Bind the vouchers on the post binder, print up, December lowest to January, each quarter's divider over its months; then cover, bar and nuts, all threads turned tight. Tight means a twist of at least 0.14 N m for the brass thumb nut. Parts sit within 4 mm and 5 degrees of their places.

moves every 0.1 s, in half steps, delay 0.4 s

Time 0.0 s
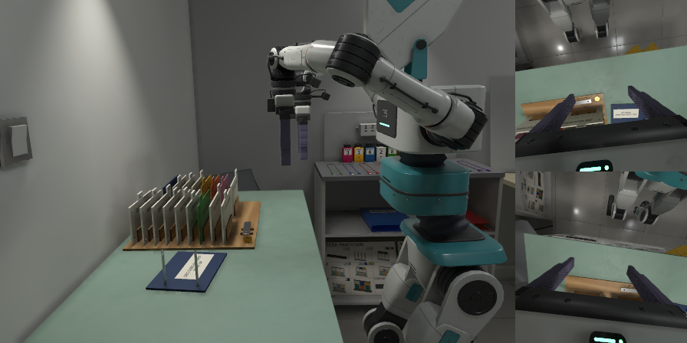C512 R539560597500600500495500400128e592475647 L518549517500600500495500400128e547489448

hold
R500494500 L500494500
R500480500e500482500 L500480500e500482500
R500466500e498464500 L500466500e500464500
R500464500e498458500 L500464500e500458500
R500472500e498468500 L502472500e500468500
R500486500e500484500 L500484500e500484500
R500496500
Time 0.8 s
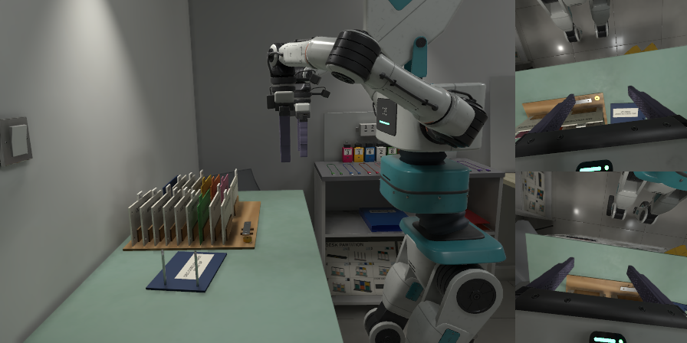C512 R538556597500600500495500400128e592473646 L518545517500600500495500400128e547487448

hold
L500500500
hold
hold
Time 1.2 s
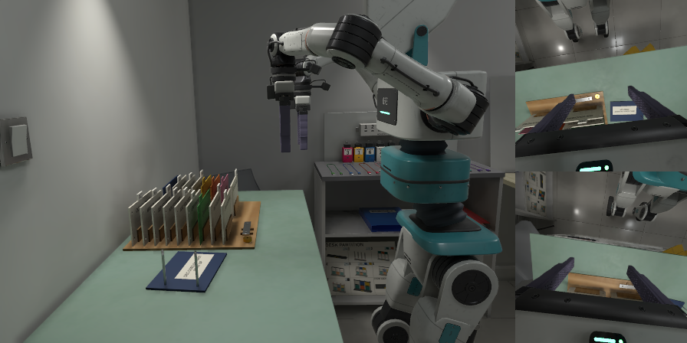C512 R539551597500600500495500400128e592466646 L518540517500600500495500400128e547480448

B507500500
B521500500
B534500500
B537500500
B528500500
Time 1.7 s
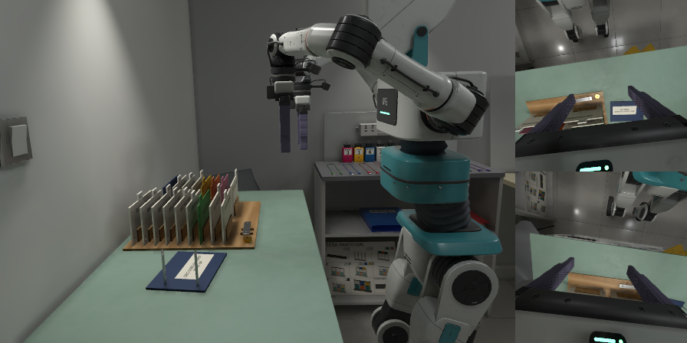C512 R539551597500600500495500400128e592466646 L518540517500600500495500400128e547480448

B513500500
B501500503
B497500510
B498500517
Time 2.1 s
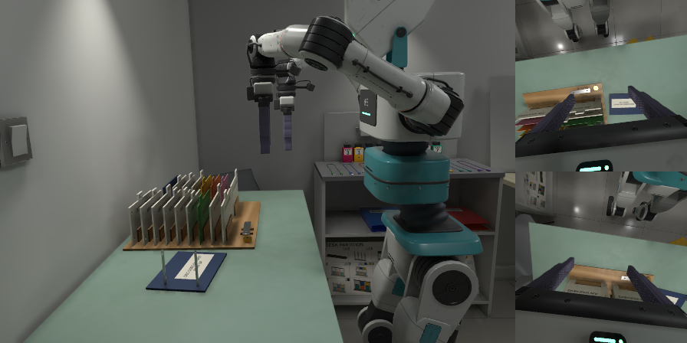C512 R526551597500600500495500400128e580466647 L505541518500600500495500400128e535480449

B500500523
B501500529
B500500535
R500500498 B500500541
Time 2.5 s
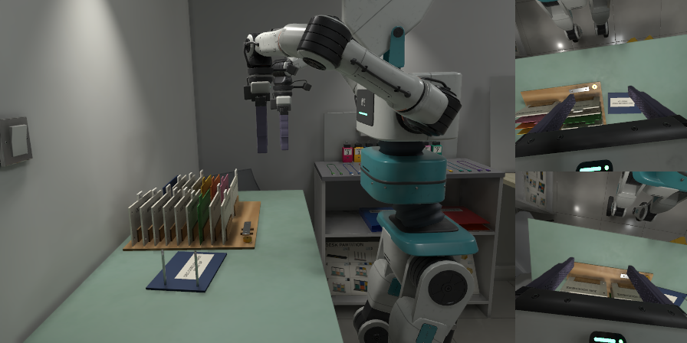C512 R523551596500600500497500400128e575466647 L503540517500600500497500400128e533480448

L500500498 B500500547
L500500498 B500500553
R498500500 B500500558
B500500562
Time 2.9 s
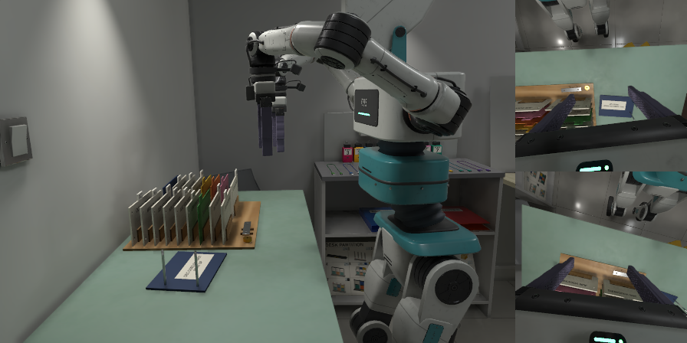C512 R516551587500600500507500400128e565466643 L505540505500600500507500400128e541480441

B500500566
B500500570
B500500573
B500500576
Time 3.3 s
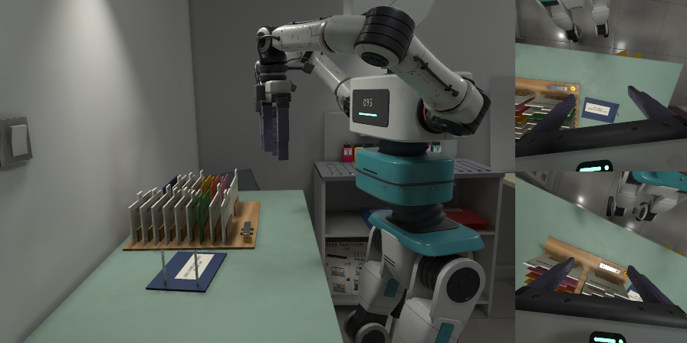C512 R508551569500600500524500403128e548466634 L511540487500600500524500403128e557480431

B500500579
R500500498 L502500498 B500500580
B500500581
L500500500 B500500582
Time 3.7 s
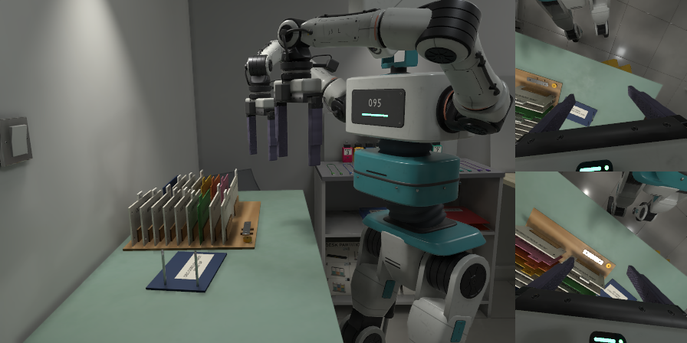C512 R503551545500600500545500411128e527466617 L524540466500600500545500411128e580480421

B500500582
B500500581
B500500580
B500500579
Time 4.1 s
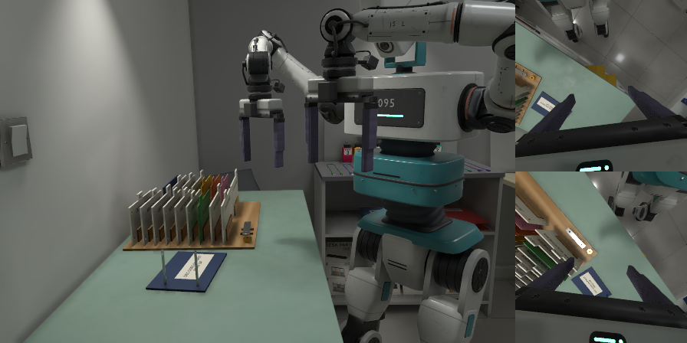C512 R503551517500600500566500425128e509466593 L543540446500600500566500425128e609480416

B500500577
B500500574
B500500571
R500500502 B500500568
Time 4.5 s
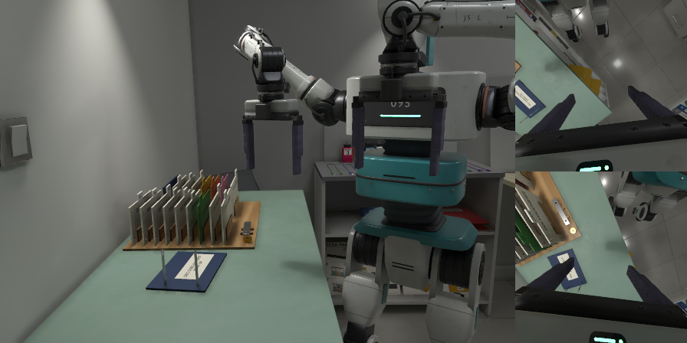C512 R509551494500600500581500441128e497466565 L564540433500600500581500441128e638480419

B500500564
B500500559
B500500554
B500500549
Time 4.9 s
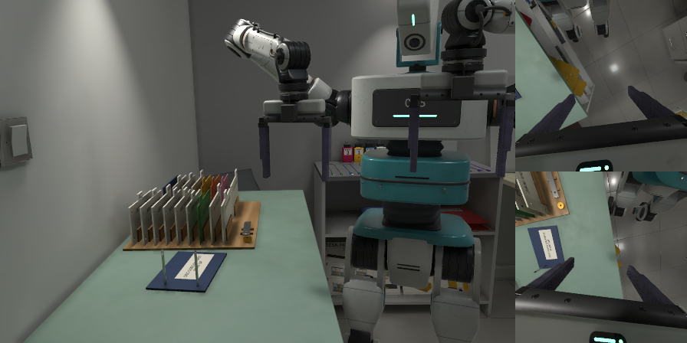C512 R522551468500600500593500464128e492466538 L591540424500600500593500464128e663480428

B500500543
L498500500 B500500537
B500500531
B500500525
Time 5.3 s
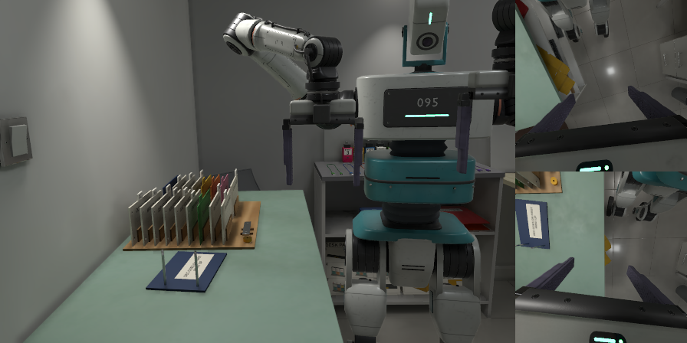C512 R535551453500600500598500481128e493466516 L611540422500600500598500481128e682480440

R498500502 B500500518
B500500512
L498500502
B493500501
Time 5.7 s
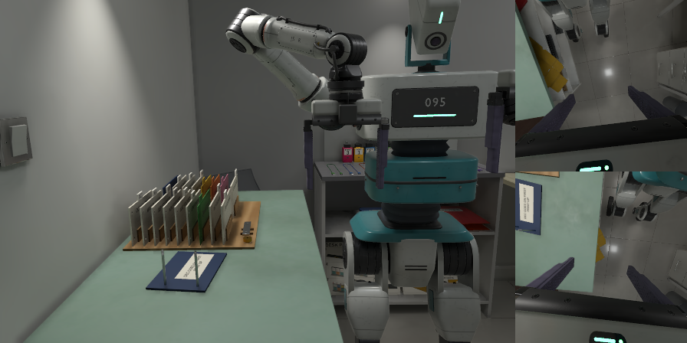C512 R544551445500600500600500492128e496466502 L623540422500600500600500492128e692480449

B479500500
B464500500
B453500500
B449500500
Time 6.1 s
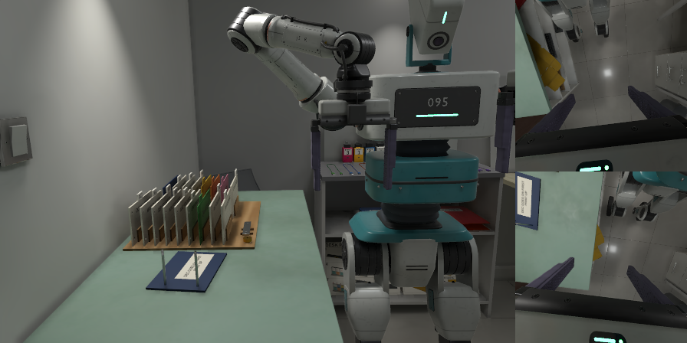C512 R547551444500600500600500495128e497466497 L626540423500600500600500495128e695480452

B454500501
B466500501
B481500500
B495500496
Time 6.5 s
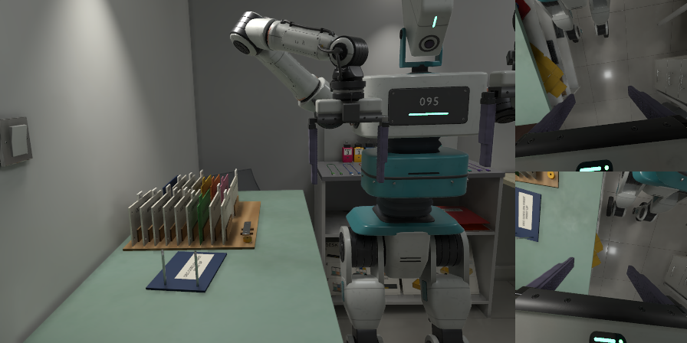C512 R548551461500600500600500495128e498466511 L627540440500600500600500495128e696480466

B502500486
B503500472
R498500502 L498500500 B501500458
R497498504 L496498501 B499500446
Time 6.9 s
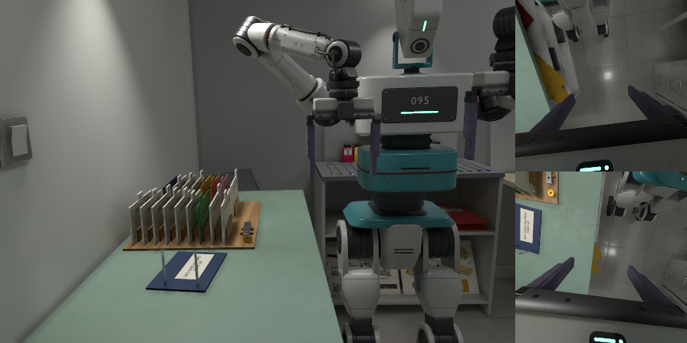C512 R548551474500600499600500495128e499466527 L628540454500600499600500495128e697480482

B499499437
R498500502 B500500432
B500500430
B499500431
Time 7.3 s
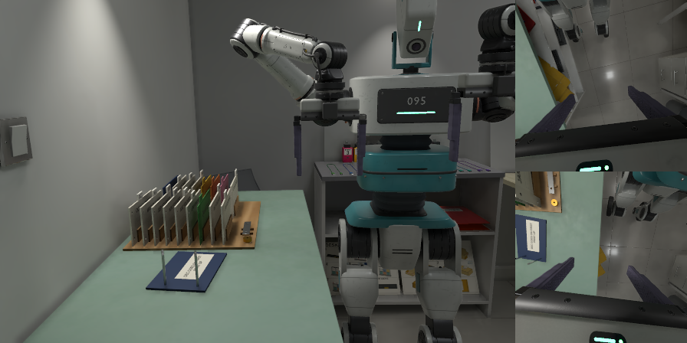C512 R539551480500600500599500485128e496466536 L616540451500600500599500485128e690480475

B500500435
L500500502 B500500443
B500500454
R502500498 B500500467
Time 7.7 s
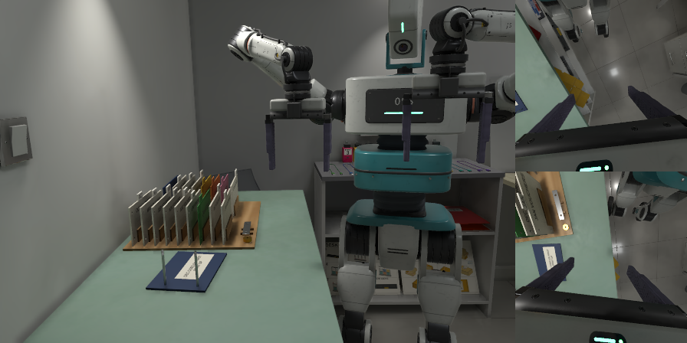C512 R523551498500600500593500464128e493466561 L593540453500600500593500464128e670480461

B500500481
L502500498
R501500496 L504500499
L502500498
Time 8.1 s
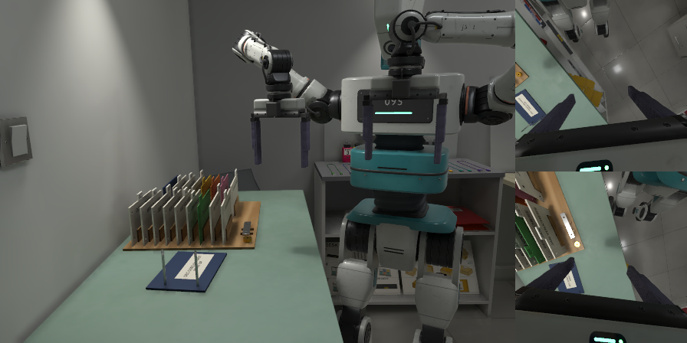C512 R514551514500600500586500450128e495467583 L575540459500600500586500450128e651480453

R500500500
hold
hold
hold
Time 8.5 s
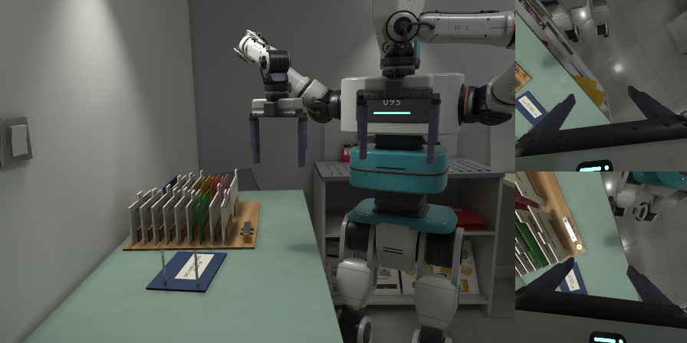C512 R514551515500600500585500448128e496466586 L573540459500600500585500448128e648480451

hold
R498500498
R491500494496500501500
R478498486491498503500
R467498480487498504500e497504518
R454496472481498507500e498504524
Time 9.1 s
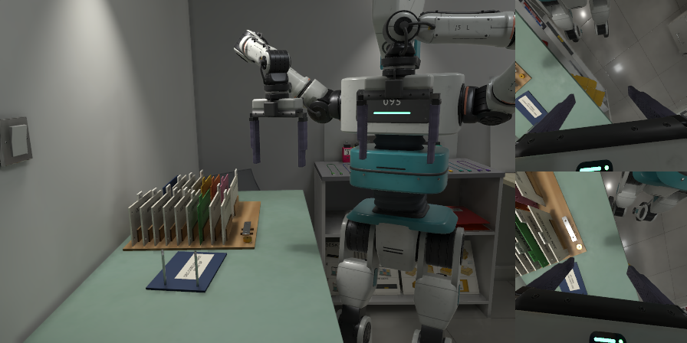C512 R513551515500600500585500448128e496466586 L573540459500600500585500448128e648480451

R441492465476496510500e497510530
R427490463473494514500e494516533
R414486460469494517500e493520539
R404480459466492520500e492522543
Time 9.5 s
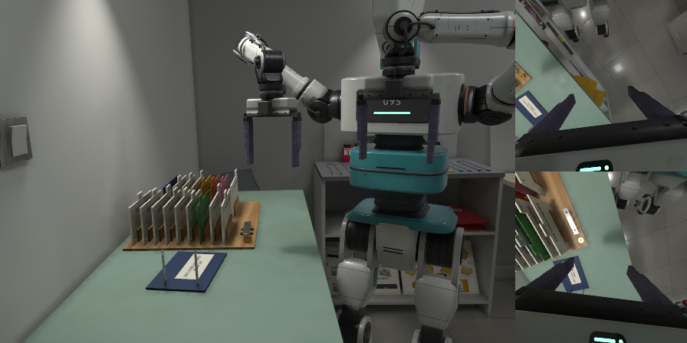C512 R508551512498600492586498449128e495467588 L573540459500600500585500448128e648480451

R395476461465490524500e492528545
R388472466465488528500e492534547
R383468471464486532500e493540550
R383466475465482538500e491546549
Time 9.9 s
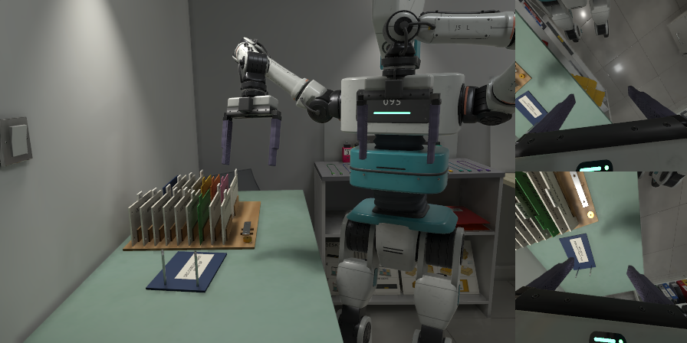C512 R490548503488595470589497454128e494471596 L573540459500600500585500448128e648480451

R388466480468480545500e492552547
R399466486471476550500e493552539
R415466487476474557500e493554537
R433468488479470561500e493558529
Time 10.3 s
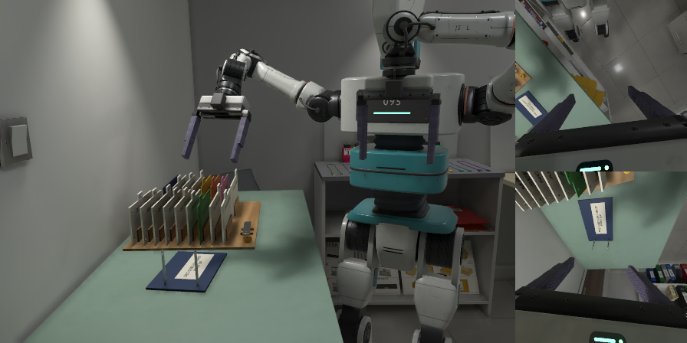C512 R465542496473579444593506463128e492478606 L573540459500600500585500448128e648480451

R454476486483468564500
R475482481486466567500
R494482479488464567500
R510480477490464567500
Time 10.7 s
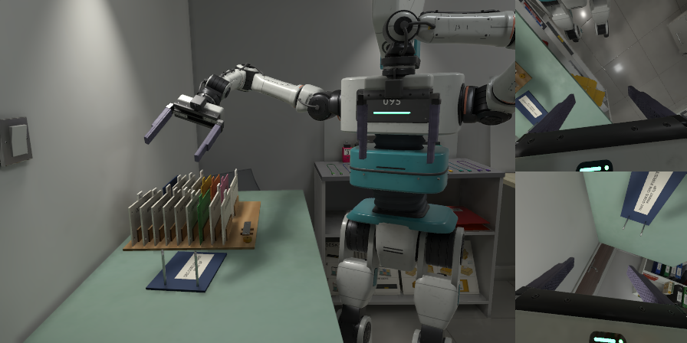C512 R444534493461551424590537478128e490490616 L573540459500600500585500448128e648480451

R520476477491466565500
R526478478490468559500
R524482478488470555500
R527490474490470555500
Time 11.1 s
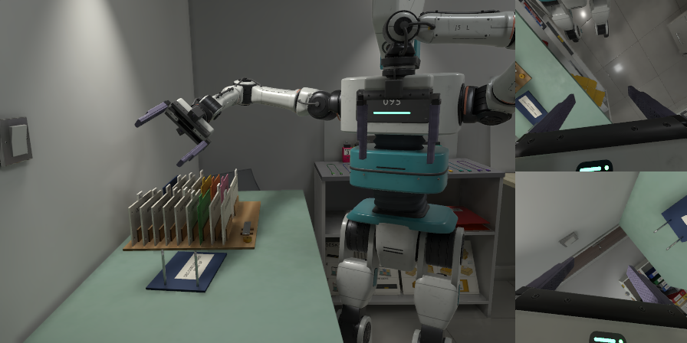C512 R440531489464526411569572493128e489502620 L573540459500600500585500448128e648480451

R533504471494470556500e488564476
R544518467498470557500e487546467
R555530463502468557500e487540461
R562548462508466556500e487538457
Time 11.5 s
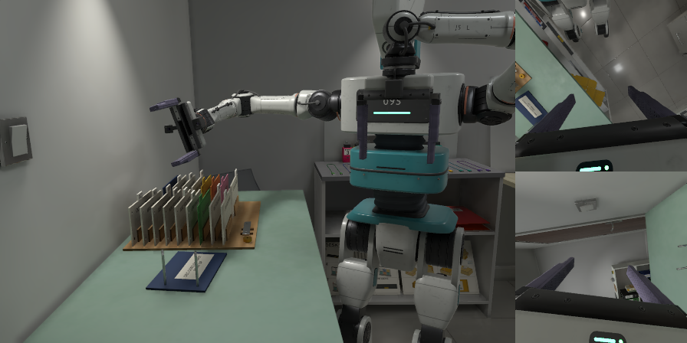C512 R446526484483503402524597499128e487513619 L573540459500600500585500448128e648480451

R562560462511464555500e487534449
R561572464515464553500e487524447
R558578468517464554500
R549582474519464552500
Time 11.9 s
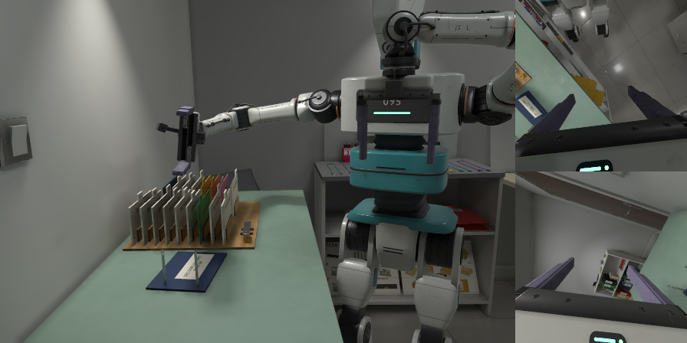C512 R455530477504500400486599500128e484525612 L573540459500600500585500448128e648480451

R540586479522466551500
R531584485524468551500
R518578491526470549500
R507572495527472545500
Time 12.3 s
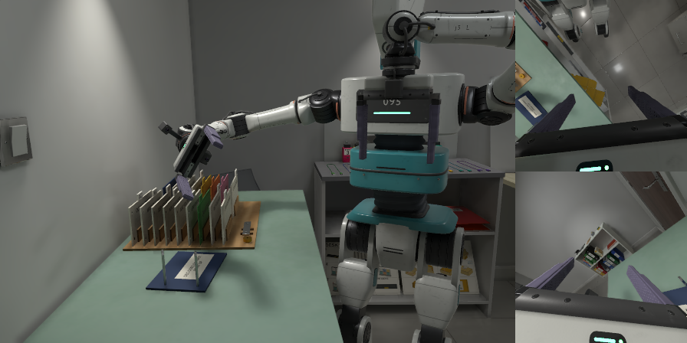C512 R470547468531521407442582499128e482532601 L573540459500600500585500448128e648480451

R496566499527474543500
R485558505527478543500
R476546508525480541500
R472536509524484537500
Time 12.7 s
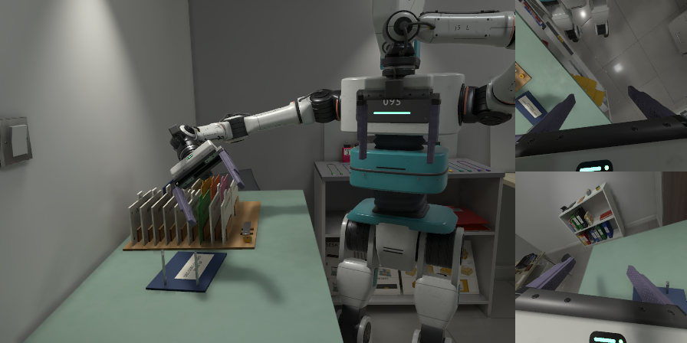C512 R476565465539550423417555494128e480533588 L573540459500600500585500448128e648480451

R468528511523486532500
R468520511521488530500
R468512511518490527500
R470508511514494523500
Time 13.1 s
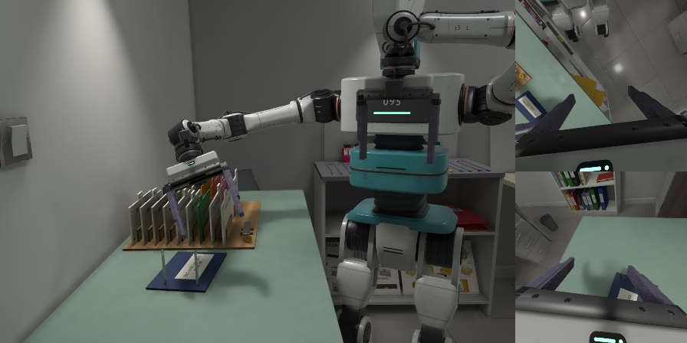C512 R472577466530575441405528487128e479530577 L573540459500600500585500448128e648480451

R474504508513496519500
R479500506512496514500
R485500505508496510500
R491500503503498507500
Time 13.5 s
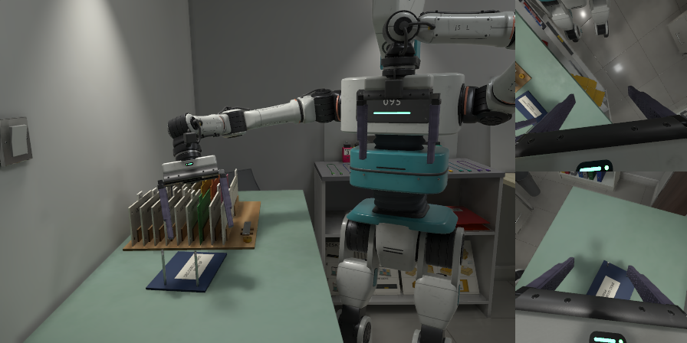C512 R465581469516588455402509481128e480527570 L573540459500600500585500448128e648480451

hold
hold
hold
R502500500500500500460
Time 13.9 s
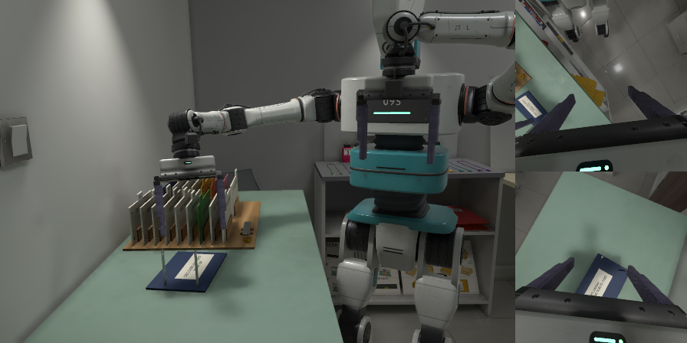C512 R461582470509592463402501478128e480524566 L573540459500600500585500448128e648480451

R500500500500500500460
R500500500500500500460
hold
R500500500500500500460
R500500500500500500460
R500500500500500500460
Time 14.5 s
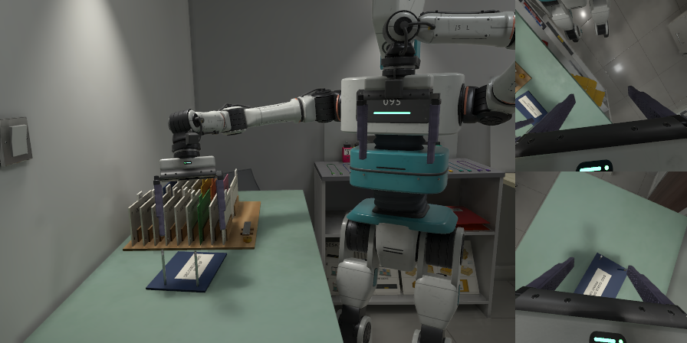C512 R460582470508592462402500478128e480524566 L573540459500600500585500448128e648480451

R500500500500500500466
hold
hold
R500506498
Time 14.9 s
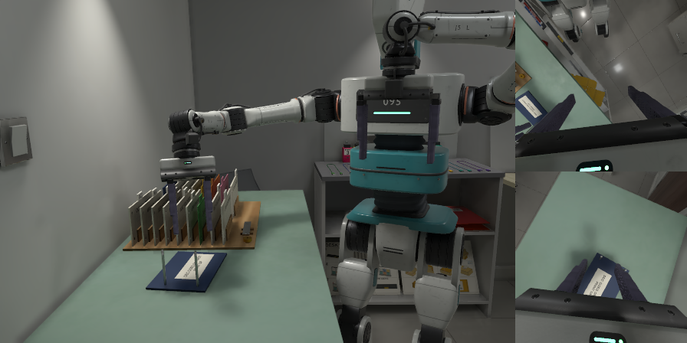C512 R460582470508592462402500478055e480524566 L573540459500600500585500448128e648480451

R504520490
R505532485
R505542481
R506546477
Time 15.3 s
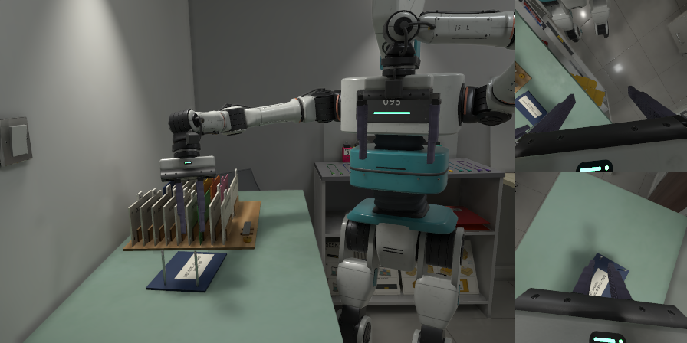C512 R460582470508592462402500478032e480524566 L573540459500600500585500448128e648480451

R506548479500498500500
R506542479500498500500
R505536483
R502524488
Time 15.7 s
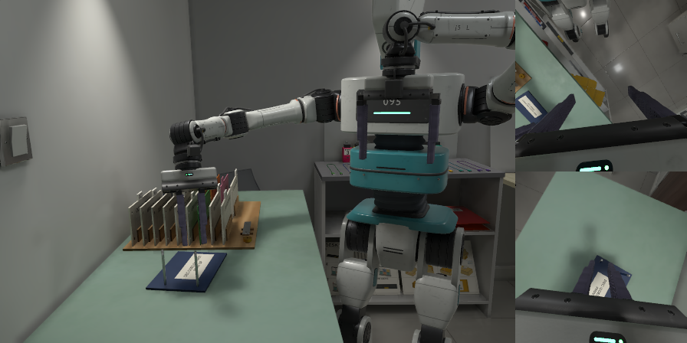C512 R462589467508592463402500478032e481527563 L573540459500600500585500448128e648480451

R501510496
R500502500
R500500500
R500500500500500500468
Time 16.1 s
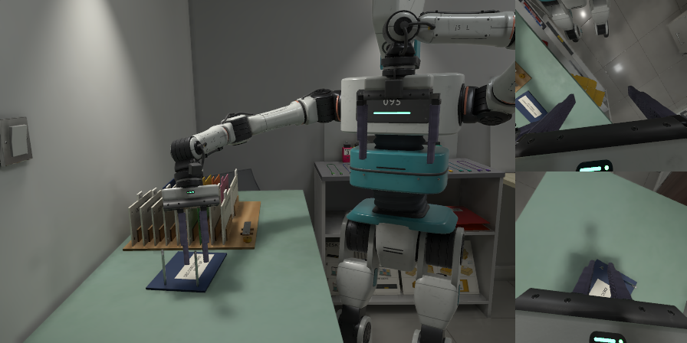C512 R463598462509592463403500477032e483531558 L573540459500600500585500448128e648480451

hold
hold
hold
hold
hold
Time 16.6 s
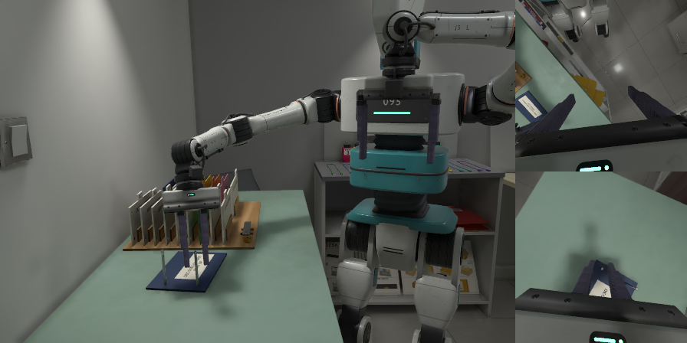C512 R463599462509592463403500477032e484531557 L573540459500600500585500448128e648480451

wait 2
R500482500 L500500500500500500460
R500464498500502500500 L500500500500500500460
R503460494502510500500 L500500500500500500460
R506468489502520500500 L502500500500500500460
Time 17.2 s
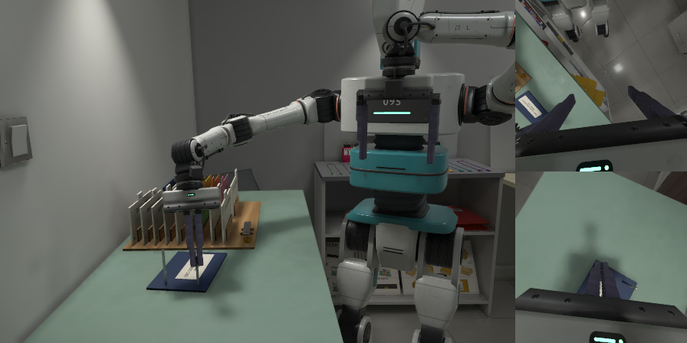C512 R463599462509592463403500477005e484531557 L573540459500600500585500448128e648480451

R509482485502528500500 L502500500500500500460
R509492483502532502500 L500500500500500500472
R511498482502534502500
R511498482502534500500
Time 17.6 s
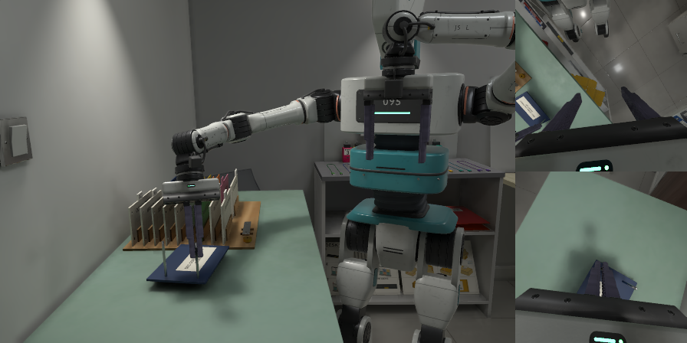C512 R463593461508592462402500481005e483529558 L573540459500600500585500448096e648480451

R511498482502534500500
R511498482502536500500
R511498482500536500500
R511498484500534500500
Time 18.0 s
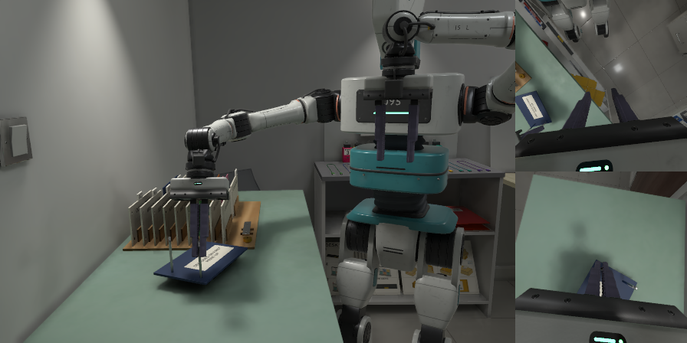C512 R465591457497592462400500508005e483528557 L573540459500600500585500448050e648480451

R510498488502534500500
R512498492502534500500
R511498496502536500500
R510498500502536498500e510488477
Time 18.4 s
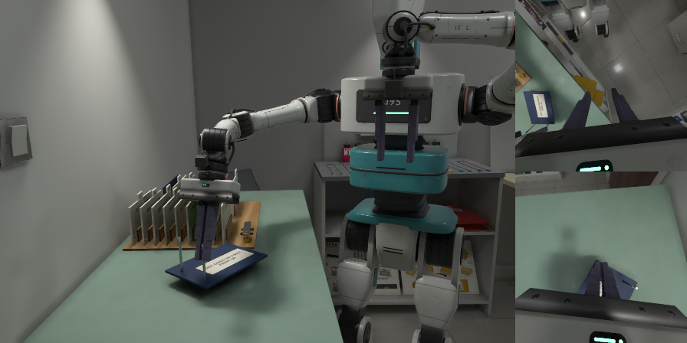C512 R468591453487592464406500535005e485527553 L573540459500600500585500448050e648480451

R510498504502534498500
R506498509502534498500
R507500516502534498500
R507498519502534500500
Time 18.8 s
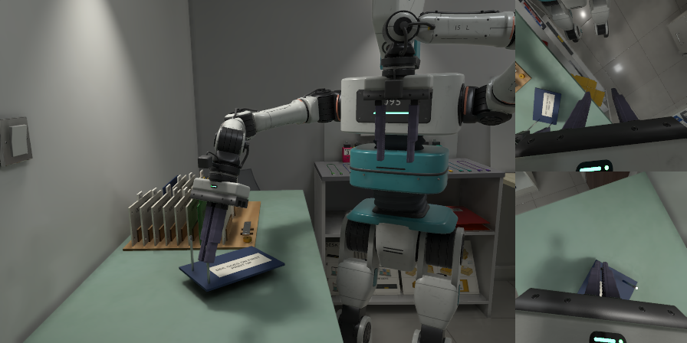C512 R470591451478592468417500556005e487527548 L573540459500600500585500448050e648480451

R506498521502536500500
R506498523502536498500
R506498525502534498500
R506498525500534498500
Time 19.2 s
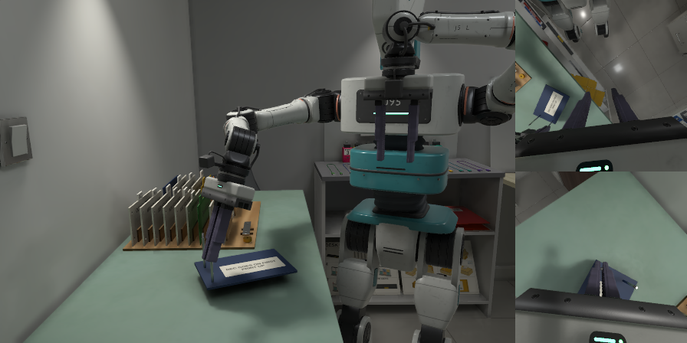C512 R471591453470592476438500578005e488525545 L573540459500600500585500448050e648480452

R508498526500536498500
R510500526502536498500
R508500524502534498500
R506500523502532498500
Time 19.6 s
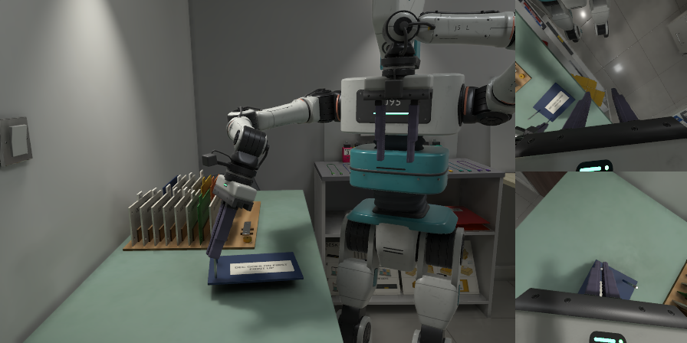C512 R472591458465592484459500591005e489525543 L573540459500600500585500448050e648480452

R507504519500526498500
R505510515500518498500
R503516509500510498500
R501520504500506498500
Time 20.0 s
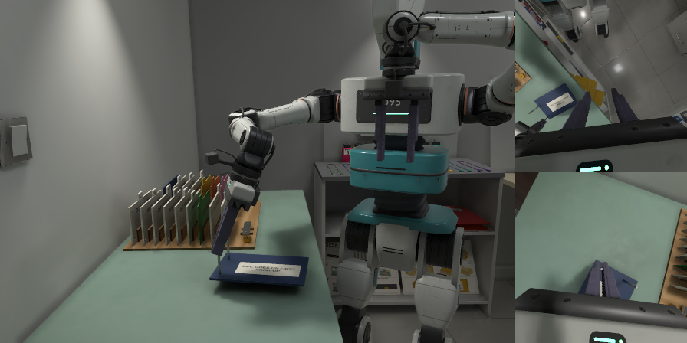C512 R474591464462592496488500599005e490526542 L573540459500600500585500448050e648480452

R502524502
R502526500
R502516500
hold
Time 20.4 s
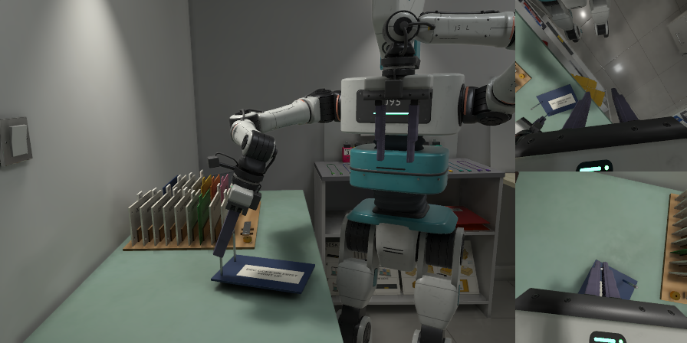C512 R475595467462592500501500600005e491527541 L573540459500600500585500448050e648480452

hold
R500500500500500500527
hold
hold
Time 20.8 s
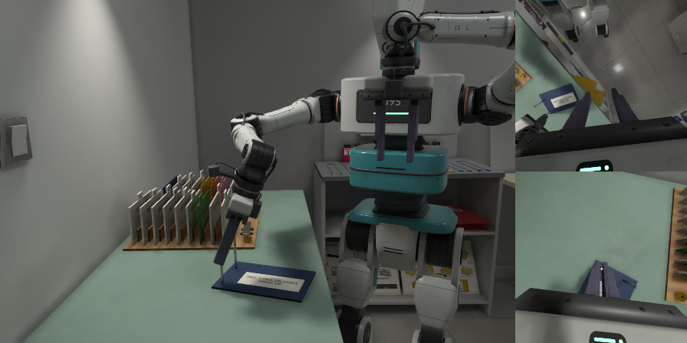C512 R475599467462593501501500600005e492530541 L573540459500600500585500448050e648480451

hold
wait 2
R502496500500500500518
R508480499
R516460501
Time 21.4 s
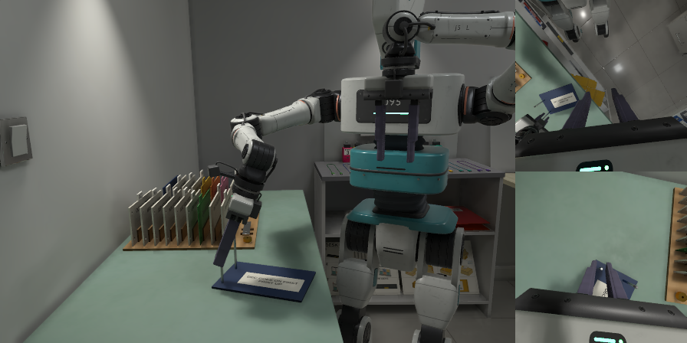C512 R475599467462593501501500600032e492530541 L573540459500600500585500448050e648480451

R520436501
R519422505500498500500
R514434525502488498500
R512458547505478495500
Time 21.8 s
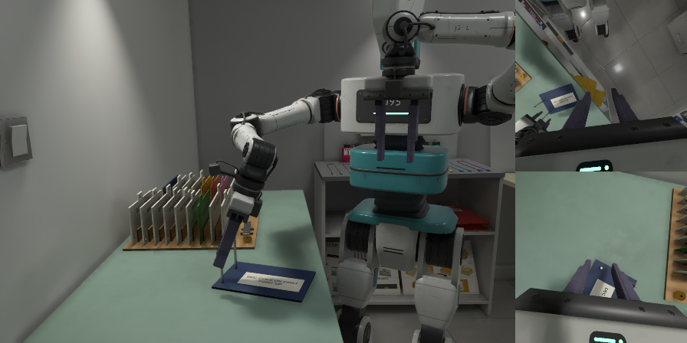C512 R476597467462593501501500600050e491529541 L573540459500600500585500448050e648480451

R511476563507470493500
R512484571507466493500
R513488573508466491500
R513488575510466492500
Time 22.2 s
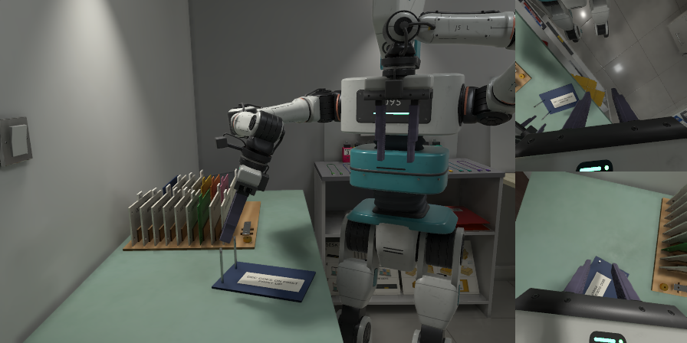C512 R479584468462593499499500600050e489523543 L573540459500600500585500448050e648480451

R513488575510464492500
R515488574508464491500
R515488574508466491500
R513488575510466492500
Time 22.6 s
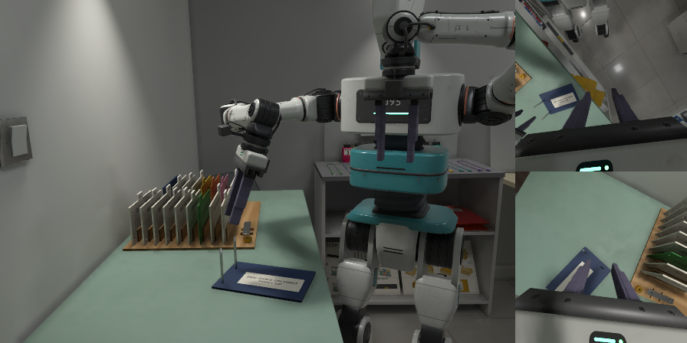C512 R482578482467594495476497597050e482521559 L573540459500600500585500448050e648481451

R513488575510466492500
R515488576508466491500
R515488574507464493500
R513488573507464493500
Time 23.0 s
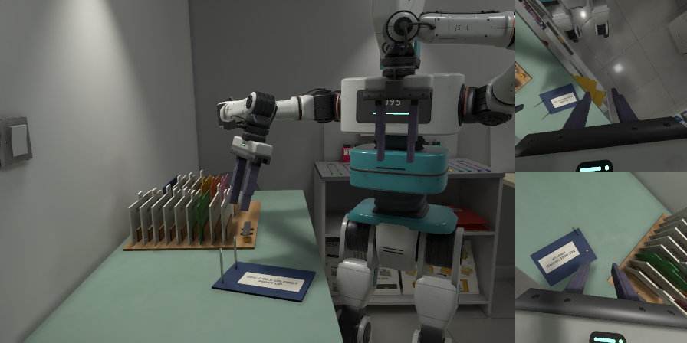C512 R485575499474596492450494586050e478520576 L573540459500600500585500448050e648481451

R513488575510466492500
R513488575510466492500
R513486575508466491500
R515486576508466491500
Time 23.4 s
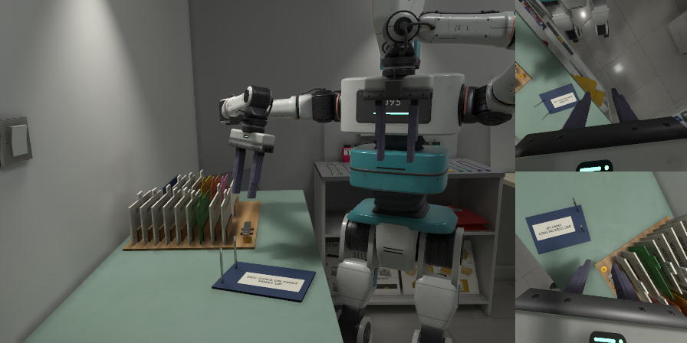C512 R489572518482598492426492567050e479518594 L573540459500600500585500448050e648481451

R515486576507466493500
R513486575507466493500
R512488573509466494500
R511490567509470494500
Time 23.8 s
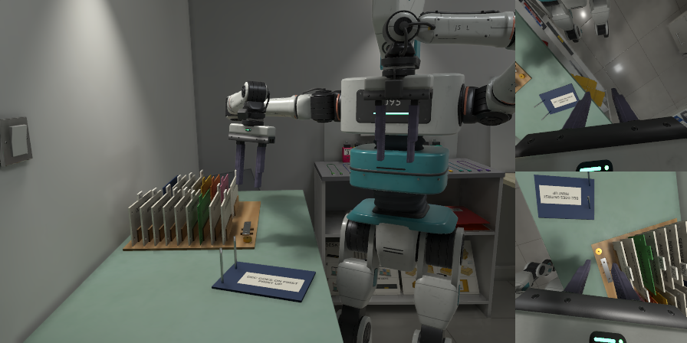C512 R492569535490599494410494544050e483516611 L573540459500600500585500448050e648481451

R509492552507476493500e526502537
R506494536505484495500e518504525
R503496519502492498500e510504514
L500500500
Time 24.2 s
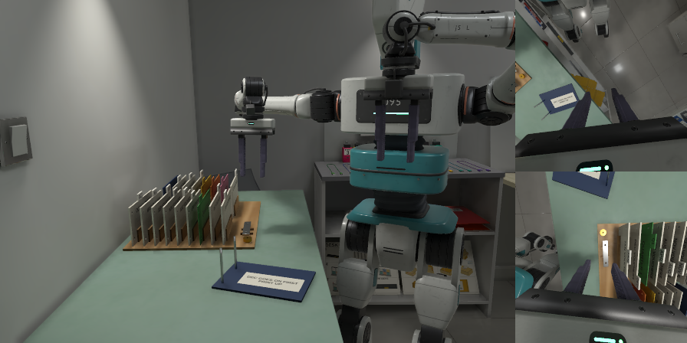C512 R495566551497600497402497519050e492514627 L573540459500600500585500448050e648480451

hold
hold
hold
hold
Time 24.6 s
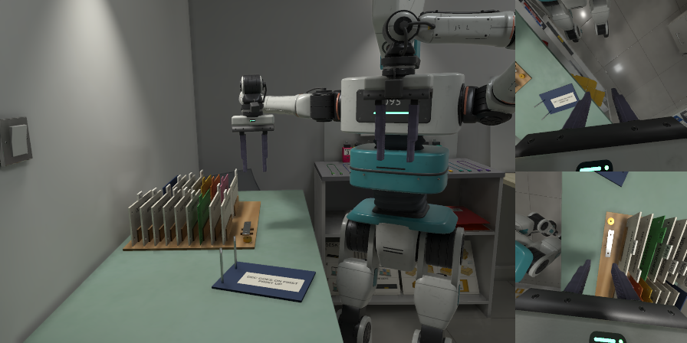C512 R497564560500600500400500505050e496514633 L573540459500600500585500448050e648480451

L496502497500502502500
L489510492497504506500
L478518484496508510500
L466526476494514513500
L453534467491520517500
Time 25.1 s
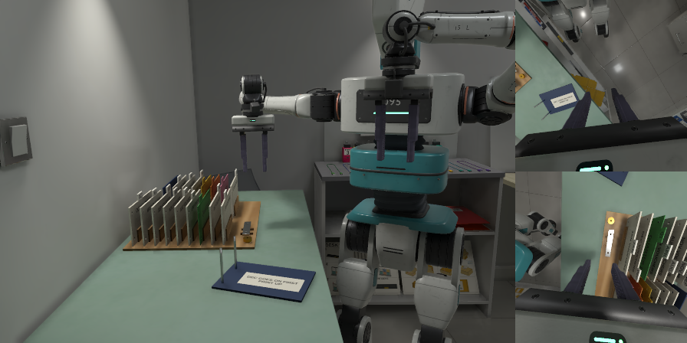C512 R497564560500600500400500506050e496514633 L573540459500600500585500448050e648480451

L444540460488524522500
L435544454483530525500e502528488
L429546453479536529500
L421548452472542530500
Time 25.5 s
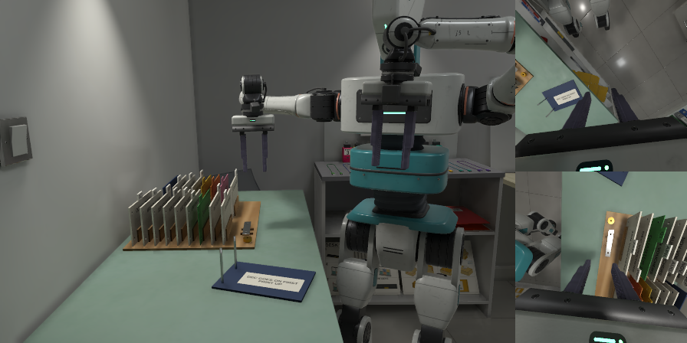C512 R497564560500600500400500506050e496514633 L570543457494600498583503444050e648483450

L419548453468548533500
L417544461464556534500
L417540473458560533500
L419536488453564534500
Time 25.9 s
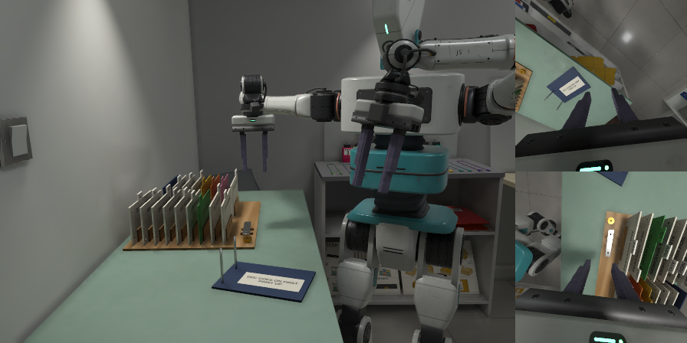C512 R497564560500600500400500506050e496514633 L554554446473596489565509424050e647490447

L426532507449568536500
L436528529445570537500
Re500500500 L448524554442572539500e517572497
L459518570442570539500e518576499
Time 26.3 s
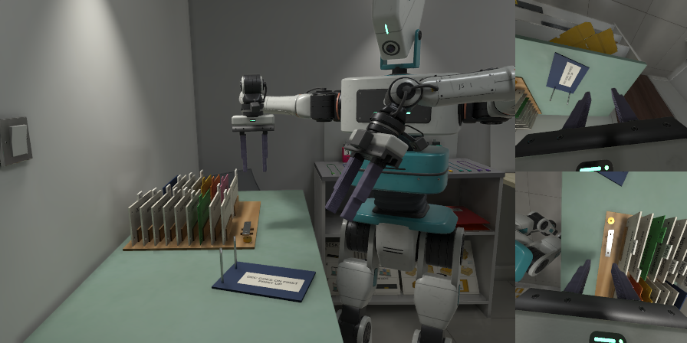C512 R497564560500600500400500506050e496514633 L536564438446582482527497404050e647502444

L468508576444566541500e518574503
L478496569447558546500e515572507
L484488546453546549500
L491482519457534545500
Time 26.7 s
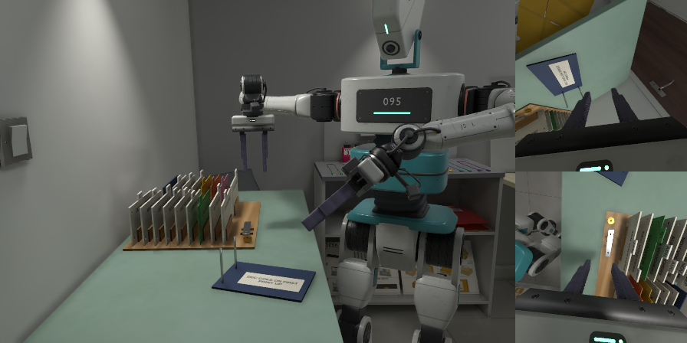C512 R497564560500600500400500506050e496514633 L522570444418557491481458411050e650516443

L500486498462526542500e511568518
L510498488467522537500e511566520
L521516485470518531500e510562522
L528528491473516524500e510558524
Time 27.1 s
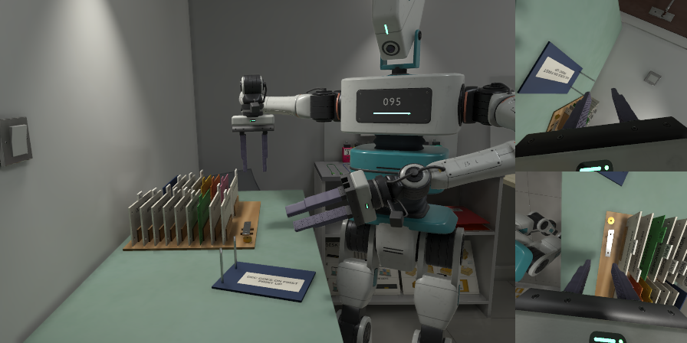C512 R497564560500600500400500506050e496514633 L516570458405527513470420448050e653532444

L533538496476514518500
L536544500479512513500
L534544502482512509500e509534518
L530540503484510507500e507532517
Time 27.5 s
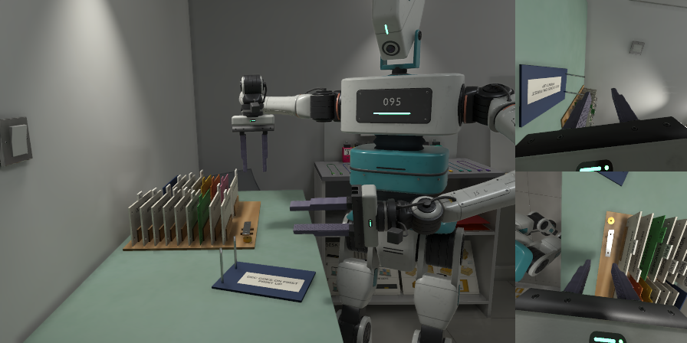C512 R497565560500600500400500506050e496514633 L518570456403505526489403476050e655545448

L526536505489508504500e506522513
L518524503494506501500e505512509
L510514504496502499500
hold
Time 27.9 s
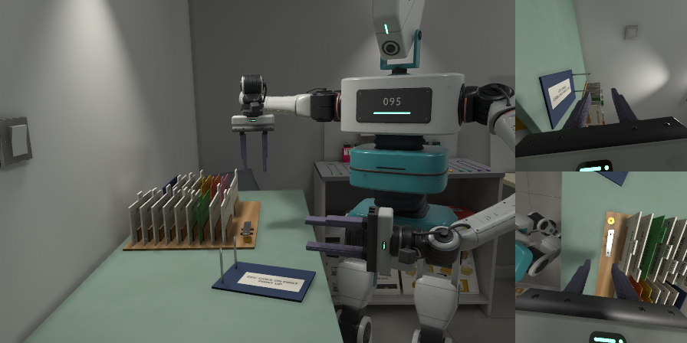C512 R497565560500600500400500506050e496514633 L526579456406500535498400494050e657555452

hold
L500500498
hold
hold
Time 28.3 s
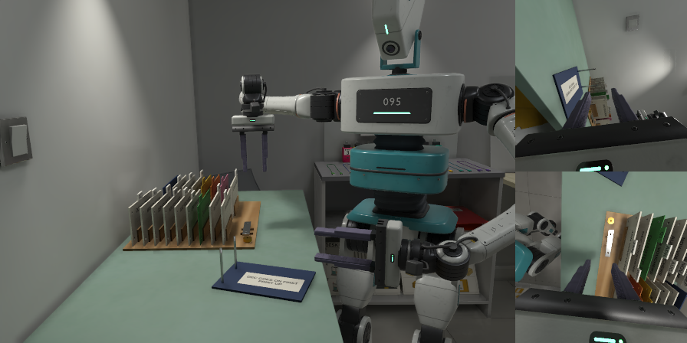C512 R497564560500600500400500506050e496514633 L530585456408500539500400500050e658558454

hold
R486504487500500500468
R466508472
R449512454
R435514444
R426516436
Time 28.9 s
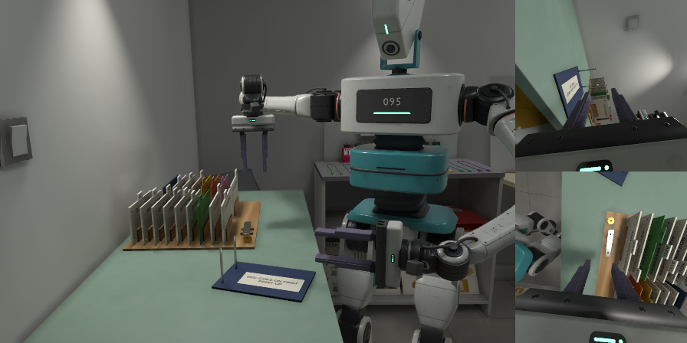C512 R497564560500600500400500506050e496514633 L530585456408500539500400500050e658558454

R422518434498498502500
R426518434
R431516441
R445510454500500502500
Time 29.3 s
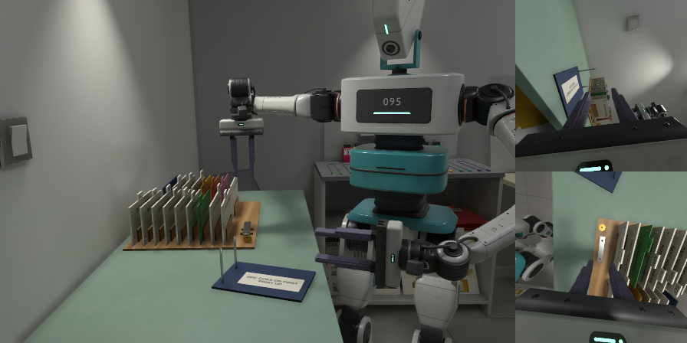C512 R486567551501600501400501506027e490514624 L530585456408500539500400500050e658558454

R463506469
R480504484
hold
hold
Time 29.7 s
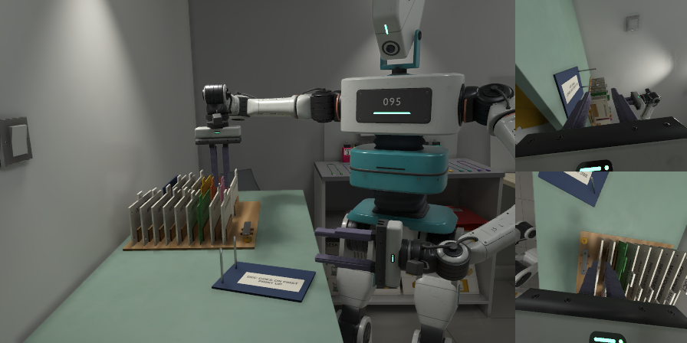C512 R470571537501600500400501505018e483516609 L530585456408500539499400500050e658558454

hold
R500514498 L500500500542500483500
R498530498 L500500500583500466500
R498544498 L500500500596500460500
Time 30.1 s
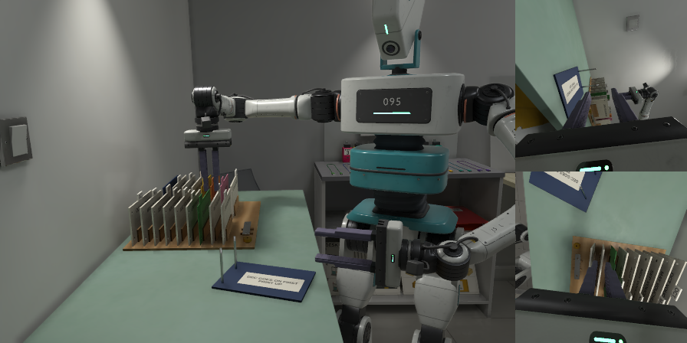C512 R465572533501600500400501505018e481517604 L530585456408500539500400500050e658558454

R498550500 L500500500599500458500
R498544500 L500500500599500458500
R500532498 L500500500592500463500
R500518498 L500500500555500477500
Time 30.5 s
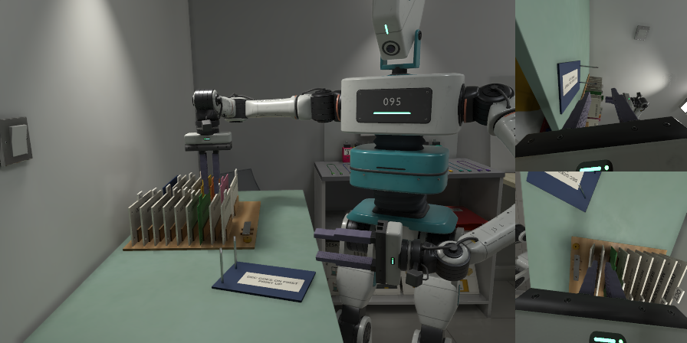C512 R465575532500600500400500505018e481518605 L530585456408500539487406469050e658556453

L500500500518500491500
hold
R500498500500500502482
hold
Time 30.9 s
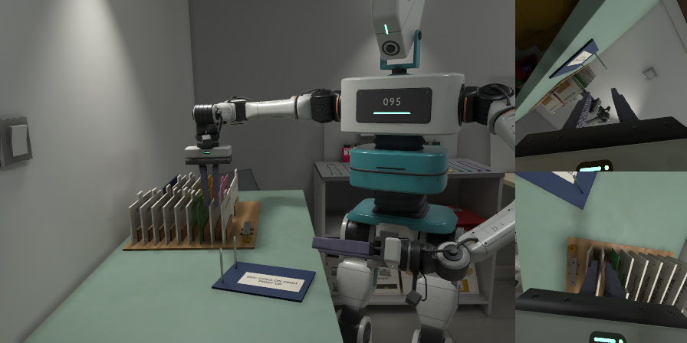C512 R464585532500600500400500505018e481519605 L530585456408499539465458416050e656552451

hold
hold
hold
hold
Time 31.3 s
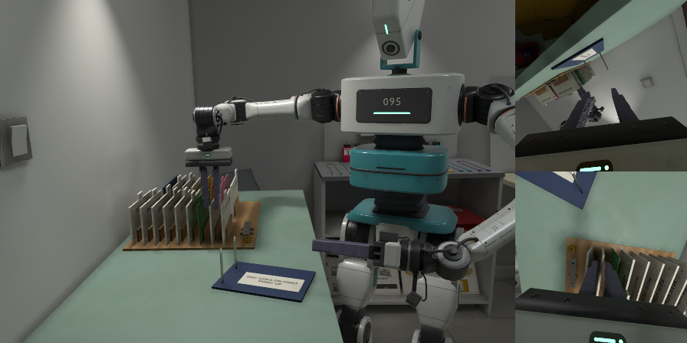C512 R464585532500600500400500505018e481519605 L530585456408500539463467413050e656551451

R500496500 L498500502
R500480500 L483496507504500499500e488494500
R500458500 L463488516509498495500e472492497
R500432500 L441482526515498495500
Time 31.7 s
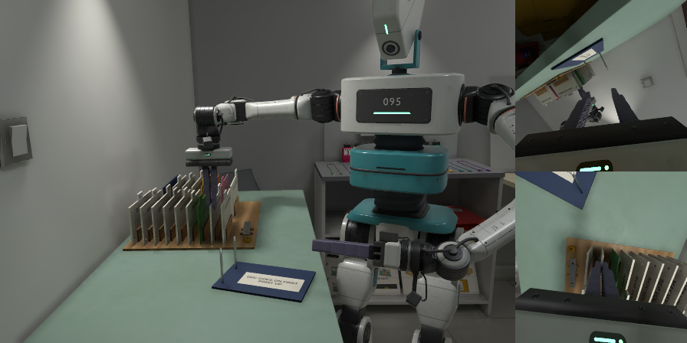C512 R464585532499600500400499505004e481519605 L530585456408500539464467413050e656551451

R502412500e495482491 L423478533519498493500
R500402500 L414474538520496491500
R500400498500500498500 L412474539520496491500
R504408487500504498500 L414476538522498492500
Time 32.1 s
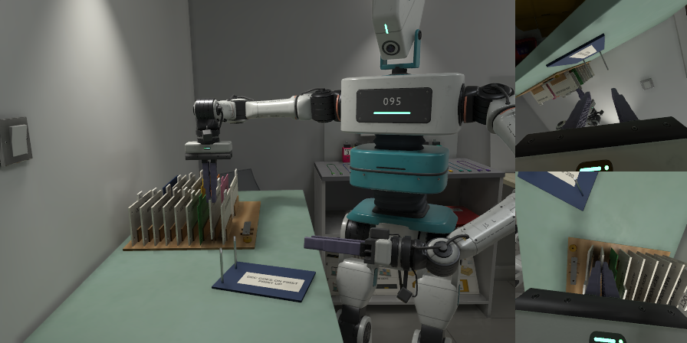C512 R464579532499600500400499505004e481518605 L524584459408500538464472411050e653551451

R507422471500510500500 L421476535519498493500
R511442449502518500500e492472440 L438482528515496495500
R517460428500524500500e494464430 L458488517509496495500
R522472412500530500500e499458425 L479494506505498497500
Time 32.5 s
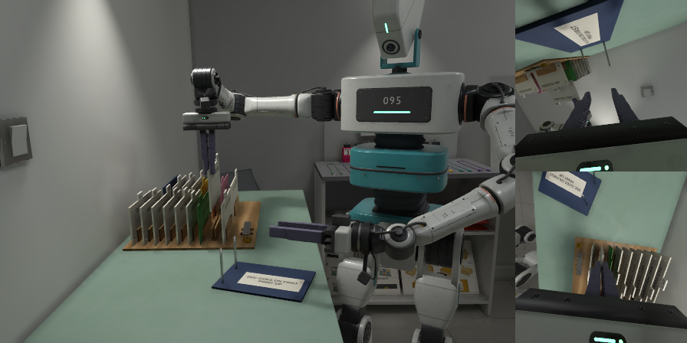C512 R464559532500600500400500505004e480515602 L508579467407499537464486408050e639550453

R523484403500534500500e506450420
R524488399500536502500e513448417
R522486398500536502500e519460414
R522486400498534502500
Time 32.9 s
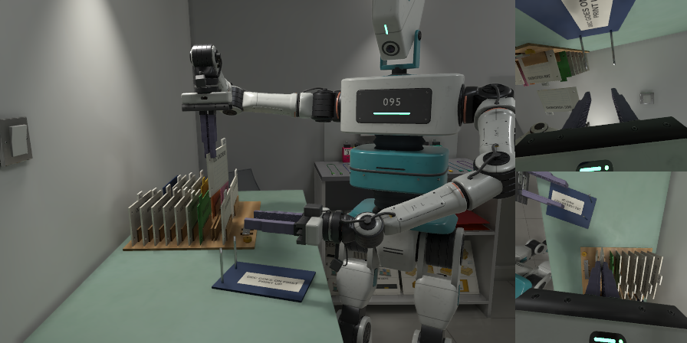C512 R467546521500600500402500518004e478509589 L494575473406499535465499406050e627549457

R521488404498532500500
R518488420500528500500
R515492440500530502500
R508496467500558502500
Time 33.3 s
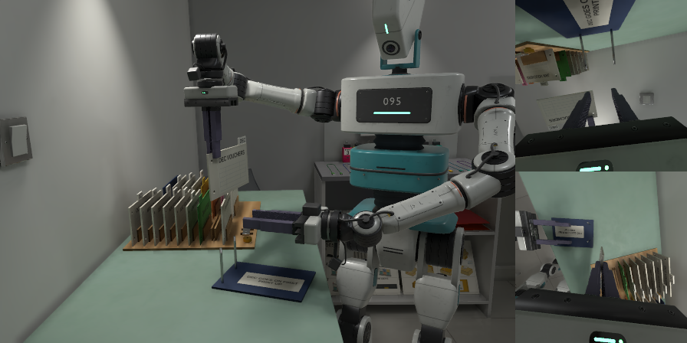C512 R472542496500600501412500547004e481498569 L493575473406500535465500406050e626549457

R501498492498590500500
R500500502498604500500
R500500502500606500500
R500500500502608498500
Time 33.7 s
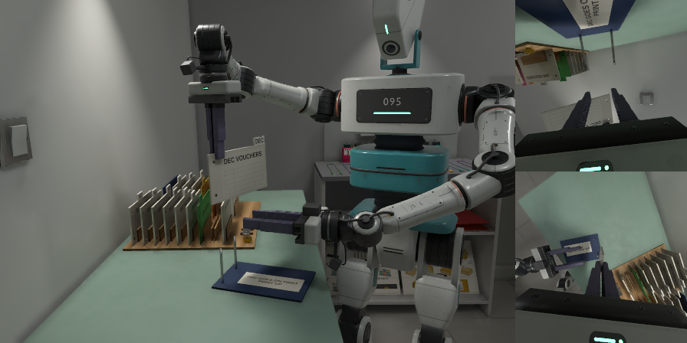C512 R476540481500600501423499564004e488495551 L493575473406500535465500406050e626549457

R500502500500600498500
R500514500500562500500
R500532500
R502552500
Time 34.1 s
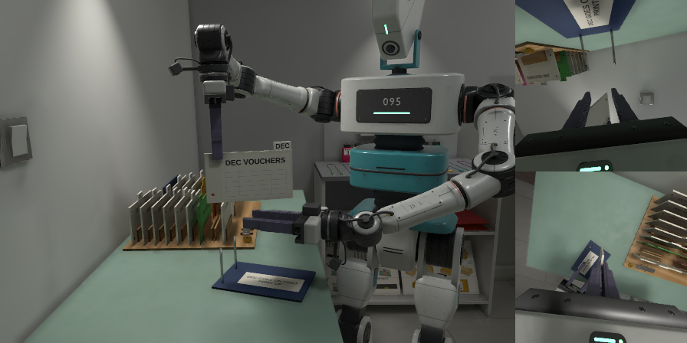C512 R476540480500600500498500600004e488494551 L493574473406500535465500406050e626549457

R500566500e487524514 L500500500500500500472
R500570502e488526512
R500568500e490526510
R500554500
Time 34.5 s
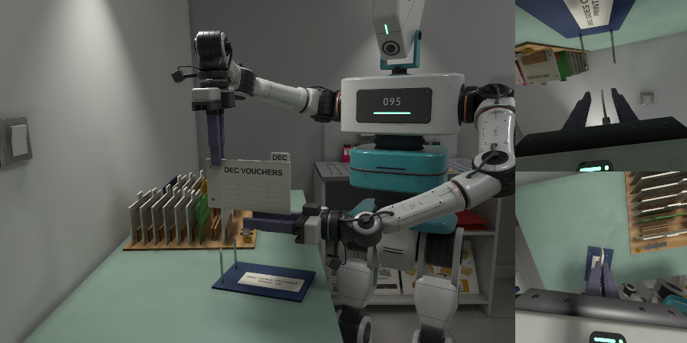C512 R476543480500600501535500594004e487496551 L493574473406500535465500406050e626549457

R500536500
R500518500
hold
hold
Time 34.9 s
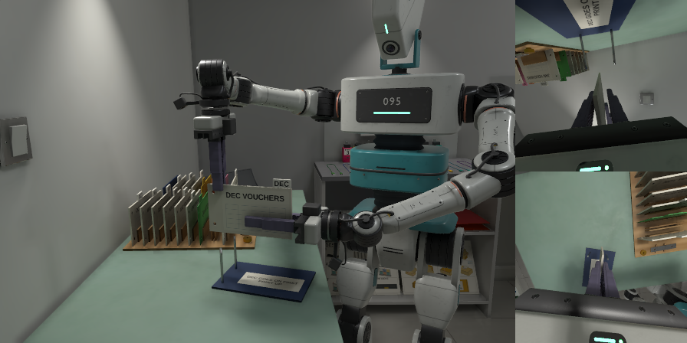C512 R476560480500600501535499594004e485501553 L493574473406500535465500406022e626549457

hold
hold
L500500500500500500478
hold
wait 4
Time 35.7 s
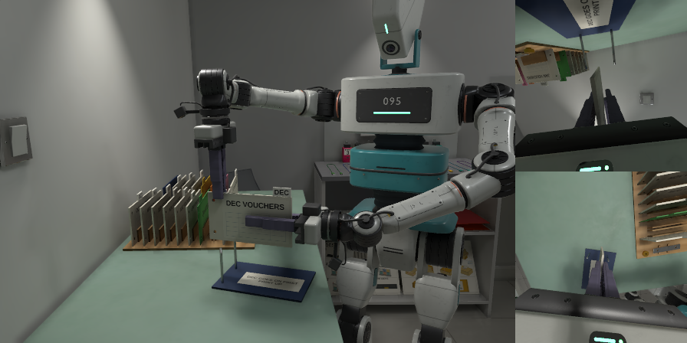C512 R476563480500600501535500594004e484504554 L493575473406500535465500406022e626549457

hold
hold
R502500500500502500514
hold
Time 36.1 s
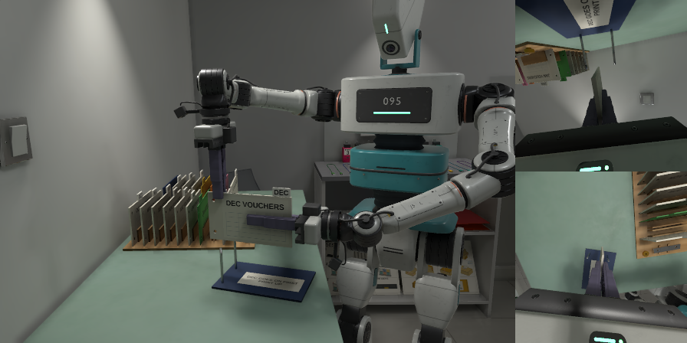C512 R476563480500600500535500594004e484503554 L493574473406500535465500406005e626549457

hold
hold
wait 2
R500490500 L500500500498500502500
R500470500 L500500500491500505500
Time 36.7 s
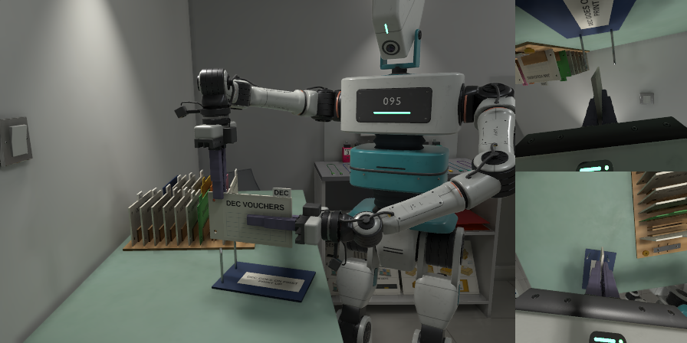C512 R476563480500600500536500593005e484503554 L493575473406499535465500406005e626549457

R500464500 L500500500467500513500
R500476500 L500498500430500526500
R498490500 L500500500407500534500
L500500500400500537500
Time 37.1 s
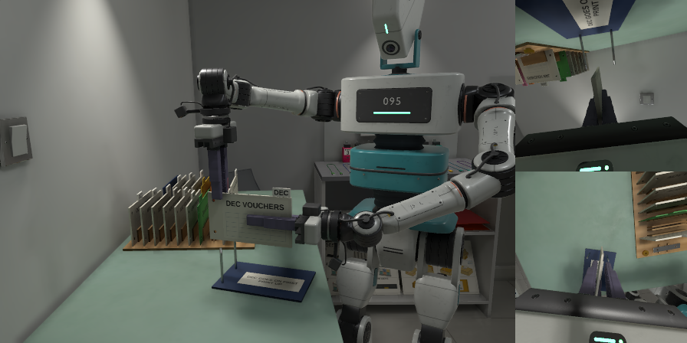C512 R476563480500600501536500593018e484503554 L493575473406500535465499406005e626549457

L500500500400500539500
L500500502400500539500
L500500502409500535500
L502498500424500529500
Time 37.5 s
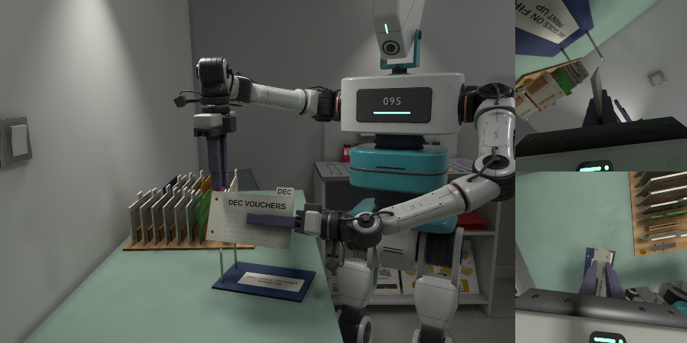C512 R476557480500600500536500593018e485501553 L493575473406500535470451418005e627552459

L502500500448500519500
L500500500476500508500
hold
hold
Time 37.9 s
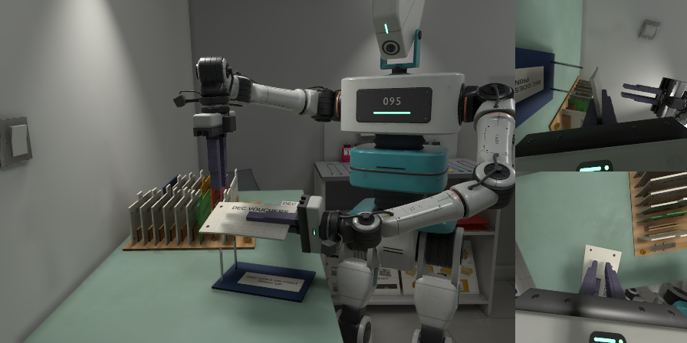C512 R476557480500600500536500593018e485501553 L493575473407499536492403477005e628557461

hold
L512512492
L523524486e517506495
L530532481
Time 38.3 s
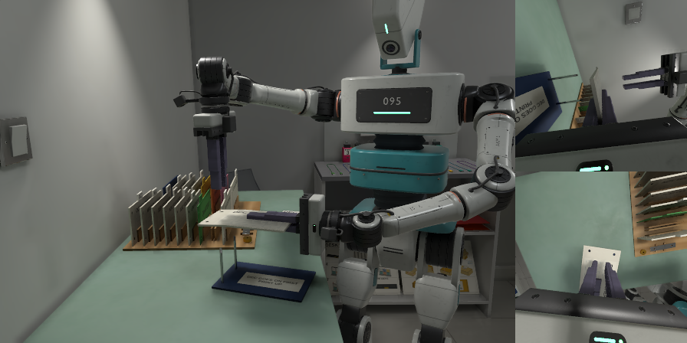C512 R476557480500600500536500593018e485501553 L493575473407500536500400501005e628558462

L530536481
L523538486500500498500
L511534494
L505520497
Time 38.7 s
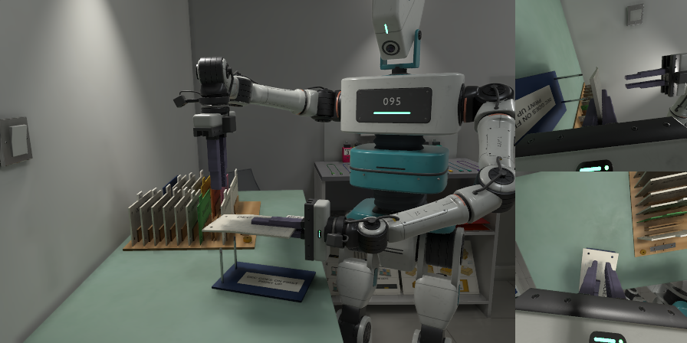C512 R476557480500600500536500593018e485501553 L495577472407500536500400500005e630559462

hold
hold
L500506500500498500500
L500514500
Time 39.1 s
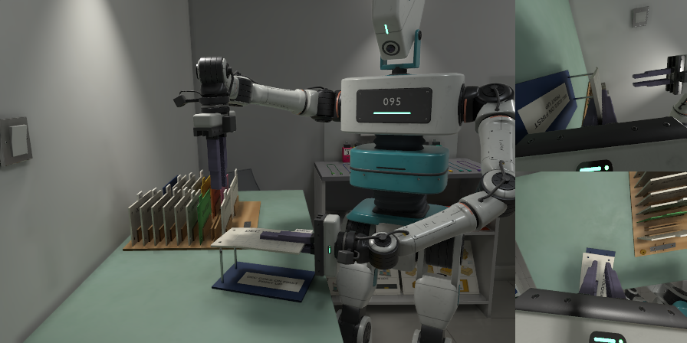C512 R476557480500600500536500593018e485501553 L500586468407501536499400500005e632562463

L500514500
L502512500
L502516500
L500516500
L498510500
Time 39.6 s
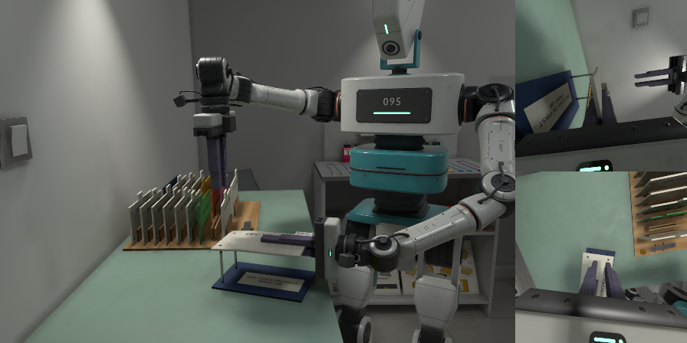C512 R476557480500600500536500593018e485501553 L501588468406501535499400500005e632563464

hold
hold
hold
R500500500500462500500 L500504500498500498510
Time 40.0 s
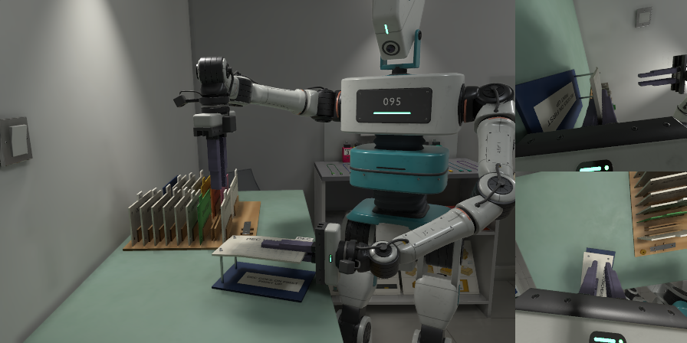C512 R476557480500600500536500593018e485501553 L501591468406501535499400500005e631564465

R500500500500422500500 L498512500495500491509
R500500500500410500500 L498520502495500483500
R500500500500412500500 L495528503492500478500
R502500500500412500500 L496534501490502476500
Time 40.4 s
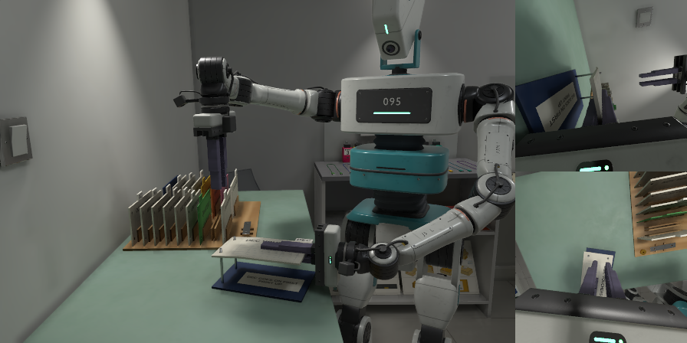C512 R476557480500600500532500595018e485501553 L501592468406501535499400500005e631564465

R499502504500416500500 L496532499490502474500
R487504514500442500500 L498528500492500478500
R475508528500470500500 L502522500495500483500
R461512546500478500500 L517512495
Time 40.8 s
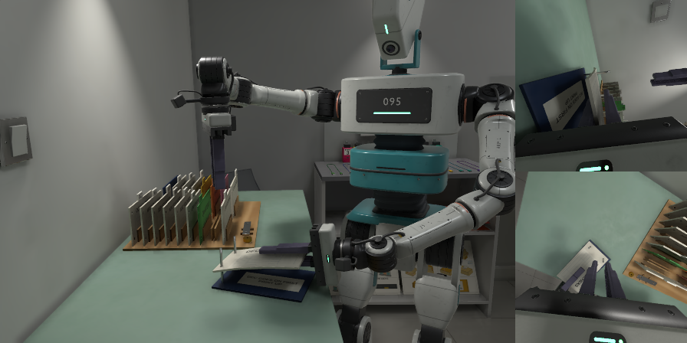C512 R476557480500600500473500596018e485502553 L500596469407513535488401505014e631560462

R449516560500474500500 L535502486498500498500
R443518567500470498500 L557500478
R441520571500466500500 L574498472
R439520572500466500500 L585500468
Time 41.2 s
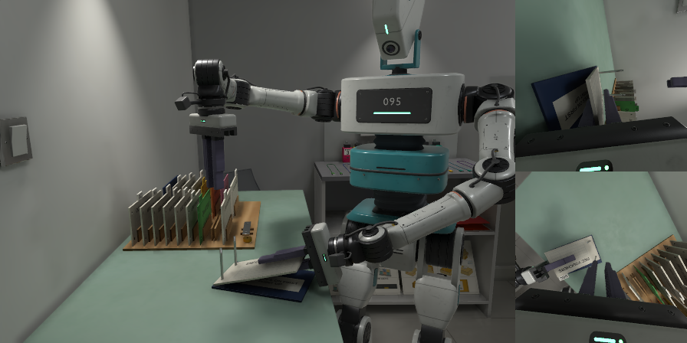C512 R472558484499600500432499573018e483503556 L500602469411531534471405511014e628553459

R439520572500466500500e492504557 L589498469
R437520572500466500500 L582494472501502504500
R437520572500468500500 L567484477503502509500
R438522574502468500500 L536466492507500517500
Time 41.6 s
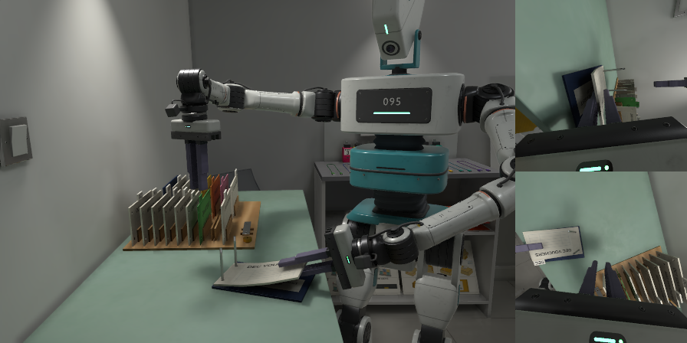C512 R459563499500600500416500555018e479506570 L514603463411531533471405511014e639552454

R439522572502466500500 L510450504512500526500
R441520569500468500500 L499446506511502528500
R446516562500472502500 L499448504510500526500e505526517
R459512548500478502500 L499460504508500522500e502520514
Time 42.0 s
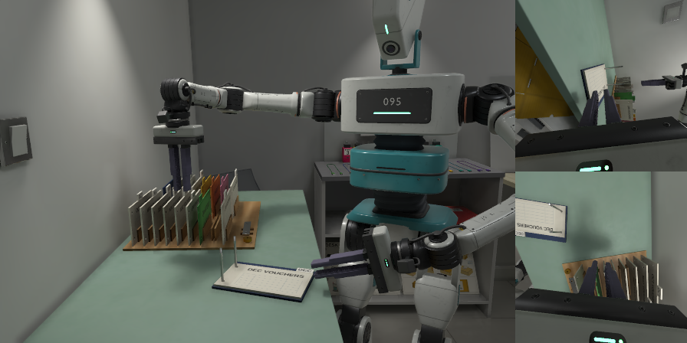C512 R445567516500600500405500532018e478508582 L530600457410527534475404510014e657552451

R474510532500484500500 L499472504505500515500
R487506516 L500488502503500509500
hold
L500500500
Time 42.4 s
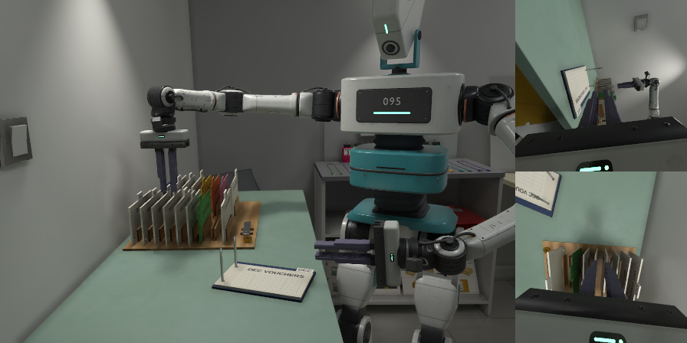C512 R433571530500600500400500510018e478511590 L530588459407505535495400502014e661558455

hold
hold
hold
R498514500 L500500500544500483536
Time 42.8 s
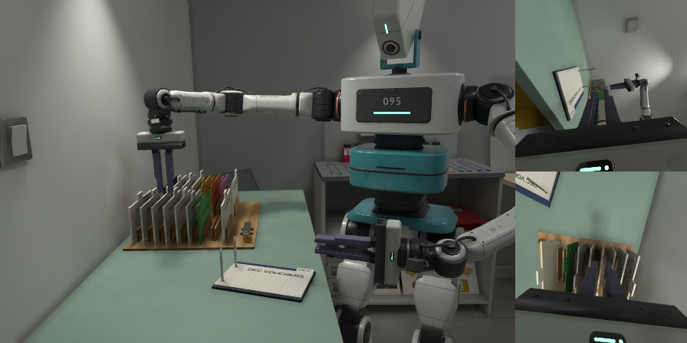C512 R431572534500600500400500505018e478511592 L530586459407500536501400501014e661560456

R498530500 L500500500587500469500
R498542500500498500500 L500500500598500462500
R500548500 L500500500598500462500
R500542500 L500500500600500463500
R498532500 L500502500593500466500
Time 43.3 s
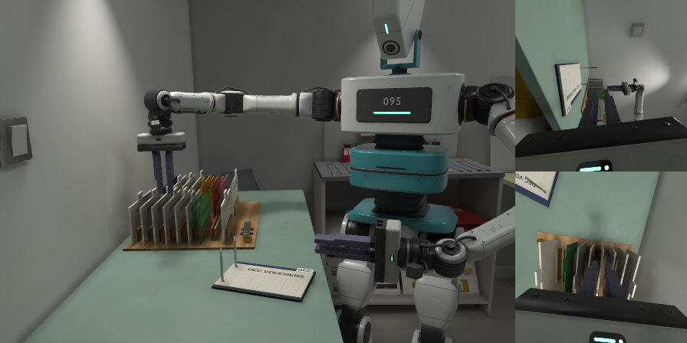C512 R430574533500600500400500505018e478511591 L530586459407500535492403477014e661560456

R498518500 L500500498556500479500
L500500498517500493500
L500500500502500498500
R500500500502500500482
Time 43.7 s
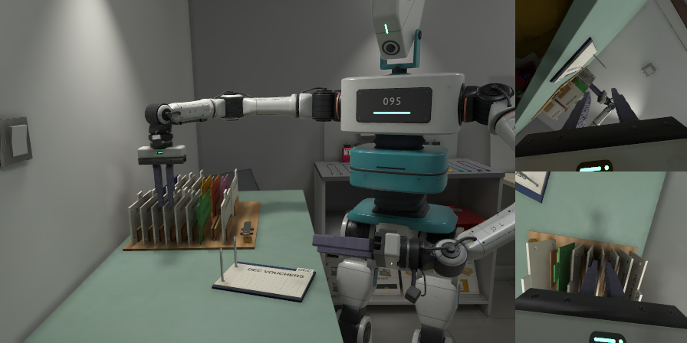C512 R430583533500600500400500504018e478514591 L530586459406499535472442423050e660555453

hold
R500500500500500500500
hold
R500496500 L498498502
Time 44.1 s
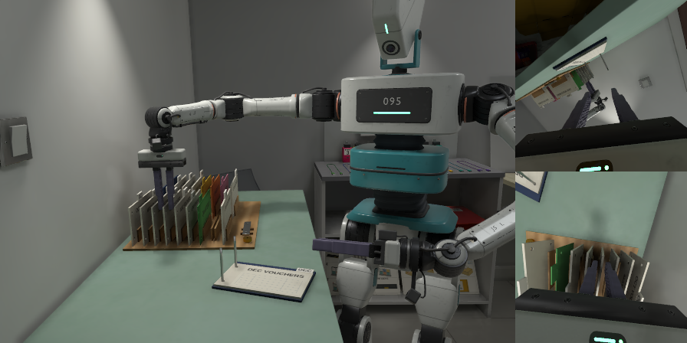C512 R430585533500600500400500504018e478515591 L530586459406499535467467412050e659553452

R500480500 L483494507504500499500
R500460500 L463488514509500497500e468492496
R500436500 L439482522513500494500
R500418500 L422478529517500493500
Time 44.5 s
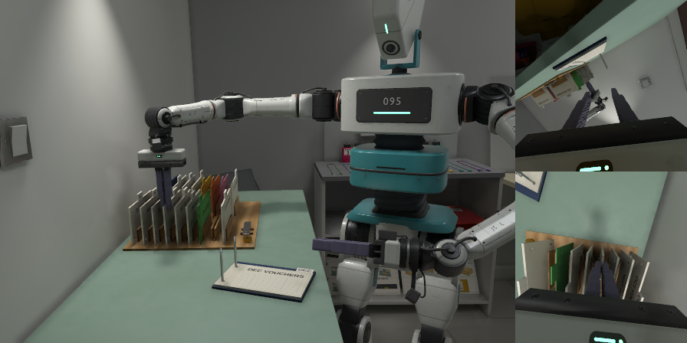C512 R430585533500600500400500504005e478515591 L530586459406499535467467412050e659553452

R500408500 L413474533522500492500
R502404498 L411474533522500490500
R507410493500504500500 L413474531522498492500
R513420484500508500500 L422478529519498493500
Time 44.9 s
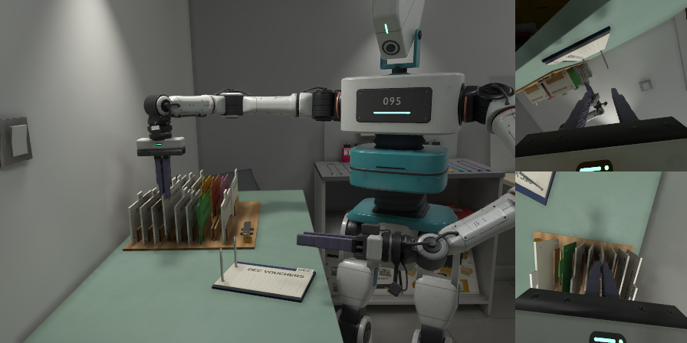C512 R430574533500600500400500504005e478513591 L520583463406499535466475409050e652552452

R526438470502514500500 L439482522515498495500
R541454454502520500500e505474474 L459488515509500495500
R554472438500526500500 L481494507505500497500
R559484429500532500500 L496496501
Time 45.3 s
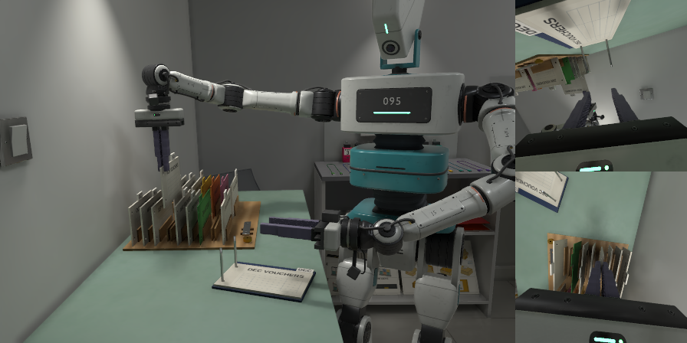C512 R431554532500600499400500506005e479507588 L500577470406499535465493407050e635551454

R564490426500534498500 L500500500
R564490424500534498500
R564490424500534500500
R566490424500534500500
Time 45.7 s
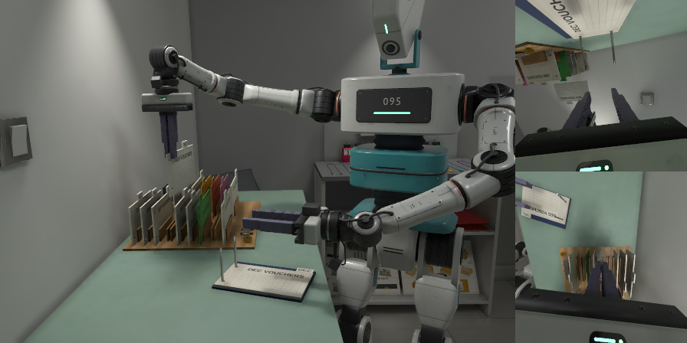C512 R441545521499600500403499523005e479502582 L493574473406500535465500406050e626549457

R564490426500534500500
R562490426500534500500
R562490426498534500500
R561490430498532500500
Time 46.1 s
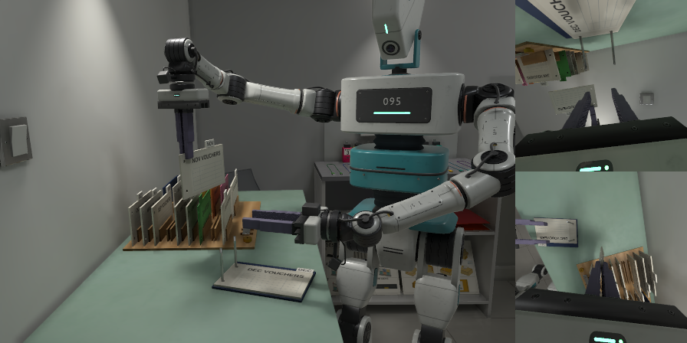C512 R455543504499600501412499548005e480499572 L493574473406500535465500406050e626549457

R551492442500526498500
R538494456500526498500
R520496477500550500500
R505498493500576500500e506488499
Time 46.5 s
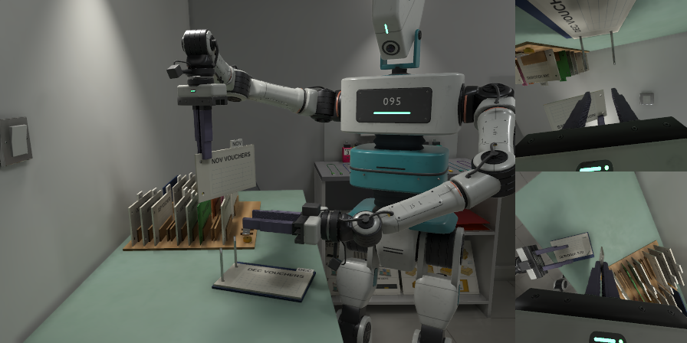C512 R469541487499600500428499569005e484497559 L493575473406500535465500406050e626549457

R500498500498588500500e501488506
R500498502500590500500
R500500502500590500500
R500502500500582500500
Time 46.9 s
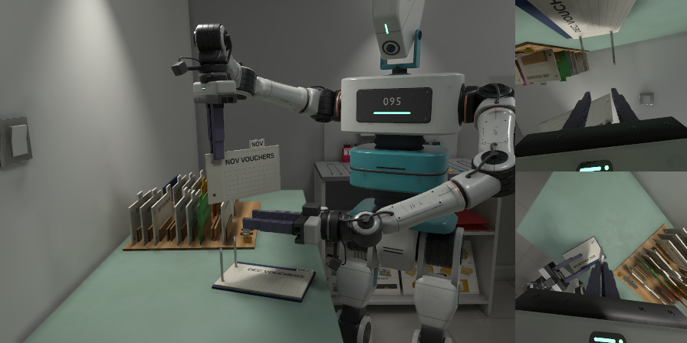C512 R476540479500600501454499589005e488495549 L493575473406500535465500406050e626549457

R500516500500550498500
R500532500500518498500
R500552500
R500566500 L500500500500500500472
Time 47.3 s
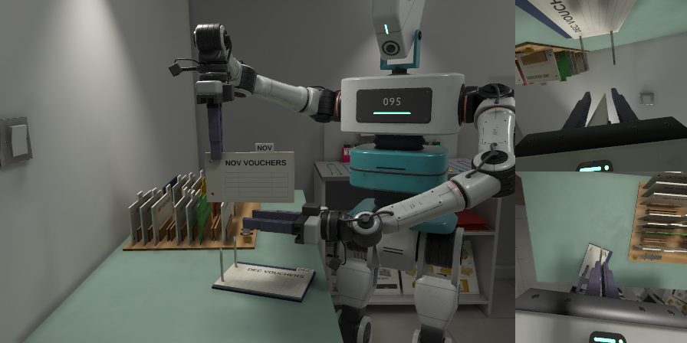C512 R476540479500600500513500599005e488494550 L493575473406500535465500406050e626549457

R500570500
R500566500
R500554500
R500536500
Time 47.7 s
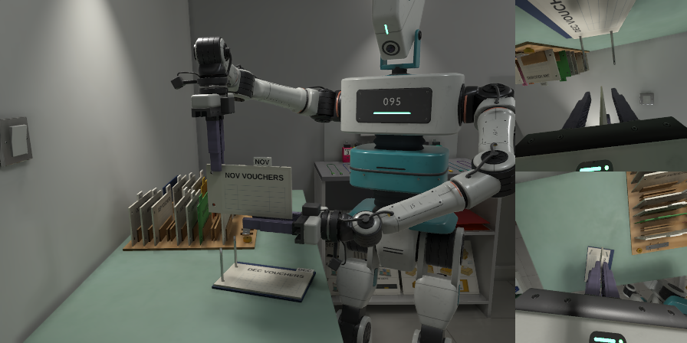C512 R476549479500600501535499594005e487497551 L493574473406500535465500406050e626549457

R502518500
hold
hold
hold
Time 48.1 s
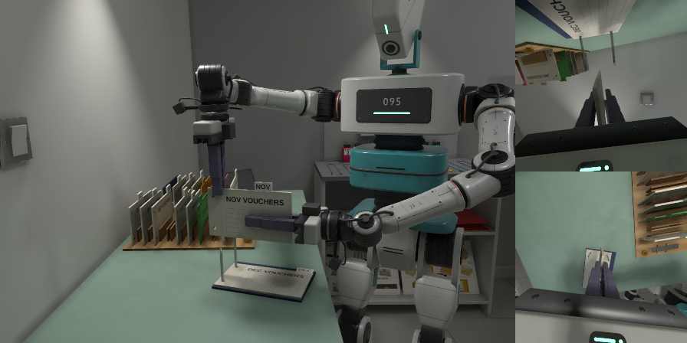C512 R476562479500600500535499594005e485503553 L493575473406500535465500406022e626549457

L500500500500500500478
hold
hold
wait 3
R500500500500500500513
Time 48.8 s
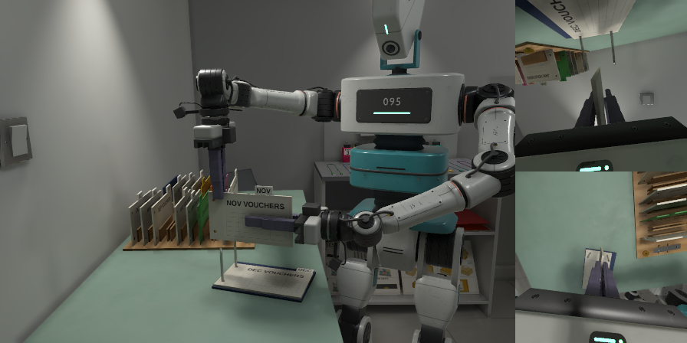C512 R476563479500600500535500594005e484504553 L493574473406500535465500406022e626549457

hold
hold
hold
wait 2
R500490500 L500500500498500502500
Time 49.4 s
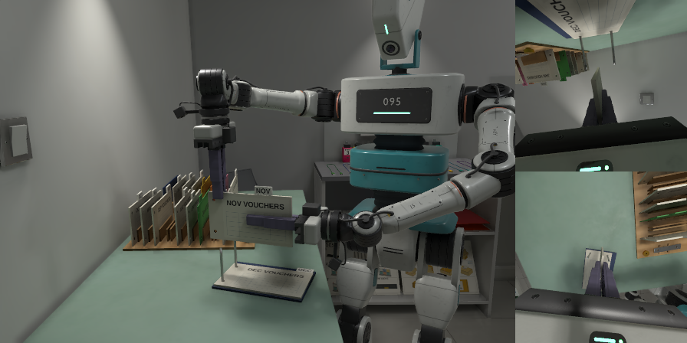C512 R476563479500600500535500594005e484504553 L493574473406500535465500406005e626549457

R500470500 L500500500491500505500
R500466500 L500498500467500513500
R500476500 L500498500430500526500
R500488500 L500500500407500534500
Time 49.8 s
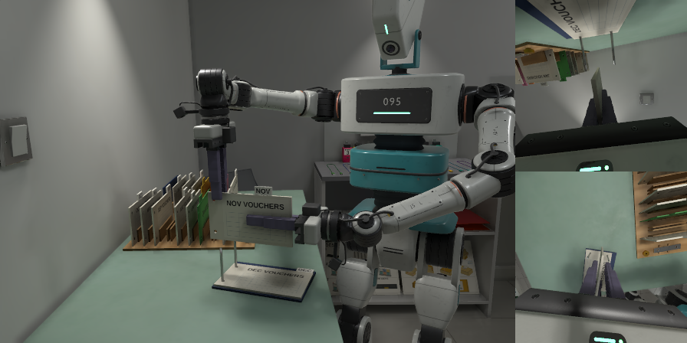C512 R476563479500600500535500594018e484504553 L493575473406500535465499406005e626549457

L500500500400500537500
L500500500400500539500
L500500502400500539500
L500500500409500535500
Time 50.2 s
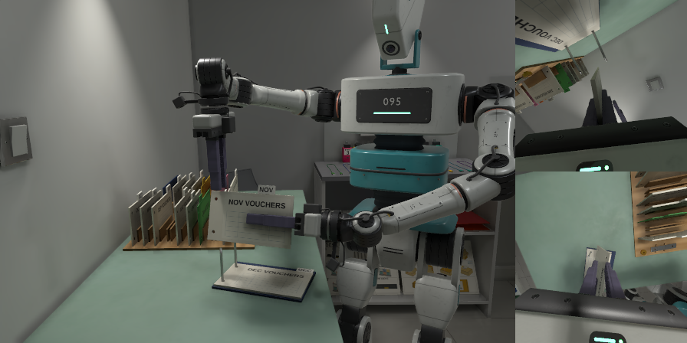C512 R476558479500600500535500594018e485502553 L493574473406500535467470411005e627551458

L500498500424500529500e501508504
L500500500448500519500
L500500500476500508500
hold
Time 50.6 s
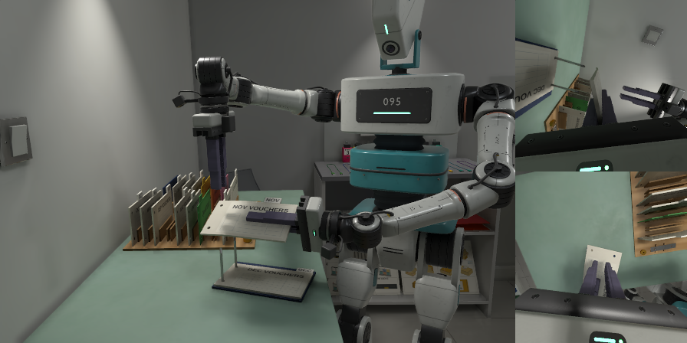C512 R476557479500600500535500594018e485502553 L493575473406500535489406469005e628556461

hold
L511510494
L521522485
L528532481
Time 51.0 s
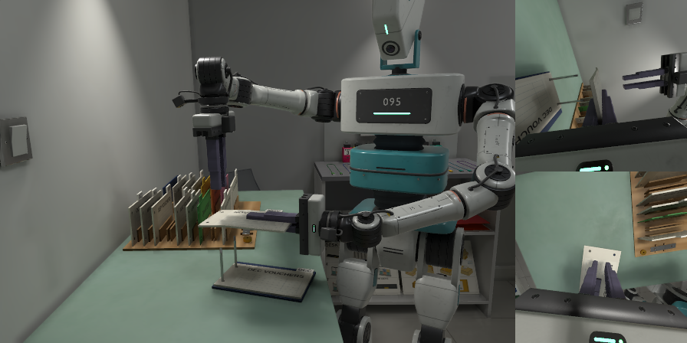C512 R476557479500600500535500594018e485502553 L493575473407500536500400501005e628557461

L530538481
L521538485500498500500
L509534494
L504526499
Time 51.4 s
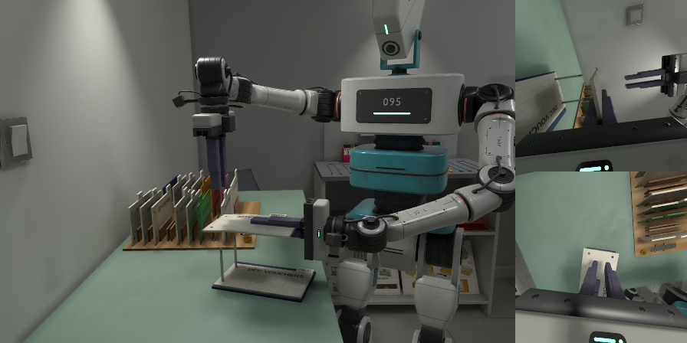C512 R476557479500600500535500594018e485502553 L496578471407500536500400500005e630558461

L502518498
L502514500
L502514500
L500514500
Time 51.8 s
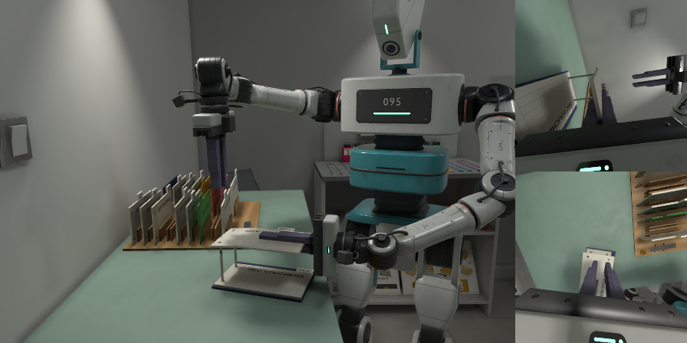C512 R476557479500600500535500594018e485502553 L500586468406500535500400500005e632562463

L500514500
L500510500
hold
hold
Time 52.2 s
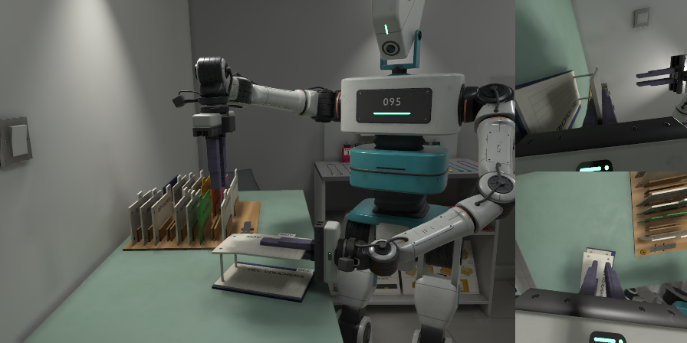C512 R476557479500600500535500594018e485502553 L500589468406500535500400500005e631563464

R500500500500468500500 L498504500499500496510
R500500500500438500500 L498512500497500491509
R500500500500428500500 L498520502495502485500
R500500500500426500500 L495526503492502478500
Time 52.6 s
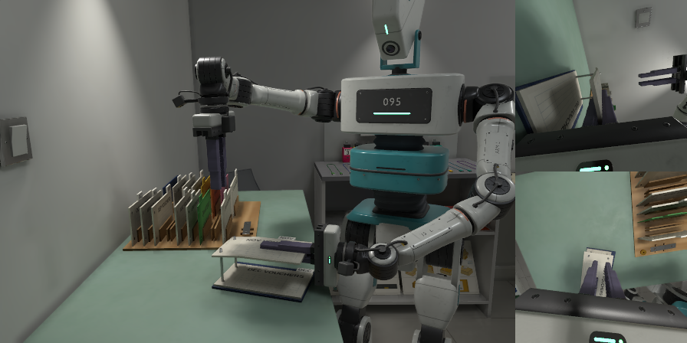C512 R476557479500600500535500594018e485502553 L500591468406500535500400500005e630564466

R500500500500426500500 L495530503490500476500
R498500502500432500500 L496532501490500476500
R483504513500452502500 L498526500494500479500
R467508527501472504500 L500518498495500485500
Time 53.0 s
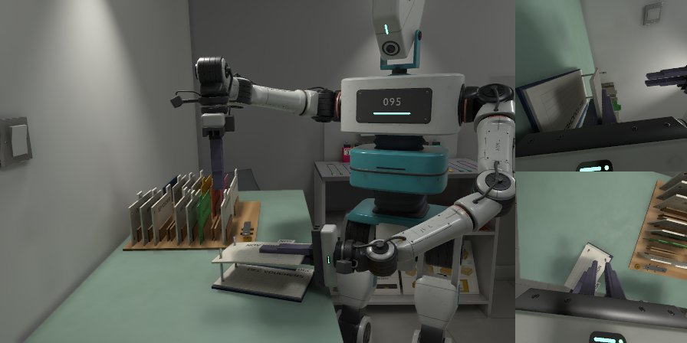C512 R476557479500600501491500600018e485502553 L500595468407510535491400504014e630562464

R450512542503476505500 L515510495497500491500
R434514553503472505500 L535502488
R424516562505468507500 L557502478
R421518565505466509500 L572500474
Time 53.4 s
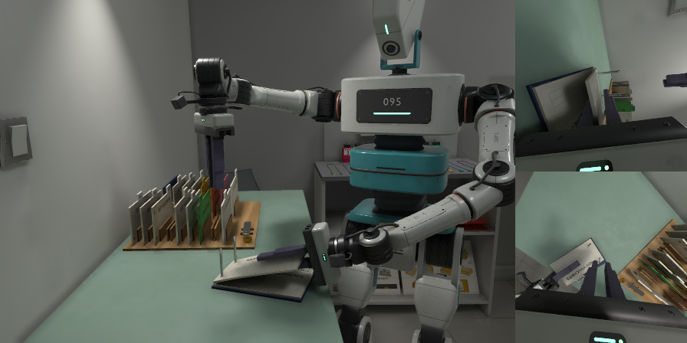C512 R473558481499600501449499586018e485503554 L499601468410527534475404510014e628555460

R421518565505466509500e487502551 L582500470
R420518565505466507500 L587498469
R420518563505466507500 L582494470502502502500
R420518563505464507500 L569486476503502507500
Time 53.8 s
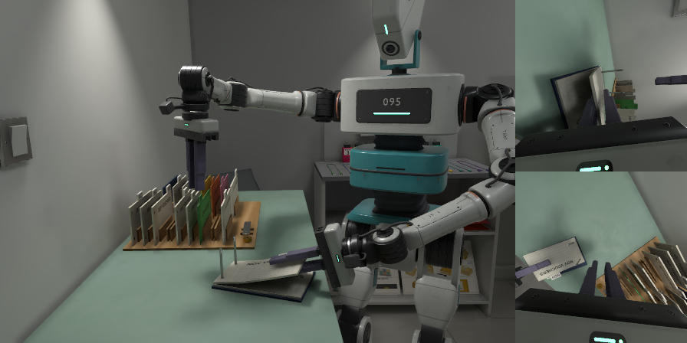C512 R458561494494600503431494573018e481505562 L508602465411530534472405510014e635552455

R420518563505464509500 L540468491505502517500
R420518563505466509500 L513452504510500526500
R420518563505466509500 L503448507511500528500
R422518563505466507500 L501452506510500526500
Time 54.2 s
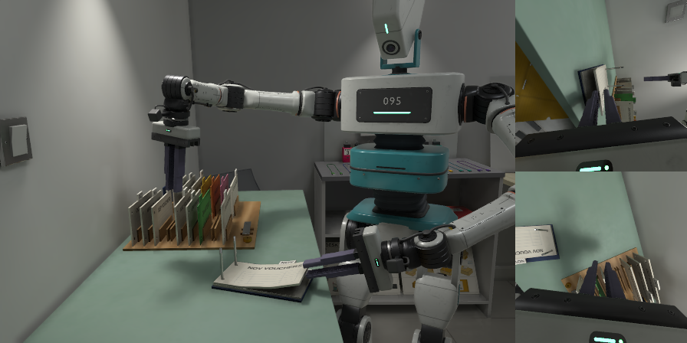C512 R443565506489599504417488555018e479506573 L525601459411529534473404510014e652551451

R424516560505466507500 L499462504508500522500
R430514553505468507500 L499472504505500515500
R446512541503476507500 L500486502503500507500
R465508528501484504500
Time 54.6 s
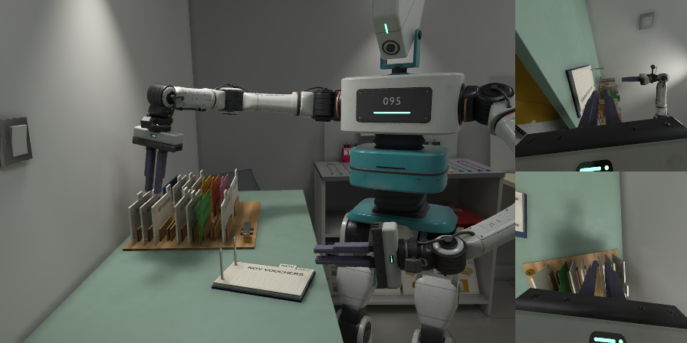C512 R423569523481598503406481527018e478509581 L530591458407509535491400504014e660557454

R481504515501492504500
hold
R500500500
hold
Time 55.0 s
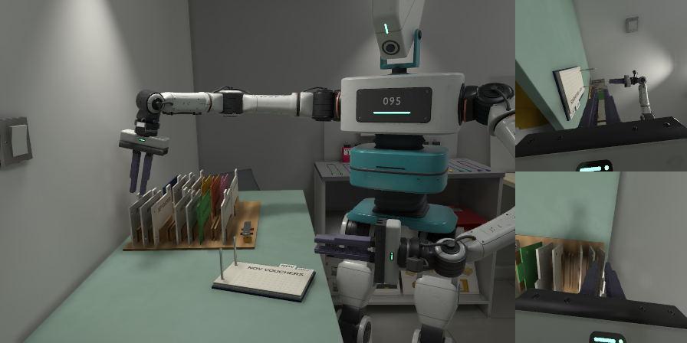C512 R409572533477597501403477506018e478511585 L530586459406500535500400500014e661561457

R500502500 L500500500507500497536
R496514499 L500500500543500485500
R494528499 L500500500580500471500e495478483
R490540498 L500500500596500464500
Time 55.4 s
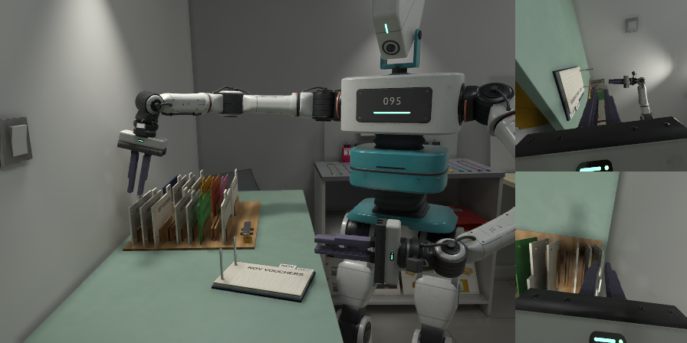C512 R408573535475597501403475504018e478511586 L530586459406500535500400500014e661561457

R488546500 L500500498600500463500
R490542500 L500500500600500463500
R492532501 L500500500591500465500
R496516499 L500500500557500478500
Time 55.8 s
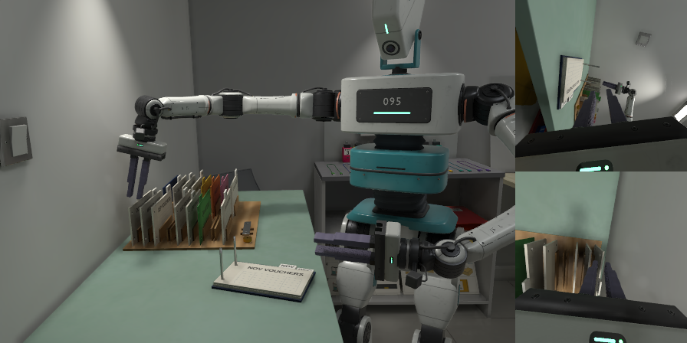C512 R407577534475597501403475504018e478512586 L530586459406499535486410460037e660559455

hold
hold
R500498500500500498482
hold
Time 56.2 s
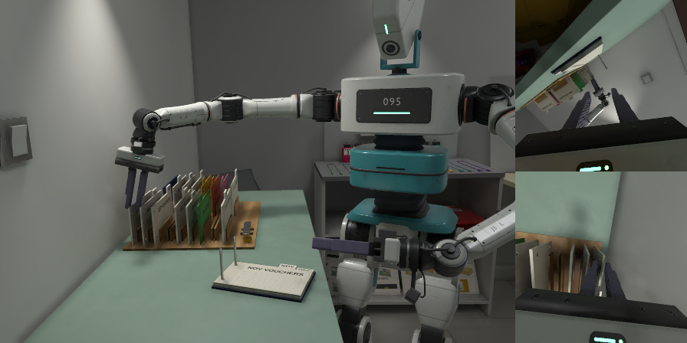C512 R405585535475597501403475504018e478515583 L530586459406499535469458415050e659554452

R500500500
hold
hold
hold
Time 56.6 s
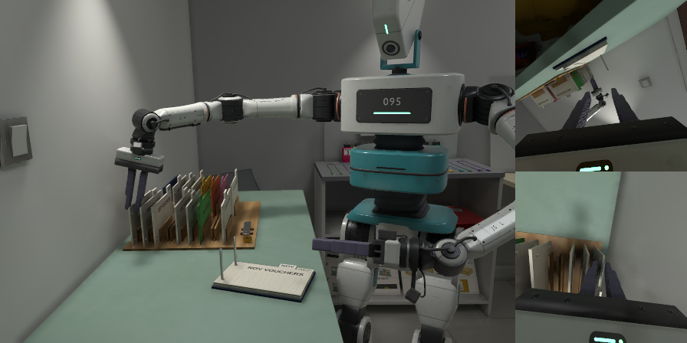C512 R404585534476597501403476504018e478516583 L530586459406500535467466412050e659553451

R500498502 L498500502502500500500
R500480500e501486504 L483494507504500499500e497502504
R500456500 L463488514509500497500e470496499
R500430500 L441482524515502495500
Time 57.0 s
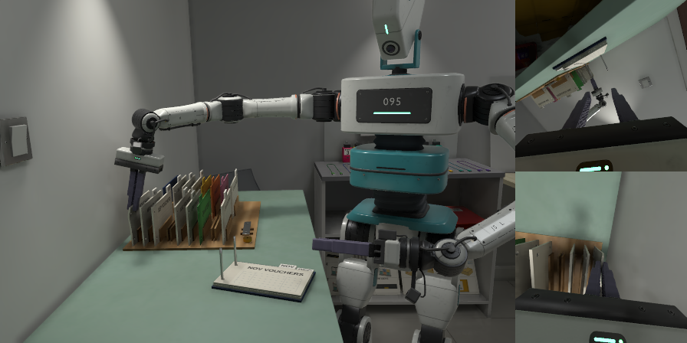C512 R405585534476597501403476504005e478516582 L530586459406500535467466412050e659553451

R500412500 L422478527517500493500
R500400500 L413474531520500491500
R502398498500500500500 L411472533522500492500
R512408490500504500500 L413474531522498492500
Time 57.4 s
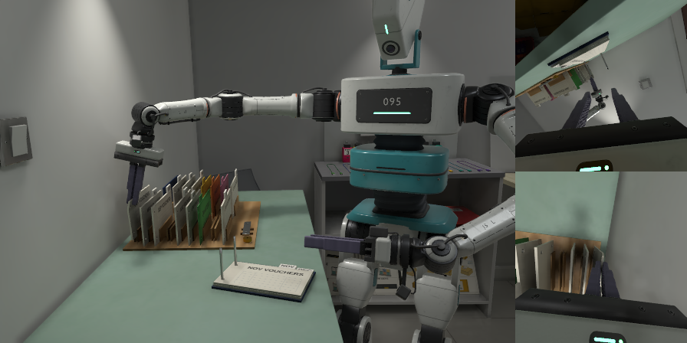C512 R405578535476597501403476504005e478513583 L525584461406499535467471410050e656553452

R524424482498510498500 L422478529520498491500
R542444467499518496500 L439480522515498495500
R559464455499524496500 L459486515509500495500
R573480444497530493500 L479494506505500497500
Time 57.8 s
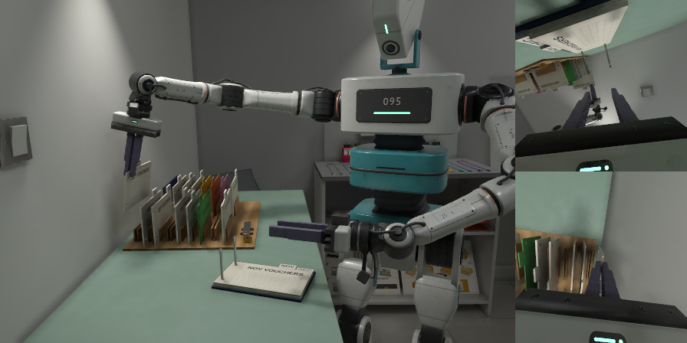C512 R405557534476597501403476505005e478506581 L505578468407499536465488407050e640551453

R582490439495534491500
R584492436495534491500
R584492436495536493500
R584492438495536491500 L500500500
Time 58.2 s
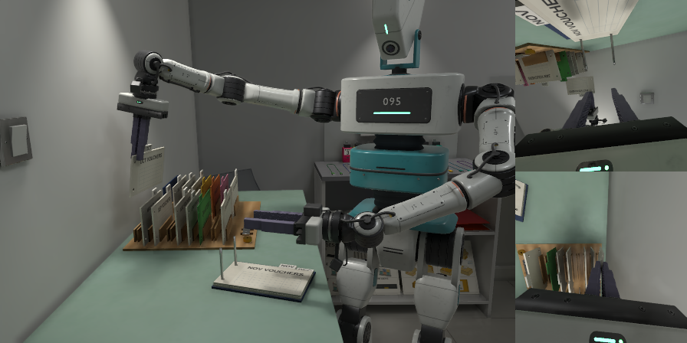C512 R414546528478598502404478517005e479500577 L494575473406500535465499406050e627549457

R584492438495534491500e508486465
R584492436495534491500
R584490436495536493500
R584492436495536491500
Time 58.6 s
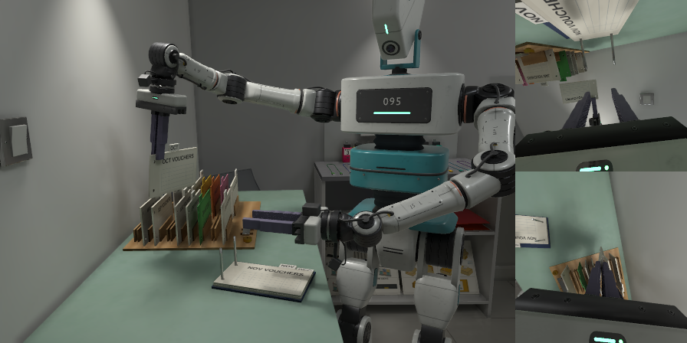C512 R434544512485599504412485546005e480499572 L493575473406500535465500406050e626549457

R585492434495536491500
R582492435495534493500
R578490439495532493500
R566492449495528493500
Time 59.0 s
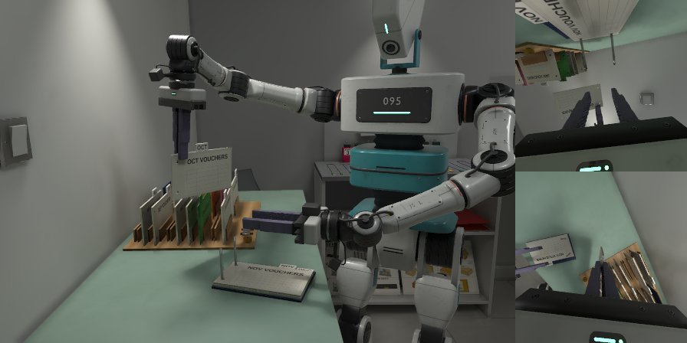C512 R453542497492600503427492568005e482497564 L493575473406500535465500406050e626549457

R549494462497528493500
R528498481499544496500
R509500494498562500500
R500500500498570500500
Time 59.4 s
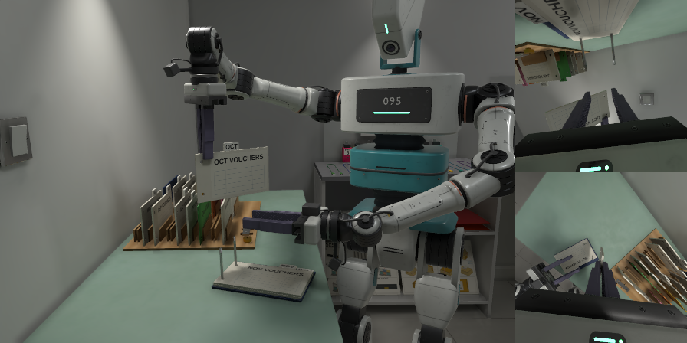C512 R471540483498600501446498584005e486496554 L493575473406500535465500406050e626549457

R498498502500572498500
R500498500500574498500
R500502500500568500500
R500516500500540500500
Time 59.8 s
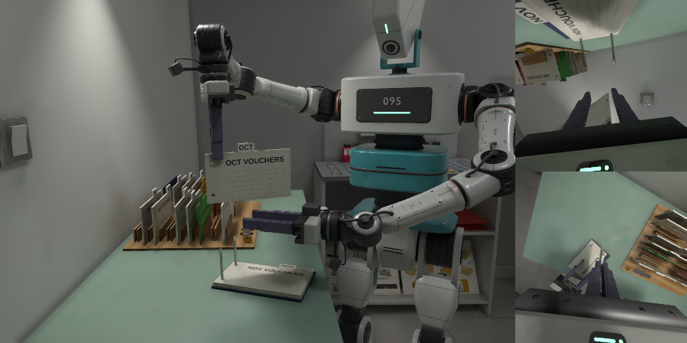C512 R476540479500600500482500598005e488495550 L493575473406500535465500406050e626549457

R500532500500514500500e495508507
R500552500 L500500500
R500564500 L500500500500500500472
R500570500
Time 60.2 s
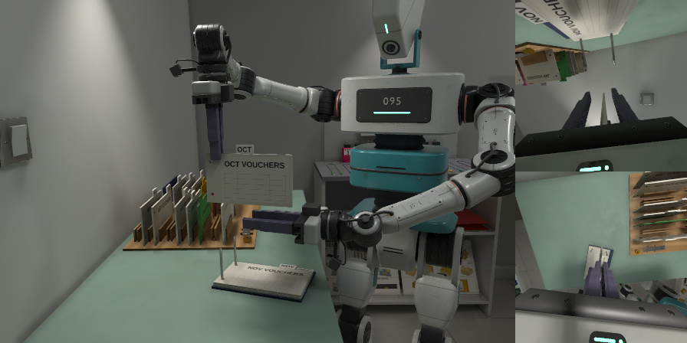C512 R476540479500600500533500595005e488495550 L493575473406500535465500406050e626549457

R500568500
R500554500
R500536502
R500516500
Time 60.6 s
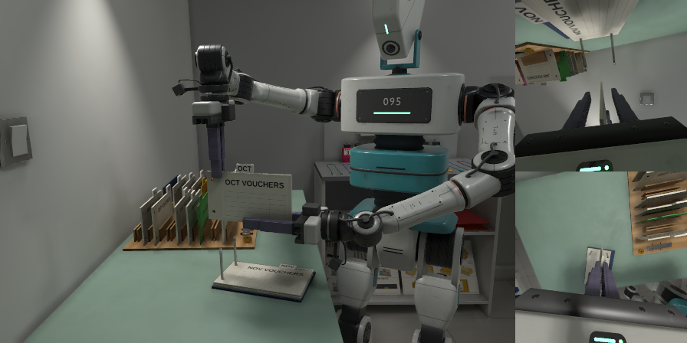C512 R476553479500600500535500594005e486499552 L493575473406500535465500406049e626549457

R500504500
hold
hold
L500500500500500500478
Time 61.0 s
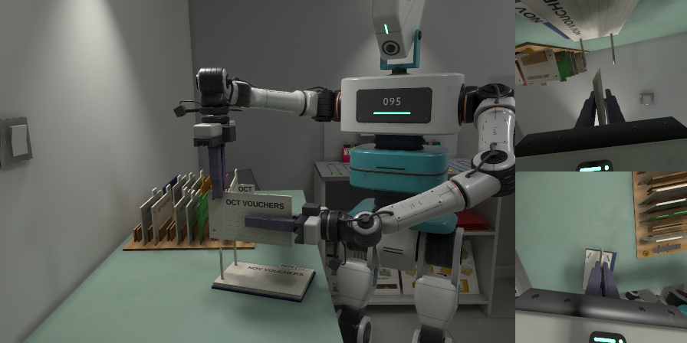C512 R476563479500600500535500594005e484505554 L493575473406500535465500406022e626549457

hold
hold
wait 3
R500500500500500500513
hold
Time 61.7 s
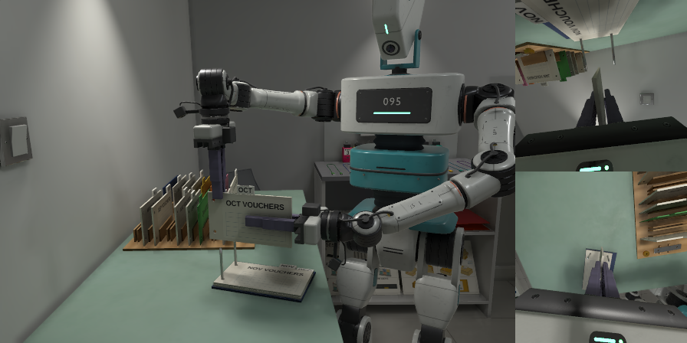C512 R476563479500600500535500594005e484505554 L493575473406500535465500406007e626549457

hold
hold
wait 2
R502490500 L500498500498500502500
R502472500 L500498500491500505500
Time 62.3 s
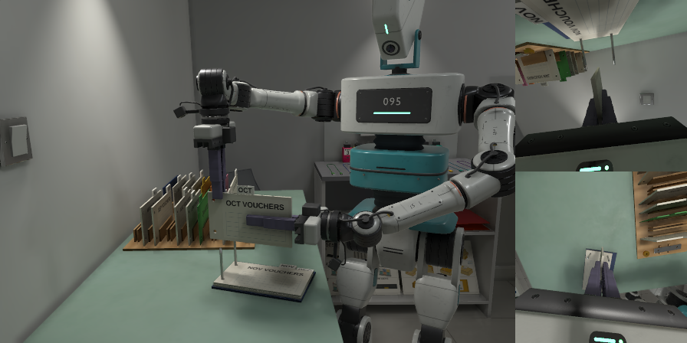C512 R476563479500600500535500594016e484505554 L493575473406500535465500406005e626549457

R500466500 L502500500467500513500
R500476500 L500500500430500526500
R500488500 L500498500406500536500
L500498500400500537500
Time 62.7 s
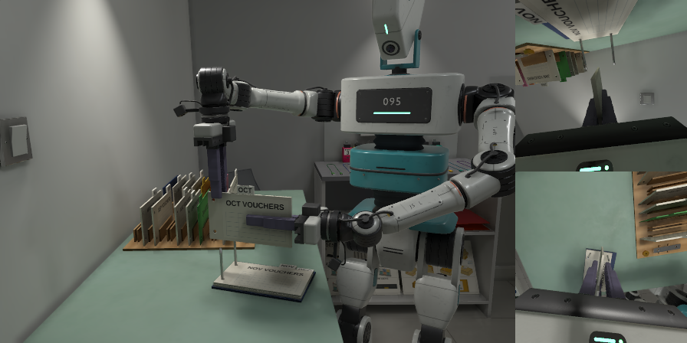C512 R476563479500600500535500594018e484505554 L493575473406500535465499406005e626549457

L500500500400500537500
L500500500400500539500
L500500500408500537500
L500500500424500529500
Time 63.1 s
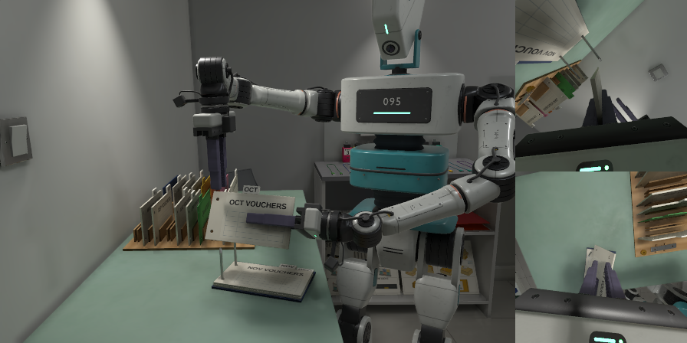C512 R476557479500600500535500594018e485502553 L493575473406500535471442424005e627552459

L500500502450500520500e500504502
L500498500478500508500
hold
hold
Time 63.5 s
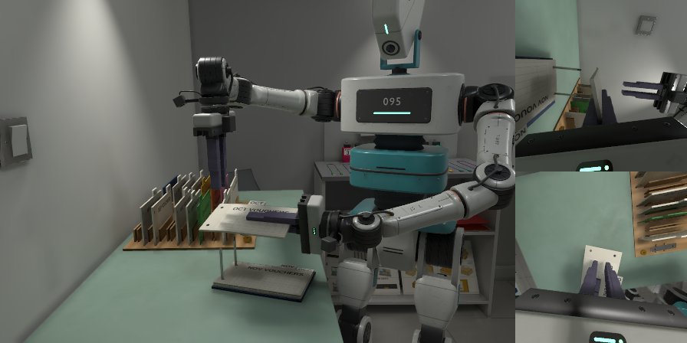C512 R476557479500600500535500594018e485502553 L493575473407500536494401484005e628557461

L500500500500500500500
L505506497
L516518491
L525528484500498500500
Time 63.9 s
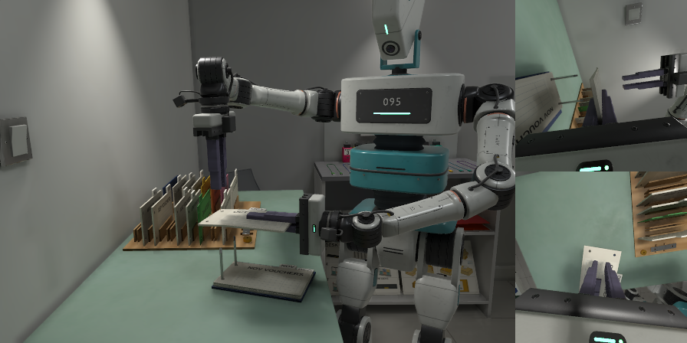C512 R476557479500600500535500594018e485502553 L493575473407500536500400500005e628557461

L530534481
L527538482
L516538489500500498500
L507532495
L502522500
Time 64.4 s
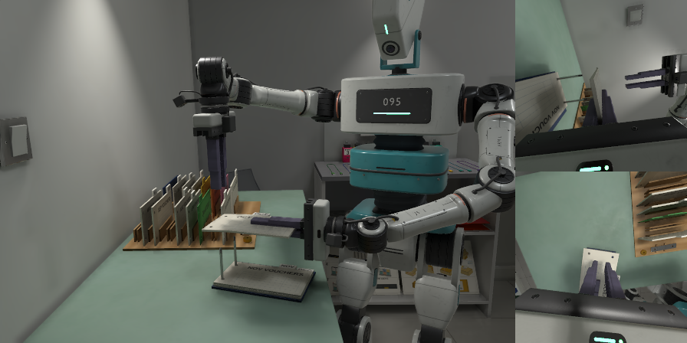C512 R476557479500600500535500594018e485502553 L496578471406500535500400501005e630559461

L502516500
L502512500
L500514498
L500516500
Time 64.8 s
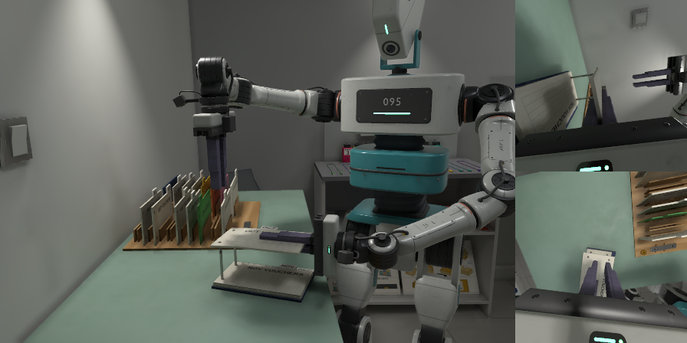C512 R476557479500600500535500594018e485502553 L500586468406501535499400500005e632562463

L500512500
L500506500
hold
hold
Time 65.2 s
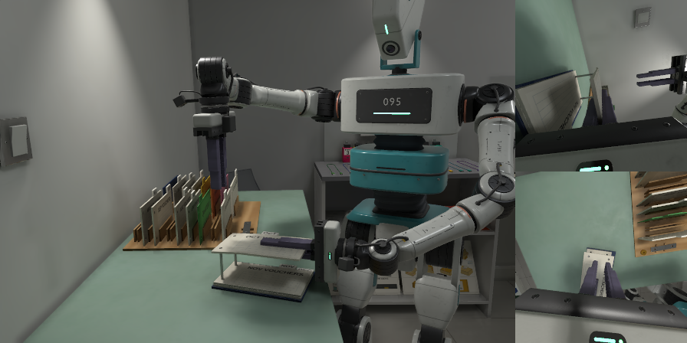C512 R476557479500600500535500594018e485502553 L500590468406501535499400500005e631563464

hold
R500500500500472500500 L500504502498500498510
R500500500500442500500 L498510502497500493509
R500500500500432500500 L496516501496500487500
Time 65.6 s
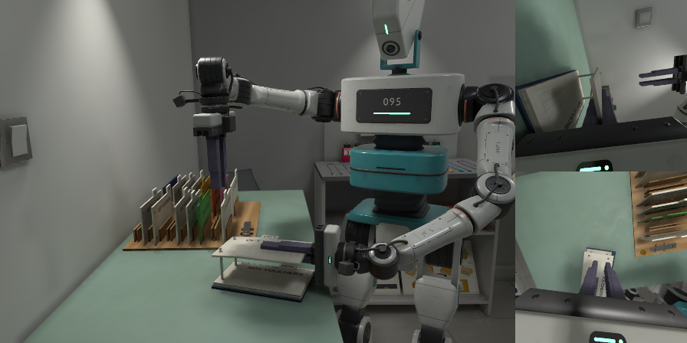C512 R476557479500600500535500594018e485502553 L500591468406501535499400500005e631564465

R500500502500436500500 L496524501493500481500
R499502518500456502500 L496528501492500478500
R495506540499474504500 L498528500492500478500
R493508564497478506500 L498524500493500481500
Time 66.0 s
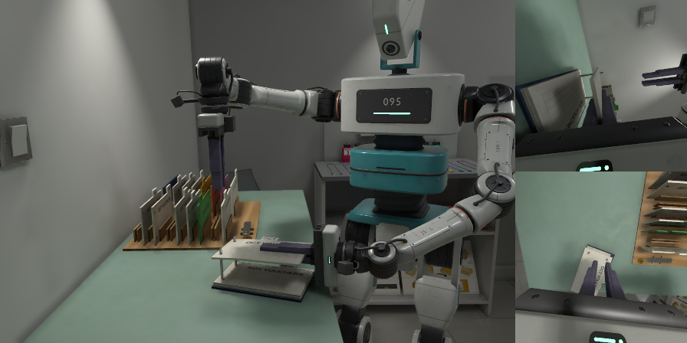C512 R476557479500600500507500600018e485503553 L500593468406505535496400502005e631563465

R494510580497474506500 L502518498495500485500
R492512592497470506500e480508602 L515510495
R491512596497468506500 L533502487
R493512598499468508500 L554500481
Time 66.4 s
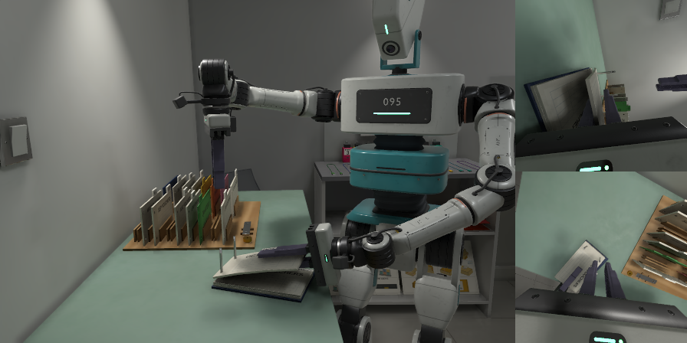C512 R475558484498600500478500598018e483504558 L499598469408520534481402507014e630557461

R493514598499466508500 L570500474
R493514596499466506500 L581500469500502500500
R493514596499468506500 L584498470
R493514598497468508500 L582496472
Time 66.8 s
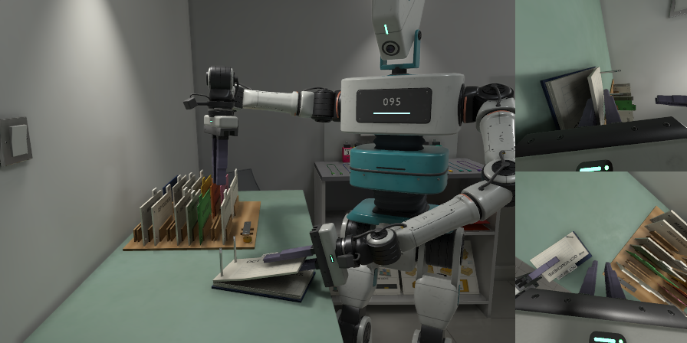C512 R473561506493600495454501589018e478506580 L504601467410527533475404509014e632554458

R493512598497466508500 L573490476501500504500
R493512598499466506500 L545472488505502515500
R493514596499468506500 L516454501510502524500
R493514596499468508500 L501448506512500526500
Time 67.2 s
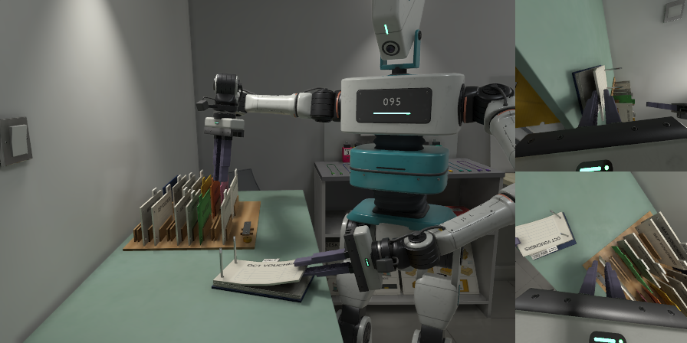C512 R472564528488599490433499574018e481511605 L522601460410527533475404510014e648553452

R493514596499466508500e580536587 L499452506510500524500
R493512596497466508500e586540574 L499462504507502519500
R493514596497466508500 L497472504503500515500
R493514598499466508500 L497486504503500509500
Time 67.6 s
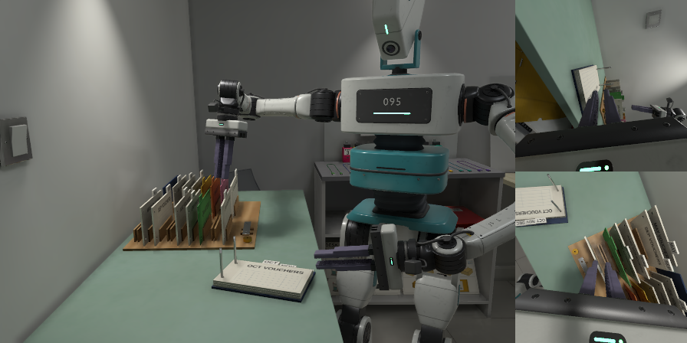C512 R471567550486598484416497555018e493517629 L530593458407514535487401505014e660556453

R493514596499466508500e588528544
R494512590499468508500e580528532 L500500498
R496510582499472506500e565524522
R495508564499478506500
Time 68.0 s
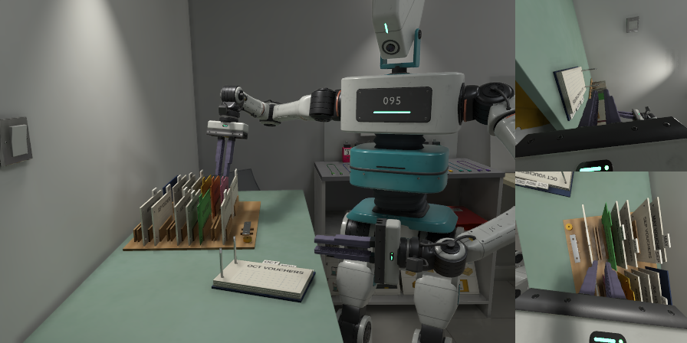C512 R469570571485596477405492531018e513525647 L530586459407500536500400501014e661560456

R497506542499484504500
R498504522
R499502508502498500500
R500500500
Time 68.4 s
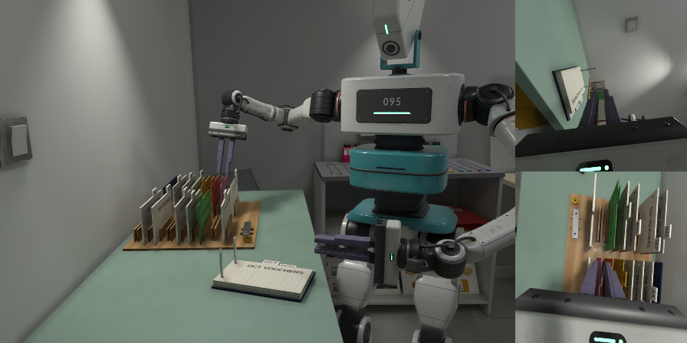C512 R468572591485595472401487510018e532531655 L530586459407499536501400500014e661561457

hold
hold
hold
R499514496 L500500500544500483540
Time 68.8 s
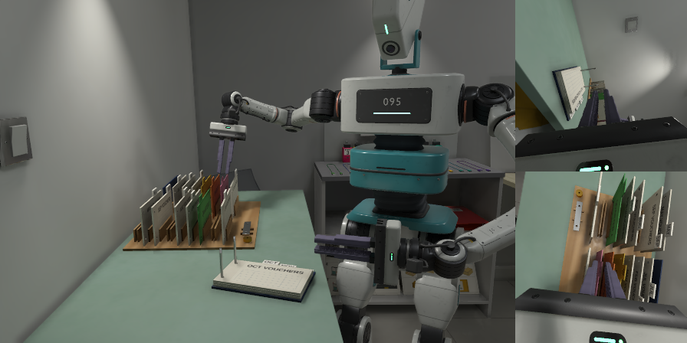C512 R468573595485595471401486504018e536532656 L530586459407499536501400500014e661561457

R495530493 L500498500585500468540e497474483
R495540491 L500500500598500462540
R496544489e499512496 L500500500600500463540
R496540489e499514496 L500500500600500463540
R495530491 L500500498591500465536
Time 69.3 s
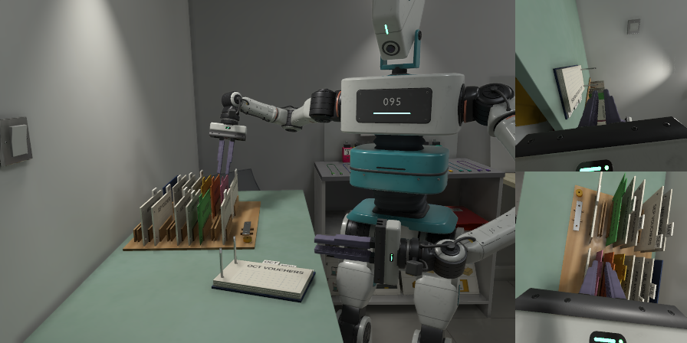C512 R468574594485595471401486504018e536532656 L530586459407499536496401486014e661560456

R497516495 L500500500555500477500
L500500500517500493500
L500500500
R502500500500500500482 L500502500500500500500
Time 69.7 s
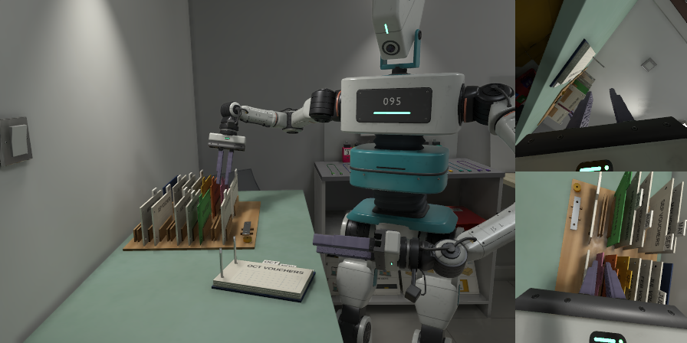C512 R467583592486595471401486504018e535534655 L530586459406499535472443423052e659554453

hold
R500500500
hold
hold
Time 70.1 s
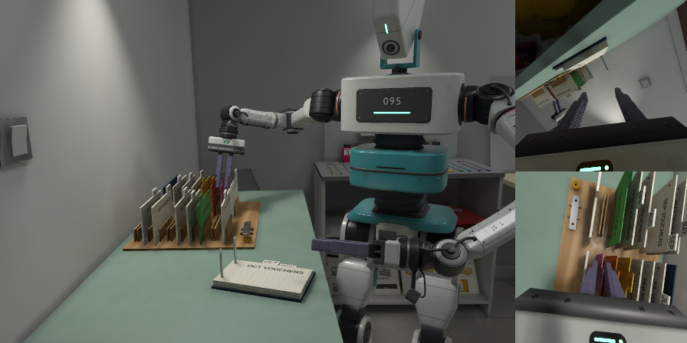C512 R466585592485595471401486504018e535535655 L530586459406499535467466412066e659553452

hold
hold
hold
R500478500 L483494507504500499500
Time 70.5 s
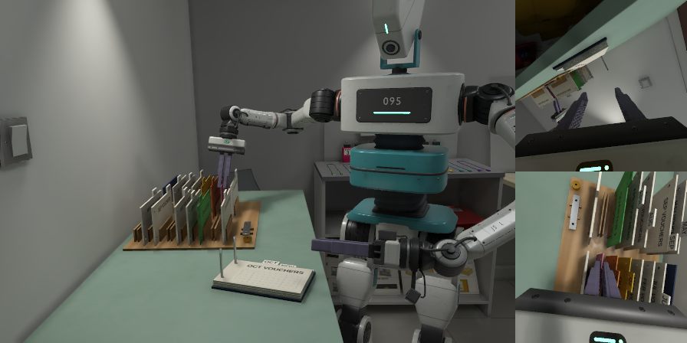C512 R466585592485595471401486504002e535535655 L530586459406500535467467412066e659553452

R500454500 L461488515509500497500
R500432500e480488497 L439482524515500495500
R500414500e474488495 L424478527519500493500
R500402500e468480494 L413474531520500491500
R500400498 L411472533522500492500
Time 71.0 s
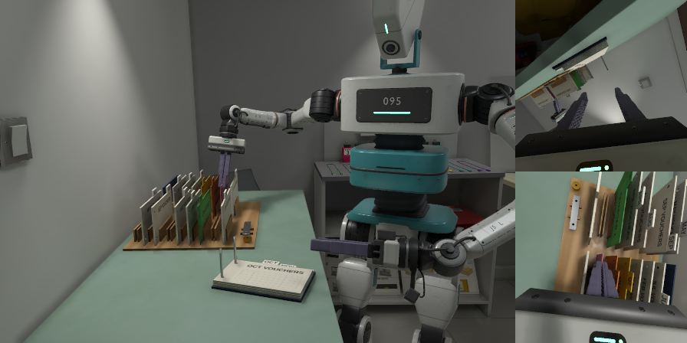C512 R466583592485595471401486504002e535534655 L529585459406499535467468411066e658553452

R500406490498504500500e468454494 L413474531522500492500
R500416476496508501500e478444498 L422478529520498491500
R502436452491516503500e480452497 L439480522513498494500
R504458430489524502500e471470489 L459488515509500495500
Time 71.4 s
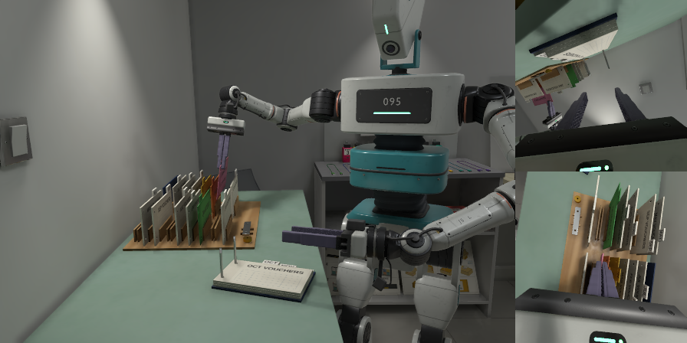C512 R466565592485595471401486504002e530530654 L513581465406499535466482408066e644552452

R504474418489530502500 L479494506
R504484409492532501500 L493498503
R504490405494534499500
R505494403498536498500
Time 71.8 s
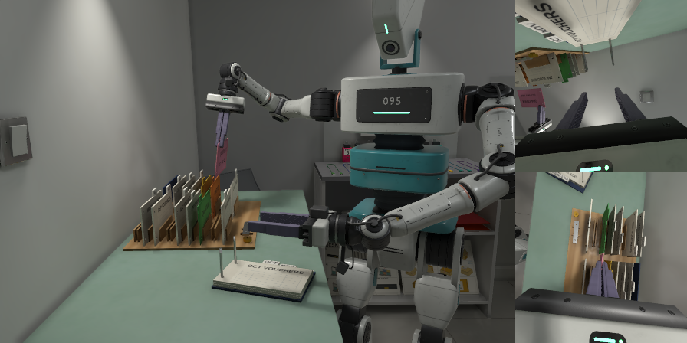C512 R467547586482594470402485511002e524520654 L496575472406499535465497406066e629550456

R506496406500536498500
R506498406500536498500
R506498406499536496500
R508498406501538496500 L500500500502500500500
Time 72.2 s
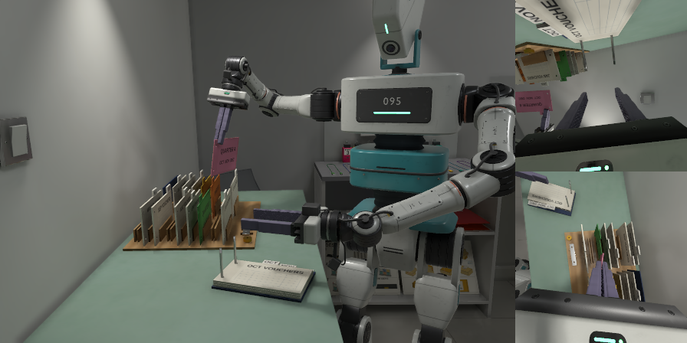C512 R468542566474592470408486536002e512515647 L493574473406500535465499406066e626549457

R508498406501538496500e429512362
R509496404500536498500e447504363 Le500498500
R509496404502536498500e464492368
R509496404502536498500e481472379
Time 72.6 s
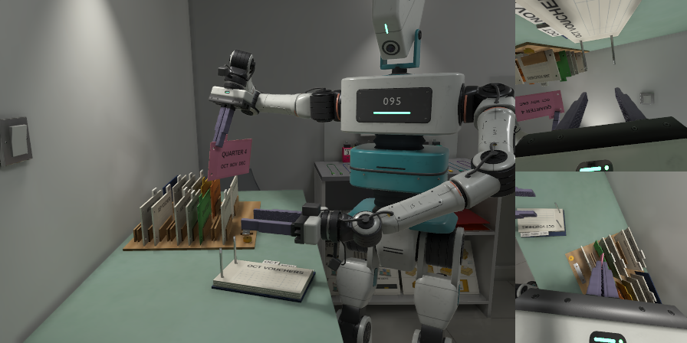C512 R469542545469593479421487559002e492512627 L493574473406500535465499406066e626549457

R510498406501534496500e494460393
R510496406498534498500e504464395
R511498404500536498500e514458397
R511500404501536496500e524452401
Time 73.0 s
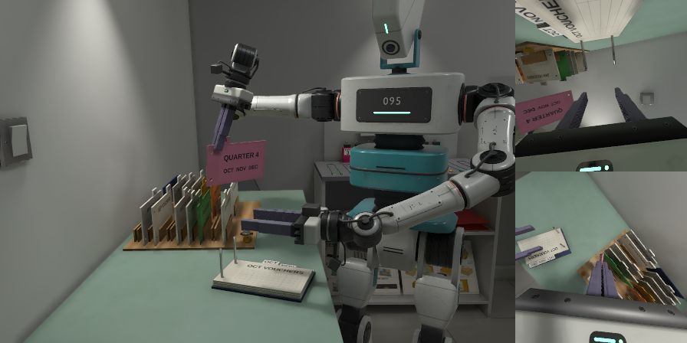C512 R471541524467594490440488579002e479513596 L493574473406499535465500406066e626548458

R510498406499534496500e533448406
R512498411498532498500e542446410
R510498422500528498500e548448423
R506498440498524500500e543458441
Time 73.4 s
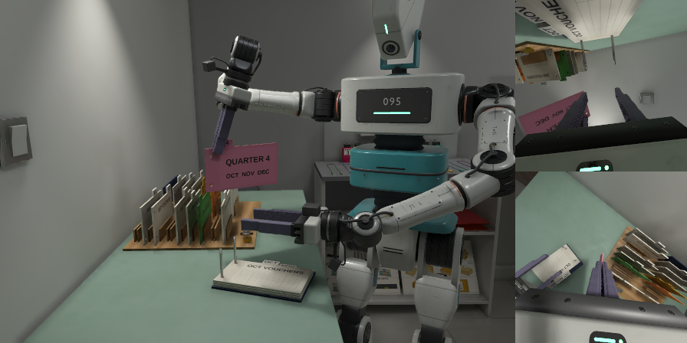C512 R473540506468595499461488591002e480504571 L493574473406499535465500406066e626549457

R502498468489534502500e525470472
R500500490485546503500e513476498
R500500500483552503500e505482505
R500504500485550505500
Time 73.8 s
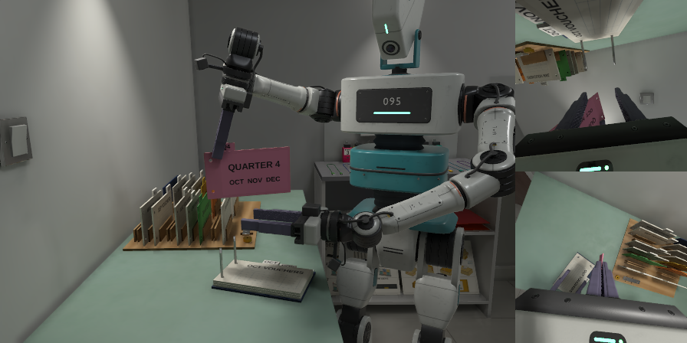C512 R475540484472595510489486598002e489492550 L493575473406499535465500406066e626549457

R500518500491532503500
R500534500
R500552500
R500566500 L500500500500500500460
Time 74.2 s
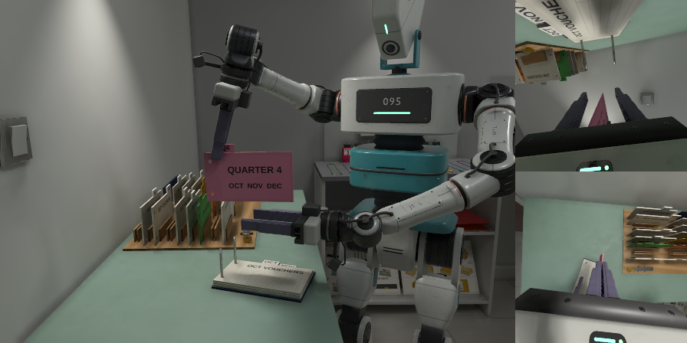C512 R475539480472596511516494598002e493486547 L493574473406499535465500406066e626549457

R500572500 L500500500500500500460
R500568500 L500500500500500500460
R500554500
R500536500 L500500500500500500470
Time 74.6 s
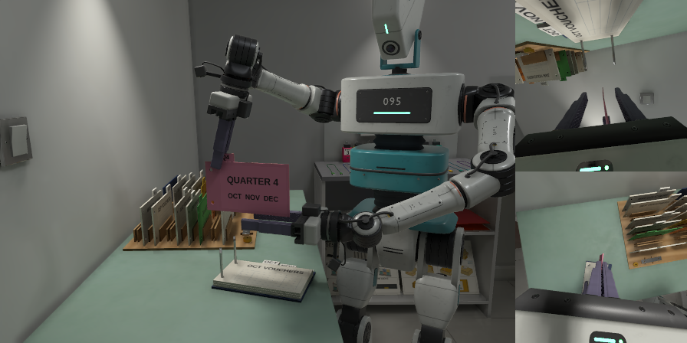C512 R475547480473596511535499594002e492489547 L493574473406499535465500406066e626549457

R500518500
hold
L500500500
hold
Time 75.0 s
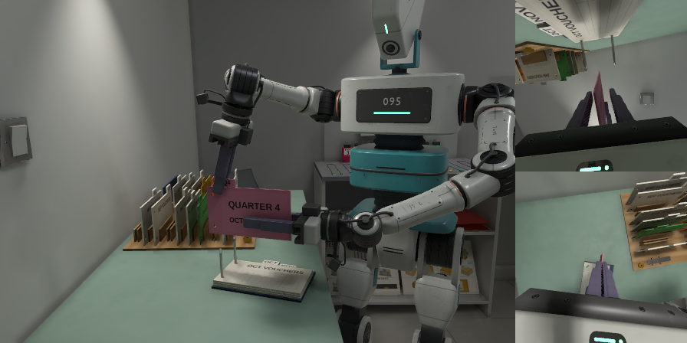C512 R475561480473596511535499594002e489495547 L493574473406499535465500406030e626549457

hold
hold
L500500500500500500478
hold
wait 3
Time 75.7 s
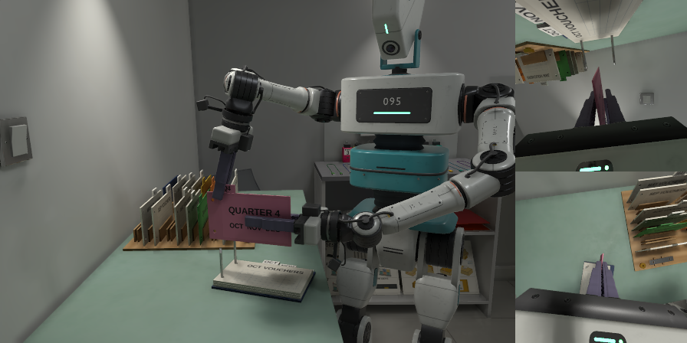C512 R475563480473596511535499594002e489497547 L493575473406499535465500406022e626549457

hold
R502500500500500500516
hold
hold
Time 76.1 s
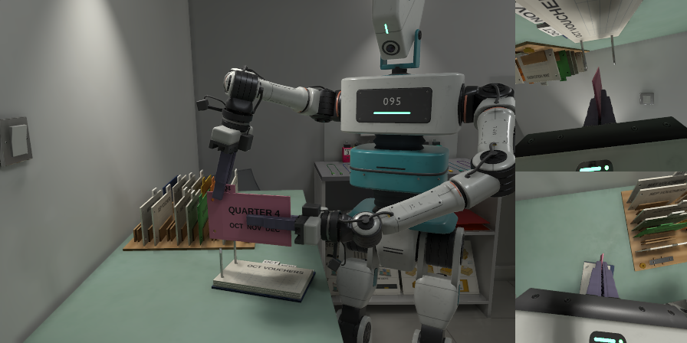C512 R475563480473596511535499594002e489496547 L493575473406499535465500406002e626549457

R500500500
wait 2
R500490500 L500500500496500501500
R500472500 L500500500491500503500
R500466500 L500500500467500513500
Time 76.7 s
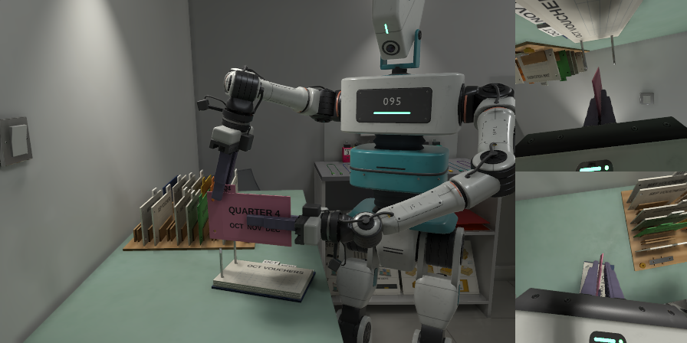C512 R475563480473596511535500594018e489496547 L493575473406499535465500406002e626549457

R500476500 L500500500430500526500
R500488500 L500500500407500534500
L500500500400500537500
L500500500400500539500
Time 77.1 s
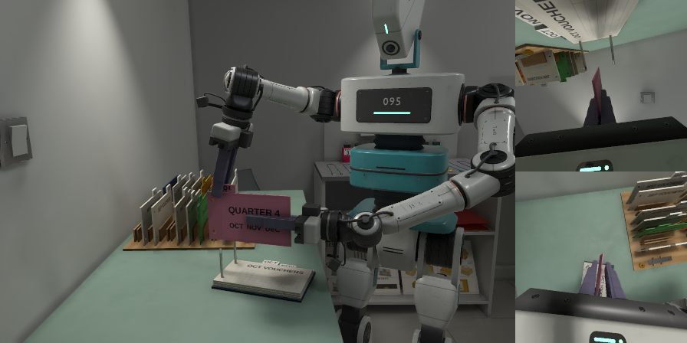C512 R475560480473596511535500594018e489495548 L493575473406500535465496406002e626549457

L500500502400500539500
L500500502413500533500
L500500500437500523500
L500500500459500515500
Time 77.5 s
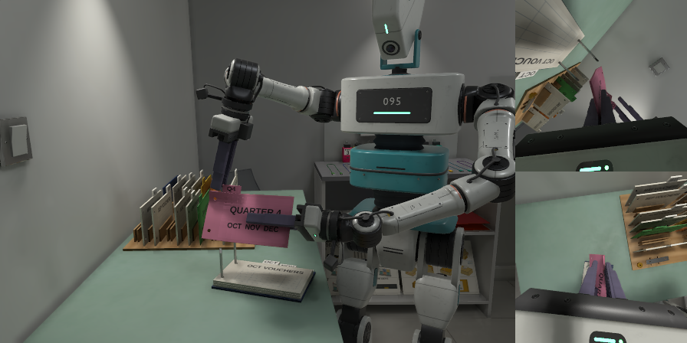C512 R475557480473596511535499594018e490494548 L493575473407500535474434430002e627553459

L500500500474500510500
L500498500484500507500
L500500500491500505500
hold
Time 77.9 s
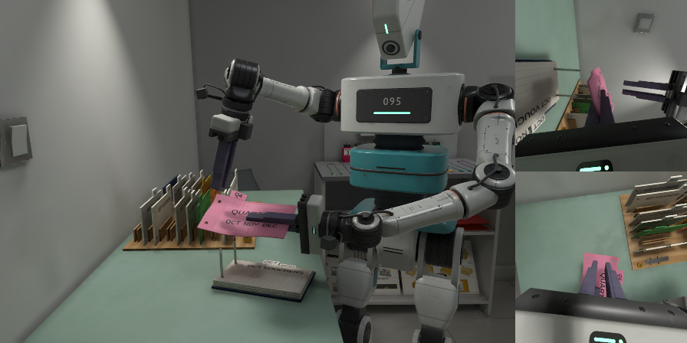C512 R475557480473596511535500594018e490494548 L493575473407500536495401485000e628557461

hold
L512512492
L523524486500500498500
L532534479498500498500
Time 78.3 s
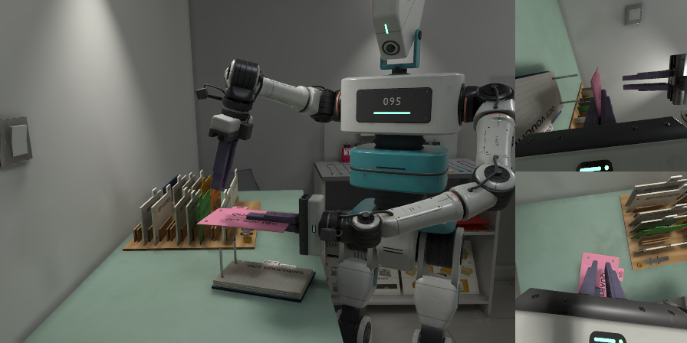C512 R475557480473596511535499594018e490494548 L493575473407499536500400499002e628558462

L532538481
L523540484
L512536492500502498500
L504528499
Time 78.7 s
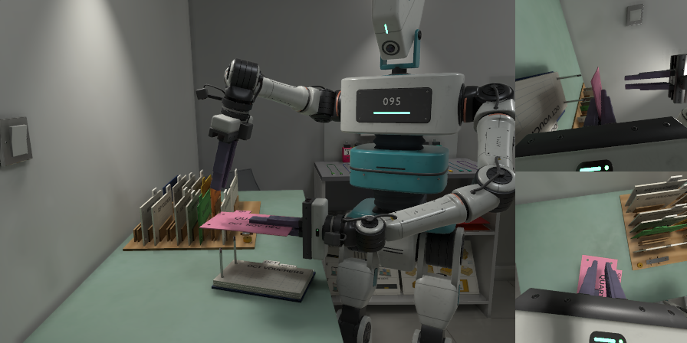C512 R475557480473596511535499594018e490494548 L495577471407500536500400500002e630559462

L502520500
L502516498
L500514498
L500516500
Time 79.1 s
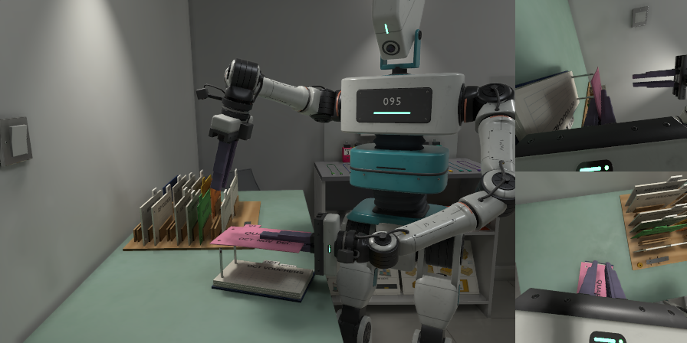C512 R475557480473596511535499594018e490494548 L500585468407501536499400501002e632561463

L500514502
L500508500
hold
hold
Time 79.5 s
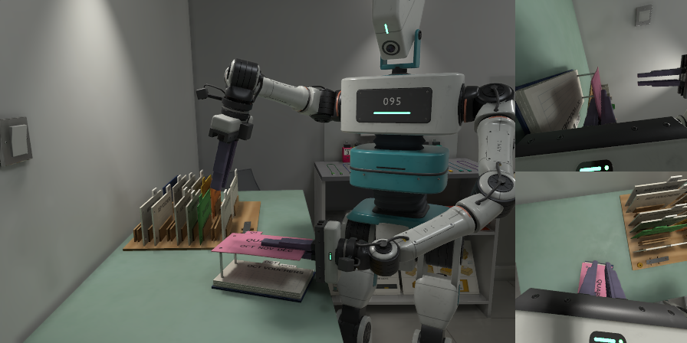C512 R475557480473596511535499594018e490494548 L501589468407501537499400501002e631563464

hold
R500500500509468497500 L498504500498500498512
R500500500517434493500 L498510500497500493500
R500500500522424492500 L498518502496500487500
R500500500522424492500 L498524502493500481500
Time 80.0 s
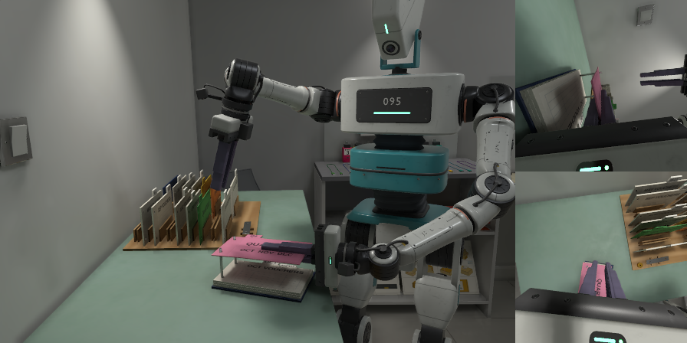C512 R475557480473596511535499594018e490494548 L501592468407501537499400501002e630563465

R500500500522424492500e502494500 L498526502492500478500
R498500502519428493500 L498526502492500478500
R488502512511450494500 L498522500493500481500
R475508526505472495500 L500516498494500487500
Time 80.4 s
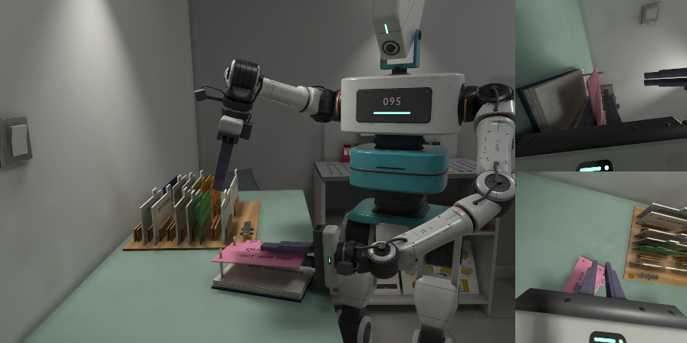C512 R475557480473596510496488599018e489494548 L500594468407507536493400503014e630562464

R461512540501478492500 L515510495497502493500e507480483
R448516552501474492500 L533502487e528486481
R441516559502470490500 L554500479e553494477
R438516562502470490500 L569500476500500500500e567498475
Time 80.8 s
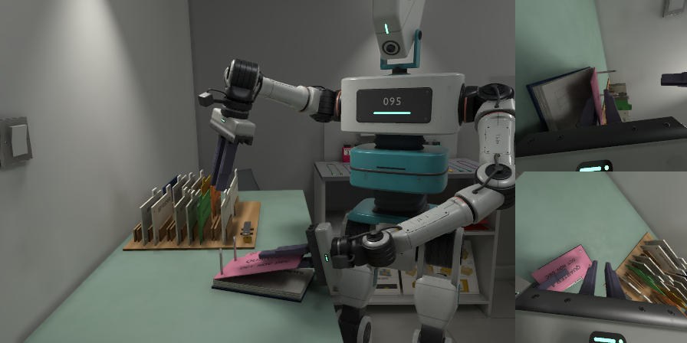C512 R474557481473596510448477582018e489494549 L500599468410524535478403508014e629556460

R438518564502468490500 L580500471
R438518564502468490500 L582498470
R438518564502468490500 L580496471
R438518564502468490500 L571490476503502505500
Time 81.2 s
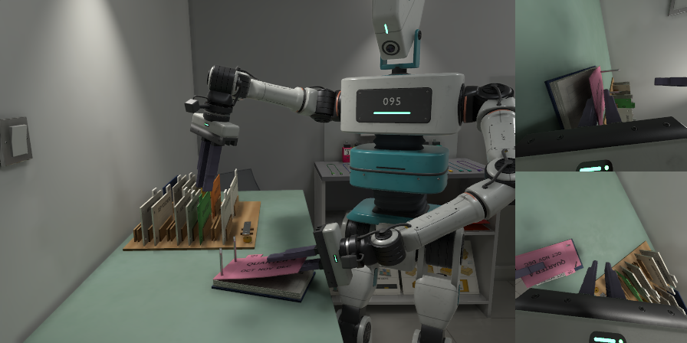C512 R465560490476597506434479572018e483497563 L505600466410527536475404510014e635553456

R436518564502468490500 L543474489505500515500
R438518564502466490500 L514456502508500524500
R438518564502466490500 L501450506510500526500
R438518564502468490500 L499452506510498524500
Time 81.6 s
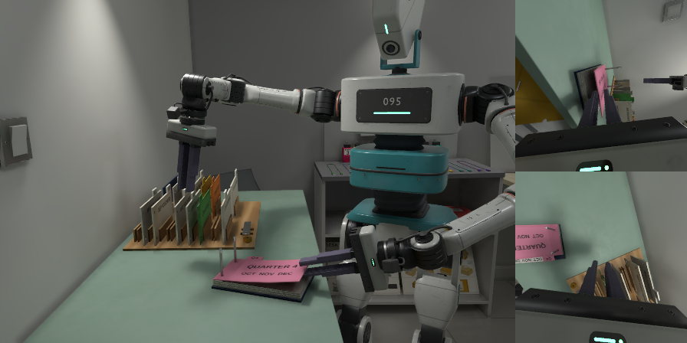C512 R450565506484599502415485551018e479502577 L525600459410527535475404510014e652552451

R441516561502470490500 L497464506509498520500
R448514556501472492500 L497474504505500515500
R460512542501478494500
R472508530501484496500 L500496502
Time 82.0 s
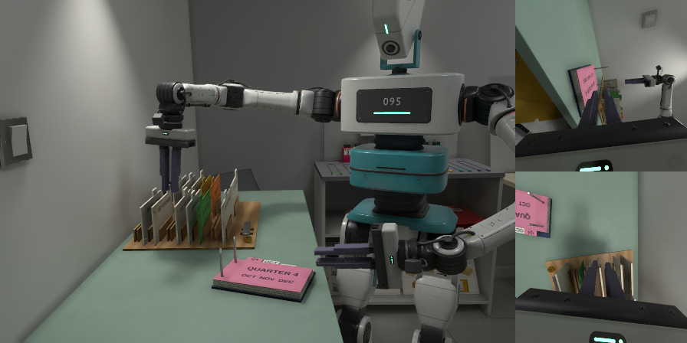C512 R437568519491600500405492531018e478506585 L531593458408514536487401506014e660557454

R485502514
R495500503
hold
hold
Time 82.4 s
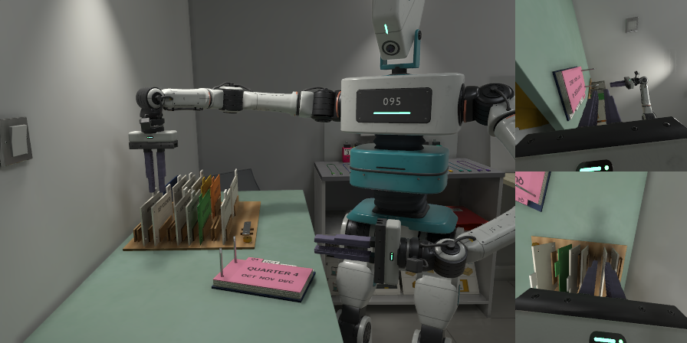C512 R424572533500600500400500508018e478508585 L530586459407500536500400500014e661560456

hold
R500514500 L500500500543500485536
R498530498 L500500500585500468500
R498544498e499506496 L500500498598500462500
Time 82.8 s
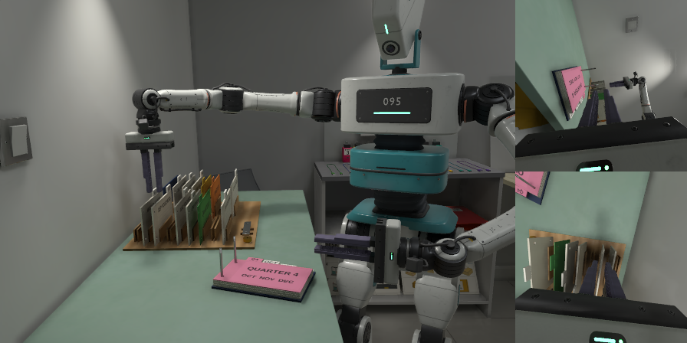C512 R422572535500600500400500504018e478508585 L530586459407500536500400500014e661560456

R498548498 L500500498600500463500
R498542498 L500500498600500463500
R498532498 L500500500591500465500
R500516498 L500500500556500479500
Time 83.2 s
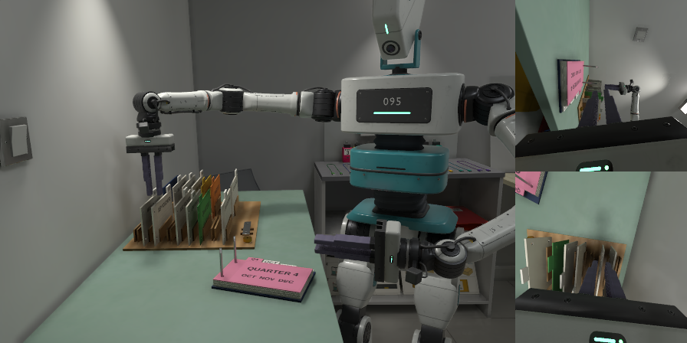C512 R422576534500600500400500504018e478509585 L530586459407499536489406469014e660559455

L500500500519500493500e497488493
R500500500 L500500500502500498500
R500500500500500500482
R500500500
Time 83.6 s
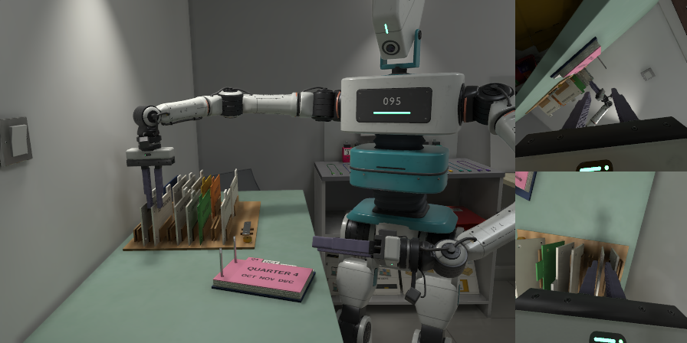C512 R422585534500600500400500504018e478511584 L530586459406499535468458415050e659554452

hold
hold
hold
hold
R500496500 L498498502
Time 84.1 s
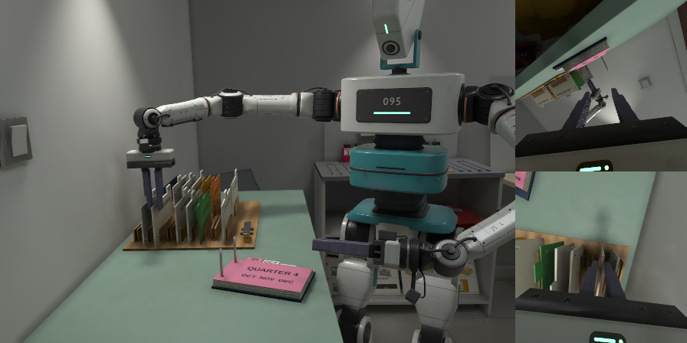C512 R422585534500600500400500504018e478512584 L530586459406499535467467412050e659552451

R500480500 L483494507504500499500
R500458500 L463488516509500497500
R500432500 L439482522513500494500
R500412500 L422478527520500491500
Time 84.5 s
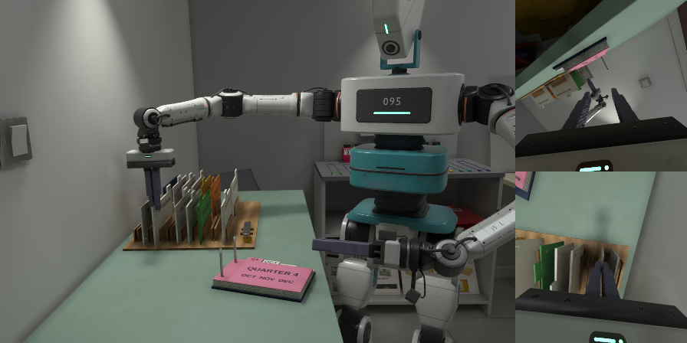C512 R422585534500600500400500504004e478512584 L530586459406499535467467412050e659552451

R500402500 L413474531522500492500
R502400498 L411474533522500492500
R510408492502504500500 L415474532520498491500
R520422479502510500500 L422476529518498491500
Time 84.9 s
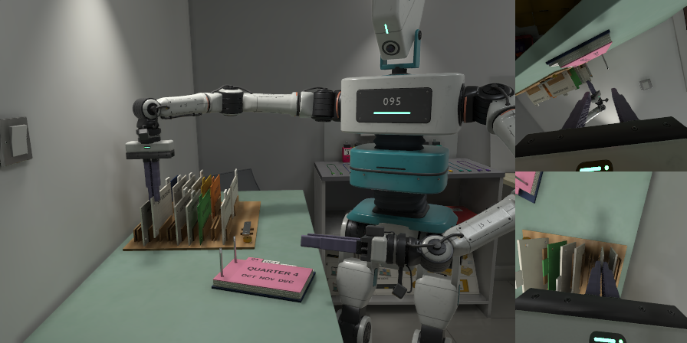C512 R422576534500600499400500504004e478509584 L522583462406499535466473410050e652552451

R537442464500518500500 L439480522515500495500
R552462448500524500500 L458488517511500496500
R564478436500530500500e503482484 L478494508
R571486429500534498500
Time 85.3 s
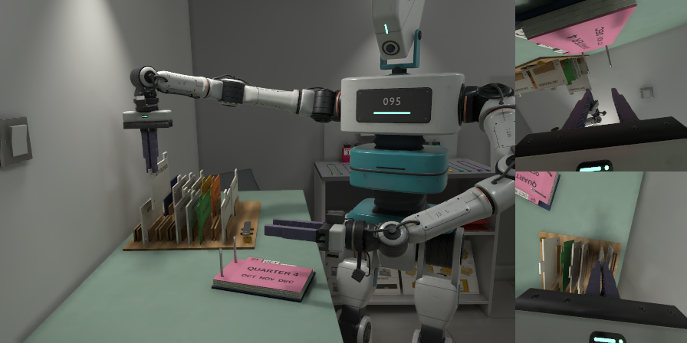C512 R423555533500600500400500505004e479501581 L503578469406499535465491407050e635550454

R574490428500536498500
R574492426500536498500
R574492428500536500500
R574490428500536500500
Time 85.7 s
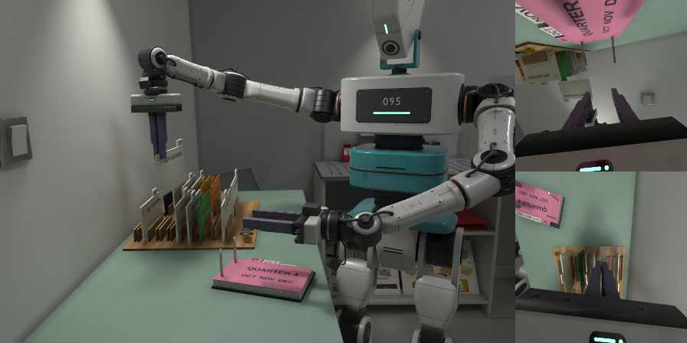C512 R431546524499600500402499520004e480497578 L493574473406500535465500406050e626548457

R574490428500536498500
R574490426498536498500
R572490427498534500500e522480447
R569490431500534500500
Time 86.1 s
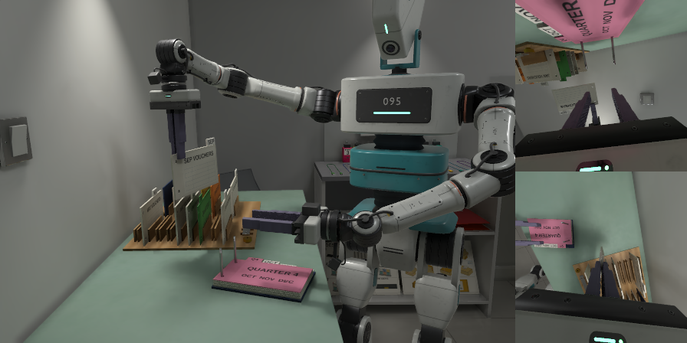C512 R450543506499600500413499549004e482494571 L493574473406500535465500406050e626549457

R559490443500530500500
R544494457500528500500
R523496476498548500500
R507498493498570498500
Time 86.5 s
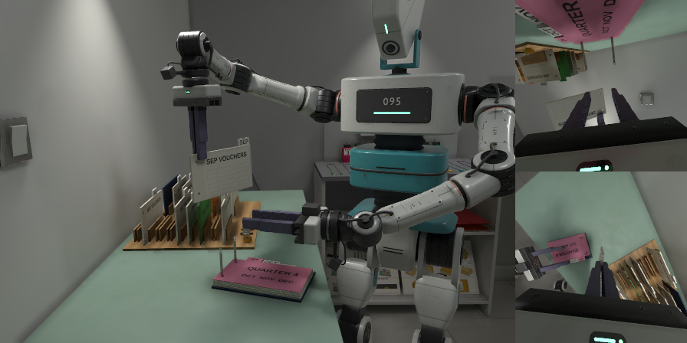C512 R466541489500600500429500570004e485491560 L493575473406500535465500406050e626549457

R500500500500582498500
R498500502500584500500
R500500500500584500500
R500502500500578500500
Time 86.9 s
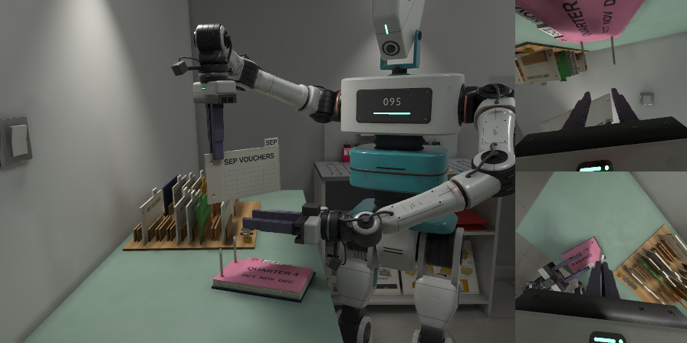C512 R476540479499600500452499588004e490489551 L493574473406500535465500406050e626549457

R500514500500548498500
R502532500500516498500
R500552502
R500566500e488518510 L500500500500500500472
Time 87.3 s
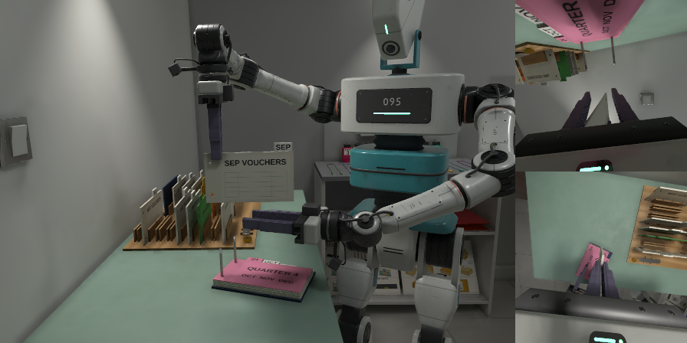C512 R476540479500600500514500599004e490488552 L493574473406500535465500406050e626549457

R500570500
R500566500
R500554500
R500536500
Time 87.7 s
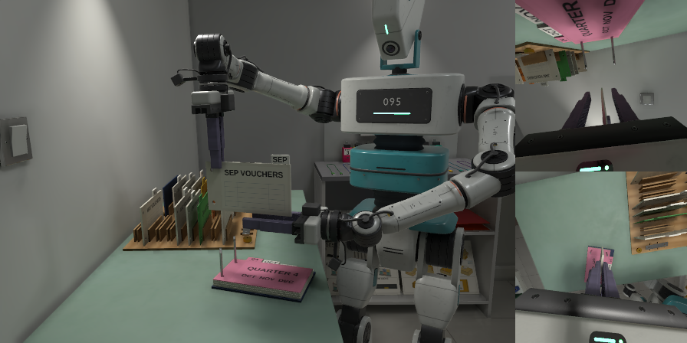C512 R476545479500600500535500594004e488491552 L493574473406500535465500406050e626549457

R500518500
hold
hold
hold
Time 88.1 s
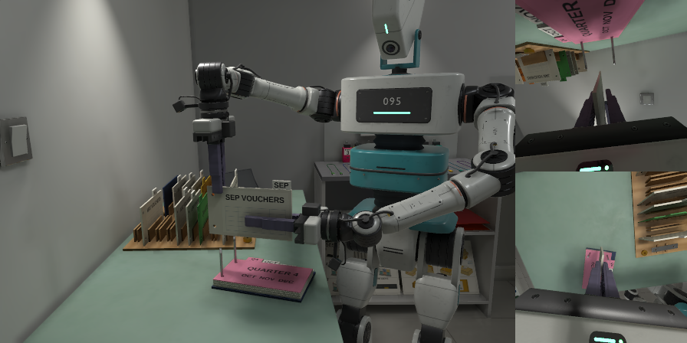C512 R476561479500600500535500594004e486496554 L493575473406500535465500406022e626549457

L500500500500500500478
hold
hold
hold
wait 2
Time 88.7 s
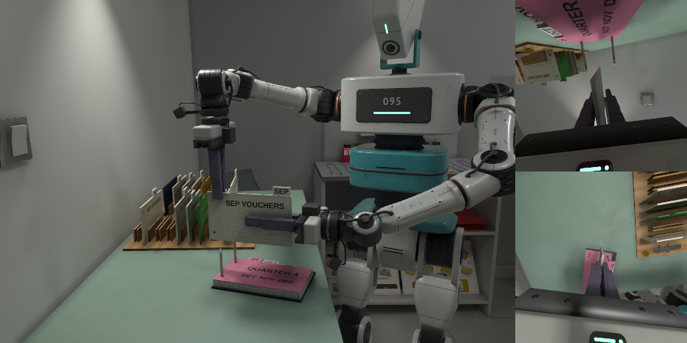C512 R476564479500600500535500594004e486497554 L493574473406500535465500406022e626549457

R500500500500500500514
hold
hold
hold
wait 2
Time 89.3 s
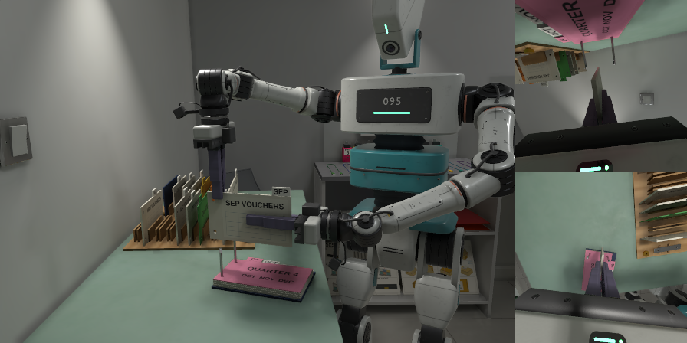C512 R476564479500600500535500594004e486497554 L493574473406500535465500406005e626549457

R500490500 L500500500498500502500
R500470500 L500500500491500505500
R502464500 L500500500467500513500
R502476500 L500498500430500526500
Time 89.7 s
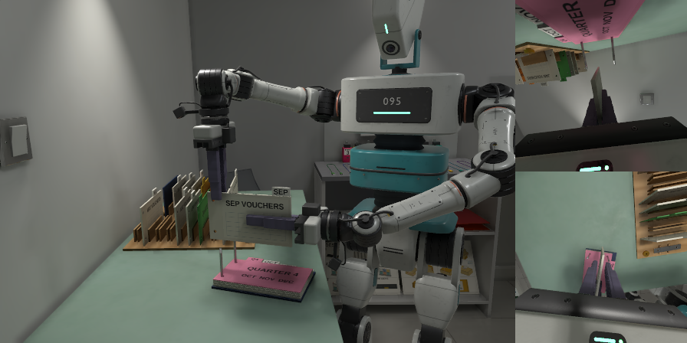C512 R476563479500600500535500594018e486497554 L493575473406500535465500406005e626549457

R500490500 L500498500406500536500
L500500500400500537500
L500500500400500537500
L500500500400500539500
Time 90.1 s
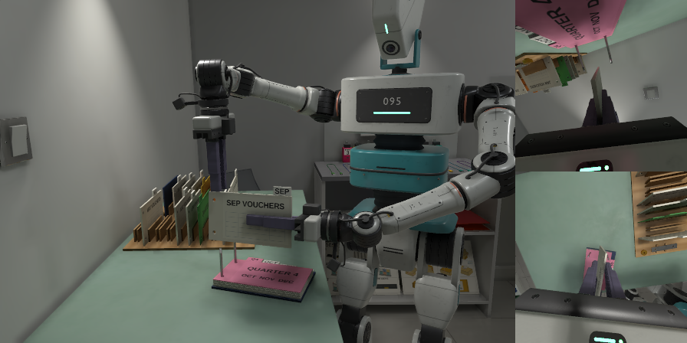C512 R476558479500600500535500594018e486495554 L493575473406500535466479409005e626549458

L500498500408500537500
L500500500424500529500
L500500502450500520500
L500498500478500508500
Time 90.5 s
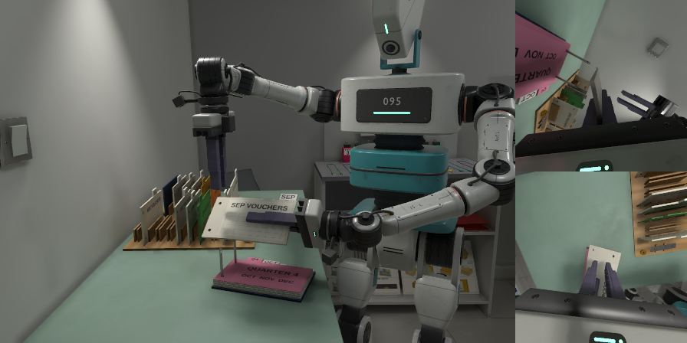C512 R476557479500600500535500594018e487494553 L493575473407500536479420444005e627554460

hold
hold
hold
L511512494
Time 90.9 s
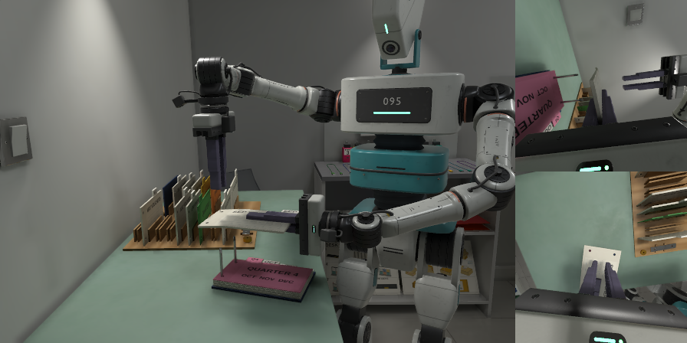C512 R476557479500600500535500594018e487494553 L493575473407500536500400498005e628558462

L523524486e517506497
L530532481e519510497
L530536479
L523538486
L511536494
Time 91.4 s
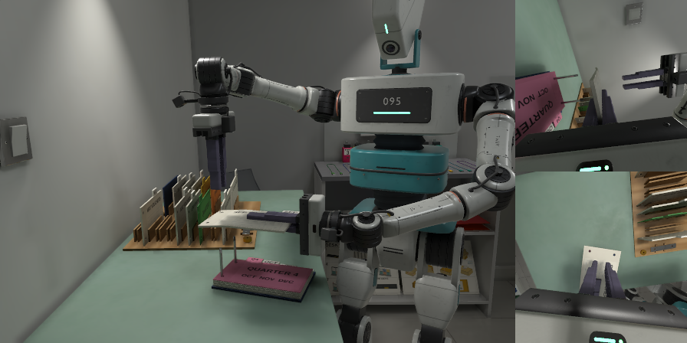C512 R476557479500600500535500594018e487494553 L494576472407500536500400500005e629558462

L502526498
L500518498
L502516498
L502514500
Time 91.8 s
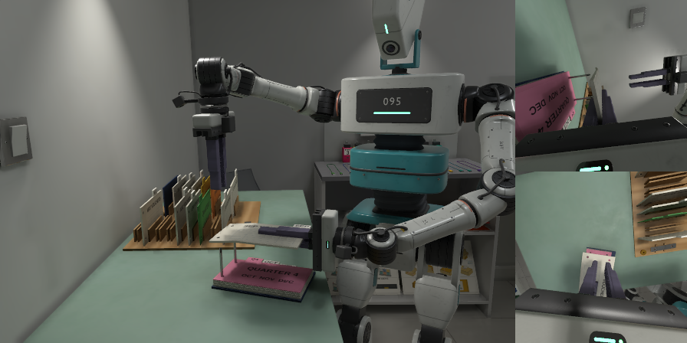C512 R476557479500600500535500594018e487494553 L499582468407500536500400500005e632561462

L500514500
L500514502
L500510500
hold
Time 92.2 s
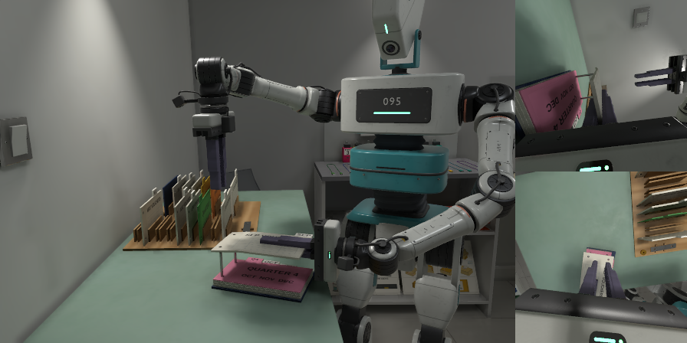C512 R476557479500600500535500594018e487494553 L500588468407500536500400500005e631563464

L500500500
hold
R500500500500494500500 L500500500500500500510
R500500500500460500500 L500504500498500498509
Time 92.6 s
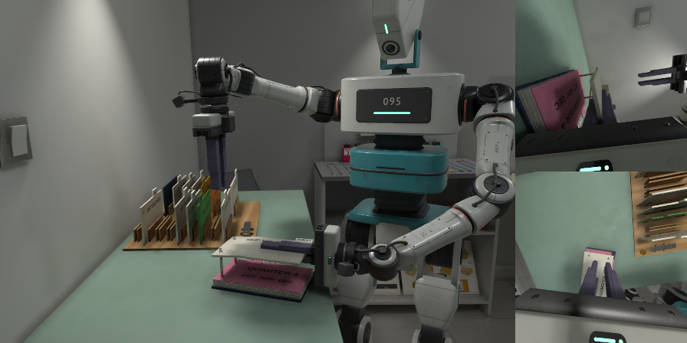C512 R476557479500600500535500594018e487494553 L500591468407500536500400500005e630564466

R500500500500424500500 L498508500497500493500
R500500500500408500500 L498516500496500487500
R500500502500406500500 L498520502493500483500
R500500500500406500500 L498524502491500480500
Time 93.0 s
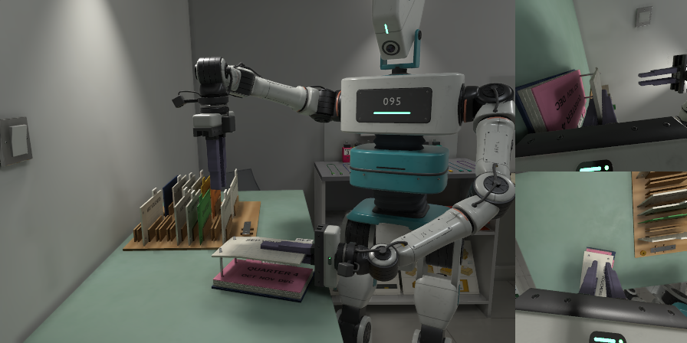C512 R476557479500600500529500596018e487494553 L500591468407500536500400500005e630564466

R498502502500410500500 L498524502493502481500
R489506516500438500500 L498520500495502483500
R475510536500468500500 L502514500496500487500
R462514556498474500500e480502557 L517508495497500493500
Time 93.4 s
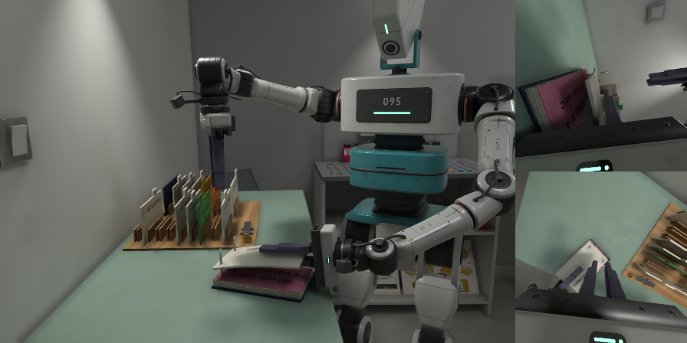C512 R476557479500600500469500595018e486496553 L500595468407510535491400503014e630561463

R451520571500470500500e478510567 L539504485
R445522580500468500500e479518575 L563500475
R443524583500466500500 L582500470
R442522585500464500500 L593498468
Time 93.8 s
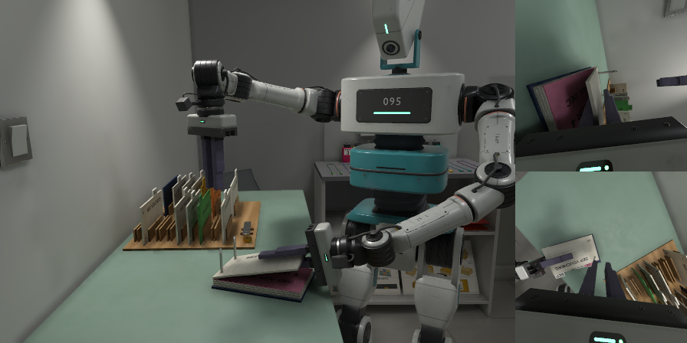C512 R472559485500600500427500568018e484498557 L500599468409523535478403508014e629556460

R442522585502464500500 L593496468
R440524585502464500500 L576486473503500507500
R443524583500464500500 L553472485505500515500
R443524579500466500500 L525456498508502522500
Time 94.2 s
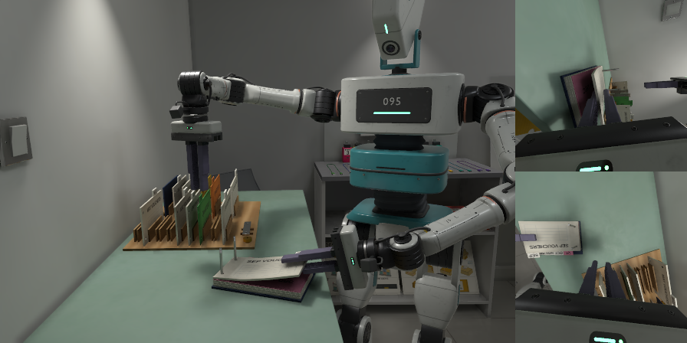C512 R460564503500600500412500547018e480501573 L515600462409524535477403509014e642555455

R449522572502468500500 L505446507510500526500
R459516558502474500500 L497454508508500524500
R473510540500482500500 L499468504507500517500e500514510
R486504520 L500482502
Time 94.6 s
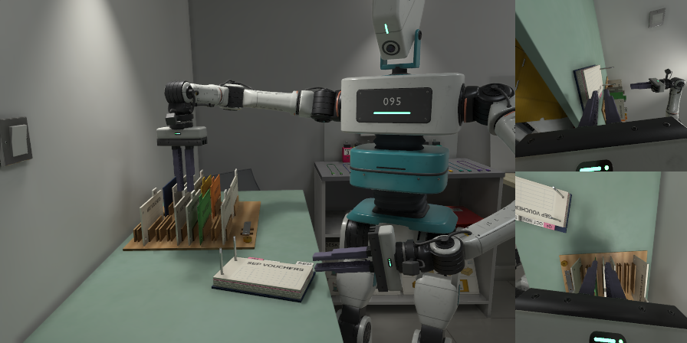C512 R447569522500600499402500521018e479506588 L530595457408516535485401506014e659555453

R495502505 L500496500502500502500
hold
hold
hold
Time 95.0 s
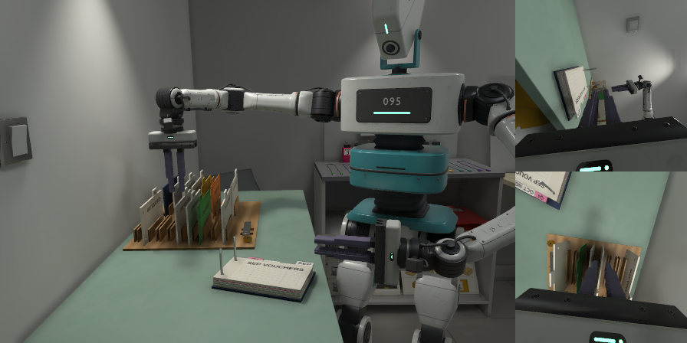C512 R439572533500600500400500504018e479509596 L530586459407500536500400500014e661560456

hold
R500514500 L500500500541500485536
R500530500 L500500500585500468500
R500544500 L500500498598500462500
R500548500 L500500500600500463500
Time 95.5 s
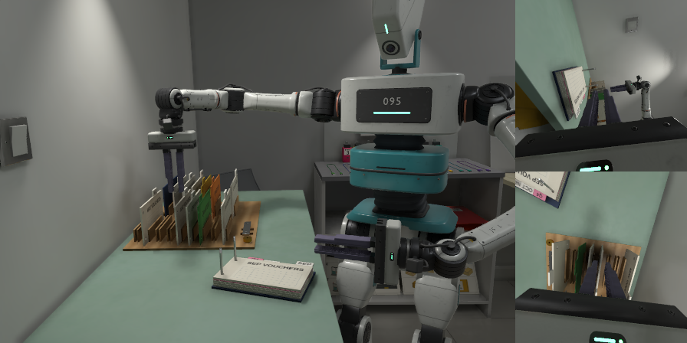C512 R439572533500600500400500504018e479509596 L530586459407500536500400500014e660560456

R502542502 L500500500600500463500
R502530500 L500500500591500465500
R500516500 L500500500557500478500
hold
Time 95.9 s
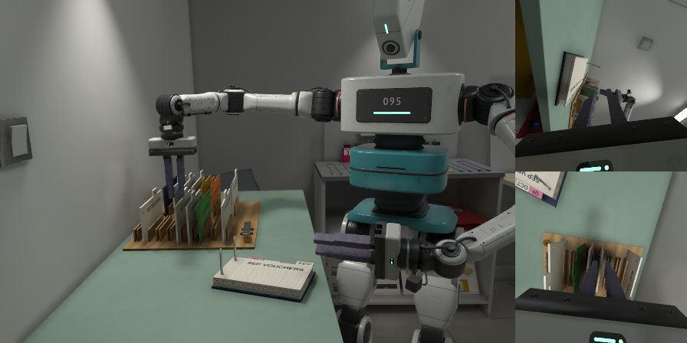C512 R439578533500600500400500504018e479510596 L530586459407499536482414451037e660557454

hold
R500498498500500500482
hold
R500500500 L500500500500500500500
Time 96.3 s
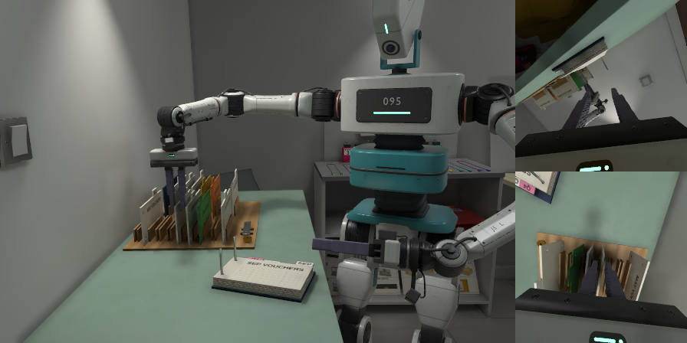C512 R439585533500600500400500504018e479512596 L530586459406499535467466412050e659553452

hold
R500496500 L496498501
R500480500e500488498 L481494507504500499500
R500458500 L463488514509500497500e468494496
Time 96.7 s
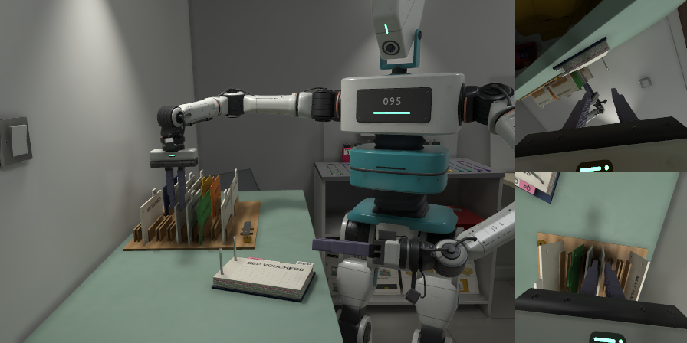C512 R439585533500600500400500504006e479512596 L530586459406500535467466412050e659553452

R500432500 L441482522515500495500
R500412500 L424478529519500493500
R500402500 L413474533520500491500
R502400498 L411474533522500490500
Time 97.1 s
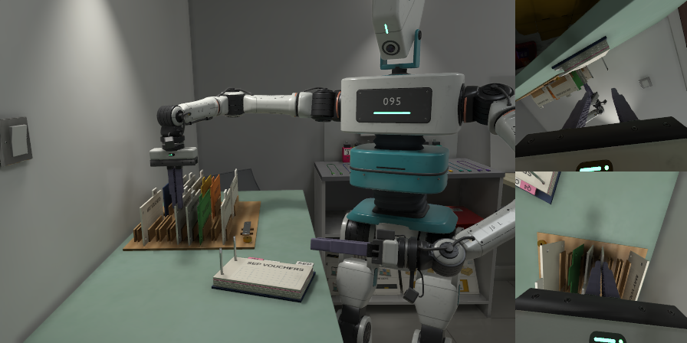C512 R439585533500600500400500504004e479511596 L529586459406500535467467412050e658553452

R508408489502504500500 L415474532522498492500
R516422476502510500500 L422478529517498493500
R530442457500518500500 L437480521513500494500
R541460438500524500500 L459488515511500496500
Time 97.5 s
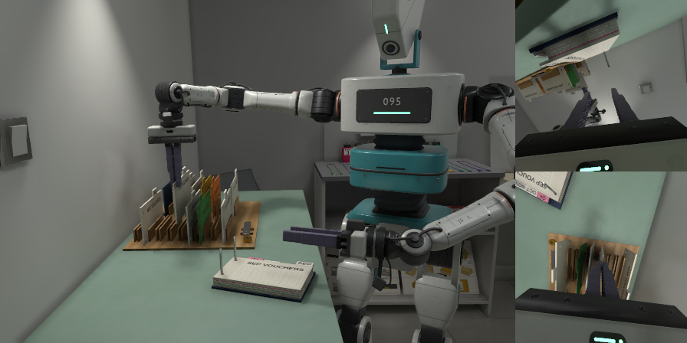C512 R439565533500600500400500504004e480506596 L512580465407499535465482408050e644552452

R552476426500530500500e502476452 L481494507
R559486417500534500500e505474446
R560488415500536500500
R560488415500536500500 L500500500
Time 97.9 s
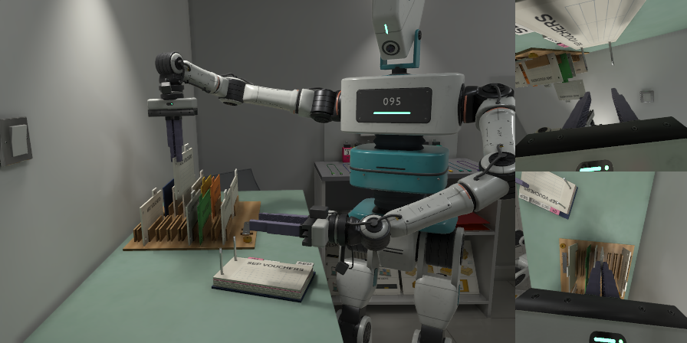C512 R443548528500600500401500512004e480501590 L495575472407499536465497407050e628549456

R560490415500536500500
R558488415500536500500
R558488415498536500500
R557490419498534500500
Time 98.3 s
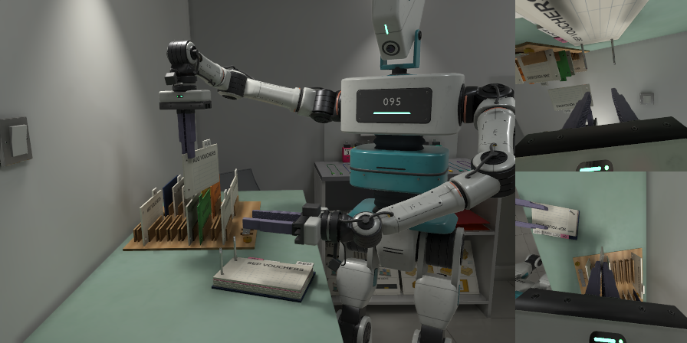C512 R455544510499600500407499537004e481495578 L493575473406499535465500406050e626549457

R546492433500528500500
R535492449500528500500
R519496473498552500500
R505498493498580500500e505490497
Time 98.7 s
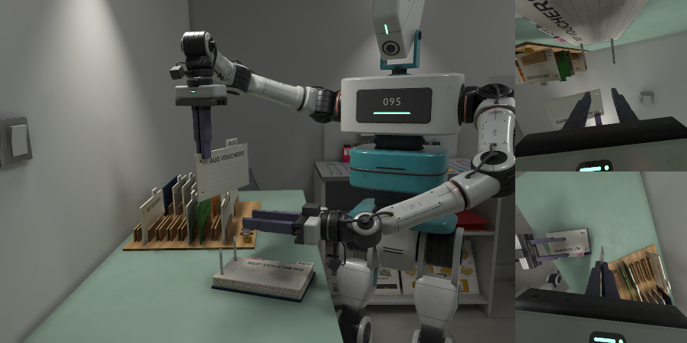C512 R468541491500600500421499561004e485492562 L493575473406499535465499406050e626549457

R500498502500594498500e504488501
R500498500500596498500
R500500500500596500500
R500502500500588500500
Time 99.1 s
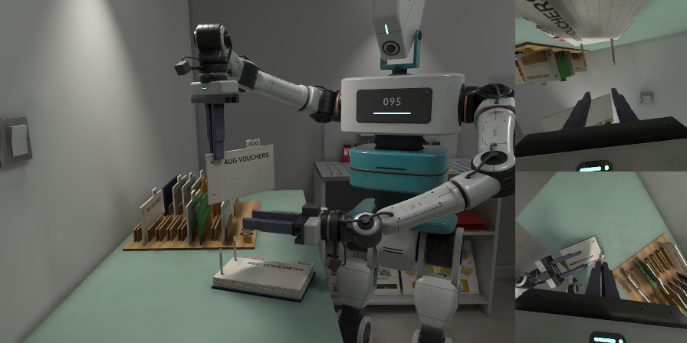C512 R476540479499600500442499582004e489490551 L493575473406499535465499406050e626549457

R500516500500554500500
R500532500
R500552502
R500566502500500498500 L500500500500500500472
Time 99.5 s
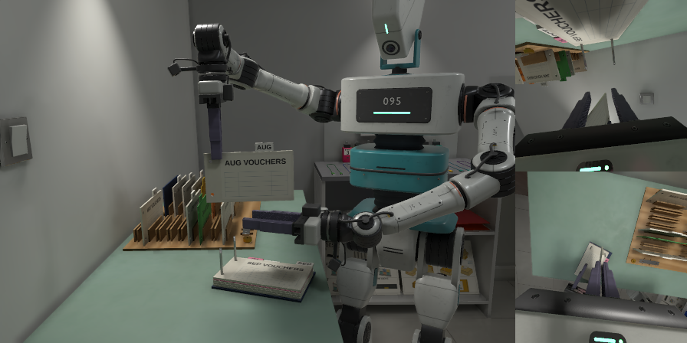C512 R476540479500600500511500599004e490488551 L493575473406499535465499406050e626549458

R500570500
R500566498
R500554500
R500536502
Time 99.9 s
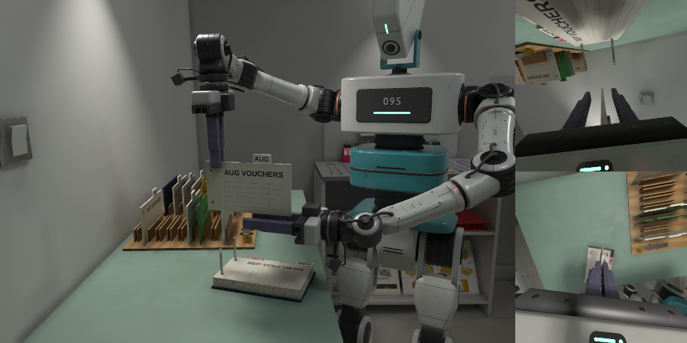C512 R476547479500600500534500594004e488491552 L493575473406499535465499406050e626549458

R500518500
hold
hold
hold
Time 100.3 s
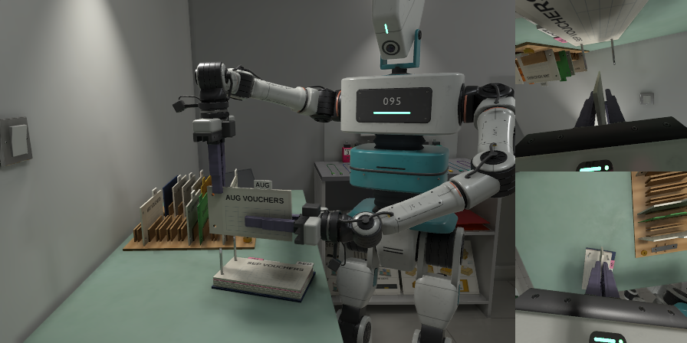C512 R476561479500600501535499594004e486497553 L493575473406499535465499406022e626549458

hold
L500500500500500500478
hold
hold
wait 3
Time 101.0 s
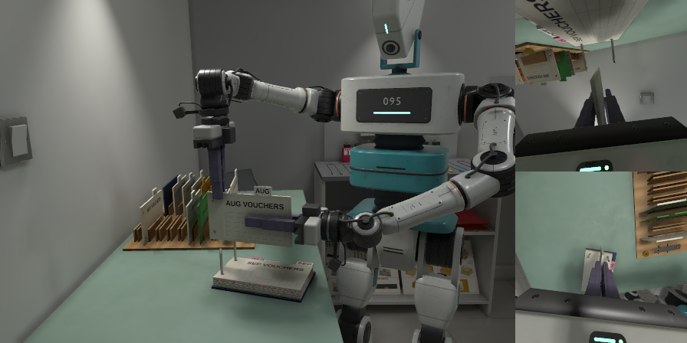C512 R476564479500600501535499594004e486498554 L493575473406499535465499406022e626549458

R502500500500502500514
hold
hold
hold
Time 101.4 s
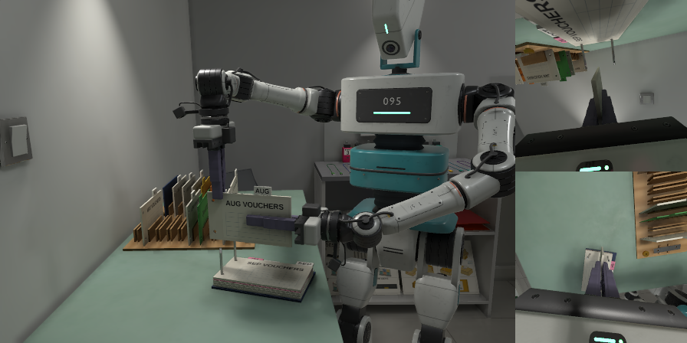C512 R476563479500600500535499594004e486498554 L493575473406499535465499406005e626549458

R500496500
R500480500 L500498502496500501500
R500466500 L500498500483500507500
R500470502 L500498498448500519500
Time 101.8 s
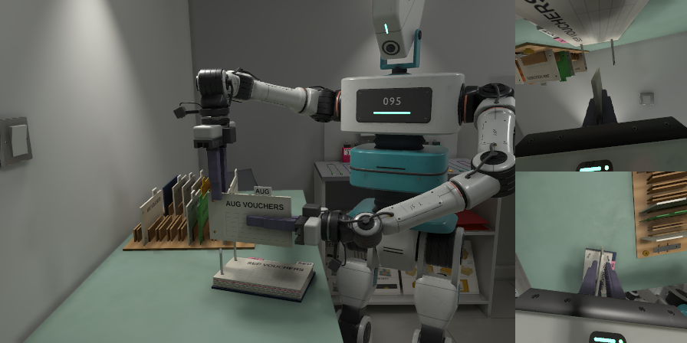C512 R476563479500600500535499594018e486498554 L493575473406499535465499406005e626549458

R500484500 L500500500415500532500
R500494500 L500500500402500538500
R500498500 L500502500400500537500
L500500500400500539500
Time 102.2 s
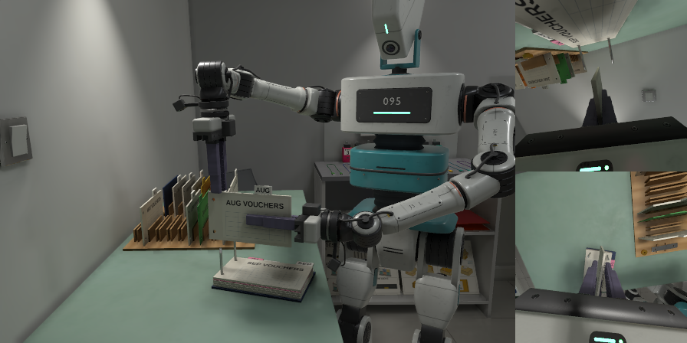C512 R476559479500600500535500593018e486496553 L493575473406500535465487407005e626549458

L500498502402500538500
L500500502415500532500
L500500500435500525500
L500500500465500514500
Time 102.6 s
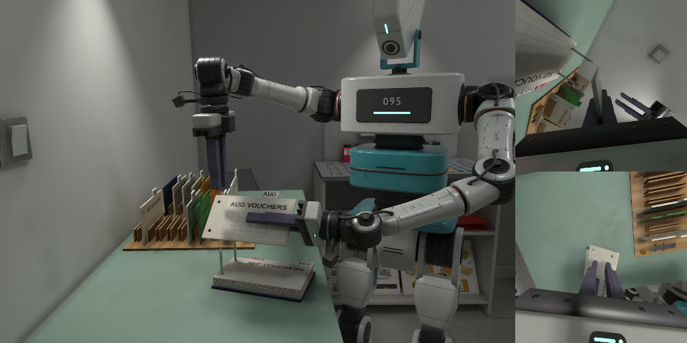C512 R476557479500600500535499594018e486495553 L493575473407500536479420444005e627553459

L500498500489500504500
hold
hold
L512512492e509500495
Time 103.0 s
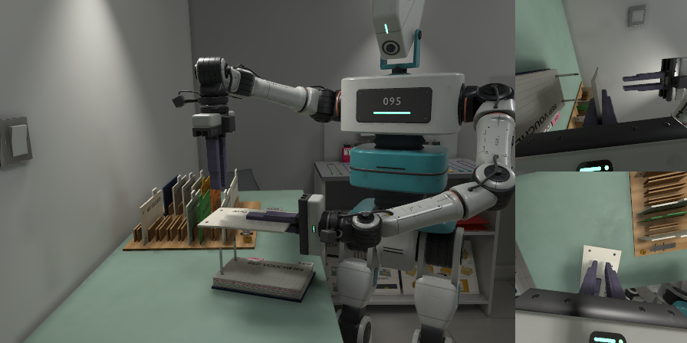C512 R476557479500600500535499594018e486495553 L493575473407500536498400495005e628557462

L523524484
L530534479
L530538481
L523538486
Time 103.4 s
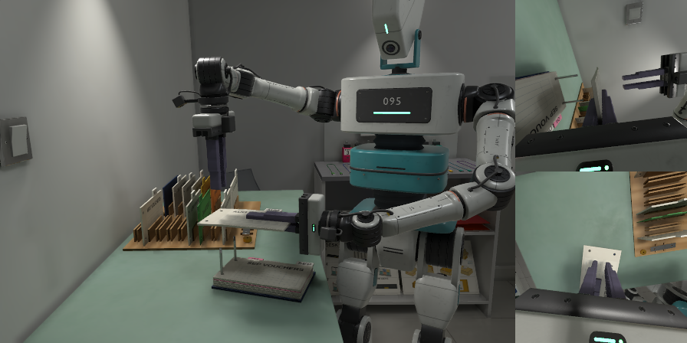C512 R476557479500600500535499594018e486495553 L493575473407500536500400500005e628558462

L512536492
L505526497
L502518500
L502516500
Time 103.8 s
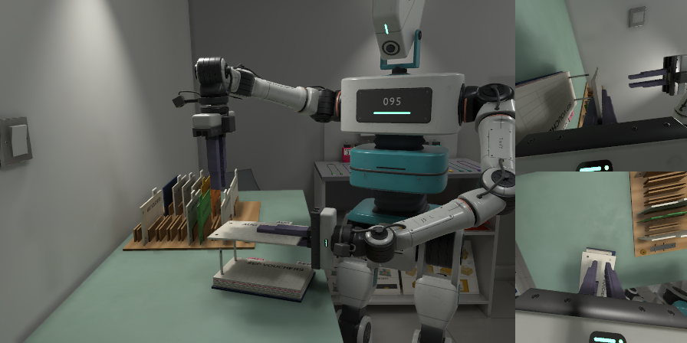C512 R476557479500600500535499594018e486495553 L499583468407500536500400500005e632560462

L500514500
L500514498
L500514500
L500510500
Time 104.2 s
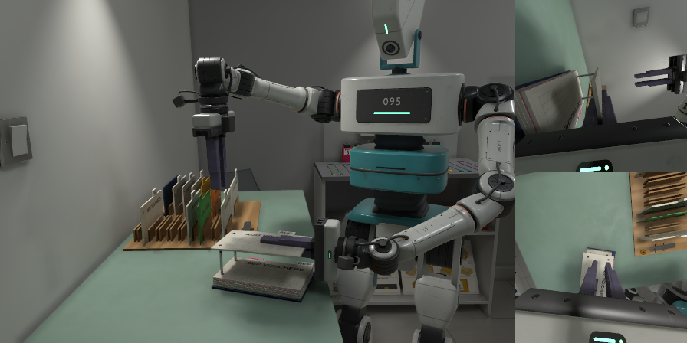C512 R476557479500600500535499594018e486495553 L500588468407500536500400500005e631562464

hold
L500500500
hold
R500500500500492500500 L500500500498500498510
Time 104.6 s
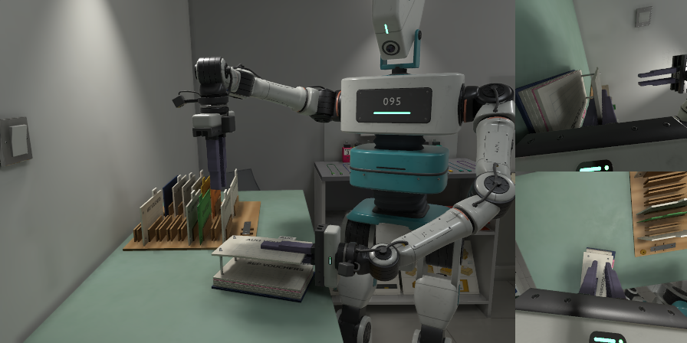C512 R476557479500600500535499594018e486495553 L501591468407500536500400500005e630564466

R500500500500456500500e502496500 L500504500499500496509
R499500504500422500500 L500506500499500496500
R493502519500436502500 L498512500495500491500
R483506540500466502500 L496518499495500485500
R470508564499474504500 L498522502493502483500
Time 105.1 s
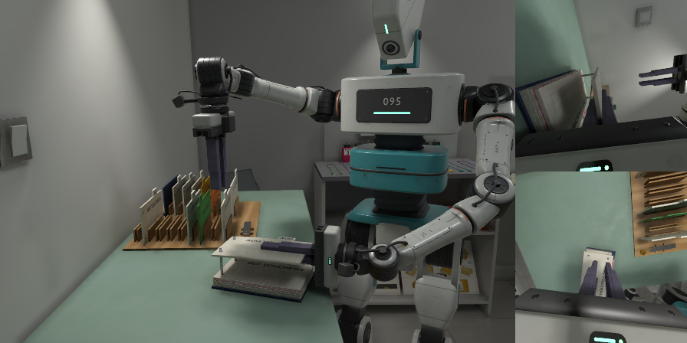C512 R476557479500600500535499594018e486495553 L500592468407500536500400500005e630563465

R463510583499470506500 L499522504493502483500
R459512592499468506500 L498520502495500485500
R459514596499466504500 L502514498496500487500
R458512598501464504500 L517506493
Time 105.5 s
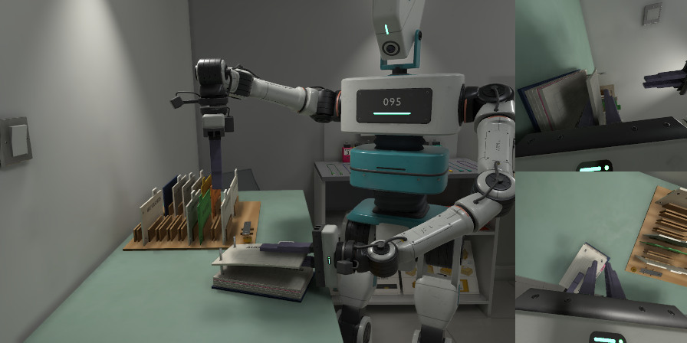C512 R475558482499600500492499600018e485496558 L500594468407507536494400503014e630561463

R458512598501464506500 L537502486
R459512596501464506500 L563502479
R457512596501464506500 L580500471
R457512596501464506500 L589500467
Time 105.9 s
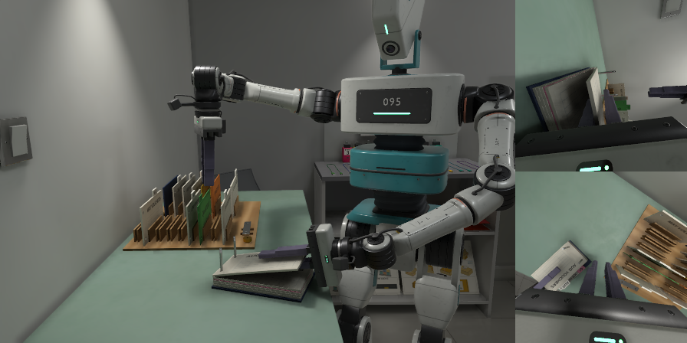C512 R467560501495600499469500595018e480499579 L500599468409520536481402507014e629557460

R459512596501464506500 L591498467
R459512596501464506500 L578486473501500506500
R459514596501464504500 L558472482504500513500e555500498
R459514596501464504500 L529458497509502520500
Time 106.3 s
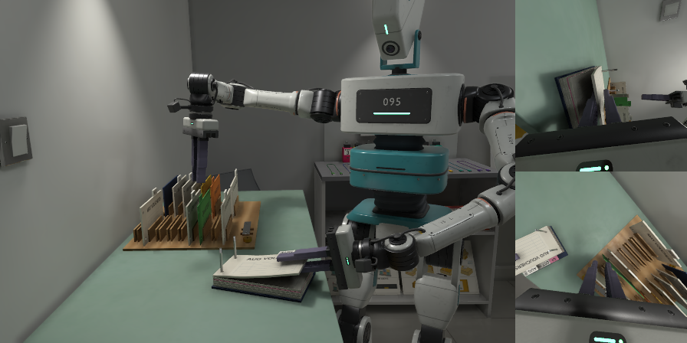C512 R456563525491600496441498581018e480506600 L513599463409522535479402508014e642556455

R457514596499464506500 L505448507510500524500
R457514596499464506500e537538553 L496456510508500522500
R459512596501464506500e537540545 L497466506505500517500
R459512594501464506500 L499482504
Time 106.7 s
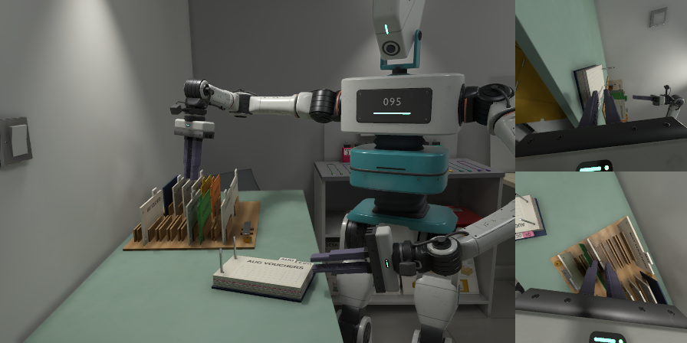C512 R447566547488599493421495561018e487515618 L530596457408518535484402506014e658555453

R459514594501464506500
R459514592501466506500
R463510585501468506500
R472508566501474506500e512514510
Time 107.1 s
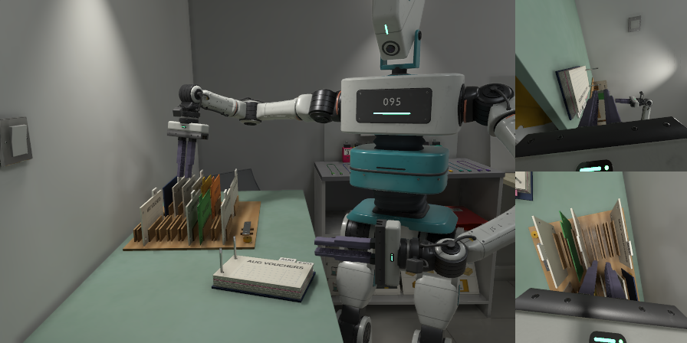C512 R437569569486598488408492537018e495523631 L530586459407501536499400501014e660560456

R482506544501482504500
R490502521
R497500506
R500500500
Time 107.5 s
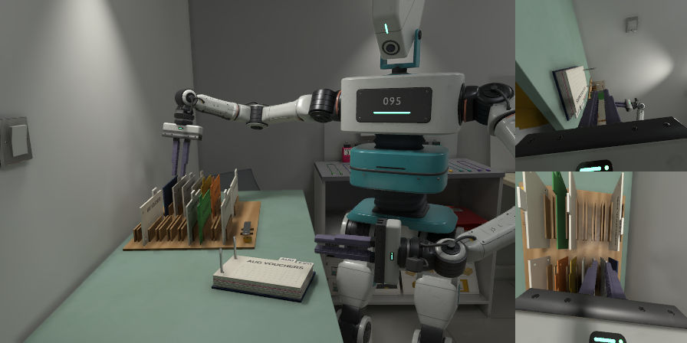C512 R430572587486598485402488515018e501527636 L530586459407500536500400500014e661560456

hold
R500502500 L498500500509500497536
R498514498 L498500500543500485500
R495528495 L500500500580500471500
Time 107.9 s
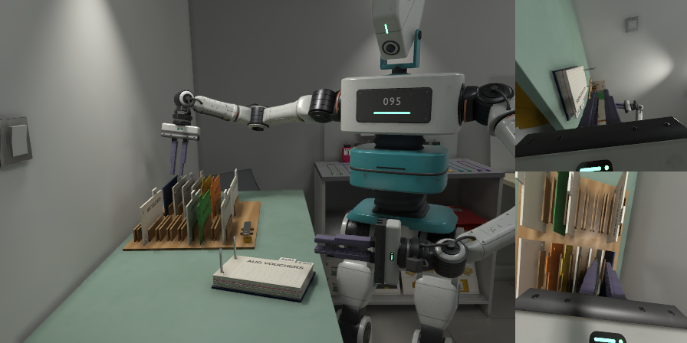C512 R426573595486598483401486504018e501528637 L530586459407500536500400500014e661560456

R493540495 L500500498596500464500
R493546493 L500500500598500462500
R495542495 L500500500600500461500
R495530495 L500500500594500464500
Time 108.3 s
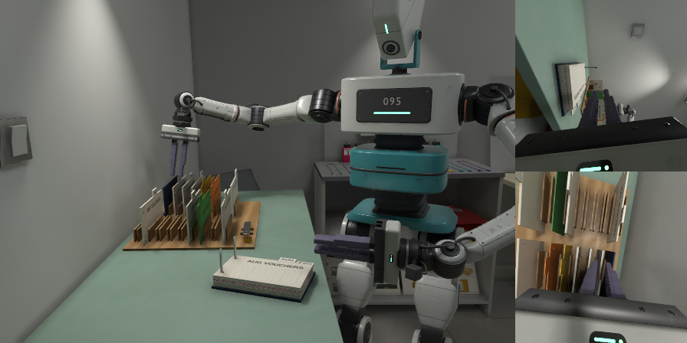C512 R426575595485598484401486504018e502528637 L530586459407499536492403477014e660559456

R498516498 L500500500556500479500
L500500500517500493500
R500500500
R500500500500498500482
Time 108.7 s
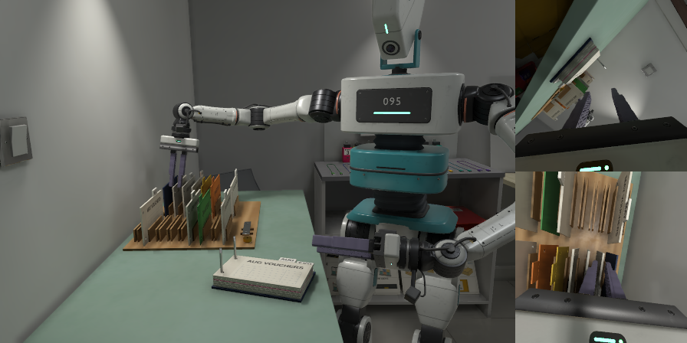C512 R425583594485598484401486504018e502528637 L530586459406499535471443423050e659555453

hold
R500500500500500500500
hold
R500496500e500508498 L498498502
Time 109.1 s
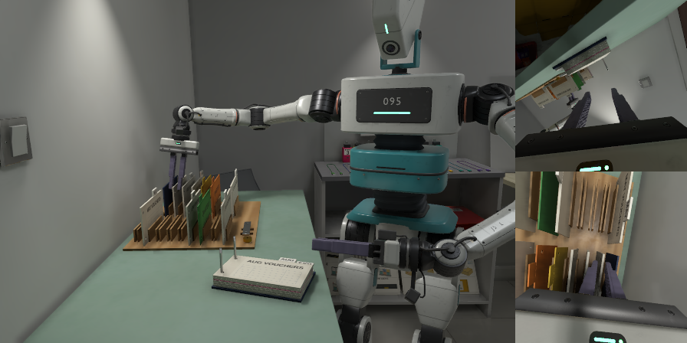C512 R424585594485598483401486504018e502528637 L530586459406500535467467412050e659553452

R500478500 L483494507504500499500
R498456500 L463488514511500498500
R498432500 L441484522515500495500
R500412500 L424478529517500493500
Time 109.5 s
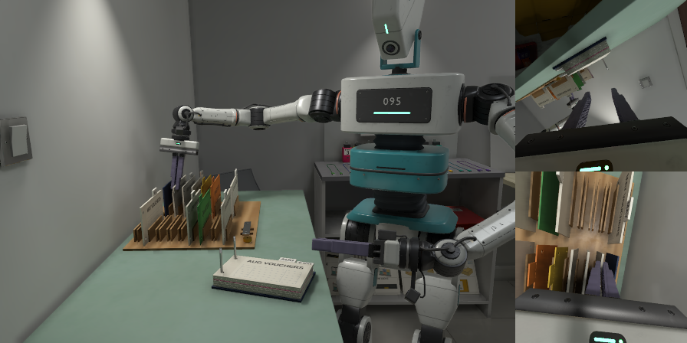C512 R424585594486598484401486504005e501528637 L530586459406500535467466412050e659553452

R500400500e483486483 L413474533520500491500
R500398498e476484475 L411474533522500490500
R506408489500506500500 L413474531522498492500
R510424475500512500500 L422476529519498493500
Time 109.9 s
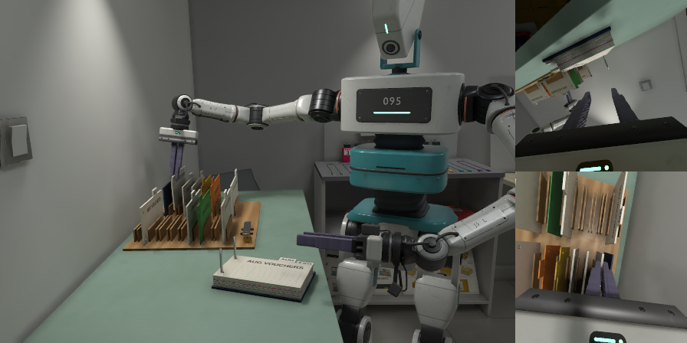C512 R424576593485597483401486504005e500527636 L522583462406499535466473410050e652553452

R517448460500518498500 L439482522515500495500
R524468445498526498500 L459488515509500495500e459484511
R530484432498532498500 L480494509505498497500e481488503
R534492425496534497500 Le496496499
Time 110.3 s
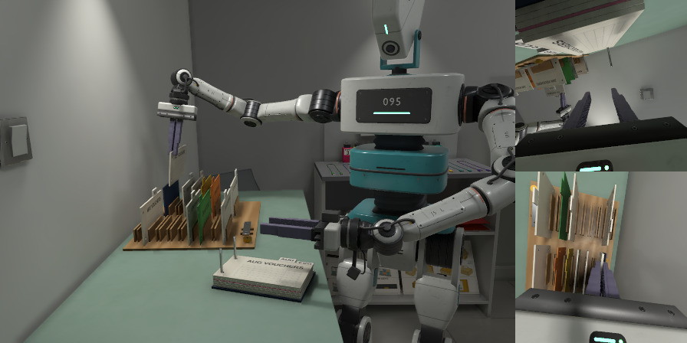C512 R425552592484597483401485507005e496523632 L500577470406499535465493407050e636551455

R534494425496534497500
R534494425496536497500
R534496425496536497500 L500500500
R534496423496536497500
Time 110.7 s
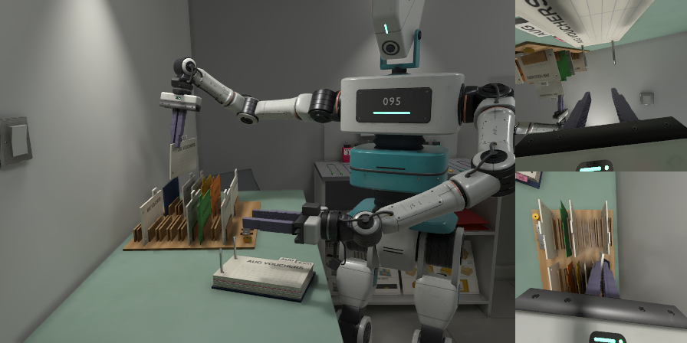C512 R430546581483597486404487525005e493520628 L493574473406499535465500406050e626548457

R534494425496536497500
R534494425496536497500
R536494425496536497500 L500500500
R534494425498538498500
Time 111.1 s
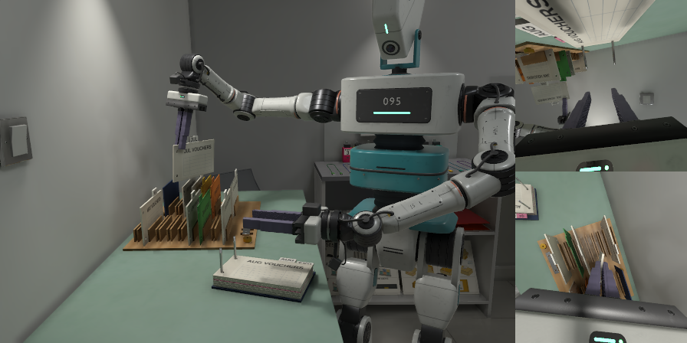C512 R438545562480597489416489553005e490516624 L493574473406500535465500406050e626549457

R534494425498538500500
R534496425496536499500e485466445
R536494425496536497500
R536492425496536497500
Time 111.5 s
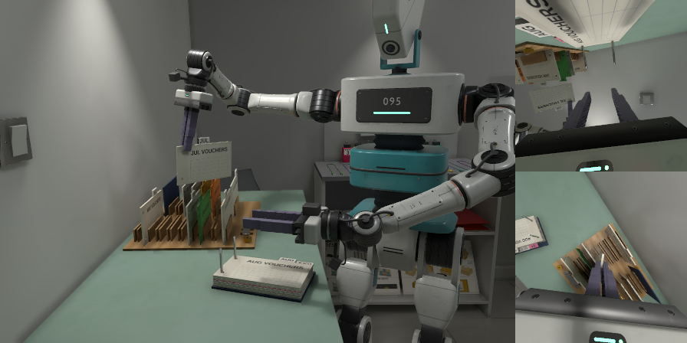C512 R446544545479598493434491575005e485511615 L493574473406500535465500406050e626549457

R536496425496536497500
R534496425496536497500
R534494425496536499500
R536494425496536499500
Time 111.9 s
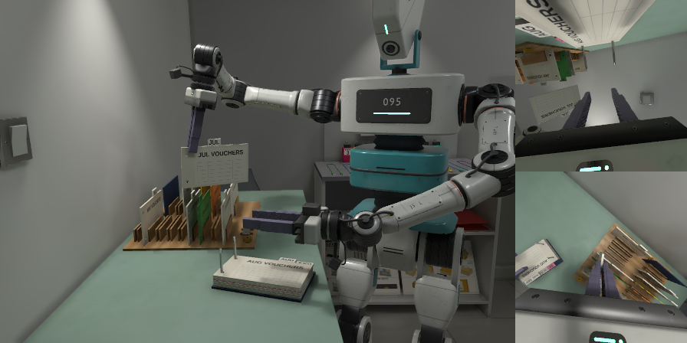C512 R452543530478598497454493589005e481504601 L493575473406500535465500406050e626549457

R536494425496536497500
R536496425496536497500
R536496425496536499500
R534494425496536499500
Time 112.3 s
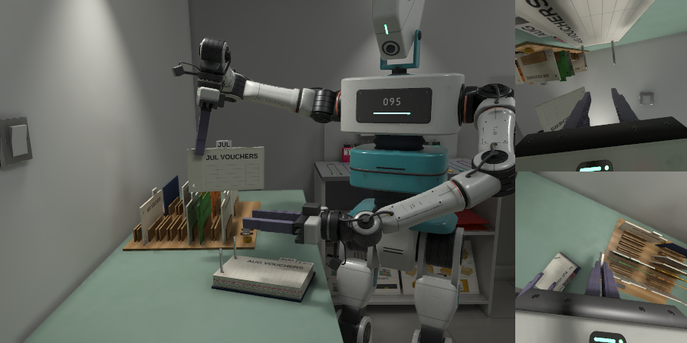C512 R460542513479598501481495598005e480498584 L493574473406500535465500406050e626549457

R534494425496536497500e530480420
R533502429496532499500
R525528448496524499500
R513560470498514500500 L500500500500500500472
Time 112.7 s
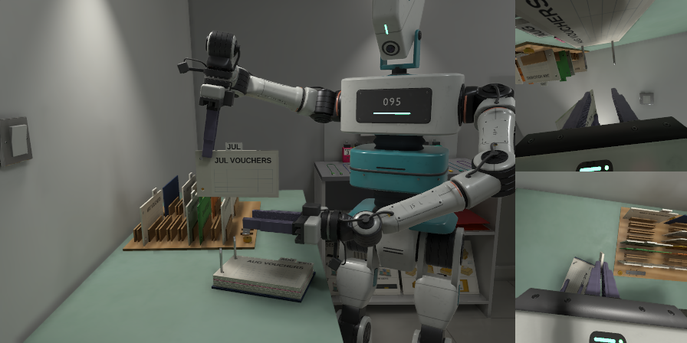C512 R469541494481598504512498599005e483494566 L493574473406500535465500406050e626549457

R504582487498506500500
R501586496
R500570502 L500500500
R500548502
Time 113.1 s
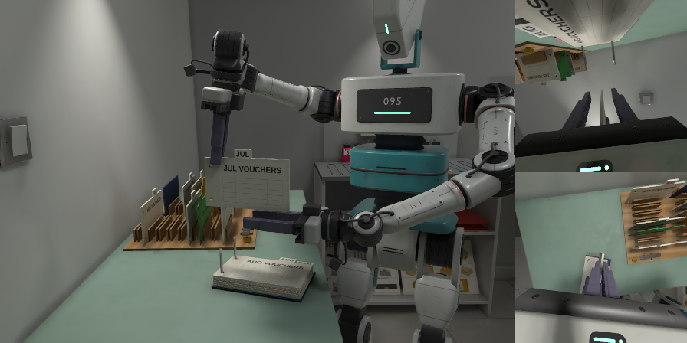C512 R475545480484598507534499594005e489492550 L493574473406500535465500406050e626549457

R502524500
hold
R500498500
hold
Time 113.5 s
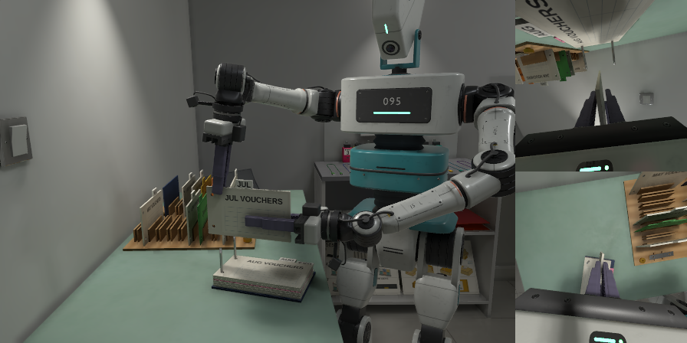C512 R475562480484598506535500594004e487500550 L493574473406500535465500406022e626549457

hold
hold
L500500500500500500478
hold
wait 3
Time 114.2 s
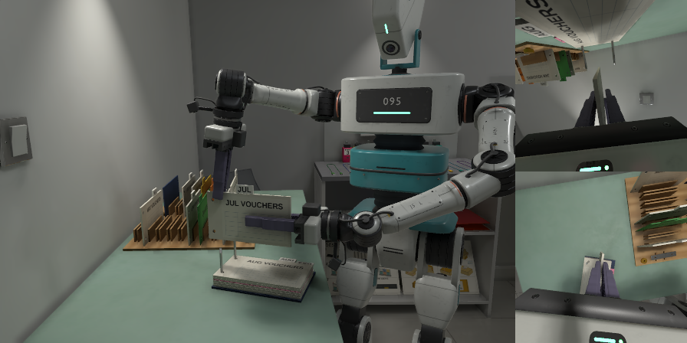C512 R475563480484598506535500594004e486501551 L493575473406500535465500406022e626549457

hold
R500500500500500500514
hold
hold
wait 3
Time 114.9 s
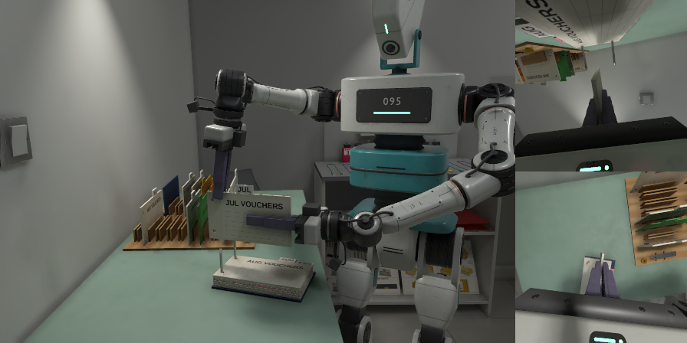C512 R475563480484598506535500594004e486501551 L493575473406500535465500406005e626549457

R500490500 L500498500498500502500
R500472500 L500500500491500505500
R502466500 L500500500467500513500
R502476500 L500498502430500526500
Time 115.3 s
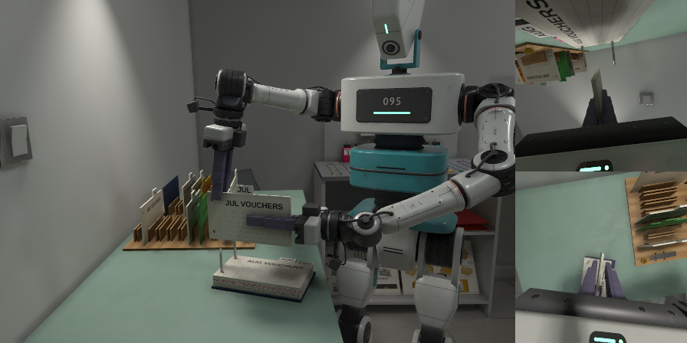C512 R475563480484598506535500594018e486501550 L493575473406500535465500406005e626549457

R500488500 L500498500407500534500
L500500500400500537500
L500500500400500539500
L500500500400500539500
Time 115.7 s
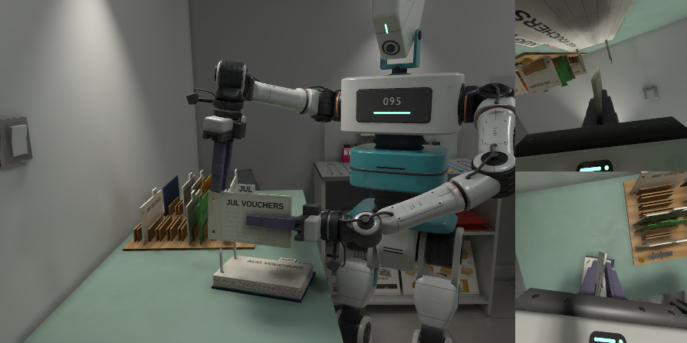C512 R476559480484598506535500594018e487499550 L493575473406499535466487407005e626549458

L500500500409500535500
L500498500424500529500
L500500500448500519500
L500500500478500508500
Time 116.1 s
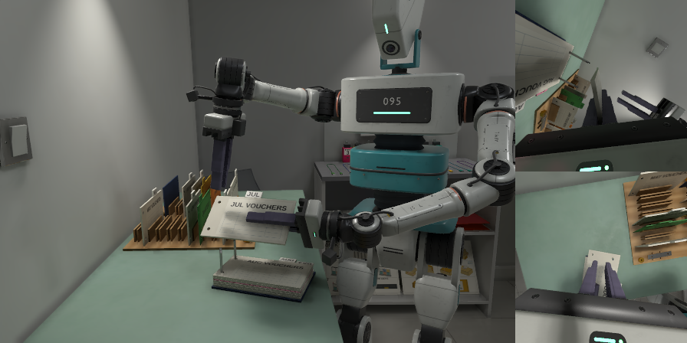C512 R476557480484598506535500594018e487498550 L493575473406499535483414452005e627554460

hold
L500498500500500500500
hold
L507506495
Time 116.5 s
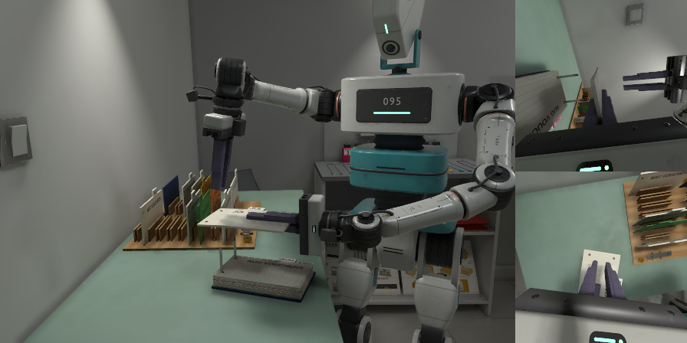C512 R476557480484598506535500594018e487498550 L493575473407500536500400500005e628557462

L518518489
L525528482
L530534477500498500500
L528538479
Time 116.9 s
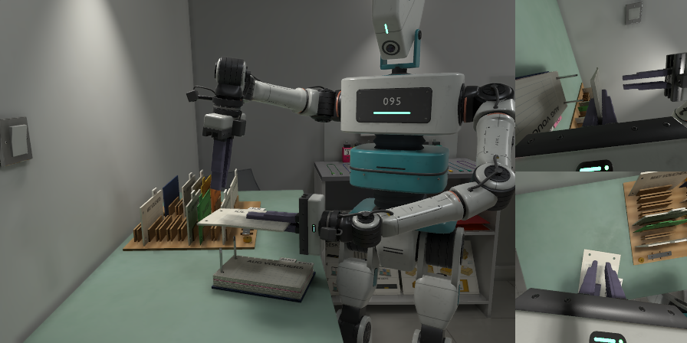C512 R476557480484598506535500594018e487498550 L493574473407500536500400500005e628557462

L518538489
L507532495
L502524500500500498500
L502516500
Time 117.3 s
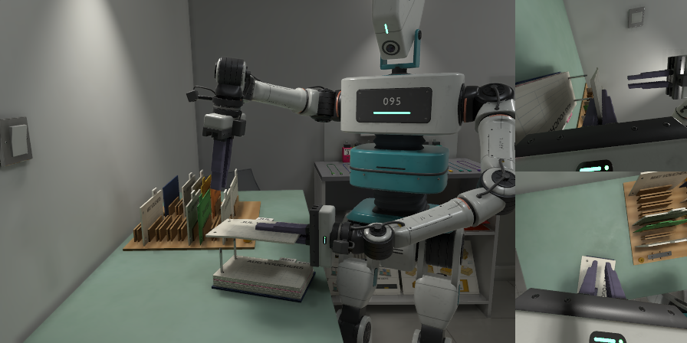C512 R476557480484598506535500594018e487498550 L499581469406500535500400500005e632560462

L502514498
L500514498
L500514500
L500512502
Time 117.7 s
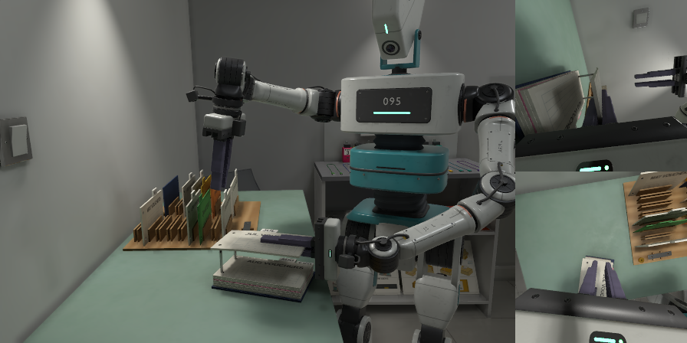C512 R475557480484598506535500594018e487498550 L500588468406501535500400500005e632563464

L500506502
hold
hold
R500500500504476499500 L500502500498500498510
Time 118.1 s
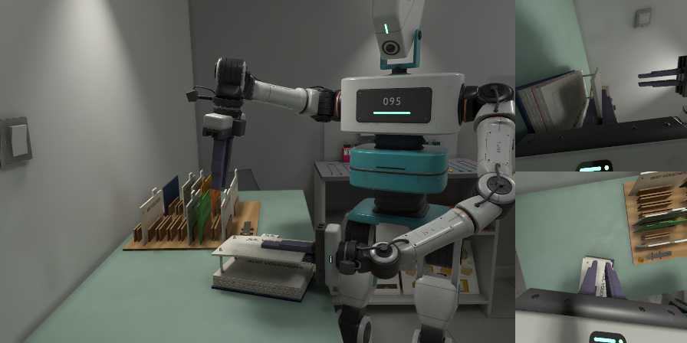C512 R476557480484598506535500594018e487498550 L501591467406501535499400500005e631564465

R500500500509452497500 L498506500497500495509
R500500500509444495500 L498512500495500491500
R500500502509446495500 L498518502497502485500
R497502520506462499500 L498520502495502483500
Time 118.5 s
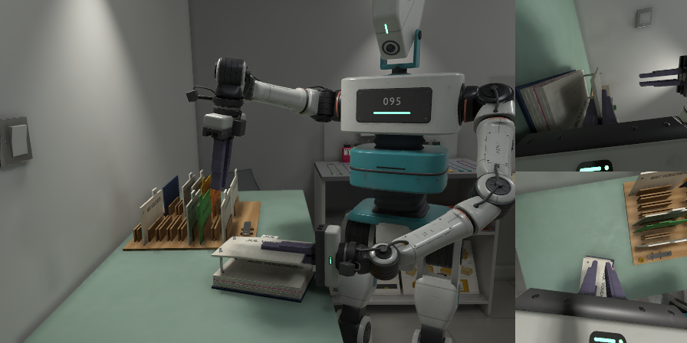C512 R476557480484598506532499595018e487498550 L501592468406501535499400500005e631564466

R493506539502476502500 L498518500493500484500
R489508563498476502500 L500516500494500487500
R488510581498472502500 L502512500496500489500
R486512593500468502500 L517506495
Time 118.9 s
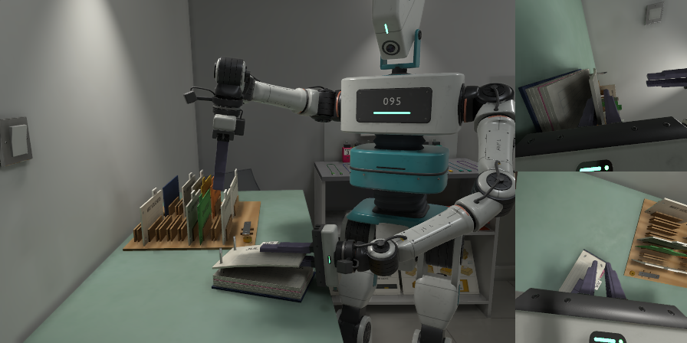C512 R475557480484599506496493600018e487499550 L500594468407509535492400503014e631562464

R487514597502466502500e483514609 L537502486
R487512597499466504500e492516612 L561500478
R487512597499464504500 L576498471e570490470
R487514597502464502500 L587500467e578486473
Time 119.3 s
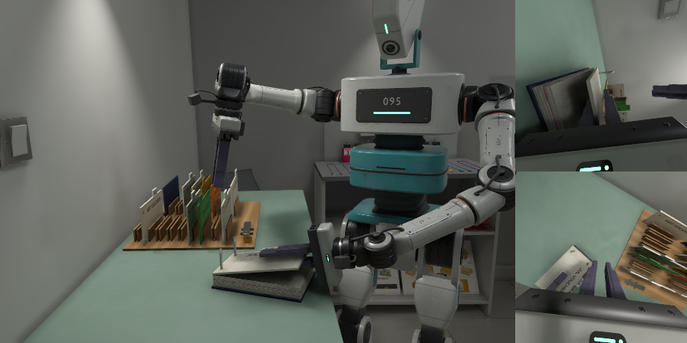C512 R473559493481598502476493597018e481501566 L500598468408520535482402507014e630558461

R485514597502466502500 L589498467e580490482
R485514597500466502500 L580490473503502505500
R485512597500466502500 L562478482505502509500
R487512597502466502500 L531462497507502517500
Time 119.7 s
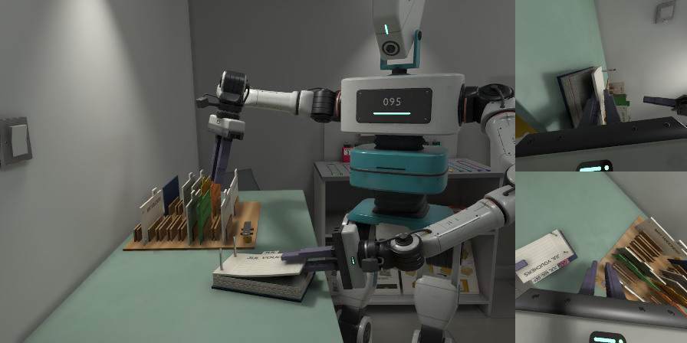C512 R470562517478597495447493585018e479505592 L515598462408520534481402508014e642557455

R487514595501464504500 L505450507510500524500
R485514597499464504500 L496456510508500522500
R485514599500466502500 L497468508505500515500
R487514597502466502500e576546566 L497484504503500509500
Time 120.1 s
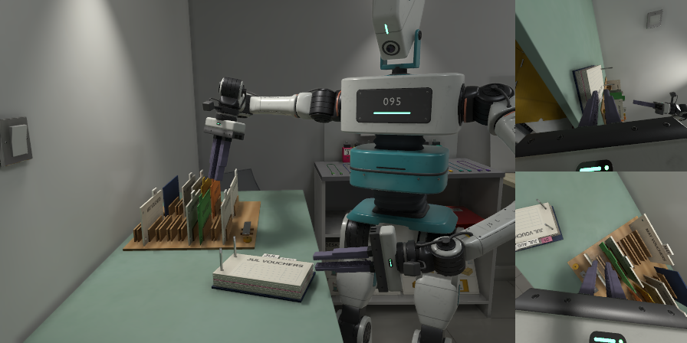C512 R467565539478597488427492568018e486514617 L531594457408515535486401506014e659555453

R487514595501464504500e577546556
R487514597499464504500e579538548 L500500500
R489512598499464504500e573530537
R488512591501466504500e560524527
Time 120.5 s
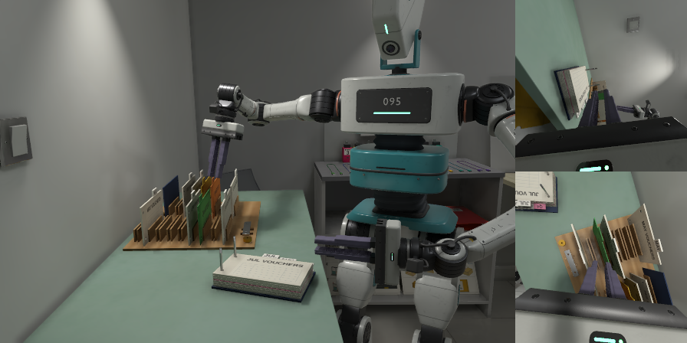C512 R464568561480596482412490546018e502524638 L530586459407500535500400500014e661560456

R489512583501470504500
R491510565502476502500
R494506546502482502500
R496502522
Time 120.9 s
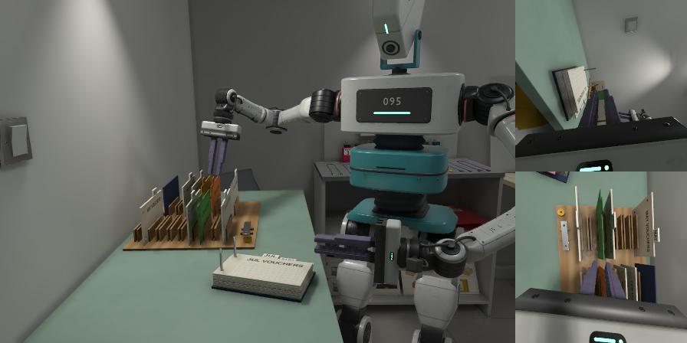C512 R462571580482595476404488524018e519533649 L530586459407499536501400500014e661561456

R499500506
hold
hold
R499514496 L500500500544500483540
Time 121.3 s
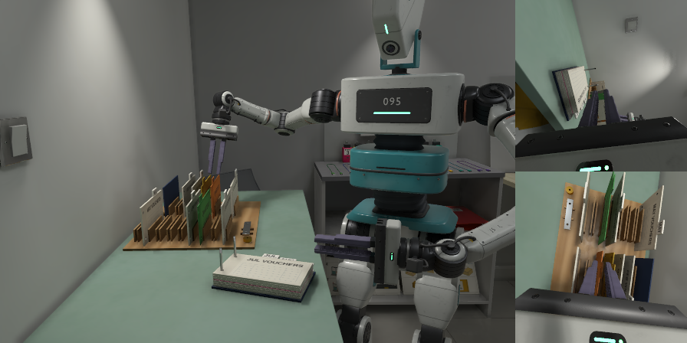C512 R460573595485595473401485504018e528535653 L530586459407500536501400500014e661561456

R495530491e500508498 L500500500585500468540
R494542489500500498500e497512495 L500500500598500464540
R494546489 L500500500600500463540
R494540491 L500500500600500463520
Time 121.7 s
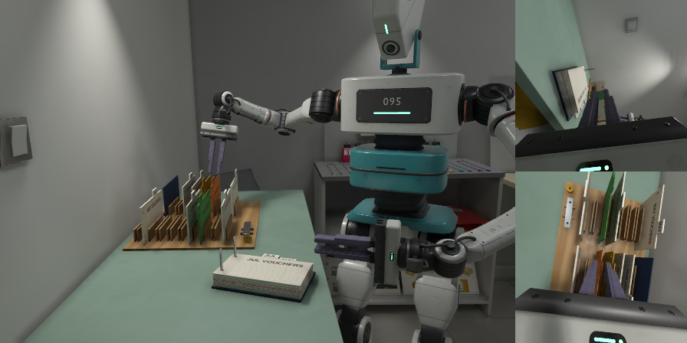C512 R460573595485595473401485504018e528535653 L530586459407500536499400495014e661561456

R495528493 L500500500591500465500
R497514495 L500500500557500478500
R500504498
hold
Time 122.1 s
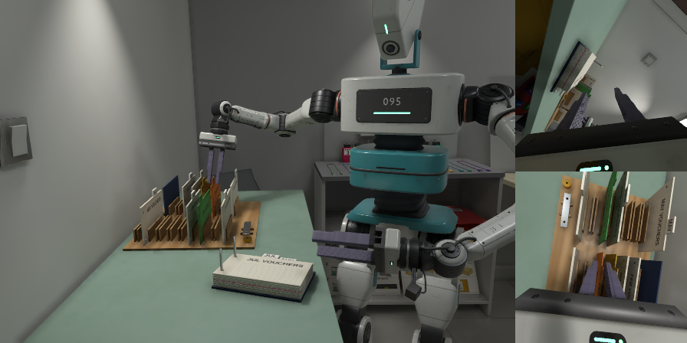C512 R458582593486595473401486504018e528537652 L530586459406499535474434429066e660556453

R500500500500500500482
hold
hold
hold
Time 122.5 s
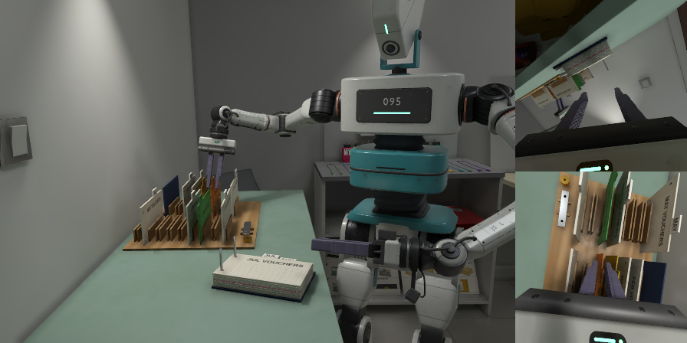C512 R458585592486595473401486504018e528537652 L530586459406500535467467412066e659553452

hold
hold
hold
hold
R500480500 L483494507506500499500
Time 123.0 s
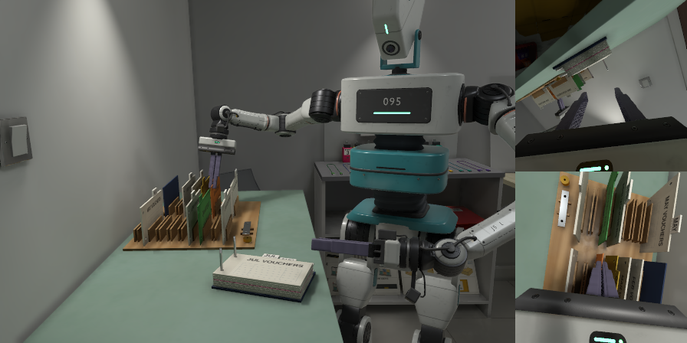C512 R458585592486595473401486504002e528537652 L530586459406500535467466412066e659553452

R500456500e492496499 L461488513511500496500
R500432500e483492495 L439482522513500494500
R500414500e475484494 L424478529517500493500
R500404500e474468497 L413476533522500492500
R500402498e475442502 L409474533522500492500
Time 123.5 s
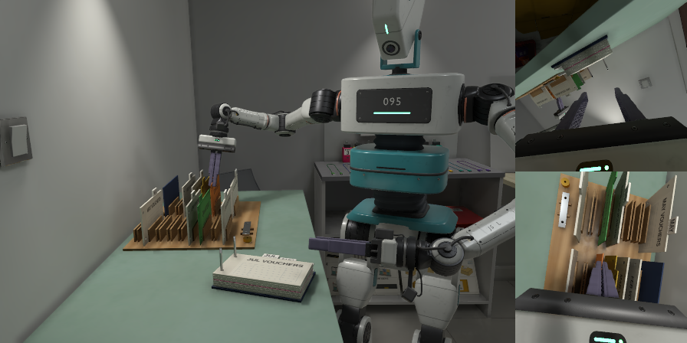C512 R458582592485595473401486504002e528536652 L528585460406499535467469411066e658553452

R502410488500504500500e479430502 L413474531522500492500
R503424472500510500500e476440496 L422476529520498491500
R505444450498518500500e466460484 L439482522513498494500
R510464433498524498500 L458488517509500495500
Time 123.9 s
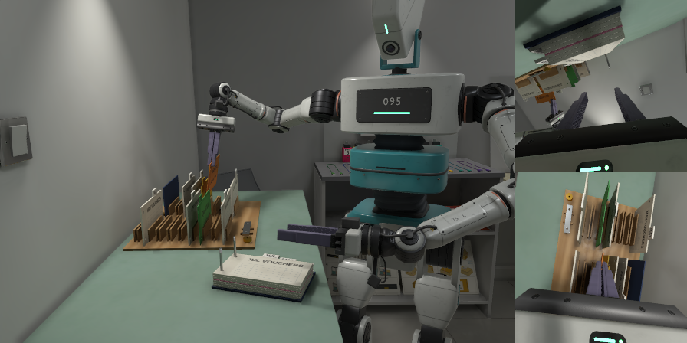C512 R458562592485595473401486504002e523532651 L510580466406499535465484408066e644552453

R512482419500530498500 L479494506
R512492409500534500500 L494498501
R513494405500536500500
R515494405498536500500
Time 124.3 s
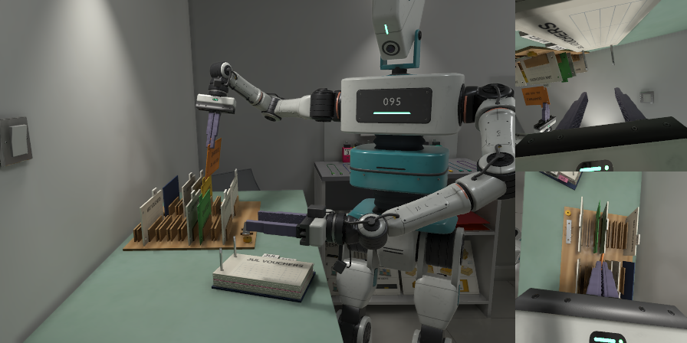C512 R459547584483595475402486515002e517520650 L494575472406500535465498406066e629550457

R515494405498536500500
R515494405498536500500 L502500500502500500500
R513494405498536498500
R513494405498536498500
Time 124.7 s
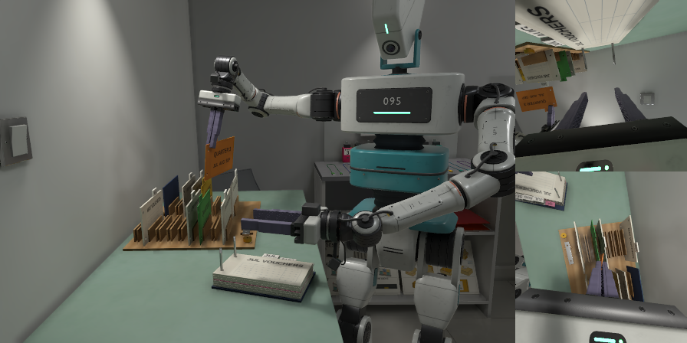C512 R462545564478596481409486539002e504515641 L493574473406500535465499406066e626549457

R515494405500536500500e451496386
R517494405500536500500e462488384
R517492405500536500500e473480386
R517496405498534500500e487468392
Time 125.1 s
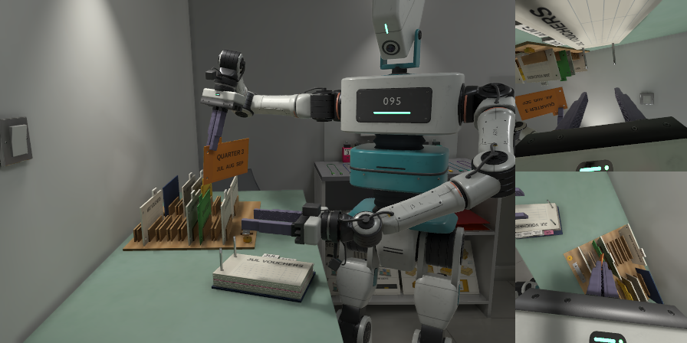C512 R465544542474596487423488563002e488513621 L493574473406499535465500406066e626549457

R515496405498534500500e497456402
R515492405498536500500e507448404 L500500500
R517492405498536500500e517444403
R517494405498534500500e527442405
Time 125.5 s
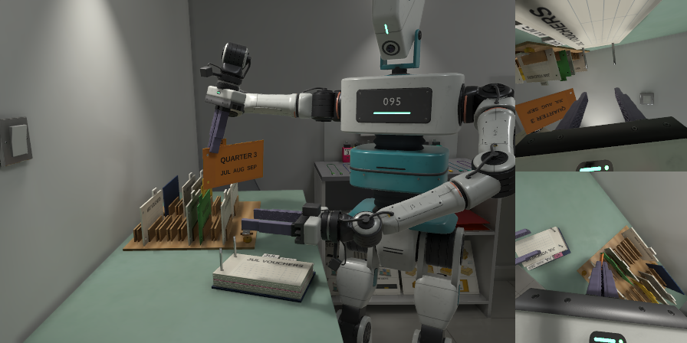C512 R468542521472596495443487581002e479511595 L493574473406499535465500406066e626549457

R516496407498534500500e537442405
R516496411498534500500e545450406
R513494425498528500500e543468418
R510496441498524502500e535486437
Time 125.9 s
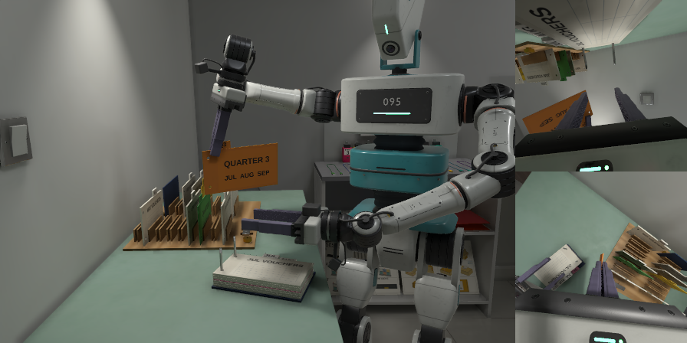C512 R472541500472596503468488594002e480499572 L493575473406499535465500406066e626549457

R506500468491534503500
R501502492487546504500
R500500500485552505500
R500502500487550504500
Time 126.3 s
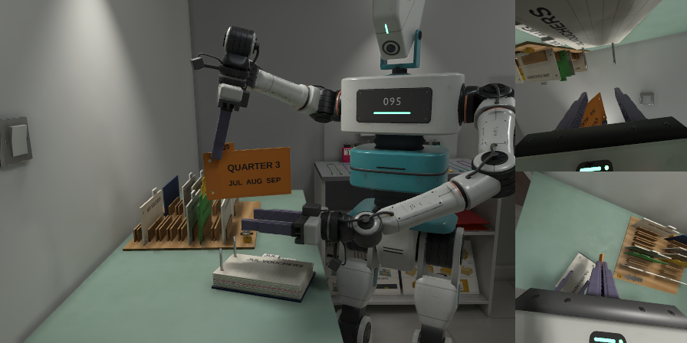C512 R475540482474596510491488599002e490489551 L493575473406499535465500406066e626549457

R500516500491530503500
R500534500
R500554502
R500566500 L500500500500500500460
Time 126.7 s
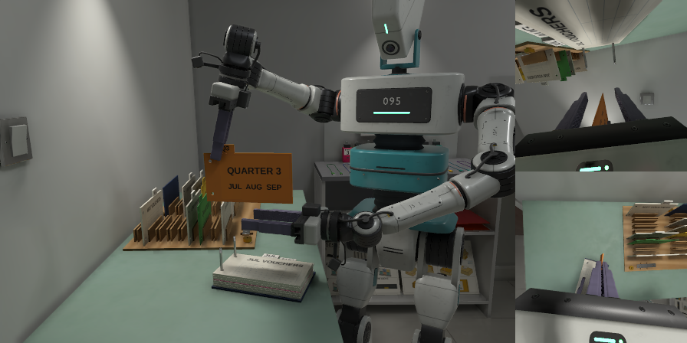C512 R475540480474596510522496597002e492488547 L493575473406499535465500406066e626549458

R500570500 L500500500500500500460
R500568500 L500500500500500500460
R500554500
R500536500 L500500500500500500471
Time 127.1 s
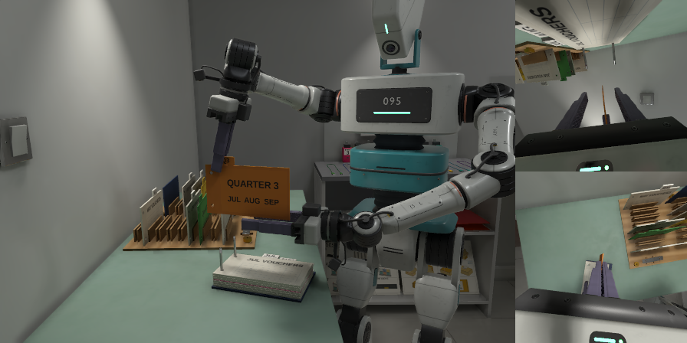C512 R475549480474596510535500594002e490492548 L493575473406499535465500406066e626549458

R500518500
R500506500500502500500
hold
hold
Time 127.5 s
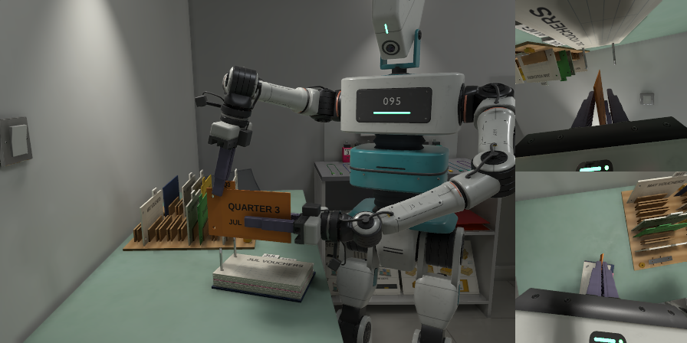C512 R475562480474596510535500594002e488498548 L493575473406500535465500406026e626549458

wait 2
L498500498500500500491
L499500496500500500478
hold
R500500500500500500516
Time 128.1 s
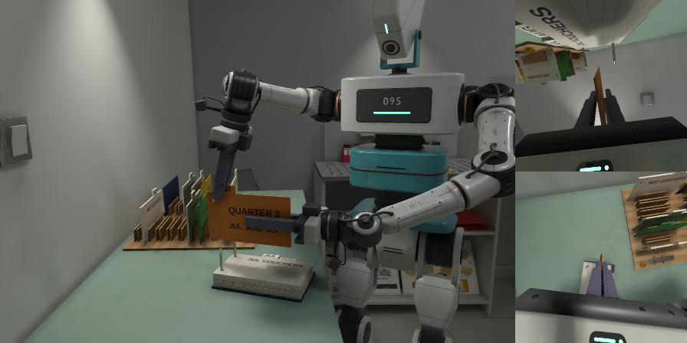C512 R475564480474596510535500594002e488499548 L493575473406499535465500406022e626549458

hold
hold
hold
R500496500 L500500500498500500500
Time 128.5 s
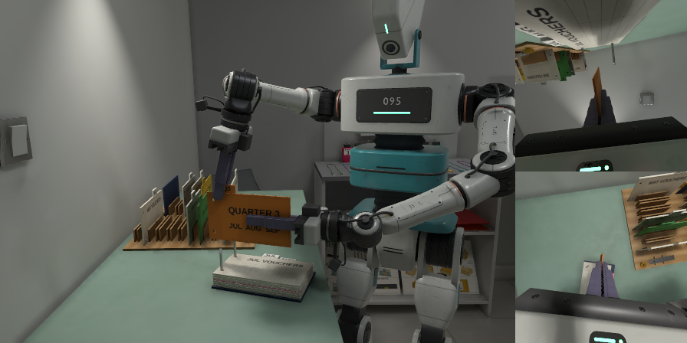C512 R475563479474596510535500594002e488499548 L493575473406499535465500406002e626549458

R500480500 L500500500493500503500
R500466500 L500500500483500507500
R502470500 L500500502450500520500
R502484500 L500500502415500532500
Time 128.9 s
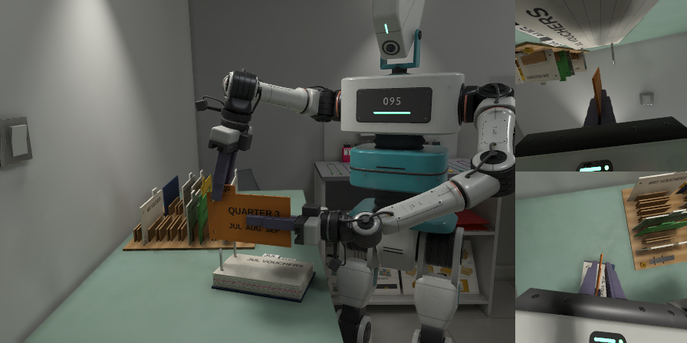C512 R475563480474596510535500594018e488499548 L493575472406500535465500406002e626549458

R500492500 L500500500402500538500
L500500500400500537500
L500500502400500537500
L500500502404500538500e503516509
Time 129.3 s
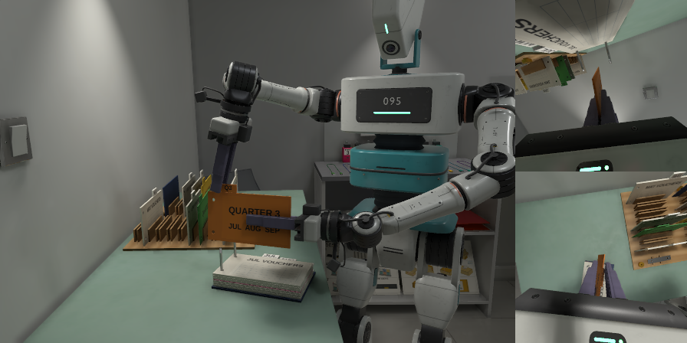C512 R475558480474596510535500594018e488497548 L493574473406499535466479409002e626550458

L500500500424500529500
L500500498448500519500
L500500500467500513500
L500500500480500509500
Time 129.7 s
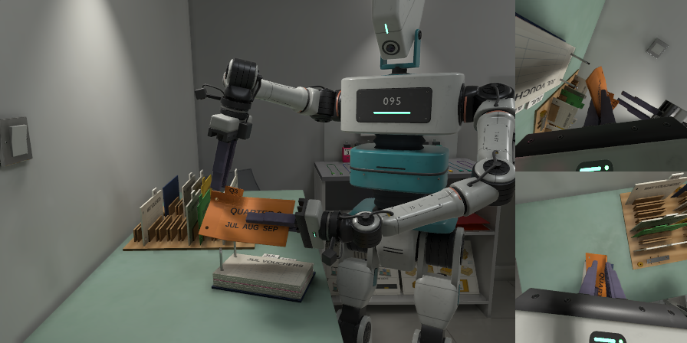C512 R475557480474596510535500594018e489496548 L493574473407500536482414452001e627555460

L500500500489500504500
L500500500494500501500
hold
hold
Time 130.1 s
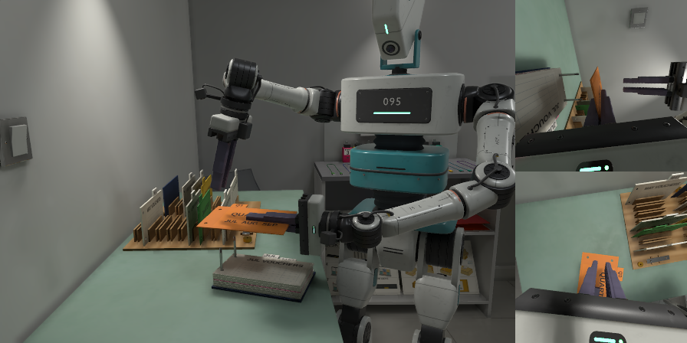C512 R475557480474596510535500594018e489496548 L493575472407500536497400492002e627557461

hold
L511512494
L525526486
L532534481500502500500
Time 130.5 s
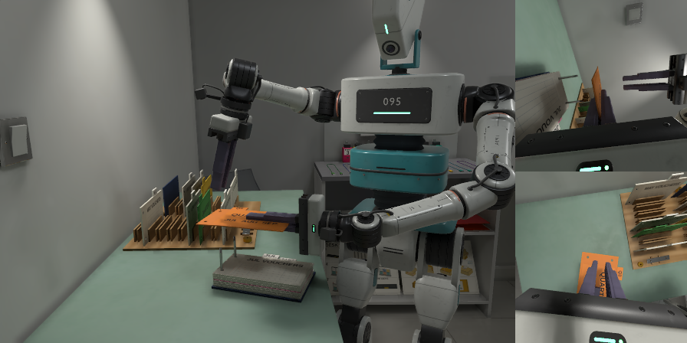C512 R475557480474596510535500594018e489496548 L493575473407500536500400500002e627557461

L532538481498502498500
L524540488
L513538494
L505530497
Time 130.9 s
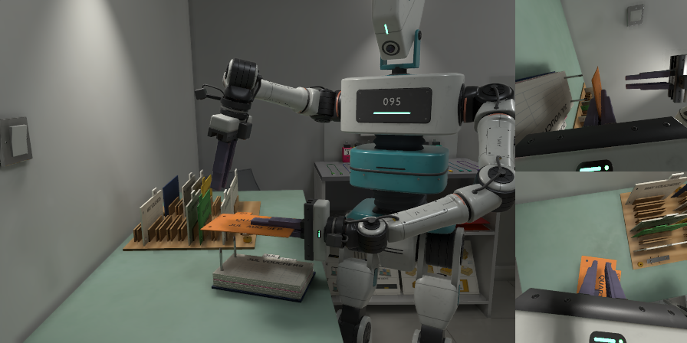C512 R475557480474596510535500594018e489496548 L496578471407500536500400500002e630558461

L502520498
L502514500
L502512500
L500514500
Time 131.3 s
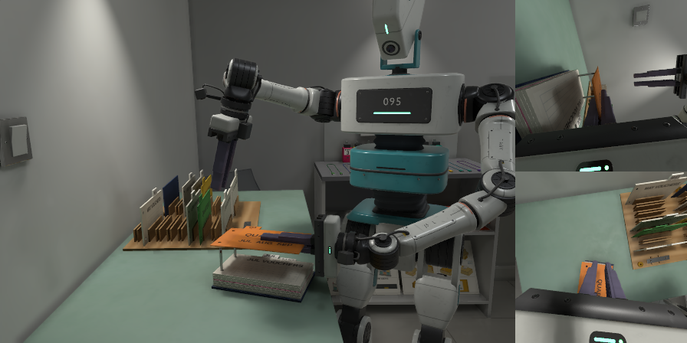C512 R475557480474596510535500594018e489496548 L501587468407501536499400501002e632561462

L498516500
L498510500
hold
hold
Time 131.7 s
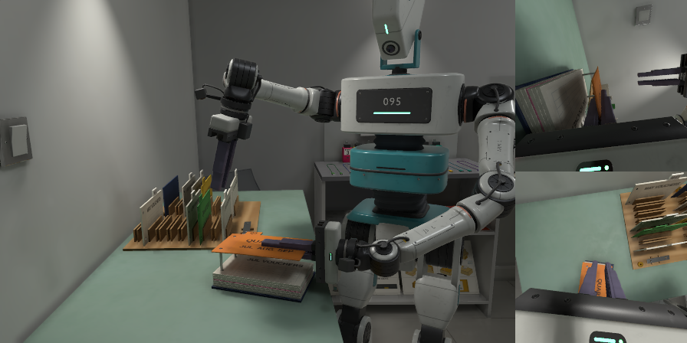C512 R475557480474596510535500594018e489496548 L501590468407501536499400501002e631563464

R500500500507476497500 L500504500500500498512
R500500500513454496500 L500506500499500494500
R500500500513448494500e502492500 L498510502496500489500
R500502502513452494500 L498514502494502487500
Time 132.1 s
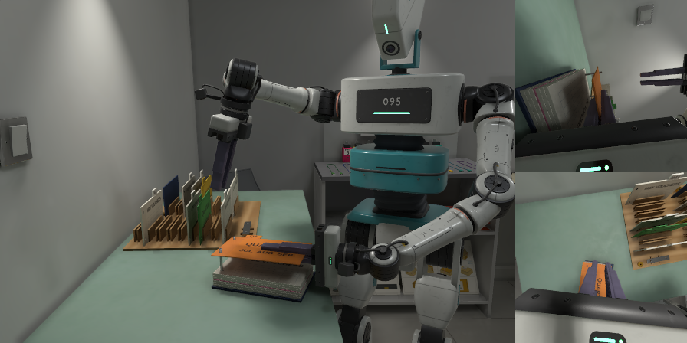C512 R475557480474596510535500594018e489496548 L501592468407501536499400501002e630563465

R499502520509464497500 L500520502495502485500
R499506540502476500500 L500520500495500485500
R499508563498476502500 L500516500496500487500
R500510581500472500500 L502510498495500491500
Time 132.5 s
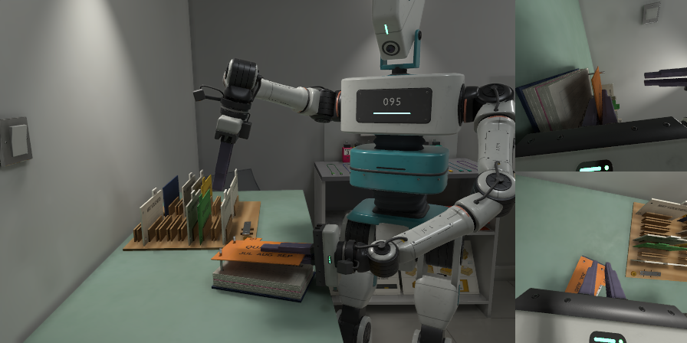C512 R475557480474596510504491600018e489496548 L501594468407507537493400503014e630562464

R500512591500468500500 L517506495497500495500
R499512595500464500500 L537502488
R501512598502464500500 L559500478
R499514595502464500500 L574500472
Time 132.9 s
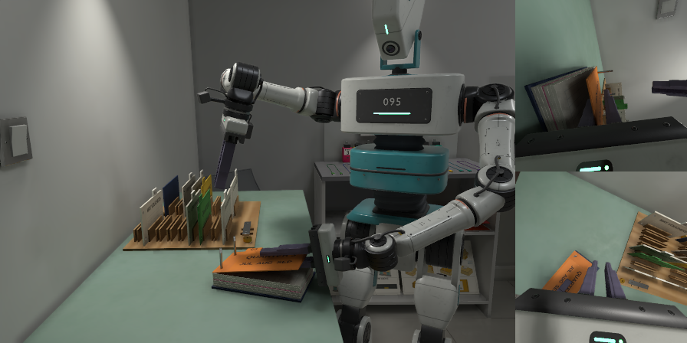C512 R475558488472596506484489598018e484496558 L500597468409517537484401506014e630558461

R499514595502464500500 L585500468
R501514598502466500500 L589498467
R501514598502466500500 L580490471501502504500
R501514596502466500500 L562480481505500509500
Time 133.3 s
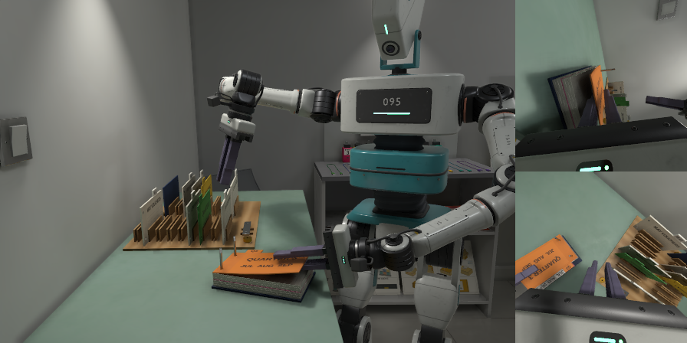C512 R475561512471596497456489589018e479501584 L510598464409520536482402507014e638557457

R499514595500464500500 L531462495507500517500
R499514597500464502500 L505450507508500524500
R501514598502464502500e584572598 L494454509508498522500
R503514598502464500500 L495468505505498515500
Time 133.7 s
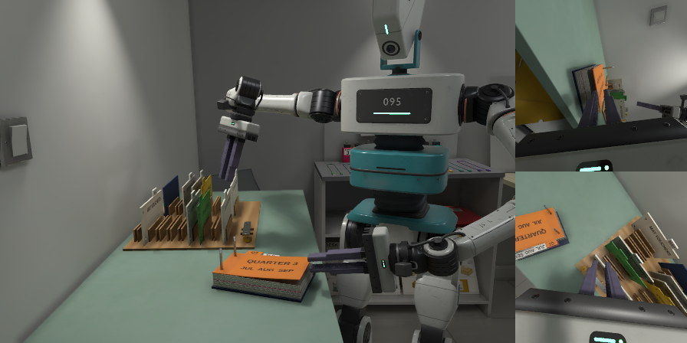C512 R475565533472595489433488574018e483511610 L529596458408518536484402507014e655556453

R501514596502464500500 L498484502
R501514598502464500500 L498496500502500502500
R503514598502464500500
R503514598502464502500e602518542
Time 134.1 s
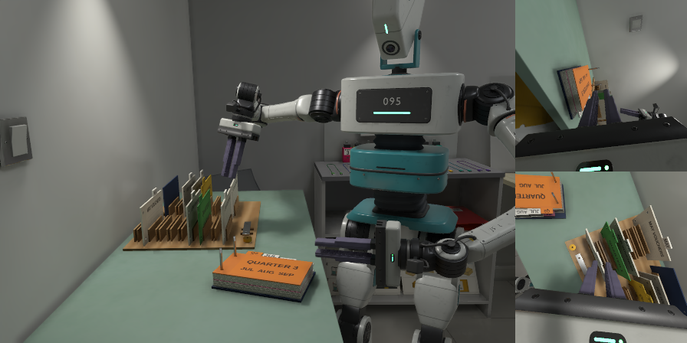C512 R476567555475595481416488552018e499525635 L530587459407502536498400501014e661560456

R502514594502466502500e590510532
R502512584502470500500e570512518 Le501494494
R501508565502476500500e545512508 L500500500
R500506545502482500500
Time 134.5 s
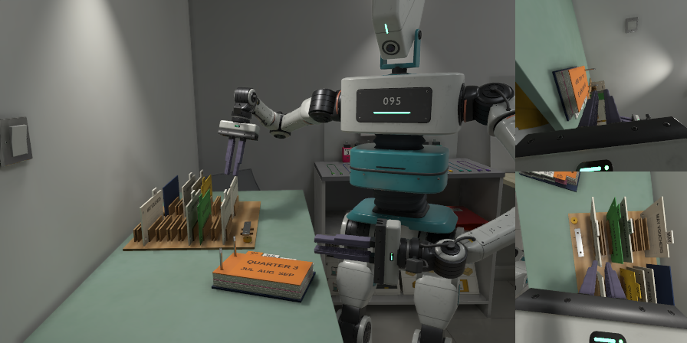C512 R476570574479595476406487530018e523538650 L530586459407499536501400500014e660561457

R502504523502490500500
hold
hold
R498500500
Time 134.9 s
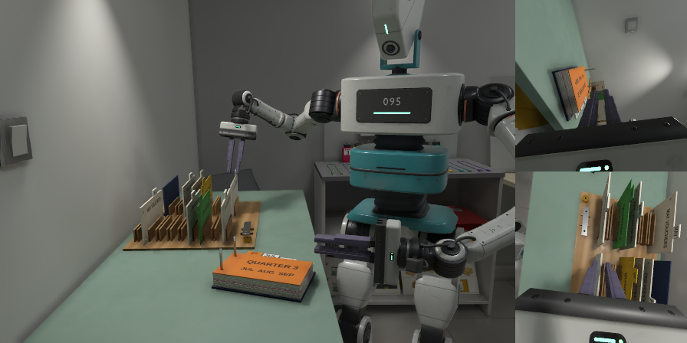C512 R477573593485595471401486507018e540540655 L530586459407499536501400500014e661560456

R498502500 L500500500507500497536
R497514495 L500500500542500483500
R495528491 L500500500581500469500
R494540487 L500500500598500464500
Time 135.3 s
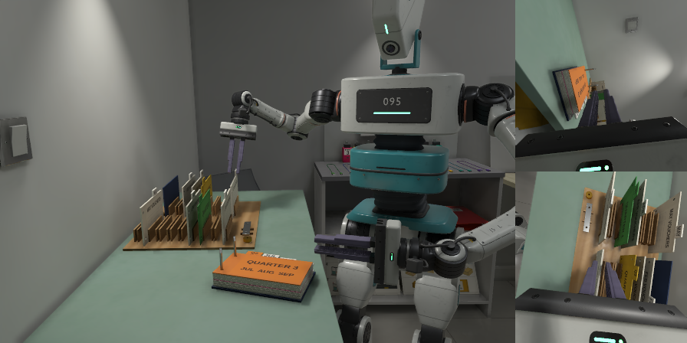C512 R477573595486595471401486504018e542541655 L530586459407500536500400500014e661560456

R495544485e505514497 L500500500600500463500
R494540487e505516497 L500498498598500462500
R495530491e504510499 L500500500591500465500
R499516496 L500500500556500479500
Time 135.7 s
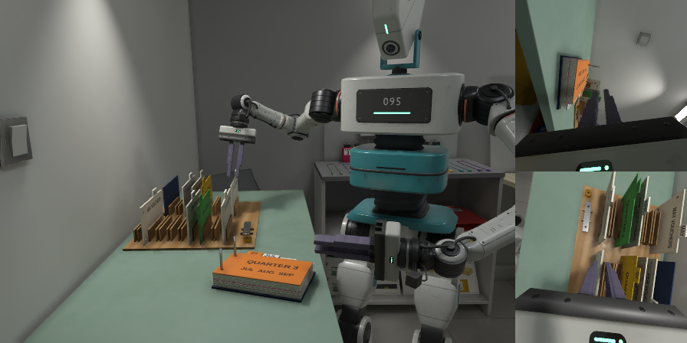C512 R476577594486595472401486504018e542541655 L530586459407499536485410460018e660558455

L500500500519500493500
hold
R500500500500500500482
hold
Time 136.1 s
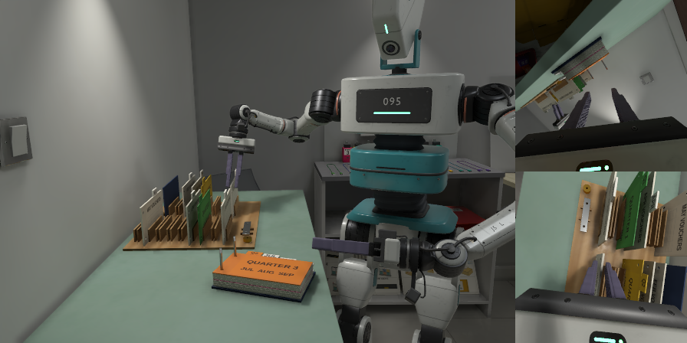C512 R475585591486595472401486504018e542543654 L530586459406499535468463413050e659554452

hold
hold
hold
hold
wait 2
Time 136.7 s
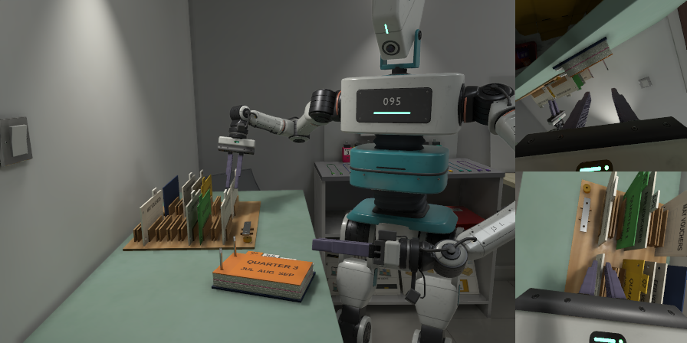C512 R475585591486595472401486504010e542543654 L530586459406499535467467412050e659553452

R500478500 L483494507504500499500
R500454500 L461488515509500495500
R498432500e475484502 L439482522513500494500
R498414500500500500500e467470502 L424478527519500493500
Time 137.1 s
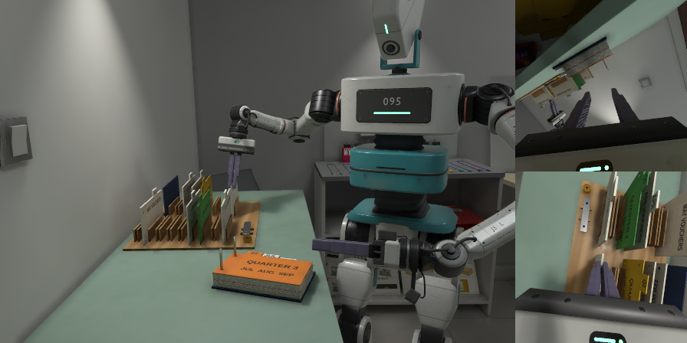C512 R475585591486595472401486504005e542543654 L530586459406499535467467412050e659553452

R500402500e464446506 L413474531522500492500
R500398500500502500500e470436509 L411474533522500492500
R500406490498504500500e467440502 L413474531520498491500
R500418476496508499500e455464490 L420476529518498491500
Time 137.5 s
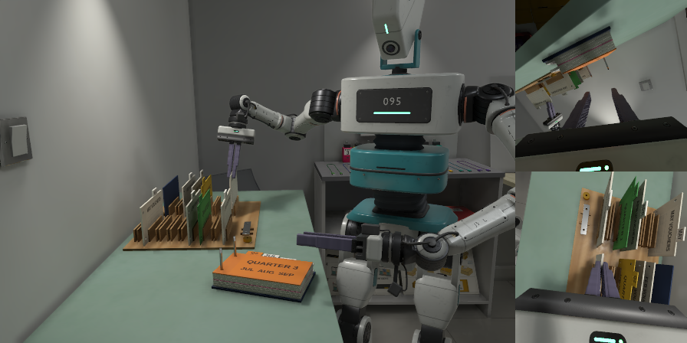C512 R475574591485595471401486504005e539541654 L520583462406499535466475409050e652553452

R498436453492516501500e452486485 L439482524515500495500
R498456433489524502500e451488481 L459488515511500496500
R498472416490528500500 L479494506
R498482408492532501500
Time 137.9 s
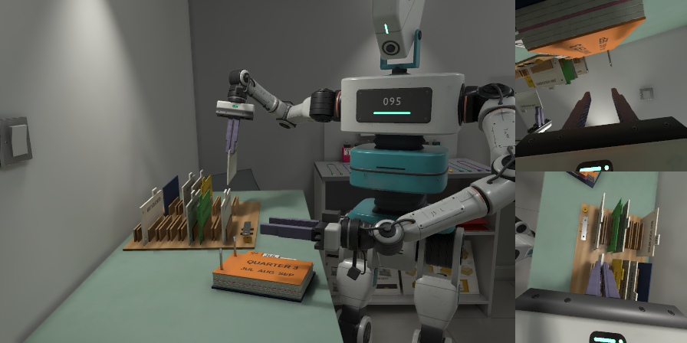C512 R475552590485594471401486507005e532528655 L500577470406499535465492407050e635551454

R498490406496534499500
R498494406498536498500
R498496406500536498500
R500498407500536498500
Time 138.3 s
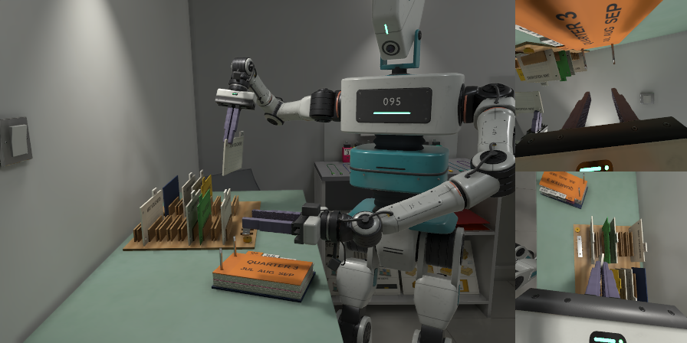C512 R474543574478592468404486526005e520524651 L493574473406500535465499406050e626549457

R500498407501536496500
R500496407501536496500
R501496405502536498500
R501496405502536498500e449492363
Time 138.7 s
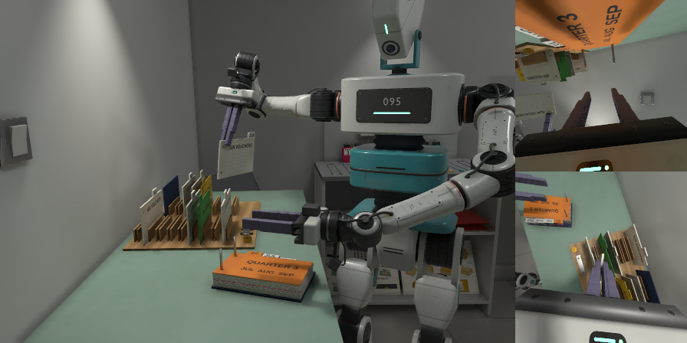C512 R474542555472592474413487548005e501515638 L493575473406500535465499406050e626549457

R503498405501536496500e468482372
R503496405501536496500e483464387
R502496407502534498500e494456393
R502496407500534498500e506450399
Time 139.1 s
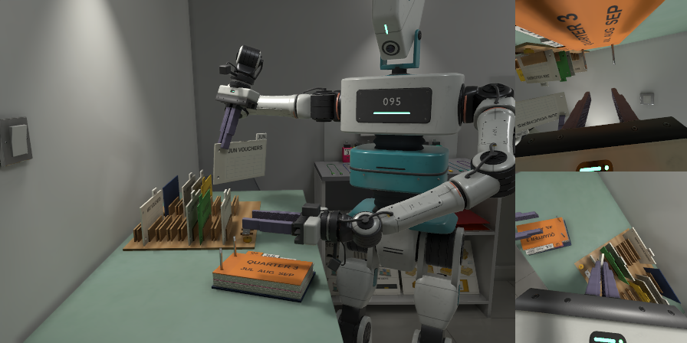C512 R474541532468594485432488572005e483513611 L493575473406500535465499406050e626549457

R503498405500536498500e517440403
R503496405500536498500e527440403
R504496405501534496500e539438405
R503498411501532496500e547444407
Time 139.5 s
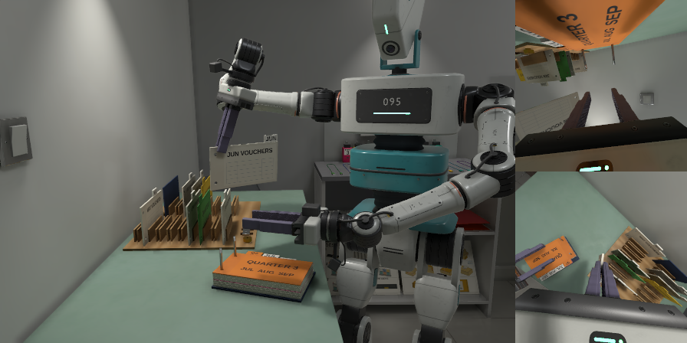C512 R474541511468595496454488588005e478506584 L493574473406500535465499406050e626549457

R501496425498528498500e546458421 L500498500
R502496441496524499500e539474438
R502498468491534503500
R500500490485548503500
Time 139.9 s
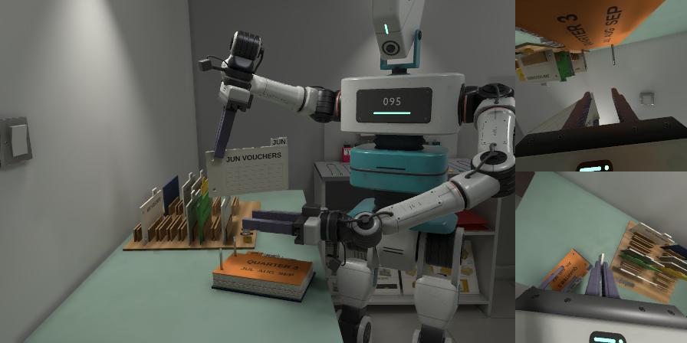C512 R475540490471595507480486597005e484493561 L493575473406500535465499406050e626549458

R500502500483554505500
R500504500485550505500
R500516500491530503500
R500532500498510500500
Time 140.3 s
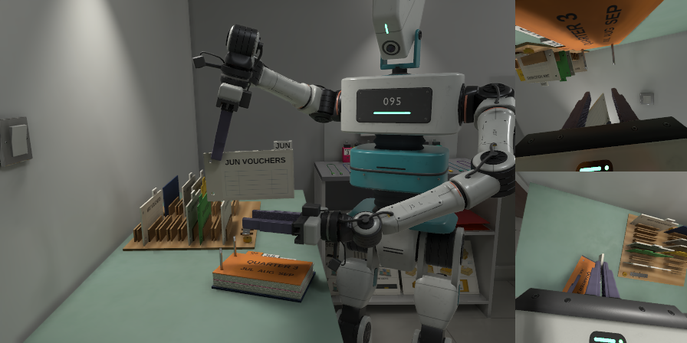C512 R475540480472595511506490599005e493487547 L493575473406500535465499406050e626549457

R500552500
R500566500 L500500500502500500472
R500570500
R500566500 L500500500500500500500
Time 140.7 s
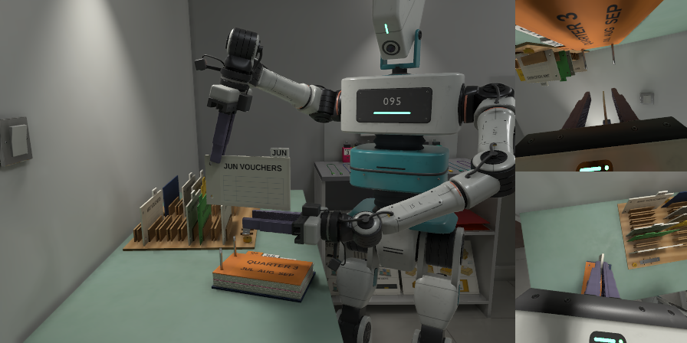C512 R475541480472596510534500594005e492487547 L493574473406500535465499406050e626549457

R502552500
R502536500
R500518500
hold
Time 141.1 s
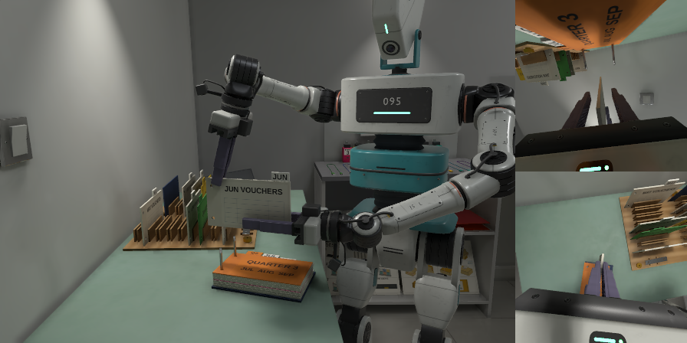C512 R475557480472596511535499594005e490493547 L493575473406499535465500406050e626549458

hold
hold
hold
L500500500500500500478
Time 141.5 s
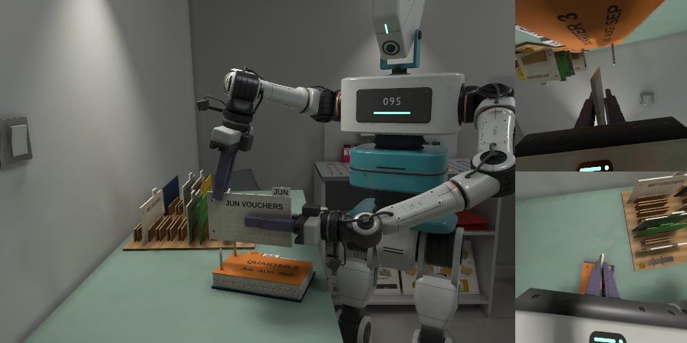C512 R475563480472596511535499594005e489497547 L493574473406499535465500406022e626549458

hold
hold
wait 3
R502500500500500500513
hold
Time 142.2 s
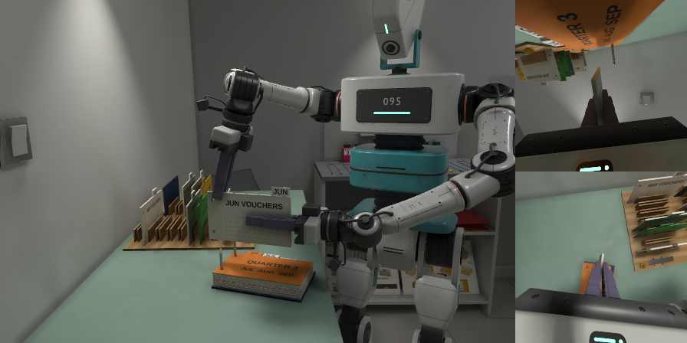C512 R475563480473596511535500594005e489497547 L493574473406499535465500406008e626549458

L500500500
R500500502
R500498502
R500482500 L500500500493500503500
R500466498 L500500500483500507500
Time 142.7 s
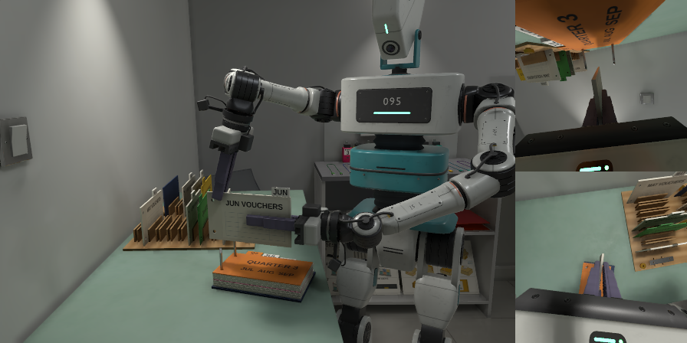C512 R475563480472596511535500594017e489497547 L493575473406499535465500406005e626549458

R500470500 L500498500450500520500
R500482500 L500498502415500532500
L500500502402500538500
L500500500400500537500
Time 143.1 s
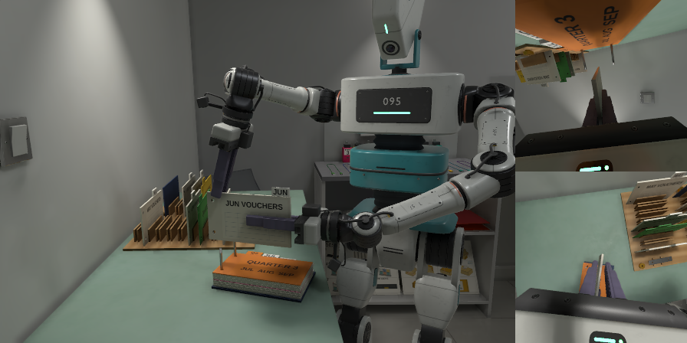C512 R475561480472596510535500594018e489496548 L493575473406499535465495406005e626549458

L500500500400500537500
L500500500402500538500
L500500500415500534500
L500498500435500525500
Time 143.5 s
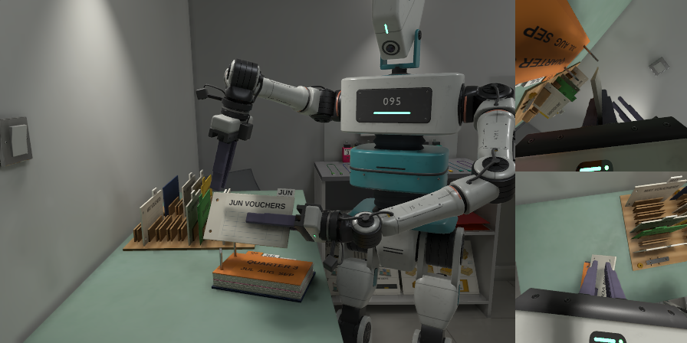C512 R475557480473596511535500594018e490494548 L493575473407499536474434430005e627553459

L500500500465500514500
L500500500489500506500
hold
hold
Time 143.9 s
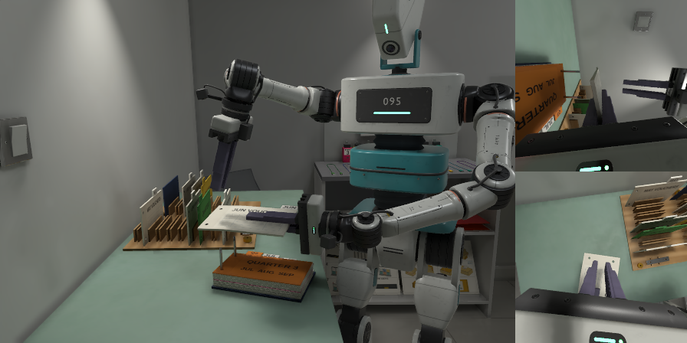C512 R475557480473596511535500594018e490494547 L493575473407500536496401490005e627557462

L511510494500500498500
L523524486e517502493
L532534479
L532536479
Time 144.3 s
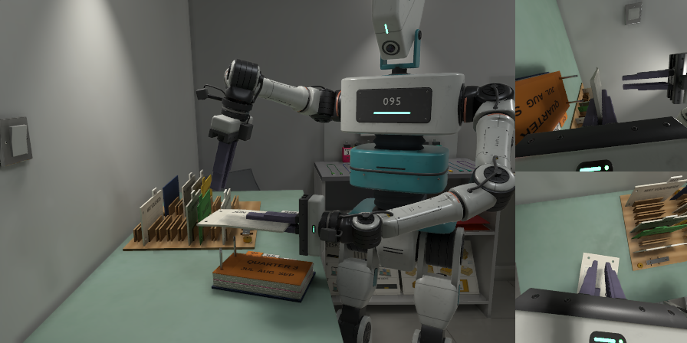C512 R475557480472596511535500594018e490494547 L493575473407499536501400500005e628558462

L523536484
L512534492
L504526499
L502520500
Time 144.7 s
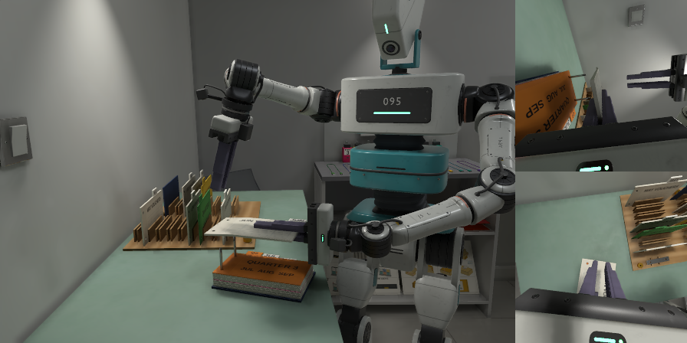C512 R475557480473596511535500594018e490494547 L498580469407500536500400500005e631559461

L502516500
L502514500
L500514498
L498514500
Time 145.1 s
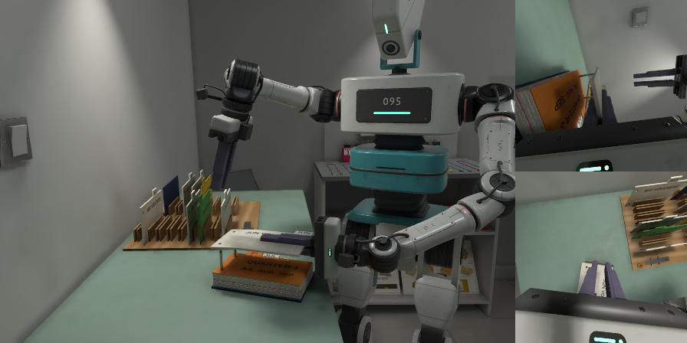C512 R475557480473596511535500594018e490494547 L500587468407500536500400500005e632562463

hold
L500502500
hold
hold
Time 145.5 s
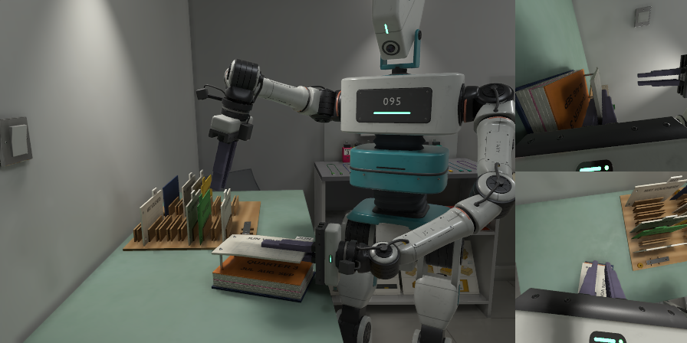C512 R475557480472596511535500594018e490494547 L501590468407500536500400500005e631563465

R500500500509470495500e502494502 L500504500498500498510
R500500500517440493500 L500506500499500494509
R500500500519430493500 L498510502497500491500
R500500502519428493500 L498514502496500489500
R500500502520428491500 L498516502494500487500
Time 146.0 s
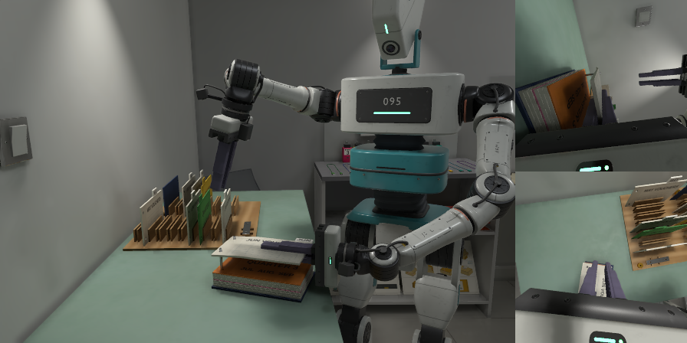C512 R475557480473596511532499595018e490494547 L501591468407500536500400501005e630564466

R498500502519432493500 L500516502494502487500
R486504512513452494500 L500512500496502489500
R471508525505474495500 L503510496497500491500
R454512541503478494500 L515506495
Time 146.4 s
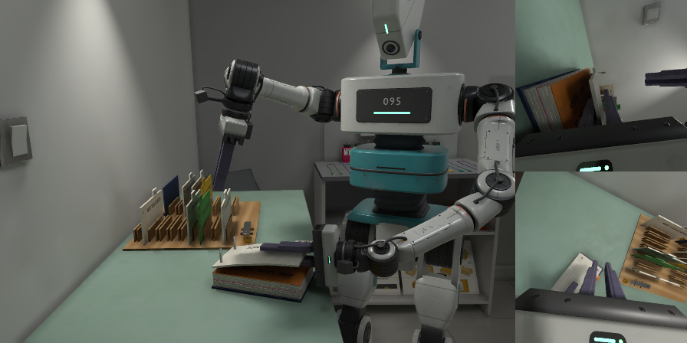C512 R475557480472596510485485598018e489494548 L500594468407507536494400502014e630562464

R442514553503472494500 L535502488498500498500
R435516560503468494500 L556500479
R430516563503468494500 L572498474
R430518565503468492500 L582500470
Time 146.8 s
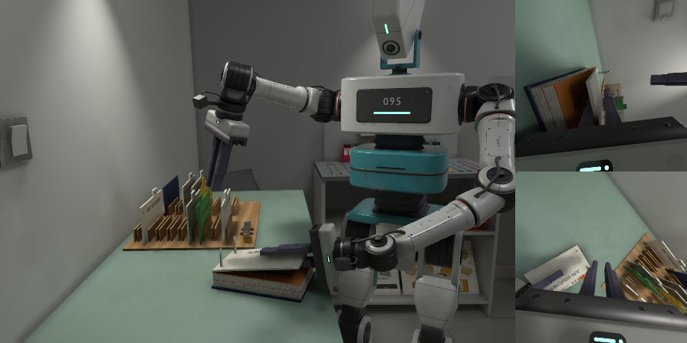C512 R471558484474596509448478582018e487495551 L501597468408516536485401506014e630558461

R430518565503466492500e487512565 L585498468
R428516564503466492500 L580494471502500502500
R428516564503466492500 L569486478503500507500
R430520565503466494500 L538468492505502515500
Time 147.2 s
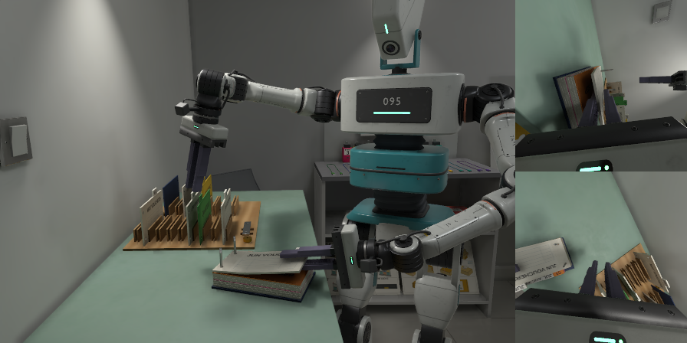C512 R456562497477597505428479567018e481499566 L514597463408517535484402507014e642558457

R430518565505466495500 L509454506508500522500
R428518564505466495500 L496456511509500520500e505514509
R430518563503466494500 L497468508506500513500e499508506
R435516560503466492500 L497484504503500507500e499506504
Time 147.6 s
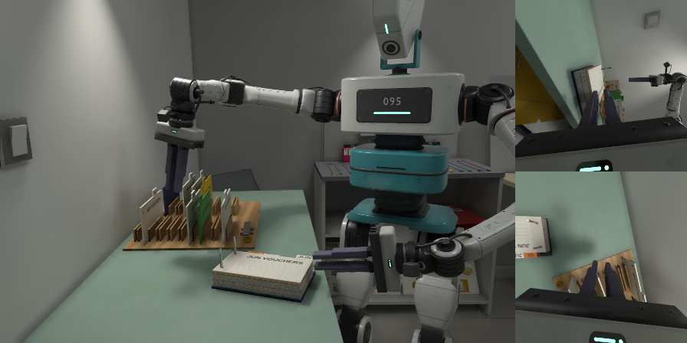C512 R440566512482598502412483545018e479502579 L531594457407514535487401505014e658557454

R440514554503470494500 L500496502
R454512543503478496500
R468508529502484498500
R483502515502490500500
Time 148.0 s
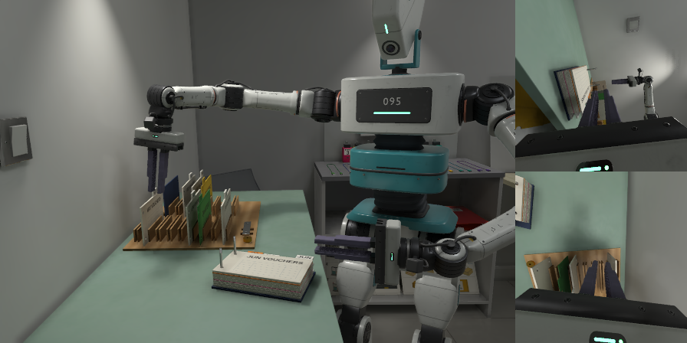C512 R426570525486599501404486524018e479506586 L530586459407501536499400501014e661560456

hold
hold
hold
R498516498 L500500500541500485536
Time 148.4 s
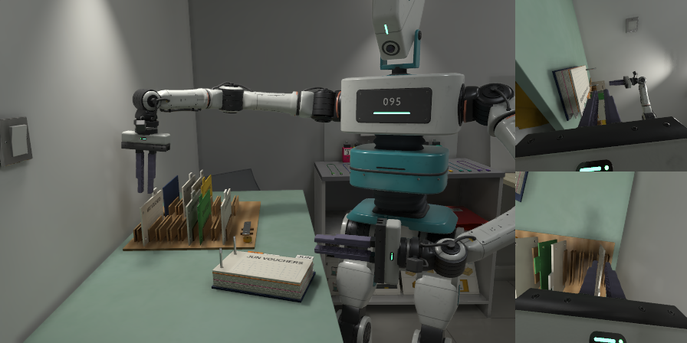C512 R415572535490599500401490505018e478507585 L530586459407500536500400500014e661560456

R496532497 L500500500585500468500
R494542497500500502500 L498500498598500462500
R492546499 L500500498600500463500
R494542499500500502500 L500500500600500463500
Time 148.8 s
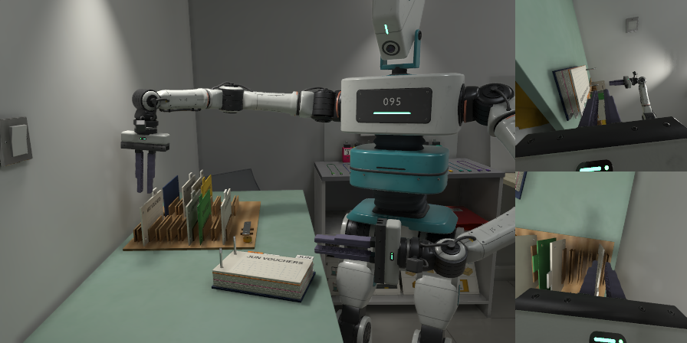C512 R415572535489599500401489504018e478507584 L530586459407500536500400500014e661560456

R496532497 L500500500591500465500
R498516500 L500500500556500479500
R498504500 L500500500519500493500
L500500500502500498500
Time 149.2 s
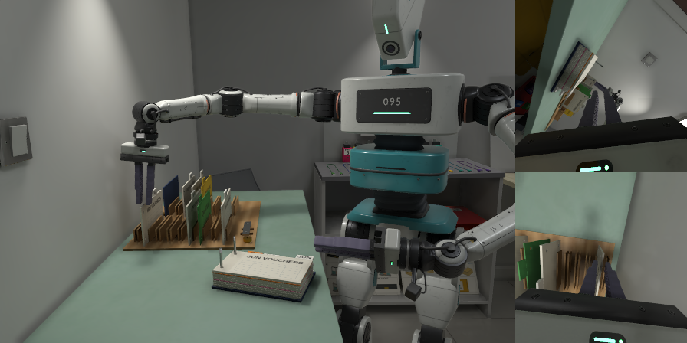C512 R413582535488599501401488504018e478511584 L530586459406499535474435429014e660556453

R500500500500500500482
hold
hold
hold
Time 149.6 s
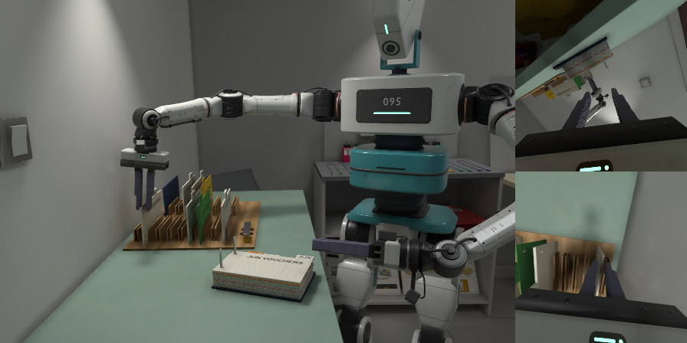C512 R413585534488599500401488504018e478512583 L530586459406499535467467412050e659554452

hold
hold
R500498500 L498500502
R500482500 L483494507504500499500
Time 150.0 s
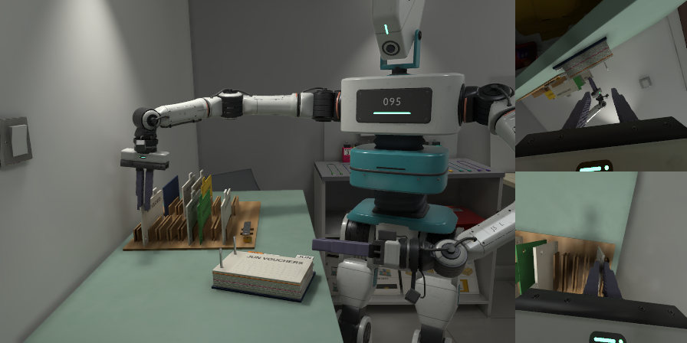C512 R413585534488599500401488504009e478512583 L530586459406499535467467412050e659554452

R500460500 L463488514509500495500
R500436500 L441482522515500495500e450490497
R500416500 L424478529519500493500
R500406500 L413474533520500491500
R502404498e507458485 L411474533522500492500
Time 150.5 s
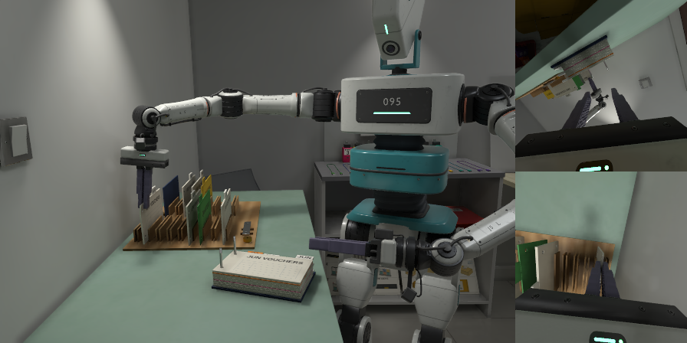C512 R413583534488599500401488504005e478512583 L527585460406499535467469411050e658554452

R507410493502504500500 L413474531522498492500
R517418485500508500500 L422476529518498491500
R533438473500514498500 L439480522513500494500
R548456460500520498500 L458488517511500496500
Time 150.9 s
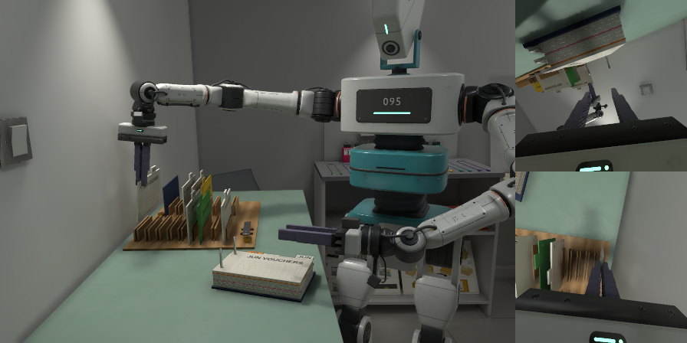C512 R413564534488599500401488504005e478506583 L510580466407499536465484408050e644552452

R560474446498526498500 L478494508
R572486439497532495500
R576492436497534493500
R577492434499534494500
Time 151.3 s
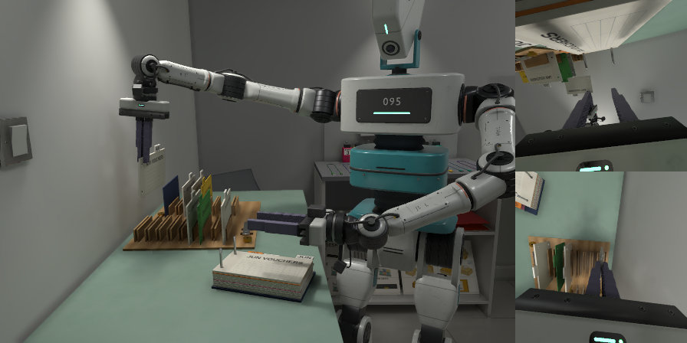C512 R417549531488599501401488510005e480498579 L496575472406499535465497407050e629549456

R577492434499534496500
R577492434499534496500
R577490434497534495500e511484463
R575490434497534495500e513482460
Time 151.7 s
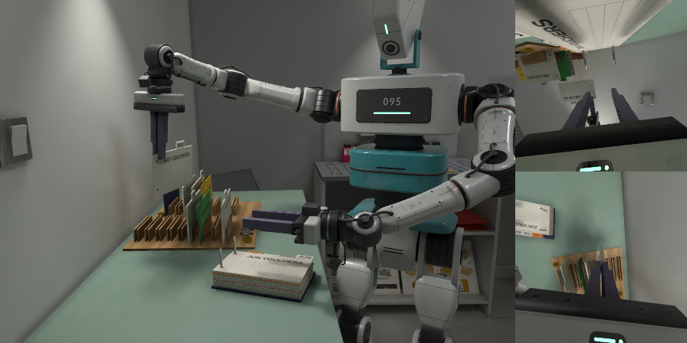C512 R434545516492600502407491536005e481496576 L493574473406500535465500406050e626549457

R575490434497534495500
R577492434497534495500
R574492436497534495500
R572492439499532496500
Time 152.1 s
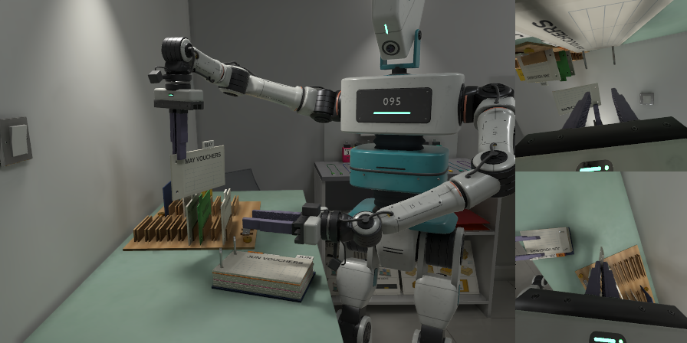C512 R451543501495600502419494559005e483493568 L493575473406500535465500406050e626549457

R560492448499526496500
R545494461498526498500
R524496480498546498500
R507498493498566498500
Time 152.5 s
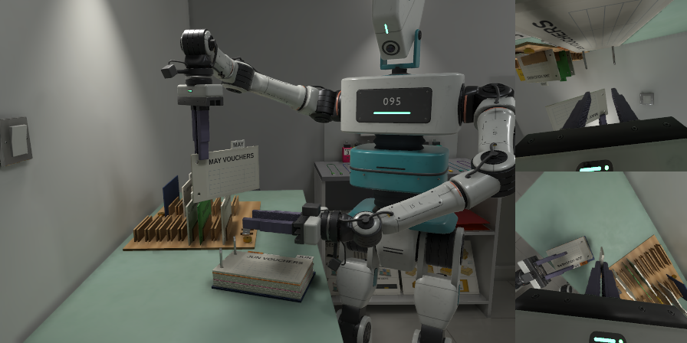C512 R466541488498600501435498576005e486491558 L493575473406500535465500406050e626549457

R500500500500576500500
R498500502500578500500
R500498500500578500500e504488503
R500502500500574500500
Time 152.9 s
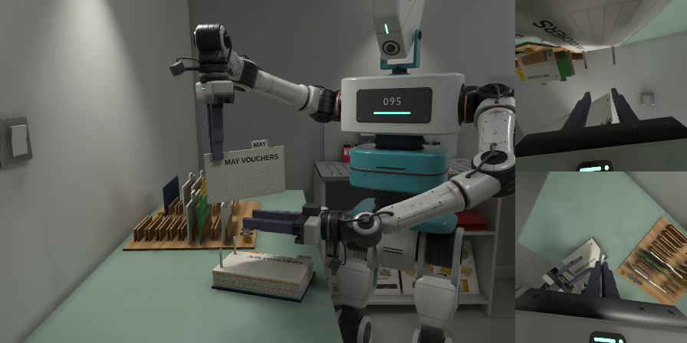C512 R476540479500600500464500593005e490489551 L493575473406500535465500406050e626549457

R500516500500546500500 L500500500
R500532500
R500552500
R500566502 L500500500500500500472
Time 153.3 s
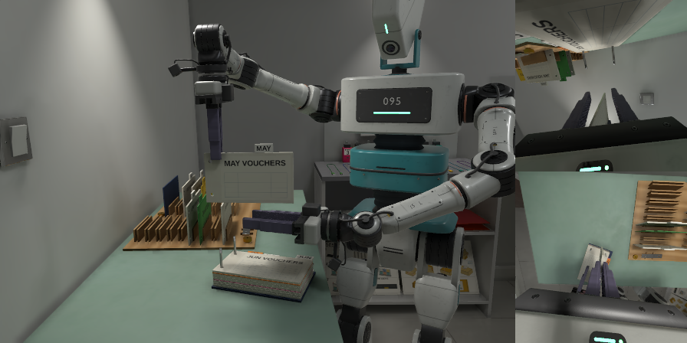C512 R476540479500600500523500597005e490488551 L493574473406500535465500406050e626549457

R500570500
R500566500
R500554500
R500536500
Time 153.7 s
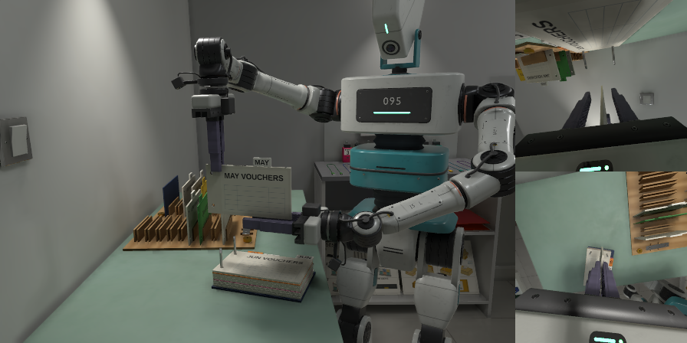C512 R476549479500600501535500594005e489490552 L493575473406500535465500406050e626549457

R500516500
R500504500
hold
hold
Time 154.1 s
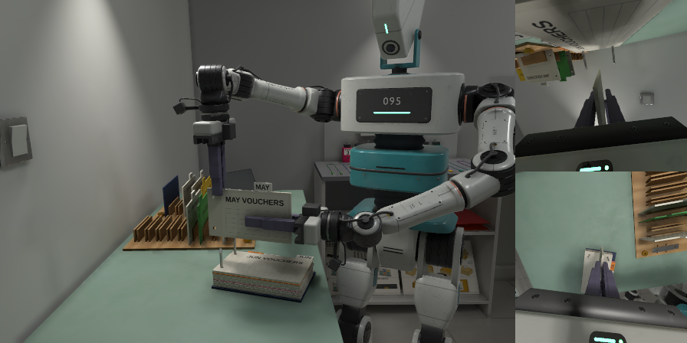C512 R476562479500600501535499594005e486496554 L493575473406500535465500406022e626549457

L500500500500500500478
hold
hold
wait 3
R500500500500500500513
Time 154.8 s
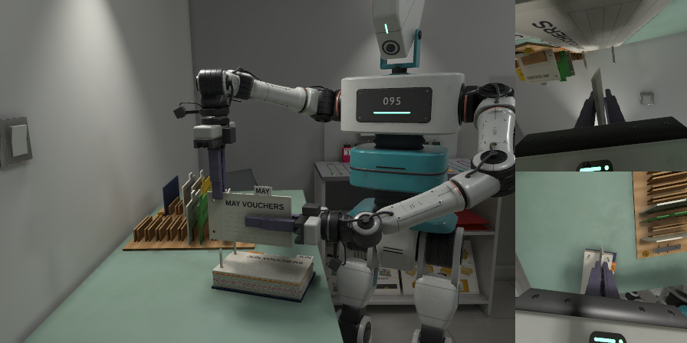C512 R476564479500600500535500594005e486497554 L493575473406500535465500406022e626549457

hold
hold
hold
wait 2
R500490500 L500498500498500502500
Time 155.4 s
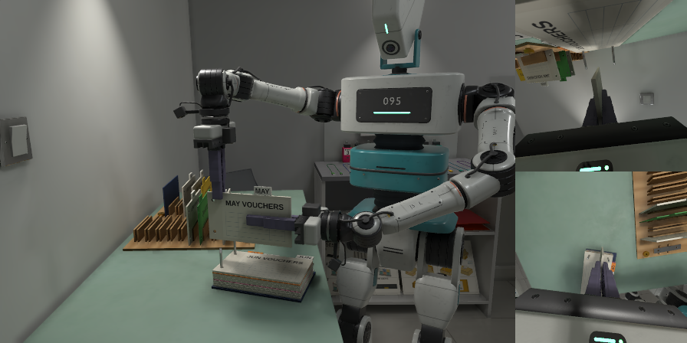C512 R476564479500600500535500594005e486497554 L493575473406500535465500406005e626549457

R500472500 L500498500491500505500
R500466500 L500500500467500513500
R500476500 L500500500430500526500
R500488500 L500500502407500534500
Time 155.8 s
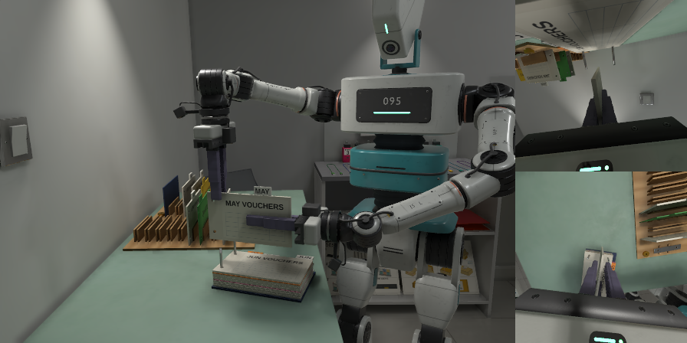C512 R476563479500600500535500594018e486497554 L493575473406500535465499406005e626549457

L500500502400500537500
L500498500400500539500
L500500500400500539500
L500500500409500535500
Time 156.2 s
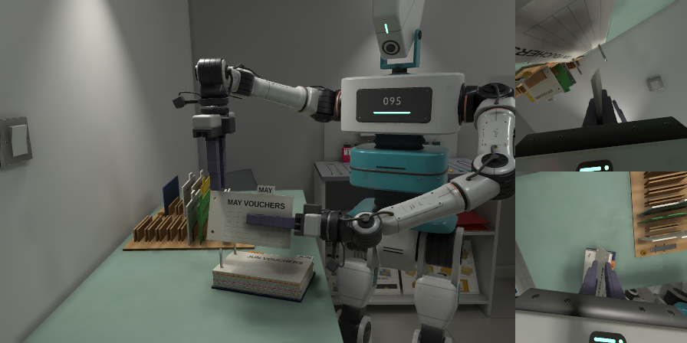C512 R476558479500600500535500594018e486495554 L493575473406500535468460414005e626551458

L500500500424500529500
L500500500448500519500
L500498500478500508500
hold
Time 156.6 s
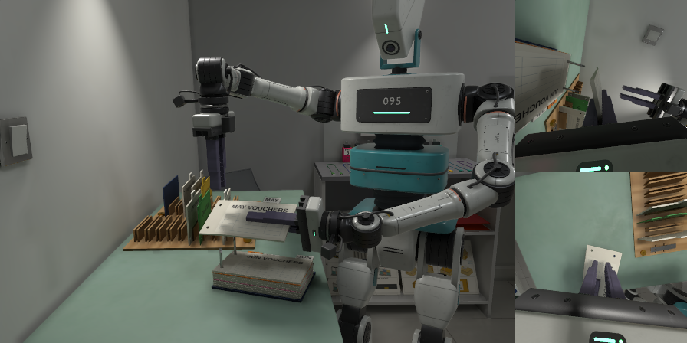C512 R476557479500600500535500594018e486495554 L493575473407500536489406469005e627555461

hold
L512512492500500500500
L523524484
L530532479
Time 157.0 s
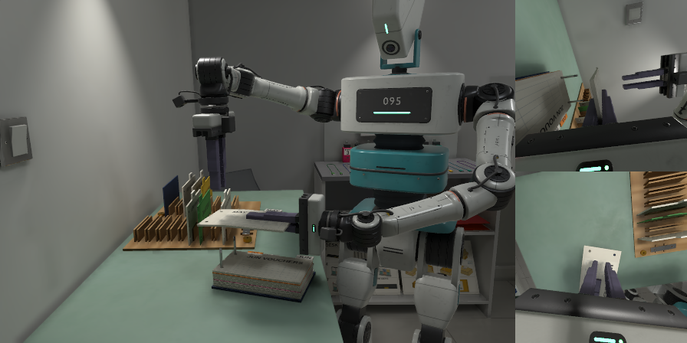C512 R476557479500600500535500594018e486495553 L493574473407500536500400500005e628557462

L530536481500498500500
L523540486
L514536492
L504526499
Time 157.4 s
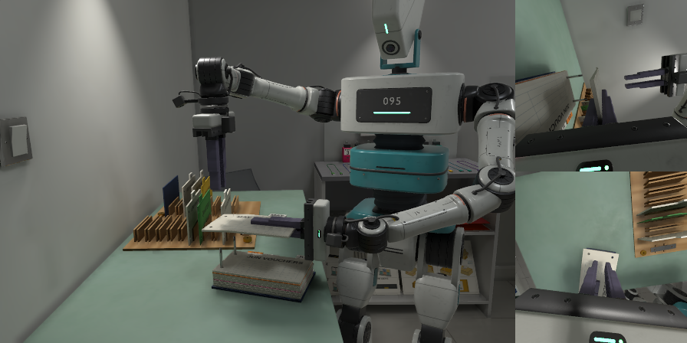C512 R476557479500600500535500594018e486495553 L496578471407500536500400500005e630559462

L500518500
L500514500
L502514498
L502514500
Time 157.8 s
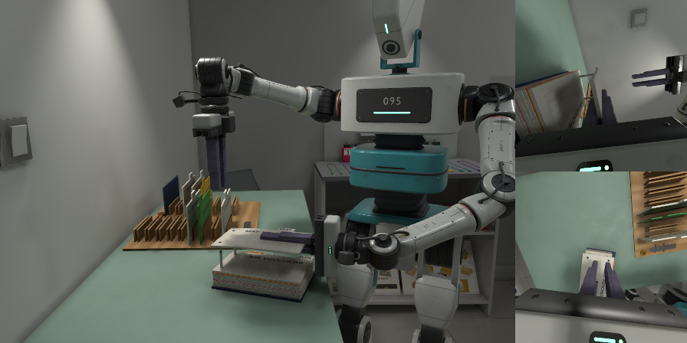C512 R476557479500600500535500594018e486495553 L500586468406500535500400500005e632562464

L500516500
hold
L500502500
hold
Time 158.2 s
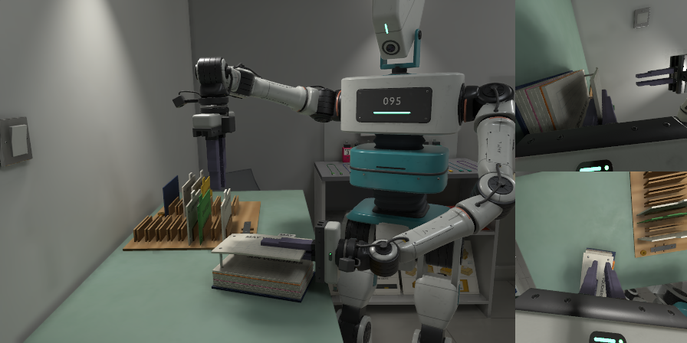C512 R476557479500600500535500594018e486495554 L501589468406500535500400501005e631564465

L500500500
R502500500500494500500 L500500500500500498510
R502500500500458500500 L500502500500500498509
R500500500500420500500 L500504500498500498500
R498500500500404500500 L498508500497502493500
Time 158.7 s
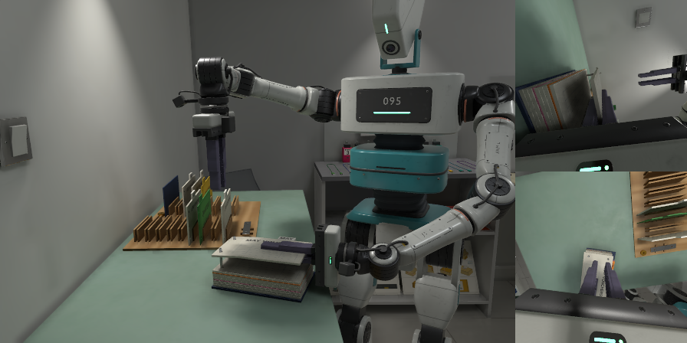C512 R476557479500600500535500594018e486495554 L501591468406500535500400500005e631565466

R498500500500400500500 L498512500496502489500
R500500500500400500500e500500500 L498514502496500489500
R500500502500406500500 L500514502496500489500
R493504515500436500500 L500512500496500489500
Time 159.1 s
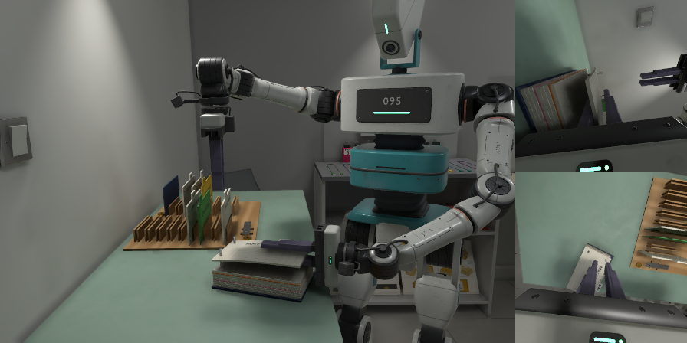C512 R476557479500600500504500600018e486496554 L501592468406502535498400501015e631564466

R482510533500468500500 L502510498497500491500
R468516555500478500500 L515504495e513490484
R461518570500474500500 L532500489
R458520580500468498500 L552500481
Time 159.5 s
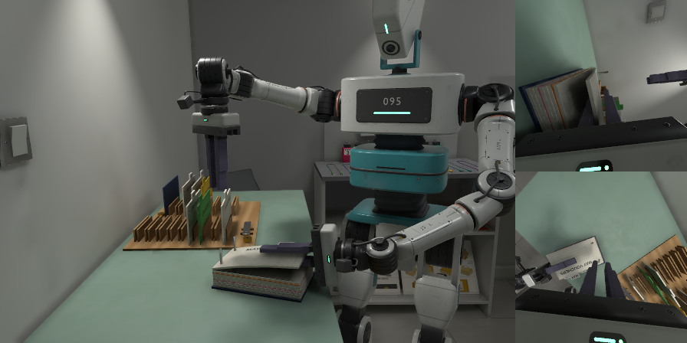C512 R476557480500600500435500576018e486496554 L500595468407511535490401504014e630561463

R455522583500466498500 L569500476
R455526585500466500500 L579500469
R455524585500466500500 L583498468
R455524585502466500500 L582496472
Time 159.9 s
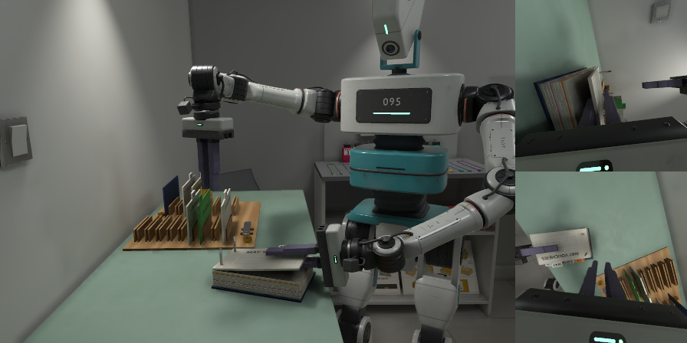C512 R469561491499600500419499558018e482499565 L504596467408515535486401505014e634559460

R455524585502468500500e502514569 L573490476501502504500
R458522580502468500500 L542472491504502513500
R461520572500470500500 L513456504507500517500
R470516556500478500500 L499458508507500517500
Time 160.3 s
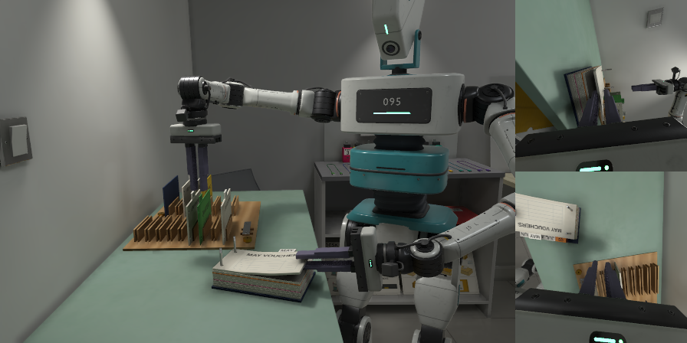C512 R458566512500600499405500532018e479504583 L523596459407515535486401505014e650559455

R479510537502486500500 L497468508506500513500
R489506518502492500500 L497482504503500507500
hold
hold
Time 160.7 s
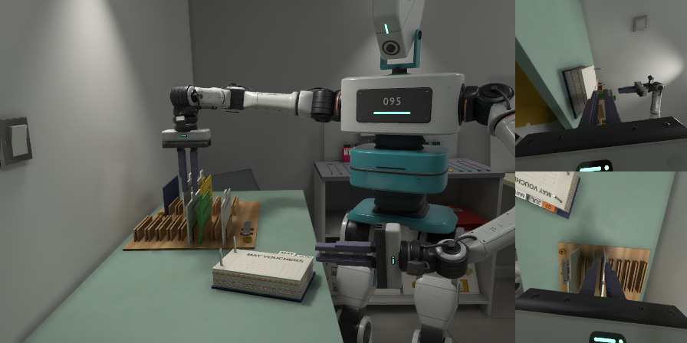C512 R449571529500600500400500509018e480508597 L531589458407505535496400502014e661559456

hold
R500514500 L500500500543500485536
R500530500 L500500500587500469500
R500542500 L500502500598500462500
R502546502 L500500500598500462500e493472481
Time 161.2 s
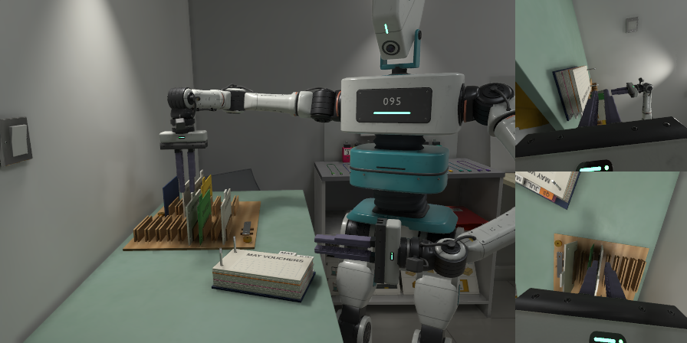C512 R447572533500600500400500504018e480509600 L530586459407500536500400500014e661561457

R502542502 L500500500600500463500
R500532500 L500500500591500465500
R500516498 L500500500557500478500
hold
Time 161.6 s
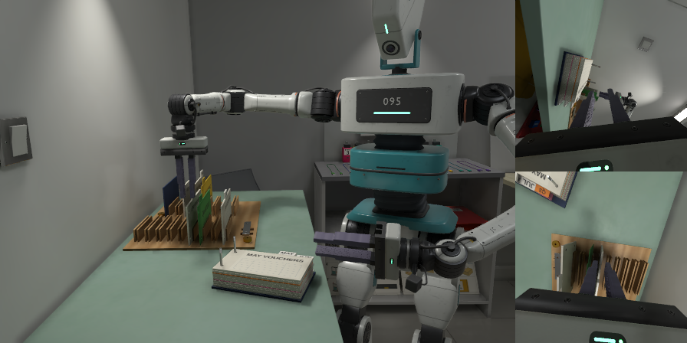C512 R447578533500600500400500504018e480510600 L530586459407499536482415451043e660558455

R500500500 L500500500
R500500500500502500482
hold
hold
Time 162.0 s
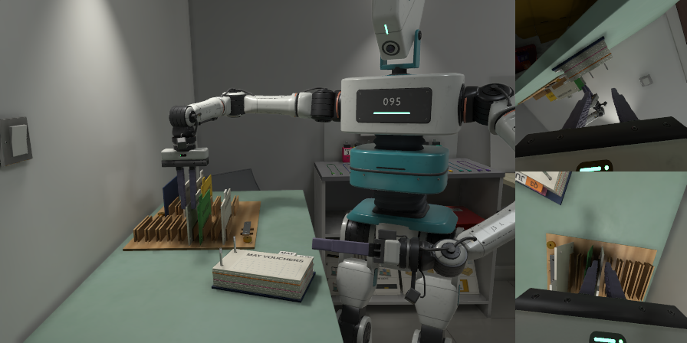C512 R447585533500600500400500504018e480512600 L530586459406500535467466412050e659553452

hold
hold
hold
R500496500 L498500502502500500500
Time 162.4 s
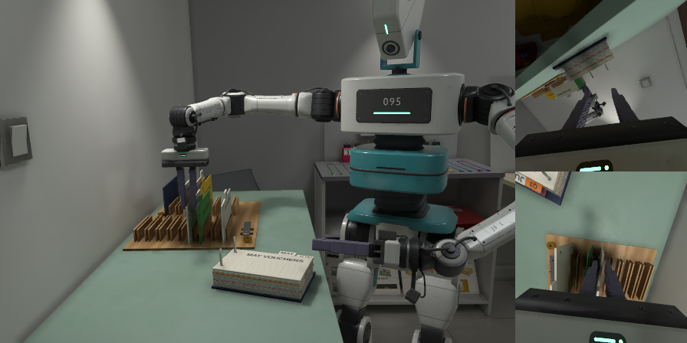C512 R447585533500600500400500505014e480512600 L530586459406500535467466412050e659553452

R500480500 L483494507504500499500
R500460500 L463488514509500497500
R500436502 L439482522515500495500
R500416500 L424478527520500491500
R500406500e503472496 L413474531520500491500
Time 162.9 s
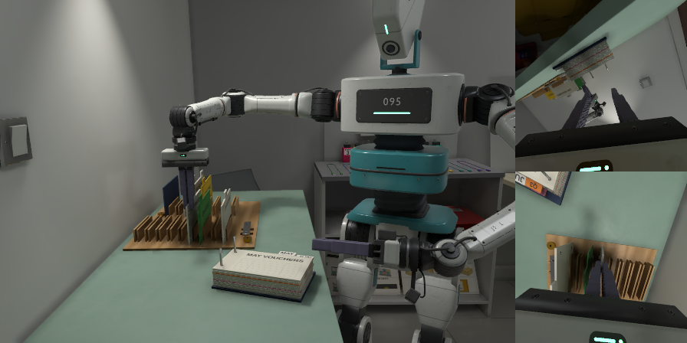C512 R447585533500600500400500505004e480512600 L530586459406499535467467412050e659553452

R500404498 L411474533522498492500
R504408490500502500500 L413474533522498492500
R512420480500508500500 L422476529519500493500
R521438463500516500500 L439482522513500494500
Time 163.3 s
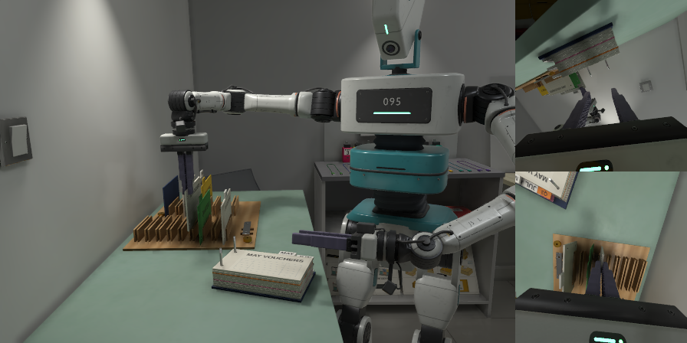C512 R447574533500600500400500505004e480510601 L520583463406499535466476409050e649553452

R530456444502522500500 L459488515509498495500
R539472428502526500500 L481494507505498497500
R545484417500532500500 L494498501
R548488413500534500500 L500500500500500500500
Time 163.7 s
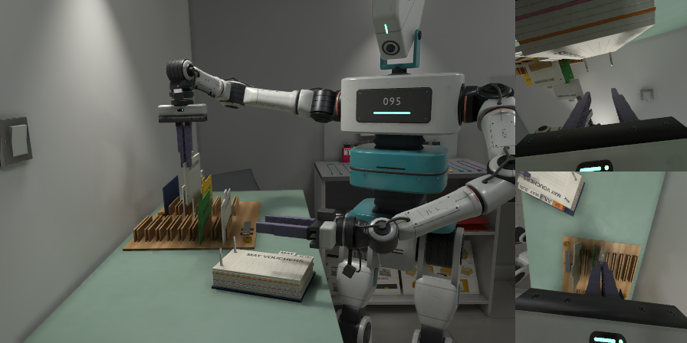C512 R448552531500600500400500508004e480503597 L498576471407499535465495407050e631551456

R548488413500534500500e511472429
R548488411498534500500
R548488411498534500500
R545490415500534500500
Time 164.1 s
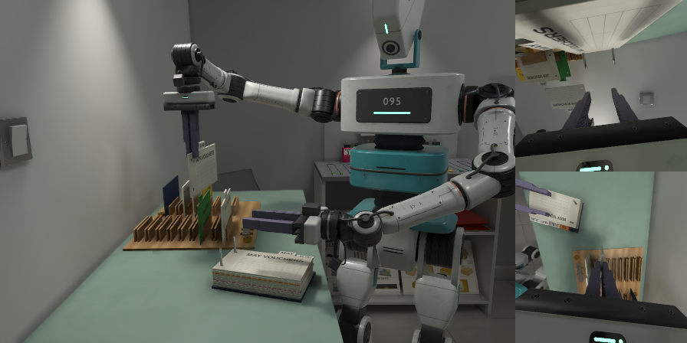C512 R455545518500600501403500525004e480498584 L493574473406500535465500406050e626549458

R543488418500532500500
R536490431498526500500
R529492448498528502500
R515496472500554500500 L500500500
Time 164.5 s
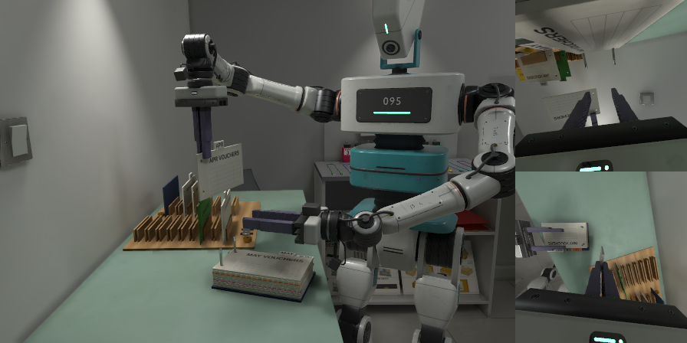C512 R467542496500600500415500552004e483493567 L493574473406500535465500406050e626550458

R504498490500584500500
R500500500500598500500
R500500502500600500500e504490503
R500500502500598500500
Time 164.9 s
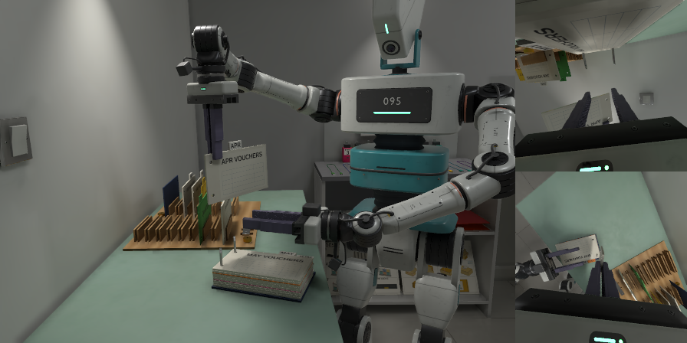C512 R475540482500600500427500568004e489490552 L493575473406500535465500406050e626550458

R500500500500592500500
R500514500500558498500
R500532500
R500554502500502500500
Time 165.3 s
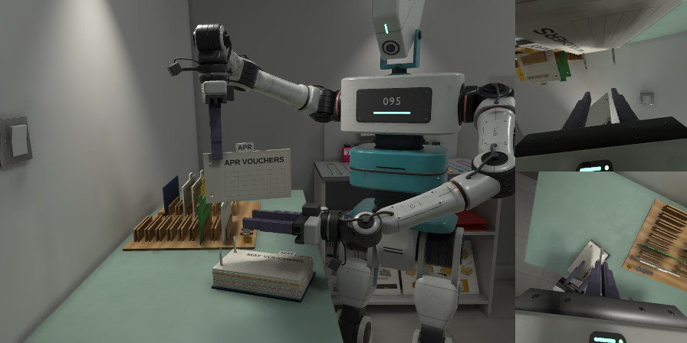C512 R476540479500600500491500600004e490489551 L493575473406500535465500406050e626550458

R500566500 L500500500500500500472
R500570500
R500566500
R500552500
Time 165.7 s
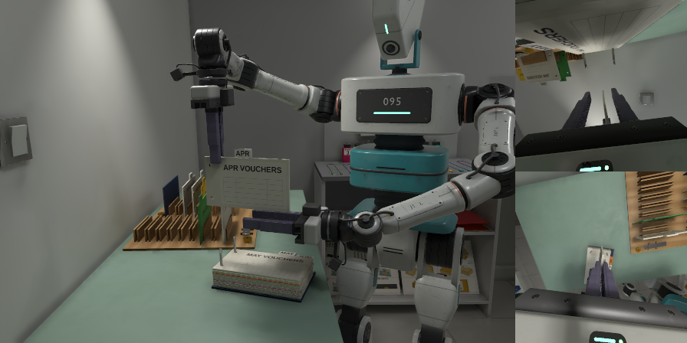C512 R476543479500600501535499594004e489490552 L493574473406500535465500406050e626550458

R500536500
R502518500
hold
hold
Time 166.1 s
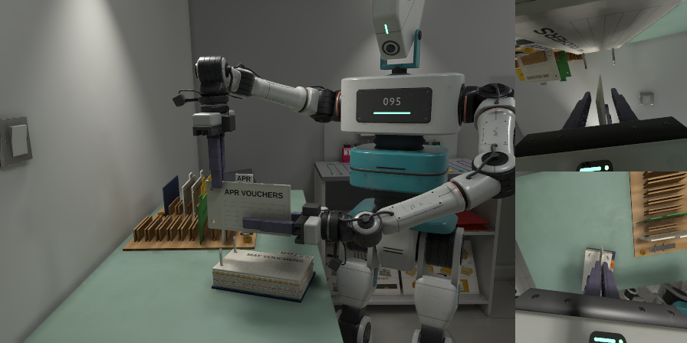C512 R476558479500600500535500594004e486496553 L493575473406500535465500406040e626550458

hold
hold
L500500500500500500478
hold
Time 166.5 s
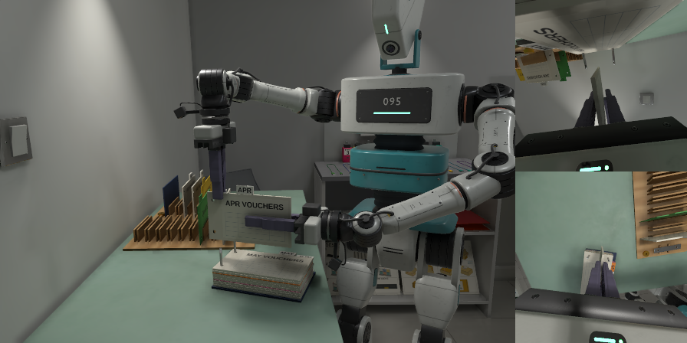C512 R476564479500600500535500594004e486498554 L493574473406500535465500406022e626550458

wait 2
R500500500
hold
R500500500500500500514
hold
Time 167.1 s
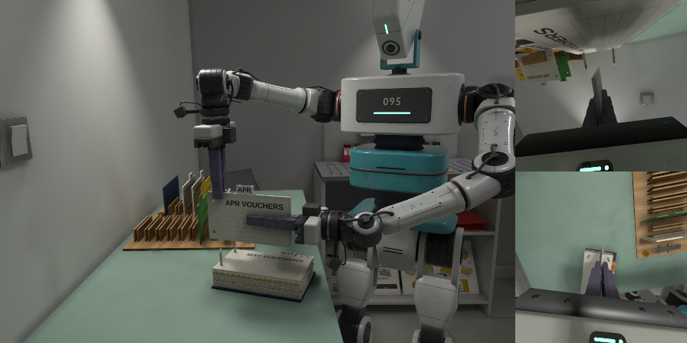C512 R476563479500600500535500594004e486498554 L493575473406500535465500406005e626550458

hold
hold
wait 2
R500490500 L500500500498500502500
R500472500 L500500500491500505500
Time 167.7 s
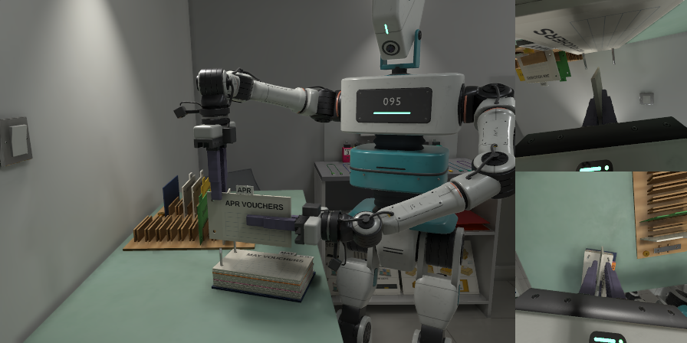C512 R476563479500600500535500594018e486498554 L493575473406500535465500406005e626550458

R500466500 L500498502467500513500
R500476500 L500498502430500526500
R500488500 L500500500407500534500
L500500500400500537500e503514507
L500500500400500539500
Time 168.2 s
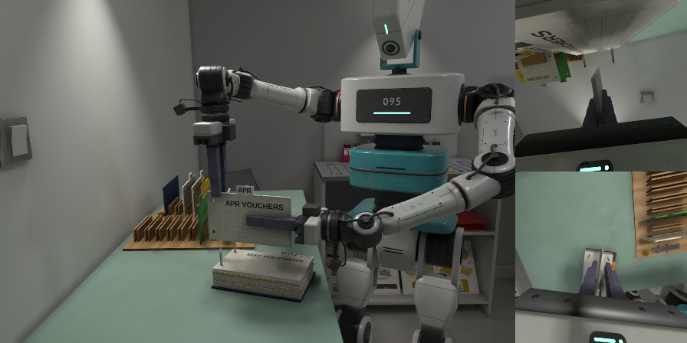C512 R476561479500600500535500594018e486497554 L493575473406499535465496406005e626550458

L500500500400500539500
L500500500409500535500
L500498500424500529500
L500500500448500519500
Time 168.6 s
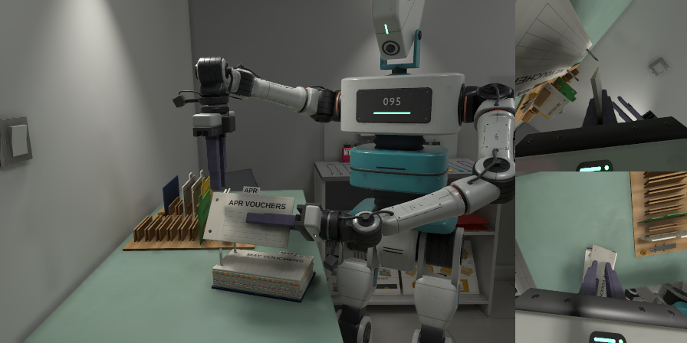C512 R476557479500600500535500594018e486495554 L493575473406500535474434430005e627553459

L500500500478500508500
hold
hold
L512510492500500500500
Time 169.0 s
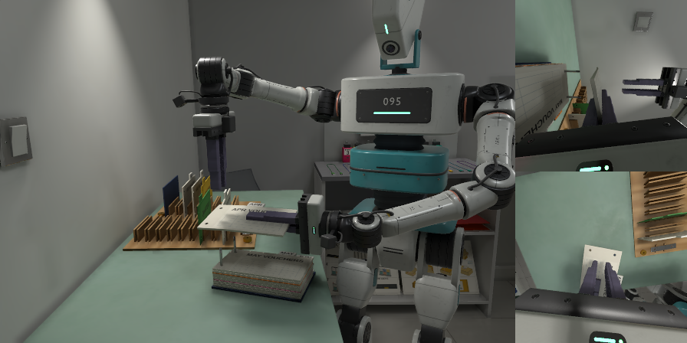C512 R476557479500600500535500594018e486495554 L493575473407500536497401490005e628557462

L523524486
L532534481
L532538479500498498500
L523538484
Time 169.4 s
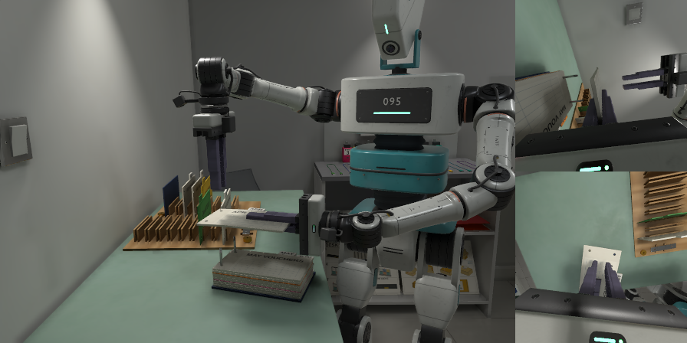C512 R476557479500600500535500594018e486495554 L493575473407500536500400500005e628558462

L511534494500500500500
L504528499
L502520500
L502514498
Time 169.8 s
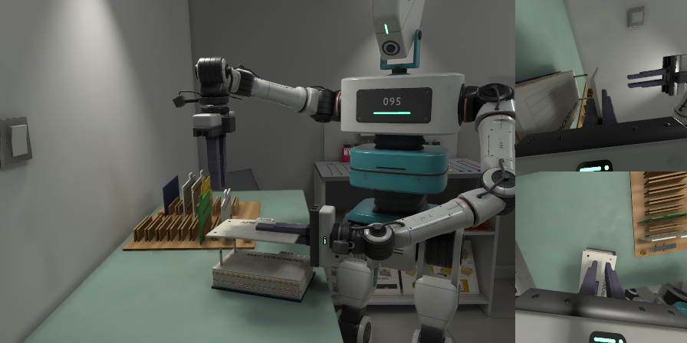C512 R476557479500600500535500594018e486495554 L499582469406500535500400500005e632561462

L502512498
L500514500
L500516500
L500510500
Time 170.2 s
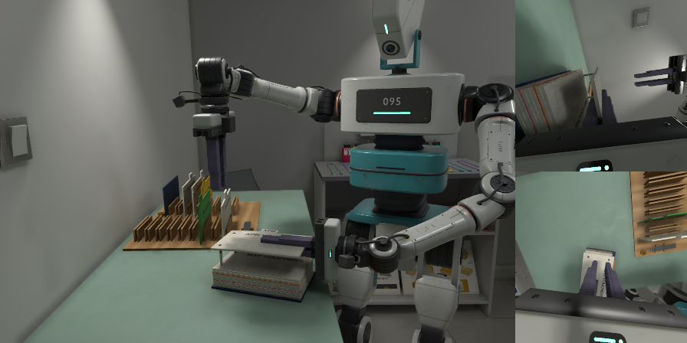C512 R476557479500600500535500594018e486495554 L501588468406500535500400500005e632563464

hold
hold
R500500500500474500500 L500502500498500498510
R500500500500448500500 L498504500499500496509
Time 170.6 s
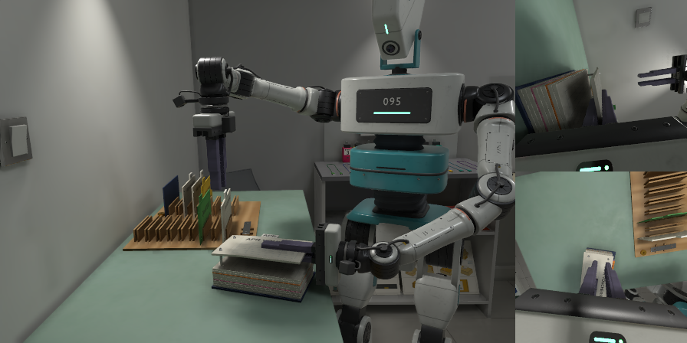C512 R476557479500600500535500594018e486495554 L501591468406501535500400500005e631564466

R500500500500438500500e500498500 L498506500497500493500
R499500504500440500500 L498508502496502489500
R497502520500458502500 L500508502496502487500
R491506539500476502500 L500508502496500489500
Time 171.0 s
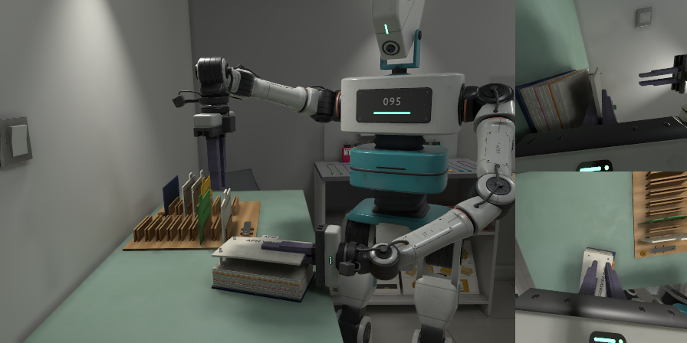C512 R476557479500600500527500596018e486496553 L501592468406501535499400501005e631564465

R485508562499478504500 L498508502495500491500
R481510582499472506500 L502506498497500491500
R480512592497468506500 L517504495
R479512596497468506500 L533500487
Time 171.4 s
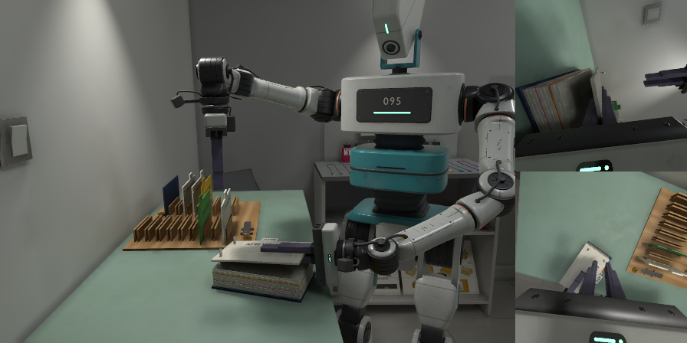C512 R476558481499600500486500599018e485496556 L500593468407509536491400503005e631561463

R479512598499466506500 L552500479
R479512598499466506500 L570500474
R479514598499466506500 L581500469
R479514598501466506500 L585498468
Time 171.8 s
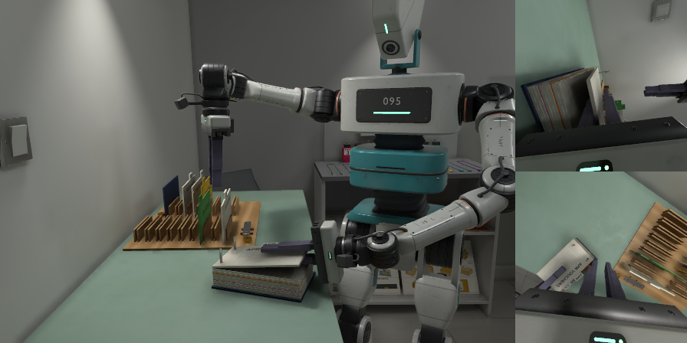C512 R472559495496600498469500595018e480498574 L501595468408515535486401505014e633559460

R479512598501466508500 L582496472502502502500
R479512596499466508500 L571490478501502504500e564494493
R479514596499466506500 L540474491504502513500e538502501
R479514598499466506500 L511462504507500519500
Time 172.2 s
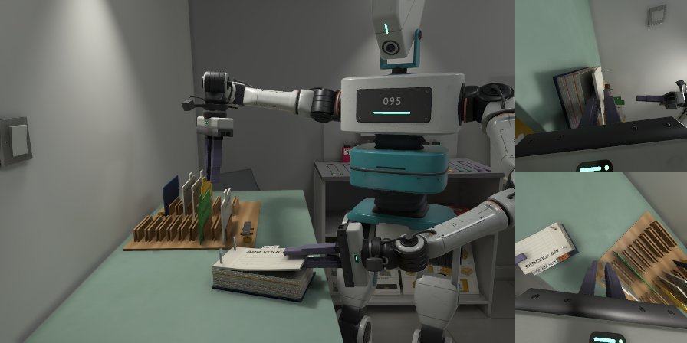C512 R467563520491599494442500582018e480505598 L516595462407515535486401506014e647558456

R477514597499466506500e554554576 L496464510507500517500
R479512598499466508500 L495472507506500513500
R481514596499466508500 L497484504
R481514596501466506500 L500498502502500502500
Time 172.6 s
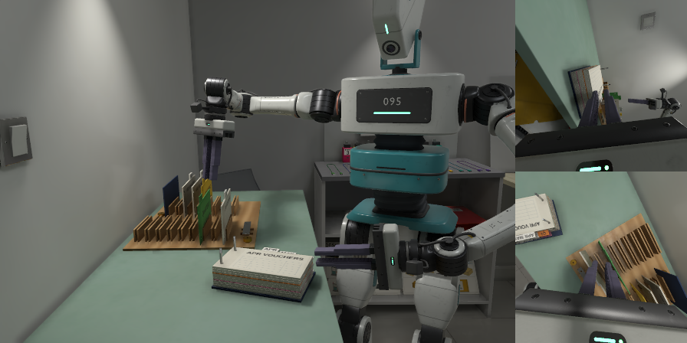C512 R463565539488599490425497566018e487515620 L530593457407513535488401505014e660558454

R479514596501466506500e559540543
R479514596499466508500e559540535
R480512592499468508500e554530530
R483510582499470506500
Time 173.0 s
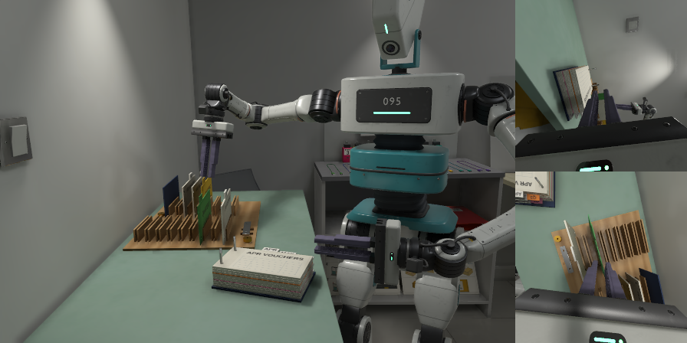C512 R458568564485598484409493542018e501528637 L530586459407500536500400500014e661561456

R487508563501476504500e533500520
R490506543501484504500e522486516
R496504524e512488510 L500500500
R499502508
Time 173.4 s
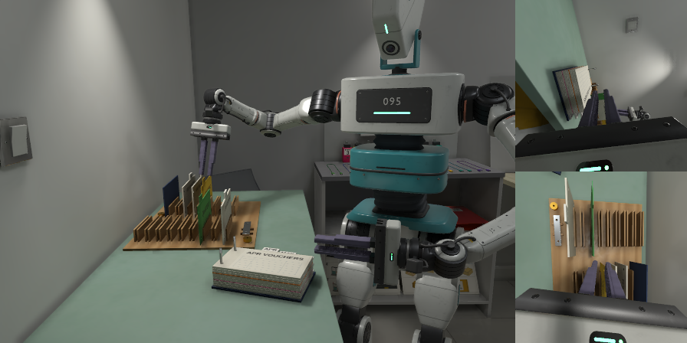C512 R453571585485596478402488518018e515536646 L530586459407500536500400500014e661561457

hold
hold
hold
hold
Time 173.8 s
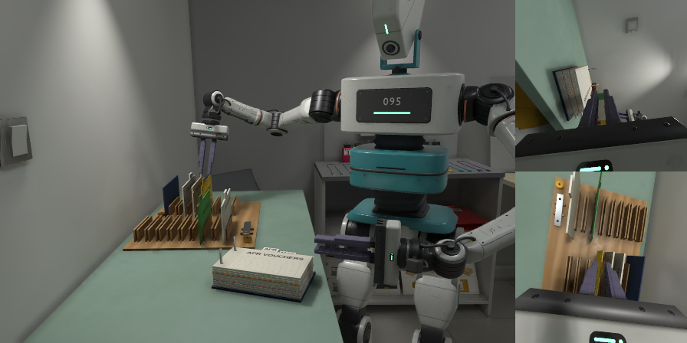C512 R451573595485596476401486505018e520535649 L530586459407500536500400500014e661561457

R499514496 L500500500541500485540
R495528493500498500500 L500500500585500468540
R494540491 L500500498598500462540
R494546489 L500500500600500463540
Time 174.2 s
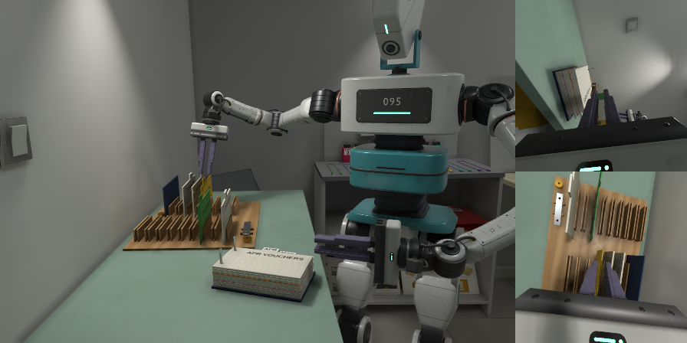C512 R451573595485596477401486505018e520535649 L530586459407500536500400500014e661561457

R494540491e500508498 L500500500600500463540
R495530495e502510498 L500500500591500465500
R496516497 L500500500557500478500
R500504498
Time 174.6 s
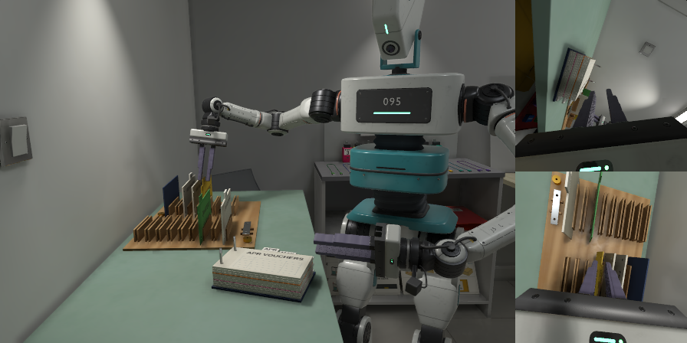C512 R450580593485596477401486504018e520535649 L530586459406499535479420444037e660558454

hold
R500500500500500500482
R500500500
hold
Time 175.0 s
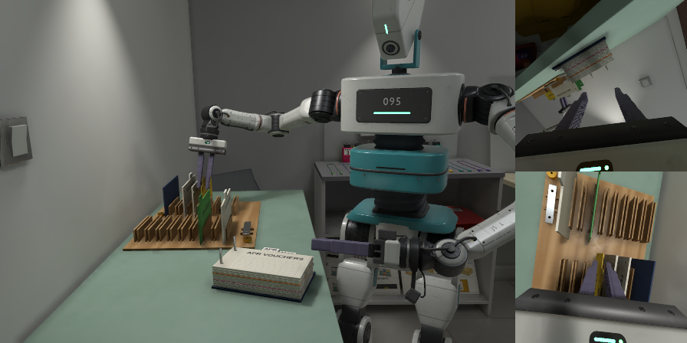C512 R449585592485596476401486504018e521536649 L530586459406500535467467412066e659554452

hold
hold
hold
hold
hold
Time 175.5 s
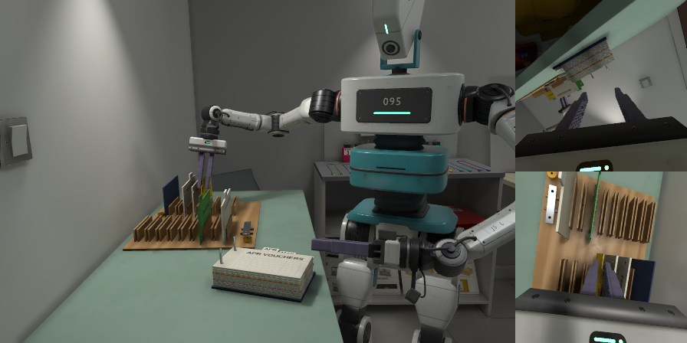C512 R449585592485596476401486504004e521536649 L530586459406500535467466412066e659554452

R500480500 L483494507506500499500
R500456500 L461488513511500496500
R500432500e483490493 L439482522515500495500
R500416500 L422478527517500493500
R500404500e474458495 L413474533520500491500
R500402500e478438500 L411472533522500492500
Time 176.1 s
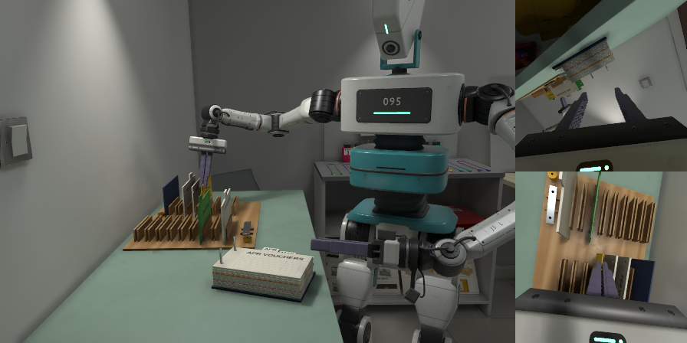C512 R449583592485596476401486504002e520536649 L529585459406499535467468411066e658554452

R502410488500504500500e478440496 L415474534522500492500
R505422472500510500500e477444492 L421476531520498491500
R509444451500518498500e472458485 L437482521515498495500
R514466431498524498500e469474480 L457488515511500496500
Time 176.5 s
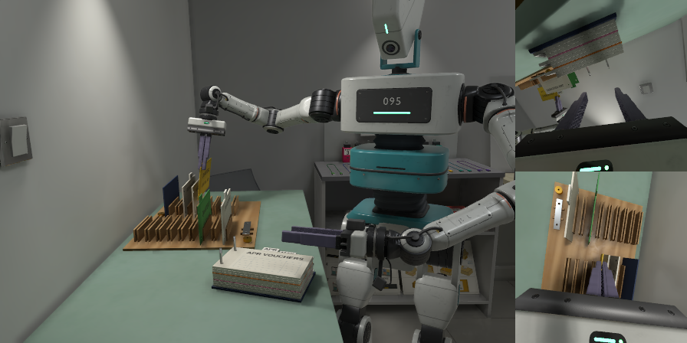C512 R449565592485596476401486504002e516530648 L512580465406499535465482408066e644553453

R519480418498530500500e462482471 L479494506
R520490410500534500500e452488461
R521494404500536498500e446488450
R521496404498536498500e443490441
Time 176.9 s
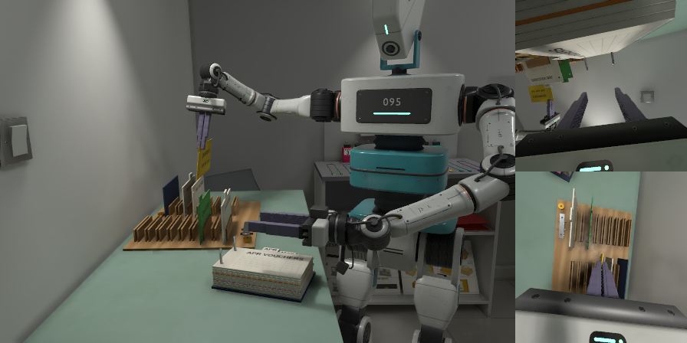C512 R451548586484596478402486512002e510519646 L495575472406499535465497406066e629550457

R521494404498536500500
R521494404498536500500
R523494405498536498500
R523494406498536498500
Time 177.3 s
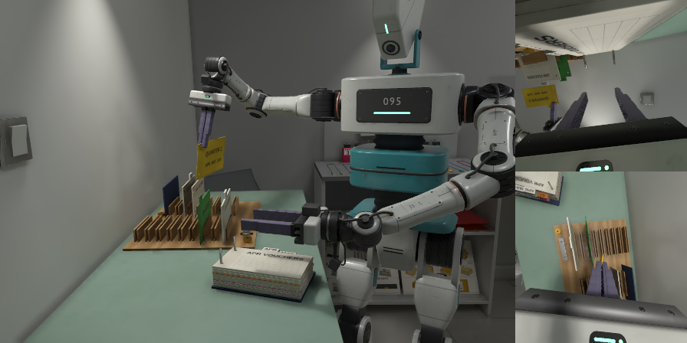C512 R455545567479596483408487536002e500515637 L493574473406500535465500406066e626549458

R521494406498536500500
R521494406498536500500e468486395
R523496406500536500500e476482394
R523494405500534500500e486470394
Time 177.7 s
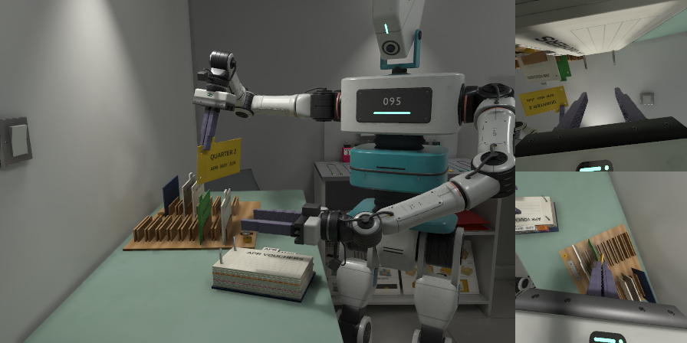C512 R460544545476596488421488560002e487513619 L493575473406500535465500406066e626549458

R523494405498534500500e497458402
R523492405498536500500e506450406
R525494407498536500500e516444407
R525494405498534500500e526444407
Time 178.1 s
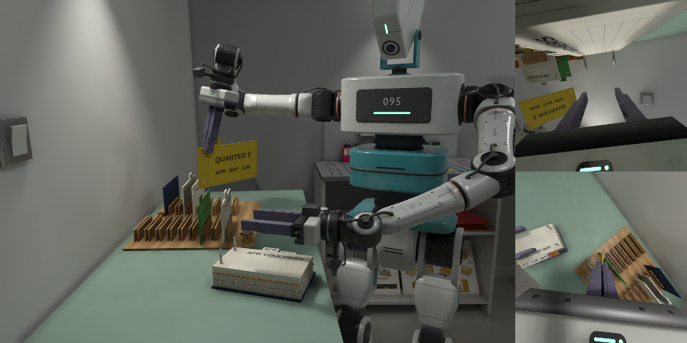C512 R465542524475597495440488579002e479511595 L493575473406500535465500406066e626549458

R523494406498534500500e537444407
R522494410498534500500e543454408
R519494424498528500500e541472420
R514498442496524499500
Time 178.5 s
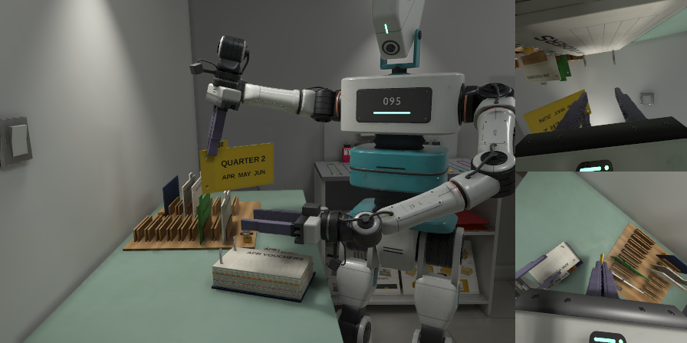C512 R470541503475597502464488593002e480500572 L493574473406499535465500406066e626549458

R508500469492534501500e522486469
R501500492489548504500e509486494
R500498502487554506500e502492502
R500504500487550504500
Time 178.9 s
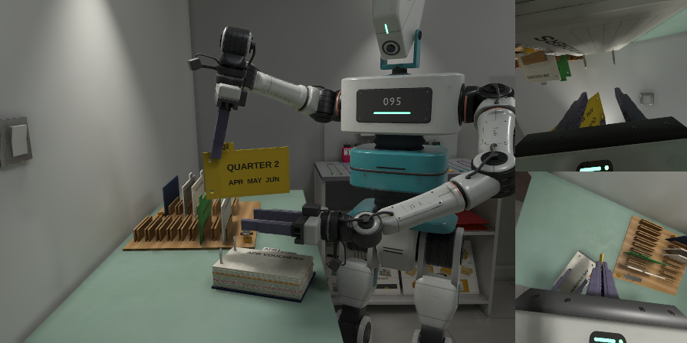C512 R474540485476597508486489598002e489490552 L493574473406499535465500406066e626549458

R498518500493530503500
R500534502498510500500
R500552502
R500566500 L500500500500500500460
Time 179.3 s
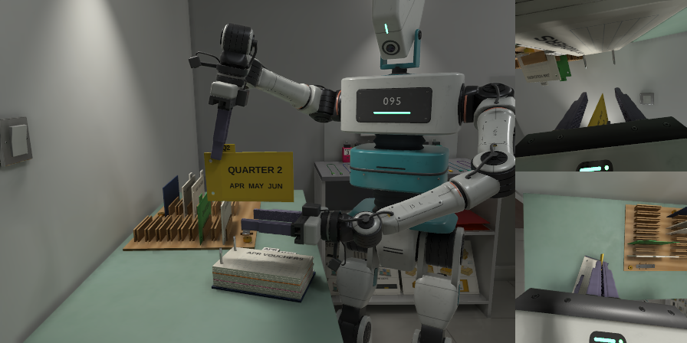C512 R475539480477597509522496597002e492487548 L493574473406500535465500406066e626549458

R500572498 L500500500500500500460
R500566500 L500500500500500500460
R500552500
R500538500
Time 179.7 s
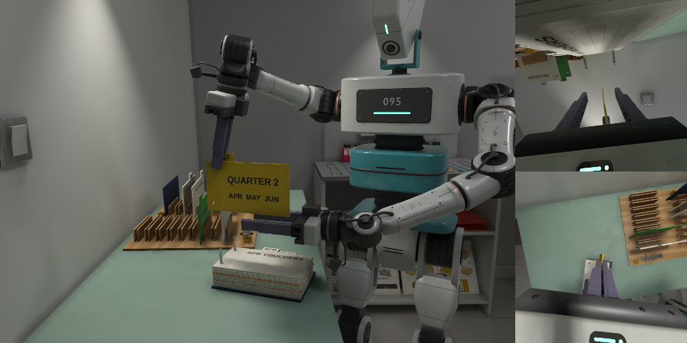C512 R475547480477597509535500594002e490490548 L493575473406500535465500406066e626549458

R500520500 L500500500500500500473
hold
hold
hold
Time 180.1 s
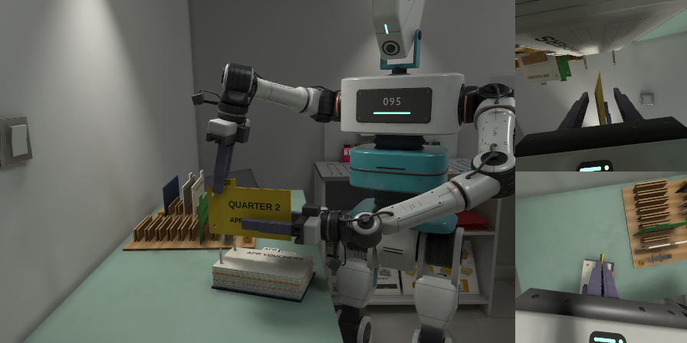C512 R475561480478597509535500594002e488497549 L493575473406500535465500406049e626549458

hold
hold
hold
L500500500500500500478
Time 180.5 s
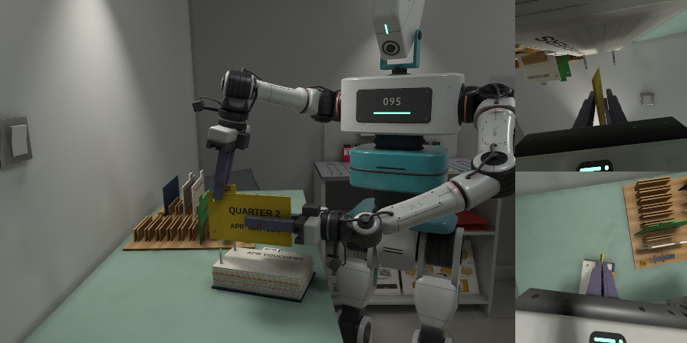C512 R475564480478597509535500594002e488498549 L493575473406500535465500406025e626549458

hold
hold
hold
R500500500500500500516
hold
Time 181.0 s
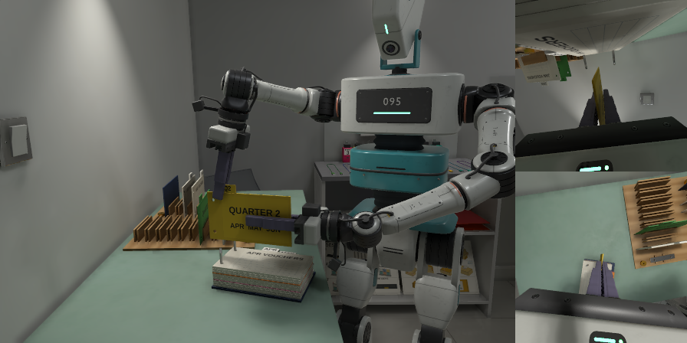C512 R475563480478597509535500594002e488498549 L493575473406500535465500406002e626549458

hold
hold
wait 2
R500490500 L500500500498500502500
R500470500 L500500500491500505500
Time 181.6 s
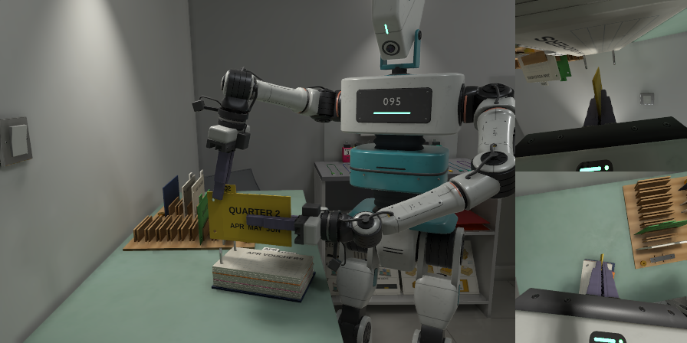C512 R475563480478597509535500594010e488498549 L493575473406500535465500406002e626549458

R500464500 L500500502467500513500
R500476500 L500498502430500526500
R500490500 L500500500407500534500
L500502498400500537500
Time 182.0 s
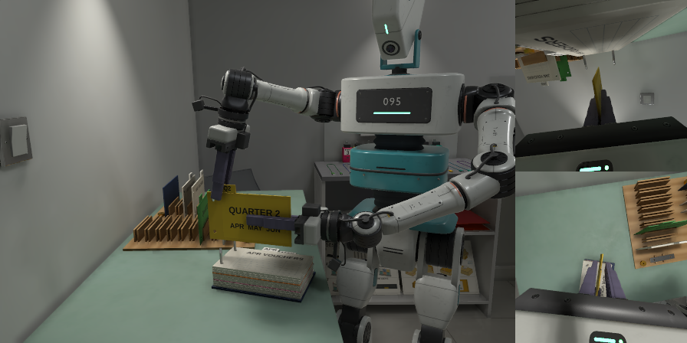C512 R475563480478597509535500594018e488497549 L493575473406499535465499406002e626550458

L500500500400500539500
L500500502400500539500e505516509
L500500502413500533500
L500498500437500525500
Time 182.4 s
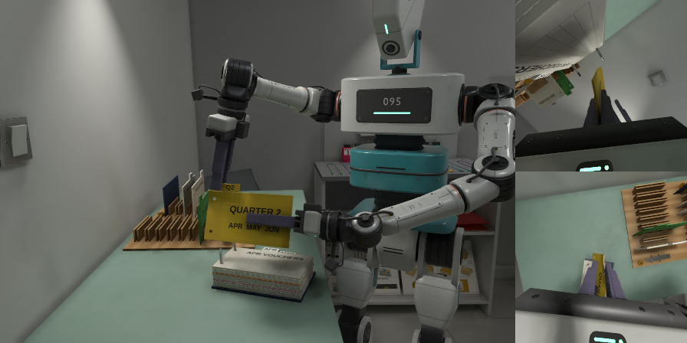C512 R475557480478597509535500594018e489495549 L493575473407500536469451419002e627552459

L500500500458500517500
L502502500474500510500
L500500500485500505500
L500500500491500503500
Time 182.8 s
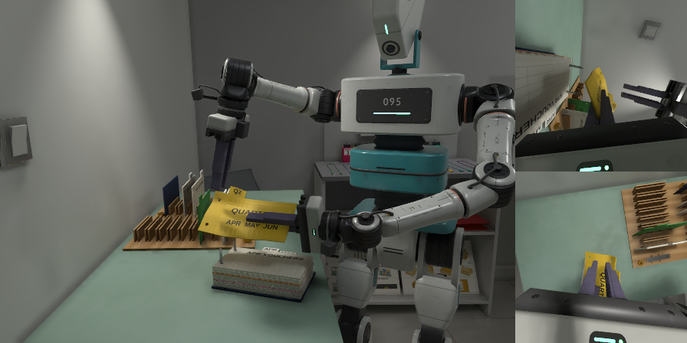C512 R475557480478597509535500594018e489495549 L493575473407500536491404475000e627556461

L500498500496500501500
hold
hold
hold
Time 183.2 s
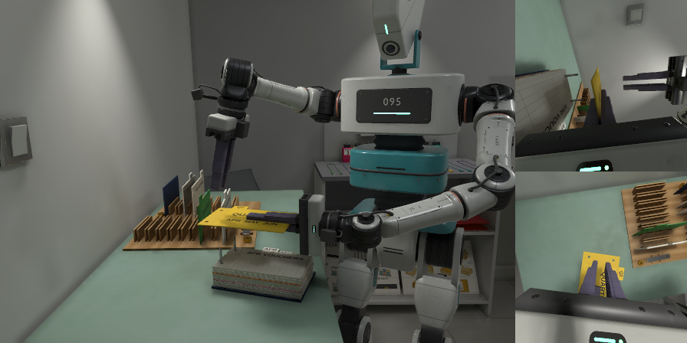C512 R475557480478597509535500594018e489495549 L493575473407500536500400498002e628558462

L510512490500500498500
L520524479
L528534477500502498500
L531540483
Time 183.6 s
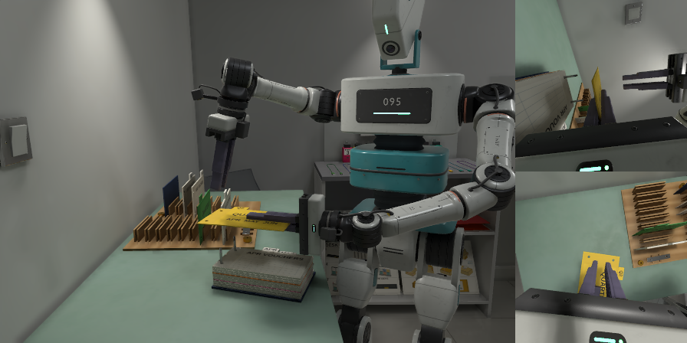C512 R475557480478597509535500594018e489495549 L493574473407500536500400500002e628557462

L524542490
L513538494
L504528499
L502520500
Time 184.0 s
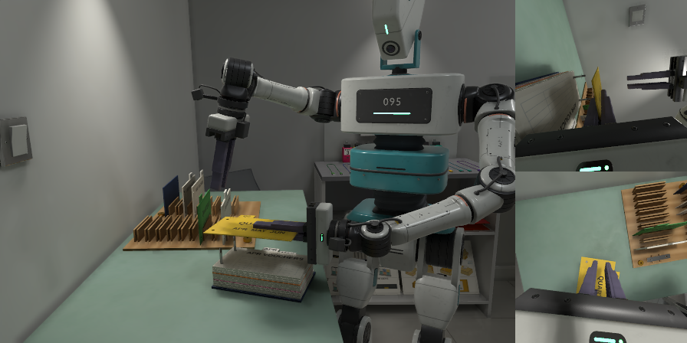C512 R475557480478597509535500594018e489495549 L498580469407501537499400500002e630558461

L502516500
L502514498
L500514500
L498516502
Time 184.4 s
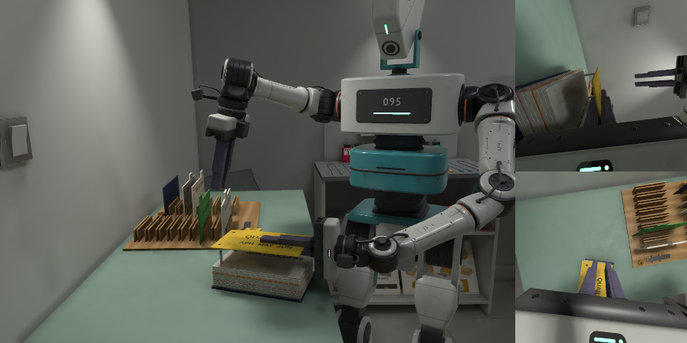C512 R475557480478597509535500594018e489495549 L500587468407501537499400500002e631562463

hold
hold
hold
R500500500511458498500 L500502498498500498512
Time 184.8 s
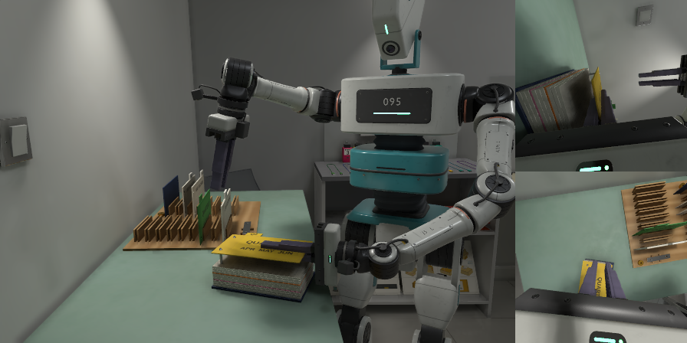C512 R475557480478597509535500594018e489495549 L501591468407501537499400500002e630563465

R499500504519422493500 L500502498497500495500
R497504520513438494500 L500504500495500491500
R489506539504466499500 L500506502496500487500
R479506563500474500500e471498574 L497506504496500487500
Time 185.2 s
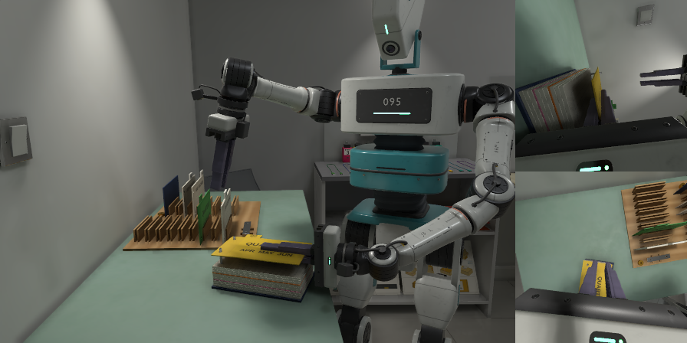C512 R475557480478597509535500594018e489495549 L500592468407501537499400500002e629564466

R474510581500470500500 L498506502494500487500
R474514593502466500500 L500506500496500489500
R473514597502466500500 L502504498497500491500
R473512597502466500500 L517502495
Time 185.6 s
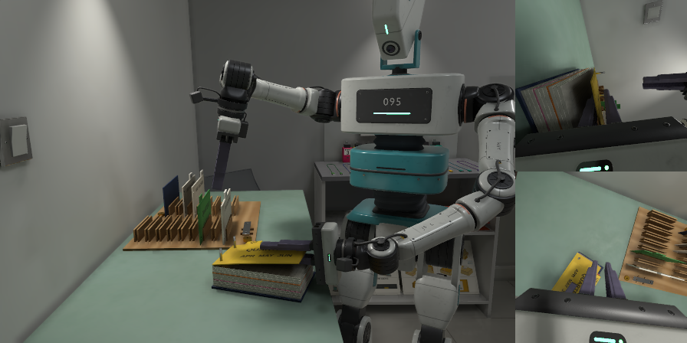C512 R474558486476597507489490599018e486496554 L500593468407509537491400503014e631561463

R471512596502464500500 L535500486
R473512597502464500500 L557500478
R473512597502464500500 L572500474500502500500
R471512596504464501500 L582500470
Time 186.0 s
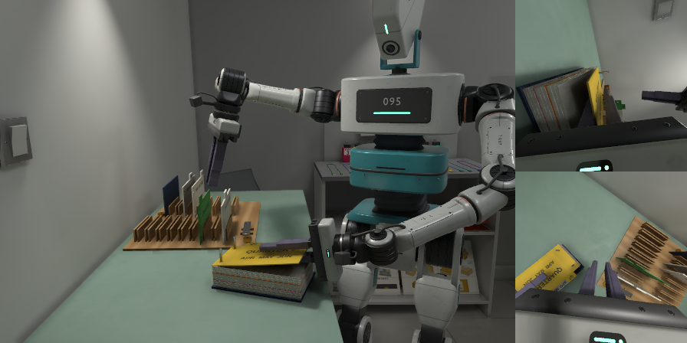C512 R467561506475597501464490593018e480499577 L501594468408517536484401506014e631557460

R473514597504464501500 L587498469
R473514595504464499500 L580494471502500502500
R473514597502464500500 L567488479503500507500
R473514597502464500500 L536476492505500515500
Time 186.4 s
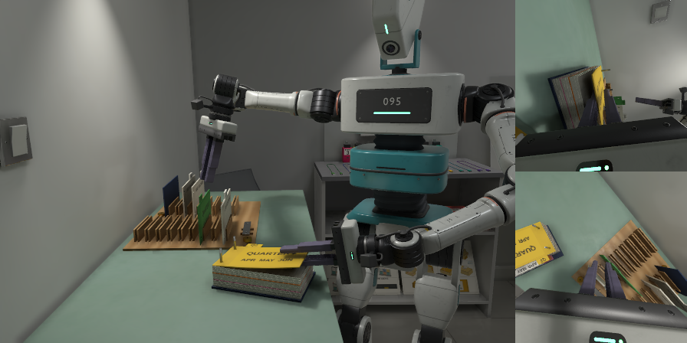C512 R462563525475597495442489581018e481507603 L512594463408518536483402507014e642556455

R473514597504464501500e555550569 L509466506508500522500
R471514596504464501500e555552556 L496470510509500520500
R473514597502464500500 L495478507505500515500
R475514597502464500500 L497488504
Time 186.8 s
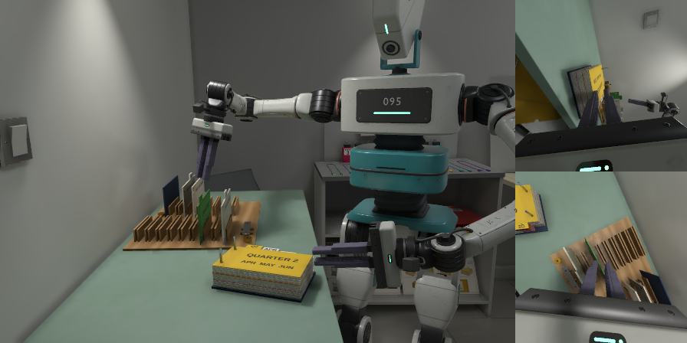C512 R455567550477597488420488559018e490518625 L530592457408514536487401505014e659556453

R475512597504464501500
R476512591504464501500
R477512583502468502500e526518515
R482510566502476502500
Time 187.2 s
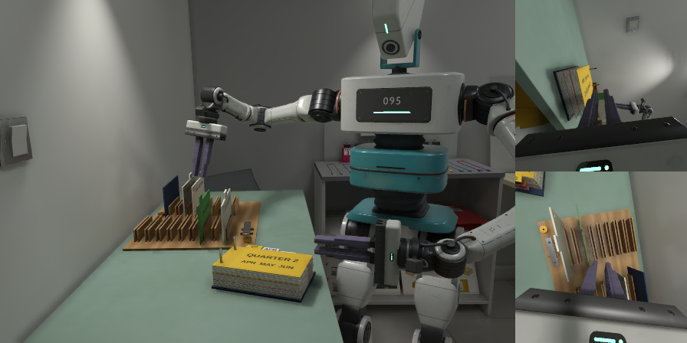C512 R449570571480597483407487535018e503529638 L530586459407500536500400500014e660561457

R488506547502482500500
R494502523502490500500
hold
hold
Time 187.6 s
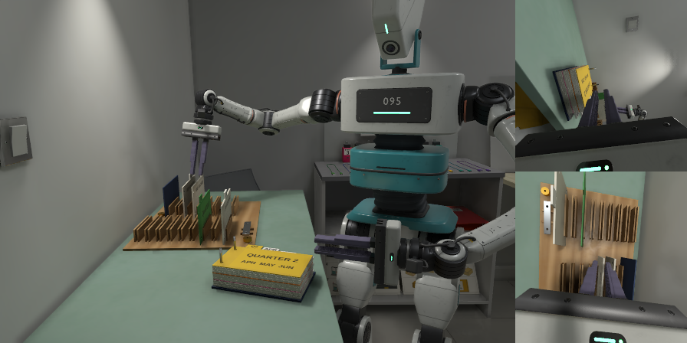C512 R444572591484597480402486511018e512533644 L530586459407500536500400500014e660561457

hold
R498500500
R498502500 L500498500507500497536
R498514498 L500498500543498485500e500486490
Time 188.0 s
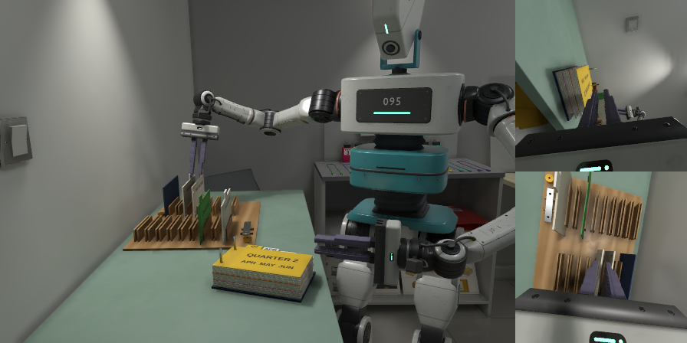C512 R443573595486597479401486504018e513534645 L530586459407500536500400500014e660561457

R497528493 L500500500581498469500
R494540491 L500502500596500464500
R492546490 L500500500600500463500
R493540493e500508498 L500500500600500463500
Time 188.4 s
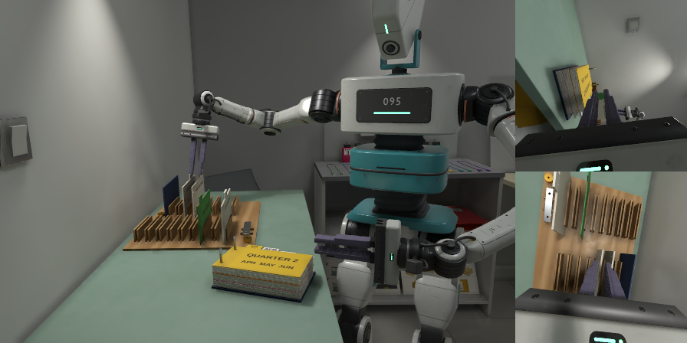C512 R443573595485597480401486504018e513534645 L530586459407500536498400493014e660561457

R495530493e500508498 L500500500591500465500
R497516495e498504498 L500500500557500478500
hold
R500500500
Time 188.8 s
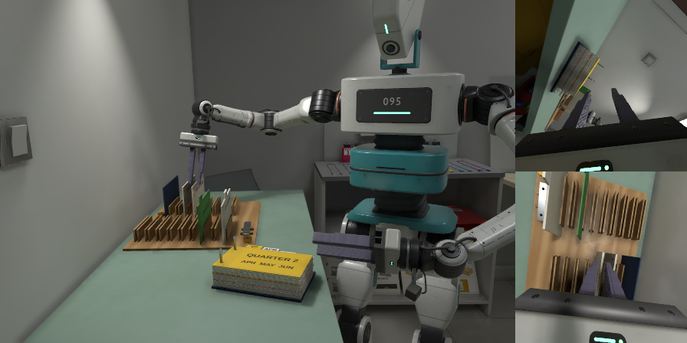C512 R442581594486597480401486504018e514534645 L530586459406499535476427436050e660556454

R500500500500500500482
hold
hold
hold
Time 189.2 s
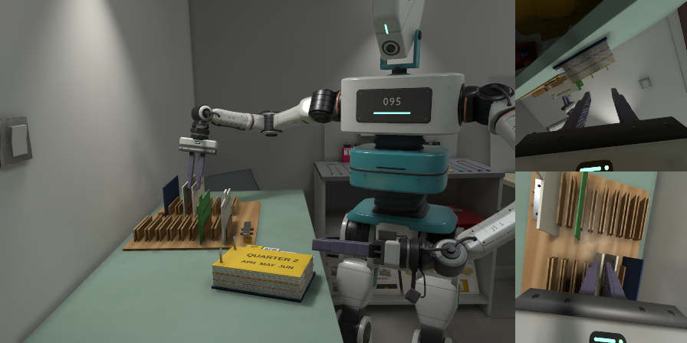C512 R441585593485597480401486504018e513535645 L530586459406500535467467412050e659553452

hold
hold
hold
hold
R500480500 L483494507504500499500
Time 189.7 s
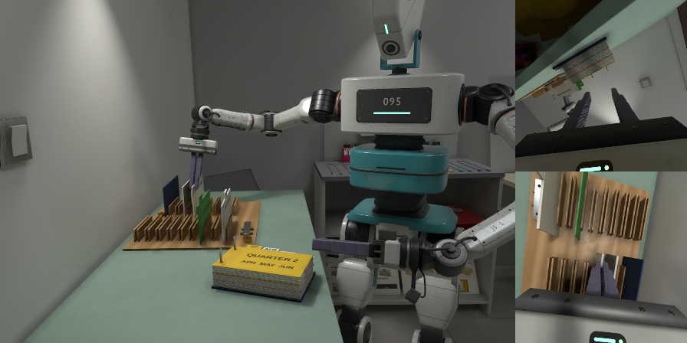C512 R441585593486597480401486504005e513535645 L530586459406500535467466412050e659553452

R500456500 L461488515511500498500
R500432500e487490494 L439482524515500495500
R500412502 L424478527517500493500
R500402500e475460492 L413474531522500492500
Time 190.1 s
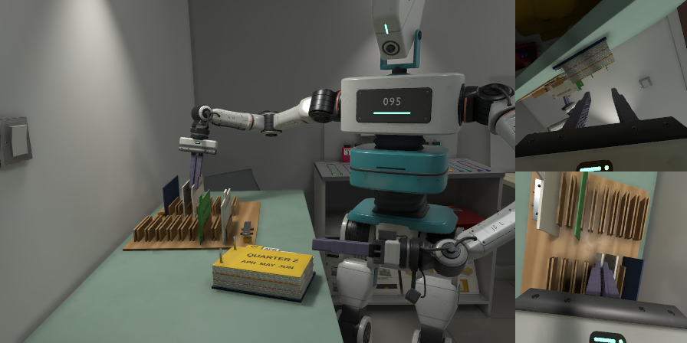C512 R441585593486597480401486504005e513535645 L530586459406500535467467412050e659553452

R502402498e477446494 L411474533522500490500
R504410487500504500500e479450492 L415476534520500491500
R507422473500510500500e478456488 L422476529519498493500
R513444451500518500500e478458486 L439482522515498495500
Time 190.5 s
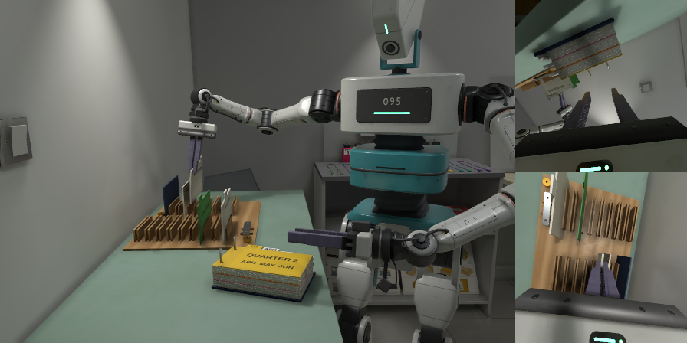C512 R441568593485597479401486504005e511532644 L515581464406499535466479408050e649553452

R520464432500524498500e476464484 L459488515509500495500
R525480417500530498500 L479494506505500497500
R526490409498534498500
R527494405498536500500 L500500500
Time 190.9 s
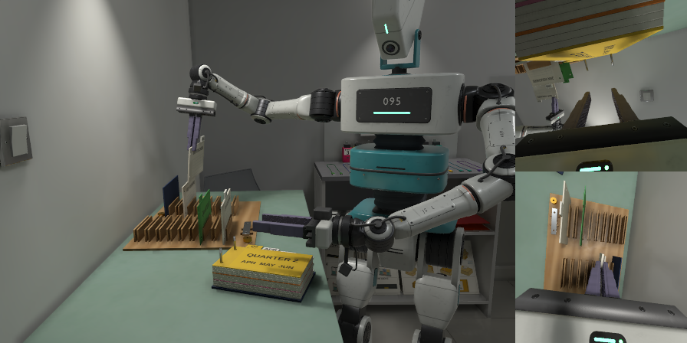C512 R442551590485597480401486508005e506521642 L499576471406499535465495407050e631550456

R529494406498536500500
R529494406498536498500
R529494404498536498500
R529494404500536498500
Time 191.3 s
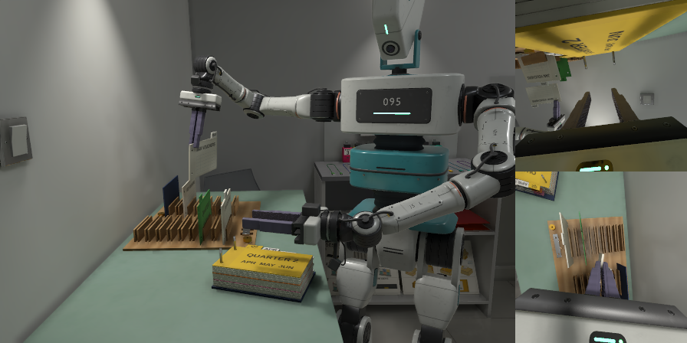C512 R447545572482597484405487530005e499516636 L493575473406500535465500406050e626549457

R529494406500536498500
R529494406498536500500e467484409
R529494406498536500500
R529492406498536500500
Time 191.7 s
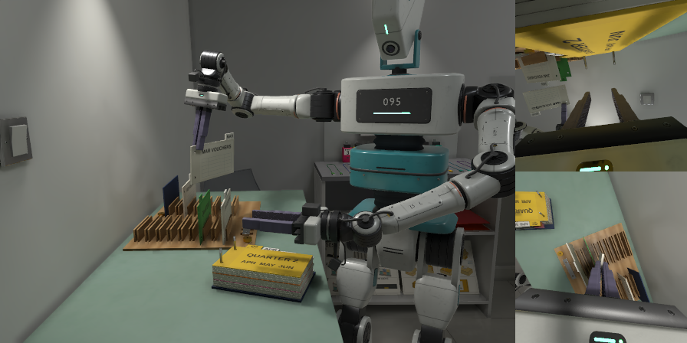C512 R454544548478597490419488557005e488514622 L493575473406500535465500406050e626549457

R531494406498536498500e487476398
R531494406498536498500e498458406
R529492406498536500500e508446410
R531492406498536500500e518440412
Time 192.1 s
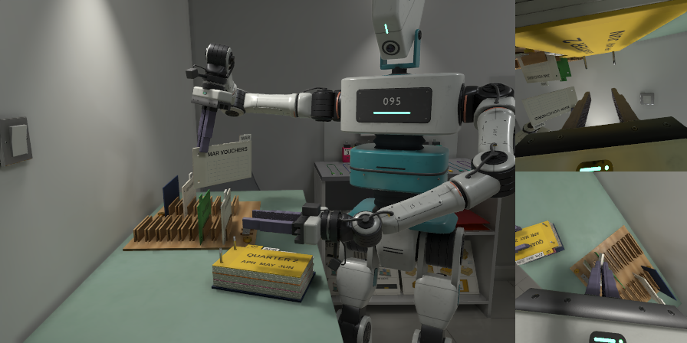C512 R460543530477597495435489575005e480511600 L493575473406500535465500406050e626549458

R531494404498534498500e526442409
R529494406498534498500e536444409
R528494410498534500500e543456408
R523494425496528501500e538474423
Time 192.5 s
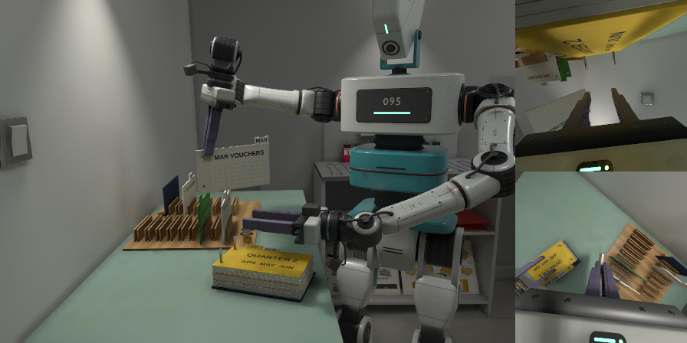C512 R466542508478597501459489590005e479502578 L493575473406500535465500406050e626549458

R518496442496524501500e531490440
R509496469494534501500
R504500490491546503500
R500500500489552504500
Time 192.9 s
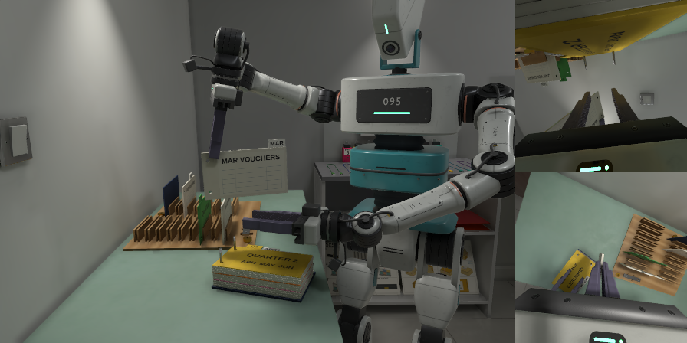C512 R474540485480598507487490599005e487490556 L493575473406500535465500406050e626549458

R500502502489550502500
R500516502494530501500
R500534500498510500500
R500552500
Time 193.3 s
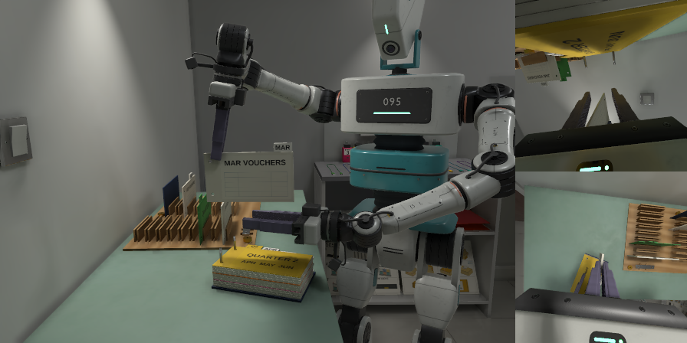C512 R475540479480598508517496598005e492489548 L493575473406500535465500406050e626549457

R502566500 L500500500500500500472
R502570502
R500566500
R500552498
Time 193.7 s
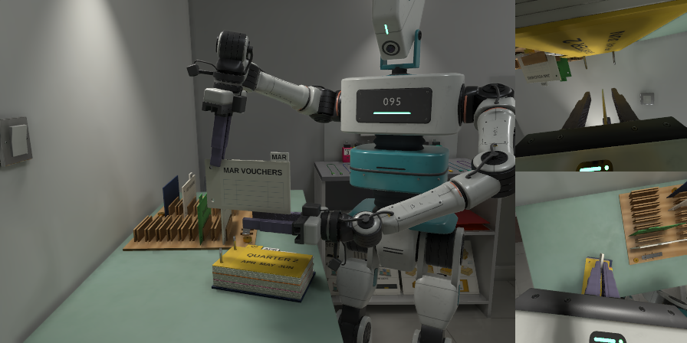C512 R475545480481598508536500593005e490491548 L493575473406500535465500406050e626549457

R500536500
R500518502
hold
hold
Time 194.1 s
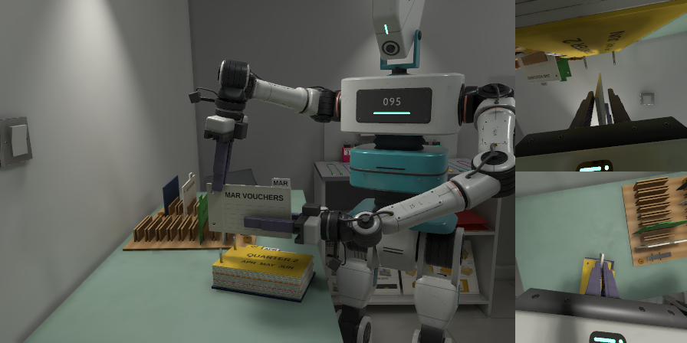C512 R475558480481598508535499594005e488497549 L493575473406500535465500406034e626549457

hold
hold
L500500500500500500478
hold
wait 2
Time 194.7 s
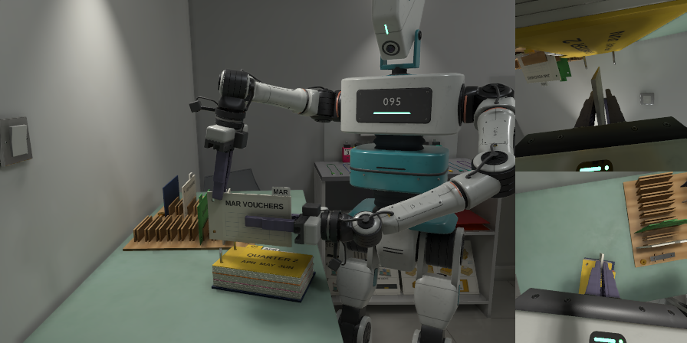C512 R475563480481598508535500594005e487499550 L493575473406500535465500406022e626549457

hold
hold
R500500500500500500513
hold
hold
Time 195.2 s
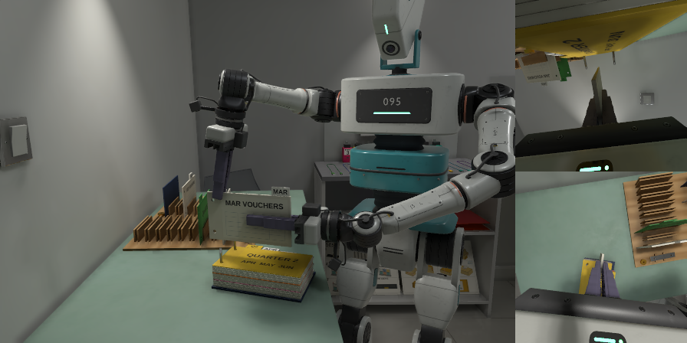C512 R475563480481598508535500594005e487499550 L493575473406500535465499406005e626549457

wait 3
R500498500
R500482500 L500498500495500503500
R500464500 L500498500483500507500
R502468500 L500500500448500519500
R502484500 L500500500415500532500
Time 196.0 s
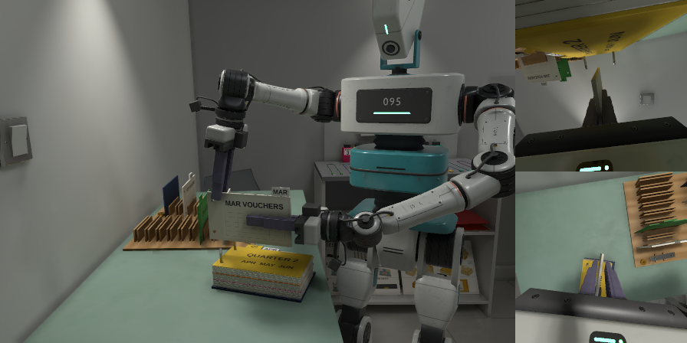C512 R475563480481598508535500594018e487499550 L493575473406500535465500406005e626549457

R500494500 L500500500402500538500
L500500502400500539500
R500500500 L500500502400500539500
L500500500404500538500
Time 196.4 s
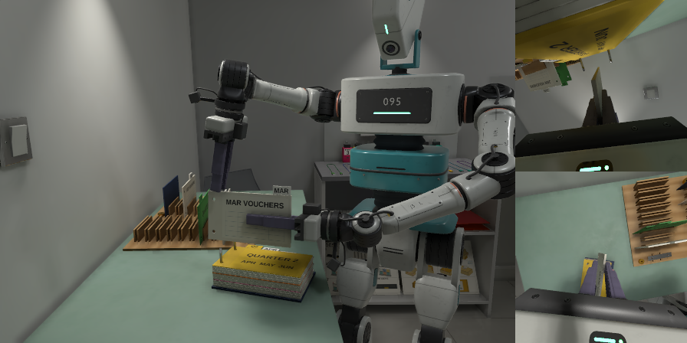C512 R475558480481598508535500594018e488497550 L493574473406500535465478409005e626550458

L500500500417500532500
L500500500435500525500
L500498500463500514500
L500498500489500504500
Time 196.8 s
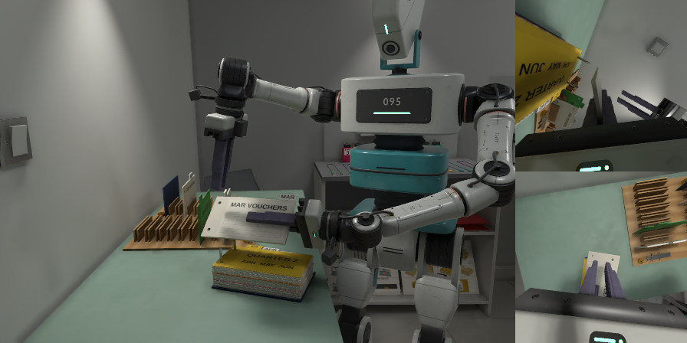C512 R475557480481598508535500594018e488497550 L493575473407500536479419445005e627555460

hold
hold
L510510488500500500500
L522520478
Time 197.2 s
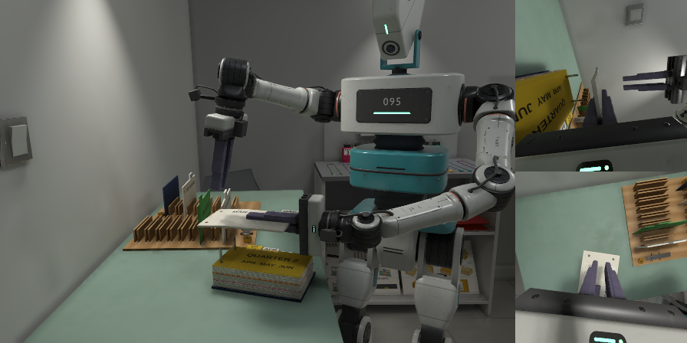C512 R475557480481598508535500594018e488497549 L493575473407500536500400500005e628558462

L530532477500500498500
L531538483
L522540488e510510504
L513536494
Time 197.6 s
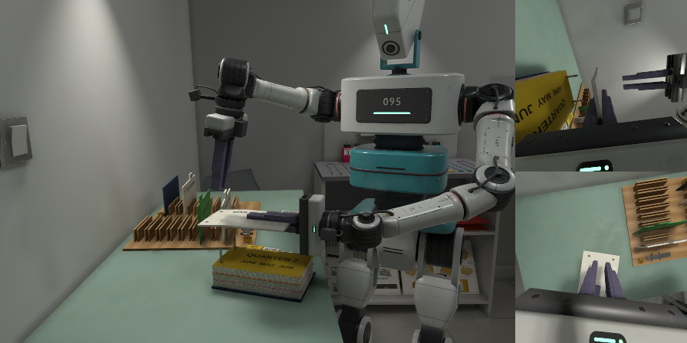C512 R475557480481598508535500594018e488497549 L493575473407500536500400500005e628558462

L504526499
L502520500
L502516500
L502514500
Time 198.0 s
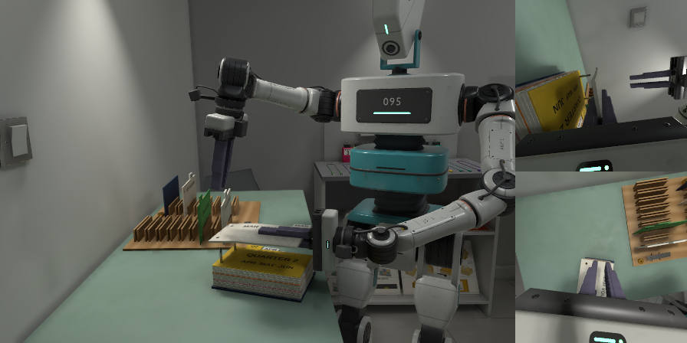C512 R475557480481598508535500594018e488497549 L500583468407501536499400500005e632561462

L500514498
L498514500
L498510502
hold
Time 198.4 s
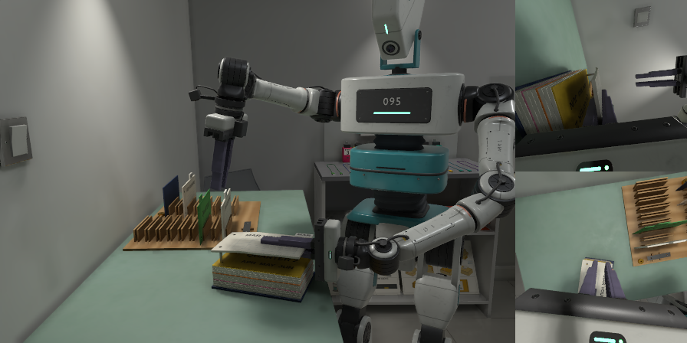C512 R475557480481598508535500594018e488497549 L501588468407501536499400500005e631563464

hold
hold
R493502515500494500500 L500500498498500500510
R488504532500486500500 L500500500498500498509
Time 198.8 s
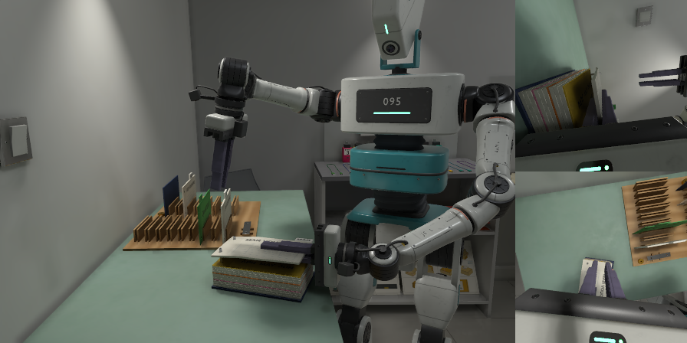C512 R475557480481598508535500594018e488497549 L500591468407501536499400500005e630564466

R481506549502476500500 L500502502497500493500
R477508563502470502500 L500504502496500489500
R473510570502468502500 L498504500496500487500
R473510574504466501500 L498504502496502489500
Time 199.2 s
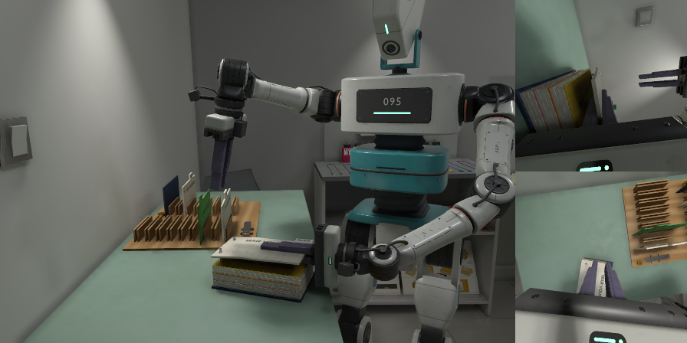C512 R474558482480598507532500595018e487497551 L500592467407501536499400501005e630563466

R472510576504464501500e485510585 L500504502497500491500
R472510576504464501500e491510588 L504504501497500493500
R472510576504464501500 L515500495499500496500
R473510574504466501500 L532500489
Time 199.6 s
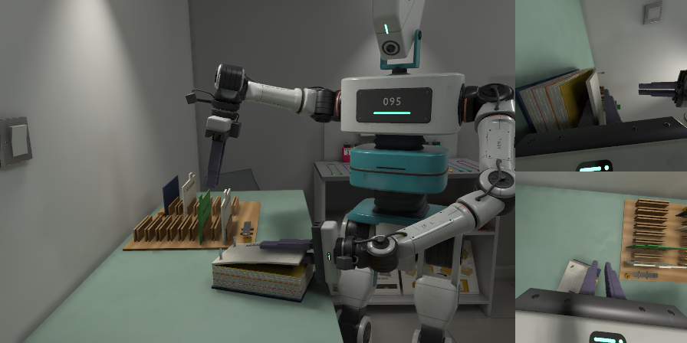C512 R470559494478597504513499599018e481499566 L500592468407509536492400503014e631561463

R473510574504466501500 L552500479
R475508575504464501500 L568500473
R472508576504464503500 L578500471
R472510576504466503500 L584498470
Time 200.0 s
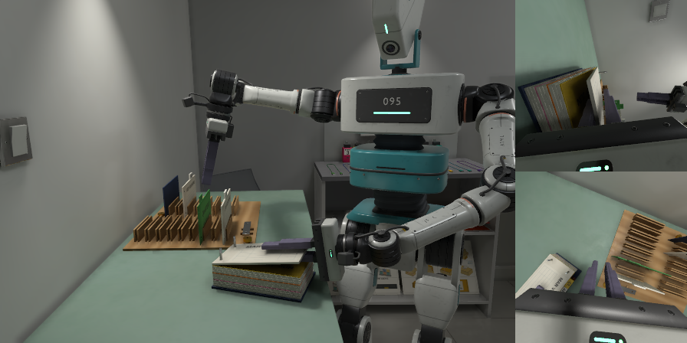C512 R463562513476597499481496598018e479502586 L502593467408515536486401505014e632558460

R473510574504466501500 L582496470500502502500
R475510575504464501500 L573494476501502504500
R473510574504464501500 L542482491504500511500
R472510576504464503500 L513468504507500517500
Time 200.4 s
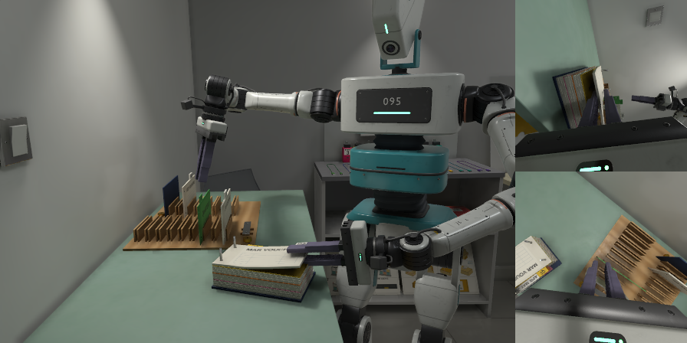C512 R457564530476597495456494589018e482509605 L518593461408515535486401505014e646558455

R472512576504464503500 L498470510507500517500
R475512575504464501500e538534549 L496478510506500513500
R475510575504466501500e535532541 L497488506503500509500
R473510574506464503500e534526536
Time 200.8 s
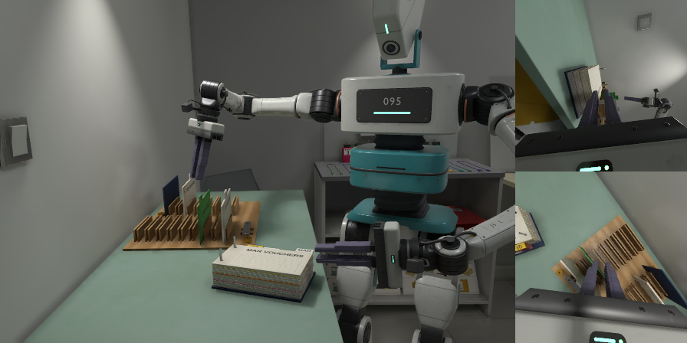C512 R452566545477597491436492576018e488516622 L531591457407511536490401504014e660558454

R472510576506464503500e533522532
R474510577504464501500e532520528
R475510575504464501500e528516523
R475510575504464503500e523514518
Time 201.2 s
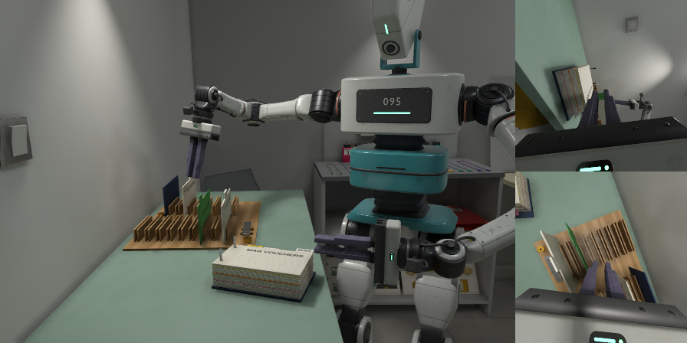C512 R445568564479597486416489553018e497523633 L530586459407499536501400500014e661562457

R475510571504466503500
R476508565504470503500
R483506552504476501500
R488504534502484500500
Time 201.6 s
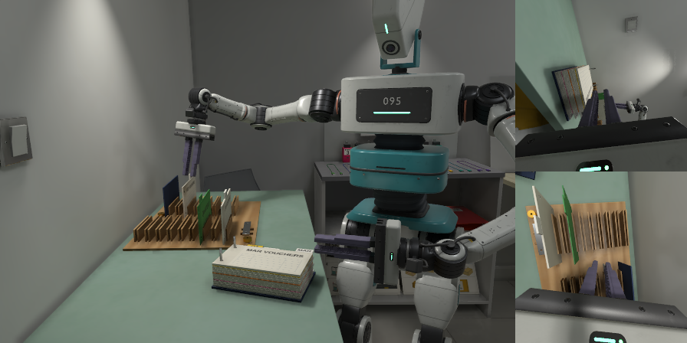C512 R439571581483597483405487527018e504528639 L530586459407499536501400500014e661562457

R493504517502492500500
R499502506
hold
hold
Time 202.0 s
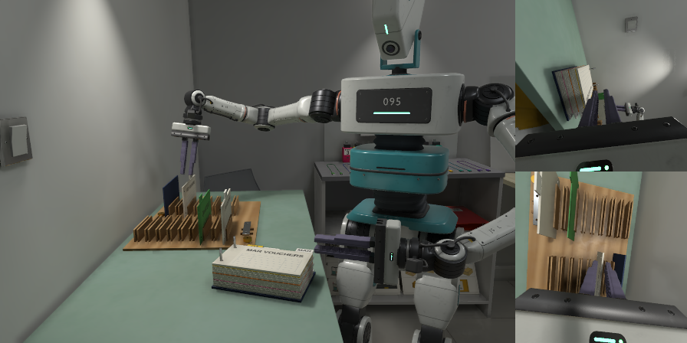C512 R435572593485597482401486508018e507529642 L530586459407499536501400500014e661562457

R496514497 L500500500544500483536
R495530495 L500500500585500466500e497474483
R494540491e502512498 L500500498598500462500
R494546491 L500500500600500463500
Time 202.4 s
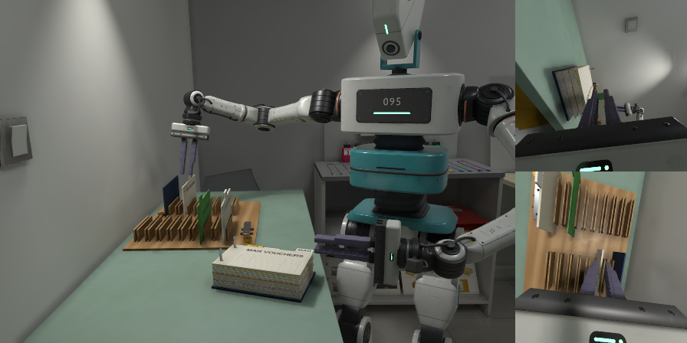C512 R435573595486597482401486504018e507529642 L530586459407499536501400500014e661562457

R494540491 L500502500600500463500
R495530493 L500500500591500465500
R498516498 L500500500557500478500
R500506500
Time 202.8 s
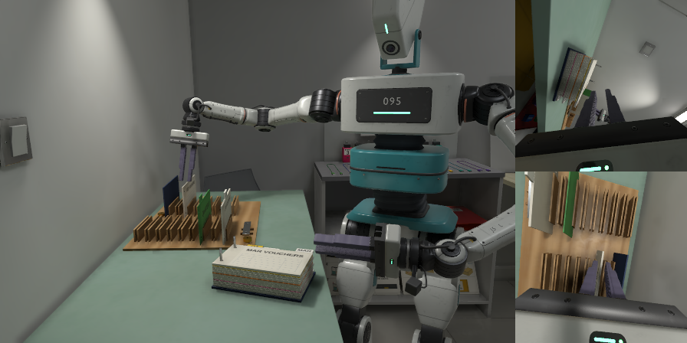C512 R434578594486597482401486504018e507530642 L530586459407499536482415451022e660558455

R500500500
R500500500500500502482 L500500500
hold
hold
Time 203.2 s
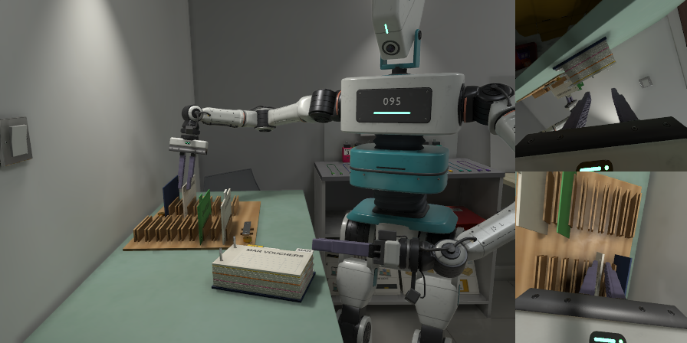C512 R433585593486597482401486504018e507530642 L530586459406499535467467412050e659554452

hold
R500496500 L498500502
R500478500 L483494507504500499500
R500456500 L463488514509500497500
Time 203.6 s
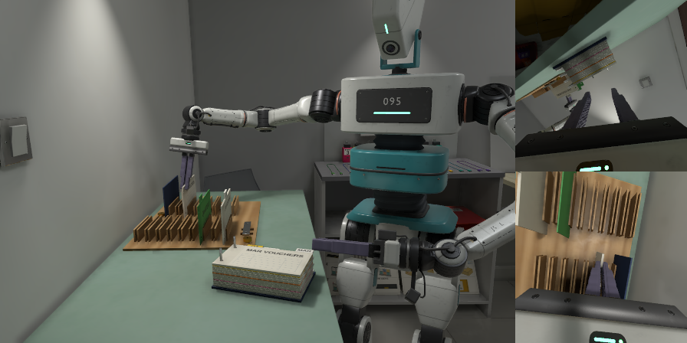C512 R433585593485597482401485504005e508530642 L530586459406500535467467412050e659554452

R500430498e487492492 L441482522515500495500
R500412498e482492487 L424478529519500493500
R498402500e475484481 L413474533522500492500
R500400498500500498500 L409474533522498490500
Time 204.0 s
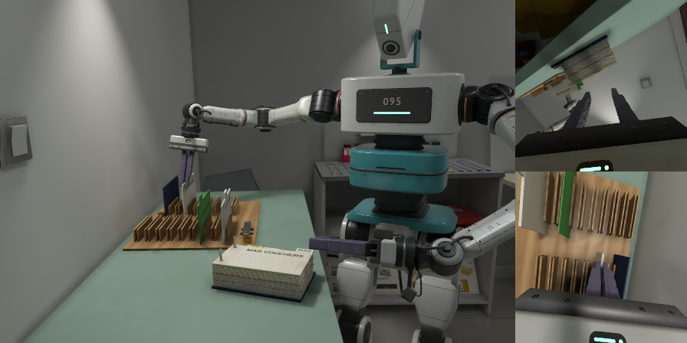C512 R433582593485597482401485505005e508530642 L527585460406499535467469411050e658554452

R506408487500504498500 L413474531520498491500
R511424473500510500500e478466484 L422476529517500493500
R517446450500520500500e484468487 L439482522515500495500
R524466431500526498500 L459486515511500496500
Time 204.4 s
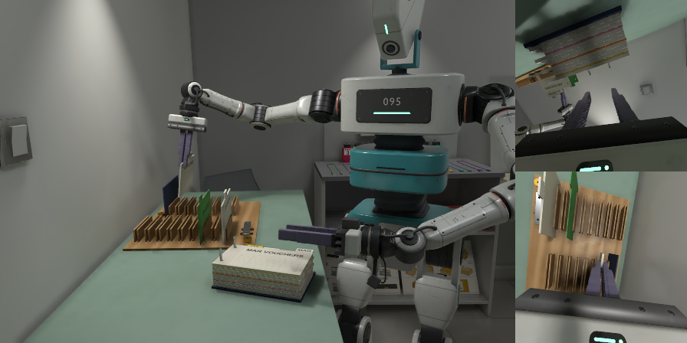C512 R433562593485597481401485505005e504527639 L510580466407499536465484408050e644553453

R531482416498530498500 L481494507
R534492409498534498500
R535494405498536498500 L500500500500498500500
R535494405498536498500
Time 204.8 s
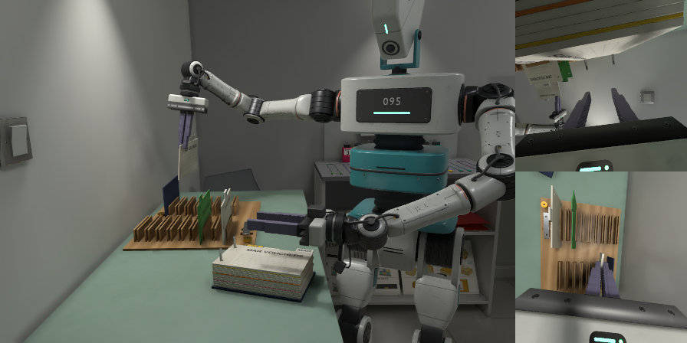C512 R436547585483597483402486516005e499521636 L494575472407499536464498407050e629551457

R535494405498536498500
R537494405498536498500
R537492405498536498500
R537494407498538498500
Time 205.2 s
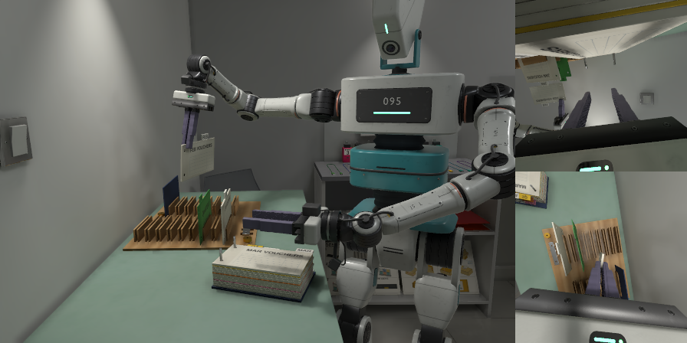C512 R442545567481597487408487537005e493517629 L493574473406499535465500406050e626550458

R535494407498538500500e473468420
R535494407498536500500e478468417
R537490405498536498500
R537494405498536498500
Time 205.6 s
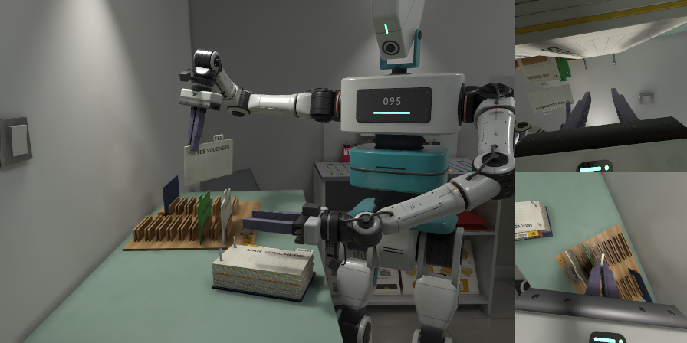C512 R451544543479597492424489564005e485512615 L493575473406499535465500406050e627550458

R535494405498536500500
R537494405498536500500e506462408
R539494405498536498500e518444410
R537492407496536497500e524450409
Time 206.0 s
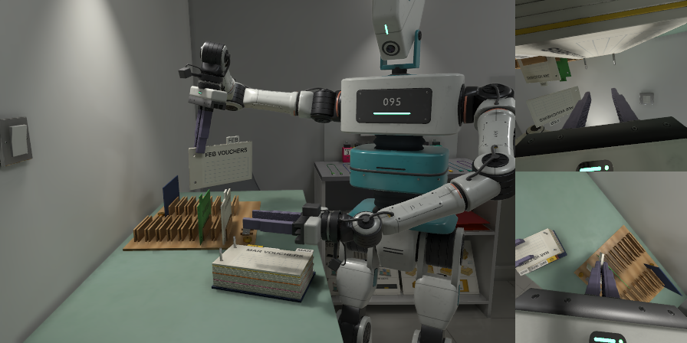C512 R458542524479598497442490581005e480505595 L493575473406499535465500406050e627550458

R535492407496536499500e529470406
R534494411498534500500e535482403
R530496424500528500500
R525496441496528499500
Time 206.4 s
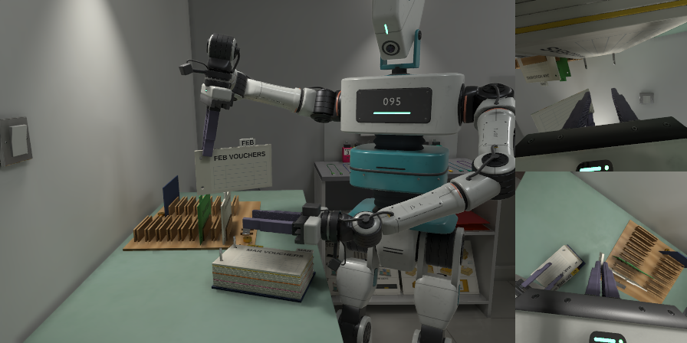C512 R467541500480598503470491595005e481497573 L493575473406499535465500406050e627550458

R513498470489554502500e521478473
R503502492485578505500
R500514502489556504500
R500532502
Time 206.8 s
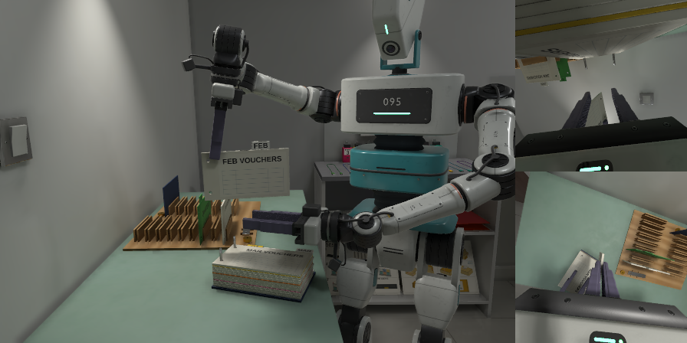C512 R474540482482598508495491599005e488491552 L493575473406499535465500406050e627550458

R500552500
R500566500 L500500500500500500472
R500570502
R500566500
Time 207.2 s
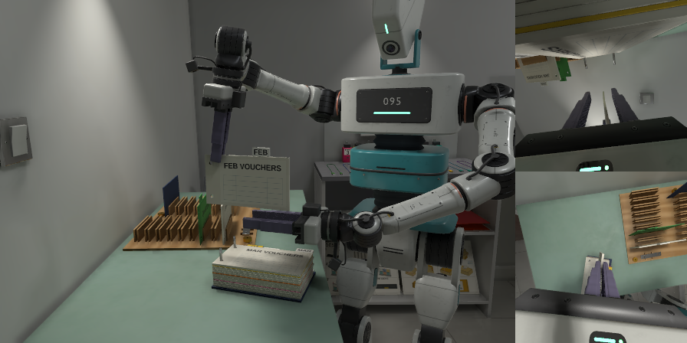C512 R476541480482598507535500594005e491489549 L493574473406499535465500406050e627550458

R500554500
R500536500
R500518500
hold
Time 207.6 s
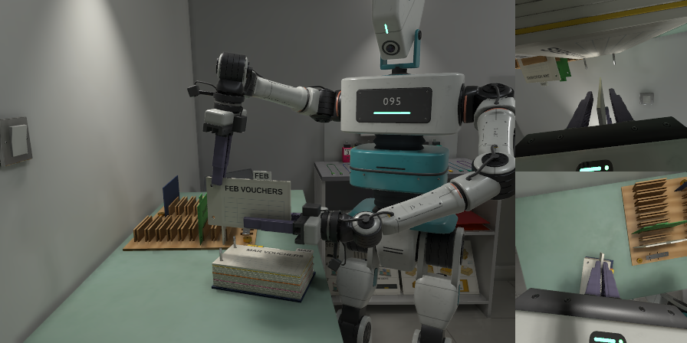C512 R475557480482598508535499594005e488495550 L493575473406499535465500406029e627550458

hold
hold
hold
L500500500500500500478
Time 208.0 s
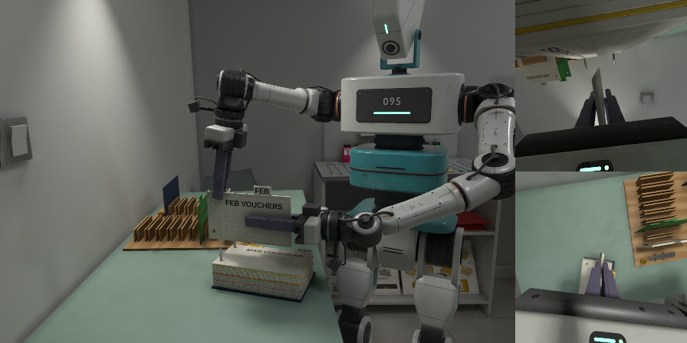C512 R475563480482598507535499594005e487499550 L493575473406499535465500406022e627550458

hold
hold
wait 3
R500500500500500500513
hold
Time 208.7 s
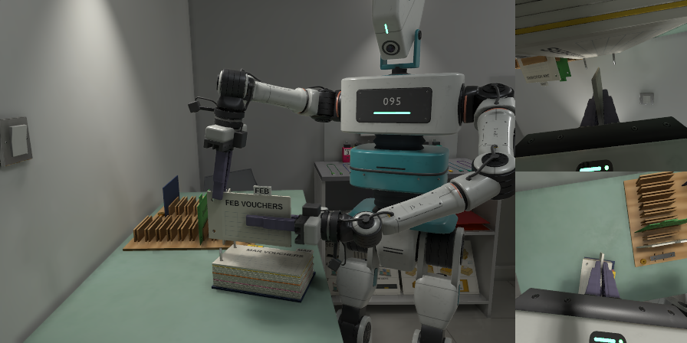C512 R475563480482598507535499594005e487499550 L493575473406499535465500406005e627550458

hold
hold
R500496500
R500480500 L500498500493500503500
R502466500 L500498500483500507500
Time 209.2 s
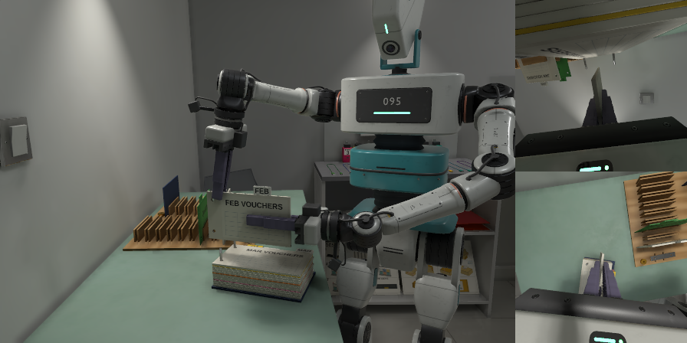C512 R475563480482598507535499594017e487499550 L493575473406499535465500406005e627550458

R502470500 L500500500450500520500
R500482500 L500500500415500532500
L500500502402500538500e503514507
L500500502400500537500
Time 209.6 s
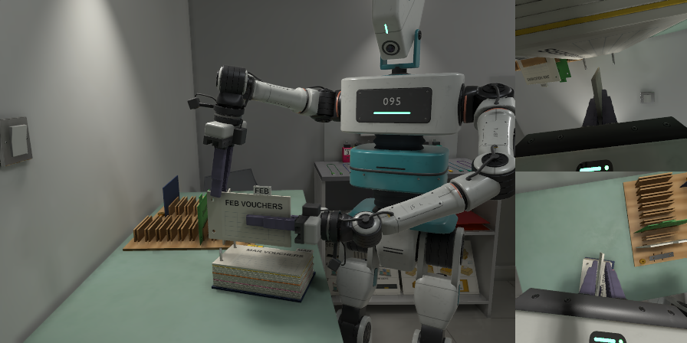C512 R475560480482598507535499594018e487498550 L493575473406499535465495406005e627550458

L500500500400500537500
L500498500402500538500
L502500500415500532500
L500500500435500525500
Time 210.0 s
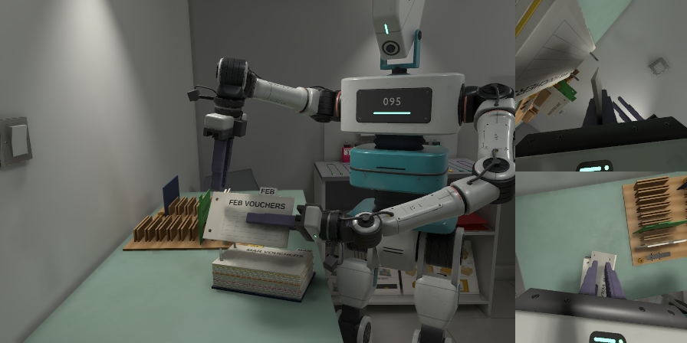C512 R475557480482598507535499594018e488496550 L493575473406499535474434430005e627553459

L500500500463500514500
hold
hold
L500500498500500500500
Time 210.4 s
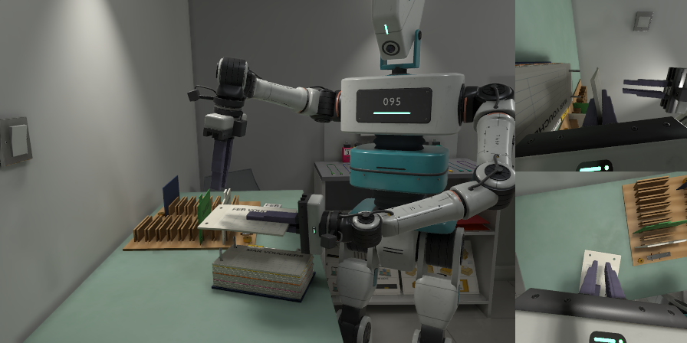C512 R475557480482598507535499594018e488496550 L493575473407500536496401490005e628557461

L503500496
L512506488
L522514478
L530528477
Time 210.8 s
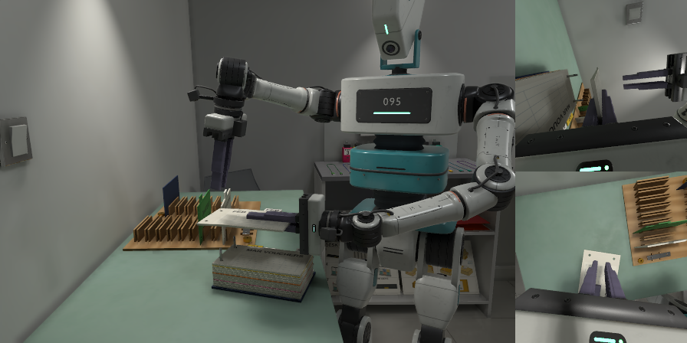C512 R475557480482598507535499594018e488496550 L493575473407500536500400500005e628558462

L532540481
L522544490
L513542496
L504530499
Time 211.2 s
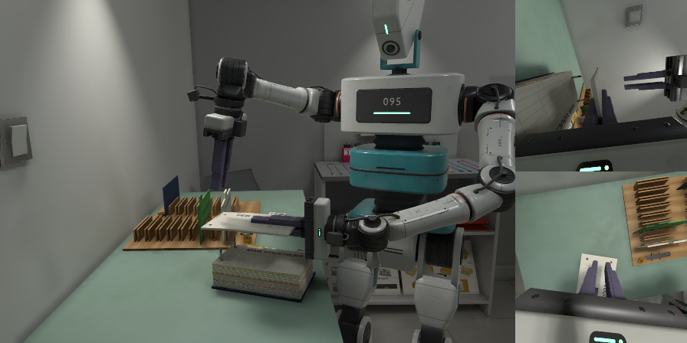C512 R475557480482598507535499594018e488496550 L495576470407500536500400500005e630558461

L502520500
L502514500
L502514498
L500514498
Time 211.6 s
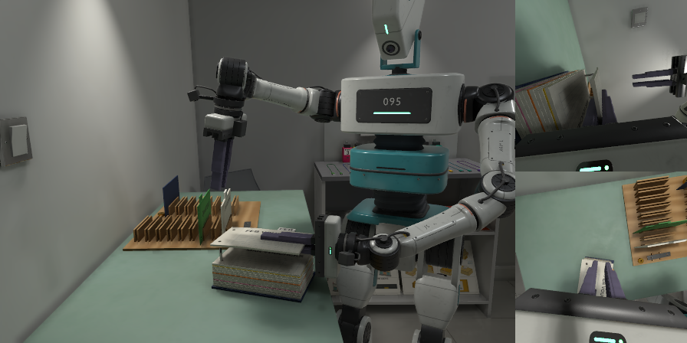C512 R475557480482598507535499594018e488496550 L501586467407500536500400500005e632562463

L500516500
L500510502
hold
hold
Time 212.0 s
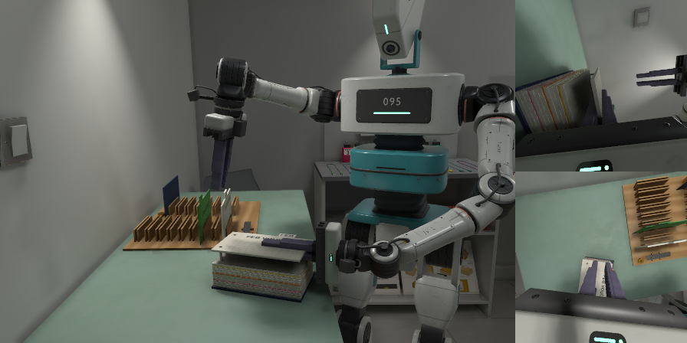C512 R475557480482598507535499594018e488496550 L501590467407500536500400500005e631564465

R500500500507458497500 L500500500498498498510
R500500500515418495500 L500500500499498496509
R500500500517404493500 L498500500497500491500
R500500500517402493500 L498500502496502489500
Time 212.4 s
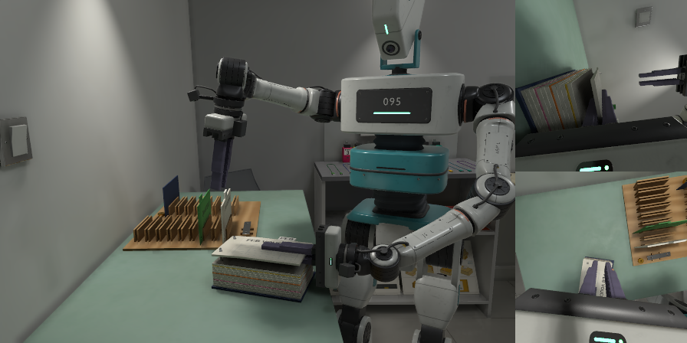C512 R475557480482598507535499594018e488496550 L501592468407500536500400500005e630564466

R500500502517402493500e500496502 L498500502496502489500
R499500504515408495500 L500500500496500489500
R499504516509438497500 L500500500496500489500
R500510535500468500500 L502500500497500491500
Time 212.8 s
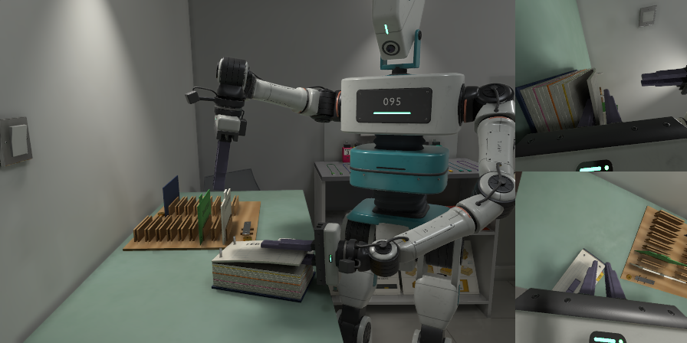C512 R475557480482598507477489597018e488497550 L501592468407505535495400502014e631563464

R496516556494474501500 L515500495
R495520574492470501500 L535500488
R498524583492468501500 L554498481
R499524585491466503500 L569498476
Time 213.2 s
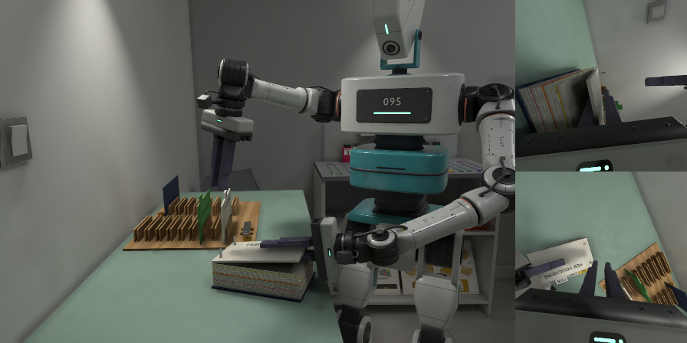C512 R475558481481598506430482569018e486497552 L501592468407513535488401505014e632558460

R499524587491466503500 L579500469
R499524589492466501500 L583500468500502500500
R499526589492466501500 L582498472500502502500
R499526587489466502500 L571494478501502504500
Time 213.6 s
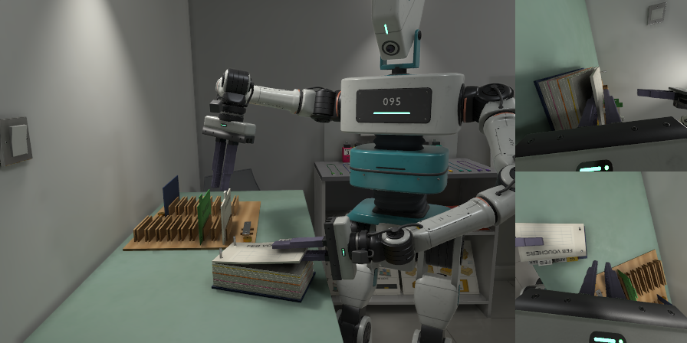C512 R474562496480598496416485553018e480501574 L507592465407515535486401505014e640557457

R498524583491466503500 L540482493506502513500
R497520577494470501500 L511472506507500519500
R498516559494476501500 L496478510507500517500
R501512541496484501500 L495482507506500513500
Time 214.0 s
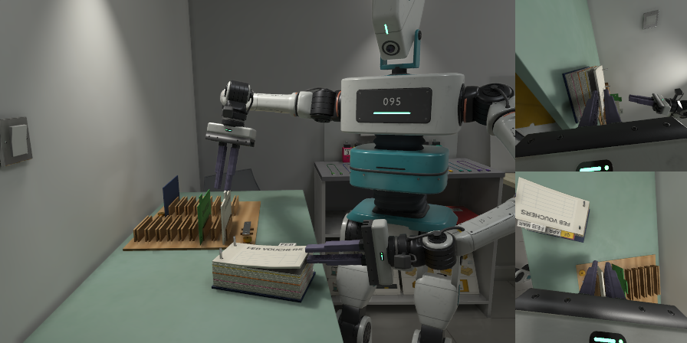C512 R474568518481596481405486526018e481509602 L528591458408515535487401506014e656556454

R500508522500492500500 L497490504
hold
L500502500
hold
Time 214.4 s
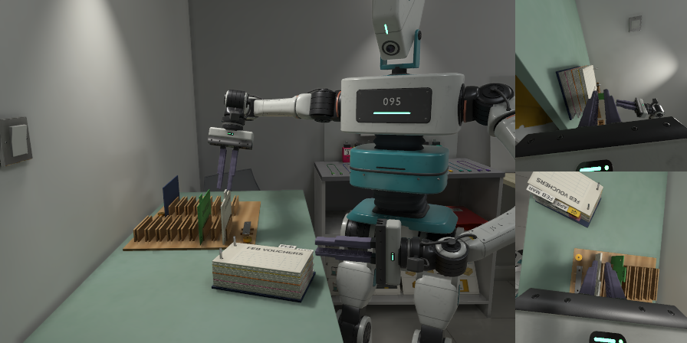C512 R474572533484594471401485507018e491518626 L530587458407502536499400501014e661561456

hold
hold
R499514496 L500500500543500485536e496486489
R495528491 L500500500585500468500
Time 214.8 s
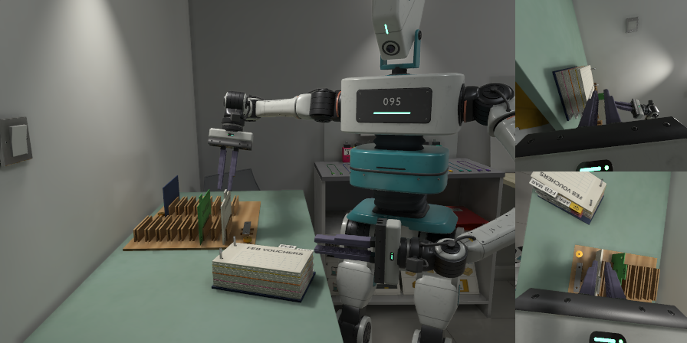C512 R474573535485595471401486505018e493519629 L530586459407500536500400500014e661562457

R494540489 L500500498598500462500
R494544487 L500500500600500463500
R494540487 L500500500600500463500
R496530489 L500500500591500465500
R499516496 L500500500556500479500
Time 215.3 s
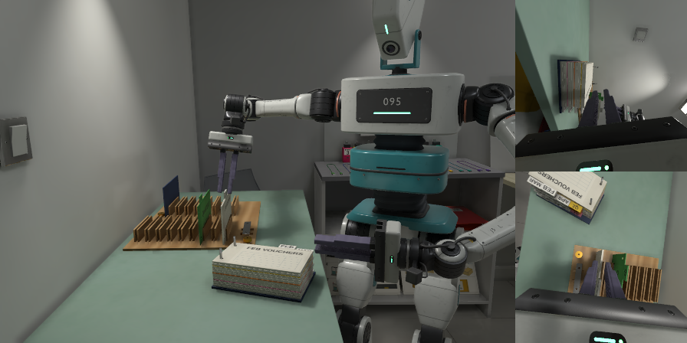C512 R473576534485595472401486505018e492518628 L530586459407500536489406469015e660559455

R500504500
L500500500502500498500
R500498500500500500482
R500500500 L500500500
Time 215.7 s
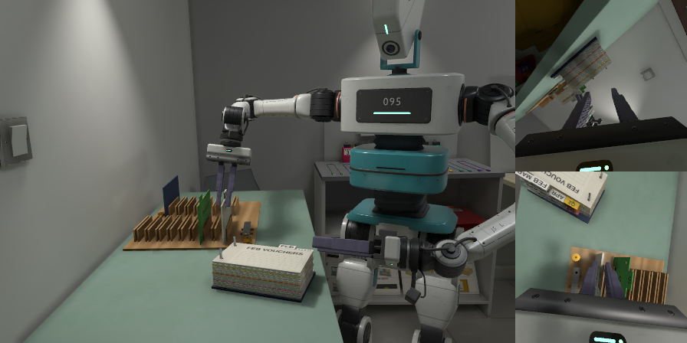C512 R472584532485595472401486505018e491518625 L530586459406499535470451418050e659555452

hold
hold
hold
hold
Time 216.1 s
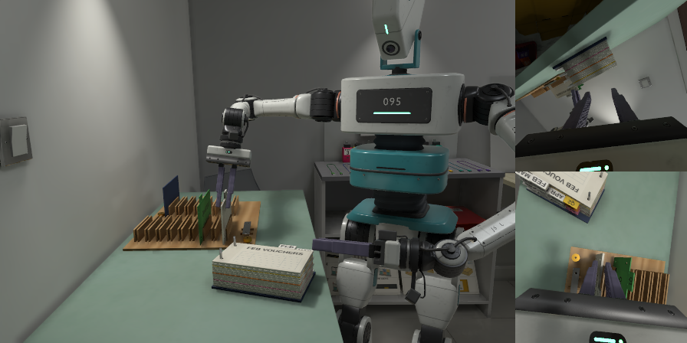C512 R472585532485595472401486505018e491518625 L530586459406499535467467411050e659554452

R500496500 L496500501
R500478500 L483494507504500499500
R500456500 L463488514509500497500
R500430500 L441482522513500494500
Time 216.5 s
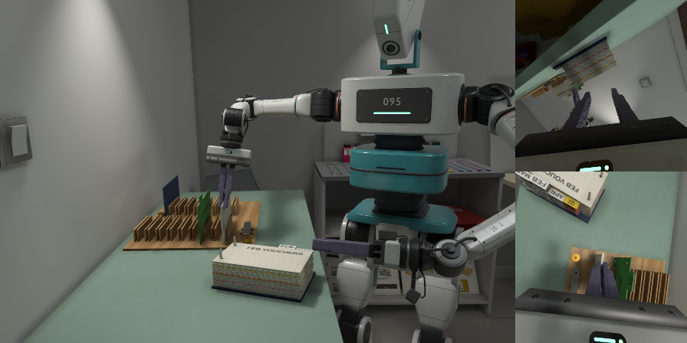C512 R472585531485595472401486505004e491518625 L530586459406499535467467412050e659554452

R498410500 L424476529518500491500
R500400500 L413472533522500492500
R501398496 L409472533522500492500
R500408486502504500500 L413474531522500492500
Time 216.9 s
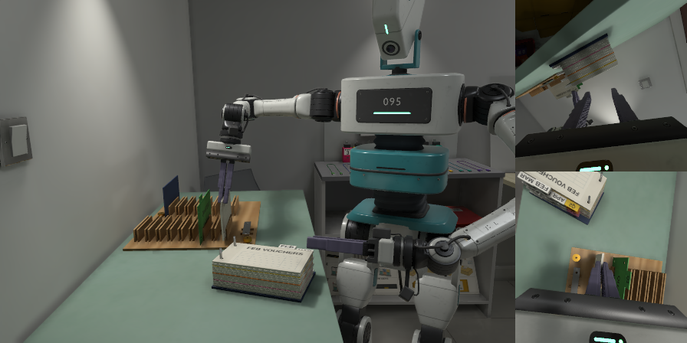C512 R472582531485595471401486505004e491518626 L527585460406499535467469411050e656554452

R501424474504510501500 L422476529519498493500
R502446456506518501500e471460432 L439482524515498495500
R503464440506526501500e472450418 L459486515511500496500
R503476427508532503500 L481494507
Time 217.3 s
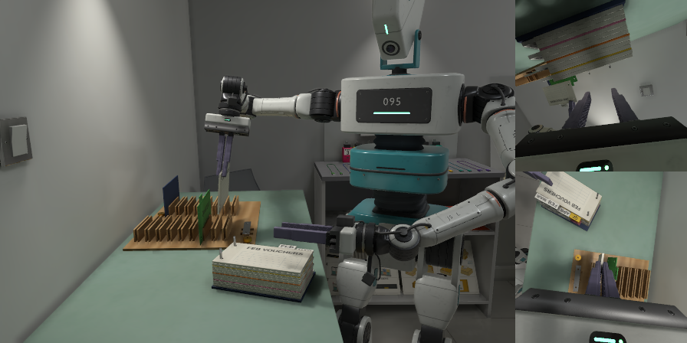C512 R472559531485595471401486505004e489516623 L507579467407499536465486407050e640552454

R504486421510534504500
R504490418510534504500 L500498500
R506490418510536504500
R506488420508536503500 L500500500
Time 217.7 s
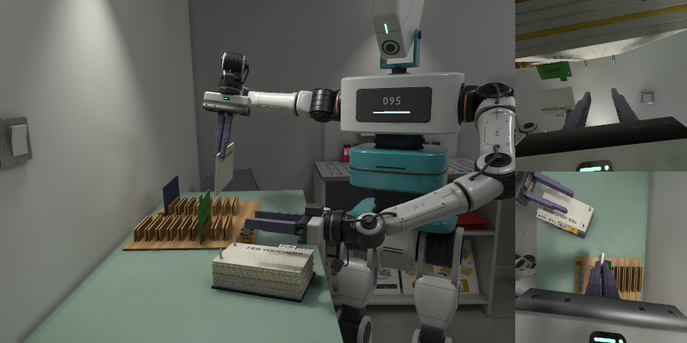C512 R473546522481596477403485517004e482507608 L493574473406499535465499406050e627550458

R506488420508534503500
R506488420510534504500
R506488422508532503500e541470392
R506490434506526503500e544470412
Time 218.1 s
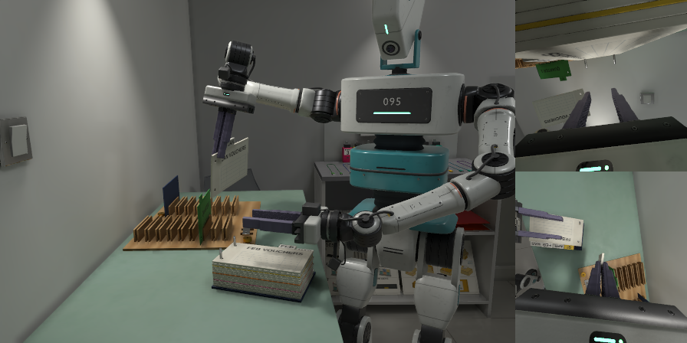C512 R473543504475596492411481542004e480497582 L493574473406499535465500406050e626550458

R504490452502526502500e540476434
R501494474491552506500e527484464
R499498492478580508500
R500500500472592509500
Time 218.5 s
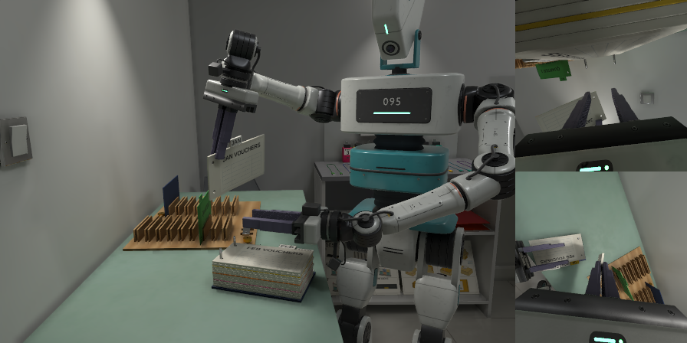C512 R475540486473596506426475562004e487490556 L493574473406499535465500406050e626550458

R500498502472594509500
R500498500474596510500
R500502500476590510500
R500516500485554505500
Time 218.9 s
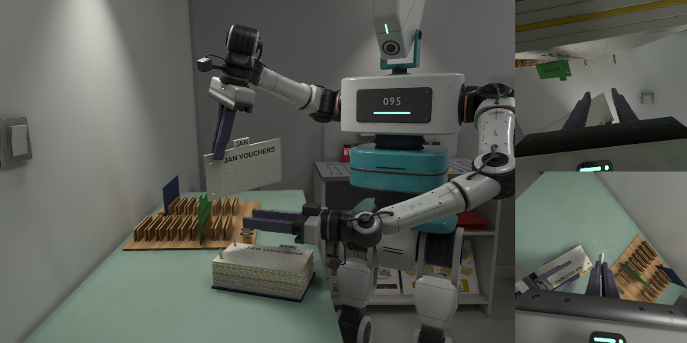C512 R475539480472595511450476583004e493487547 L493574473406499535465500406050e626550458

R500534500494518501500
R500552502
R500566500 L500500500500500500472
R500570500
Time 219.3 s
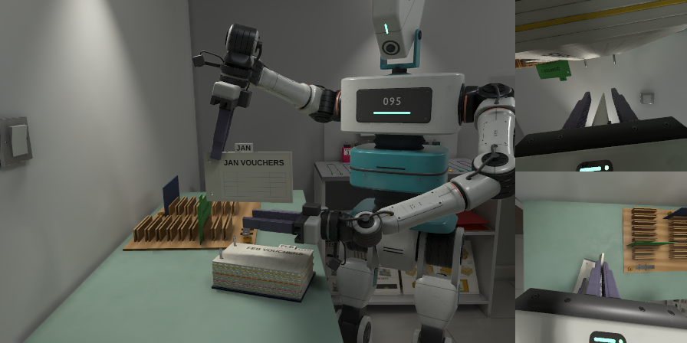C512 R475539480472596511528497596004e493487547 L493574473406499535465500406050e626550458

R500566500
R502552500
R502536500
R500518500
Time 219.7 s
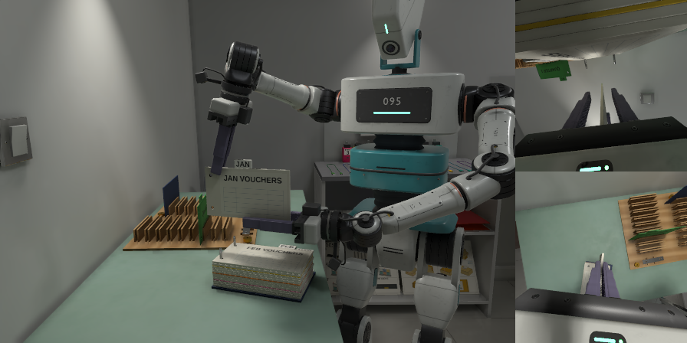C512 R475550480473596510535500594004e490491548 L493574473406499535465500406050e626550458

hold
hold
hold
hold
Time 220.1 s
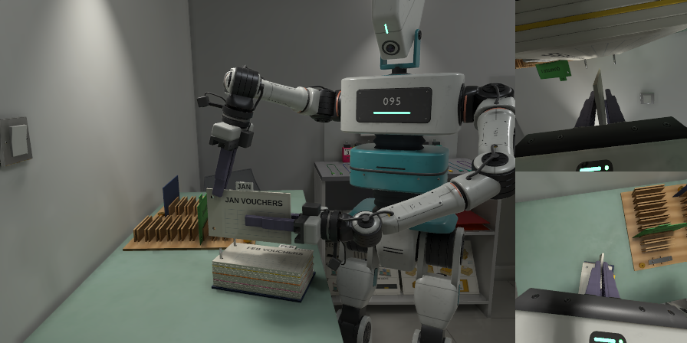C512 R475562480473596510535500594004e489497548 L493574473406499535465500406022e626550458

hold
R500500500 L500500500500500500478
hold
hold
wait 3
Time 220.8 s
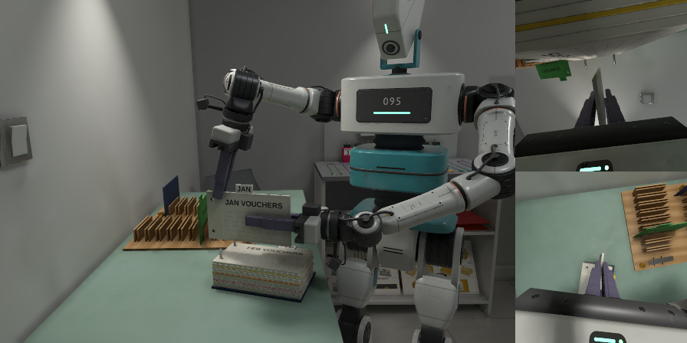C512 R475563480473596510535500594004e489497548 L493574473406499535465500406022e626550458

R500500500500500500514
hold
hold
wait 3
R500490500 L500498500498500502500
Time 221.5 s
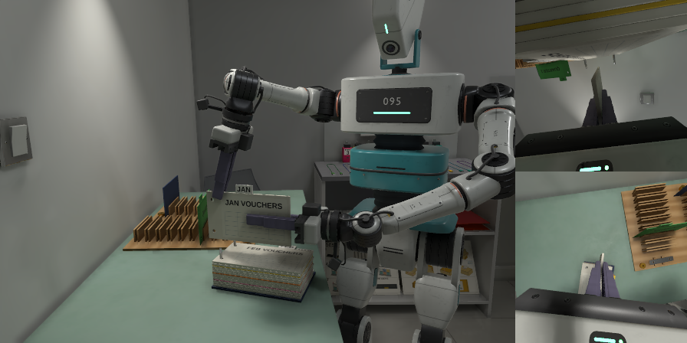C512 R475563480473596510535500594004e489497548 L493574473406499535465500406005e626550458

R500470500e506480499 L500500500491500503500
R502464500 L500500500467500513500
R502476500 L500498500430500526500
R500490500 L500500500407500534500
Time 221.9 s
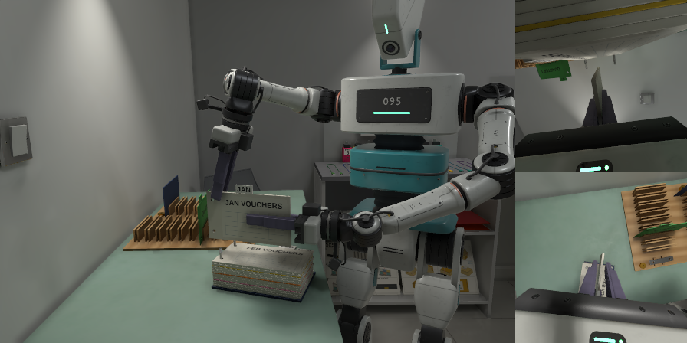C512 R475563480473596510535500594018e489497548 L493574473406499535465499406005e626550458

L500500500400500537500e505516507
L500500500400500539500
L500500500400500539500
L500500500409500535500
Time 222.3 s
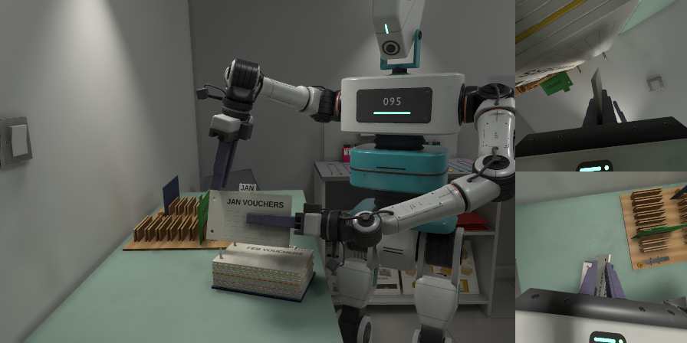C512 R475557480473596510535500594018e490494548 L493574473407500536467460414005e627552458

L500500500424500529500
L500500502448500521500
hold
L500500500496500501500
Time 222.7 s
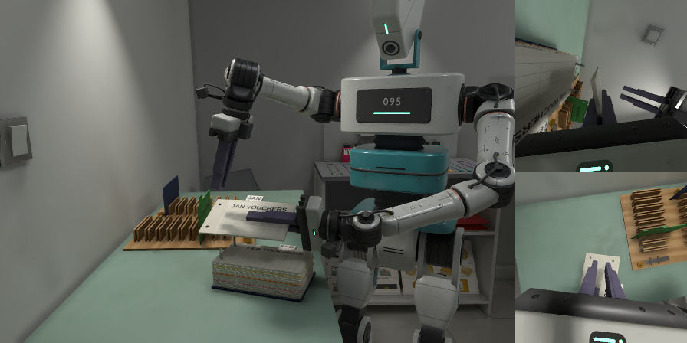C512 R475557480473596510535500594018e490493548 L493574473407500536488406469005e628556461

hold
hold
L515502486500500498500
L527506474499500494500
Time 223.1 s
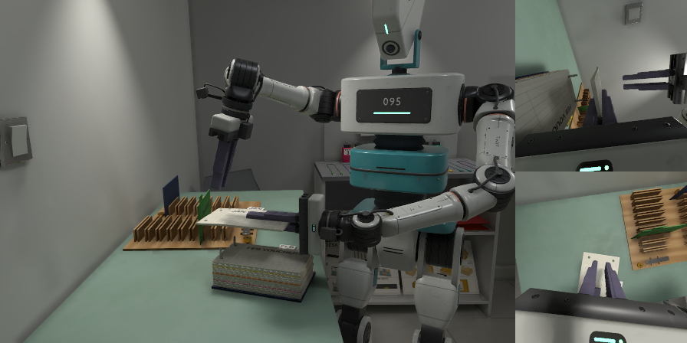C512 R475557480473596510535500594018e490493548 L493574473407500536500400500005e628558462

L533524475
L529542483
L522550490500500500500
L511544496
L504532501
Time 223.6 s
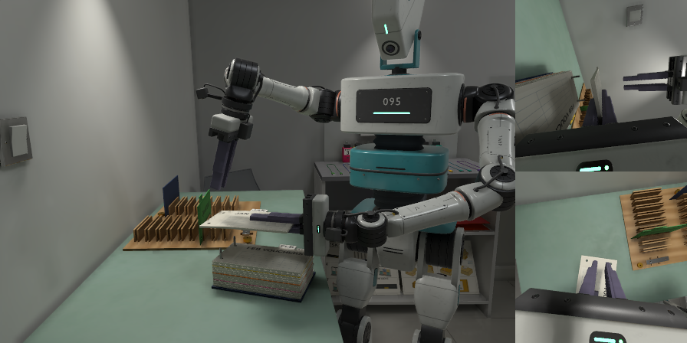C512 R475557480473596510535500594018e490494548 L495575471407501536499400501005e631557460

L502520500
L502514500
L502514500
L500514500
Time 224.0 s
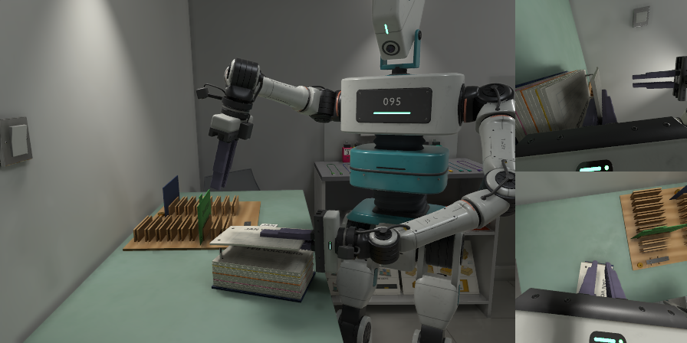C512 R475557480473596510535500594018e490494548 L501585468407503536497400501005e633561462

L498514500
L500510500
hold
hold
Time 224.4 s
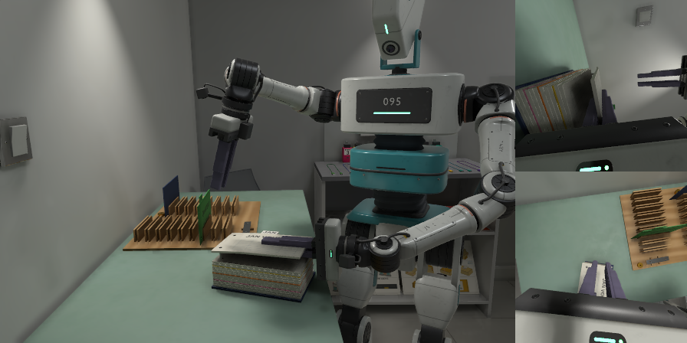C512 R475557480473596510535500594018e490494548 L501589468407503536497400501005e632563464

hold
R500500500511460496500 L500500500498500498510
R500500500524418492500 L498498500499500496509
R500500500528404491500 L498498500499500494500
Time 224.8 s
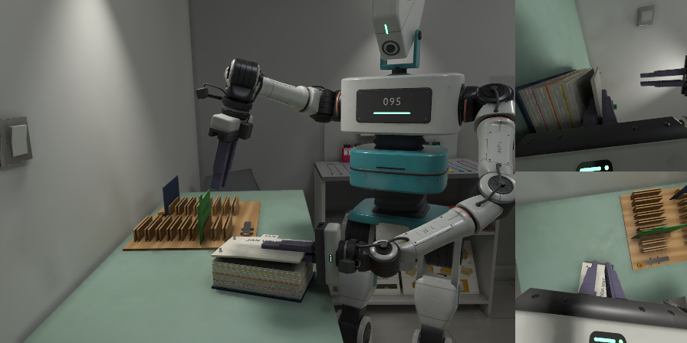C512 R475557480473596510535500594018e490494548 L501591468407503536497400501005e631564465

R500500500528404489500 L498498500497500493500
R500500500528404489500 L500498502495502491500
R500500502524410490500 L500498502496502489500
R495504515514440492500 L500498502497500491500
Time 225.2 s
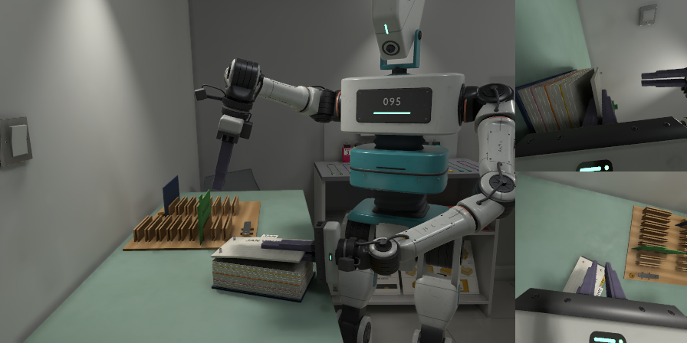C512 R475557480472596510505491599018e490494548 L501591468407505536495400502005e632563464

R486510534505468493500 L502500498497500493500
R478516555502476490500 L515500495
R474520568500474488500 L533498487
R470524578500470488500e469514596 L554500481e552494479
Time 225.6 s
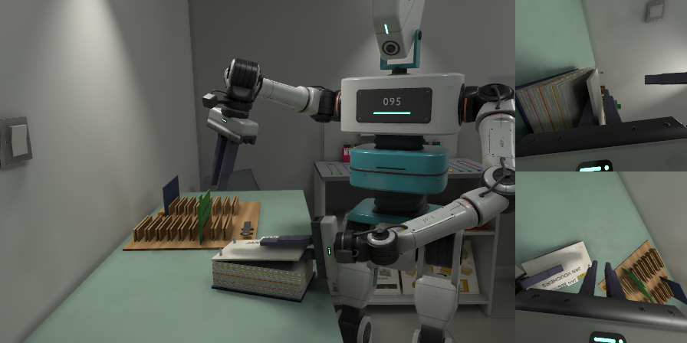C512 R475557480473596510434474570018e489495548 L501591468408513536488401505014e632559461

R469524582500468486500 L569498476
R469524584500468486500 L581498469
R469524584500468486500 L585500468
R469524584500468486500 L580498471502500502500
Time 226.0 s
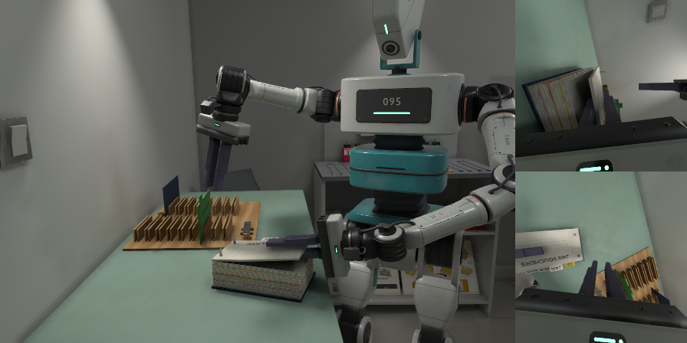C512 R471560491478597507421478557018e483497562 L504591466408516536485401506014e636557458

R469524584500468486500 L571494476503500505500
R470524580502468486500 L540486491504502513500
R473522572502470488500 L509480506507500519500
R478516557502478490500 L496480511507500517500
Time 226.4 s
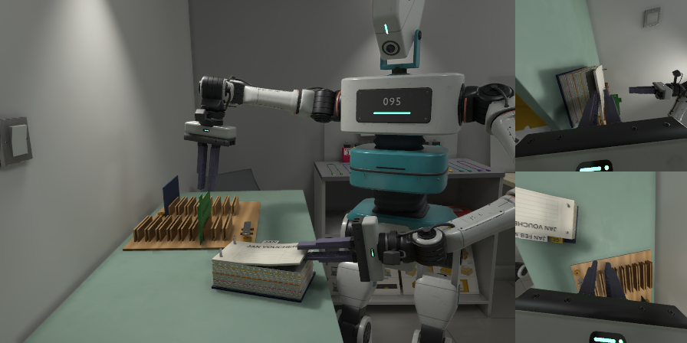C512 R463566512488599501406488532018e479502583 L524590459408516536486401506014e652555453

R487510540501486494500 L495484507506500513500
R495506519500492498500
R497502506 L500500502
hold
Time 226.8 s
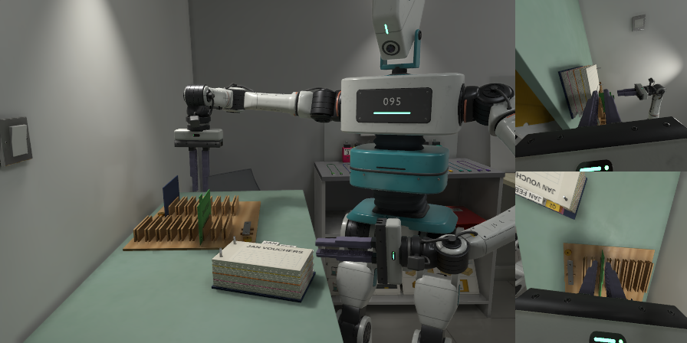C512 R457571527497600500401497511018e480508600 L531588458407506536494400503014e661559455

L500500500
R500502500 L500500500506500499540
R500514500 L500500500543500485540
R500530500 L500500500581500469540
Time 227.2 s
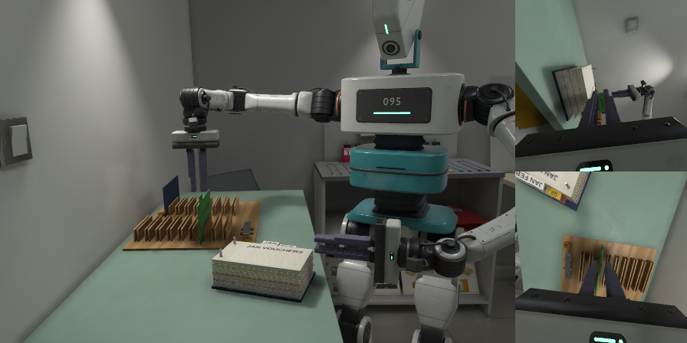C512 R455572533500600500400500504018e481510604 L530586459407500536500400500014e661561457

R500542500 L500500498596500462540
R500548500 L500500500598500462540e495472483
R500542500 L498500500600500463527
R498532500 L500500500593500466500
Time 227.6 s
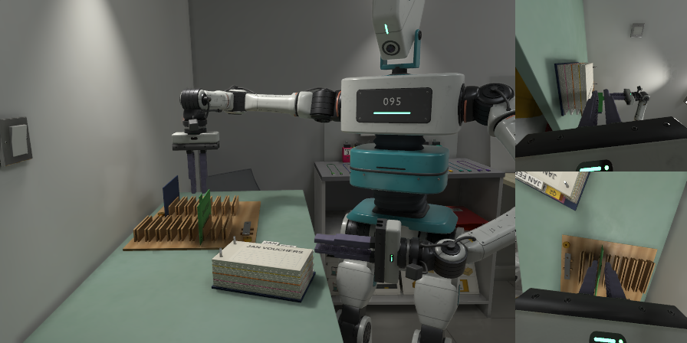C512 R455574533499600500400499504018e481510604 L530586459407499536492403477014e661561457

R500518500 L500500500557500478500
hold
hold
R500500500500500498482
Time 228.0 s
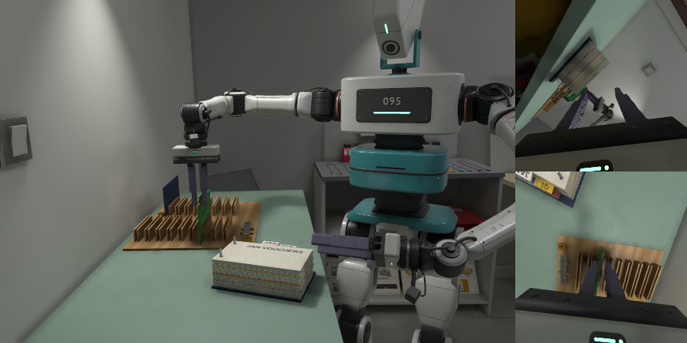C512 R455584533500600500400500504018e481512604 L530585459406499535470451418066e659555453

hold
hold
hold
hold
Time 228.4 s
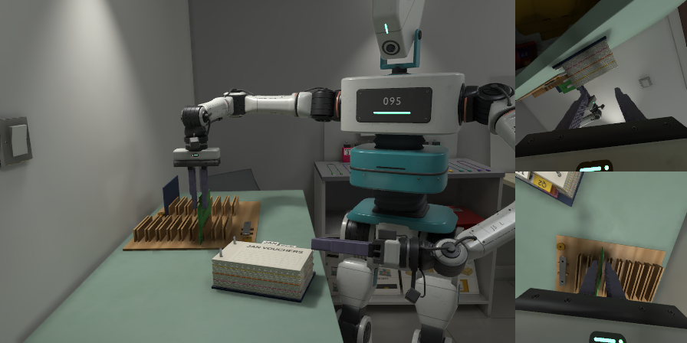C512 R455585533499600500400499504018e481512604 L530585459406500535467467412066e659554452

hold
R498496500 L498500502502500500500
R498480500 L483494507504500499500
R500462498 L463486514509500495500
R500440500 L439480522515500495500
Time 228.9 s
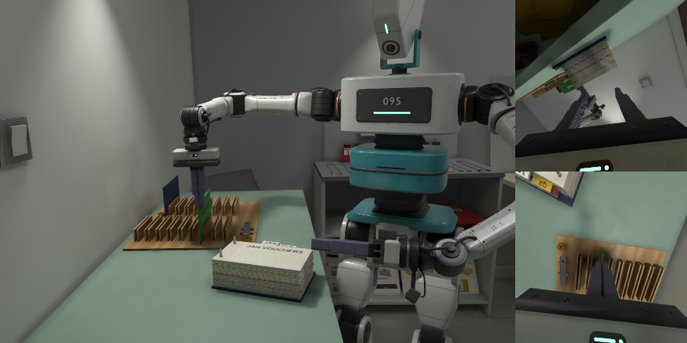C512 R455585533500600500400500504002e481512603 L530585459406500535467466412066e659554452

R500422500 L424476529517500493500
R500410500e501476494 L413472533520500491500
R502406498 L411470533522498492500
R503410492500504500500 L413470533522498492500
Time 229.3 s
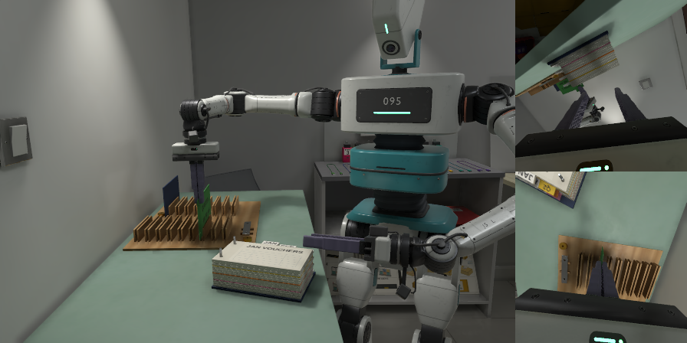C512 R455579533500600500400500504002e481512603 L524583461406499535466472410066e656553452

R507420485502508500500 L422472529519498493500
R512436466502512500500 L439480522515500495500
R519450449500518500500 L459486515509500495500
R526466432500526500500 L479494506505500497500
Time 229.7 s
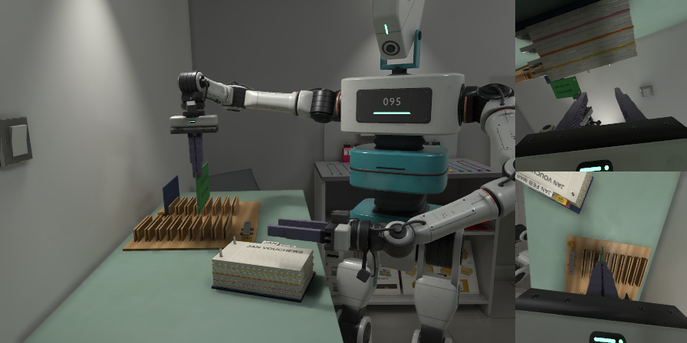C512 R455559532500600500400500505002e481507602 L505577468406499535465489407066e640552454

R533478416500530500500 L494498501
R534486411500532500500e505468426
R536486411500532502500
R534484411498534502500
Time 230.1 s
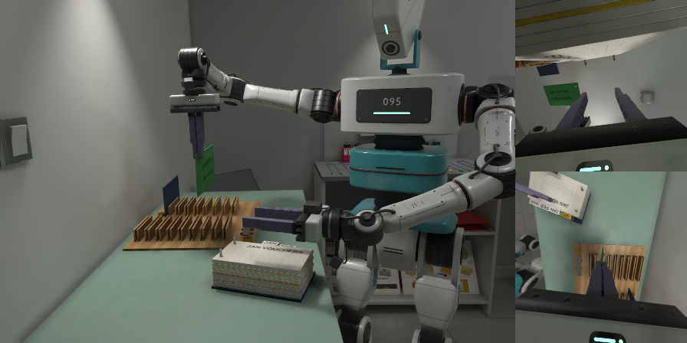C512 R459546524500600500401500517002e480501594 L493573473407499536464499407066e627550457

R534488411498534500500
R534486413498532500500
R533486416500530502500
R529488430500526502500
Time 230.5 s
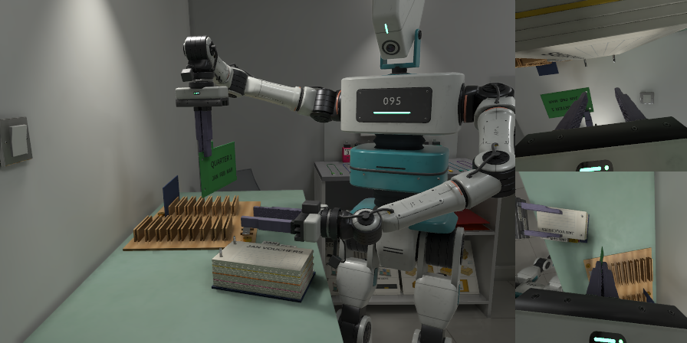C512 R467542504500600501409499540002e481494577 L493573473406500535465500406066e627549457

R522492447498526500500
R509496471498554500500
R501498492500586500500
R500500500500600500500
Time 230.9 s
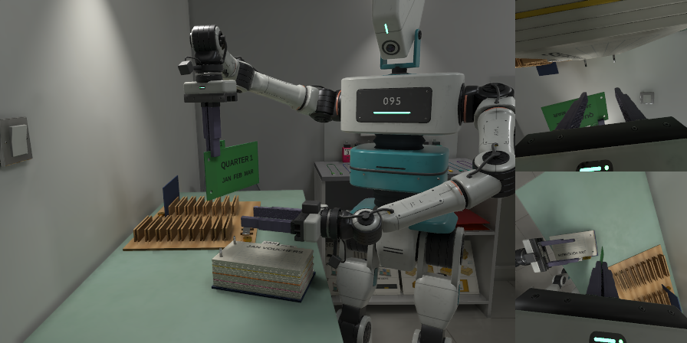C512 R474539485500600501421499562002e486490558 L493573473406500535465500406066e627549457

R500500500500604502500e505486507
R500500502500604500500
R500502502500596500500
R498516500500560500500
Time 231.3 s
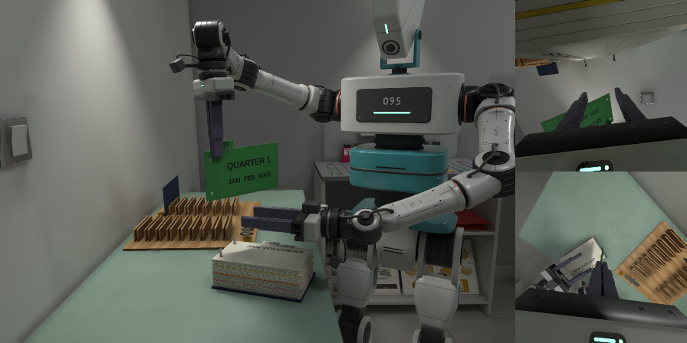C512 R476538479500600500460500592002e490489551 L493573473406500535465500406066e627549457

R500532500500520500500
R500552500
R500566500500500500500 L500500500500500500460
R500572500 L500500500500500500460
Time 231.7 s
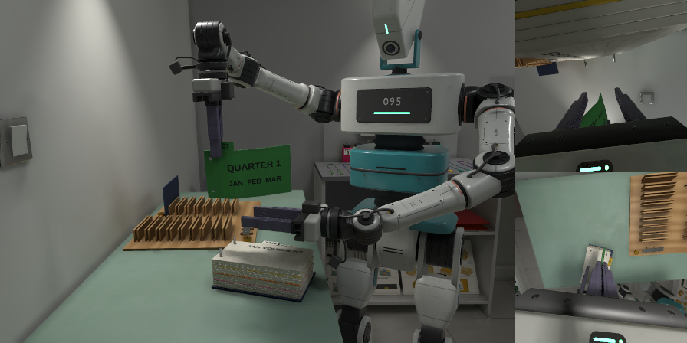C512 R476539479500600500532500595002e490487552 L493573473406500535465500406066e627549457

R500568500 L500500500500500500460
R500554502 L500500500500498500462
R500536500
R500518500
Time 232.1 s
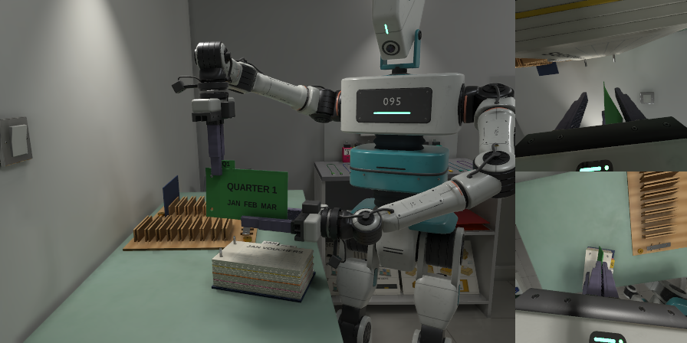C512 R476551479500600500535500594002e488491553 L493573473406500535465500406066e627549457

hold
hold
hold
hold
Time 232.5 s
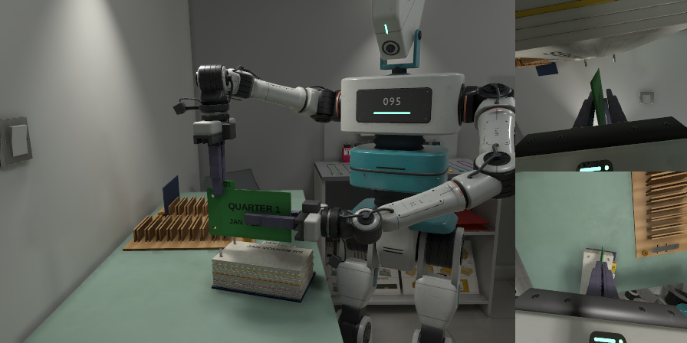C512 R476562480500600500535500594002e486496554 L493573473406500535465500406026e627549457

hold
L500500500500500500478
hold
hold
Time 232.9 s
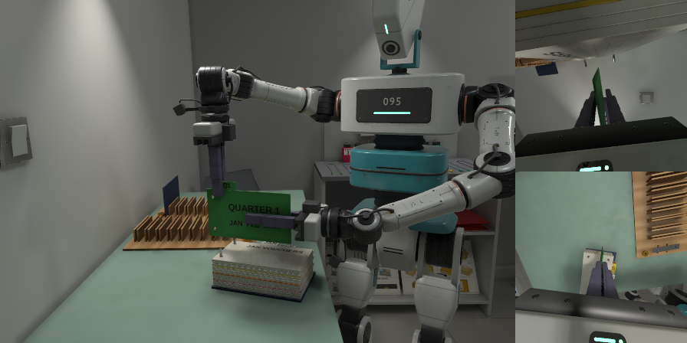C512 R476562480500600500535500594002e486497554 L493573473406500535465500406022e627550457

hold
R500500500500500500516
hold
hold
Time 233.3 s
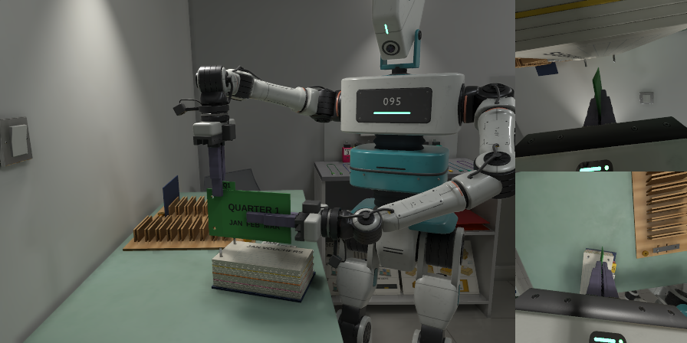C512 R476562480500600500535500594002e486497554 L493573473406500535465500406002e627550457

hold
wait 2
R500490500 L500500500498502502500
R500472500 L500500500491502505500
R500466500 L500500500467500513500
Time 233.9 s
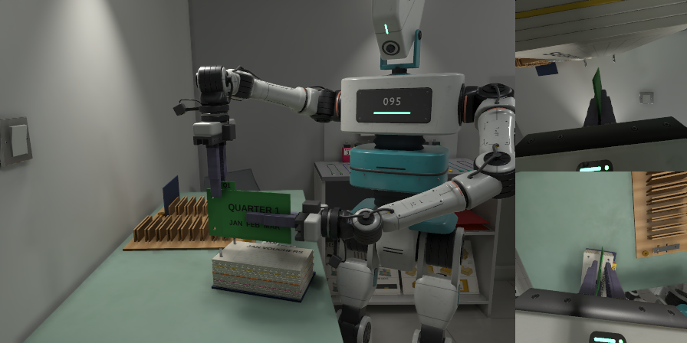C512 R476562480500600500535500594018e486497554 L493573473406500535465500406002e627550457

R502476500 L500500502430500526500
R502488498 L500500502407500534500
R500496500 L500500500400500537500e505516507
L500500500400500539500
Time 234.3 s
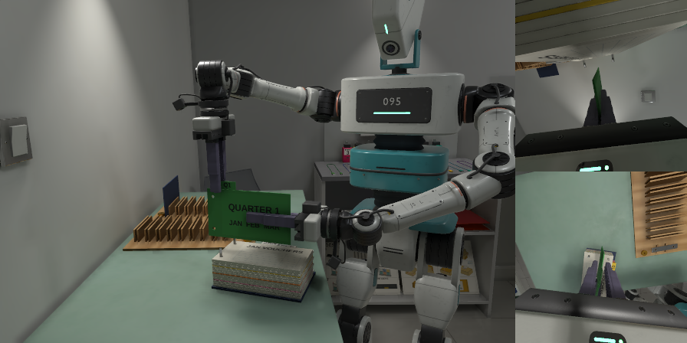C512 R476558480500600500535500594018e486495554 L493573473406499535465492407002e627550457

L502500502400500539500
L500500502413500533500
L500500500435500523500
L500500500459500515500
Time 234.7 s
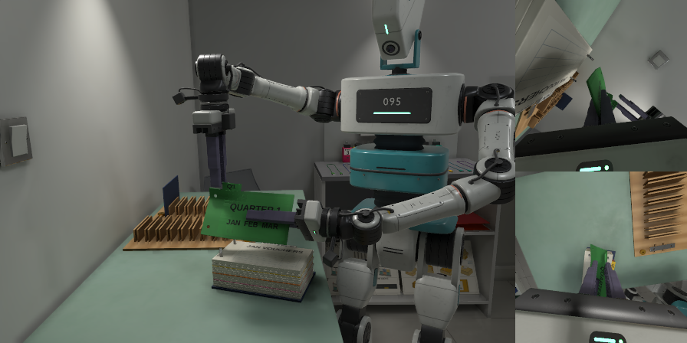C512 R476556480500600500535500594018e487494554 L493573473407500536476426437001e628553459

L500500500474500510500
L500500500484500507500
L500500500491500505500
L500500500
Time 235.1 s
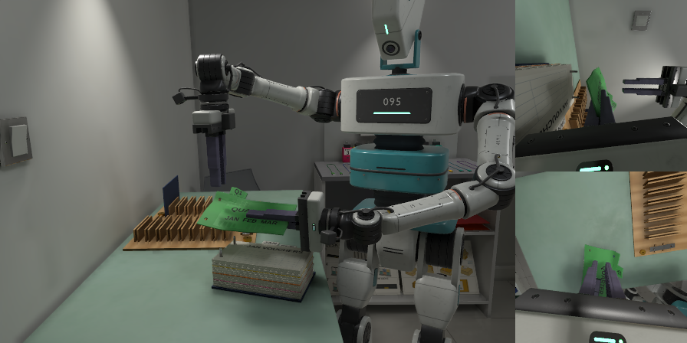C512 R476556480500600500535500594018e487494554 L493573473407500536496401489001e628557461

hold
hold
L510498490499500494500
L520500479496500489500
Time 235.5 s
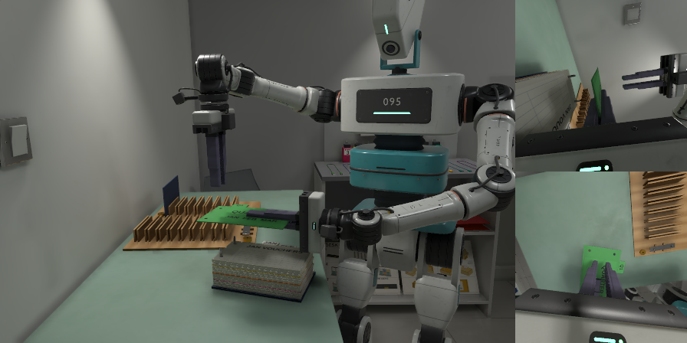C512 R476556480500600500535500594018e487494554 L493573473407500536501400500002e628558462

L524512480495500491500
L523528484499500496500
L522538488500500498500
L520544491
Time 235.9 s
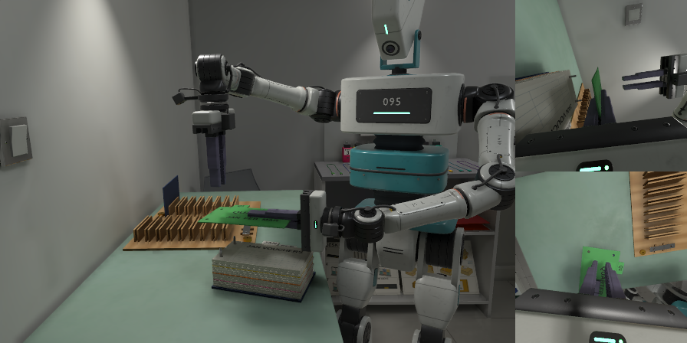C512 R476556480500600500535500594018e487494554 L494573472407503536498400501002e629557460

L513542496
L504534499
L502526500
L502518500
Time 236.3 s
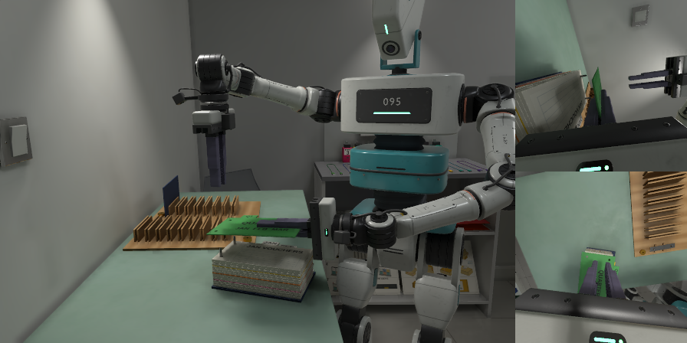C512 R476556480500600500535500594018e487494554 L499579468407506536494400502002e633556458

L502514500
L500514498
L500516498
L500514500
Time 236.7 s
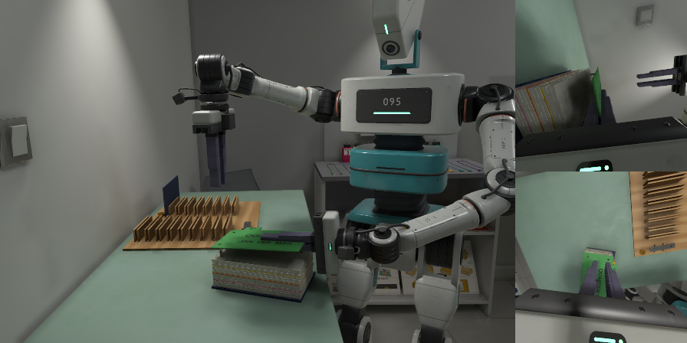C512 R476556480500600500535500594018e487494554 L501586468407506536494400502002e634560461

L500510500
hold
hold
hold
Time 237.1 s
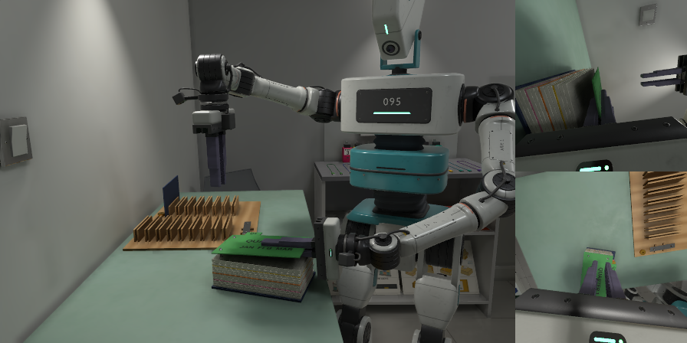C512 R476556480500600500535500594018e487494554 L501590468407506536494400502002e633562462

R493502519500506500500 L500498502498500498512
R484504542500510500500
R474508567500514500500 L498498500499502496500
R467510584500520500500 L498498500497502491500
R463510593500522500500 L498498500496500489500
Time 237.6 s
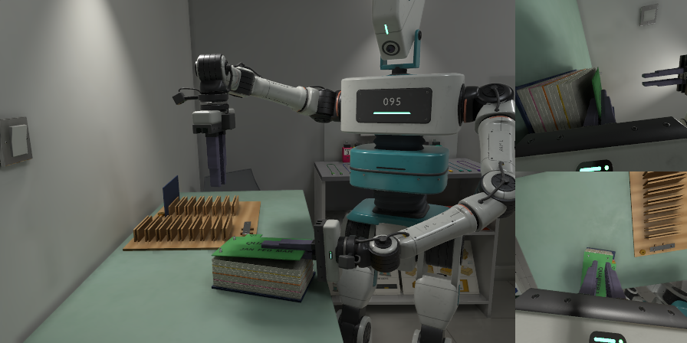C512 R476556480500600500535500594018e487494554 L501591468407506535494400502002e632562463

R463510597500524500500e485510595 L500498502497500491500
R462512599500524500500 L500498500497500493500
R462510599500522500500 L502498500497500495500
R462510599500524500500 L515498495
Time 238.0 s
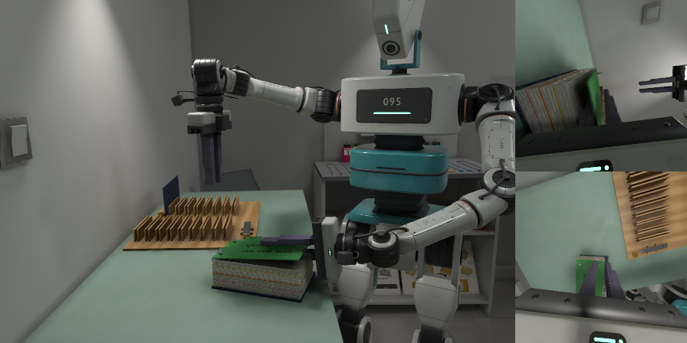C512 R472557491500600500543500590018e482496567 L501590468407509536491400504014e632559461

R463510597502524502500 L535500488
R463512597502522502500 L556500479e553492477
R463512597500524500500 L572500474e565490475
R462510599500524500500 L582500470e574492481
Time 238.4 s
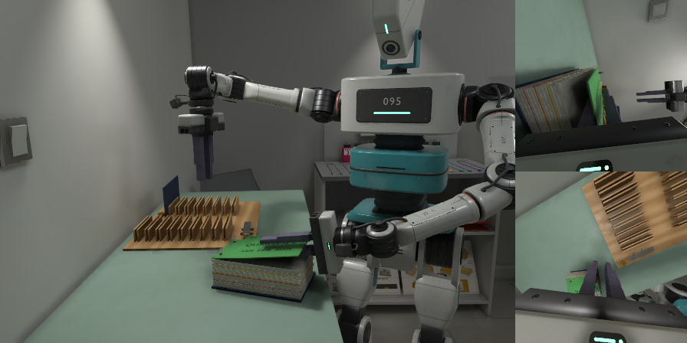C512 R462560515499600499561501579018e480500589 L501590468408517536485401506014e633556458

R462510599502524500500 L587500469e577494487
R463510597502524500500 L581496469502502502500e572498494
R462510599502522502500 L567494477503502507500
R460510599500522502500 L536484494506500513500
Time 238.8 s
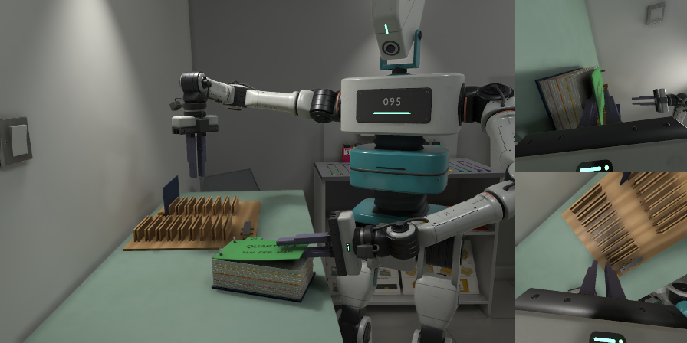C512 R454562537498600498575502567018e482508607 L512590463408517535484401507014e644554454

R460512599500524500500 L507476507509500520500
R460512599502524500500 L494480511507500519500
R463512597502524502500e523534528 L495486507505500515500
R463512597502524502500
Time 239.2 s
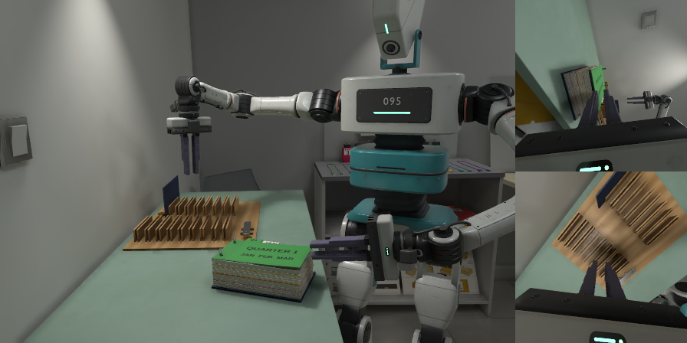C512 R445564559497600499585503552018e488516621 L530589457408515536486401506014e660554452

R462512599502522502500 L500498502
R462510599502522502500
R460510599500524502500
R460510599500524502500
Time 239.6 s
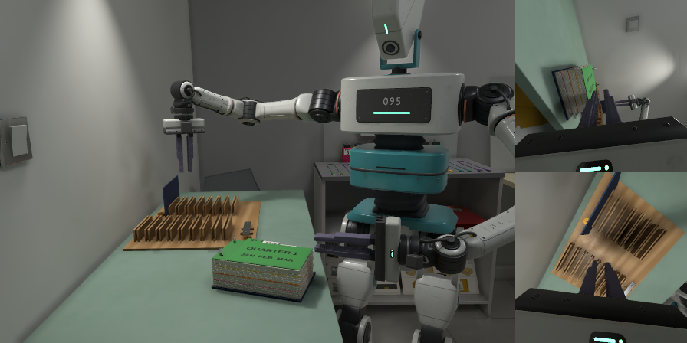C512 R437567581497600499593503535018e493523629 L530584459407500536500400500014e661560456

R461510597502524502500e500500500
R461510593502522502500e493498493
R465510585502520502500
R472506566502516502500
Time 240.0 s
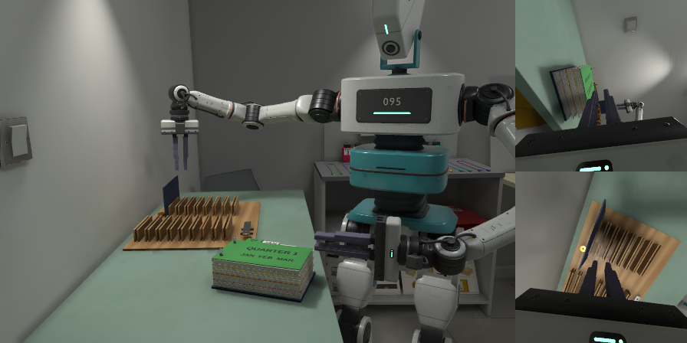C512 R429569604496600499598504518018e497526632 L530584459407500536500400500014e661561457

R480502545502510502500
R488500522502506502500
hold
R498500500502500500500
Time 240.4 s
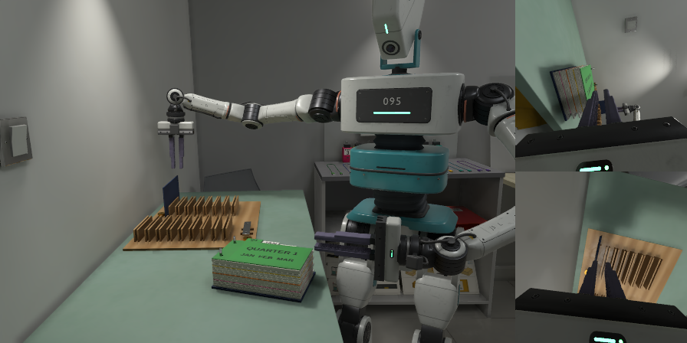C512 R421572625496600499600504501018e496525632 L530584459407500536500400500014e661561457

hold
hold
hold
hold
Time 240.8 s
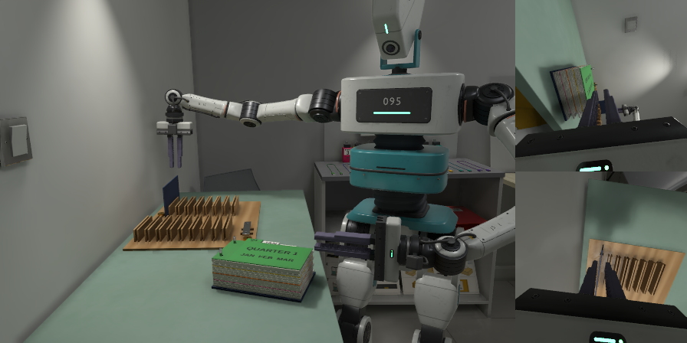C512 R418572631495600499600505495018e495523630 L530584459407500536500400500014e661561457

R498514500 L500500500543500485536
R498530500 L500500500585498468500
R498542500 L500500498598500462500
R498546502 L500500500600500463500
R496542501 L500502500600500463500
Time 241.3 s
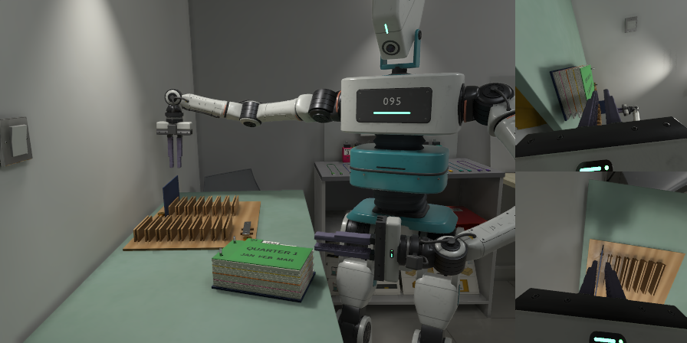C512 R418572631495600500600505495018e495523630 L530584459407500536500400500014e661561457

R498532500 L500500500591500465500
R500516500 L500500498557500478500e494478487
R500504500
hold
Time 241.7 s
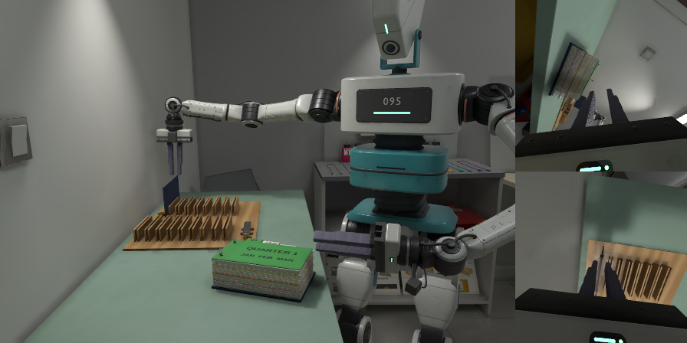C512 R418581631495600500600505496018e495524631 L530584459406499535477427436040e661557454

R500500500500500500482
hold
hold
hold
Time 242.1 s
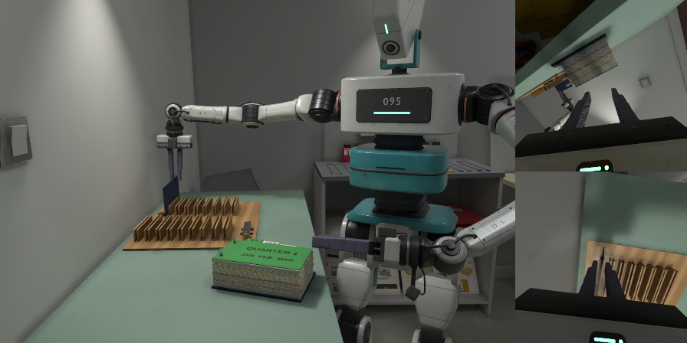C512 R417585631495600500600505495018e496525631 L530584459406499535467467411050e660553452

hold
hold
hold
hold
R496480499 L483494507504500499500
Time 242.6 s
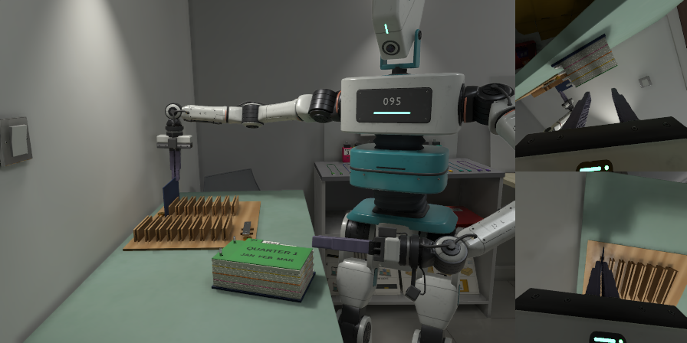C512 R418585631495600500600505495003e496525631 L530584459406500535467466412050e660553452

R496456499e499502496 L461488513511500496500
R496432499 L439480522515500495500
R496414499 L424476529517500493500
R496402499 L413472533520500491500
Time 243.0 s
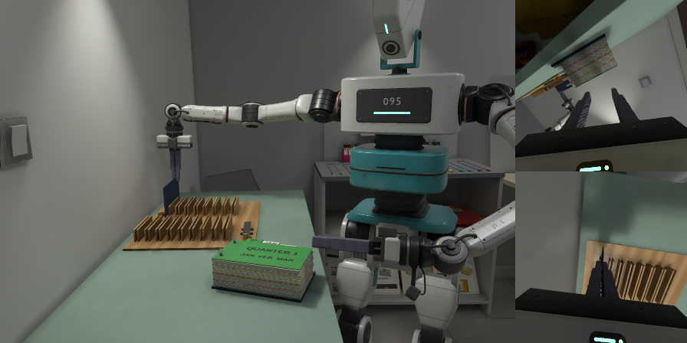C512 R418585631496600500600504495003e495524631 L530584459406500535467466412050e660553452

R500402498 L411472533522500492500
R506410489502498500500 L413474533522500492500
R510424479502494502500 L422476529520498491500
R510452475500494502500 L450482518513498496500
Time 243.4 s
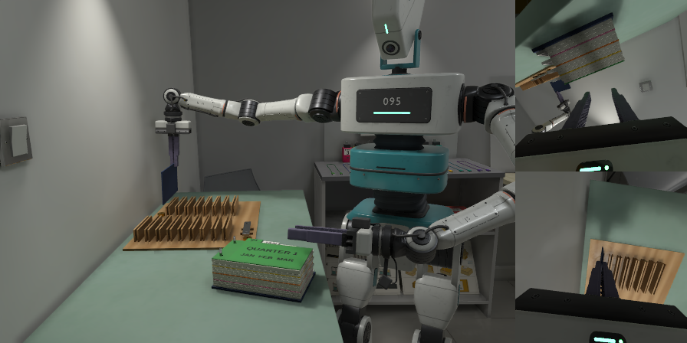C512 R417569631495600500600505495003e493522629 L515579464406499535466479408050e649552452

R510478475500494500500e505490507 L476492508e486500508
R508488475500494500500e508490512 L487496504502500498500e487494502
R509486471498494502500e508492512 L487496504502500498500
R511488473498494502500e508498510 L487496506502500498500
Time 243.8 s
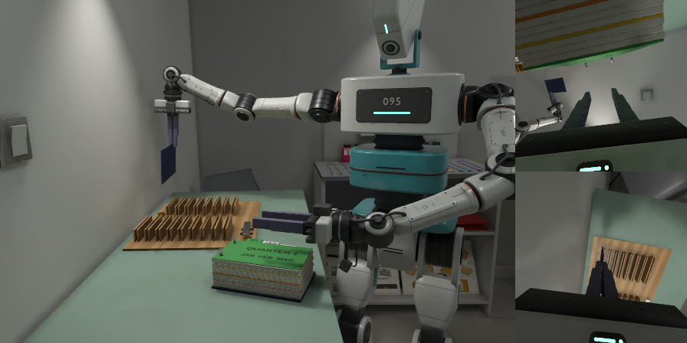C512 R418550628493600500600507498003e490517625 L497574472406499535465496407050e632550455

R514492466498492502500e512500514 L491498506504500499500
R523496437497484504500e514502523 L496498501
R532498410497478506500e514506523
R538500401497478506500e510506514
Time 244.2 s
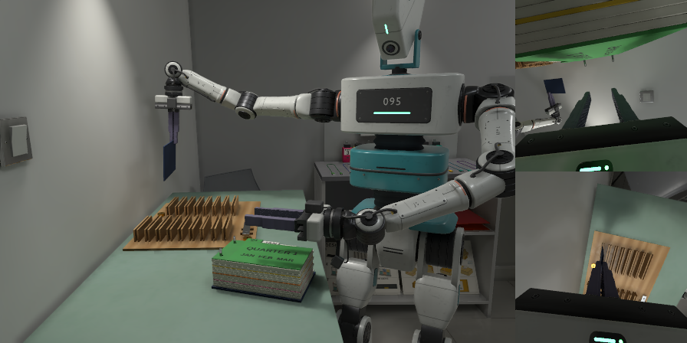C512 R420548623492600500600508502003e492515627 L494573472406499535465498406050e628549456

R537500403497478504500e505502505
R537498403498476502500
R537496403498476500500 L500500500
R535494403500476498500
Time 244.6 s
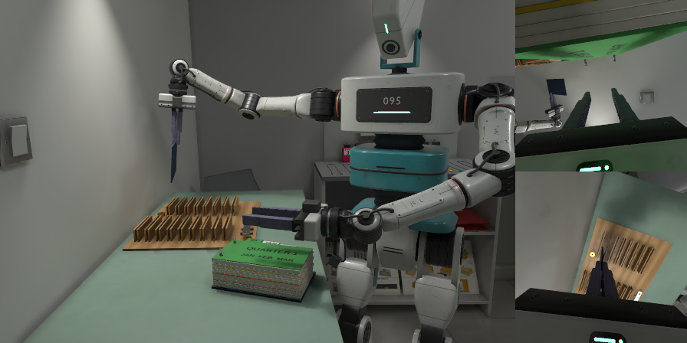C512 R426547607488599498598512515003e495516631 L493572473406499535465500406050e627548457

R535492403500478498500
R537490403500478498500
R539490405500476498500
R539492405503476496500
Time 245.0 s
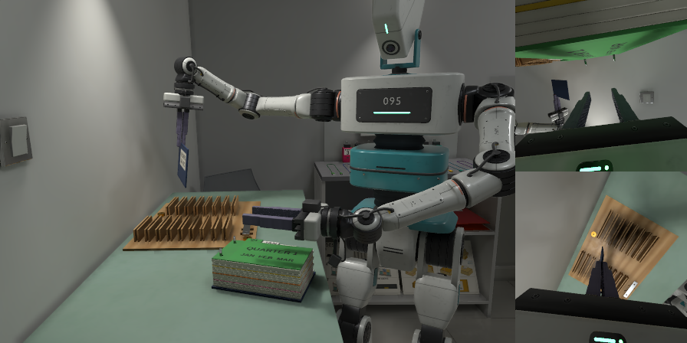C512 R434546585488599495594513532003e494516631 L493572473406499535465500406050e627548457

R537492405503478496500
R537492405501478496500
R537492405500478498500
R537492405500478498500e479484433
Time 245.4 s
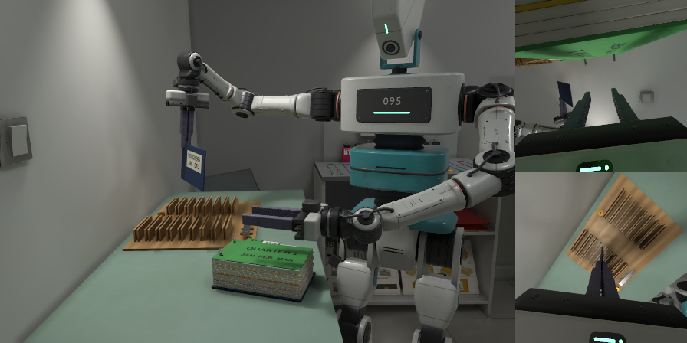C512 R443544564490599495587511549003e489514622 L493572473406499535465500406050e627548457

R537492405503478496500e482480430
R537490405503478496500
R539492405500476498500
R537492405500476498500e496472428
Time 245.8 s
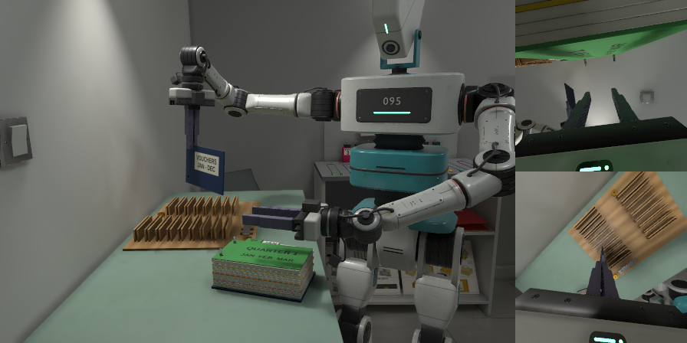C512 R451543542493600496577508563003e482512608 L493572473406499535465500406050e627548457

R537492407502478498500e503456425
R539490407502478498500e509454424
R539492405500478498500e514460421
R537492405500478498500e519470416
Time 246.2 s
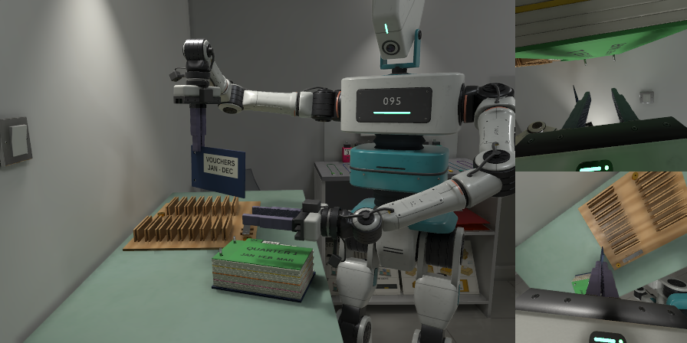C512 R458541524495600497566505575003e479507591 L493572473406499535465500406050e627548457

R537492407500478498500
R534494409500478498500
R530508420500480498500
R521542449500486498500
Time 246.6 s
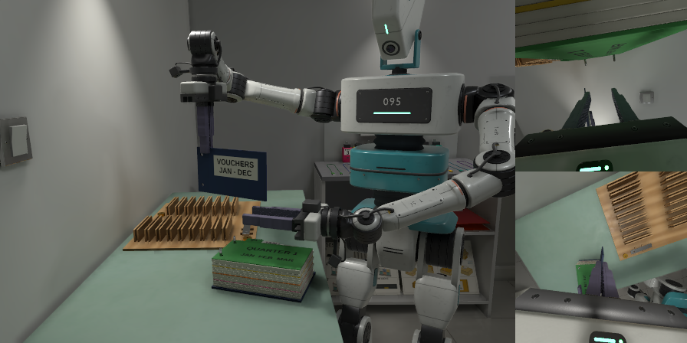C512 R468539500498600499551502586003e480498573 L493572473406499535465500406050e627549457

R510570475 L500500500500500500472
R501584492
R500580498
R500562500
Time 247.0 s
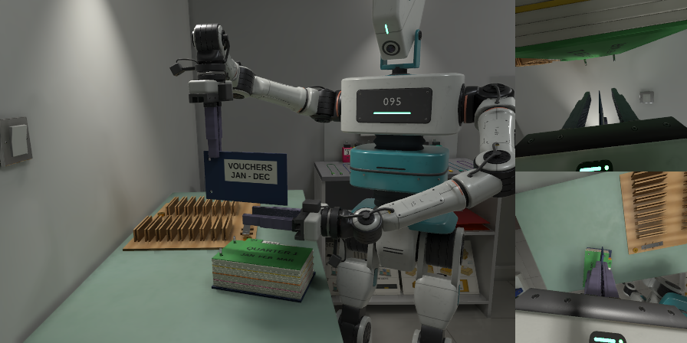C512 R474539483500600500538500593003e487495553 L493572473406499535465500406050e627549457

R500538502500500500500
R500516502
hold
hold
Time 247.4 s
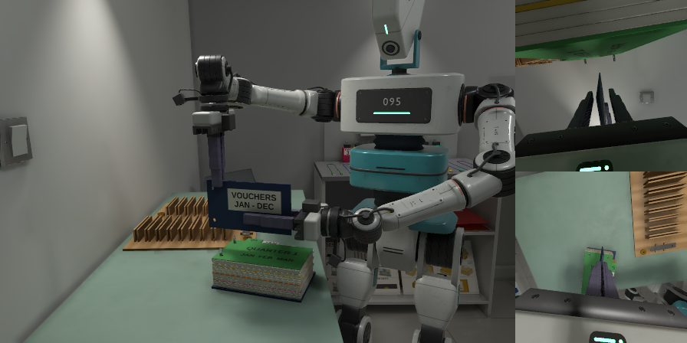C512 R476558479500600500535500594003e485502553 L493572473406499535465500406027e627549457

hold
hold
L500500500500500500478
hold
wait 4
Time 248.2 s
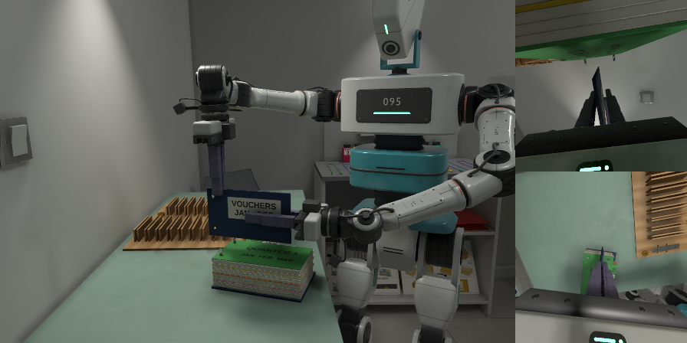C512 R476561480500600500535500594003e484505554 L493572473406499535465500406022e627549457

R500500500500500500515
hold
hold
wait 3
R500492500 L500500500498500500500
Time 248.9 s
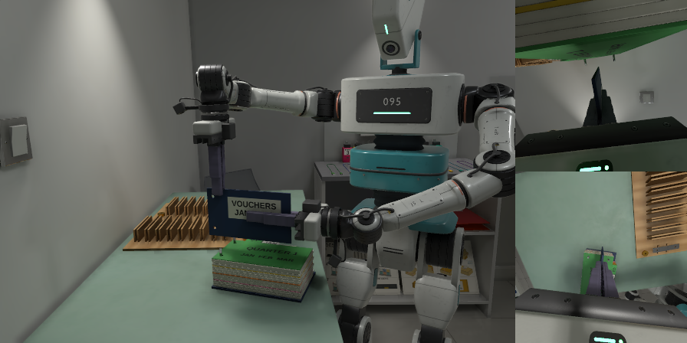C512 R476561480500600500535500594003e484505553 L493572473406499535465500406003e627549457

R500474500 L500500500491500503500
R502466498 L500500500474500510500
R502474500 L500500500437500523500
R500486500 L500500500409500535500
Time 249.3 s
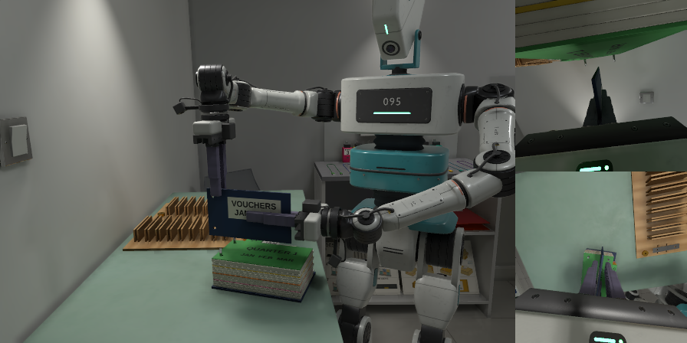C512 R476561480500600500535500594018e484505553 L493572473406499535465500406003e627549457

L500498500400500537500
L500500500400500537500
L500500500400500539500
L500500502406500536500
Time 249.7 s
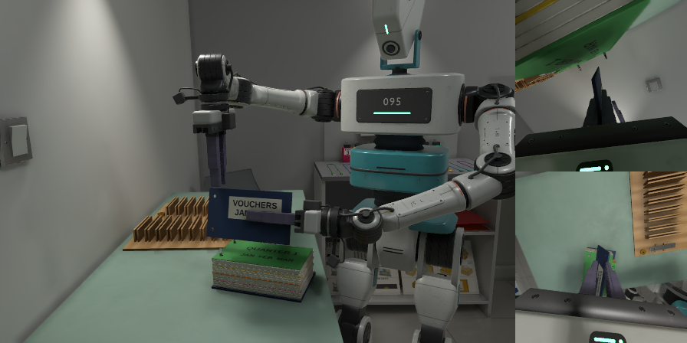C512 R476555479500600500535500594018e485502553 L493572473406500535467463413003e627550457

L500500502421500531500
L500498500443500522500
L500500500472500511500
hold
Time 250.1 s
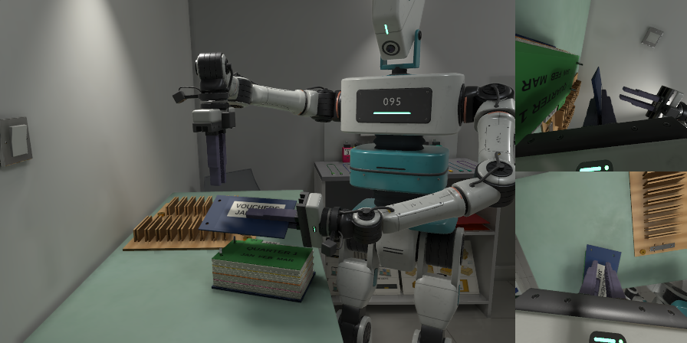C512 R476555479500600500535500594018e485502553 L493573473407500536487407466003e628555460

hold
L510498490499500494500
L520500481498500489500
L524514480497500491500
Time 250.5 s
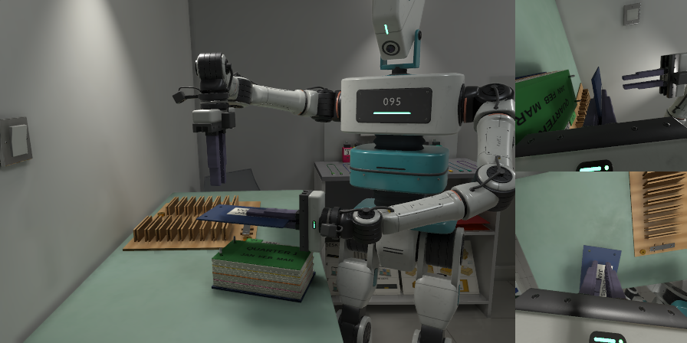C512 R476555479500600500535500594018e485502553 L493572473407500536501400500003e628558462

L523532486
L520542489
L517546493500500500500
L513542496
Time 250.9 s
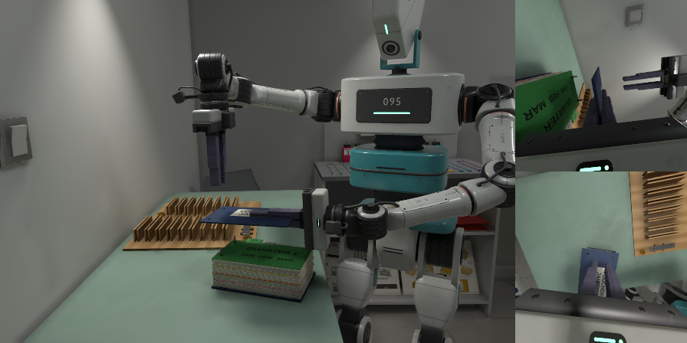C512 R476555479500600500535500594018e485502553 L495572471407504535497400501003e631555459

L506534499
L500524500
L500518500
L502514498
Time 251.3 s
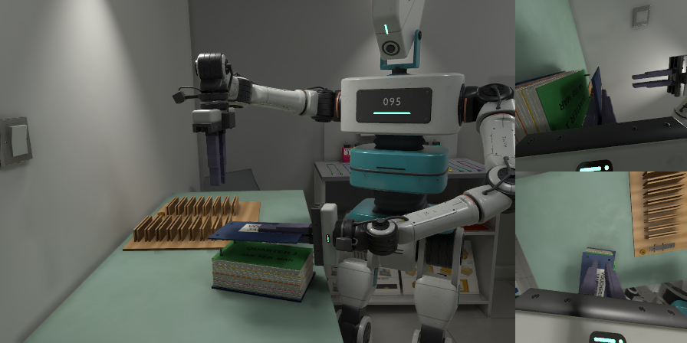C512 R476555479500600500535500594018e485502553 L500581468407505535495400502003e634558460

L502514498
L500510500
L500508502
hold
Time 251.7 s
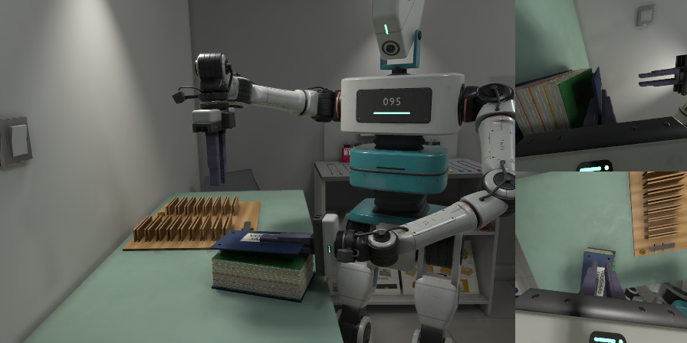C512 R476555479500600500535500594018e485502553 L500587468407506535495400502003e633561462

L500500500
hold
hold
R500500500500466500500 L500500500498500498511
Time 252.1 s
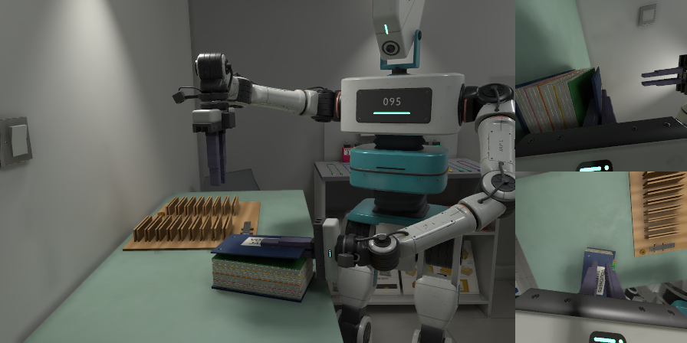C512 R476555479500600500535500594018e485502553 L501590468407506536495400502003e632562463

R500500500500430500500
R500500500500420500500 L498498500499502496500
R500500500500420500500 L498498500497502491500
R500500500500420500500 L498498500496500489500
R500500502500426500520 L500498502495500491500
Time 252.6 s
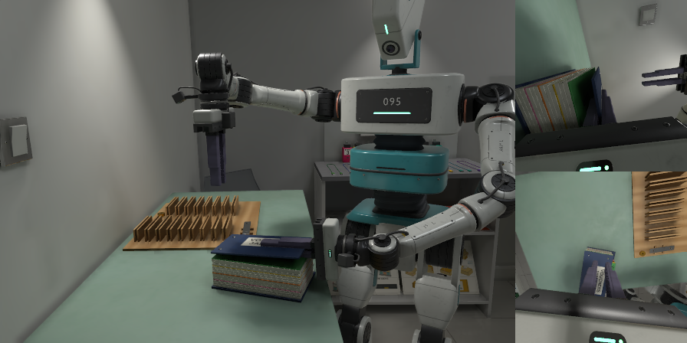C512 R476555479500600500525500597018e485502553 L501590468407506535494400502003e632562463

R503508517500448500500 L500498500497500493500
R506518534500472500500 L504498499499500494500
R509530552498478500500e477510559 L519500493499500496500e517482483
R510538569500474500500 L539500487
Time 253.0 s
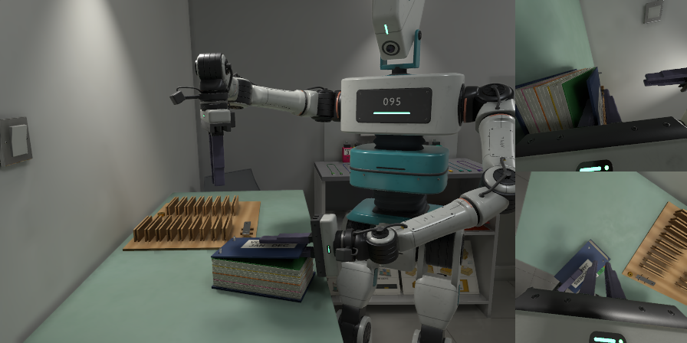C512 R476555479500600500464500593018e485503552 L500589468408512536488401504015e632558460

R512544579500470498500 L565500475
R516546582500468498500 L585500468
R516546584500466500500 L594500464
R515546586502466500500 L593498466500502500500
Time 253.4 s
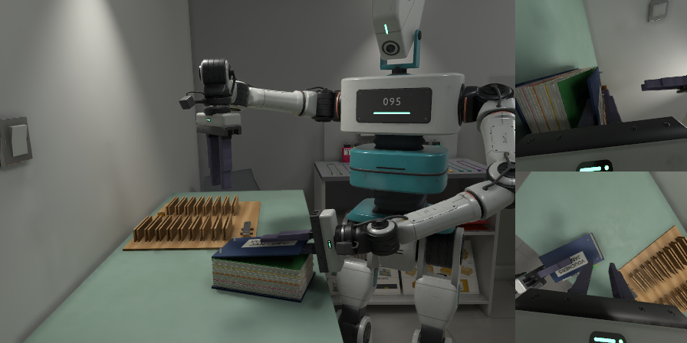C512 R477559486500600500438500579038e482505561 L502589468408517536484401506014e634555457

R514546584502468498500 L574494474497502493500
R514548584500468498500 L546490484495502485500
R513548586500466498500 L517488493492500476500
R513546586502466498500 L500486500489500472500
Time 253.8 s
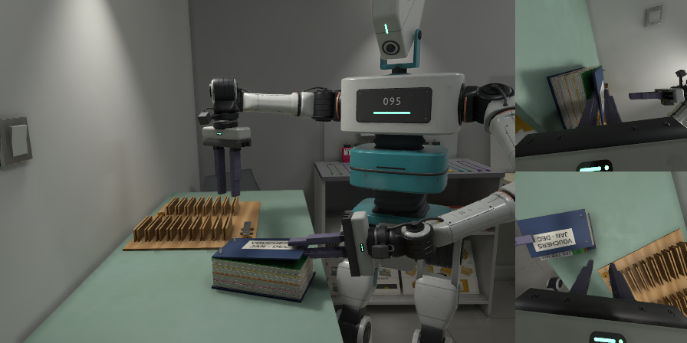C512 R480569505499600499421500561038e478510580 L519589461408517535484402506014e651554452

R514546584502468500500 L494486501490500476500
R514546582500468500500 L496492501495500483500
R515544578500468498500 L498496500497500491500
R512540571500472498500
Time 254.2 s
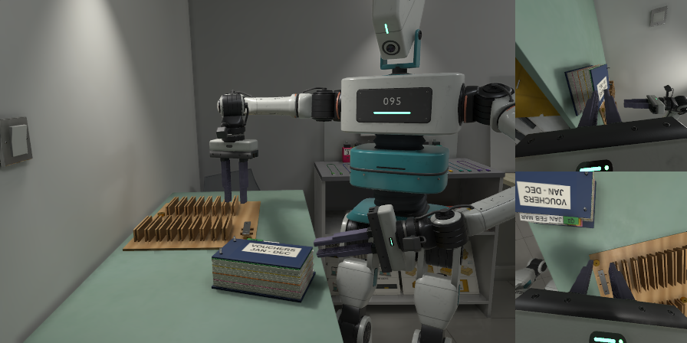C512 R483580524500600499408500538038e480514599 L530587457411528535473404510014e660543447

R509530554500480500500 L500500500
R508520538502486500500
R503510519502492500500
hold
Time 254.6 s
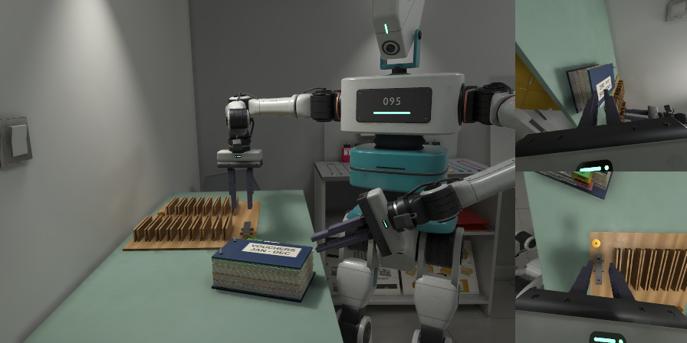C512 R487590542500600500401500514038e486516617 L530585457415542533461409515014e656530443

R500500500
hold
R500502500
R500516500
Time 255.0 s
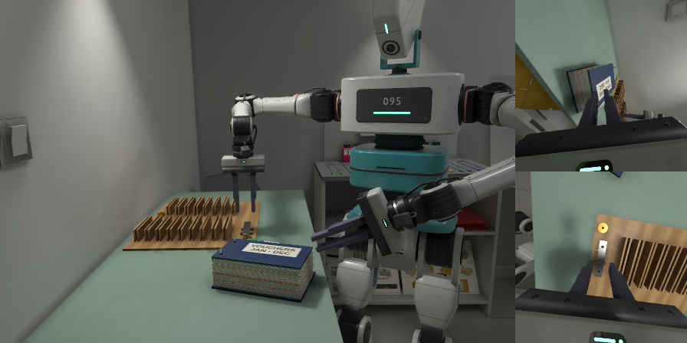C512 R488595551500600500400500502038e490516625 L530585457415542533461409515014e656529443

R500532500
R502544500
R502550500500502500500
R502546500
R502536500
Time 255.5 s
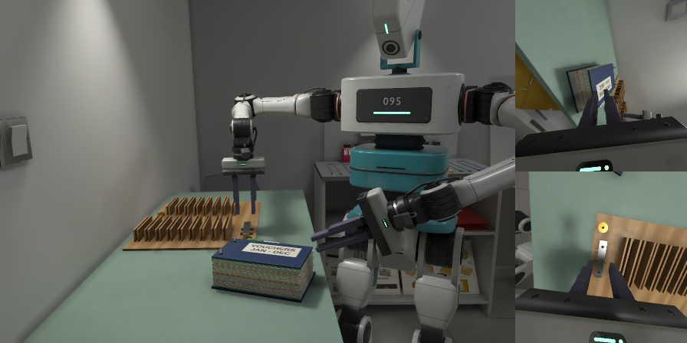C512 R488597551500600500400500502038e490516625 L530585457415542533461409515014e656530443

R500518500
hold
hold
R500500500500500500474 L500500500500500500492
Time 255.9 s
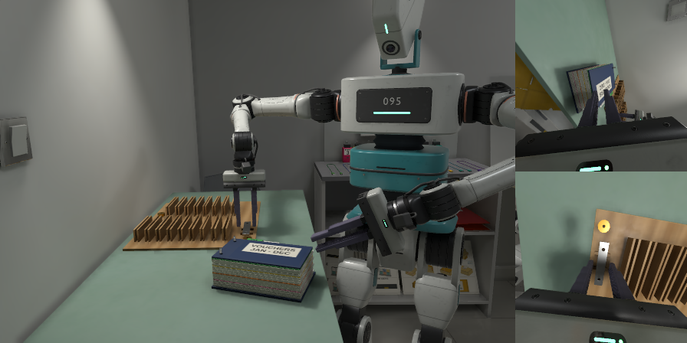C512 R489607551500600500400500503038e489517623 L530585457415542533461409515014e656530443

hold
hold
hold
hold
hold
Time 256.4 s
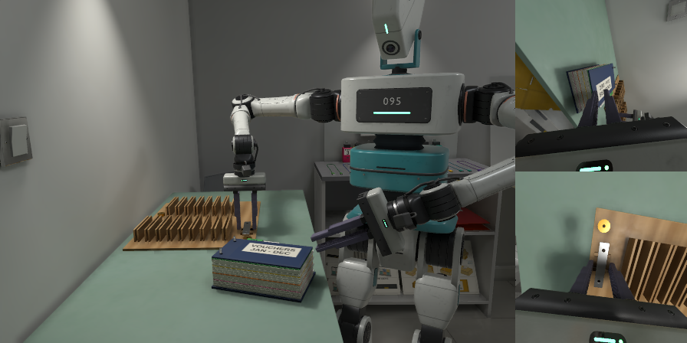C512 R489609551500600500400500503038e488517622 L530585457415542533461409515011e656530443

R500496500 L498500502
R500480500 L483502507
R500460500 L463502512
R500440500 L441502522
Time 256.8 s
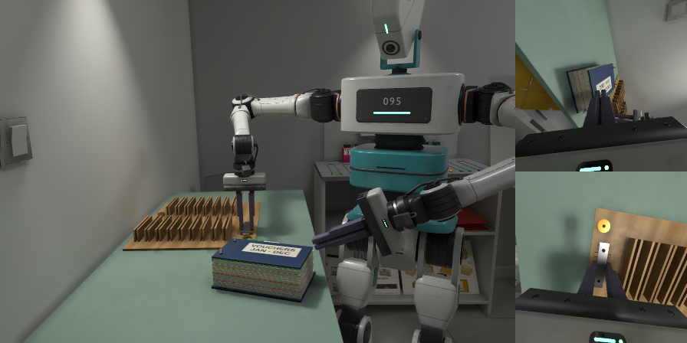C512 R489609551500600500400500503021e488517622 L530585457415542533461409515003e656530443

R499426494 L428502528
R498430477500504500500 L428502526
R495444457500506500500 L439502522
R492466432500508498500 L461506515
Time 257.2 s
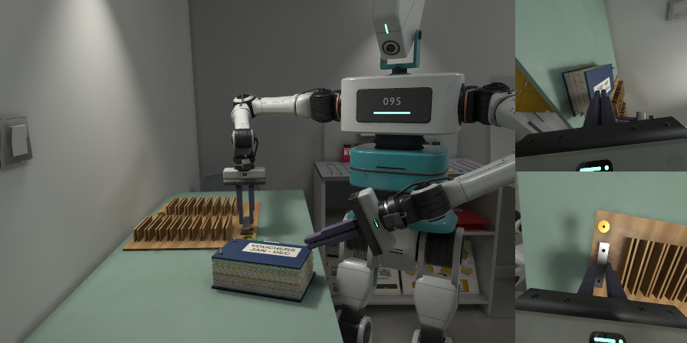C512 R489603551500600500400500503021e489516623 L524585459415542533461409515003e653530444

R491484413500510498500e459500412 L481512507e487504506
R488492405500512500500e462494404 L492516501
R487492400500514502500e468494403 L496514499
R491496401500512502500 L500508502
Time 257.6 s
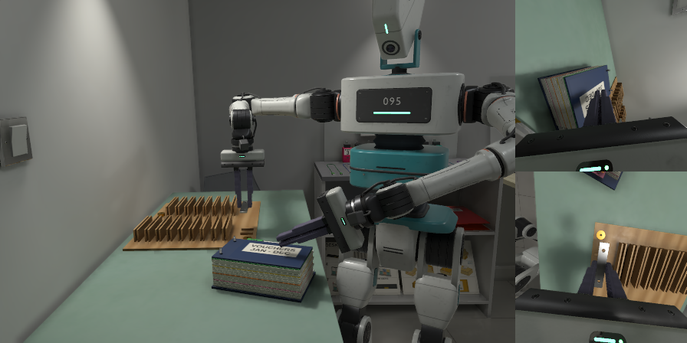C512 R488589544500600500400500506021e488516621 L509586465415542533461409515003e638531446

R489496401498512502500
R487496400498512502500
R489496403498512502500
R489496403498512502500
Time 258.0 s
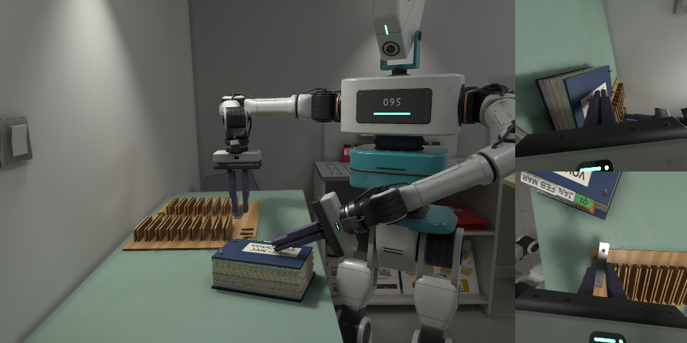C512 R485587523501600501401501516021e480515600 L508589465415542533461409515003e635533448

R487496402498512500500 L500500500
R488494405498512500500
R489496413498512502500
R492500432500508502500 L500500500
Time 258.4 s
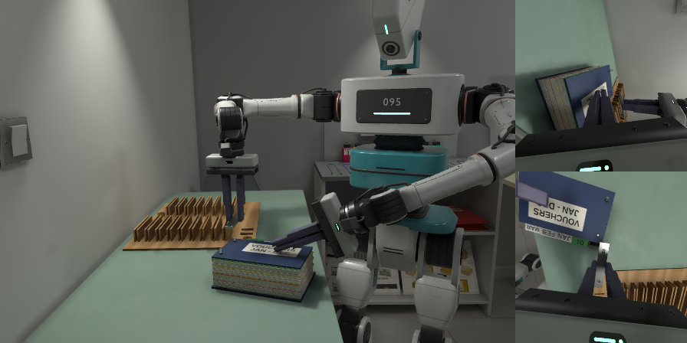C512 R483586501500600501403500525021e478515578 L508589465415542533461409515003e635533448

R494506454500506502500
R494516477
R495524493
R498518500
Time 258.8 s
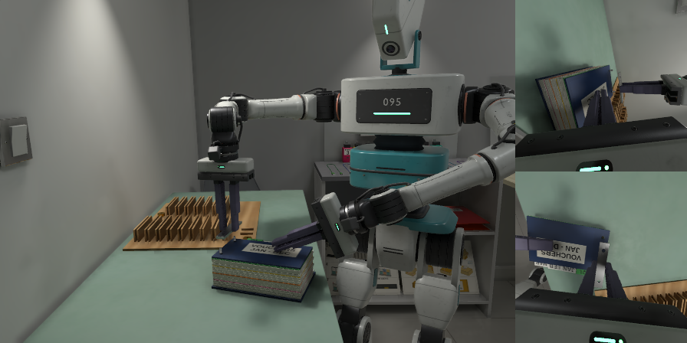C512 R480585481501600501406501534021e482515557 L508589465415542532461409515003e635533448

hold
hold
hold
R500500500
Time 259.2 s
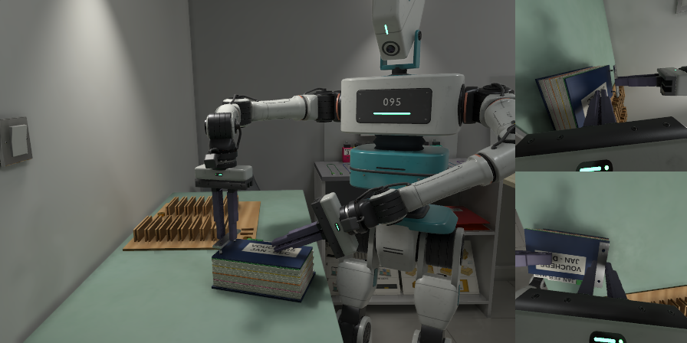C512 R480589476500600501407500536021e485517551 L508589465415542533461409515003e635533448

R500504500498500502500
R500506500
R500508500
R500508500
R500508500
R500508500
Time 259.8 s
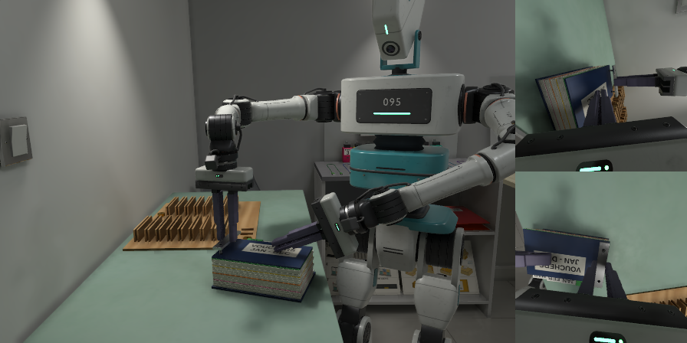C512 R480589476500600500406500535021e484517551 L508589465415542533461409515003e635533448

R500510500
R500510500
R500508500
hold
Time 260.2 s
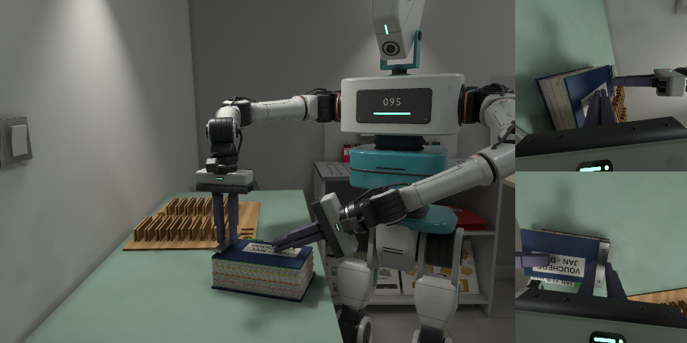C512 R480591476499600499406500535021e484518551 L508589465415542533461409515003e635533448

hold
R500500500500500500514
hold
hold
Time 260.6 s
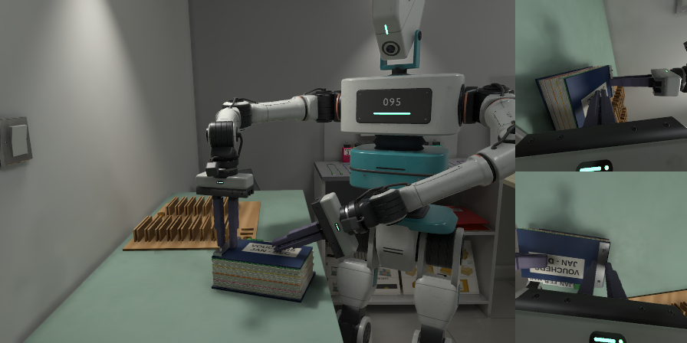C512 R480593476499600499406500535021e484519551 L508589465415542533461409515003e635533448

hold
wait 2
R500498500500500500505
R500484500
R500470500
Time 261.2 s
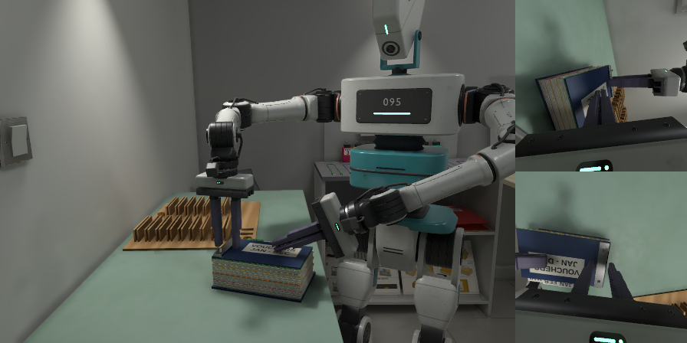C512 R480593476500600500406500535035e485519551 L508589465415542533461409515003e635533448

R500466500
R500470500500494500500
R500482500500458500500e502486500
R500496500502420500500e500492498
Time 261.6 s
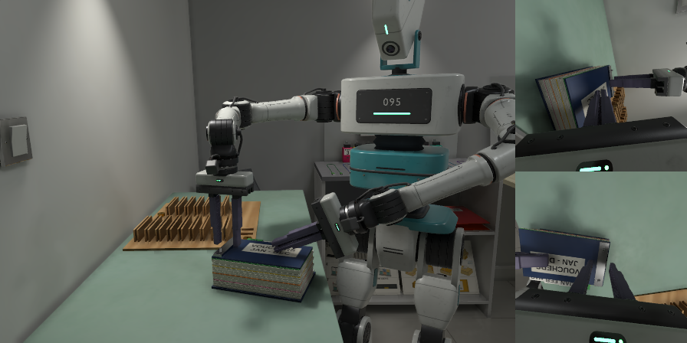C512 R480591476499600499406500535040e484518551 L508589465415542533461409515003e635533448

R500502500502404500500
R500502500500402500500
R500500500500402500500
R500500500500400500500
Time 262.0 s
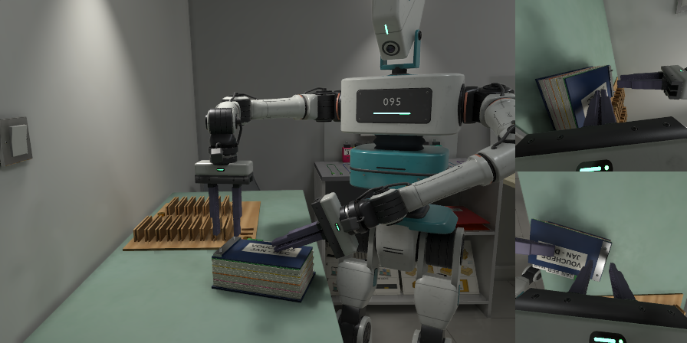C512 R480585476499600499401500514040e484515551 L508589465415542533461409515003e635533448

R500500500500400500500
R500500500500402500500
R500500500500402500500
R500500500502402500500
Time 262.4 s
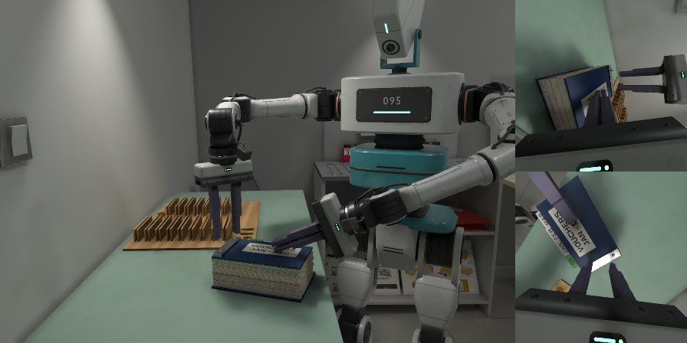C512 R480585476500600499419499442040e484516551 L508589465415542533461409515003e635533448

R500500500502402502500
R500500502500406500500
R502504521500436500500
R507508542500468500500
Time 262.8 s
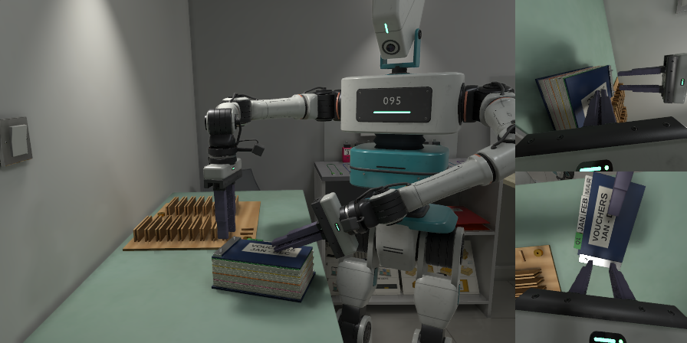C512 R480586476500600499472499404040e484516551 L508589465415542533461409515003e635533448

R513514565500474500500e476498565
R516518584500470500500e476498581
R518520595500468498500
R519520601502466498500
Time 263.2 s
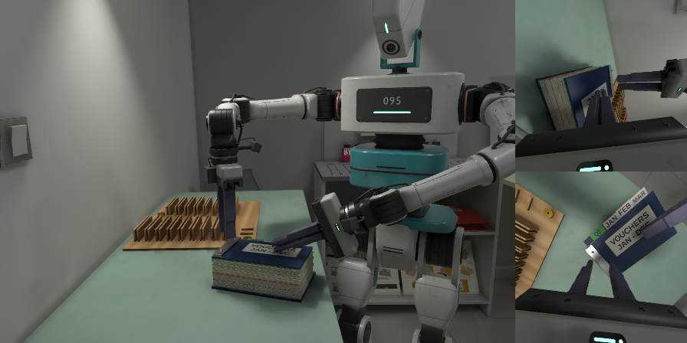C512 R480586479500600500538500407040e484516553 L508589465415542533461409515003e635533448

R520522603502464500500
R521522601502464498500
R518520597502466498500
R515518588502470498500
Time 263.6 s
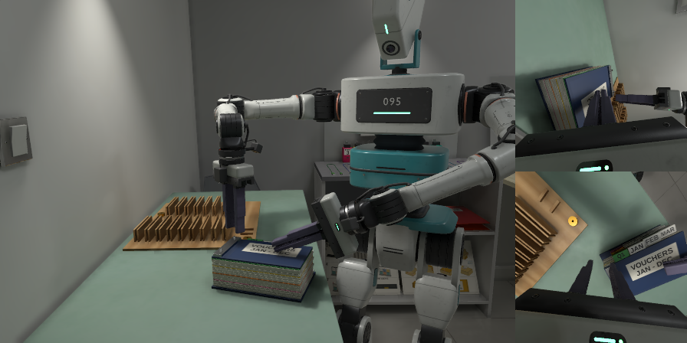C512 R483590495500600499556500417040e479517570 L508589465415542533461409515003e635533448

R515516568502476498500
R510510546500484500500
R504504523500492500500
R501502506
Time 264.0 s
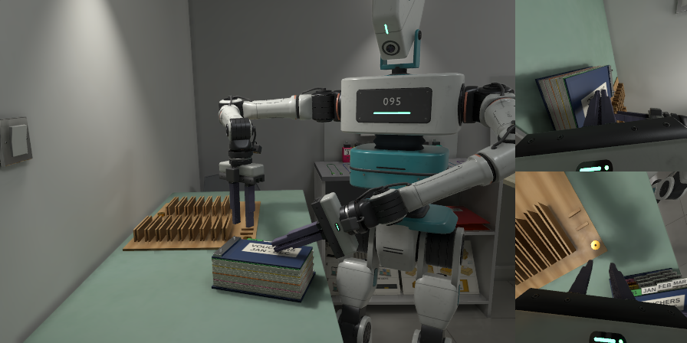C512 R488595520500600500578500437040e478518592 L508589465415542533461409515003e635533448

hold
hold
R500516502
R500534502
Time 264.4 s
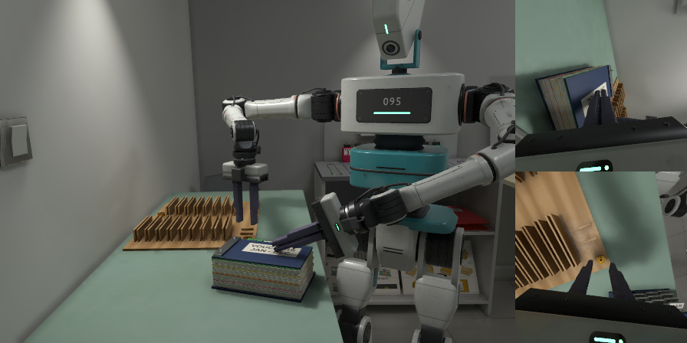C512 R490596528500600499584500446040e480518602 L508589465415542533461409515003e635533448

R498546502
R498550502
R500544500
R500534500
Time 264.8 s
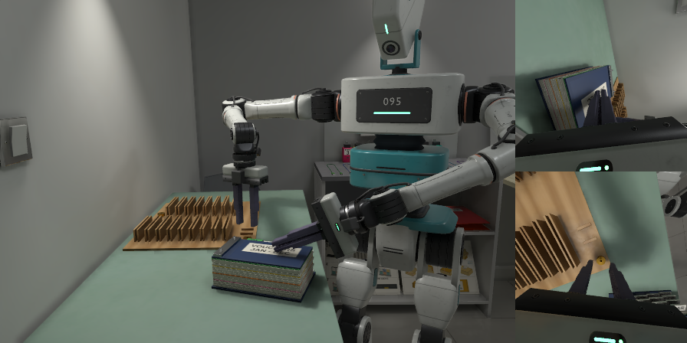C512 R490599529500600500584500446040e480518602 L508589465415542533461409515003e635533448

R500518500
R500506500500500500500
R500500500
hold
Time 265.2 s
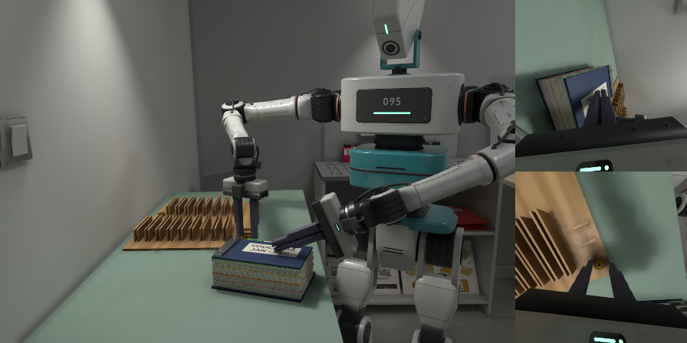C512 R490608529500600500584500446040e480521601 L508589465415542533461409515003e635533448

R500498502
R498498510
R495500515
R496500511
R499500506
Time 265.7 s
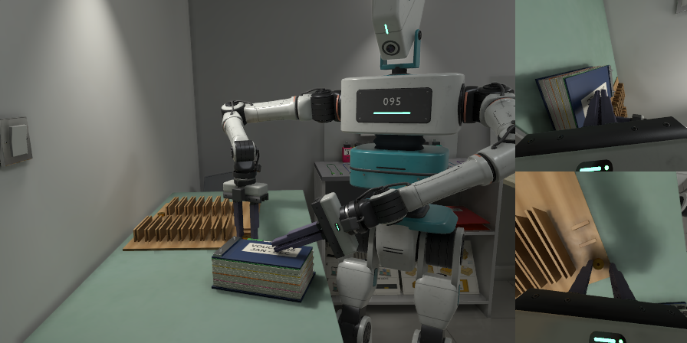C512 R490611529500600500584500446040e480522600 L508589465415542533461409515003e635533448

hold
hold
R498500510
R497500520
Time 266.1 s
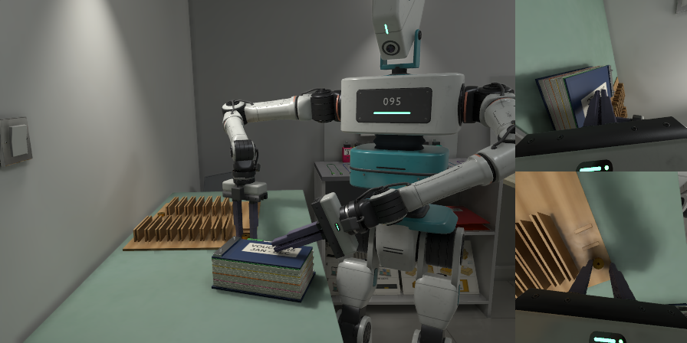C512 R489611531500600500584500446040e481521603 L508589465415542533461409515003e635533448

R499500516
hold
hold
hold
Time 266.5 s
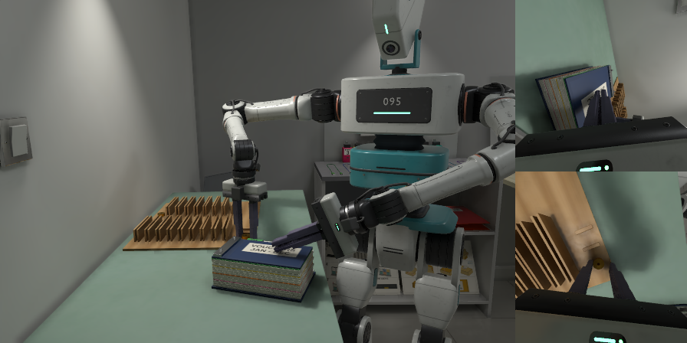C512 R489611532500600500584500446040e481521604 L508589465415542533461409515003e635533448

R500500500500500500477
hold
hold
hold
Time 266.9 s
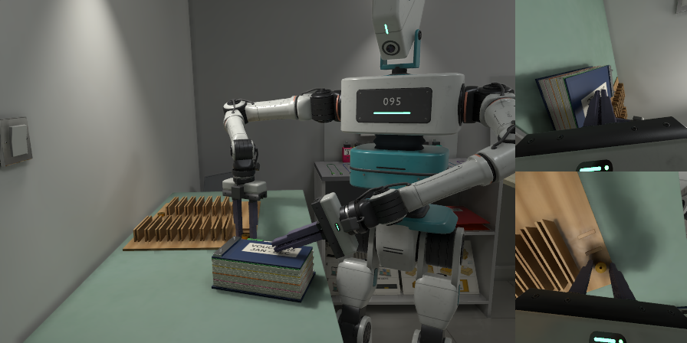C512 R489611534500600500584500446040e481521606 L508589465415542533461409515003e635533448

hold
hold
R500498500500500500492
R498480500
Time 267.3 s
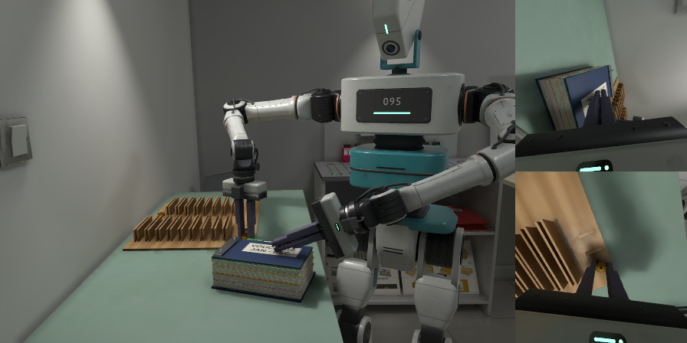C512 R489611534500600500584500446024e481521606 L508589465415542533461409515003e635533448

R498458500
R500434498
R501418494
R498424479e493484484
R493440458502498498500e485484461
R486462430502496500500
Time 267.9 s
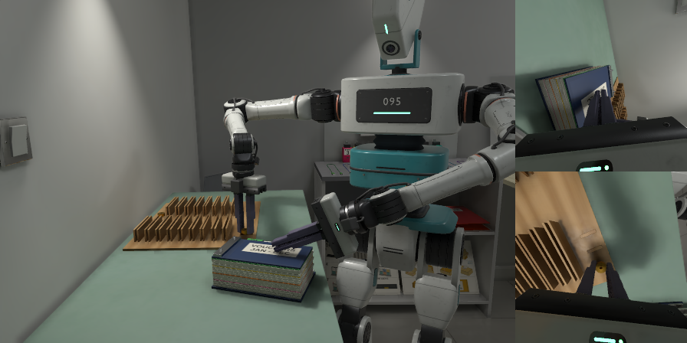C512 R488604534500600500584500446024e482520607 L508589465415542533461409515003e635533448

R483482410500494500500
R483492400500494500500
R481494399500494502500
R481494399498496502500
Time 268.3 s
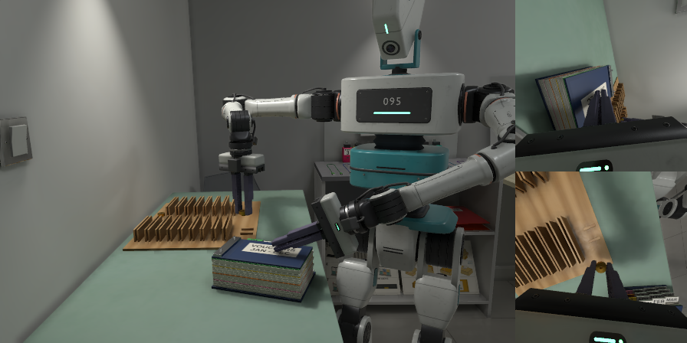C512 R487589527500600500585500447024e481516604 L508589465415542533461409515003e635533448

R482496397498496502500
R480496397498494502500e515496403
R480496397498494502500e521494402
R482494397498494502500e531498402
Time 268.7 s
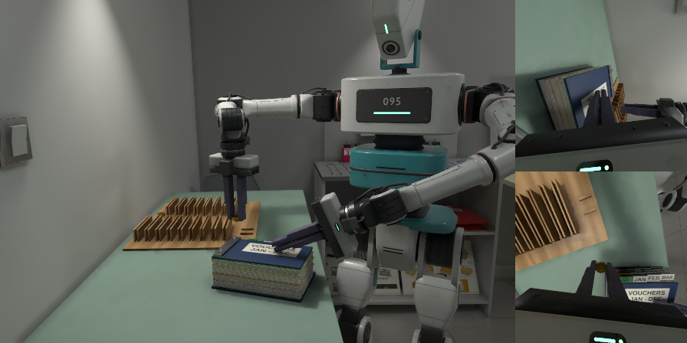C512 R484587508500600502587500450024e478516582 L508589465415542532461409515003e635533448

R482496403498494502500e539500405
R483500422
R485504445497498504500
R491516470
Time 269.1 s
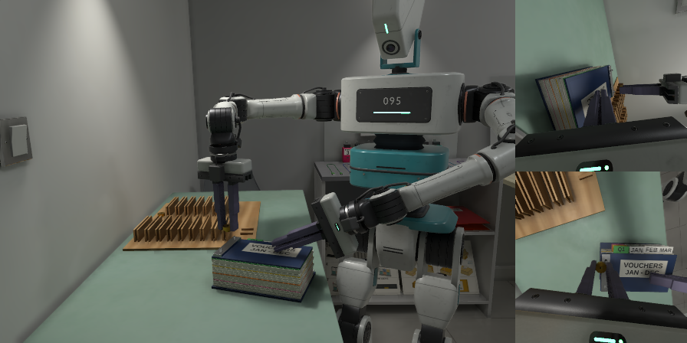C512 R479585483501600501589500454024e481516560 L508589465415542532461409515003e635533448

R496524489
R496516499500500500500
R498504502
hold
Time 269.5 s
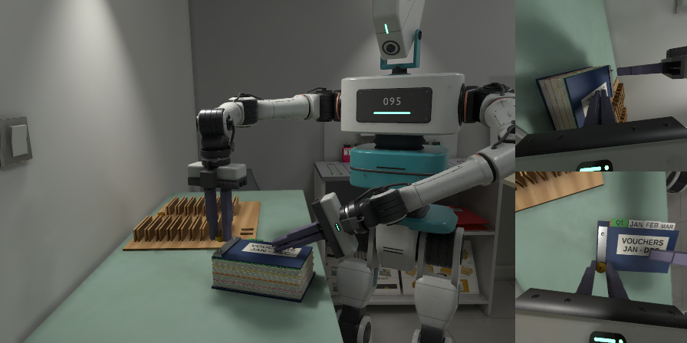C512 R477585467500600501590500457024e489516542 L508589465415542532461409515003e635533448

hold
R500502500500488500500
R500504500498478500500
R500506500498484502500
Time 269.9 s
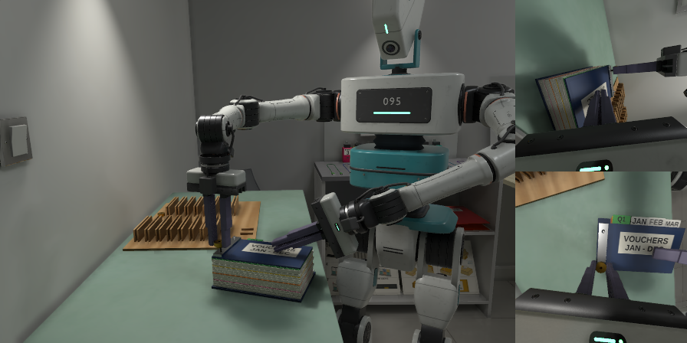C512 R476588467500600501590500457024e490517540 L508589465415542533461409515003e635533448

R500508502
R500508500
R500508500
R500504500
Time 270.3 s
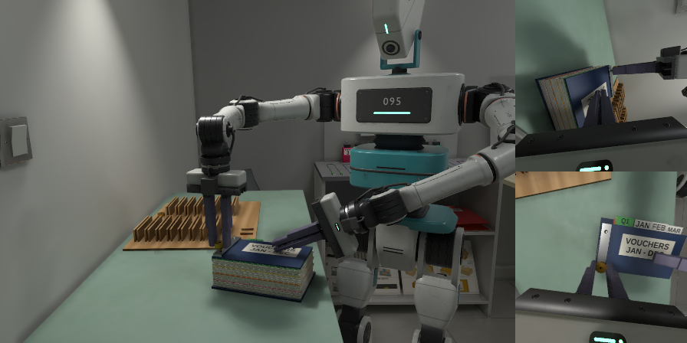C512 R476589467500600500594500466024e490518540 L508589465415542533461409515003e635533448

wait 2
R500504500500546498500
R500504500500592498500
R500504500500606500500
R498504500500608498500
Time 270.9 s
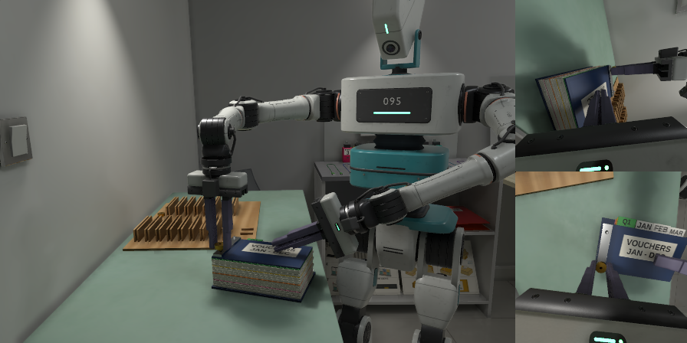C512 R476590467499600500594500467024e490518541 L508589465415542533461409515003e635533448

R498504500500610498500
R498504500500610500500
R498504500500608500500
R498504502498608500500
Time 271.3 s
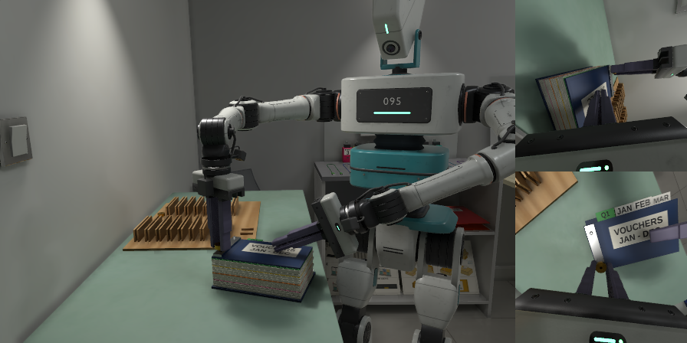C512 R476590467500600500571500430024e490518541 L508589465415542533461409515003e635533448

R498504502498610500500
R498504502500610498500
R498504502500608498500
R500504502500608500500e498492502
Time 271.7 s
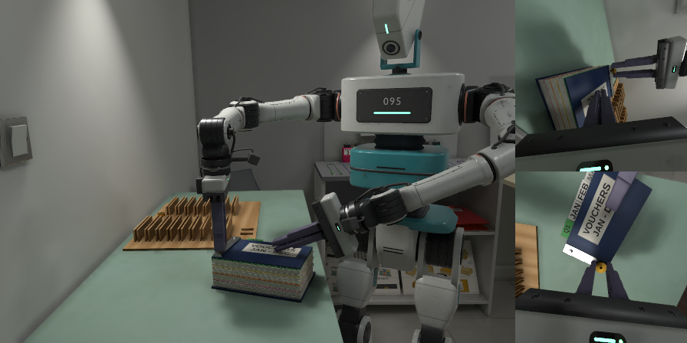C512 R476590467500600500487500401024e490518540 L508589465415542533461409515003e635533448

R499504504500610500500
R499504504500610498500
R499504504500608498500
R499504504500608498500
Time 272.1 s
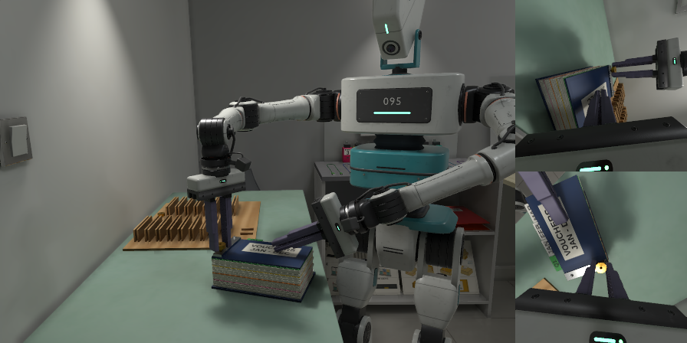C512 R476590466500600499418500442024e490519541 L508589465415542533461409515003e635533448

R502504502500608498500
R502504502500608498500
R502504502500608498500
R502504502500610498500
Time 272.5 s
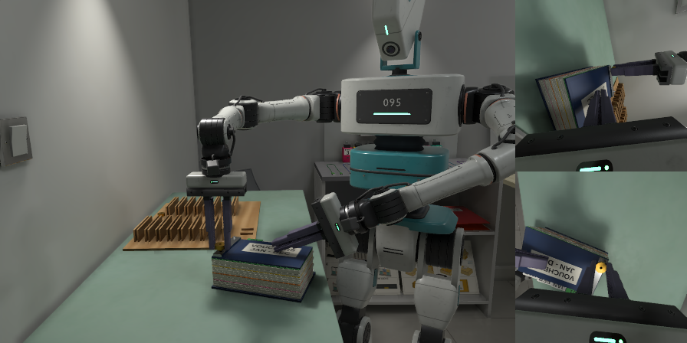C512 R476590466500600499402500521024e490518541 L508589465415542533461409515003e635533448

R502504502498610498500
R502504502498608498500
R502502502500608498500
R502502500500608498500
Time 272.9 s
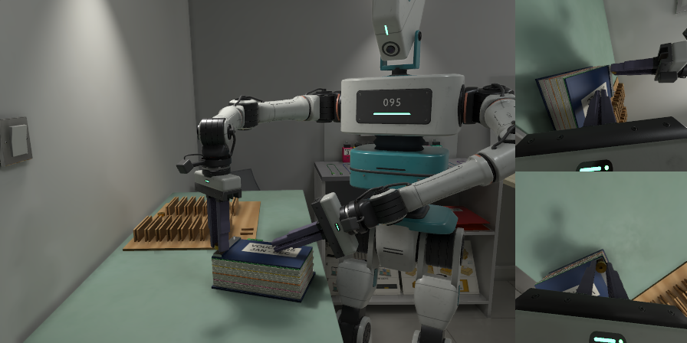C512 R476590466499600499440500580024e490518541 L508589465415542533461409515003e635533448

R502502500500608498500
R502502500498608498500
R502502500498608498500
R502502500500600498511
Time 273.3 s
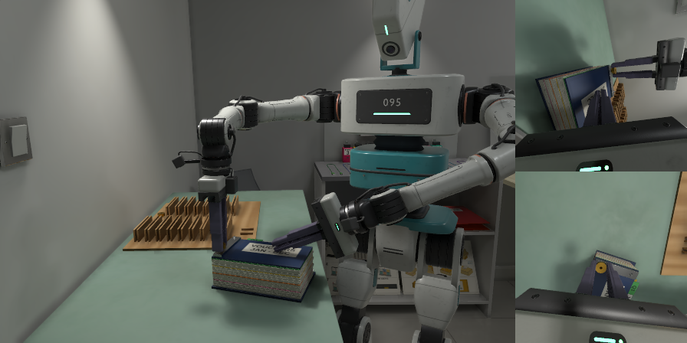C512 R476590467499600499529501596024e490518541 L508589465415542533461409515003e635533448

R500502500500568500500
R500502500500534500500
R500502500500514498500
hold
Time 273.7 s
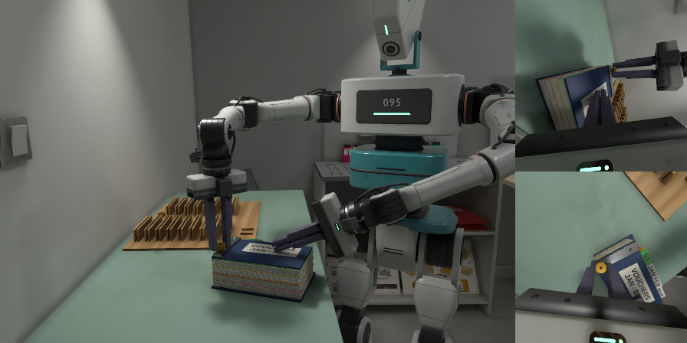C512 R476590467499600500585501552024e490518541 L508589465415542533461409515003e635533448

hold
hold
hold
R500500500500454500500
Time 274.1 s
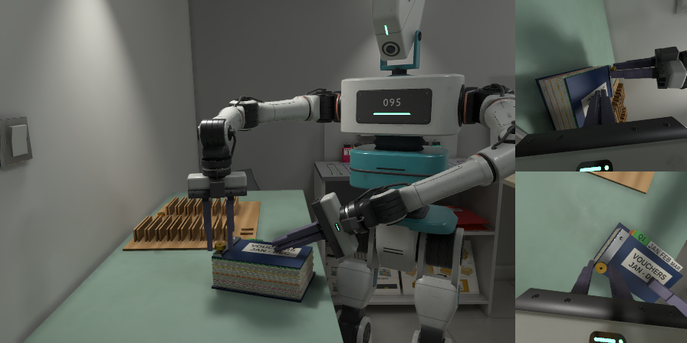C512 R476591467499600500599501510035e490518541 L508589465415542533461409515003e635533448

R500500500500406502500
R500500500500392502500
R500500500500392500500
R498500500500392500500
R498500500500392500500
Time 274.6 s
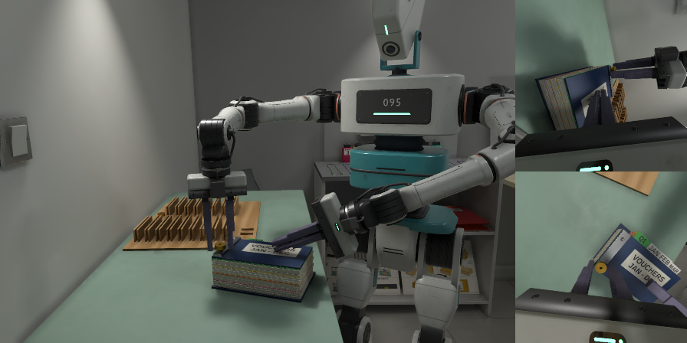C512 R476591467500600500599500515035e490518541 L508589465415542533461409515003e635533448

R500500500500392500500
R502500500500392502500
R500500500500392502500
R500500500500392500500
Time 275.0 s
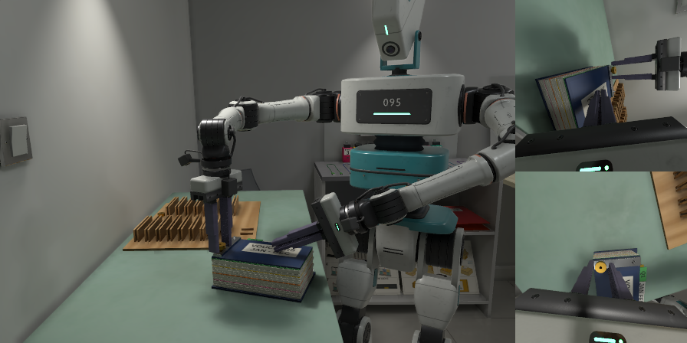C512 R476591467500600499547501588035e490518541 L508589465415542533461409515003e635533448

R500500498500390500500e501492496
R500500498500390500500
R500500500500392502500
R500500500500392502500
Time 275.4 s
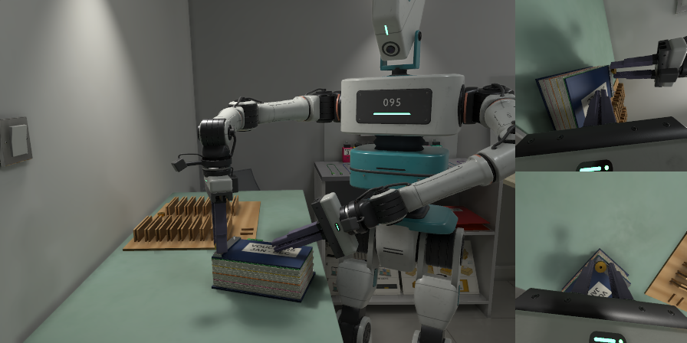C512 R476591467499600499477501597035e490519541 L508589465415542533461409515003e635533448

R500500500500392500500
R500500500500392500500
R500500500500392500500
R500500500500392500500
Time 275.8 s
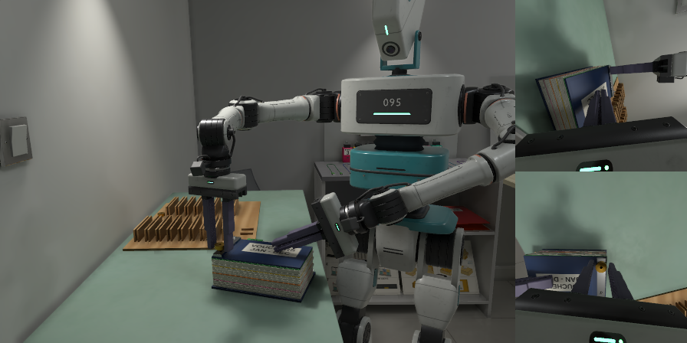C512 R476591467500600499408500538035e490518541 L508589465415542533461409515003e635533448

R500500500500392500500
R500500500500390502500
R500500500502390502500
R500500500502392500500
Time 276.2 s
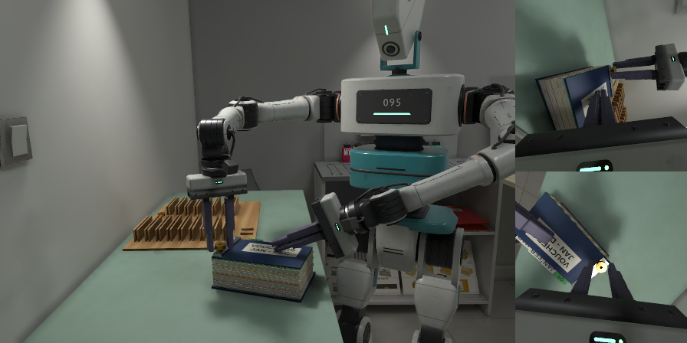C512 R476591467500600499406500467035e490518541 L508589465415542533461409515003e635533448

R500500500500392500500
R500502502500392500500
R500500502500392502500
R500500500500398502482
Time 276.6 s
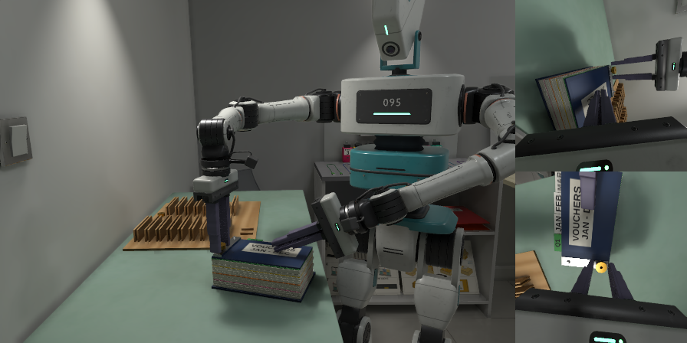C512 R476590467500600499472499404035e490519541 L508589465415542533461409515003e635533448

R500500500500430500500
R500500500502466500500
R500500500502488500500
hold
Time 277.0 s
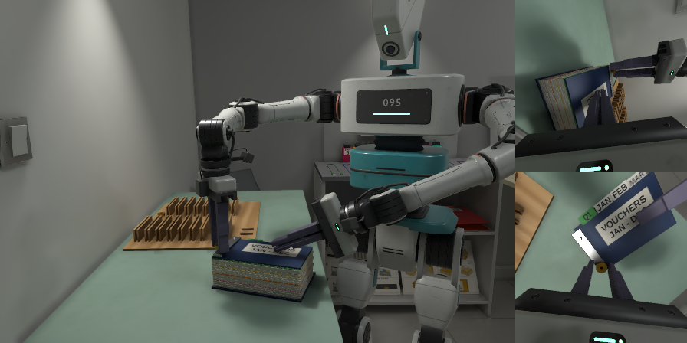C512 R476591467500600500542500409035e490519541 L508589465415542533461409515003e635533448

R500500500500500500500
R500500500500500500491
hold
hold
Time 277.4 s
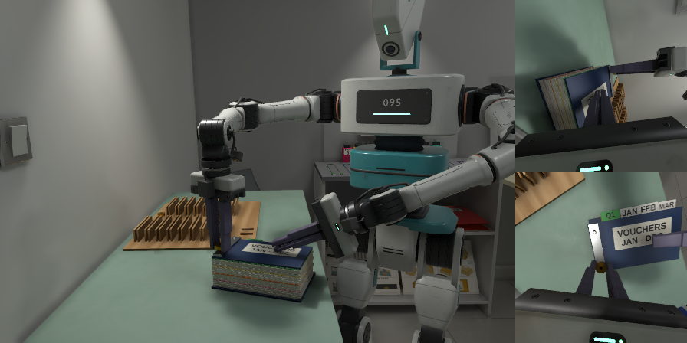C512 R476591467500600500578500437024e490519541 L508589465415542533461409515003e635533448

R500500500500546500500
R500500500500592500500
R500500500500608500500
R500500500498608500500e497494504
R500500500498608500500
R500500500500608500500
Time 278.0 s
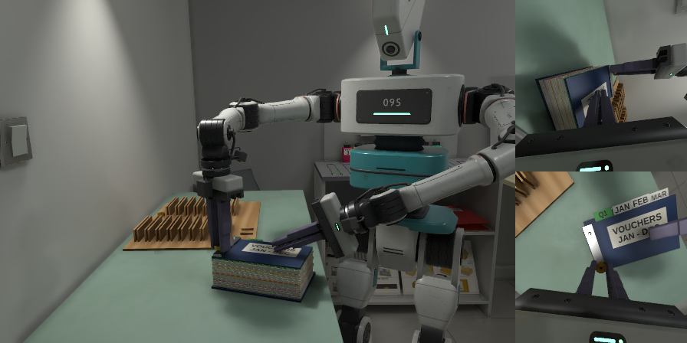C512 R476591467500600500560500420024e490519541 L508589465415542533461409515003e635533448

R500500500500610498500
R500500502498610498500
R500500502498608500500
R500500502500608500500
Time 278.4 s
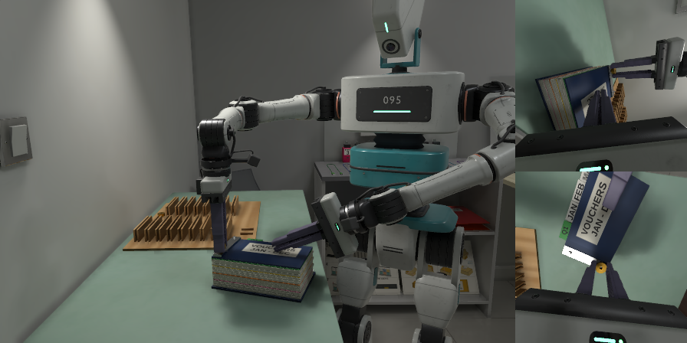C512 R476591467500600500482500402024e490518541 L508589465415542533461409515003e635533448

R500500502500608500500
R500500502500608500500
R500500502500608498500
R500500502500610498500
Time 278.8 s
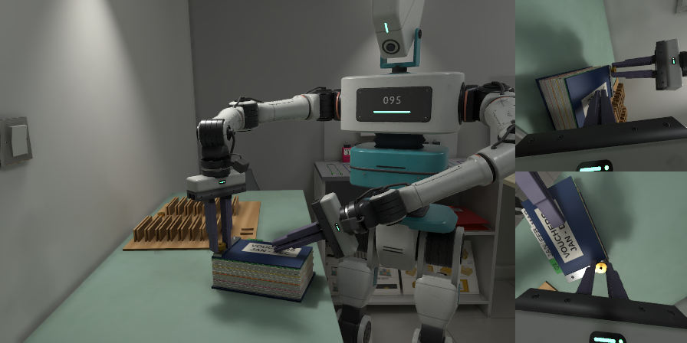C512 R476591467500600499421500439024e490519541 L508589465415542533461409515003e635533448

R502500502500610500500
R502498502500608500500e498490500
R502498502500608498500
R502498502500608498500
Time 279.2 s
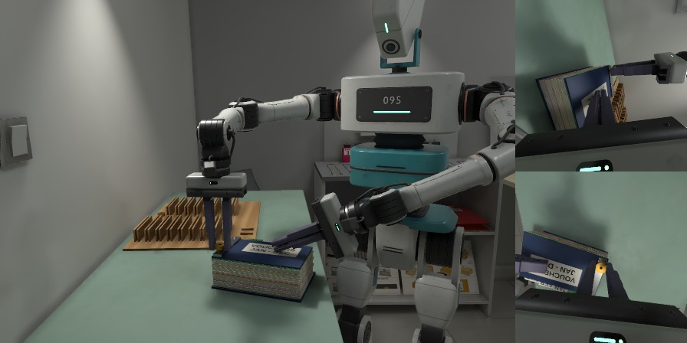C512 R476591467500600499404500528024e490519541 L508589465415542533461409515003e635533448

R502498502498608498500
R502498500498608498500
R502498500500610498500
R502498500500610500500
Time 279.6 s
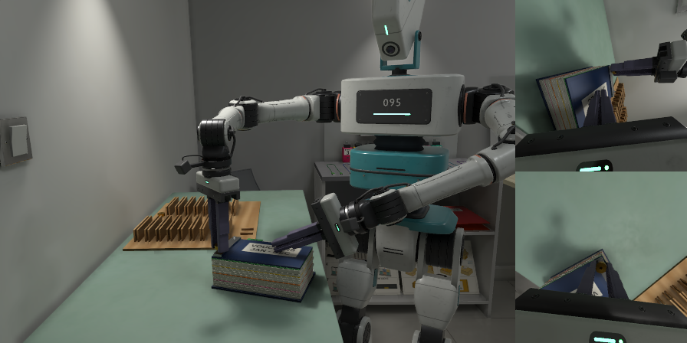C512 R476591467499600499457500590024e490518541 L508589465415542533461409515003e635534448

R502498500498608500500
R502498500498608498500
R502498500498608498500
R502498500500602500511
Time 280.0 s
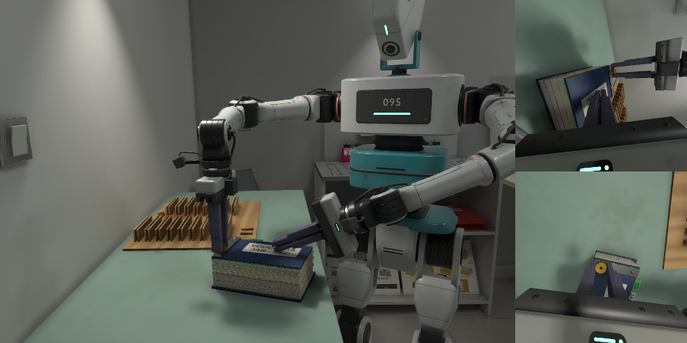C512 R476591467499600500528500596024e490518541 L508589465415542533461409515003e635533448

R500498500500570500500
R500498500498534500500
R500498500498514500500
hold
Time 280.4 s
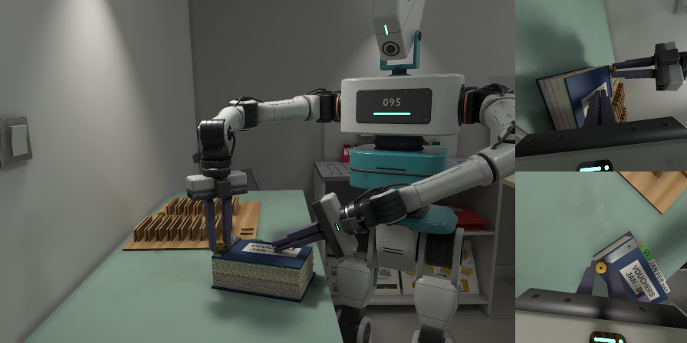C512 R476591467499600500594501535024e490518541 L508589465415542533461409515003e635533448

hold
hold
hold
R500500500502452500500
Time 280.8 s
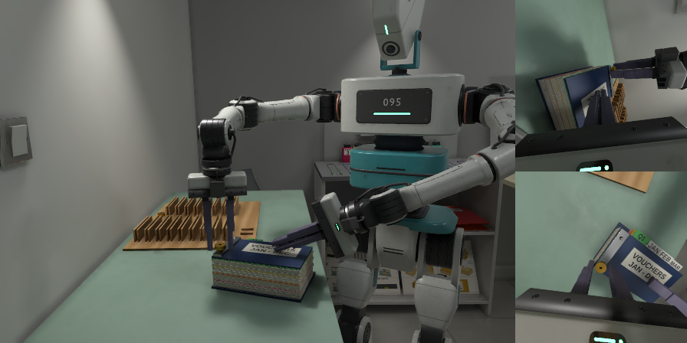C512 R476590467499600499599501510035e490518541 L508589465415542533461409515003e635533448

R500500500502406500500
R500500500500394500500
R500502500500392500500
R500502500500392500500
R500500500500392502500
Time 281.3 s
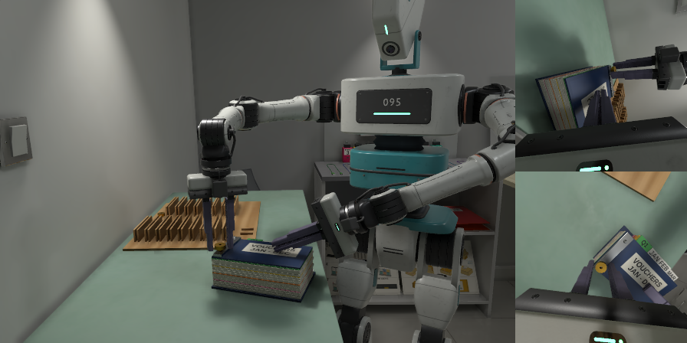C512 R476590467499600500594501535035e490518541 L508589465415542533461409515003e635533448

R500500500500392502500
R500500500500390500500
R500500500500390500500
R500500500500392500500
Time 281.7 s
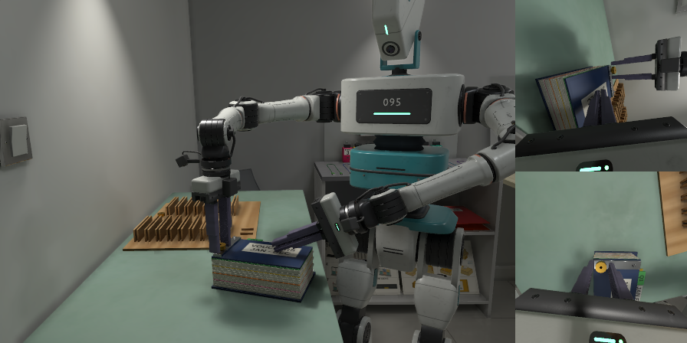C512 R476591467500600500547500588035e490518541 L508589465415542533461409515003e635533448

R500500500500392500500
R500500500500392502500
R500500500500392502500
R500500500500392500500
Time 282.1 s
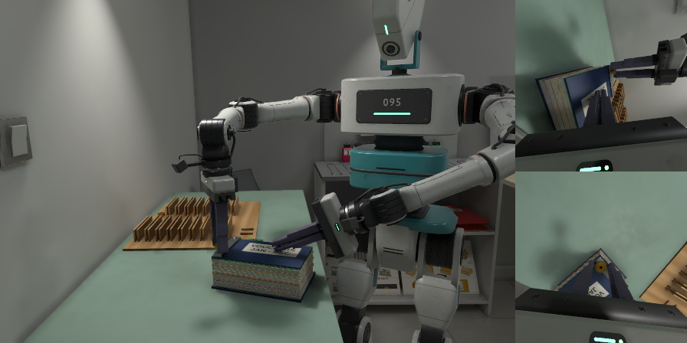C512 R476591467500600499466501594035e490519541 L508589465415542533461409515003e635533448

R500500498500392500500e501494494
R500500498500392500500
R500498500500392500500
R500498500500390502500
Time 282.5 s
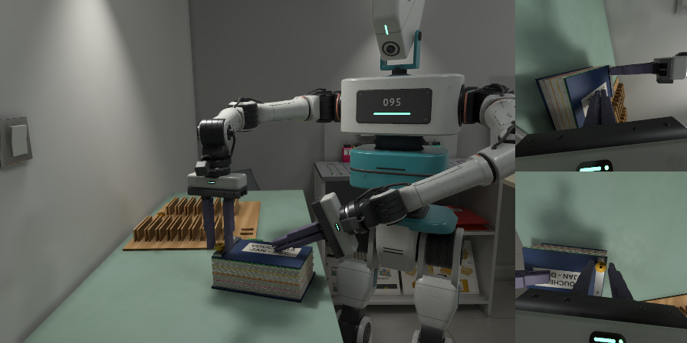C512 R476591467500600499404500528035e490519542 L508589465415542533461409515003e635533448

R500500502500390502500
R500500500500392500500
R500500500502392500500
R502500500502392500500
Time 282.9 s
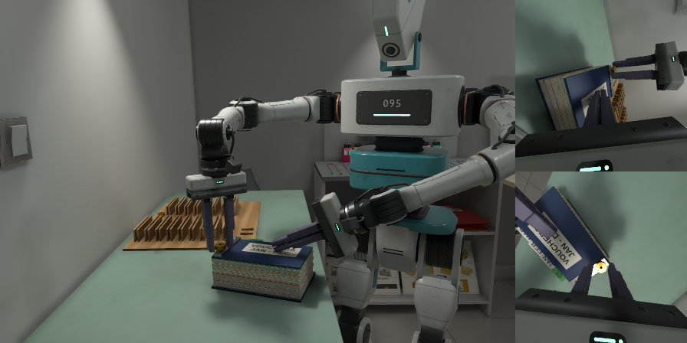C512 R476590467500600499415500448035e490518541 L508589465415542533461409515003e635534448

R500500500500392500500
R500500500500392500500
R500502500500392502500
R500502500500398502482
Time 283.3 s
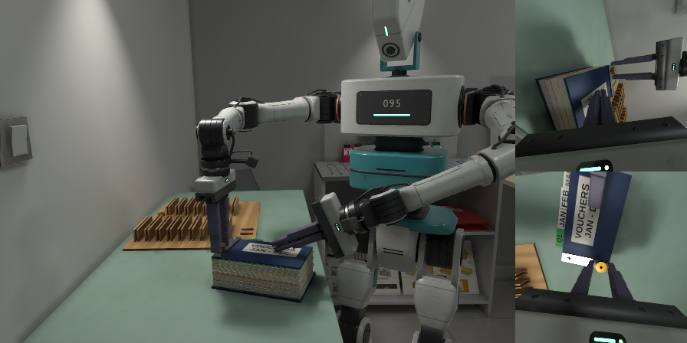C512 R476591467500600500471500404035e490519541 L508589465415542533461409515003e635534448

R500500502500430500500
R500500500500466500500
R500500500500488500500
hold
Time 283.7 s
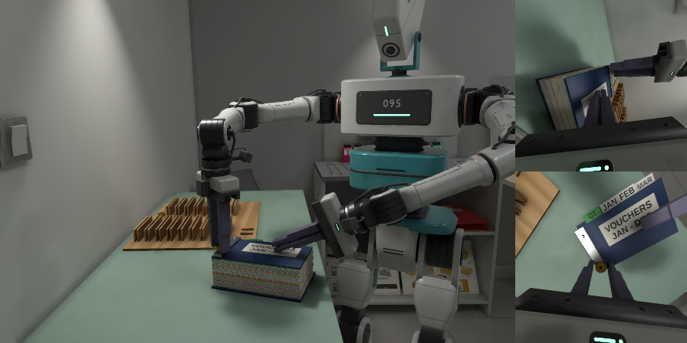C512 R476591467500600500560500420035e490519541 L508589465415542533461409515003e635534448

hold
R500500500500500500491
hold
hold
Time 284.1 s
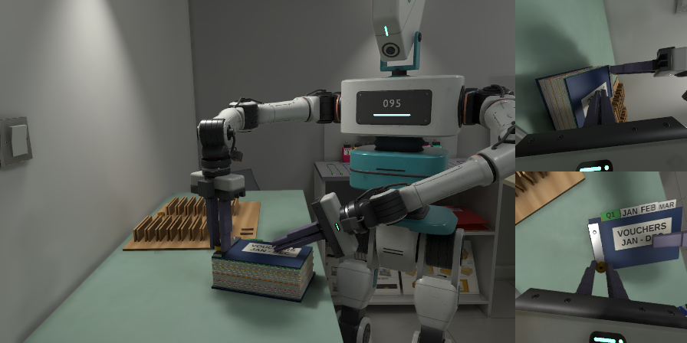C512 R476591467500600500578500437024e490519541 L508589465415542533461409515003e635534448

R500500500500546500500
R500500500500592500500
R500500500500608500500
R500500500500608498500
R500500500500608498500
R500500500500608500500
R500500500500608500500
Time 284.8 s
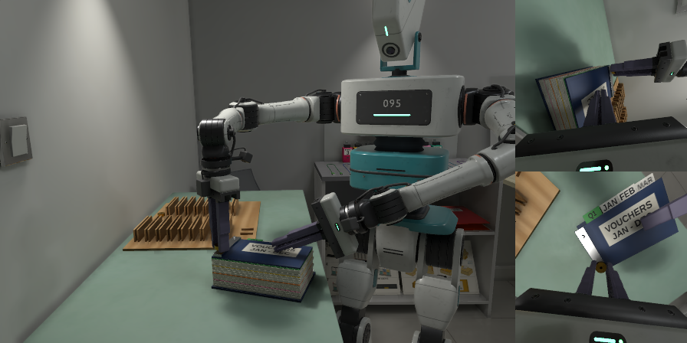C512 R476591467500600500543500409024e490519541 L508589465415542533461409515003e635534448

R500500502500610498500
R500500502500610500500
R500500502500608500500
R500500502498608500500
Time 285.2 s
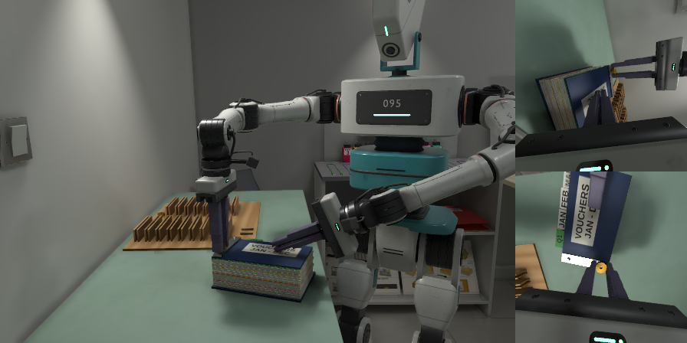C512 R476591467500600500462500408024e490519541 L508589465415542533461409515003e635534448

R500500502498608500500
R500500502500608498500
R500500502500608498500
R500500502500610498500
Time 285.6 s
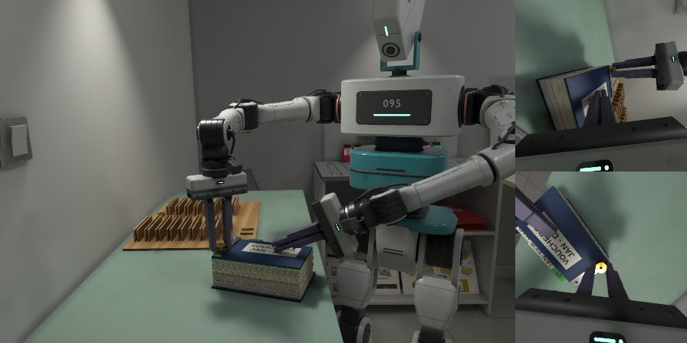C512 R476591467500600499406500467024e490519541 L508589465415542533461409515003e635534448

R502500502500610498500e500494502
R502500502500608498500
R502500502500608498500
R502500502500608498500
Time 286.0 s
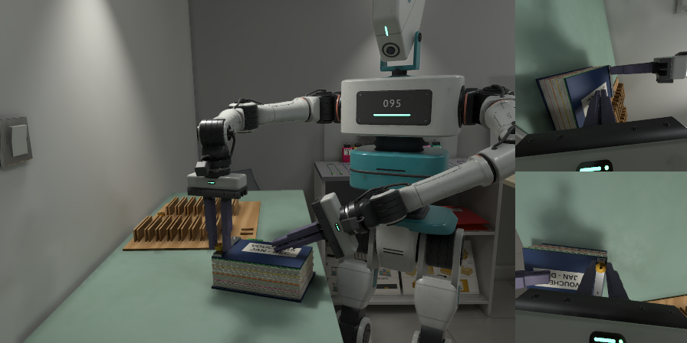C512 R476591467500600499412500547024e490520541 L508589465415542533461409515003e635534448

R502498500500608498500
R502498500498608498500
R502498500498608500500
R502498500500610500500
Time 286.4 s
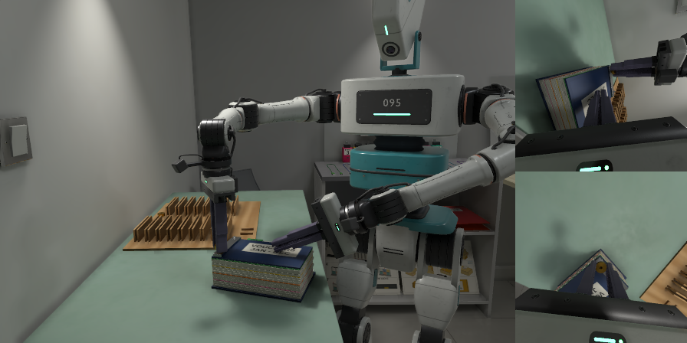C512 R476591467499600499476500597024e490519541 L508589465415542533461409515003e635534448

R502498500500610498500
R502498500498608498500
R502498500498602500511
R500498500500570500500
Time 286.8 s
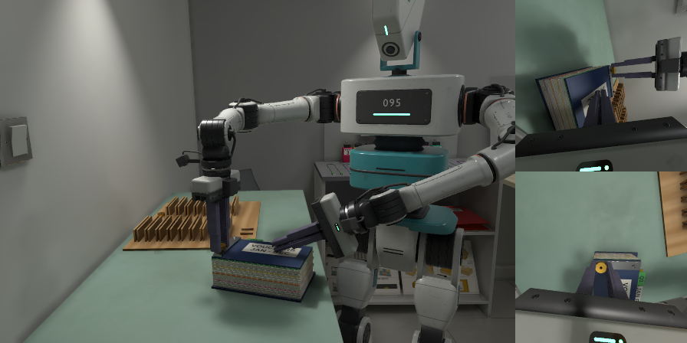C512 R476591467499600500556501583024e490519541 L508589465415542533461409515003e635534448

R500498500500534500500
R500498498500512500500
hold
R500500500500500500500
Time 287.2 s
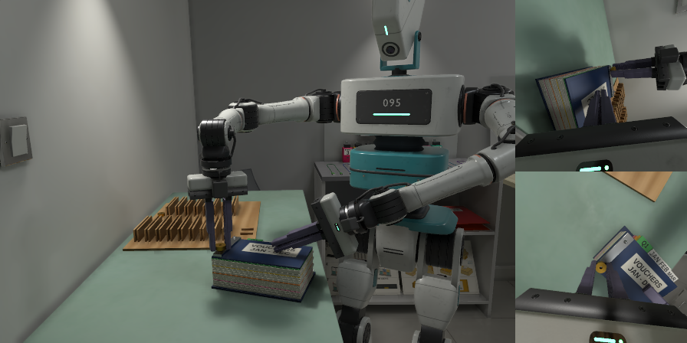C512 R476591467499600500597501526024e490519541 L508589465415542533461409515003e635534448

hold
hold
hold
R500500500500454500500
R500500500500408500500
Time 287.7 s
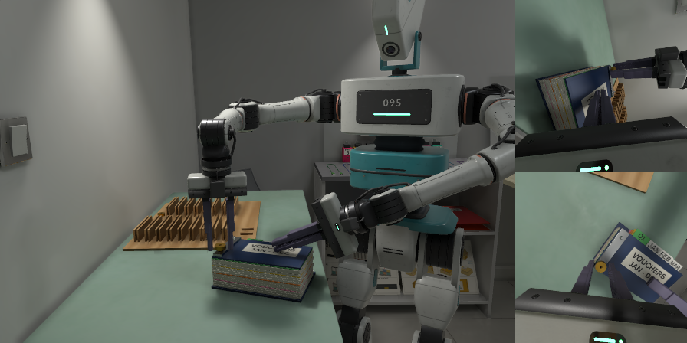C512 R476591467499600500599501510035e490519541 L508589465415542533461409515003e635534448

R500500500500392500500
R500500500500392500500e498490502
R500500500500392500500
R498498500500392502500
R500500500500392502500
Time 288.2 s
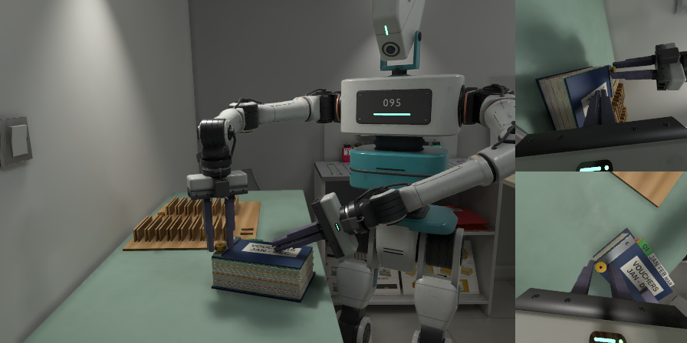C512 R476591467499600500590501544035e490519541 L508589465415542533461409515003e635534448

R500502502500390500500
R500500500500390500500
R500500500500392500500
R502500500500392502500
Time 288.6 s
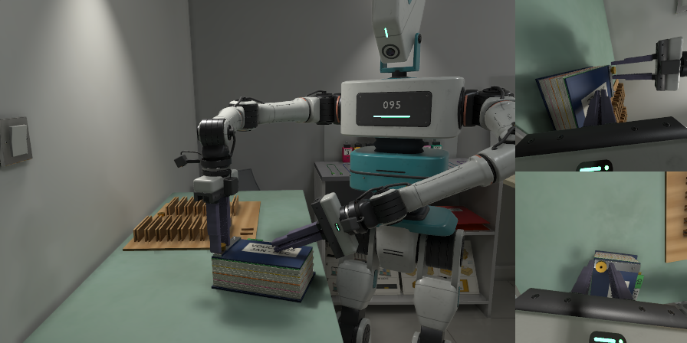C512 R476590467499600499528501596035e490518541 L508589465415542533461409515003e635534447

R500500500500392502500
R500500500500392500500
R500500498502392500500
R500500498500392500500
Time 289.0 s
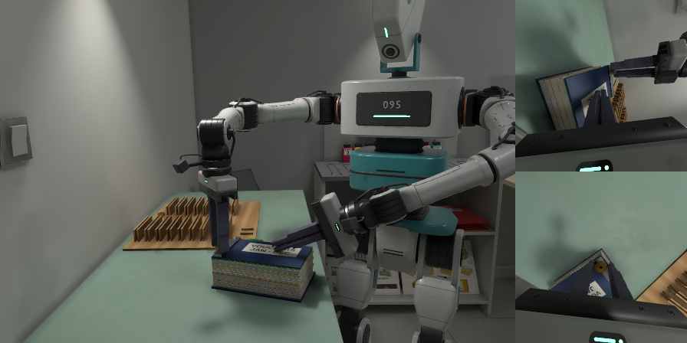C512 R476591467500600499447501585035e490519541 L508589465415542533461409515003e635534447

R500500500500392500500
R500500502500392502500
R500500500500390502500
R500500500500390500500
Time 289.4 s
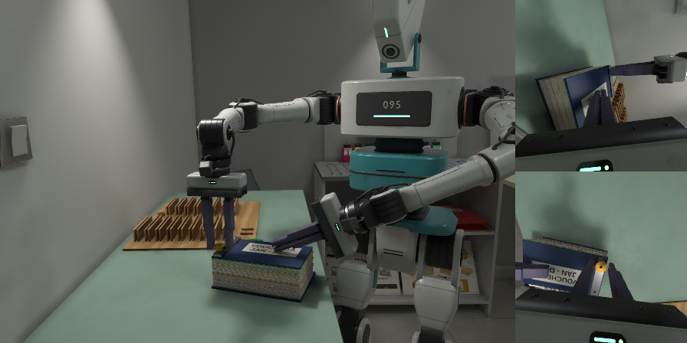C512 R476591467500600499404500528035e490519541 L508589465415542533461409515003e635534447

R500500500500392500500
R500500500500392500500
R500500500502392500500 L500502500
R500500500500392502500 L500508500
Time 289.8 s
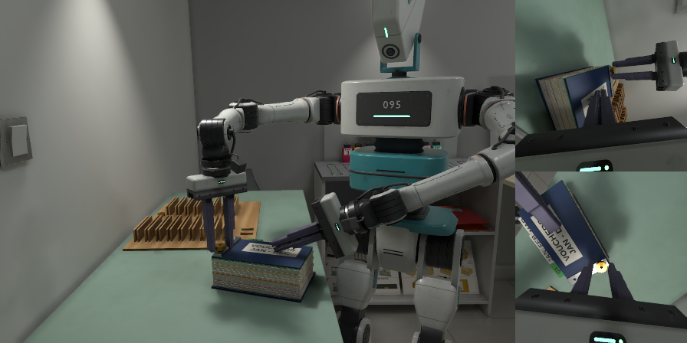C512 R476591467500600499421499439035e490520541 L508589465415542533461409515003e635534447

R500500500500392502500 L500514500
R500500502500392500500 L500516500
R500500500502398500482e503492494 L500518500
R498502500502430500500
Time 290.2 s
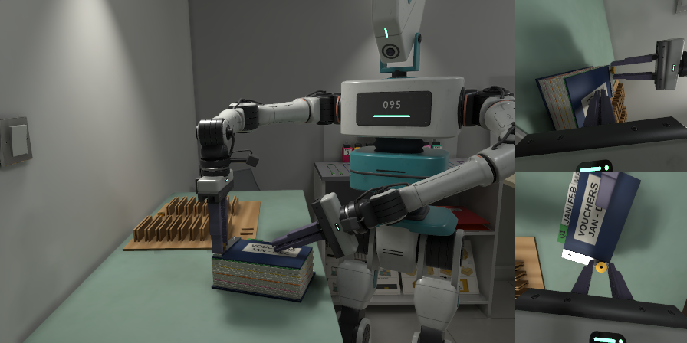C512 R476590467500600500492500400035e490520541 L508589465415542533461409515003e635534447

R498502498500466500500 L502518502
R500504500500488500500
R498500500500496500500
hold
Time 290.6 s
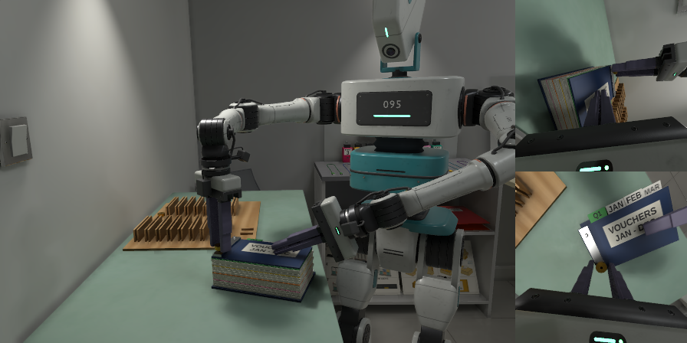C512 R476590467500600500567500425035e490519541 L507591465415541533462409515002e635536448

hold
R498500500500500500491
hold
hold
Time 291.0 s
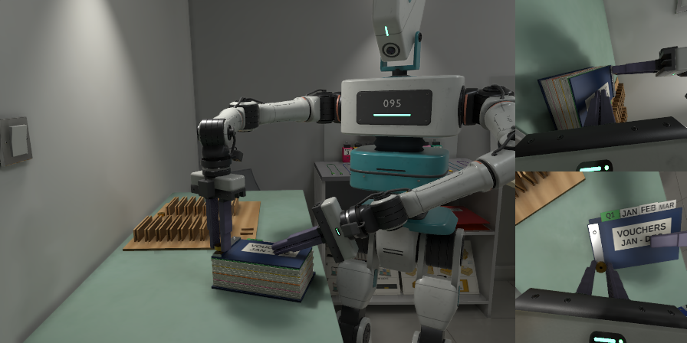C512 R476591467500600500578500437024e490519541 L507591465414540533463408515001e635537448

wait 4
R498500498500548500500
R498500498500594500500
R496500499500606500500
R496500499500608500500
R496500499500610500500
R496500499498608500500
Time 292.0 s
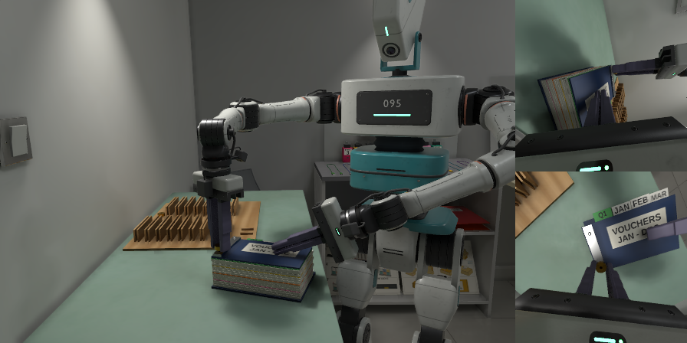C512 R476591467500600500568500426024e490519541 L507591465414540533463408515001e635537448

R496500499498608500500
R496500499498610498500
R498500502500610500500
R498500502500608500500
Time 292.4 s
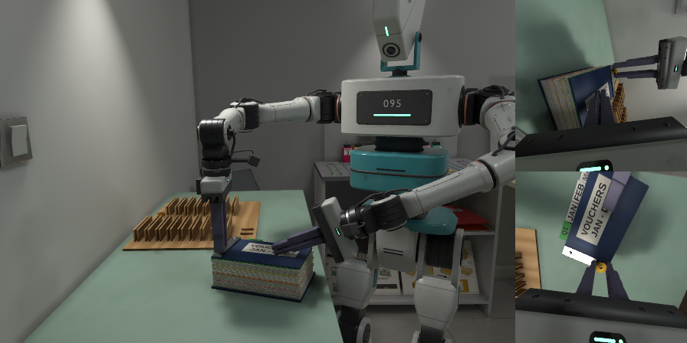C512 R476591467500600500481500402024e490519540 L507591465414540533463408515001e635537448

R498500502500608498500
R498500502500608500500
R498500502500608500500
R498500502500610498500
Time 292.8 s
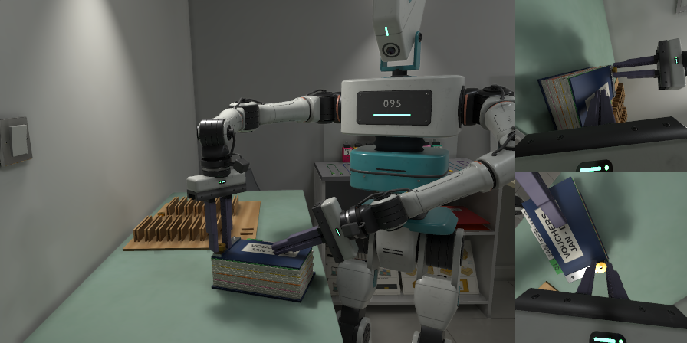C512 R476591467500600499415500448024e490520541 L507591465414540533463408515001e635537448

R500500502500610498500
R500500502500608498500e499492504
R500500502500608498500
R500500502500608498500
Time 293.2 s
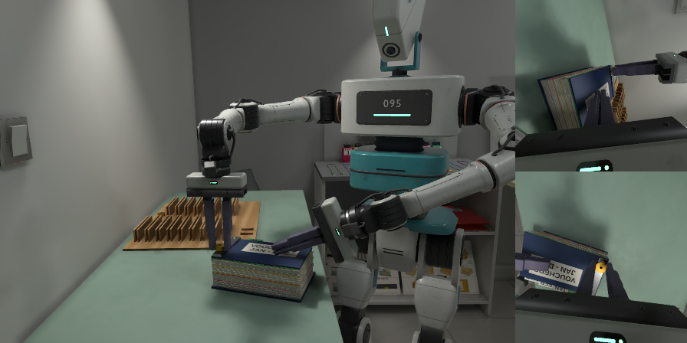C512 R476591467500600499404500528024e490520541 L507591465414540533463408515001e635537448

R500500500498608498500
R500500500498608500500
R500500500500610500500
R500500500500610498500
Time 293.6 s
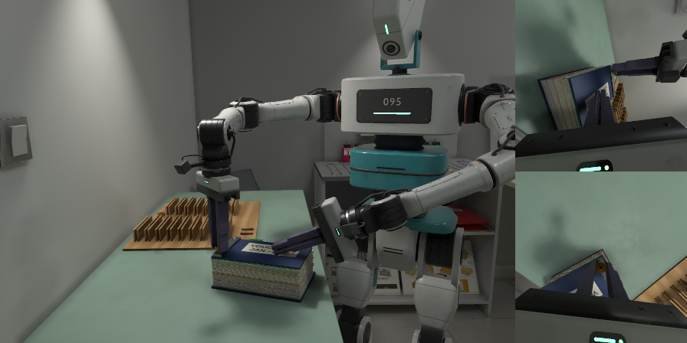C512 R476591467499600499457500590024e490519541 L507591465414540533463408515001e635537449

R500500500498608498500
R500500500498608500500
R500500498500608500500
R500500498500602498511
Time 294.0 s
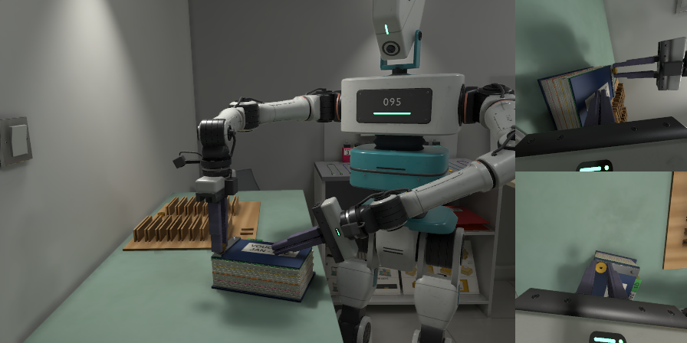C512 R476591467499600500528501596024e490519541 L507591465414540533463408515001e635537449

R500500498498570500500
R498500498500534500500
R498500500500512500500
hold
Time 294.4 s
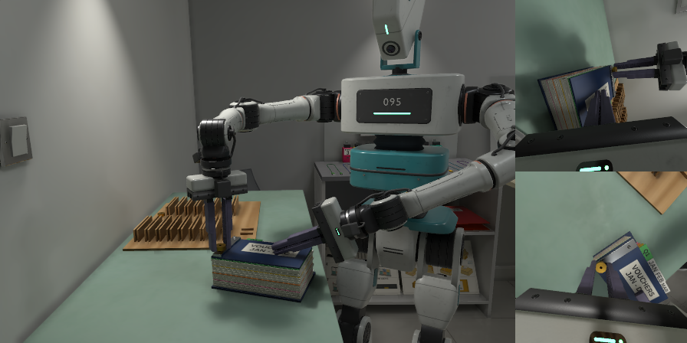C512 R476591467499600500590501544024e490519541 L507591465414540533463408515001e635537449

hold
R498502500500500498500 L502516500
hold
hold
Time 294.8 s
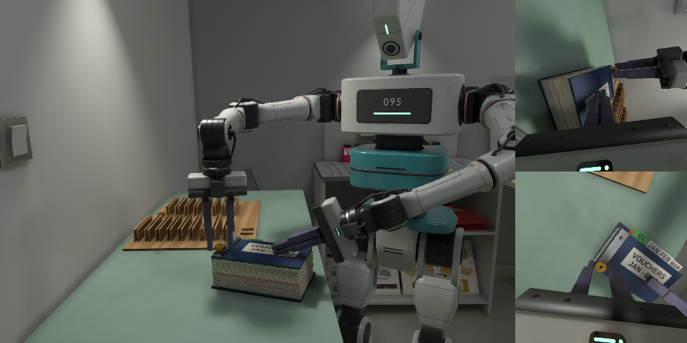C512 R476590467499600500599501511035e490519541 L507591465414540533463408515001e635537449

hold
hold
hold
R500502498
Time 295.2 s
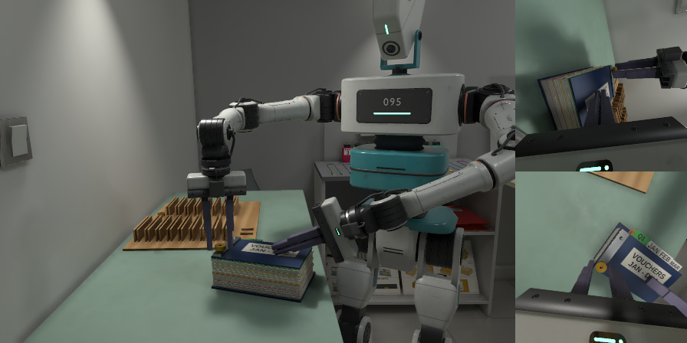C512 R476590467500600500599500511035e490519541 L507591465414540533463408515001e635537449

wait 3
R498502498500458500500
R498502498500414502500
R498502500500400502500
R498502500502400500500
R498502500502400500500
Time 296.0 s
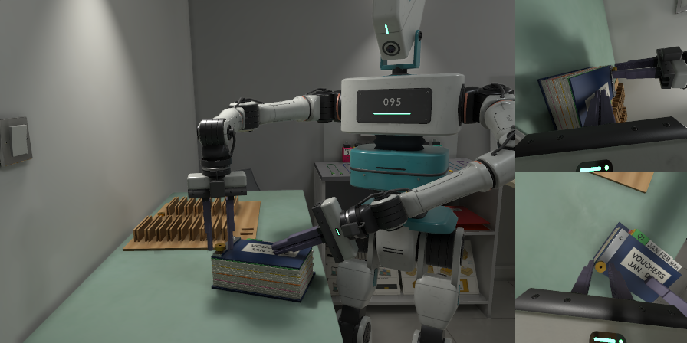C512 R476590467500600500599500511035e490519541 L507591465414540533463408515001e635537449

R500502498500400500500
R498502500500400500500
R498502500500400500500
R500502498500400500500
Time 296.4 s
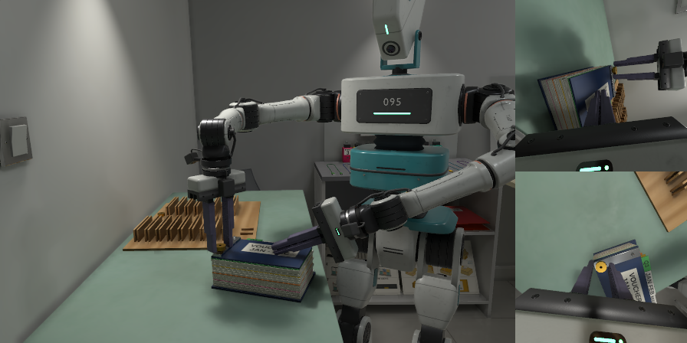C512 R476591467499600500569501573035e490519541 L507591465414540533463408515001e635537449

R500502498500400502500
R498502500500400502500
R498502500500400500500
R500502498500400500500
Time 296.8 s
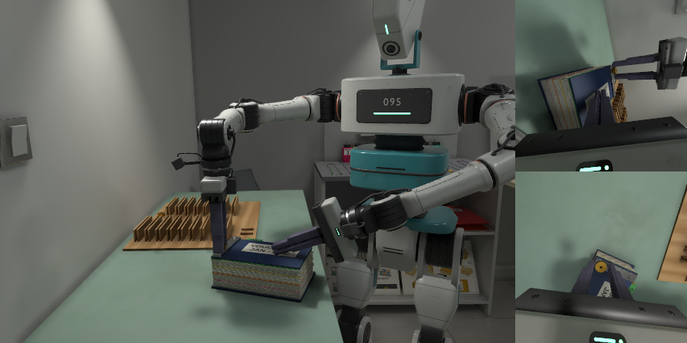C512 R476591467500600499498501600035e490520541 L507591465414540533463408515001e635537449

R500502498500400500500
R498502500502400500500
R498502500502400500500
R498500500500400500500
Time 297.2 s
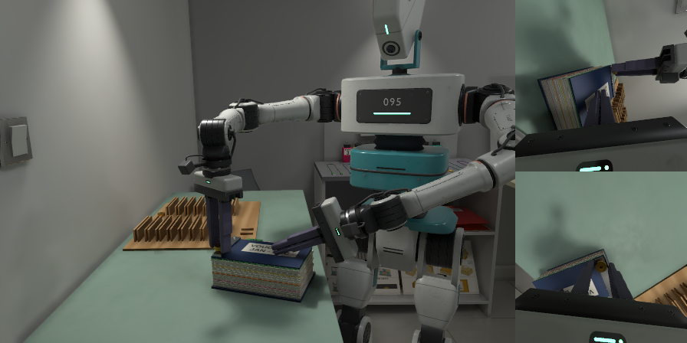C512 R476591467499600499436500577035e490520541 L507591465414540533463408515001e635537449

R500500500500400500500
R500502498500400500500
R498502498500406500482
R498502500500436500500
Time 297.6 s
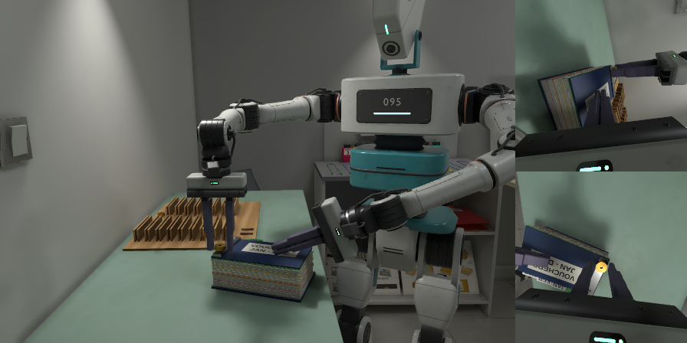C512 R476591467500600499400500501035e490520541 L507591465414540533463408515001e635537449

R498502500500468500500
R500502500500488500500
hold
hold
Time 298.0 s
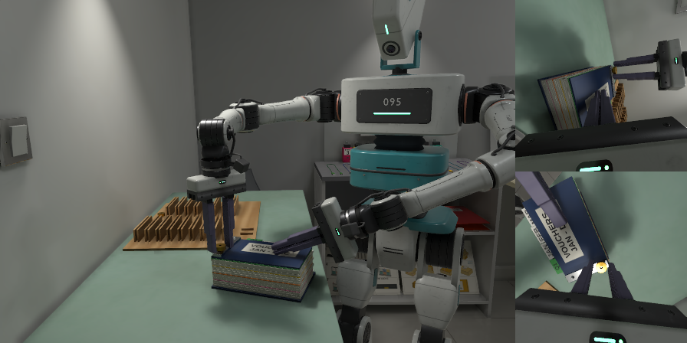C512 R476591467500600499426500433035e490520541 L507591465414540533463408515001e635537449

R500502498500500500491
hold
hold
R500502498500544500500
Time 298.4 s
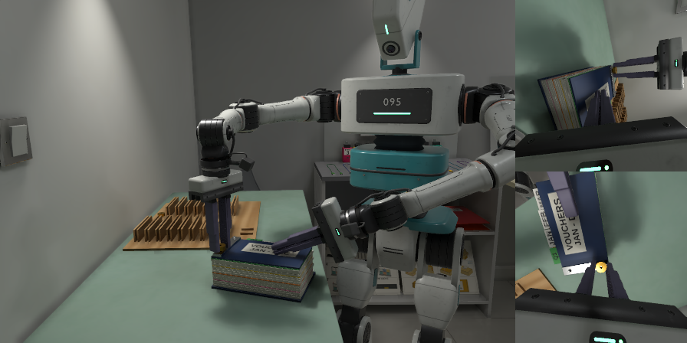C512 R476591467500600499437499422024e490520541 L507591465414540533463408515001e635537449

R500502498500590500500
R500502498500604498500e500494502
R500502498500606498500
R500502498500606500500
R500502498500604500500
R500502498498606498500
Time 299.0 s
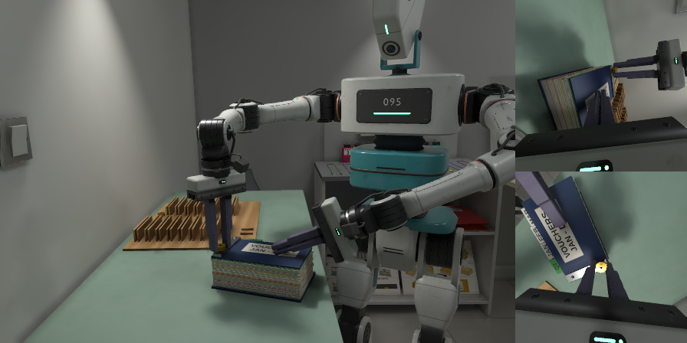C512 R476591467500600499415499448024e490520541 L507591465414540533463408515001e635537449

R500502498498606498500
R500500498500606498500
R500500498500606498500
R500500498498606498500
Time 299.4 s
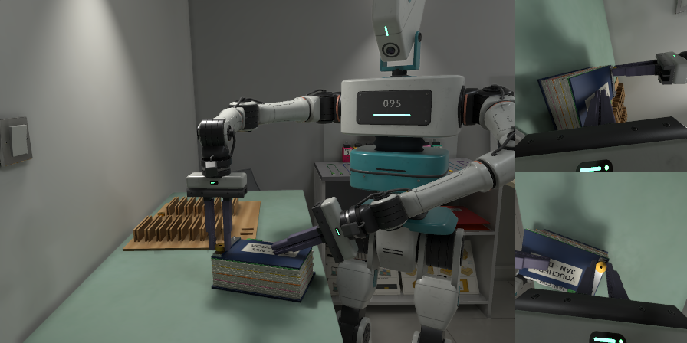C512 R476591467499600499401500516024e490519541 L507591465414540533463408515001e635537448

R500500498498606500500
R500500498498606500500
R500500498498598498500
R500500498498560498500
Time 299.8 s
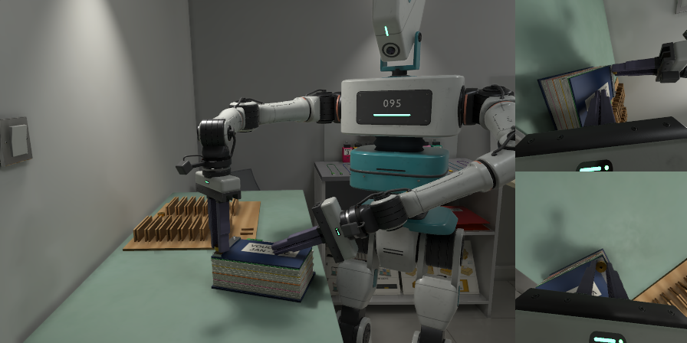C512 R476591467499600500452500588024e490519541 L507591465414540533463408515001e635537448

hold
hold
hold
R500500498500518500500
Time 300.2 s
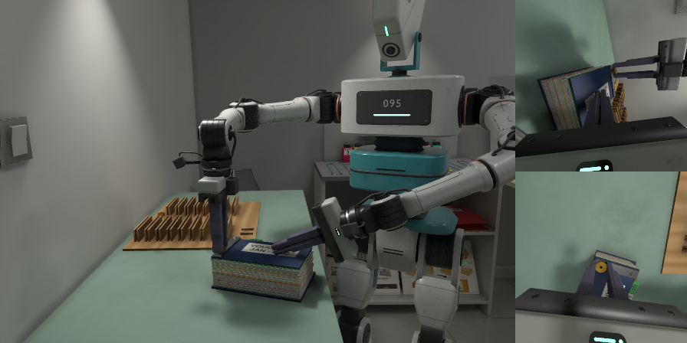C512 R476591467499600500529501596024e490519541 L507591465414540533463408515001e635537448

R500500498500538500500
R500500498498544498500
R500500498498540498500
R500500498500524500500
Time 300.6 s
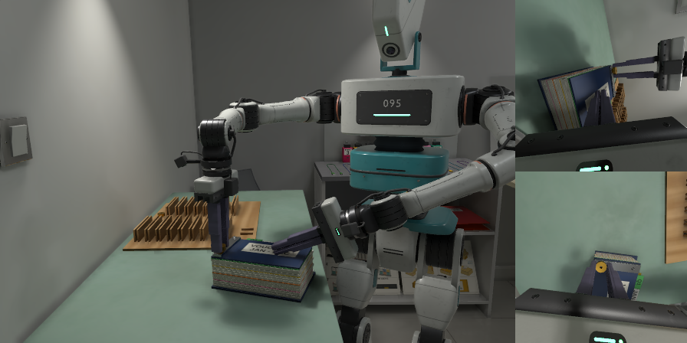C512 R476591467499600500537501593024e490519541 L507591465414540533463408515001e635537448

R500500498500508500500
hold
hold
R500500498500518500500
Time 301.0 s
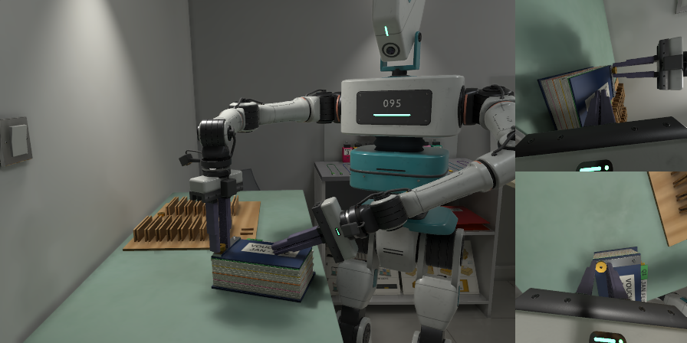C512 R476591467499600500563501578024e490520541 L507591465414540533463408515001e635537448

R500500498500536500500
R500500498498542500500
R500500498498540500500
R500500498500524500500
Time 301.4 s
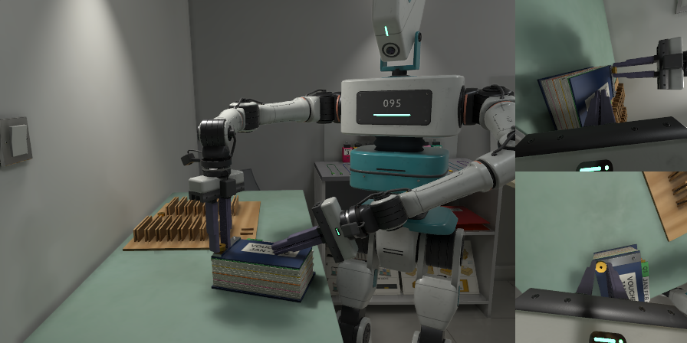C512 R476591467499600500566501575024e490520541 L507591465414540533463408515001e635537448

R500500498500508500500
hold
hold
R500500498500518498500
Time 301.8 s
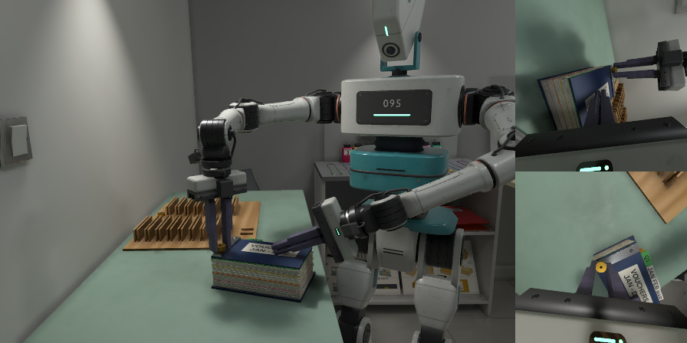C512 R476591467499600500585501553024e490520541 L507591465414540533463408515001e635537448

R500500498500536498500e500492500 Le496500501
R500500498498542500500
R500500500500540500500
R500500500500524500500
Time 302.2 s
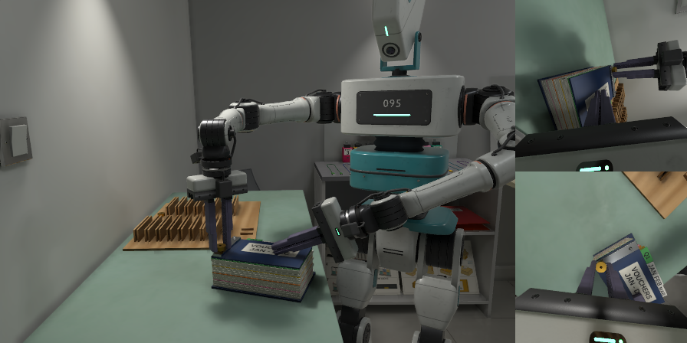C512 R476591467499600500587501550024e490520541 L507591465414540533463408515001e635537448

R500500498500508500500
hold
hold
R500500500500500500511
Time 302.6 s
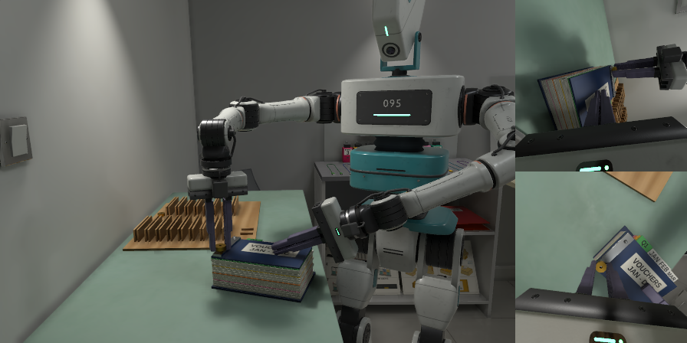C512 R476591467499600500597501523024e490519540 L507591465414540533463408515001e635537448

hold
hold
hold
hold
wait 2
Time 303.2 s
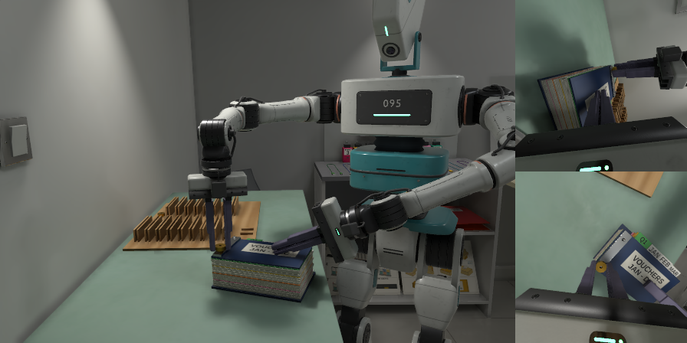C512 R476591467499600500598501519024e490519541 L507591465414540533463408515001e635537448

hold
hold
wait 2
R496502499
hold
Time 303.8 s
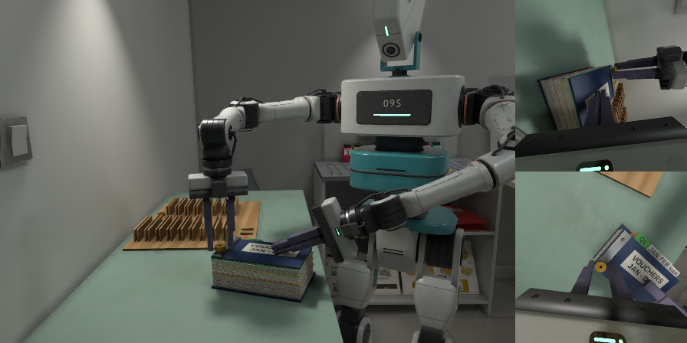C512 R476591467499600500598501519035e490518541 L507591465414540533463408515001e635537448

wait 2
R500502500500456500500
R500502500500414500500
R498502500500402500500
R498502498500400500500
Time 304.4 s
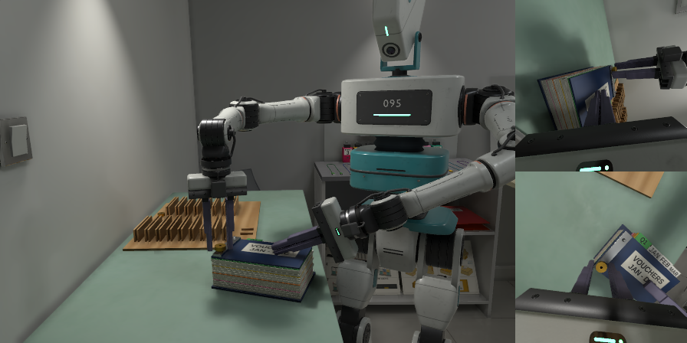C512 R476591467499600500598501519035e490519541 L507591465414540533463408515001e635537448

R498502498500400500500
R500500498500400500500
R500500500500400500500
R498502500500400502500
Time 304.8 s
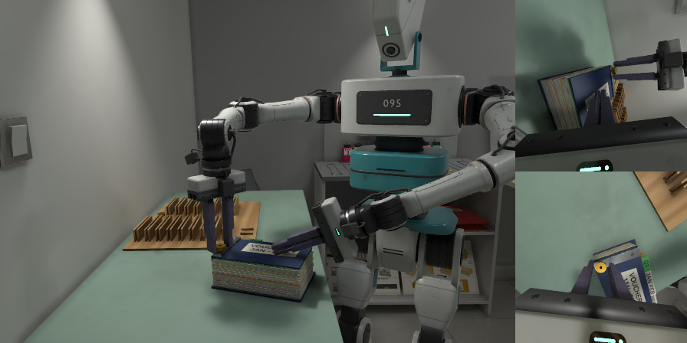C512 R476591467499600499576501565035e490519541 L507591465414540533463408515001e635537448

R498502500500402502500
R500502498502402500500
R500502498502400500500
R500502498500400500500
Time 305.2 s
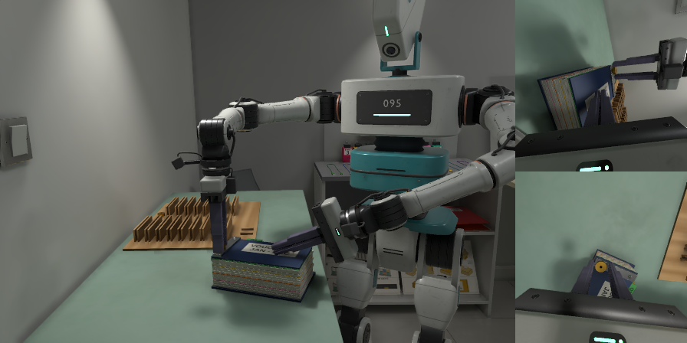C512 R476590467500600499509501600035e490519541 L507591465414540533463408515001e635537448

R498502500500400500500
R498502500500400500500
R498502500500400500500
R498502500500406500482
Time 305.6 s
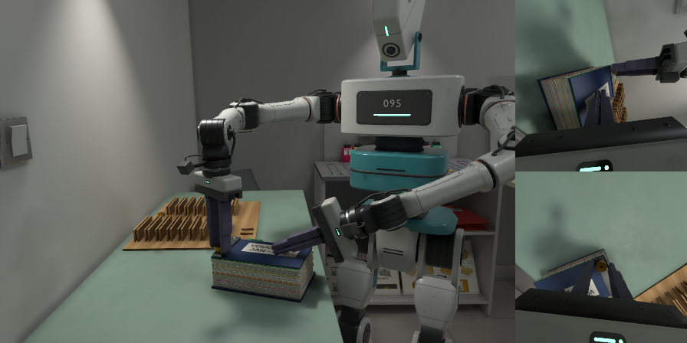C512 R476591467500600499431500572035e490519541 L507591465414540533463408515001e635537448

R500500498500436500500
R500500498500468500500
R500500498500488500500
R498502500
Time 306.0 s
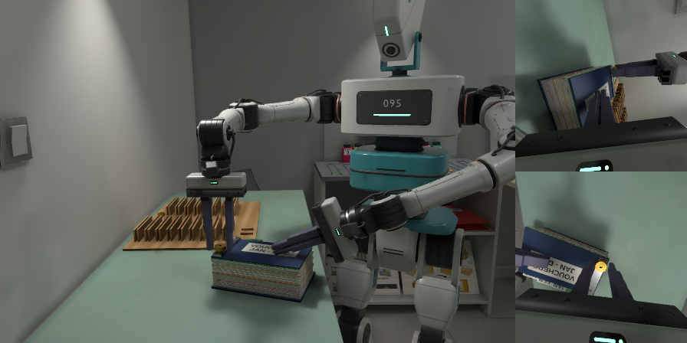C512 R476591467500600499400500504035e490520541 L507591465414540533463408515001e635537448

hold
R498502500500500500491
hold
hold
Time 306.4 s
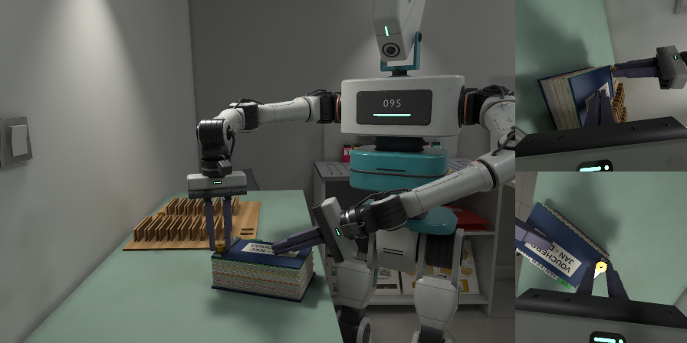C512 R476591467500600499402500481024e490520541 L507591465414540533463408515001e635537448

R498502500500546500500
R498502500500590500500
R498502500500604500500
R498502500500606500500
R498502500500608500500e500492502
R498502500498602500500
R498502500500472500490 L498502500500500500500
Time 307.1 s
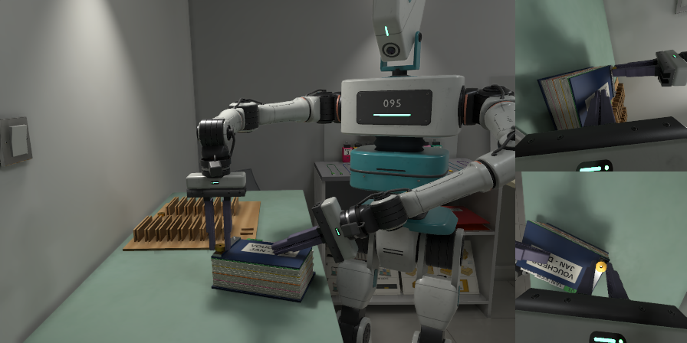C512 R476591467500600499401500515024e490520541 L507591465414540533463408515001e635537448

hold
hold
L500504500
hold
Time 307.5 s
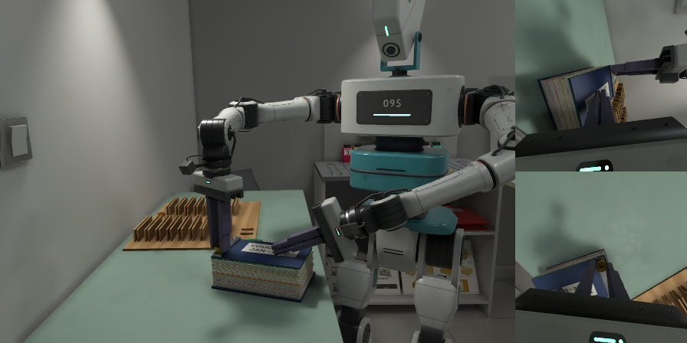C512 R476591467499600499440501580026e490519541 L507591465414540533463408515001e635537448

R498502500502506500500
R498502500502522500500
R498502500500538500500
R498502500500544500500
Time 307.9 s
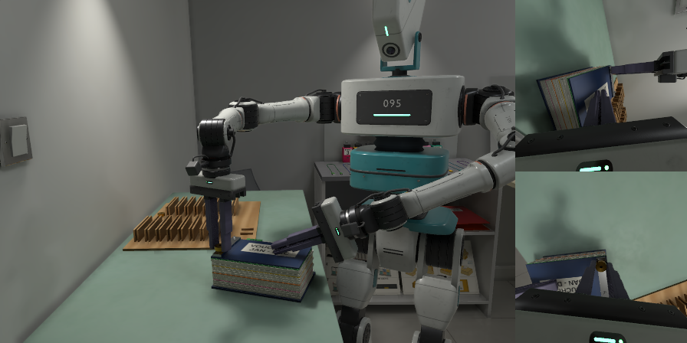C512 R476591467500600499419500558026e490519541 L507591465414540533463408514003e635537448

R498502500500538500500
R498502500500522500500
hold
hold
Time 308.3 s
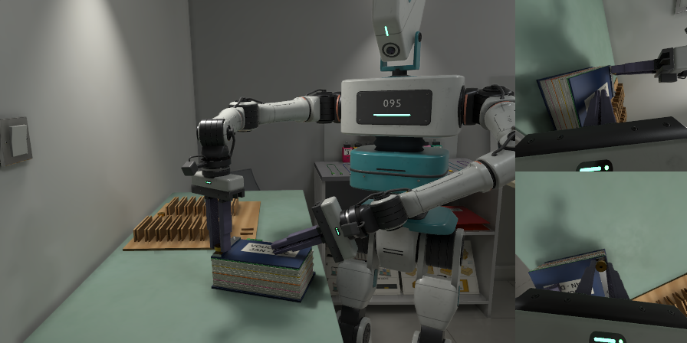C512 R476591467500600499429501570026e490519541 L507591465414540533463408515002e635537448

R498502500500520500500
R498502500500538500500
R500502500500544500500
R500502500500540500500
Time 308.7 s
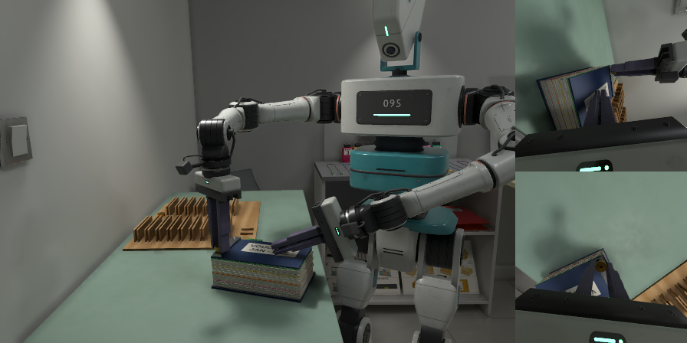C512 R476591467500600500442500581026e490519541 L507591465414540533463408515002e635537448

R500502500500524500500
hold
hold
R500502500500518498500
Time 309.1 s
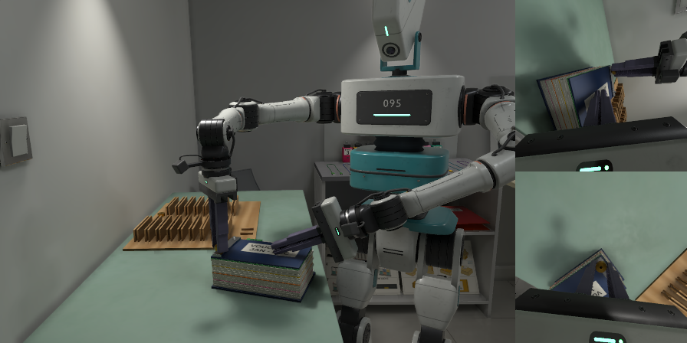C512 R476591467500600499462501592025e490519541 L507591465414540533463408515002e635537448

R500502500500538498500
R500500500500546500500
R500500500500544500500
R498500500500528500500
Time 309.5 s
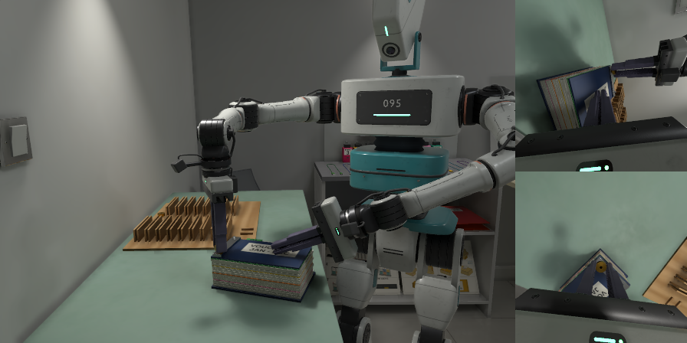C512 R476591467500600499472501596024e490519541 L507591465414540533463408515002e635537448

hold
hold
hold
hold
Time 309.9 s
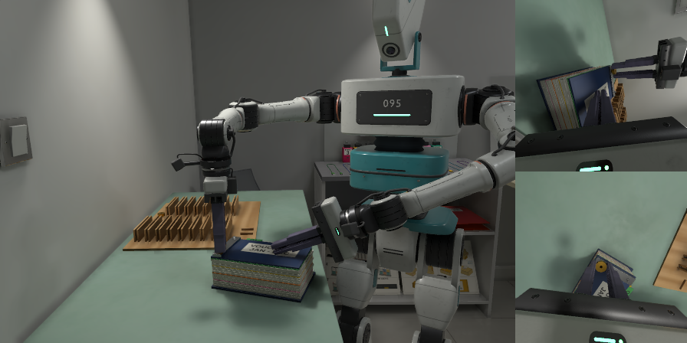C512 R476591467500600499500501600026e490519541 L507591465414540533463408515002e635537448

R500500500
hold
hold
R500500500500502500510
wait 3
R500494500500500500504
R500482500
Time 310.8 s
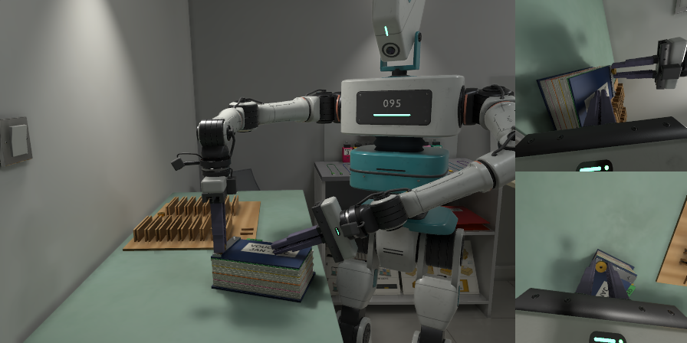C512 R476591467500600499504501600026e490519541 L507591465414540533463408515002e635537448

R500472500 L500500500
R500464498 L500492500
R500470500500480500500 L500486500
R500486500500442500500 L500482500
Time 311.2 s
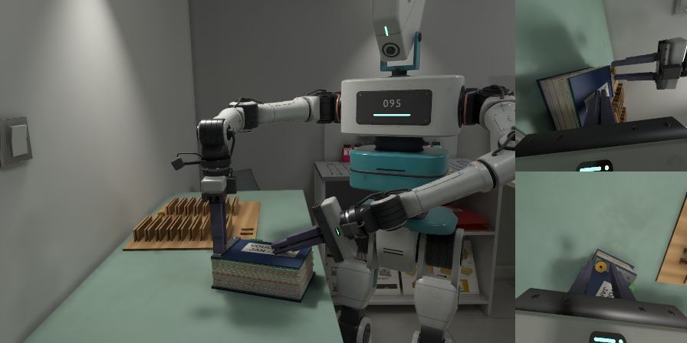C512 R476591467500600499505501600040e490519541 L507591465414540533463408515002e635537448

R500498500500418500500 L500486500
R500500498500412500500
R500500500500410502500
R500500500500410502500
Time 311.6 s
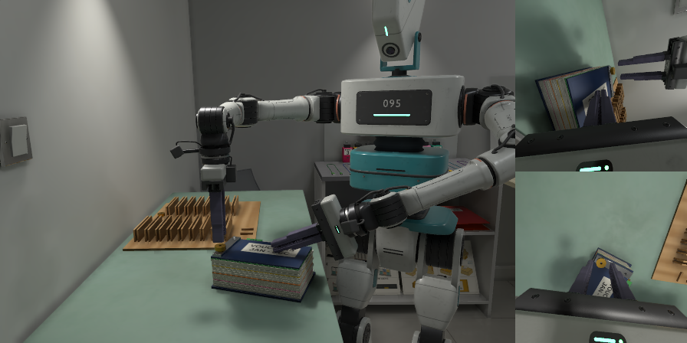C512 R476584467500600499499501600040e490516541 L507589465414540533463408515003e635535448

R500500500500410502500
R500500500500410502500
R494502509500428500500
R487504526502458500500
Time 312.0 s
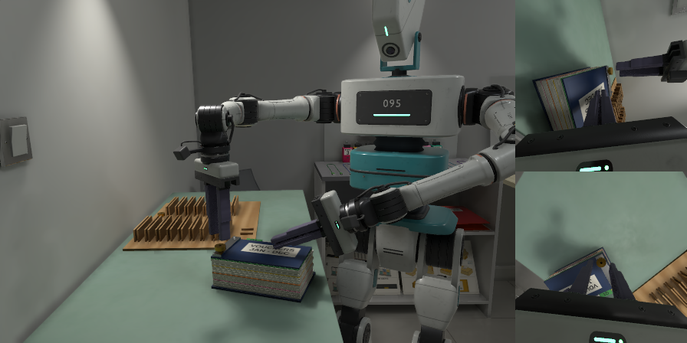C512 R476583467500600499438501578040e490516541 L507587465414540533463408515003e635534448

R475506550500474500500 L500500500
R463508571500474500500
R457508584500470500500
R454510589500466500500
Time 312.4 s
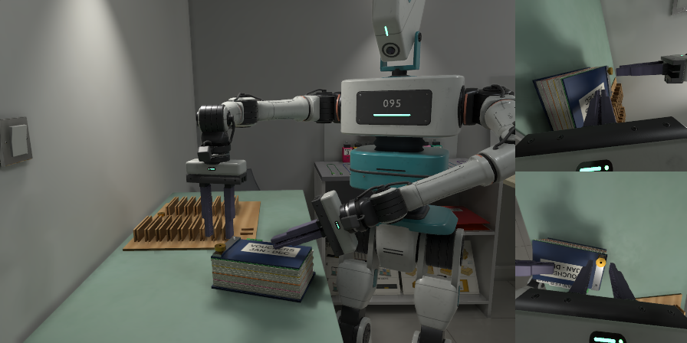C512 R476583468500600499403500526040e489516542 L507587465414540533463408515003e635534448

R453510591500464500500
R453510593502464498500
R453508593502466498500
R453508591502466500500
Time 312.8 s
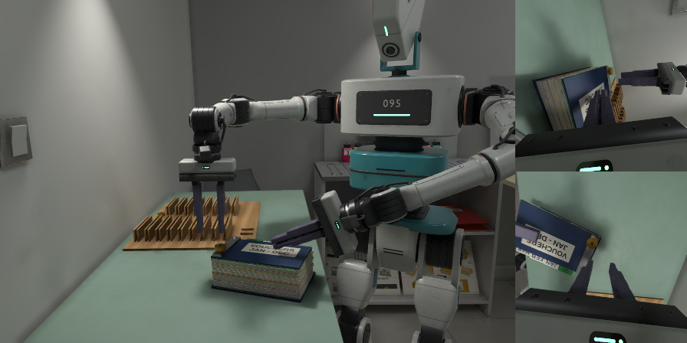C512 R468585482499600499400499504040e482517557 L507587465414540533463408515003e635534448

R453510591502464500500
R451510593502464500500
R451510593500464500500
R453510591500464500500
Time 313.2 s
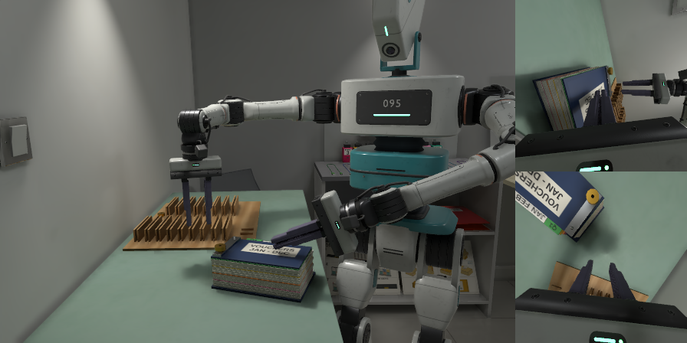C512 R458587503500600499403499476040e478518576 L507587465414540533463408515003e635534448

R453510591500464500500
R453510591502464500500
R453508593502464500500
R451508591502464500500
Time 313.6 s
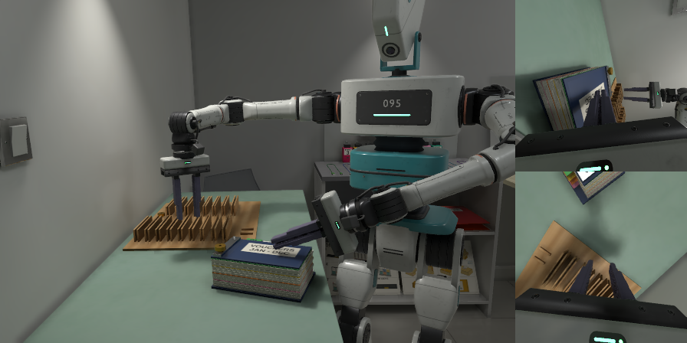C512 R449589521499600499411499454040e478519593 L507587465414540533463408515003e635534448

R451510591500464500500
R453510591500464500500
R453510593502464502500
R453510593502464502500
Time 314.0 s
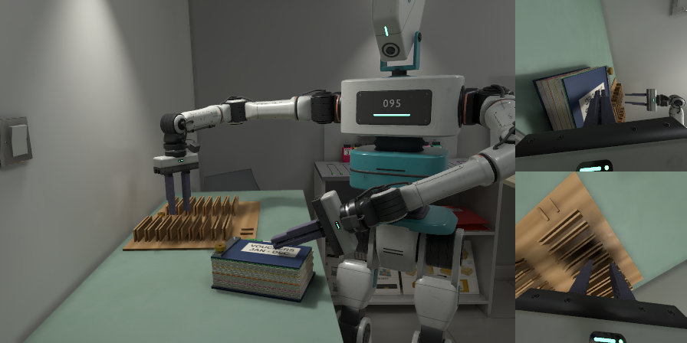C512 R437591544500600499430499428040e481519606 L507587465414540533463408515003e635534448

R451508591500464500500
R451508591500464500500
R454510589502466502500
R456510586502466502500
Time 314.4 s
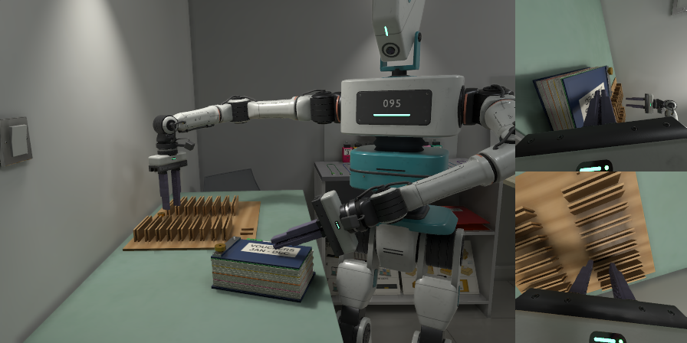C512 R426593565500600499452499412040e484518613 L507587465414540533463408515003e635534448

R463508571502472500500
R473504550502480500500
R482502531502486502500
hold
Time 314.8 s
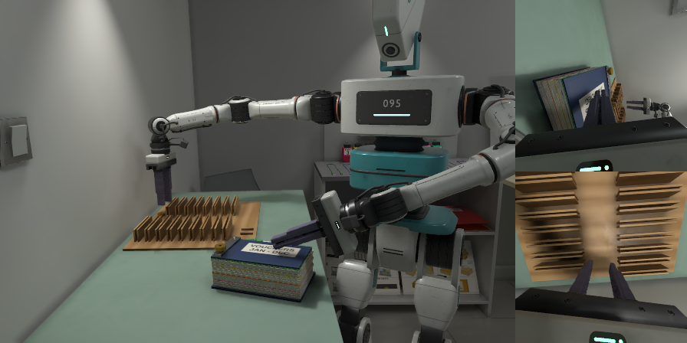C512 R416595585500600499477499403040e485519615 L507587465414540533463408515003e635534448

hold
R500500500
hold
R500510500
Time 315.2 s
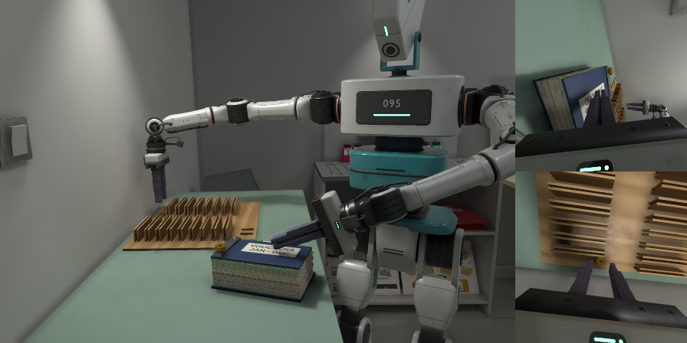C512 R410596598500600499494499400040e483520611 L507587465414540533463408515003e635534448

R500524498
R498540498
R498550498
R498550498
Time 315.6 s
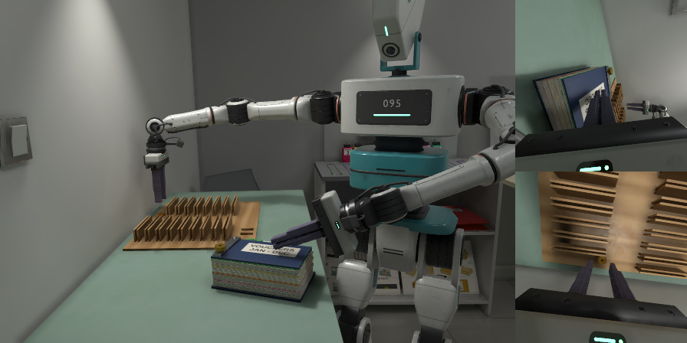C512 R409596598499600499494499400040e483520611 L507587465414540533463408515003e635534448

R500540498
R500526498
R500510500
hold
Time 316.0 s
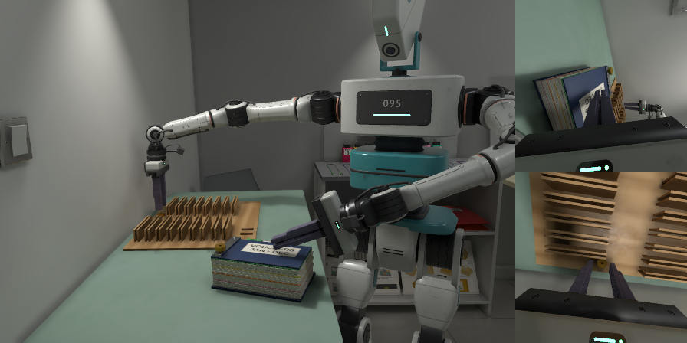C512 R409605597499600499494499400040e483522609 L507587465414540533463408515003e635534448

hold
R500500500
R500500500500500500477
hold
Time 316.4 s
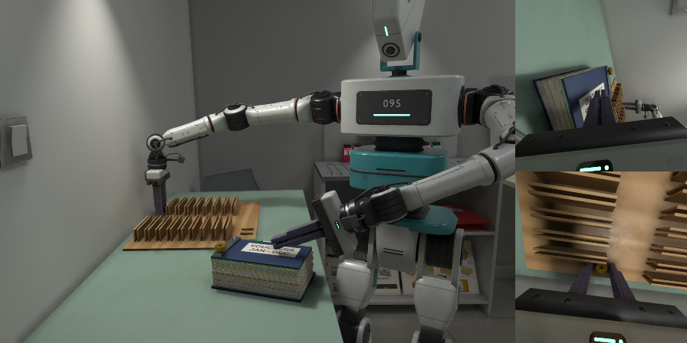C512 R409611597499600499494499400040e482524607 L507587465414540533463408515003e635534448

hold
hold
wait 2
R500490500500500500492
R500472500
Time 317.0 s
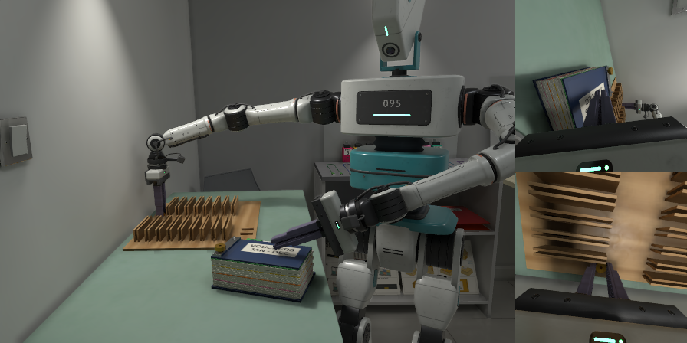C512 R409611597499600499494499400024e482524607 L507587465414540533463408515003e635534448

R500446500
R500424500
R508420491500496498500
R516430476500492498500
R528450456500486500500
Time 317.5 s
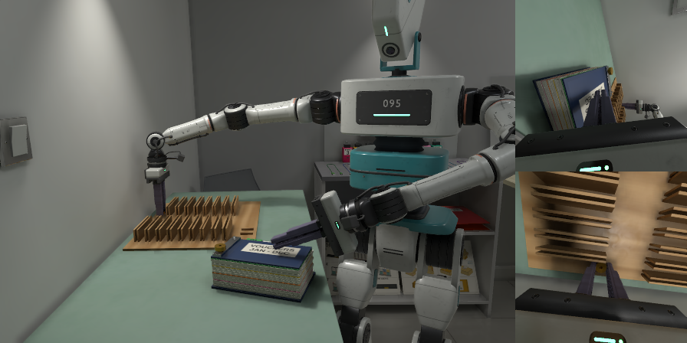C512 R409608597499600499494499400024e482523608 L507587465414540533463408515003e635534448

R542474436500476500500
R552490422500472498500
R557496417498470498500
R558498415498470498500
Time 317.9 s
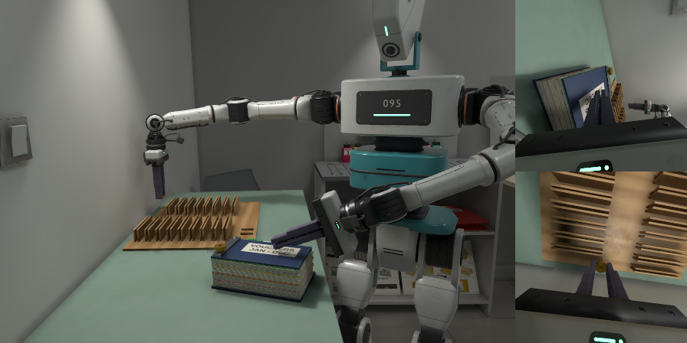C512 R411591595500600500497500400024e484519613 L507587465414540533463408515003e635534448

R557498417498470498500
R558498415498470498500
R556498414500470500500
R556498414500468500500
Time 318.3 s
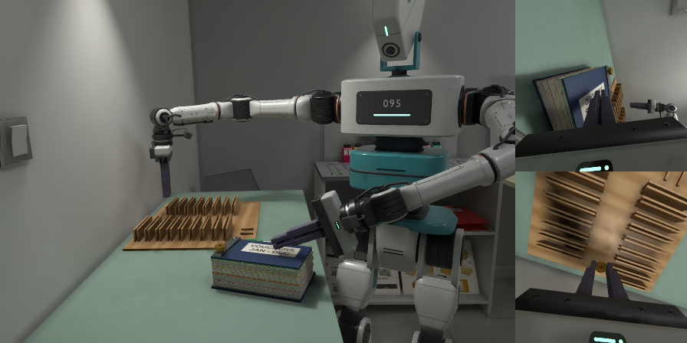C512 R421588578499600500518500402024e486517618 L507587465414540533463408515003e635534448

R555498416498470498500
R555498416498470498500
R555496416500470500500e483500458
R558496415500470500500e484498454
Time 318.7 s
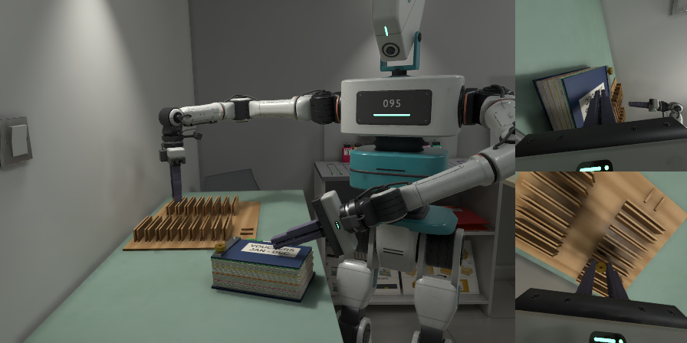C512 R434587559499600500540500408024e485518615 L507587465414540533463408515003e635534448

R558496415500470500500
R555498416500470500500 L500500500
R555496416498470498500
R555498416498470498500
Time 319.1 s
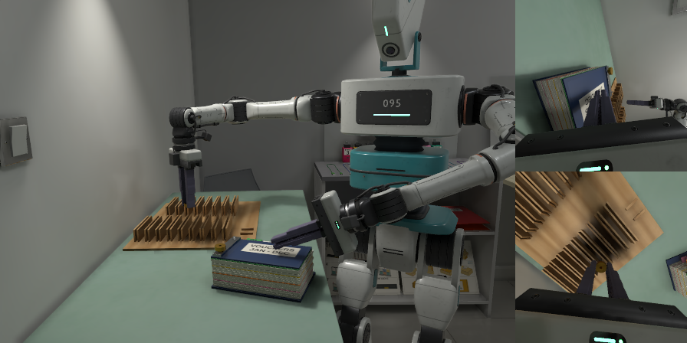C512 R446586541500600500561500420024e482519607 L507587465414540533463408515003e635534448

R555498416498470500500
R555496416500470500500
R556496414500470500500
R556496414498470500500
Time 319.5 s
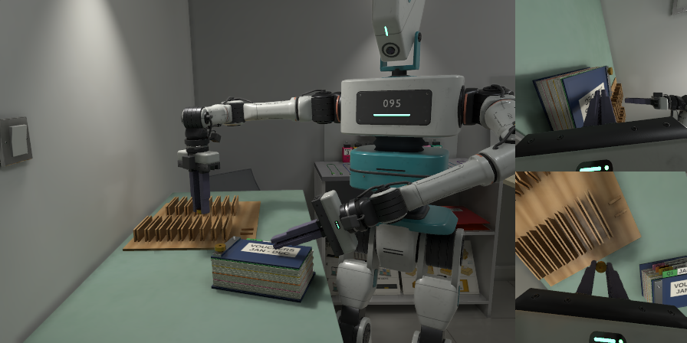C512 R459586522500600500577500437024e479520594 L507587465414540533463408515003e635534448

R555496418498470500500e510494422
R547498431498474500500
R536504447498480500500
R522512465500488500500
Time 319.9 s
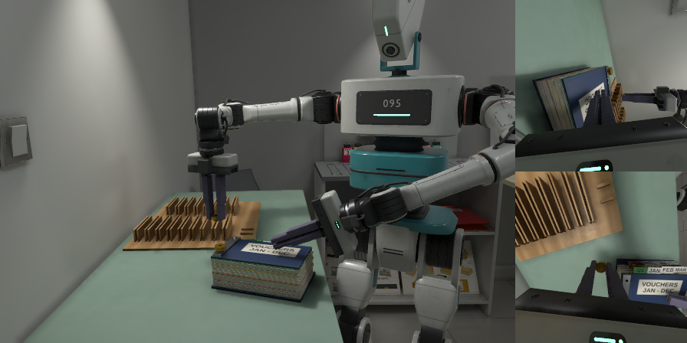C512 R472585503501600500590499457024e478521577 L507587465414540533463408515003e635534448

R509520483
R503520496
R500510502498500500500
hold
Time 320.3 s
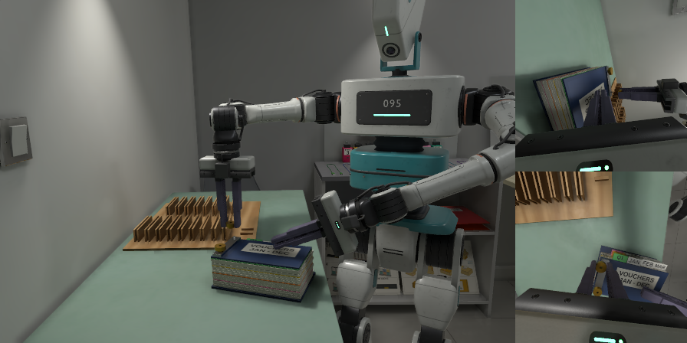C512 R481585488501600500597499474024e480520563 L507587465414540533463408515003e635534447

hold
hold
R500500500
R500500500500498500500
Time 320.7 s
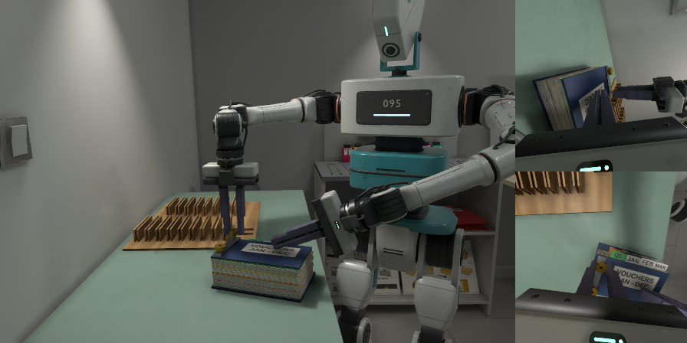C512 R483588485501600500597499477024e481522561 L507587465414540533463408515003e635534447

R500502500502488502500
R500504500502480502500
R500504500502486502500
R500506500
R500508500
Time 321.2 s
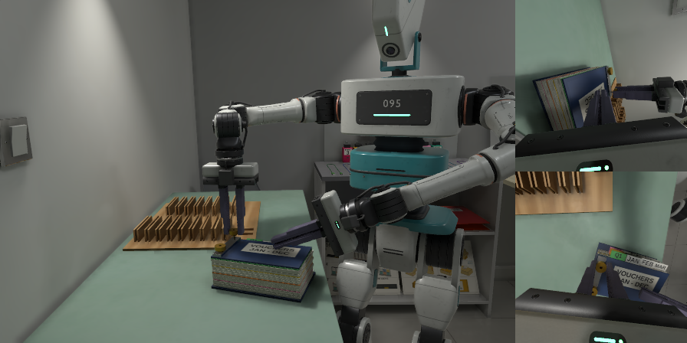C512 R483588485501600499597499477024e481522561 L507587465414540533463408515003e635534447

R500508500
R500506498
hold
hold
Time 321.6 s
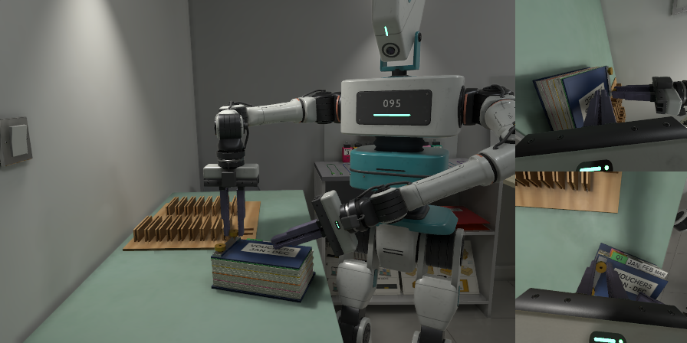C512 R483589485499600501599501487024e481522560 L507587465414540533463408515003e635534447

R500502498498546500500
R500502498498592500500
R500502498498606502500
R500502498498608502500
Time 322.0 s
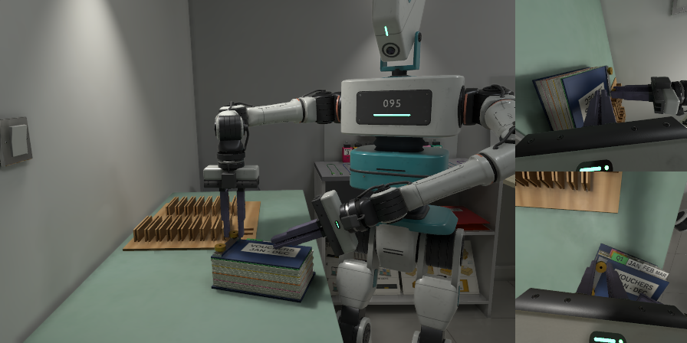C512 R483590485499600501599501487024e481522560 L507587465414540533463408515003e635534447

R500502498498608500500
R500502498498608500500
R500502498498608502500
R498502498498608502500
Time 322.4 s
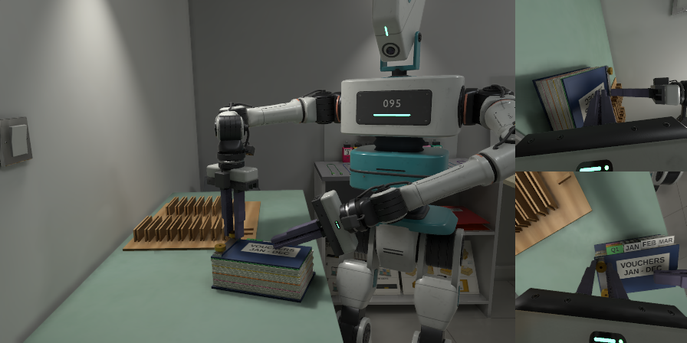C512 R483590485499600500578501438024e481523560 L507587465414540533463408515003e635534447

R498502498498608502500
R498502498498608502500e500498502
R498502500498608502500
R498502500498608502500
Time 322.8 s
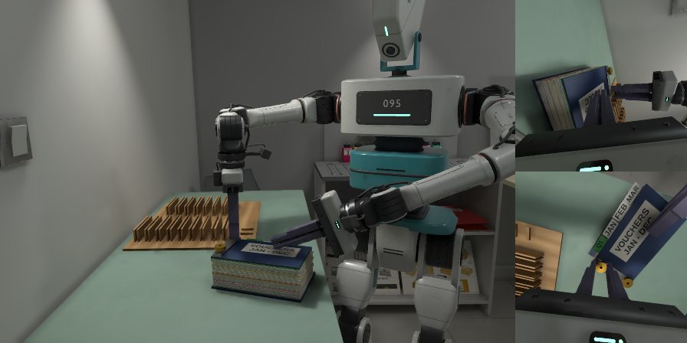C512 R483590485499600500497500400024e481524560 L507587465414540533463408515003e635534447

R498502500498608502500
R498502500497608504500
R500502500497608504500
R500502500498608502500
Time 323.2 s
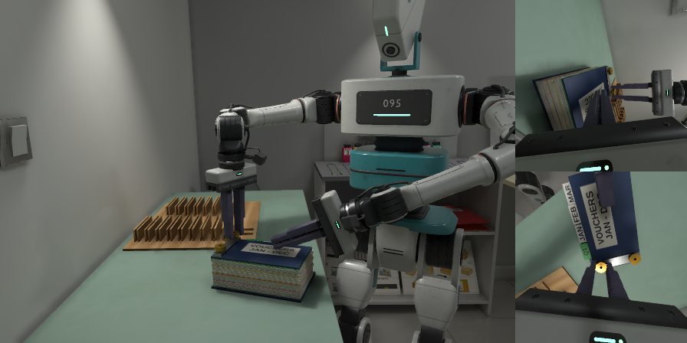C512 R483590485499600501432500427024e482524560 L507587465414540533463408515003e635534448

R500502500500606502500
R500502500500606502500
R500502500498608502500
R500502500500608502500
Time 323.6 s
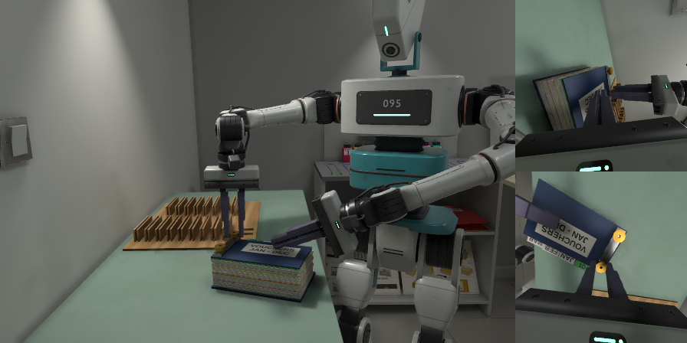C512 R483590485499600501401499511024e482525560 L507587465414540533463408515003e635534448

R500502500500606502500e500498498
R500502500500606502500
R500502500500608502500
R500500500500608502500
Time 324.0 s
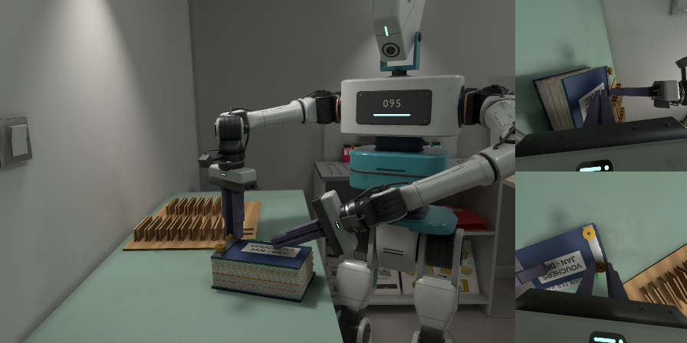C512 R483590485499600501433499574024e482527560 L507587465414540533463408515003e635534448

R500500500500606502500
R500500498498608502500
R500500498498608502500
R500500498498600502511
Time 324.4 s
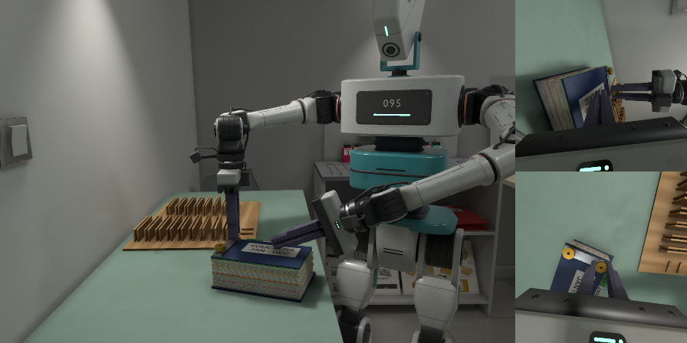C512 R483590485499600501519499598024e482527559 L507587465414540533463408515003e635534448

R500500498498568502500
R500500498498534500500
R500500500500514500500
hold
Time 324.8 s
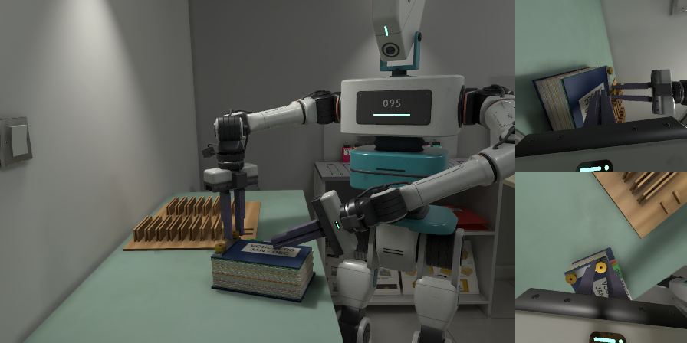C512 R483590485500600501585500553024e482528560 L507587465414540533463408515003e635534448

hold
hold
hold
R500500500500454500500
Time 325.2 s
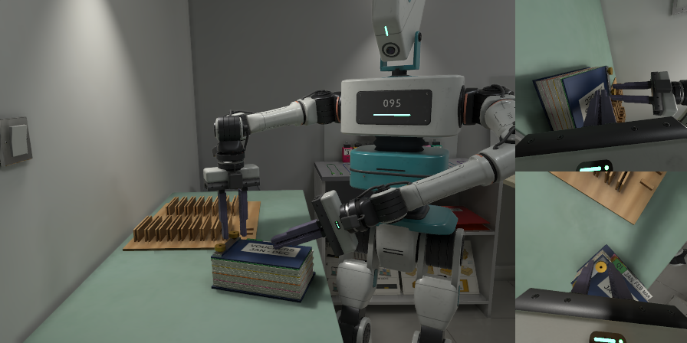C512 R483590485500600501595500531035e482529560 L507587465414540533463408515003e635534448

R500500500500406500500
R500500500500392500500
R500500500502392500500
R500500500502392498500
R500500500502392498500e498486498
R500500500500392500500
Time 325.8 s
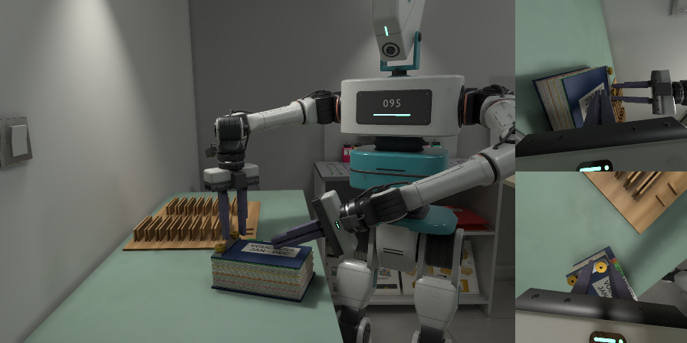C512 R483590485499600501579500562035e482529560 L507587465414540533463408515003e635534448

R500500500500392500500
R498500500500392498500
R498500500502390498500
R500500500502390500500
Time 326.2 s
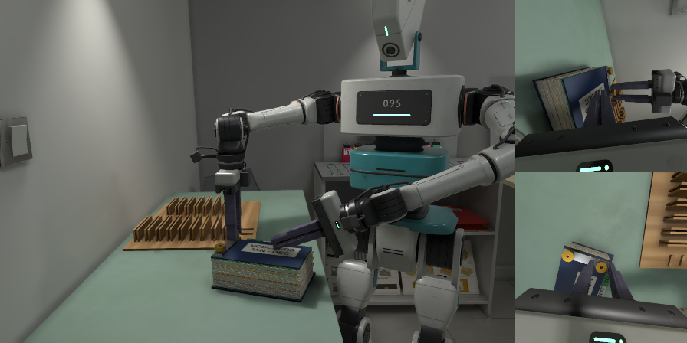C512 R483590485499600502507498600035e482527559 L507587465414540533463408515003e635534448

R502500500500392500500
R500500500500392498500
R500500500502392498500
R500500500502392500500
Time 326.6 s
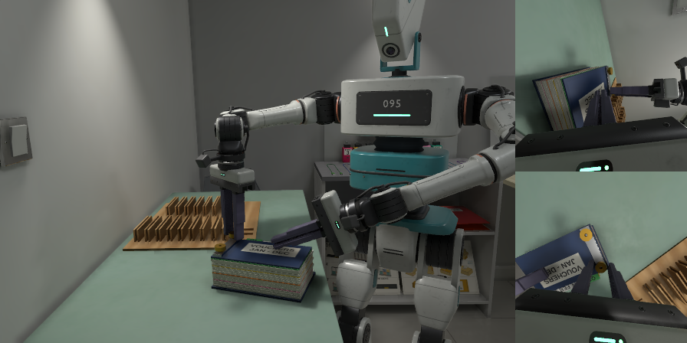C512 R483590485499600502431498572035e482526559 L507587465414540533463408515003e635534447

R500500500500392500500
R500500500500392498500
R500500500502392498500
R500500498502392500500
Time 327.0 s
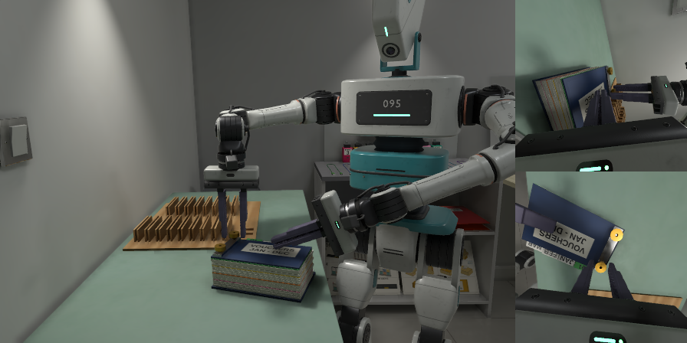C512 R483590485498600501400498508035e482525560 L507587465414540533463408515003e635534447

R500500498500390500500
R500500500500390498500
R500500502502392498500
R500500500502392500500e500492500
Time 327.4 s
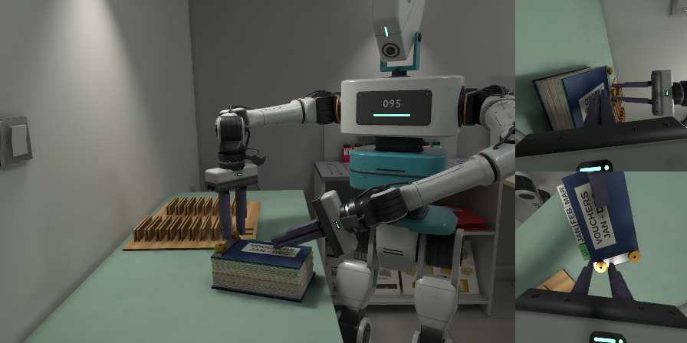C512 R483590485498600500435499424035e481525560 L507587465414540533463408515003e635534447

R500500500502392500500
R500500500502392500500
R500502500502398498482
R500500500500430498500
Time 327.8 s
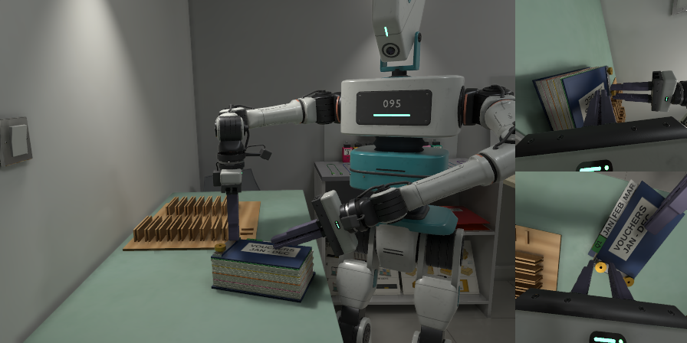C512 R483590485499600500503500400035e481524560 L507587465414540533463408515003e635534447

R500500500500466500500
R500500500500488500500
hold
R500500500500500500500
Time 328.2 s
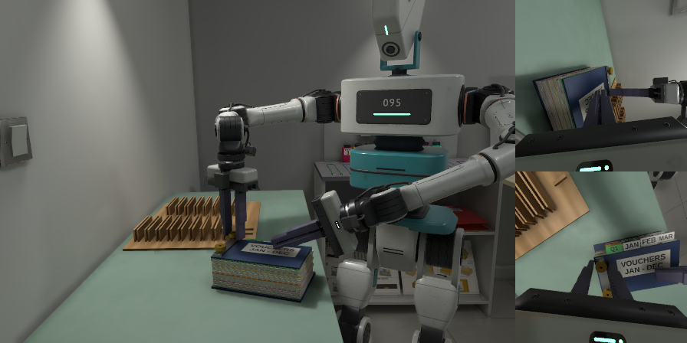C512 R483591485499600500581501441035e481523560 L507587465414540533463408515003e635534448

R500500500500500500491
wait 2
R500500500500546500500
R500500500500592502500
R500500500498608502500
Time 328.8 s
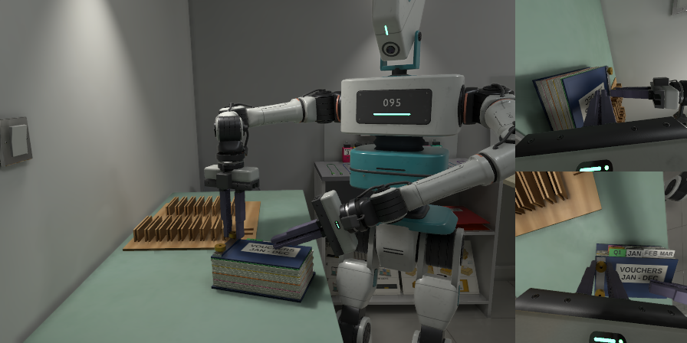C512 R483591485499600500589501455024e481523560 L507587465414540533463408515003e635534448

R500500500498608502500
R500500500500608500500e500498500
R500500500498608500500
R500500498498608502500
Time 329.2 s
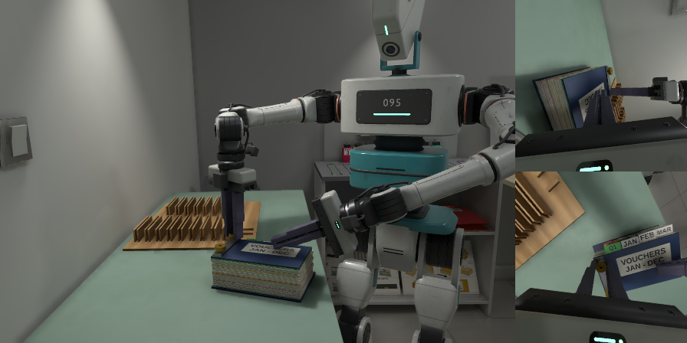C512 R483591485499600500560501420024e481524560 L507587465414540533463408515003e635534448

R500500498498608502500
R500500498498610502500
R500500498498610502500
R500500498498608502500
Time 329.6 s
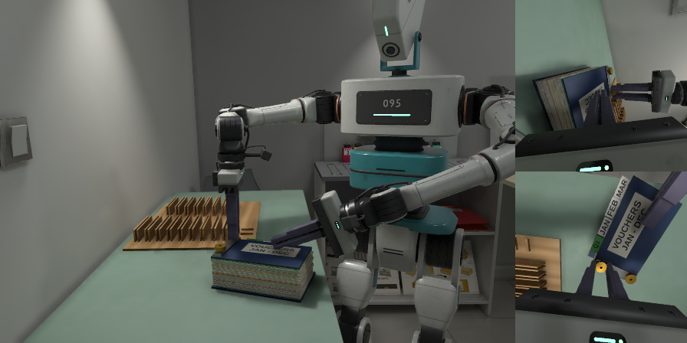C512 R483591485499600500492500400024e481524560 L507587465414540533463408515003e635534448

R500500498498608502500
R500500498497608504500
R500498498497608504500e499498504
R498498498497608504500
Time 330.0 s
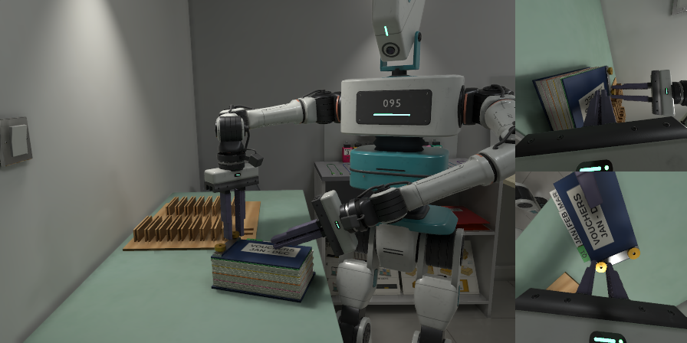C512 R483591485499600501420500439024e482525560 L507587465414540533463408515003e635534448

R498498498497608504500
R498498498497610504500
R498498498498610502500
R498498498498608502500
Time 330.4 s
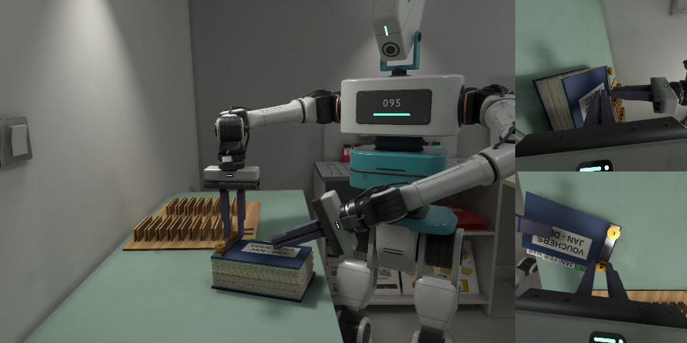C512 R483591486499600502402499518024e482526559 L507587465414540533463408515003e635534448

R498498498499608504500
R498498500500608502500
R498498500498608502500e498496500
R498498500498610502500
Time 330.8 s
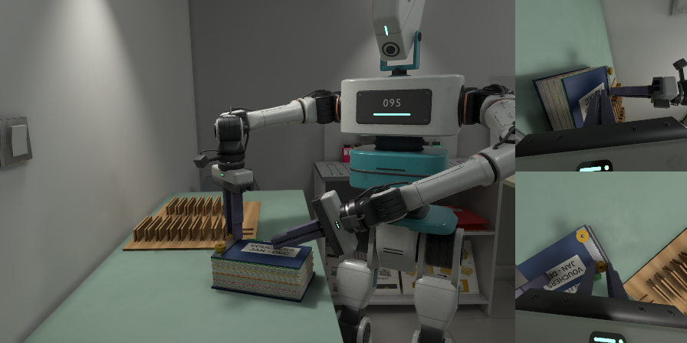C512 R483591485500600502457498590024e482527559 L507587465414540533463408515003e635534448

R498498500498610502500
R500498500500608502500
R500498500500602502511
R500498500500570502500
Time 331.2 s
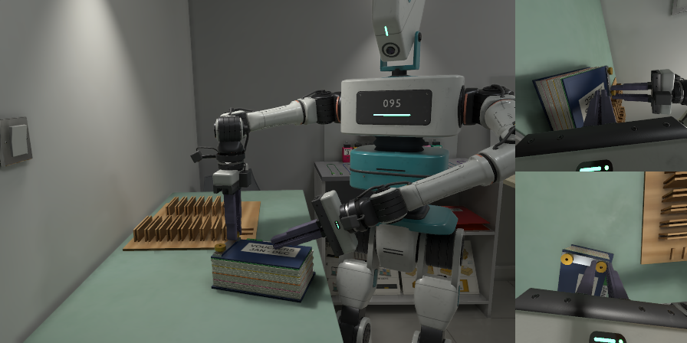C512 R483591485500600501537499593024e482527559 L507587465414540533463408515003e635534448

R500498500500534502500
R500498500500514502500
hold
hold
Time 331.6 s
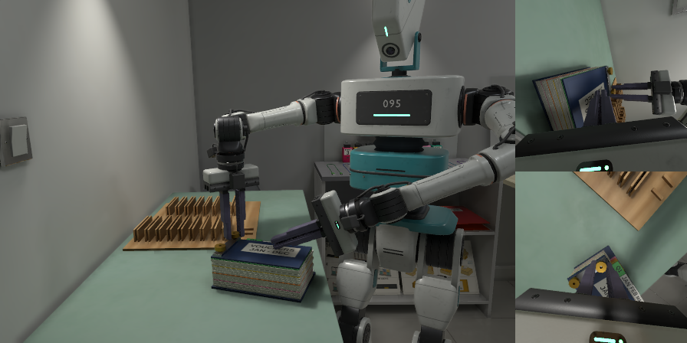C512 R483591485500600501592500540024e482528560 L507587465414540533463408515003e635534447

hold
hold
hold
R500500500500452498500
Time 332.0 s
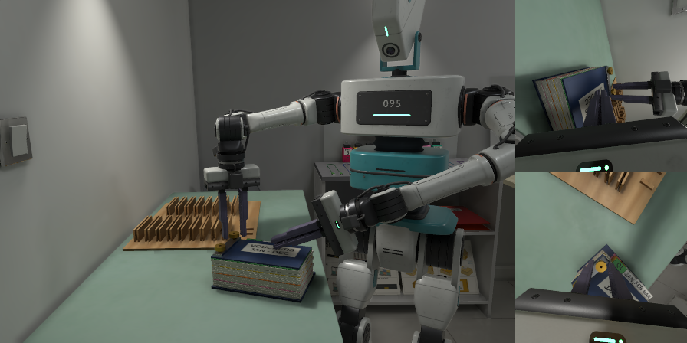C512 R483590485499600501595500530035e482528560 L507587465414540533463408515003e635534447

R500500500500406498500
R500500500500394500500
R500500500502392500500
R500500500502392500500
R500500500500392498500
R500500500500390498500
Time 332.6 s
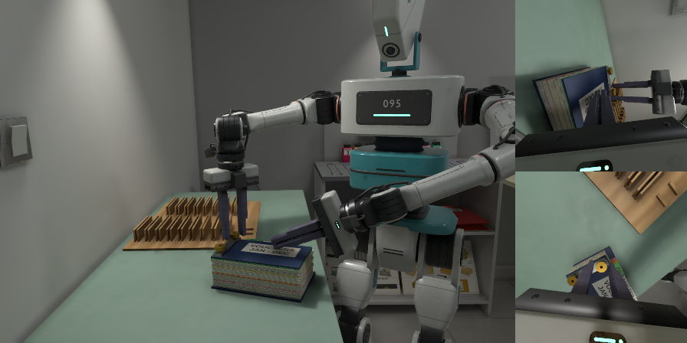C512 R483590485500600501579500562035e482528560 L507587465414540533463408515003e635534447

R500500500500392500500
R500500500502392500500
R498500500502392500500
R500500500500392498500
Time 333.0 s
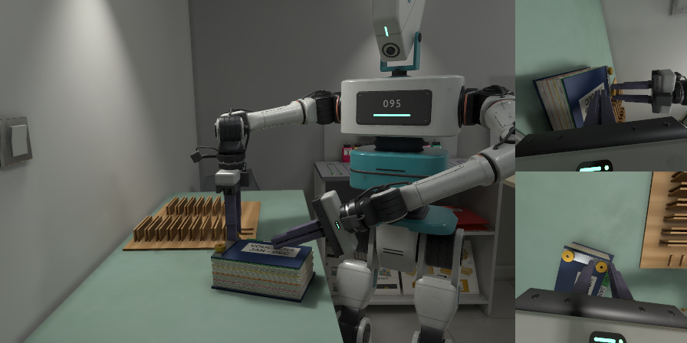C512 R483590485499600501507499600035e482527559 L507587465414540533463408515003e635534447

R500500500500392498500
R500500500500390500500e498488502
R500500500500390500500
R500500500502392500500
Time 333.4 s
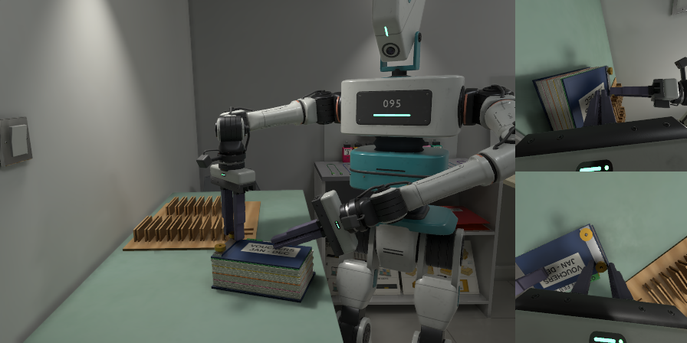C512 R483591485498600502431498572035e482526559 L507587465414540533463408515003e635534447

R500500500502392498500
R500498498502392498500
R500500500500392500500
R500500500500392500500
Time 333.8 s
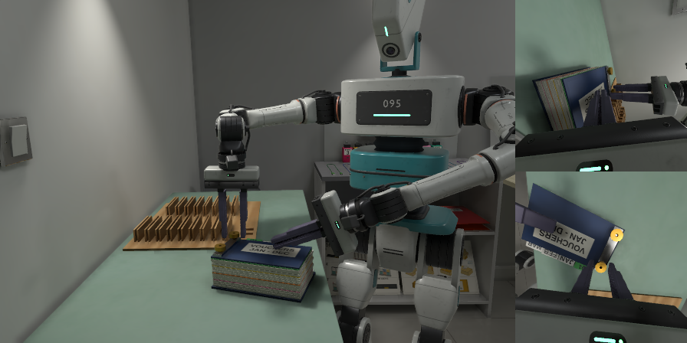C512 R483590485498600501400498497035e481525560 L507587465414540533463408515003e635534447

R500500500502392498500
R500500500502392498500
R500500500502392500500
R500500500502392500500
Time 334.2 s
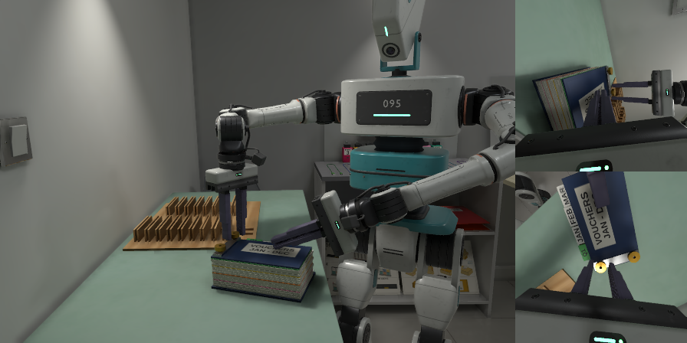C512 R483590485498600500435499424035e481524560 L507587465414540533463408515003e635534447

R500500500502390498500
R500500500500390498500
R502500500500398500482
R502500500500430500500
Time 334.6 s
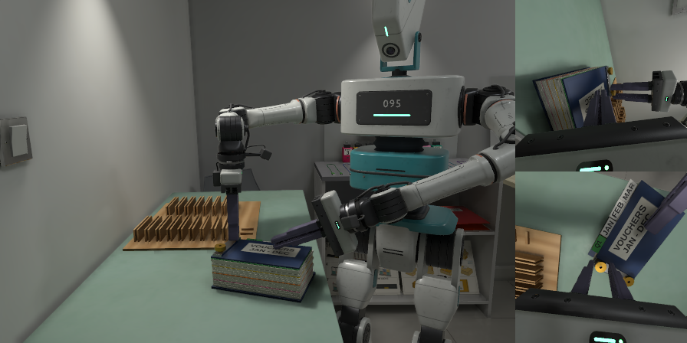C512 R483590485499600500512500401035e481524560 L507587465414540533463408515003e635534447

R500500500502466500500
R498500500500488500500
hold
R500500500500500500500
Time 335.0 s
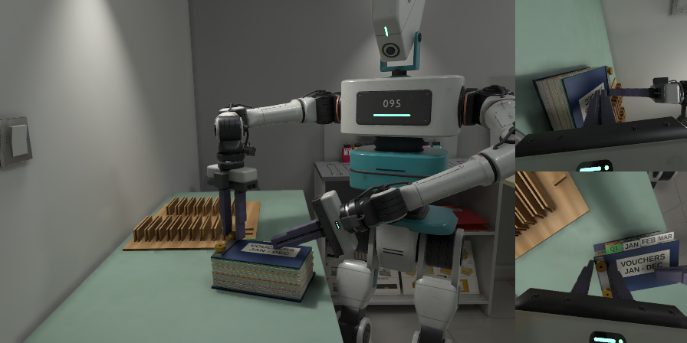C512 R483590485499600500581500441035e481524560 L507587465414540533463408515003e635534447

hold
R500500500500500500491
hold
hold
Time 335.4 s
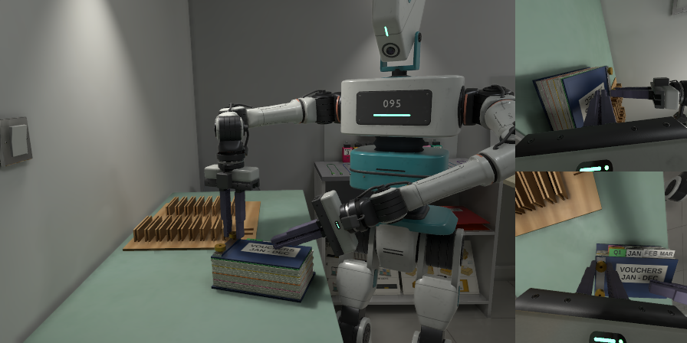C512 R483590485499600500589501455024e481524560 L507587465414540533463408515003e635534447

R500500500500546500500e500496502
R500500500500594500500
R500500500498608500500
R500500500498608502500
R500500500498608502500
R500500500498608502500
R500500498498608502500
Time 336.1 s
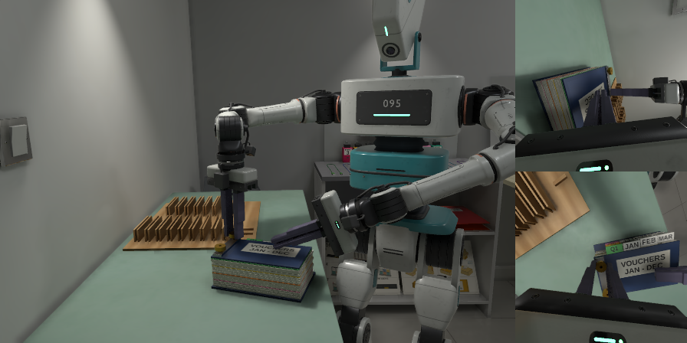C512 R483590485499600500575501434024e481523560 L507587465414540533463408515003e635534447

R500500498498608500500
R500500498498608502500e500496500
R500500498498608502500
R500500498498610502500
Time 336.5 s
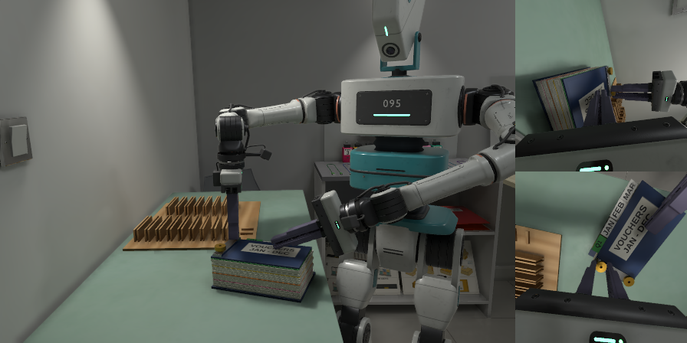C512 R483590485498600500492500400024e481524560 L507587465414540533463408515003e635534447

R500500498498610502500
R500500498497608504500
R500500498497608504500
R500500498497608504500
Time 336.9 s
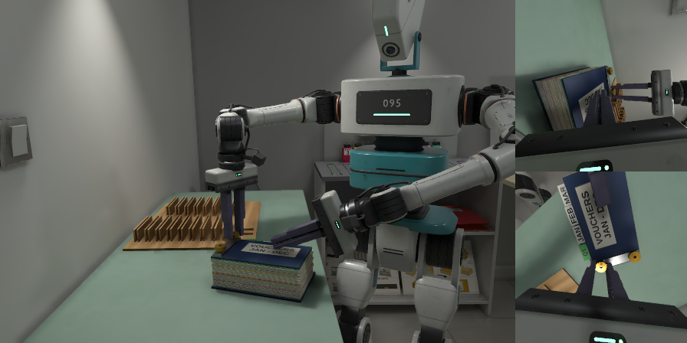C512 R483590485499600501421500439024e482524560 L507587465414540533463408515003e635534448

R498500498498608502500
R498500498498608502500
R498500498497610504500
R498500498497610504500
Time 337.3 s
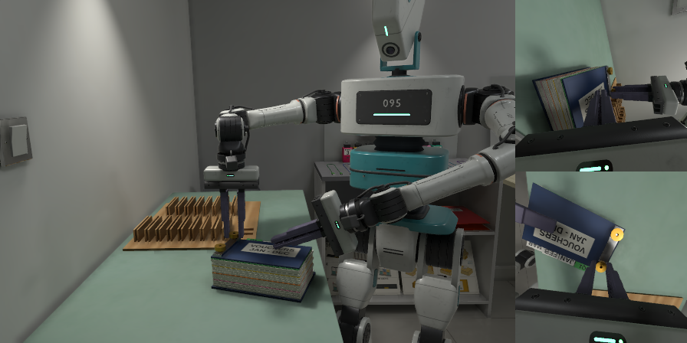C512 R483591485499600502402499518024e482525559 L507587465414540533463408515003e635534448

R498500500498608502500e498496502
R498500500500608502500
R498500500500608502500
R498500500498608502500
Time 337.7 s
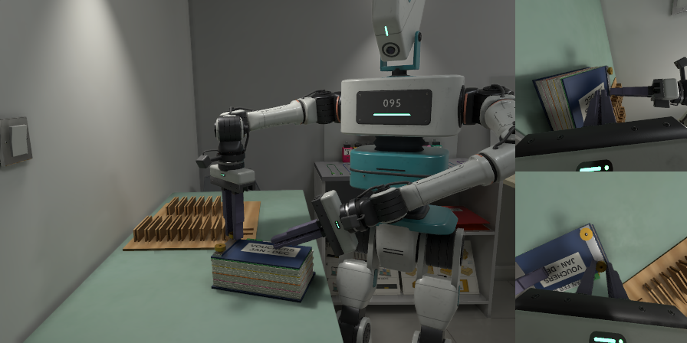C512 R483591485499600502447498585024e482527559 L507587465414540533463408515003e635534448

R498500500498610502500
R500500500500610502500
R500500500500602502511
R500500500500570502500
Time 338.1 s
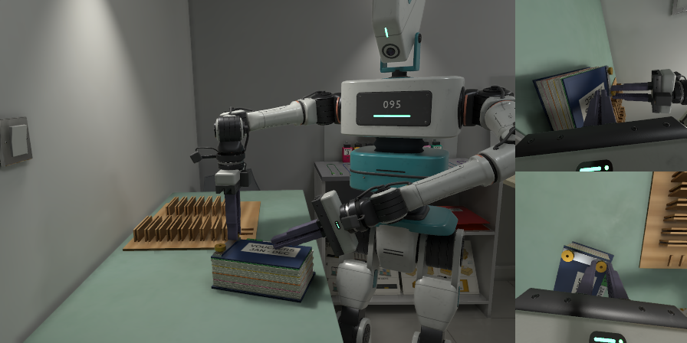C512 R483591485500600501527499596024e482527559 L507587465414540533463408515003e635534447

R500498500500534502500
R500498500500512502500
hold
R500502500500500500500
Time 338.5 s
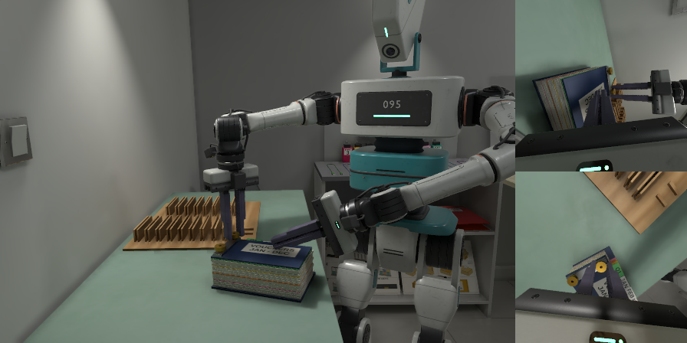C512 R483591485500600501584499554024e482528560 L507587465414540533463408515003e635534447

hold
R500500500
hold
hold
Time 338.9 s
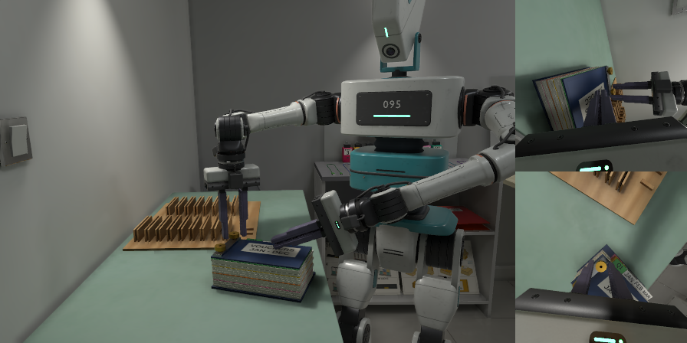C512 R483590485499600501595500531035e482528560 L507587465414540533463408515003e635534447

hold
R500500500500454500500
R500500500500408500500
R500500502500392498500
R500500502502392498500
R498500500502392500500
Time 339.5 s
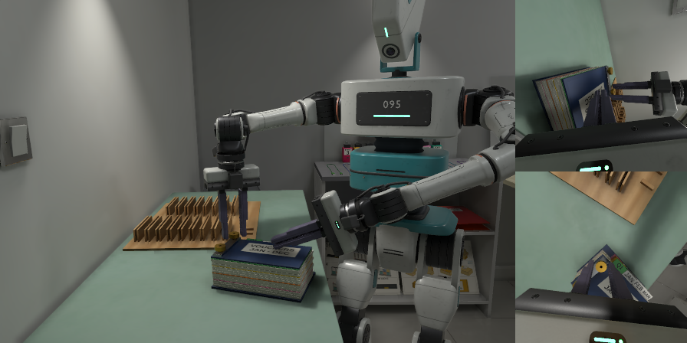C512 R483590485500600501595500531035e482528560 L507587465414540533463408515003e635534447

R500500498500392500500
R500500500500392500500
R500500502500390500500
R500500500502390500500
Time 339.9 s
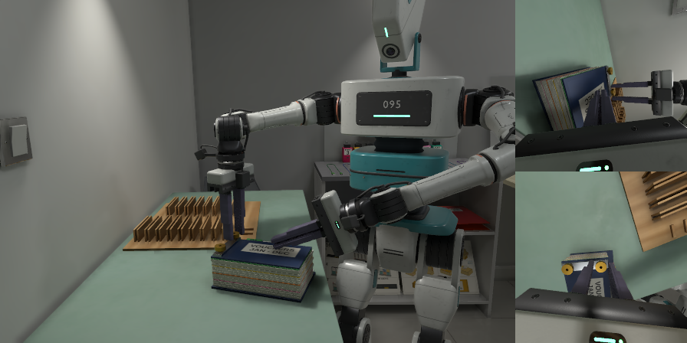C512 R483590485500600501547499588035e482528560 L507587465414540533463408515003e635534447

R500500498502392498500e500488498
R500500498500392498500
R498500500500392500500
R500502502502392500500
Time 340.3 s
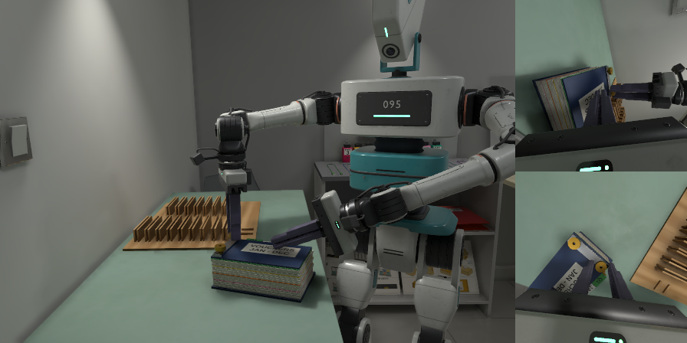C512 R483590485499600501476499597035e482527560 L507587465414540533463408515003e635534447

R500500500502392498500
R500500500502392498500
R500500500500392498500
R500500500500392498500
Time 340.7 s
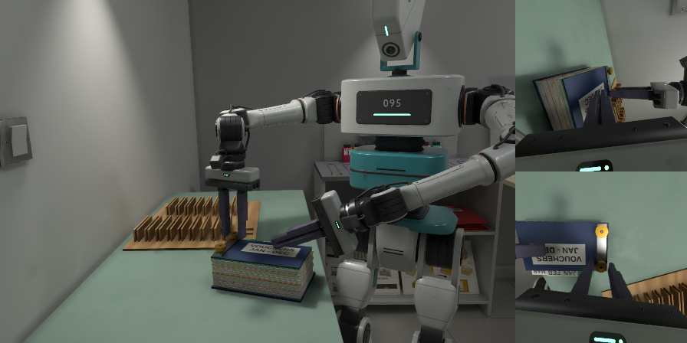C512 R483590485498600501412498547035e482525560 L507587465414540533463408515003e635534448

R500500498500392500500
R500500498500390500500
R500498500502390500500
R500498500502392500500
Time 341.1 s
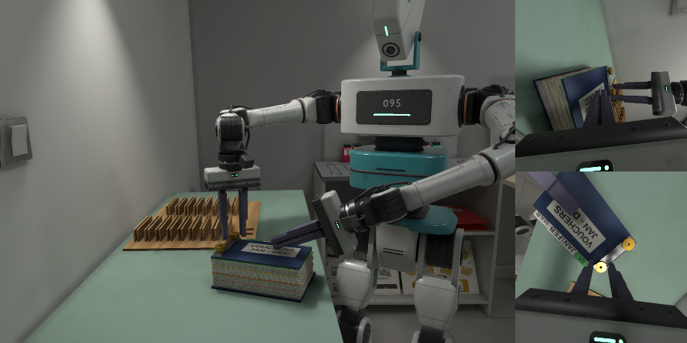C512 R483591485498600501406499467035e482525560 L507587465414540533463408515003e635534448

R502500500502392498500
R500500500502392498500 L500508500
R500500500502392500500 L500514500500500498500
R500500500500392500500 L502518502
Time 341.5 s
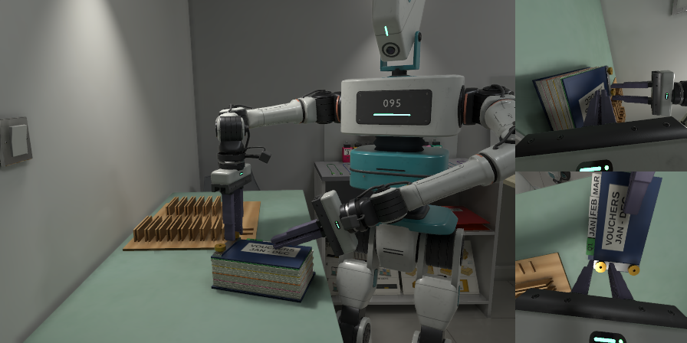C512 R483590485498600500472499404035e481524560 L507587465414540533463408515003e635534448

R500500500500398498482 L502518502498500498500
R500502500502430500500 L502518500
R500502500502466500500 L500518500
R500500500500486500500 L500518500500498498500
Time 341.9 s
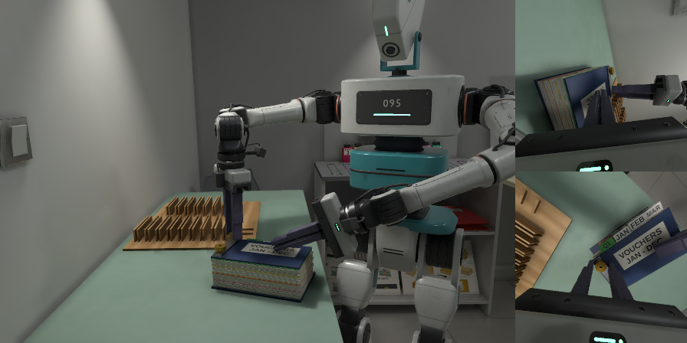C512 R483590485499600500543501409035e481524560 L507588465414540533462409515003e635535448

hold
hold
hold
R500500498500502498491
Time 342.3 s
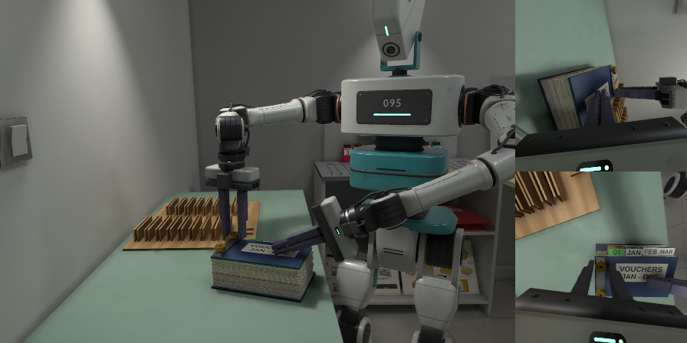C512 R483590485499600500588501453029e481524560 L508591465415541532462409515002e635536448

hold
R500500498500500500500
Re500494502
hold
L500516500499500496500
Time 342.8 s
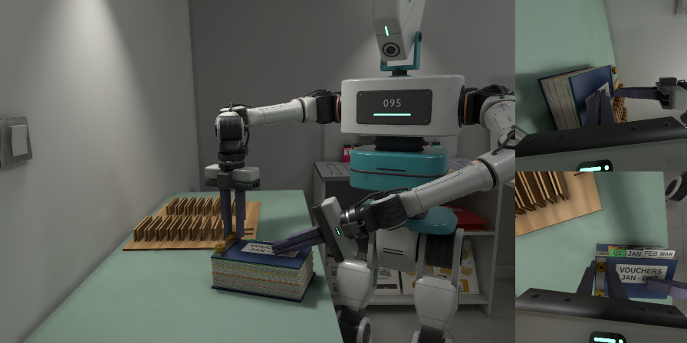C512 R483590485499600500589501455024e481524560 L508591465414541532462409515001e635536448

hold
hold
R500500498498546500500
R500500498498592500500
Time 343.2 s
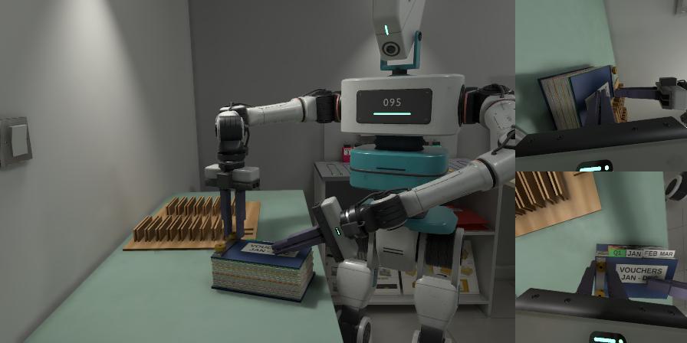C512 R483590485499600500589501455024e481523560 L508591465414541532462409515001e635536448

R500500498498608500500
R500500498498608500500
R500500498498608500500
R498500498498608500500
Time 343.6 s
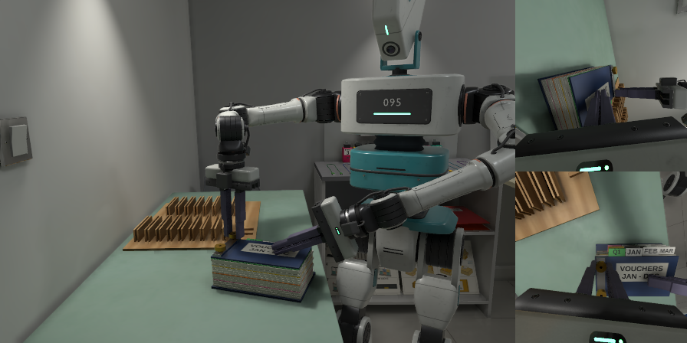C512 R483590485499600500582501442024e481523560 L507591465415541532462409515001e635536448

R498500498498608502500e500498502
R498500500498610502500
R498500500498610502500
R498500500498608502500
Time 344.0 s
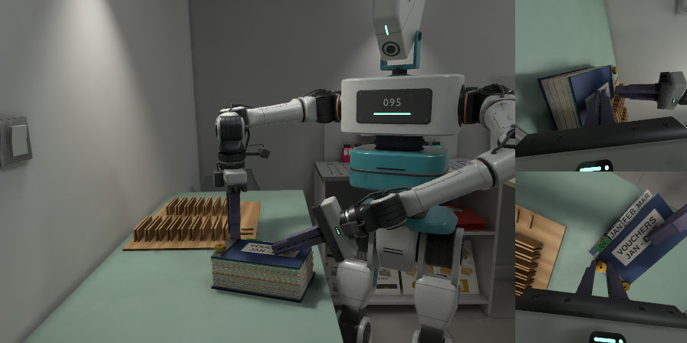C512 R483590485499600500513501401024e482524560 L507591465415541532462409515001e635536448

R498500500498608502500
R500500500498608502500
R500500500498608502500
R500500500498608502500e498496500
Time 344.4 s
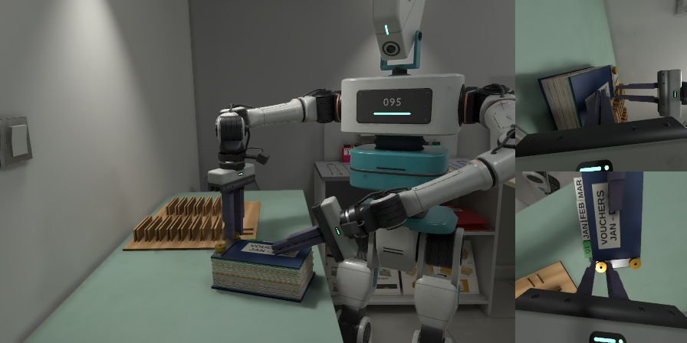C512 R483590485498600501435500424024e482524560 L507591465415541532462409515001e635536448

R500500500500610502500
R500500500500610502500
R500500500500608502500
R500500500500608502500
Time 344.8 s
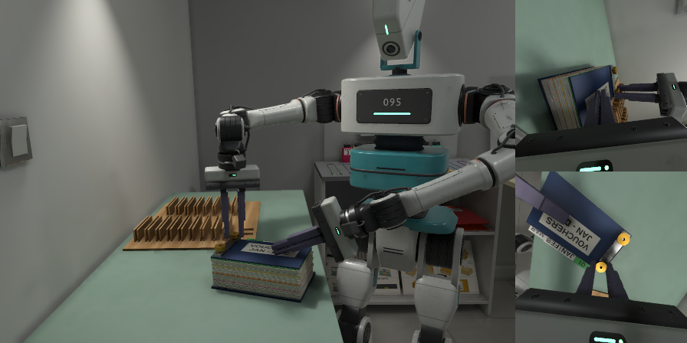C512 R483590485499600501400499497024e482526560 L507591465415541532462409515001e635536448

R500500500500608502500
R500500500500608502500
R500500500498608500500
R500500500498608500500
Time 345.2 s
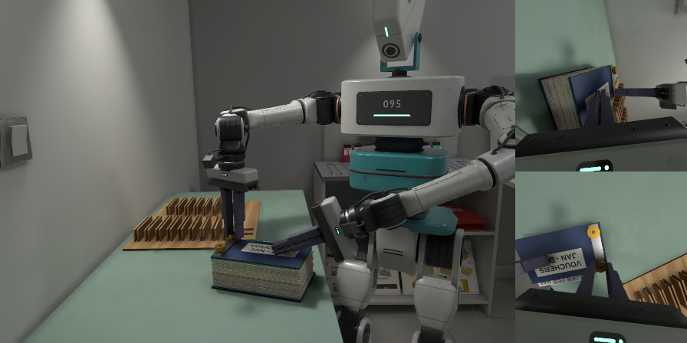C512 R483590485499600501431498572024e482526559 L507591465415541532462409515001e635536448

R500500500500608500500
R500500500500610500500
R500500498498610502500
R500500498498602502511
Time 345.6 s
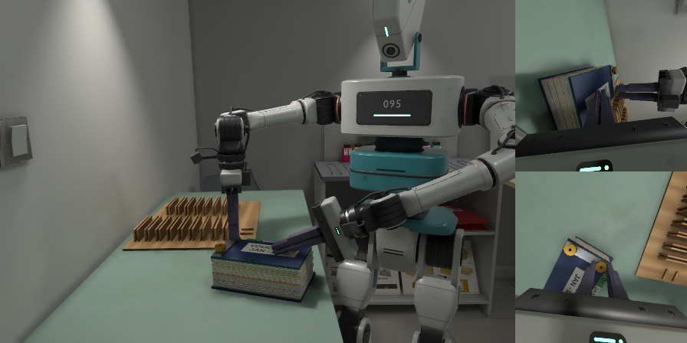C512 R483590485499600501497499600024e482527560 L507591465415541532462409515001e635536448

R500500498500570500500
R500500498500534500500
R498500500500512500500
hold
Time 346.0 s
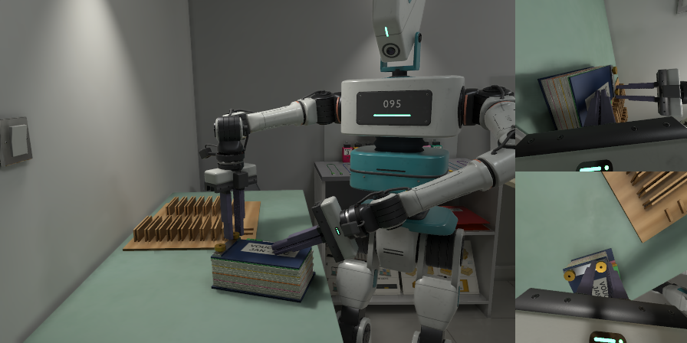C512 R483591485499600501579500561024e482528560 L507591465415541532462409515001e635536448

R498502500500500500500
hold
hold
hold
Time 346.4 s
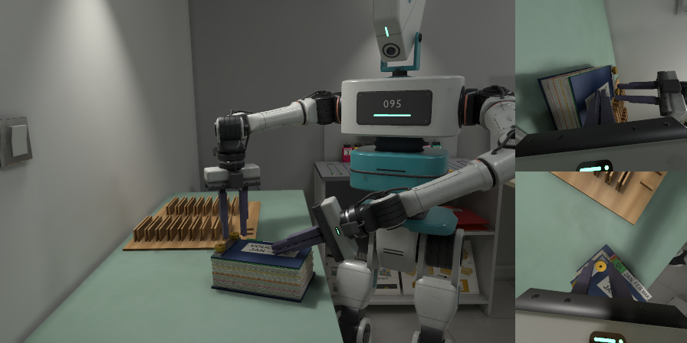C512 R484590485500600501595500531035e482529559 L507591465415541532462409515001e635536448

hold
hold
R498504500
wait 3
R498502498500454500500
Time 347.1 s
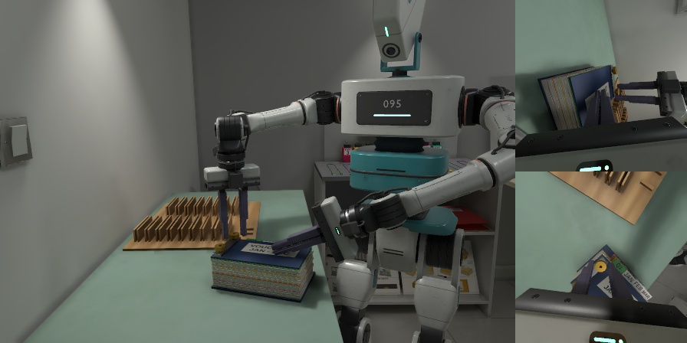C512 R483590485500600501595500531035e482529560 L507591465415541532462409515001e635536448

R498502498500408500500e498486498
R498500500502392498500
R498500500502392498500
R500502498500392498500
R500502498500392500500
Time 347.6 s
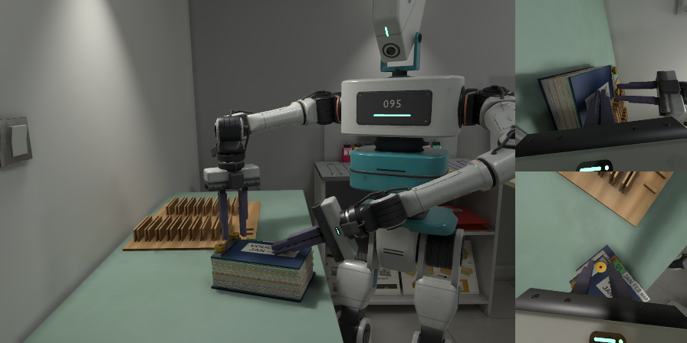C512 R483591485499600501593500536035e482529560 L507591465415541532462409515001e635536448

R498502500500392500500
R498502500502390500500
R498502500502390498500
R498500498502392498500
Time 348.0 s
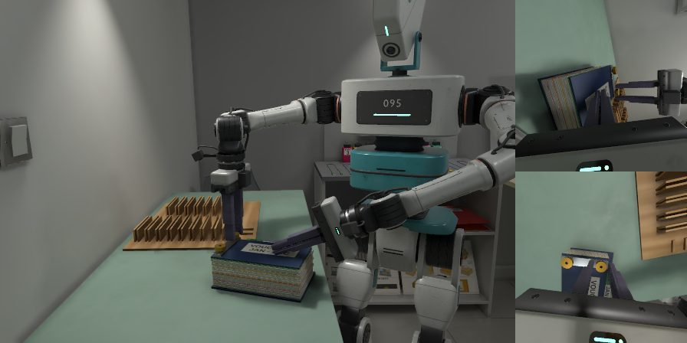C512 R483590485499600501538499593035e482527559 L507591465415541532462409515001e635536448

R498500500500392500500
R498502500500392500500
R498502500502392498500
R498502498502392498500
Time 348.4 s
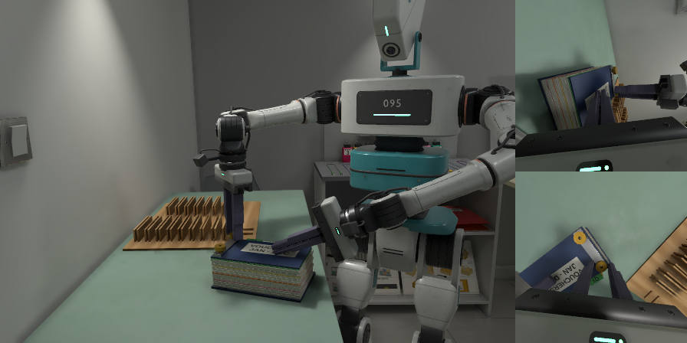C512 R483591485499600502447498585035e482526559 L507591465415541532462409515001e635536448

R498502498502392498500
R500502500500392498500
R500502498500392498500
R498502498502392500500
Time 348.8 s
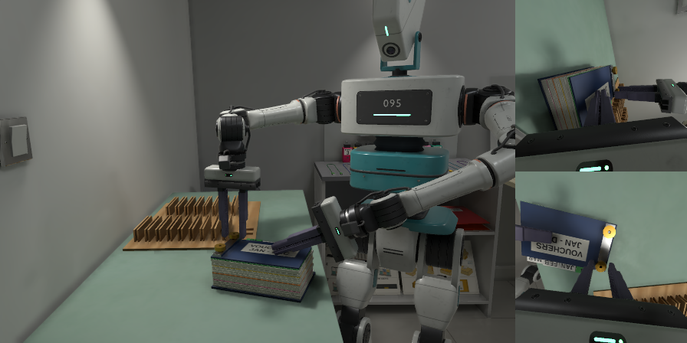C512 R483591486498600501404498528035e482525560 L507591465415541532462409515002e635536448

R500502498502390500500
R500502500502390498500e500492502
R498500500502392498500
R498500500500392498500
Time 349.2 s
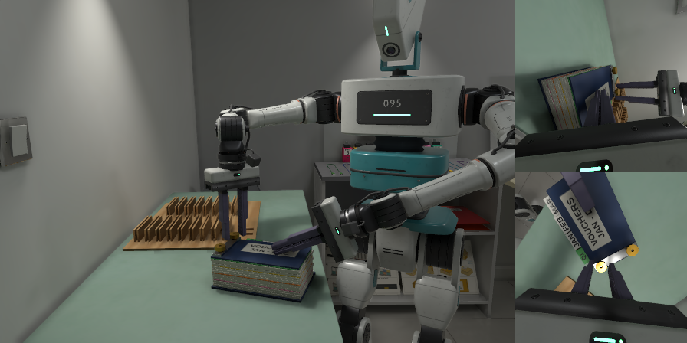C512 R483591485498600500420499439035e482525560 L507591465415541532462409515002e635536448

R498502498500392498500
R498502498502392500500
R500502500502392500500
R500502500502398500482
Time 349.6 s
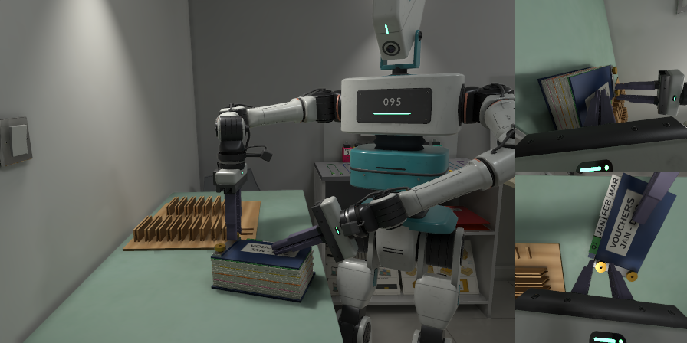C512 R483590485498600500492500400035e481524560 L507591465415541532462409515002e635536449

R498502500500430500500
R498502498500466500500
R498502498500488498500
hold
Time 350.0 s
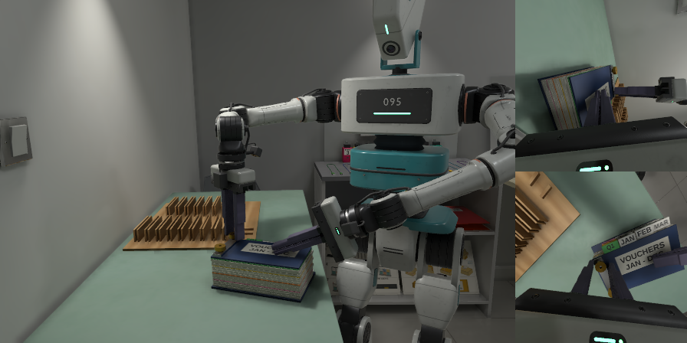C512 R483591485499600500568501427035e481523560 L507591465415541532462409515001e635536448

R500500498500500500500
R500500498500500500491
hold
hold
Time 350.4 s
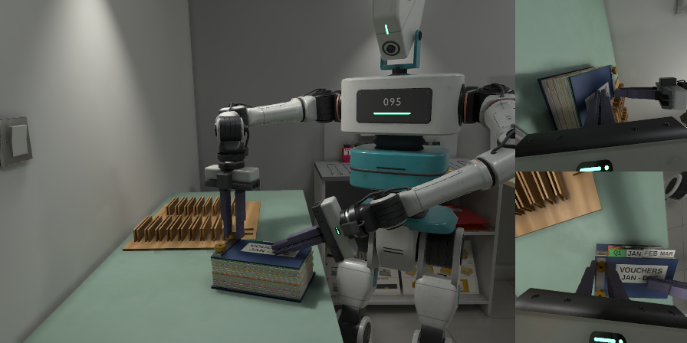C512 R483591485499600500589501455024e481523560 L507591465415541532462409515001e635536448

R500500498500542500500
R500500498500586500500
R500500498498600500500
R498500498498600502500
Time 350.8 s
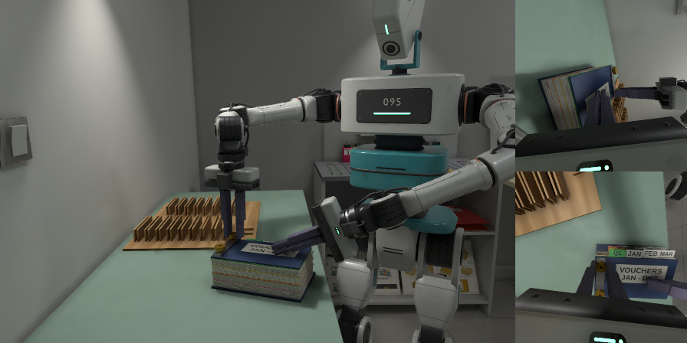C512 R483591485499600500589501455024e481523560 L507591465415541532462409515001e635536448

R498500498498602502500
R498500498498602500500
R498500498498600500500
R498500498498600502500
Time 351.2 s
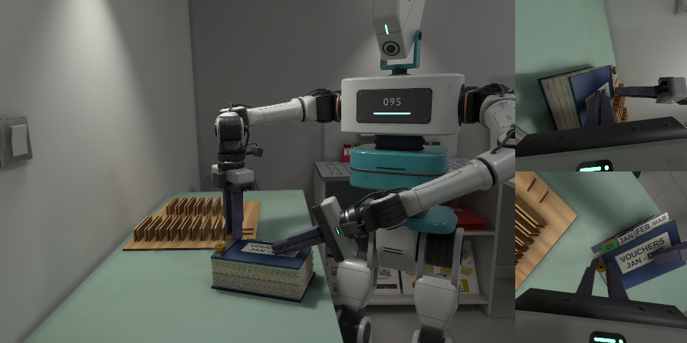C512 R483591485499600500547501412024e481524560 L507591465415541532462409515001e635536448

R498500498498602502500
R498500498498600502500
R498500498498600502500
R498500500498602502500
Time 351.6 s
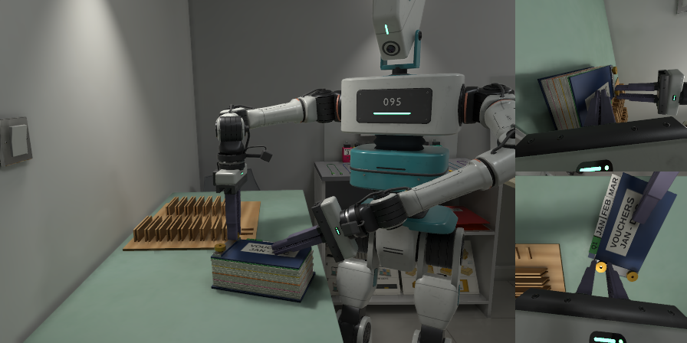C512 R483591485499600501481500402024e482525560 L507591465415541532462409515001e635536448

R498500500498602502500
R498500500498600502500e499500504
R500500500498600502500
R500500500498600502500
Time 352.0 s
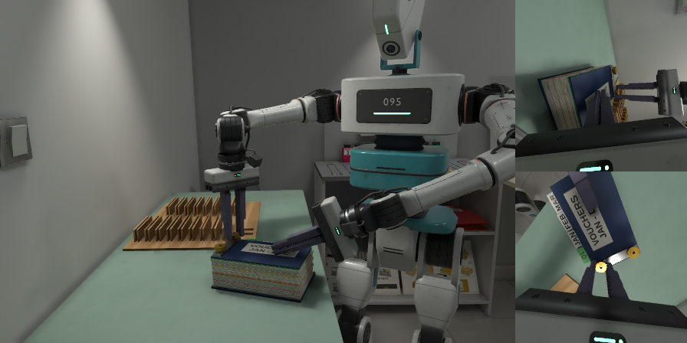C512 R483591485498600501418500443024e482526559 L507591465415541532462409515001e635536448

R500500500500600502500
R500500500500600502500
R500500500500602502500
R500500500500602502500
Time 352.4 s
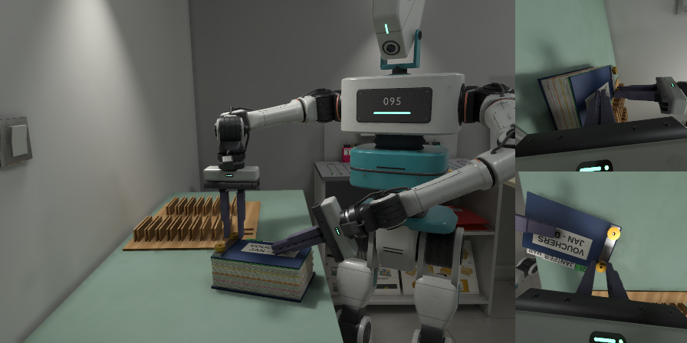C512 R483591485499600501401499517024e482527560 L507591465415541532462409515001e635536449

R500500500500600500500
R500500500500592500500e500500502
R500500500500558500500
R500500498500520500500
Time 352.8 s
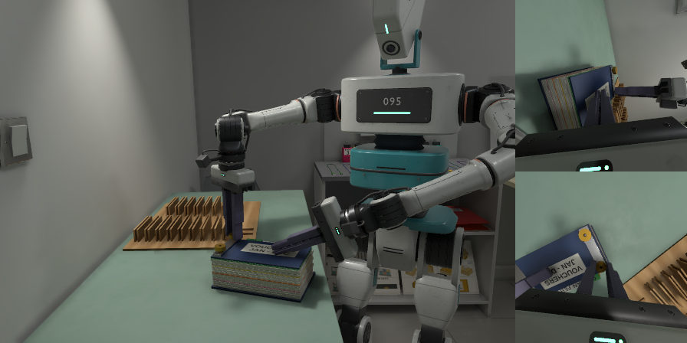C512 R483591485499600501450498587024e482528560 L507591465415541532462409515001e635536449

hold
hold
R500500500500518500500
R500500500500538500500
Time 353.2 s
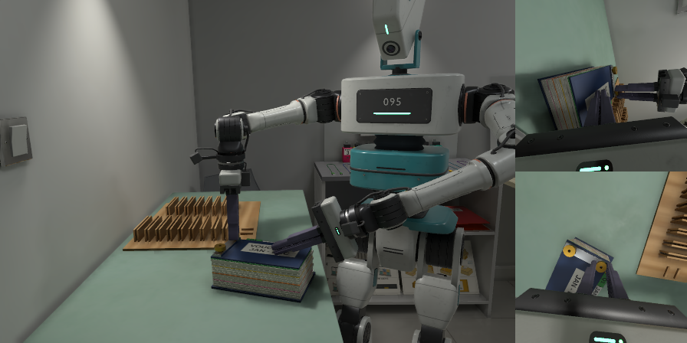C512 R483591485499600501502499600024e482528559 L507591465415541532462409515001e635536448

R500500498500544500500
R500500498500540500500
R500500498500526500500
hold
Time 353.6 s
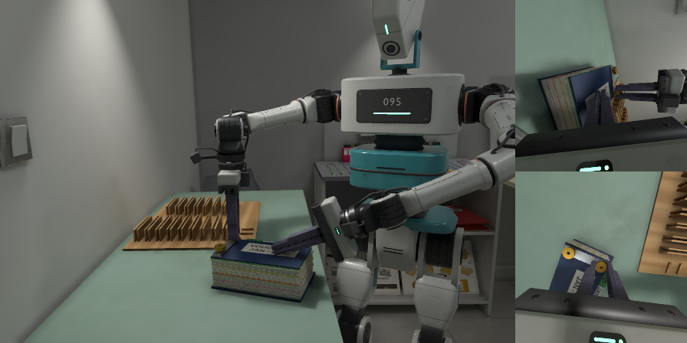C512 R483591485499600501507499600024e482529559 L507591465415541532462409515001e635536448

hold
R500500500500520500500
R500500498498538502500
R498500500500546500500
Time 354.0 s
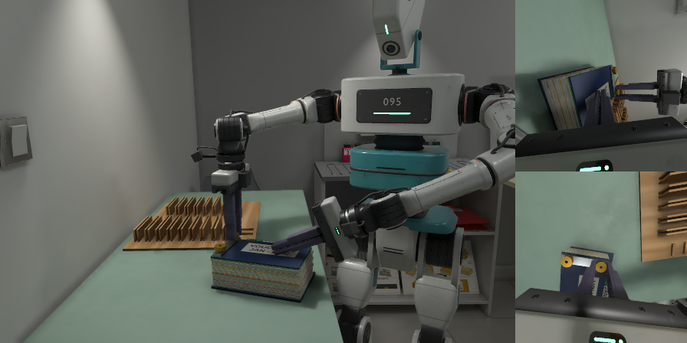C512 R483591485499600502534499594024e483529559 L507591465415541532462409515001e635536448

R498500500500544500500
R498500500500528500500
hold
hold
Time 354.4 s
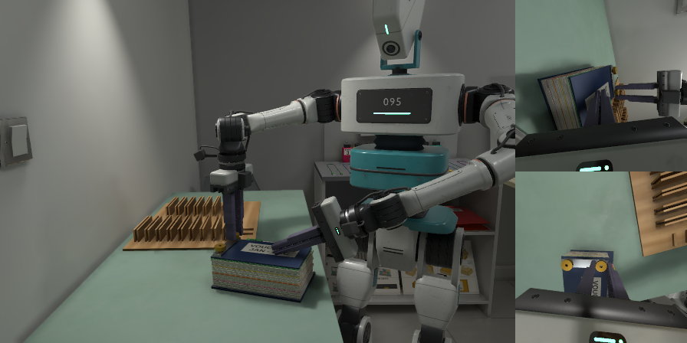C512 R484591485499600501546500589025e482529559 L507591465415541532462409515001e635536448

hold
hold
R498498502
hold
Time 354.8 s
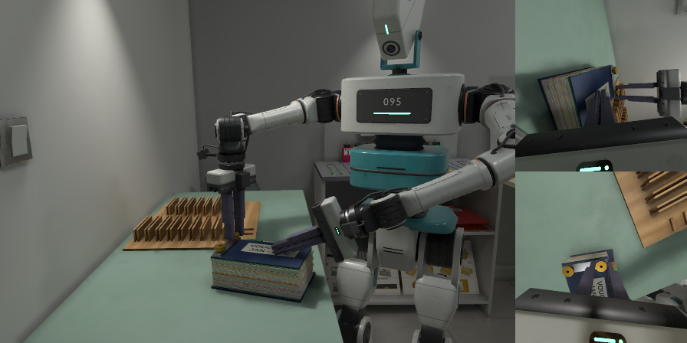C512 R483591485499600501562500578026e483530559 L507591465415541532462409515001e635536449

hold
R498498502500502500519
hold
hold
R498498502502502500500
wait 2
R498494498 L502508500
R498480498 L504494499
R500464500 L517478495
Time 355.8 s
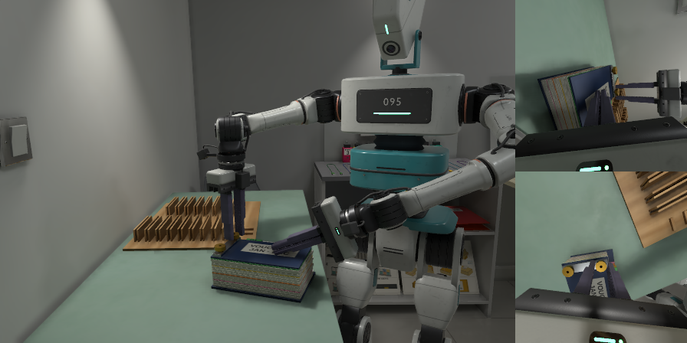C512 R483591485499600501563500578029e482530560 L507591465415541532462409515001e635536448

R502446500 L537462486
R502436500 L552460479
R500438500 L559464478
R500448500 L552470481502500500527
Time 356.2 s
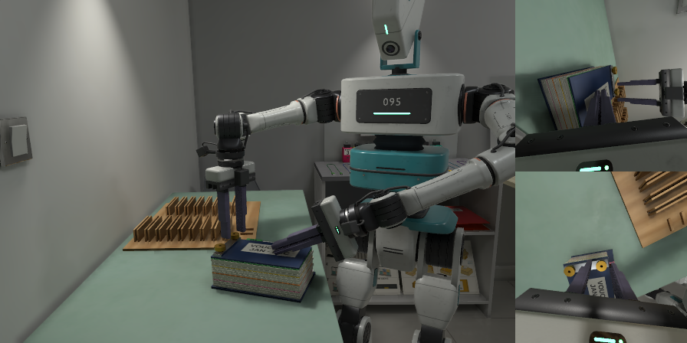C512 R483589485499600501563500577045e482529559 L507591465415541532461409515002e635534448

R500460500 L539478487
R500476500 L522488492500502500500
R500490500 L509496495
hold
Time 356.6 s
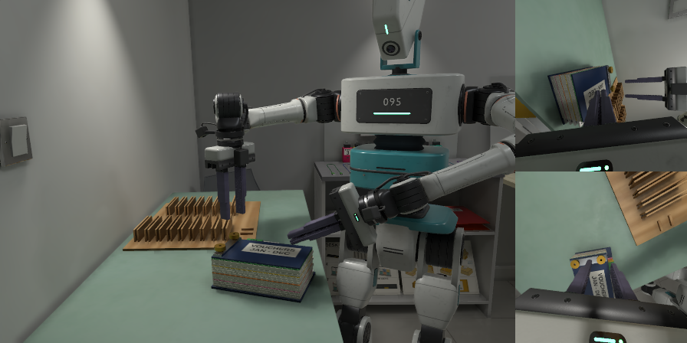C512 R483575485499600501563500577045e482524558 L518582461415542531460409515003e646527444

hold
hold
hold
hold
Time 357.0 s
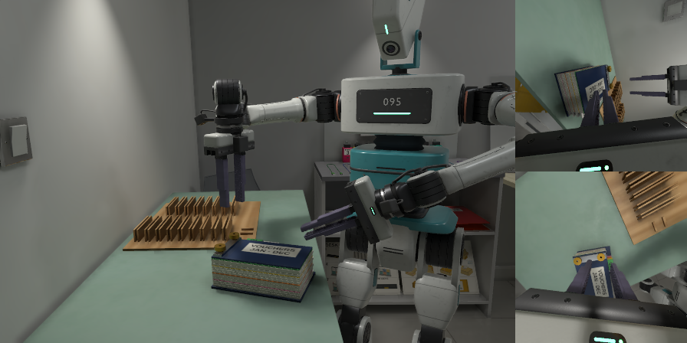C512 R483569485499600501563500577045e482521557 L524579459415542532461409515020e651524443

hold
hold
hold
R502502500
hold
R500500500
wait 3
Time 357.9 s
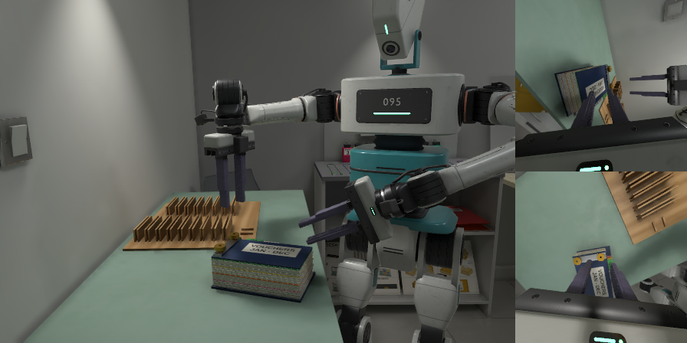C512 R483569485499600501563500577045e482521557 L524579459415542532461409515030e651524443

hold
hold
hold
hold
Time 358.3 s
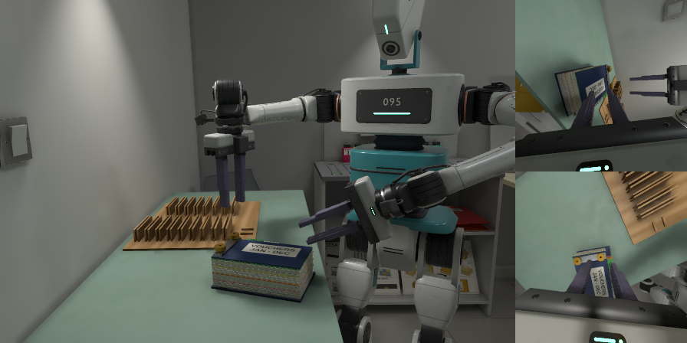C512 R483569485499600501563500577045e482521557 L524579459415542532461409515030e651524443

hold
hold
hold
hold
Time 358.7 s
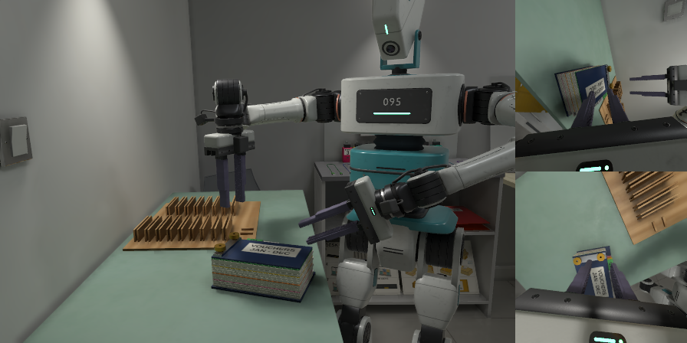C512 R483569485499600501563500577045e482521557 L524579459415542532461409515030e651524443

done
